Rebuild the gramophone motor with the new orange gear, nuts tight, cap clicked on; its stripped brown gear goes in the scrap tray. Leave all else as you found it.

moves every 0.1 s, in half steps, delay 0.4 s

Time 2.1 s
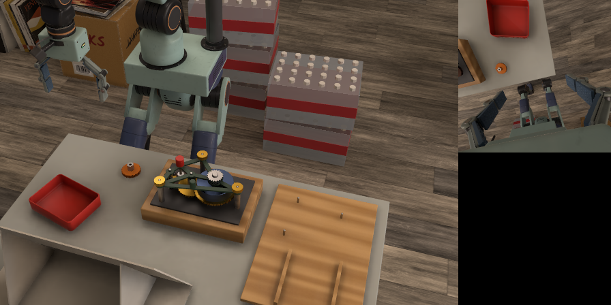C543 R406721539500600501404500527138e444625614

hold
R500496500
R500484500e500484500
R500468500e500466500
R500456500e500458500
R500450500e501458502
R500452500e501458502
R500454500e500458500
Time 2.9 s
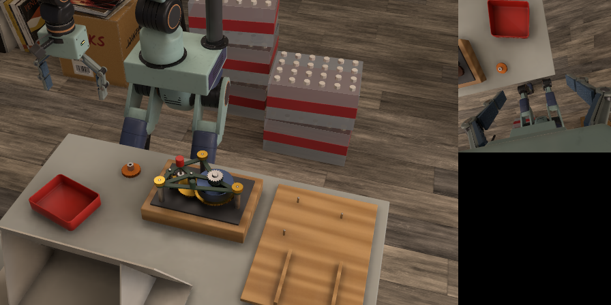C543 R406718539500600501404500527138e444624614

R500460500e500458500
R500462500e500458500
R500460500e500458500
R500460500e500458500
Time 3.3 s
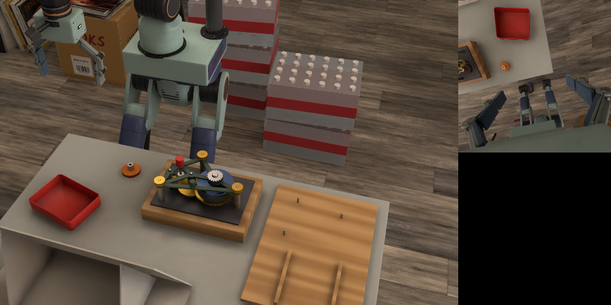C543 R406708539500600501404500527138e444615615

R500464500e499460498
R500474500e498462496
hold
hold
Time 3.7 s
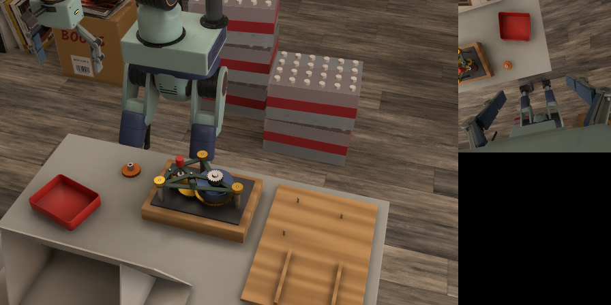C543 R406698539500600501404500527138e444606615

hold
hold
hold
hold
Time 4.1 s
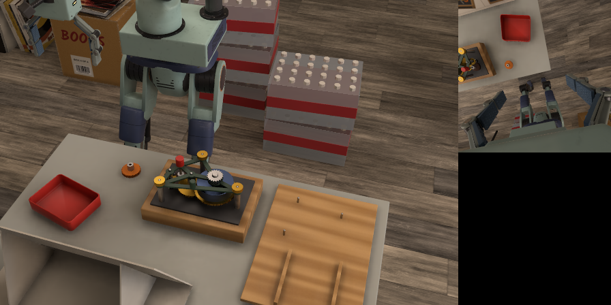C543 R406694539500600501404500527138e444598614

B501502500
B502506500
B503510500
B505514499
B507518499
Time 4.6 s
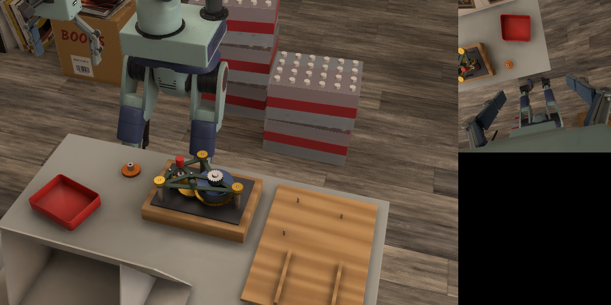C543 R406694539500600501404500527138e444599614

B508521499
B509524499
B510528499
B511530499
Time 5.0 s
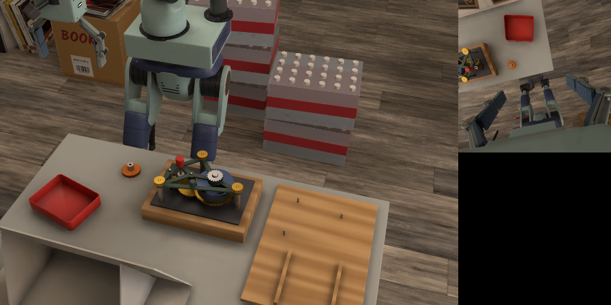C543 R410694536500600501404500527138e447599612

B511532499
B512534499
B513536499
B514537499
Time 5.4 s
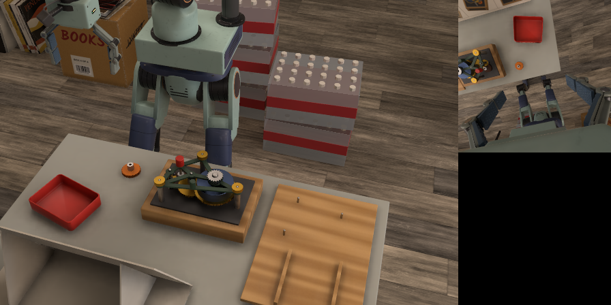C543 R420694529500600501404500528138e456599605

B514538498
B514538498
B514538499
B513537499
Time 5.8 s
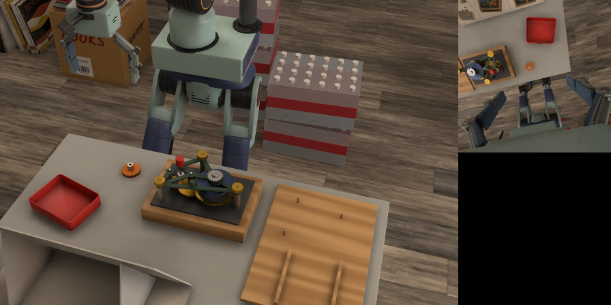C543 R433694520500600501404500528138e469599596

B513536499
B512534498
B512532498
B511529499
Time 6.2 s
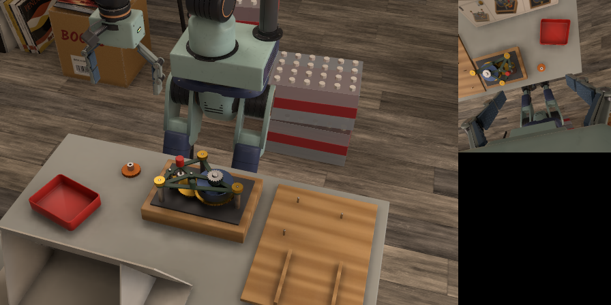C543 R447694509500600501404500528138e483599585

B510527500
B508523499
B507520499
B506517499
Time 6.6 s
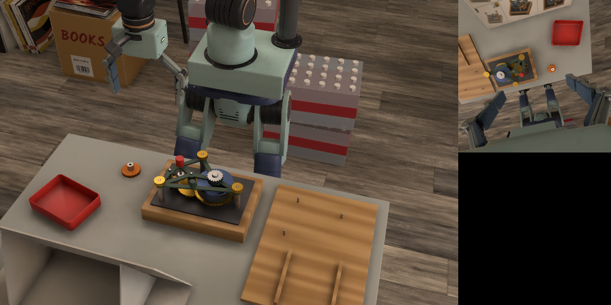C543 R459694500500600501404500529138e496599576

B505513500
B503509500
B502505500
hold
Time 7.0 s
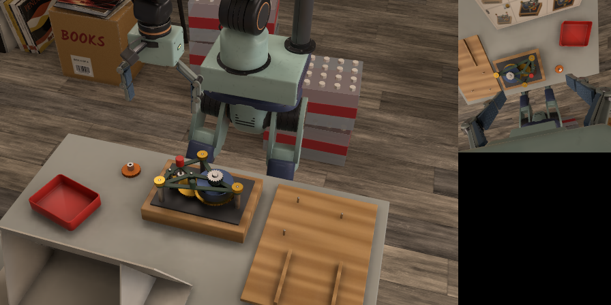C543 R467694494500600501404500529138e505599569

hold
hold
hold
hold
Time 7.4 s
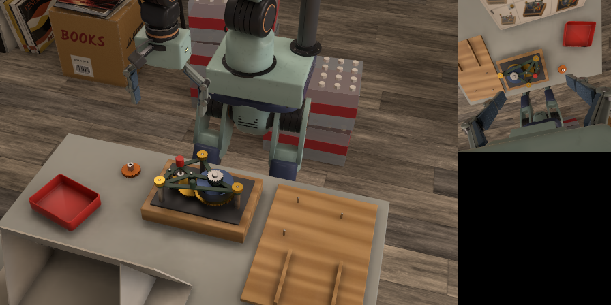C543 R470694492500600501404500529138e509599566

R506510504500524500460
R512520508500550500460
R515530511500574500460
R520538516500594500460
R522540517498600501460
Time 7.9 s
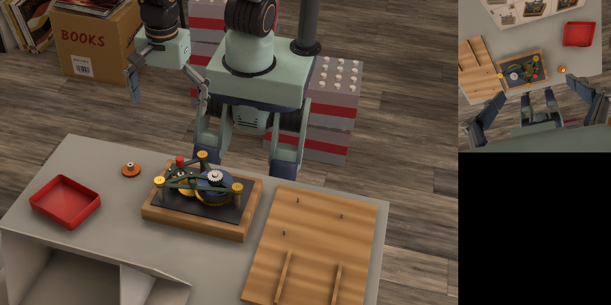C543 R470694492500600501404500529138e509599566

R524538516498602501460
R522538517499602498460
R522540515499602498466
R522540515500602500500
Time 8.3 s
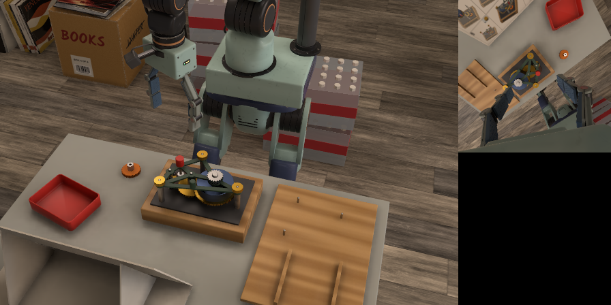C543 R473701494500600501433499574100e510598567

R522540517500604500500
R522538517499602498500
R523540518499604498500
R525540518500604500500
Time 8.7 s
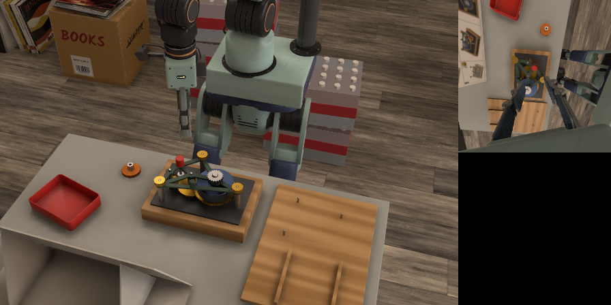C543 R478709498500600500504500600042e511598568

R524538516500602500500
R516530513500594500500
R510524509500580500500
R509532505499546498500
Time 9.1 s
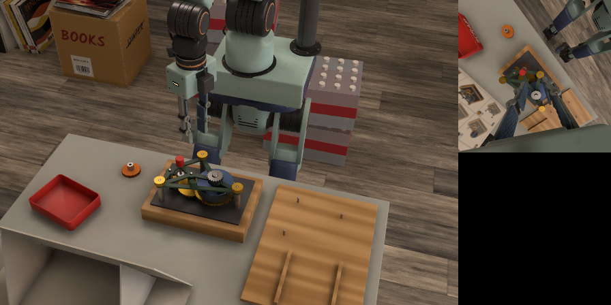C543 R483718501500600500573500568037e511598568

R509540505499516498500
R504528505500502500500
hold
hold
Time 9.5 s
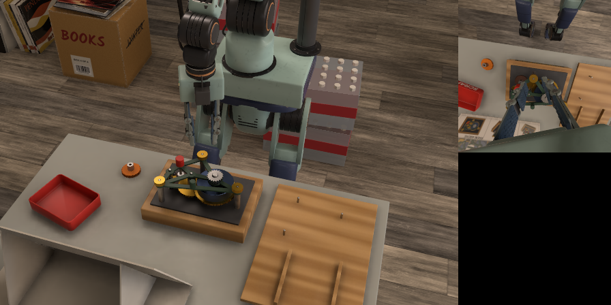C543 R487725504500600500600500504037e512598567

hold
hold
R483498492500504500500
R470496485500508500500
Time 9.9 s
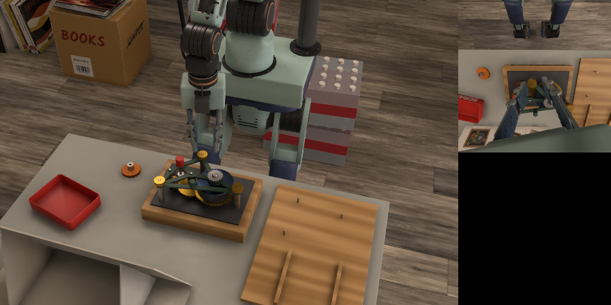C543 R488731505500600500600500497037e511599564

R476498489500506500500
hold
hold
hold
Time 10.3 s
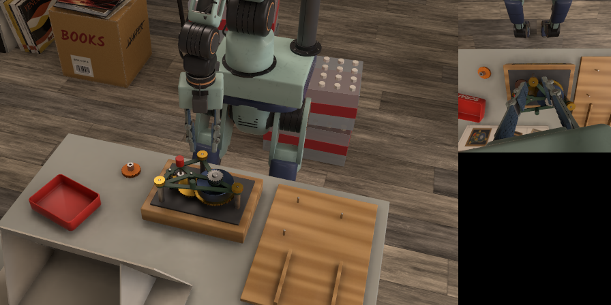C543 R486730504500600500600500495037e510599563

hold
R501516502
R501532502
R498534501
R498524501
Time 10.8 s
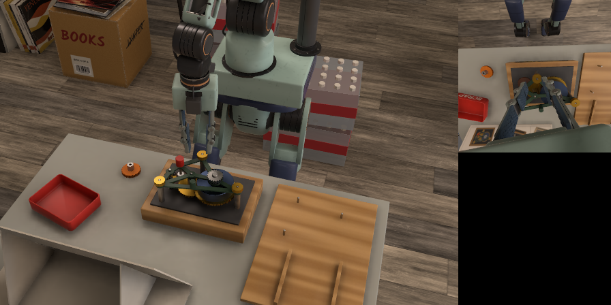C543 R484730503500600500600500494037e509599562

R496520502500502500462
R494518501501502502500
R492516501
hold
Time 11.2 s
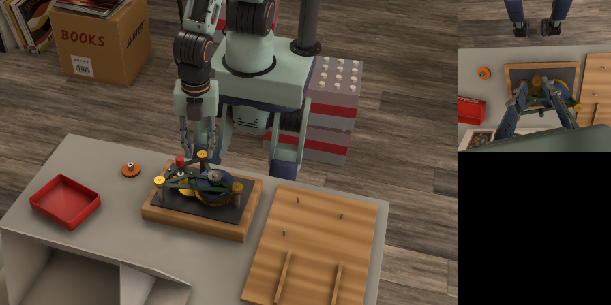C543 R484735503500600500600500494038e508600558

hold
hold
hold
hold
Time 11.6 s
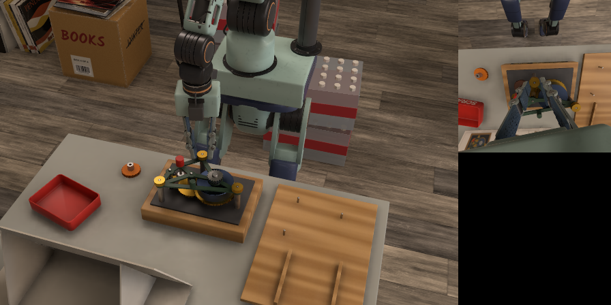C543 R486735503502600500600498493023e508600558

R486518502500452504500
R486518502500404504500
R483518501501386506500
R481518502499384507500
R481518502498384505500
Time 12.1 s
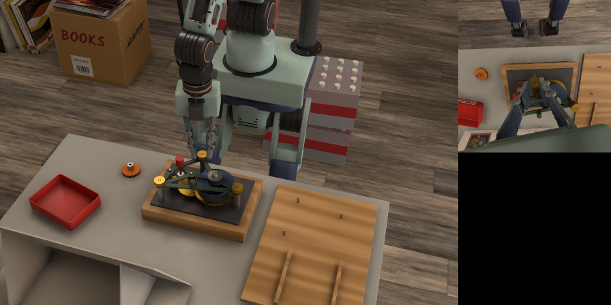C543 R486735503502600500600498493023e508600558

R478518501498386505500
R478518499499386507500
R477518497496386506500
R477518497496386506500
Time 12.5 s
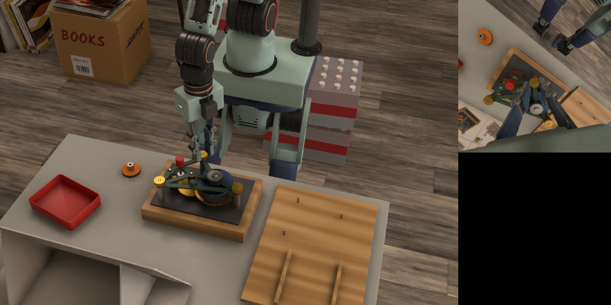C543 R487735503502600500575498566023e507600558

R476518495496386506500
R475518493495386504500
R475518493495386504500e478504499
R476518491495384504500
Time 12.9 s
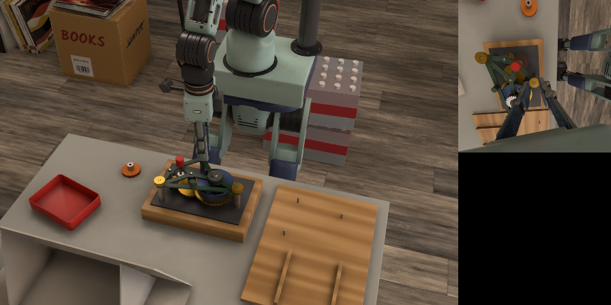C543 R487735504502600501499499600023e505600559

R478518490497386503500
R478518490497386503500
R480518489497386503500
R482518488496388502500
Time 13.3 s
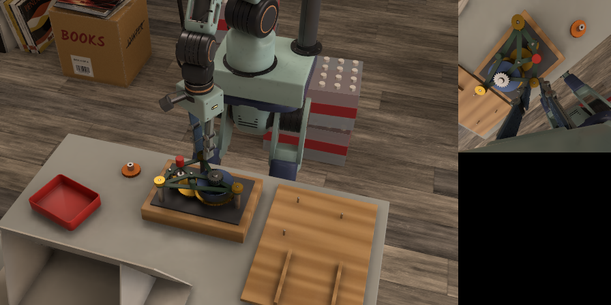C543 R487735505502600501423500564023e503600560

R482518488496386502500
R485518489497386503500
R485518489497386503500
R487518490497386503500e469508498
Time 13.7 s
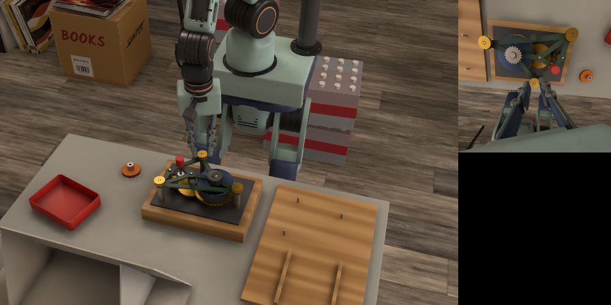C543 R486735505501600501401501483023e501601561

R488518492497386503500
R488518492499386503500
R489518494499386503500
R488518497497386503500
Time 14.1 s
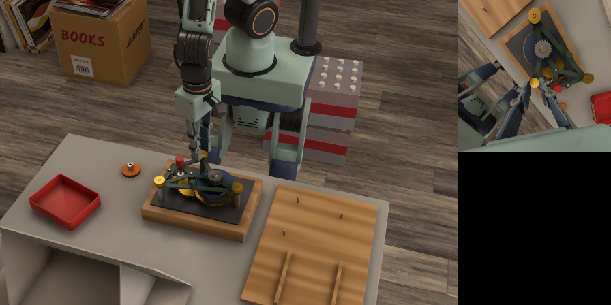C543 R485735505501600501449501414023e498601562

R488518498497392503500
R487518499499432503500
R487518499499476503500
hold
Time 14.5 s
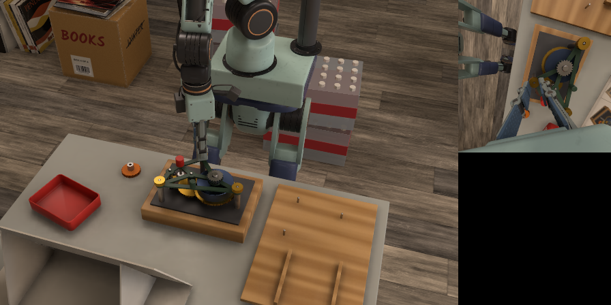C543 R485735504501600501532501405023e493602563

hold
R497502497500500500500
hold
hold
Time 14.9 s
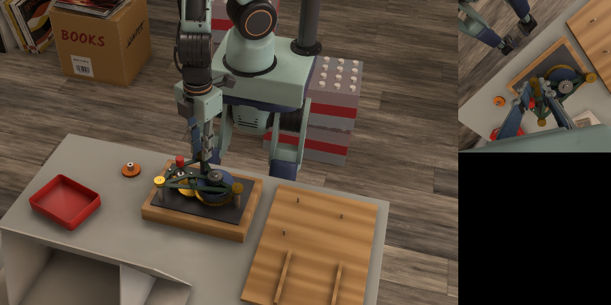C543 R486735503501600501574500433023e490602565

hold
R500500500500500500500
hold
hold
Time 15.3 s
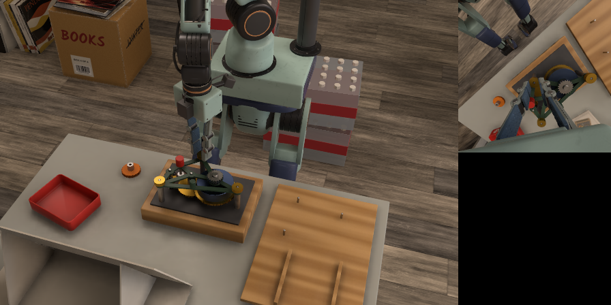C543 R486735503501600501575500433023e490602565

hold
R494510501499548503515
R487516501499596503508
R487518499498612501500
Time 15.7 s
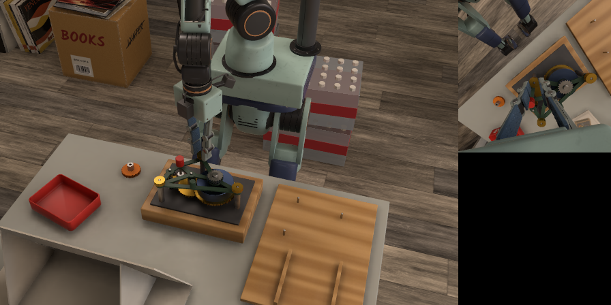C543 R486735503501600501575500433023e491602565

R488516498498616501500
R490516498501618502500
R499508498502614499500
R501500497500612500500
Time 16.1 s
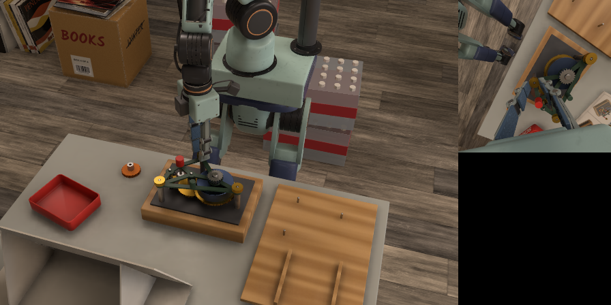C543 R485735504501600500538500408035e493602564

R500498496498614501500
R499498492498616501500
R496498491498614501500
R495500489498616501500
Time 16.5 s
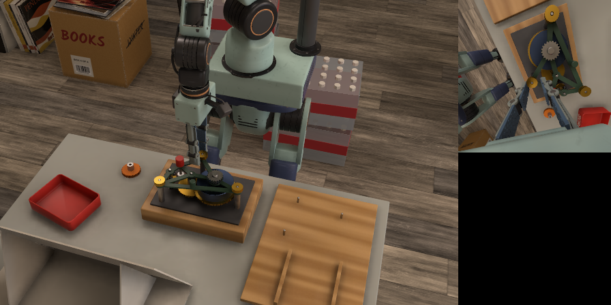C543 R484737504500600501454501411032e496602561

R493500490496616502500
R491500495496614502500
R490500498498616501500
R493500499500616500500
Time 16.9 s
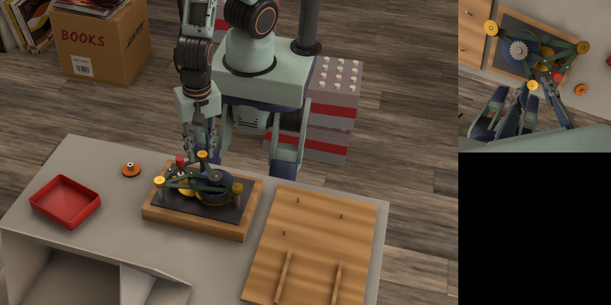C543 R485737504501600501403501478032e499601560

R496500500500614500500
R498500501500614500500
R500502500500614500500
R500502500500614500500
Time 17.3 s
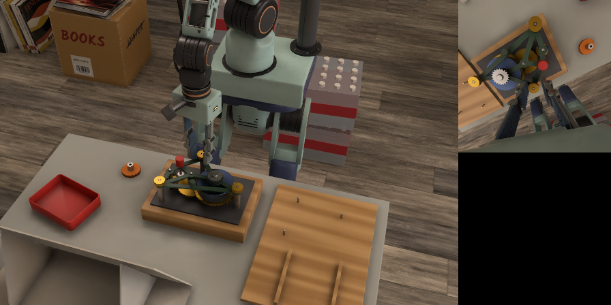C543 R484738503501600500420500560031e502601559

R500502500500612500500
R500502500500614500500
R499502498500614500500
R496504495500614500500
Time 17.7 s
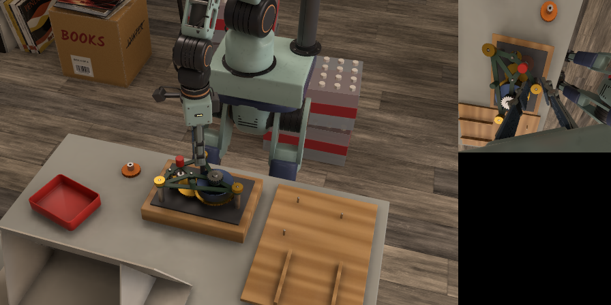C543 R484738503500600500494500600031e504601558

R496504495498616501500e501502497
R495504493498616501500
R493504494497606499500
R491504495500568500500
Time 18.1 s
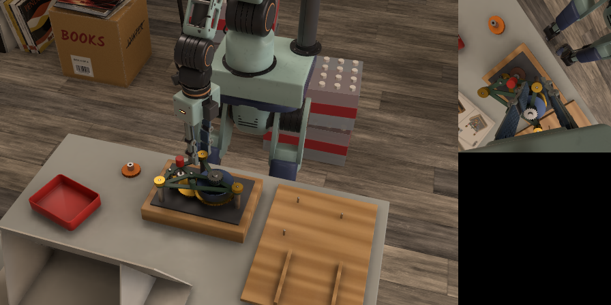C543 R484737504500600501571499570032e507601557

R492504497500518500487
R491504499500456500500
R491504499500408500500
R488504498499386503500
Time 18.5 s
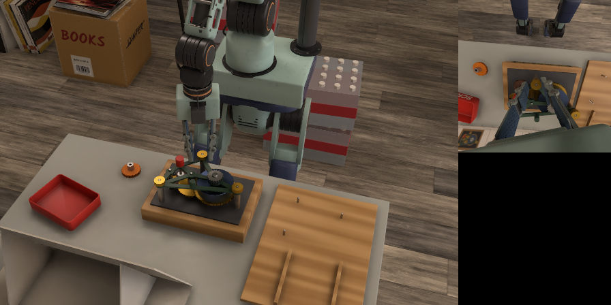C543 R485738504500600500600500498032e508601557

R484504494499384503500
R482504494499382503493
R484504494497386503500
R484504494497386503504
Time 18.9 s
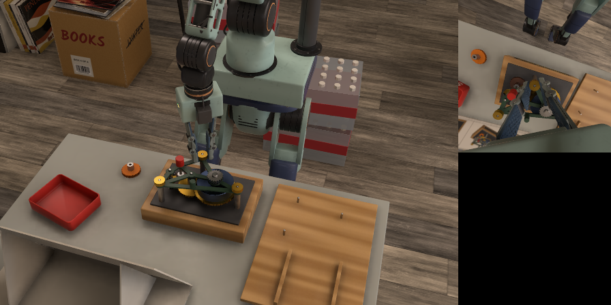C543 R486738504501600501593499537023e507601557

R484504494497382503500
R486504493499380503500
R489502494499382503500
R489502496499384503500
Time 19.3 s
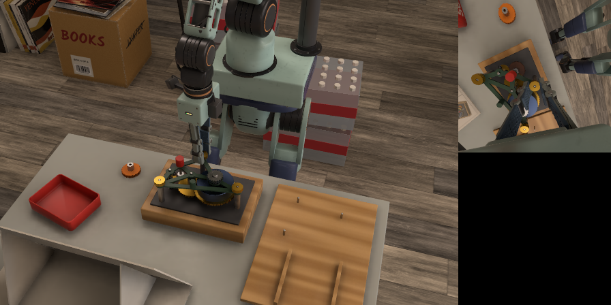C543 R486738504501600501533499595023e505601557

R488502498499384503500
R488502498499386503500
R487502501499384503500e482502508
R487504501499382503500
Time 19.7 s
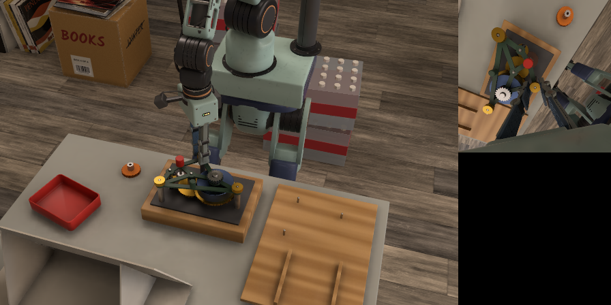C543 R485738504501600501448500585023e503601558

R486502502499384503500
R484502503500386504500
R482502503500382504500
R479504502500382504500
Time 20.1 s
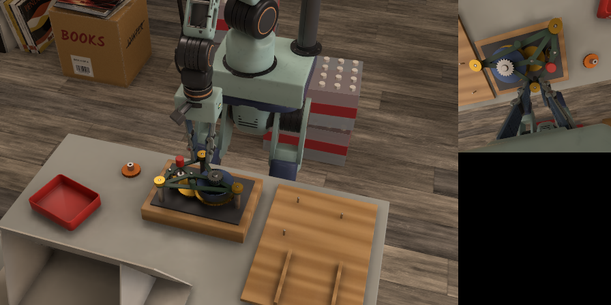C543 R486738503501600500401501516023e501601559

R480502500500384504500
R481502497499382503500
R482502494497382503500e473504509
R485502496497382503500
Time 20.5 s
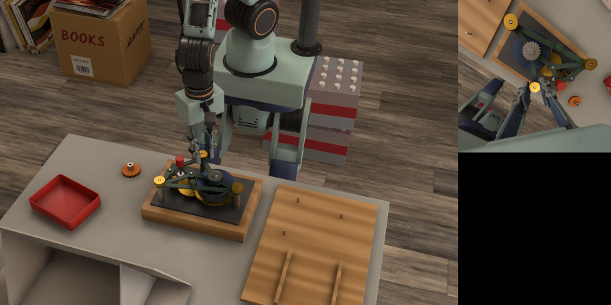C543 R486738504502600501423502436023e498602560

R487502495499384503500
R489502496499384503500
R490502498499392503500
R489502500499430503500
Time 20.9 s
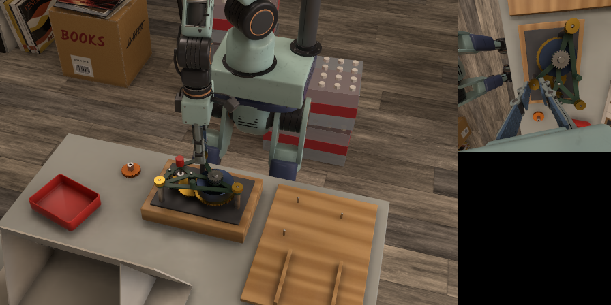C543 R485738504501600500500500400023e494602562

hold
hold
R487502501501498502500
hold
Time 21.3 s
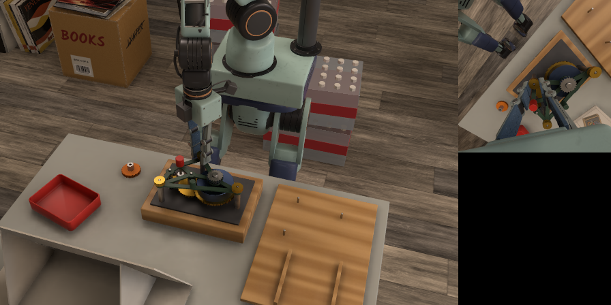C543 R485738503501600500571499429023e489603563

hold
R498500501500500500500
hold
hold
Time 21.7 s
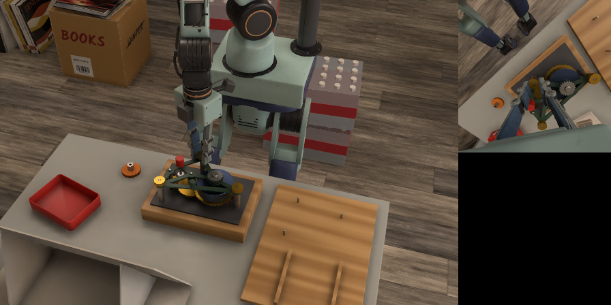C543 R485738503501600500574499433023e488603564

hold
R500500500500500500500
hold
hold
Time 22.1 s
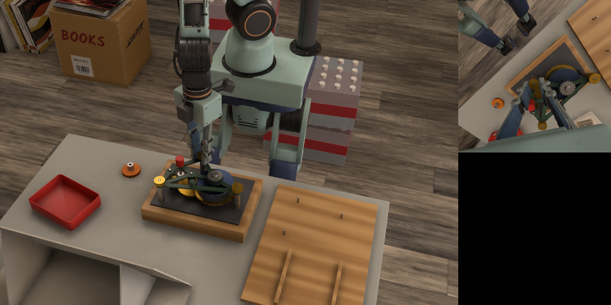C543 R485738503501600500574499432023e488603564

hold
R498500501501506502515
R494500501499544503508
R490502502499588503500
R492502501500610500500
R496502500500612500500
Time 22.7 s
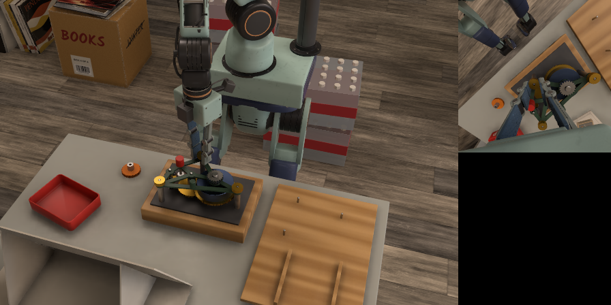C543 R485738503501600500573499432023e488603563

R497502499500614500500
R500502500500614500500
R500500500500614500500
R498502496500614500500
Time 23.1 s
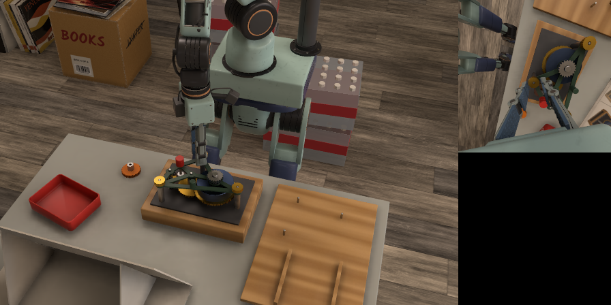C543 R484737504500600500516500401031e492602562

R498502494500614500500
R497502493498616501500
R494502492498614501500
R492502492498614501500
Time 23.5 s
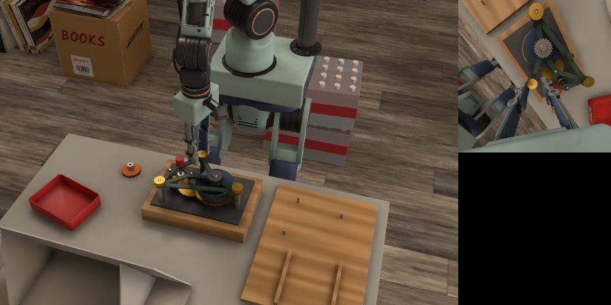C543 R484737504500600500436500423032e497602561

R491502495498616501500
R490500498498614501500
R493500499498612501500
R496500500500612500500
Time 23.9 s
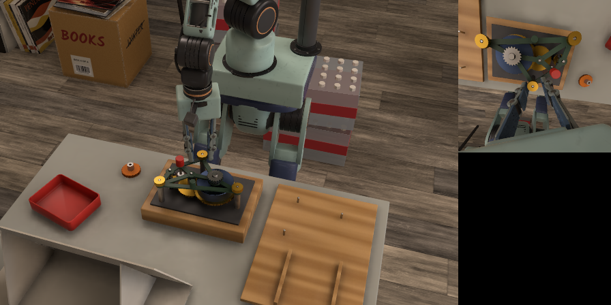C543 R485737504500600501400500499033e500601559

R498500501500614500500
R500500500500614500500
R502500499500614500500
R500500500500614500500
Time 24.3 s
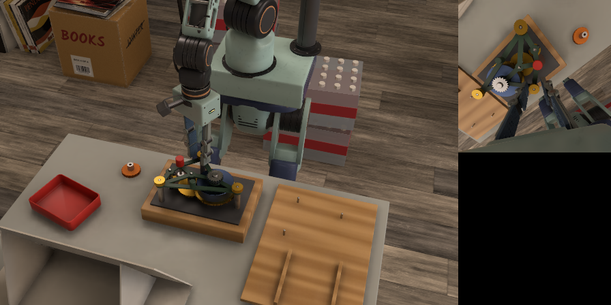C543 R484737503500600500435500576031e503601558

R500500500499614498500
R501500497497614499500
R500500496498614501500
R499500492498614501500
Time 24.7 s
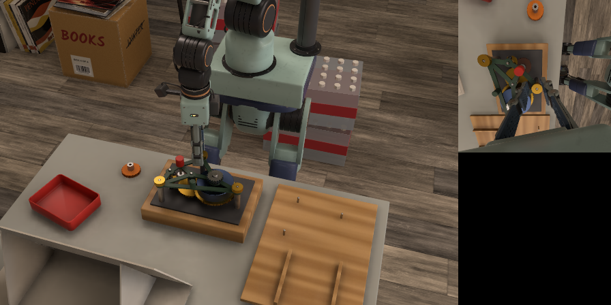C543 R484737504500600501515499599032e505601557

R496500491498614501500
R494500492498608501500e501500497
R492500492498566501500
R491500495498514501487
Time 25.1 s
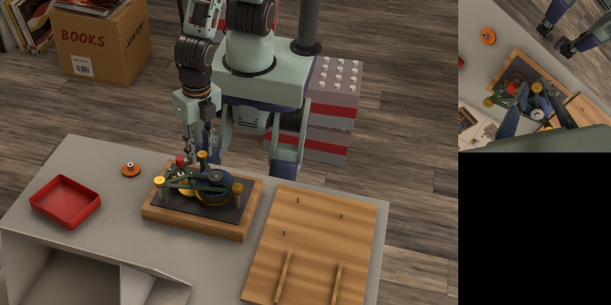C543 R485737505500600501585499553032e507601557

R492500497498456501500
R492500497498408501500
R488500498499388503500
R483498496499384503493
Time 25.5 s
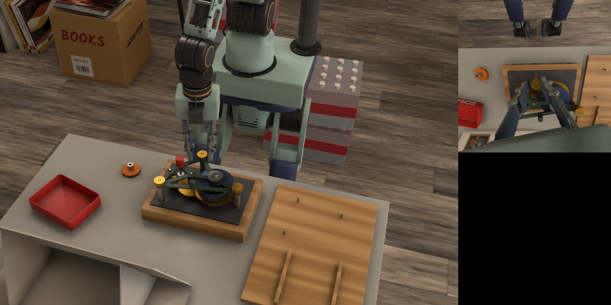C543 R485737504500600501600500494032e508601556

R483498496497384503500
R483498496497382503500
R482498494497384503500
R482498494497382503504
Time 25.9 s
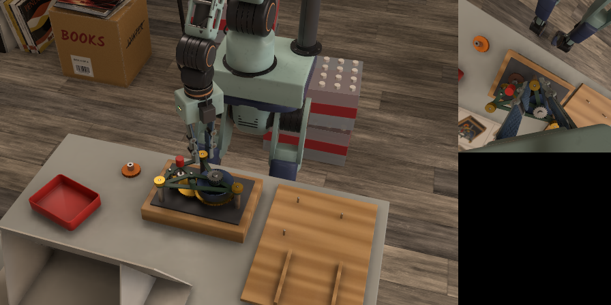C543 R486738504501600501583498556023e507601557

R484498494497382503500
R487500495498384505500
R488500497498386505500
R488500497499384503500
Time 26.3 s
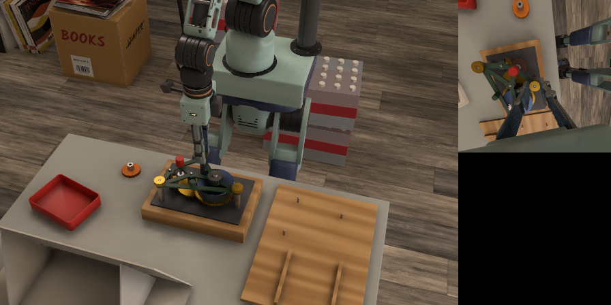C543 R486737504502600501511499599023e505601558

R488500498499382503500
R487498499499382503500e484502509
R485498500500382504500e482502508
R485498500500382504500
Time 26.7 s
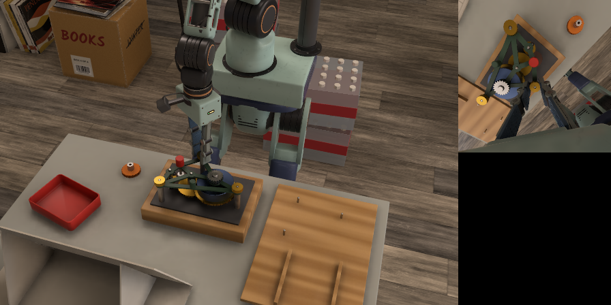C543 R485737504501600500432501573023e503601558

R483500501499382503500
R481500502499384503500
R481500502500384504500
R480500500498384505500
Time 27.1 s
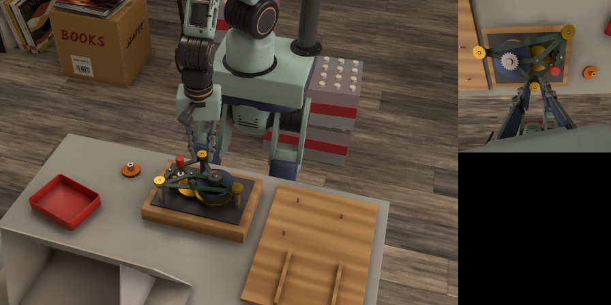C543 R486737503501600500400501495023e500601559

R481498497498386505500
R482498494497382503500
R485498496497384503500
R485498496497382503500e476504510
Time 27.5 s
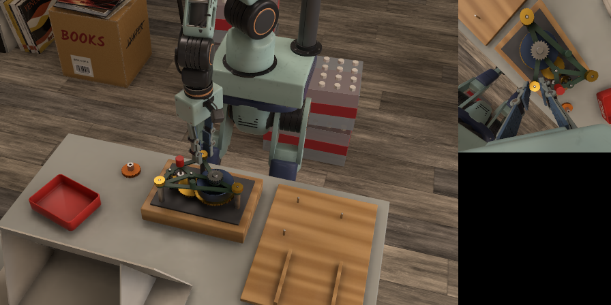C543 R486737504502600501439502421023e497601560

R488498497499384503500e472506510
R488498497499390503500e474506511
R488498498499430503500
R487498499499474503500
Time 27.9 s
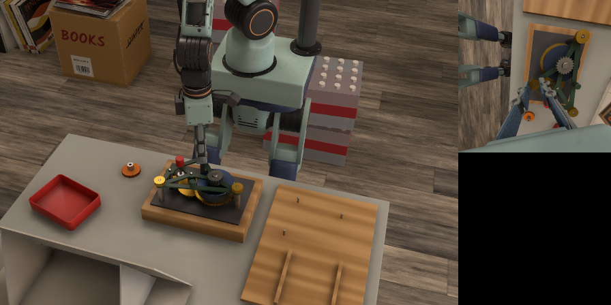C543 R485737504501600500520500402023e494602562

hold
hold
R498500501500500500500
hold
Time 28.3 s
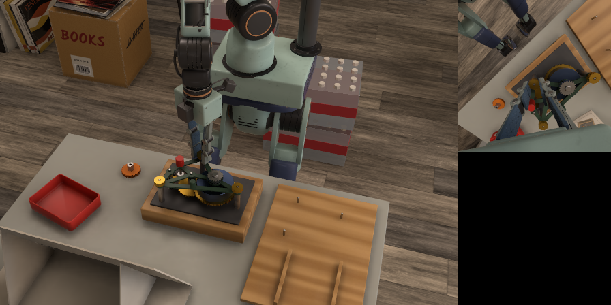C543 R486737503501600501574499432023e489603563

hold
hold
R500500500500500500500
hold
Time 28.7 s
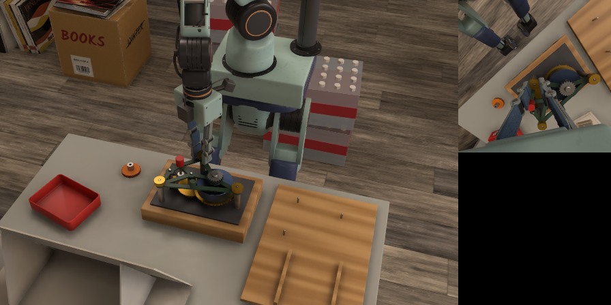C543 R486737503501600501574499433023e489603563

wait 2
R498500501498506501514
R494500501499546503508
R487498501499588503500
R491498499500610500500
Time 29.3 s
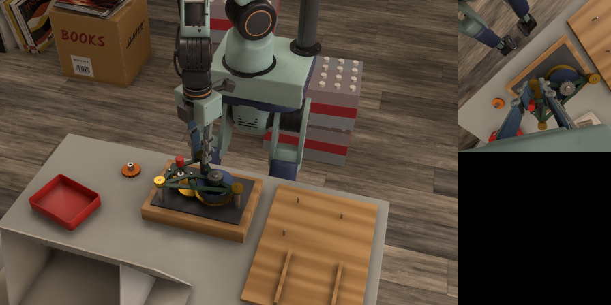C543 R486737503501600501574499432023e489603563

R498498501500614500500
R500500500500612500500
R500500500500614500500
R499500498499616498500
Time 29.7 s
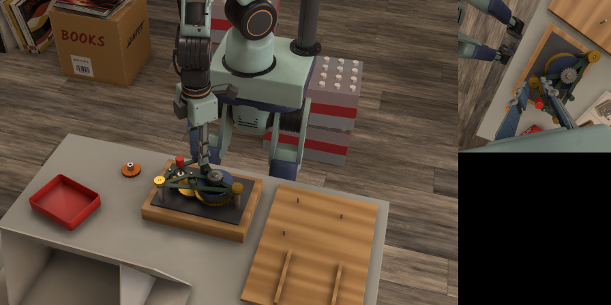C543 R484737504500600500537500407031e492602563

R500500496497616499500
R499498494498614501500
R498498490498612501500
R495498489498616501500
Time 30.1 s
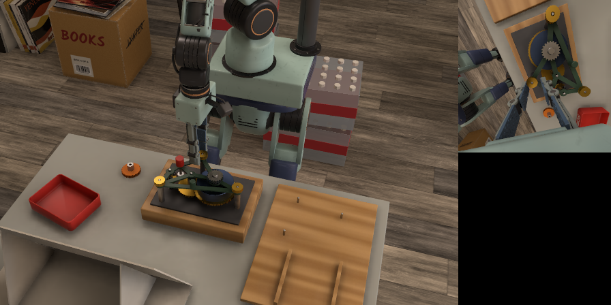C543 R484737504500600501454501411032e496602561

R492498492498614501500
R492498492498612501500
R492498497498612501500
R493498499498616501500
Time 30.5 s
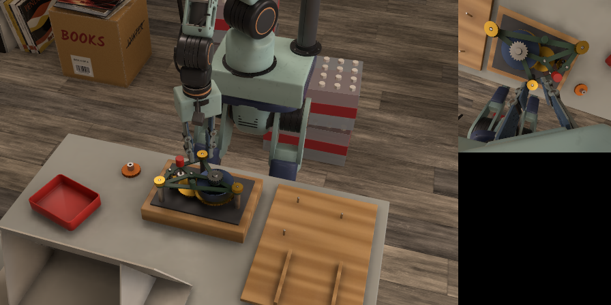C543 R485737504501600501402501478033e500601560

R496498500500614500500
R497498499500612500500
R500500500500614500500
R500500500500614500500
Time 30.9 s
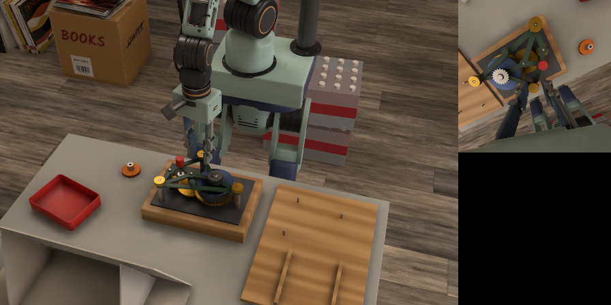C543 R484737503500600500420500560032e502601559

R500500500500614500500
R500500500499614498500
R501500497497616499500
R499498494498614501500
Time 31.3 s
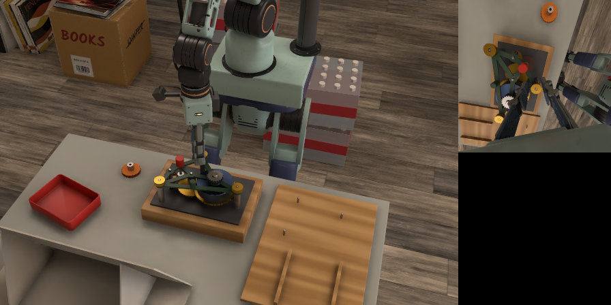C543 R484737504500600500494500600031e504601558

R499498492498614501500
R496498491498614501500
R494498492498606501500
R494498492498568501500
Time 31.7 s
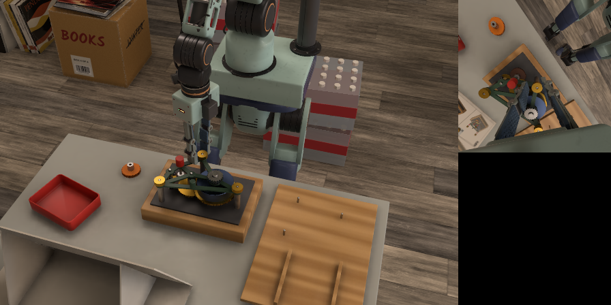C543 R484737505500600501572499569032e506601558

R493498494498516501486
R491498495498456501500
R491498495497410503500e486498508
R486496497497388503500
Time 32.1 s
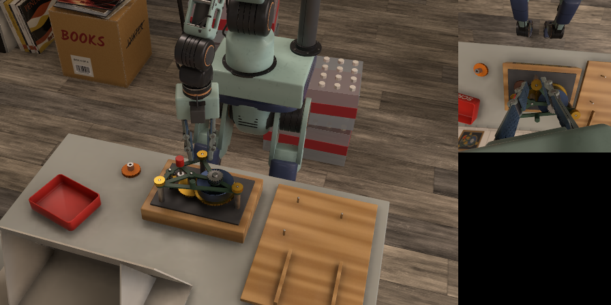C543 R485737504501600501600499498032e509601556

R483496496497384503500
R483496496499384503500
R483496496497384503493
R482496494497384503504
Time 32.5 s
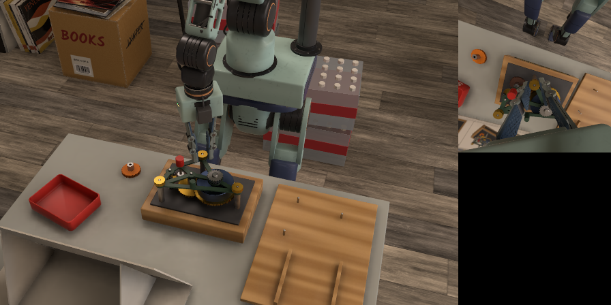C543 R486737504501600501593499537023e507601557

R482496494497384503500
R482496494498382505500
R485496496498384505500
R488496497500384504500
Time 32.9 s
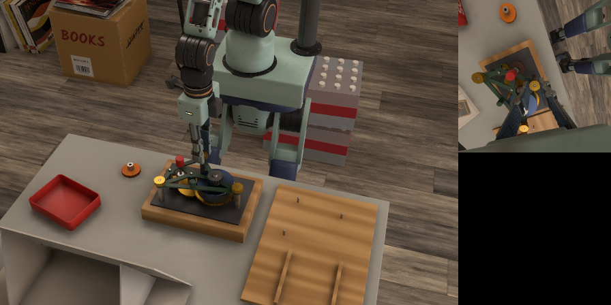C543 R486737504502600500532499595023e505601558

R488496497499382503500
R487496499499384503500
R487496499499384503500
R485496500499384503500
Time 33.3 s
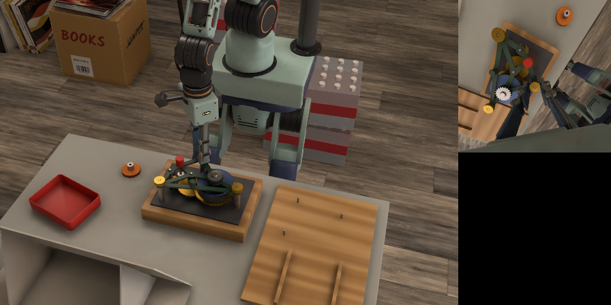C543 R485737504501600500448500586023e504601558

R485496500499382503500
R483496501500384504500e485502511
R481496502498384505500
R481496502497384503500
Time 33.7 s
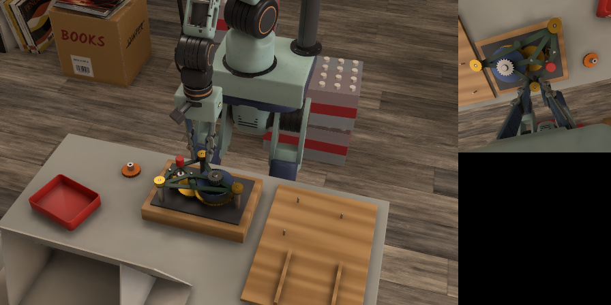C543 R486737503501600500401501517023e502601559

R480496500500382504500
R480496498500384504500
R482496494498384505500
R485496496497384503500
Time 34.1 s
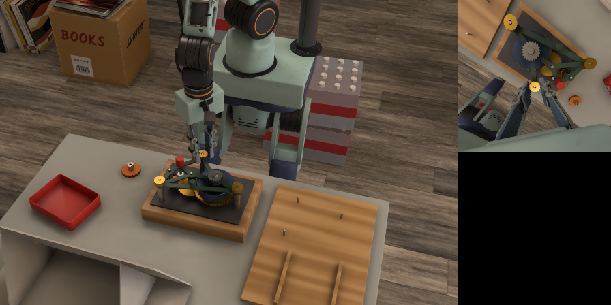C543 R486737504502600500423501436023e499601560

R487496495497384503500
R486496497497384503500e479502511
R486496497497392503500e475504513
R486496497499432503500e487502510
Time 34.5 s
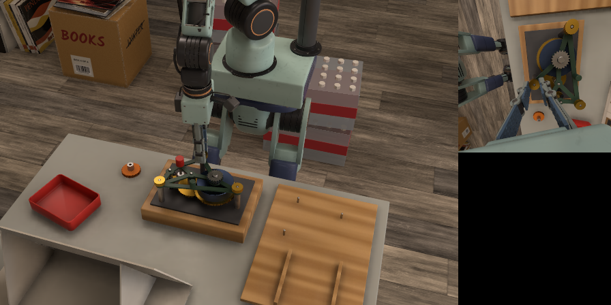C543 R486737504501600501499501400023e496602561

R487496499499474503500
hold
hold
R498500501500500500500
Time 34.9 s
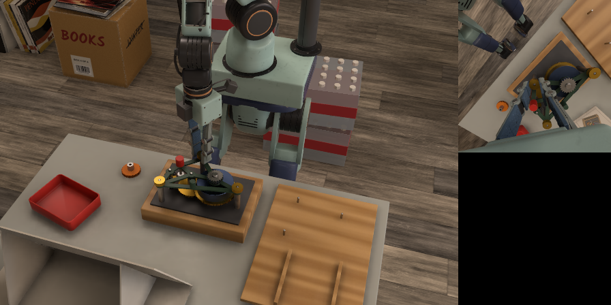C543 R486737504501600501571500429023e491603563

hold
hold
hold
R500500500500500500500
hold
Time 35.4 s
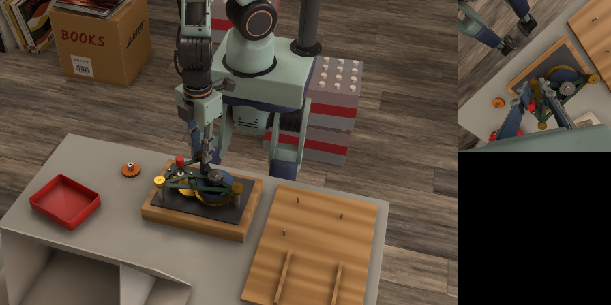C543 R486737504501600501574500432023e490603563

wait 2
R494498501499546503515
R487496499499596503508
R488496498498614501500
R496498500500618500500
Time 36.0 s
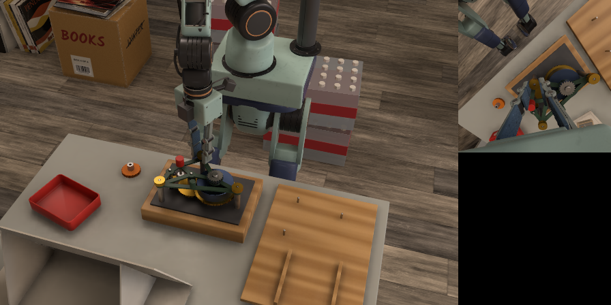C543 R486737504501600501573500432023e490603563

R500498500500618500500
R502500499500618500500
R502500499500618500500
R500500496498618501500
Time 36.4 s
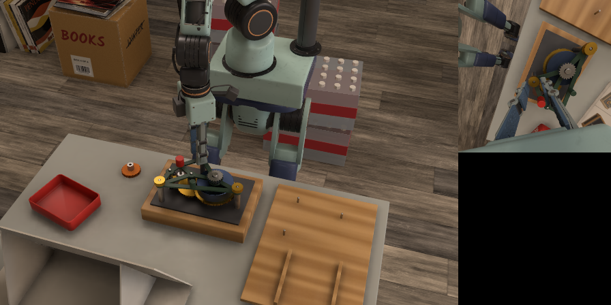C543 R484736503500600500525500403031e494602563

R499498492498620501500
R496498491497616499500
R494498492496616502500
R492498492496620502500
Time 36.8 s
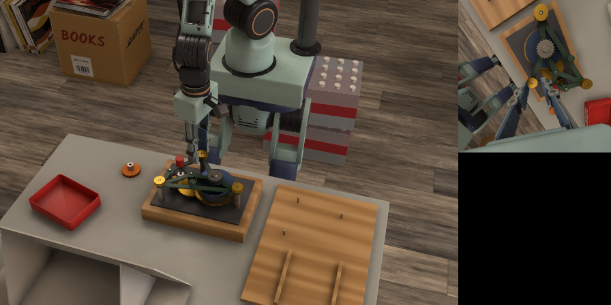C543 R484736504500600501441501419032e498601561

R492498492498618501500
R491498495498618501500
R493498499498618501500
R496498500500618500500
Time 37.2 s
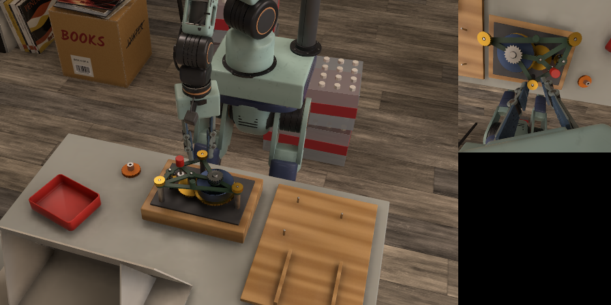C543 R485736504501600501400501496033e501601560

R500500500500618500500
R502500499500620500500
R500500500500618500500
R500500500500610500500
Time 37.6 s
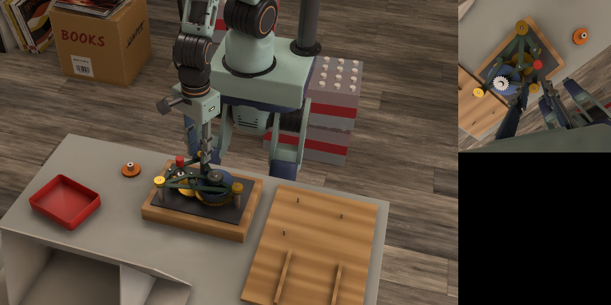C543 R484736504500600500434500576031e504601559

R499500498500566500500
R500500496498516501468
R499498494498454501500
R498498494498406501500
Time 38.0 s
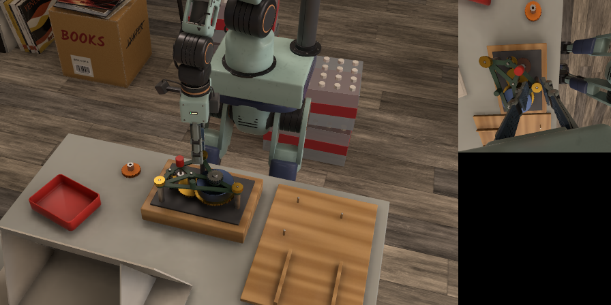C543 R484736504500600500519500598032e506601559

R494498492498384501500
R495498493498380501500
R496498495498380501500e483500507
R495498498498382501500
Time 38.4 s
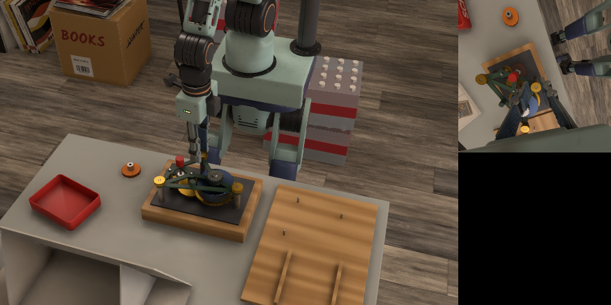C543 R485736505500600501533499594024e506601559

R494498501498378501500
R493498503499380503500
R489498505501378502500
R487498506501378502500
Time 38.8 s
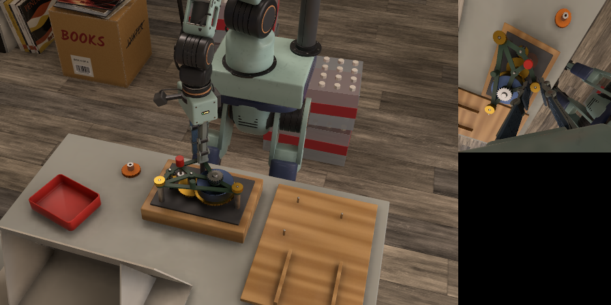C543 R485736503500600501449500586023e504601559

R485498506502378504500
R483498507502380504500
R479498507500380504500
R476498506500378504500
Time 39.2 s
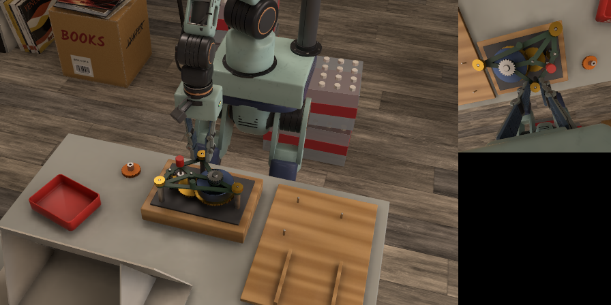C543 R486736503501600499401501514023e502601560

R476498504501378506500
R476496499499382507500
R477494497498382505500e483502512
R479494496498380505500e481502512
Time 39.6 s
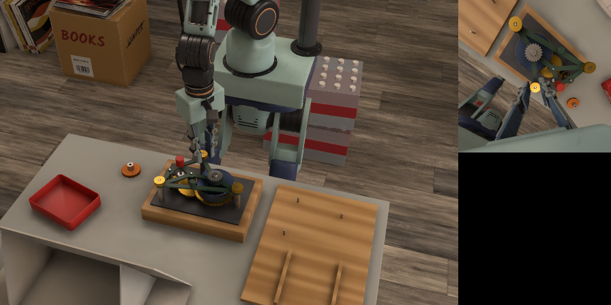C543 R487736503502600500427502432023e500601561

R481494495498380505500e486500513
R481492495496388506500e488500512
R481492495497428503500e494498511
R482492494497474503500e502498506
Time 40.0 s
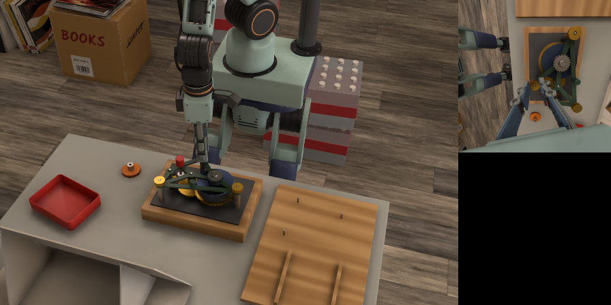C543 R486736504502600501508501400023e496602562

hold
hold
R498500501500500500500
hold
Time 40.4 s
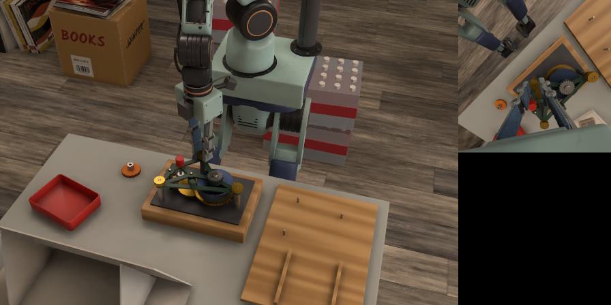C543 R486736504502600501573499431023e492602564

hold
hold
R500500500500500500500
hold
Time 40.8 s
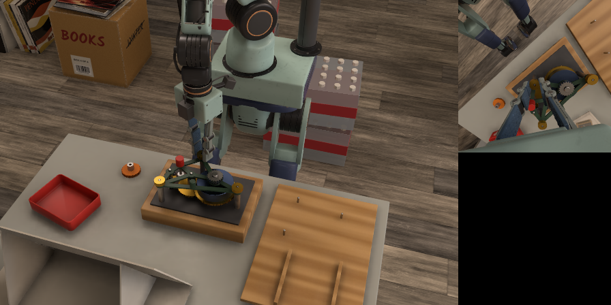C543 R486736504502600501574499432023e492602564

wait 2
R492496497498546505515
R485494496498596505508
R488496498498614501500
R496498500500616500500
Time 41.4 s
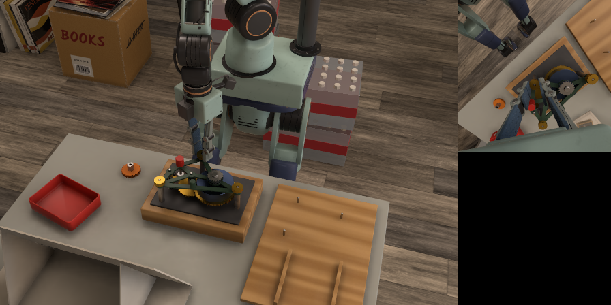C543 R486736504502600501573499432023e492602564

R500500500500618500500
R499500498500616500500
R499500498500616500500
R500500496498616501500
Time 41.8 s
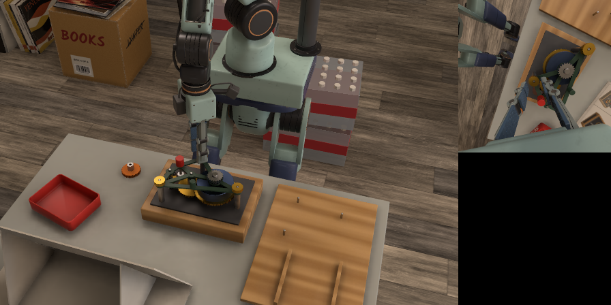C543 R484735504500600500525500403031e496601563

R499500492498620501500
R497500493498610501500
R494500492498568501500
R494498492496518502467
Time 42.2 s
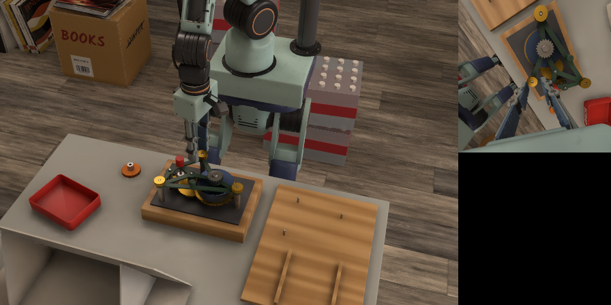C543 R484735504500600501441501419032e499601562

R492498492496454502500
R491498493496406502500
R487498495499384503500
R484498494497380503500
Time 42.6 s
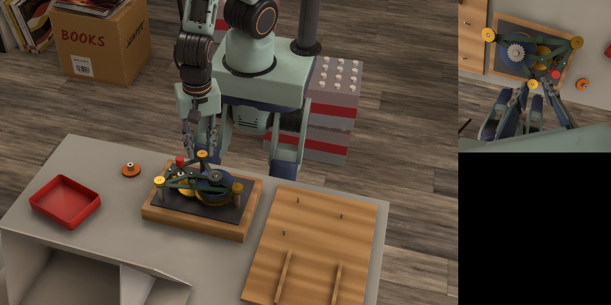C543 R485735504501600501402501481033e501601561

R484496494497380503500e484500509
R484496494497382503500
R485494496497378503500
R485494496497378503500
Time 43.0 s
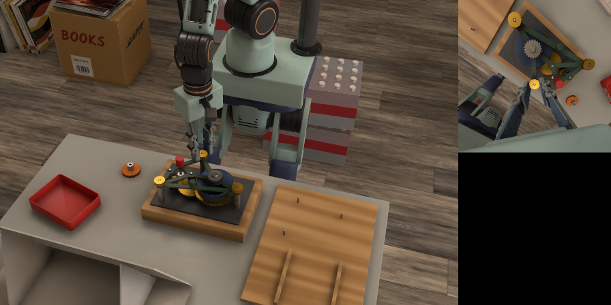C543 R486735504502600501427502432023e500601561

R485492496497380503500
R486492497497388503500
R486492497497426503500
hold
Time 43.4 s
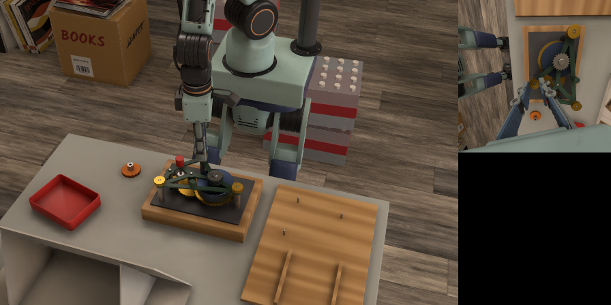C543 R486735504502600501508501400023e497601563

hold
hold
R498500501500500500500
hold
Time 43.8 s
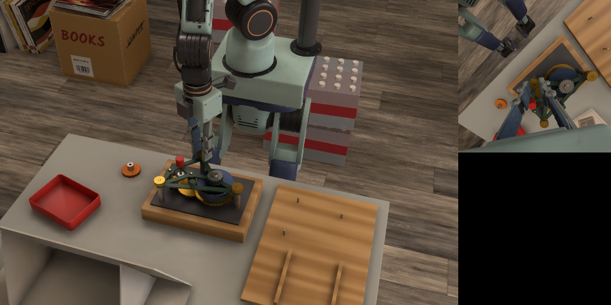C543 R486735504502600501573499431023e494602564

hold
hold
R500500500500500500500
hold
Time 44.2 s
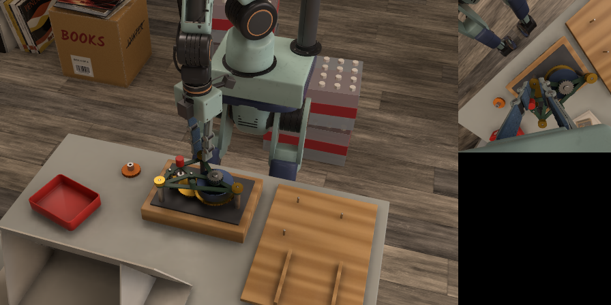C543 R486735504502600501573499432023e493602564

hold
hold
R493496499500546504514
R486492497500594504508
R486492497499614503500
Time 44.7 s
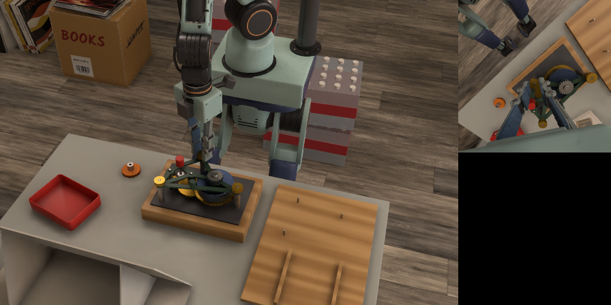C543 R486735504502600501573499432023e494602564

R496498500498620501500
R500500500500620500500
R500500500499618498500
R499500498497616499500
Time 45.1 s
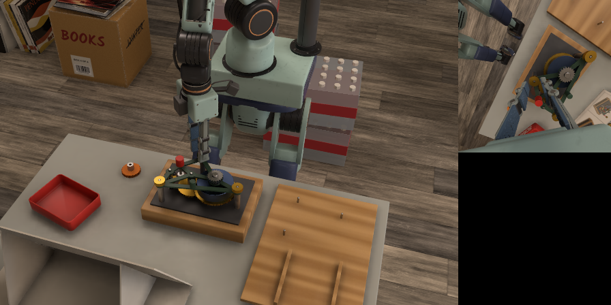C543 R484734503500600500536500407031e496601563

R500500496498618501500
R501502493500620500500
R501506497499616498500
R500506496498618501500
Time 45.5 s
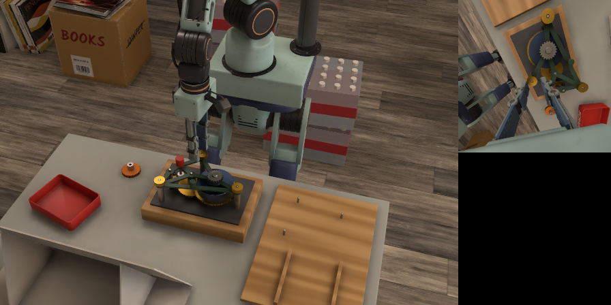C543 R484734504500600500450500413032e500600562

R500506496500618500500
R498506496500618500500
R497504497498616501500
R499504498498616501500
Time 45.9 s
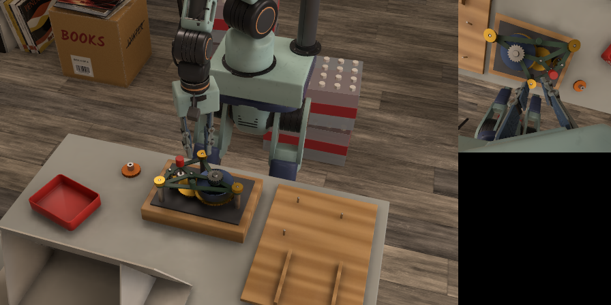C543 R484734504500600500401500485031e502600562

R498504496500620500500
R499504498500618500500
R500504500500618500500
R501502502500618500500
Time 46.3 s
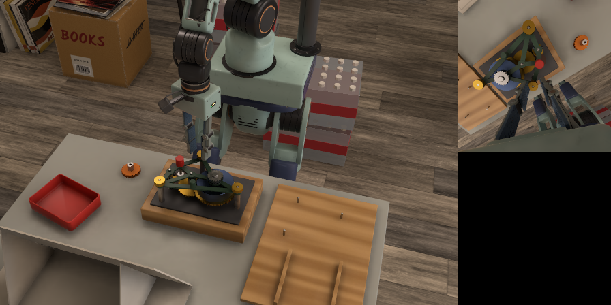C543 R484734504500600500427500568031e504600561

R500500500500610500500
R501500497498566501500
R500500496498516501468
R498500496498454501500
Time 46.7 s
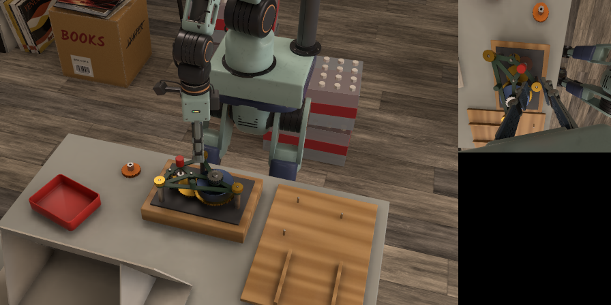C543 R484735503500600500507500600031e506600559

R498500494498406501500
R496498491498382501500
R497498493498380501500
R496498495498382501500
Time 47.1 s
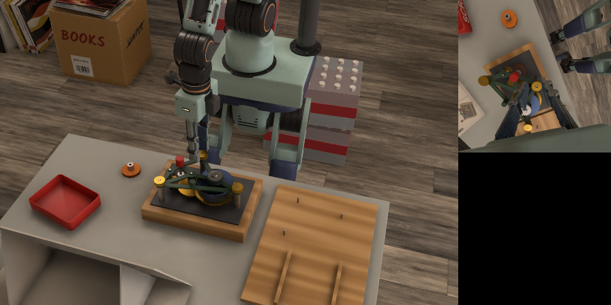C543 R484735504500600501541499591029e507600559

R495498498500380500500e485500506
R494498501501380502500
R493498503499382503500
R492498506499378503500
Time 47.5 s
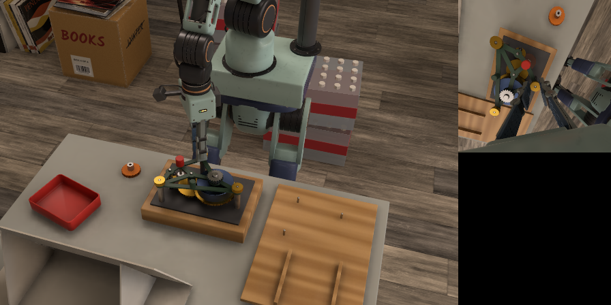C543 R485735503500600500459500591023e505600560

R488498507501380502500
R485498506502378504500
R482498508502378504500
R479498507502380506500
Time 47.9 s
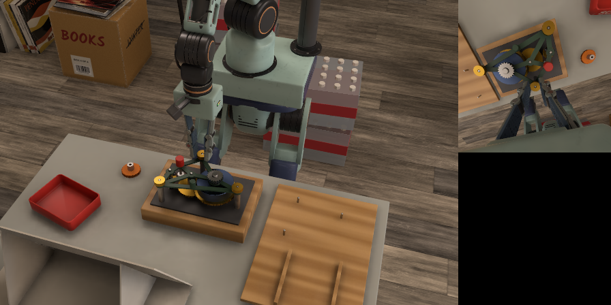C543 R486735503501600499403501525023e503600561

R476498506501382506500
R476498504499380507500e484500509
R474496500498380505500
R477496497498380505500
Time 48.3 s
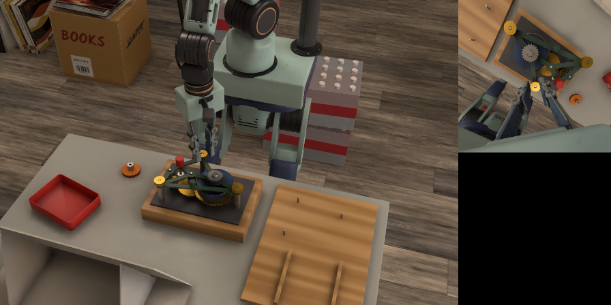C543 R487735503503600500420502440023e501600561

R479494496498382505500
R481494495496380506500
R481492495496388506500
R481492495496428506500
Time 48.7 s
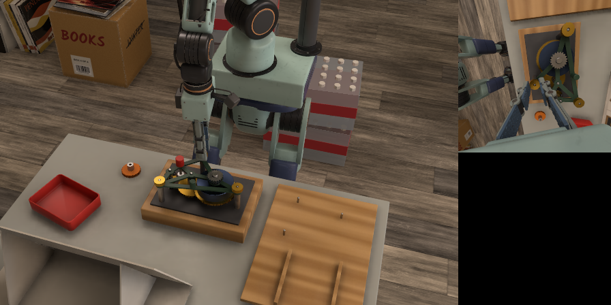C543 R486735504503600501497501400024e498601563

hold
hold
R482492494498498505500
hold
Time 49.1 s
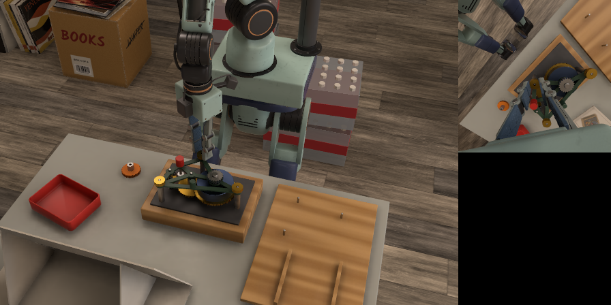C543 R486735504502600501571499430023e495601564

R498500501500500500500
hold
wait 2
R500500500500500500500
hold
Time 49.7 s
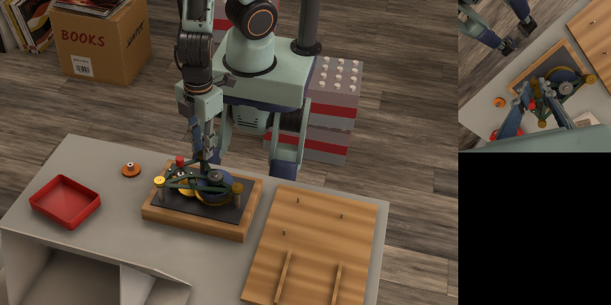C543 R486735504502600501574499433023e495601564

hold
hold
R498500501499506503515
R490496498497546503508
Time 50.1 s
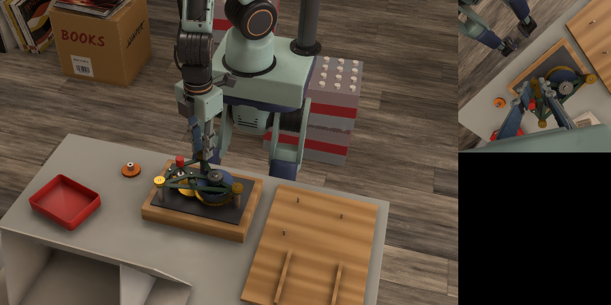C543 R486735504502600501574499432023e495601564

R483494496499592503500
R489496496500614500500
R497500497500618500500
R499500498500618500500
R500500500500620500500
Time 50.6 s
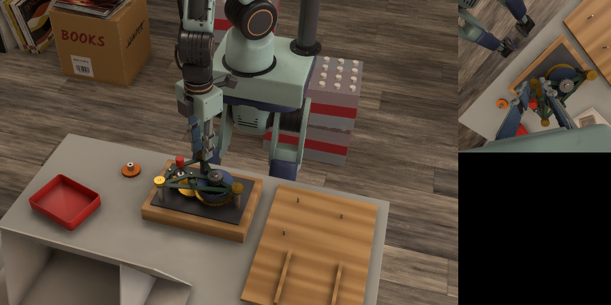C543 R485734504501600500563500423031e496601564

R500500500500620500500
R500500496498616501500
R501502497498616501500
R502504499499618498500
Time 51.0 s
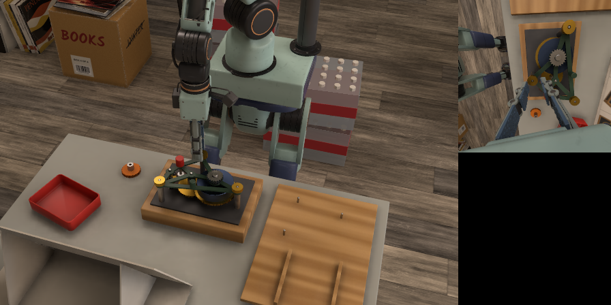C543 R484734504500600500481500402031e499600563

R501504497499618498500
R498504496500618500500
R498504496498618501500
R499504498498616501500
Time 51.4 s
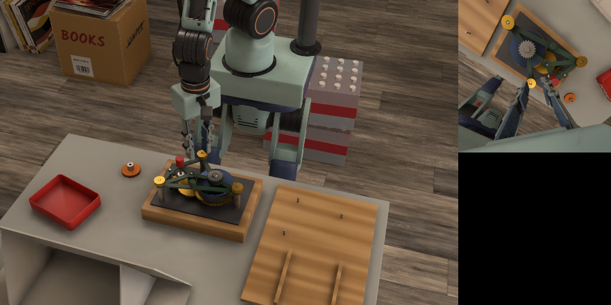C543 R484734504500600500411500453031e502600562

R499504498500618500500
R499504498499616498500
R499504498500618500500
R500502500500618500500
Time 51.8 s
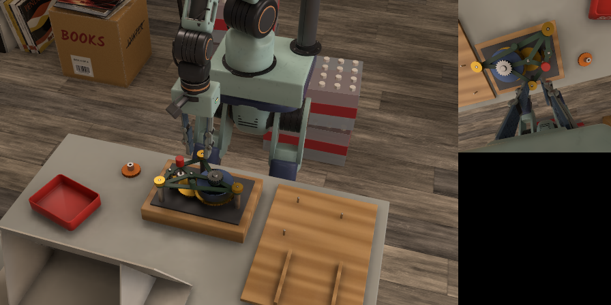C543 R484734504500600500408500540031e504600561

R500502500500618500500
R500500500500612500500
R501500497500568500500
R500500496498516501468
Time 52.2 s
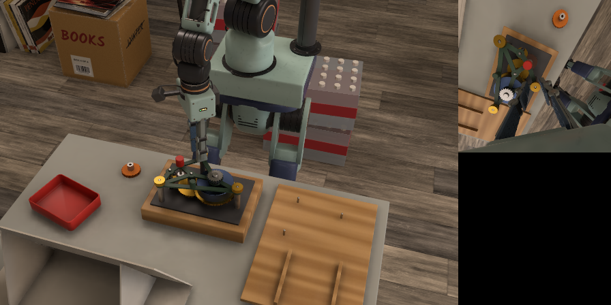C543 R484734503500600500474500596031e505600560

R500500496498454501500
R498500494498406501500
R494500492498384501500
R495498493498380501500
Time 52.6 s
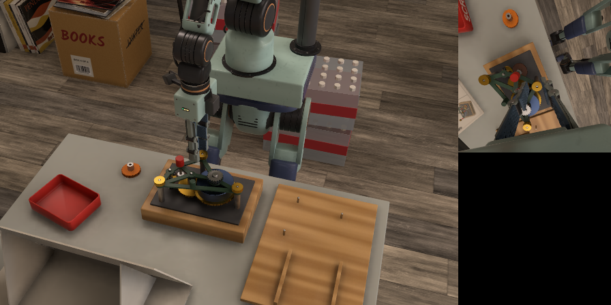C543 R484735504500600501545499589032e507600559

R496498495498378501500
R495498498498382501500e486500508
R494498501498380501500
R493498503500380500500
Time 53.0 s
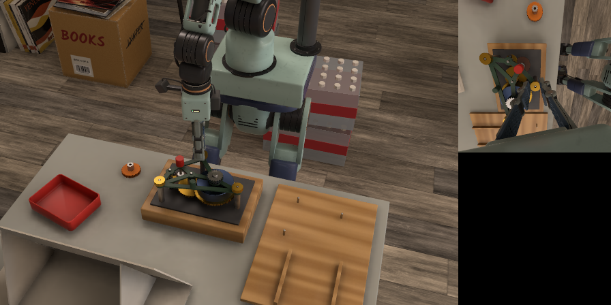C543 R484735504500600501491499600023e506600559

R491498504501378502500
R487498506501380502500
R485498506501380502500
R483498507500380504500
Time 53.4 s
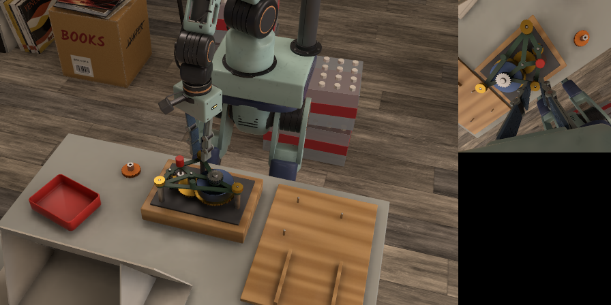C543 R485735503500600500417500556023e503600560

R481498506500378504500
R478498505501380506500
R476498504501380506500
R475496502499378507500e484500509
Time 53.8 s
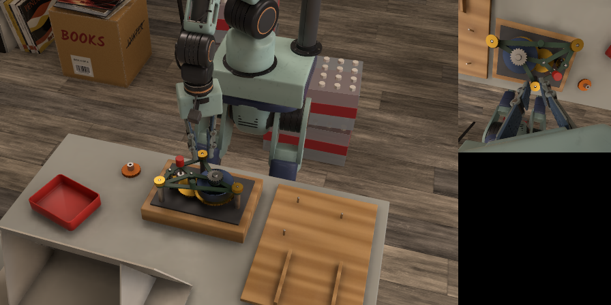C543 R486735503502600500405502470023e502600561

R478496499498380505500e485500511
R479494496498380505500e489500509
R479494496498378505500
R481494495496388506500
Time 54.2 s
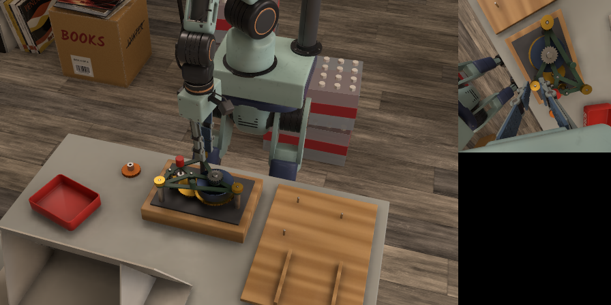C543 R487735504502600501464502407024e500600562

R481492495496428506500
hold
hold
R480494493497498503500
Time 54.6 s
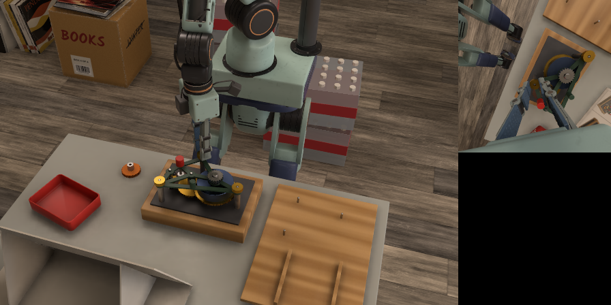C543 R486734504502600501550500413023e496601563

hold
hold
R497500499500500500500
hold
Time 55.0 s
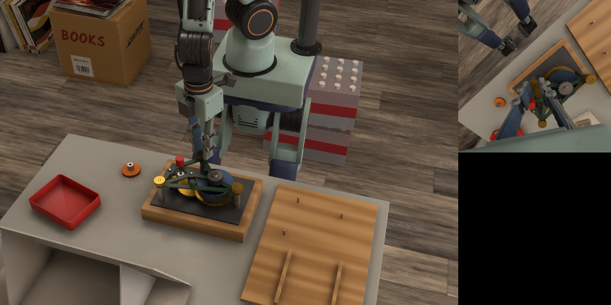C543 R486734504502600501574499433023e495601564

hold
hold
R500500500500500500500
hold
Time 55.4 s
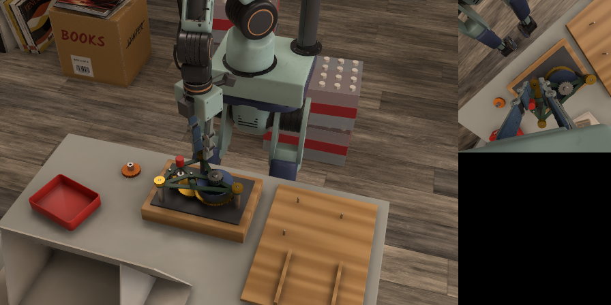C543 R486734504502600501574499433023e494601564

hold
hold
R497500499499506503515
R490498498498548505508
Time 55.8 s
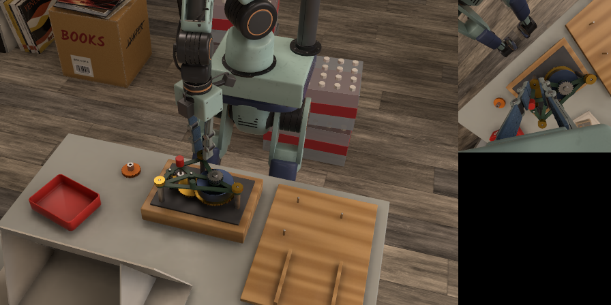C543 R486734504503600501574499433023e494601564

R485494496498592505500
R489496496498612501500
R495498498500618500500
R499500498500618500500
R500500500500616500500
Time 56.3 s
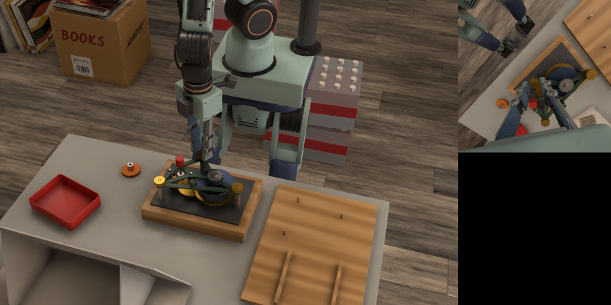C543 R485734504501600500563500422031e496601564

R500502500499620498500
R501502497499618498500
R501502497498616501500
R501502497498618501500
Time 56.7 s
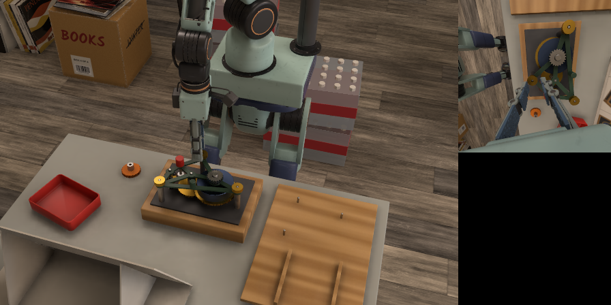C543 R484734503500600500482500402031e499600563

R501504497500620500500
R499504498499618498500
R499504498499618498500
R499504498500618500500
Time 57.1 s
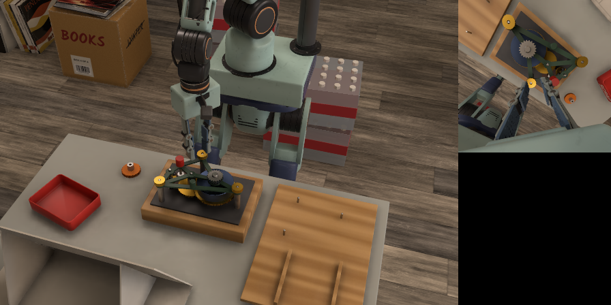C543 R484734504500600500412500453031e502600562

R499504498500618500500
R499504498498618501500
R499504498500618500500
R500504500500618500500
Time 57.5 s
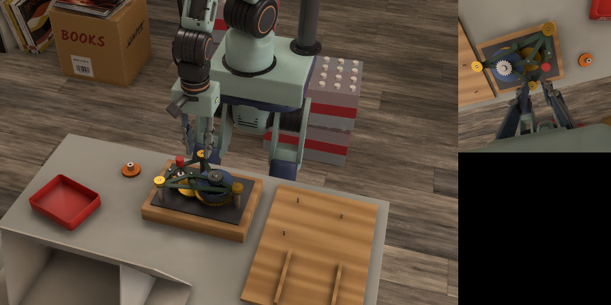C543 R484734504501600500408501540031e504600561

R500502500500620500500
R501500502500610500500
R501500497499566498500
R500500496498516501468
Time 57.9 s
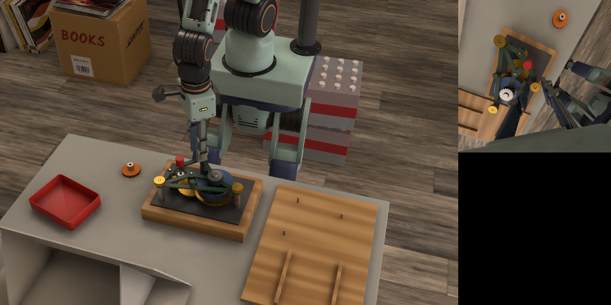C543 R484734503500600500473500596031e505600560

R498498496498454501500
R498498494498406501500
R494498492498386501500
R495498493498378501500
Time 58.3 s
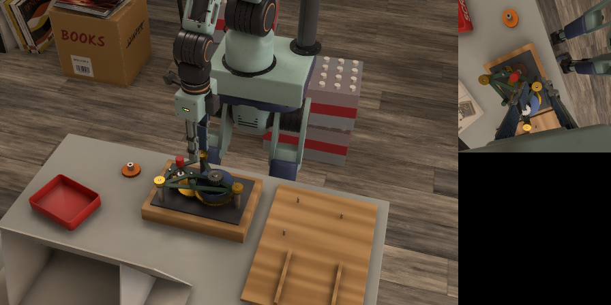C543 R484735504500600501545499589032e507600559

R496498495498378501500
R495498498498380501500e486500508
R494498501498378501500
R493498503499380503500
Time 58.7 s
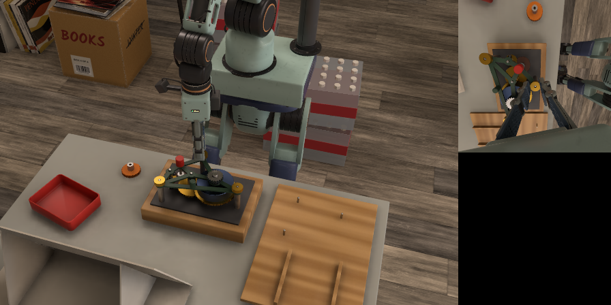C543 R485735504500600501492499600023e506600559

R491498504499380503500
R487498506501380502500
R485498506502380504500
R483498507502380504500
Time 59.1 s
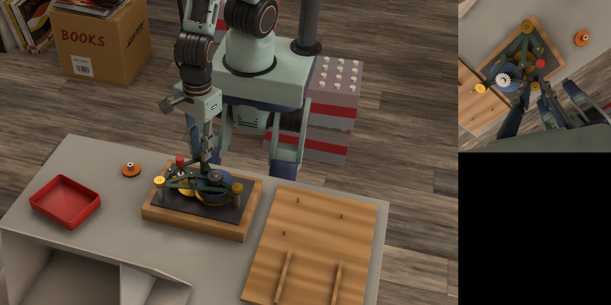C543 R485735503501600500416501555023e503600560

R481498506500380504500
R478498505501378506500
R476496504499380507500
R475496502499378507500e485500511
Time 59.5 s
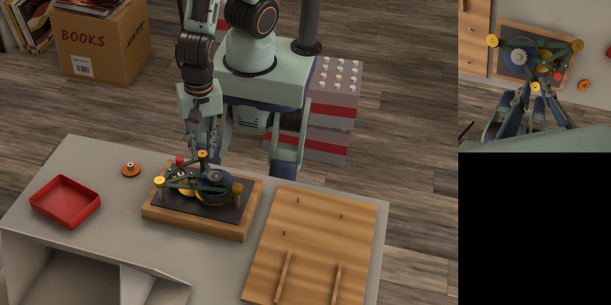C543 R486735503502600500405501469023e502600561

R477494497498380505500
R479494496498378505500
R481494495498380505500
R481492495496388506500
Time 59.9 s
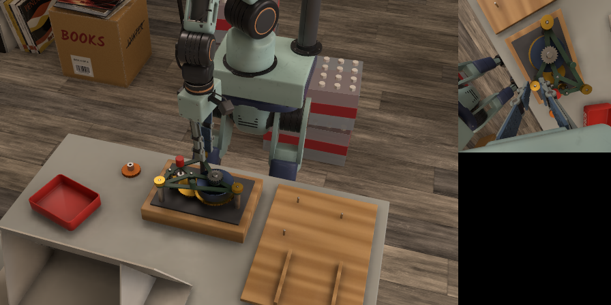C543 R487735504502600500464501407024e500600562

R481492495496430506500
R481492495498476505500
hold
hold
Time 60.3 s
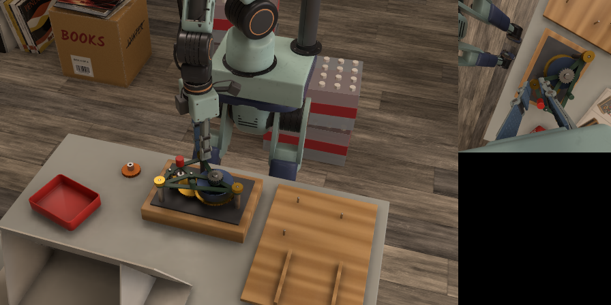C543 R486734504502600501550500414023e496601563

R498500501500500500500
hold
hold
hold
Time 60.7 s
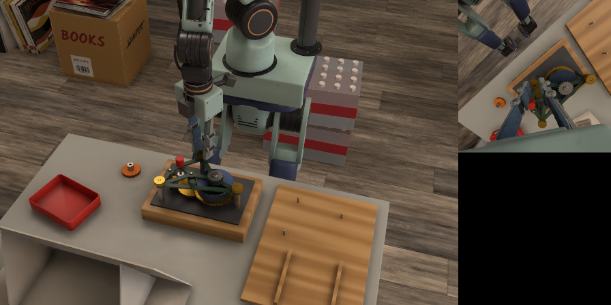C543 R486734504502600501574499433023e495601564

R500500500500500500500
hold
hold
hold
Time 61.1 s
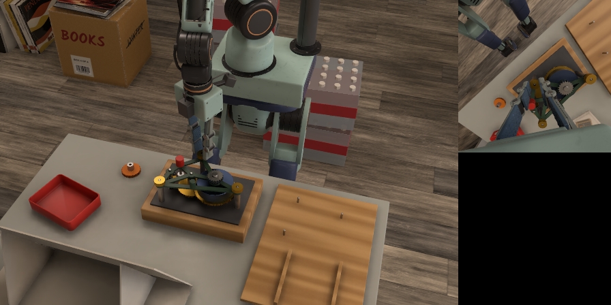C543 R486734504502600501574499432023e495601564

R498500501499506503514
R490496498498546505508
R484494494497592503500
R489496494498612501500
R495498498500616500500
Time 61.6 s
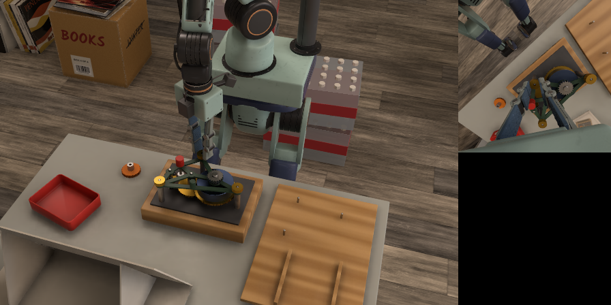C543 R486734504502600501574499432023e495601564

R500500500500618500500
R500502500499618498500
R500502500499620498500
R501502497500618500500
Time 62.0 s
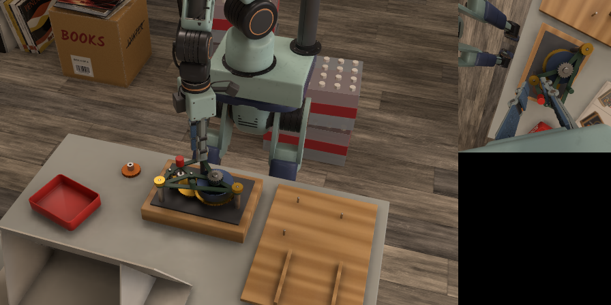C543 R484734503500600500525500403031e498600563

R500502496498618501500
R499502498498618501500
R501504497500616500500
R501504497499618498500
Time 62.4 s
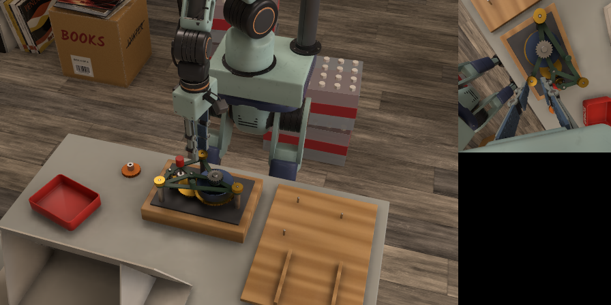C543 R484734504501600500440501420032e500600562

R501504497498620501500
R499504498498618501500
R499504498500618500500
R497504499499618498500
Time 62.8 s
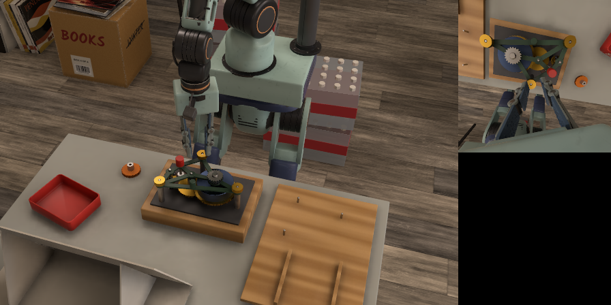C543 R484734504500600500400500496031e503600561

R499504498498620501500
R500504500500618500500
R500502500500618500500
R500500500500608500500
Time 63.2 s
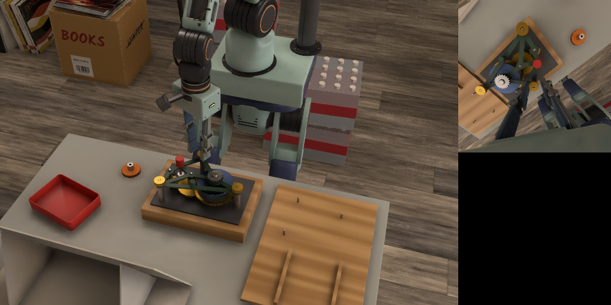C543 R484734504500600500434500575031e505600560

R502500499499568498500
R500500496498516501468
R498498496498454501500
R498498496498406501500
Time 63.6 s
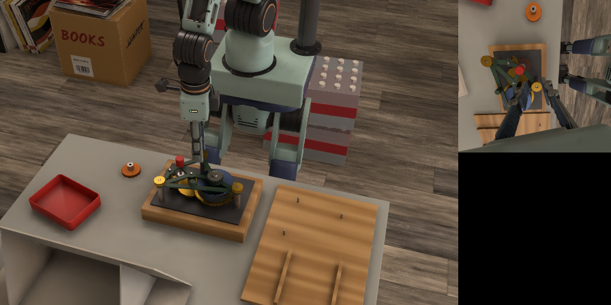C543 R484735504500600500518500598032e506600559

R495498493498386501500
R495498493498380501500
R496498495498380501500
R495498498499382503500e485500506
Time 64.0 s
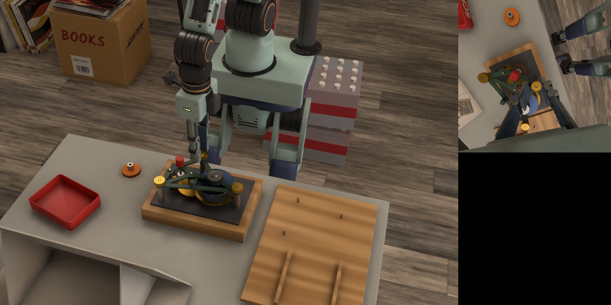C543 R484735504500600501532499595026e506600559

R494498501499380503500
R493498503501380502500
R491498504501380502500
R487498506501380502500
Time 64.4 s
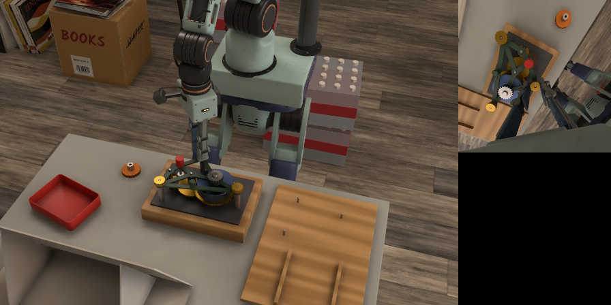C543 R485735503501600500448500586023e505600560

R485498506501380502500
R483498507500380504500
R481498506500380504500
R478498505501380506500
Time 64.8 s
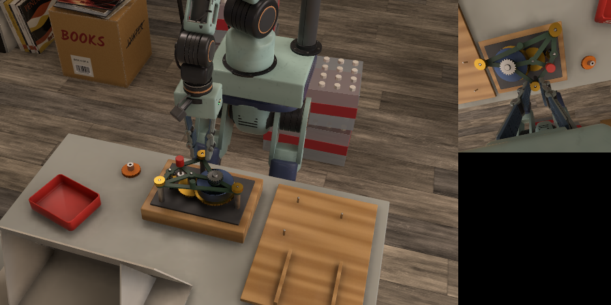C543 R486735503501600500401501514023e502600560

R476498504501380506500
R475496502499378507500
R475494498498380505500
R479494496498382505500
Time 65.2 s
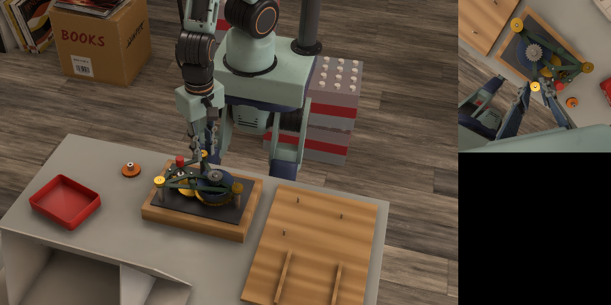C543 R487735503503600500427502431023e500600561

R481494495498380505500e486502513
R481492495496390506500e487500514
R481492495495428504500
hold
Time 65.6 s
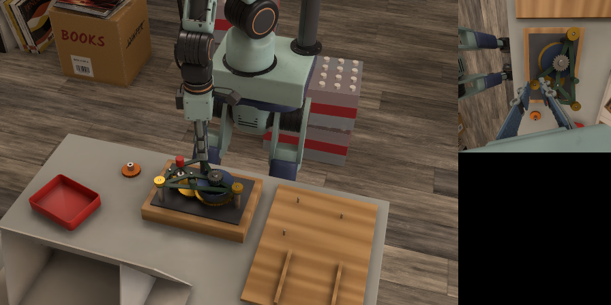C543 R486734504502600501508501400024e498600562

R482492494498494505500
hold
hold
R498500501500500500500
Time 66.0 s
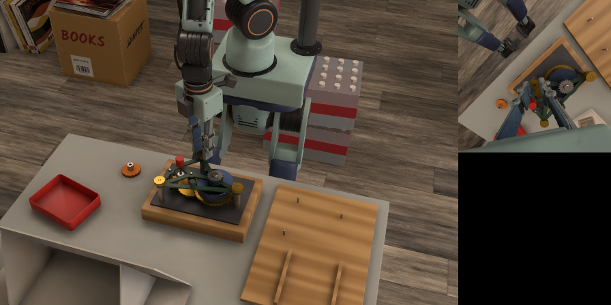C543 R486734504502600501573499431023e494601564

hold
hold
hold
R500500500500500500500
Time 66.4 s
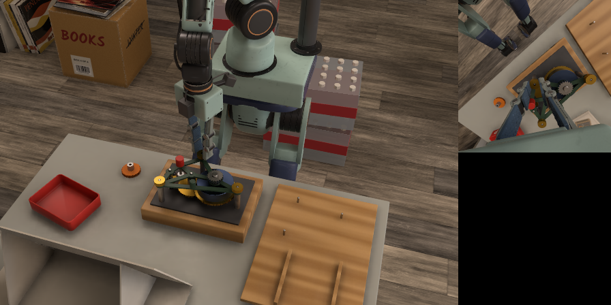C543 R486734504502600501574499433023e494601564

hold
hold
hold
R498500501499506503515
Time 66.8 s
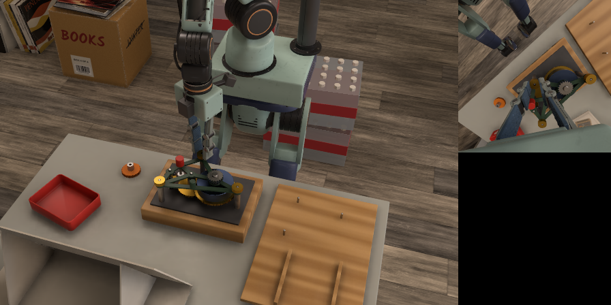C543 R486734504502600501574499433023e494601564

R490496498498548505508
R485494496499592503500
R489496496498612501500
R495500498500618500500
R500500500499620498500
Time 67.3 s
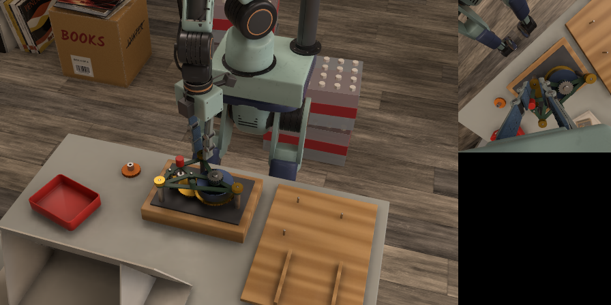C543 R486734504501600501573500431026e495601564

R499500498500616500500
R500502500500616500500
R500502496498616501500
R499502494498616501500
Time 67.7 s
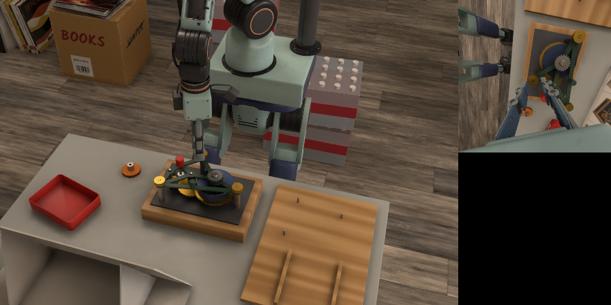C543 R484734504500600500502500400031e498600563

R500504496500616500500
R501504497499616498500
R501504497498618501500
R500504496498616501500
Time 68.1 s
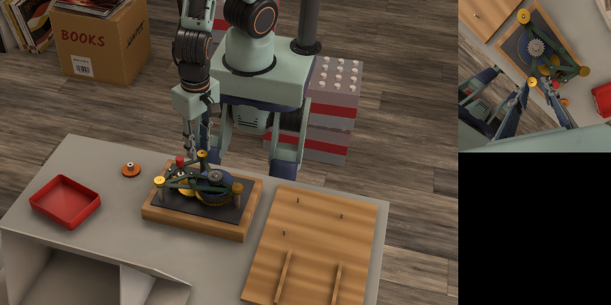C543 R484734504500600500424500435032e501600562

R498506496498616501500
R497506499500618500500
R499504498500618500500
R500504500500616500500
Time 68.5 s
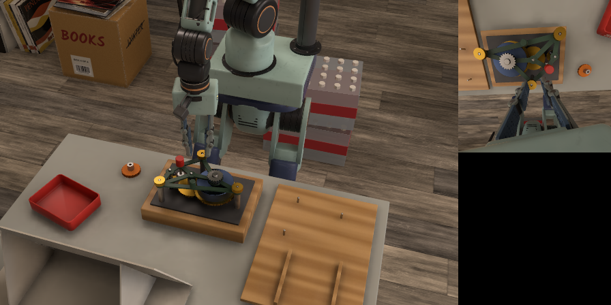C543 R484734504500600501402500519031e503600561

R500504500498620501500
R500504500500620500500
R500500500499608498500
R499500498500568500500
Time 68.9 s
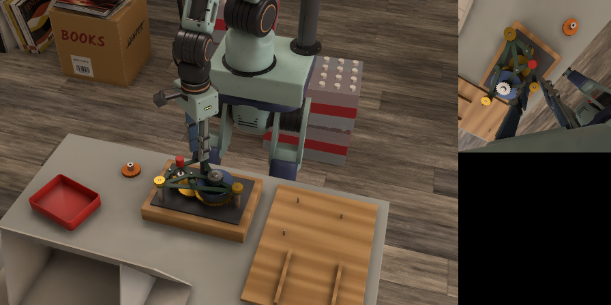C543 R484734503500600500452500588030e505600560

R500500496498518501468
R500500496498454501500
R498498494498404501500
R496498491498384501500
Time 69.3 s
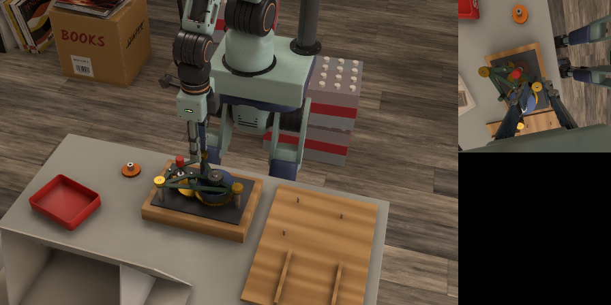C543 R484735504500600501536499593032e506600559

R495498493498382501500
R496498495498380501500
R495498498498380501500e486500508
R494498501498380501500
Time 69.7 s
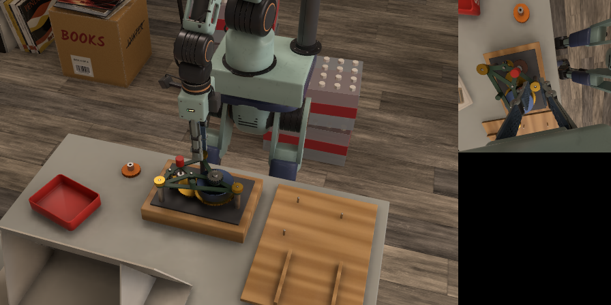C543 R484735504500600501512499599024e506600559

R493498503499380503500
R491498504499380503500
R487498506501380502500
R485498506502378504500
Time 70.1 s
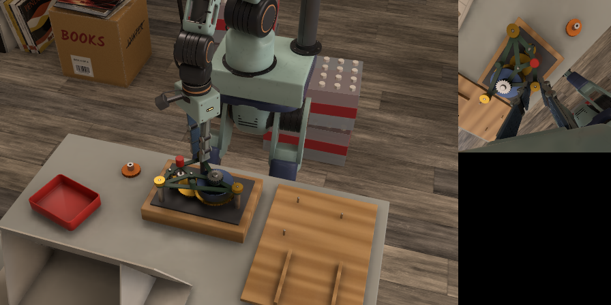C543 R485735503500600501431500572023e504600560

R483498507502380504500
R481498506501378506500
R478498505501378506500
R476498504499378507500e484500509
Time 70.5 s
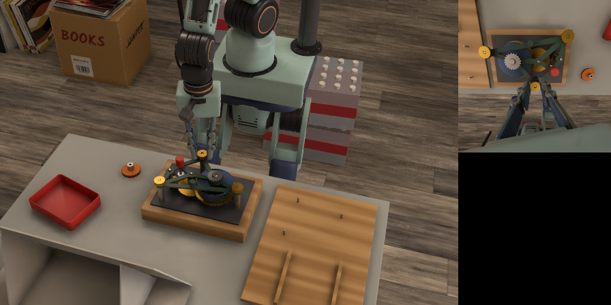C543 R486735503502600499400501492023e502600561

R476496499498380505500
R477496497498382505500
R479494496498380505500
R481494495498380505500
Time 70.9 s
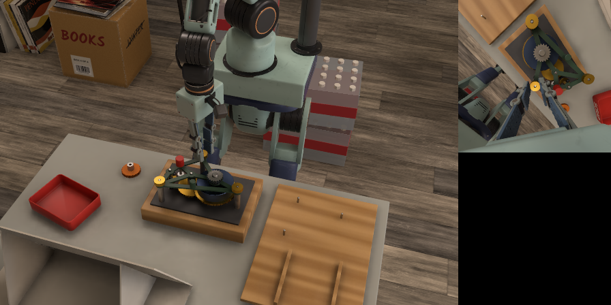C543 R487735503502600500445501417024e500600561

R481492495496388506500
R481492495496430506500
hold
hold
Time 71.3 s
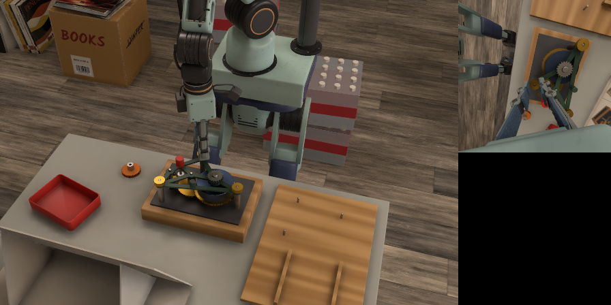C543 R486735504503600501530500405023e496601563

R481492495498498505500
R498500501500500500500
hold
hold
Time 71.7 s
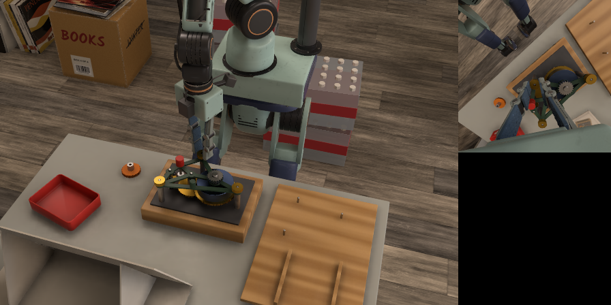C543 R486735504502600501574499433023e494601564

hold
R488496497497546503515
R481494495498596505508
R486494497499614503500
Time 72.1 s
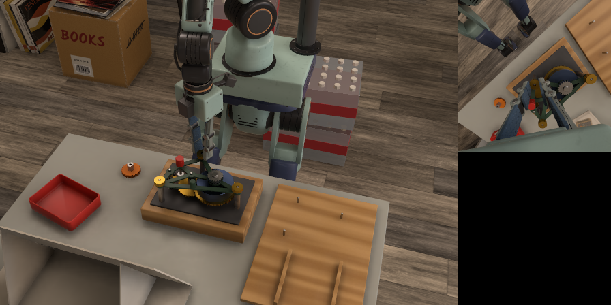C543 R486735504502600501573499432023e494601564

R497498497500618500500
R501500497500616500500
R500502500500618500500
R500502500499618498500
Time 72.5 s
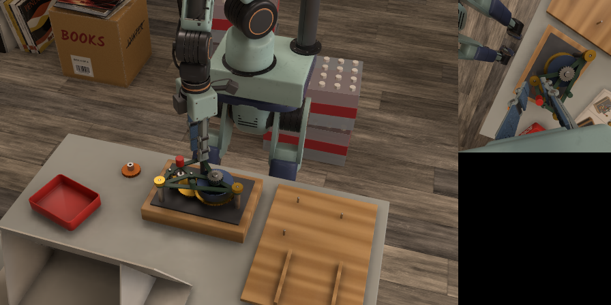C543 R484734504500600500535500406031e497600563

R500502496497618499500
R500504496498620501500
R500504496500618500500
R500504496500618500500
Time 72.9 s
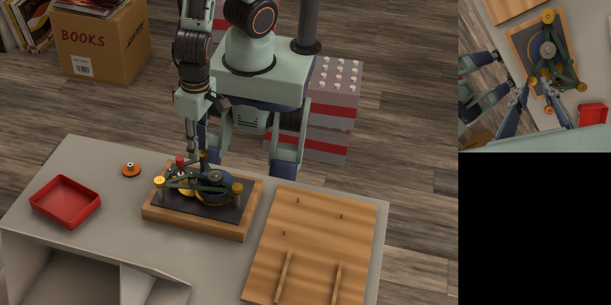C543 R484734504500600500450500413032e500600562

R500504496498616501500
R500506496498618501500
R500506496498620501500
R498506496500618500500
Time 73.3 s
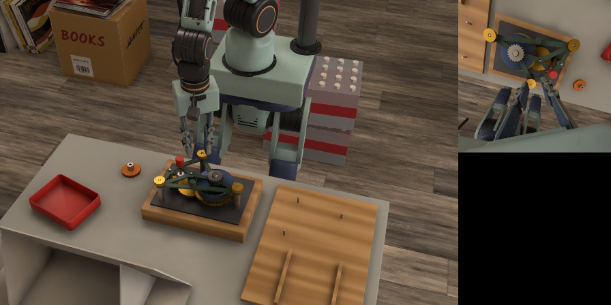C543 R484734504500600501401501485031e502600561

R499504498499618498500
R499504498499618498500
R498504501500618500500
R500504500500618500500
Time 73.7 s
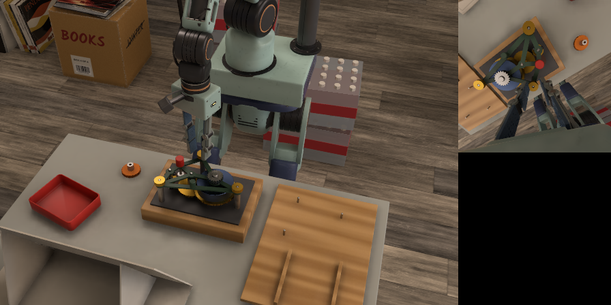C543 R484734504500600500427500568031e504600560

R501500502500608500500
R501498497500566500500
R500500496498516501468
R499500494498454501500
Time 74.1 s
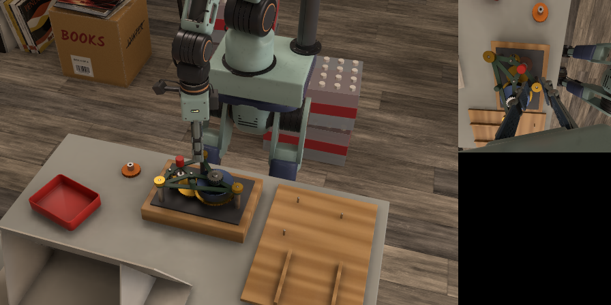C543 R484735504500600500508500600032e505600559

R498500494498406501500
R494498492498386501500
R495498493499382503500
R494498496499380503500
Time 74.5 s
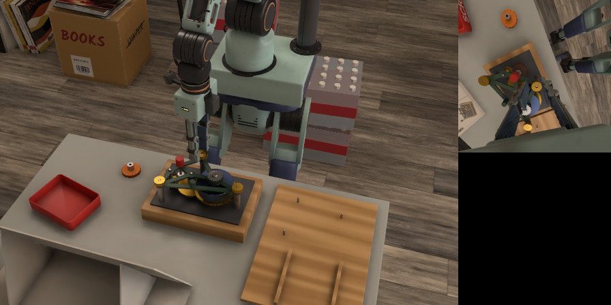C543 R484735504500600501540499591028e507600559

R495498498498380501500e486500508
R494498501498380501500
R491498504499378503500
R489498505501378502500
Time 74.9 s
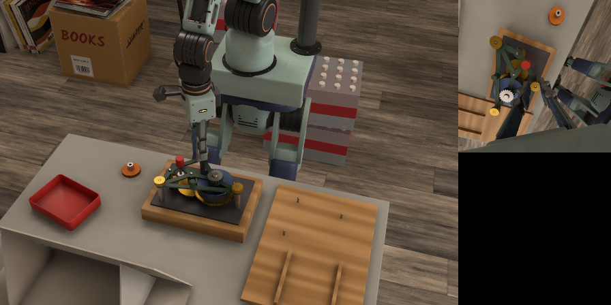C543 R485735504500600501459500591023e505600559

R487498506502380504500
R483498507502380504500
R482498508500380504500
R479498507500380504500
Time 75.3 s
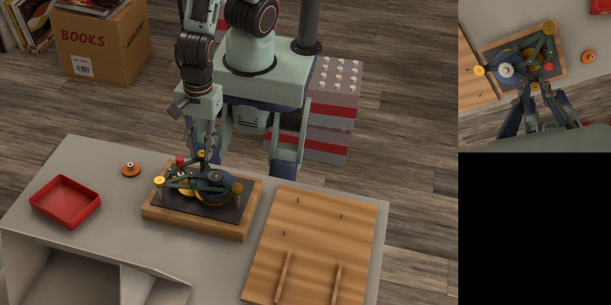C543 R486735503501600499403501524023e503600560

R476498506501378506500
R476498504501380506500
R476496499499382507500e484502509
R477496497498380505500
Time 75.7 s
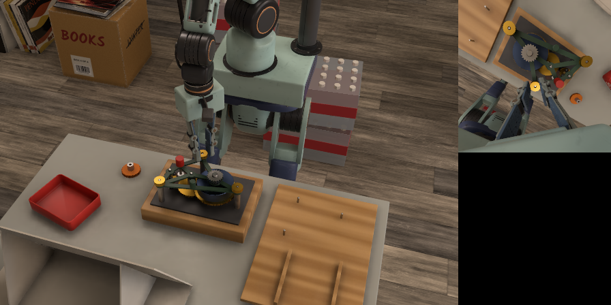C543 R487735503502600499420502440023e501600561

R477494497496378506500
R479494496496378506500
R481492495498388505500
R481492495498430505500
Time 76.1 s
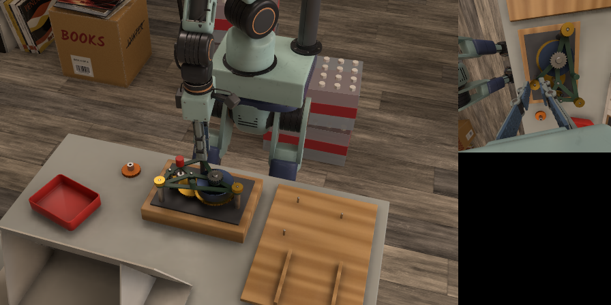C543 R486735504502600501496501400024e498600562

R481492495498474505500
hold
hold
R486492497
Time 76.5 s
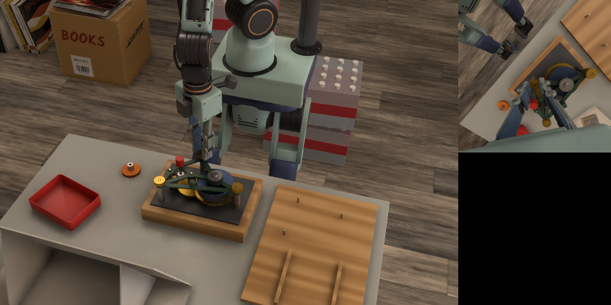C543 R486734504502600501571499429023e495601563

R490492498
R496494500
R500494500497506503514
R500494500499548503508
R501498502501594502500
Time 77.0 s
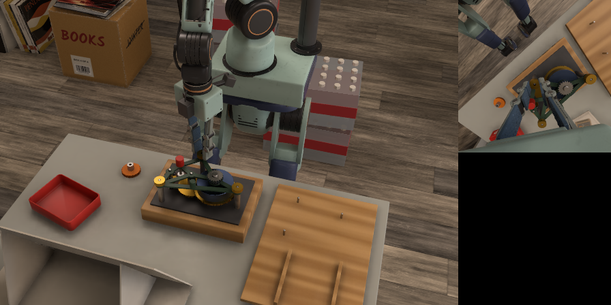C543 R486734504502600501574499433023e494601564

R500500500500614500500
R500500500500616500500
R500500500500618500500
R500502500500618500500
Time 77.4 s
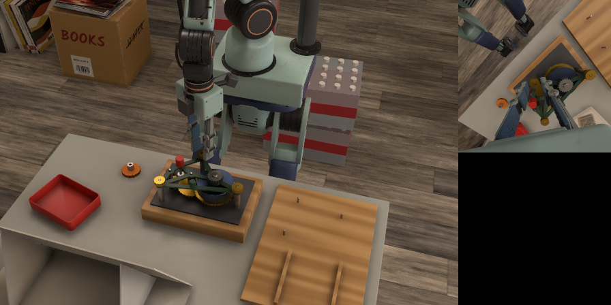C543 R486734504500600500563500422035e497600564

R500502500499618498500
R500502500499620498500
R500500500500618500500
R500500500500616500500
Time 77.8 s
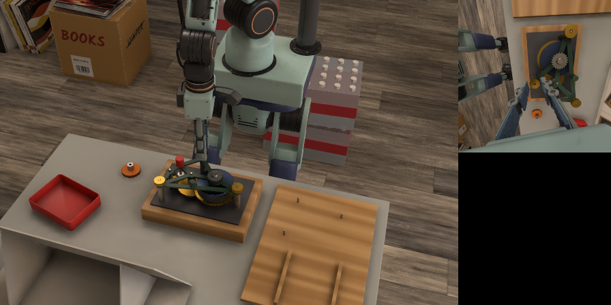C543 R486734504500600500481500402031e500600563

R500500500500618500500
R500502500499618498500
R500502500499618498500
R500502500500616500500
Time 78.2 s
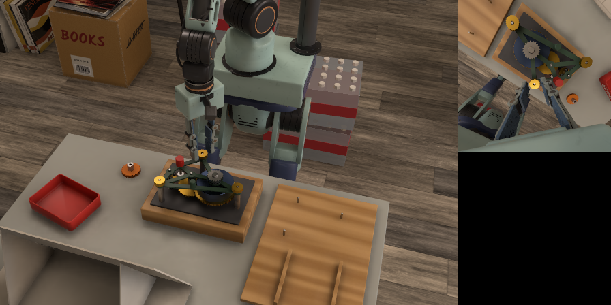C543 R486734504500600500412500453031e502600562

R502500499500616500500
R502500499499616498500
R500502500499618498500
R500502500500620500500
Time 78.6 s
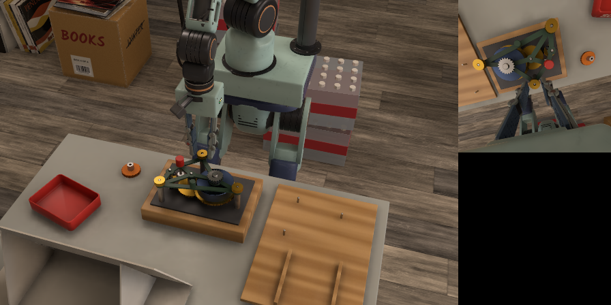C543 R486734504500600500409500540031e504599561

R500500500500616500500
R500500500500608500500
R500500500500568500500
R500500500500524500500
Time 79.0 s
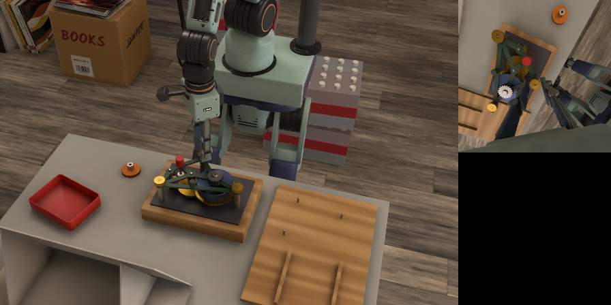C543 R486735504500600500474500597031e506599560

R500500500
hold
hold
R500506500
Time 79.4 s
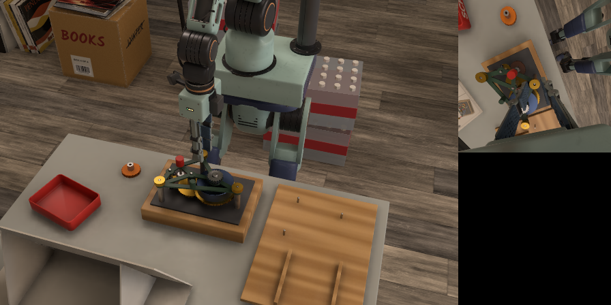C543 R486735504500600500546500589031e507599559

R499508503500500500469
R499506503
R500502500
hold
hold
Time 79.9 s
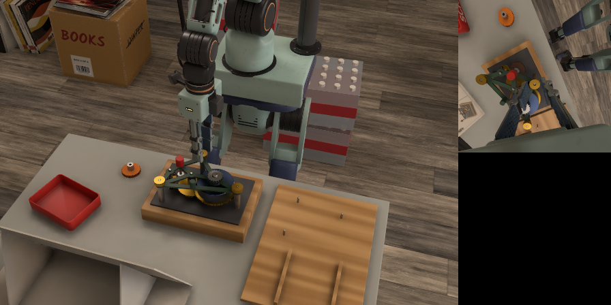C543 R486735504500600500547500588031e507600559

hold
R500500500500490500500
R500500500500450500500
R500500500500406500500
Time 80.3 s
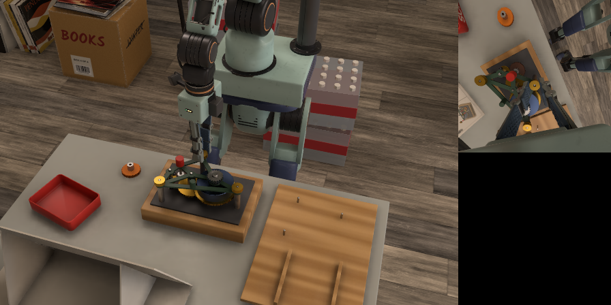C543 R486736504500600500547500588023e507600559

R500500500500386500500
R500500500500384500500e485500506
R501500502501382502500
R501498502501384502500
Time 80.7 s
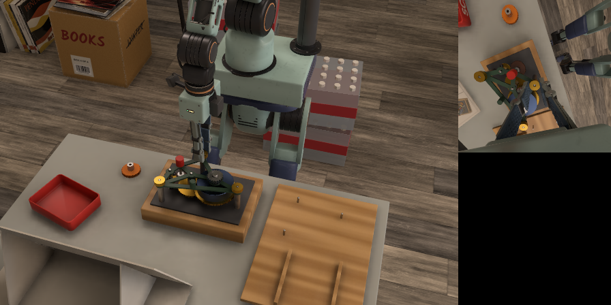C543 R486736504500600500532500595023e506600559

R501498502500382500500
R501496502500382500500
R501494502501382502500
R501494502501392502500
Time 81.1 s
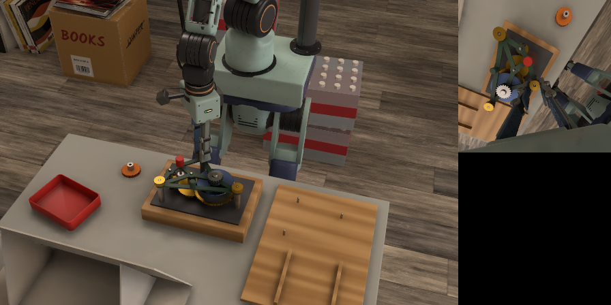C543 R486736504500600500448500585023e504600560

R501494502501432502500
R499494503501476502500
hold
hold
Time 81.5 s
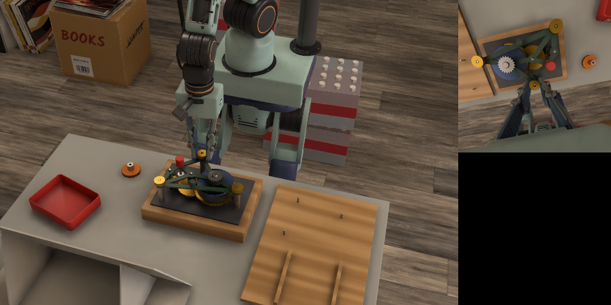C543 R486736504500600499401500513023e503600561

R499494503501452502500
R499494503501402502500
R499494503501384502500
R499494503501384502500e486500508
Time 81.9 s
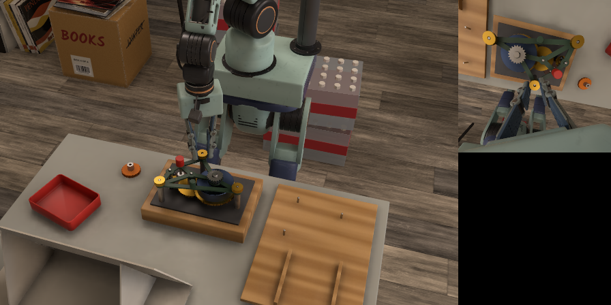C543 R486736504500600500402500482023e502600561

R499494503501384502500
R499494503501384502500
R499494503501380502500
R498494501501380502500
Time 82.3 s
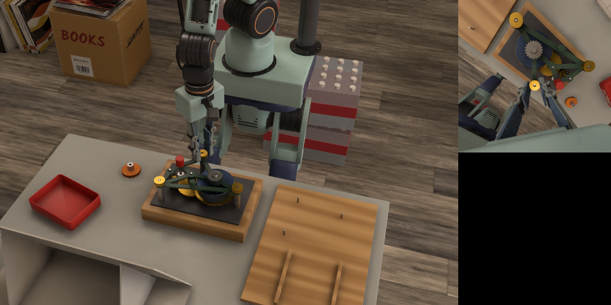C543 R486736504501600500428500430023e501600561

R498496501501384502500
R498496501500392500500
R498496501500432500500
R498496501500476500500
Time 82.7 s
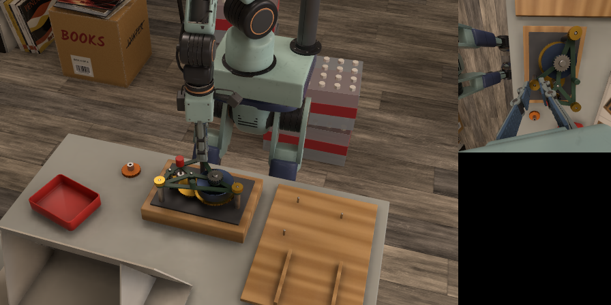C543 R486736504501600500509500400023e497600562

hold
hold
R500500500500500500500
hold
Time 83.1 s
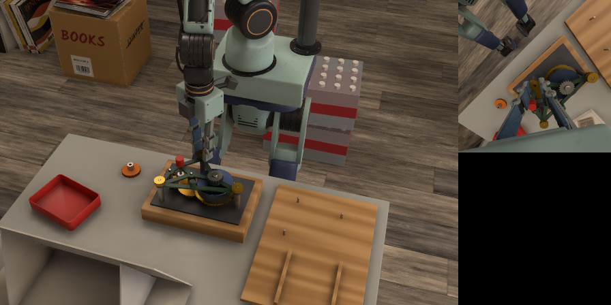C543 R486736504501600500573500432023e494601563

hold
hold
R498498501498550501515
R498496501500600500508
R498496501500618500500
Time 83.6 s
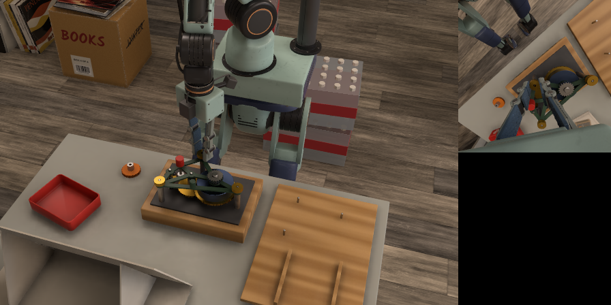C543 R486736504501600500575500434023e493601563

R500498500500618500500
R502500499500618500500
R500500500500620500500
R500500500500616500500
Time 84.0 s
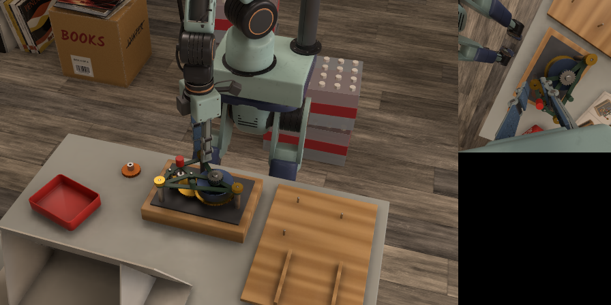C543 R486735504500600500536500407031e496600563

R500500500499616498500
R500500500499616498500
R500498500500616500500
R500498500500618500500
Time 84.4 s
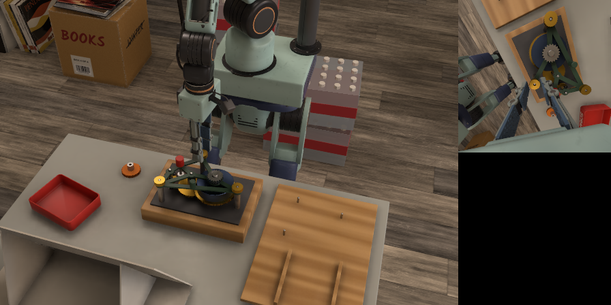C543 R486735504500600500449500414031e500600562

R500500500500620500500
R500502500500618500500
R501500497499616498500
R502500499499620498500
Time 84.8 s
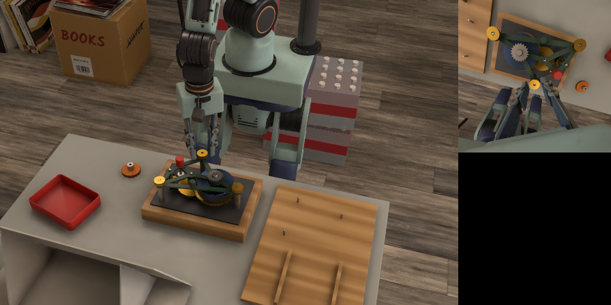C543 R486735504500600500401500485031e502600561

R500500500500618500500
R500500500500618500500
R500500500499618498500
R500500500499618498500
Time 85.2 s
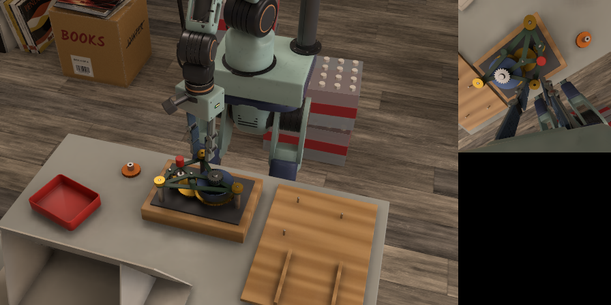C543 R486735504500600500427500568031e504599560

R500500500500610500500
R500500500500568500500
R500500500500516500469
R500500500500454500500
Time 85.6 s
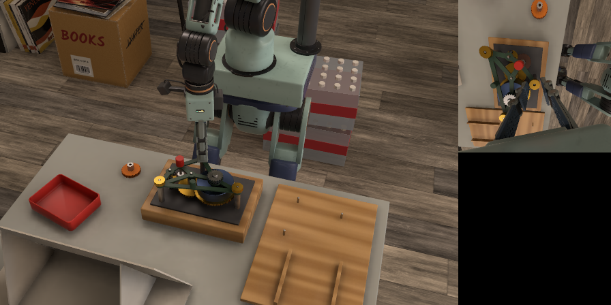C543 R486735504500600500507500600031e506599560

R500500500501406502500
R500500500501384502500
R498498501500382500500
R498498501500380500500
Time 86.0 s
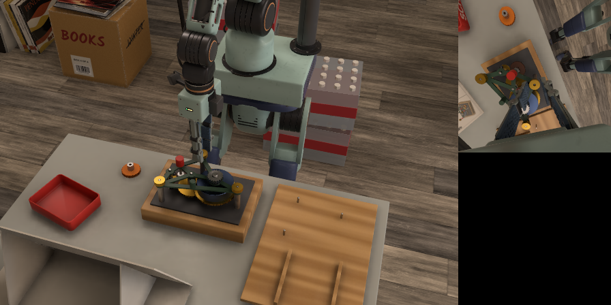C543 R486735504500600500541500591028e507599559

R500498500501380502500e485500506
R500498500501380502500
R500498500500384500500
R500498500501384502500
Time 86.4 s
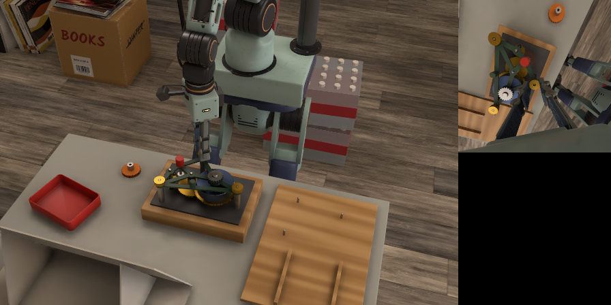C543 R486735504500600500458500591023e506599560

R500498500501382502500
R500498500501382502500
R500500500501382502500
R500500500500382500500
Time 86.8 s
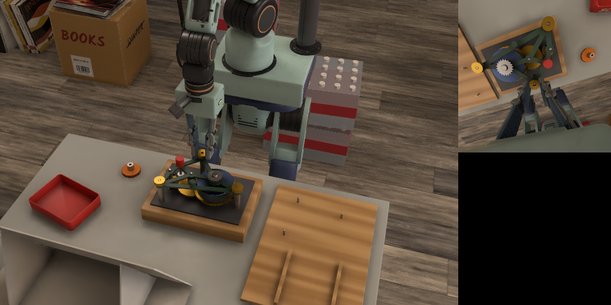C543 R486735504500600500403500524023e503599561

R498500501500380500500
R498498501501384502500
R500498500501384502500
R500498500500380500500
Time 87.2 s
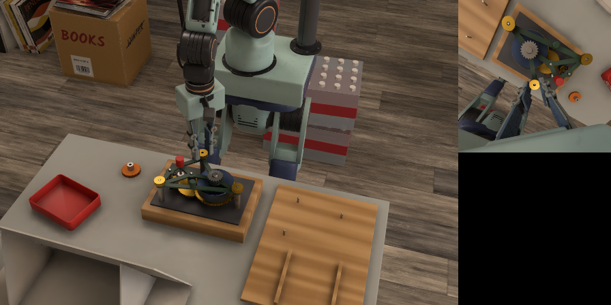C543 R486735504500600500421500439023e502600561

R501498502500382500500
R501498502500382500500e482502510
R500498500501390502500
R498498501500432500500
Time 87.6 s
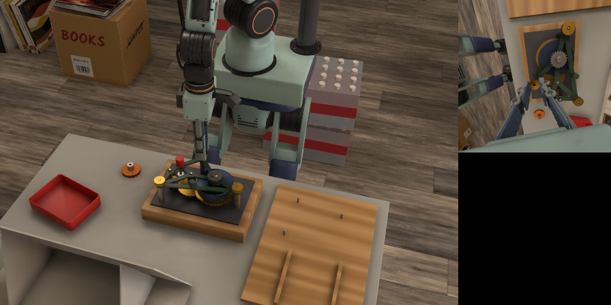C543 R486735504500600500498500400023e500600562

hold
R500498500500498500500
hold
R500498500
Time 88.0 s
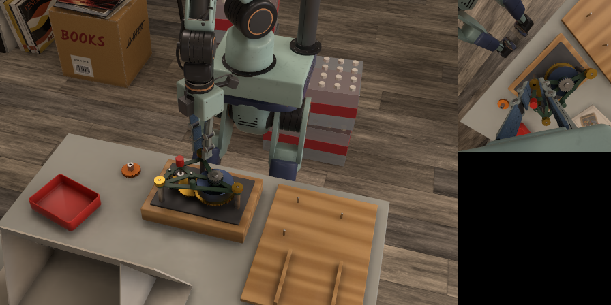C543 R486734504500600500572500430023e496600564

R500488500500500500500
R502474499500502500500
R517464493500518500500
R532462484500540500500
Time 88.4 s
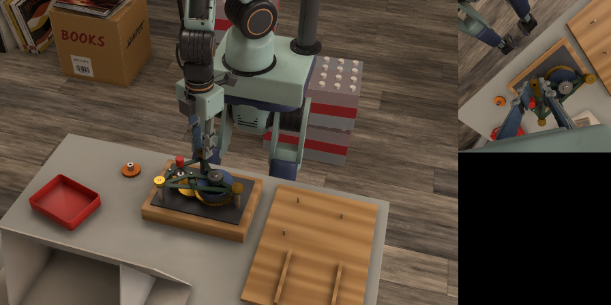C543 R486734504500600500574500433023e496600564

R544480475500568500500
R548502471499592498500
R554514468499604498500
R556514467499606498500
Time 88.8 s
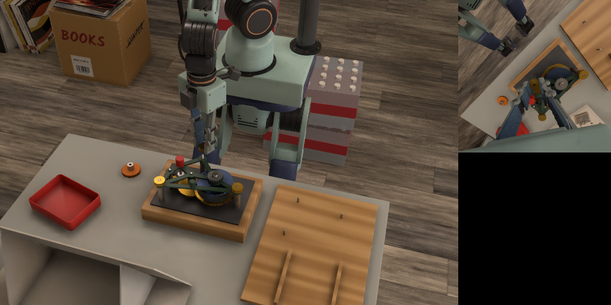C543 R488728503500600500567500426023e501599567

R555512470499606498500
R551510472499606498500
R560514463499604498500
R570520459499600498500
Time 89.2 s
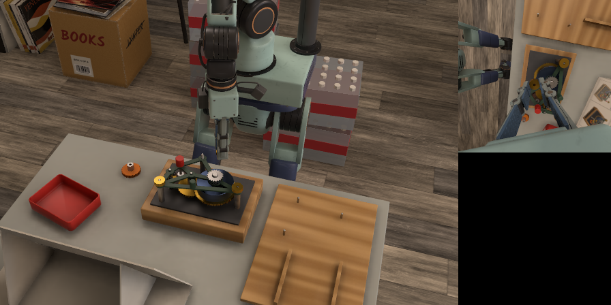C543 R499728497499600500504500400023e503599563

R570534459499604498500
R563546464497608499500
R561562465497608499500
R558570467497602499500
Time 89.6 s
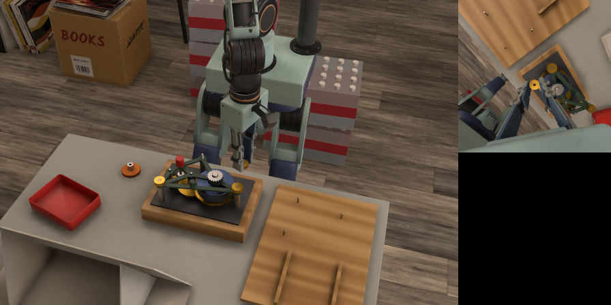C543 R512731489500600501432500426023e503601555

R544570475499578498500
R528562484499550498500
R512550493497526499500
R504538498
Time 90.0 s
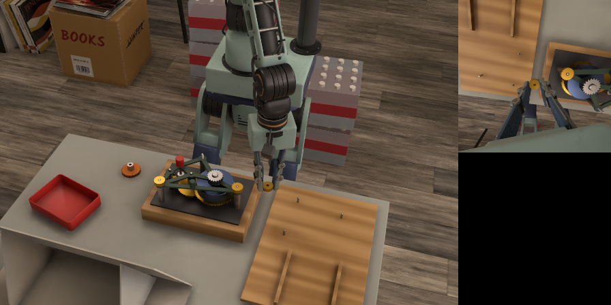C543 R526743481500600501400500497023e508606540

R501530502
R500522500
hold
R500502500
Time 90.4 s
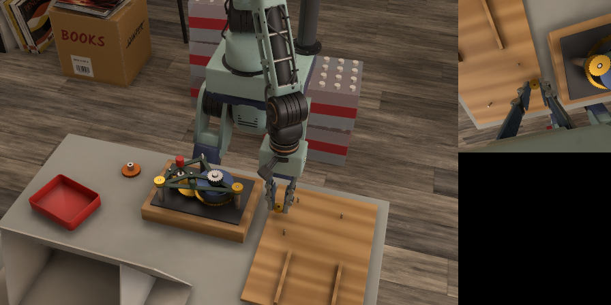C543 R531756478500600500405500530023e514614528

hold
hold
R498502501500500500515
R498502501500500500512
R500500500
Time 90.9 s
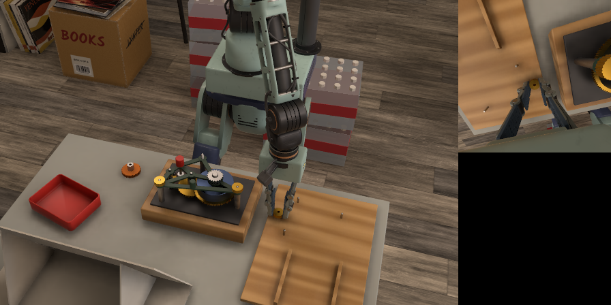C543 R531759478500600500405500530023e515616524

hold
hold
hold
R500464500
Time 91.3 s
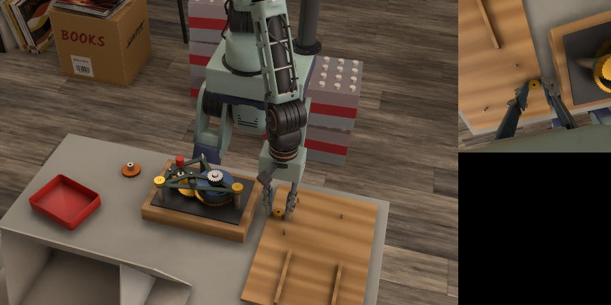C543 R531760478500600500405500530035e515616524

R498428501500502500500
R486410502500516500500
R470412502502534499506
R447416503502556499500
R428424505502576499500
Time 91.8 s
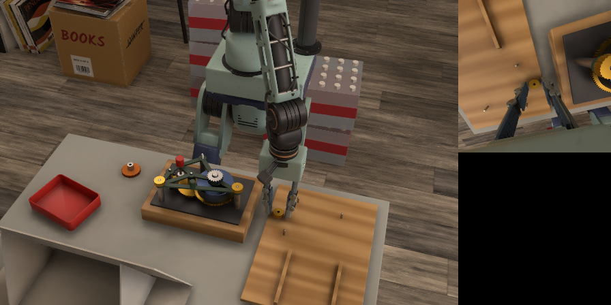C543 R531757478500600500405500530035e515614526

R423450507502592499496
R422474505502606499500
R417488505502612499500
R406494503500614500500
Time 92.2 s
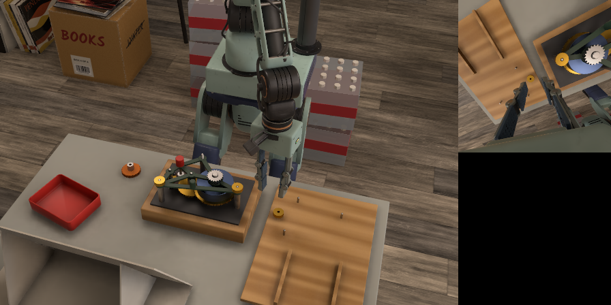C543 R525737479500600499415500553041e513606541

R404496504500614500500
R408494504500614500500e483502496
R414494507501612502500e484504494
R415496506503612501500
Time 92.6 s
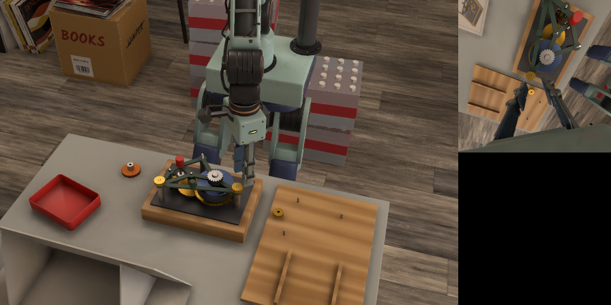C543 R507730480501600500476500597037e512603547

R415496504500612500500
R415496504500610500500
R423496507500610500500
R439500504501600502500
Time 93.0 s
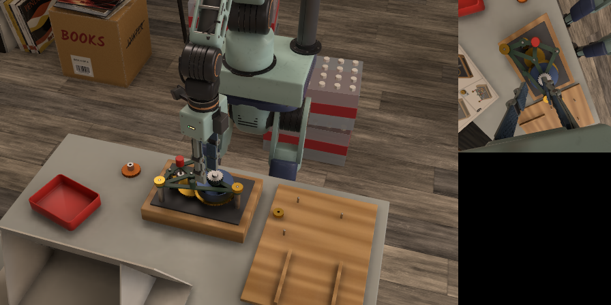C543 R487729481501600500559500581037e508603547

R458512503501560502500
R470524500
R483520501
R496506500
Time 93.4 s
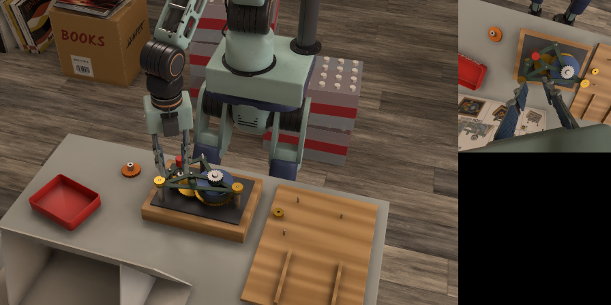C543 R469728482501600500600499509037e506605543

hold
hold
R500500500500502500500
hold
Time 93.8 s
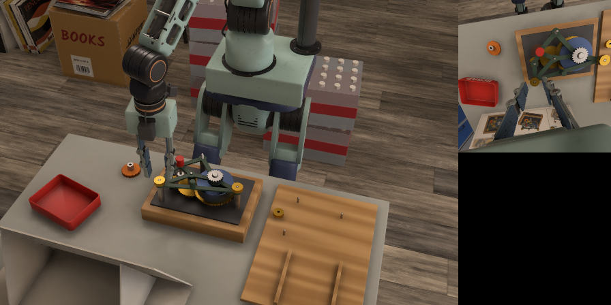C543 R462731483501600500598499483037e504608539

hold
R500514500
R500528500
R500530500
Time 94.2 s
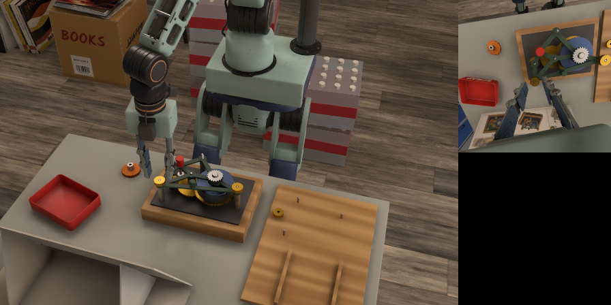C543 R462731483500600500598500482037e504608539

R499520498
R500512500
hold
hold
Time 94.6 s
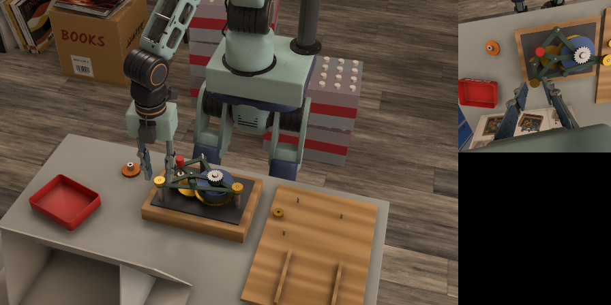C543 R462734483500600500598500482037e503609537

R500498500500500500462
hold
hold
hold
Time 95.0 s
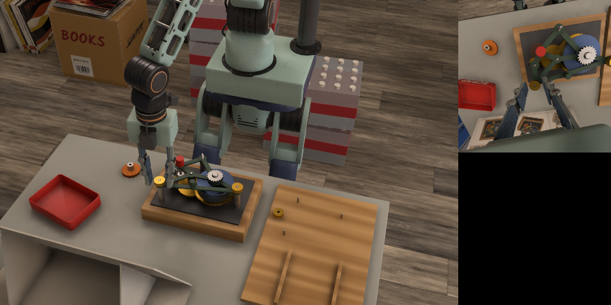C543 R462737483500600500598500482037e503610535

hold
hold
hold
hold
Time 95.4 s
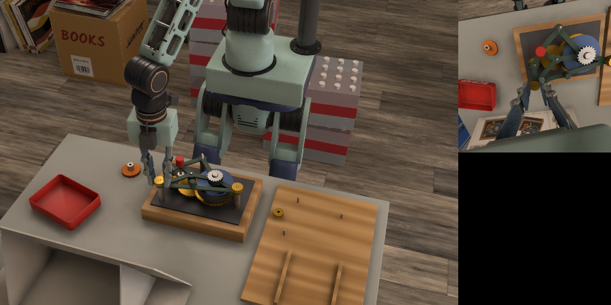C543 R462737483500600500598500482024e503610535

R499500498498452501500
R499500498498404501500
R499500498501384502500
R499500498501386502500
R500500500498388501500e473498518
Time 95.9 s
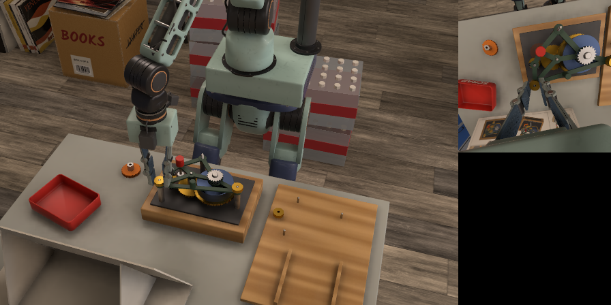C543 R462737483500600500598500482023e503610535

R500500500498388501500
R500500500498386501500
R500500500500386500500
R500500500500388500500
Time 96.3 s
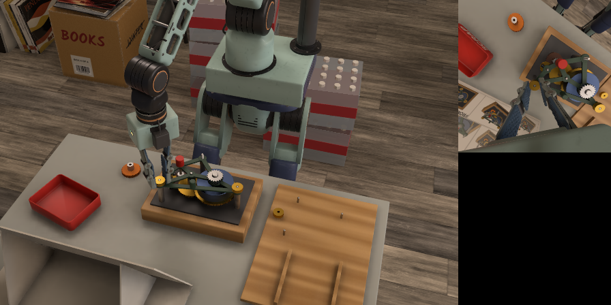C543 R462737483500600501582500558023e499609538

R500500500500386500500
R501500502501386502500
R501500502501384502500e472502516
R501500502500386500500
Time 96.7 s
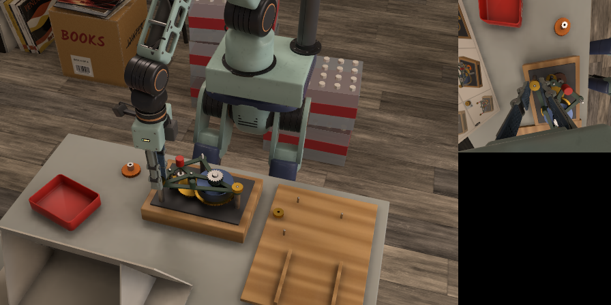C543 R462737482500600500510500600023e493609541

R499500503500386500500
R499500503500388500500
R499500503503388501500
R499500503503386501500
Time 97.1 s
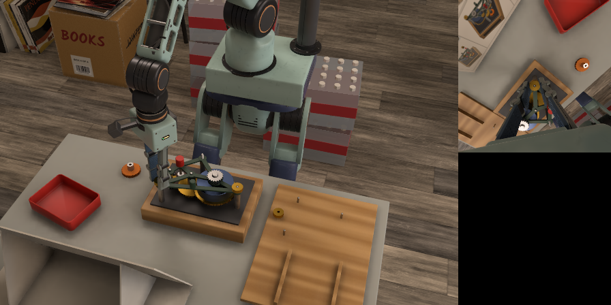C543 R462737482499600500431500572023e488609544

R497500503501386502500
R497500503501386502500
R497500503501386502500e466510517
R497500503501386502500
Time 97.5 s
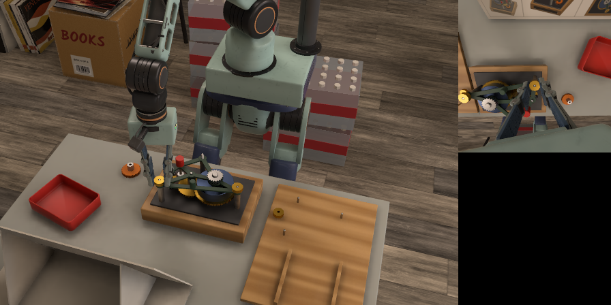C543 R462737482500600500400500494023e482610547

R497500503501390502500
R496500502501386502500
R496500502500388500500
R496500502500386500500
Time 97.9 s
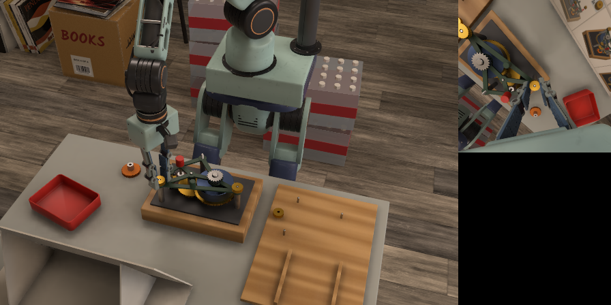C543 R462737482500600500441500419023e476612550

R496500502501394502500e460522519
R496498502501436502500
R496500502500478500500
hold
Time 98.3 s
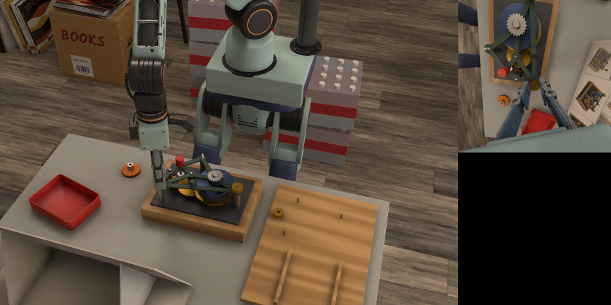C543 R462737482500600500522500402023e469615553

hold
R496500502500550500514
R496500502500598500507
R496500502500614500500
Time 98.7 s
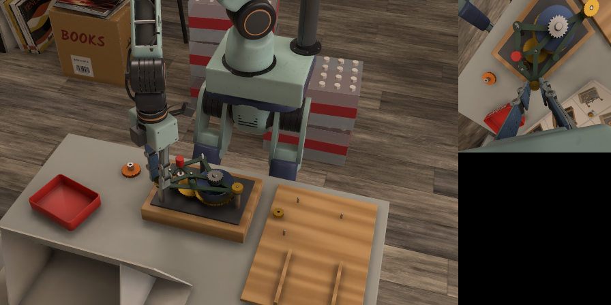C543 R462737482500600500567500426023e463618556

R500498500499614498500
R501498497499614498500
R501500497500614500500
R500500500500614500500
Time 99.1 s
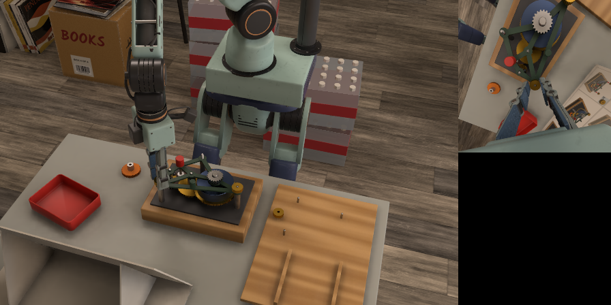C543 R462737483500600500537500407030e467616554

R500500500500614500500
R501500502500614500500
R500500500500614500500
R500500500499614498500
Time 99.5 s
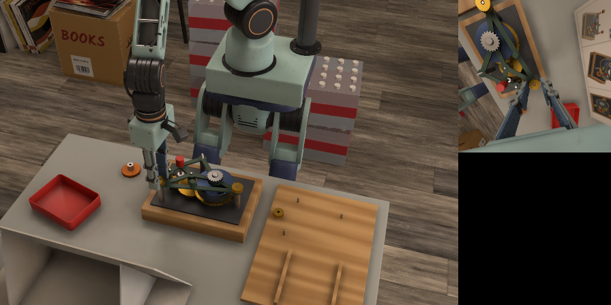C543 R462737482500600500453500412030e475613551

R500500500499614498500e521496489
R500498500500614500500
R502500499500612500500
R502500499500614500500
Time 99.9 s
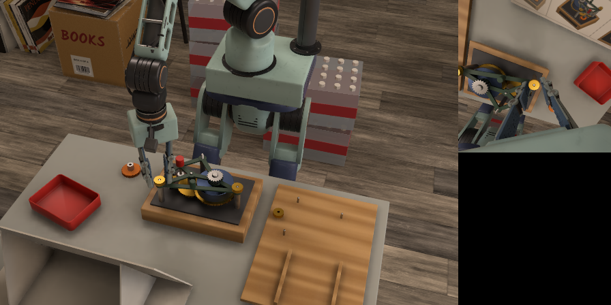C543 R462737483500600500402500478030e482610547

R500500500500614500500
R500500500499612498500
R500500500499612498500
R500500500500614500500
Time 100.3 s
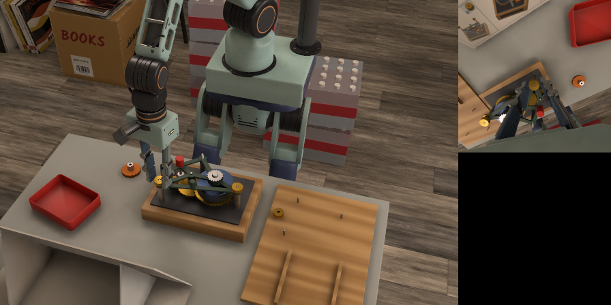C543 R462737483500600500420500560030e487609545

R500500500500614500500e518500490
R500500500500616500500
R498500501499616498500
R502500499499612498500
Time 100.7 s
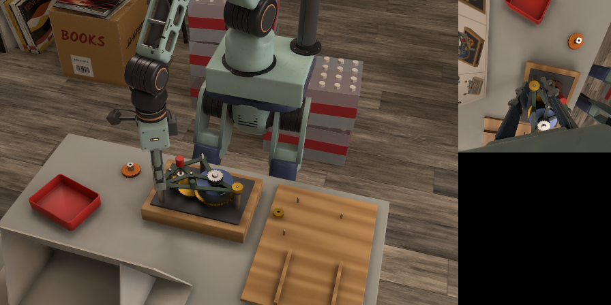C543 R462737483500600500494500600030e493609542

R502500499500612500500
R500500500502614499500
R500500500500608500500
R500500500500566500500
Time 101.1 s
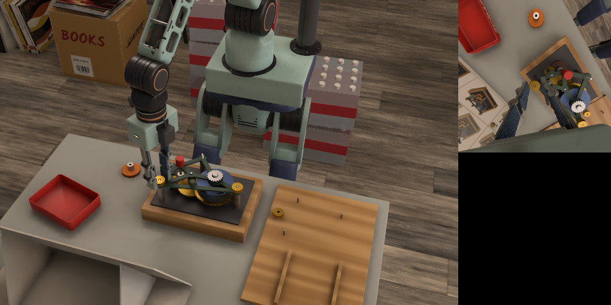C543 R462737483500600500572500569030e497609539

R500500500500514500488
R500500500500454500500
R500500500500408500500
R500500500501390502500
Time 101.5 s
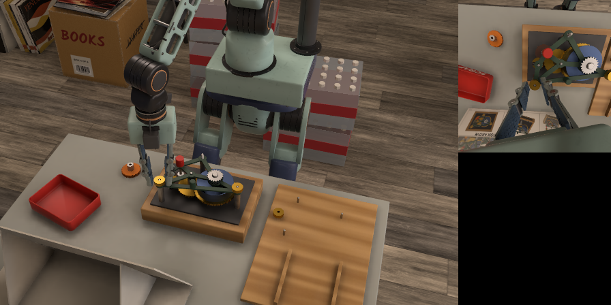C543 R462737482500600500600500492030e502609536

R500500500501388502500
R500500500500384500493e470496517
R498500501500384500504
R498500501500384500500
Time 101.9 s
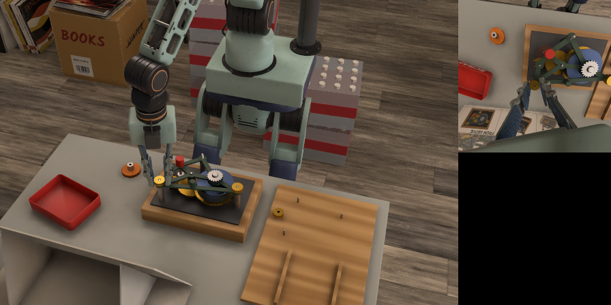C543 R462737482500600500598500518024e501609537

R498500501500386500500
R498500501500388500500
R498500501500388500500
R498500501500386500500
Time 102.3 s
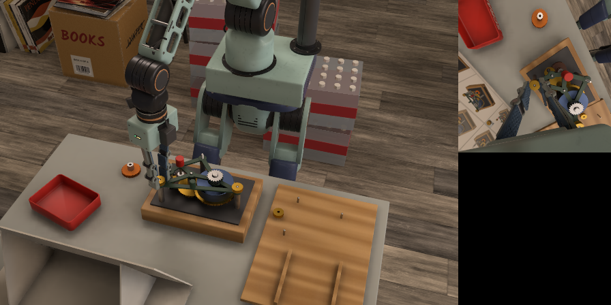C543 R462737482500600500550500587023e496609540

R498500501501388502500
R498500501501388502500e472502516
R498500501501384502500
R498500501500386500500
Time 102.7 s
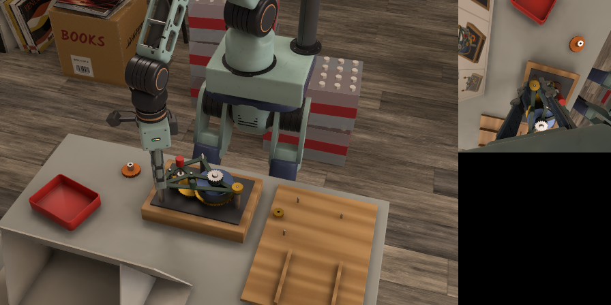C543 R462737482500600500466500594023e491609543

R498500501500386500500
R498500501501386502500
R498500501501386502500
R498500501501386502500
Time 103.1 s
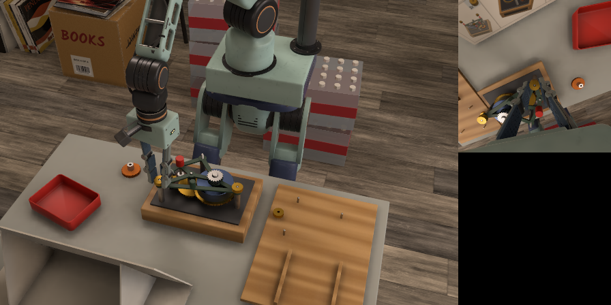C543 R462737482500600500407500536023e485609546

R498500501501386502500
R498500501501384502500e465512519
R496500502500386500500
R496500502500386500500
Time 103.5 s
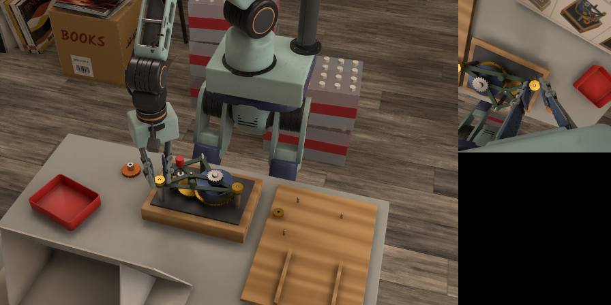C543 R462737482500600500412500452023e479611548

R496500502500386500500
R496500502501386502500
R496500502501396502500
R496500502500434500500
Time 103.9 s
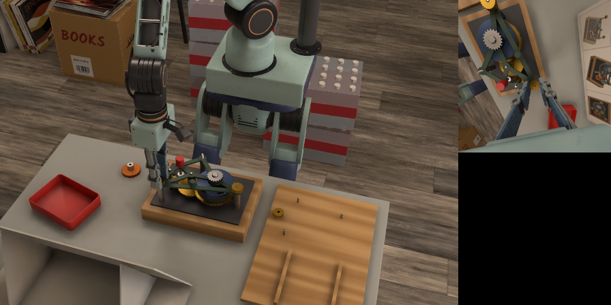C543 R462737482500600500479500402023e472613552

R496500502500476500500
hold
hold
R500500500500500500500
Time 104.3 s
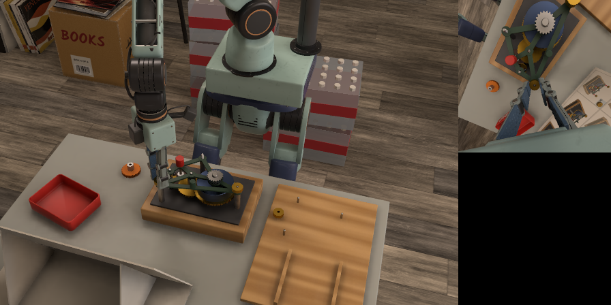C543 R462736482500600500559500419023e465617555

hold
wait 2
R500500500500500500500
hold
hold
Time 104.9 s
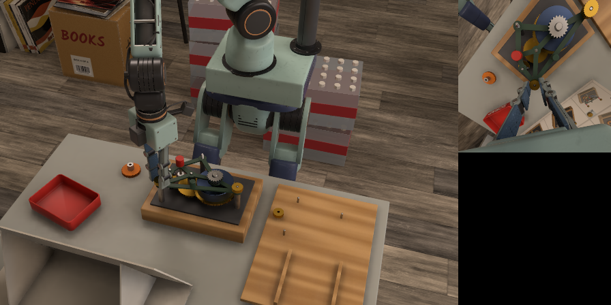C543 R462736482500600500568500426023e464618556

hold
R498500501500550500515
R498500501500598500507
R498500501500616500500
R500498500500614500500
R500498500500614500500
R500500500500612500500
R500500500499614498500
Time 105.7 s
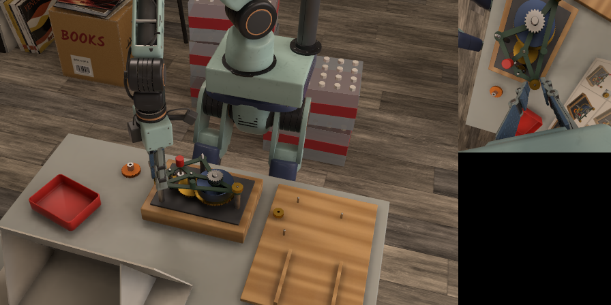C543 R462737482500600500527500404031e467616554

R500500500499614498500
R500500500500612500500
R502500499500614500500e525494487
R502500499500614500500
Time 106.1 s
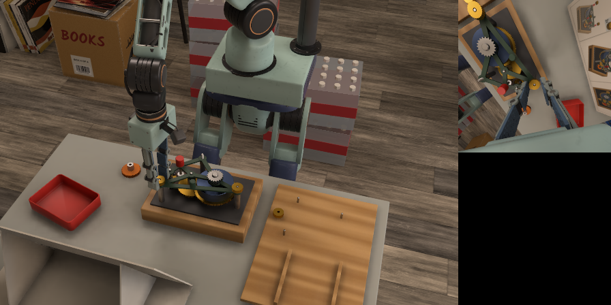C543 R462736482500600500444500417030e476612550

R498500501500614500500
R500498500500612500500
R500500500499612498500
R500500500499614498500
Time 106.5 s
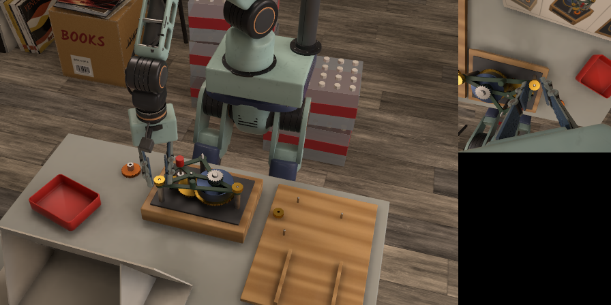C543 R462737482500600500401500489030e482610547

R500500500500612500500
R502500499500612500500
R502500499500614500500
R500500500499614498500
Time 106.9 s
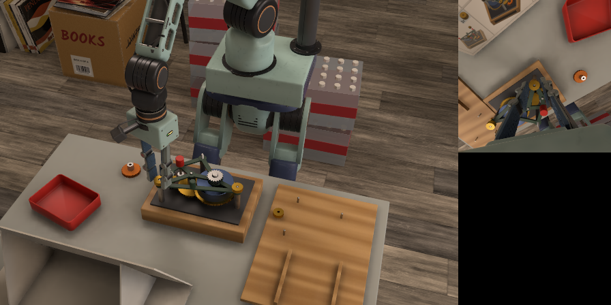C543 R462736483500600500427500569030e488609545

R500500500499612498500e516500491
R500500500500614500500
R500500500500616500500
R500500500500612500500
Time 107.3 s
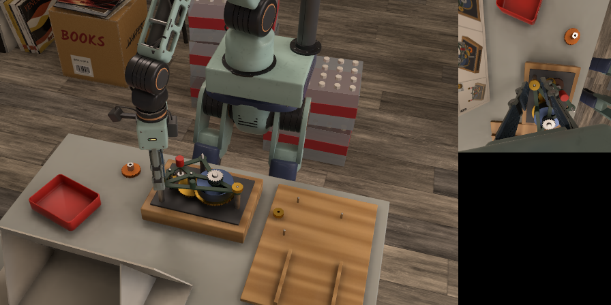C543 R462736482500600500505500600030e493609542

R500500500499612498500
R500500500499614498500
R500500500502604499500
R500500500502566499500
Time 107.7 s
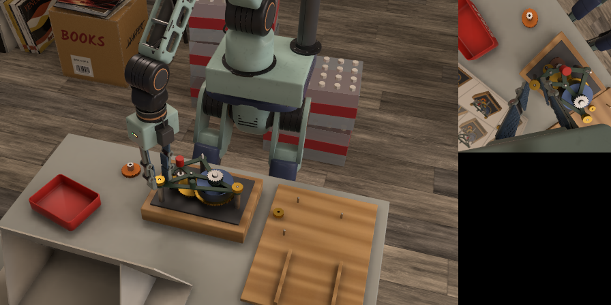C543 R462736482500600500579500561030e498609539

R500502500500516500488
R501502502500456500500
R500500500501408502500
R500498500501388502500e473496518
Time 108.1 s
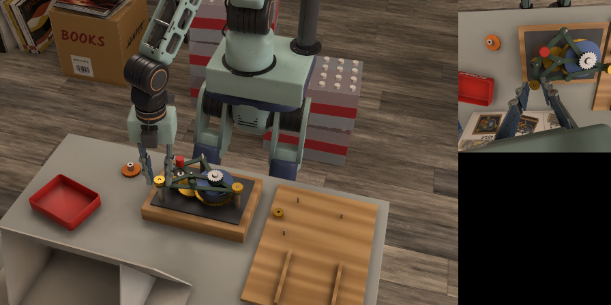C543 R462736482500600500599500487030e503609536

R500498500498384501500
R500498500498384501493
R500498500500384500504
R500498500500386500500
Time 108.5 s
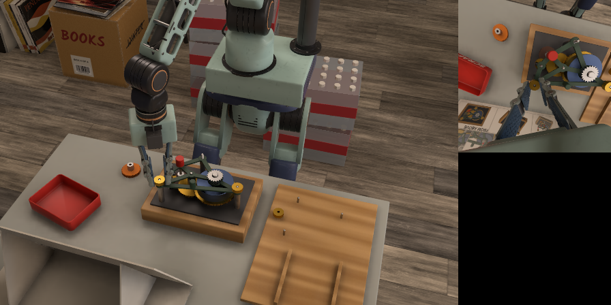C543 R462737483500600501596500527024e502609537

R500498500500388500500
R500498500501386502500
R500498500501386502500
R500498500500388500500
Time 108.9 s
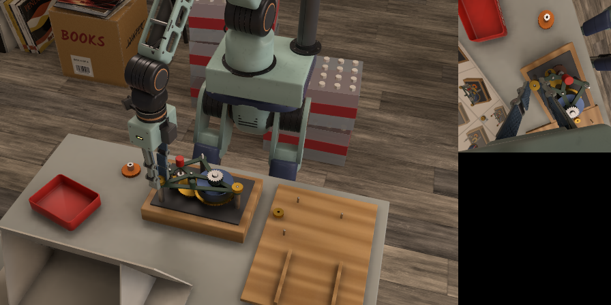C543 R462737482500600500540500592023e496609540

R500498500500388500500
R499498503500388500500e470502517
R499498503500386500500
R499498503501386502500
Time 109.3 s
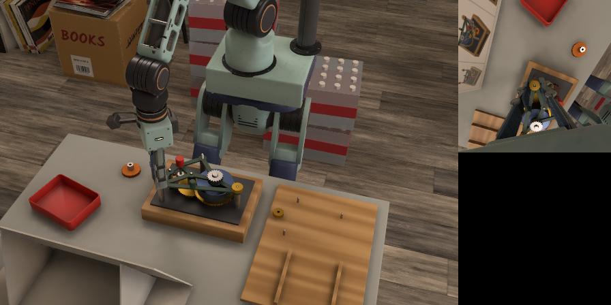C543 R462737482500600500456500590023e491609543

R499498503501384502500
R499498503501386502500
R499498503501386502500
R499498503501386502500e468510516
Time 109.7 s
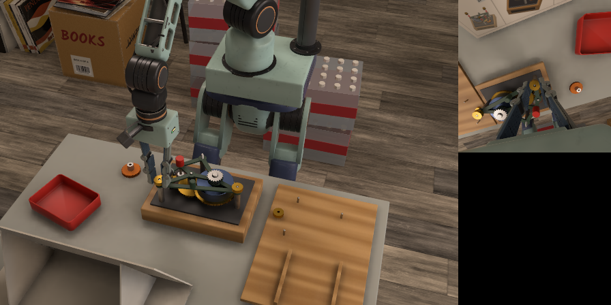C543 R462736482500600500404500526023e486609546

R499498503501386502500
R496498502501386502500
R496498502501388502500
R496498502501388502500
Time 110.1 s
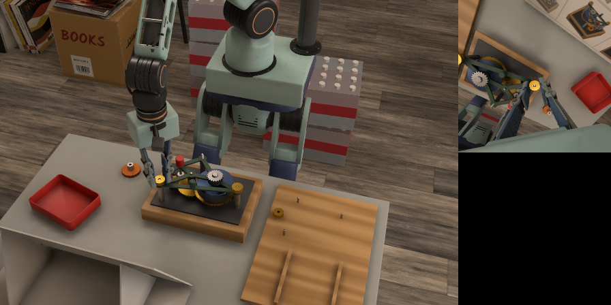C543 R462736482500600500418500443023e480610548

R496498502501386502500
R496498502500386500500
R496498502500396500500e460520517
R496498502501436502500
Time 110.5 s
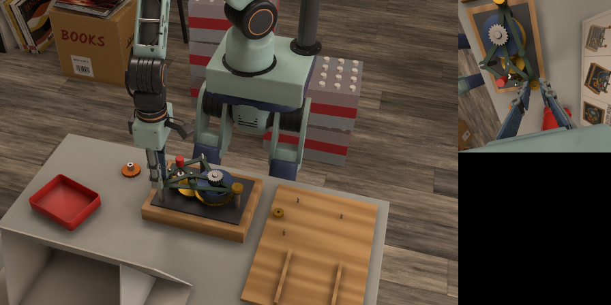C543 R462736482500600500490500401023e473613552

R496498502500478500500
hold
hold
R500500500500500500500
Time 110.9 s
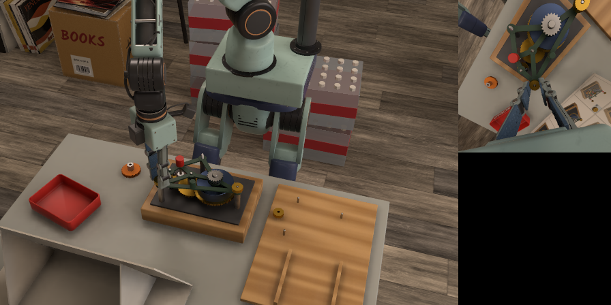C543 R462736482500600500564500423023e465617555

hold
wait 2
R498500501500550500514
R496498502500598500507
R498498501500616500500
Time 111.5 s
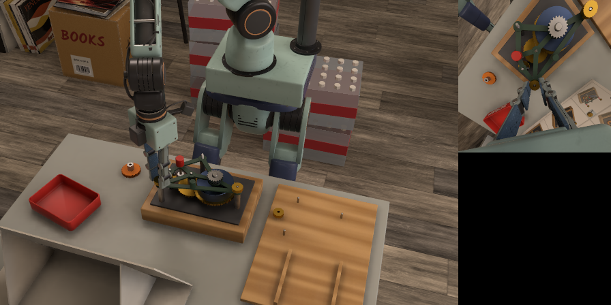C543 R462736482501600500567499426023e464618556

R500500500500614500500
R500500500500612500500
R500498500500614500500
R502500499500614500500
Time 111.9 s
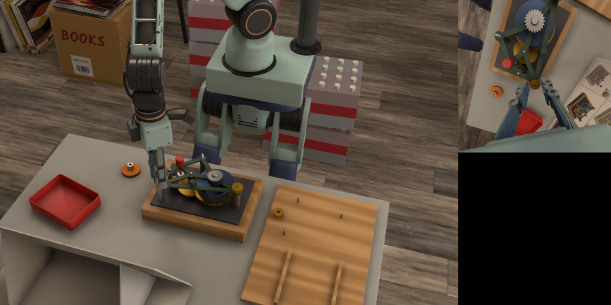C543 R462736482500600500526500404031e468615554

R502500499500612500500
R500500500500612500500
R500500500499612498500e522494491
R500500500499612498500
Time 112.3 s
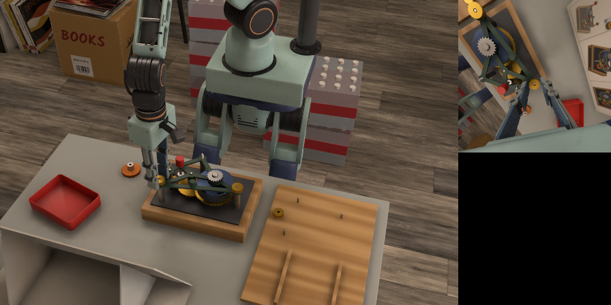C543 R462736482500600500443500418030e476612551

R498498501500614500500
R502498499500614500500
R502500499499612498500
R500502500499614498500
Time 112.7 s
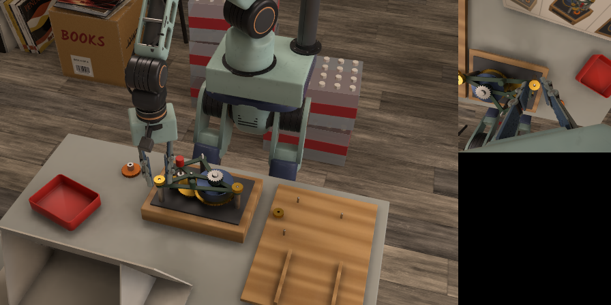C543 R462736482500600500401500489031e482610547

R500500500500612500500
R500500500500612500500
R500500500500614500500
R500500500499614498500e516500491
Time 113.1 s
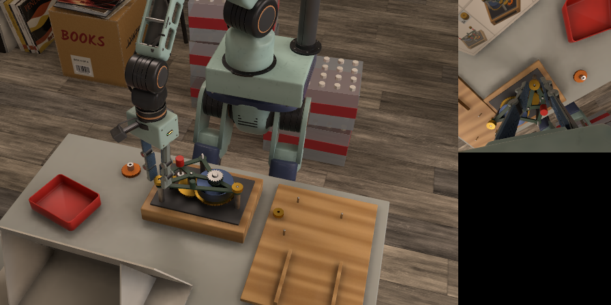C543 R462736482500600500428501569031e488609545

R500500500499614498500
R500500500500614500500
R502500499500614500500
R502500499500614500500
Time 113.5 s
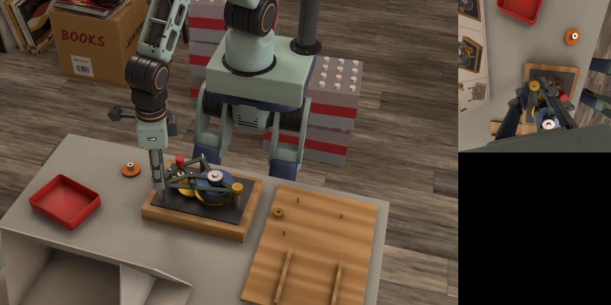C543 R462736482500600500505500600031e493609542

R498500501499612498500
R500500500499614498500
R500500500502606499500
R500500500502566499500
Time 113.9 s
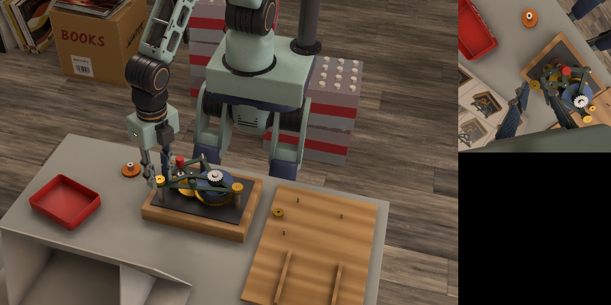C543 R462736482500600500579500562030e498609539

R500500500500516500488
R501500502500456500500
R500500500501408502500
R500500500499388503500e472496516
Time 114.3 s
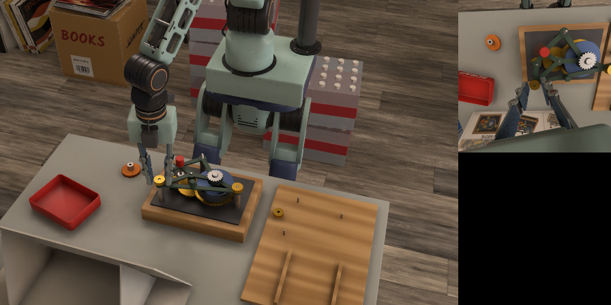C543 R462736482500600500599500487030e503609536

R500500500498386501500
R500500500500384500493
R500500500500388500504
R500500500500388500500
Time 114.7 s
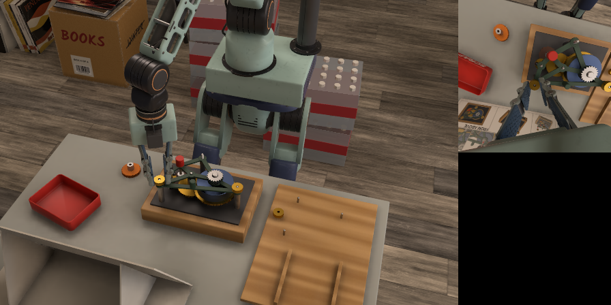C543 R462736483500600500596500528024e502609537

R500500500500386500500
R500500500501386502500
R500500500501388502500
R500500500500388500500
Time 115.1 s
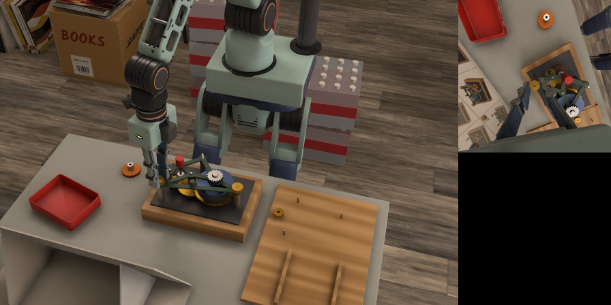C543 R462736482500600500541500591023e496608540

R499500503500388500500e470502517
R499500503500388500500
R499500503503388501500
R499500503501386502500
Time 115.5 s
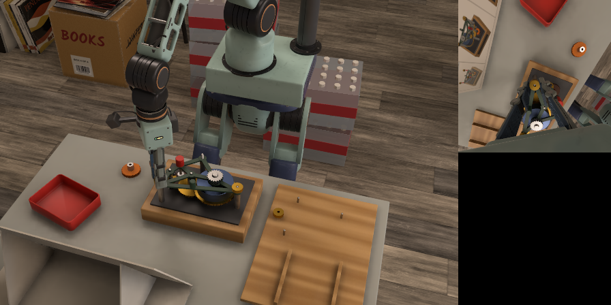C543 R462736482500600500457500590023e492608543

R499500503501384502500
R499500503501384502500
R499500503503386501500
R497500503501388502500e468510516
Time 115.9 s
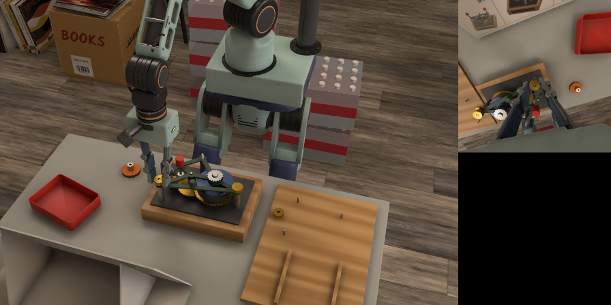C543 R462736482500600500404500526023e486609546

R497500503501388502500
R497500503501386502500
R496500502501386502500
R496500502501388502500
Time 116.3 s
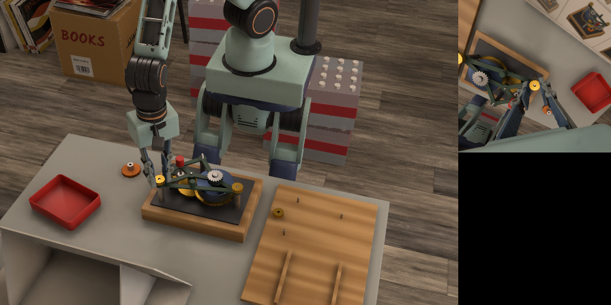C543 R462736482500600500418500443023e480610548

R496500502501388502500
R496500502501388502500
R496500502500394500500e460520517
R496500502500432500500
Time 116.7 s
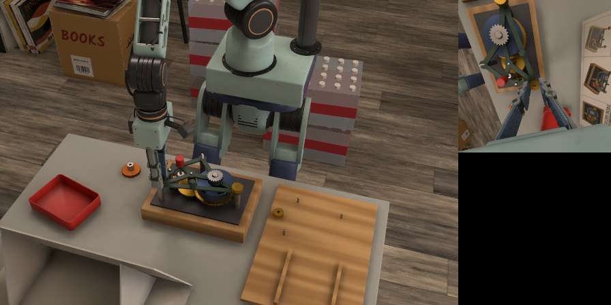C543 R462736482500600500490500400023e473613552

hold
hold
hold
R496500502500550500515
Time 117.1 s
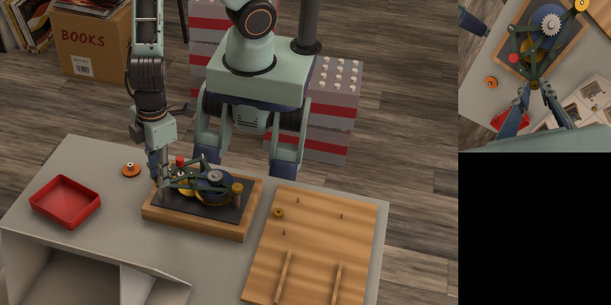C543 R462736482500600500564499423023e466616555

R496500502500600500507
R498500501500618500500
R502500499500620500500
R502500499500618500500
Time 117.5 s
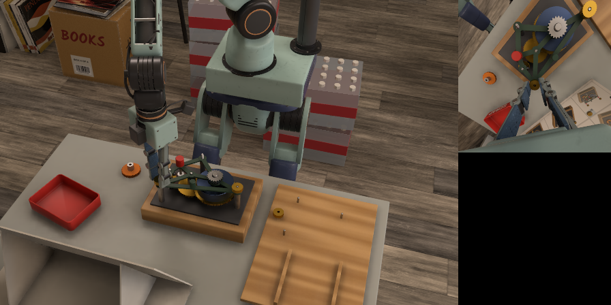C543 R462736482501600499563499423023e465617556

R500500500500616500500
R500500500499618498500
R500500500499616498500e523494488
R500498500500616500500
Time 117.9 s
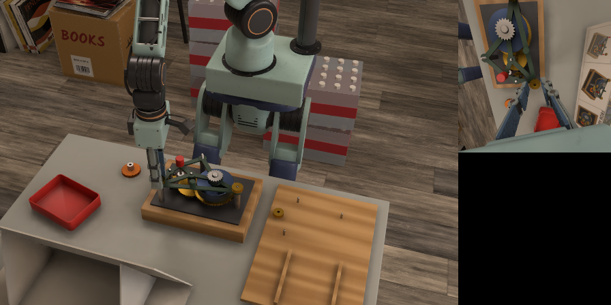C543 R462736483500600500481500402030e473613552

R500500500500618500500
R502500499499620498500
R500500500499620498500
R500500500500616500500
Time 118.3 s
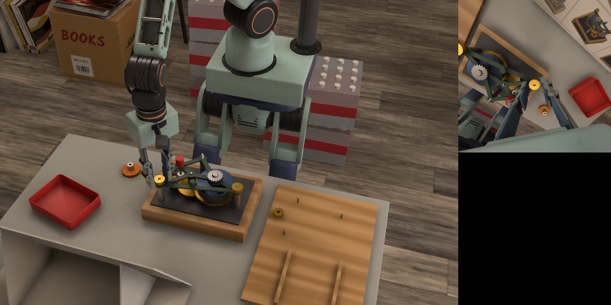C543 R462736483500600500412500453030e479610549

R500500500500616500500
R500500500499616498500
R500500500499616498500
R499500498500618500500
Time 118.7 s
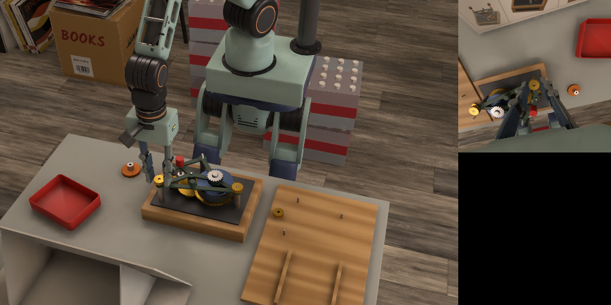C543 R462736483500600500408500540030e486609546

R501500497500618500500
R500500500499616498500e516500491
R501500502499610498500
R498500501500566500500
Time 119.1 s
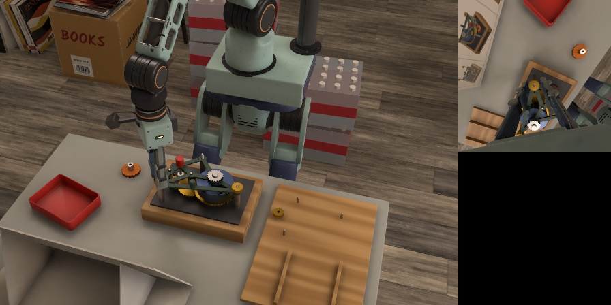C543 R462736483500600500474500596030e491608543

R502500499500518500469
R500500500500454500500
R498500501501404502500
R500500500501386502500
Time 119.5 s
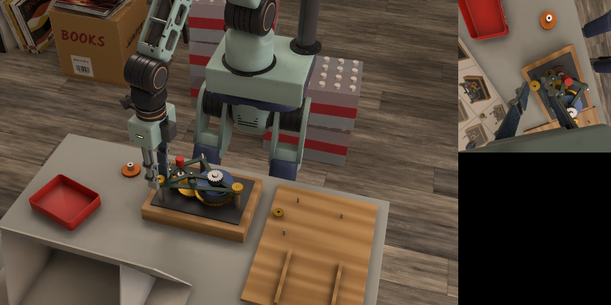C543 R462736483500600500552500585030e496608541

R500500500501382502500
R498500501500384500500
R498500501500382500500
R498500501501384502500e471504514
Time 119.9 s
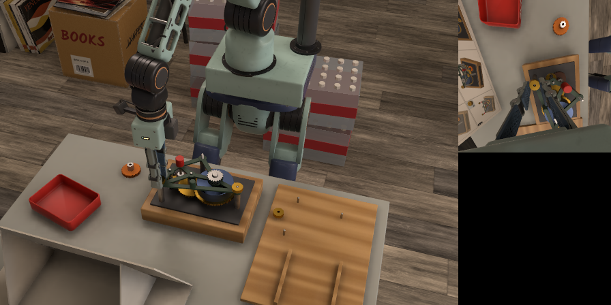C543 R462736482500600500511500599024e495608541

R498500501501384502500
R498500501501382502500
R498500501501384502500
R498500501501380502500
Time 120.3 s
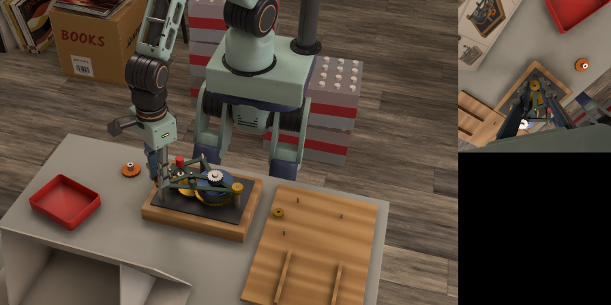C543 R462736482500600499430501571023e490609544

R499500503501384502500
R499500503501382502500
R499500503501384502500e468510516
R497498503499382503500
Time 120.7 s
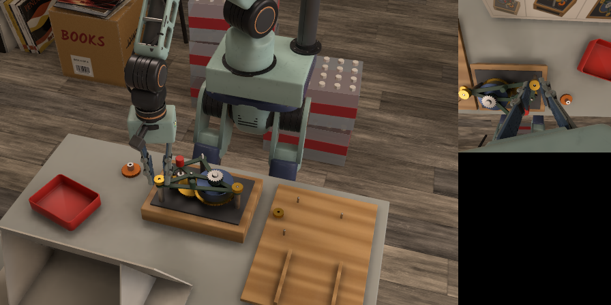C543 R462736482501600500401501490023e483610547

R497498503499384503500
R496496502501382502500
R496496502501382502500
R496494502500382500500
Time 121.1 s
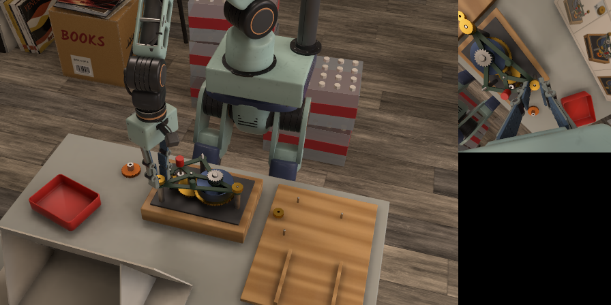C543 R462736482501600500445501416023e477611550

R496496502500392500500e460518519
R498500501500432500500
hold
R499500503501496502500
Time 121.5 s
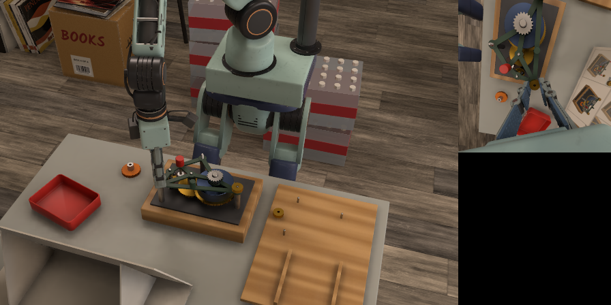C543 R462735482500600500531500405023e470614553

hold
R498498501
R498486501
R503472501500506500500
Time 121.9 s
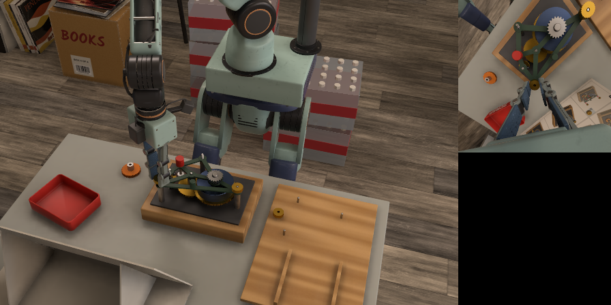C543 R462735482501600500567499426023e465617556

R520462500500522500500
R544462496500540500500
R575478492500564500500
R596498490502586499500
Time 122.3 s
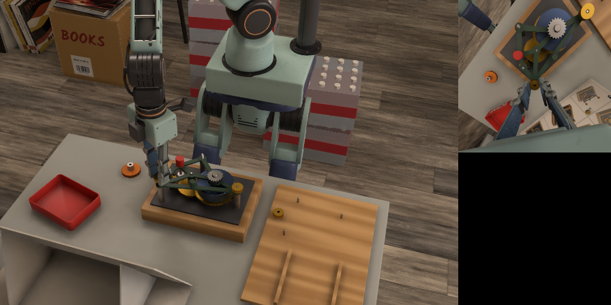C543 R462733482500600500567500426023e465616556

R604508488501594497500
R606508489499596498500
R605506490499594498500
R606508489499598498500
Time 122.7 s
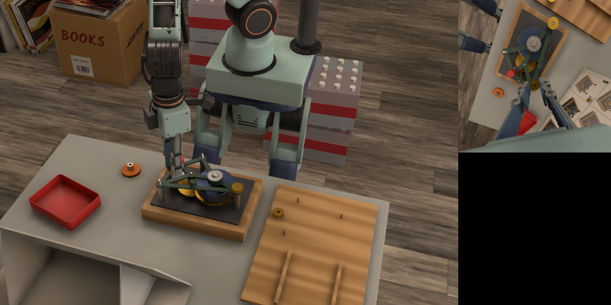C543 R474727481500600500535500406023e475610557

R599508488499598498500
R596510490499598498500
R594520490499590498500
R592532491499582498500
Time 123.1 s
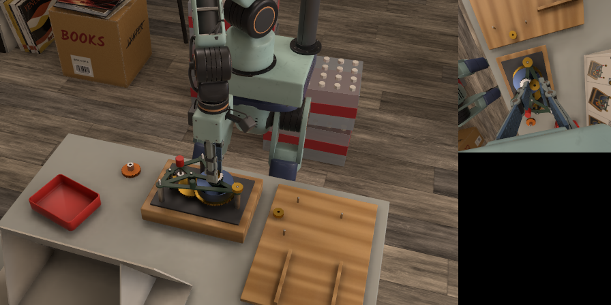C543 R497729479500600500464500407023e489606550

R587544491499574498500
R586556492499574498500e535526446
R582560489499572498500
R579560490499572498500
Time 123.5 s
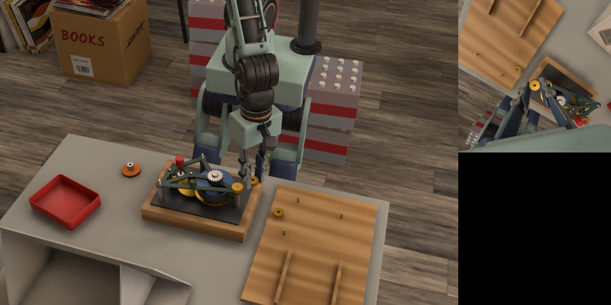C543 R518732477500600500412500452023e500606543

R562560493499556498500
R540558496499536498500
R519550498499520498500
R506538499
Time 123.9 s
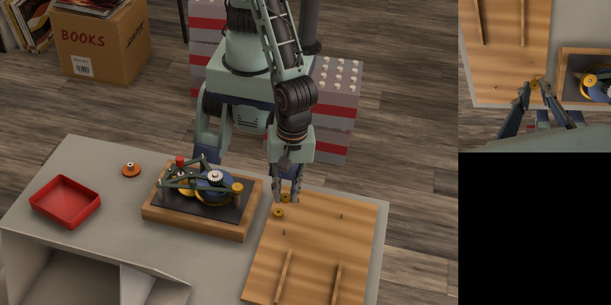C543 R536745474500600500400500506023e509611532

R500528500
R498520501
hold
R501504502
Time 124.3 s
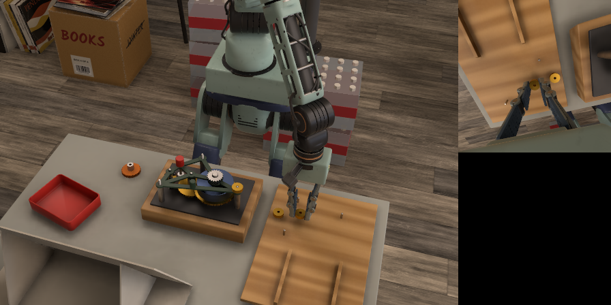C543 R544757474500600500405500530023e517618523

hold
hold
R500500500
hold
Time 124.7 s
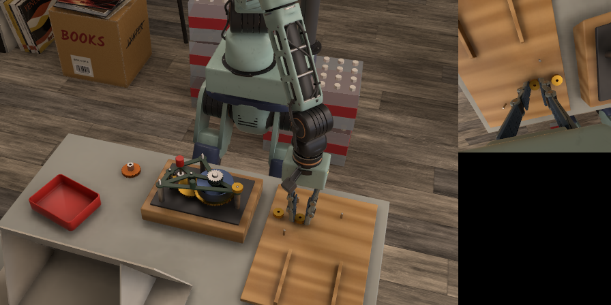C543 R544760474500600500405500530023e518620520

hold
hold
R500500500500500500515
R500500500500500500512
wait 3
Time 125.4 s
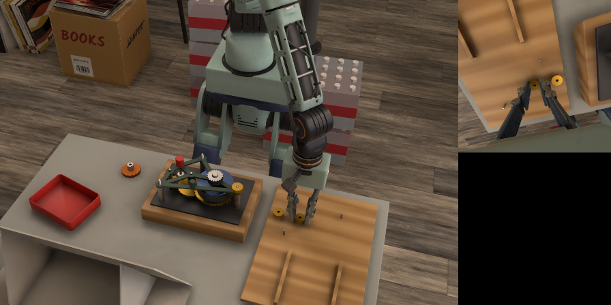C543 R544760474500600500405500530023e518620520

hold
R500482500
R498460501500502500500
R486442504500512500500
R473434503500528500506
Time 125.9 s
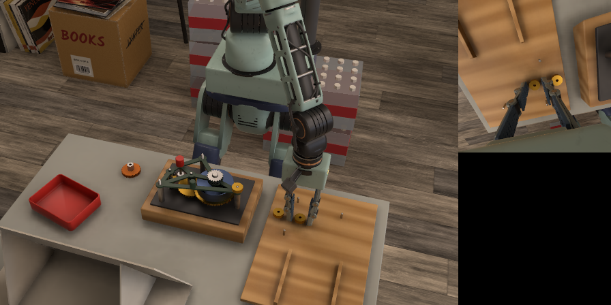C543 R544760474500600500405500530035e518620520

R466446502500562500500
R462462503500592500500
R457466506502606499496
R450460506502610499500
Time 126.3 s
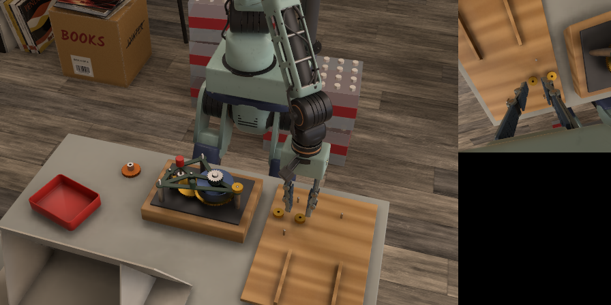C543 R542750474500600500407500537035e517615525

R447458503500610500500
R450462504500608500500
R452468505502606499500
R454472504502604499500
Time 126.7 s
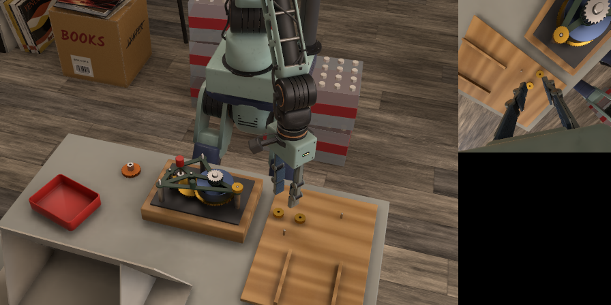C543 R533741475500600500452500587037e517609534

R445474504500606500500
R439476504500608500500
R448484505502608499500
R460494502502602499500
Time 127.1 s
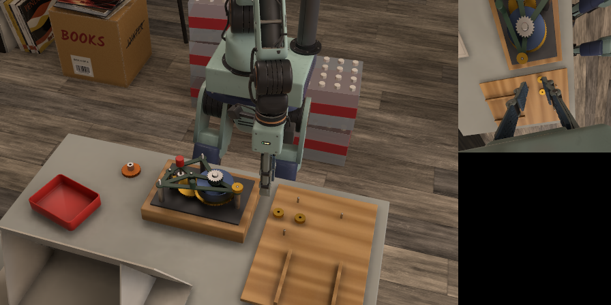C543 R522733476501600500531500595037e518605542

R470510502501564502500
R477522501501524502500
R487516501
R496506500
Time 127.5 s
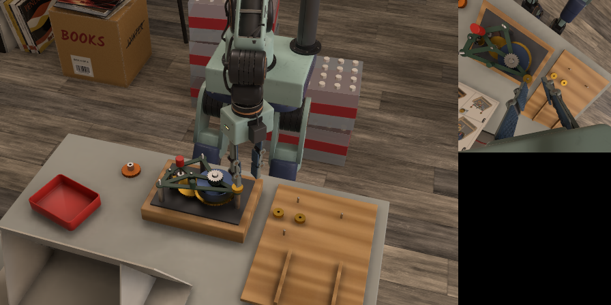C543 R510729477501600500591499542037e518603545

R500500500
hold
hold
R502512499e492502492
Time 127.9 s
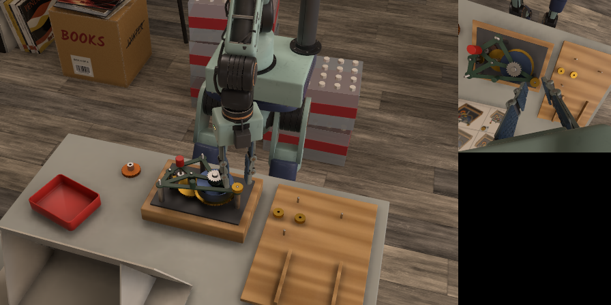C543 R506732477500600500597500523037e518604543

R501524497
R499526498
R502520499
hold
R500504500
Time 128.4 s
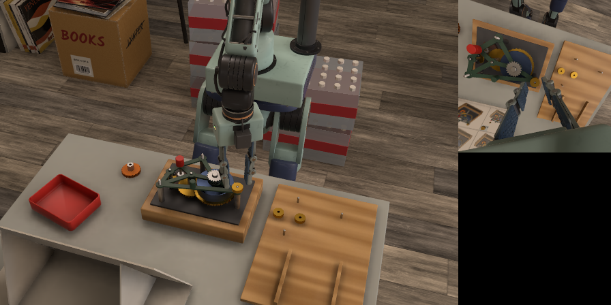C543 R507732477500600500597500524037e518605543

R500500500500500500462
hold
hold
hold
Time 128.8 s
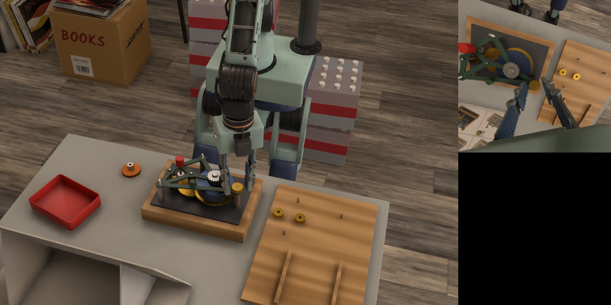C543 R507737477500600500597500524037e518606540

hold
hold
hold
hold
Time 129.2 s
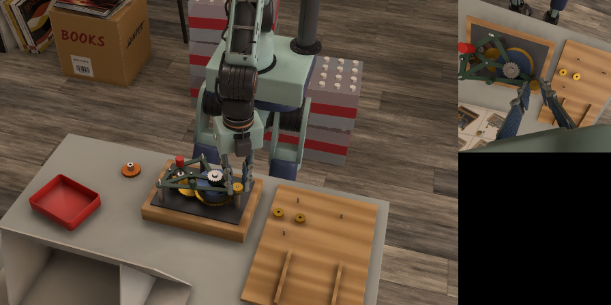C543 R507737477500600500597500524024e518606540

R500500500500452500500
R500500500498404501500
R500500500498386501500
R500500500498386501500
R500500500499386503500
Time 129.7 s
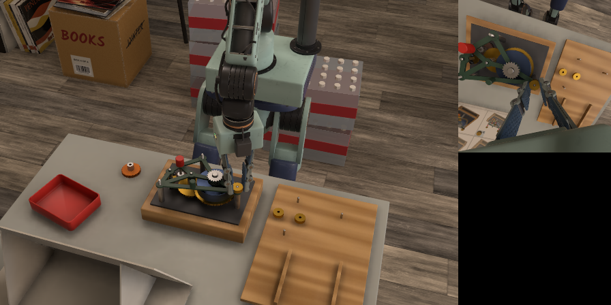C543 R507737477500600500597500524023e518606540

R498500501499388503500
R498498501500386500500
R498498501500386500500
R498498501500388500500
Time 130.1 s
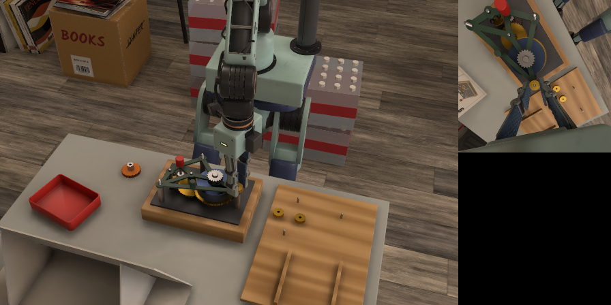C543 R507737477500600500551500586023e513606540

R497498499498386501500
R497498499499388503500e471504504
R497498499499386503500
R497498499500386500500
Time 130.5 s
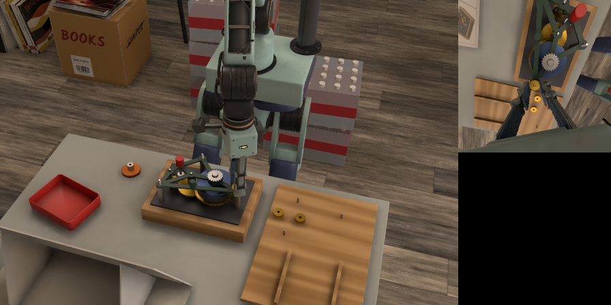C543 R507737477500600500469500595023e509606541

R497498499501384502500
R497498499501386502500
R497498499501388502500
R497498499501386502500
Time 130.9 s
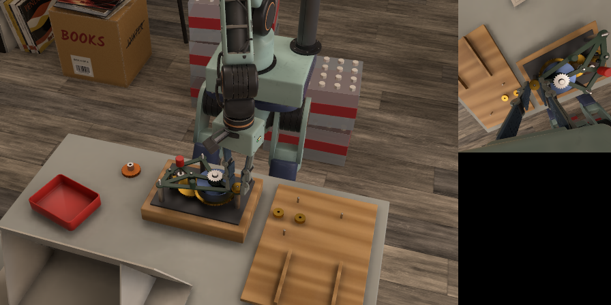C543 R507737477500600500408500539023e503606541

R497500499499386503500
R498500501498386501500
R498500501498388501500e462510503
R498500501501388502500
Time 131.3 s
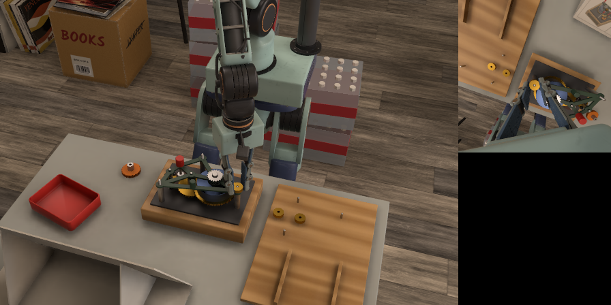C543 R507737477500600500411500454023e497608542

R498500501501388502500
R498500501500386500500
R498500501500386500500
R498500501500388500500
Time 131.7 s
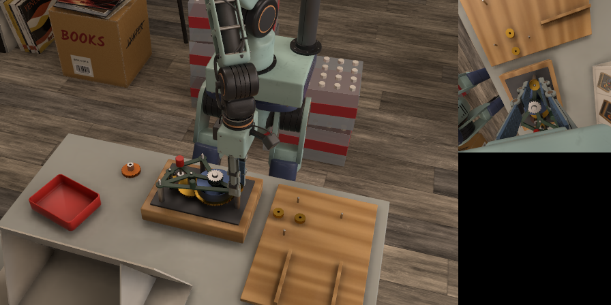C543 R507737477500600500478500403023e490609542

R498500501500394500500e452524501
R498500501500436500500
R498500501500478500500
hold
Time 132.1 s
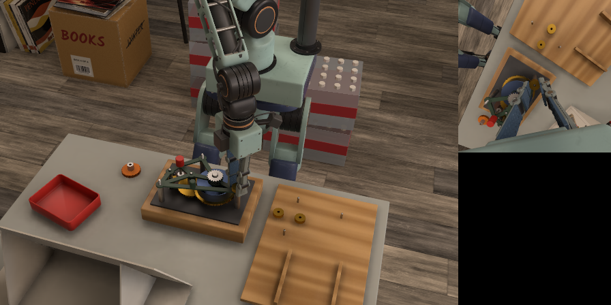C543 R507737477500600500559500420023e481613542

hold
R498500501500550500515
R498500501500598500508
R498500501500614500500
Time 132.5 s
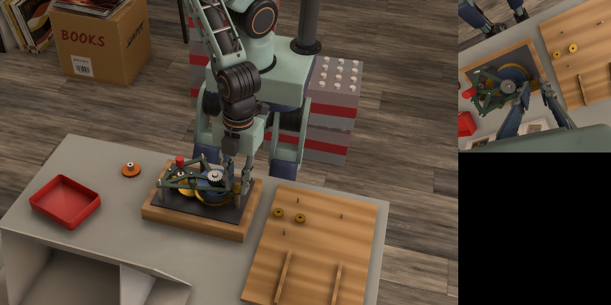C543 R507737477500600500591500459023e475616542

R500500500500614500500
R500498500500614500500
R502498499500616500500
R503500501499612498500
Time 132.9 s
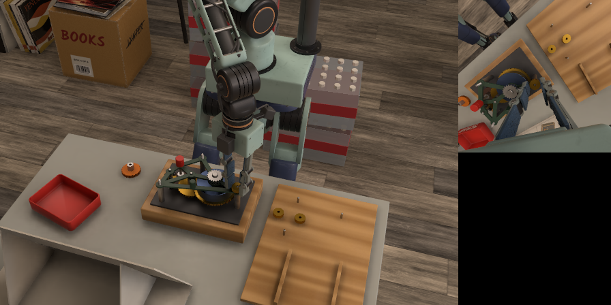C543 R506737477500600500571500430032e479614542

R500500500499614498500
R500500500500614500500
R502500499500614500500
R500500500500616500500e524494501
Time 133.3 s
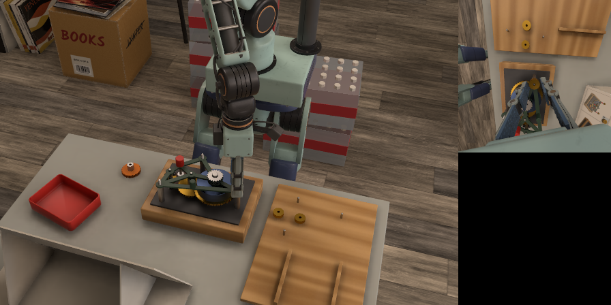C543 R506737477500600500493500400031e489610542

R500500500500616500500
R500500500499612498500
R502498499499612498500
R500498500500612500500
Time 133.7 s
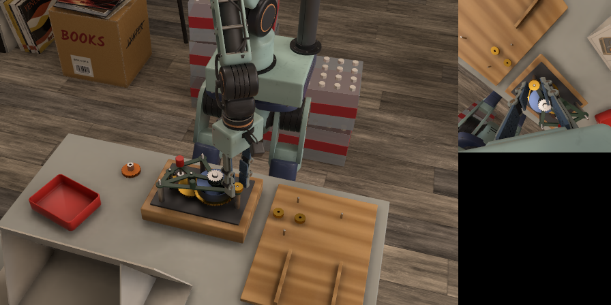C543 R507737477500600500420500440031e497607542

R500500500500612500500
R500502500499614498500
R500500500499614498500
R500500500502612499500
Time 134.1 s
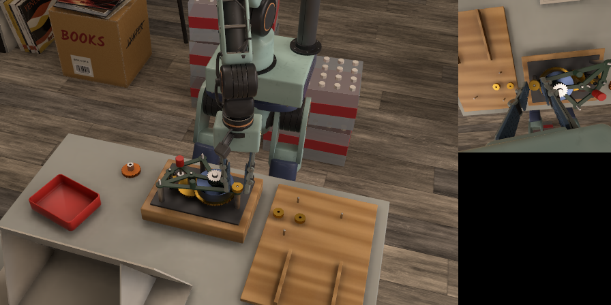C543 R507737477500600500403500524031e502606542

R500500500502612499500
R500500500500614500500
R501500502500614500500
R501500502500614500500
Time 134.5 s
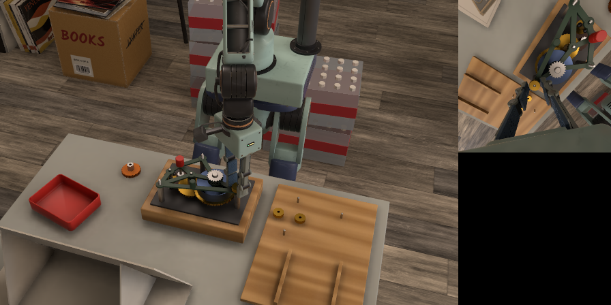C543 R506737477500600500455500589031e508606541

R500500500500612500500
R500500500499612498500
R500500500499606498500
R500500500500566500500e506500499
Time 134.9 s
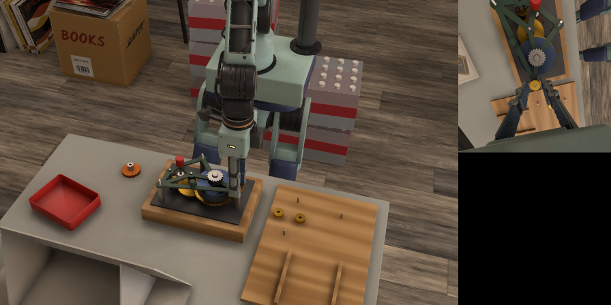C543 R507737477500600500539500592031e513606540

R500500500501514502488
R500500500501454502500
R500500500500408500500
R500500500500390500500
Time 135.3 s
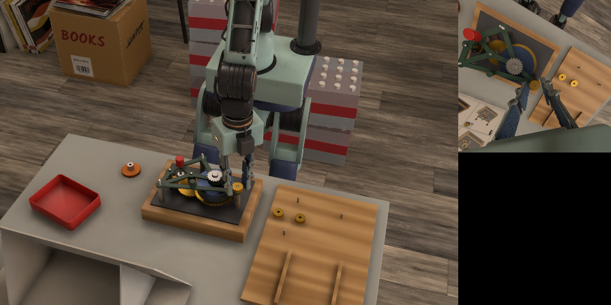C543 R506737477501600500595500533031e518606540

R500500500498386501492
R500500500498386501500
R500500500500388500500
R500498500501388502504
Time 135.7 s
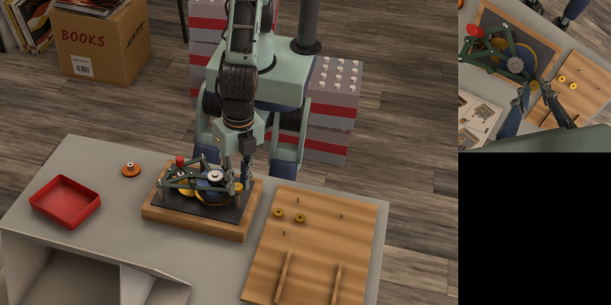C543 R507737477500600500583500556024e516606540

R500498500501386502500
R500498500500384500500
R500498500500386500500
R500498500500386500500e470502502
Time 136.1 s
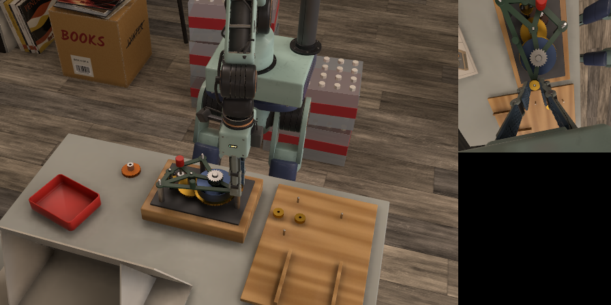C543 R507737477500600500512500599023e511606541

R498498501501388502500
R498498501501386502500
R498498501501388502500
R498498501500386500500
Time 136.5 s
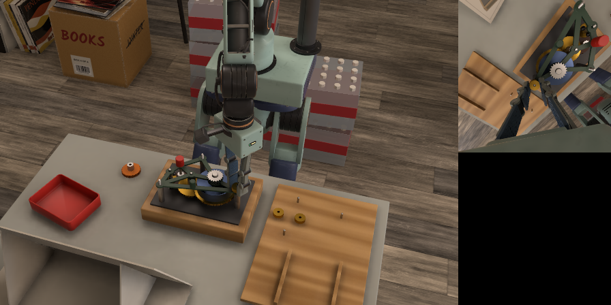C543 R507737477500600500431500573023e507606541

R498500501500386500500
R498500501501388502500e466508502
R498500501501388502500
R498500501500386500500
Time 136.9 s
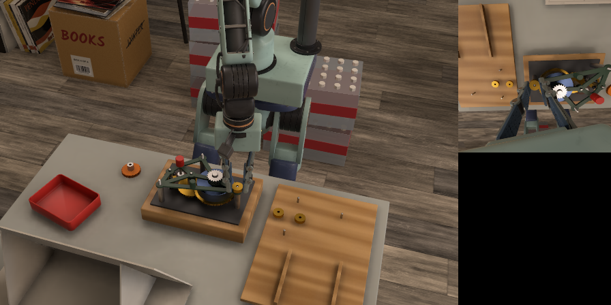C543 R507736477500600500400500496023e501607541

R498500501500388500500
R498500501500384500500
R498500501499388503500
R498500501499386503500
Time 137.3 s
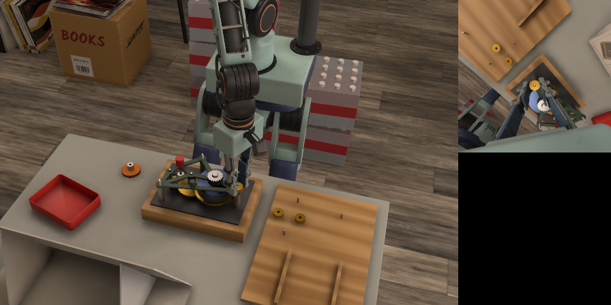C543 R507736477500600500439500421023e494608542

R498500501500386500500e452520501
R496500502502388499500
R496500500500394500500
R497500499500434500500
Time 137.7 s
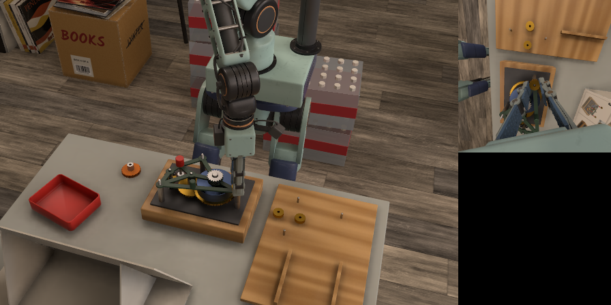C543 R507736477500600500520500402023e487611542

R497500499500478500500
hold
hold
R498500501500550500515
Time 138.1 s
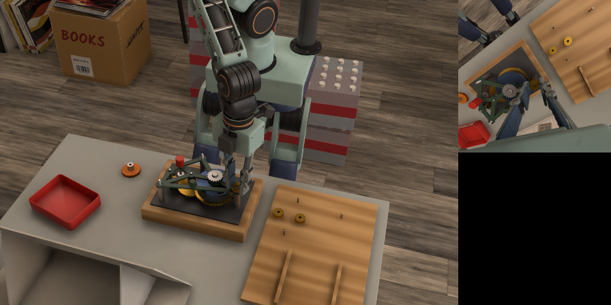C543 R507736477500600500587500450023e477615542

R498500501500598500507
R498500501500614500500
R500500500500614500500
R500500500500614500500
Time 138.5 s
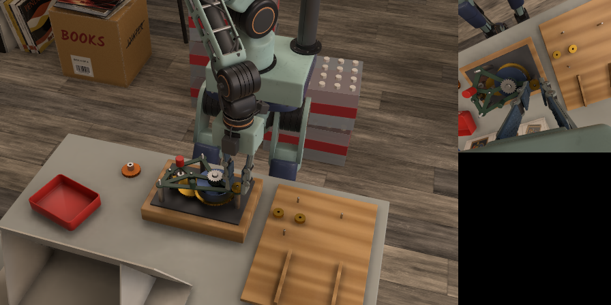C543 R507736477500600500591500459023e475616542

R502498499500612500500
R502498499500614500500
R500500500500616500500
R500500500499614498500
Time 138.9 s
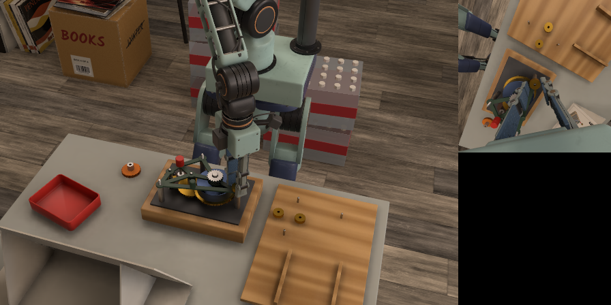C543 R506736477500600500535500406031e485611542

R500500500499612498500e524494501
R500500500500614500500
R500500500500614500500
R502500499500614500500
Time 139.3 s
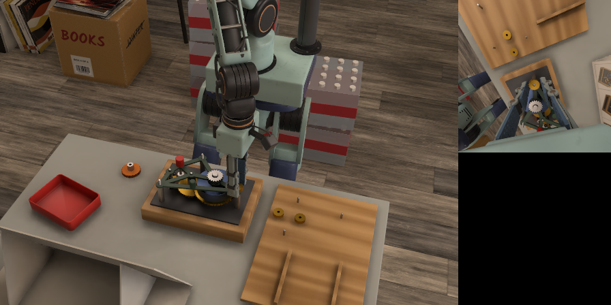C543 R506736477500600500451500413031e494608542

R500500500499614498500
R500500500499612498500
R501500502500612500500
R502498499502614499500
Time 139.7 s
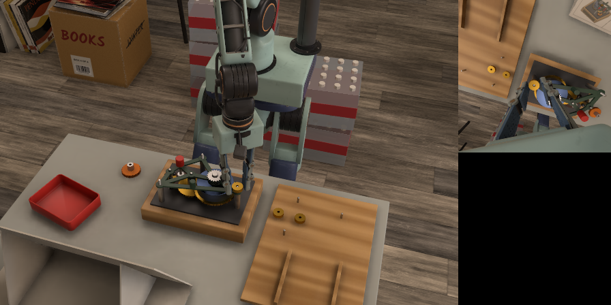C543 R506736477500600500402500480031e500607542

R500498500499612498500
R500500500500612500500
R501500502500614500500
R500500500500612500500
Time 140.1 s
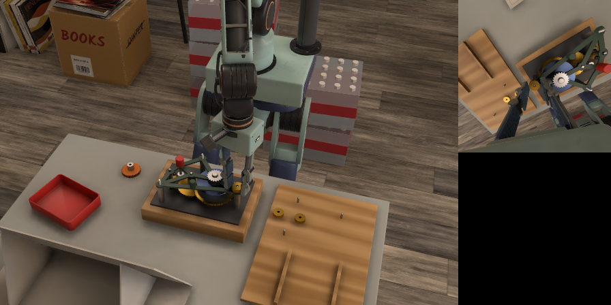C543 R506736477500600500421500562031e506606541

R500500500499614498500
R500500500499614498500e514500498
R500502500500616500500
R500502500502614499500
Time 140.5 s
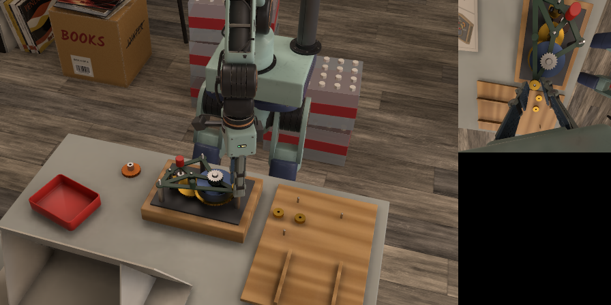C543 R507736477500600500495500600031e511606541

R502500499500606500500
R500498500500566500500
R500500500500516500488
R498500501500456500500
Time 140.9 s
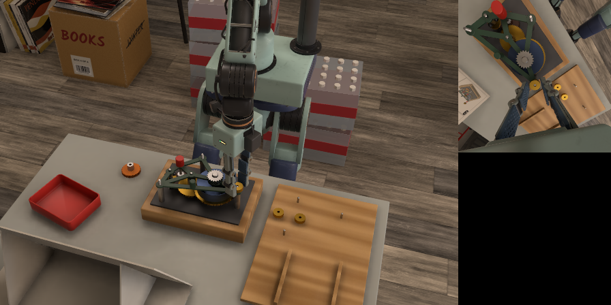C543 R506736477500600500573500568031e515606541

R500500500500408500500
R500498500500388500500
R498498501498384501500
R498498501498384501492
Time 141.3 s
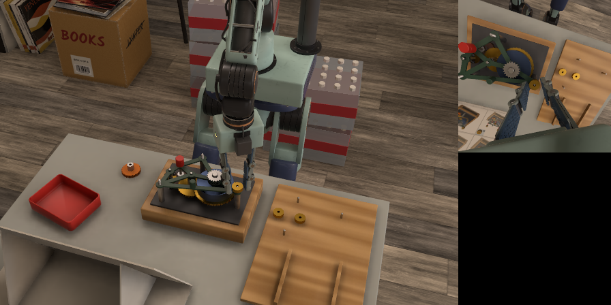C543 R507736477500600500597500525029e518606540

R498498501501386502500
R498498501501386502500e473502503
R498498501500386500500
R497498499500386500500
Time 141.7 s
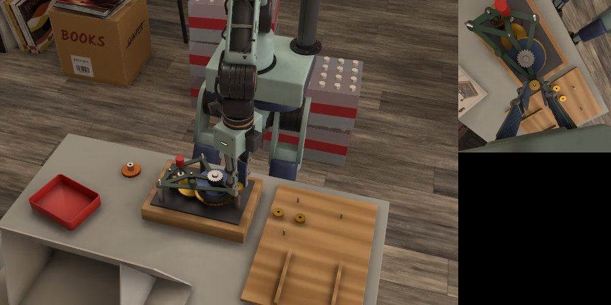C543 R507736477500600500552500586024e514606541

R497498499499388503500
R497498499499388503500
R497498499501386502500
R497498499501388502500
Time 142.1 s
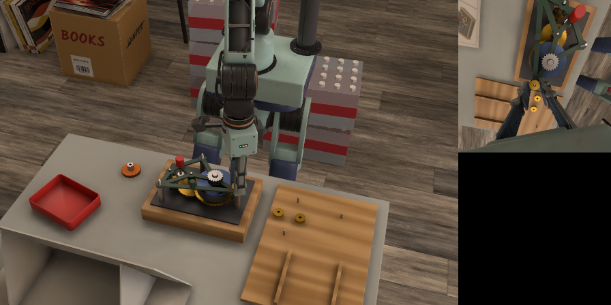C543 R507736477500600500468500595023e508606541

R497498499501388502500
R497498499501386502500e468504501
R497498499500386500500
R497498499498386501500
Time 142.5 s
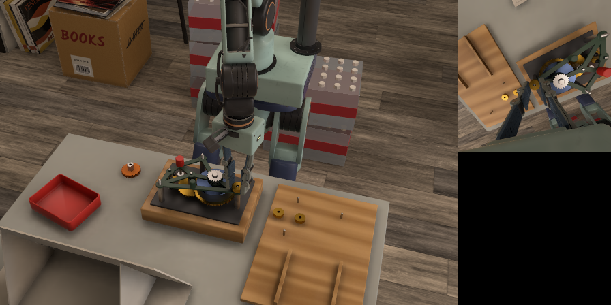C543 R507736477500600500407500537023e504606542

R497498499499388503500
R497498499501386502500
R498498501500386500500
R498500501500388500500
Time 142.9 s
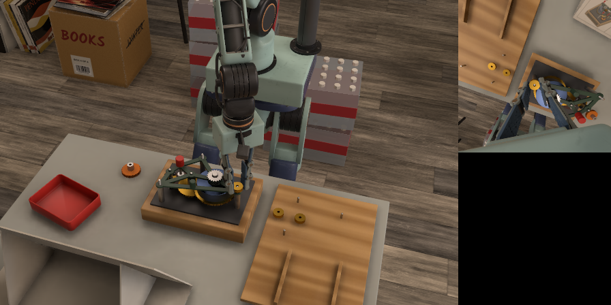C543 R507736477501600500411501454023e497607542

R498500501501388502500e460514502
R498500501500386500500
R498500501500388500500
R498500501500388500500
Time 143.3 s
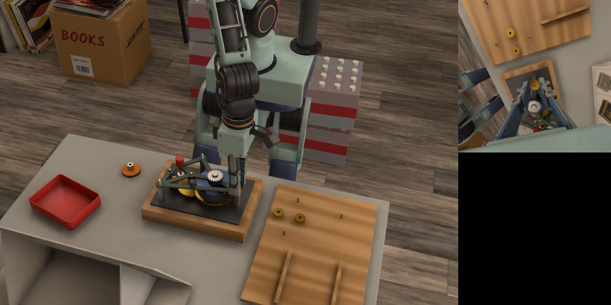C543 R507736477500600500478500402023e491609542

R498500501500394500500
R498500501500434500500
R498500501501476502500
hold
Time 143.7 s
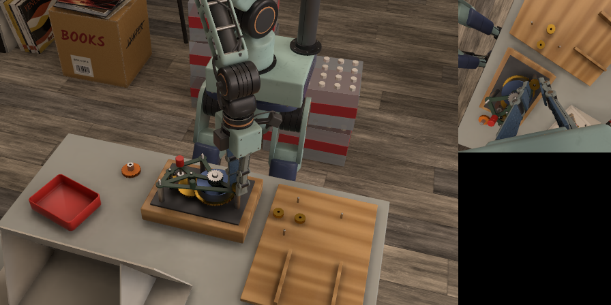C543 R507736477500600500559500419023e482613542

R498500501500500500500
hold
hold
R498500501500550500514
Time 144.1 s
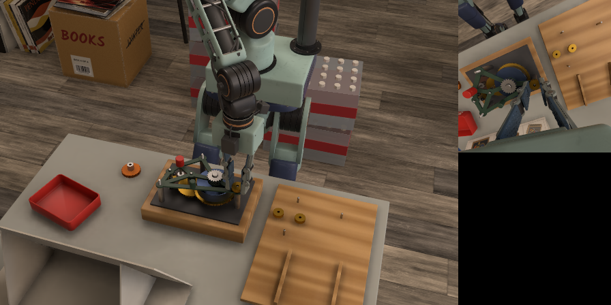C543 R507736477500600500591500459023e476616542

R498500501500598500507
R498500501500616500500
R500500500500616500500
R503498501500616500500
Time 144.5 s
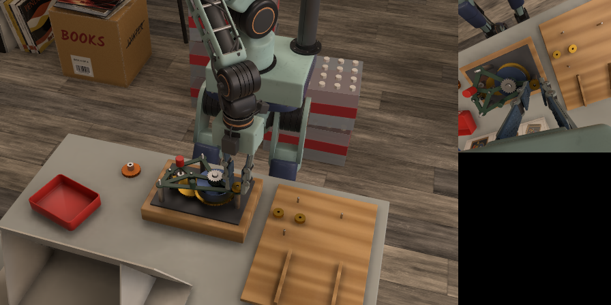C543 R507736477501600500590500456023e476616542

R502498499500616500500
R500500500499612498500
R500500500499614498500e528492499
R501500502500612500500
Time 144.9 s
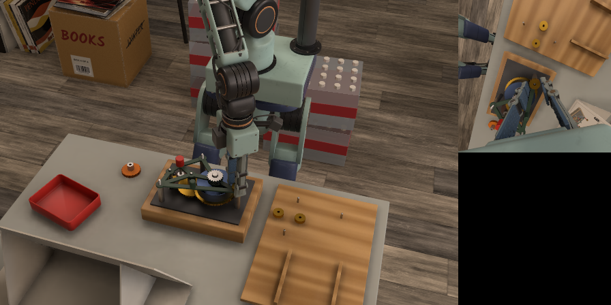C543 R506736477500600500524500403031e485611542

R500500500500614500500
R502500499500614500500
R500500500499612498500
R500498500499612498500
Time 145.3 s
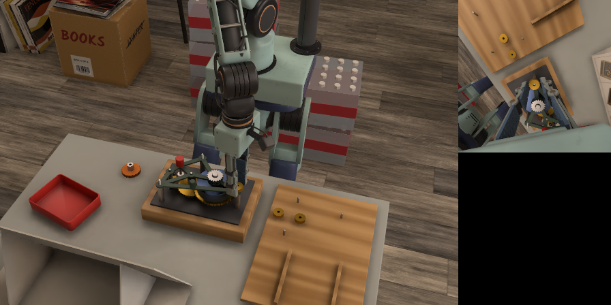C543 R506736477500600500442500418031e493608542

R500498500500612500500
R502500499500614500500
R502502499499614498500
R500500500499612498500
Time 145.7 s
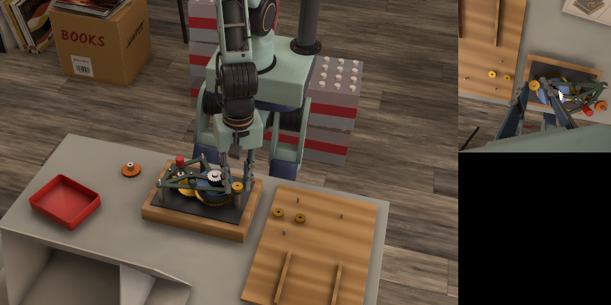C543 R506736477500600500400500491031e500607542

R500500500502612499500
R500500500502614499500
R500500500500614500500
R500498500499614498500
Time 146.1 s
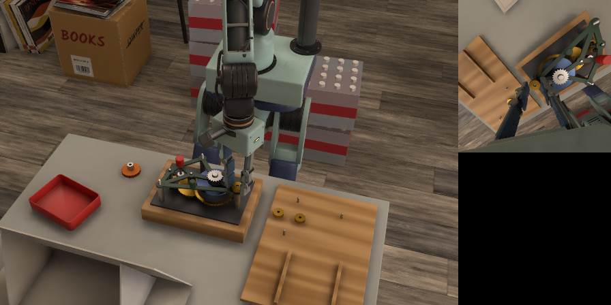C543 R507736477500600500429500570031e506606542

R501500502499614498500e513500501
R500502500500612500500
R500500500500614500500
R500500500500614500500
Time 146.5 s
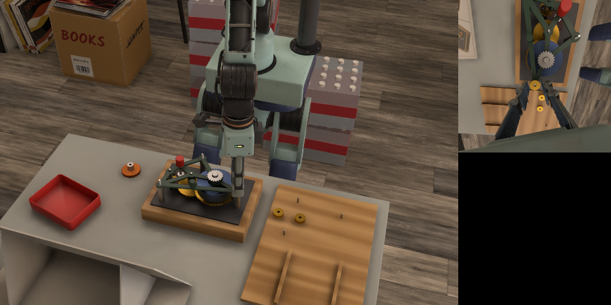C543 R507736477500600500507500600031e511606541

R500500500500606500500
R500500500500566500500
R500500500500516500488
R500500500500454500500
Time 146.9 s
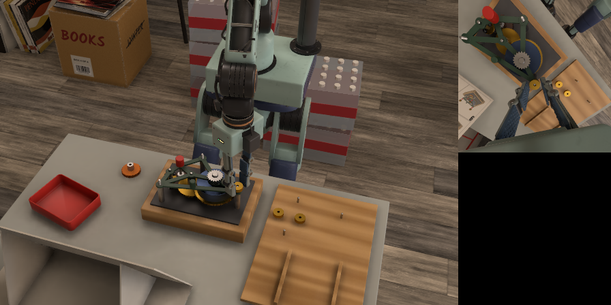C543 R507736477500600500580500560031e515606541

R500500500500408500500
R500500500500388500500
R500500500501384502500
R498500501501384502492
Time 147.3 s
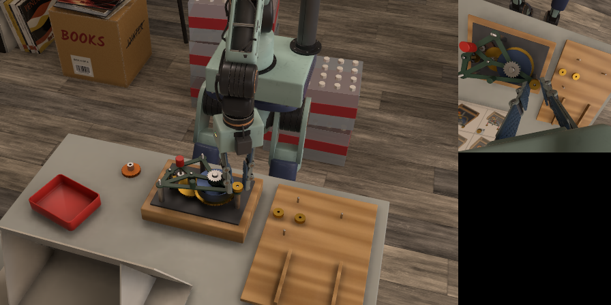C543 R507736477500600500596500530024e518606541

R498500501500386500500
R498500501500388500500
R498500501498386501500e471500504
R498500501498386501500
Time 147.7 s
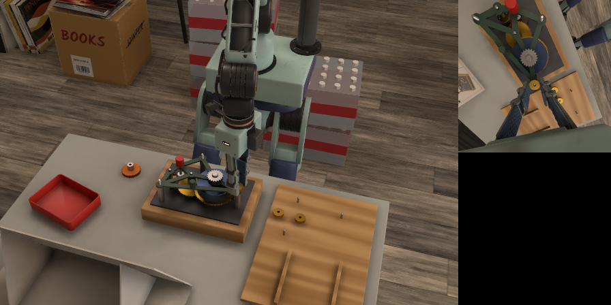C543 R507736477500600500542500591024e514606541

R497500499500386500500
R497500499501388502500
R497500499501388502500
R497500499500388500500
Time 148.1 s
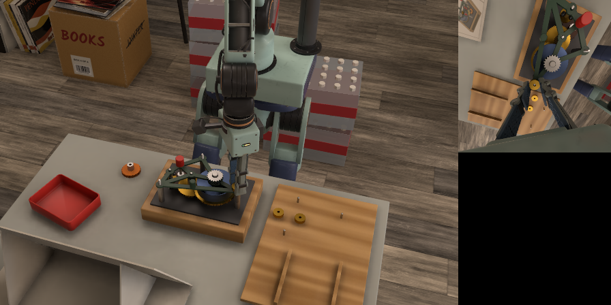C543 R507736477500600500458500591024e509606541

R497500499500386500500
R497500499499386503500
R497500499499388503500
R497500499499386503500e467506503
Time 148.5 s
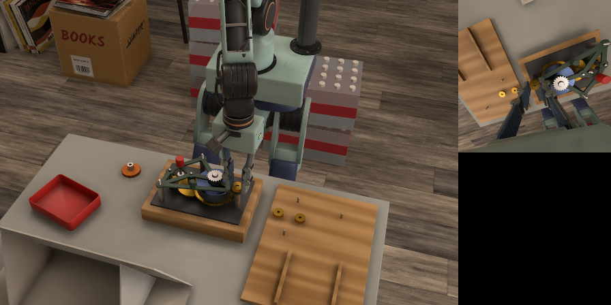C543 R507736477500600500404500528024e504606542

R497500499501388502500
R497500499501386502500
R498500501498386501500
R498500501500384500500
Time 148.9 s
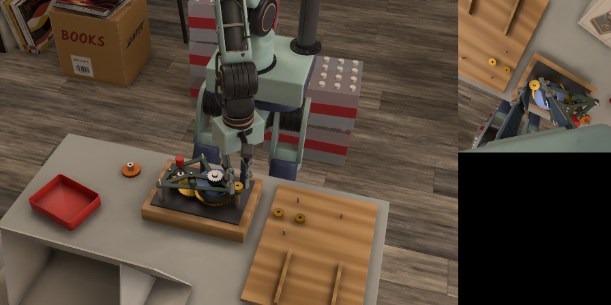C543 R507736477500600500416500445024e498607542

R498500501501386502500
R498500501501386502500
R498500501500386500500
R498500501500386500500e451522502
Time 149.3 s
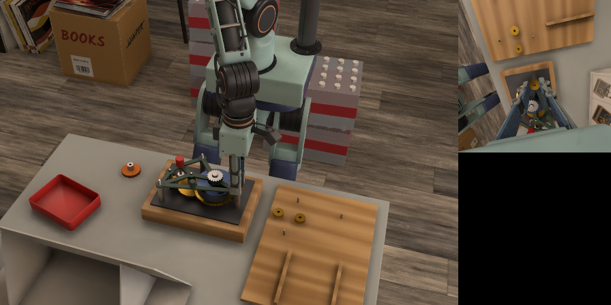C543 R507736477500600500488500401024e491609542

R498500501501396502500
R498500501500436500500
R498500501500476500500
hold
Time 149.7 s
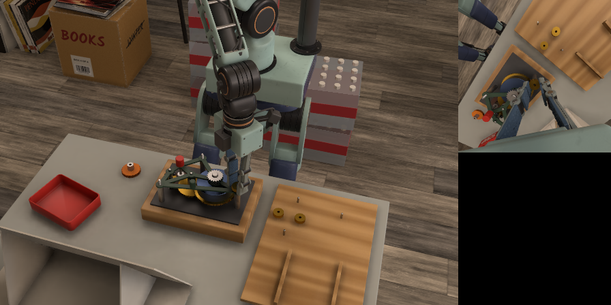C543 R507736477500600500568500427024e483612542

hold
R498500501500550500514
R498500501500600500507
R498500501500620500500
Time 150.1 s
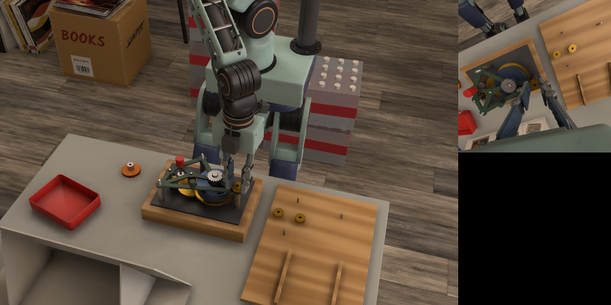C543 R507736477500600500591500459024e476615542

R502500499500618500500
R502500499499616498500
R500500500499618498500
R501498502500620500500
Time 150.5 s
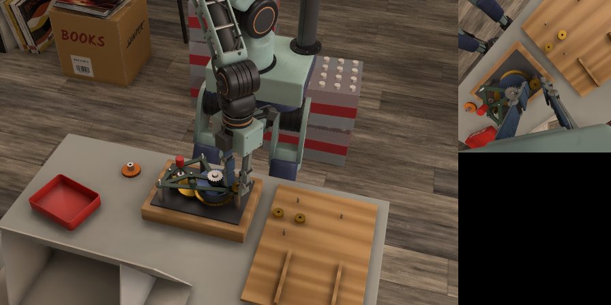C543 R506736477500600500562500421031e481613543

R502498499500618500500
R502500499499618498500
R500500500499618498500
R500500500502618499500
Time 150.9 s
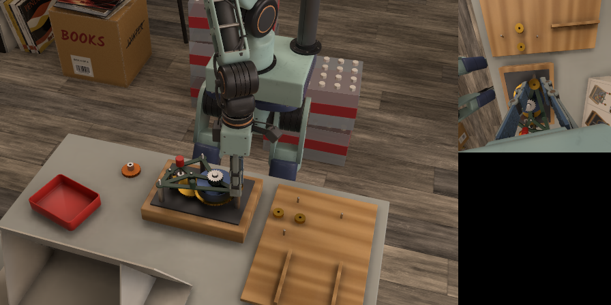C543 R506736477500600500478500403031e490609543

R500500500502618499500
R500500500500616500500e520496500
R500500500500616500500
R500500500499616498500
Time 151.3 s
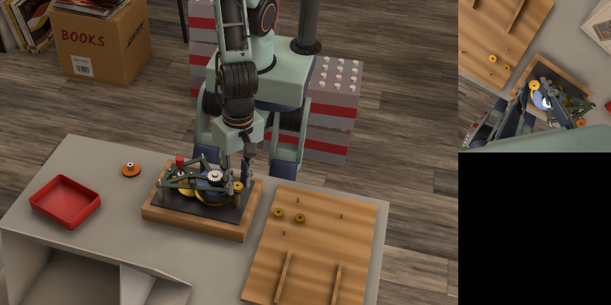C543 R507736477500600500410500457031e498607542

R500500500499618498500
R500500500500616500500
R500500500500616500500
R500500500500616500500
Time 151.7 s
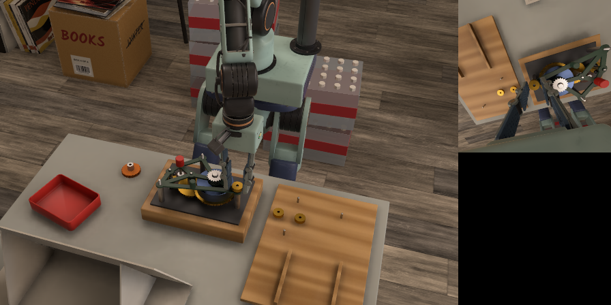C543 R506736477500600500410500543031e503606542

R501500502500610500500
R502500499500568500500
R500502500500516500469
R498502501500454500500
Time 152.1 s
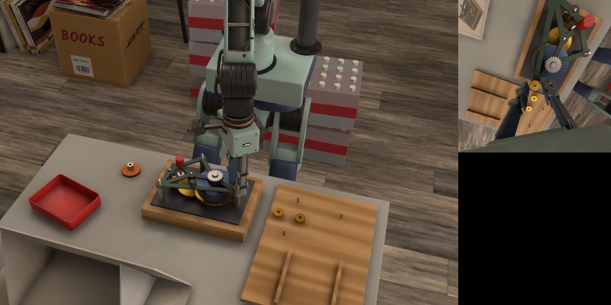C543 R506736477500600500477500597031e509606541

R498500501500406500500
R500500500500384500500
R500498500500382500500
R500498500500382500500
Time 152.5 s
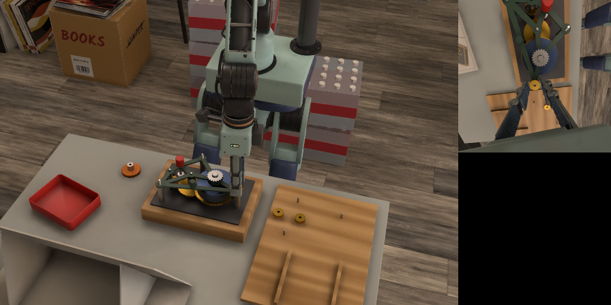C543 R507736477500600500511500599026e512606541

R500498500499382503500e471502504
R498498501499382503500
R498498501500382500500
R498498501501384502500
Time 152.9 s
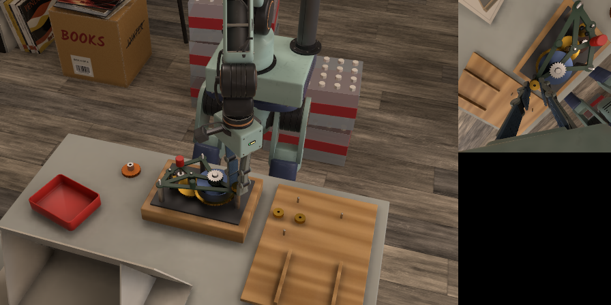C543 R507736477500600500432500574023e507606541

R498498501501382502500
R498500501501380502500
R498500501501382502500
R498500501501382502500
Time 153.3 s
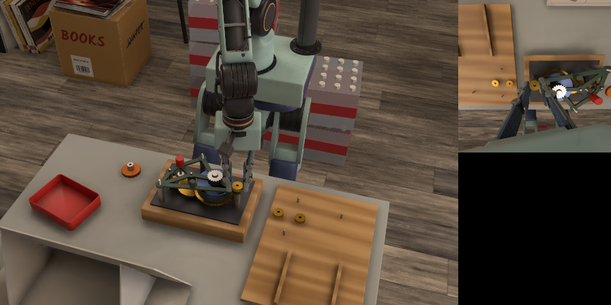C543 R507736477500600500400500494023e501606542

R498498501499384503500e464510502
R498498501499382503500
R498498501500382500500
R496496502500384500500
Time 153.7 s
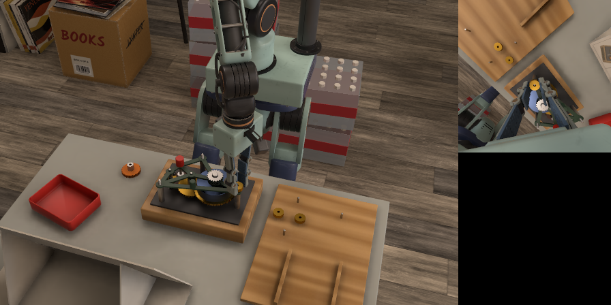C543 R507736477500600500443500418023e495608542

R496496502500384500500
R498498501501382502500
R498498501501390502500
R498498501500430500500
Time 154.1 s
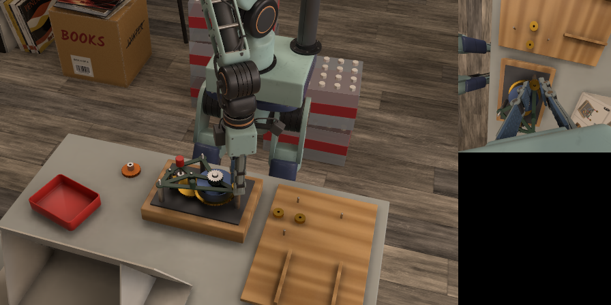C543 R507736477500600500528500404023e487610542

hold
hold
hold
R498486501
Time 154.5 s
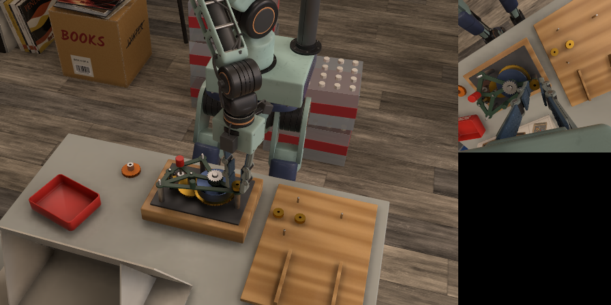C543 R507735477500600500589500455023e478614543

R500474500500506500500
R513466494500528500500
R533468490500554500500
R544488486500582500500
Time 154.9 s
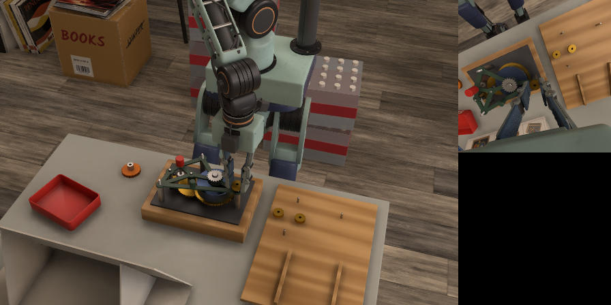C543 R507734477500600500591500459023e477615543

R548510484500604500500
R549524481499610498500
R553528482499614498500
R559534479499616498500e545510459
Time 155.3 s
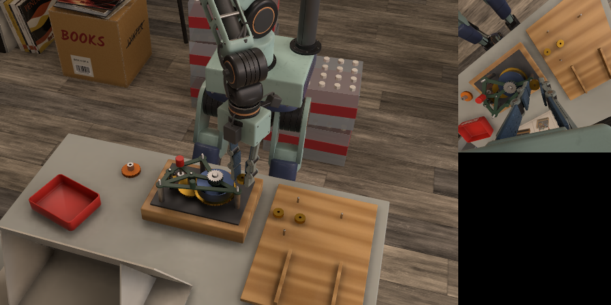C543 R511728475500600500575500434023e482611545

R560538478499612498500e546516456
R555536481499612498500e551512463
R546530485498614501500e553508471
R546528485500616500500
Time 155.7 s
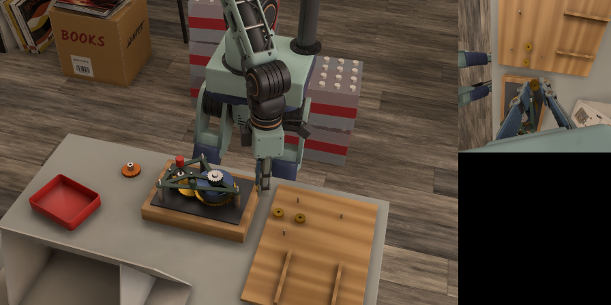C543 R522733471500600500501500400023e493611538

R549532483499616498500
R551532482499614498500
R548534484499608498500
R538540486500584500500
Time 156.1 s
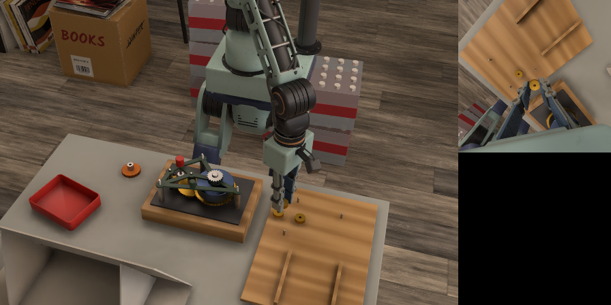C543 R533741467500600500425500434023e504613529

R528548490498558501500
R515544494498528501500
R506538498
R500528500499500498500
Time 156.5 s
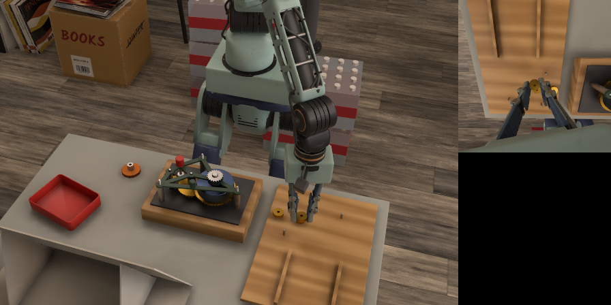C543 R544749464500600501401500510023e517617523

R498522501
hold
hold
R500500500
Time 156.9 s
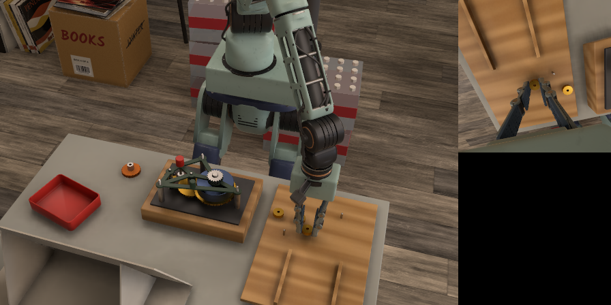C543 R547758462500600500404500529023e523623517

hold
hold
R500502500
hold
hold
R500504500500500500515
R500504500500500500512
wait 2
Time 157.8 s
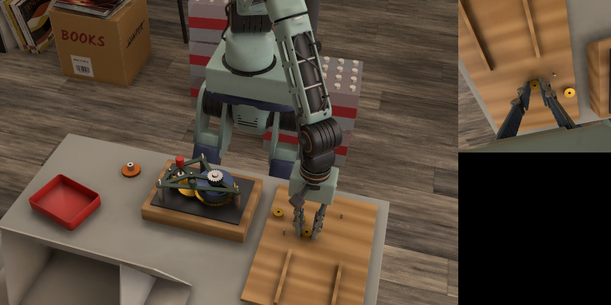C543 R547760463500600500404500529023e523624516

hold
hold
R500478500
R497454503
R481434510
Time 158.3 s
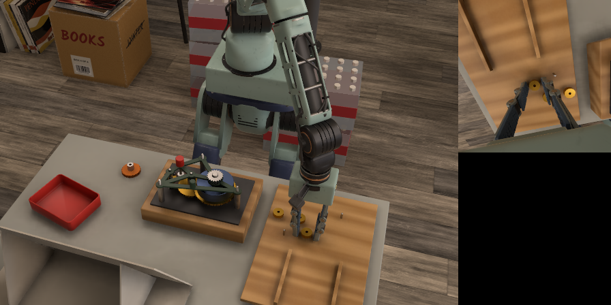C543 R547761463500600500404500529035e523624516

R460428519500500500503
R442432527
R426440536502500499495
R423448538
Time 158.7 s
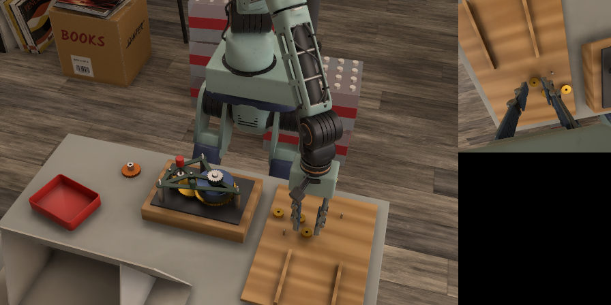C543 R546754463500600500404500529035e522621518

R420452536501500502500
R416456538
R415464541
R413474541
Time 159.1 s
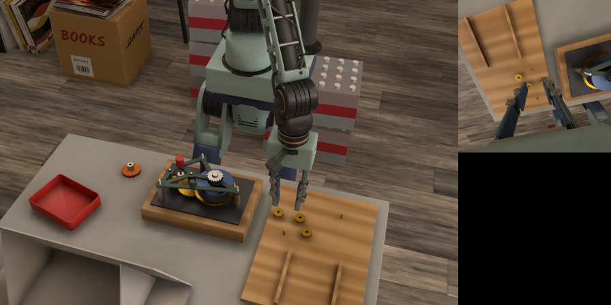C543 R532739470501600499404501529037e515611531

R410484543
R407488542
R407488542
R408488544
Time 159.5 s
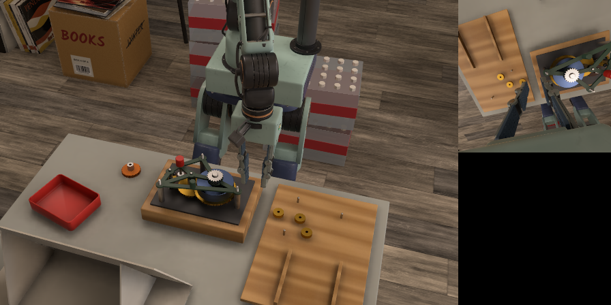C543 R514730478500600499404501529032e510604545

R408488544
R409490541
R414494539
R438508529
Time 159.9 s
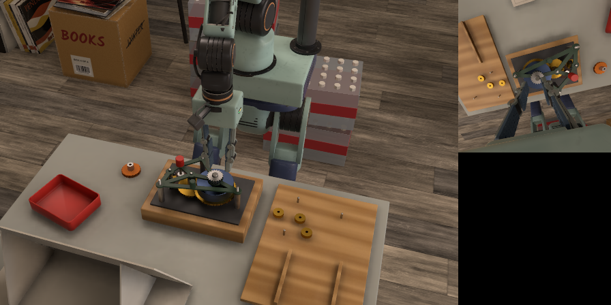C543 R494727488501600499404501529032e506601554

R462520518
R485518506
R496508502
hold
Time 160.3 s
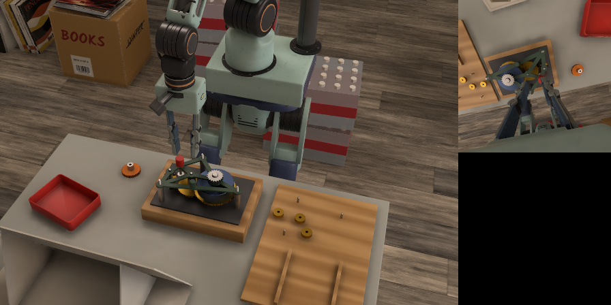C543 R475726497501600499404501529032e503600559

hold
hold
R504508500
R507516501
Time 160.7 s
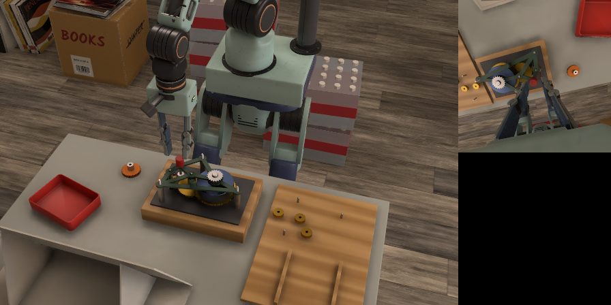C543 R472729498501600499404501529032e501600558

R505526502
R502532499
R500528500
R500520500
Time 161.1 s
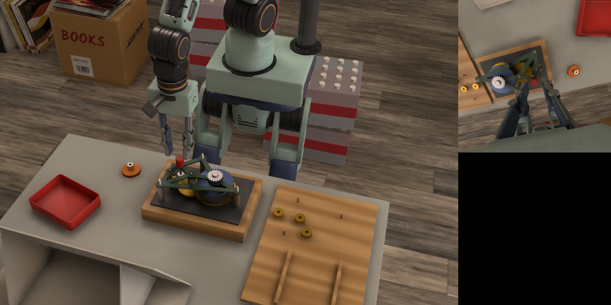C543 R472730498500600500404500529032e501601558

hold
hold
R500500500
R500500500500502500467
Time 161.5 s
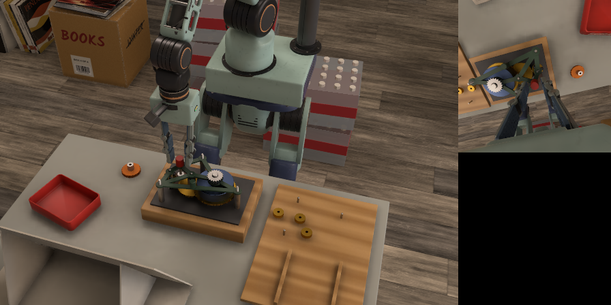C543 R473736498500600500404500529032e499602554

hold
hold
hold
hold
hold
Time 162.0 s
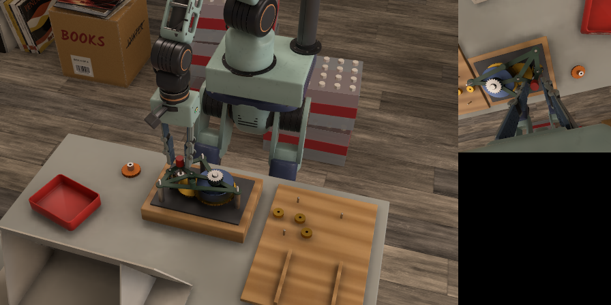C543 R473737498500600500404500529029e498602553

hold
hold
R500478500
R505456496
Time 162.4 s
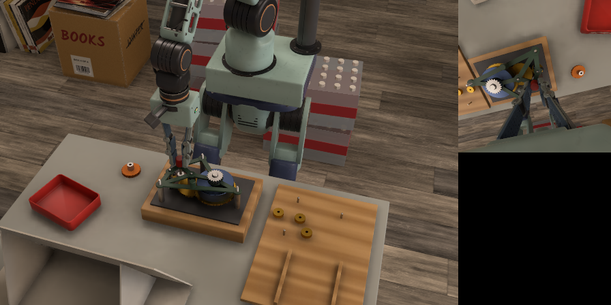C543 R473737498500600500404500530019e498602553

R526446480
R549458462
R570480444
R581502435
R586512431
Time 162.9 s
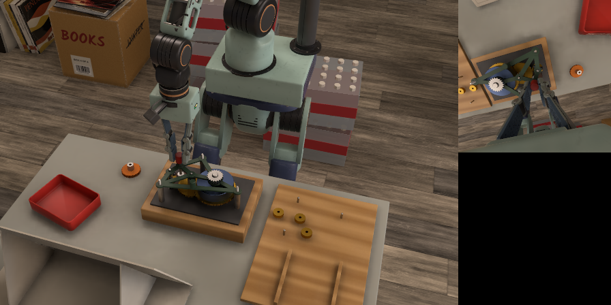C543 R473732498500600499404500530019e501601556

R586512431
R587510430e504520448
R585514433
R581528435
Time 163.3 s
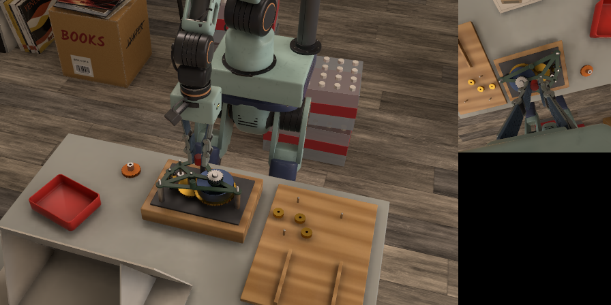C543 R487727487500600500405500530019e504601553

R576544439
R566562446
R558578453
R547586462
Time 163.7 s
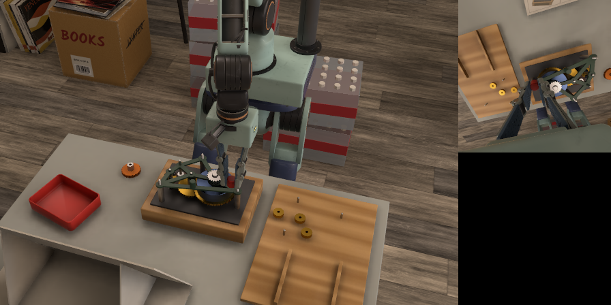C543 R505730472500600500405499530019e506606542

R536584472
R519566483
R504546494
R497528499
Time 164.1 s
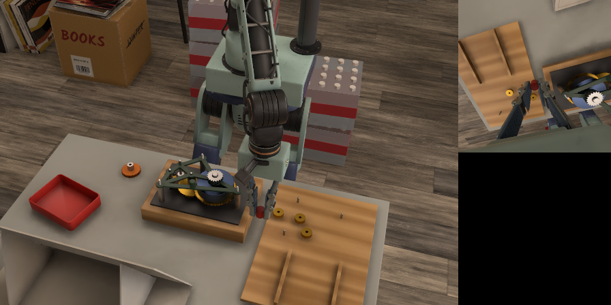C543 R521743460500600501404499530019e510615525

R499520503
R498510501
hold
hold
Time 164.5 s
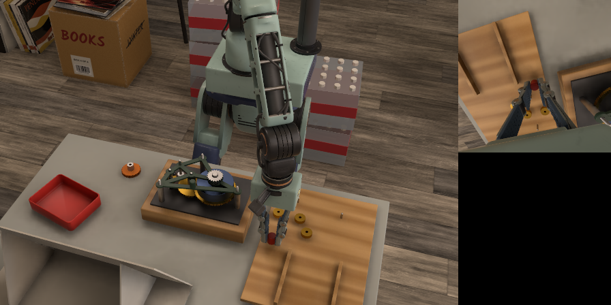C543 R526758456500600500404500530019e512624516

hold
R500500500502500499515
R500500500500500500511
R500500500500500500500
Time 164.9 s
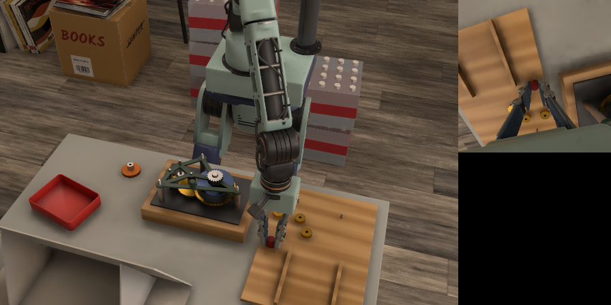C543 R525760456500600500404500529019e512625514

hold
hold
hold
R500464500
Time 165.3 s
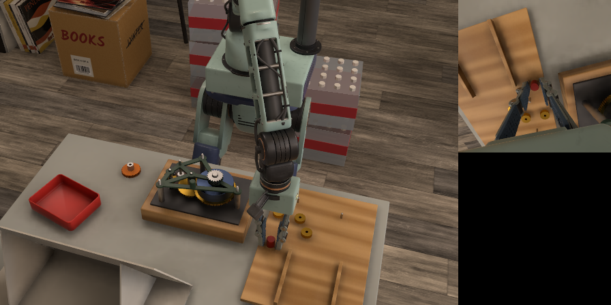C543 R525760456500600500404500529030e512625514

R499426503
R491410510
R480416519500500500518
R466424532
R454434544
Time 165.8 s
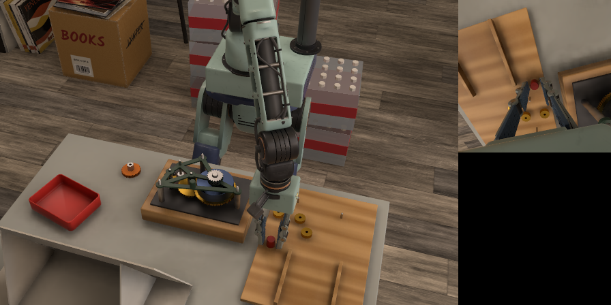C543 R525758456500600500404500529030e512624516

R447448553
R440462558
R435478562
R432486564
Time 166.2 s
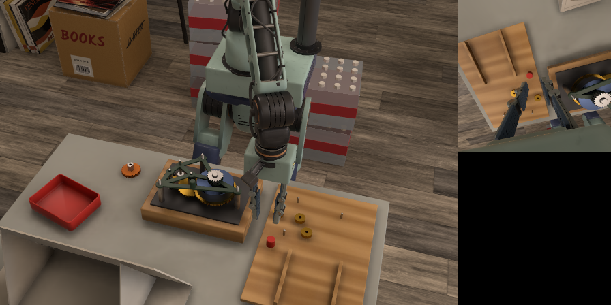C543 R521739460500600499404500529039e510613528

R432492564
R436496560
R455510543
R475522524
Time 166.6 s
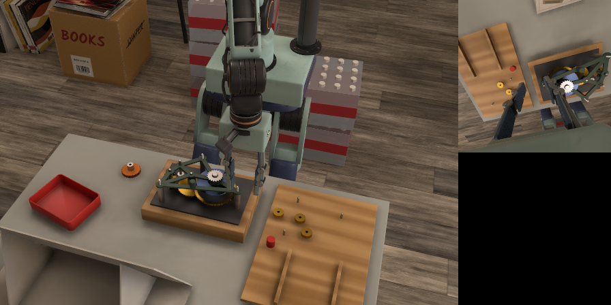C543 R508730473500600499404501529048e507605543

R491518508
R496506502
hold
hold
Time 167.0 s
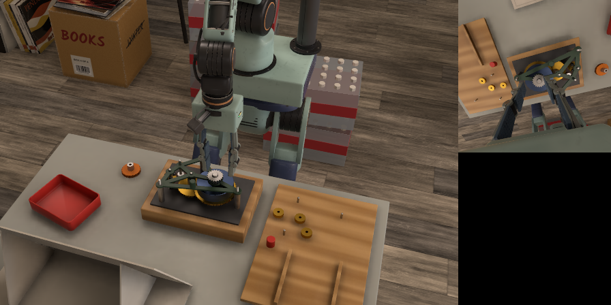C543 R495729485501600499404501530048e505602552

hold
R500512500
R498522501
R498524501
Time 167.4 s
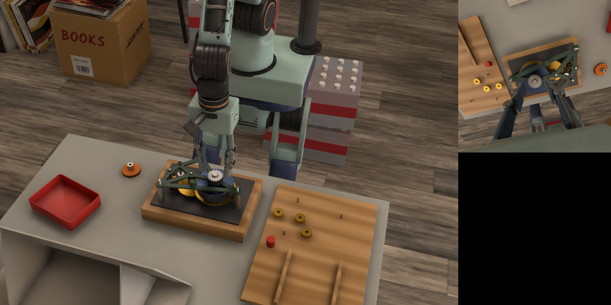C543 R494732486500600500404500529048e505602551

R500518500
R500510500
hold
hold
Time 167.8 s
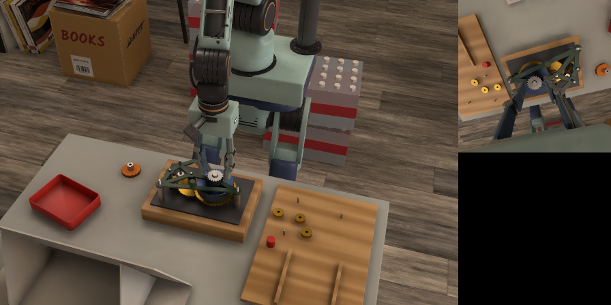C543 R494735486500600500404500530048e504603549

R500498500500500500460
R500498500500500500460
R499500498500500500460
R500500500500500500460
hold
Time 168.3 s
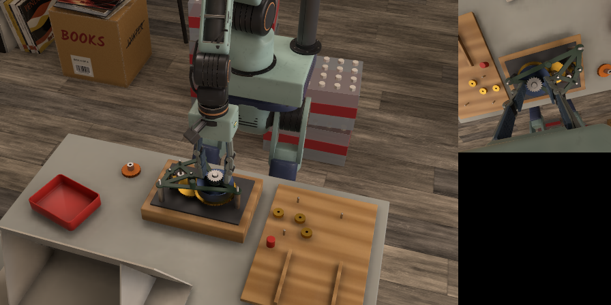C543 R494737486500600500404500530048e503603547

R500500500
hold
hold
R500480500
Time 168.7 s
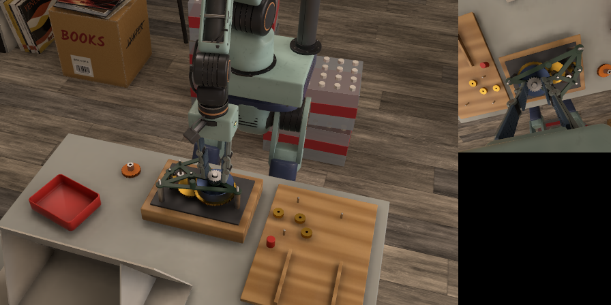C543 R494736486500600500404500530034e503603548

R506458498
R531454487
R560466472
R581490461
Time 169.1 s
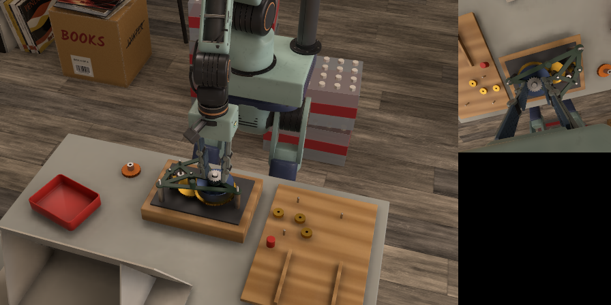C543 R494736486500600500404500530034e503603548

R595512457
R598526456
R600532453
R596538455
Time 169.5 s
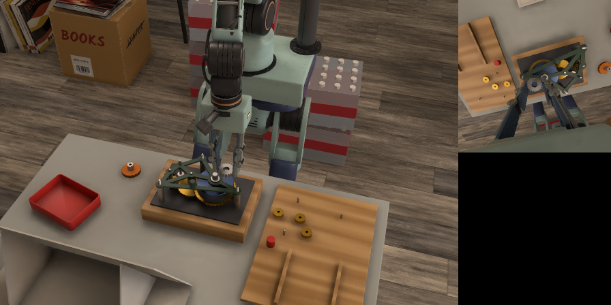C543 R503728482500600500404500530034e507602551

R593540458e522534440
R595542457
R594542455
R594542455
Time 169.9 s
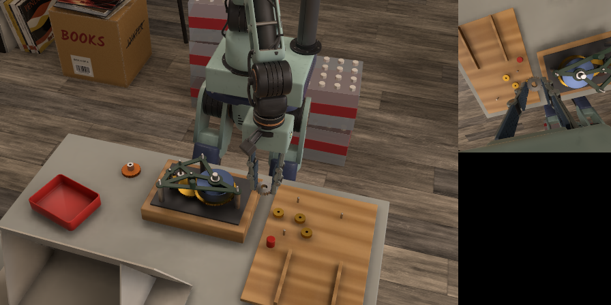C543 R524734472499600501404499530034e511606540

R593544458
R582552463
R567560469
R536554482
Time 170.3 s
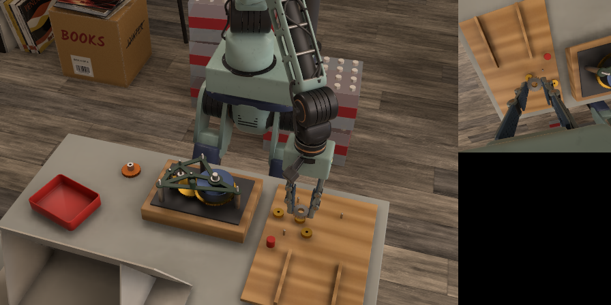C543 R545743462499600501404499530034e518615526

R510540493
R497526499
R498520501
hold
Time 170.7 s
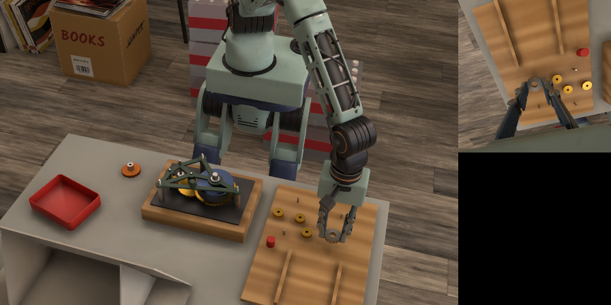C543 R561755455499600501404499529034e529626515

hold
hold
R500502500500500500515
R500502500500500500511
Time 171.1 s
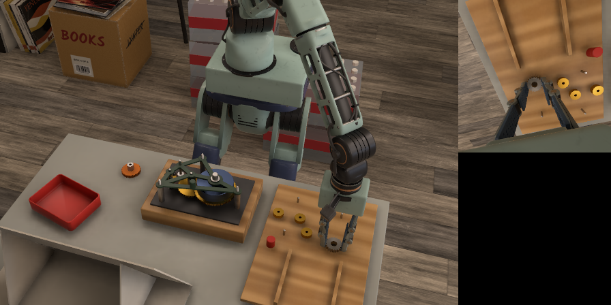C543 R561761455500600500404500530034e530630512

hold
hold
hold
hold
R500478500
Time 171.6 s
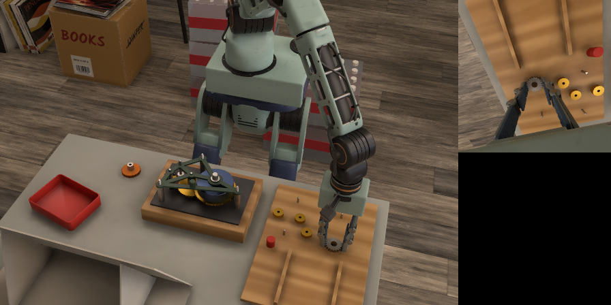C543 R561761455500600500404500529041e530630511

R496454502
R477436508
R452432514500500500483
R431442521
R418456526
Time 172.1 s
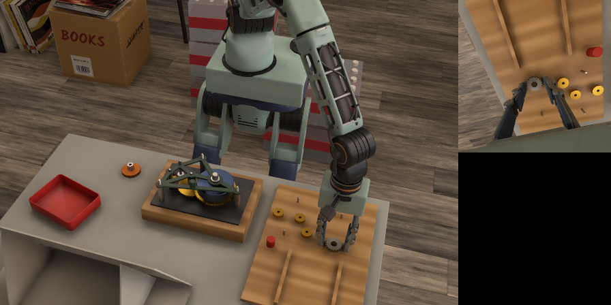C543 R561759455500600500404500529045e530629512

R410462528
R410462528
R411462527503500501500
R408462529
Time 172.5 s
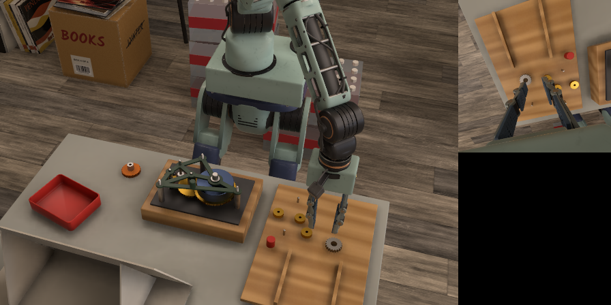C543 R552746458500600499404500529034e524620521

R410466528
R408470529
R406478529
R404484530
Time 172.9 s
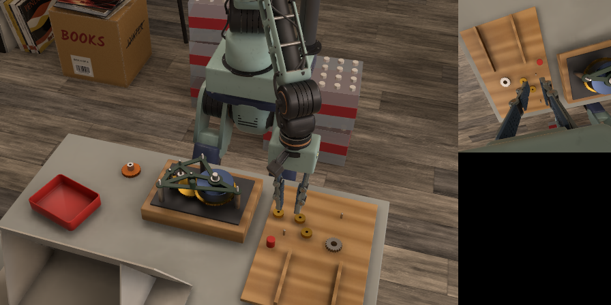C543 R532737464500600499404501529028e514611531

R402486531
R404486530
R404488530
R408492529
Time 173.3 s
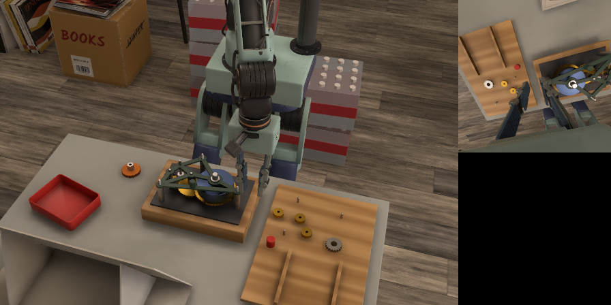C543 R512730470501600499404501529028e508606540

R434508519501500502500
R461522510e479506496
R485518504
R494506502
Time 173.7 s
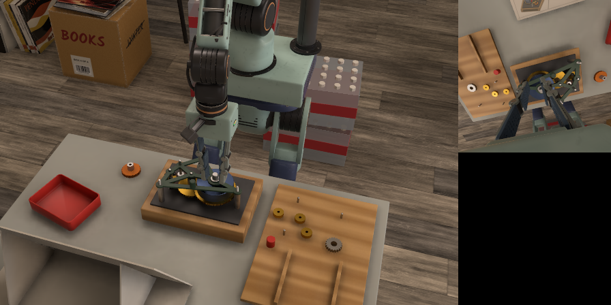C543 R491727477501600500404501529028e502604547

hold
hold
hold
R502518499
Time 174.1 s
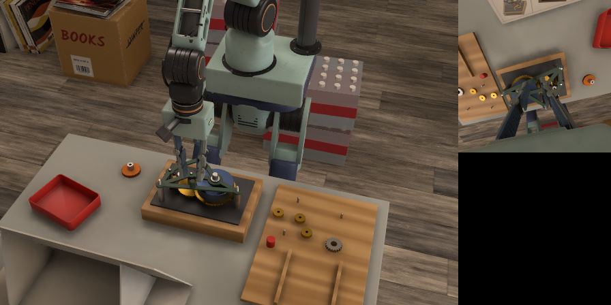C543 R481730480500600500404500529028e498605547

R501536497
R501536497
R500526500
R501514502
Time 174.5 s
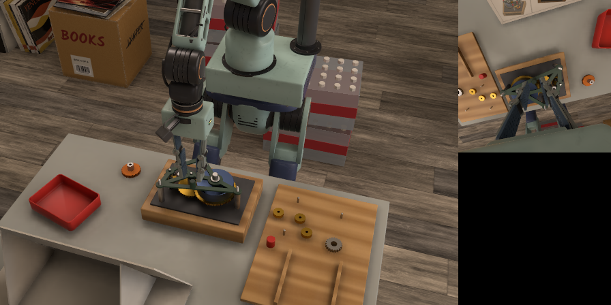C543 R481730480500600500404500529028e498605547

hold
hold
R500500500500500500472
R500500500
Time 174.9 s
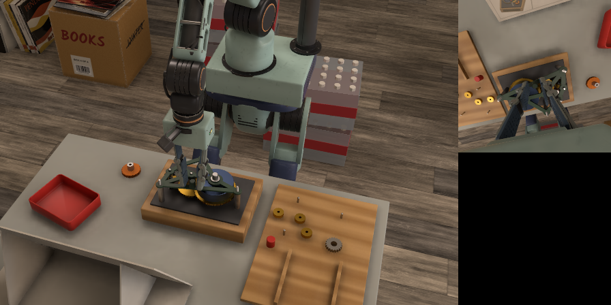C543 R481737480500600500404500529028e496607543

hold
hold
hold
hold
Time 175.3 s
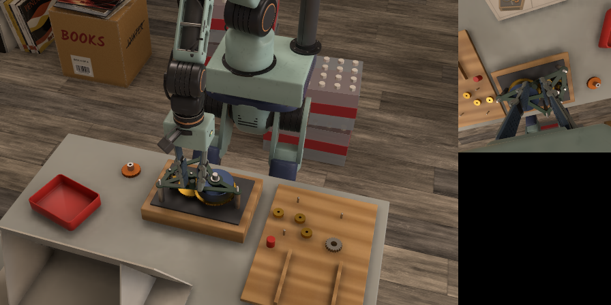C543 R481737480500600500404500529026e496607543

hold
hold
R500486500
R500474500
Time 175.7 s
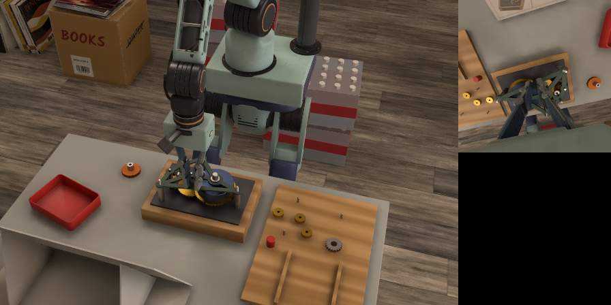C543 R481737480500600500404500529013e496607543

R500464500
R503460497
R520456481
R540462461
R558480443
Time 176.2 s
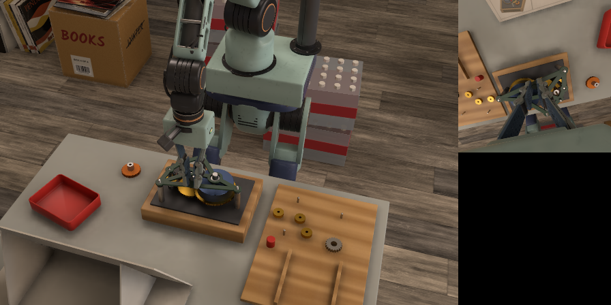C543 R481735480500600500404500529013e497606544

R570500429
R574512425
R574512425
R575510427
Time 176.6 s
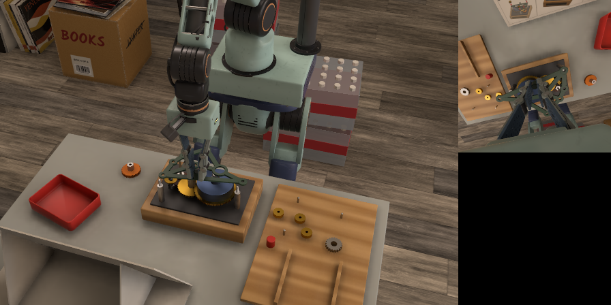C543 R485726476500600500404500529013e500605546

R574512425
R573518425
R571526426
R567538432
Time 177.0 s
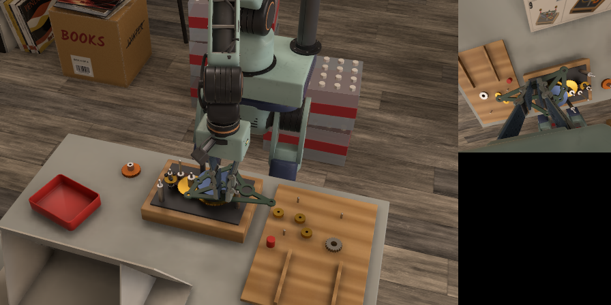C543 R501727460500600501404499529013e503611534

R566546435
R567550432
R565552433
R563552434
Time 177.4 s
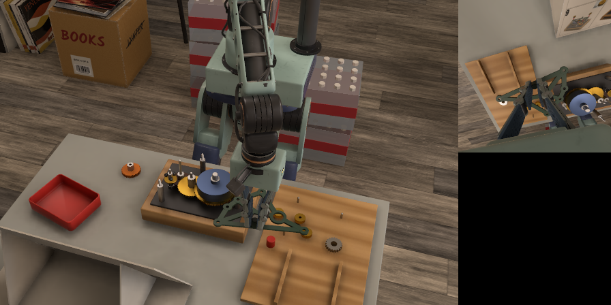C543 R517732443499600501404499529013e508620520

R557550441
R536548463
R514544483
R502534495
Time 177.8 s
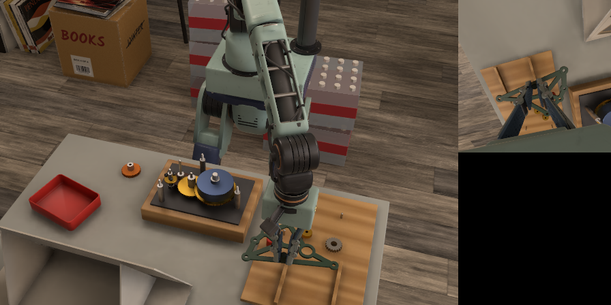C543 R531743429499600501404499529013e516636506

R500524500499500498500
R498512501
hold
hold
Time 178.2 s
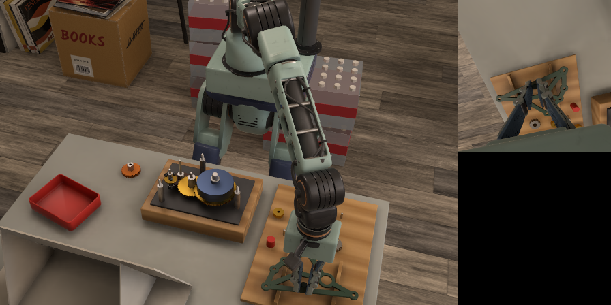C543 R540754420499600500404499529013e522649499

hold
R500502500500500500514
R500502500500500500512
hold
hold
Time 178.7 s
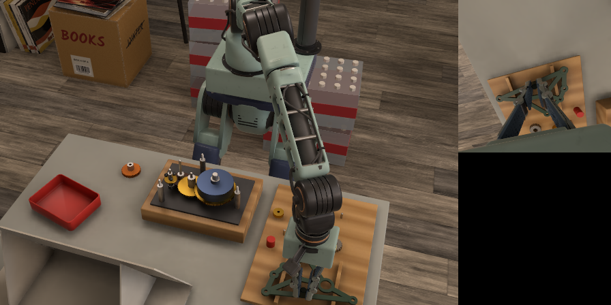C543 R540757420500600500404500529013e522651498

hold
hold
R500476500
R497452503
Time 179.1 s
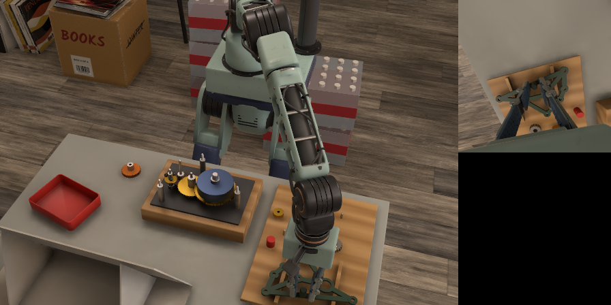C543 R540757420500600500404500529025e522651498

R484436524
R468436548500500500511
R451448569e459414552
R443464581
R440472584
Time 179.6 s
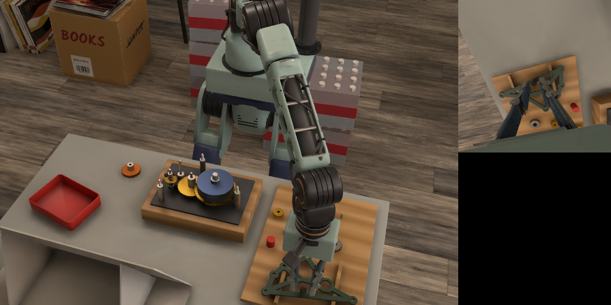C543 R539750420500600500404500529025e521648499

R439472587
R439472587
R440472584
R439472587
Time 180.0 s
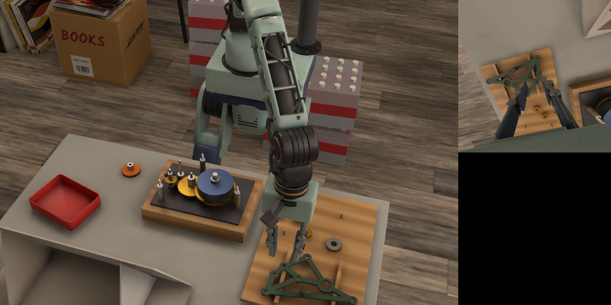C543 R529740436500600499404500529036e514630510

R441474586
R440478584
R439480585
R439482585
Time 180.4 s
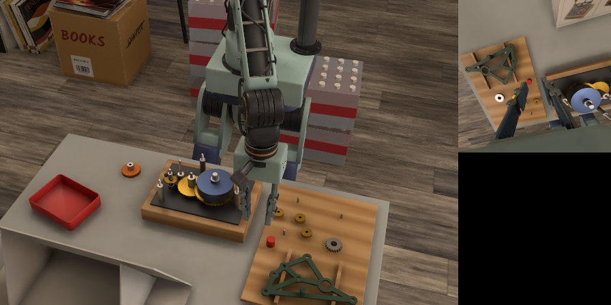C543 R515734455500600499404501529036e508615526

R441486582
R457504562
R473520538
R488518514
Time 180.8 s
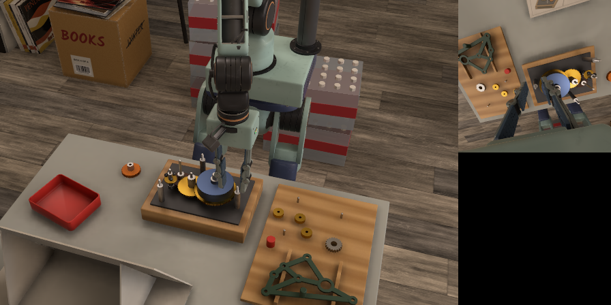C543 R502729474500600499404501529036e505605543

R497506503
hold
R500500500
hold
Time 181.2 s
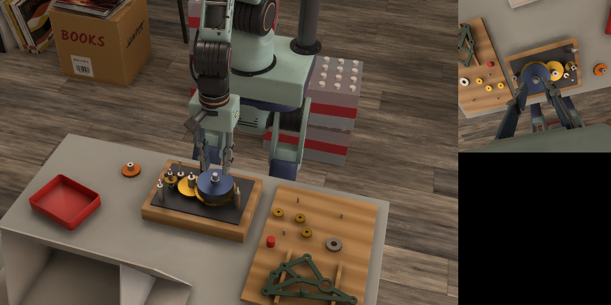C543 R494730486501600499404501529036e504602552

hold
hold
R500522500
R498544501
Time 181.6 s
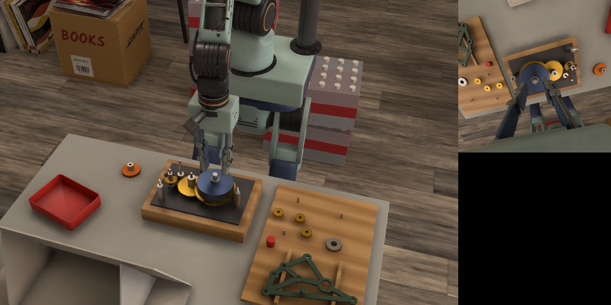C543 R494730486500600500404500529036e504602552

R497546499
R500534500
R500516500
hold
hold
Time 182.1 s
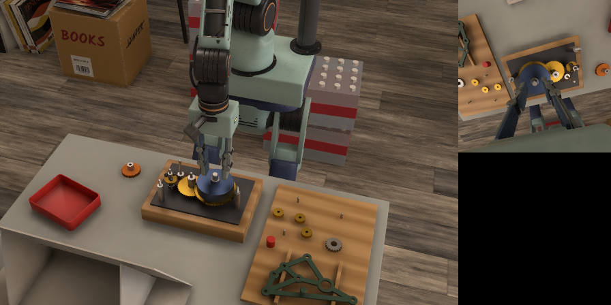C543 R494735486500600500404500529036e503603548

R500500500500500500490
R500500500500500500490
R500500500500500500466
hold
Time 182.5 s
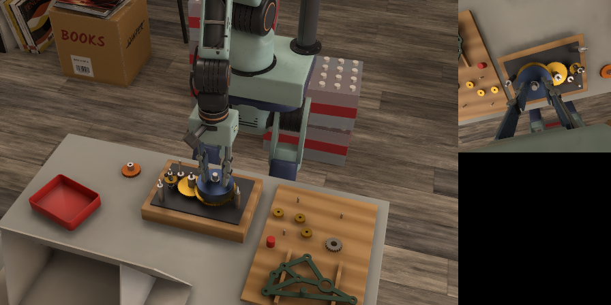C543 R494739486500600500404500529036e502605545

hold
hold
hold
hold
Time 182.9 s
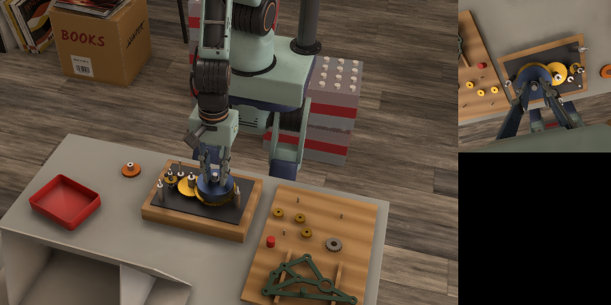C543 R494740486500600500404500529024e502605545

hold
hold
R500482500
R500460500
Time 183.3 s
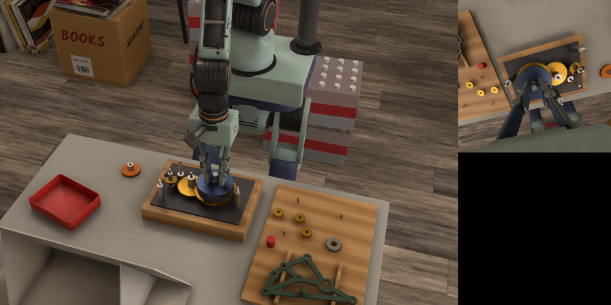C543 R494740486500600500404500529021e502605545

R500440500
R500430500
R500428500
R504434500
R528442499
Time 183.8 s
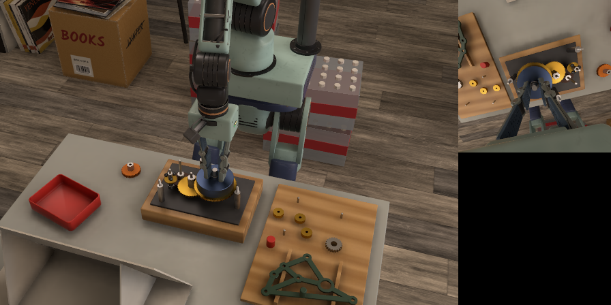C543 R494734486500600500404500530021e503604548

R557454495
R582478493
R595500492
R599514492
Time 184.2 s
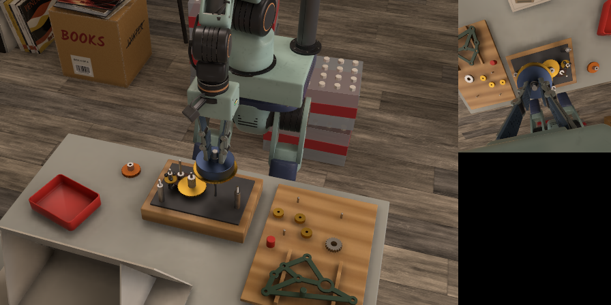C543 R495720486500600500404500530021e507600557

R599518492
R595524494
R593532493
R589538495
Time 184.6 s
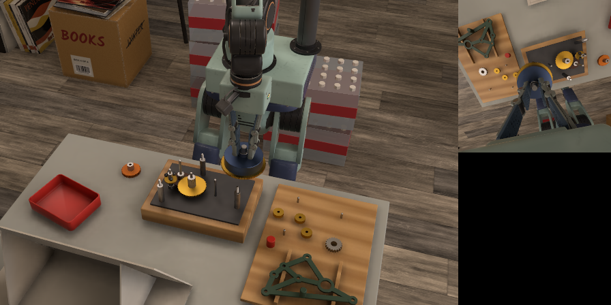C543 R513717484500600500404500530021e511599559

R588540493
R586540493
R582542493
R557542495
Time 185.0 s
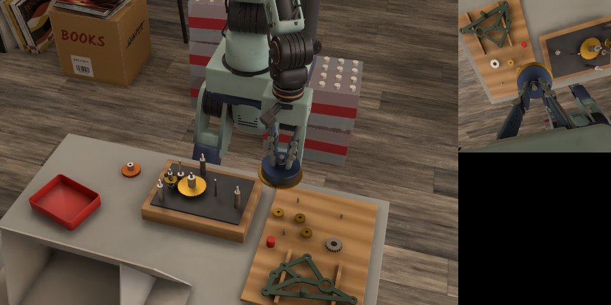C543 R534724483499600500404499530021e514601552

R530536498
R509518501
hold
hold
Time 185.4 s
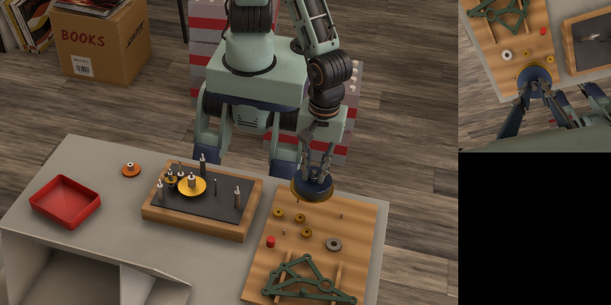C543 R552735481499600500404499529021e520606541

hold
R500496500
hold
hold
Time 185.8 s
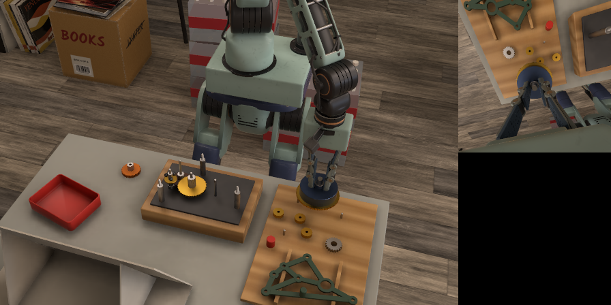C543 R554739481500600500404500529021e521608536

R517502495
R534506488
R547510482
R553512482e517522469
R551510482e518522471
R542510486
R523512492
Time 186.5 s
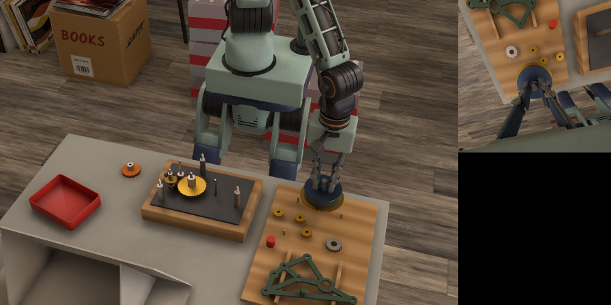C543 R558740480500600500404499529021e523609534

R508516499
R500508500499500498500
hold
hold
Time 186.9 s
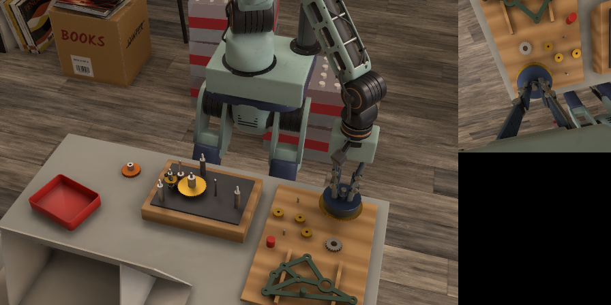C543 R568743476499600500404499529021e528614528

R500496500
hold
R500504500
R500516500
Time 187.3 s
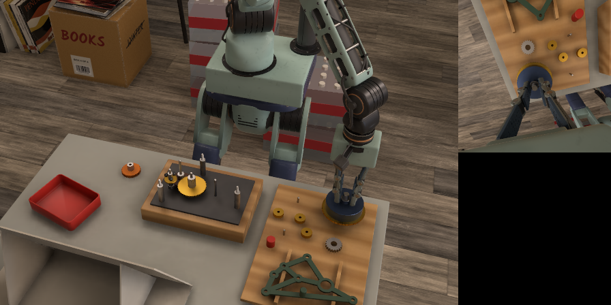C543 R569746476500600500404500529021e529616526

R500518500
hold
hold
R500496500
hold
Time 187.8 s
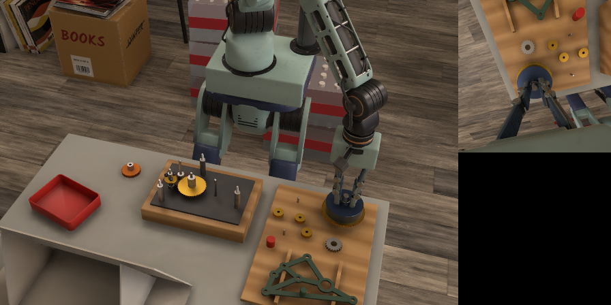C543 R569748476500600500404500529021e529617525

hold
hold
R500500500500500500514
R500500500500500500511
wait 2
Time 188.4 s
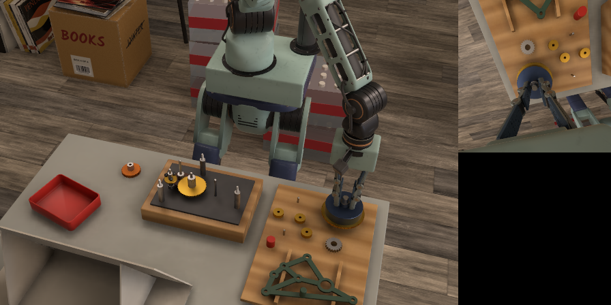C543 R569749475500600500404500529021e529617525

hold
hold
R499472503
R494444502
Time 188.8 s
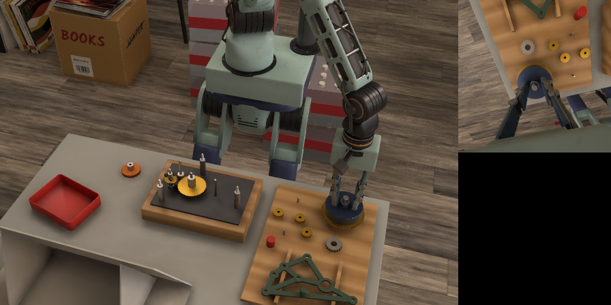C543 R569749475500600500404500529032e529617525

R470436506
R441446510500500500497
R419466513
R402482516501500502507
R396490516
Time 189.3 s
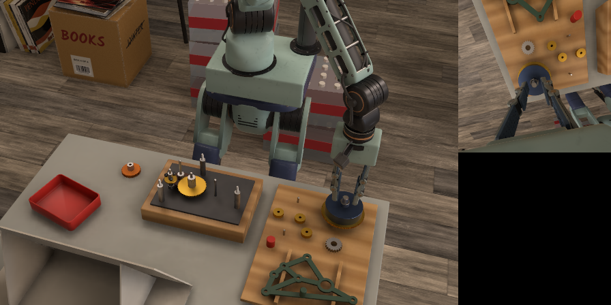C543 R569743476500600500404500529032e528614528

R398490515
R398492515
R396492516
R398492515
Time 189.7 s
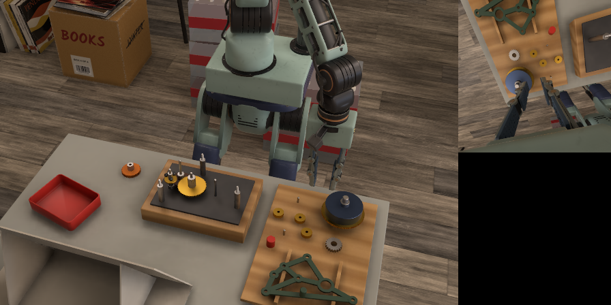C543 R552734478500600499404500529032e520607538

R396490516
R396492516
R398492515
R399494517
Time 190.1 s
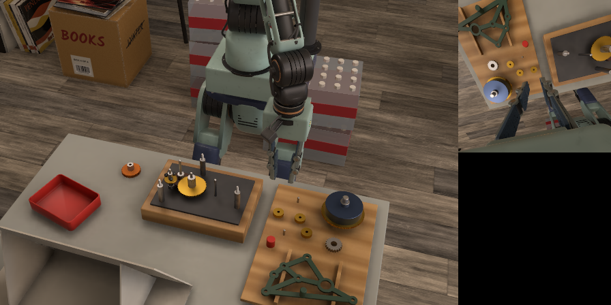C543 R530732482500600500404500529029e512603546

R399492517
R398492515
R404496515
R429512511
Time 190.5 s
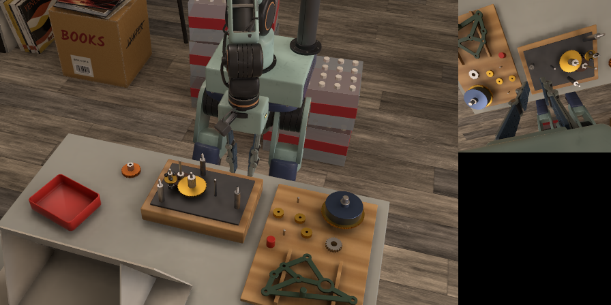C543 R507730486501600500404501529029e507601552

R457524505
R483520501
hold
hold
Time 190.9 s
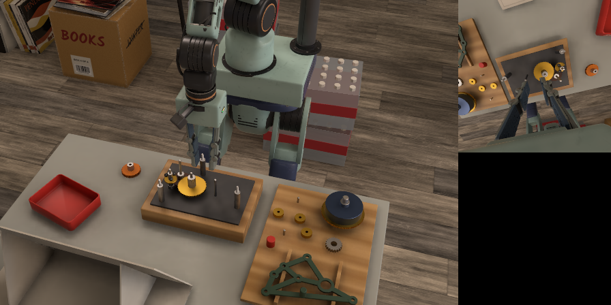C543 R485729489501600500404501529029e502601554

hold
hold
R501518502
R501536502e480510483
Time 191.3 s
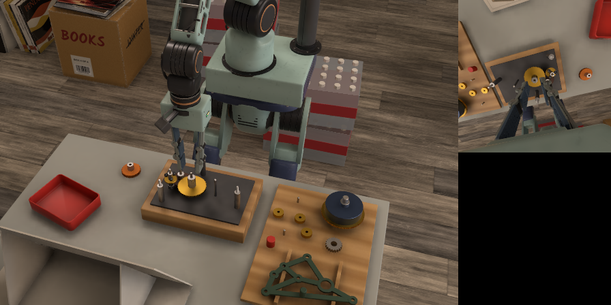C543 R480733490500600500404500529029e499603552

R501546502
R501546502
R501538502
R500526500
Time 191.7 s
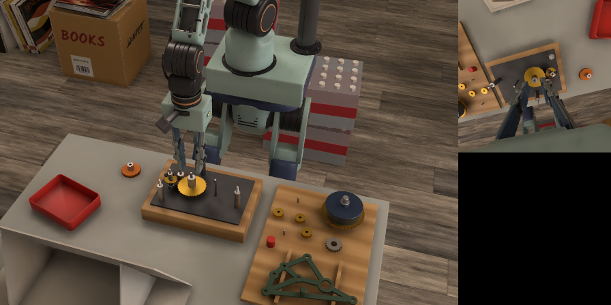C543 R480734490500600500404500529030e499603551

hold
R502504499
R500500500
R500500500500500500470
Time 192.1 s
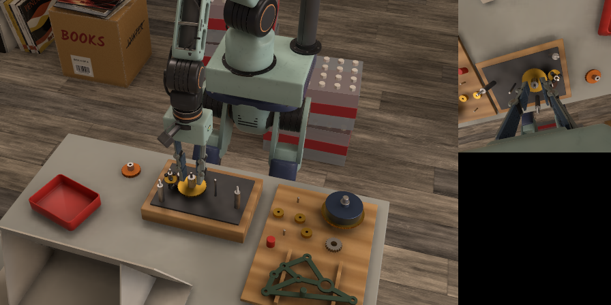C543 R480744491500600500404500530029e494606546

hold
hold
hold
hold
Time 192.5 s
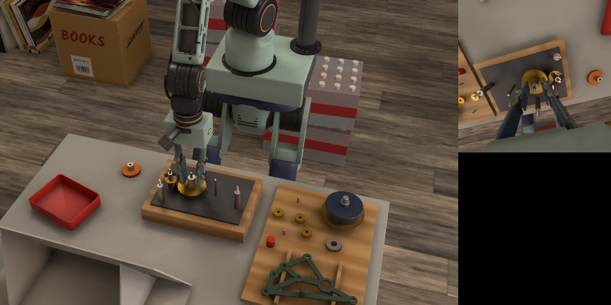C543 R480745490500600500404500529029e494607545

hold
hold
hold
R500480500
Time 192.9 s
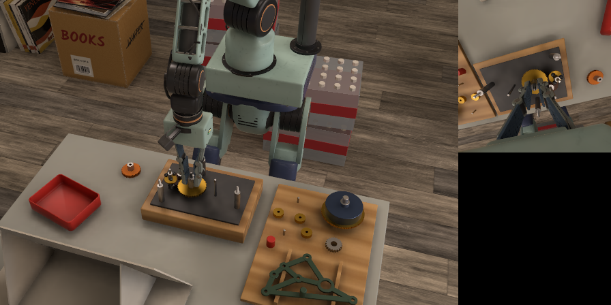C543 R480745490500600500404500529017e494607545

R500460500
R500444500
R500436500
R500432500
R505436502
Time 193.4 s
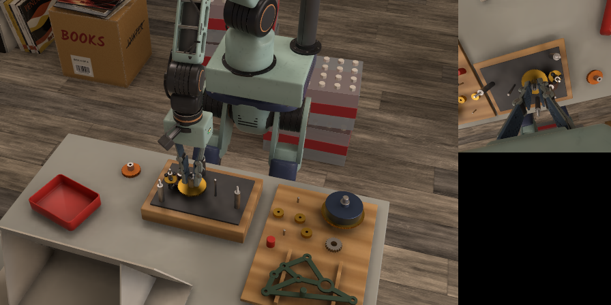C543 R480744490500600500404500529016e495606546

R531450502
R562470502
R584498503
R596520505
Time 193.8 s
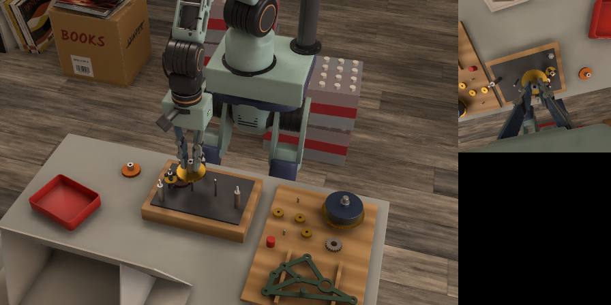C543 R480730491500600500404500529016e499602554

R599532503
R600534505
R598536506
R599538503
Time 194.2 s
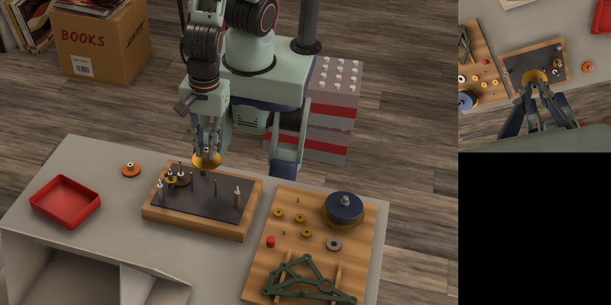C543 R492724491499600500404500529016e506599559

R595540503
R588540503
R561540504
R531540502
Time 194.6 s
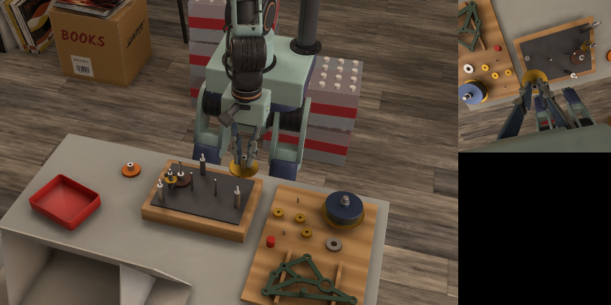C543 R514731492499600500404499529016e510600555

R512526502
hold
hold
hold
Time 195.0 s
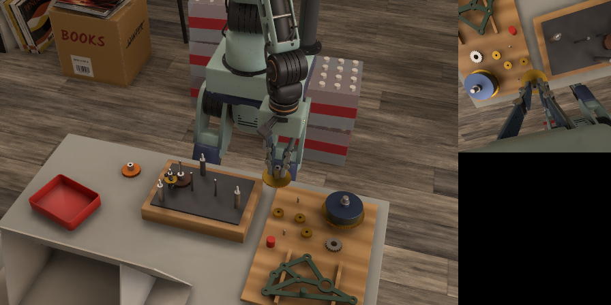C543 R532741493499600500404499529016e513603546

hold
R520508491
R543516484
R554520479
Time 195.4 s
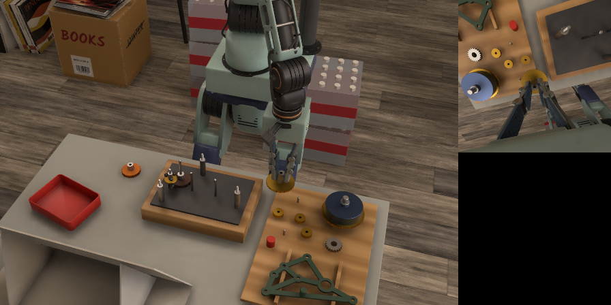C543 R533744493500600500404500529016e514604543

R550520481
R530522489
R510520498499498498500
R500512500
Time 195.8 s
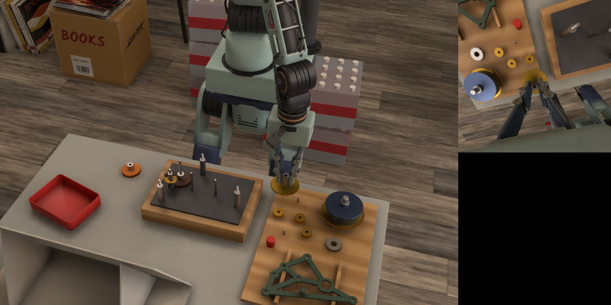C543 R537746491500600500404500530016e515606540

hold
hold
hold
R500510500
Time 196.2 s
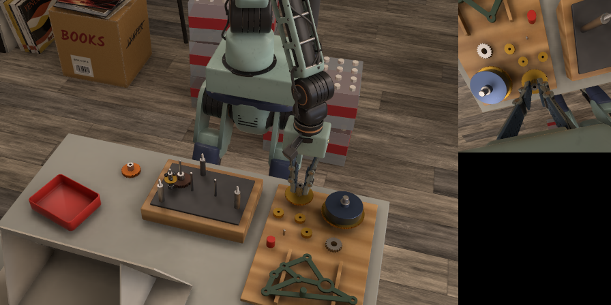C543 R544751489499600500404499529016e519609534

R500520500
R500516500
hold
hold
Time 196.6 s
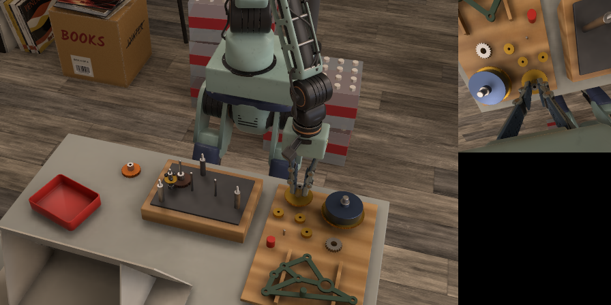C543 R544752488500600500404500529016e519610533

R500498500
hold
hold
hold
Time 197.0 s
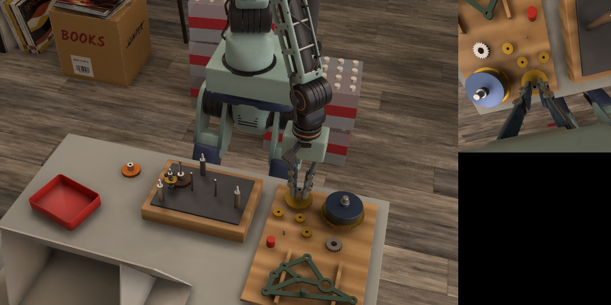C543 R544754489500600500404500529016e519611531

R500500500500500500515
R500500500500500500510
hold
hold
hold
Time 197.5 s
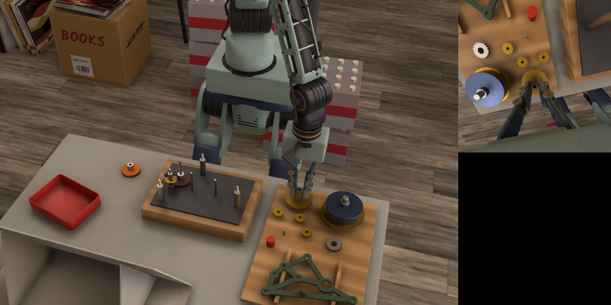C543 R544754489500600500404500529016e519611531

hold
R500478500
R494454501
R473438503
R450434504500500500516
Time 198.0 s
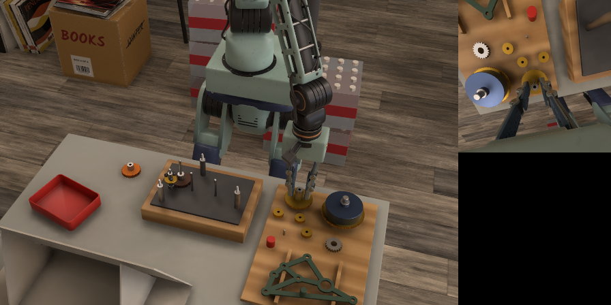C543 R544754489500600500404500529026e519611531

R424442504
R407456505
R400466506
R402468505
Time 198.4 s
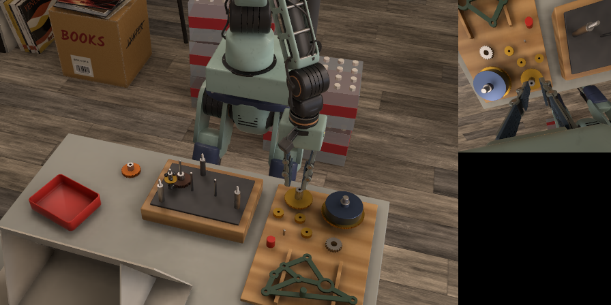C543 R540744489500600500404500529027e517607538

R398474505
R398482505
R393488504
R394492506
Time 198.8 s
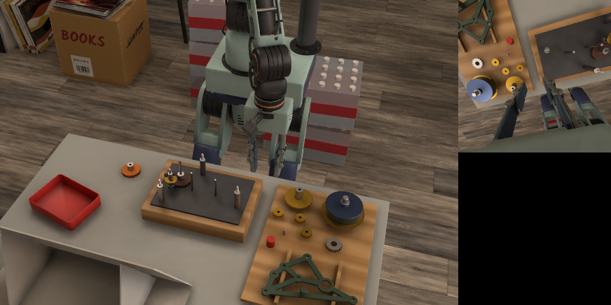C543 R520734490501600500404501529043e511602550

R396494505
R398494505
R395494504
R400498506
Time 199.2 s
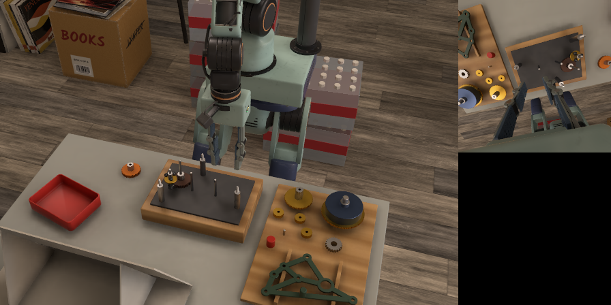C543 R498730491501600500404501529043e506600556

R428512505
R458524503
R480520500
hold
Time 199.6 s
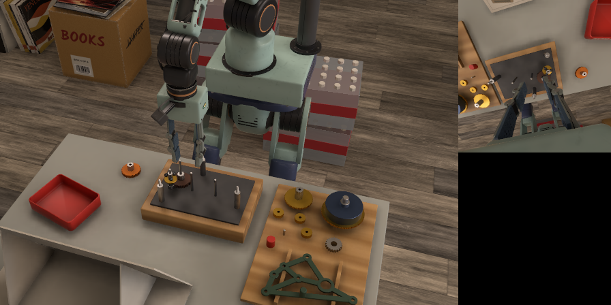C543 R475729492501600500404501529042e500601555

hold
hold
hold
R502520499
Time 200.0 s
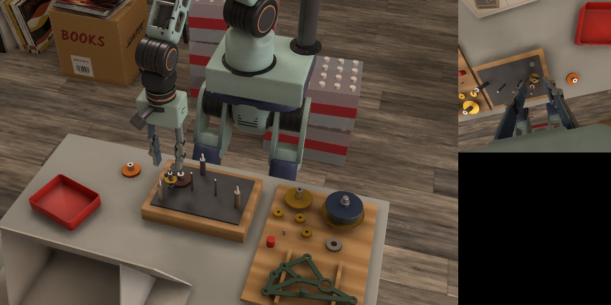C543 R467733493501600500404501529043e494604552

R503540501
R503552501
R501552502
R501542502e478516479
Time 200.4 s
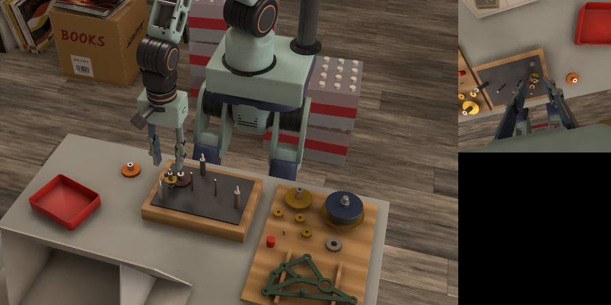C543 R467733493500600500404500529043e495603552

R500528500500502500500
hold
hold
R500500500
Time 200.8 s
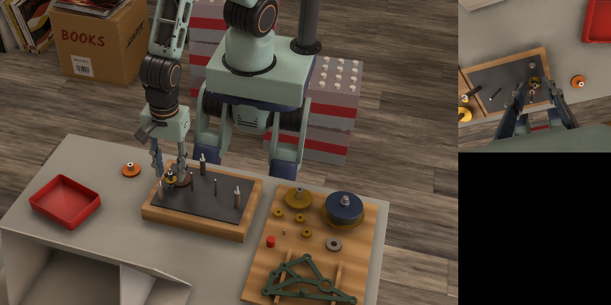C543 R467744493500600500404500529043e491607547

R500500500500500500460
R500500500500500500460
R500500500500500500460
R500500500500500500466
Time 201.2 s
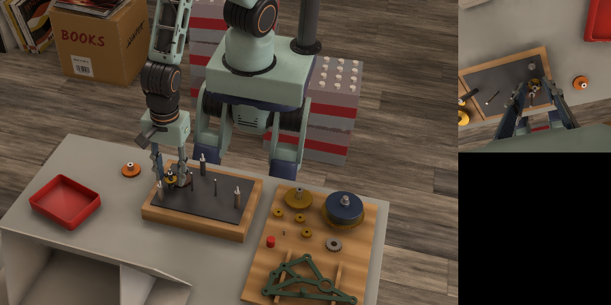C543 R467746493500600500404500529043e489608545

hold
hold
hold
hold
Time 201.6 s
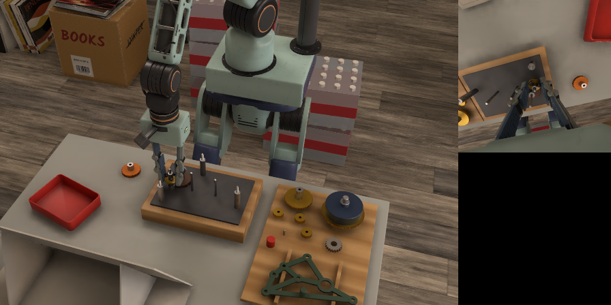C543 R467746493500600500404500529030e489608545

R500480500
R500460500
R500444500
R500438500
R502434499
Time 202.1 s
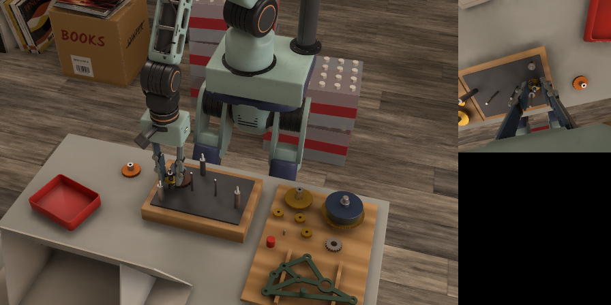C543 R467746493500600500404500529029e489608545

R506436498
R529446487
R554456475
R576478465
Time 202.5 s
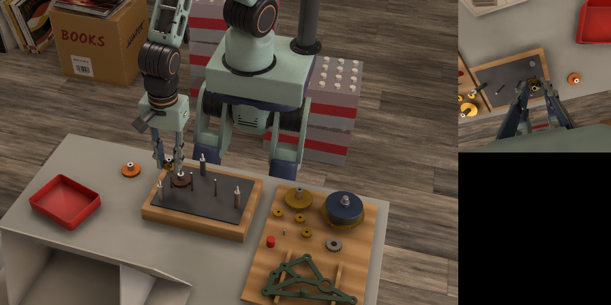C543 R467733493500600500404500529029e493604552

R589498460
R594508455
R594508455
R597508456
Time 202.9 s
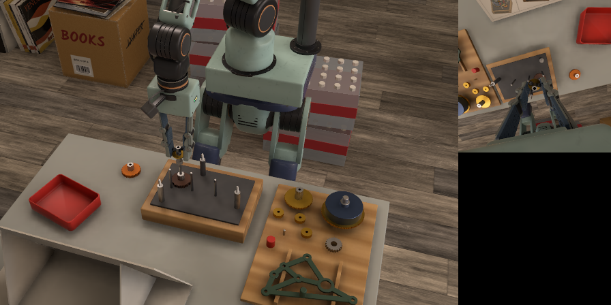C543 R475722489500600500404500530029e500601557

R595508457
R592512456
R592520456
R587536460
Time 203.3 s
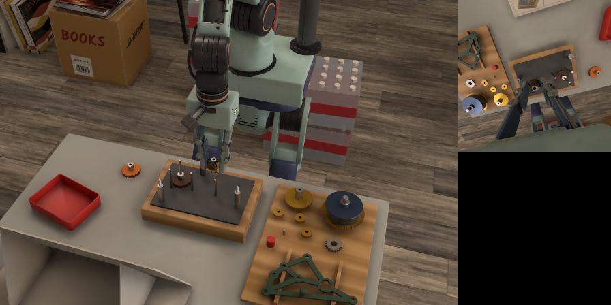C543 R496723480500600501404500529029e503602552

R584550462
R577558462
R567560469
R548558480
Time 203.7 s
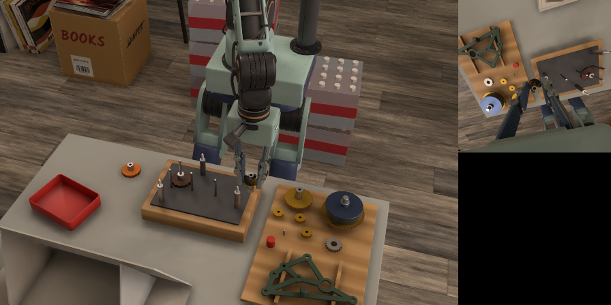C543 R516727470500600501404500530029e507605542

R523548488e503524466
R508526494
hold
hold
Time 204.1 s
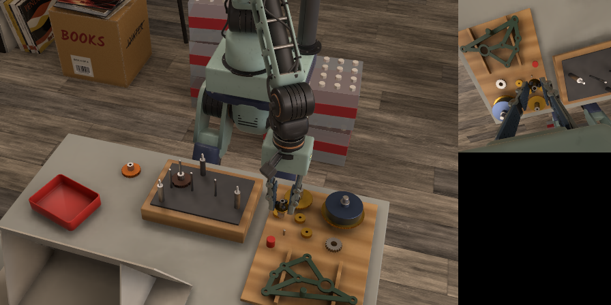C543 R532740463499600501404499529029e512613528

hold
hold
R496518506
R496534511
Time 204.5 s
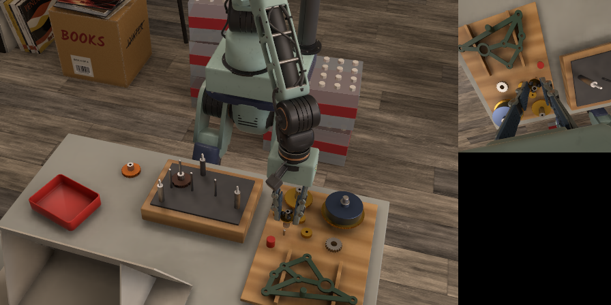C543 R534745462500600500404500529029e513616524

R497534508
R499524503
R500514500
hold
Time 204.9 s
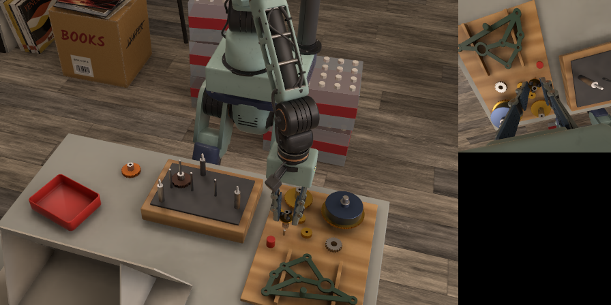C543 R534748463500600500404500529029e512617523

hold
hold
R500512500
R500522500
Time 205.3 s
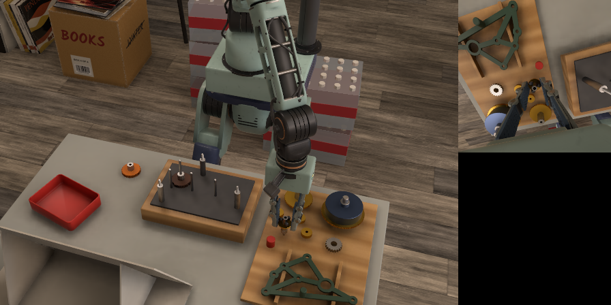C543 R534752463500600500404500529029e513619521

R500516500
hold
hold
R500502500500500500514
R500502500500500500510
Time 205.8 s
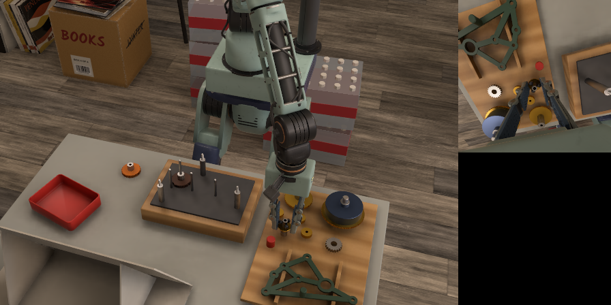C543 R534755463500600500404500529029e513620519

hold
hold
hold
hold
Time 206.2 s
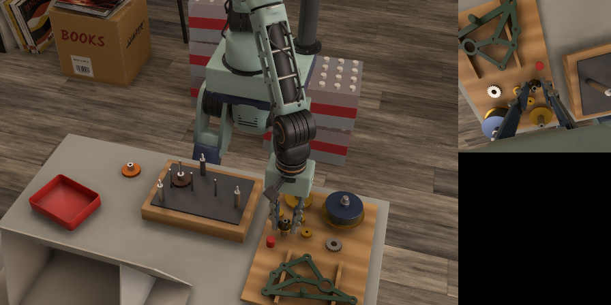C543 R534755463500600500404500529034e513620519

hold
hold
R500468500
R496434502
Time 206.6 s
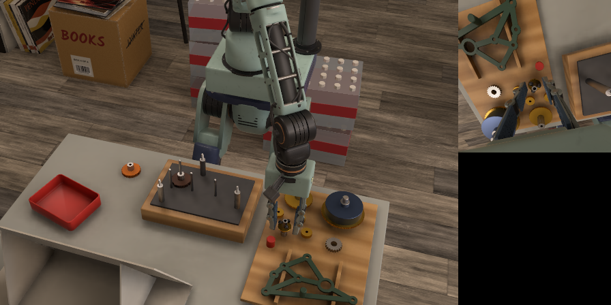C543 R534755463500600500404500529040e513620519

R479416511
R458416524500500500490
R434428539
R418444548
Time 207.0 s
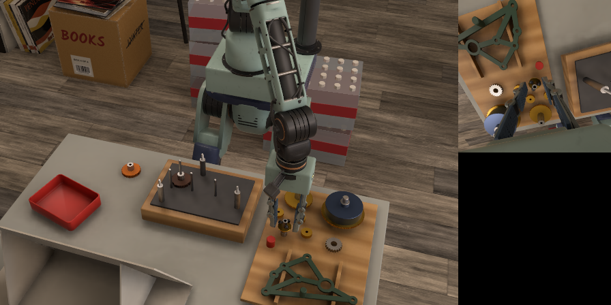C543 R534751463500600500404500529040e513619521

R411468551
R405484554
R402490555503500501500
R402492555
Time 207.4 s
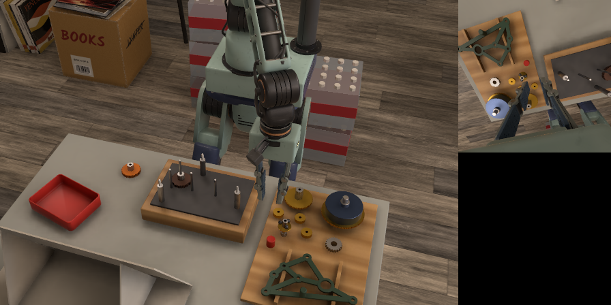C543 R523734470500600499404500529030e509609535

R402496555
R404496554
R403494557
R408498555
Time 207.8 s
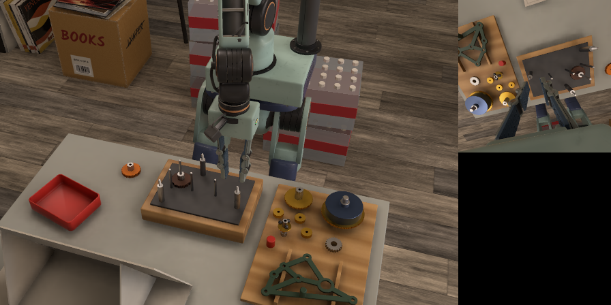C543 R502730482500600499404501529030e505603548

R429512541
R458524524
R482520510
R494508502
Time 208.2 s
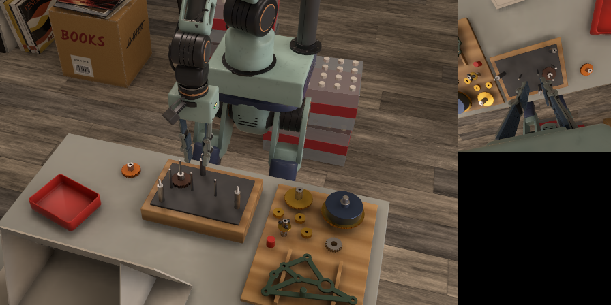C543 R481729494501600499404501529030e502601556

hold
hold
hold
R499524498
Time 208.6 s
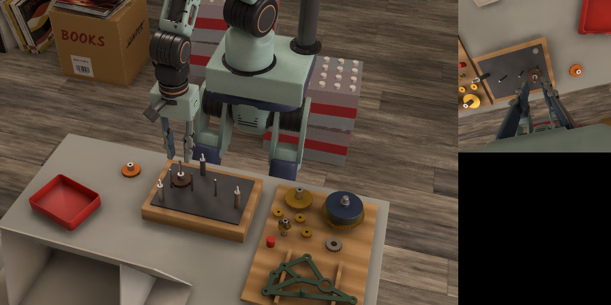C543 R473732499501600500404501529030e498601557

R499548498
R499562498
R500564500e467524464
R500550500
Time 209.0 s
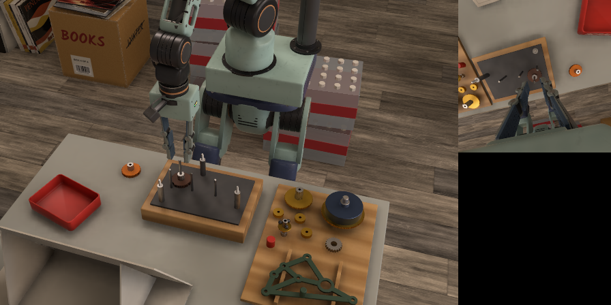C543 R473733498500600500404500529030e498601557

R500534500
R502514499
hold
hold
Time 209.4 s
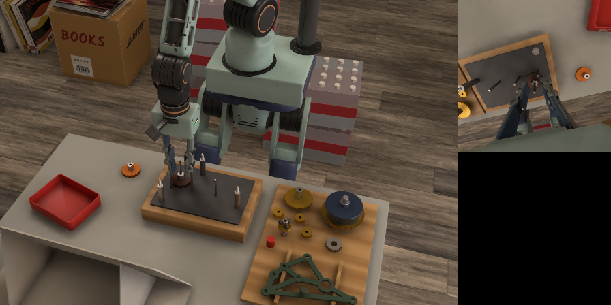C543 R473746498500600500404500529030e492605549

R498500501500500500470
hold
R500500500
hold
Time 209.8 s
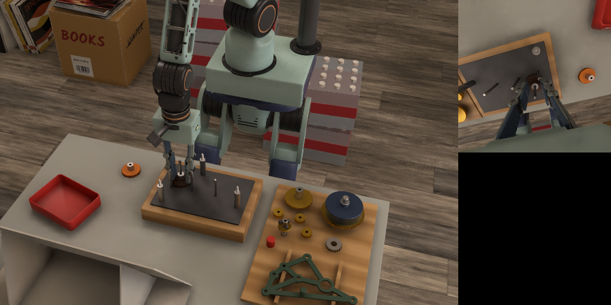C543 R473749498500600500404500529030e490607546

hold
hold
hold
hold
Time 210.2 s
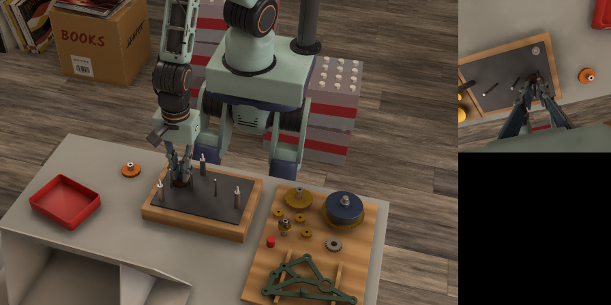C543 R473749498500600500404500529014e490607546

R500480500
R500458500
R500442500
R500436500
R500432500
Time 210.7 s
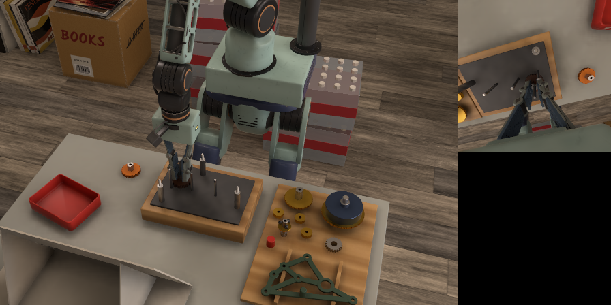C543 R473749498500600500404500529014e490607546

R496436500
R472448495
R441466490
R420494486
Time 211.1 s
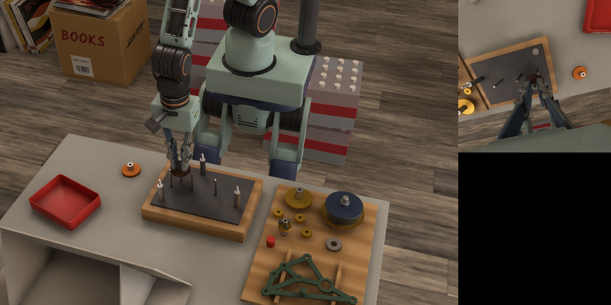C543 R473738498500600500404500529014e495603554

R410518484
R406528484
R402528483
R403526483
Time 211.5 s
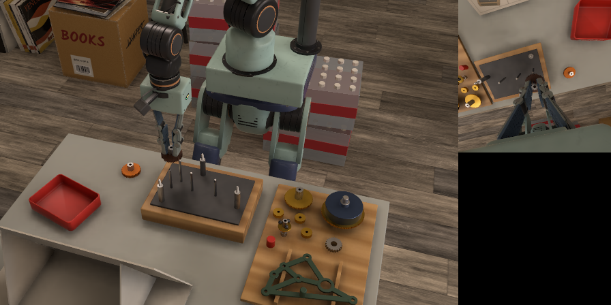C543 R466726497500600500404500529014e498601558

R406526484
R404526484
R403526483
R405526482
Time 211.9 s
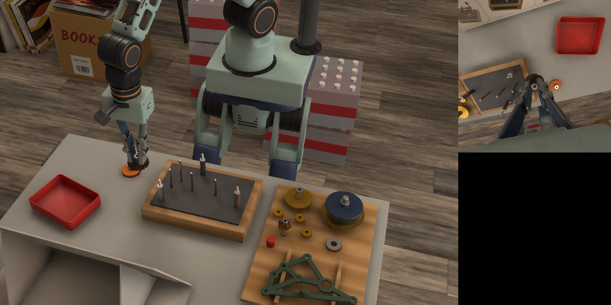C543 R446731494501600501404501529014e485607551

R404526484e440552482
R409526485e442556486
R413528485
R439532489
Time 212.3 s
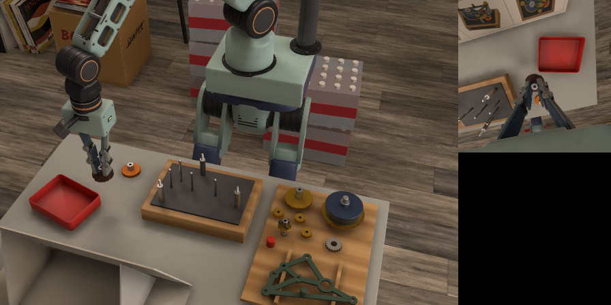C543 R425737490501600501404501529014e472617545

R466534493
R488522497
hold
hold
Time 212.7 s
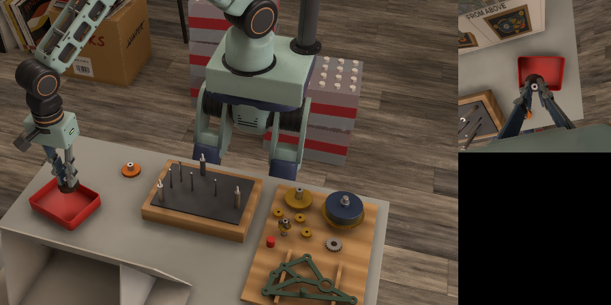C543 R405743487501600501404501529014e459630541

hold
hold
R500522500
R500542500
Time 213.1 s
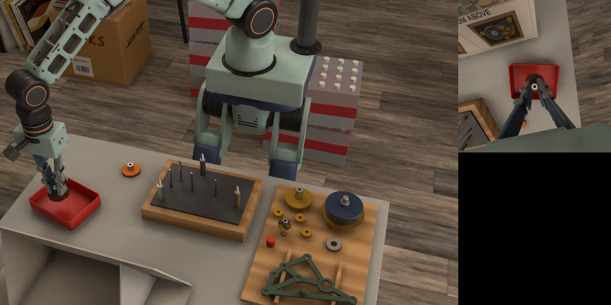C543 R400748486500600500404500529014e455634539

R500550500
R500542500
R500532500
R500522500
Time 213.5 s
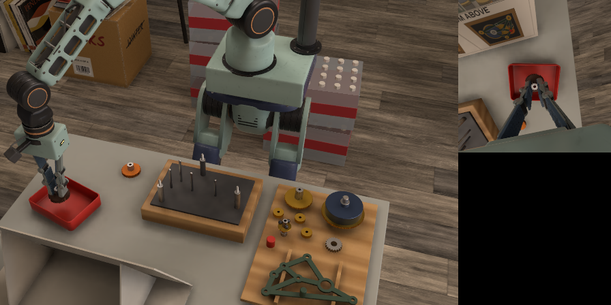C543 R400751486501600500404500529014e455635539

R500512500
hold
hold
R500502500500500500514
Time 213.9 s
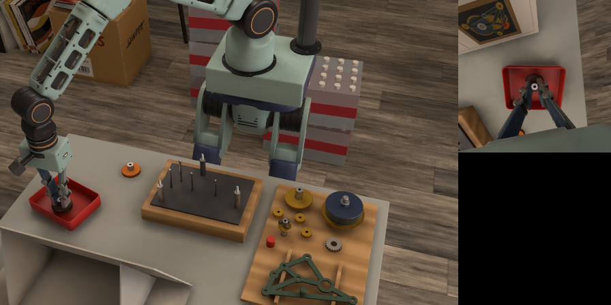C543 R400759486500600500404500529014e453640537

R500502500500500500513
hold
hold
hold
hold
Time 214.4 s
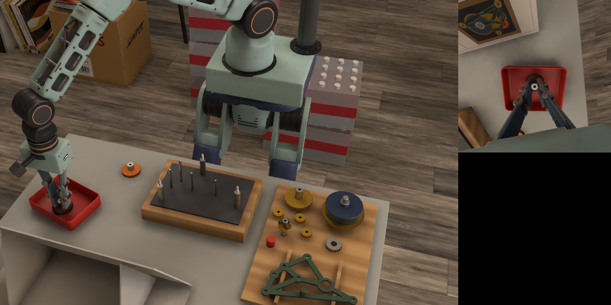C543 R400760486500600500404500529016e453640537

R500474500
R505450502
R525444522
R549454544500500500503
R567474560
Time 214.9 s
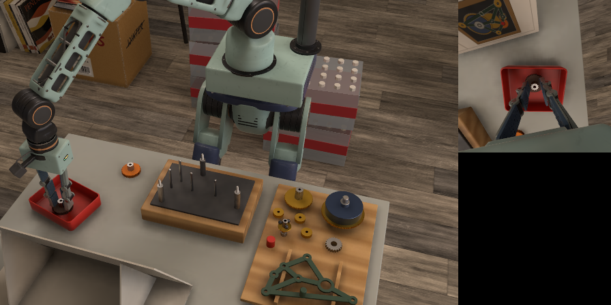C543 R400760486500600500404500529027e452640537

R577496569
R579506573
R582506574
R581504572
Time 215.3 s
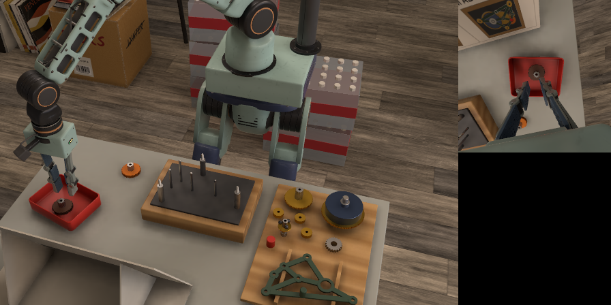C543 R406750491500600500404500529029e458630542

R577508569
R557520552
R533530532
R514522512
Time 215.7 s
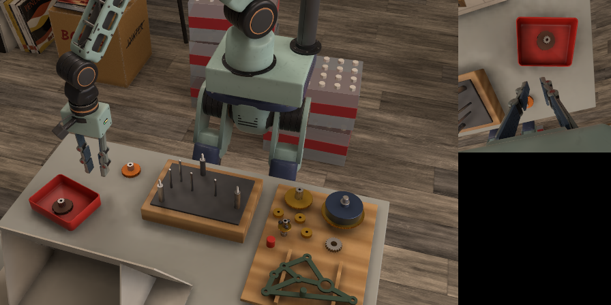C543 R423749506499600499404500529030e468617550

hold
R500500500
hold
hold
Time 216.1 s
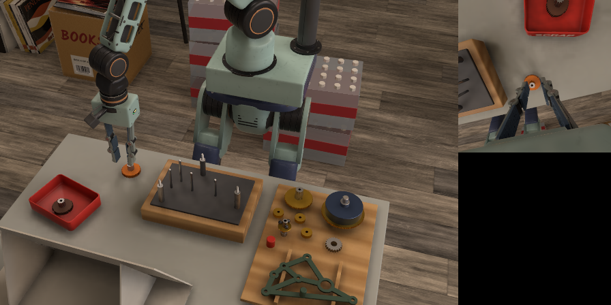C543 R436753518500600499404500529030e473612554

hold
R508508503
R513516505
R511528504
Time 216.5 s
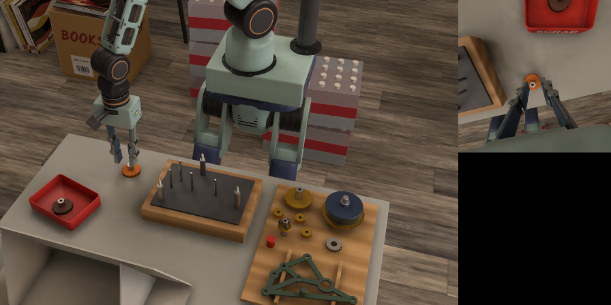C543 R436754518500600500404500529030e473612554

R503534501
R500524500
hold
hold
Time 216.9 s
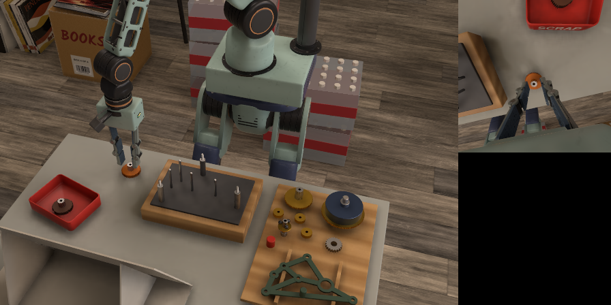C543 R438757519500600500404500529030e472613553

R500500500500500500470
hold
hold
hold
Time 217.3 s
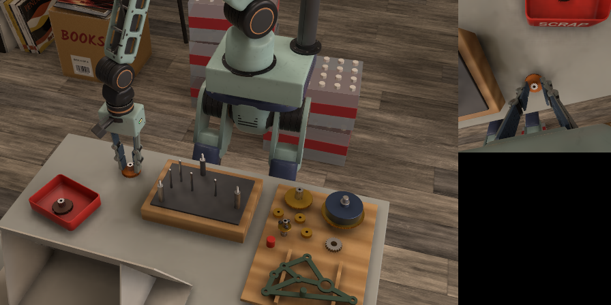C543 R438761519500600500404500529030e470615551

hold
hold
hold
hold
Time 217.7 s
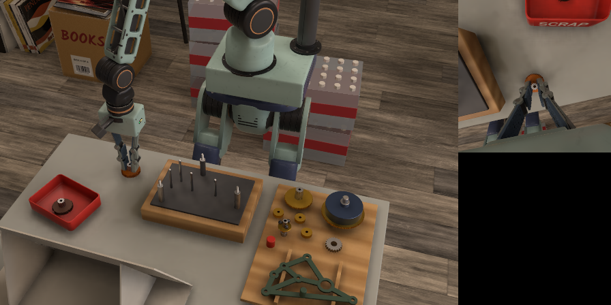C543 R438761519500600500404500529014e470615551

R500466500
R504434498
R522418491
R541420478
R560428463
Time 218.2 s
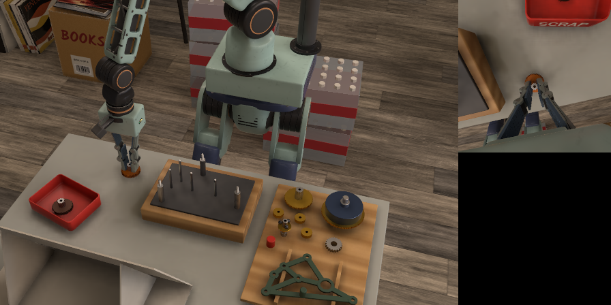C543 R438761519500600500404500529014e470615551

R573440458
R580444453
R578446454
R578450454
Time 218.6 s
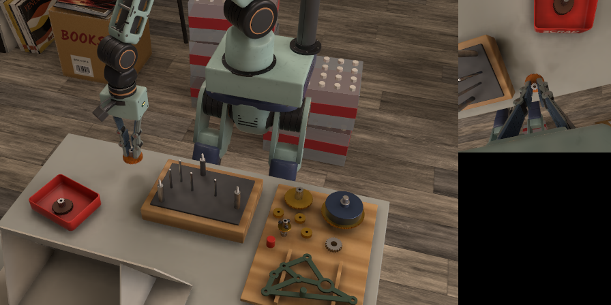C543 R443745516500600500404500529014e482607557

R578456454
R561482465
R538508477
R517514488
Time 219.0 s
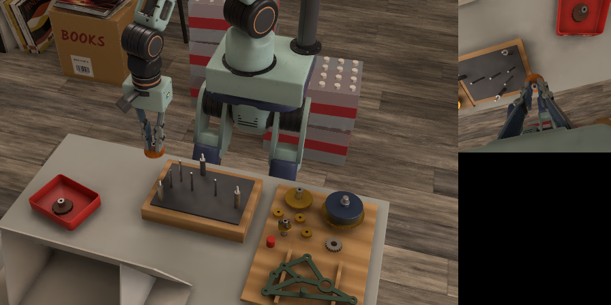C543 R459732506500600500404499529014e495601560

hold
hold
hold
hold
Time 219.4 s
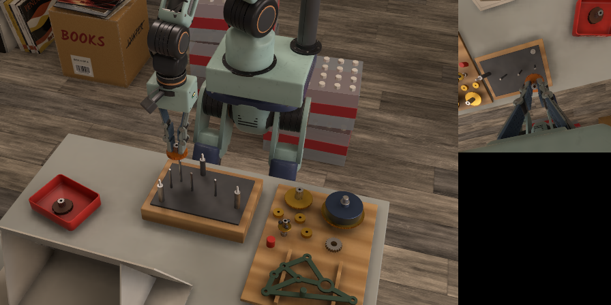C543 R472727499500600500404500529014e500600560

R501508502
R501516502
R500520500
R500520500
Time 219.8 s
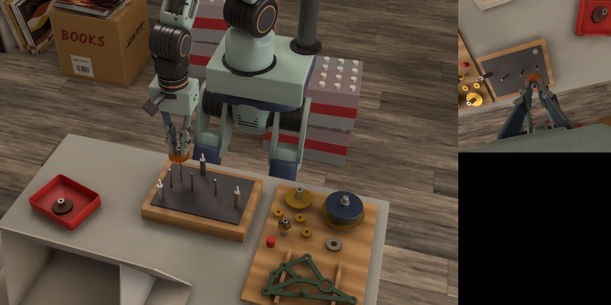C543 R473728498500600500404500529014e500600559

R500514500
hold
hold
hold
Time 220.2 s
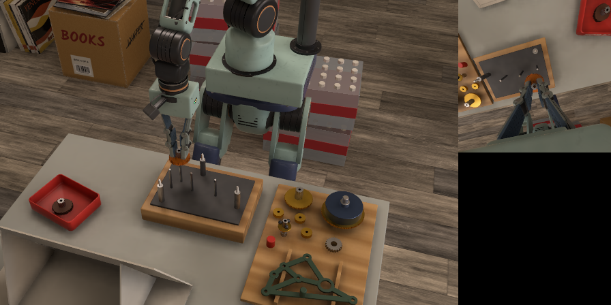C543 R473731498500600500404500529014e499601558

R500524500
R500550500
R500564500e465520465
R500562500
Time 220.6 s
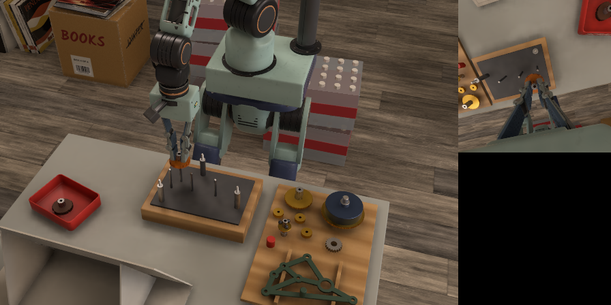C543 R473733498500600500404500529014e498601557

R501548502
R500530500
R500514500
hold
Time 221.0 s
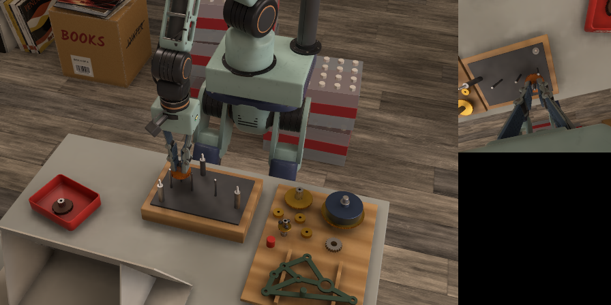C543 R473743498500600501404500529014e493604551

hold
R500500500500500500514
R500500500500500500513
hold
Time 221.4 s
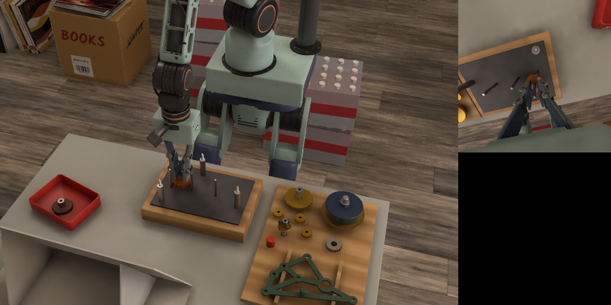C543 R473749498500600500404500529014e489607547

hold
hold
hold
R500474500
R500444500
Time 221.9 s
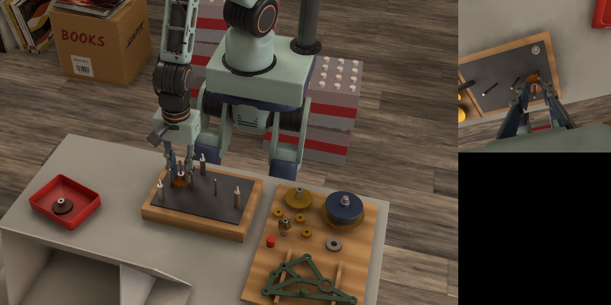C543 R473749498500600500404500529027e490607547

R500424500
R506420498
R530432483
R558452467500500500516
R582478452
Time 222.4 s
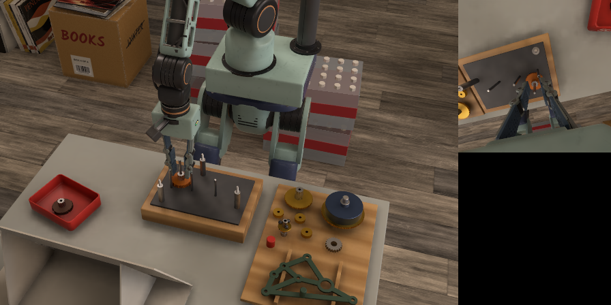C543 R473743498500600500404500529027e492605551

R595498446502500499500
R598508445
R596510446
R597508443
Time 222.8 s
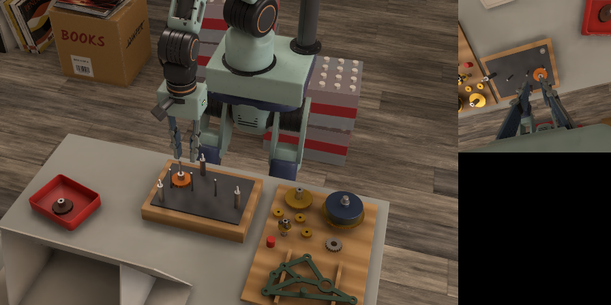C543 R479729495500600499404500529027e500601558

R596510444
R596518444
R593526447
R585540450
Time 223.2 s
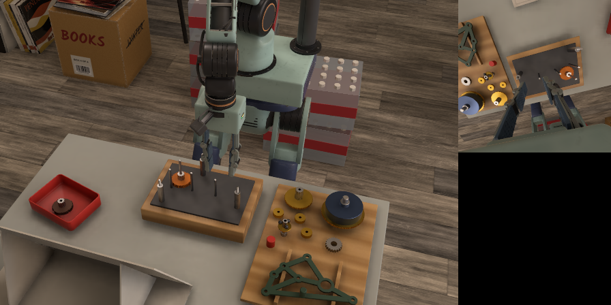C543 R500729483499600501404499529043e503603550

R581552455
R556556467
R530550483e503528462
R510530493
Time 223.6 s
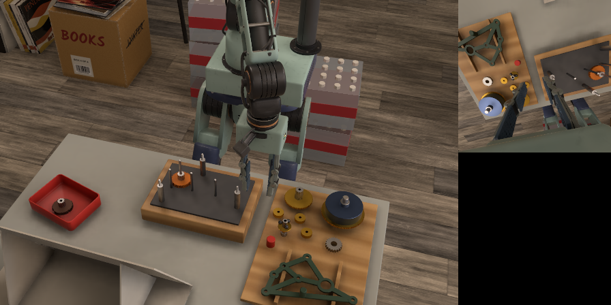C543 R521733471499600501404499529043e507608537

hold
hold
hold
hold
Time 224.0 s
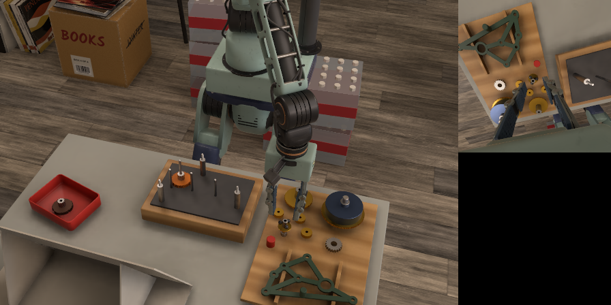C543 R533744463499600501404499529043e511616525

R500524500
R500546500
R500548500
R500534500
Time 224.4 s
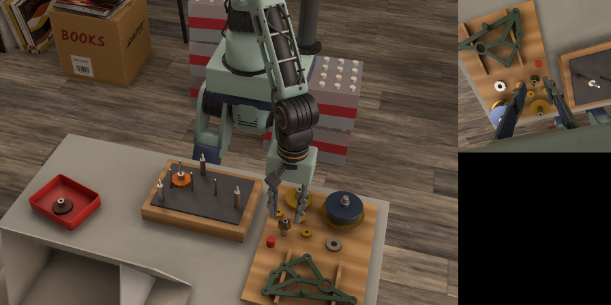C543 R534746463500600500404500529043e511616524

R501518502
R500506500
hold
R500500500499500498460
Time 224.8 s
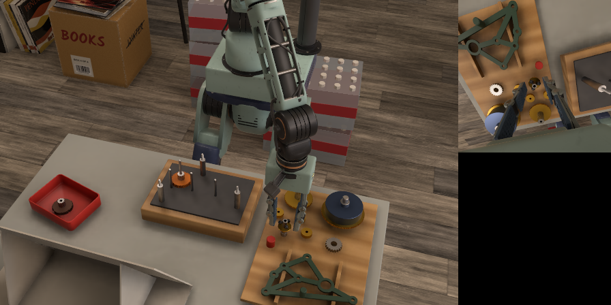C543 R534753463500600501404499529043e511620520

R500500500499500498460
R500498500500500500460
R500498500500500500466
hold
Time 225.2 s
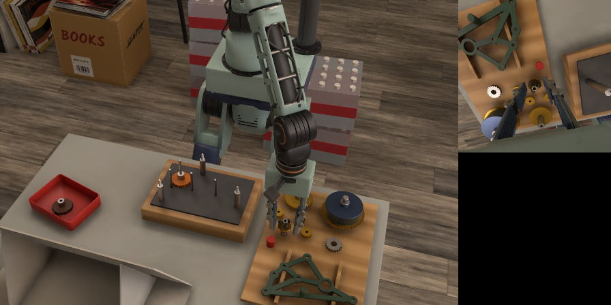C543 R534755463500600500404500529043e512621519

hold
hold
hold
R500474500
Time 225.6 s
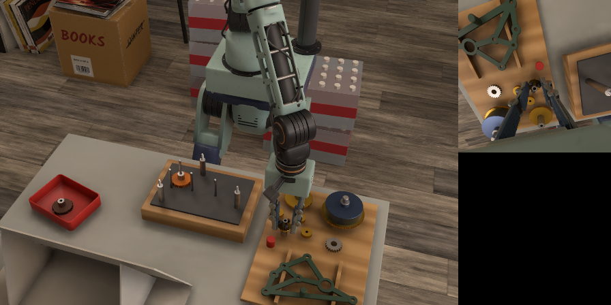C543 R534755463500600500404500529030e511621519

R496446502
R483424507
R465416515
R447418525
R435426530
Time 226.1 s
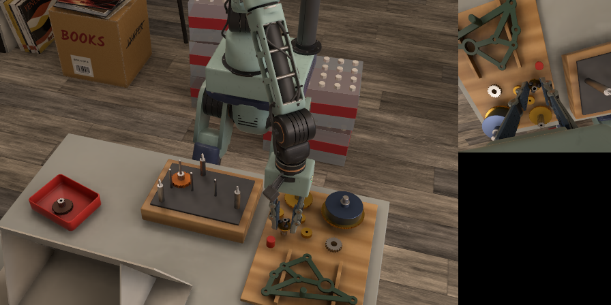C543 R534753463500600500404500529029e511619520

R423438533
R414450539
R407470542501500502500
R405486543
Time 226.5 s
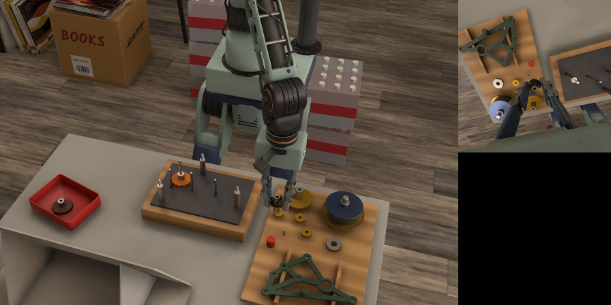C543 R527736466501600499404501529029e508610533

R403494542
R403494542
R403496542
R403496544
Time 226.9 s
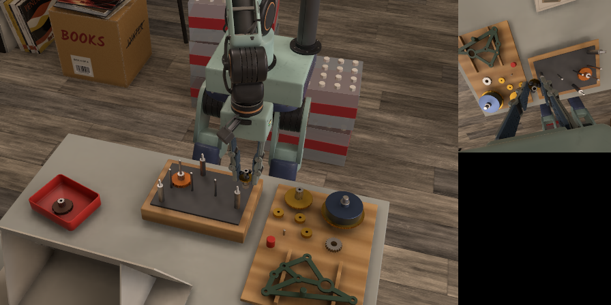C543 R509725475501600499404501529029e504604547

R405496543
R410498539
R434514528
R463528516
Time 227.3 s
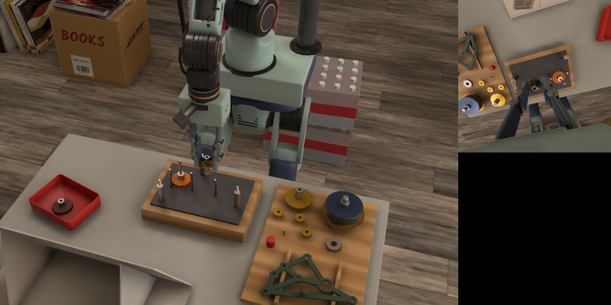C543 R487724484501600499404501529029e501601554

R485524506
R498508501501500502500
hold
hold
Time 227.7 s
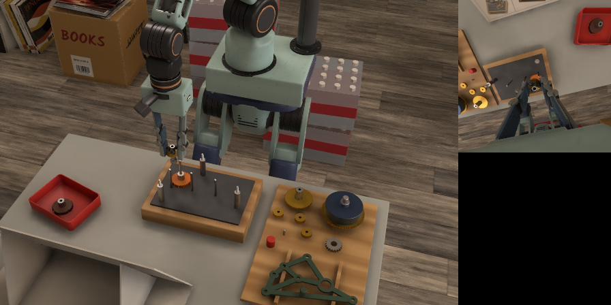C543 R469724492501600499404501529029e497601557

hold
R500508500
R500516500
R500520500
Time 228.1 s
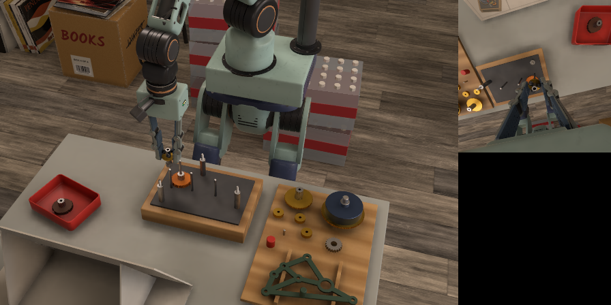C543 R467727493500600500404500529029e496602556

R501520502
R501514502
R500504500
hold
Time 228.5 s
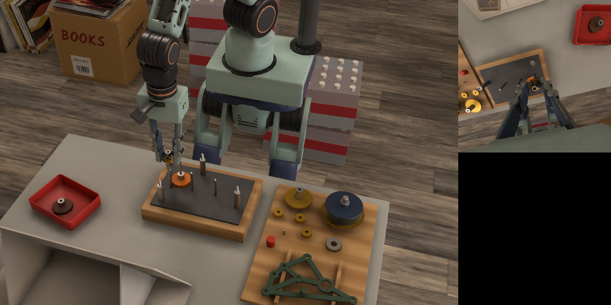C543 R467730493500600500404500529029e495603555

hold
R500522500
R500544500e473514479
R499554498e471518473
R500552500e477520473
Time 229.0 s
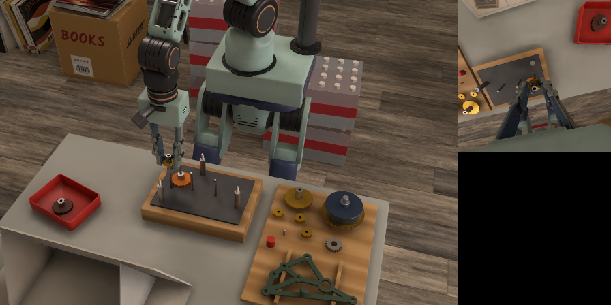C543 R467732493500600500404500529029e494603553

R500540500
R500526500
R500512500
hold
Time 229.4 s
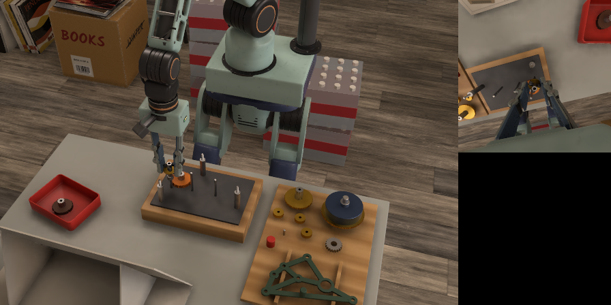C543 R467740493500600500404500529029e490606549

hold
R500500500
hold
R500502500
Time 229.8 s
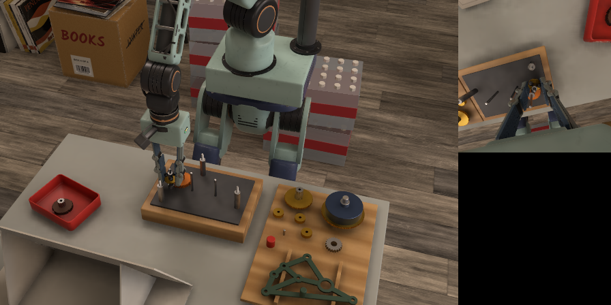C543 R467746493500600500404500529029e487608546

hold
hold
R500500500
hold
hold
hold
R500500500500500500514
R500500500500500500510
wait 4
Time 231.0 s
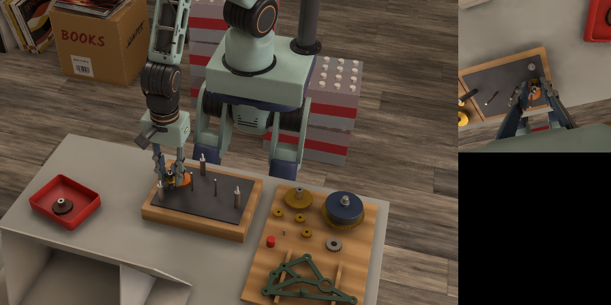C543 R467746493500600500404500529031e487608546

hold
hold
hold
R500480500
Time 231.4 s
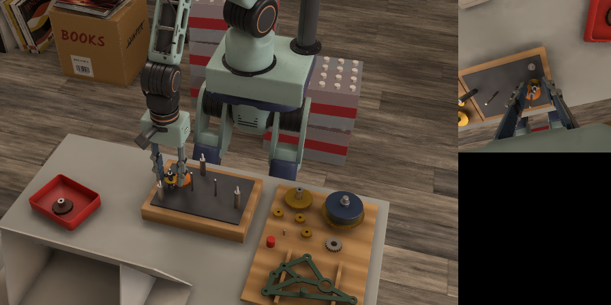C543 R467746493500600500404500529040e487608546

R500458500
R500438500
R504430500
R532438499
R562454497502500499490
R587480495
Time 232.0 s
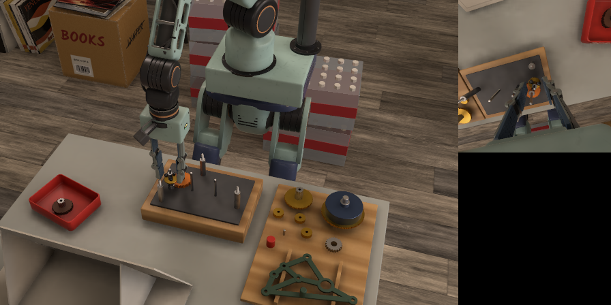C543 R467742493500600500404500529040e489607549

R600502494
R602510493
R603510493
R602510495
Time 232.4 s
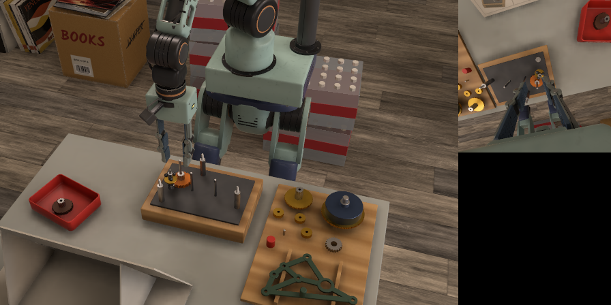C543 R474729493500600500404500529039e498602556

R604512495
R600518494
R600524494
R600530494
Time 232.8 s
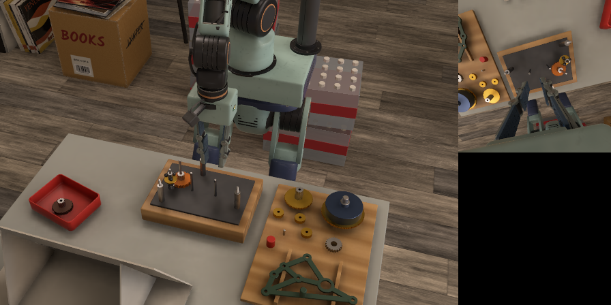C543 R496730491499600500404499529030e504600556

R600534494
R600534494
R592534496
R565538498
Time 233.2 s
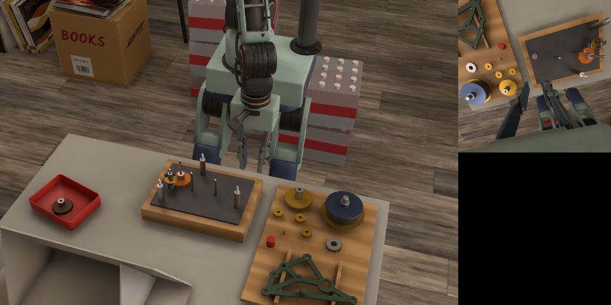C543 R518733490499600501404499529030e509601552

R536538498
R513524499
hold
hold
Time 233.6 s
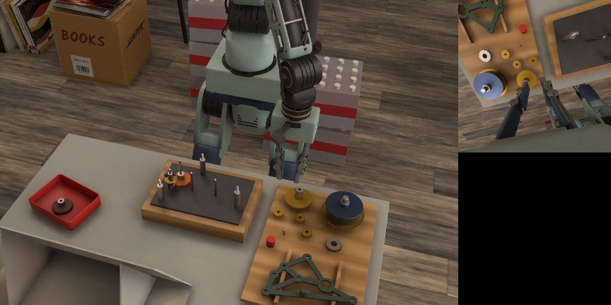C543 R539741489499600501404499529030e515605542

hold
hold
R499518498
R499536498
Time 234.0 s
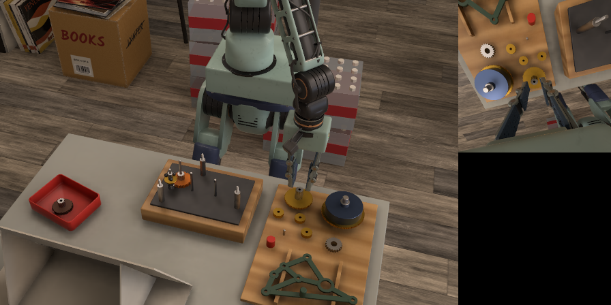C543 R544746489499600501404499529030e517608537

R501538497
R500528500
R500514500
hold
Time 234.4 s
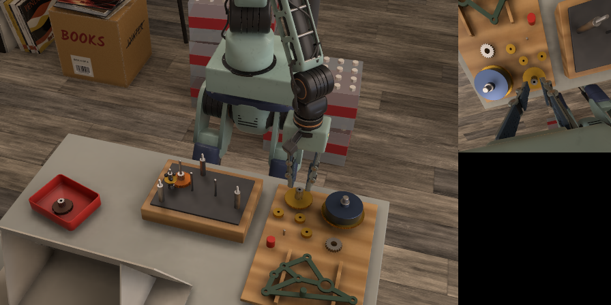C543 R544748489500600500404500529030e517608535

hold
R499500498499500498470
hold
R500500500
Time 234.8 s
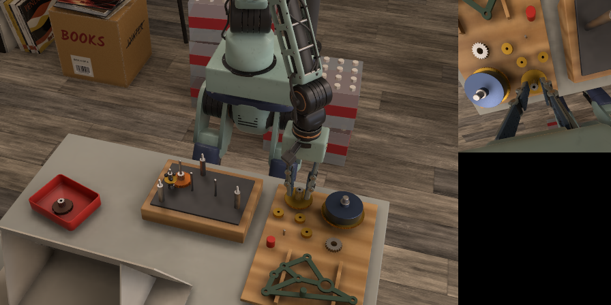C543 R544754489500600501404499529030e518611531

hold
hold
hold
hold
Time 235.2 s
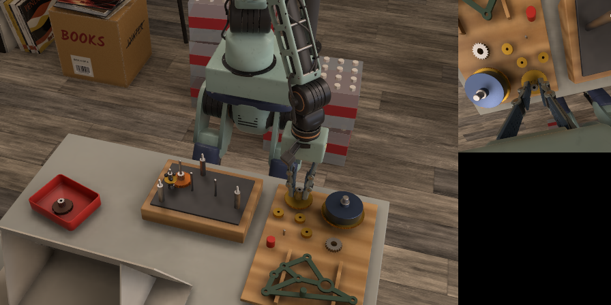C543 R544754488501600500404500529017e518611531

hold
R500476500
R496450500e484478535
R475430502e475468554
R451424502e472466566
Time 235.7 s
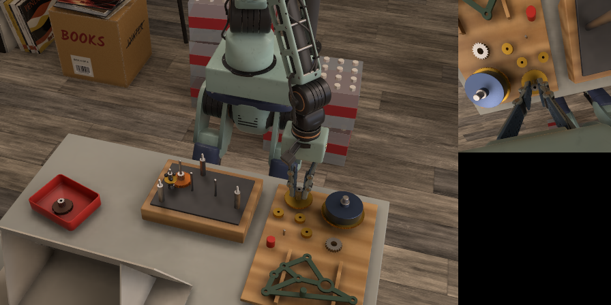C543 R544754489500600500404500529016e518611531

R429430502e472470566
R414440502501500502500
R408446503
R404448504
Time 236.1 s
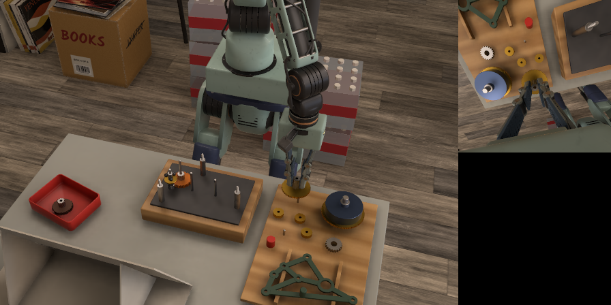C543 R541743489501600500404501529016e515607538

R399456504
R396466501
R393478500
R394488502
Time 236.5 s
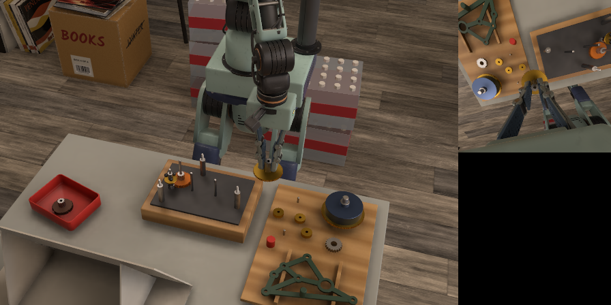C543 R522730489501600500404501529016e510601552

R393492504
R400496501
R426514501
R461530501
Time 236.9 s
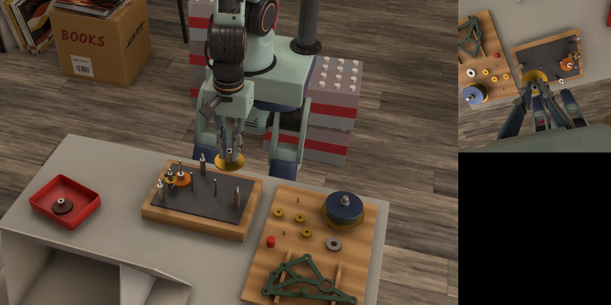C543 R499723490501600500404501529016e507599559

R487522499
R498506501
hold
hold
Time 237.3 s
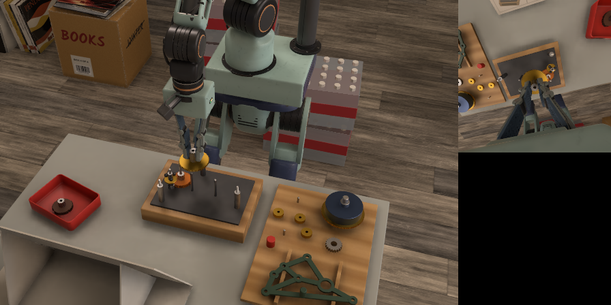C543 R481725490501600500404501529016e501600557

hold
R500508500
R500516500
R500520500
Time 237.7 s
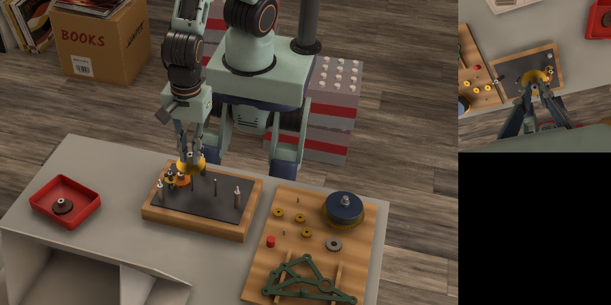C543 R480727490500600500404500529016e500601556

R501520502
hold
R502502499
hold
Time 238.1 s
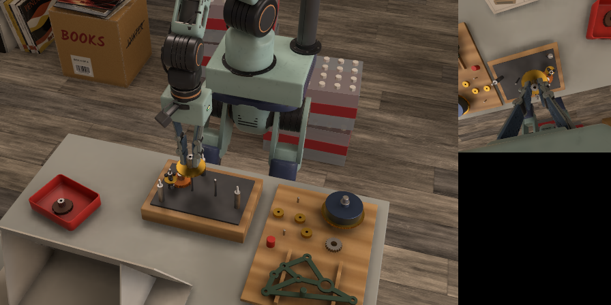C543 R480729490500600500404500529016e499602555

hold
R500522500
R500544500
R500554500
R500548500
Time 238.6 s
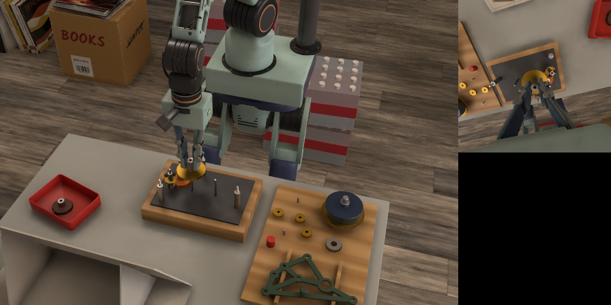C543 R480731490500600500404500529016e498602553

R500536500
R500524500
R500510500
hold
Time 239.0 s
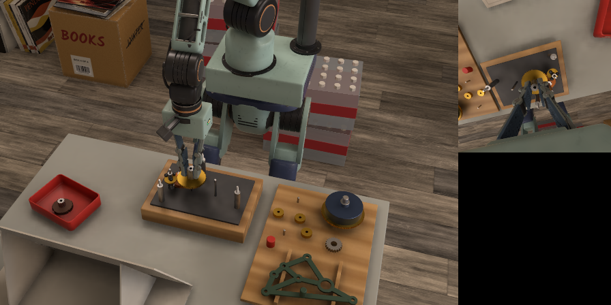C543 R480739490500600500404500529016e495605548

hold
R500502500500500500514
R500502500500500500510
hold
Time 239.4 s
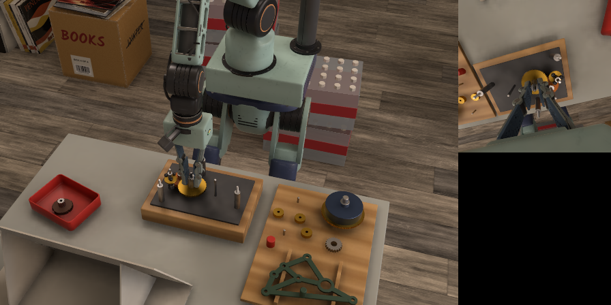C543 R480745490500600500404500529016e493607545

hold
hold
hold
R500480500
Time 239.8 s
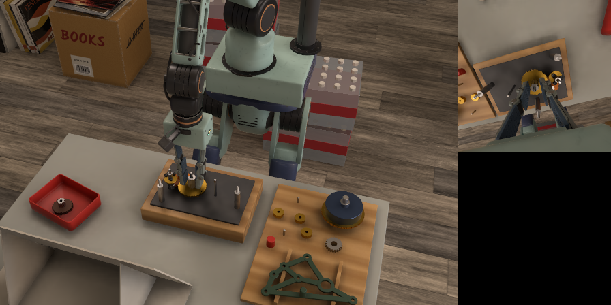C543 R480745490500600500404500529026e493607544

R500460500
R500442500
R504436500
R531442496
R561456491500500500509
R587478485
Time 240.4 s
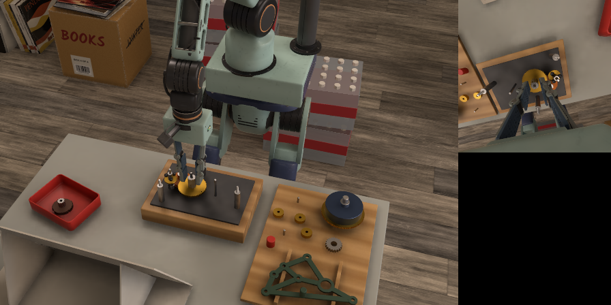C543 R480741490500600500404500529026e495605547

R598502484
R601512483
R604510484e513506479
R602508485
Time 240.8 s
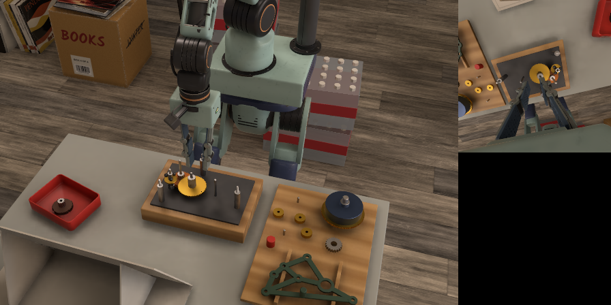C543 R487729489500600499404500530030e502601555

R601510483
R605512481
R601510483
R600508485
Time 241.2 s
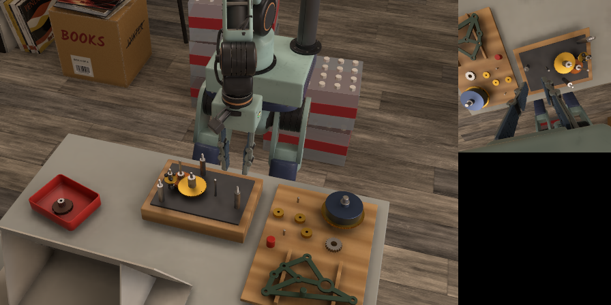C543 R509730486499600500404499529035e506601552

R602508485
R604510484
R601510483
R601510483
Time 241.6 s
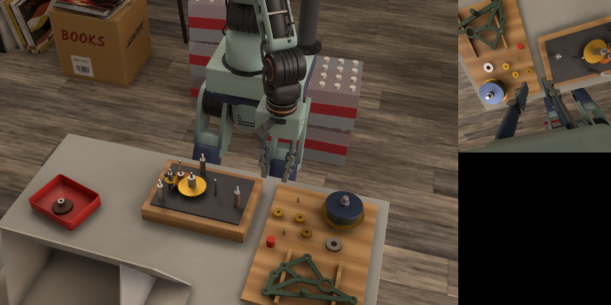C543 R531732482499600500404499529035e511604545

R593512484
R568522491
R539530494
R514520496
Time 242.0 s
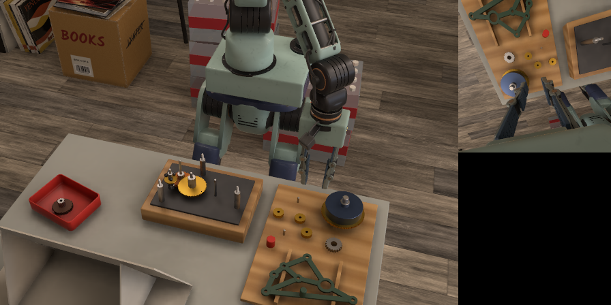C543 R554734478499600500404499530035e519608536

R502506499
hold
hold
hold
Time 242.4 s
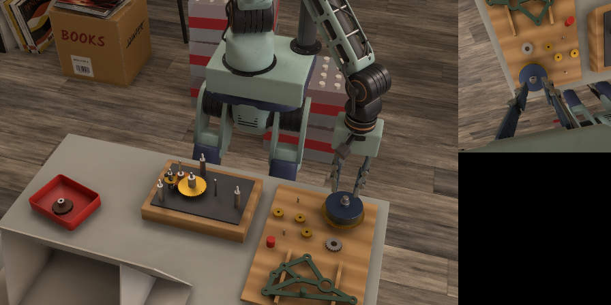C543 R569739476499600500404499529035e527613529

R499522498
R499544498
R500544500502498499500
R500532500
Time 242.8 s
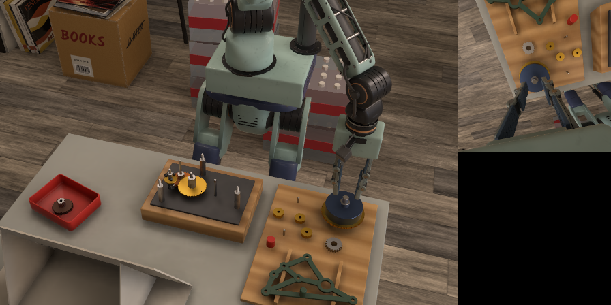C543 R569740476499600500404499529035e527613529

R498516501499500498500
hold
hold
R500502500500500500464
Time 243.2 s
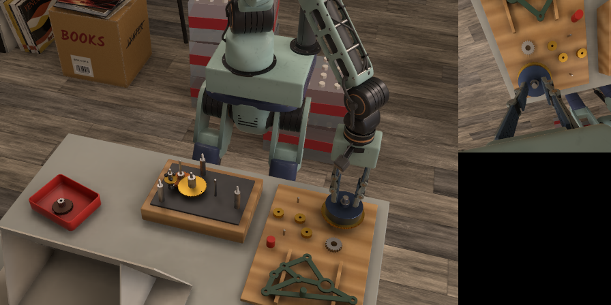C543 R569747475500600501404499529035e528617525

hold
hold
hold
hold
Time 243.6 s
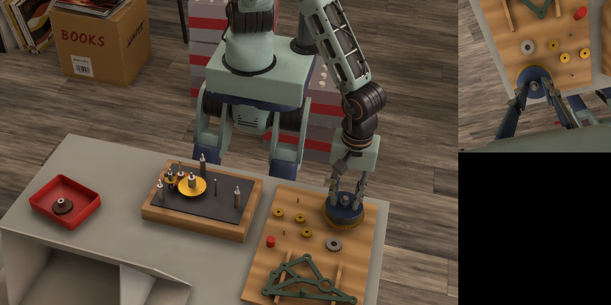C543 R569749475500600500404500529036e528617524

hold
hold
hold
R500476500
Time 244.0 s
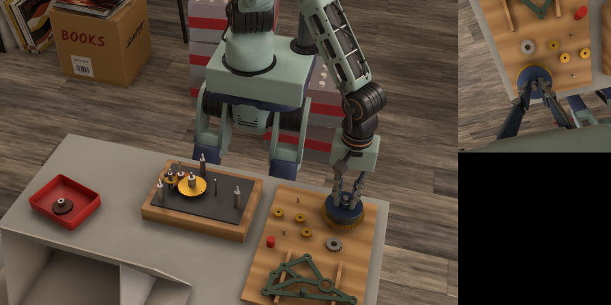C543 R569749475500600500404500529021e528617524

R496452502
R477430503
R453424507
R430434508
R415452510
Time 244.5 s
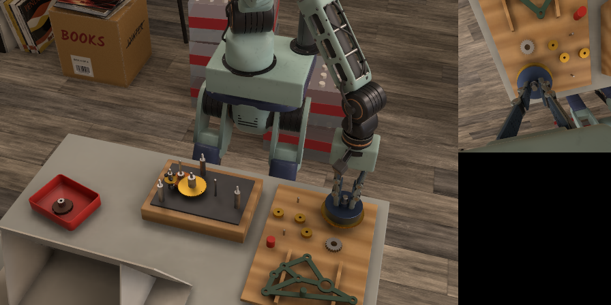C543 R569748475500600501404500529021e528617525

R409460511
R408460513
R406458514
R410460513
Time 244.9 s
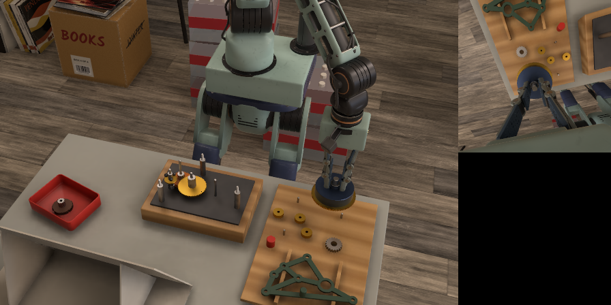C543 R560733477501600500404501529021e521609535

R407462512
R405466512
R404476515
R403484513
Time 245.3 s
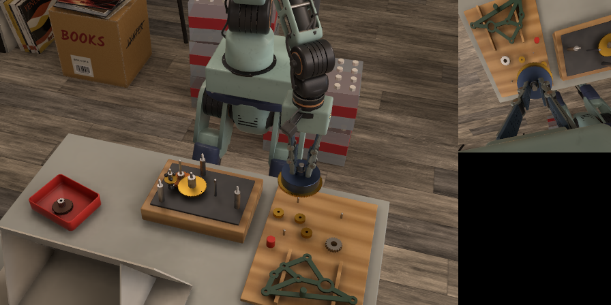C543 R540725480501600500404501529021e514603547

R403488513499500503500
R402490514
R418506511501500502500
R434520509
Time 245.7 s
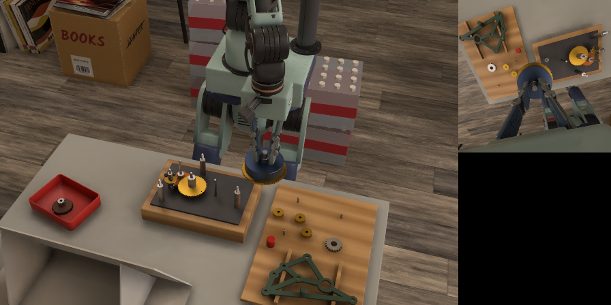C543 R519718483501600500404501529021e511600556

R463524505
R490516502
R503508501e489502496
Re492502501
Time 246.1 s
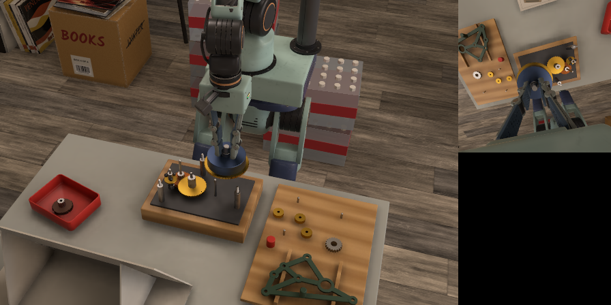C543 R499718485501600500404501529021e508599559

R498496501
hold
hold
hold
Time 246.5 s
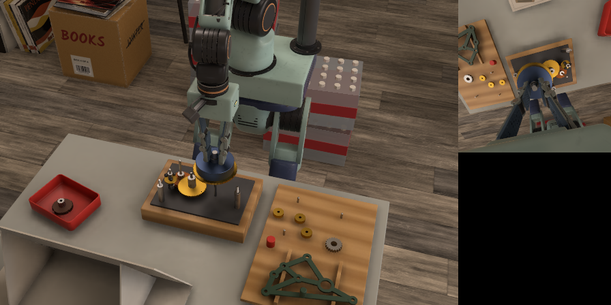C543 R494723486500600500404500529021e505600556

R500502500
R502510499
R500516500
R500516500
R501510502
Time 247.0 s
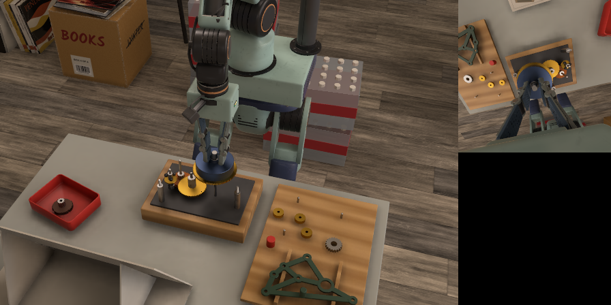C543 R494723486500600500404500529021e504600556

hold
hold
R500516500
R500538500
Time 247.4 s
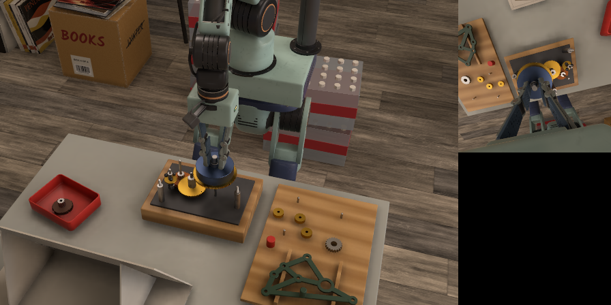C543 R494726486500600500404500529021e503601554

R500546500
R500540500
R501530502
R500520500
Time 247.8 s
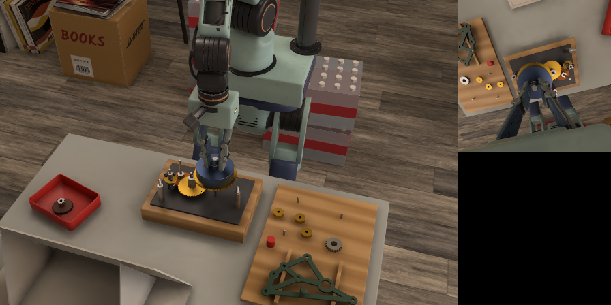C543 R494728486500600500404500529021e503602553

R500508500
hold
hold
R501502502500500500515
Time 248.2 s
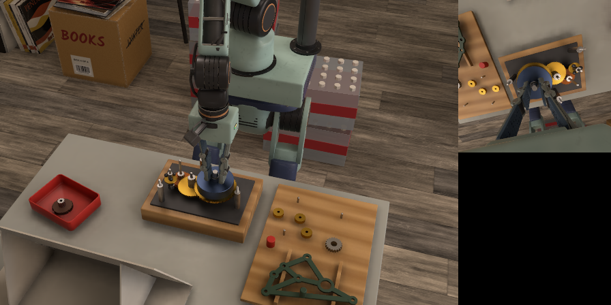C543 R494738486500600500404500529021e500605547

R501502502500500500511
hold
R500502500
hold
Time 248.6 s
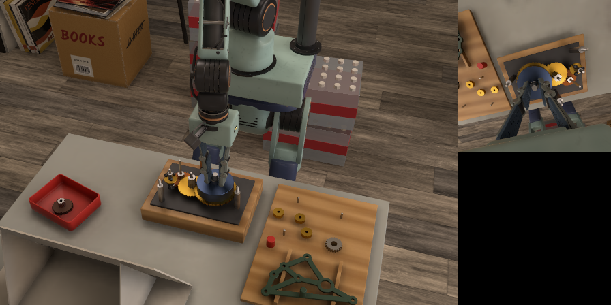C543 R494740486500600500404500529021e499605546

hold
R500472500
R503444497
R519442474
R538458447500500500495
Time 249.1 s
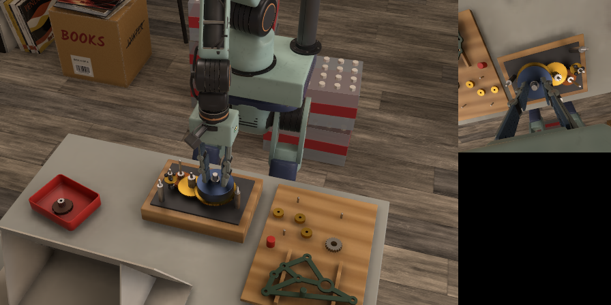C543 R494740486500600500404500529032e500605546

R553486425
R560508416
R561520413
R563524412
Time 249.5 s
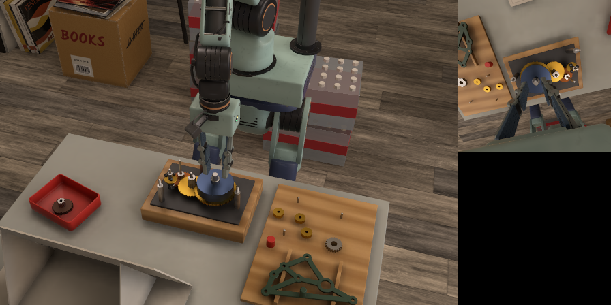C543 R496730484500600499404500529032e502603550

R560524416
R561526415
R559526414
R559526414
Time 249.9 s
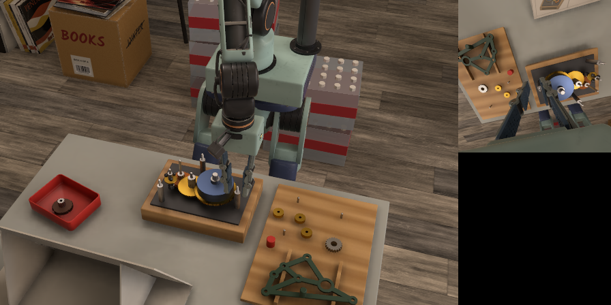C543 R508730466500600501404500529027e503609537

R559528414
R560528416497500499500
R560526416
R555528420
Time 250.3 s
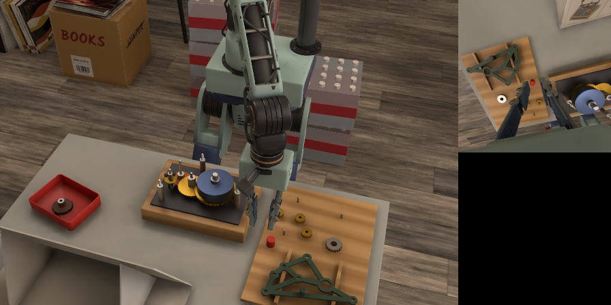C543 R521736447500600501404499529027e507620520

R539534444
R522538469
R509524485
hold
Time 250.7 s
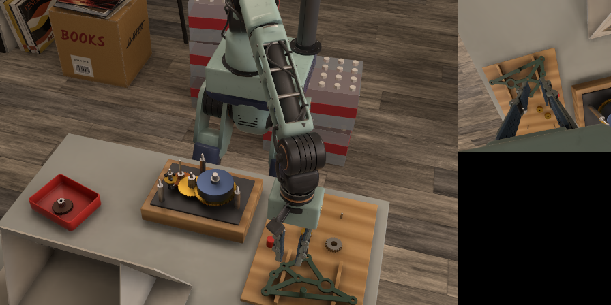C543 R534742428500600501404500529027e515636506

hold
hold
hold
R499520498
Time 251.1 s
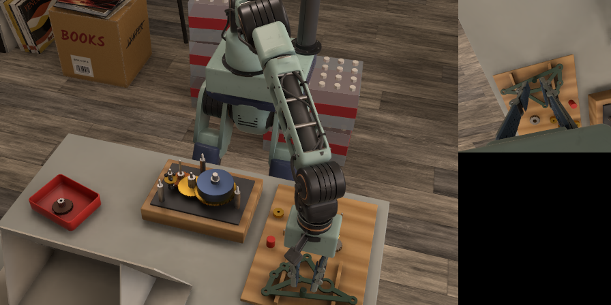C543 R540749420500600501404499529027e520648499

R497536499
R497538499
R498528501
hold
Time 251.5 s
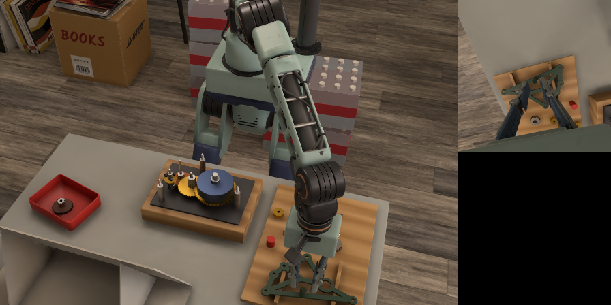C543 R540749420500600500404500529027e520647500

R500504500
hold
R500500500500500500472
hold
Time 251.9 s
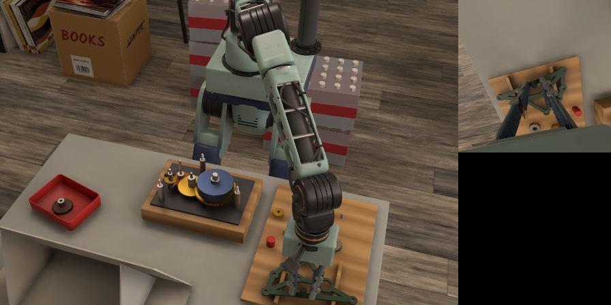C543 R540756420500600500404500529027e520651498

hold
hold
hold
hold
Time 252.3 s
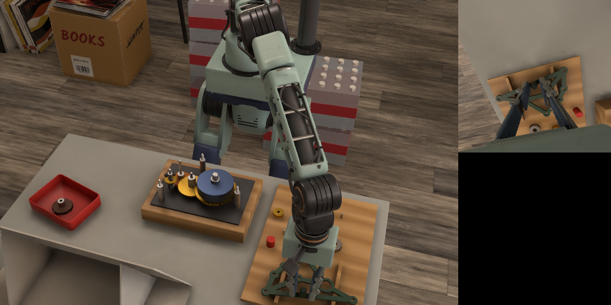C543 R540757420500600500404500529023e520651498

hold
hold
R500488500
R497472503
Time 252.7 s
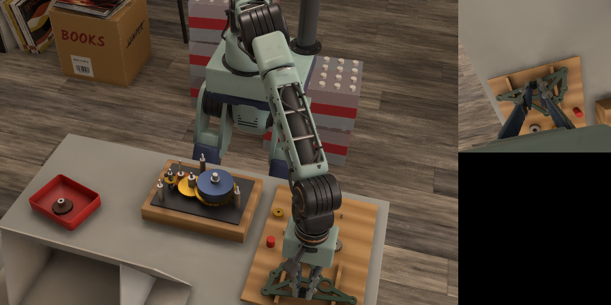C543 R540757420500600500404500529013e520651498

R483448516
R466432532
R449430548
R437442562e452424551
R431450567
R429450567
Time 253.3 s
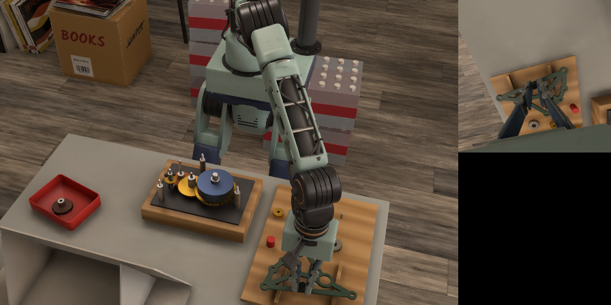C543 R538751421500600500404500529013e518646500

R429452567
R427460568
R424472572
R422480572
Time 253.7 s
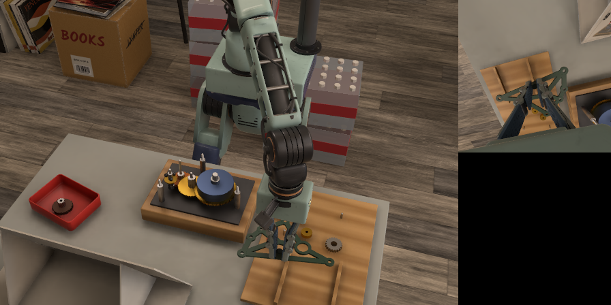C543 R525738433500600499404500529013e509629512

R420486573
R421488575
R422488572
R426490571
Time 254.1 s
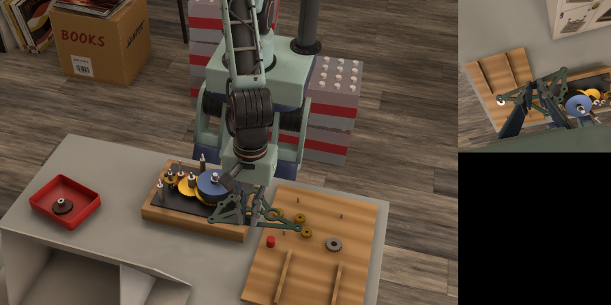C543 R510729448500600499404501529013e502616526

R444506552
R466522532
R486518513
hold
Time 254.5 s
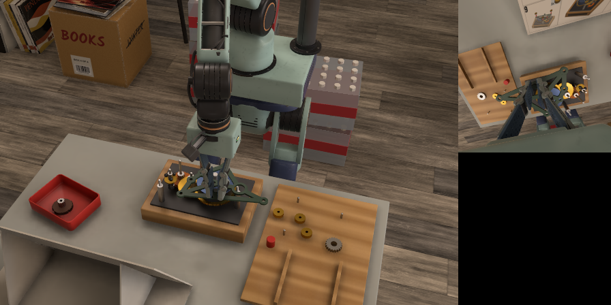C543 R493727465501600499404501529013e498608539

hold
R500500500
R500500500
hold
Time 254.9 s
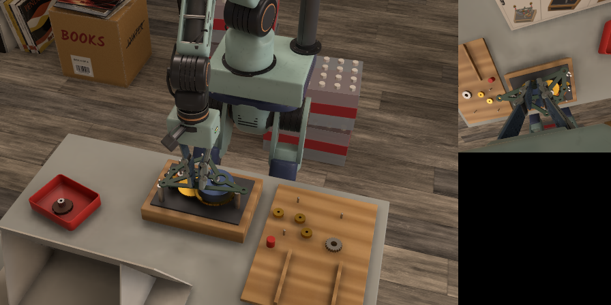C543 R484729473501600500404501529013e496607543

hold
R495502513
R488504527
R484506533
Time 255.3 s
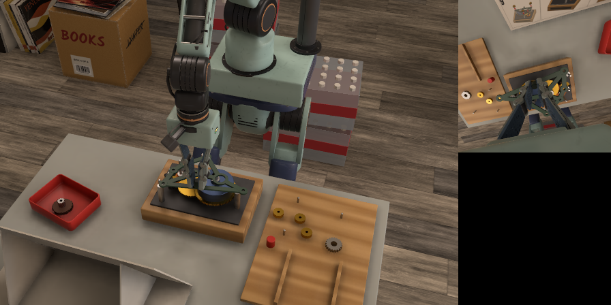C543 R484729473500600500404500529013e496607543

R486508532502498499500
R491516519
R499522507
R500516500
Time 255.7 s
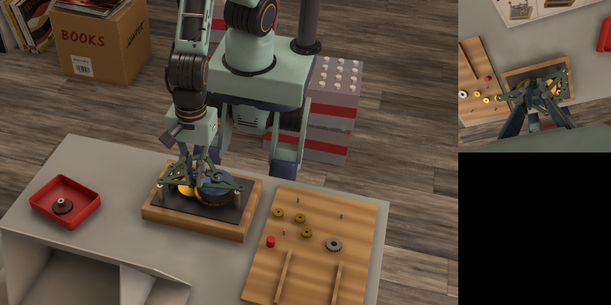C543 R482730476500600499404500529013e496606545

R500506500501500502500
hold
hold
R500512500
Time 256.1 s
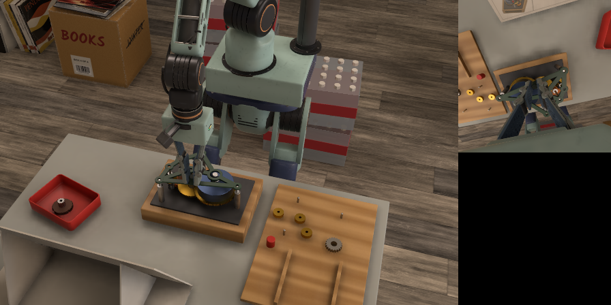C543 R481734480501600500404501528013e495606545

R500524500
R500518500
hold
hold
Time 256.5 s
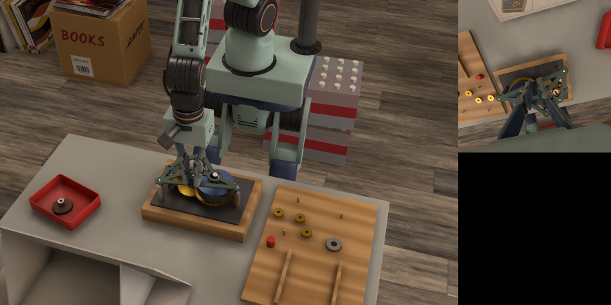C543 R481735480500600500404500528013e495606545

R500498500
hold
hold
hold
R500500500500500500514
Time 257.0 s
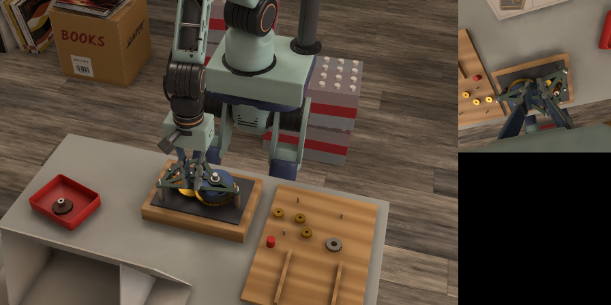C543 R481737480500600501404500528013e494607543

R500500500500500500512
hold
hold
hold
hold
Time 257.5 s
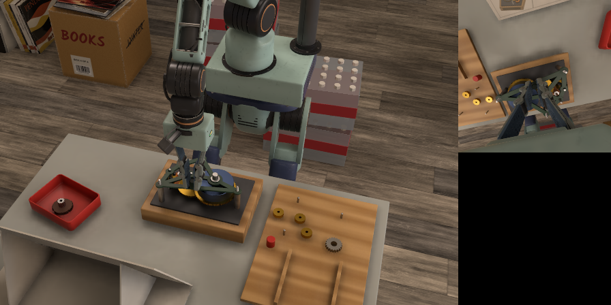C543 R481737480500600500404500528015e494607543

R500478500
R506458498
R529452492
R558462484500500500523
R582482474
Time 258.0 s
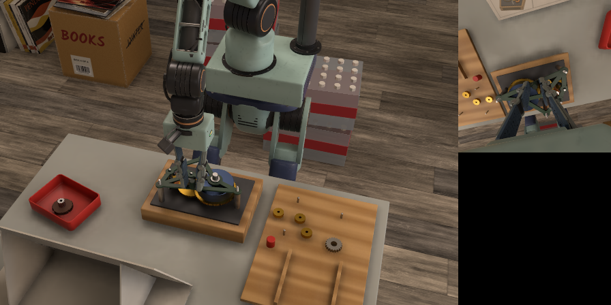C543 R481737480500600500404500528025e494607543

R594502471
R598512469
R598514469
R598516469499502498500
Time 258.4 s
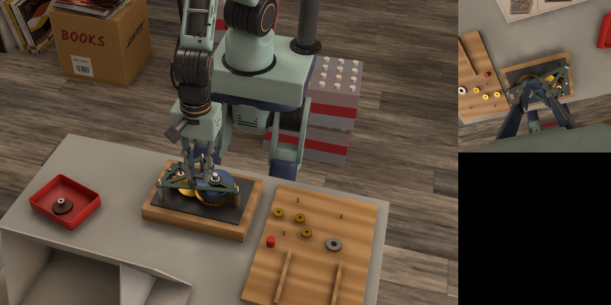C543 R487728478500600500404500528027e499605547

R598522471
R594528471
R592536471
R590540472
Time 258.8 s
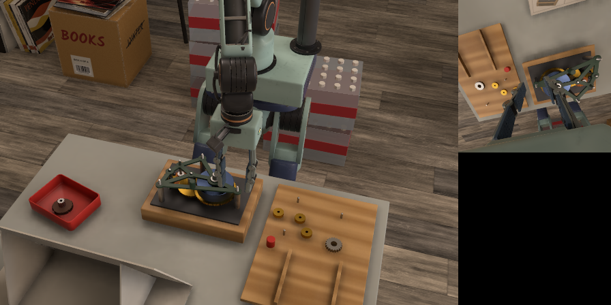C543 R508730471499600501404499528048e504606541

R589540473
R590540472
R590542472
R587542474
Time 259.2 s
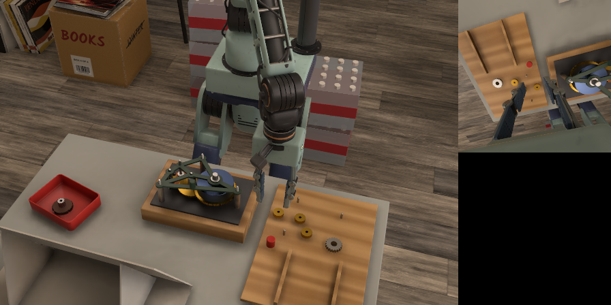C543 R529736465500600501404499529048e511611531

R580542474
R556544483
R527542493e511528476
R509526496
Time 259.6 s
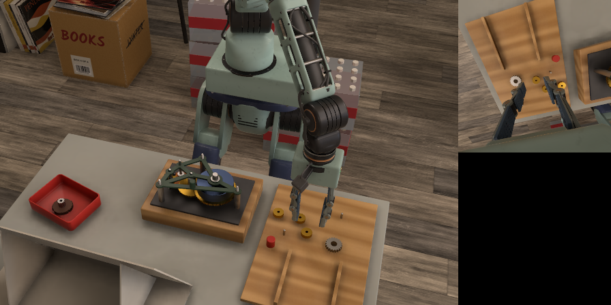C543 R549745459499600501404499529048e520619520

hold
R500498500499500498500
hold
hold
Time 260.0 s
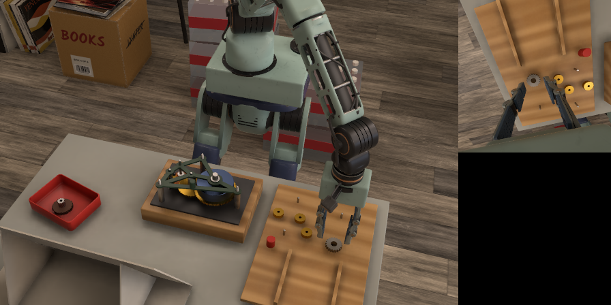C543 R561755455499600501404499529048e528628513

hold
R500512500
R498522501
R499524498
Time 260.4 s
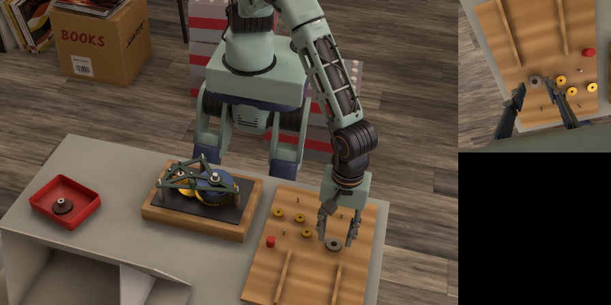C543 R561756455500600500404500529048e527628512

R500520500
hold
hold
hold
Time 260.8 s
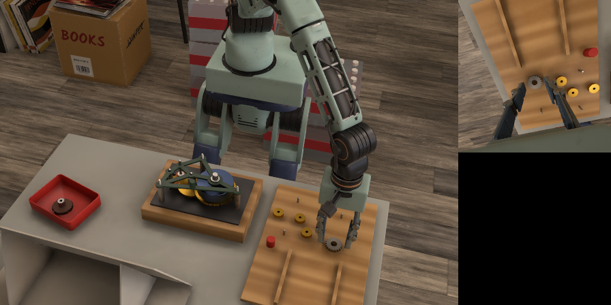C543 R561758455500600500404500529048e527629511

R499500498500500500460
R499500498500500500460
R498500501500500500460
R500500500500500500465
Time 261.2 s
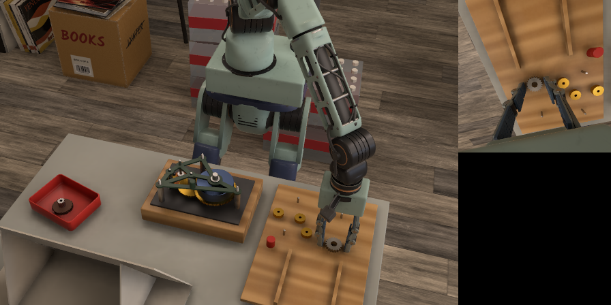C543 R561760455500600500404500529048e528631510

R500500500
hold
hold
hold
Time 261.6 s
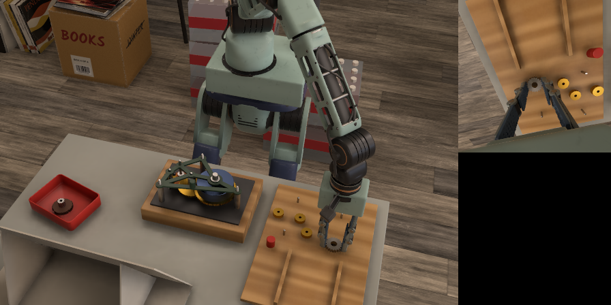C543 R561760455500600500404500529034e528631510

R500478500
R496454502
R477438512
R455434522
R433442531
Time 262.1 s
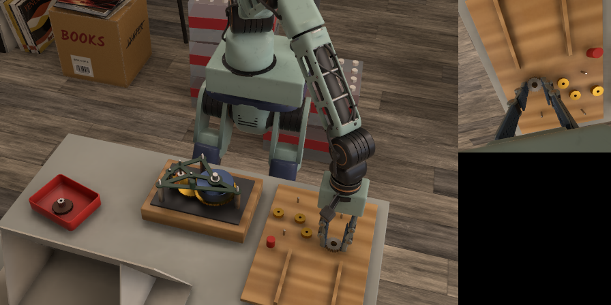C543 R561760455500600500404500529034e528631510

R419456539
R413462540
R413464540
R413464541
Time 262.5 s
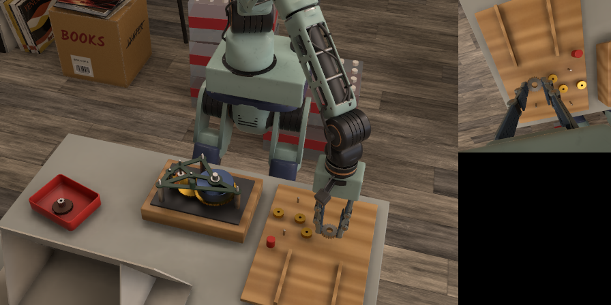C543 R556748457500600500404500529034e523622517

R413464541501500502500
R413466540
R411468540
R409472541
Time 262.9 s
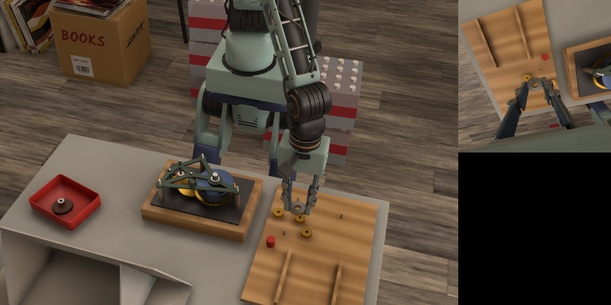C543 R538739465501600500404501529034e514612529

R409478541
R409482541
R414486539
R435502530
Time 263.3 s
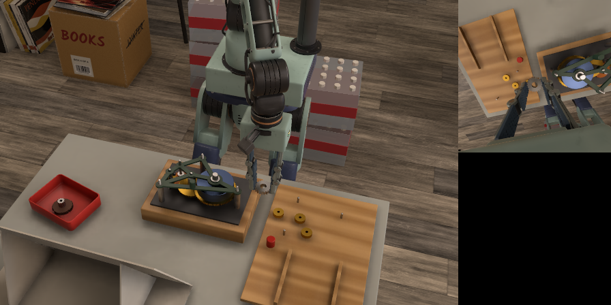C543 R518732475501600499404501529034e508605542

R461520517
R483518507
R496506502501500502500
hold
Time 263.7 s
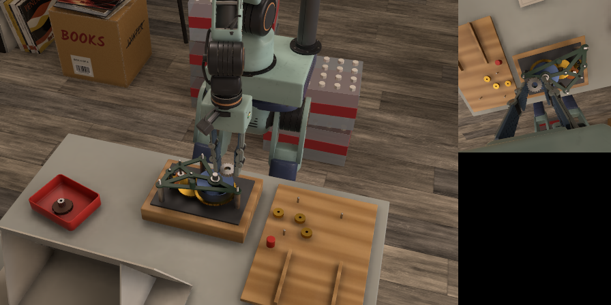C543 R499727484501600499404501529034e505601552

hold
hold
hold
R500506500
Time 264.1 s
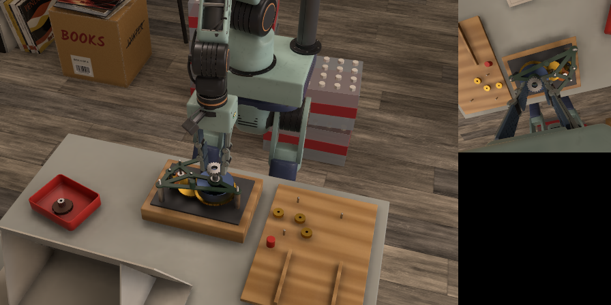C543 R494730486500600500404500529034e503602552

R501514497
R501520497
R500520500
R500512500
hold
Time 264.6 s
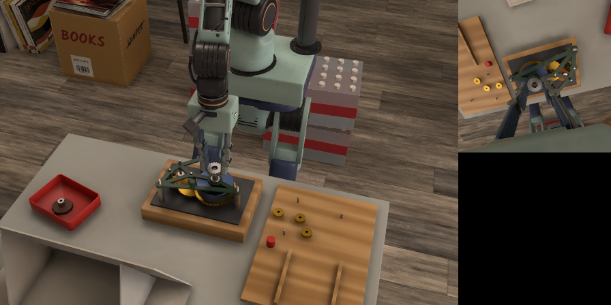C543 R494731486500600500404500529034e503602551

hold
R500508500
R500514500
R500512500
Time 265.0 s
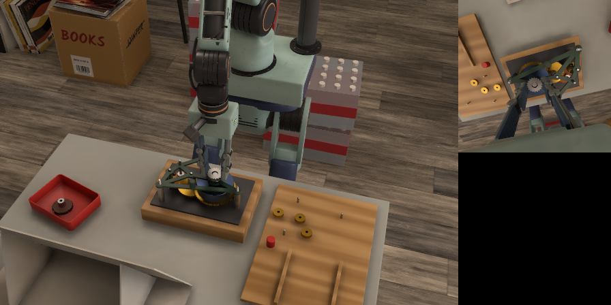C543 R494734486500600500404500529034e502603549

hold
hold
R500502500500500500515
R500502500500500500511
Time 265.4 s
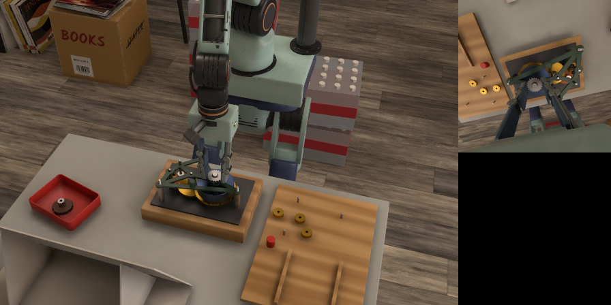C543 R494736486500600500404500529034e501604548

hold
hold
hold
hold
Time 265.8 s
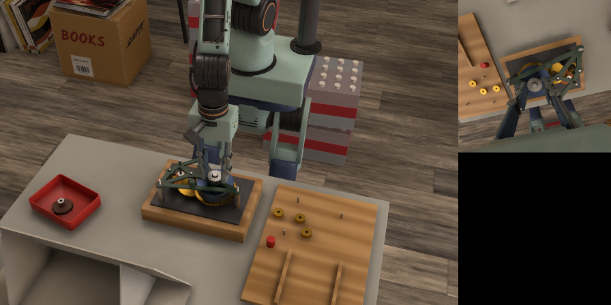C543 R494736486500600500404500529039e501604547

R500480500
R505462496
R524458479
R546466456500500500488
R565486438
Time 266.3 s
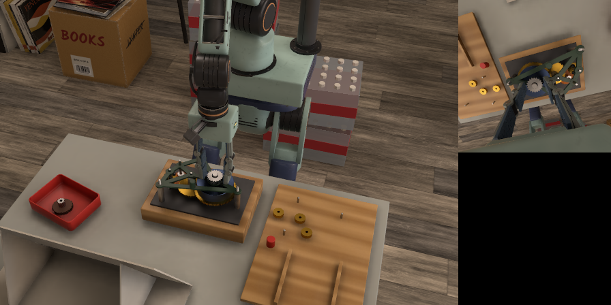C543 R494736486500600500404500529045e501604547

R573508432e500524444
R575524431
R573536432
R567554439
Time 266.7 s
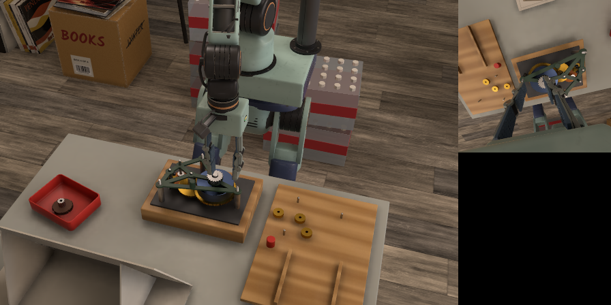C543 R501728479500600500404500529042e504603549

R557568445
R543578458
R531578471
R515556485
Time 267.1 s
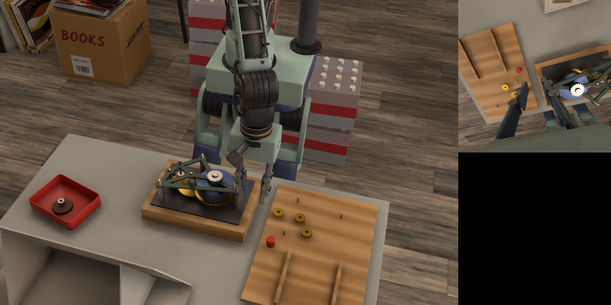C543 R517734464500600501404499529033e505609535

R502528495
R498510501
hold
hold
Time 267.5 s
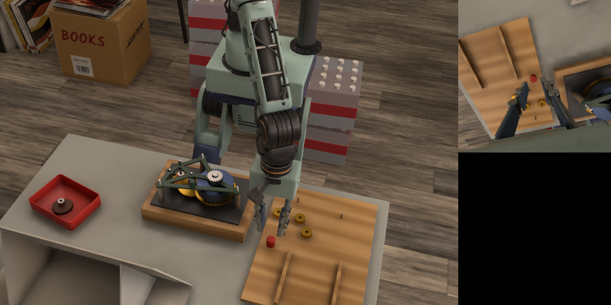C543 R526750456500600501404499529033e509620520

hold
hold
R498518501
R498536501
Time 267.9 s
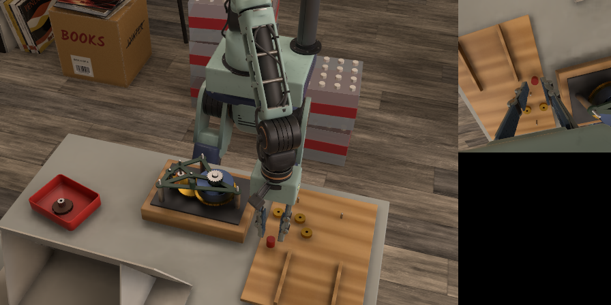C543 R526753456500600500404500529033e509622518

R500538500
R502528499
R500514500
hold
hold
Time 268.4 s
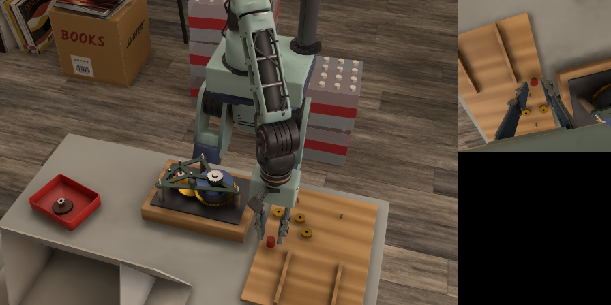C543 R525756456500600500404500529033e509624516

R500500500500500500467
hold
hold
hold
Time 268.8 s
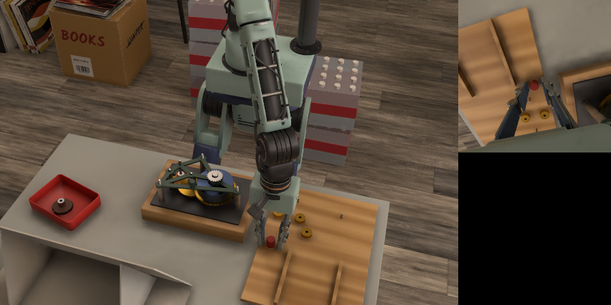C543 R525760456500600500404500529033e510626514

hold
hold
hold
hold
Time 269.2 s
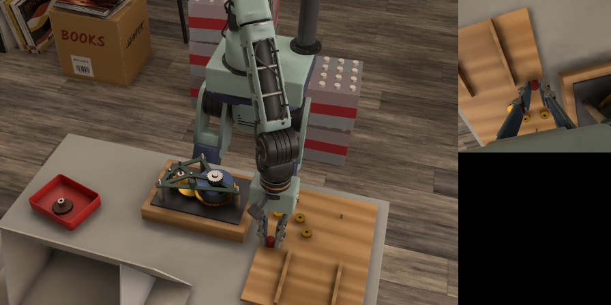C543 R525760456500600500404500529019e510626514

R500476500
R498450501
R487428510
R476418519
R461418532
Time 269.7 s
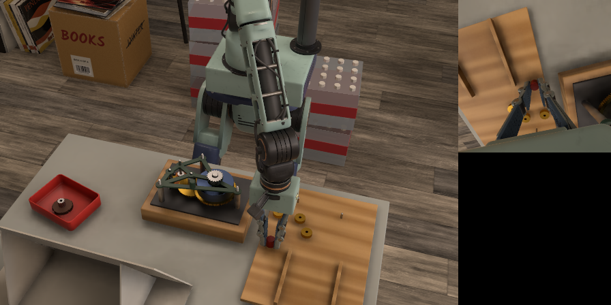C543 R525760456500600500404500529019e510626514

R450426541
R440436548
R435448552
R429466557
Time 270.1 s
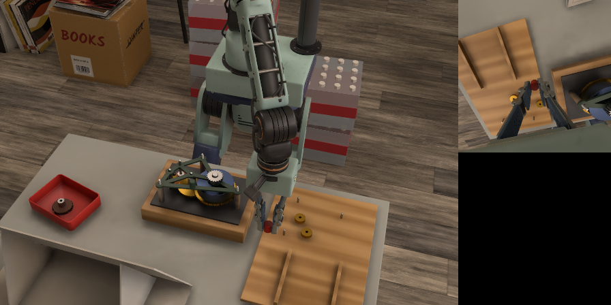C543 R523746458500600499404500529019e508617523

R422480562
R422488562
R420492562
R422494562
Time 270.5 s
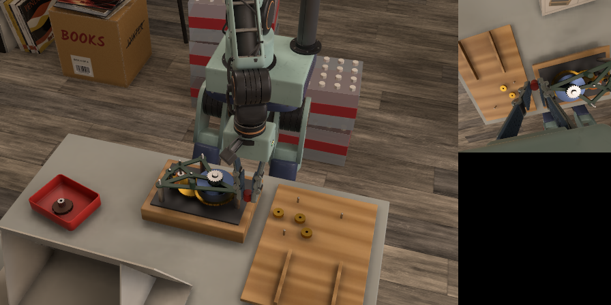C543 R510732468500600499404501529019e505608538

R420492562
R422492562
R427496557
R446510543
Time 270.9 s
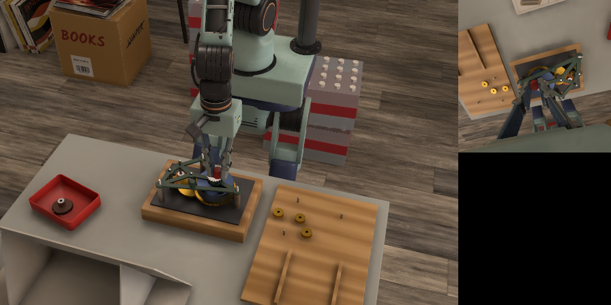C543 R493728481500600499404501529019e502603550

R469524524
R487520510
hold
hold
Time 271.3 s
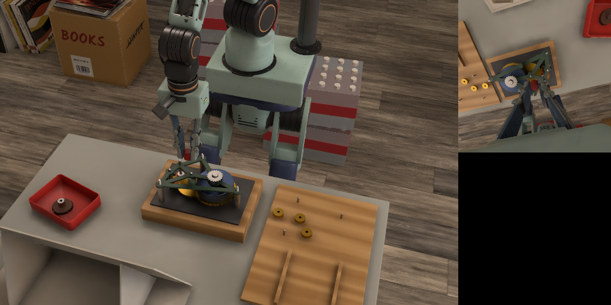C543 R476727495501600499404501529019e501600558

hold
hold
R502508499
R504516500
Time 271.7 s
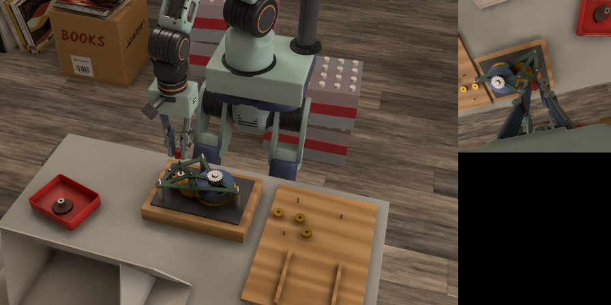C543 R472730498500600500404500529019e499601558

R502522499
R500522500
R500512500
hold
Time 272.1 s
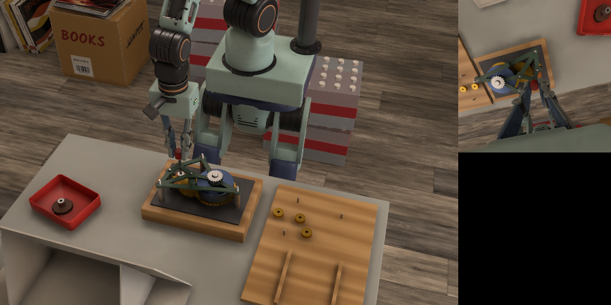C543 R473731498500600500404500529019e499601558

hold
hold
R500508500
R500514500
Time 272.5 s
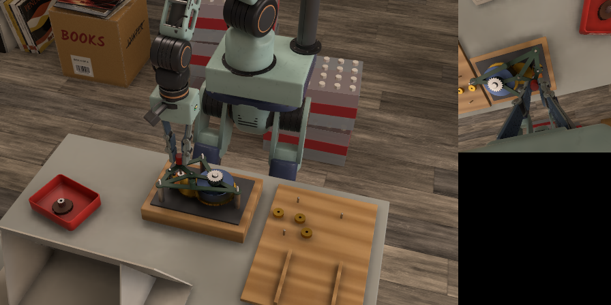C543 R473735498500600500404500529019e497602555

R500516500
R500514500e487506495
hold
hold
R502506499
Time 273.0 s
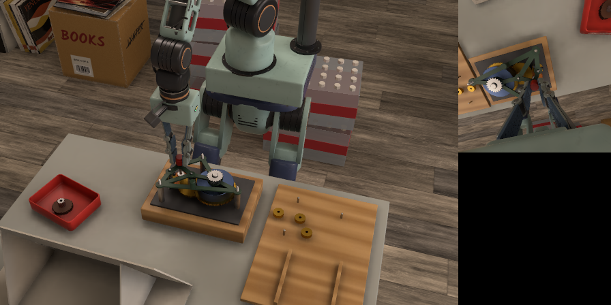C543 R473736498500600500404500529019e497602554

R502502499
R500500500
hold
hold
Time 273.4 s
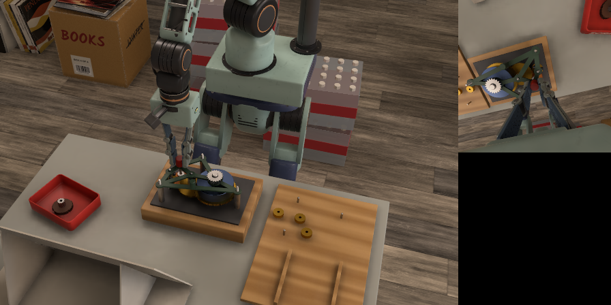C543 R473737498500600500404500529019e496603554

R502500499500500500514
R502500499500500500511
R500500500
hold
hold
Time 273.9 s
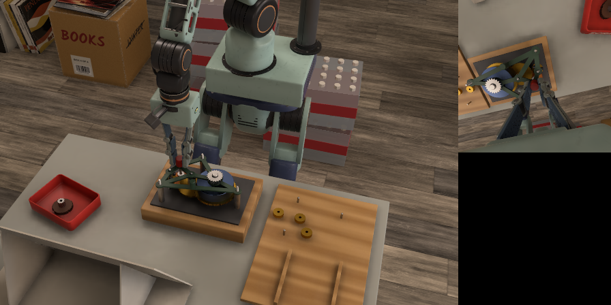C543 R473737498500600500404500529019e496603555

hold
R500476500
R506454498
R527450486
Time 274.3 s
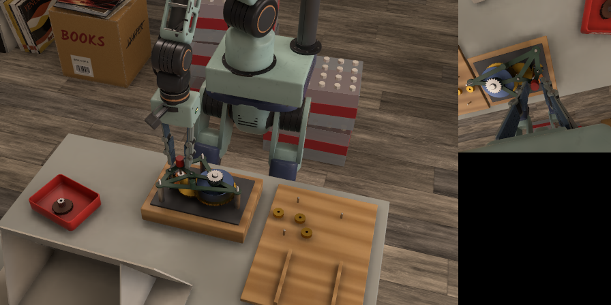C543 R473737498500600500404500529030e496602554

R554460473500500500508
R575480461
R589500458
R592512456
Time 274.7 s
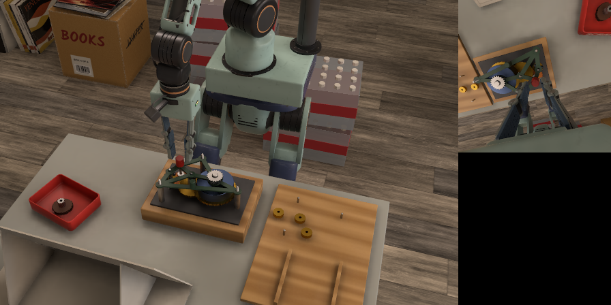C543 R474730498500600500404500529030e498601557

R590512455
R592510456
R592512456
R590516457
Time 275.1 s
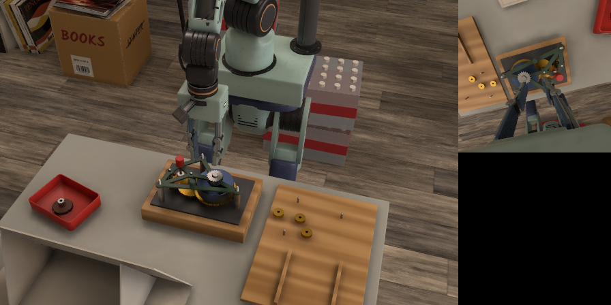C543 R491727490500600500404500529038e503600557

R590520455
R587532459499500498500
R583544460
R579550462
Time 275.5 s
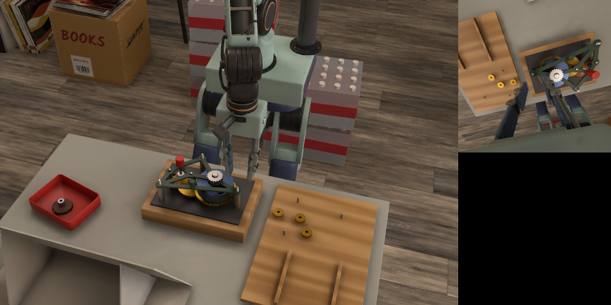C543 R511730480499600500404499529038e506603548

R577554462
R574556464
R568554466
R549550477
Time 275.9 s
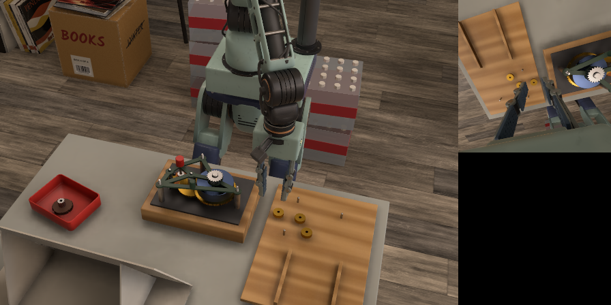C543 R529738471500600501404499529038e510608536

R523544488
R507526497
hold
R500500500
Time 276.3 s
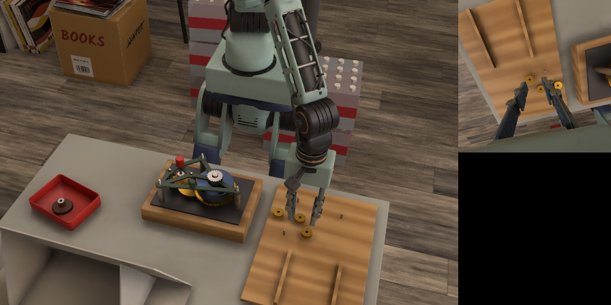C543 R545750463500600501404499529038e517618522

hold
hold
R500514500
R501526502
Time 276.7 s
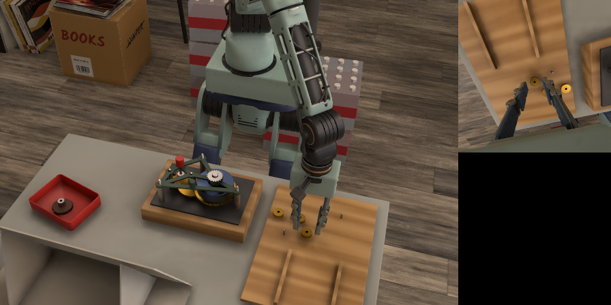C543 R547755462500600500404500529038e520622518

R500528500
R500520500
R500510500
hold
hold
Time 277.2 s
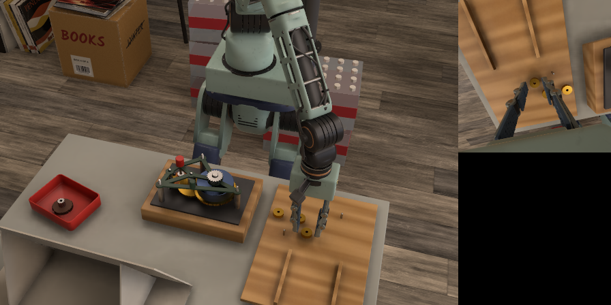C543 R547758462500600500404500529038e520623516

R500500500500500500462
hold
hold
hold
hold
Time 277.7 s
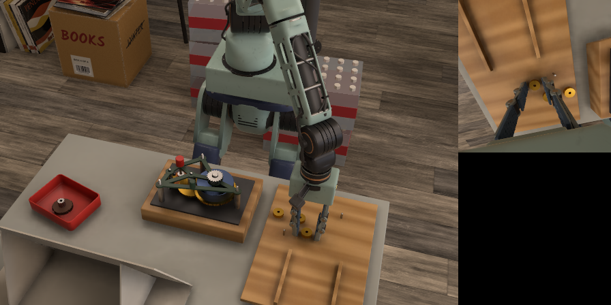C543 R547760462500600500404500529038e521625515

hold
hold
hold
R500478500e487490510
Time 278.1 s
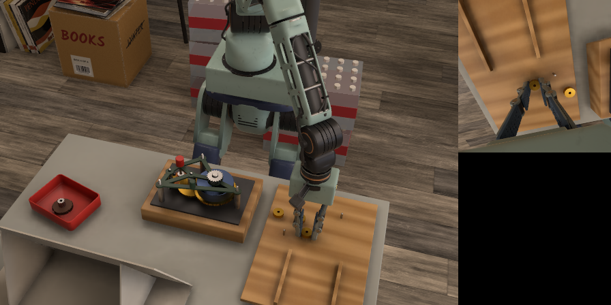C543 R547760462500600500404500529023e521625515

R496454502500498500500e482476523
R484436509500482500500
R475434513500462500500
R468450516500434500500
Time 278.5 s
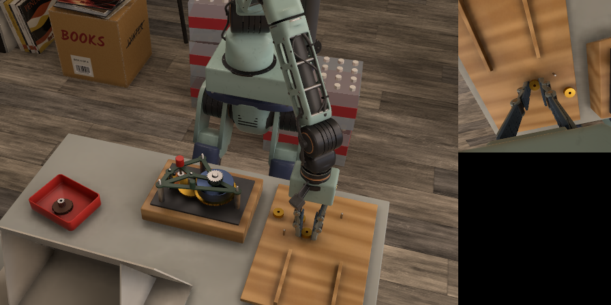C543 R547760463500600500404500529023e521625515

R466470517503408501500
R461476517503396501500
R456474519501394502500
R457472521500394500500
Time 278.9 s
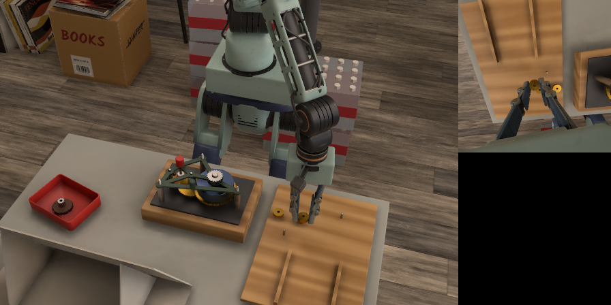C543 R543747464500600499400500508023e515618522

R458474520501396502500
R456472519501394502500e445492530
R453470522501394502500e442494533
R449470524501394502500
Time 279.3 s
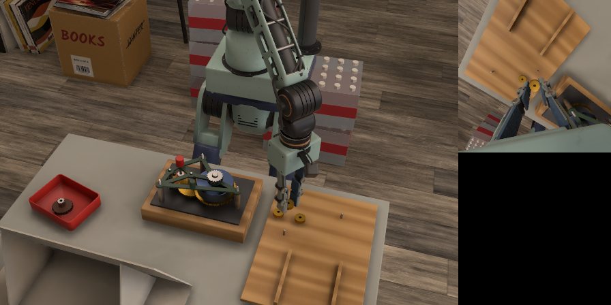C543 R534741468500600500423500436023e504614528

R448470526503394501500
R451474523503394501500
R453480522500392500500
R460488519500394500500
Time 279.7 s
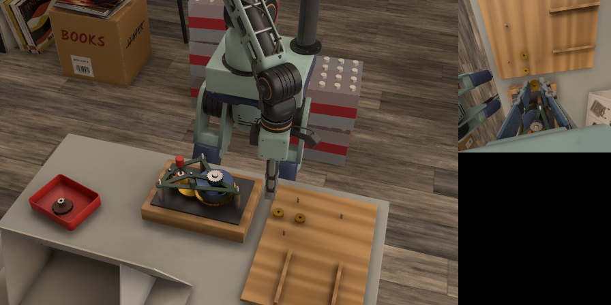C543 R524734473500600499494499400023e493612535

R468494516501400502500
R474508511503434501500e457522505
R480520509503472501500e471518497
R489516505
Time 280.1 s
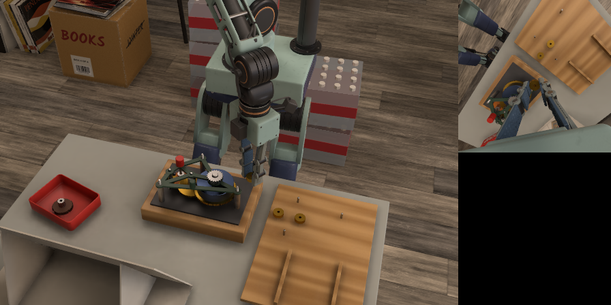C543 R514729478500600499567499426023e482611544

hold
hold
hold
hold
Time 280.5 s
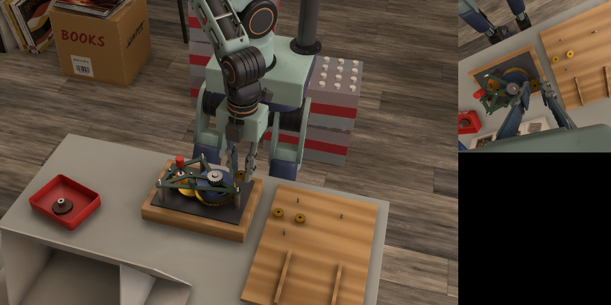C543 R509731481500600501591500459023e473615546

R493504483
R487508471
R492510477
R499510494
R500510500
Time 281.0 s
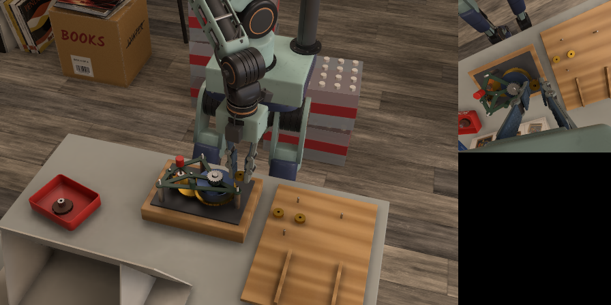C543 R509731481500600501591500459023e473615546

R500512500498500501500
R500508500
hold
hold
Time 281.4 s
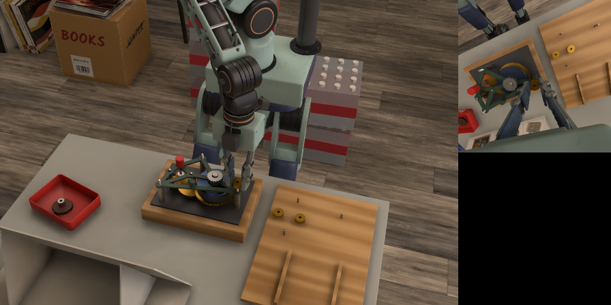C543 R507733477500600501591500459023e472618543

R500504500
R500506500
R500506500
R501506497500508500504
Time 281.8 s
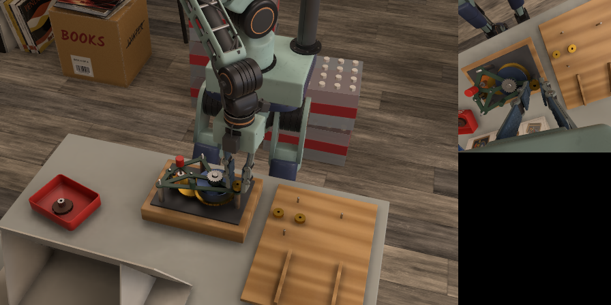C543 R507735477500600500591500459023e472618542

R501504497500548500500
R501504497499590498500
R501504497499610498500
R501504497500614500500
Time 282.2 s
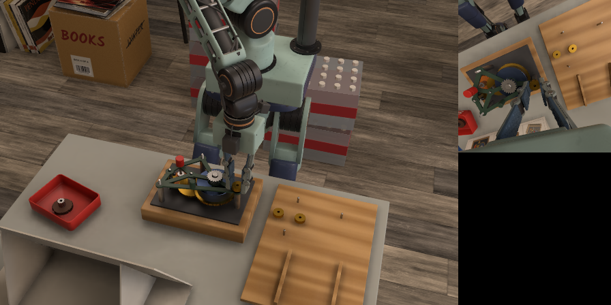C543 R507736477500600500591500459023e471618542

R501502497500618500500
R501502497500618500500
R501502497500614500500
R501502497500616500500e536488498
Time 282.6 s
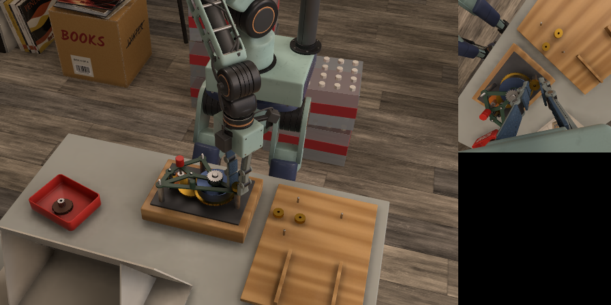C543 R507736477501600500556500417023e478615542

R501502497500614500500
R501502497500616500500
R502502499500616500500
R502502499500616500500
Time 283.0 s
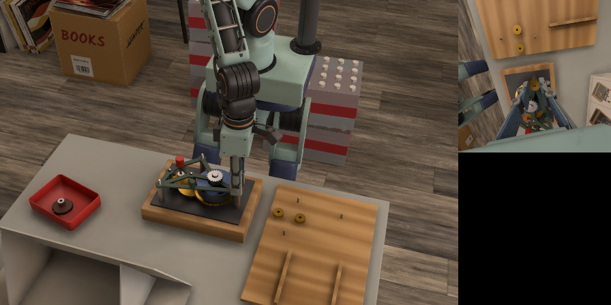C543 R507736477500600500472501404023e488610542

R502502499500614500500
R502502499499616498500
R504502498499616498500
R504502498500616500500
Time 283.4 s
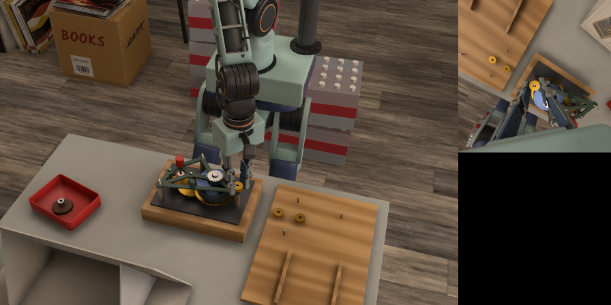C543 R507736477500600500409500459023e495608541

R504502498500616500500
R504502498499614498500e517498499
R504502498499616498500
R504502498499614498500
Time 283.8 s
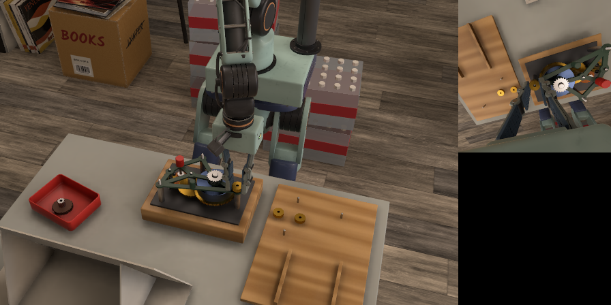C543 R507736477500600500409500542023e502607541

R504502498499614498500
R504502498500616500500
R506502498500614500500
R506502498499614498500
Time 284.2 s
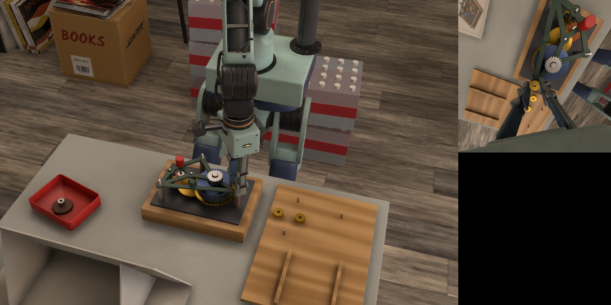C543 R507736477500600500474500597023e507606541

R506502498499614498500
R505504496500606500500
R505502496500566500500
hold
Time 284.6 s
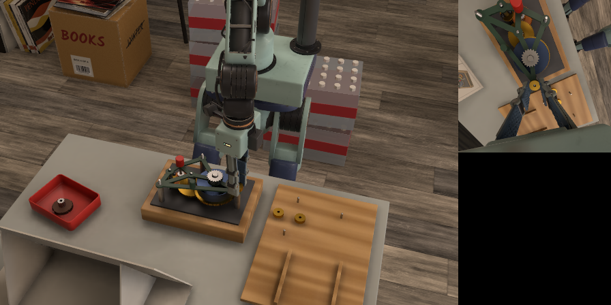C543 R507736477500600501557500582023e512606540

R503502497499504498500
hold
R500500500500500500500
hold
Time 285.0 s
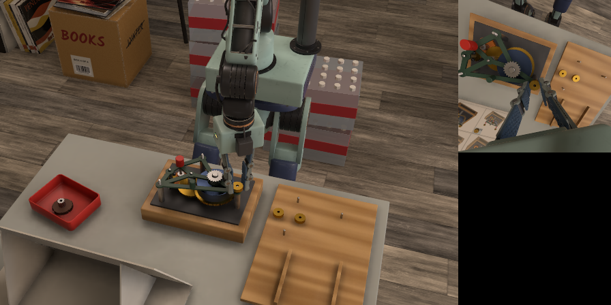C543 R507736477500600501597500525023e517606540

hold
hold
R503502497497452499515
R503502497497404499507
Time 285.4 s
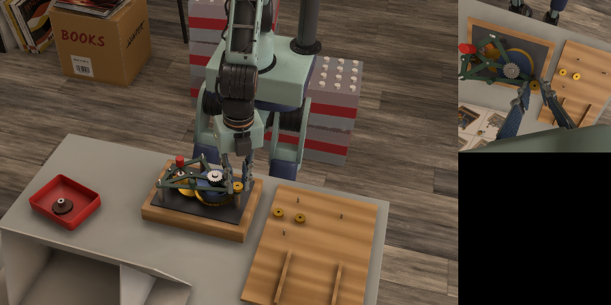C543 R507736477500600501597500523023e517606540

R504502498500386500500
R500500500501386502500
R500500500500386500500
R500500500500388500500
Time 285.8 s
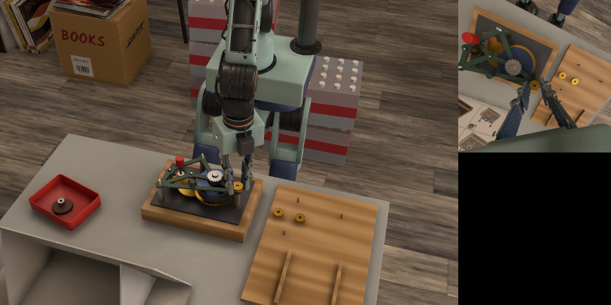C543 R507736476500600500588500547028e516606540

R500500500500388500500
R500500500500386500500
R498500501500386500500e471502504
R500500500500386500500
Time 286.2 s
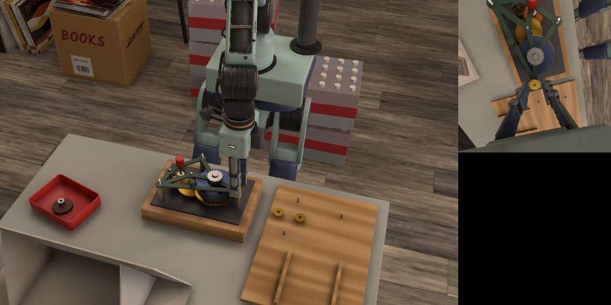C543 R507737476500600500522500598030e511606540

R500500500500388500500
R500500500498386501500
R500500500498388501500
R500500500501386502500
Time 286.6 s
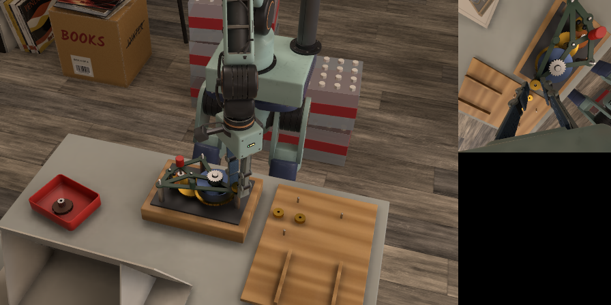C543 R507737476500600500440500580030e506606541

R500500500501388502500e465508500
R500500500500388500500
R498500501500388500500
R500502500501386502500
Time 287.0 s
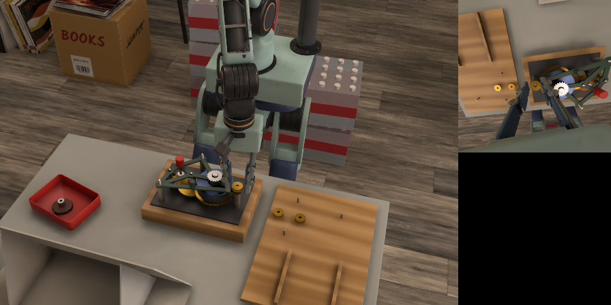C543 R507736476500600500400500506030e501607541

R500500500501388502500
R500500500500388500500
R498500501500388500500
R498502501500388500500
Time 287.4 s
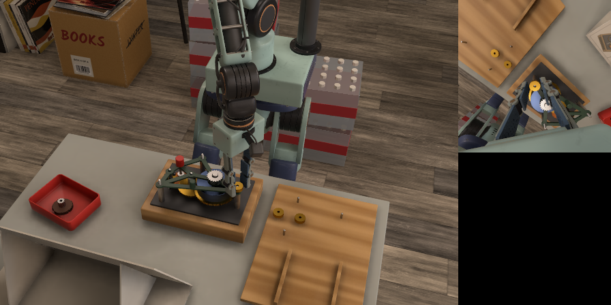C543 R507736476500600500431500428030e494608542

R500500500500386500500e452520499
R500500500501386502500
R500500500501388502500
R502500499500394500500
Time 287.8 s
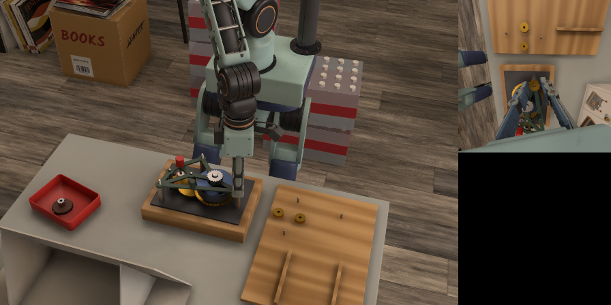C543 R507736476500600500510500400030e486611542

R500500500500434500500
R498502501500484500488
R500502500500544500500
R500500500499592498500
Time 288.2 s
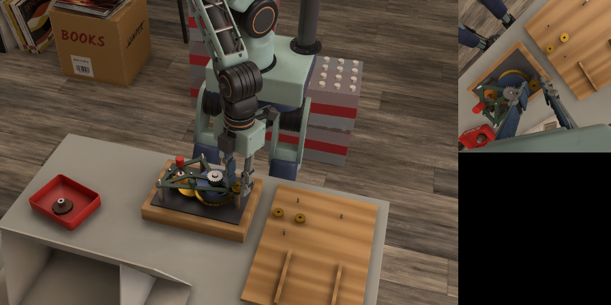C543 R507736476500600500581500442030e477615541

R502500499499612498500
R502498499500614500500
R504498498500614500493e541482500
R504498498500614500504
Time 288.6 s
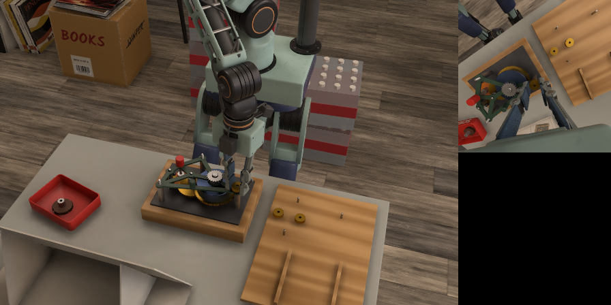C543 R507737476500600500578500438023e475616541

R504498498500614500500
R504498498499614498500
R504498498499614498500
R505498496500614500500
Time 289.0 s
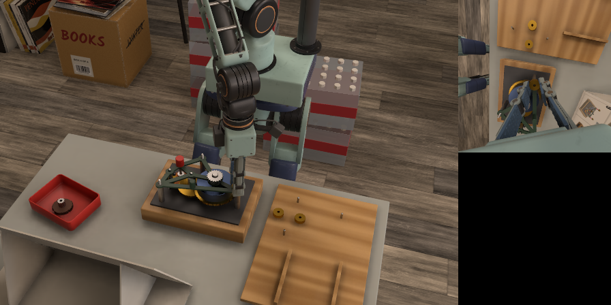C543 R507737477500600500504500400023e484611542

R505498496500614500500
R503498497499612498500
R503498497497614499500
R503498497497614499500
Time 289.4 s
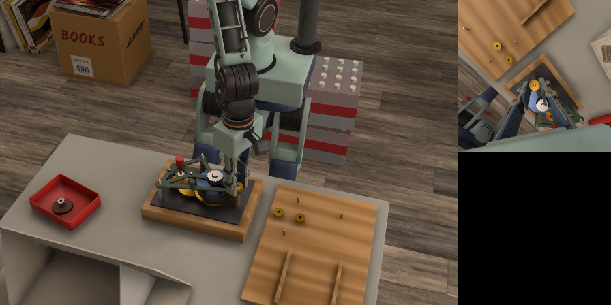C543 R507737477500600500426500433023e493608542

R502498495499612498500
R502498495499614498500e519498498
R502498495498612501500
R503498497498612501500
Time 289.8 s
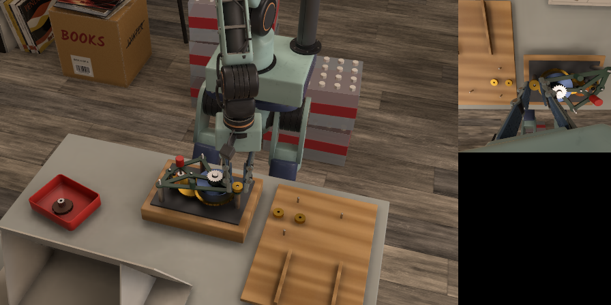C543 R507737477500600500401500512023e500607541

R503498497499616498500
R501498497499614498500
R501498497500614500500
R501498497498612501500
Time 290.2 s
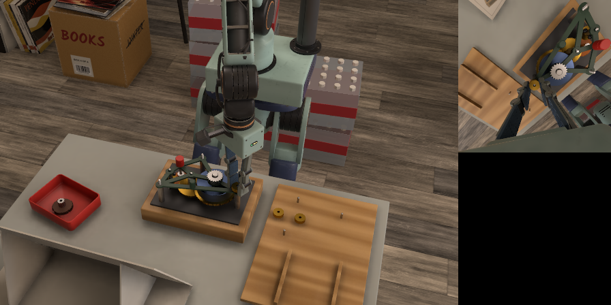C543 R507737477500600501444499583023e505606541

R501498497498614501500
R502498499500616500500
R502498499500616500500
R502498499500604500500
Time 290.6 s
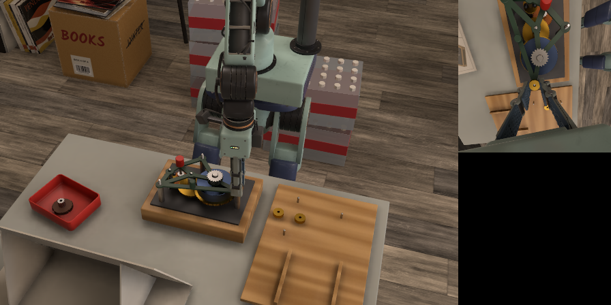C543 R507737477500600501527499596023e510606540

R504498498499566498500
hold
hold
hold
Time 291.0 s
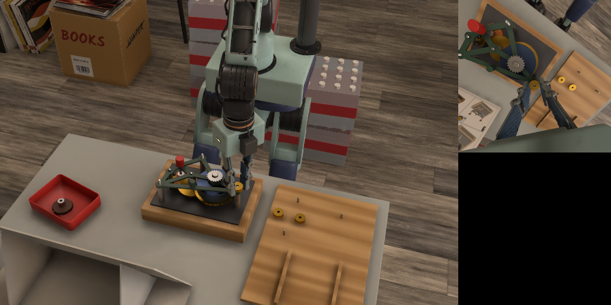C543 R507737477500600500591500542023e516606540

R500500500500500500500
hold
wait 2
R502500499500450500515
R504498498500402500508
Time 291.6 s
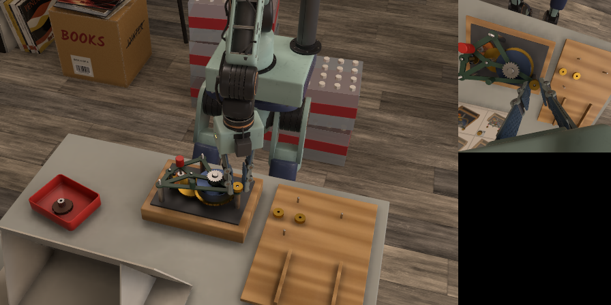C543 R507737476500600500597500523023e518606540

R502498499500388500500
R501500502500388500500
R501500502500386500500
R498500501500388500500
R498500501500386500500
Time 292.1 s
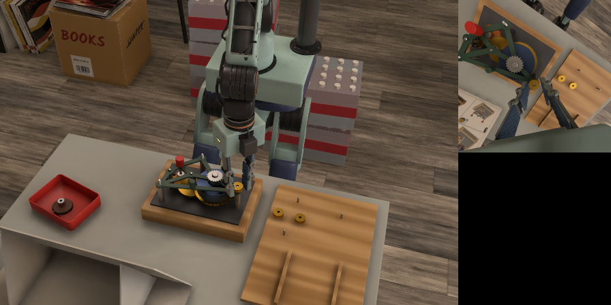C543 R507737476500600500582500557031e516606540

R500500500500384500500
R500500500500388500500
R500500500498388501500e471502504
R500500500498384501500
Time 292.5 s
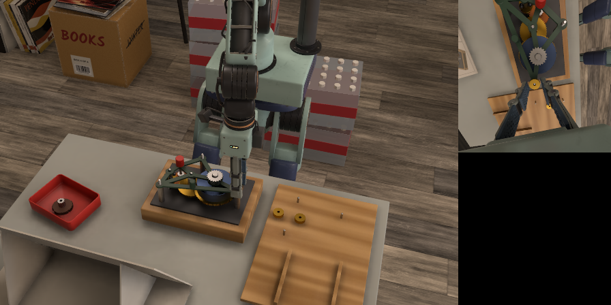C543 R507737476500600500512500599031e511606540

R498500501501386502500
R500500500501388502500
R500500500500388500500
R500500500500388500500
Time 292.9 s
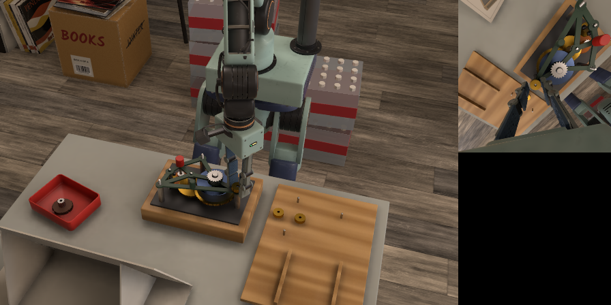C543 R507737476500600500432500573031e506606541

R500500500500388500500
R500500500501386502500
R498500501501386502500e463510501
R500500500500384500500
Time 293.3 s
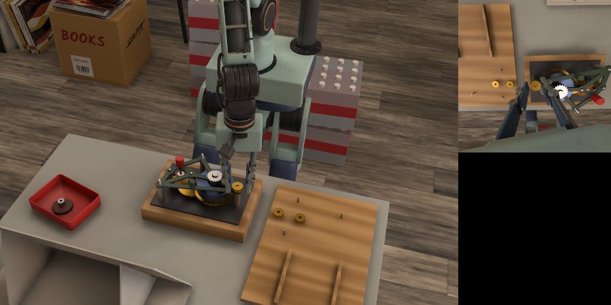C543 R507737476500600500400500495031e500607541

R499500498500386500500
R500500500500388500500
R500500500500388500500
R500500500500386500500
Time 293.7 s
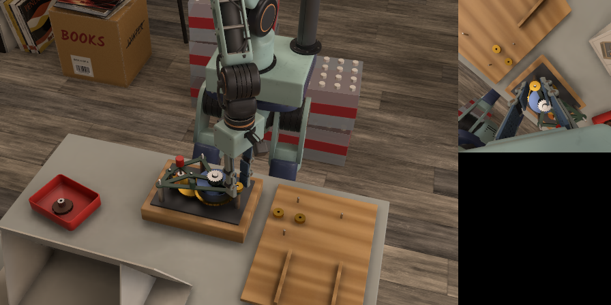C543 R507736477500600500438500421031e494608541

R500500500501384502500
R500500500500388500500e452524499
R498500501500394500500
R498500501500434500500
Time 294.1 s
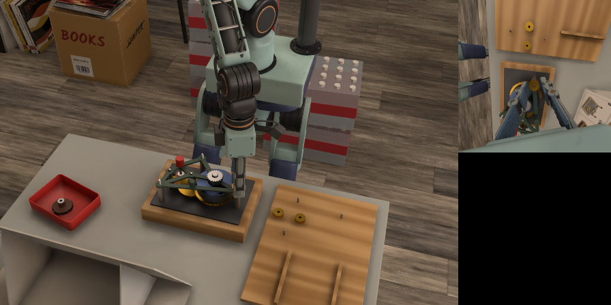C543 R507736476500600500520500402031e486611542

R503502501500486500488
R502502499500544500500
R500500500500592500500
R502500499500612500492
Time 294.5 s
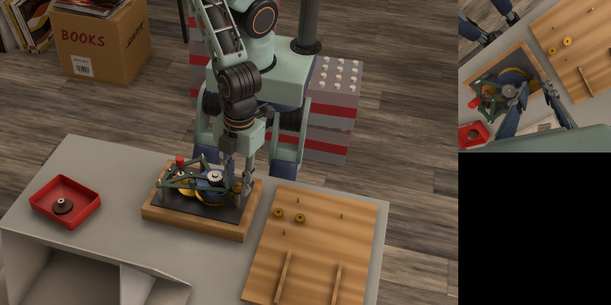C543 R507736476500600500587500450031e476616542

R502500499500616500500
R504500498499616498500
R504500498500612500504
R504500498500612500500
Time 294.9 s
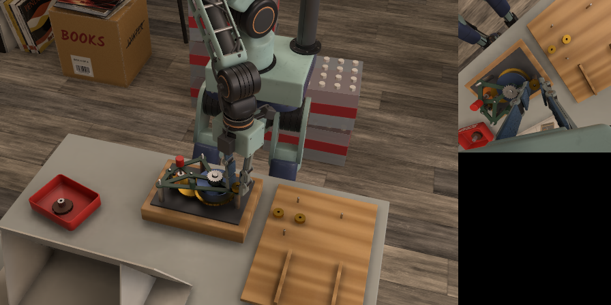C543 R507736477500600500572500430024e479614541

R504500498498612501500
R504500498498612501500
R503500497499614498500e526492500
R503500497499616498500
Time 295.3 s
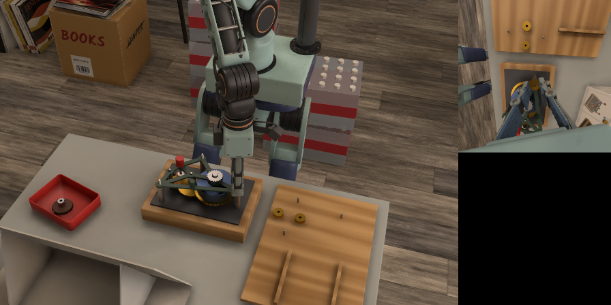C543 R507737477500600501493501400023e489610541

R503500497499614498500
R503500497499614498500
R503500497499614498500
R503500497500612500500
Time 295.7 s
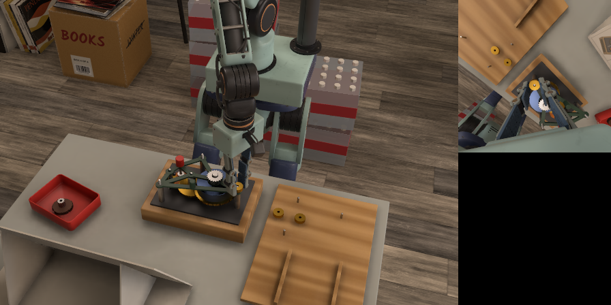C543 R507737477500600501420500441023e496608541

R503500497500616500500
R503500497499616498500
R503500497497614499500
R503500497498614501500
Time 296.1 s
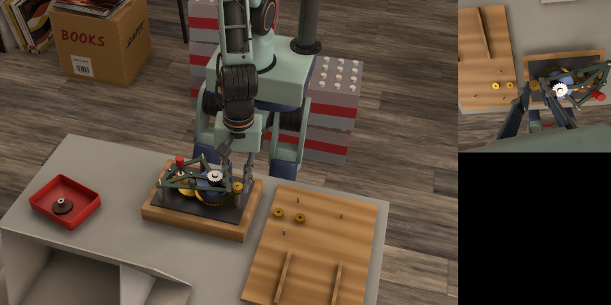C543 R507737477500600501402500522023e502607541

R503500497500616500500
R503500497499616498500e515500500
R503500497499612498500
R503500497499614498500
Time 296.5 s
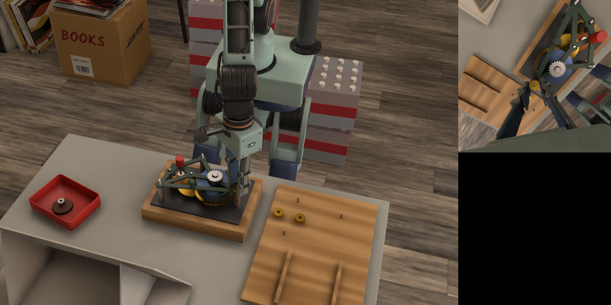C543 R507737477500600501453500588023e508606540

R504500498500612500500
R504500498500614500500
R504500498500606500500
R504500498500566500500
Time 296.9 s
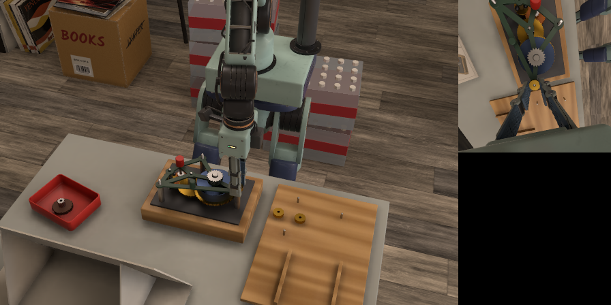C543 R507737477500600500538499592023e512606540

R504500498500522500500
hold
hold
R500500500500500500500
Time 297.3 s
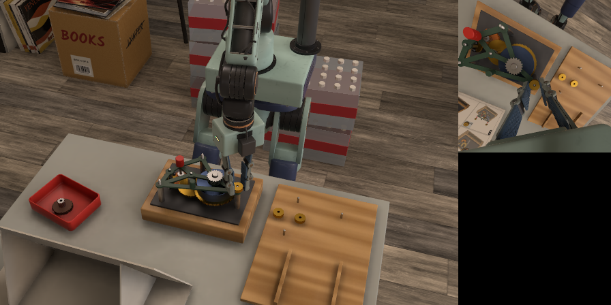C543 R507737477500600500594500533023e518606540

hold
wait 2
R502500499500450500514
R504500498500402500507
R504500498500386500500
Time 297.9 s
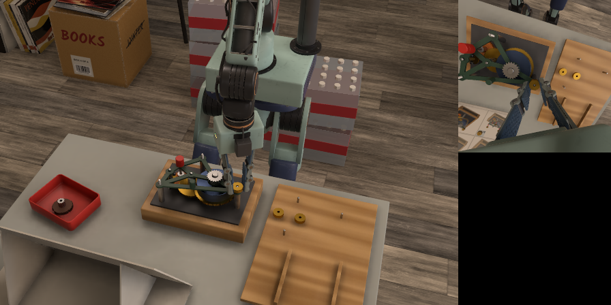C543 R507737477500600500597500523023e518606540

R500498500500386500500
R498498501500386500500
R500500500500388500500
R500500500500388500500
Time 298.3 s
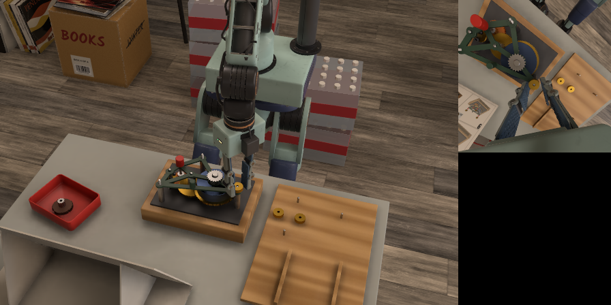C543 R507737476500600500576500565030e516606540

R500500500500386500500
R500500500500386500500
R500500500500388500500
R500500500500386500500e468502503
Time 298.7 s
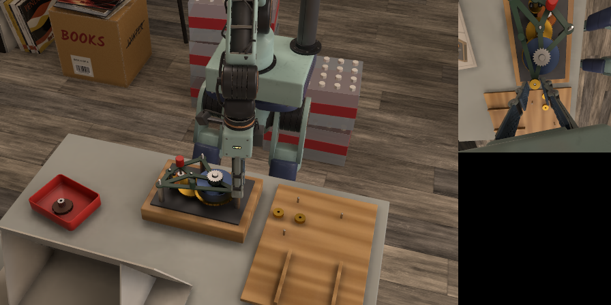C543 R507737476500600500500500600030e512606540

R498500501500388500500
R498500501500388500500
R500500500500386500500
R500500500500384500500
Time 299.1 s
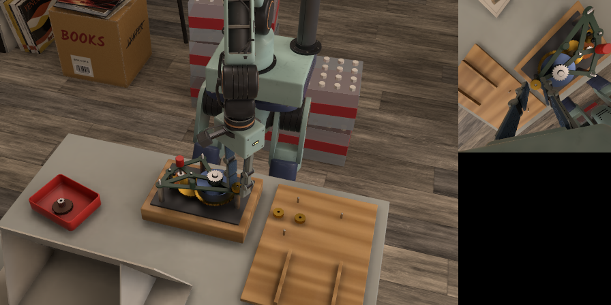C543 R507736476500600500424500565030e507606541

R500500500500386500500
R500500500498388501500
R500500500498388501500
R500502500501388502500e463512501
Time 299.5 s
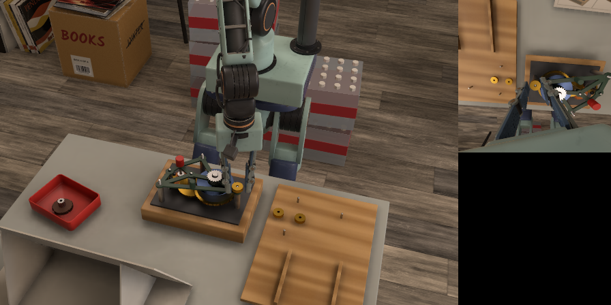C543 R507736476500600500401500484030e501607541

R500502500501388502500
R500500500500388500500
R498498501500388500500
R498500501500388500500
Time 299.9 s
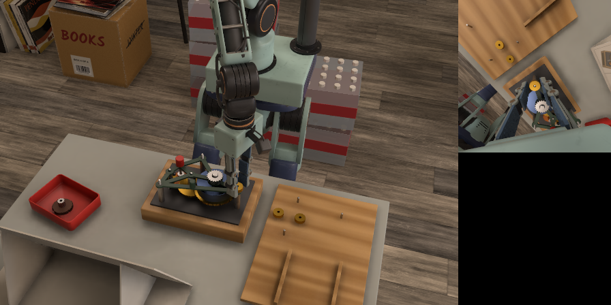C543 R507736476500600500448500414030e495608542

R500500500501386502500
R500502500501386502500
R500500500500396500500e454524498
R500500500500434500500
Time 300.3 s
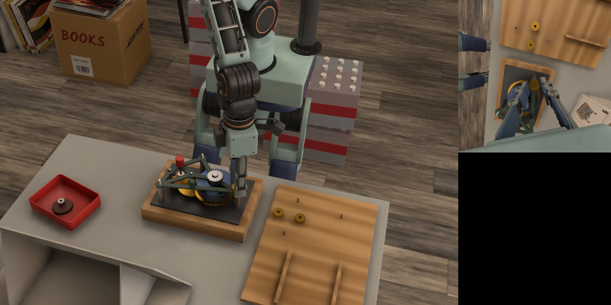C543 R507736476500600500530500405030e487611542

R500500500500486500488
R502502499499546498500
R500500500499592498500
R502500499500610500500
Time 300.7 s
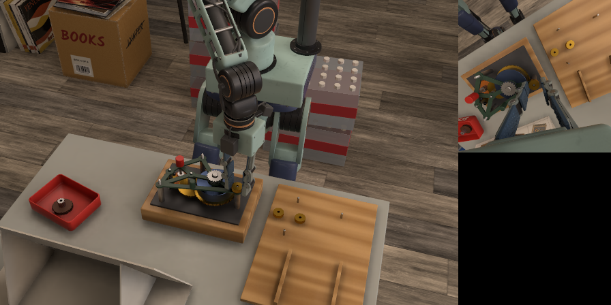C543 R507736476500600500590500456030e477615542

R504500498500614500500
R504500498500616500493
R504500498500614500500
R504500498499616498500
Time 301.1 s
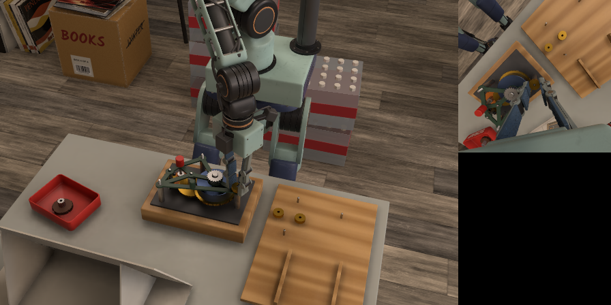C543 R507736477500600500564500423024e480614542

R504500498499616498500
R504500498500616500500
R503500497500614500500
R503500497499612498500
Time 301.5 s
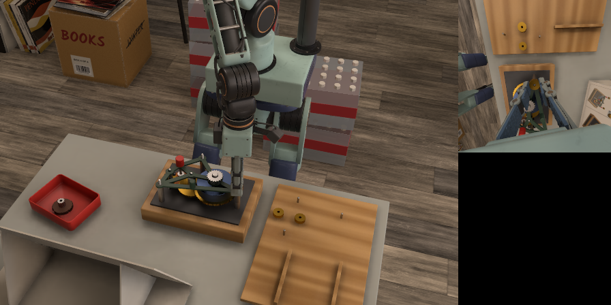C543 R507737477500600500483500401023e489610542

R503500497499616498500
R503500497499614498500
R503500497500614500500
R503500497500614500500e519496498
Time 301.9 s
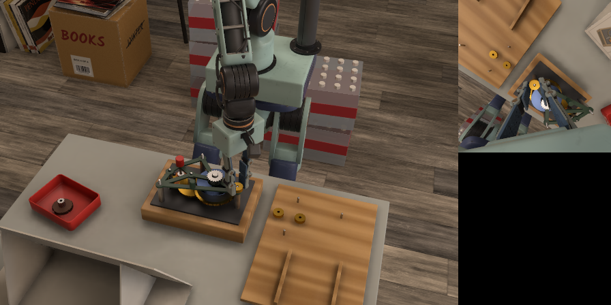C543 R507737477500600501414500450023e497608541

R503500497497614499500
R503500497497616499500
R503500497499614498500
R503500497499616498500
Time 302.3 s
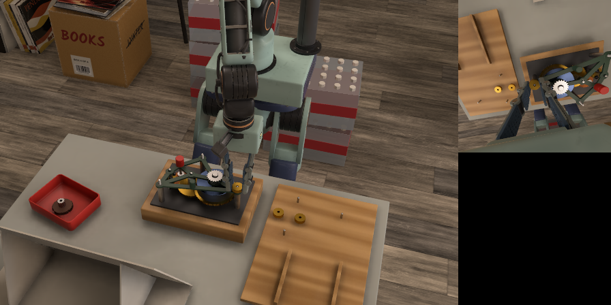C543 R507737477500600501405500532023e503607541

R503500497500616500500
R503500497500612500500
R503500497500616500500
R501500497499616498500
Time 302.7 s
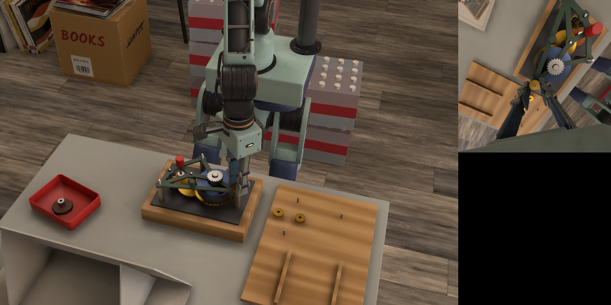C543 R507737477500600500464500593023e508606541

R502500499499614498500
R504500498500614500500
R504500498500606500500
R504500498500566500500
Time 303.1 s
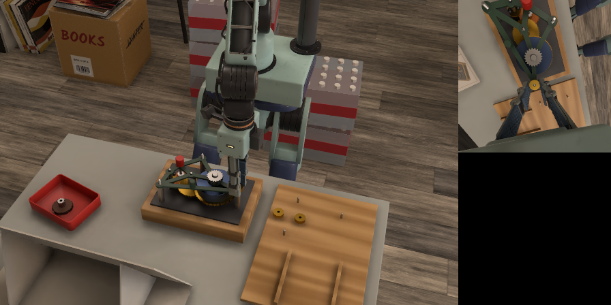C543 R507737477500600500547500588023e513606540

hold
hold
hold
R500500500500500500500
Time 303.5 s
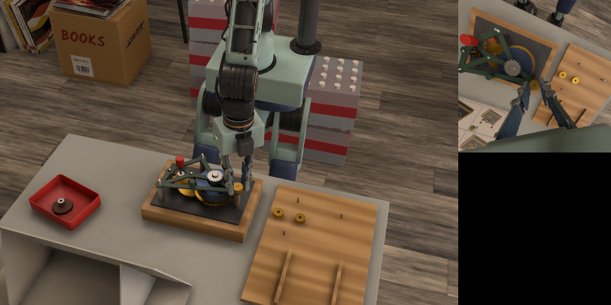C543 R507737477500600500596500528023e518606540

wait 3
R502500499500450500515
R504500498500400500507
R502500499500382500500
R500500500500382500500
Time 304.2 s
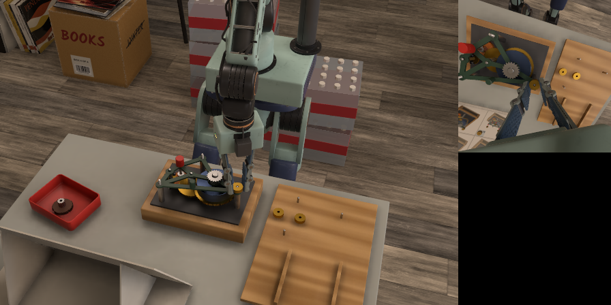C543 R507737477500600500597500523023e519606540

R500498500500382500500
R500498500498382501500
R500500500498382501500
R500500500500380500500
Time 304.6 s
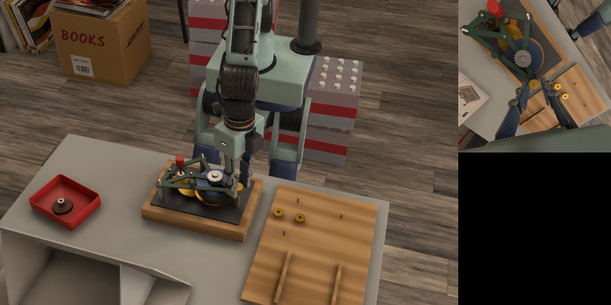C543 R507737476500600500559500581031e516606540

R498500501500384500500
R498500501501382502500
R500500500501382502500e470504500
R502500499500382500500
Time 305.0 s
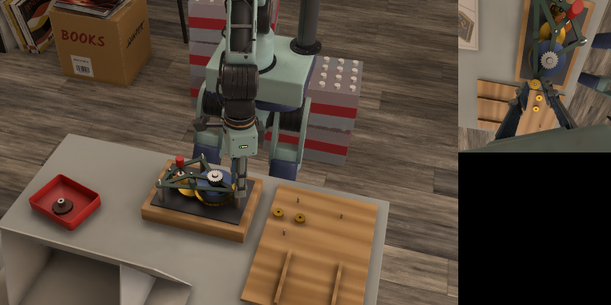C543 R507737476500600500474500596031e511606541

R498500501500384500500
R501500502500384500500
R500502500500382500500
R499502498501382502500
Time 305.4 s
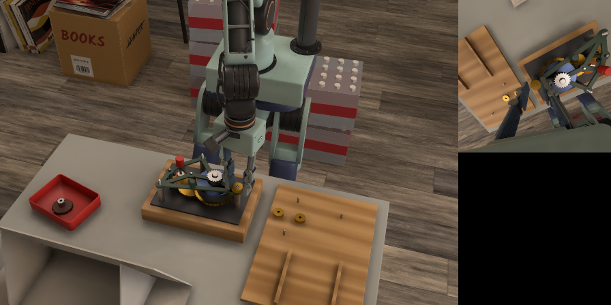C543 R507736476500600500408500539031e505606541

R500500500501380502500
R500500500500384500500
R498500501500382500500
R498500501500384500500e460512502
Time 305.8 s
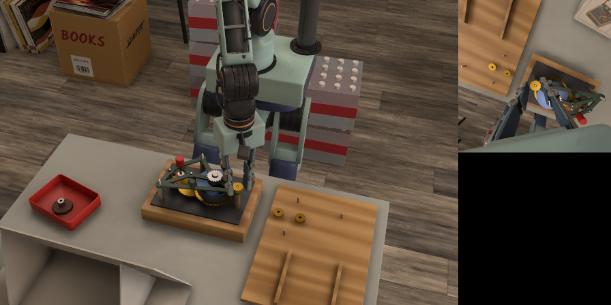C543 R507737476500600500412500452031e499607541

R500500500500382500500
R500500500500382500500
R500500500500382500500
R500500500500390500500
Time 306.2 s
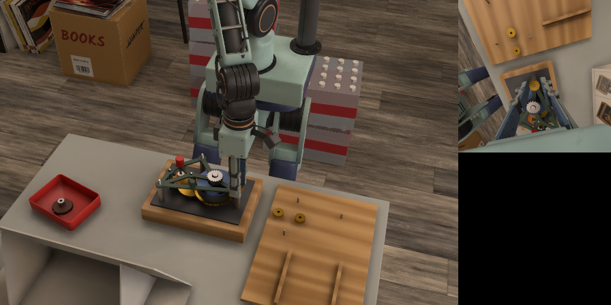C543 R507736476500600500481500402031e493609541

R500500500498432501500
R500500500500484500469
R501500502500546500500
R500502500500592500500
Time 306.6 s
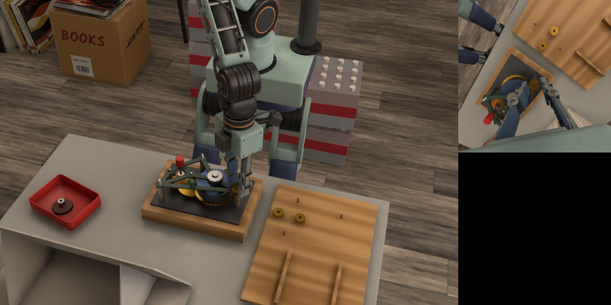C543 R507736476500600500565500424031e484612542

R502500499500612500500
R504500498499614498500
R504500498499614498500
R504500498500614500500
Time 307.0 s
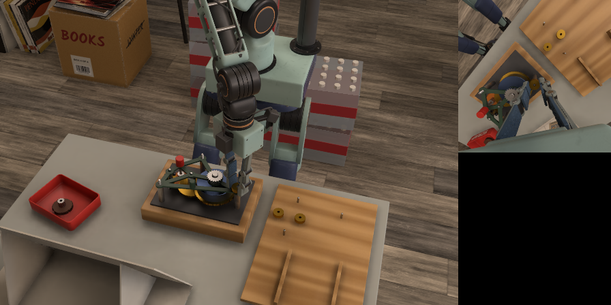C543 R507736477500600500561500420024e483612542

R504500498500616500500e530492498
R503500497499614498500
R503500497499616498500
R503500497499616498500
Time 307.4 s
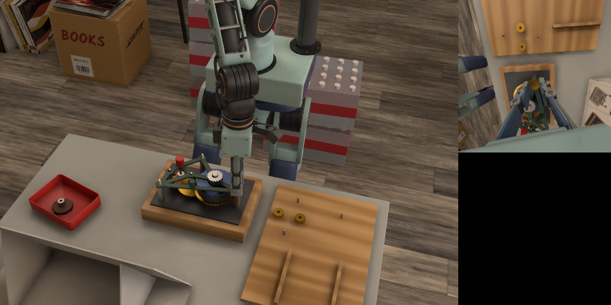C543 R507737477500600500479500402023e491609542

R503500497499616498500
R503500497499614498500
R503500497499616498500
R503500497499614498500
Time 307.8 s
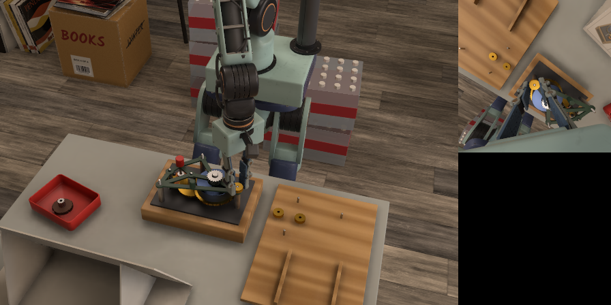C543 R507737477500600500412500453023e498607541

R503500497499616498500
R503500497499616498500
R503500497499616498500
R503500497499614498500
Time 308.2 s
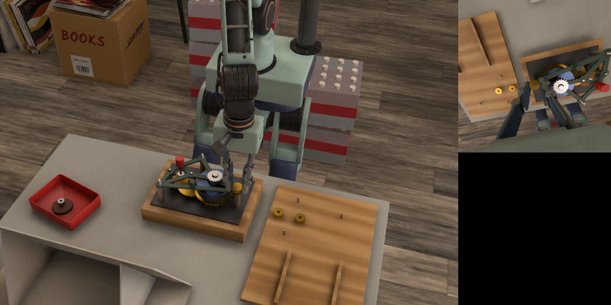C543 R507737477500600500407500536023e504606541

R503500497499614498500
R503500497498616501500
R501500497498616501500
R501500497500618500500
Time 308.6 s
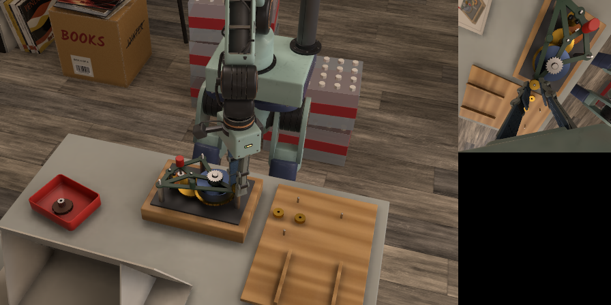C543 R507737477500600501468499595023e510606540

R500500500499618498500e516500497
R500500500500610500500
R499500503500568500500
hold
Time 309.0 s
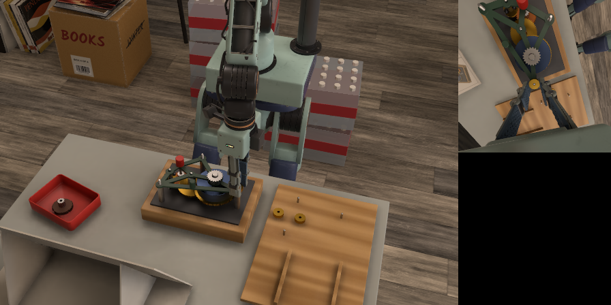C543 R507737476500600500551500586024e515606540

hold
R502500504500502500500
hold
R502500504502502499514
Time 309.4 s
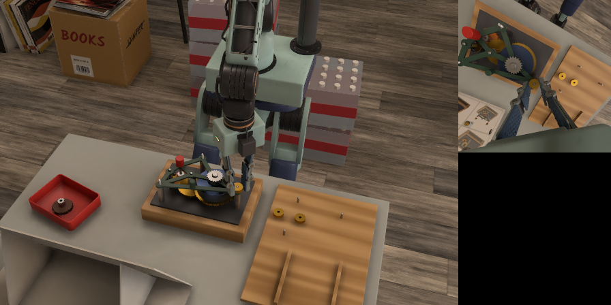C543 R507737476500600500592500540023e518606540

R502500504502502499512
hold
hold
hold
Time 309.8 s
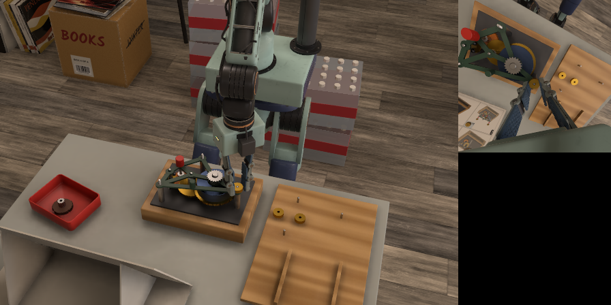C543 R507737476500600499592500539023e518606540

hold
R500484500
R502468499500494500500
R515462500500470500500
R527468502500444500505
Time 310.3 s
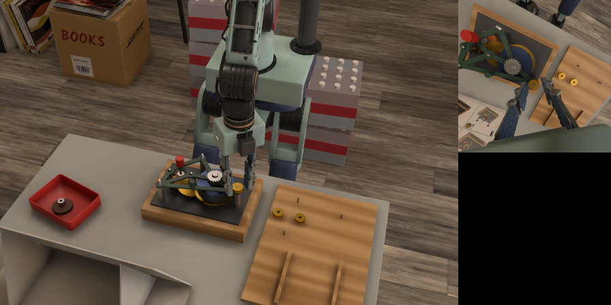C543 R507737477500600500592500538035e518606540

R529482501499418503500
R529500503501400502500
R533512501500394500500
R538518501500394500497
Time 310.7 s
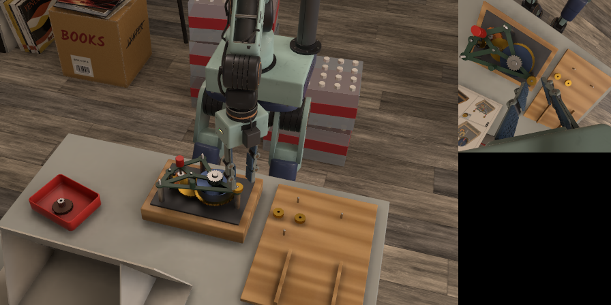C543 R509730477501600500585500552035e518604543

R538522503500394500500
R536528502500392500500
R536536502500392500500
R536540502500394500500
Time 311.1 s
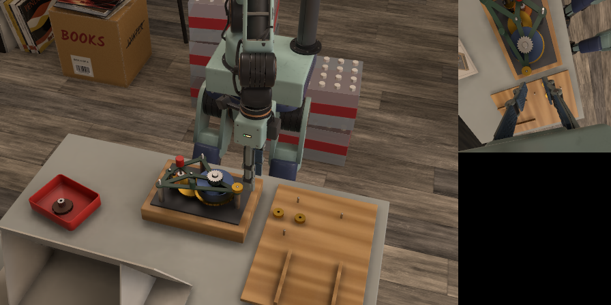C543 R516730477500600500527500596040e517603545

R534542503500394500500
R530544500500396500500e481520467
R526552500500422500500
R520556500499452498500
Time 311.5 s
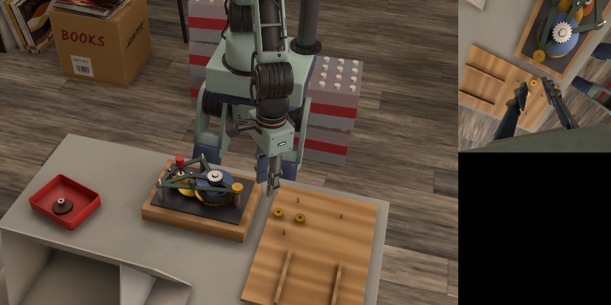C543 R524737477500600500448500586037e516605541

R512552502499476498500
R503540501
R500522500
hold
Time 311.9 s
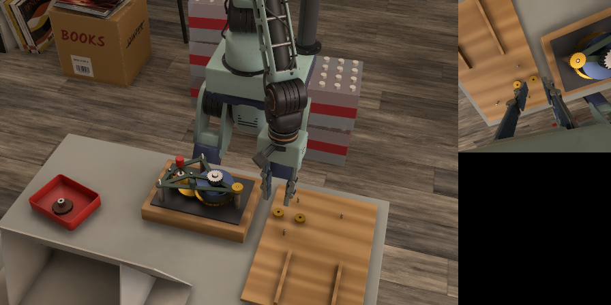C543 R531748478500600500406500535037e514610533

hold
hold
hold
R501512502
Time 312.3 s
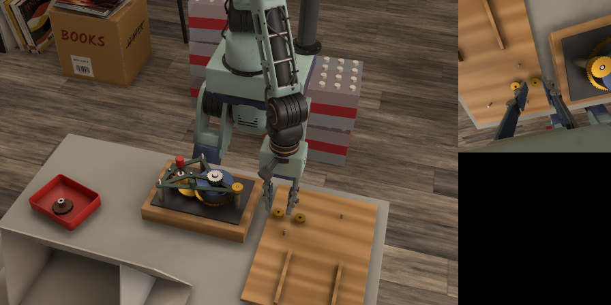C543 R532755478500600500404500529037e514614527

R499524503
R499526503
R500518500
R500510500
hold
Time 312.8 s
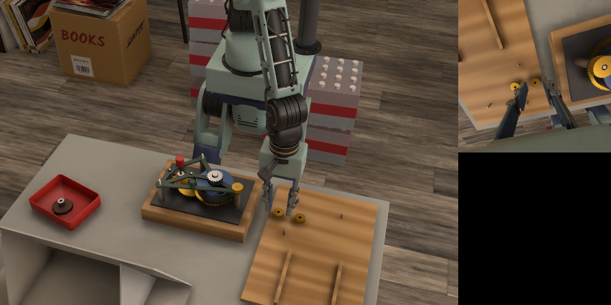C543 R531757478500600500404500529037e514614526

hold
R500500500500500500462
hold
hold
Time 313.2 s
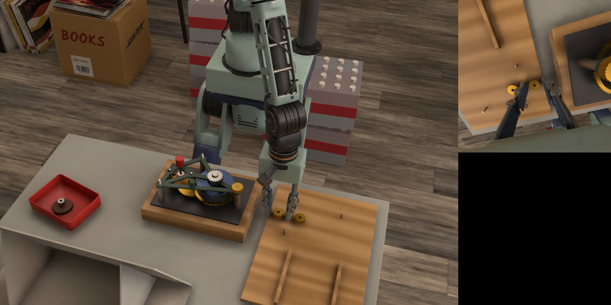C543 R531760478500600500404500529037e515617524

hold
hold
hold
hold
hold
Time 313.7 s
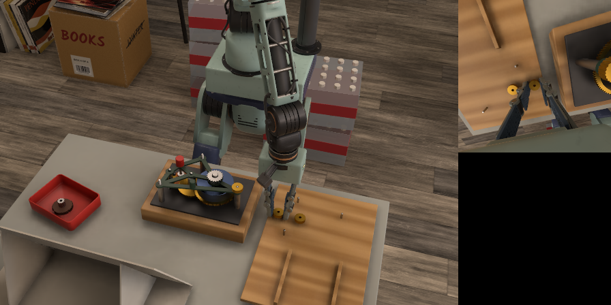C543 R531760478500600500404500529024e515617524

R500476500
R498450501500498500500
R489432509500482500500
R475424517500462500500
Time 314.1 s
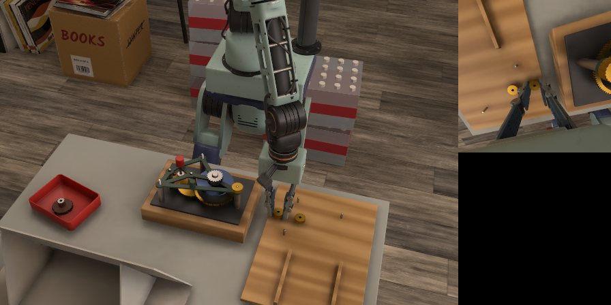C543 R531760478500600500404500529023e515617524

R460424528501430502500
R450432536501404502500
R442442538501390502500
R442456538503390501500
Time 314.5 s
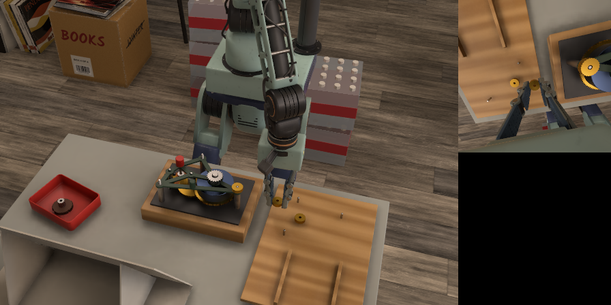C543 R530749479500600500402500520023e513612530

R436470543503392501500
R431480547501396502500
R437486542501394502500
R448490535502392504500
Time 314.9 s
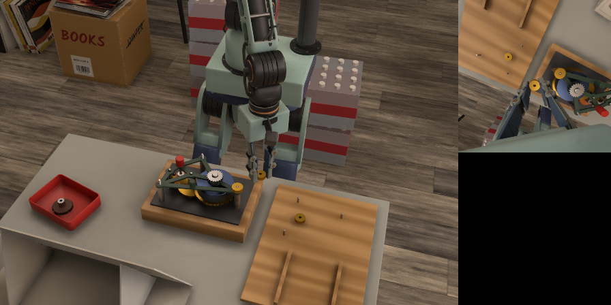C543 R519735487500600499413500450023e506603547

R450492535502392504500
R448490535501396502500
R450490535503394501500
R454490530503390501500
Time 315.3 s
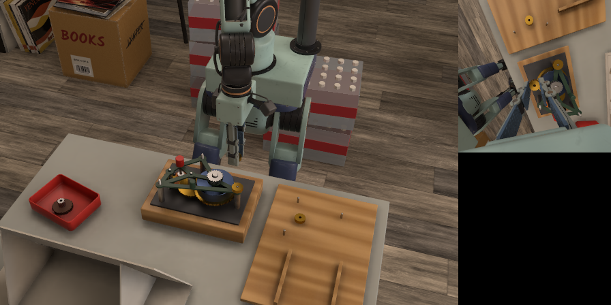C543 R505730496501600499477500403023e504600559

R463502527501416502500e494498516
R472518521500458500500e479502502
R481520512
R494510502
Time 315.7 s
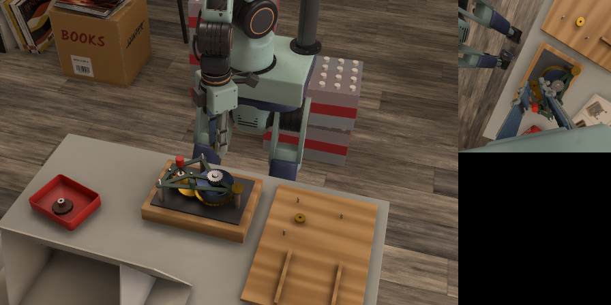C543 R494728504500600500554500416023e505598566

hold
R500500500
hold
hold
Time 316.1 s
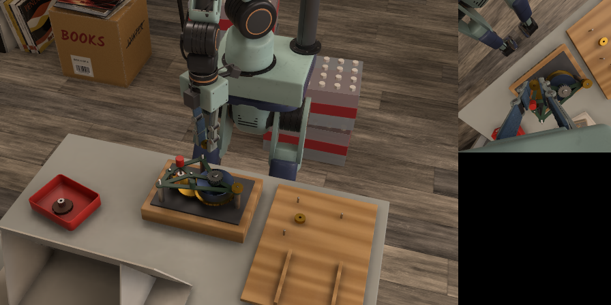C543 R489731507501600500576499435023e502598568

R499500498
R488504488
R480508478
R486510482
R498510494
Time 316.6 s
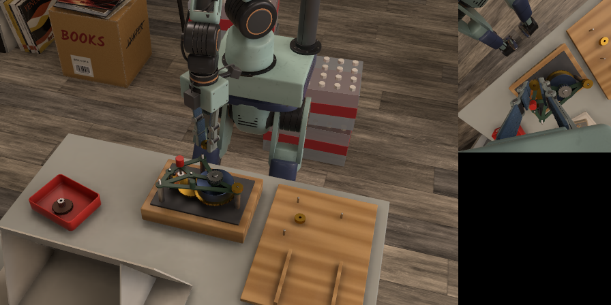C543 R489731507500600500575500434023e502598568

R500510500
R500512500
hold
hold
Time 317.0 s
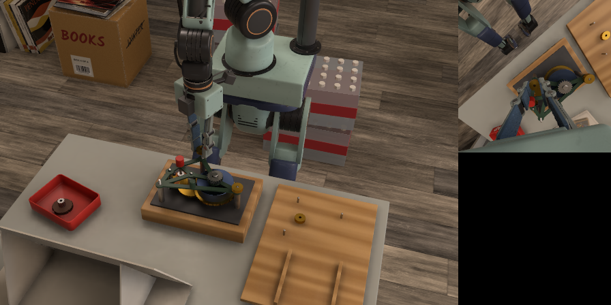C543 R486733504501600501576500434023e496600565

hold
R500502500
R500506500
R500508500
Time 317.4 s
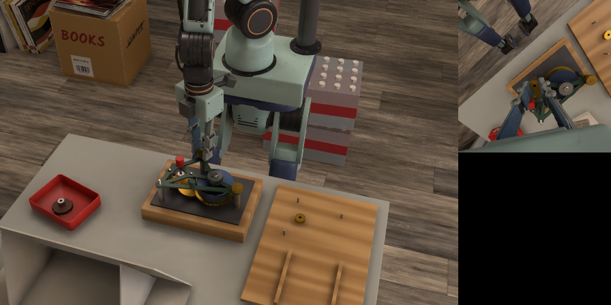C543 R486735504500600500575500434023e495600563

R500506500500506500504
R499502498500546500500
R499502498500590500500
R499502498498610501500
R499502498498614501500
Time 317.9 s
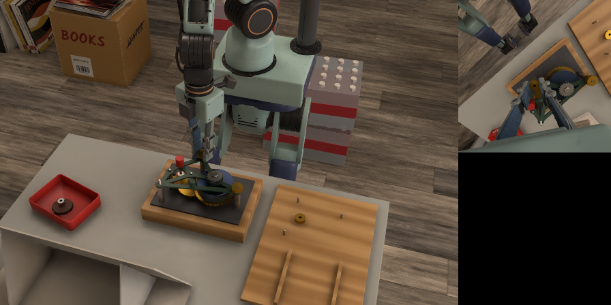C543 R486736504500600500575500434023e494601563

R499502498500616500500
R499502498499614498500
R499502498498616501500
R499502498500616500500
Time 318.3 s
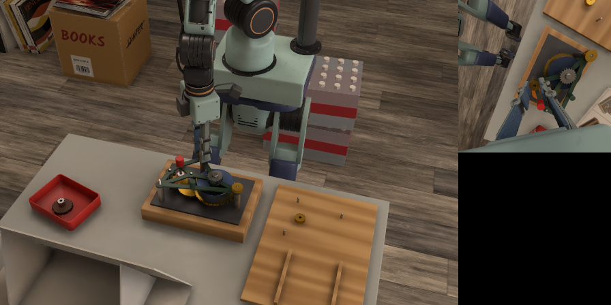C543 R486736504500600500530500405023e497600562

R499502498499614498500
R499502498497614499500
R499502498500614500500
R499502498500614500500
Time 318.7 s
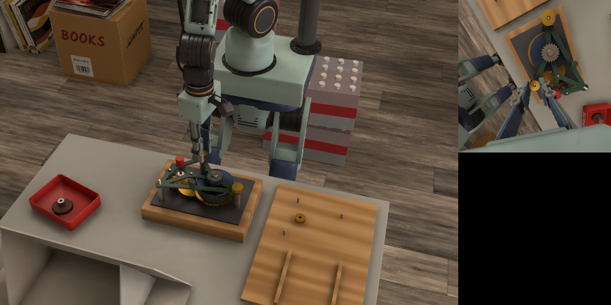C543 R486736504500600500446500416023e500600560

R499502498500614500500
R499502498499616498500
R499502498499614498500
R499502498500614500500
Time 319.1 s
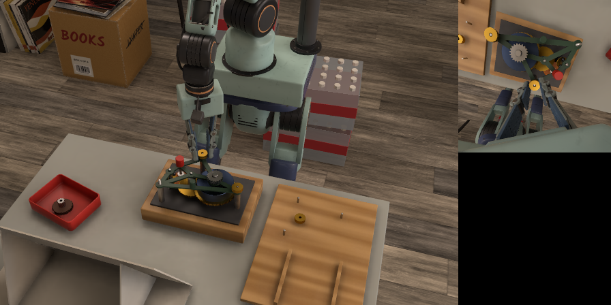C543 R486736504500600500401500487023e502600559

R499502498500616500500
R499502498498612501500
R499502498498614501500
R499502498499616498500
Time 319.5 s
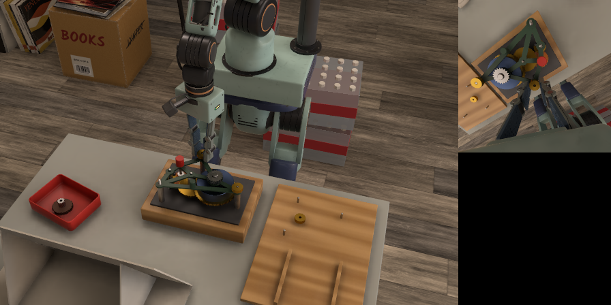C543 R486736504500600500425500566023e505600559

R499502498499614498500
R499502498500612500500
R499502498500616500500
R499502498500614500500
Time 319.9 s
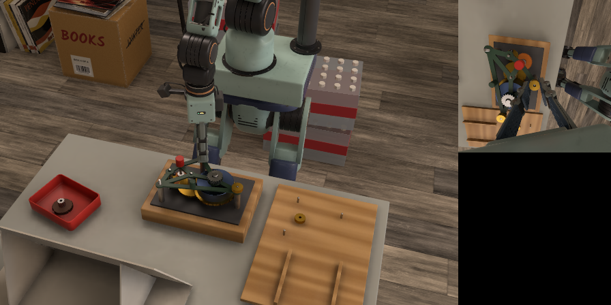C543 R486736504500600500502500600023e507600558

R499502498500614500500
R499502498500606500500
R499502498500566500500
R499502498500524500500
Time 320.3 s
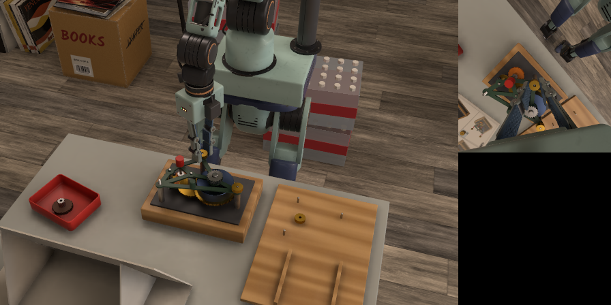C543 R486736504500600500578499563023e508600557

hold
hold
R500500500500500500500
hold
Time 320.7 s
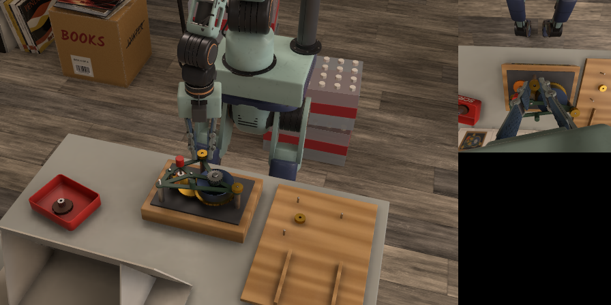C543 R486736504500600500600500497023e510600556

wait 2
R499500498500450500515
R499502498500402500508
R499502498498386501500
R500500500498388501500
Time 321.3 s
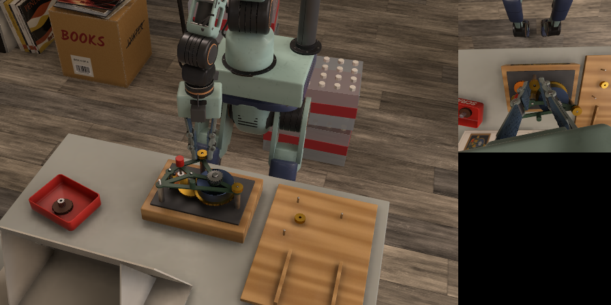C543 R486736504500600500600500494023e510600556

R500500500500388500500
R500500500501388502500
R500500500501386502500
R501498502500384500500
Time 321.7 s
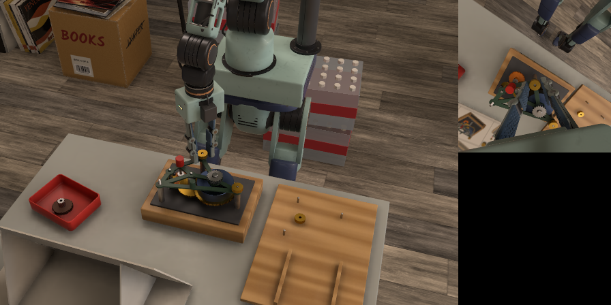C543 R486737504500600500581500559031e509600557

R500500500500388500500
R500500500500386500500
R500500500500386500500
R500500500501386502500
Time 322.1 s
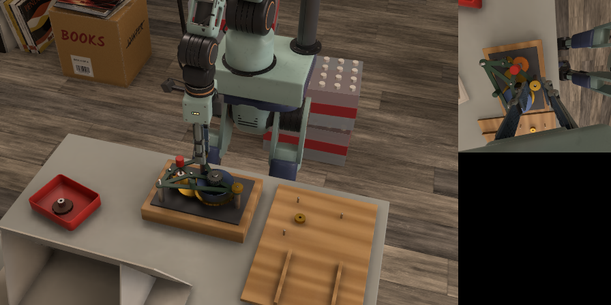C543 R486737504500600500508500600031e507600557

R500500500501386502500
R500500500500388500500
R500500500500388500500
R500500500501388502500
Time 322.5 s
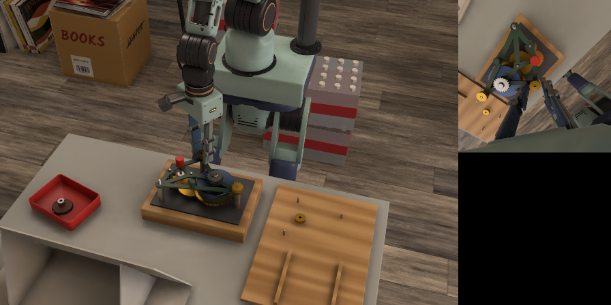C543 R486737504500600500429500570031e506600558

R500500500501386502500
R500500500500384500500e483502505
R500500500500384500500
R498500501500388500500
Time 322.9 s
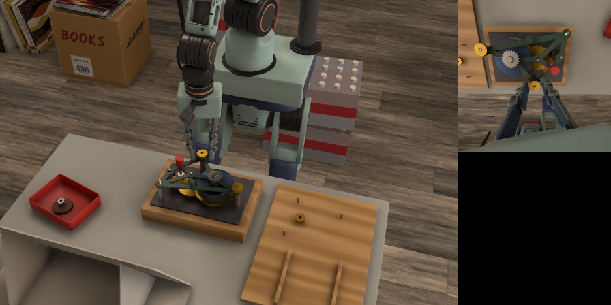C543 R486737504500600500400500492031e504600559

R500500500501386502500
R500500500501386502500
R500500500500386500500
R500500500500386500500
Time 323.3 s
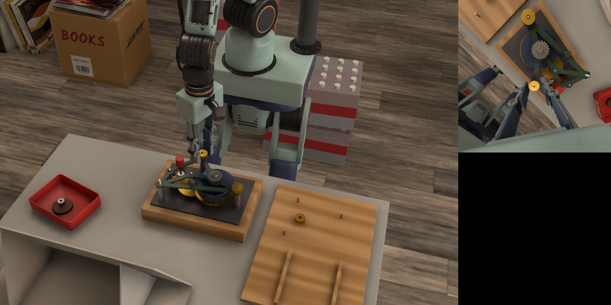C543 R486736504500600500442500419031e501600560

R500500500501386502500
R501500502501394502500
R500500500500434500500
R500500500500486500488
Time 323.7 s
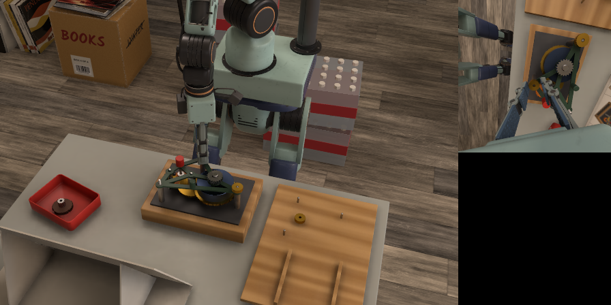C543 R486736504500600500524500403031e499600561

R500500500500544500500
R500500500499592498500
R500500500499612498500
R500500500500614500492
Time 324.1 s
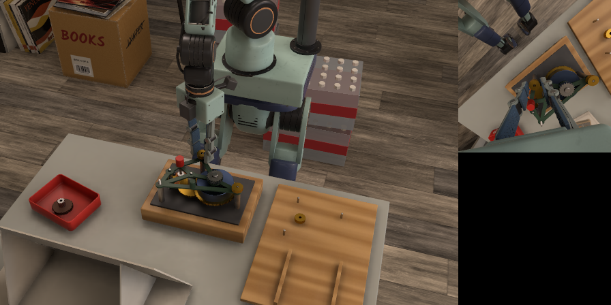C543 R486736504500600500575500434031e496600562

R500500500500614500500
R501500497500616500500
R501500497500614500504
R501500497499614498500
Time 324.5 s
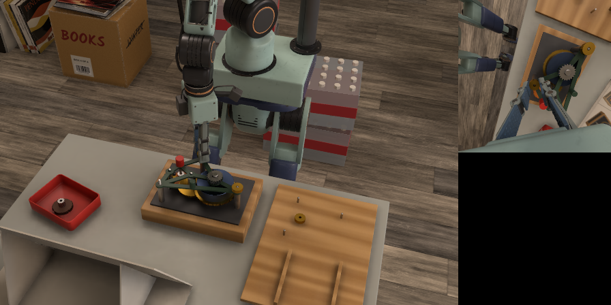C543 R486736504500600500519500402023e498600561

R501500497499614498500
R501500497500612500500
R500500496500614500500
R500500496497614499500
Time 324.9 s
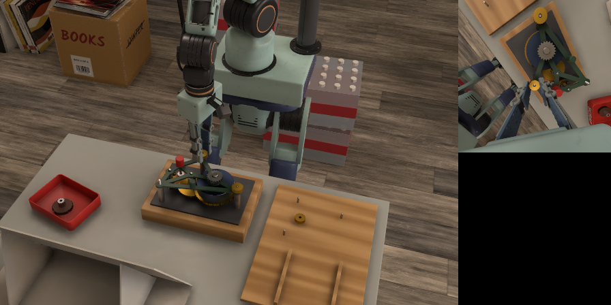C543 R486737504500600500436500423023e501600560

R498500496497612499500
R498500496498614501500
R498500496500614500500
R498500496497616499500
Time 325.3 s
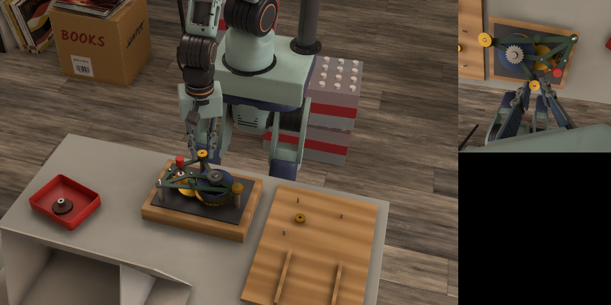C543 R486737504500600501400500497023e503600559

R498500496498614501500
R498500496500614500500
R498500496500614500500
R497500497498614501500
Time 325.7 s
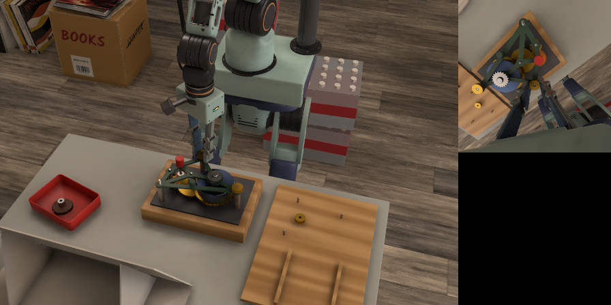C543 R486737504500600501434500575023e505600558

R497500499498614501500
R497500499500616500500
R497500499500612500500
R499500498500612500500
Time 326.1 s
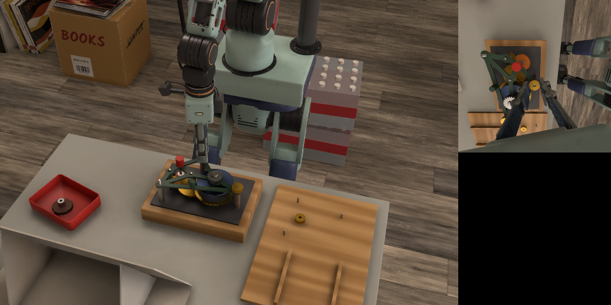C543 R486737504500600501513499599023e507600557

R499500498500614500500
R500500500500606500500
R500500500498566501500
hold
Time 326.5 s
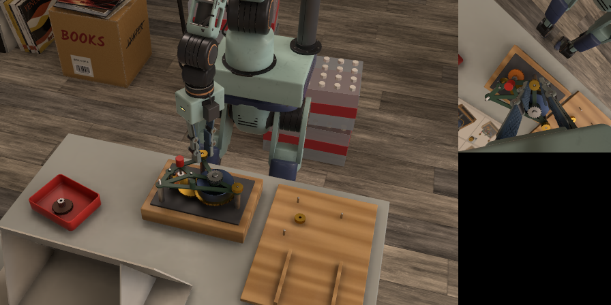C543 R486737504500600501584500554023e509600556

R500500500500502500500
hold
R500500500500492500515
R500500500500452500507
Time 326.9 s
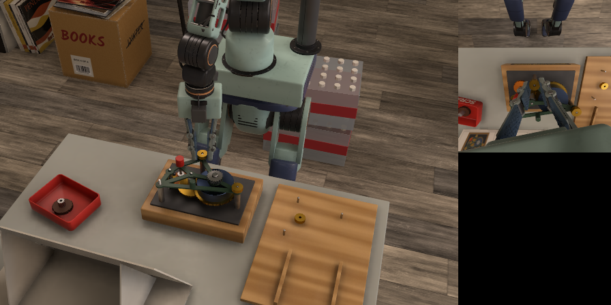C543 R486737504500600500600500495023e511600556

R500500500500410500500
R500500500500390500500
R500498500500388500500e483500507
R500498500500388500500
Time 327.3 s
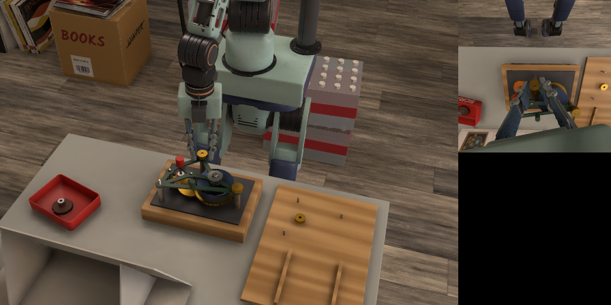C543 R486737504500600500600500503031e511600556

R498500501500386500500
R500500500501386502500
R500500500501386502500
R500500500500386500500
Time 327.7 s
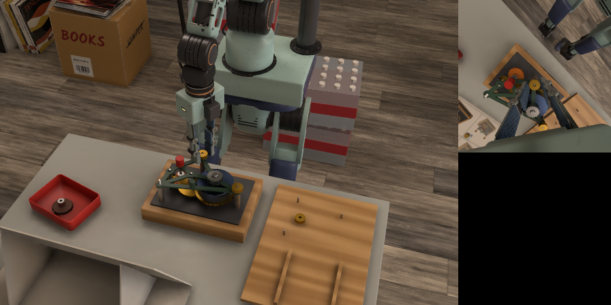C543 R486737504500600500566500575031e509600557

R498500501500388500500
R500500500500386500500
R500500500500386500500
R500500500500386500500
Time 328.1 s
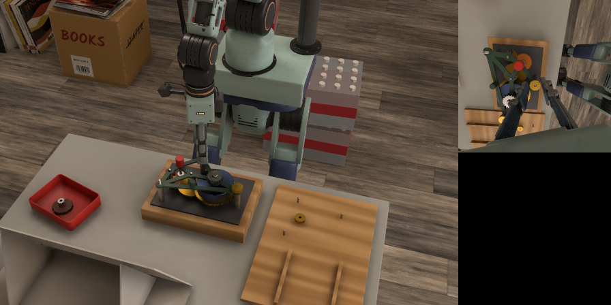C543 R486737504500600500486500599030e507600558

R500500500501386502500
R500500500501386502500
R500500500500386500500
R498500501500386500500
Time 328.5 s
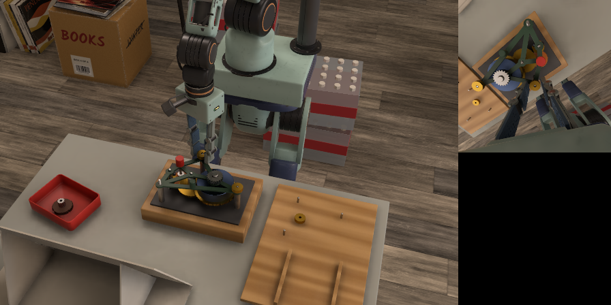C543 R486737504500600500416500554030e505600558

R498500501500384500500
R500500500501386502500
R500500500501384502500
R500500500500386500500e483502507
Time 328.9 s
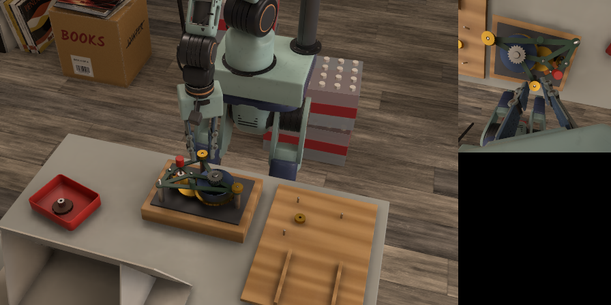C543 R486737504500600500404500471030e503600559

R500500500500386500500
R500500500500388500500
R501500502501386502500
R500500500501388502500
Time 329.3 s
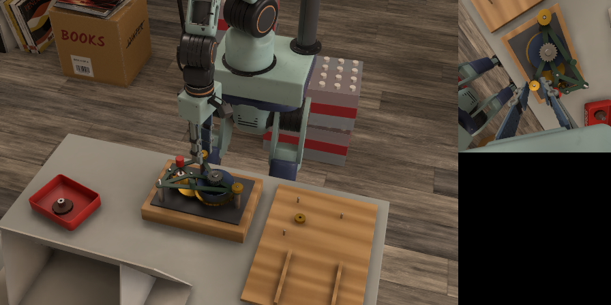C543 R486736504500600500461500408030e501600560

R500500500500394500500
R500500500500434500500
R500500500500486500488
R500500500500546500500
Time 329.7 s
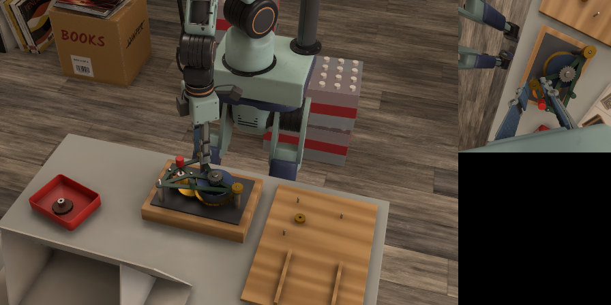C543 R486736504500600500545500410030e498600561

R500500500500592500500
R500500500499610498500
R500500500499614498500
R502500499500612500492
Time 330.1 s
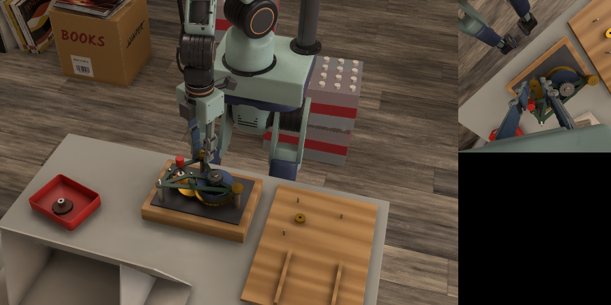C543 R486736504500600500571500430027e496601562

R501500497500614500500
R501500497500614500500
R501500497500612500504
R501500497499614498500
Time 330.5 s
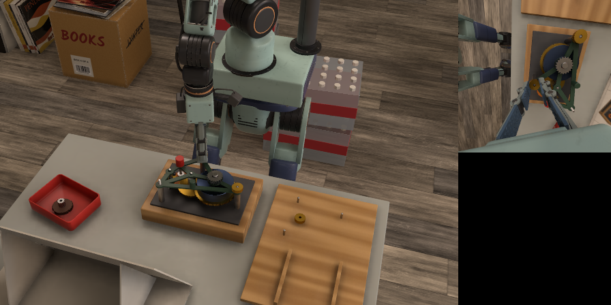C543 R486737504500600500496500400024e499600561

R501500497497612499500
R500500496498612501500
R500500496500614500500
R500500496499616498500
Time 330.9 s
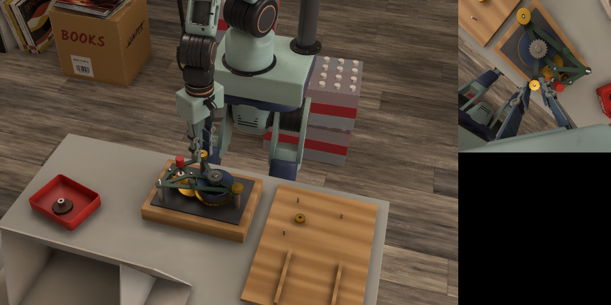C543 R486737504500600501422500438023e502600559

R498500496497614499500
R498500496498614501500
R498500496498614501500
R498500496497614499500
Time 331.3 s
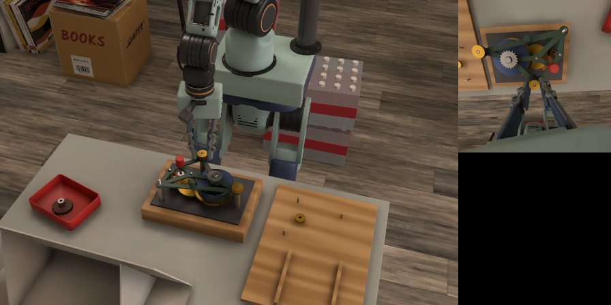C543 R486737504500600501402500519023e504600559

R498500496499612498500
R498500496500612500500
R498500496498612501500
R497500499498616501500
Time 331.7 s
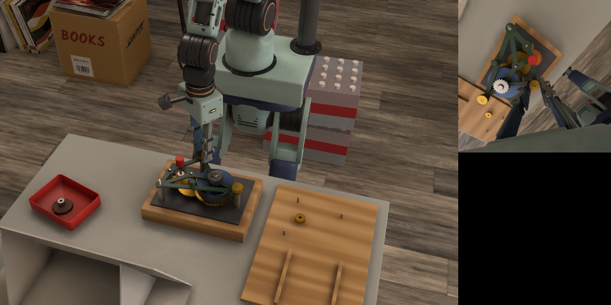C543 R486737504500600500451500587023e506600558

R497500499500614500500
R497500499500614500500
R499500498500614500500
R499500498500614500500
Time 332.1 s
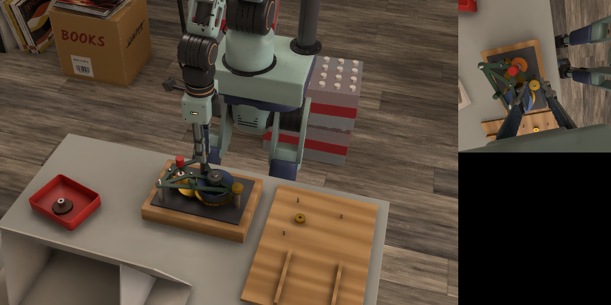C543 R486737504500600500534500594023e508600557

R500500500500606500500
R500500500500566500500
R500500500500524500500
hold
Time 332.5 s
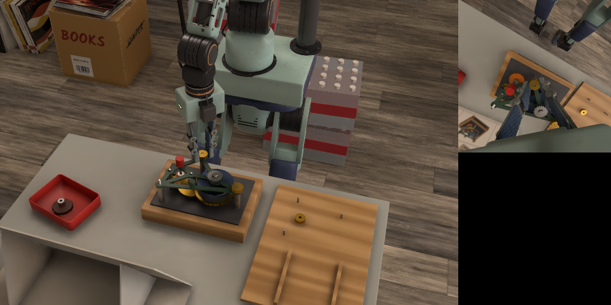C543 R486737504500600500594500535023e510600556

hold
R500500500500450500514
R500500500500402500507
R500500500500386500500
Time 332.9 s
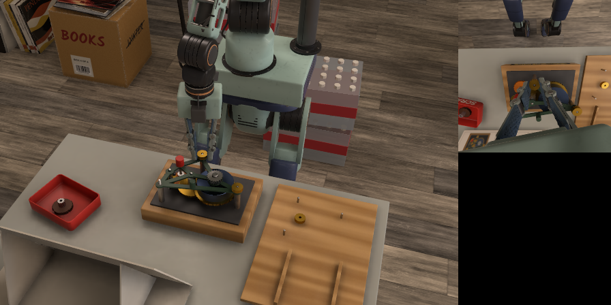C543 R486737504500600500600500495023e511600556

R500500500500386500500
R500500500500386500500
R498500501500386500500
R498500501500388500500e485498506
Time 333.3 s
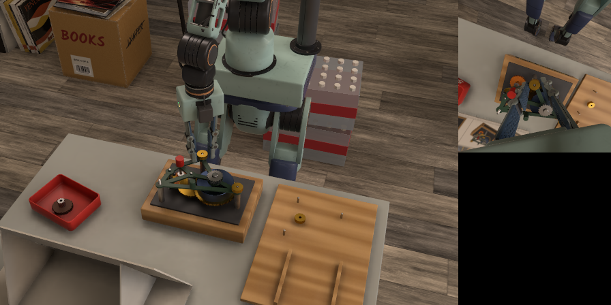C543 R486737504500600500592500540031e510600556

R500500500500386500500
R500500500500386500500
R500500500500386500500
R500500500500386500500
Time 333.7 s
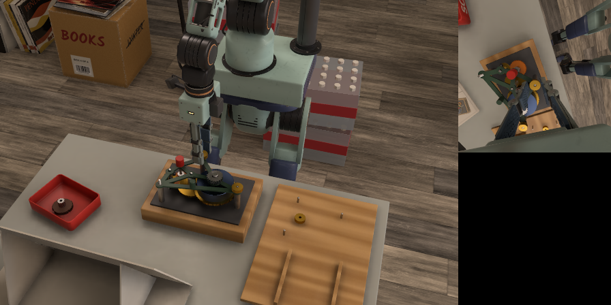C543 R486737504500600500529500596031e508600557

R500500500500384500500
R500500500498388501500
R500500500499386503500
R500500500501388502500
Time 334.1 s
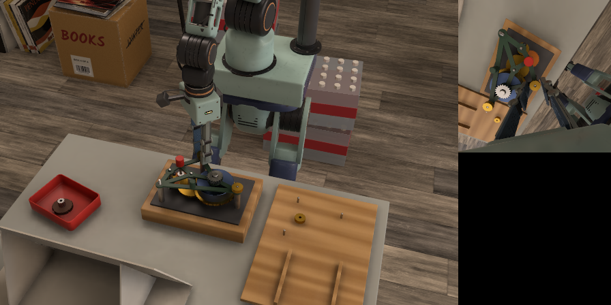C543 R486737504500600500446500584031e506600558

R500500500501384502500
R498500501500388500500
R500500500500386500500
R499500498500384500500
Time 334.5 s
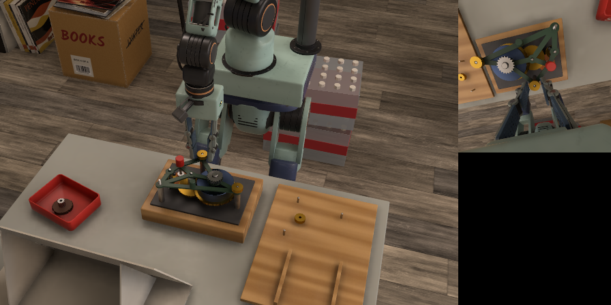C543 R486737504500600500401500513031e504600559

R500500500501384502500
R501500502501386502500e483502505
R501500502501386502500
R498500501500388500500
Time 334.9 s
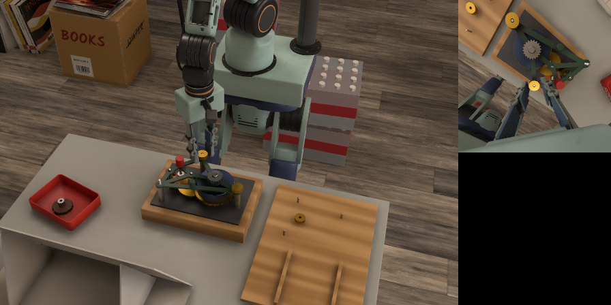C543 R486737504500600500425500433031e502600559

R500500500500386500500
R500500500500386500500
R500500500501396502500
R500500500501434502500
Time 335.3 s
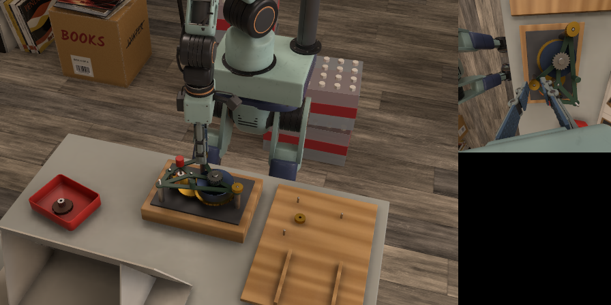C543 R486737504500600500502500400031e499600560

R500502500500484500488
R500500500499544498500
R500500500499592498500
R500500500500610500500
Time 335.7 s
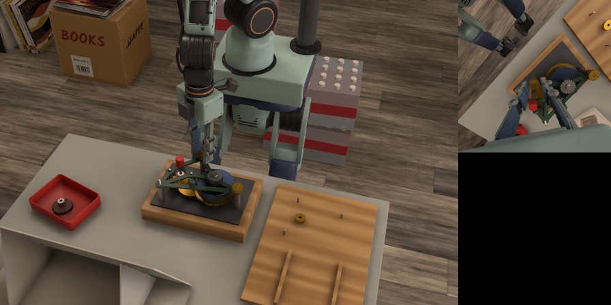C543 R486737504500600500573500432031e496600562

R500500500500612500500
R502500499500614500493
R501500497500616500504
R501500497499614498500
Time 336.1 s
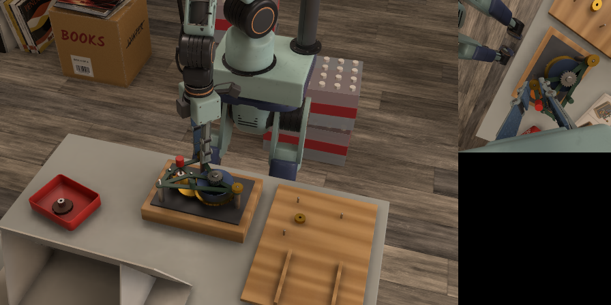C543 R486737504500600500539500408024e497600561

R501500497499612498500
R501500497499614498500
R500500496500614500500
R500500496499612498500
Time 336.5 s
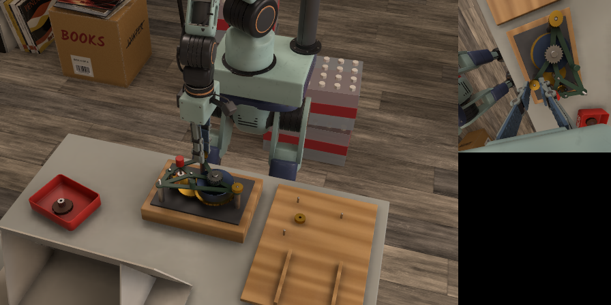C543 R486737504500600500455500411023e500600560

R500500496497614499500
R500500496497614499500
R498500496500614500500
R498500496500614500500
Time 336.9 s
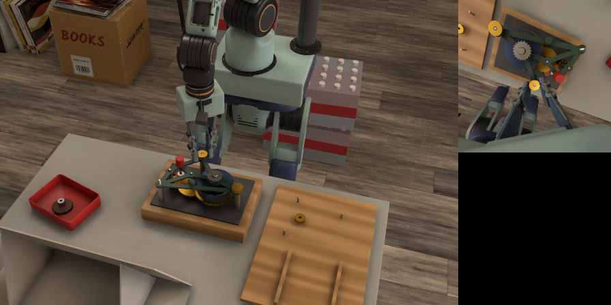C543 R486737504500600501403500477023e503600559

R498500496497614499500
R498500496498616501500
R498500496498614501500
R497500497498612501500
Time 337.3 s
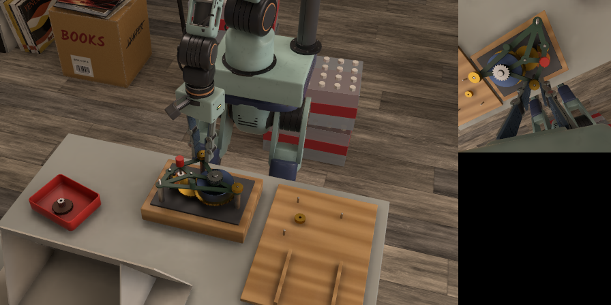C543 R486737504500600501418500558023e505600558

R497500497498612501500
R497500497497614499500
R497500499497612499500
R497500499500616500500
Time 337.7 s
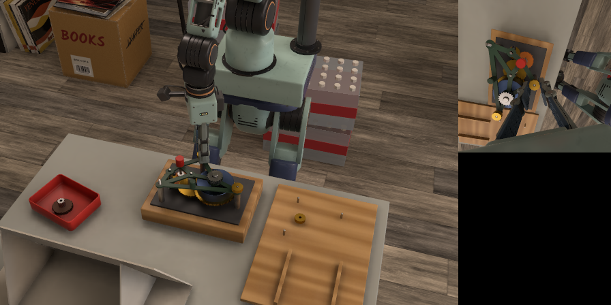C543 R486737504500600501492499600023e507600557

R497500499500614500500
R499500498500616500500
R500500500500606500500
R500500500500566500500
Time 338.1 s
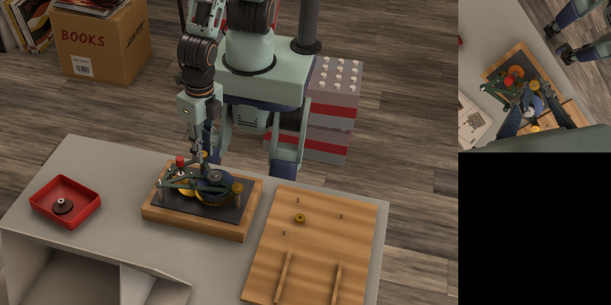C543 R486737504501600500570500571023e509600556

hold
hold
hold
R500500500500450500515
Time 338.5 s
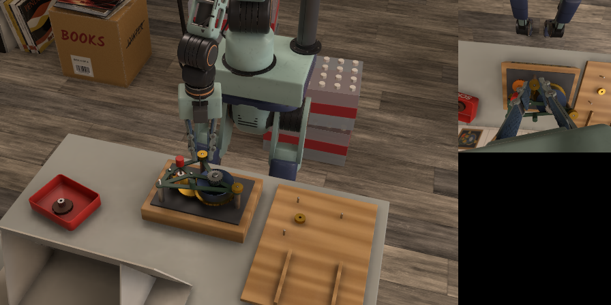C543 R486737504500600500600500499023e511600555

R500500500500400500507
R500498500500384500500
R500498500501380502500
R500500500501384502500
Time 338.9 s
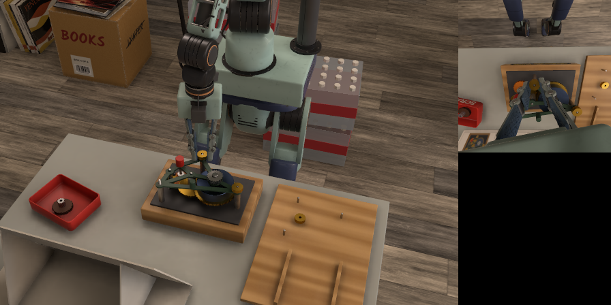C543 R486737504500600500600500500023e511600555

R500500500500380500500e483500507
R498500501500382500500
R498500501500384500500
R502500499500382500500
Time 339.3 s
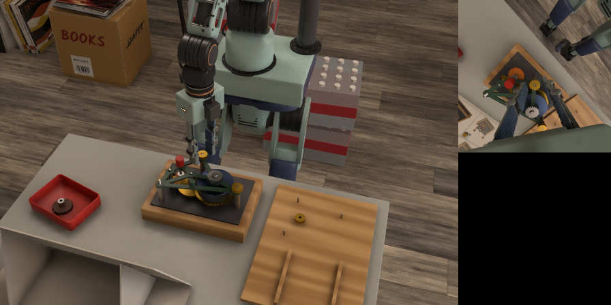C543 R486737504500600500564500577038e509600556

R500500500500382500500
R498500501501382502500
R500500500501382502500
R500500500500384500500
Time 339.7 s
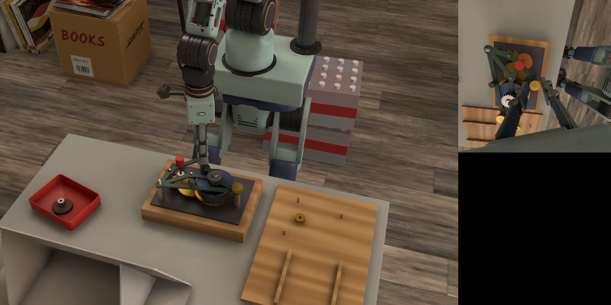C543 R486737504500600500479500598030e507600557

R500500500500384500500
R500500500500382500500
R500500500501382502500
R500500500501382502500
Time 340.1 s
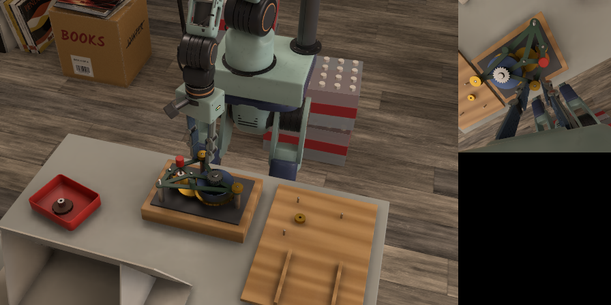C543 R486737504500600500411500545030e505600558

R500500500500384500500
R500500500500382500500
R500500500500380500500
R500500500501382502500e482502508
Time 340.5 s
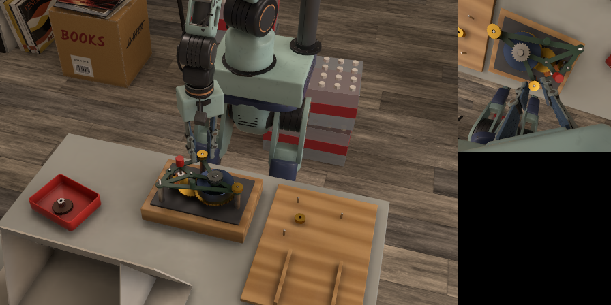C543 R486737504500600500409500458030e503600559

R498500501501380502500
R498500501500382500500
R500500500500390500500
R500500500500432500500
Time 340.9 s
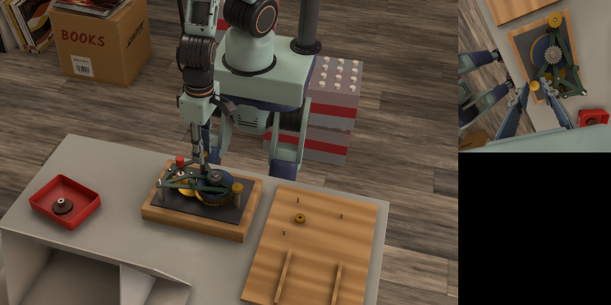C543 R486737504500600500475500403030e501600560

R501500502500484500469
R502500499500546500500
R502500499500592500500
R500500500500610500500
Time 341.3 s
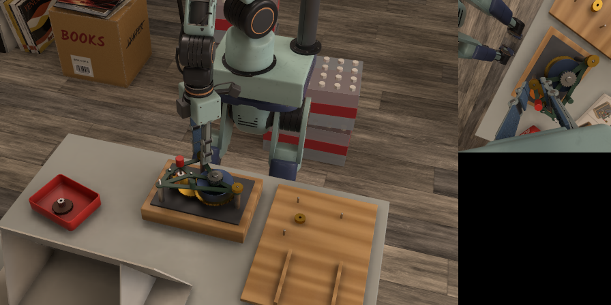C543 R486737504500600500554500416030e497601561

R500500500499614498500
R501500497499616498500
R501500497500614500500
R501500497500614500500
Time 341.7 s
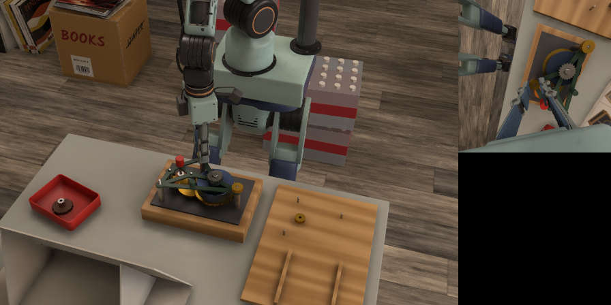C543 R486737504500600500516500401023e498600561

R501500497500614500500
R500500496499614498500
R500500496497616499500
R500500496498614501500
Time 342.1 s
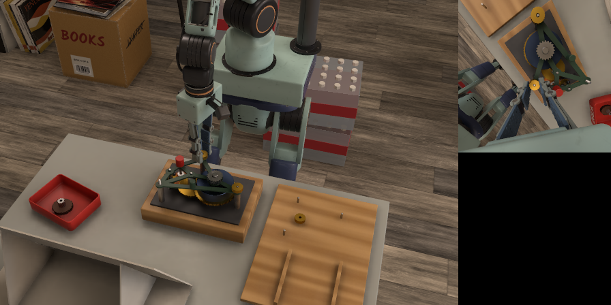C543 R486737504500600500434500425023e501600560

R500500496499616498500
R498500496499614498500
R498500496498616501500
R498500496498614501500
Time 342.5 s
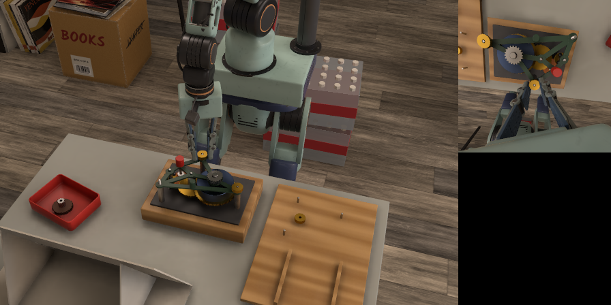C543 R486737504500600500400500502023e503600559

R498500496497616499500
R498500496497614499500
R498500496500616500500
R497500497500616500500
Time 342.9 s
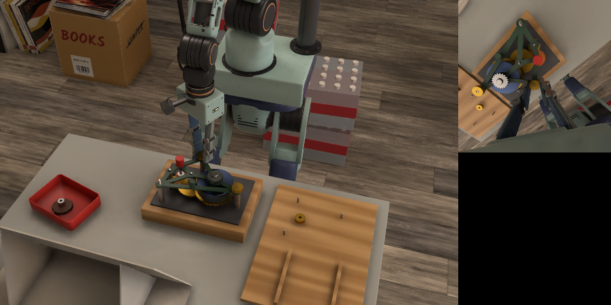C543 R486737504500600501437500578023e505600558

R499500498498616501500
R499500498498616501500
R499500498499616498500
R499500498499618498500
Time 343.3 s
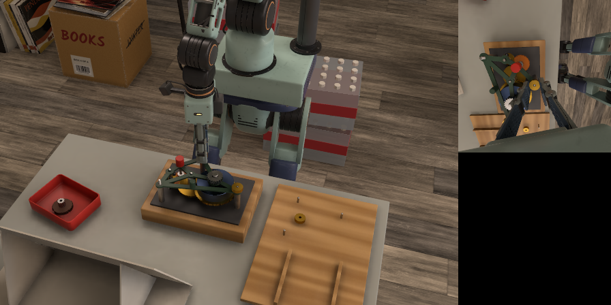C543 R486737504500600501518499598023e507600557

R499498498500608500500
R499498498500570500500
R500498500500524500500
hold
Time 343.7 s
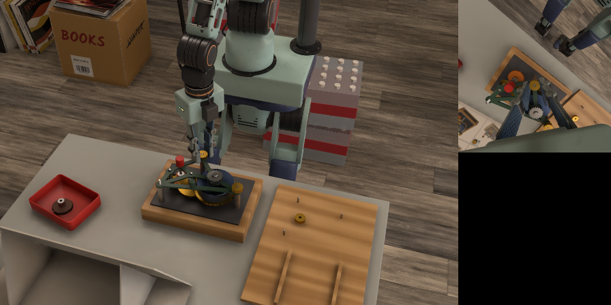C543 R486737504501600500586499550024e509600556

hold
hold
hold
R501496502
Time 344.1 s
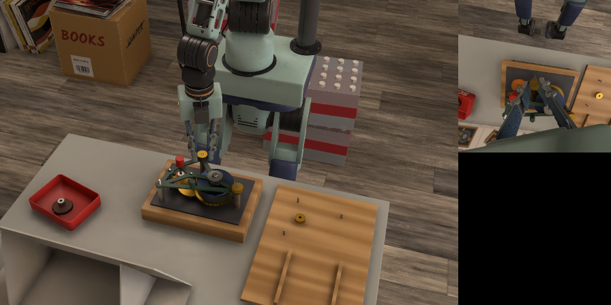C543 R486737504500600500599500512023e510600555

hold
hold
R499496503500502500515
R499496503500502500512
hold
R500496500
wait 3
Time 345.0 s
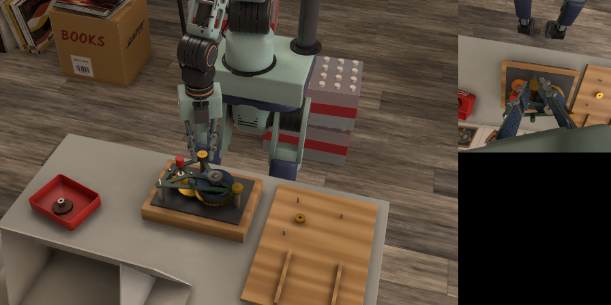C543 R486737504500600500599500511029e510600556

hold
hold
hold
R500502500
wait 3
R500486500
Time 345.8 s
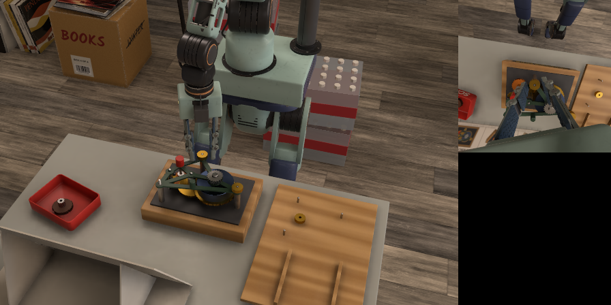C543 R486737504500600500599500511035e511600556

R504468498500496500500
R518458490500480500500
R536462482500458500506
R555480470501430502500
R566500465501406502500
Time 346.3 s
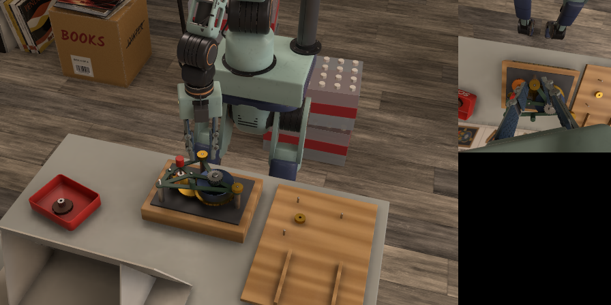C543 R486736504500600500599500511035e511600557

R573510462502396499496
R573510462499398498500
R568508466499398498500
R562510467500402500500
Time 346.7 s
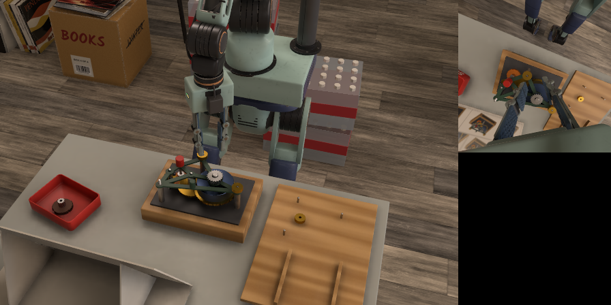C543 R493728500500600500591500541041e513598562

R568520465500414500500
R575532461499424498500
R575540461499416498500e499522442
R569546464497402499500
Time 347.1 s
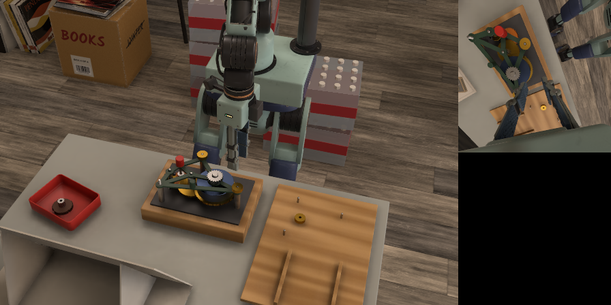C543 R509731492500600500535500594037e515600556

R569548462497398499500
R571548463499400498500
R563544469500406500500
R546538476498420501500
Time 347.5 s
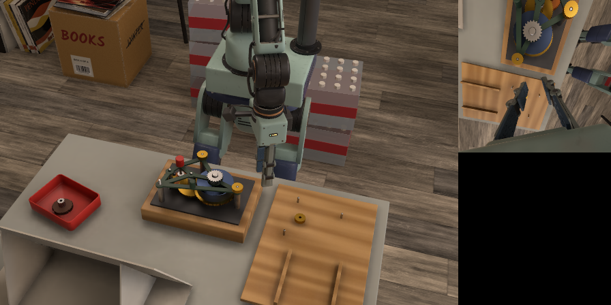C543 R524737484500600501471499596037e516604545

R532538484497454499500
R519540490499486498500
R508526494
hold
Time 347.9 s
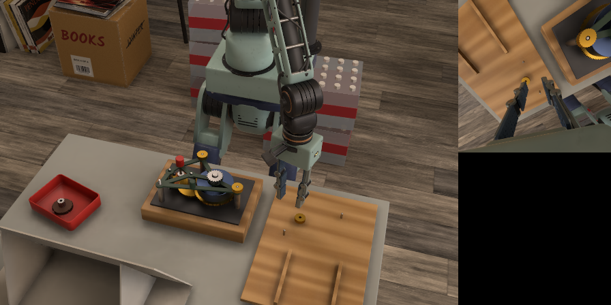C543 R539748476500600501413499549037e517612530

hold
hold
hold
R500512500
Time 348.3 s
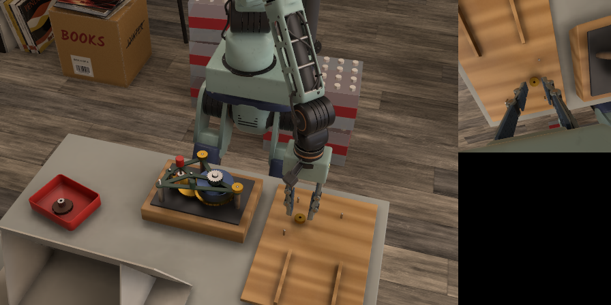C543 R544755473500600501404500529037e519617523

R500524500
R500526500
R498520501
R498510501
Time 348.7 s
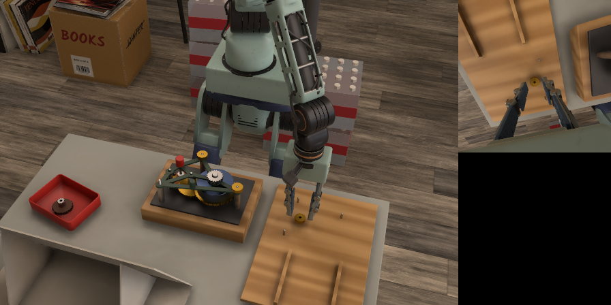C543 R544755474500600500404500530037e518617523

R500504500
hold
R500500500500500500462
hold
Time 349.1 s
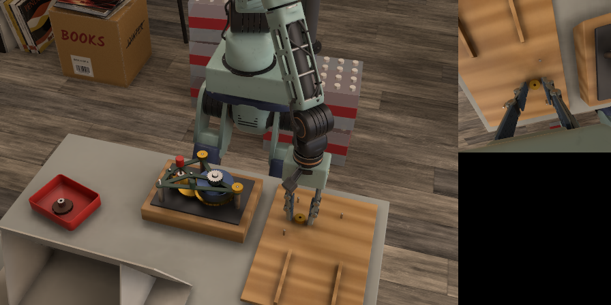C543 R544760474500600500404500530037e519619520

hold
hold
hold
hold
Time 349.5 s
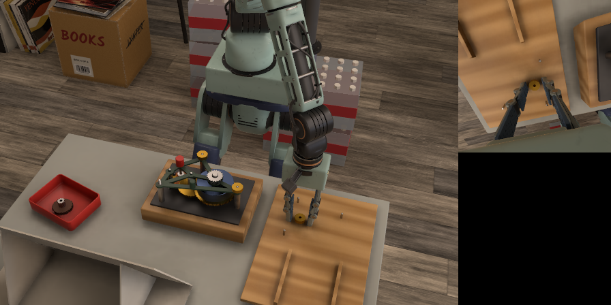C543 R544760474500600500404500530037e519620520

hold
hold
R500478500
R498454501500496500500
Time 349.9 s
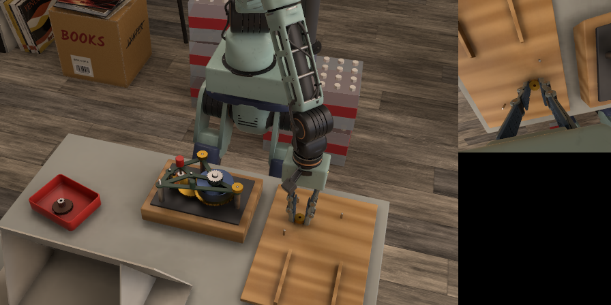C543 R544760474500600500404500530023e519620520

R482434503500484500500
R463428505500468500500
R440430508500446500500
R422436512501428502500
R411440512501422502500e439474555
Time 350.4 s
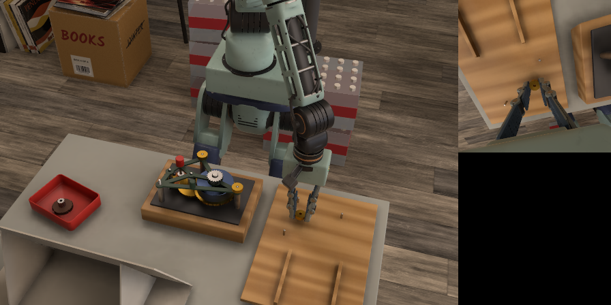C543 R544755474500600500404500529023e519617523

R411446512503424501500
R408456513503418501500
R408470513501410502500
R404484515501402502500
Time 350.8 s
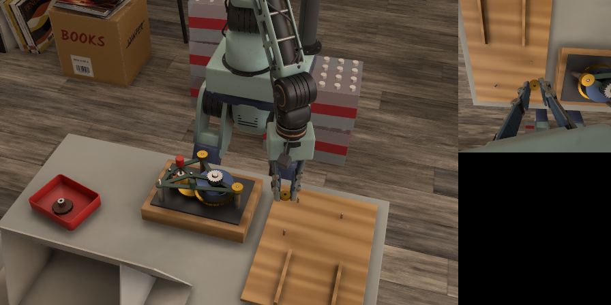C543 R531740475500600499401500490023e509609535

R399492513501396502500
R397494514501398502500
R395494514501398502500
R392494516501396502500e435514530
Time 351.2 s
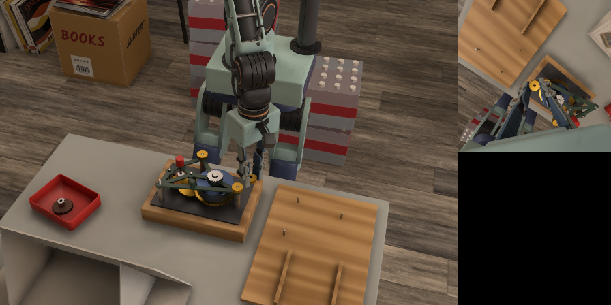C543 R512731478500600500425500434023e498605546

R393496515501398502500
R410496513500404500500
R428498509501410502500
R449512507499446503500
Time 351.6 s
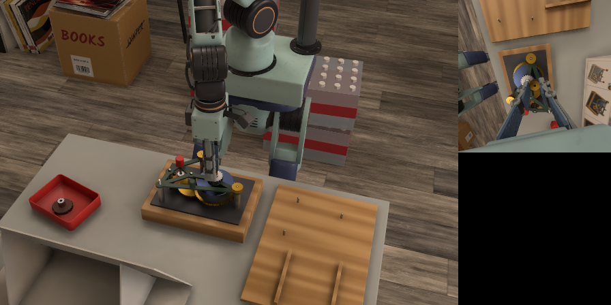C543 R490729481500600500492500400023e487606552

R466526506
R484520503500498500500
hold
hold
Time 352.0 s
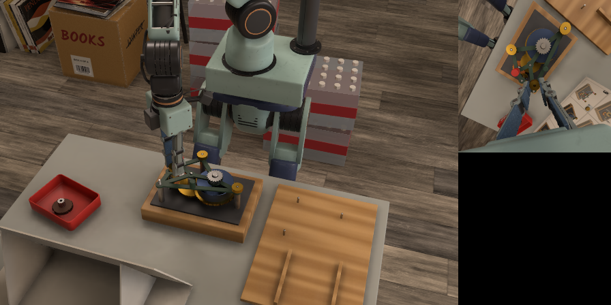C543 R470728484501600500560500420023e473610558

hold
hold
R489502489
R481504480
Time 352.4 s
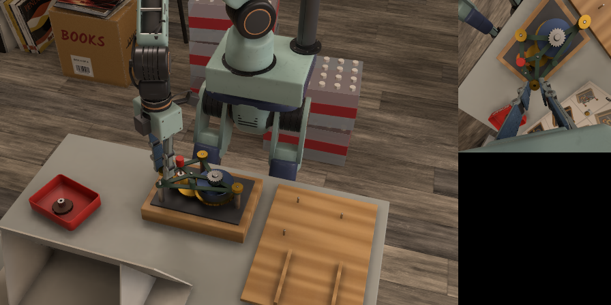C543 R465732485501600500567500426023e469613558

R485508485
R495510493
R500512500
R500512500
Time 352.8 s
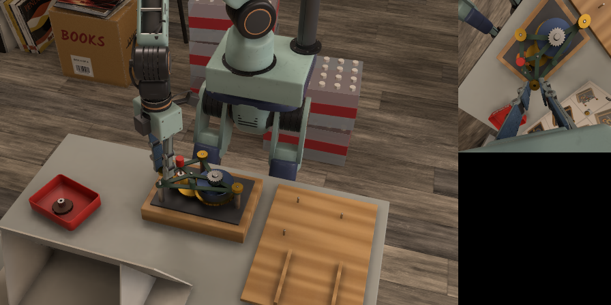C543 R464732484500600500567500426023e469613558

R500508500
hold
hold
hold
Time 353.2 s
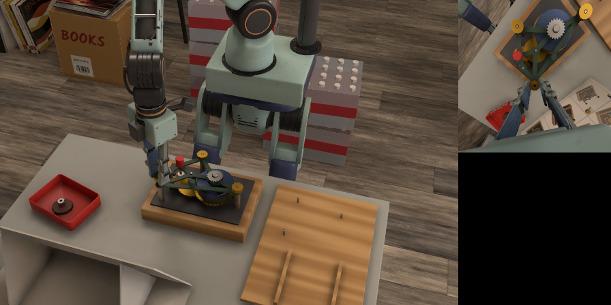C543 R462734482500600500567500426023e467615556

R500502500
R500504500
R500506500
R500506500500508500504
R500504500500548500500
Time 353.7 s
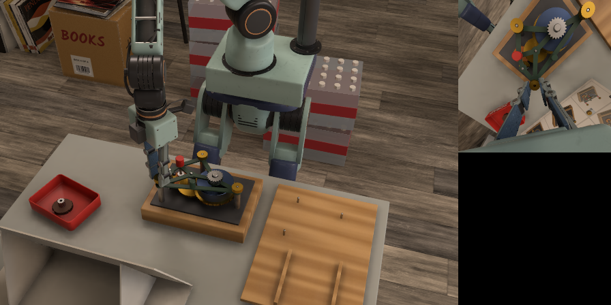C543 R462735482500600500567500426023e466616555

R500502500500590500500
R500500500500610500500
R502500499500612500500
R502500499500614500500
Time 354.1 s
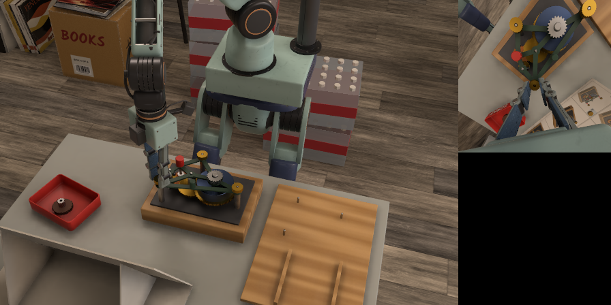C543 R462736482500600500565500424023e466616555

R502500499500612500500
R502500499500614500500
R502500499500614500500e524494490
R502500499500614500500
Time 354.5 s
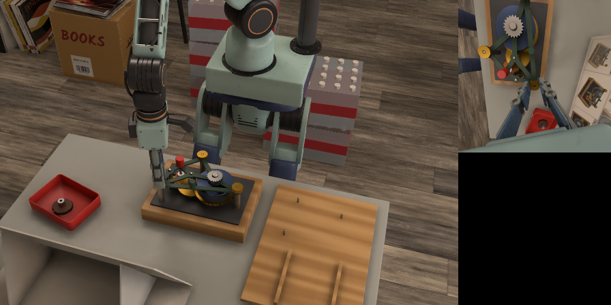C543 R462736482500600500495500400023e473613551

R502500499499612498500
R502500499497614499500
R502500499500616500500
R502500499500614500500
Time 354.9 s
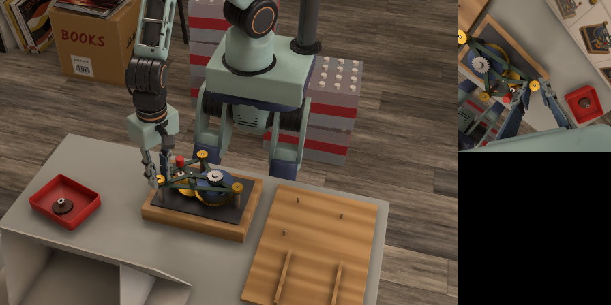C543 R462736482500600500420500439023e480611548

R502500499499614498500
R502500499499612498500
R502502499499614498500
R504502498500612500500
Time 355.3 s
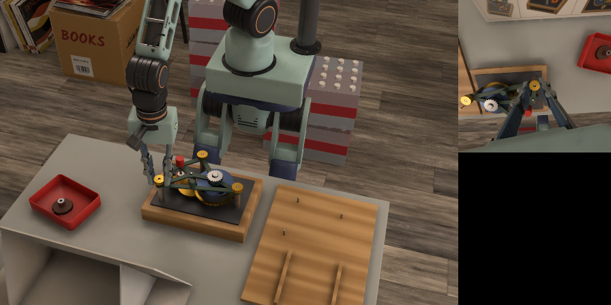C543 R462736482500600500402500520023e486609545

R504502498500614500500
R504502498499614498500
R504502498499612498500
R504502498499614498500
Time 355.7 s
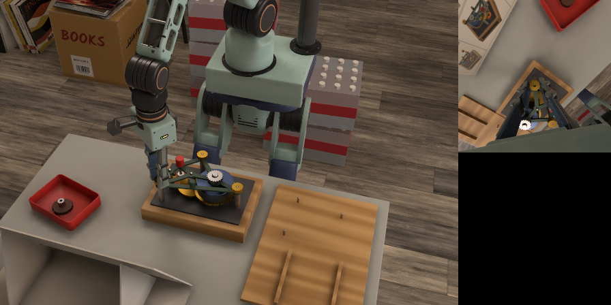C543 R462736482500600500453500588023e491609543

R504502498499612498500
R504502498499614498500e517502488
R504502498500614500500
R504502498500612500500
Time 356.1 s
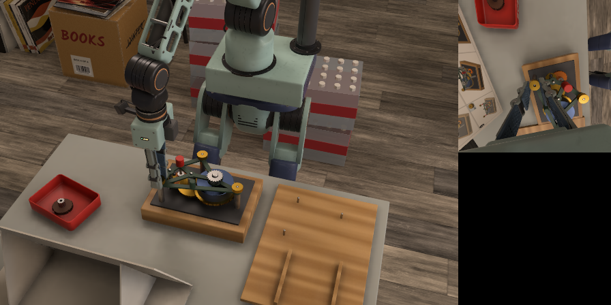C543 R462736482500600500537500593023e497609540

R503502497499604498500
R503502497499566498500
R503502497500524500500
hold
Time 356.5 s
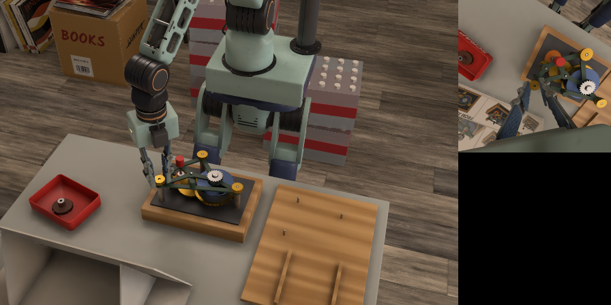C543 R462736482500600500595500533023e501609537

hold
R500500500500500500500
hold
hold
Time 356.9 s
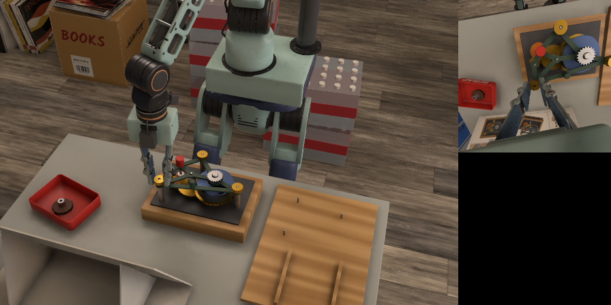C543 R462736482500600500598500482023e505609535

hold
R502500499500448500515
R503502497500402500507
R503502497500384500500
R500500500500384500500
R498498501500386500500
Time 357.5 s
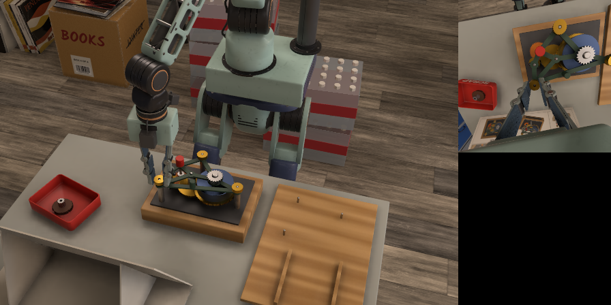C543 R462736482500600500598500482023e505609535

R498500501500386500500
R500500500500386500500
R500500500500386500500
R500498500500386500500
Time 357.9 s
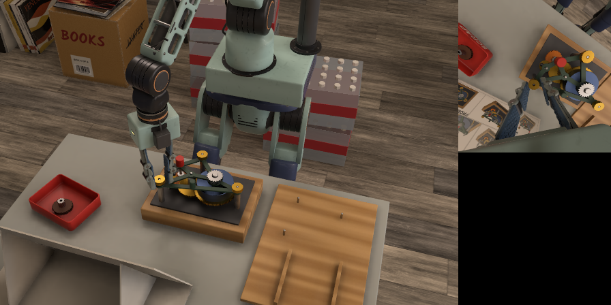C543 R462737482500600500582500557030e500609537

R500500500500386500500
R500500500498388501500e472500516
R500500500500384500500
R498500501501386502500
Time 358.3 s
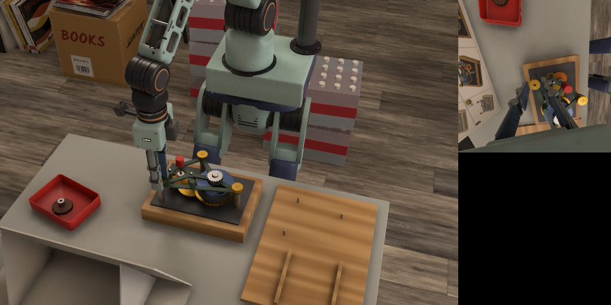C543 R462736482500600500510500600030e495609540

R500500500501388502500
R501500502500388500500
R500500500500388500500
R500500500500388500500
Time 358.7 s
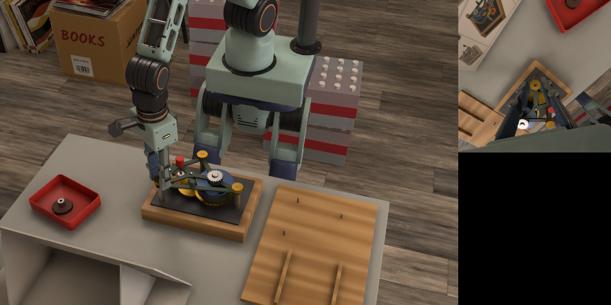C543 R462736482500600500430500571030e490609543

R500500500500384500500
R498500501500388500500e468508516
R500500500501386502500
R500500500501386502500
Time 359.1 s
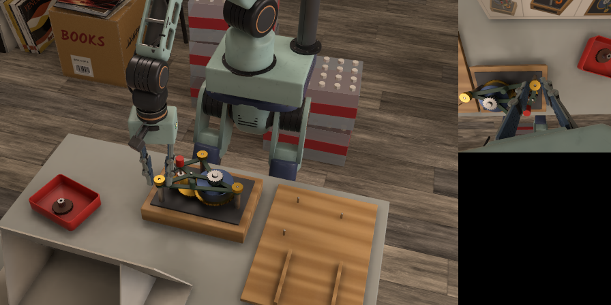C543 R462736482500600500400500494030e485609546

R500500500500386500500
R498500501500388500500
R500502500500386500500e461516517
R502500499500386500500
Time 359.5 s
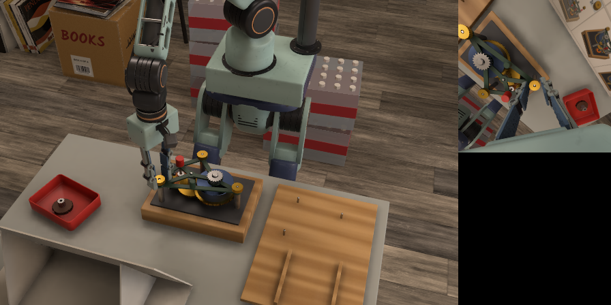C543 R462736482500600500440500420030e479611549

R498500501501396502500
R498500501500432500500
R500500500500486500488
R500500500500546500500
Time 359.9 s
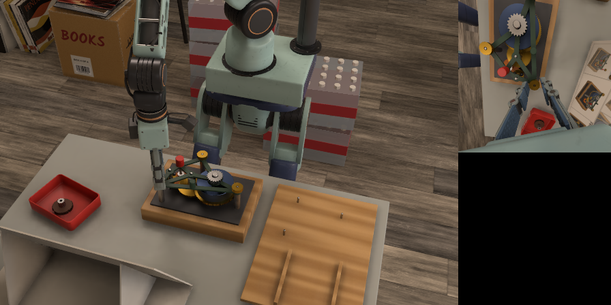C543 R462736482500600500523500403030e471614552

R502500499500592500500
R502500499500612500500
R502500499499614498500
R502500499499612498493
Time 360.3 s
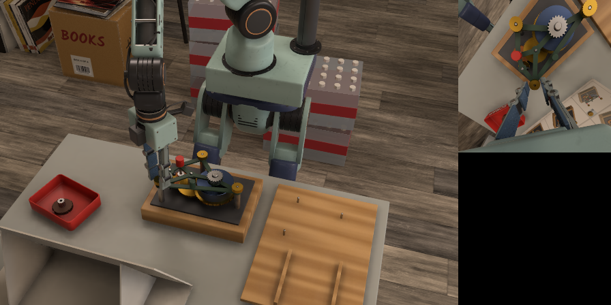C543 R462736482500600500566500425028e467616554

R502500499500614500504
R504500498500614500500
R504500498500614500500e525494487
R503500497500614500500
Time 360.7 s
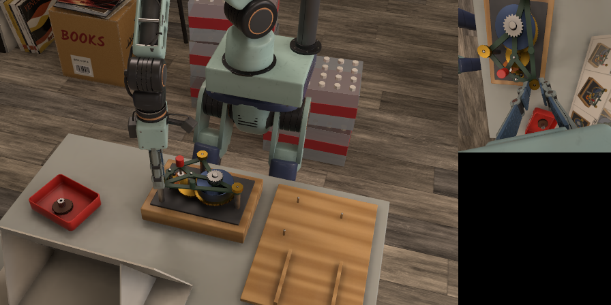C543 R462736482500600500495500400023e474612551

R503500497499614498500
R503500497499612498500
R503500497499614498500
R501500497500614500500
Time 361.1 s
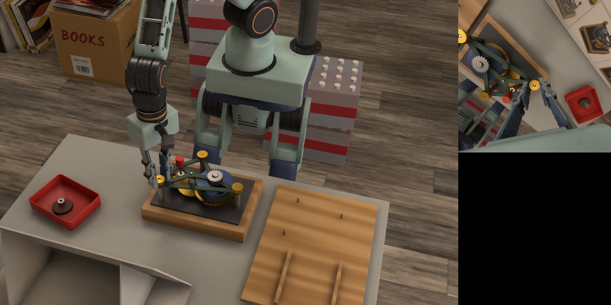C543 R462736482500600500421500439023e481610548

R501500497500614500500
R501500497497612499500
R501500497497612499500
R501500497500612500500
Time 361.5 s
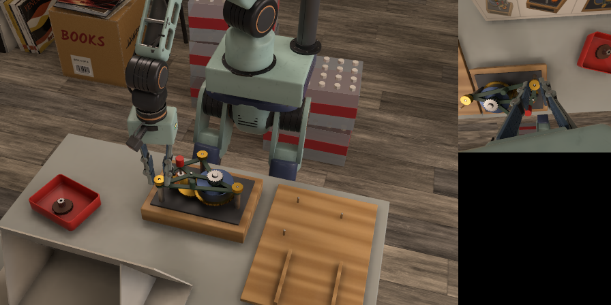C543 R462736482500600500402500521023e486609545

R501500497500614500500
R501500497499612498500
R501502497499612498500
R502502499500616500500
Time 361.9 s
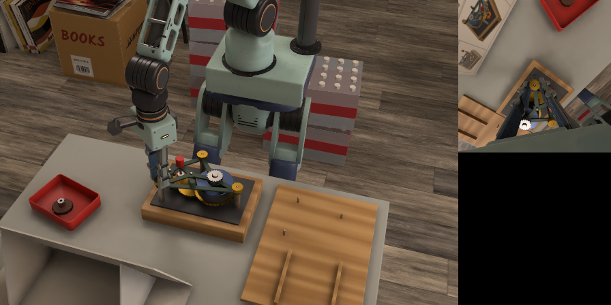C543 R462736482500600500452500588023e492609542

R502502499500614500500e518500492
R502502499500614500500
R502502499500614500500
R502502499500616500500
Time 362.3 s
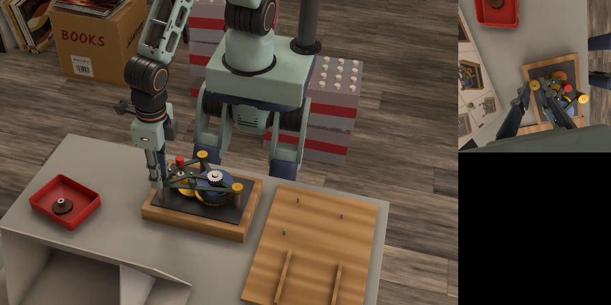C543 R462736482501600500536500593023e497609539

R504502498499608498500
R504502498499564498500
R504502498500522500500
hold
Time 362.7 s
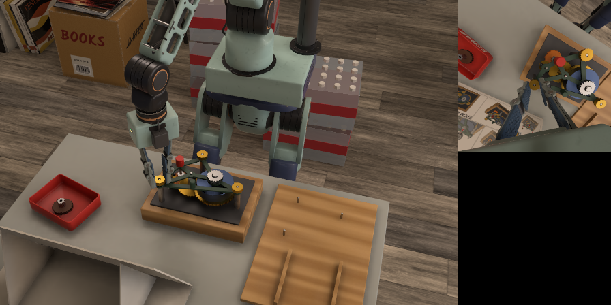C543 R462736482500600500594500534023e501609537

hold
R500500500500500500500
hold
hold
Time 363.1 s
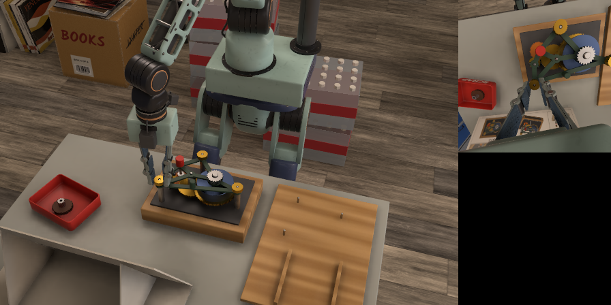C543 R462736482500600500598500482023e505610535

hold
R502500499500450500514
R504502498500402500507
R504502498500386500500
R500500500500386500500
R498500501500384500500
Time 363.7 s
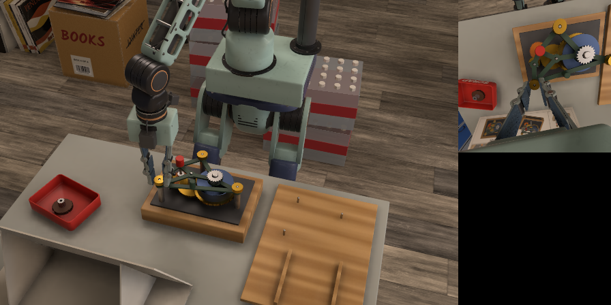C543 R462736482500600500599500486023e505610535

R498500501500388500500
R500500500500386500500
R500498500500384500500
R498498501498388501500
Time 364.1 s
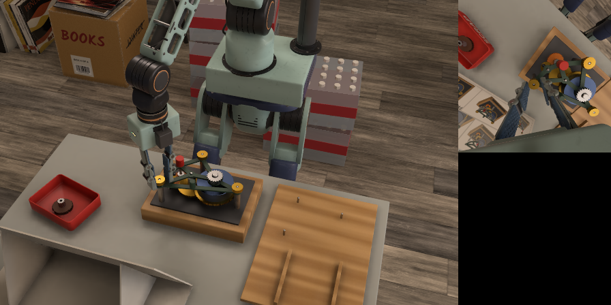C543 R462737482500600500575500566030e500609537

R500500500498390501500
R500500500501388502500e473502514
R500500500501388502500
R498500501500388500500
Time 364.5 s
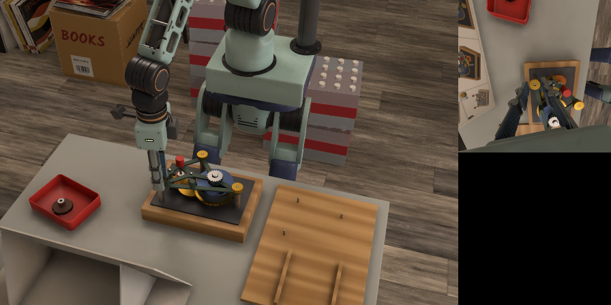C543 R462736482500600500497500600030e495609540

R501502502500386500500
R500500500500386500500
R500500500501386502500
R500500500501386502500
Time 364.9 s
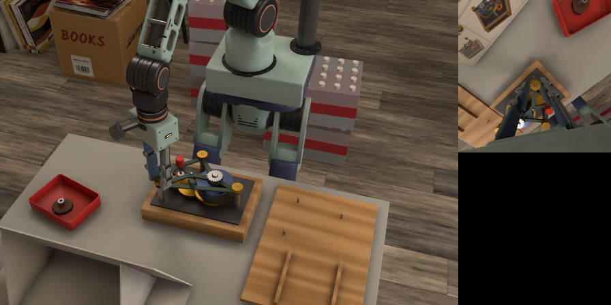C543 R462736482500600500423500564030e490609543

R500502500500386500500
R500500500500386500500
R498500501501388502500e465508515
R500500500501386502500
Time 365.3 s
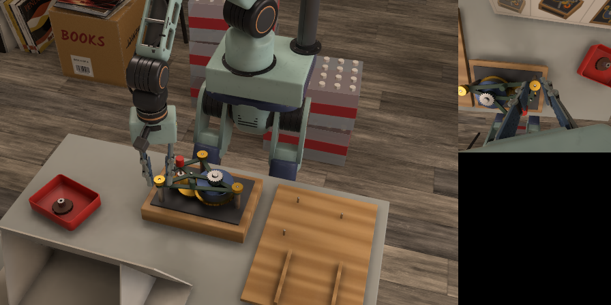C543 R462736482500600500401500483031e485609546

R500502500500388500500
R500500500502386499500
R501500502502386499500
R500500500500386500500
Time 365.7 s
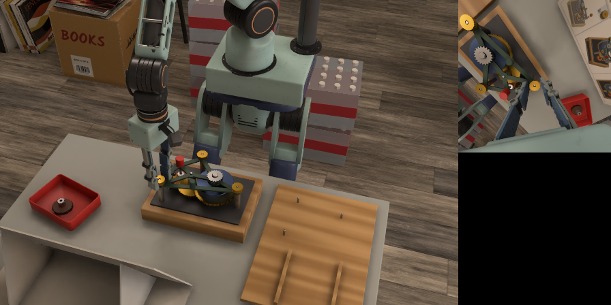C543 R462736482500600500449500414030e479611549

R500500500500394500500
R500500500500434500500
R498500501500484500488
R500502500500546500500
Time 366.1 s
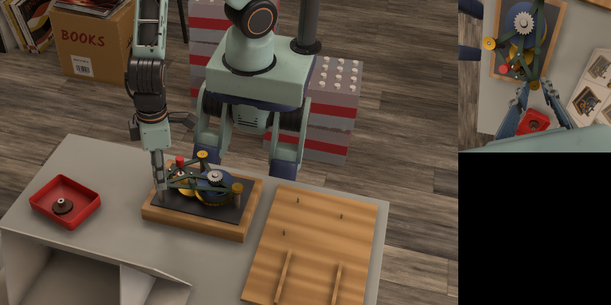C543 R462737482500600500533500406031e471614552

R502502499500592500500
R502500499500612500500
R502500499498614501500
R502500499500612500492
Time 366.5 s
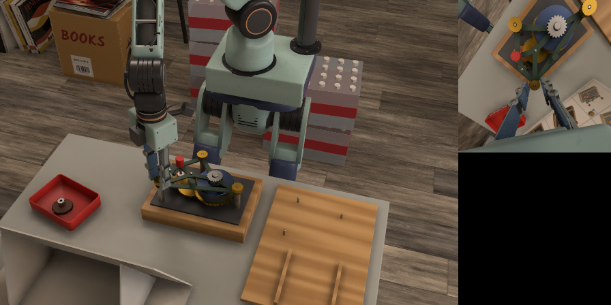C543 R462736482500600500562500422027e467616554

R502500499500614500500
R502500499500616500500
R502500499499612498504e524494490
R502500499499614498500
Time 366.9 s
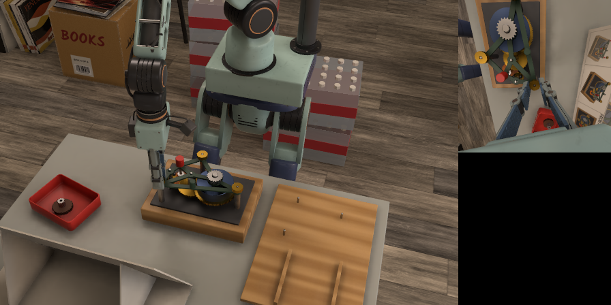C543 R462737482500600500485500401024e474612551

R502500499500614500500
R502500499500612500500
R502500499499614498500
R502500499499612498500
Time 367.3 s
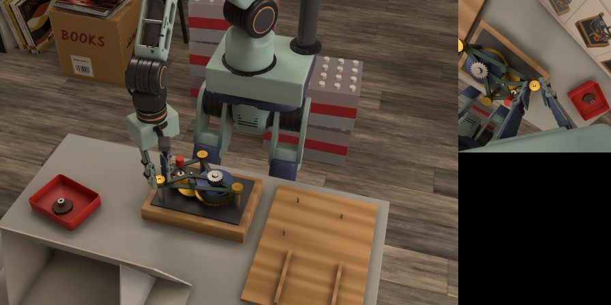C543 R462737482500600500414500448023e481610547

R502500499499614498500
R502500499499612498500
R502500499499614498500
R504500498499614498500
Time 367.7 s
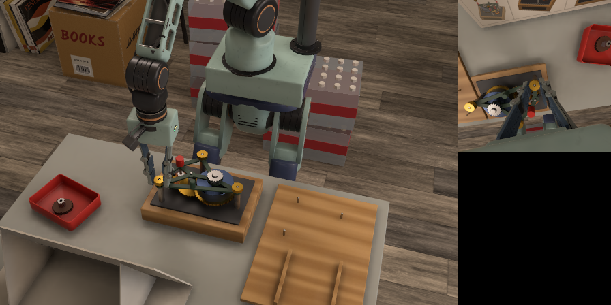C543 R462737482500600500405500532024e487609545

R504500498499614498500e518500490
R504500498499612498500
R504500498499612498500
R504500498500614500500
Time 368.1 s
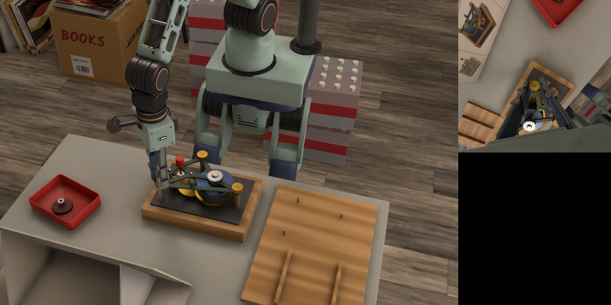C543 R462737482500600500463500593024e492609542

R504500498500614500500
R504500498499614498500
R504500498499614498500
R504500498499612498500
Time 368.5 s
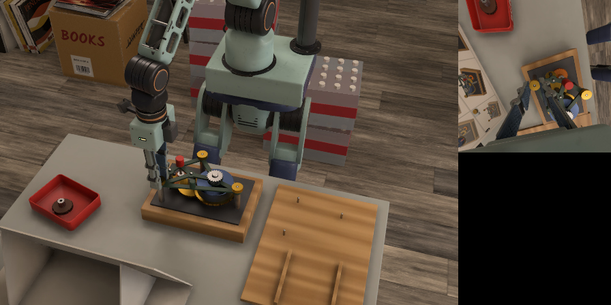C543 R462737482500600500546500589024e497609539

R504500498499604498500
R504500498499568498500
hold
hold
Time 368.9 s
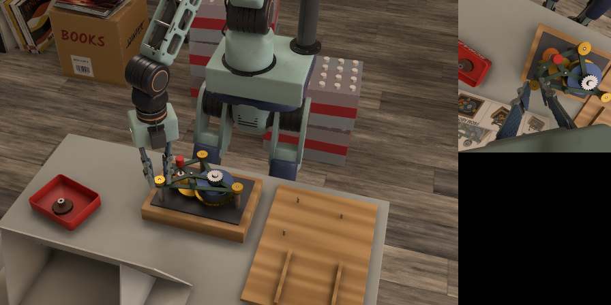C543 R462737482500600500597500523024e502609536

hold
R500500500500500500500
hold
hold
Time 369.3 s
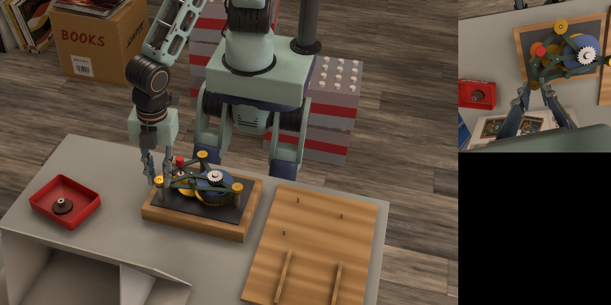C543 R462737482500600500598500482024e506610534

hold
R502500499502450499514
R504500498500402500507
R504500498500388500500
R500500500500384500500
R497500499500384500500
R498500501500386500500
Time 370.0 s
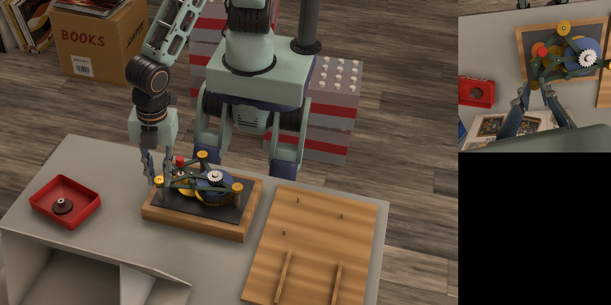C543 R462737482500600500600500497025e505610534

R500500500499386503500
R500500500499388503500
R500498500500388500500
R498498501502388499500
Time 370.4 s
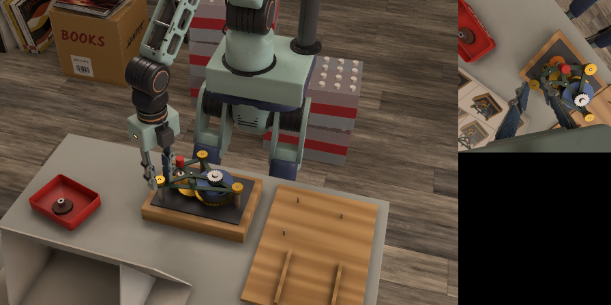C543 R462737482500600500567500574031e500609537

R498500501500386500500
R500500500500386500500e470502515
R500500500501386502500
R500500500501386502500
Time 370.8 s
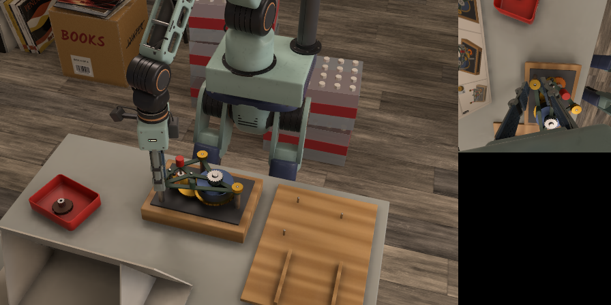C543 R462737482500600500488500599031e495609540

R500500500500384500500
R500500500500386500500
R498500501500388500500
R501500502500388500500
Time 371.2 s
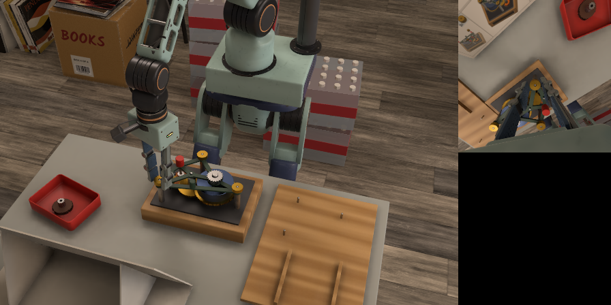C543 R462737482500600500417500556031e489609543

R500500500500388500500
R500500500501386502500
R500500500501388502500e467510514
R500500500500386500500
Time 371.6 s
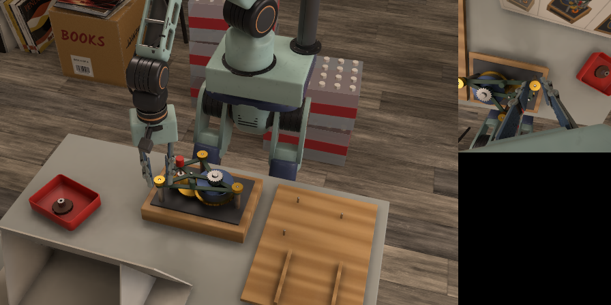C543 R462737482500600500404500472031e484610546

R498500501500388500500
R500502500500386500500
R500500500500388500500
R498500501501394502500
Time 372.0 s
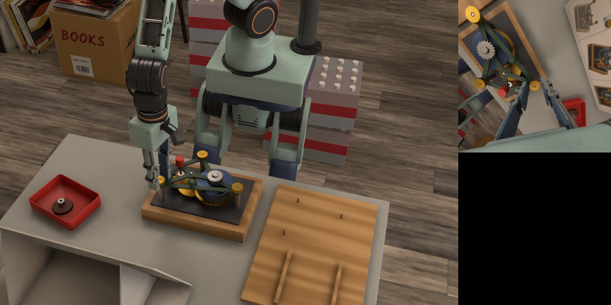C543 R462737482500600500459500409031e478611549

R500500500501434502500
R502500499500486500488
R500500500499544498500
R500500500499592498500
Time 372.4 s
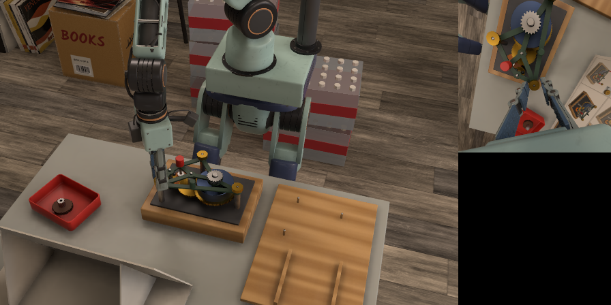C543 R462737482500600500542500409031e471614552

R502500499500610500500
R502500499500614500500
R502500499500614500492
R502500499500614500500
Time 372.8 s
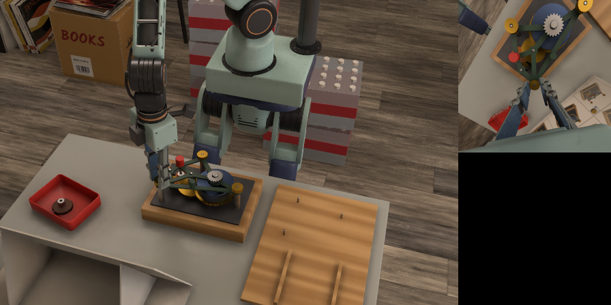C543 R462737482500600500555500416024e470614553

R502500499500616500500
R502500499500614500500
R502500499499612498500
R502500499499612498500
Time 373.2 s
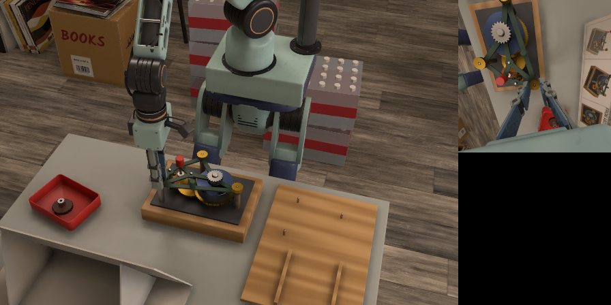C543 R462737482500600500474500403024e477611549

R502500499500612500500
R502500499500614500500e518498490
R502500499499616498500
R502500499499612498500
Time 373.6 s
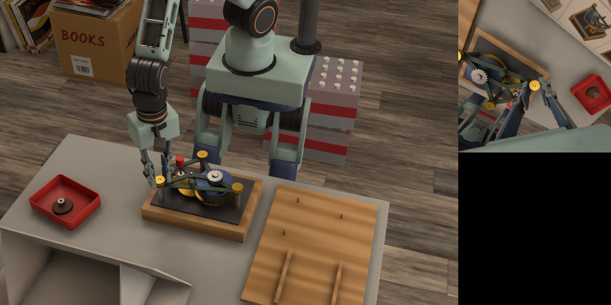C543 R462737482500600500409500458023e484610546

R501500497499612498500
R502500499499614498500
R502500499499614498500
R502500499499614498500
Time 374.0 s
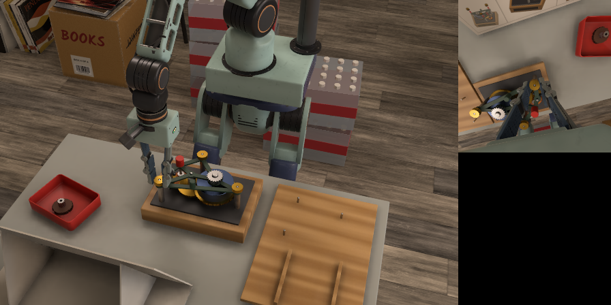C543 R462737482500600500409500542023e488609544

R504500498499614498500
R504500498500612500500
R504500498500614500500
R504502498499616498500
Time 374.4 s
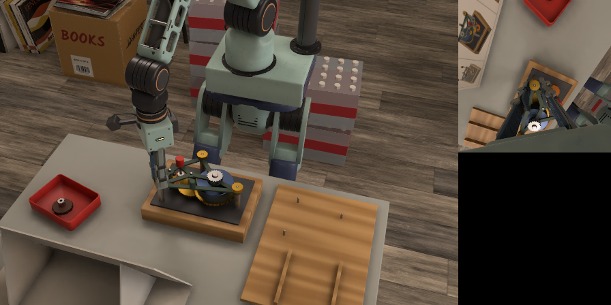C543 R462737482500600501472499596023e494609541

R504502498499614498500
R504502498500614500500
R504502498500614500500
R504502498500604500500
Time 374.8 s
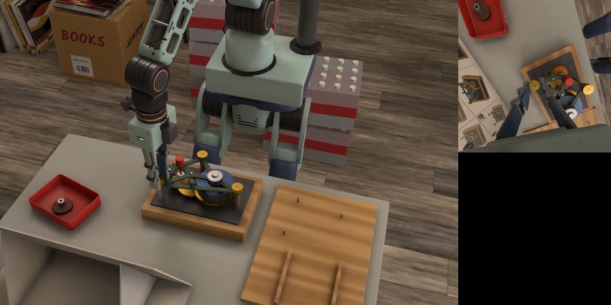C543 R462737482500600501555500583023e499609538

R504502498500566500500
R504502498499522498500
hold
hold
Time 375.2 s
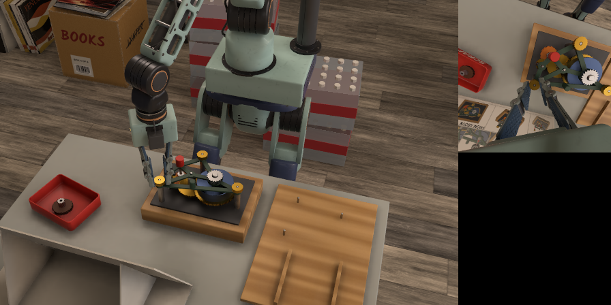C543 R462737482500600500599500512023e504610535

R500500500500500500500
hold
hold
hold
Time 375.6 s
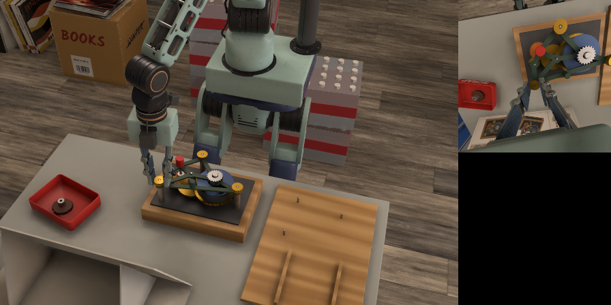C543 R462737482500600500598500482023e506610534

R502500499500448500514
R504500498500398500507
R504500498500382500500
R500500500501380502500
R498500501501382502500
R500500500500384500500
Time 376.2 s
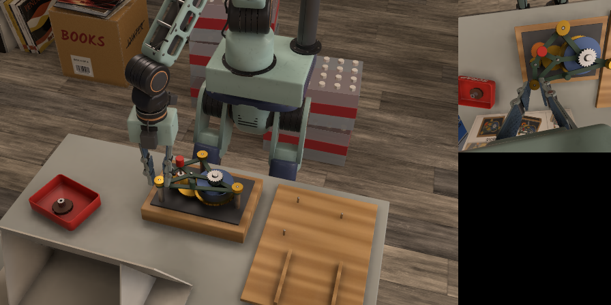C543 R462737482500600500600500496024e505610534

R500500500500384500500
R498500501500384500500
R498500501500380500500
R500500500500382500500
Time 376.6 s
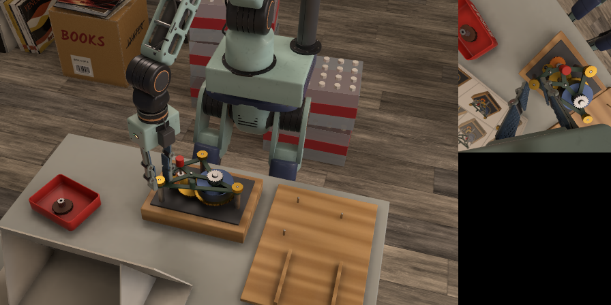C543 R462737482500600500564500577031e500609537

R500500500500382500500
R500500500500384500500e471502514
R500500500500382500500
R500500500501382502500
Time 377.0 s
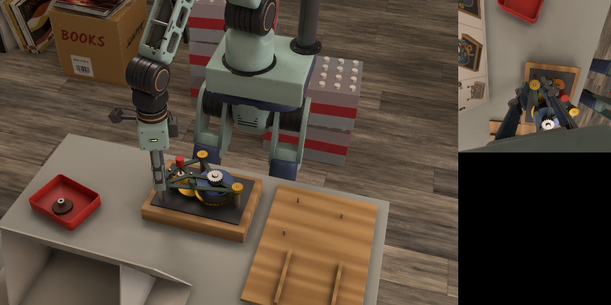C543 R462737482500600500481500598031e495609540

R500500500501380502500
R500500500500384500500
R498500501500382500500
R498500501500384500500
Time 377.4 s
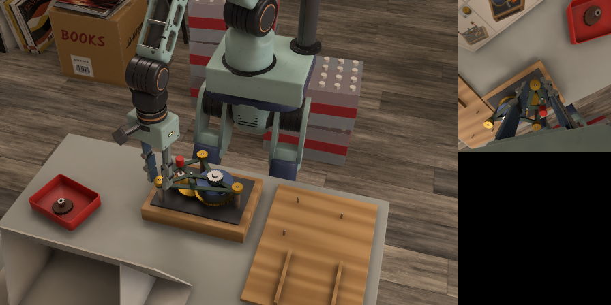C543 R462737482500600500412500547031e489609543

R500500500500384500500e466508517
R500500500501384502500
R500500500501384502500
R502500499500382500500
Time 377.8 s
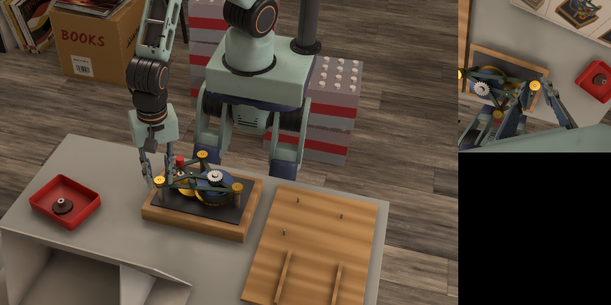C543 R462737482500600500409500459031e484610546

R500500500500384500500
R498500501500392500500
R500500500500432500500
R500500500500484500469
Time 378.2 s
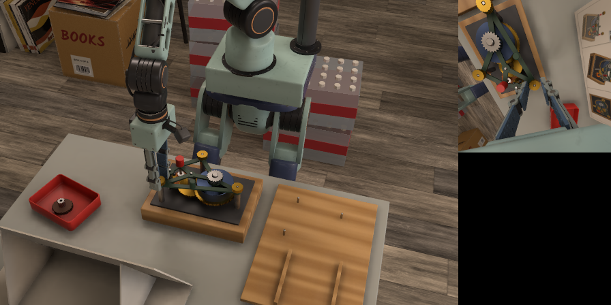C543 R462737482500600500474500403031e478611549

R500500500500544500500
R500500500500592500500
R502500499500612500500
R502500499500616500500
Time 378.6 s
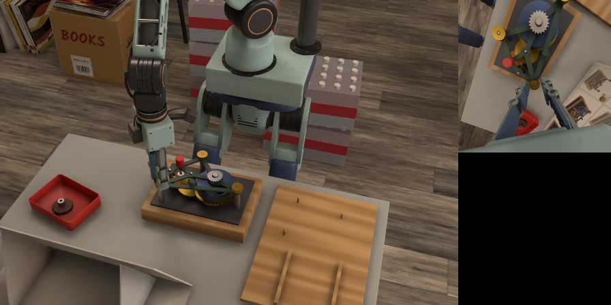C543 R462737482500600500546500411031e472613552

R502500499499616498500
R502500499499614498500
R502500499500616500500
R502500499500614500500
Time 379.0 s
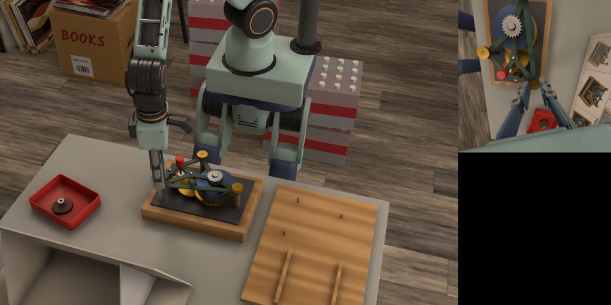C543 R462737482500600500492500400023e476612550

R502500499500616500500e519496490
R501500497499616498500
R501500497499614498500
R501500497499616498500
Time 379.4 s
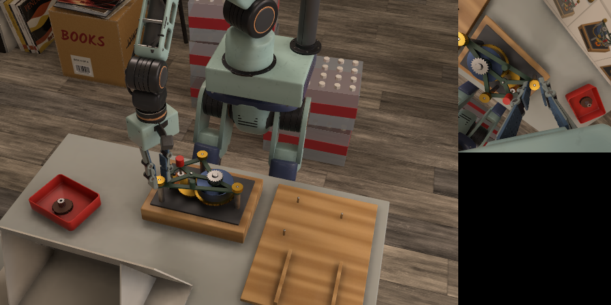C543 R462737482500600500419500442023e483610546

R501500497499614498500
R501500497499614498500
R502500499499614498500
R502500499497614499500
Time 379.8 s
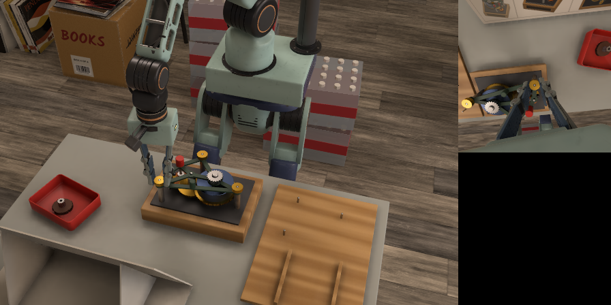C543 R462737482500600500403500525023e488609544

R502500499497616499500
R502500499499614498500
R504500498499614498500
R504500498499618498500
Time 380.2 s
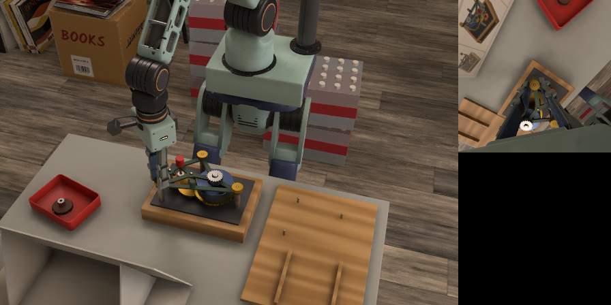C543 R462737482500600501456499590023e493609541

R502500499500618500500
R498502501500618500500
R499502503500616500500
R501502502500608500500
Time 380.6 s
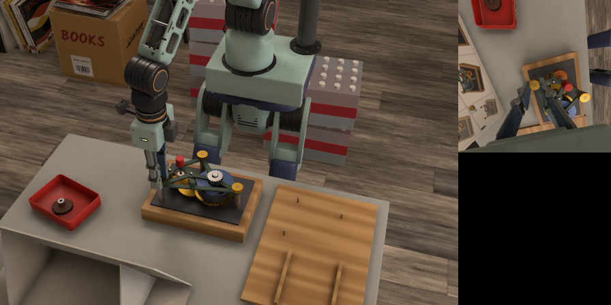C543 R462737482500600500539499592023e498609538

R503502501502568499500
R503502501502526499500
hold
hold
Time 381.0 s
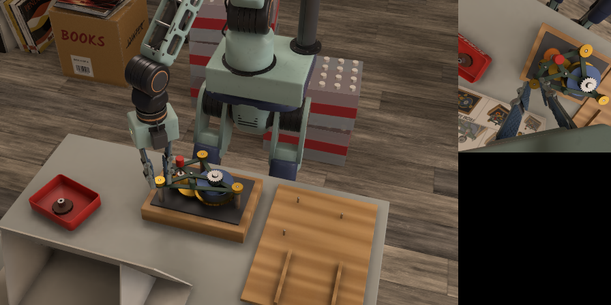C543 R462737482500600500596500528024e504609535

R503500503500502500514
R503500503500502500511
hold
hold
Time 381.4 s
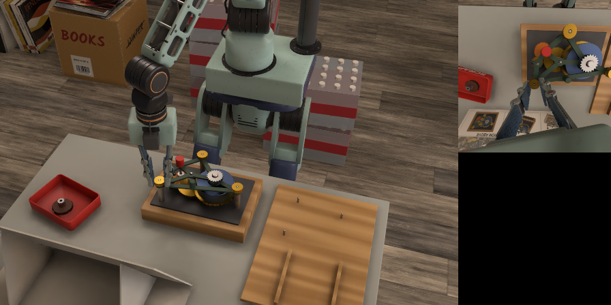C543 R462737482500600500600500499023e506610533

hold
hold
R500486500
R501468502500494500500
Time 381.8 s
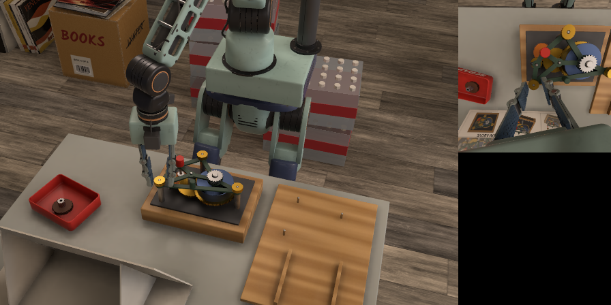C543 R462737482500600500600500498034e506610534

R499446509500476500500
R498436516500452500540
R498442520500422500540
R499456522500400500540
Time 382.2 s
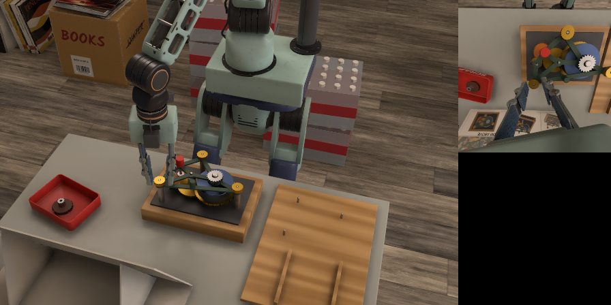C543 R462735482500600500600500498034e506609534

R498460527503392501538
R497456529503390501500
R497452529500390500500
R499454529500390500500
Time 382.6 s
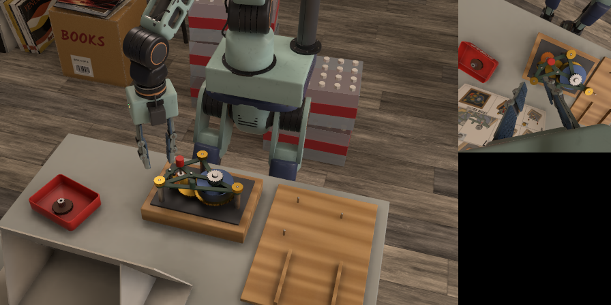C543 R462722486500600499590500543048e507604544

R500460526503392501500
R499464522503396501500
R499480518502424499500
R497498514500456500500
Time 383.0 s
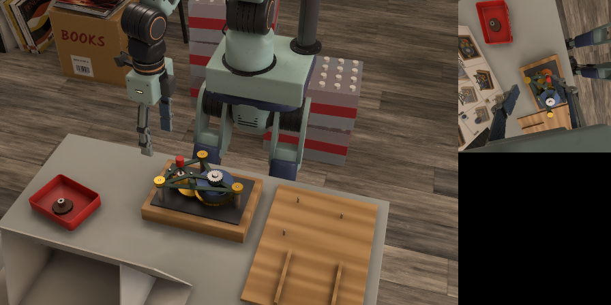C543 R462712492500600499529501596080e506600555

R501506506500480500500
R501502502
hold
hold
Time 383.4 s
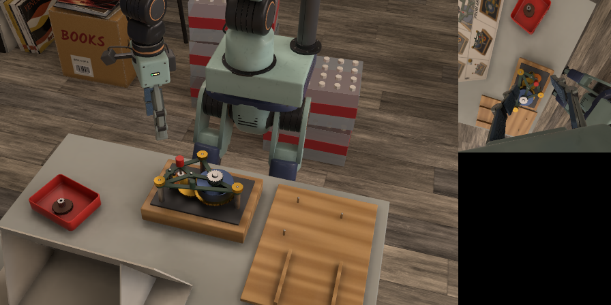C543 R462706497500600500464500593080e507598562

hold
hold
hold
hold
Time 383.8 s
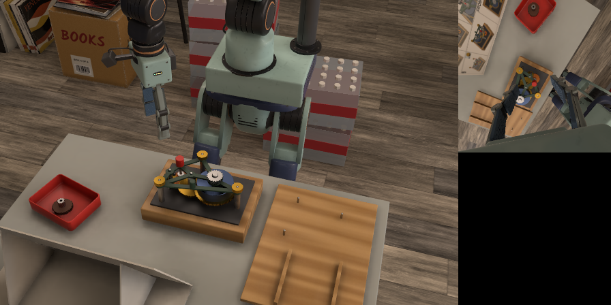C543 R462707497500600500459500591080e507598563

hold
hold
hold
hold
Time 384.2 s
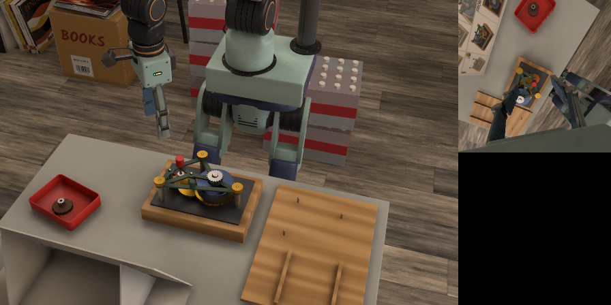C543 R462707497500600500459500591080e507598563

hold
hold
hold
hold
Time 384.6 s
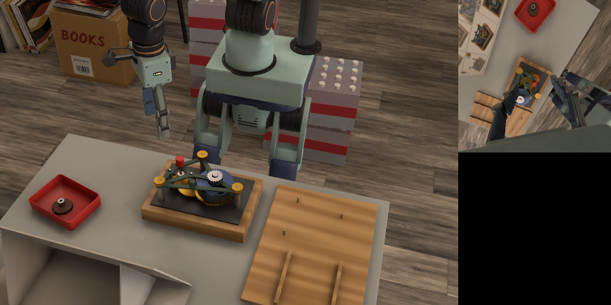C543 R462707497500600500459500591080e507598563

done
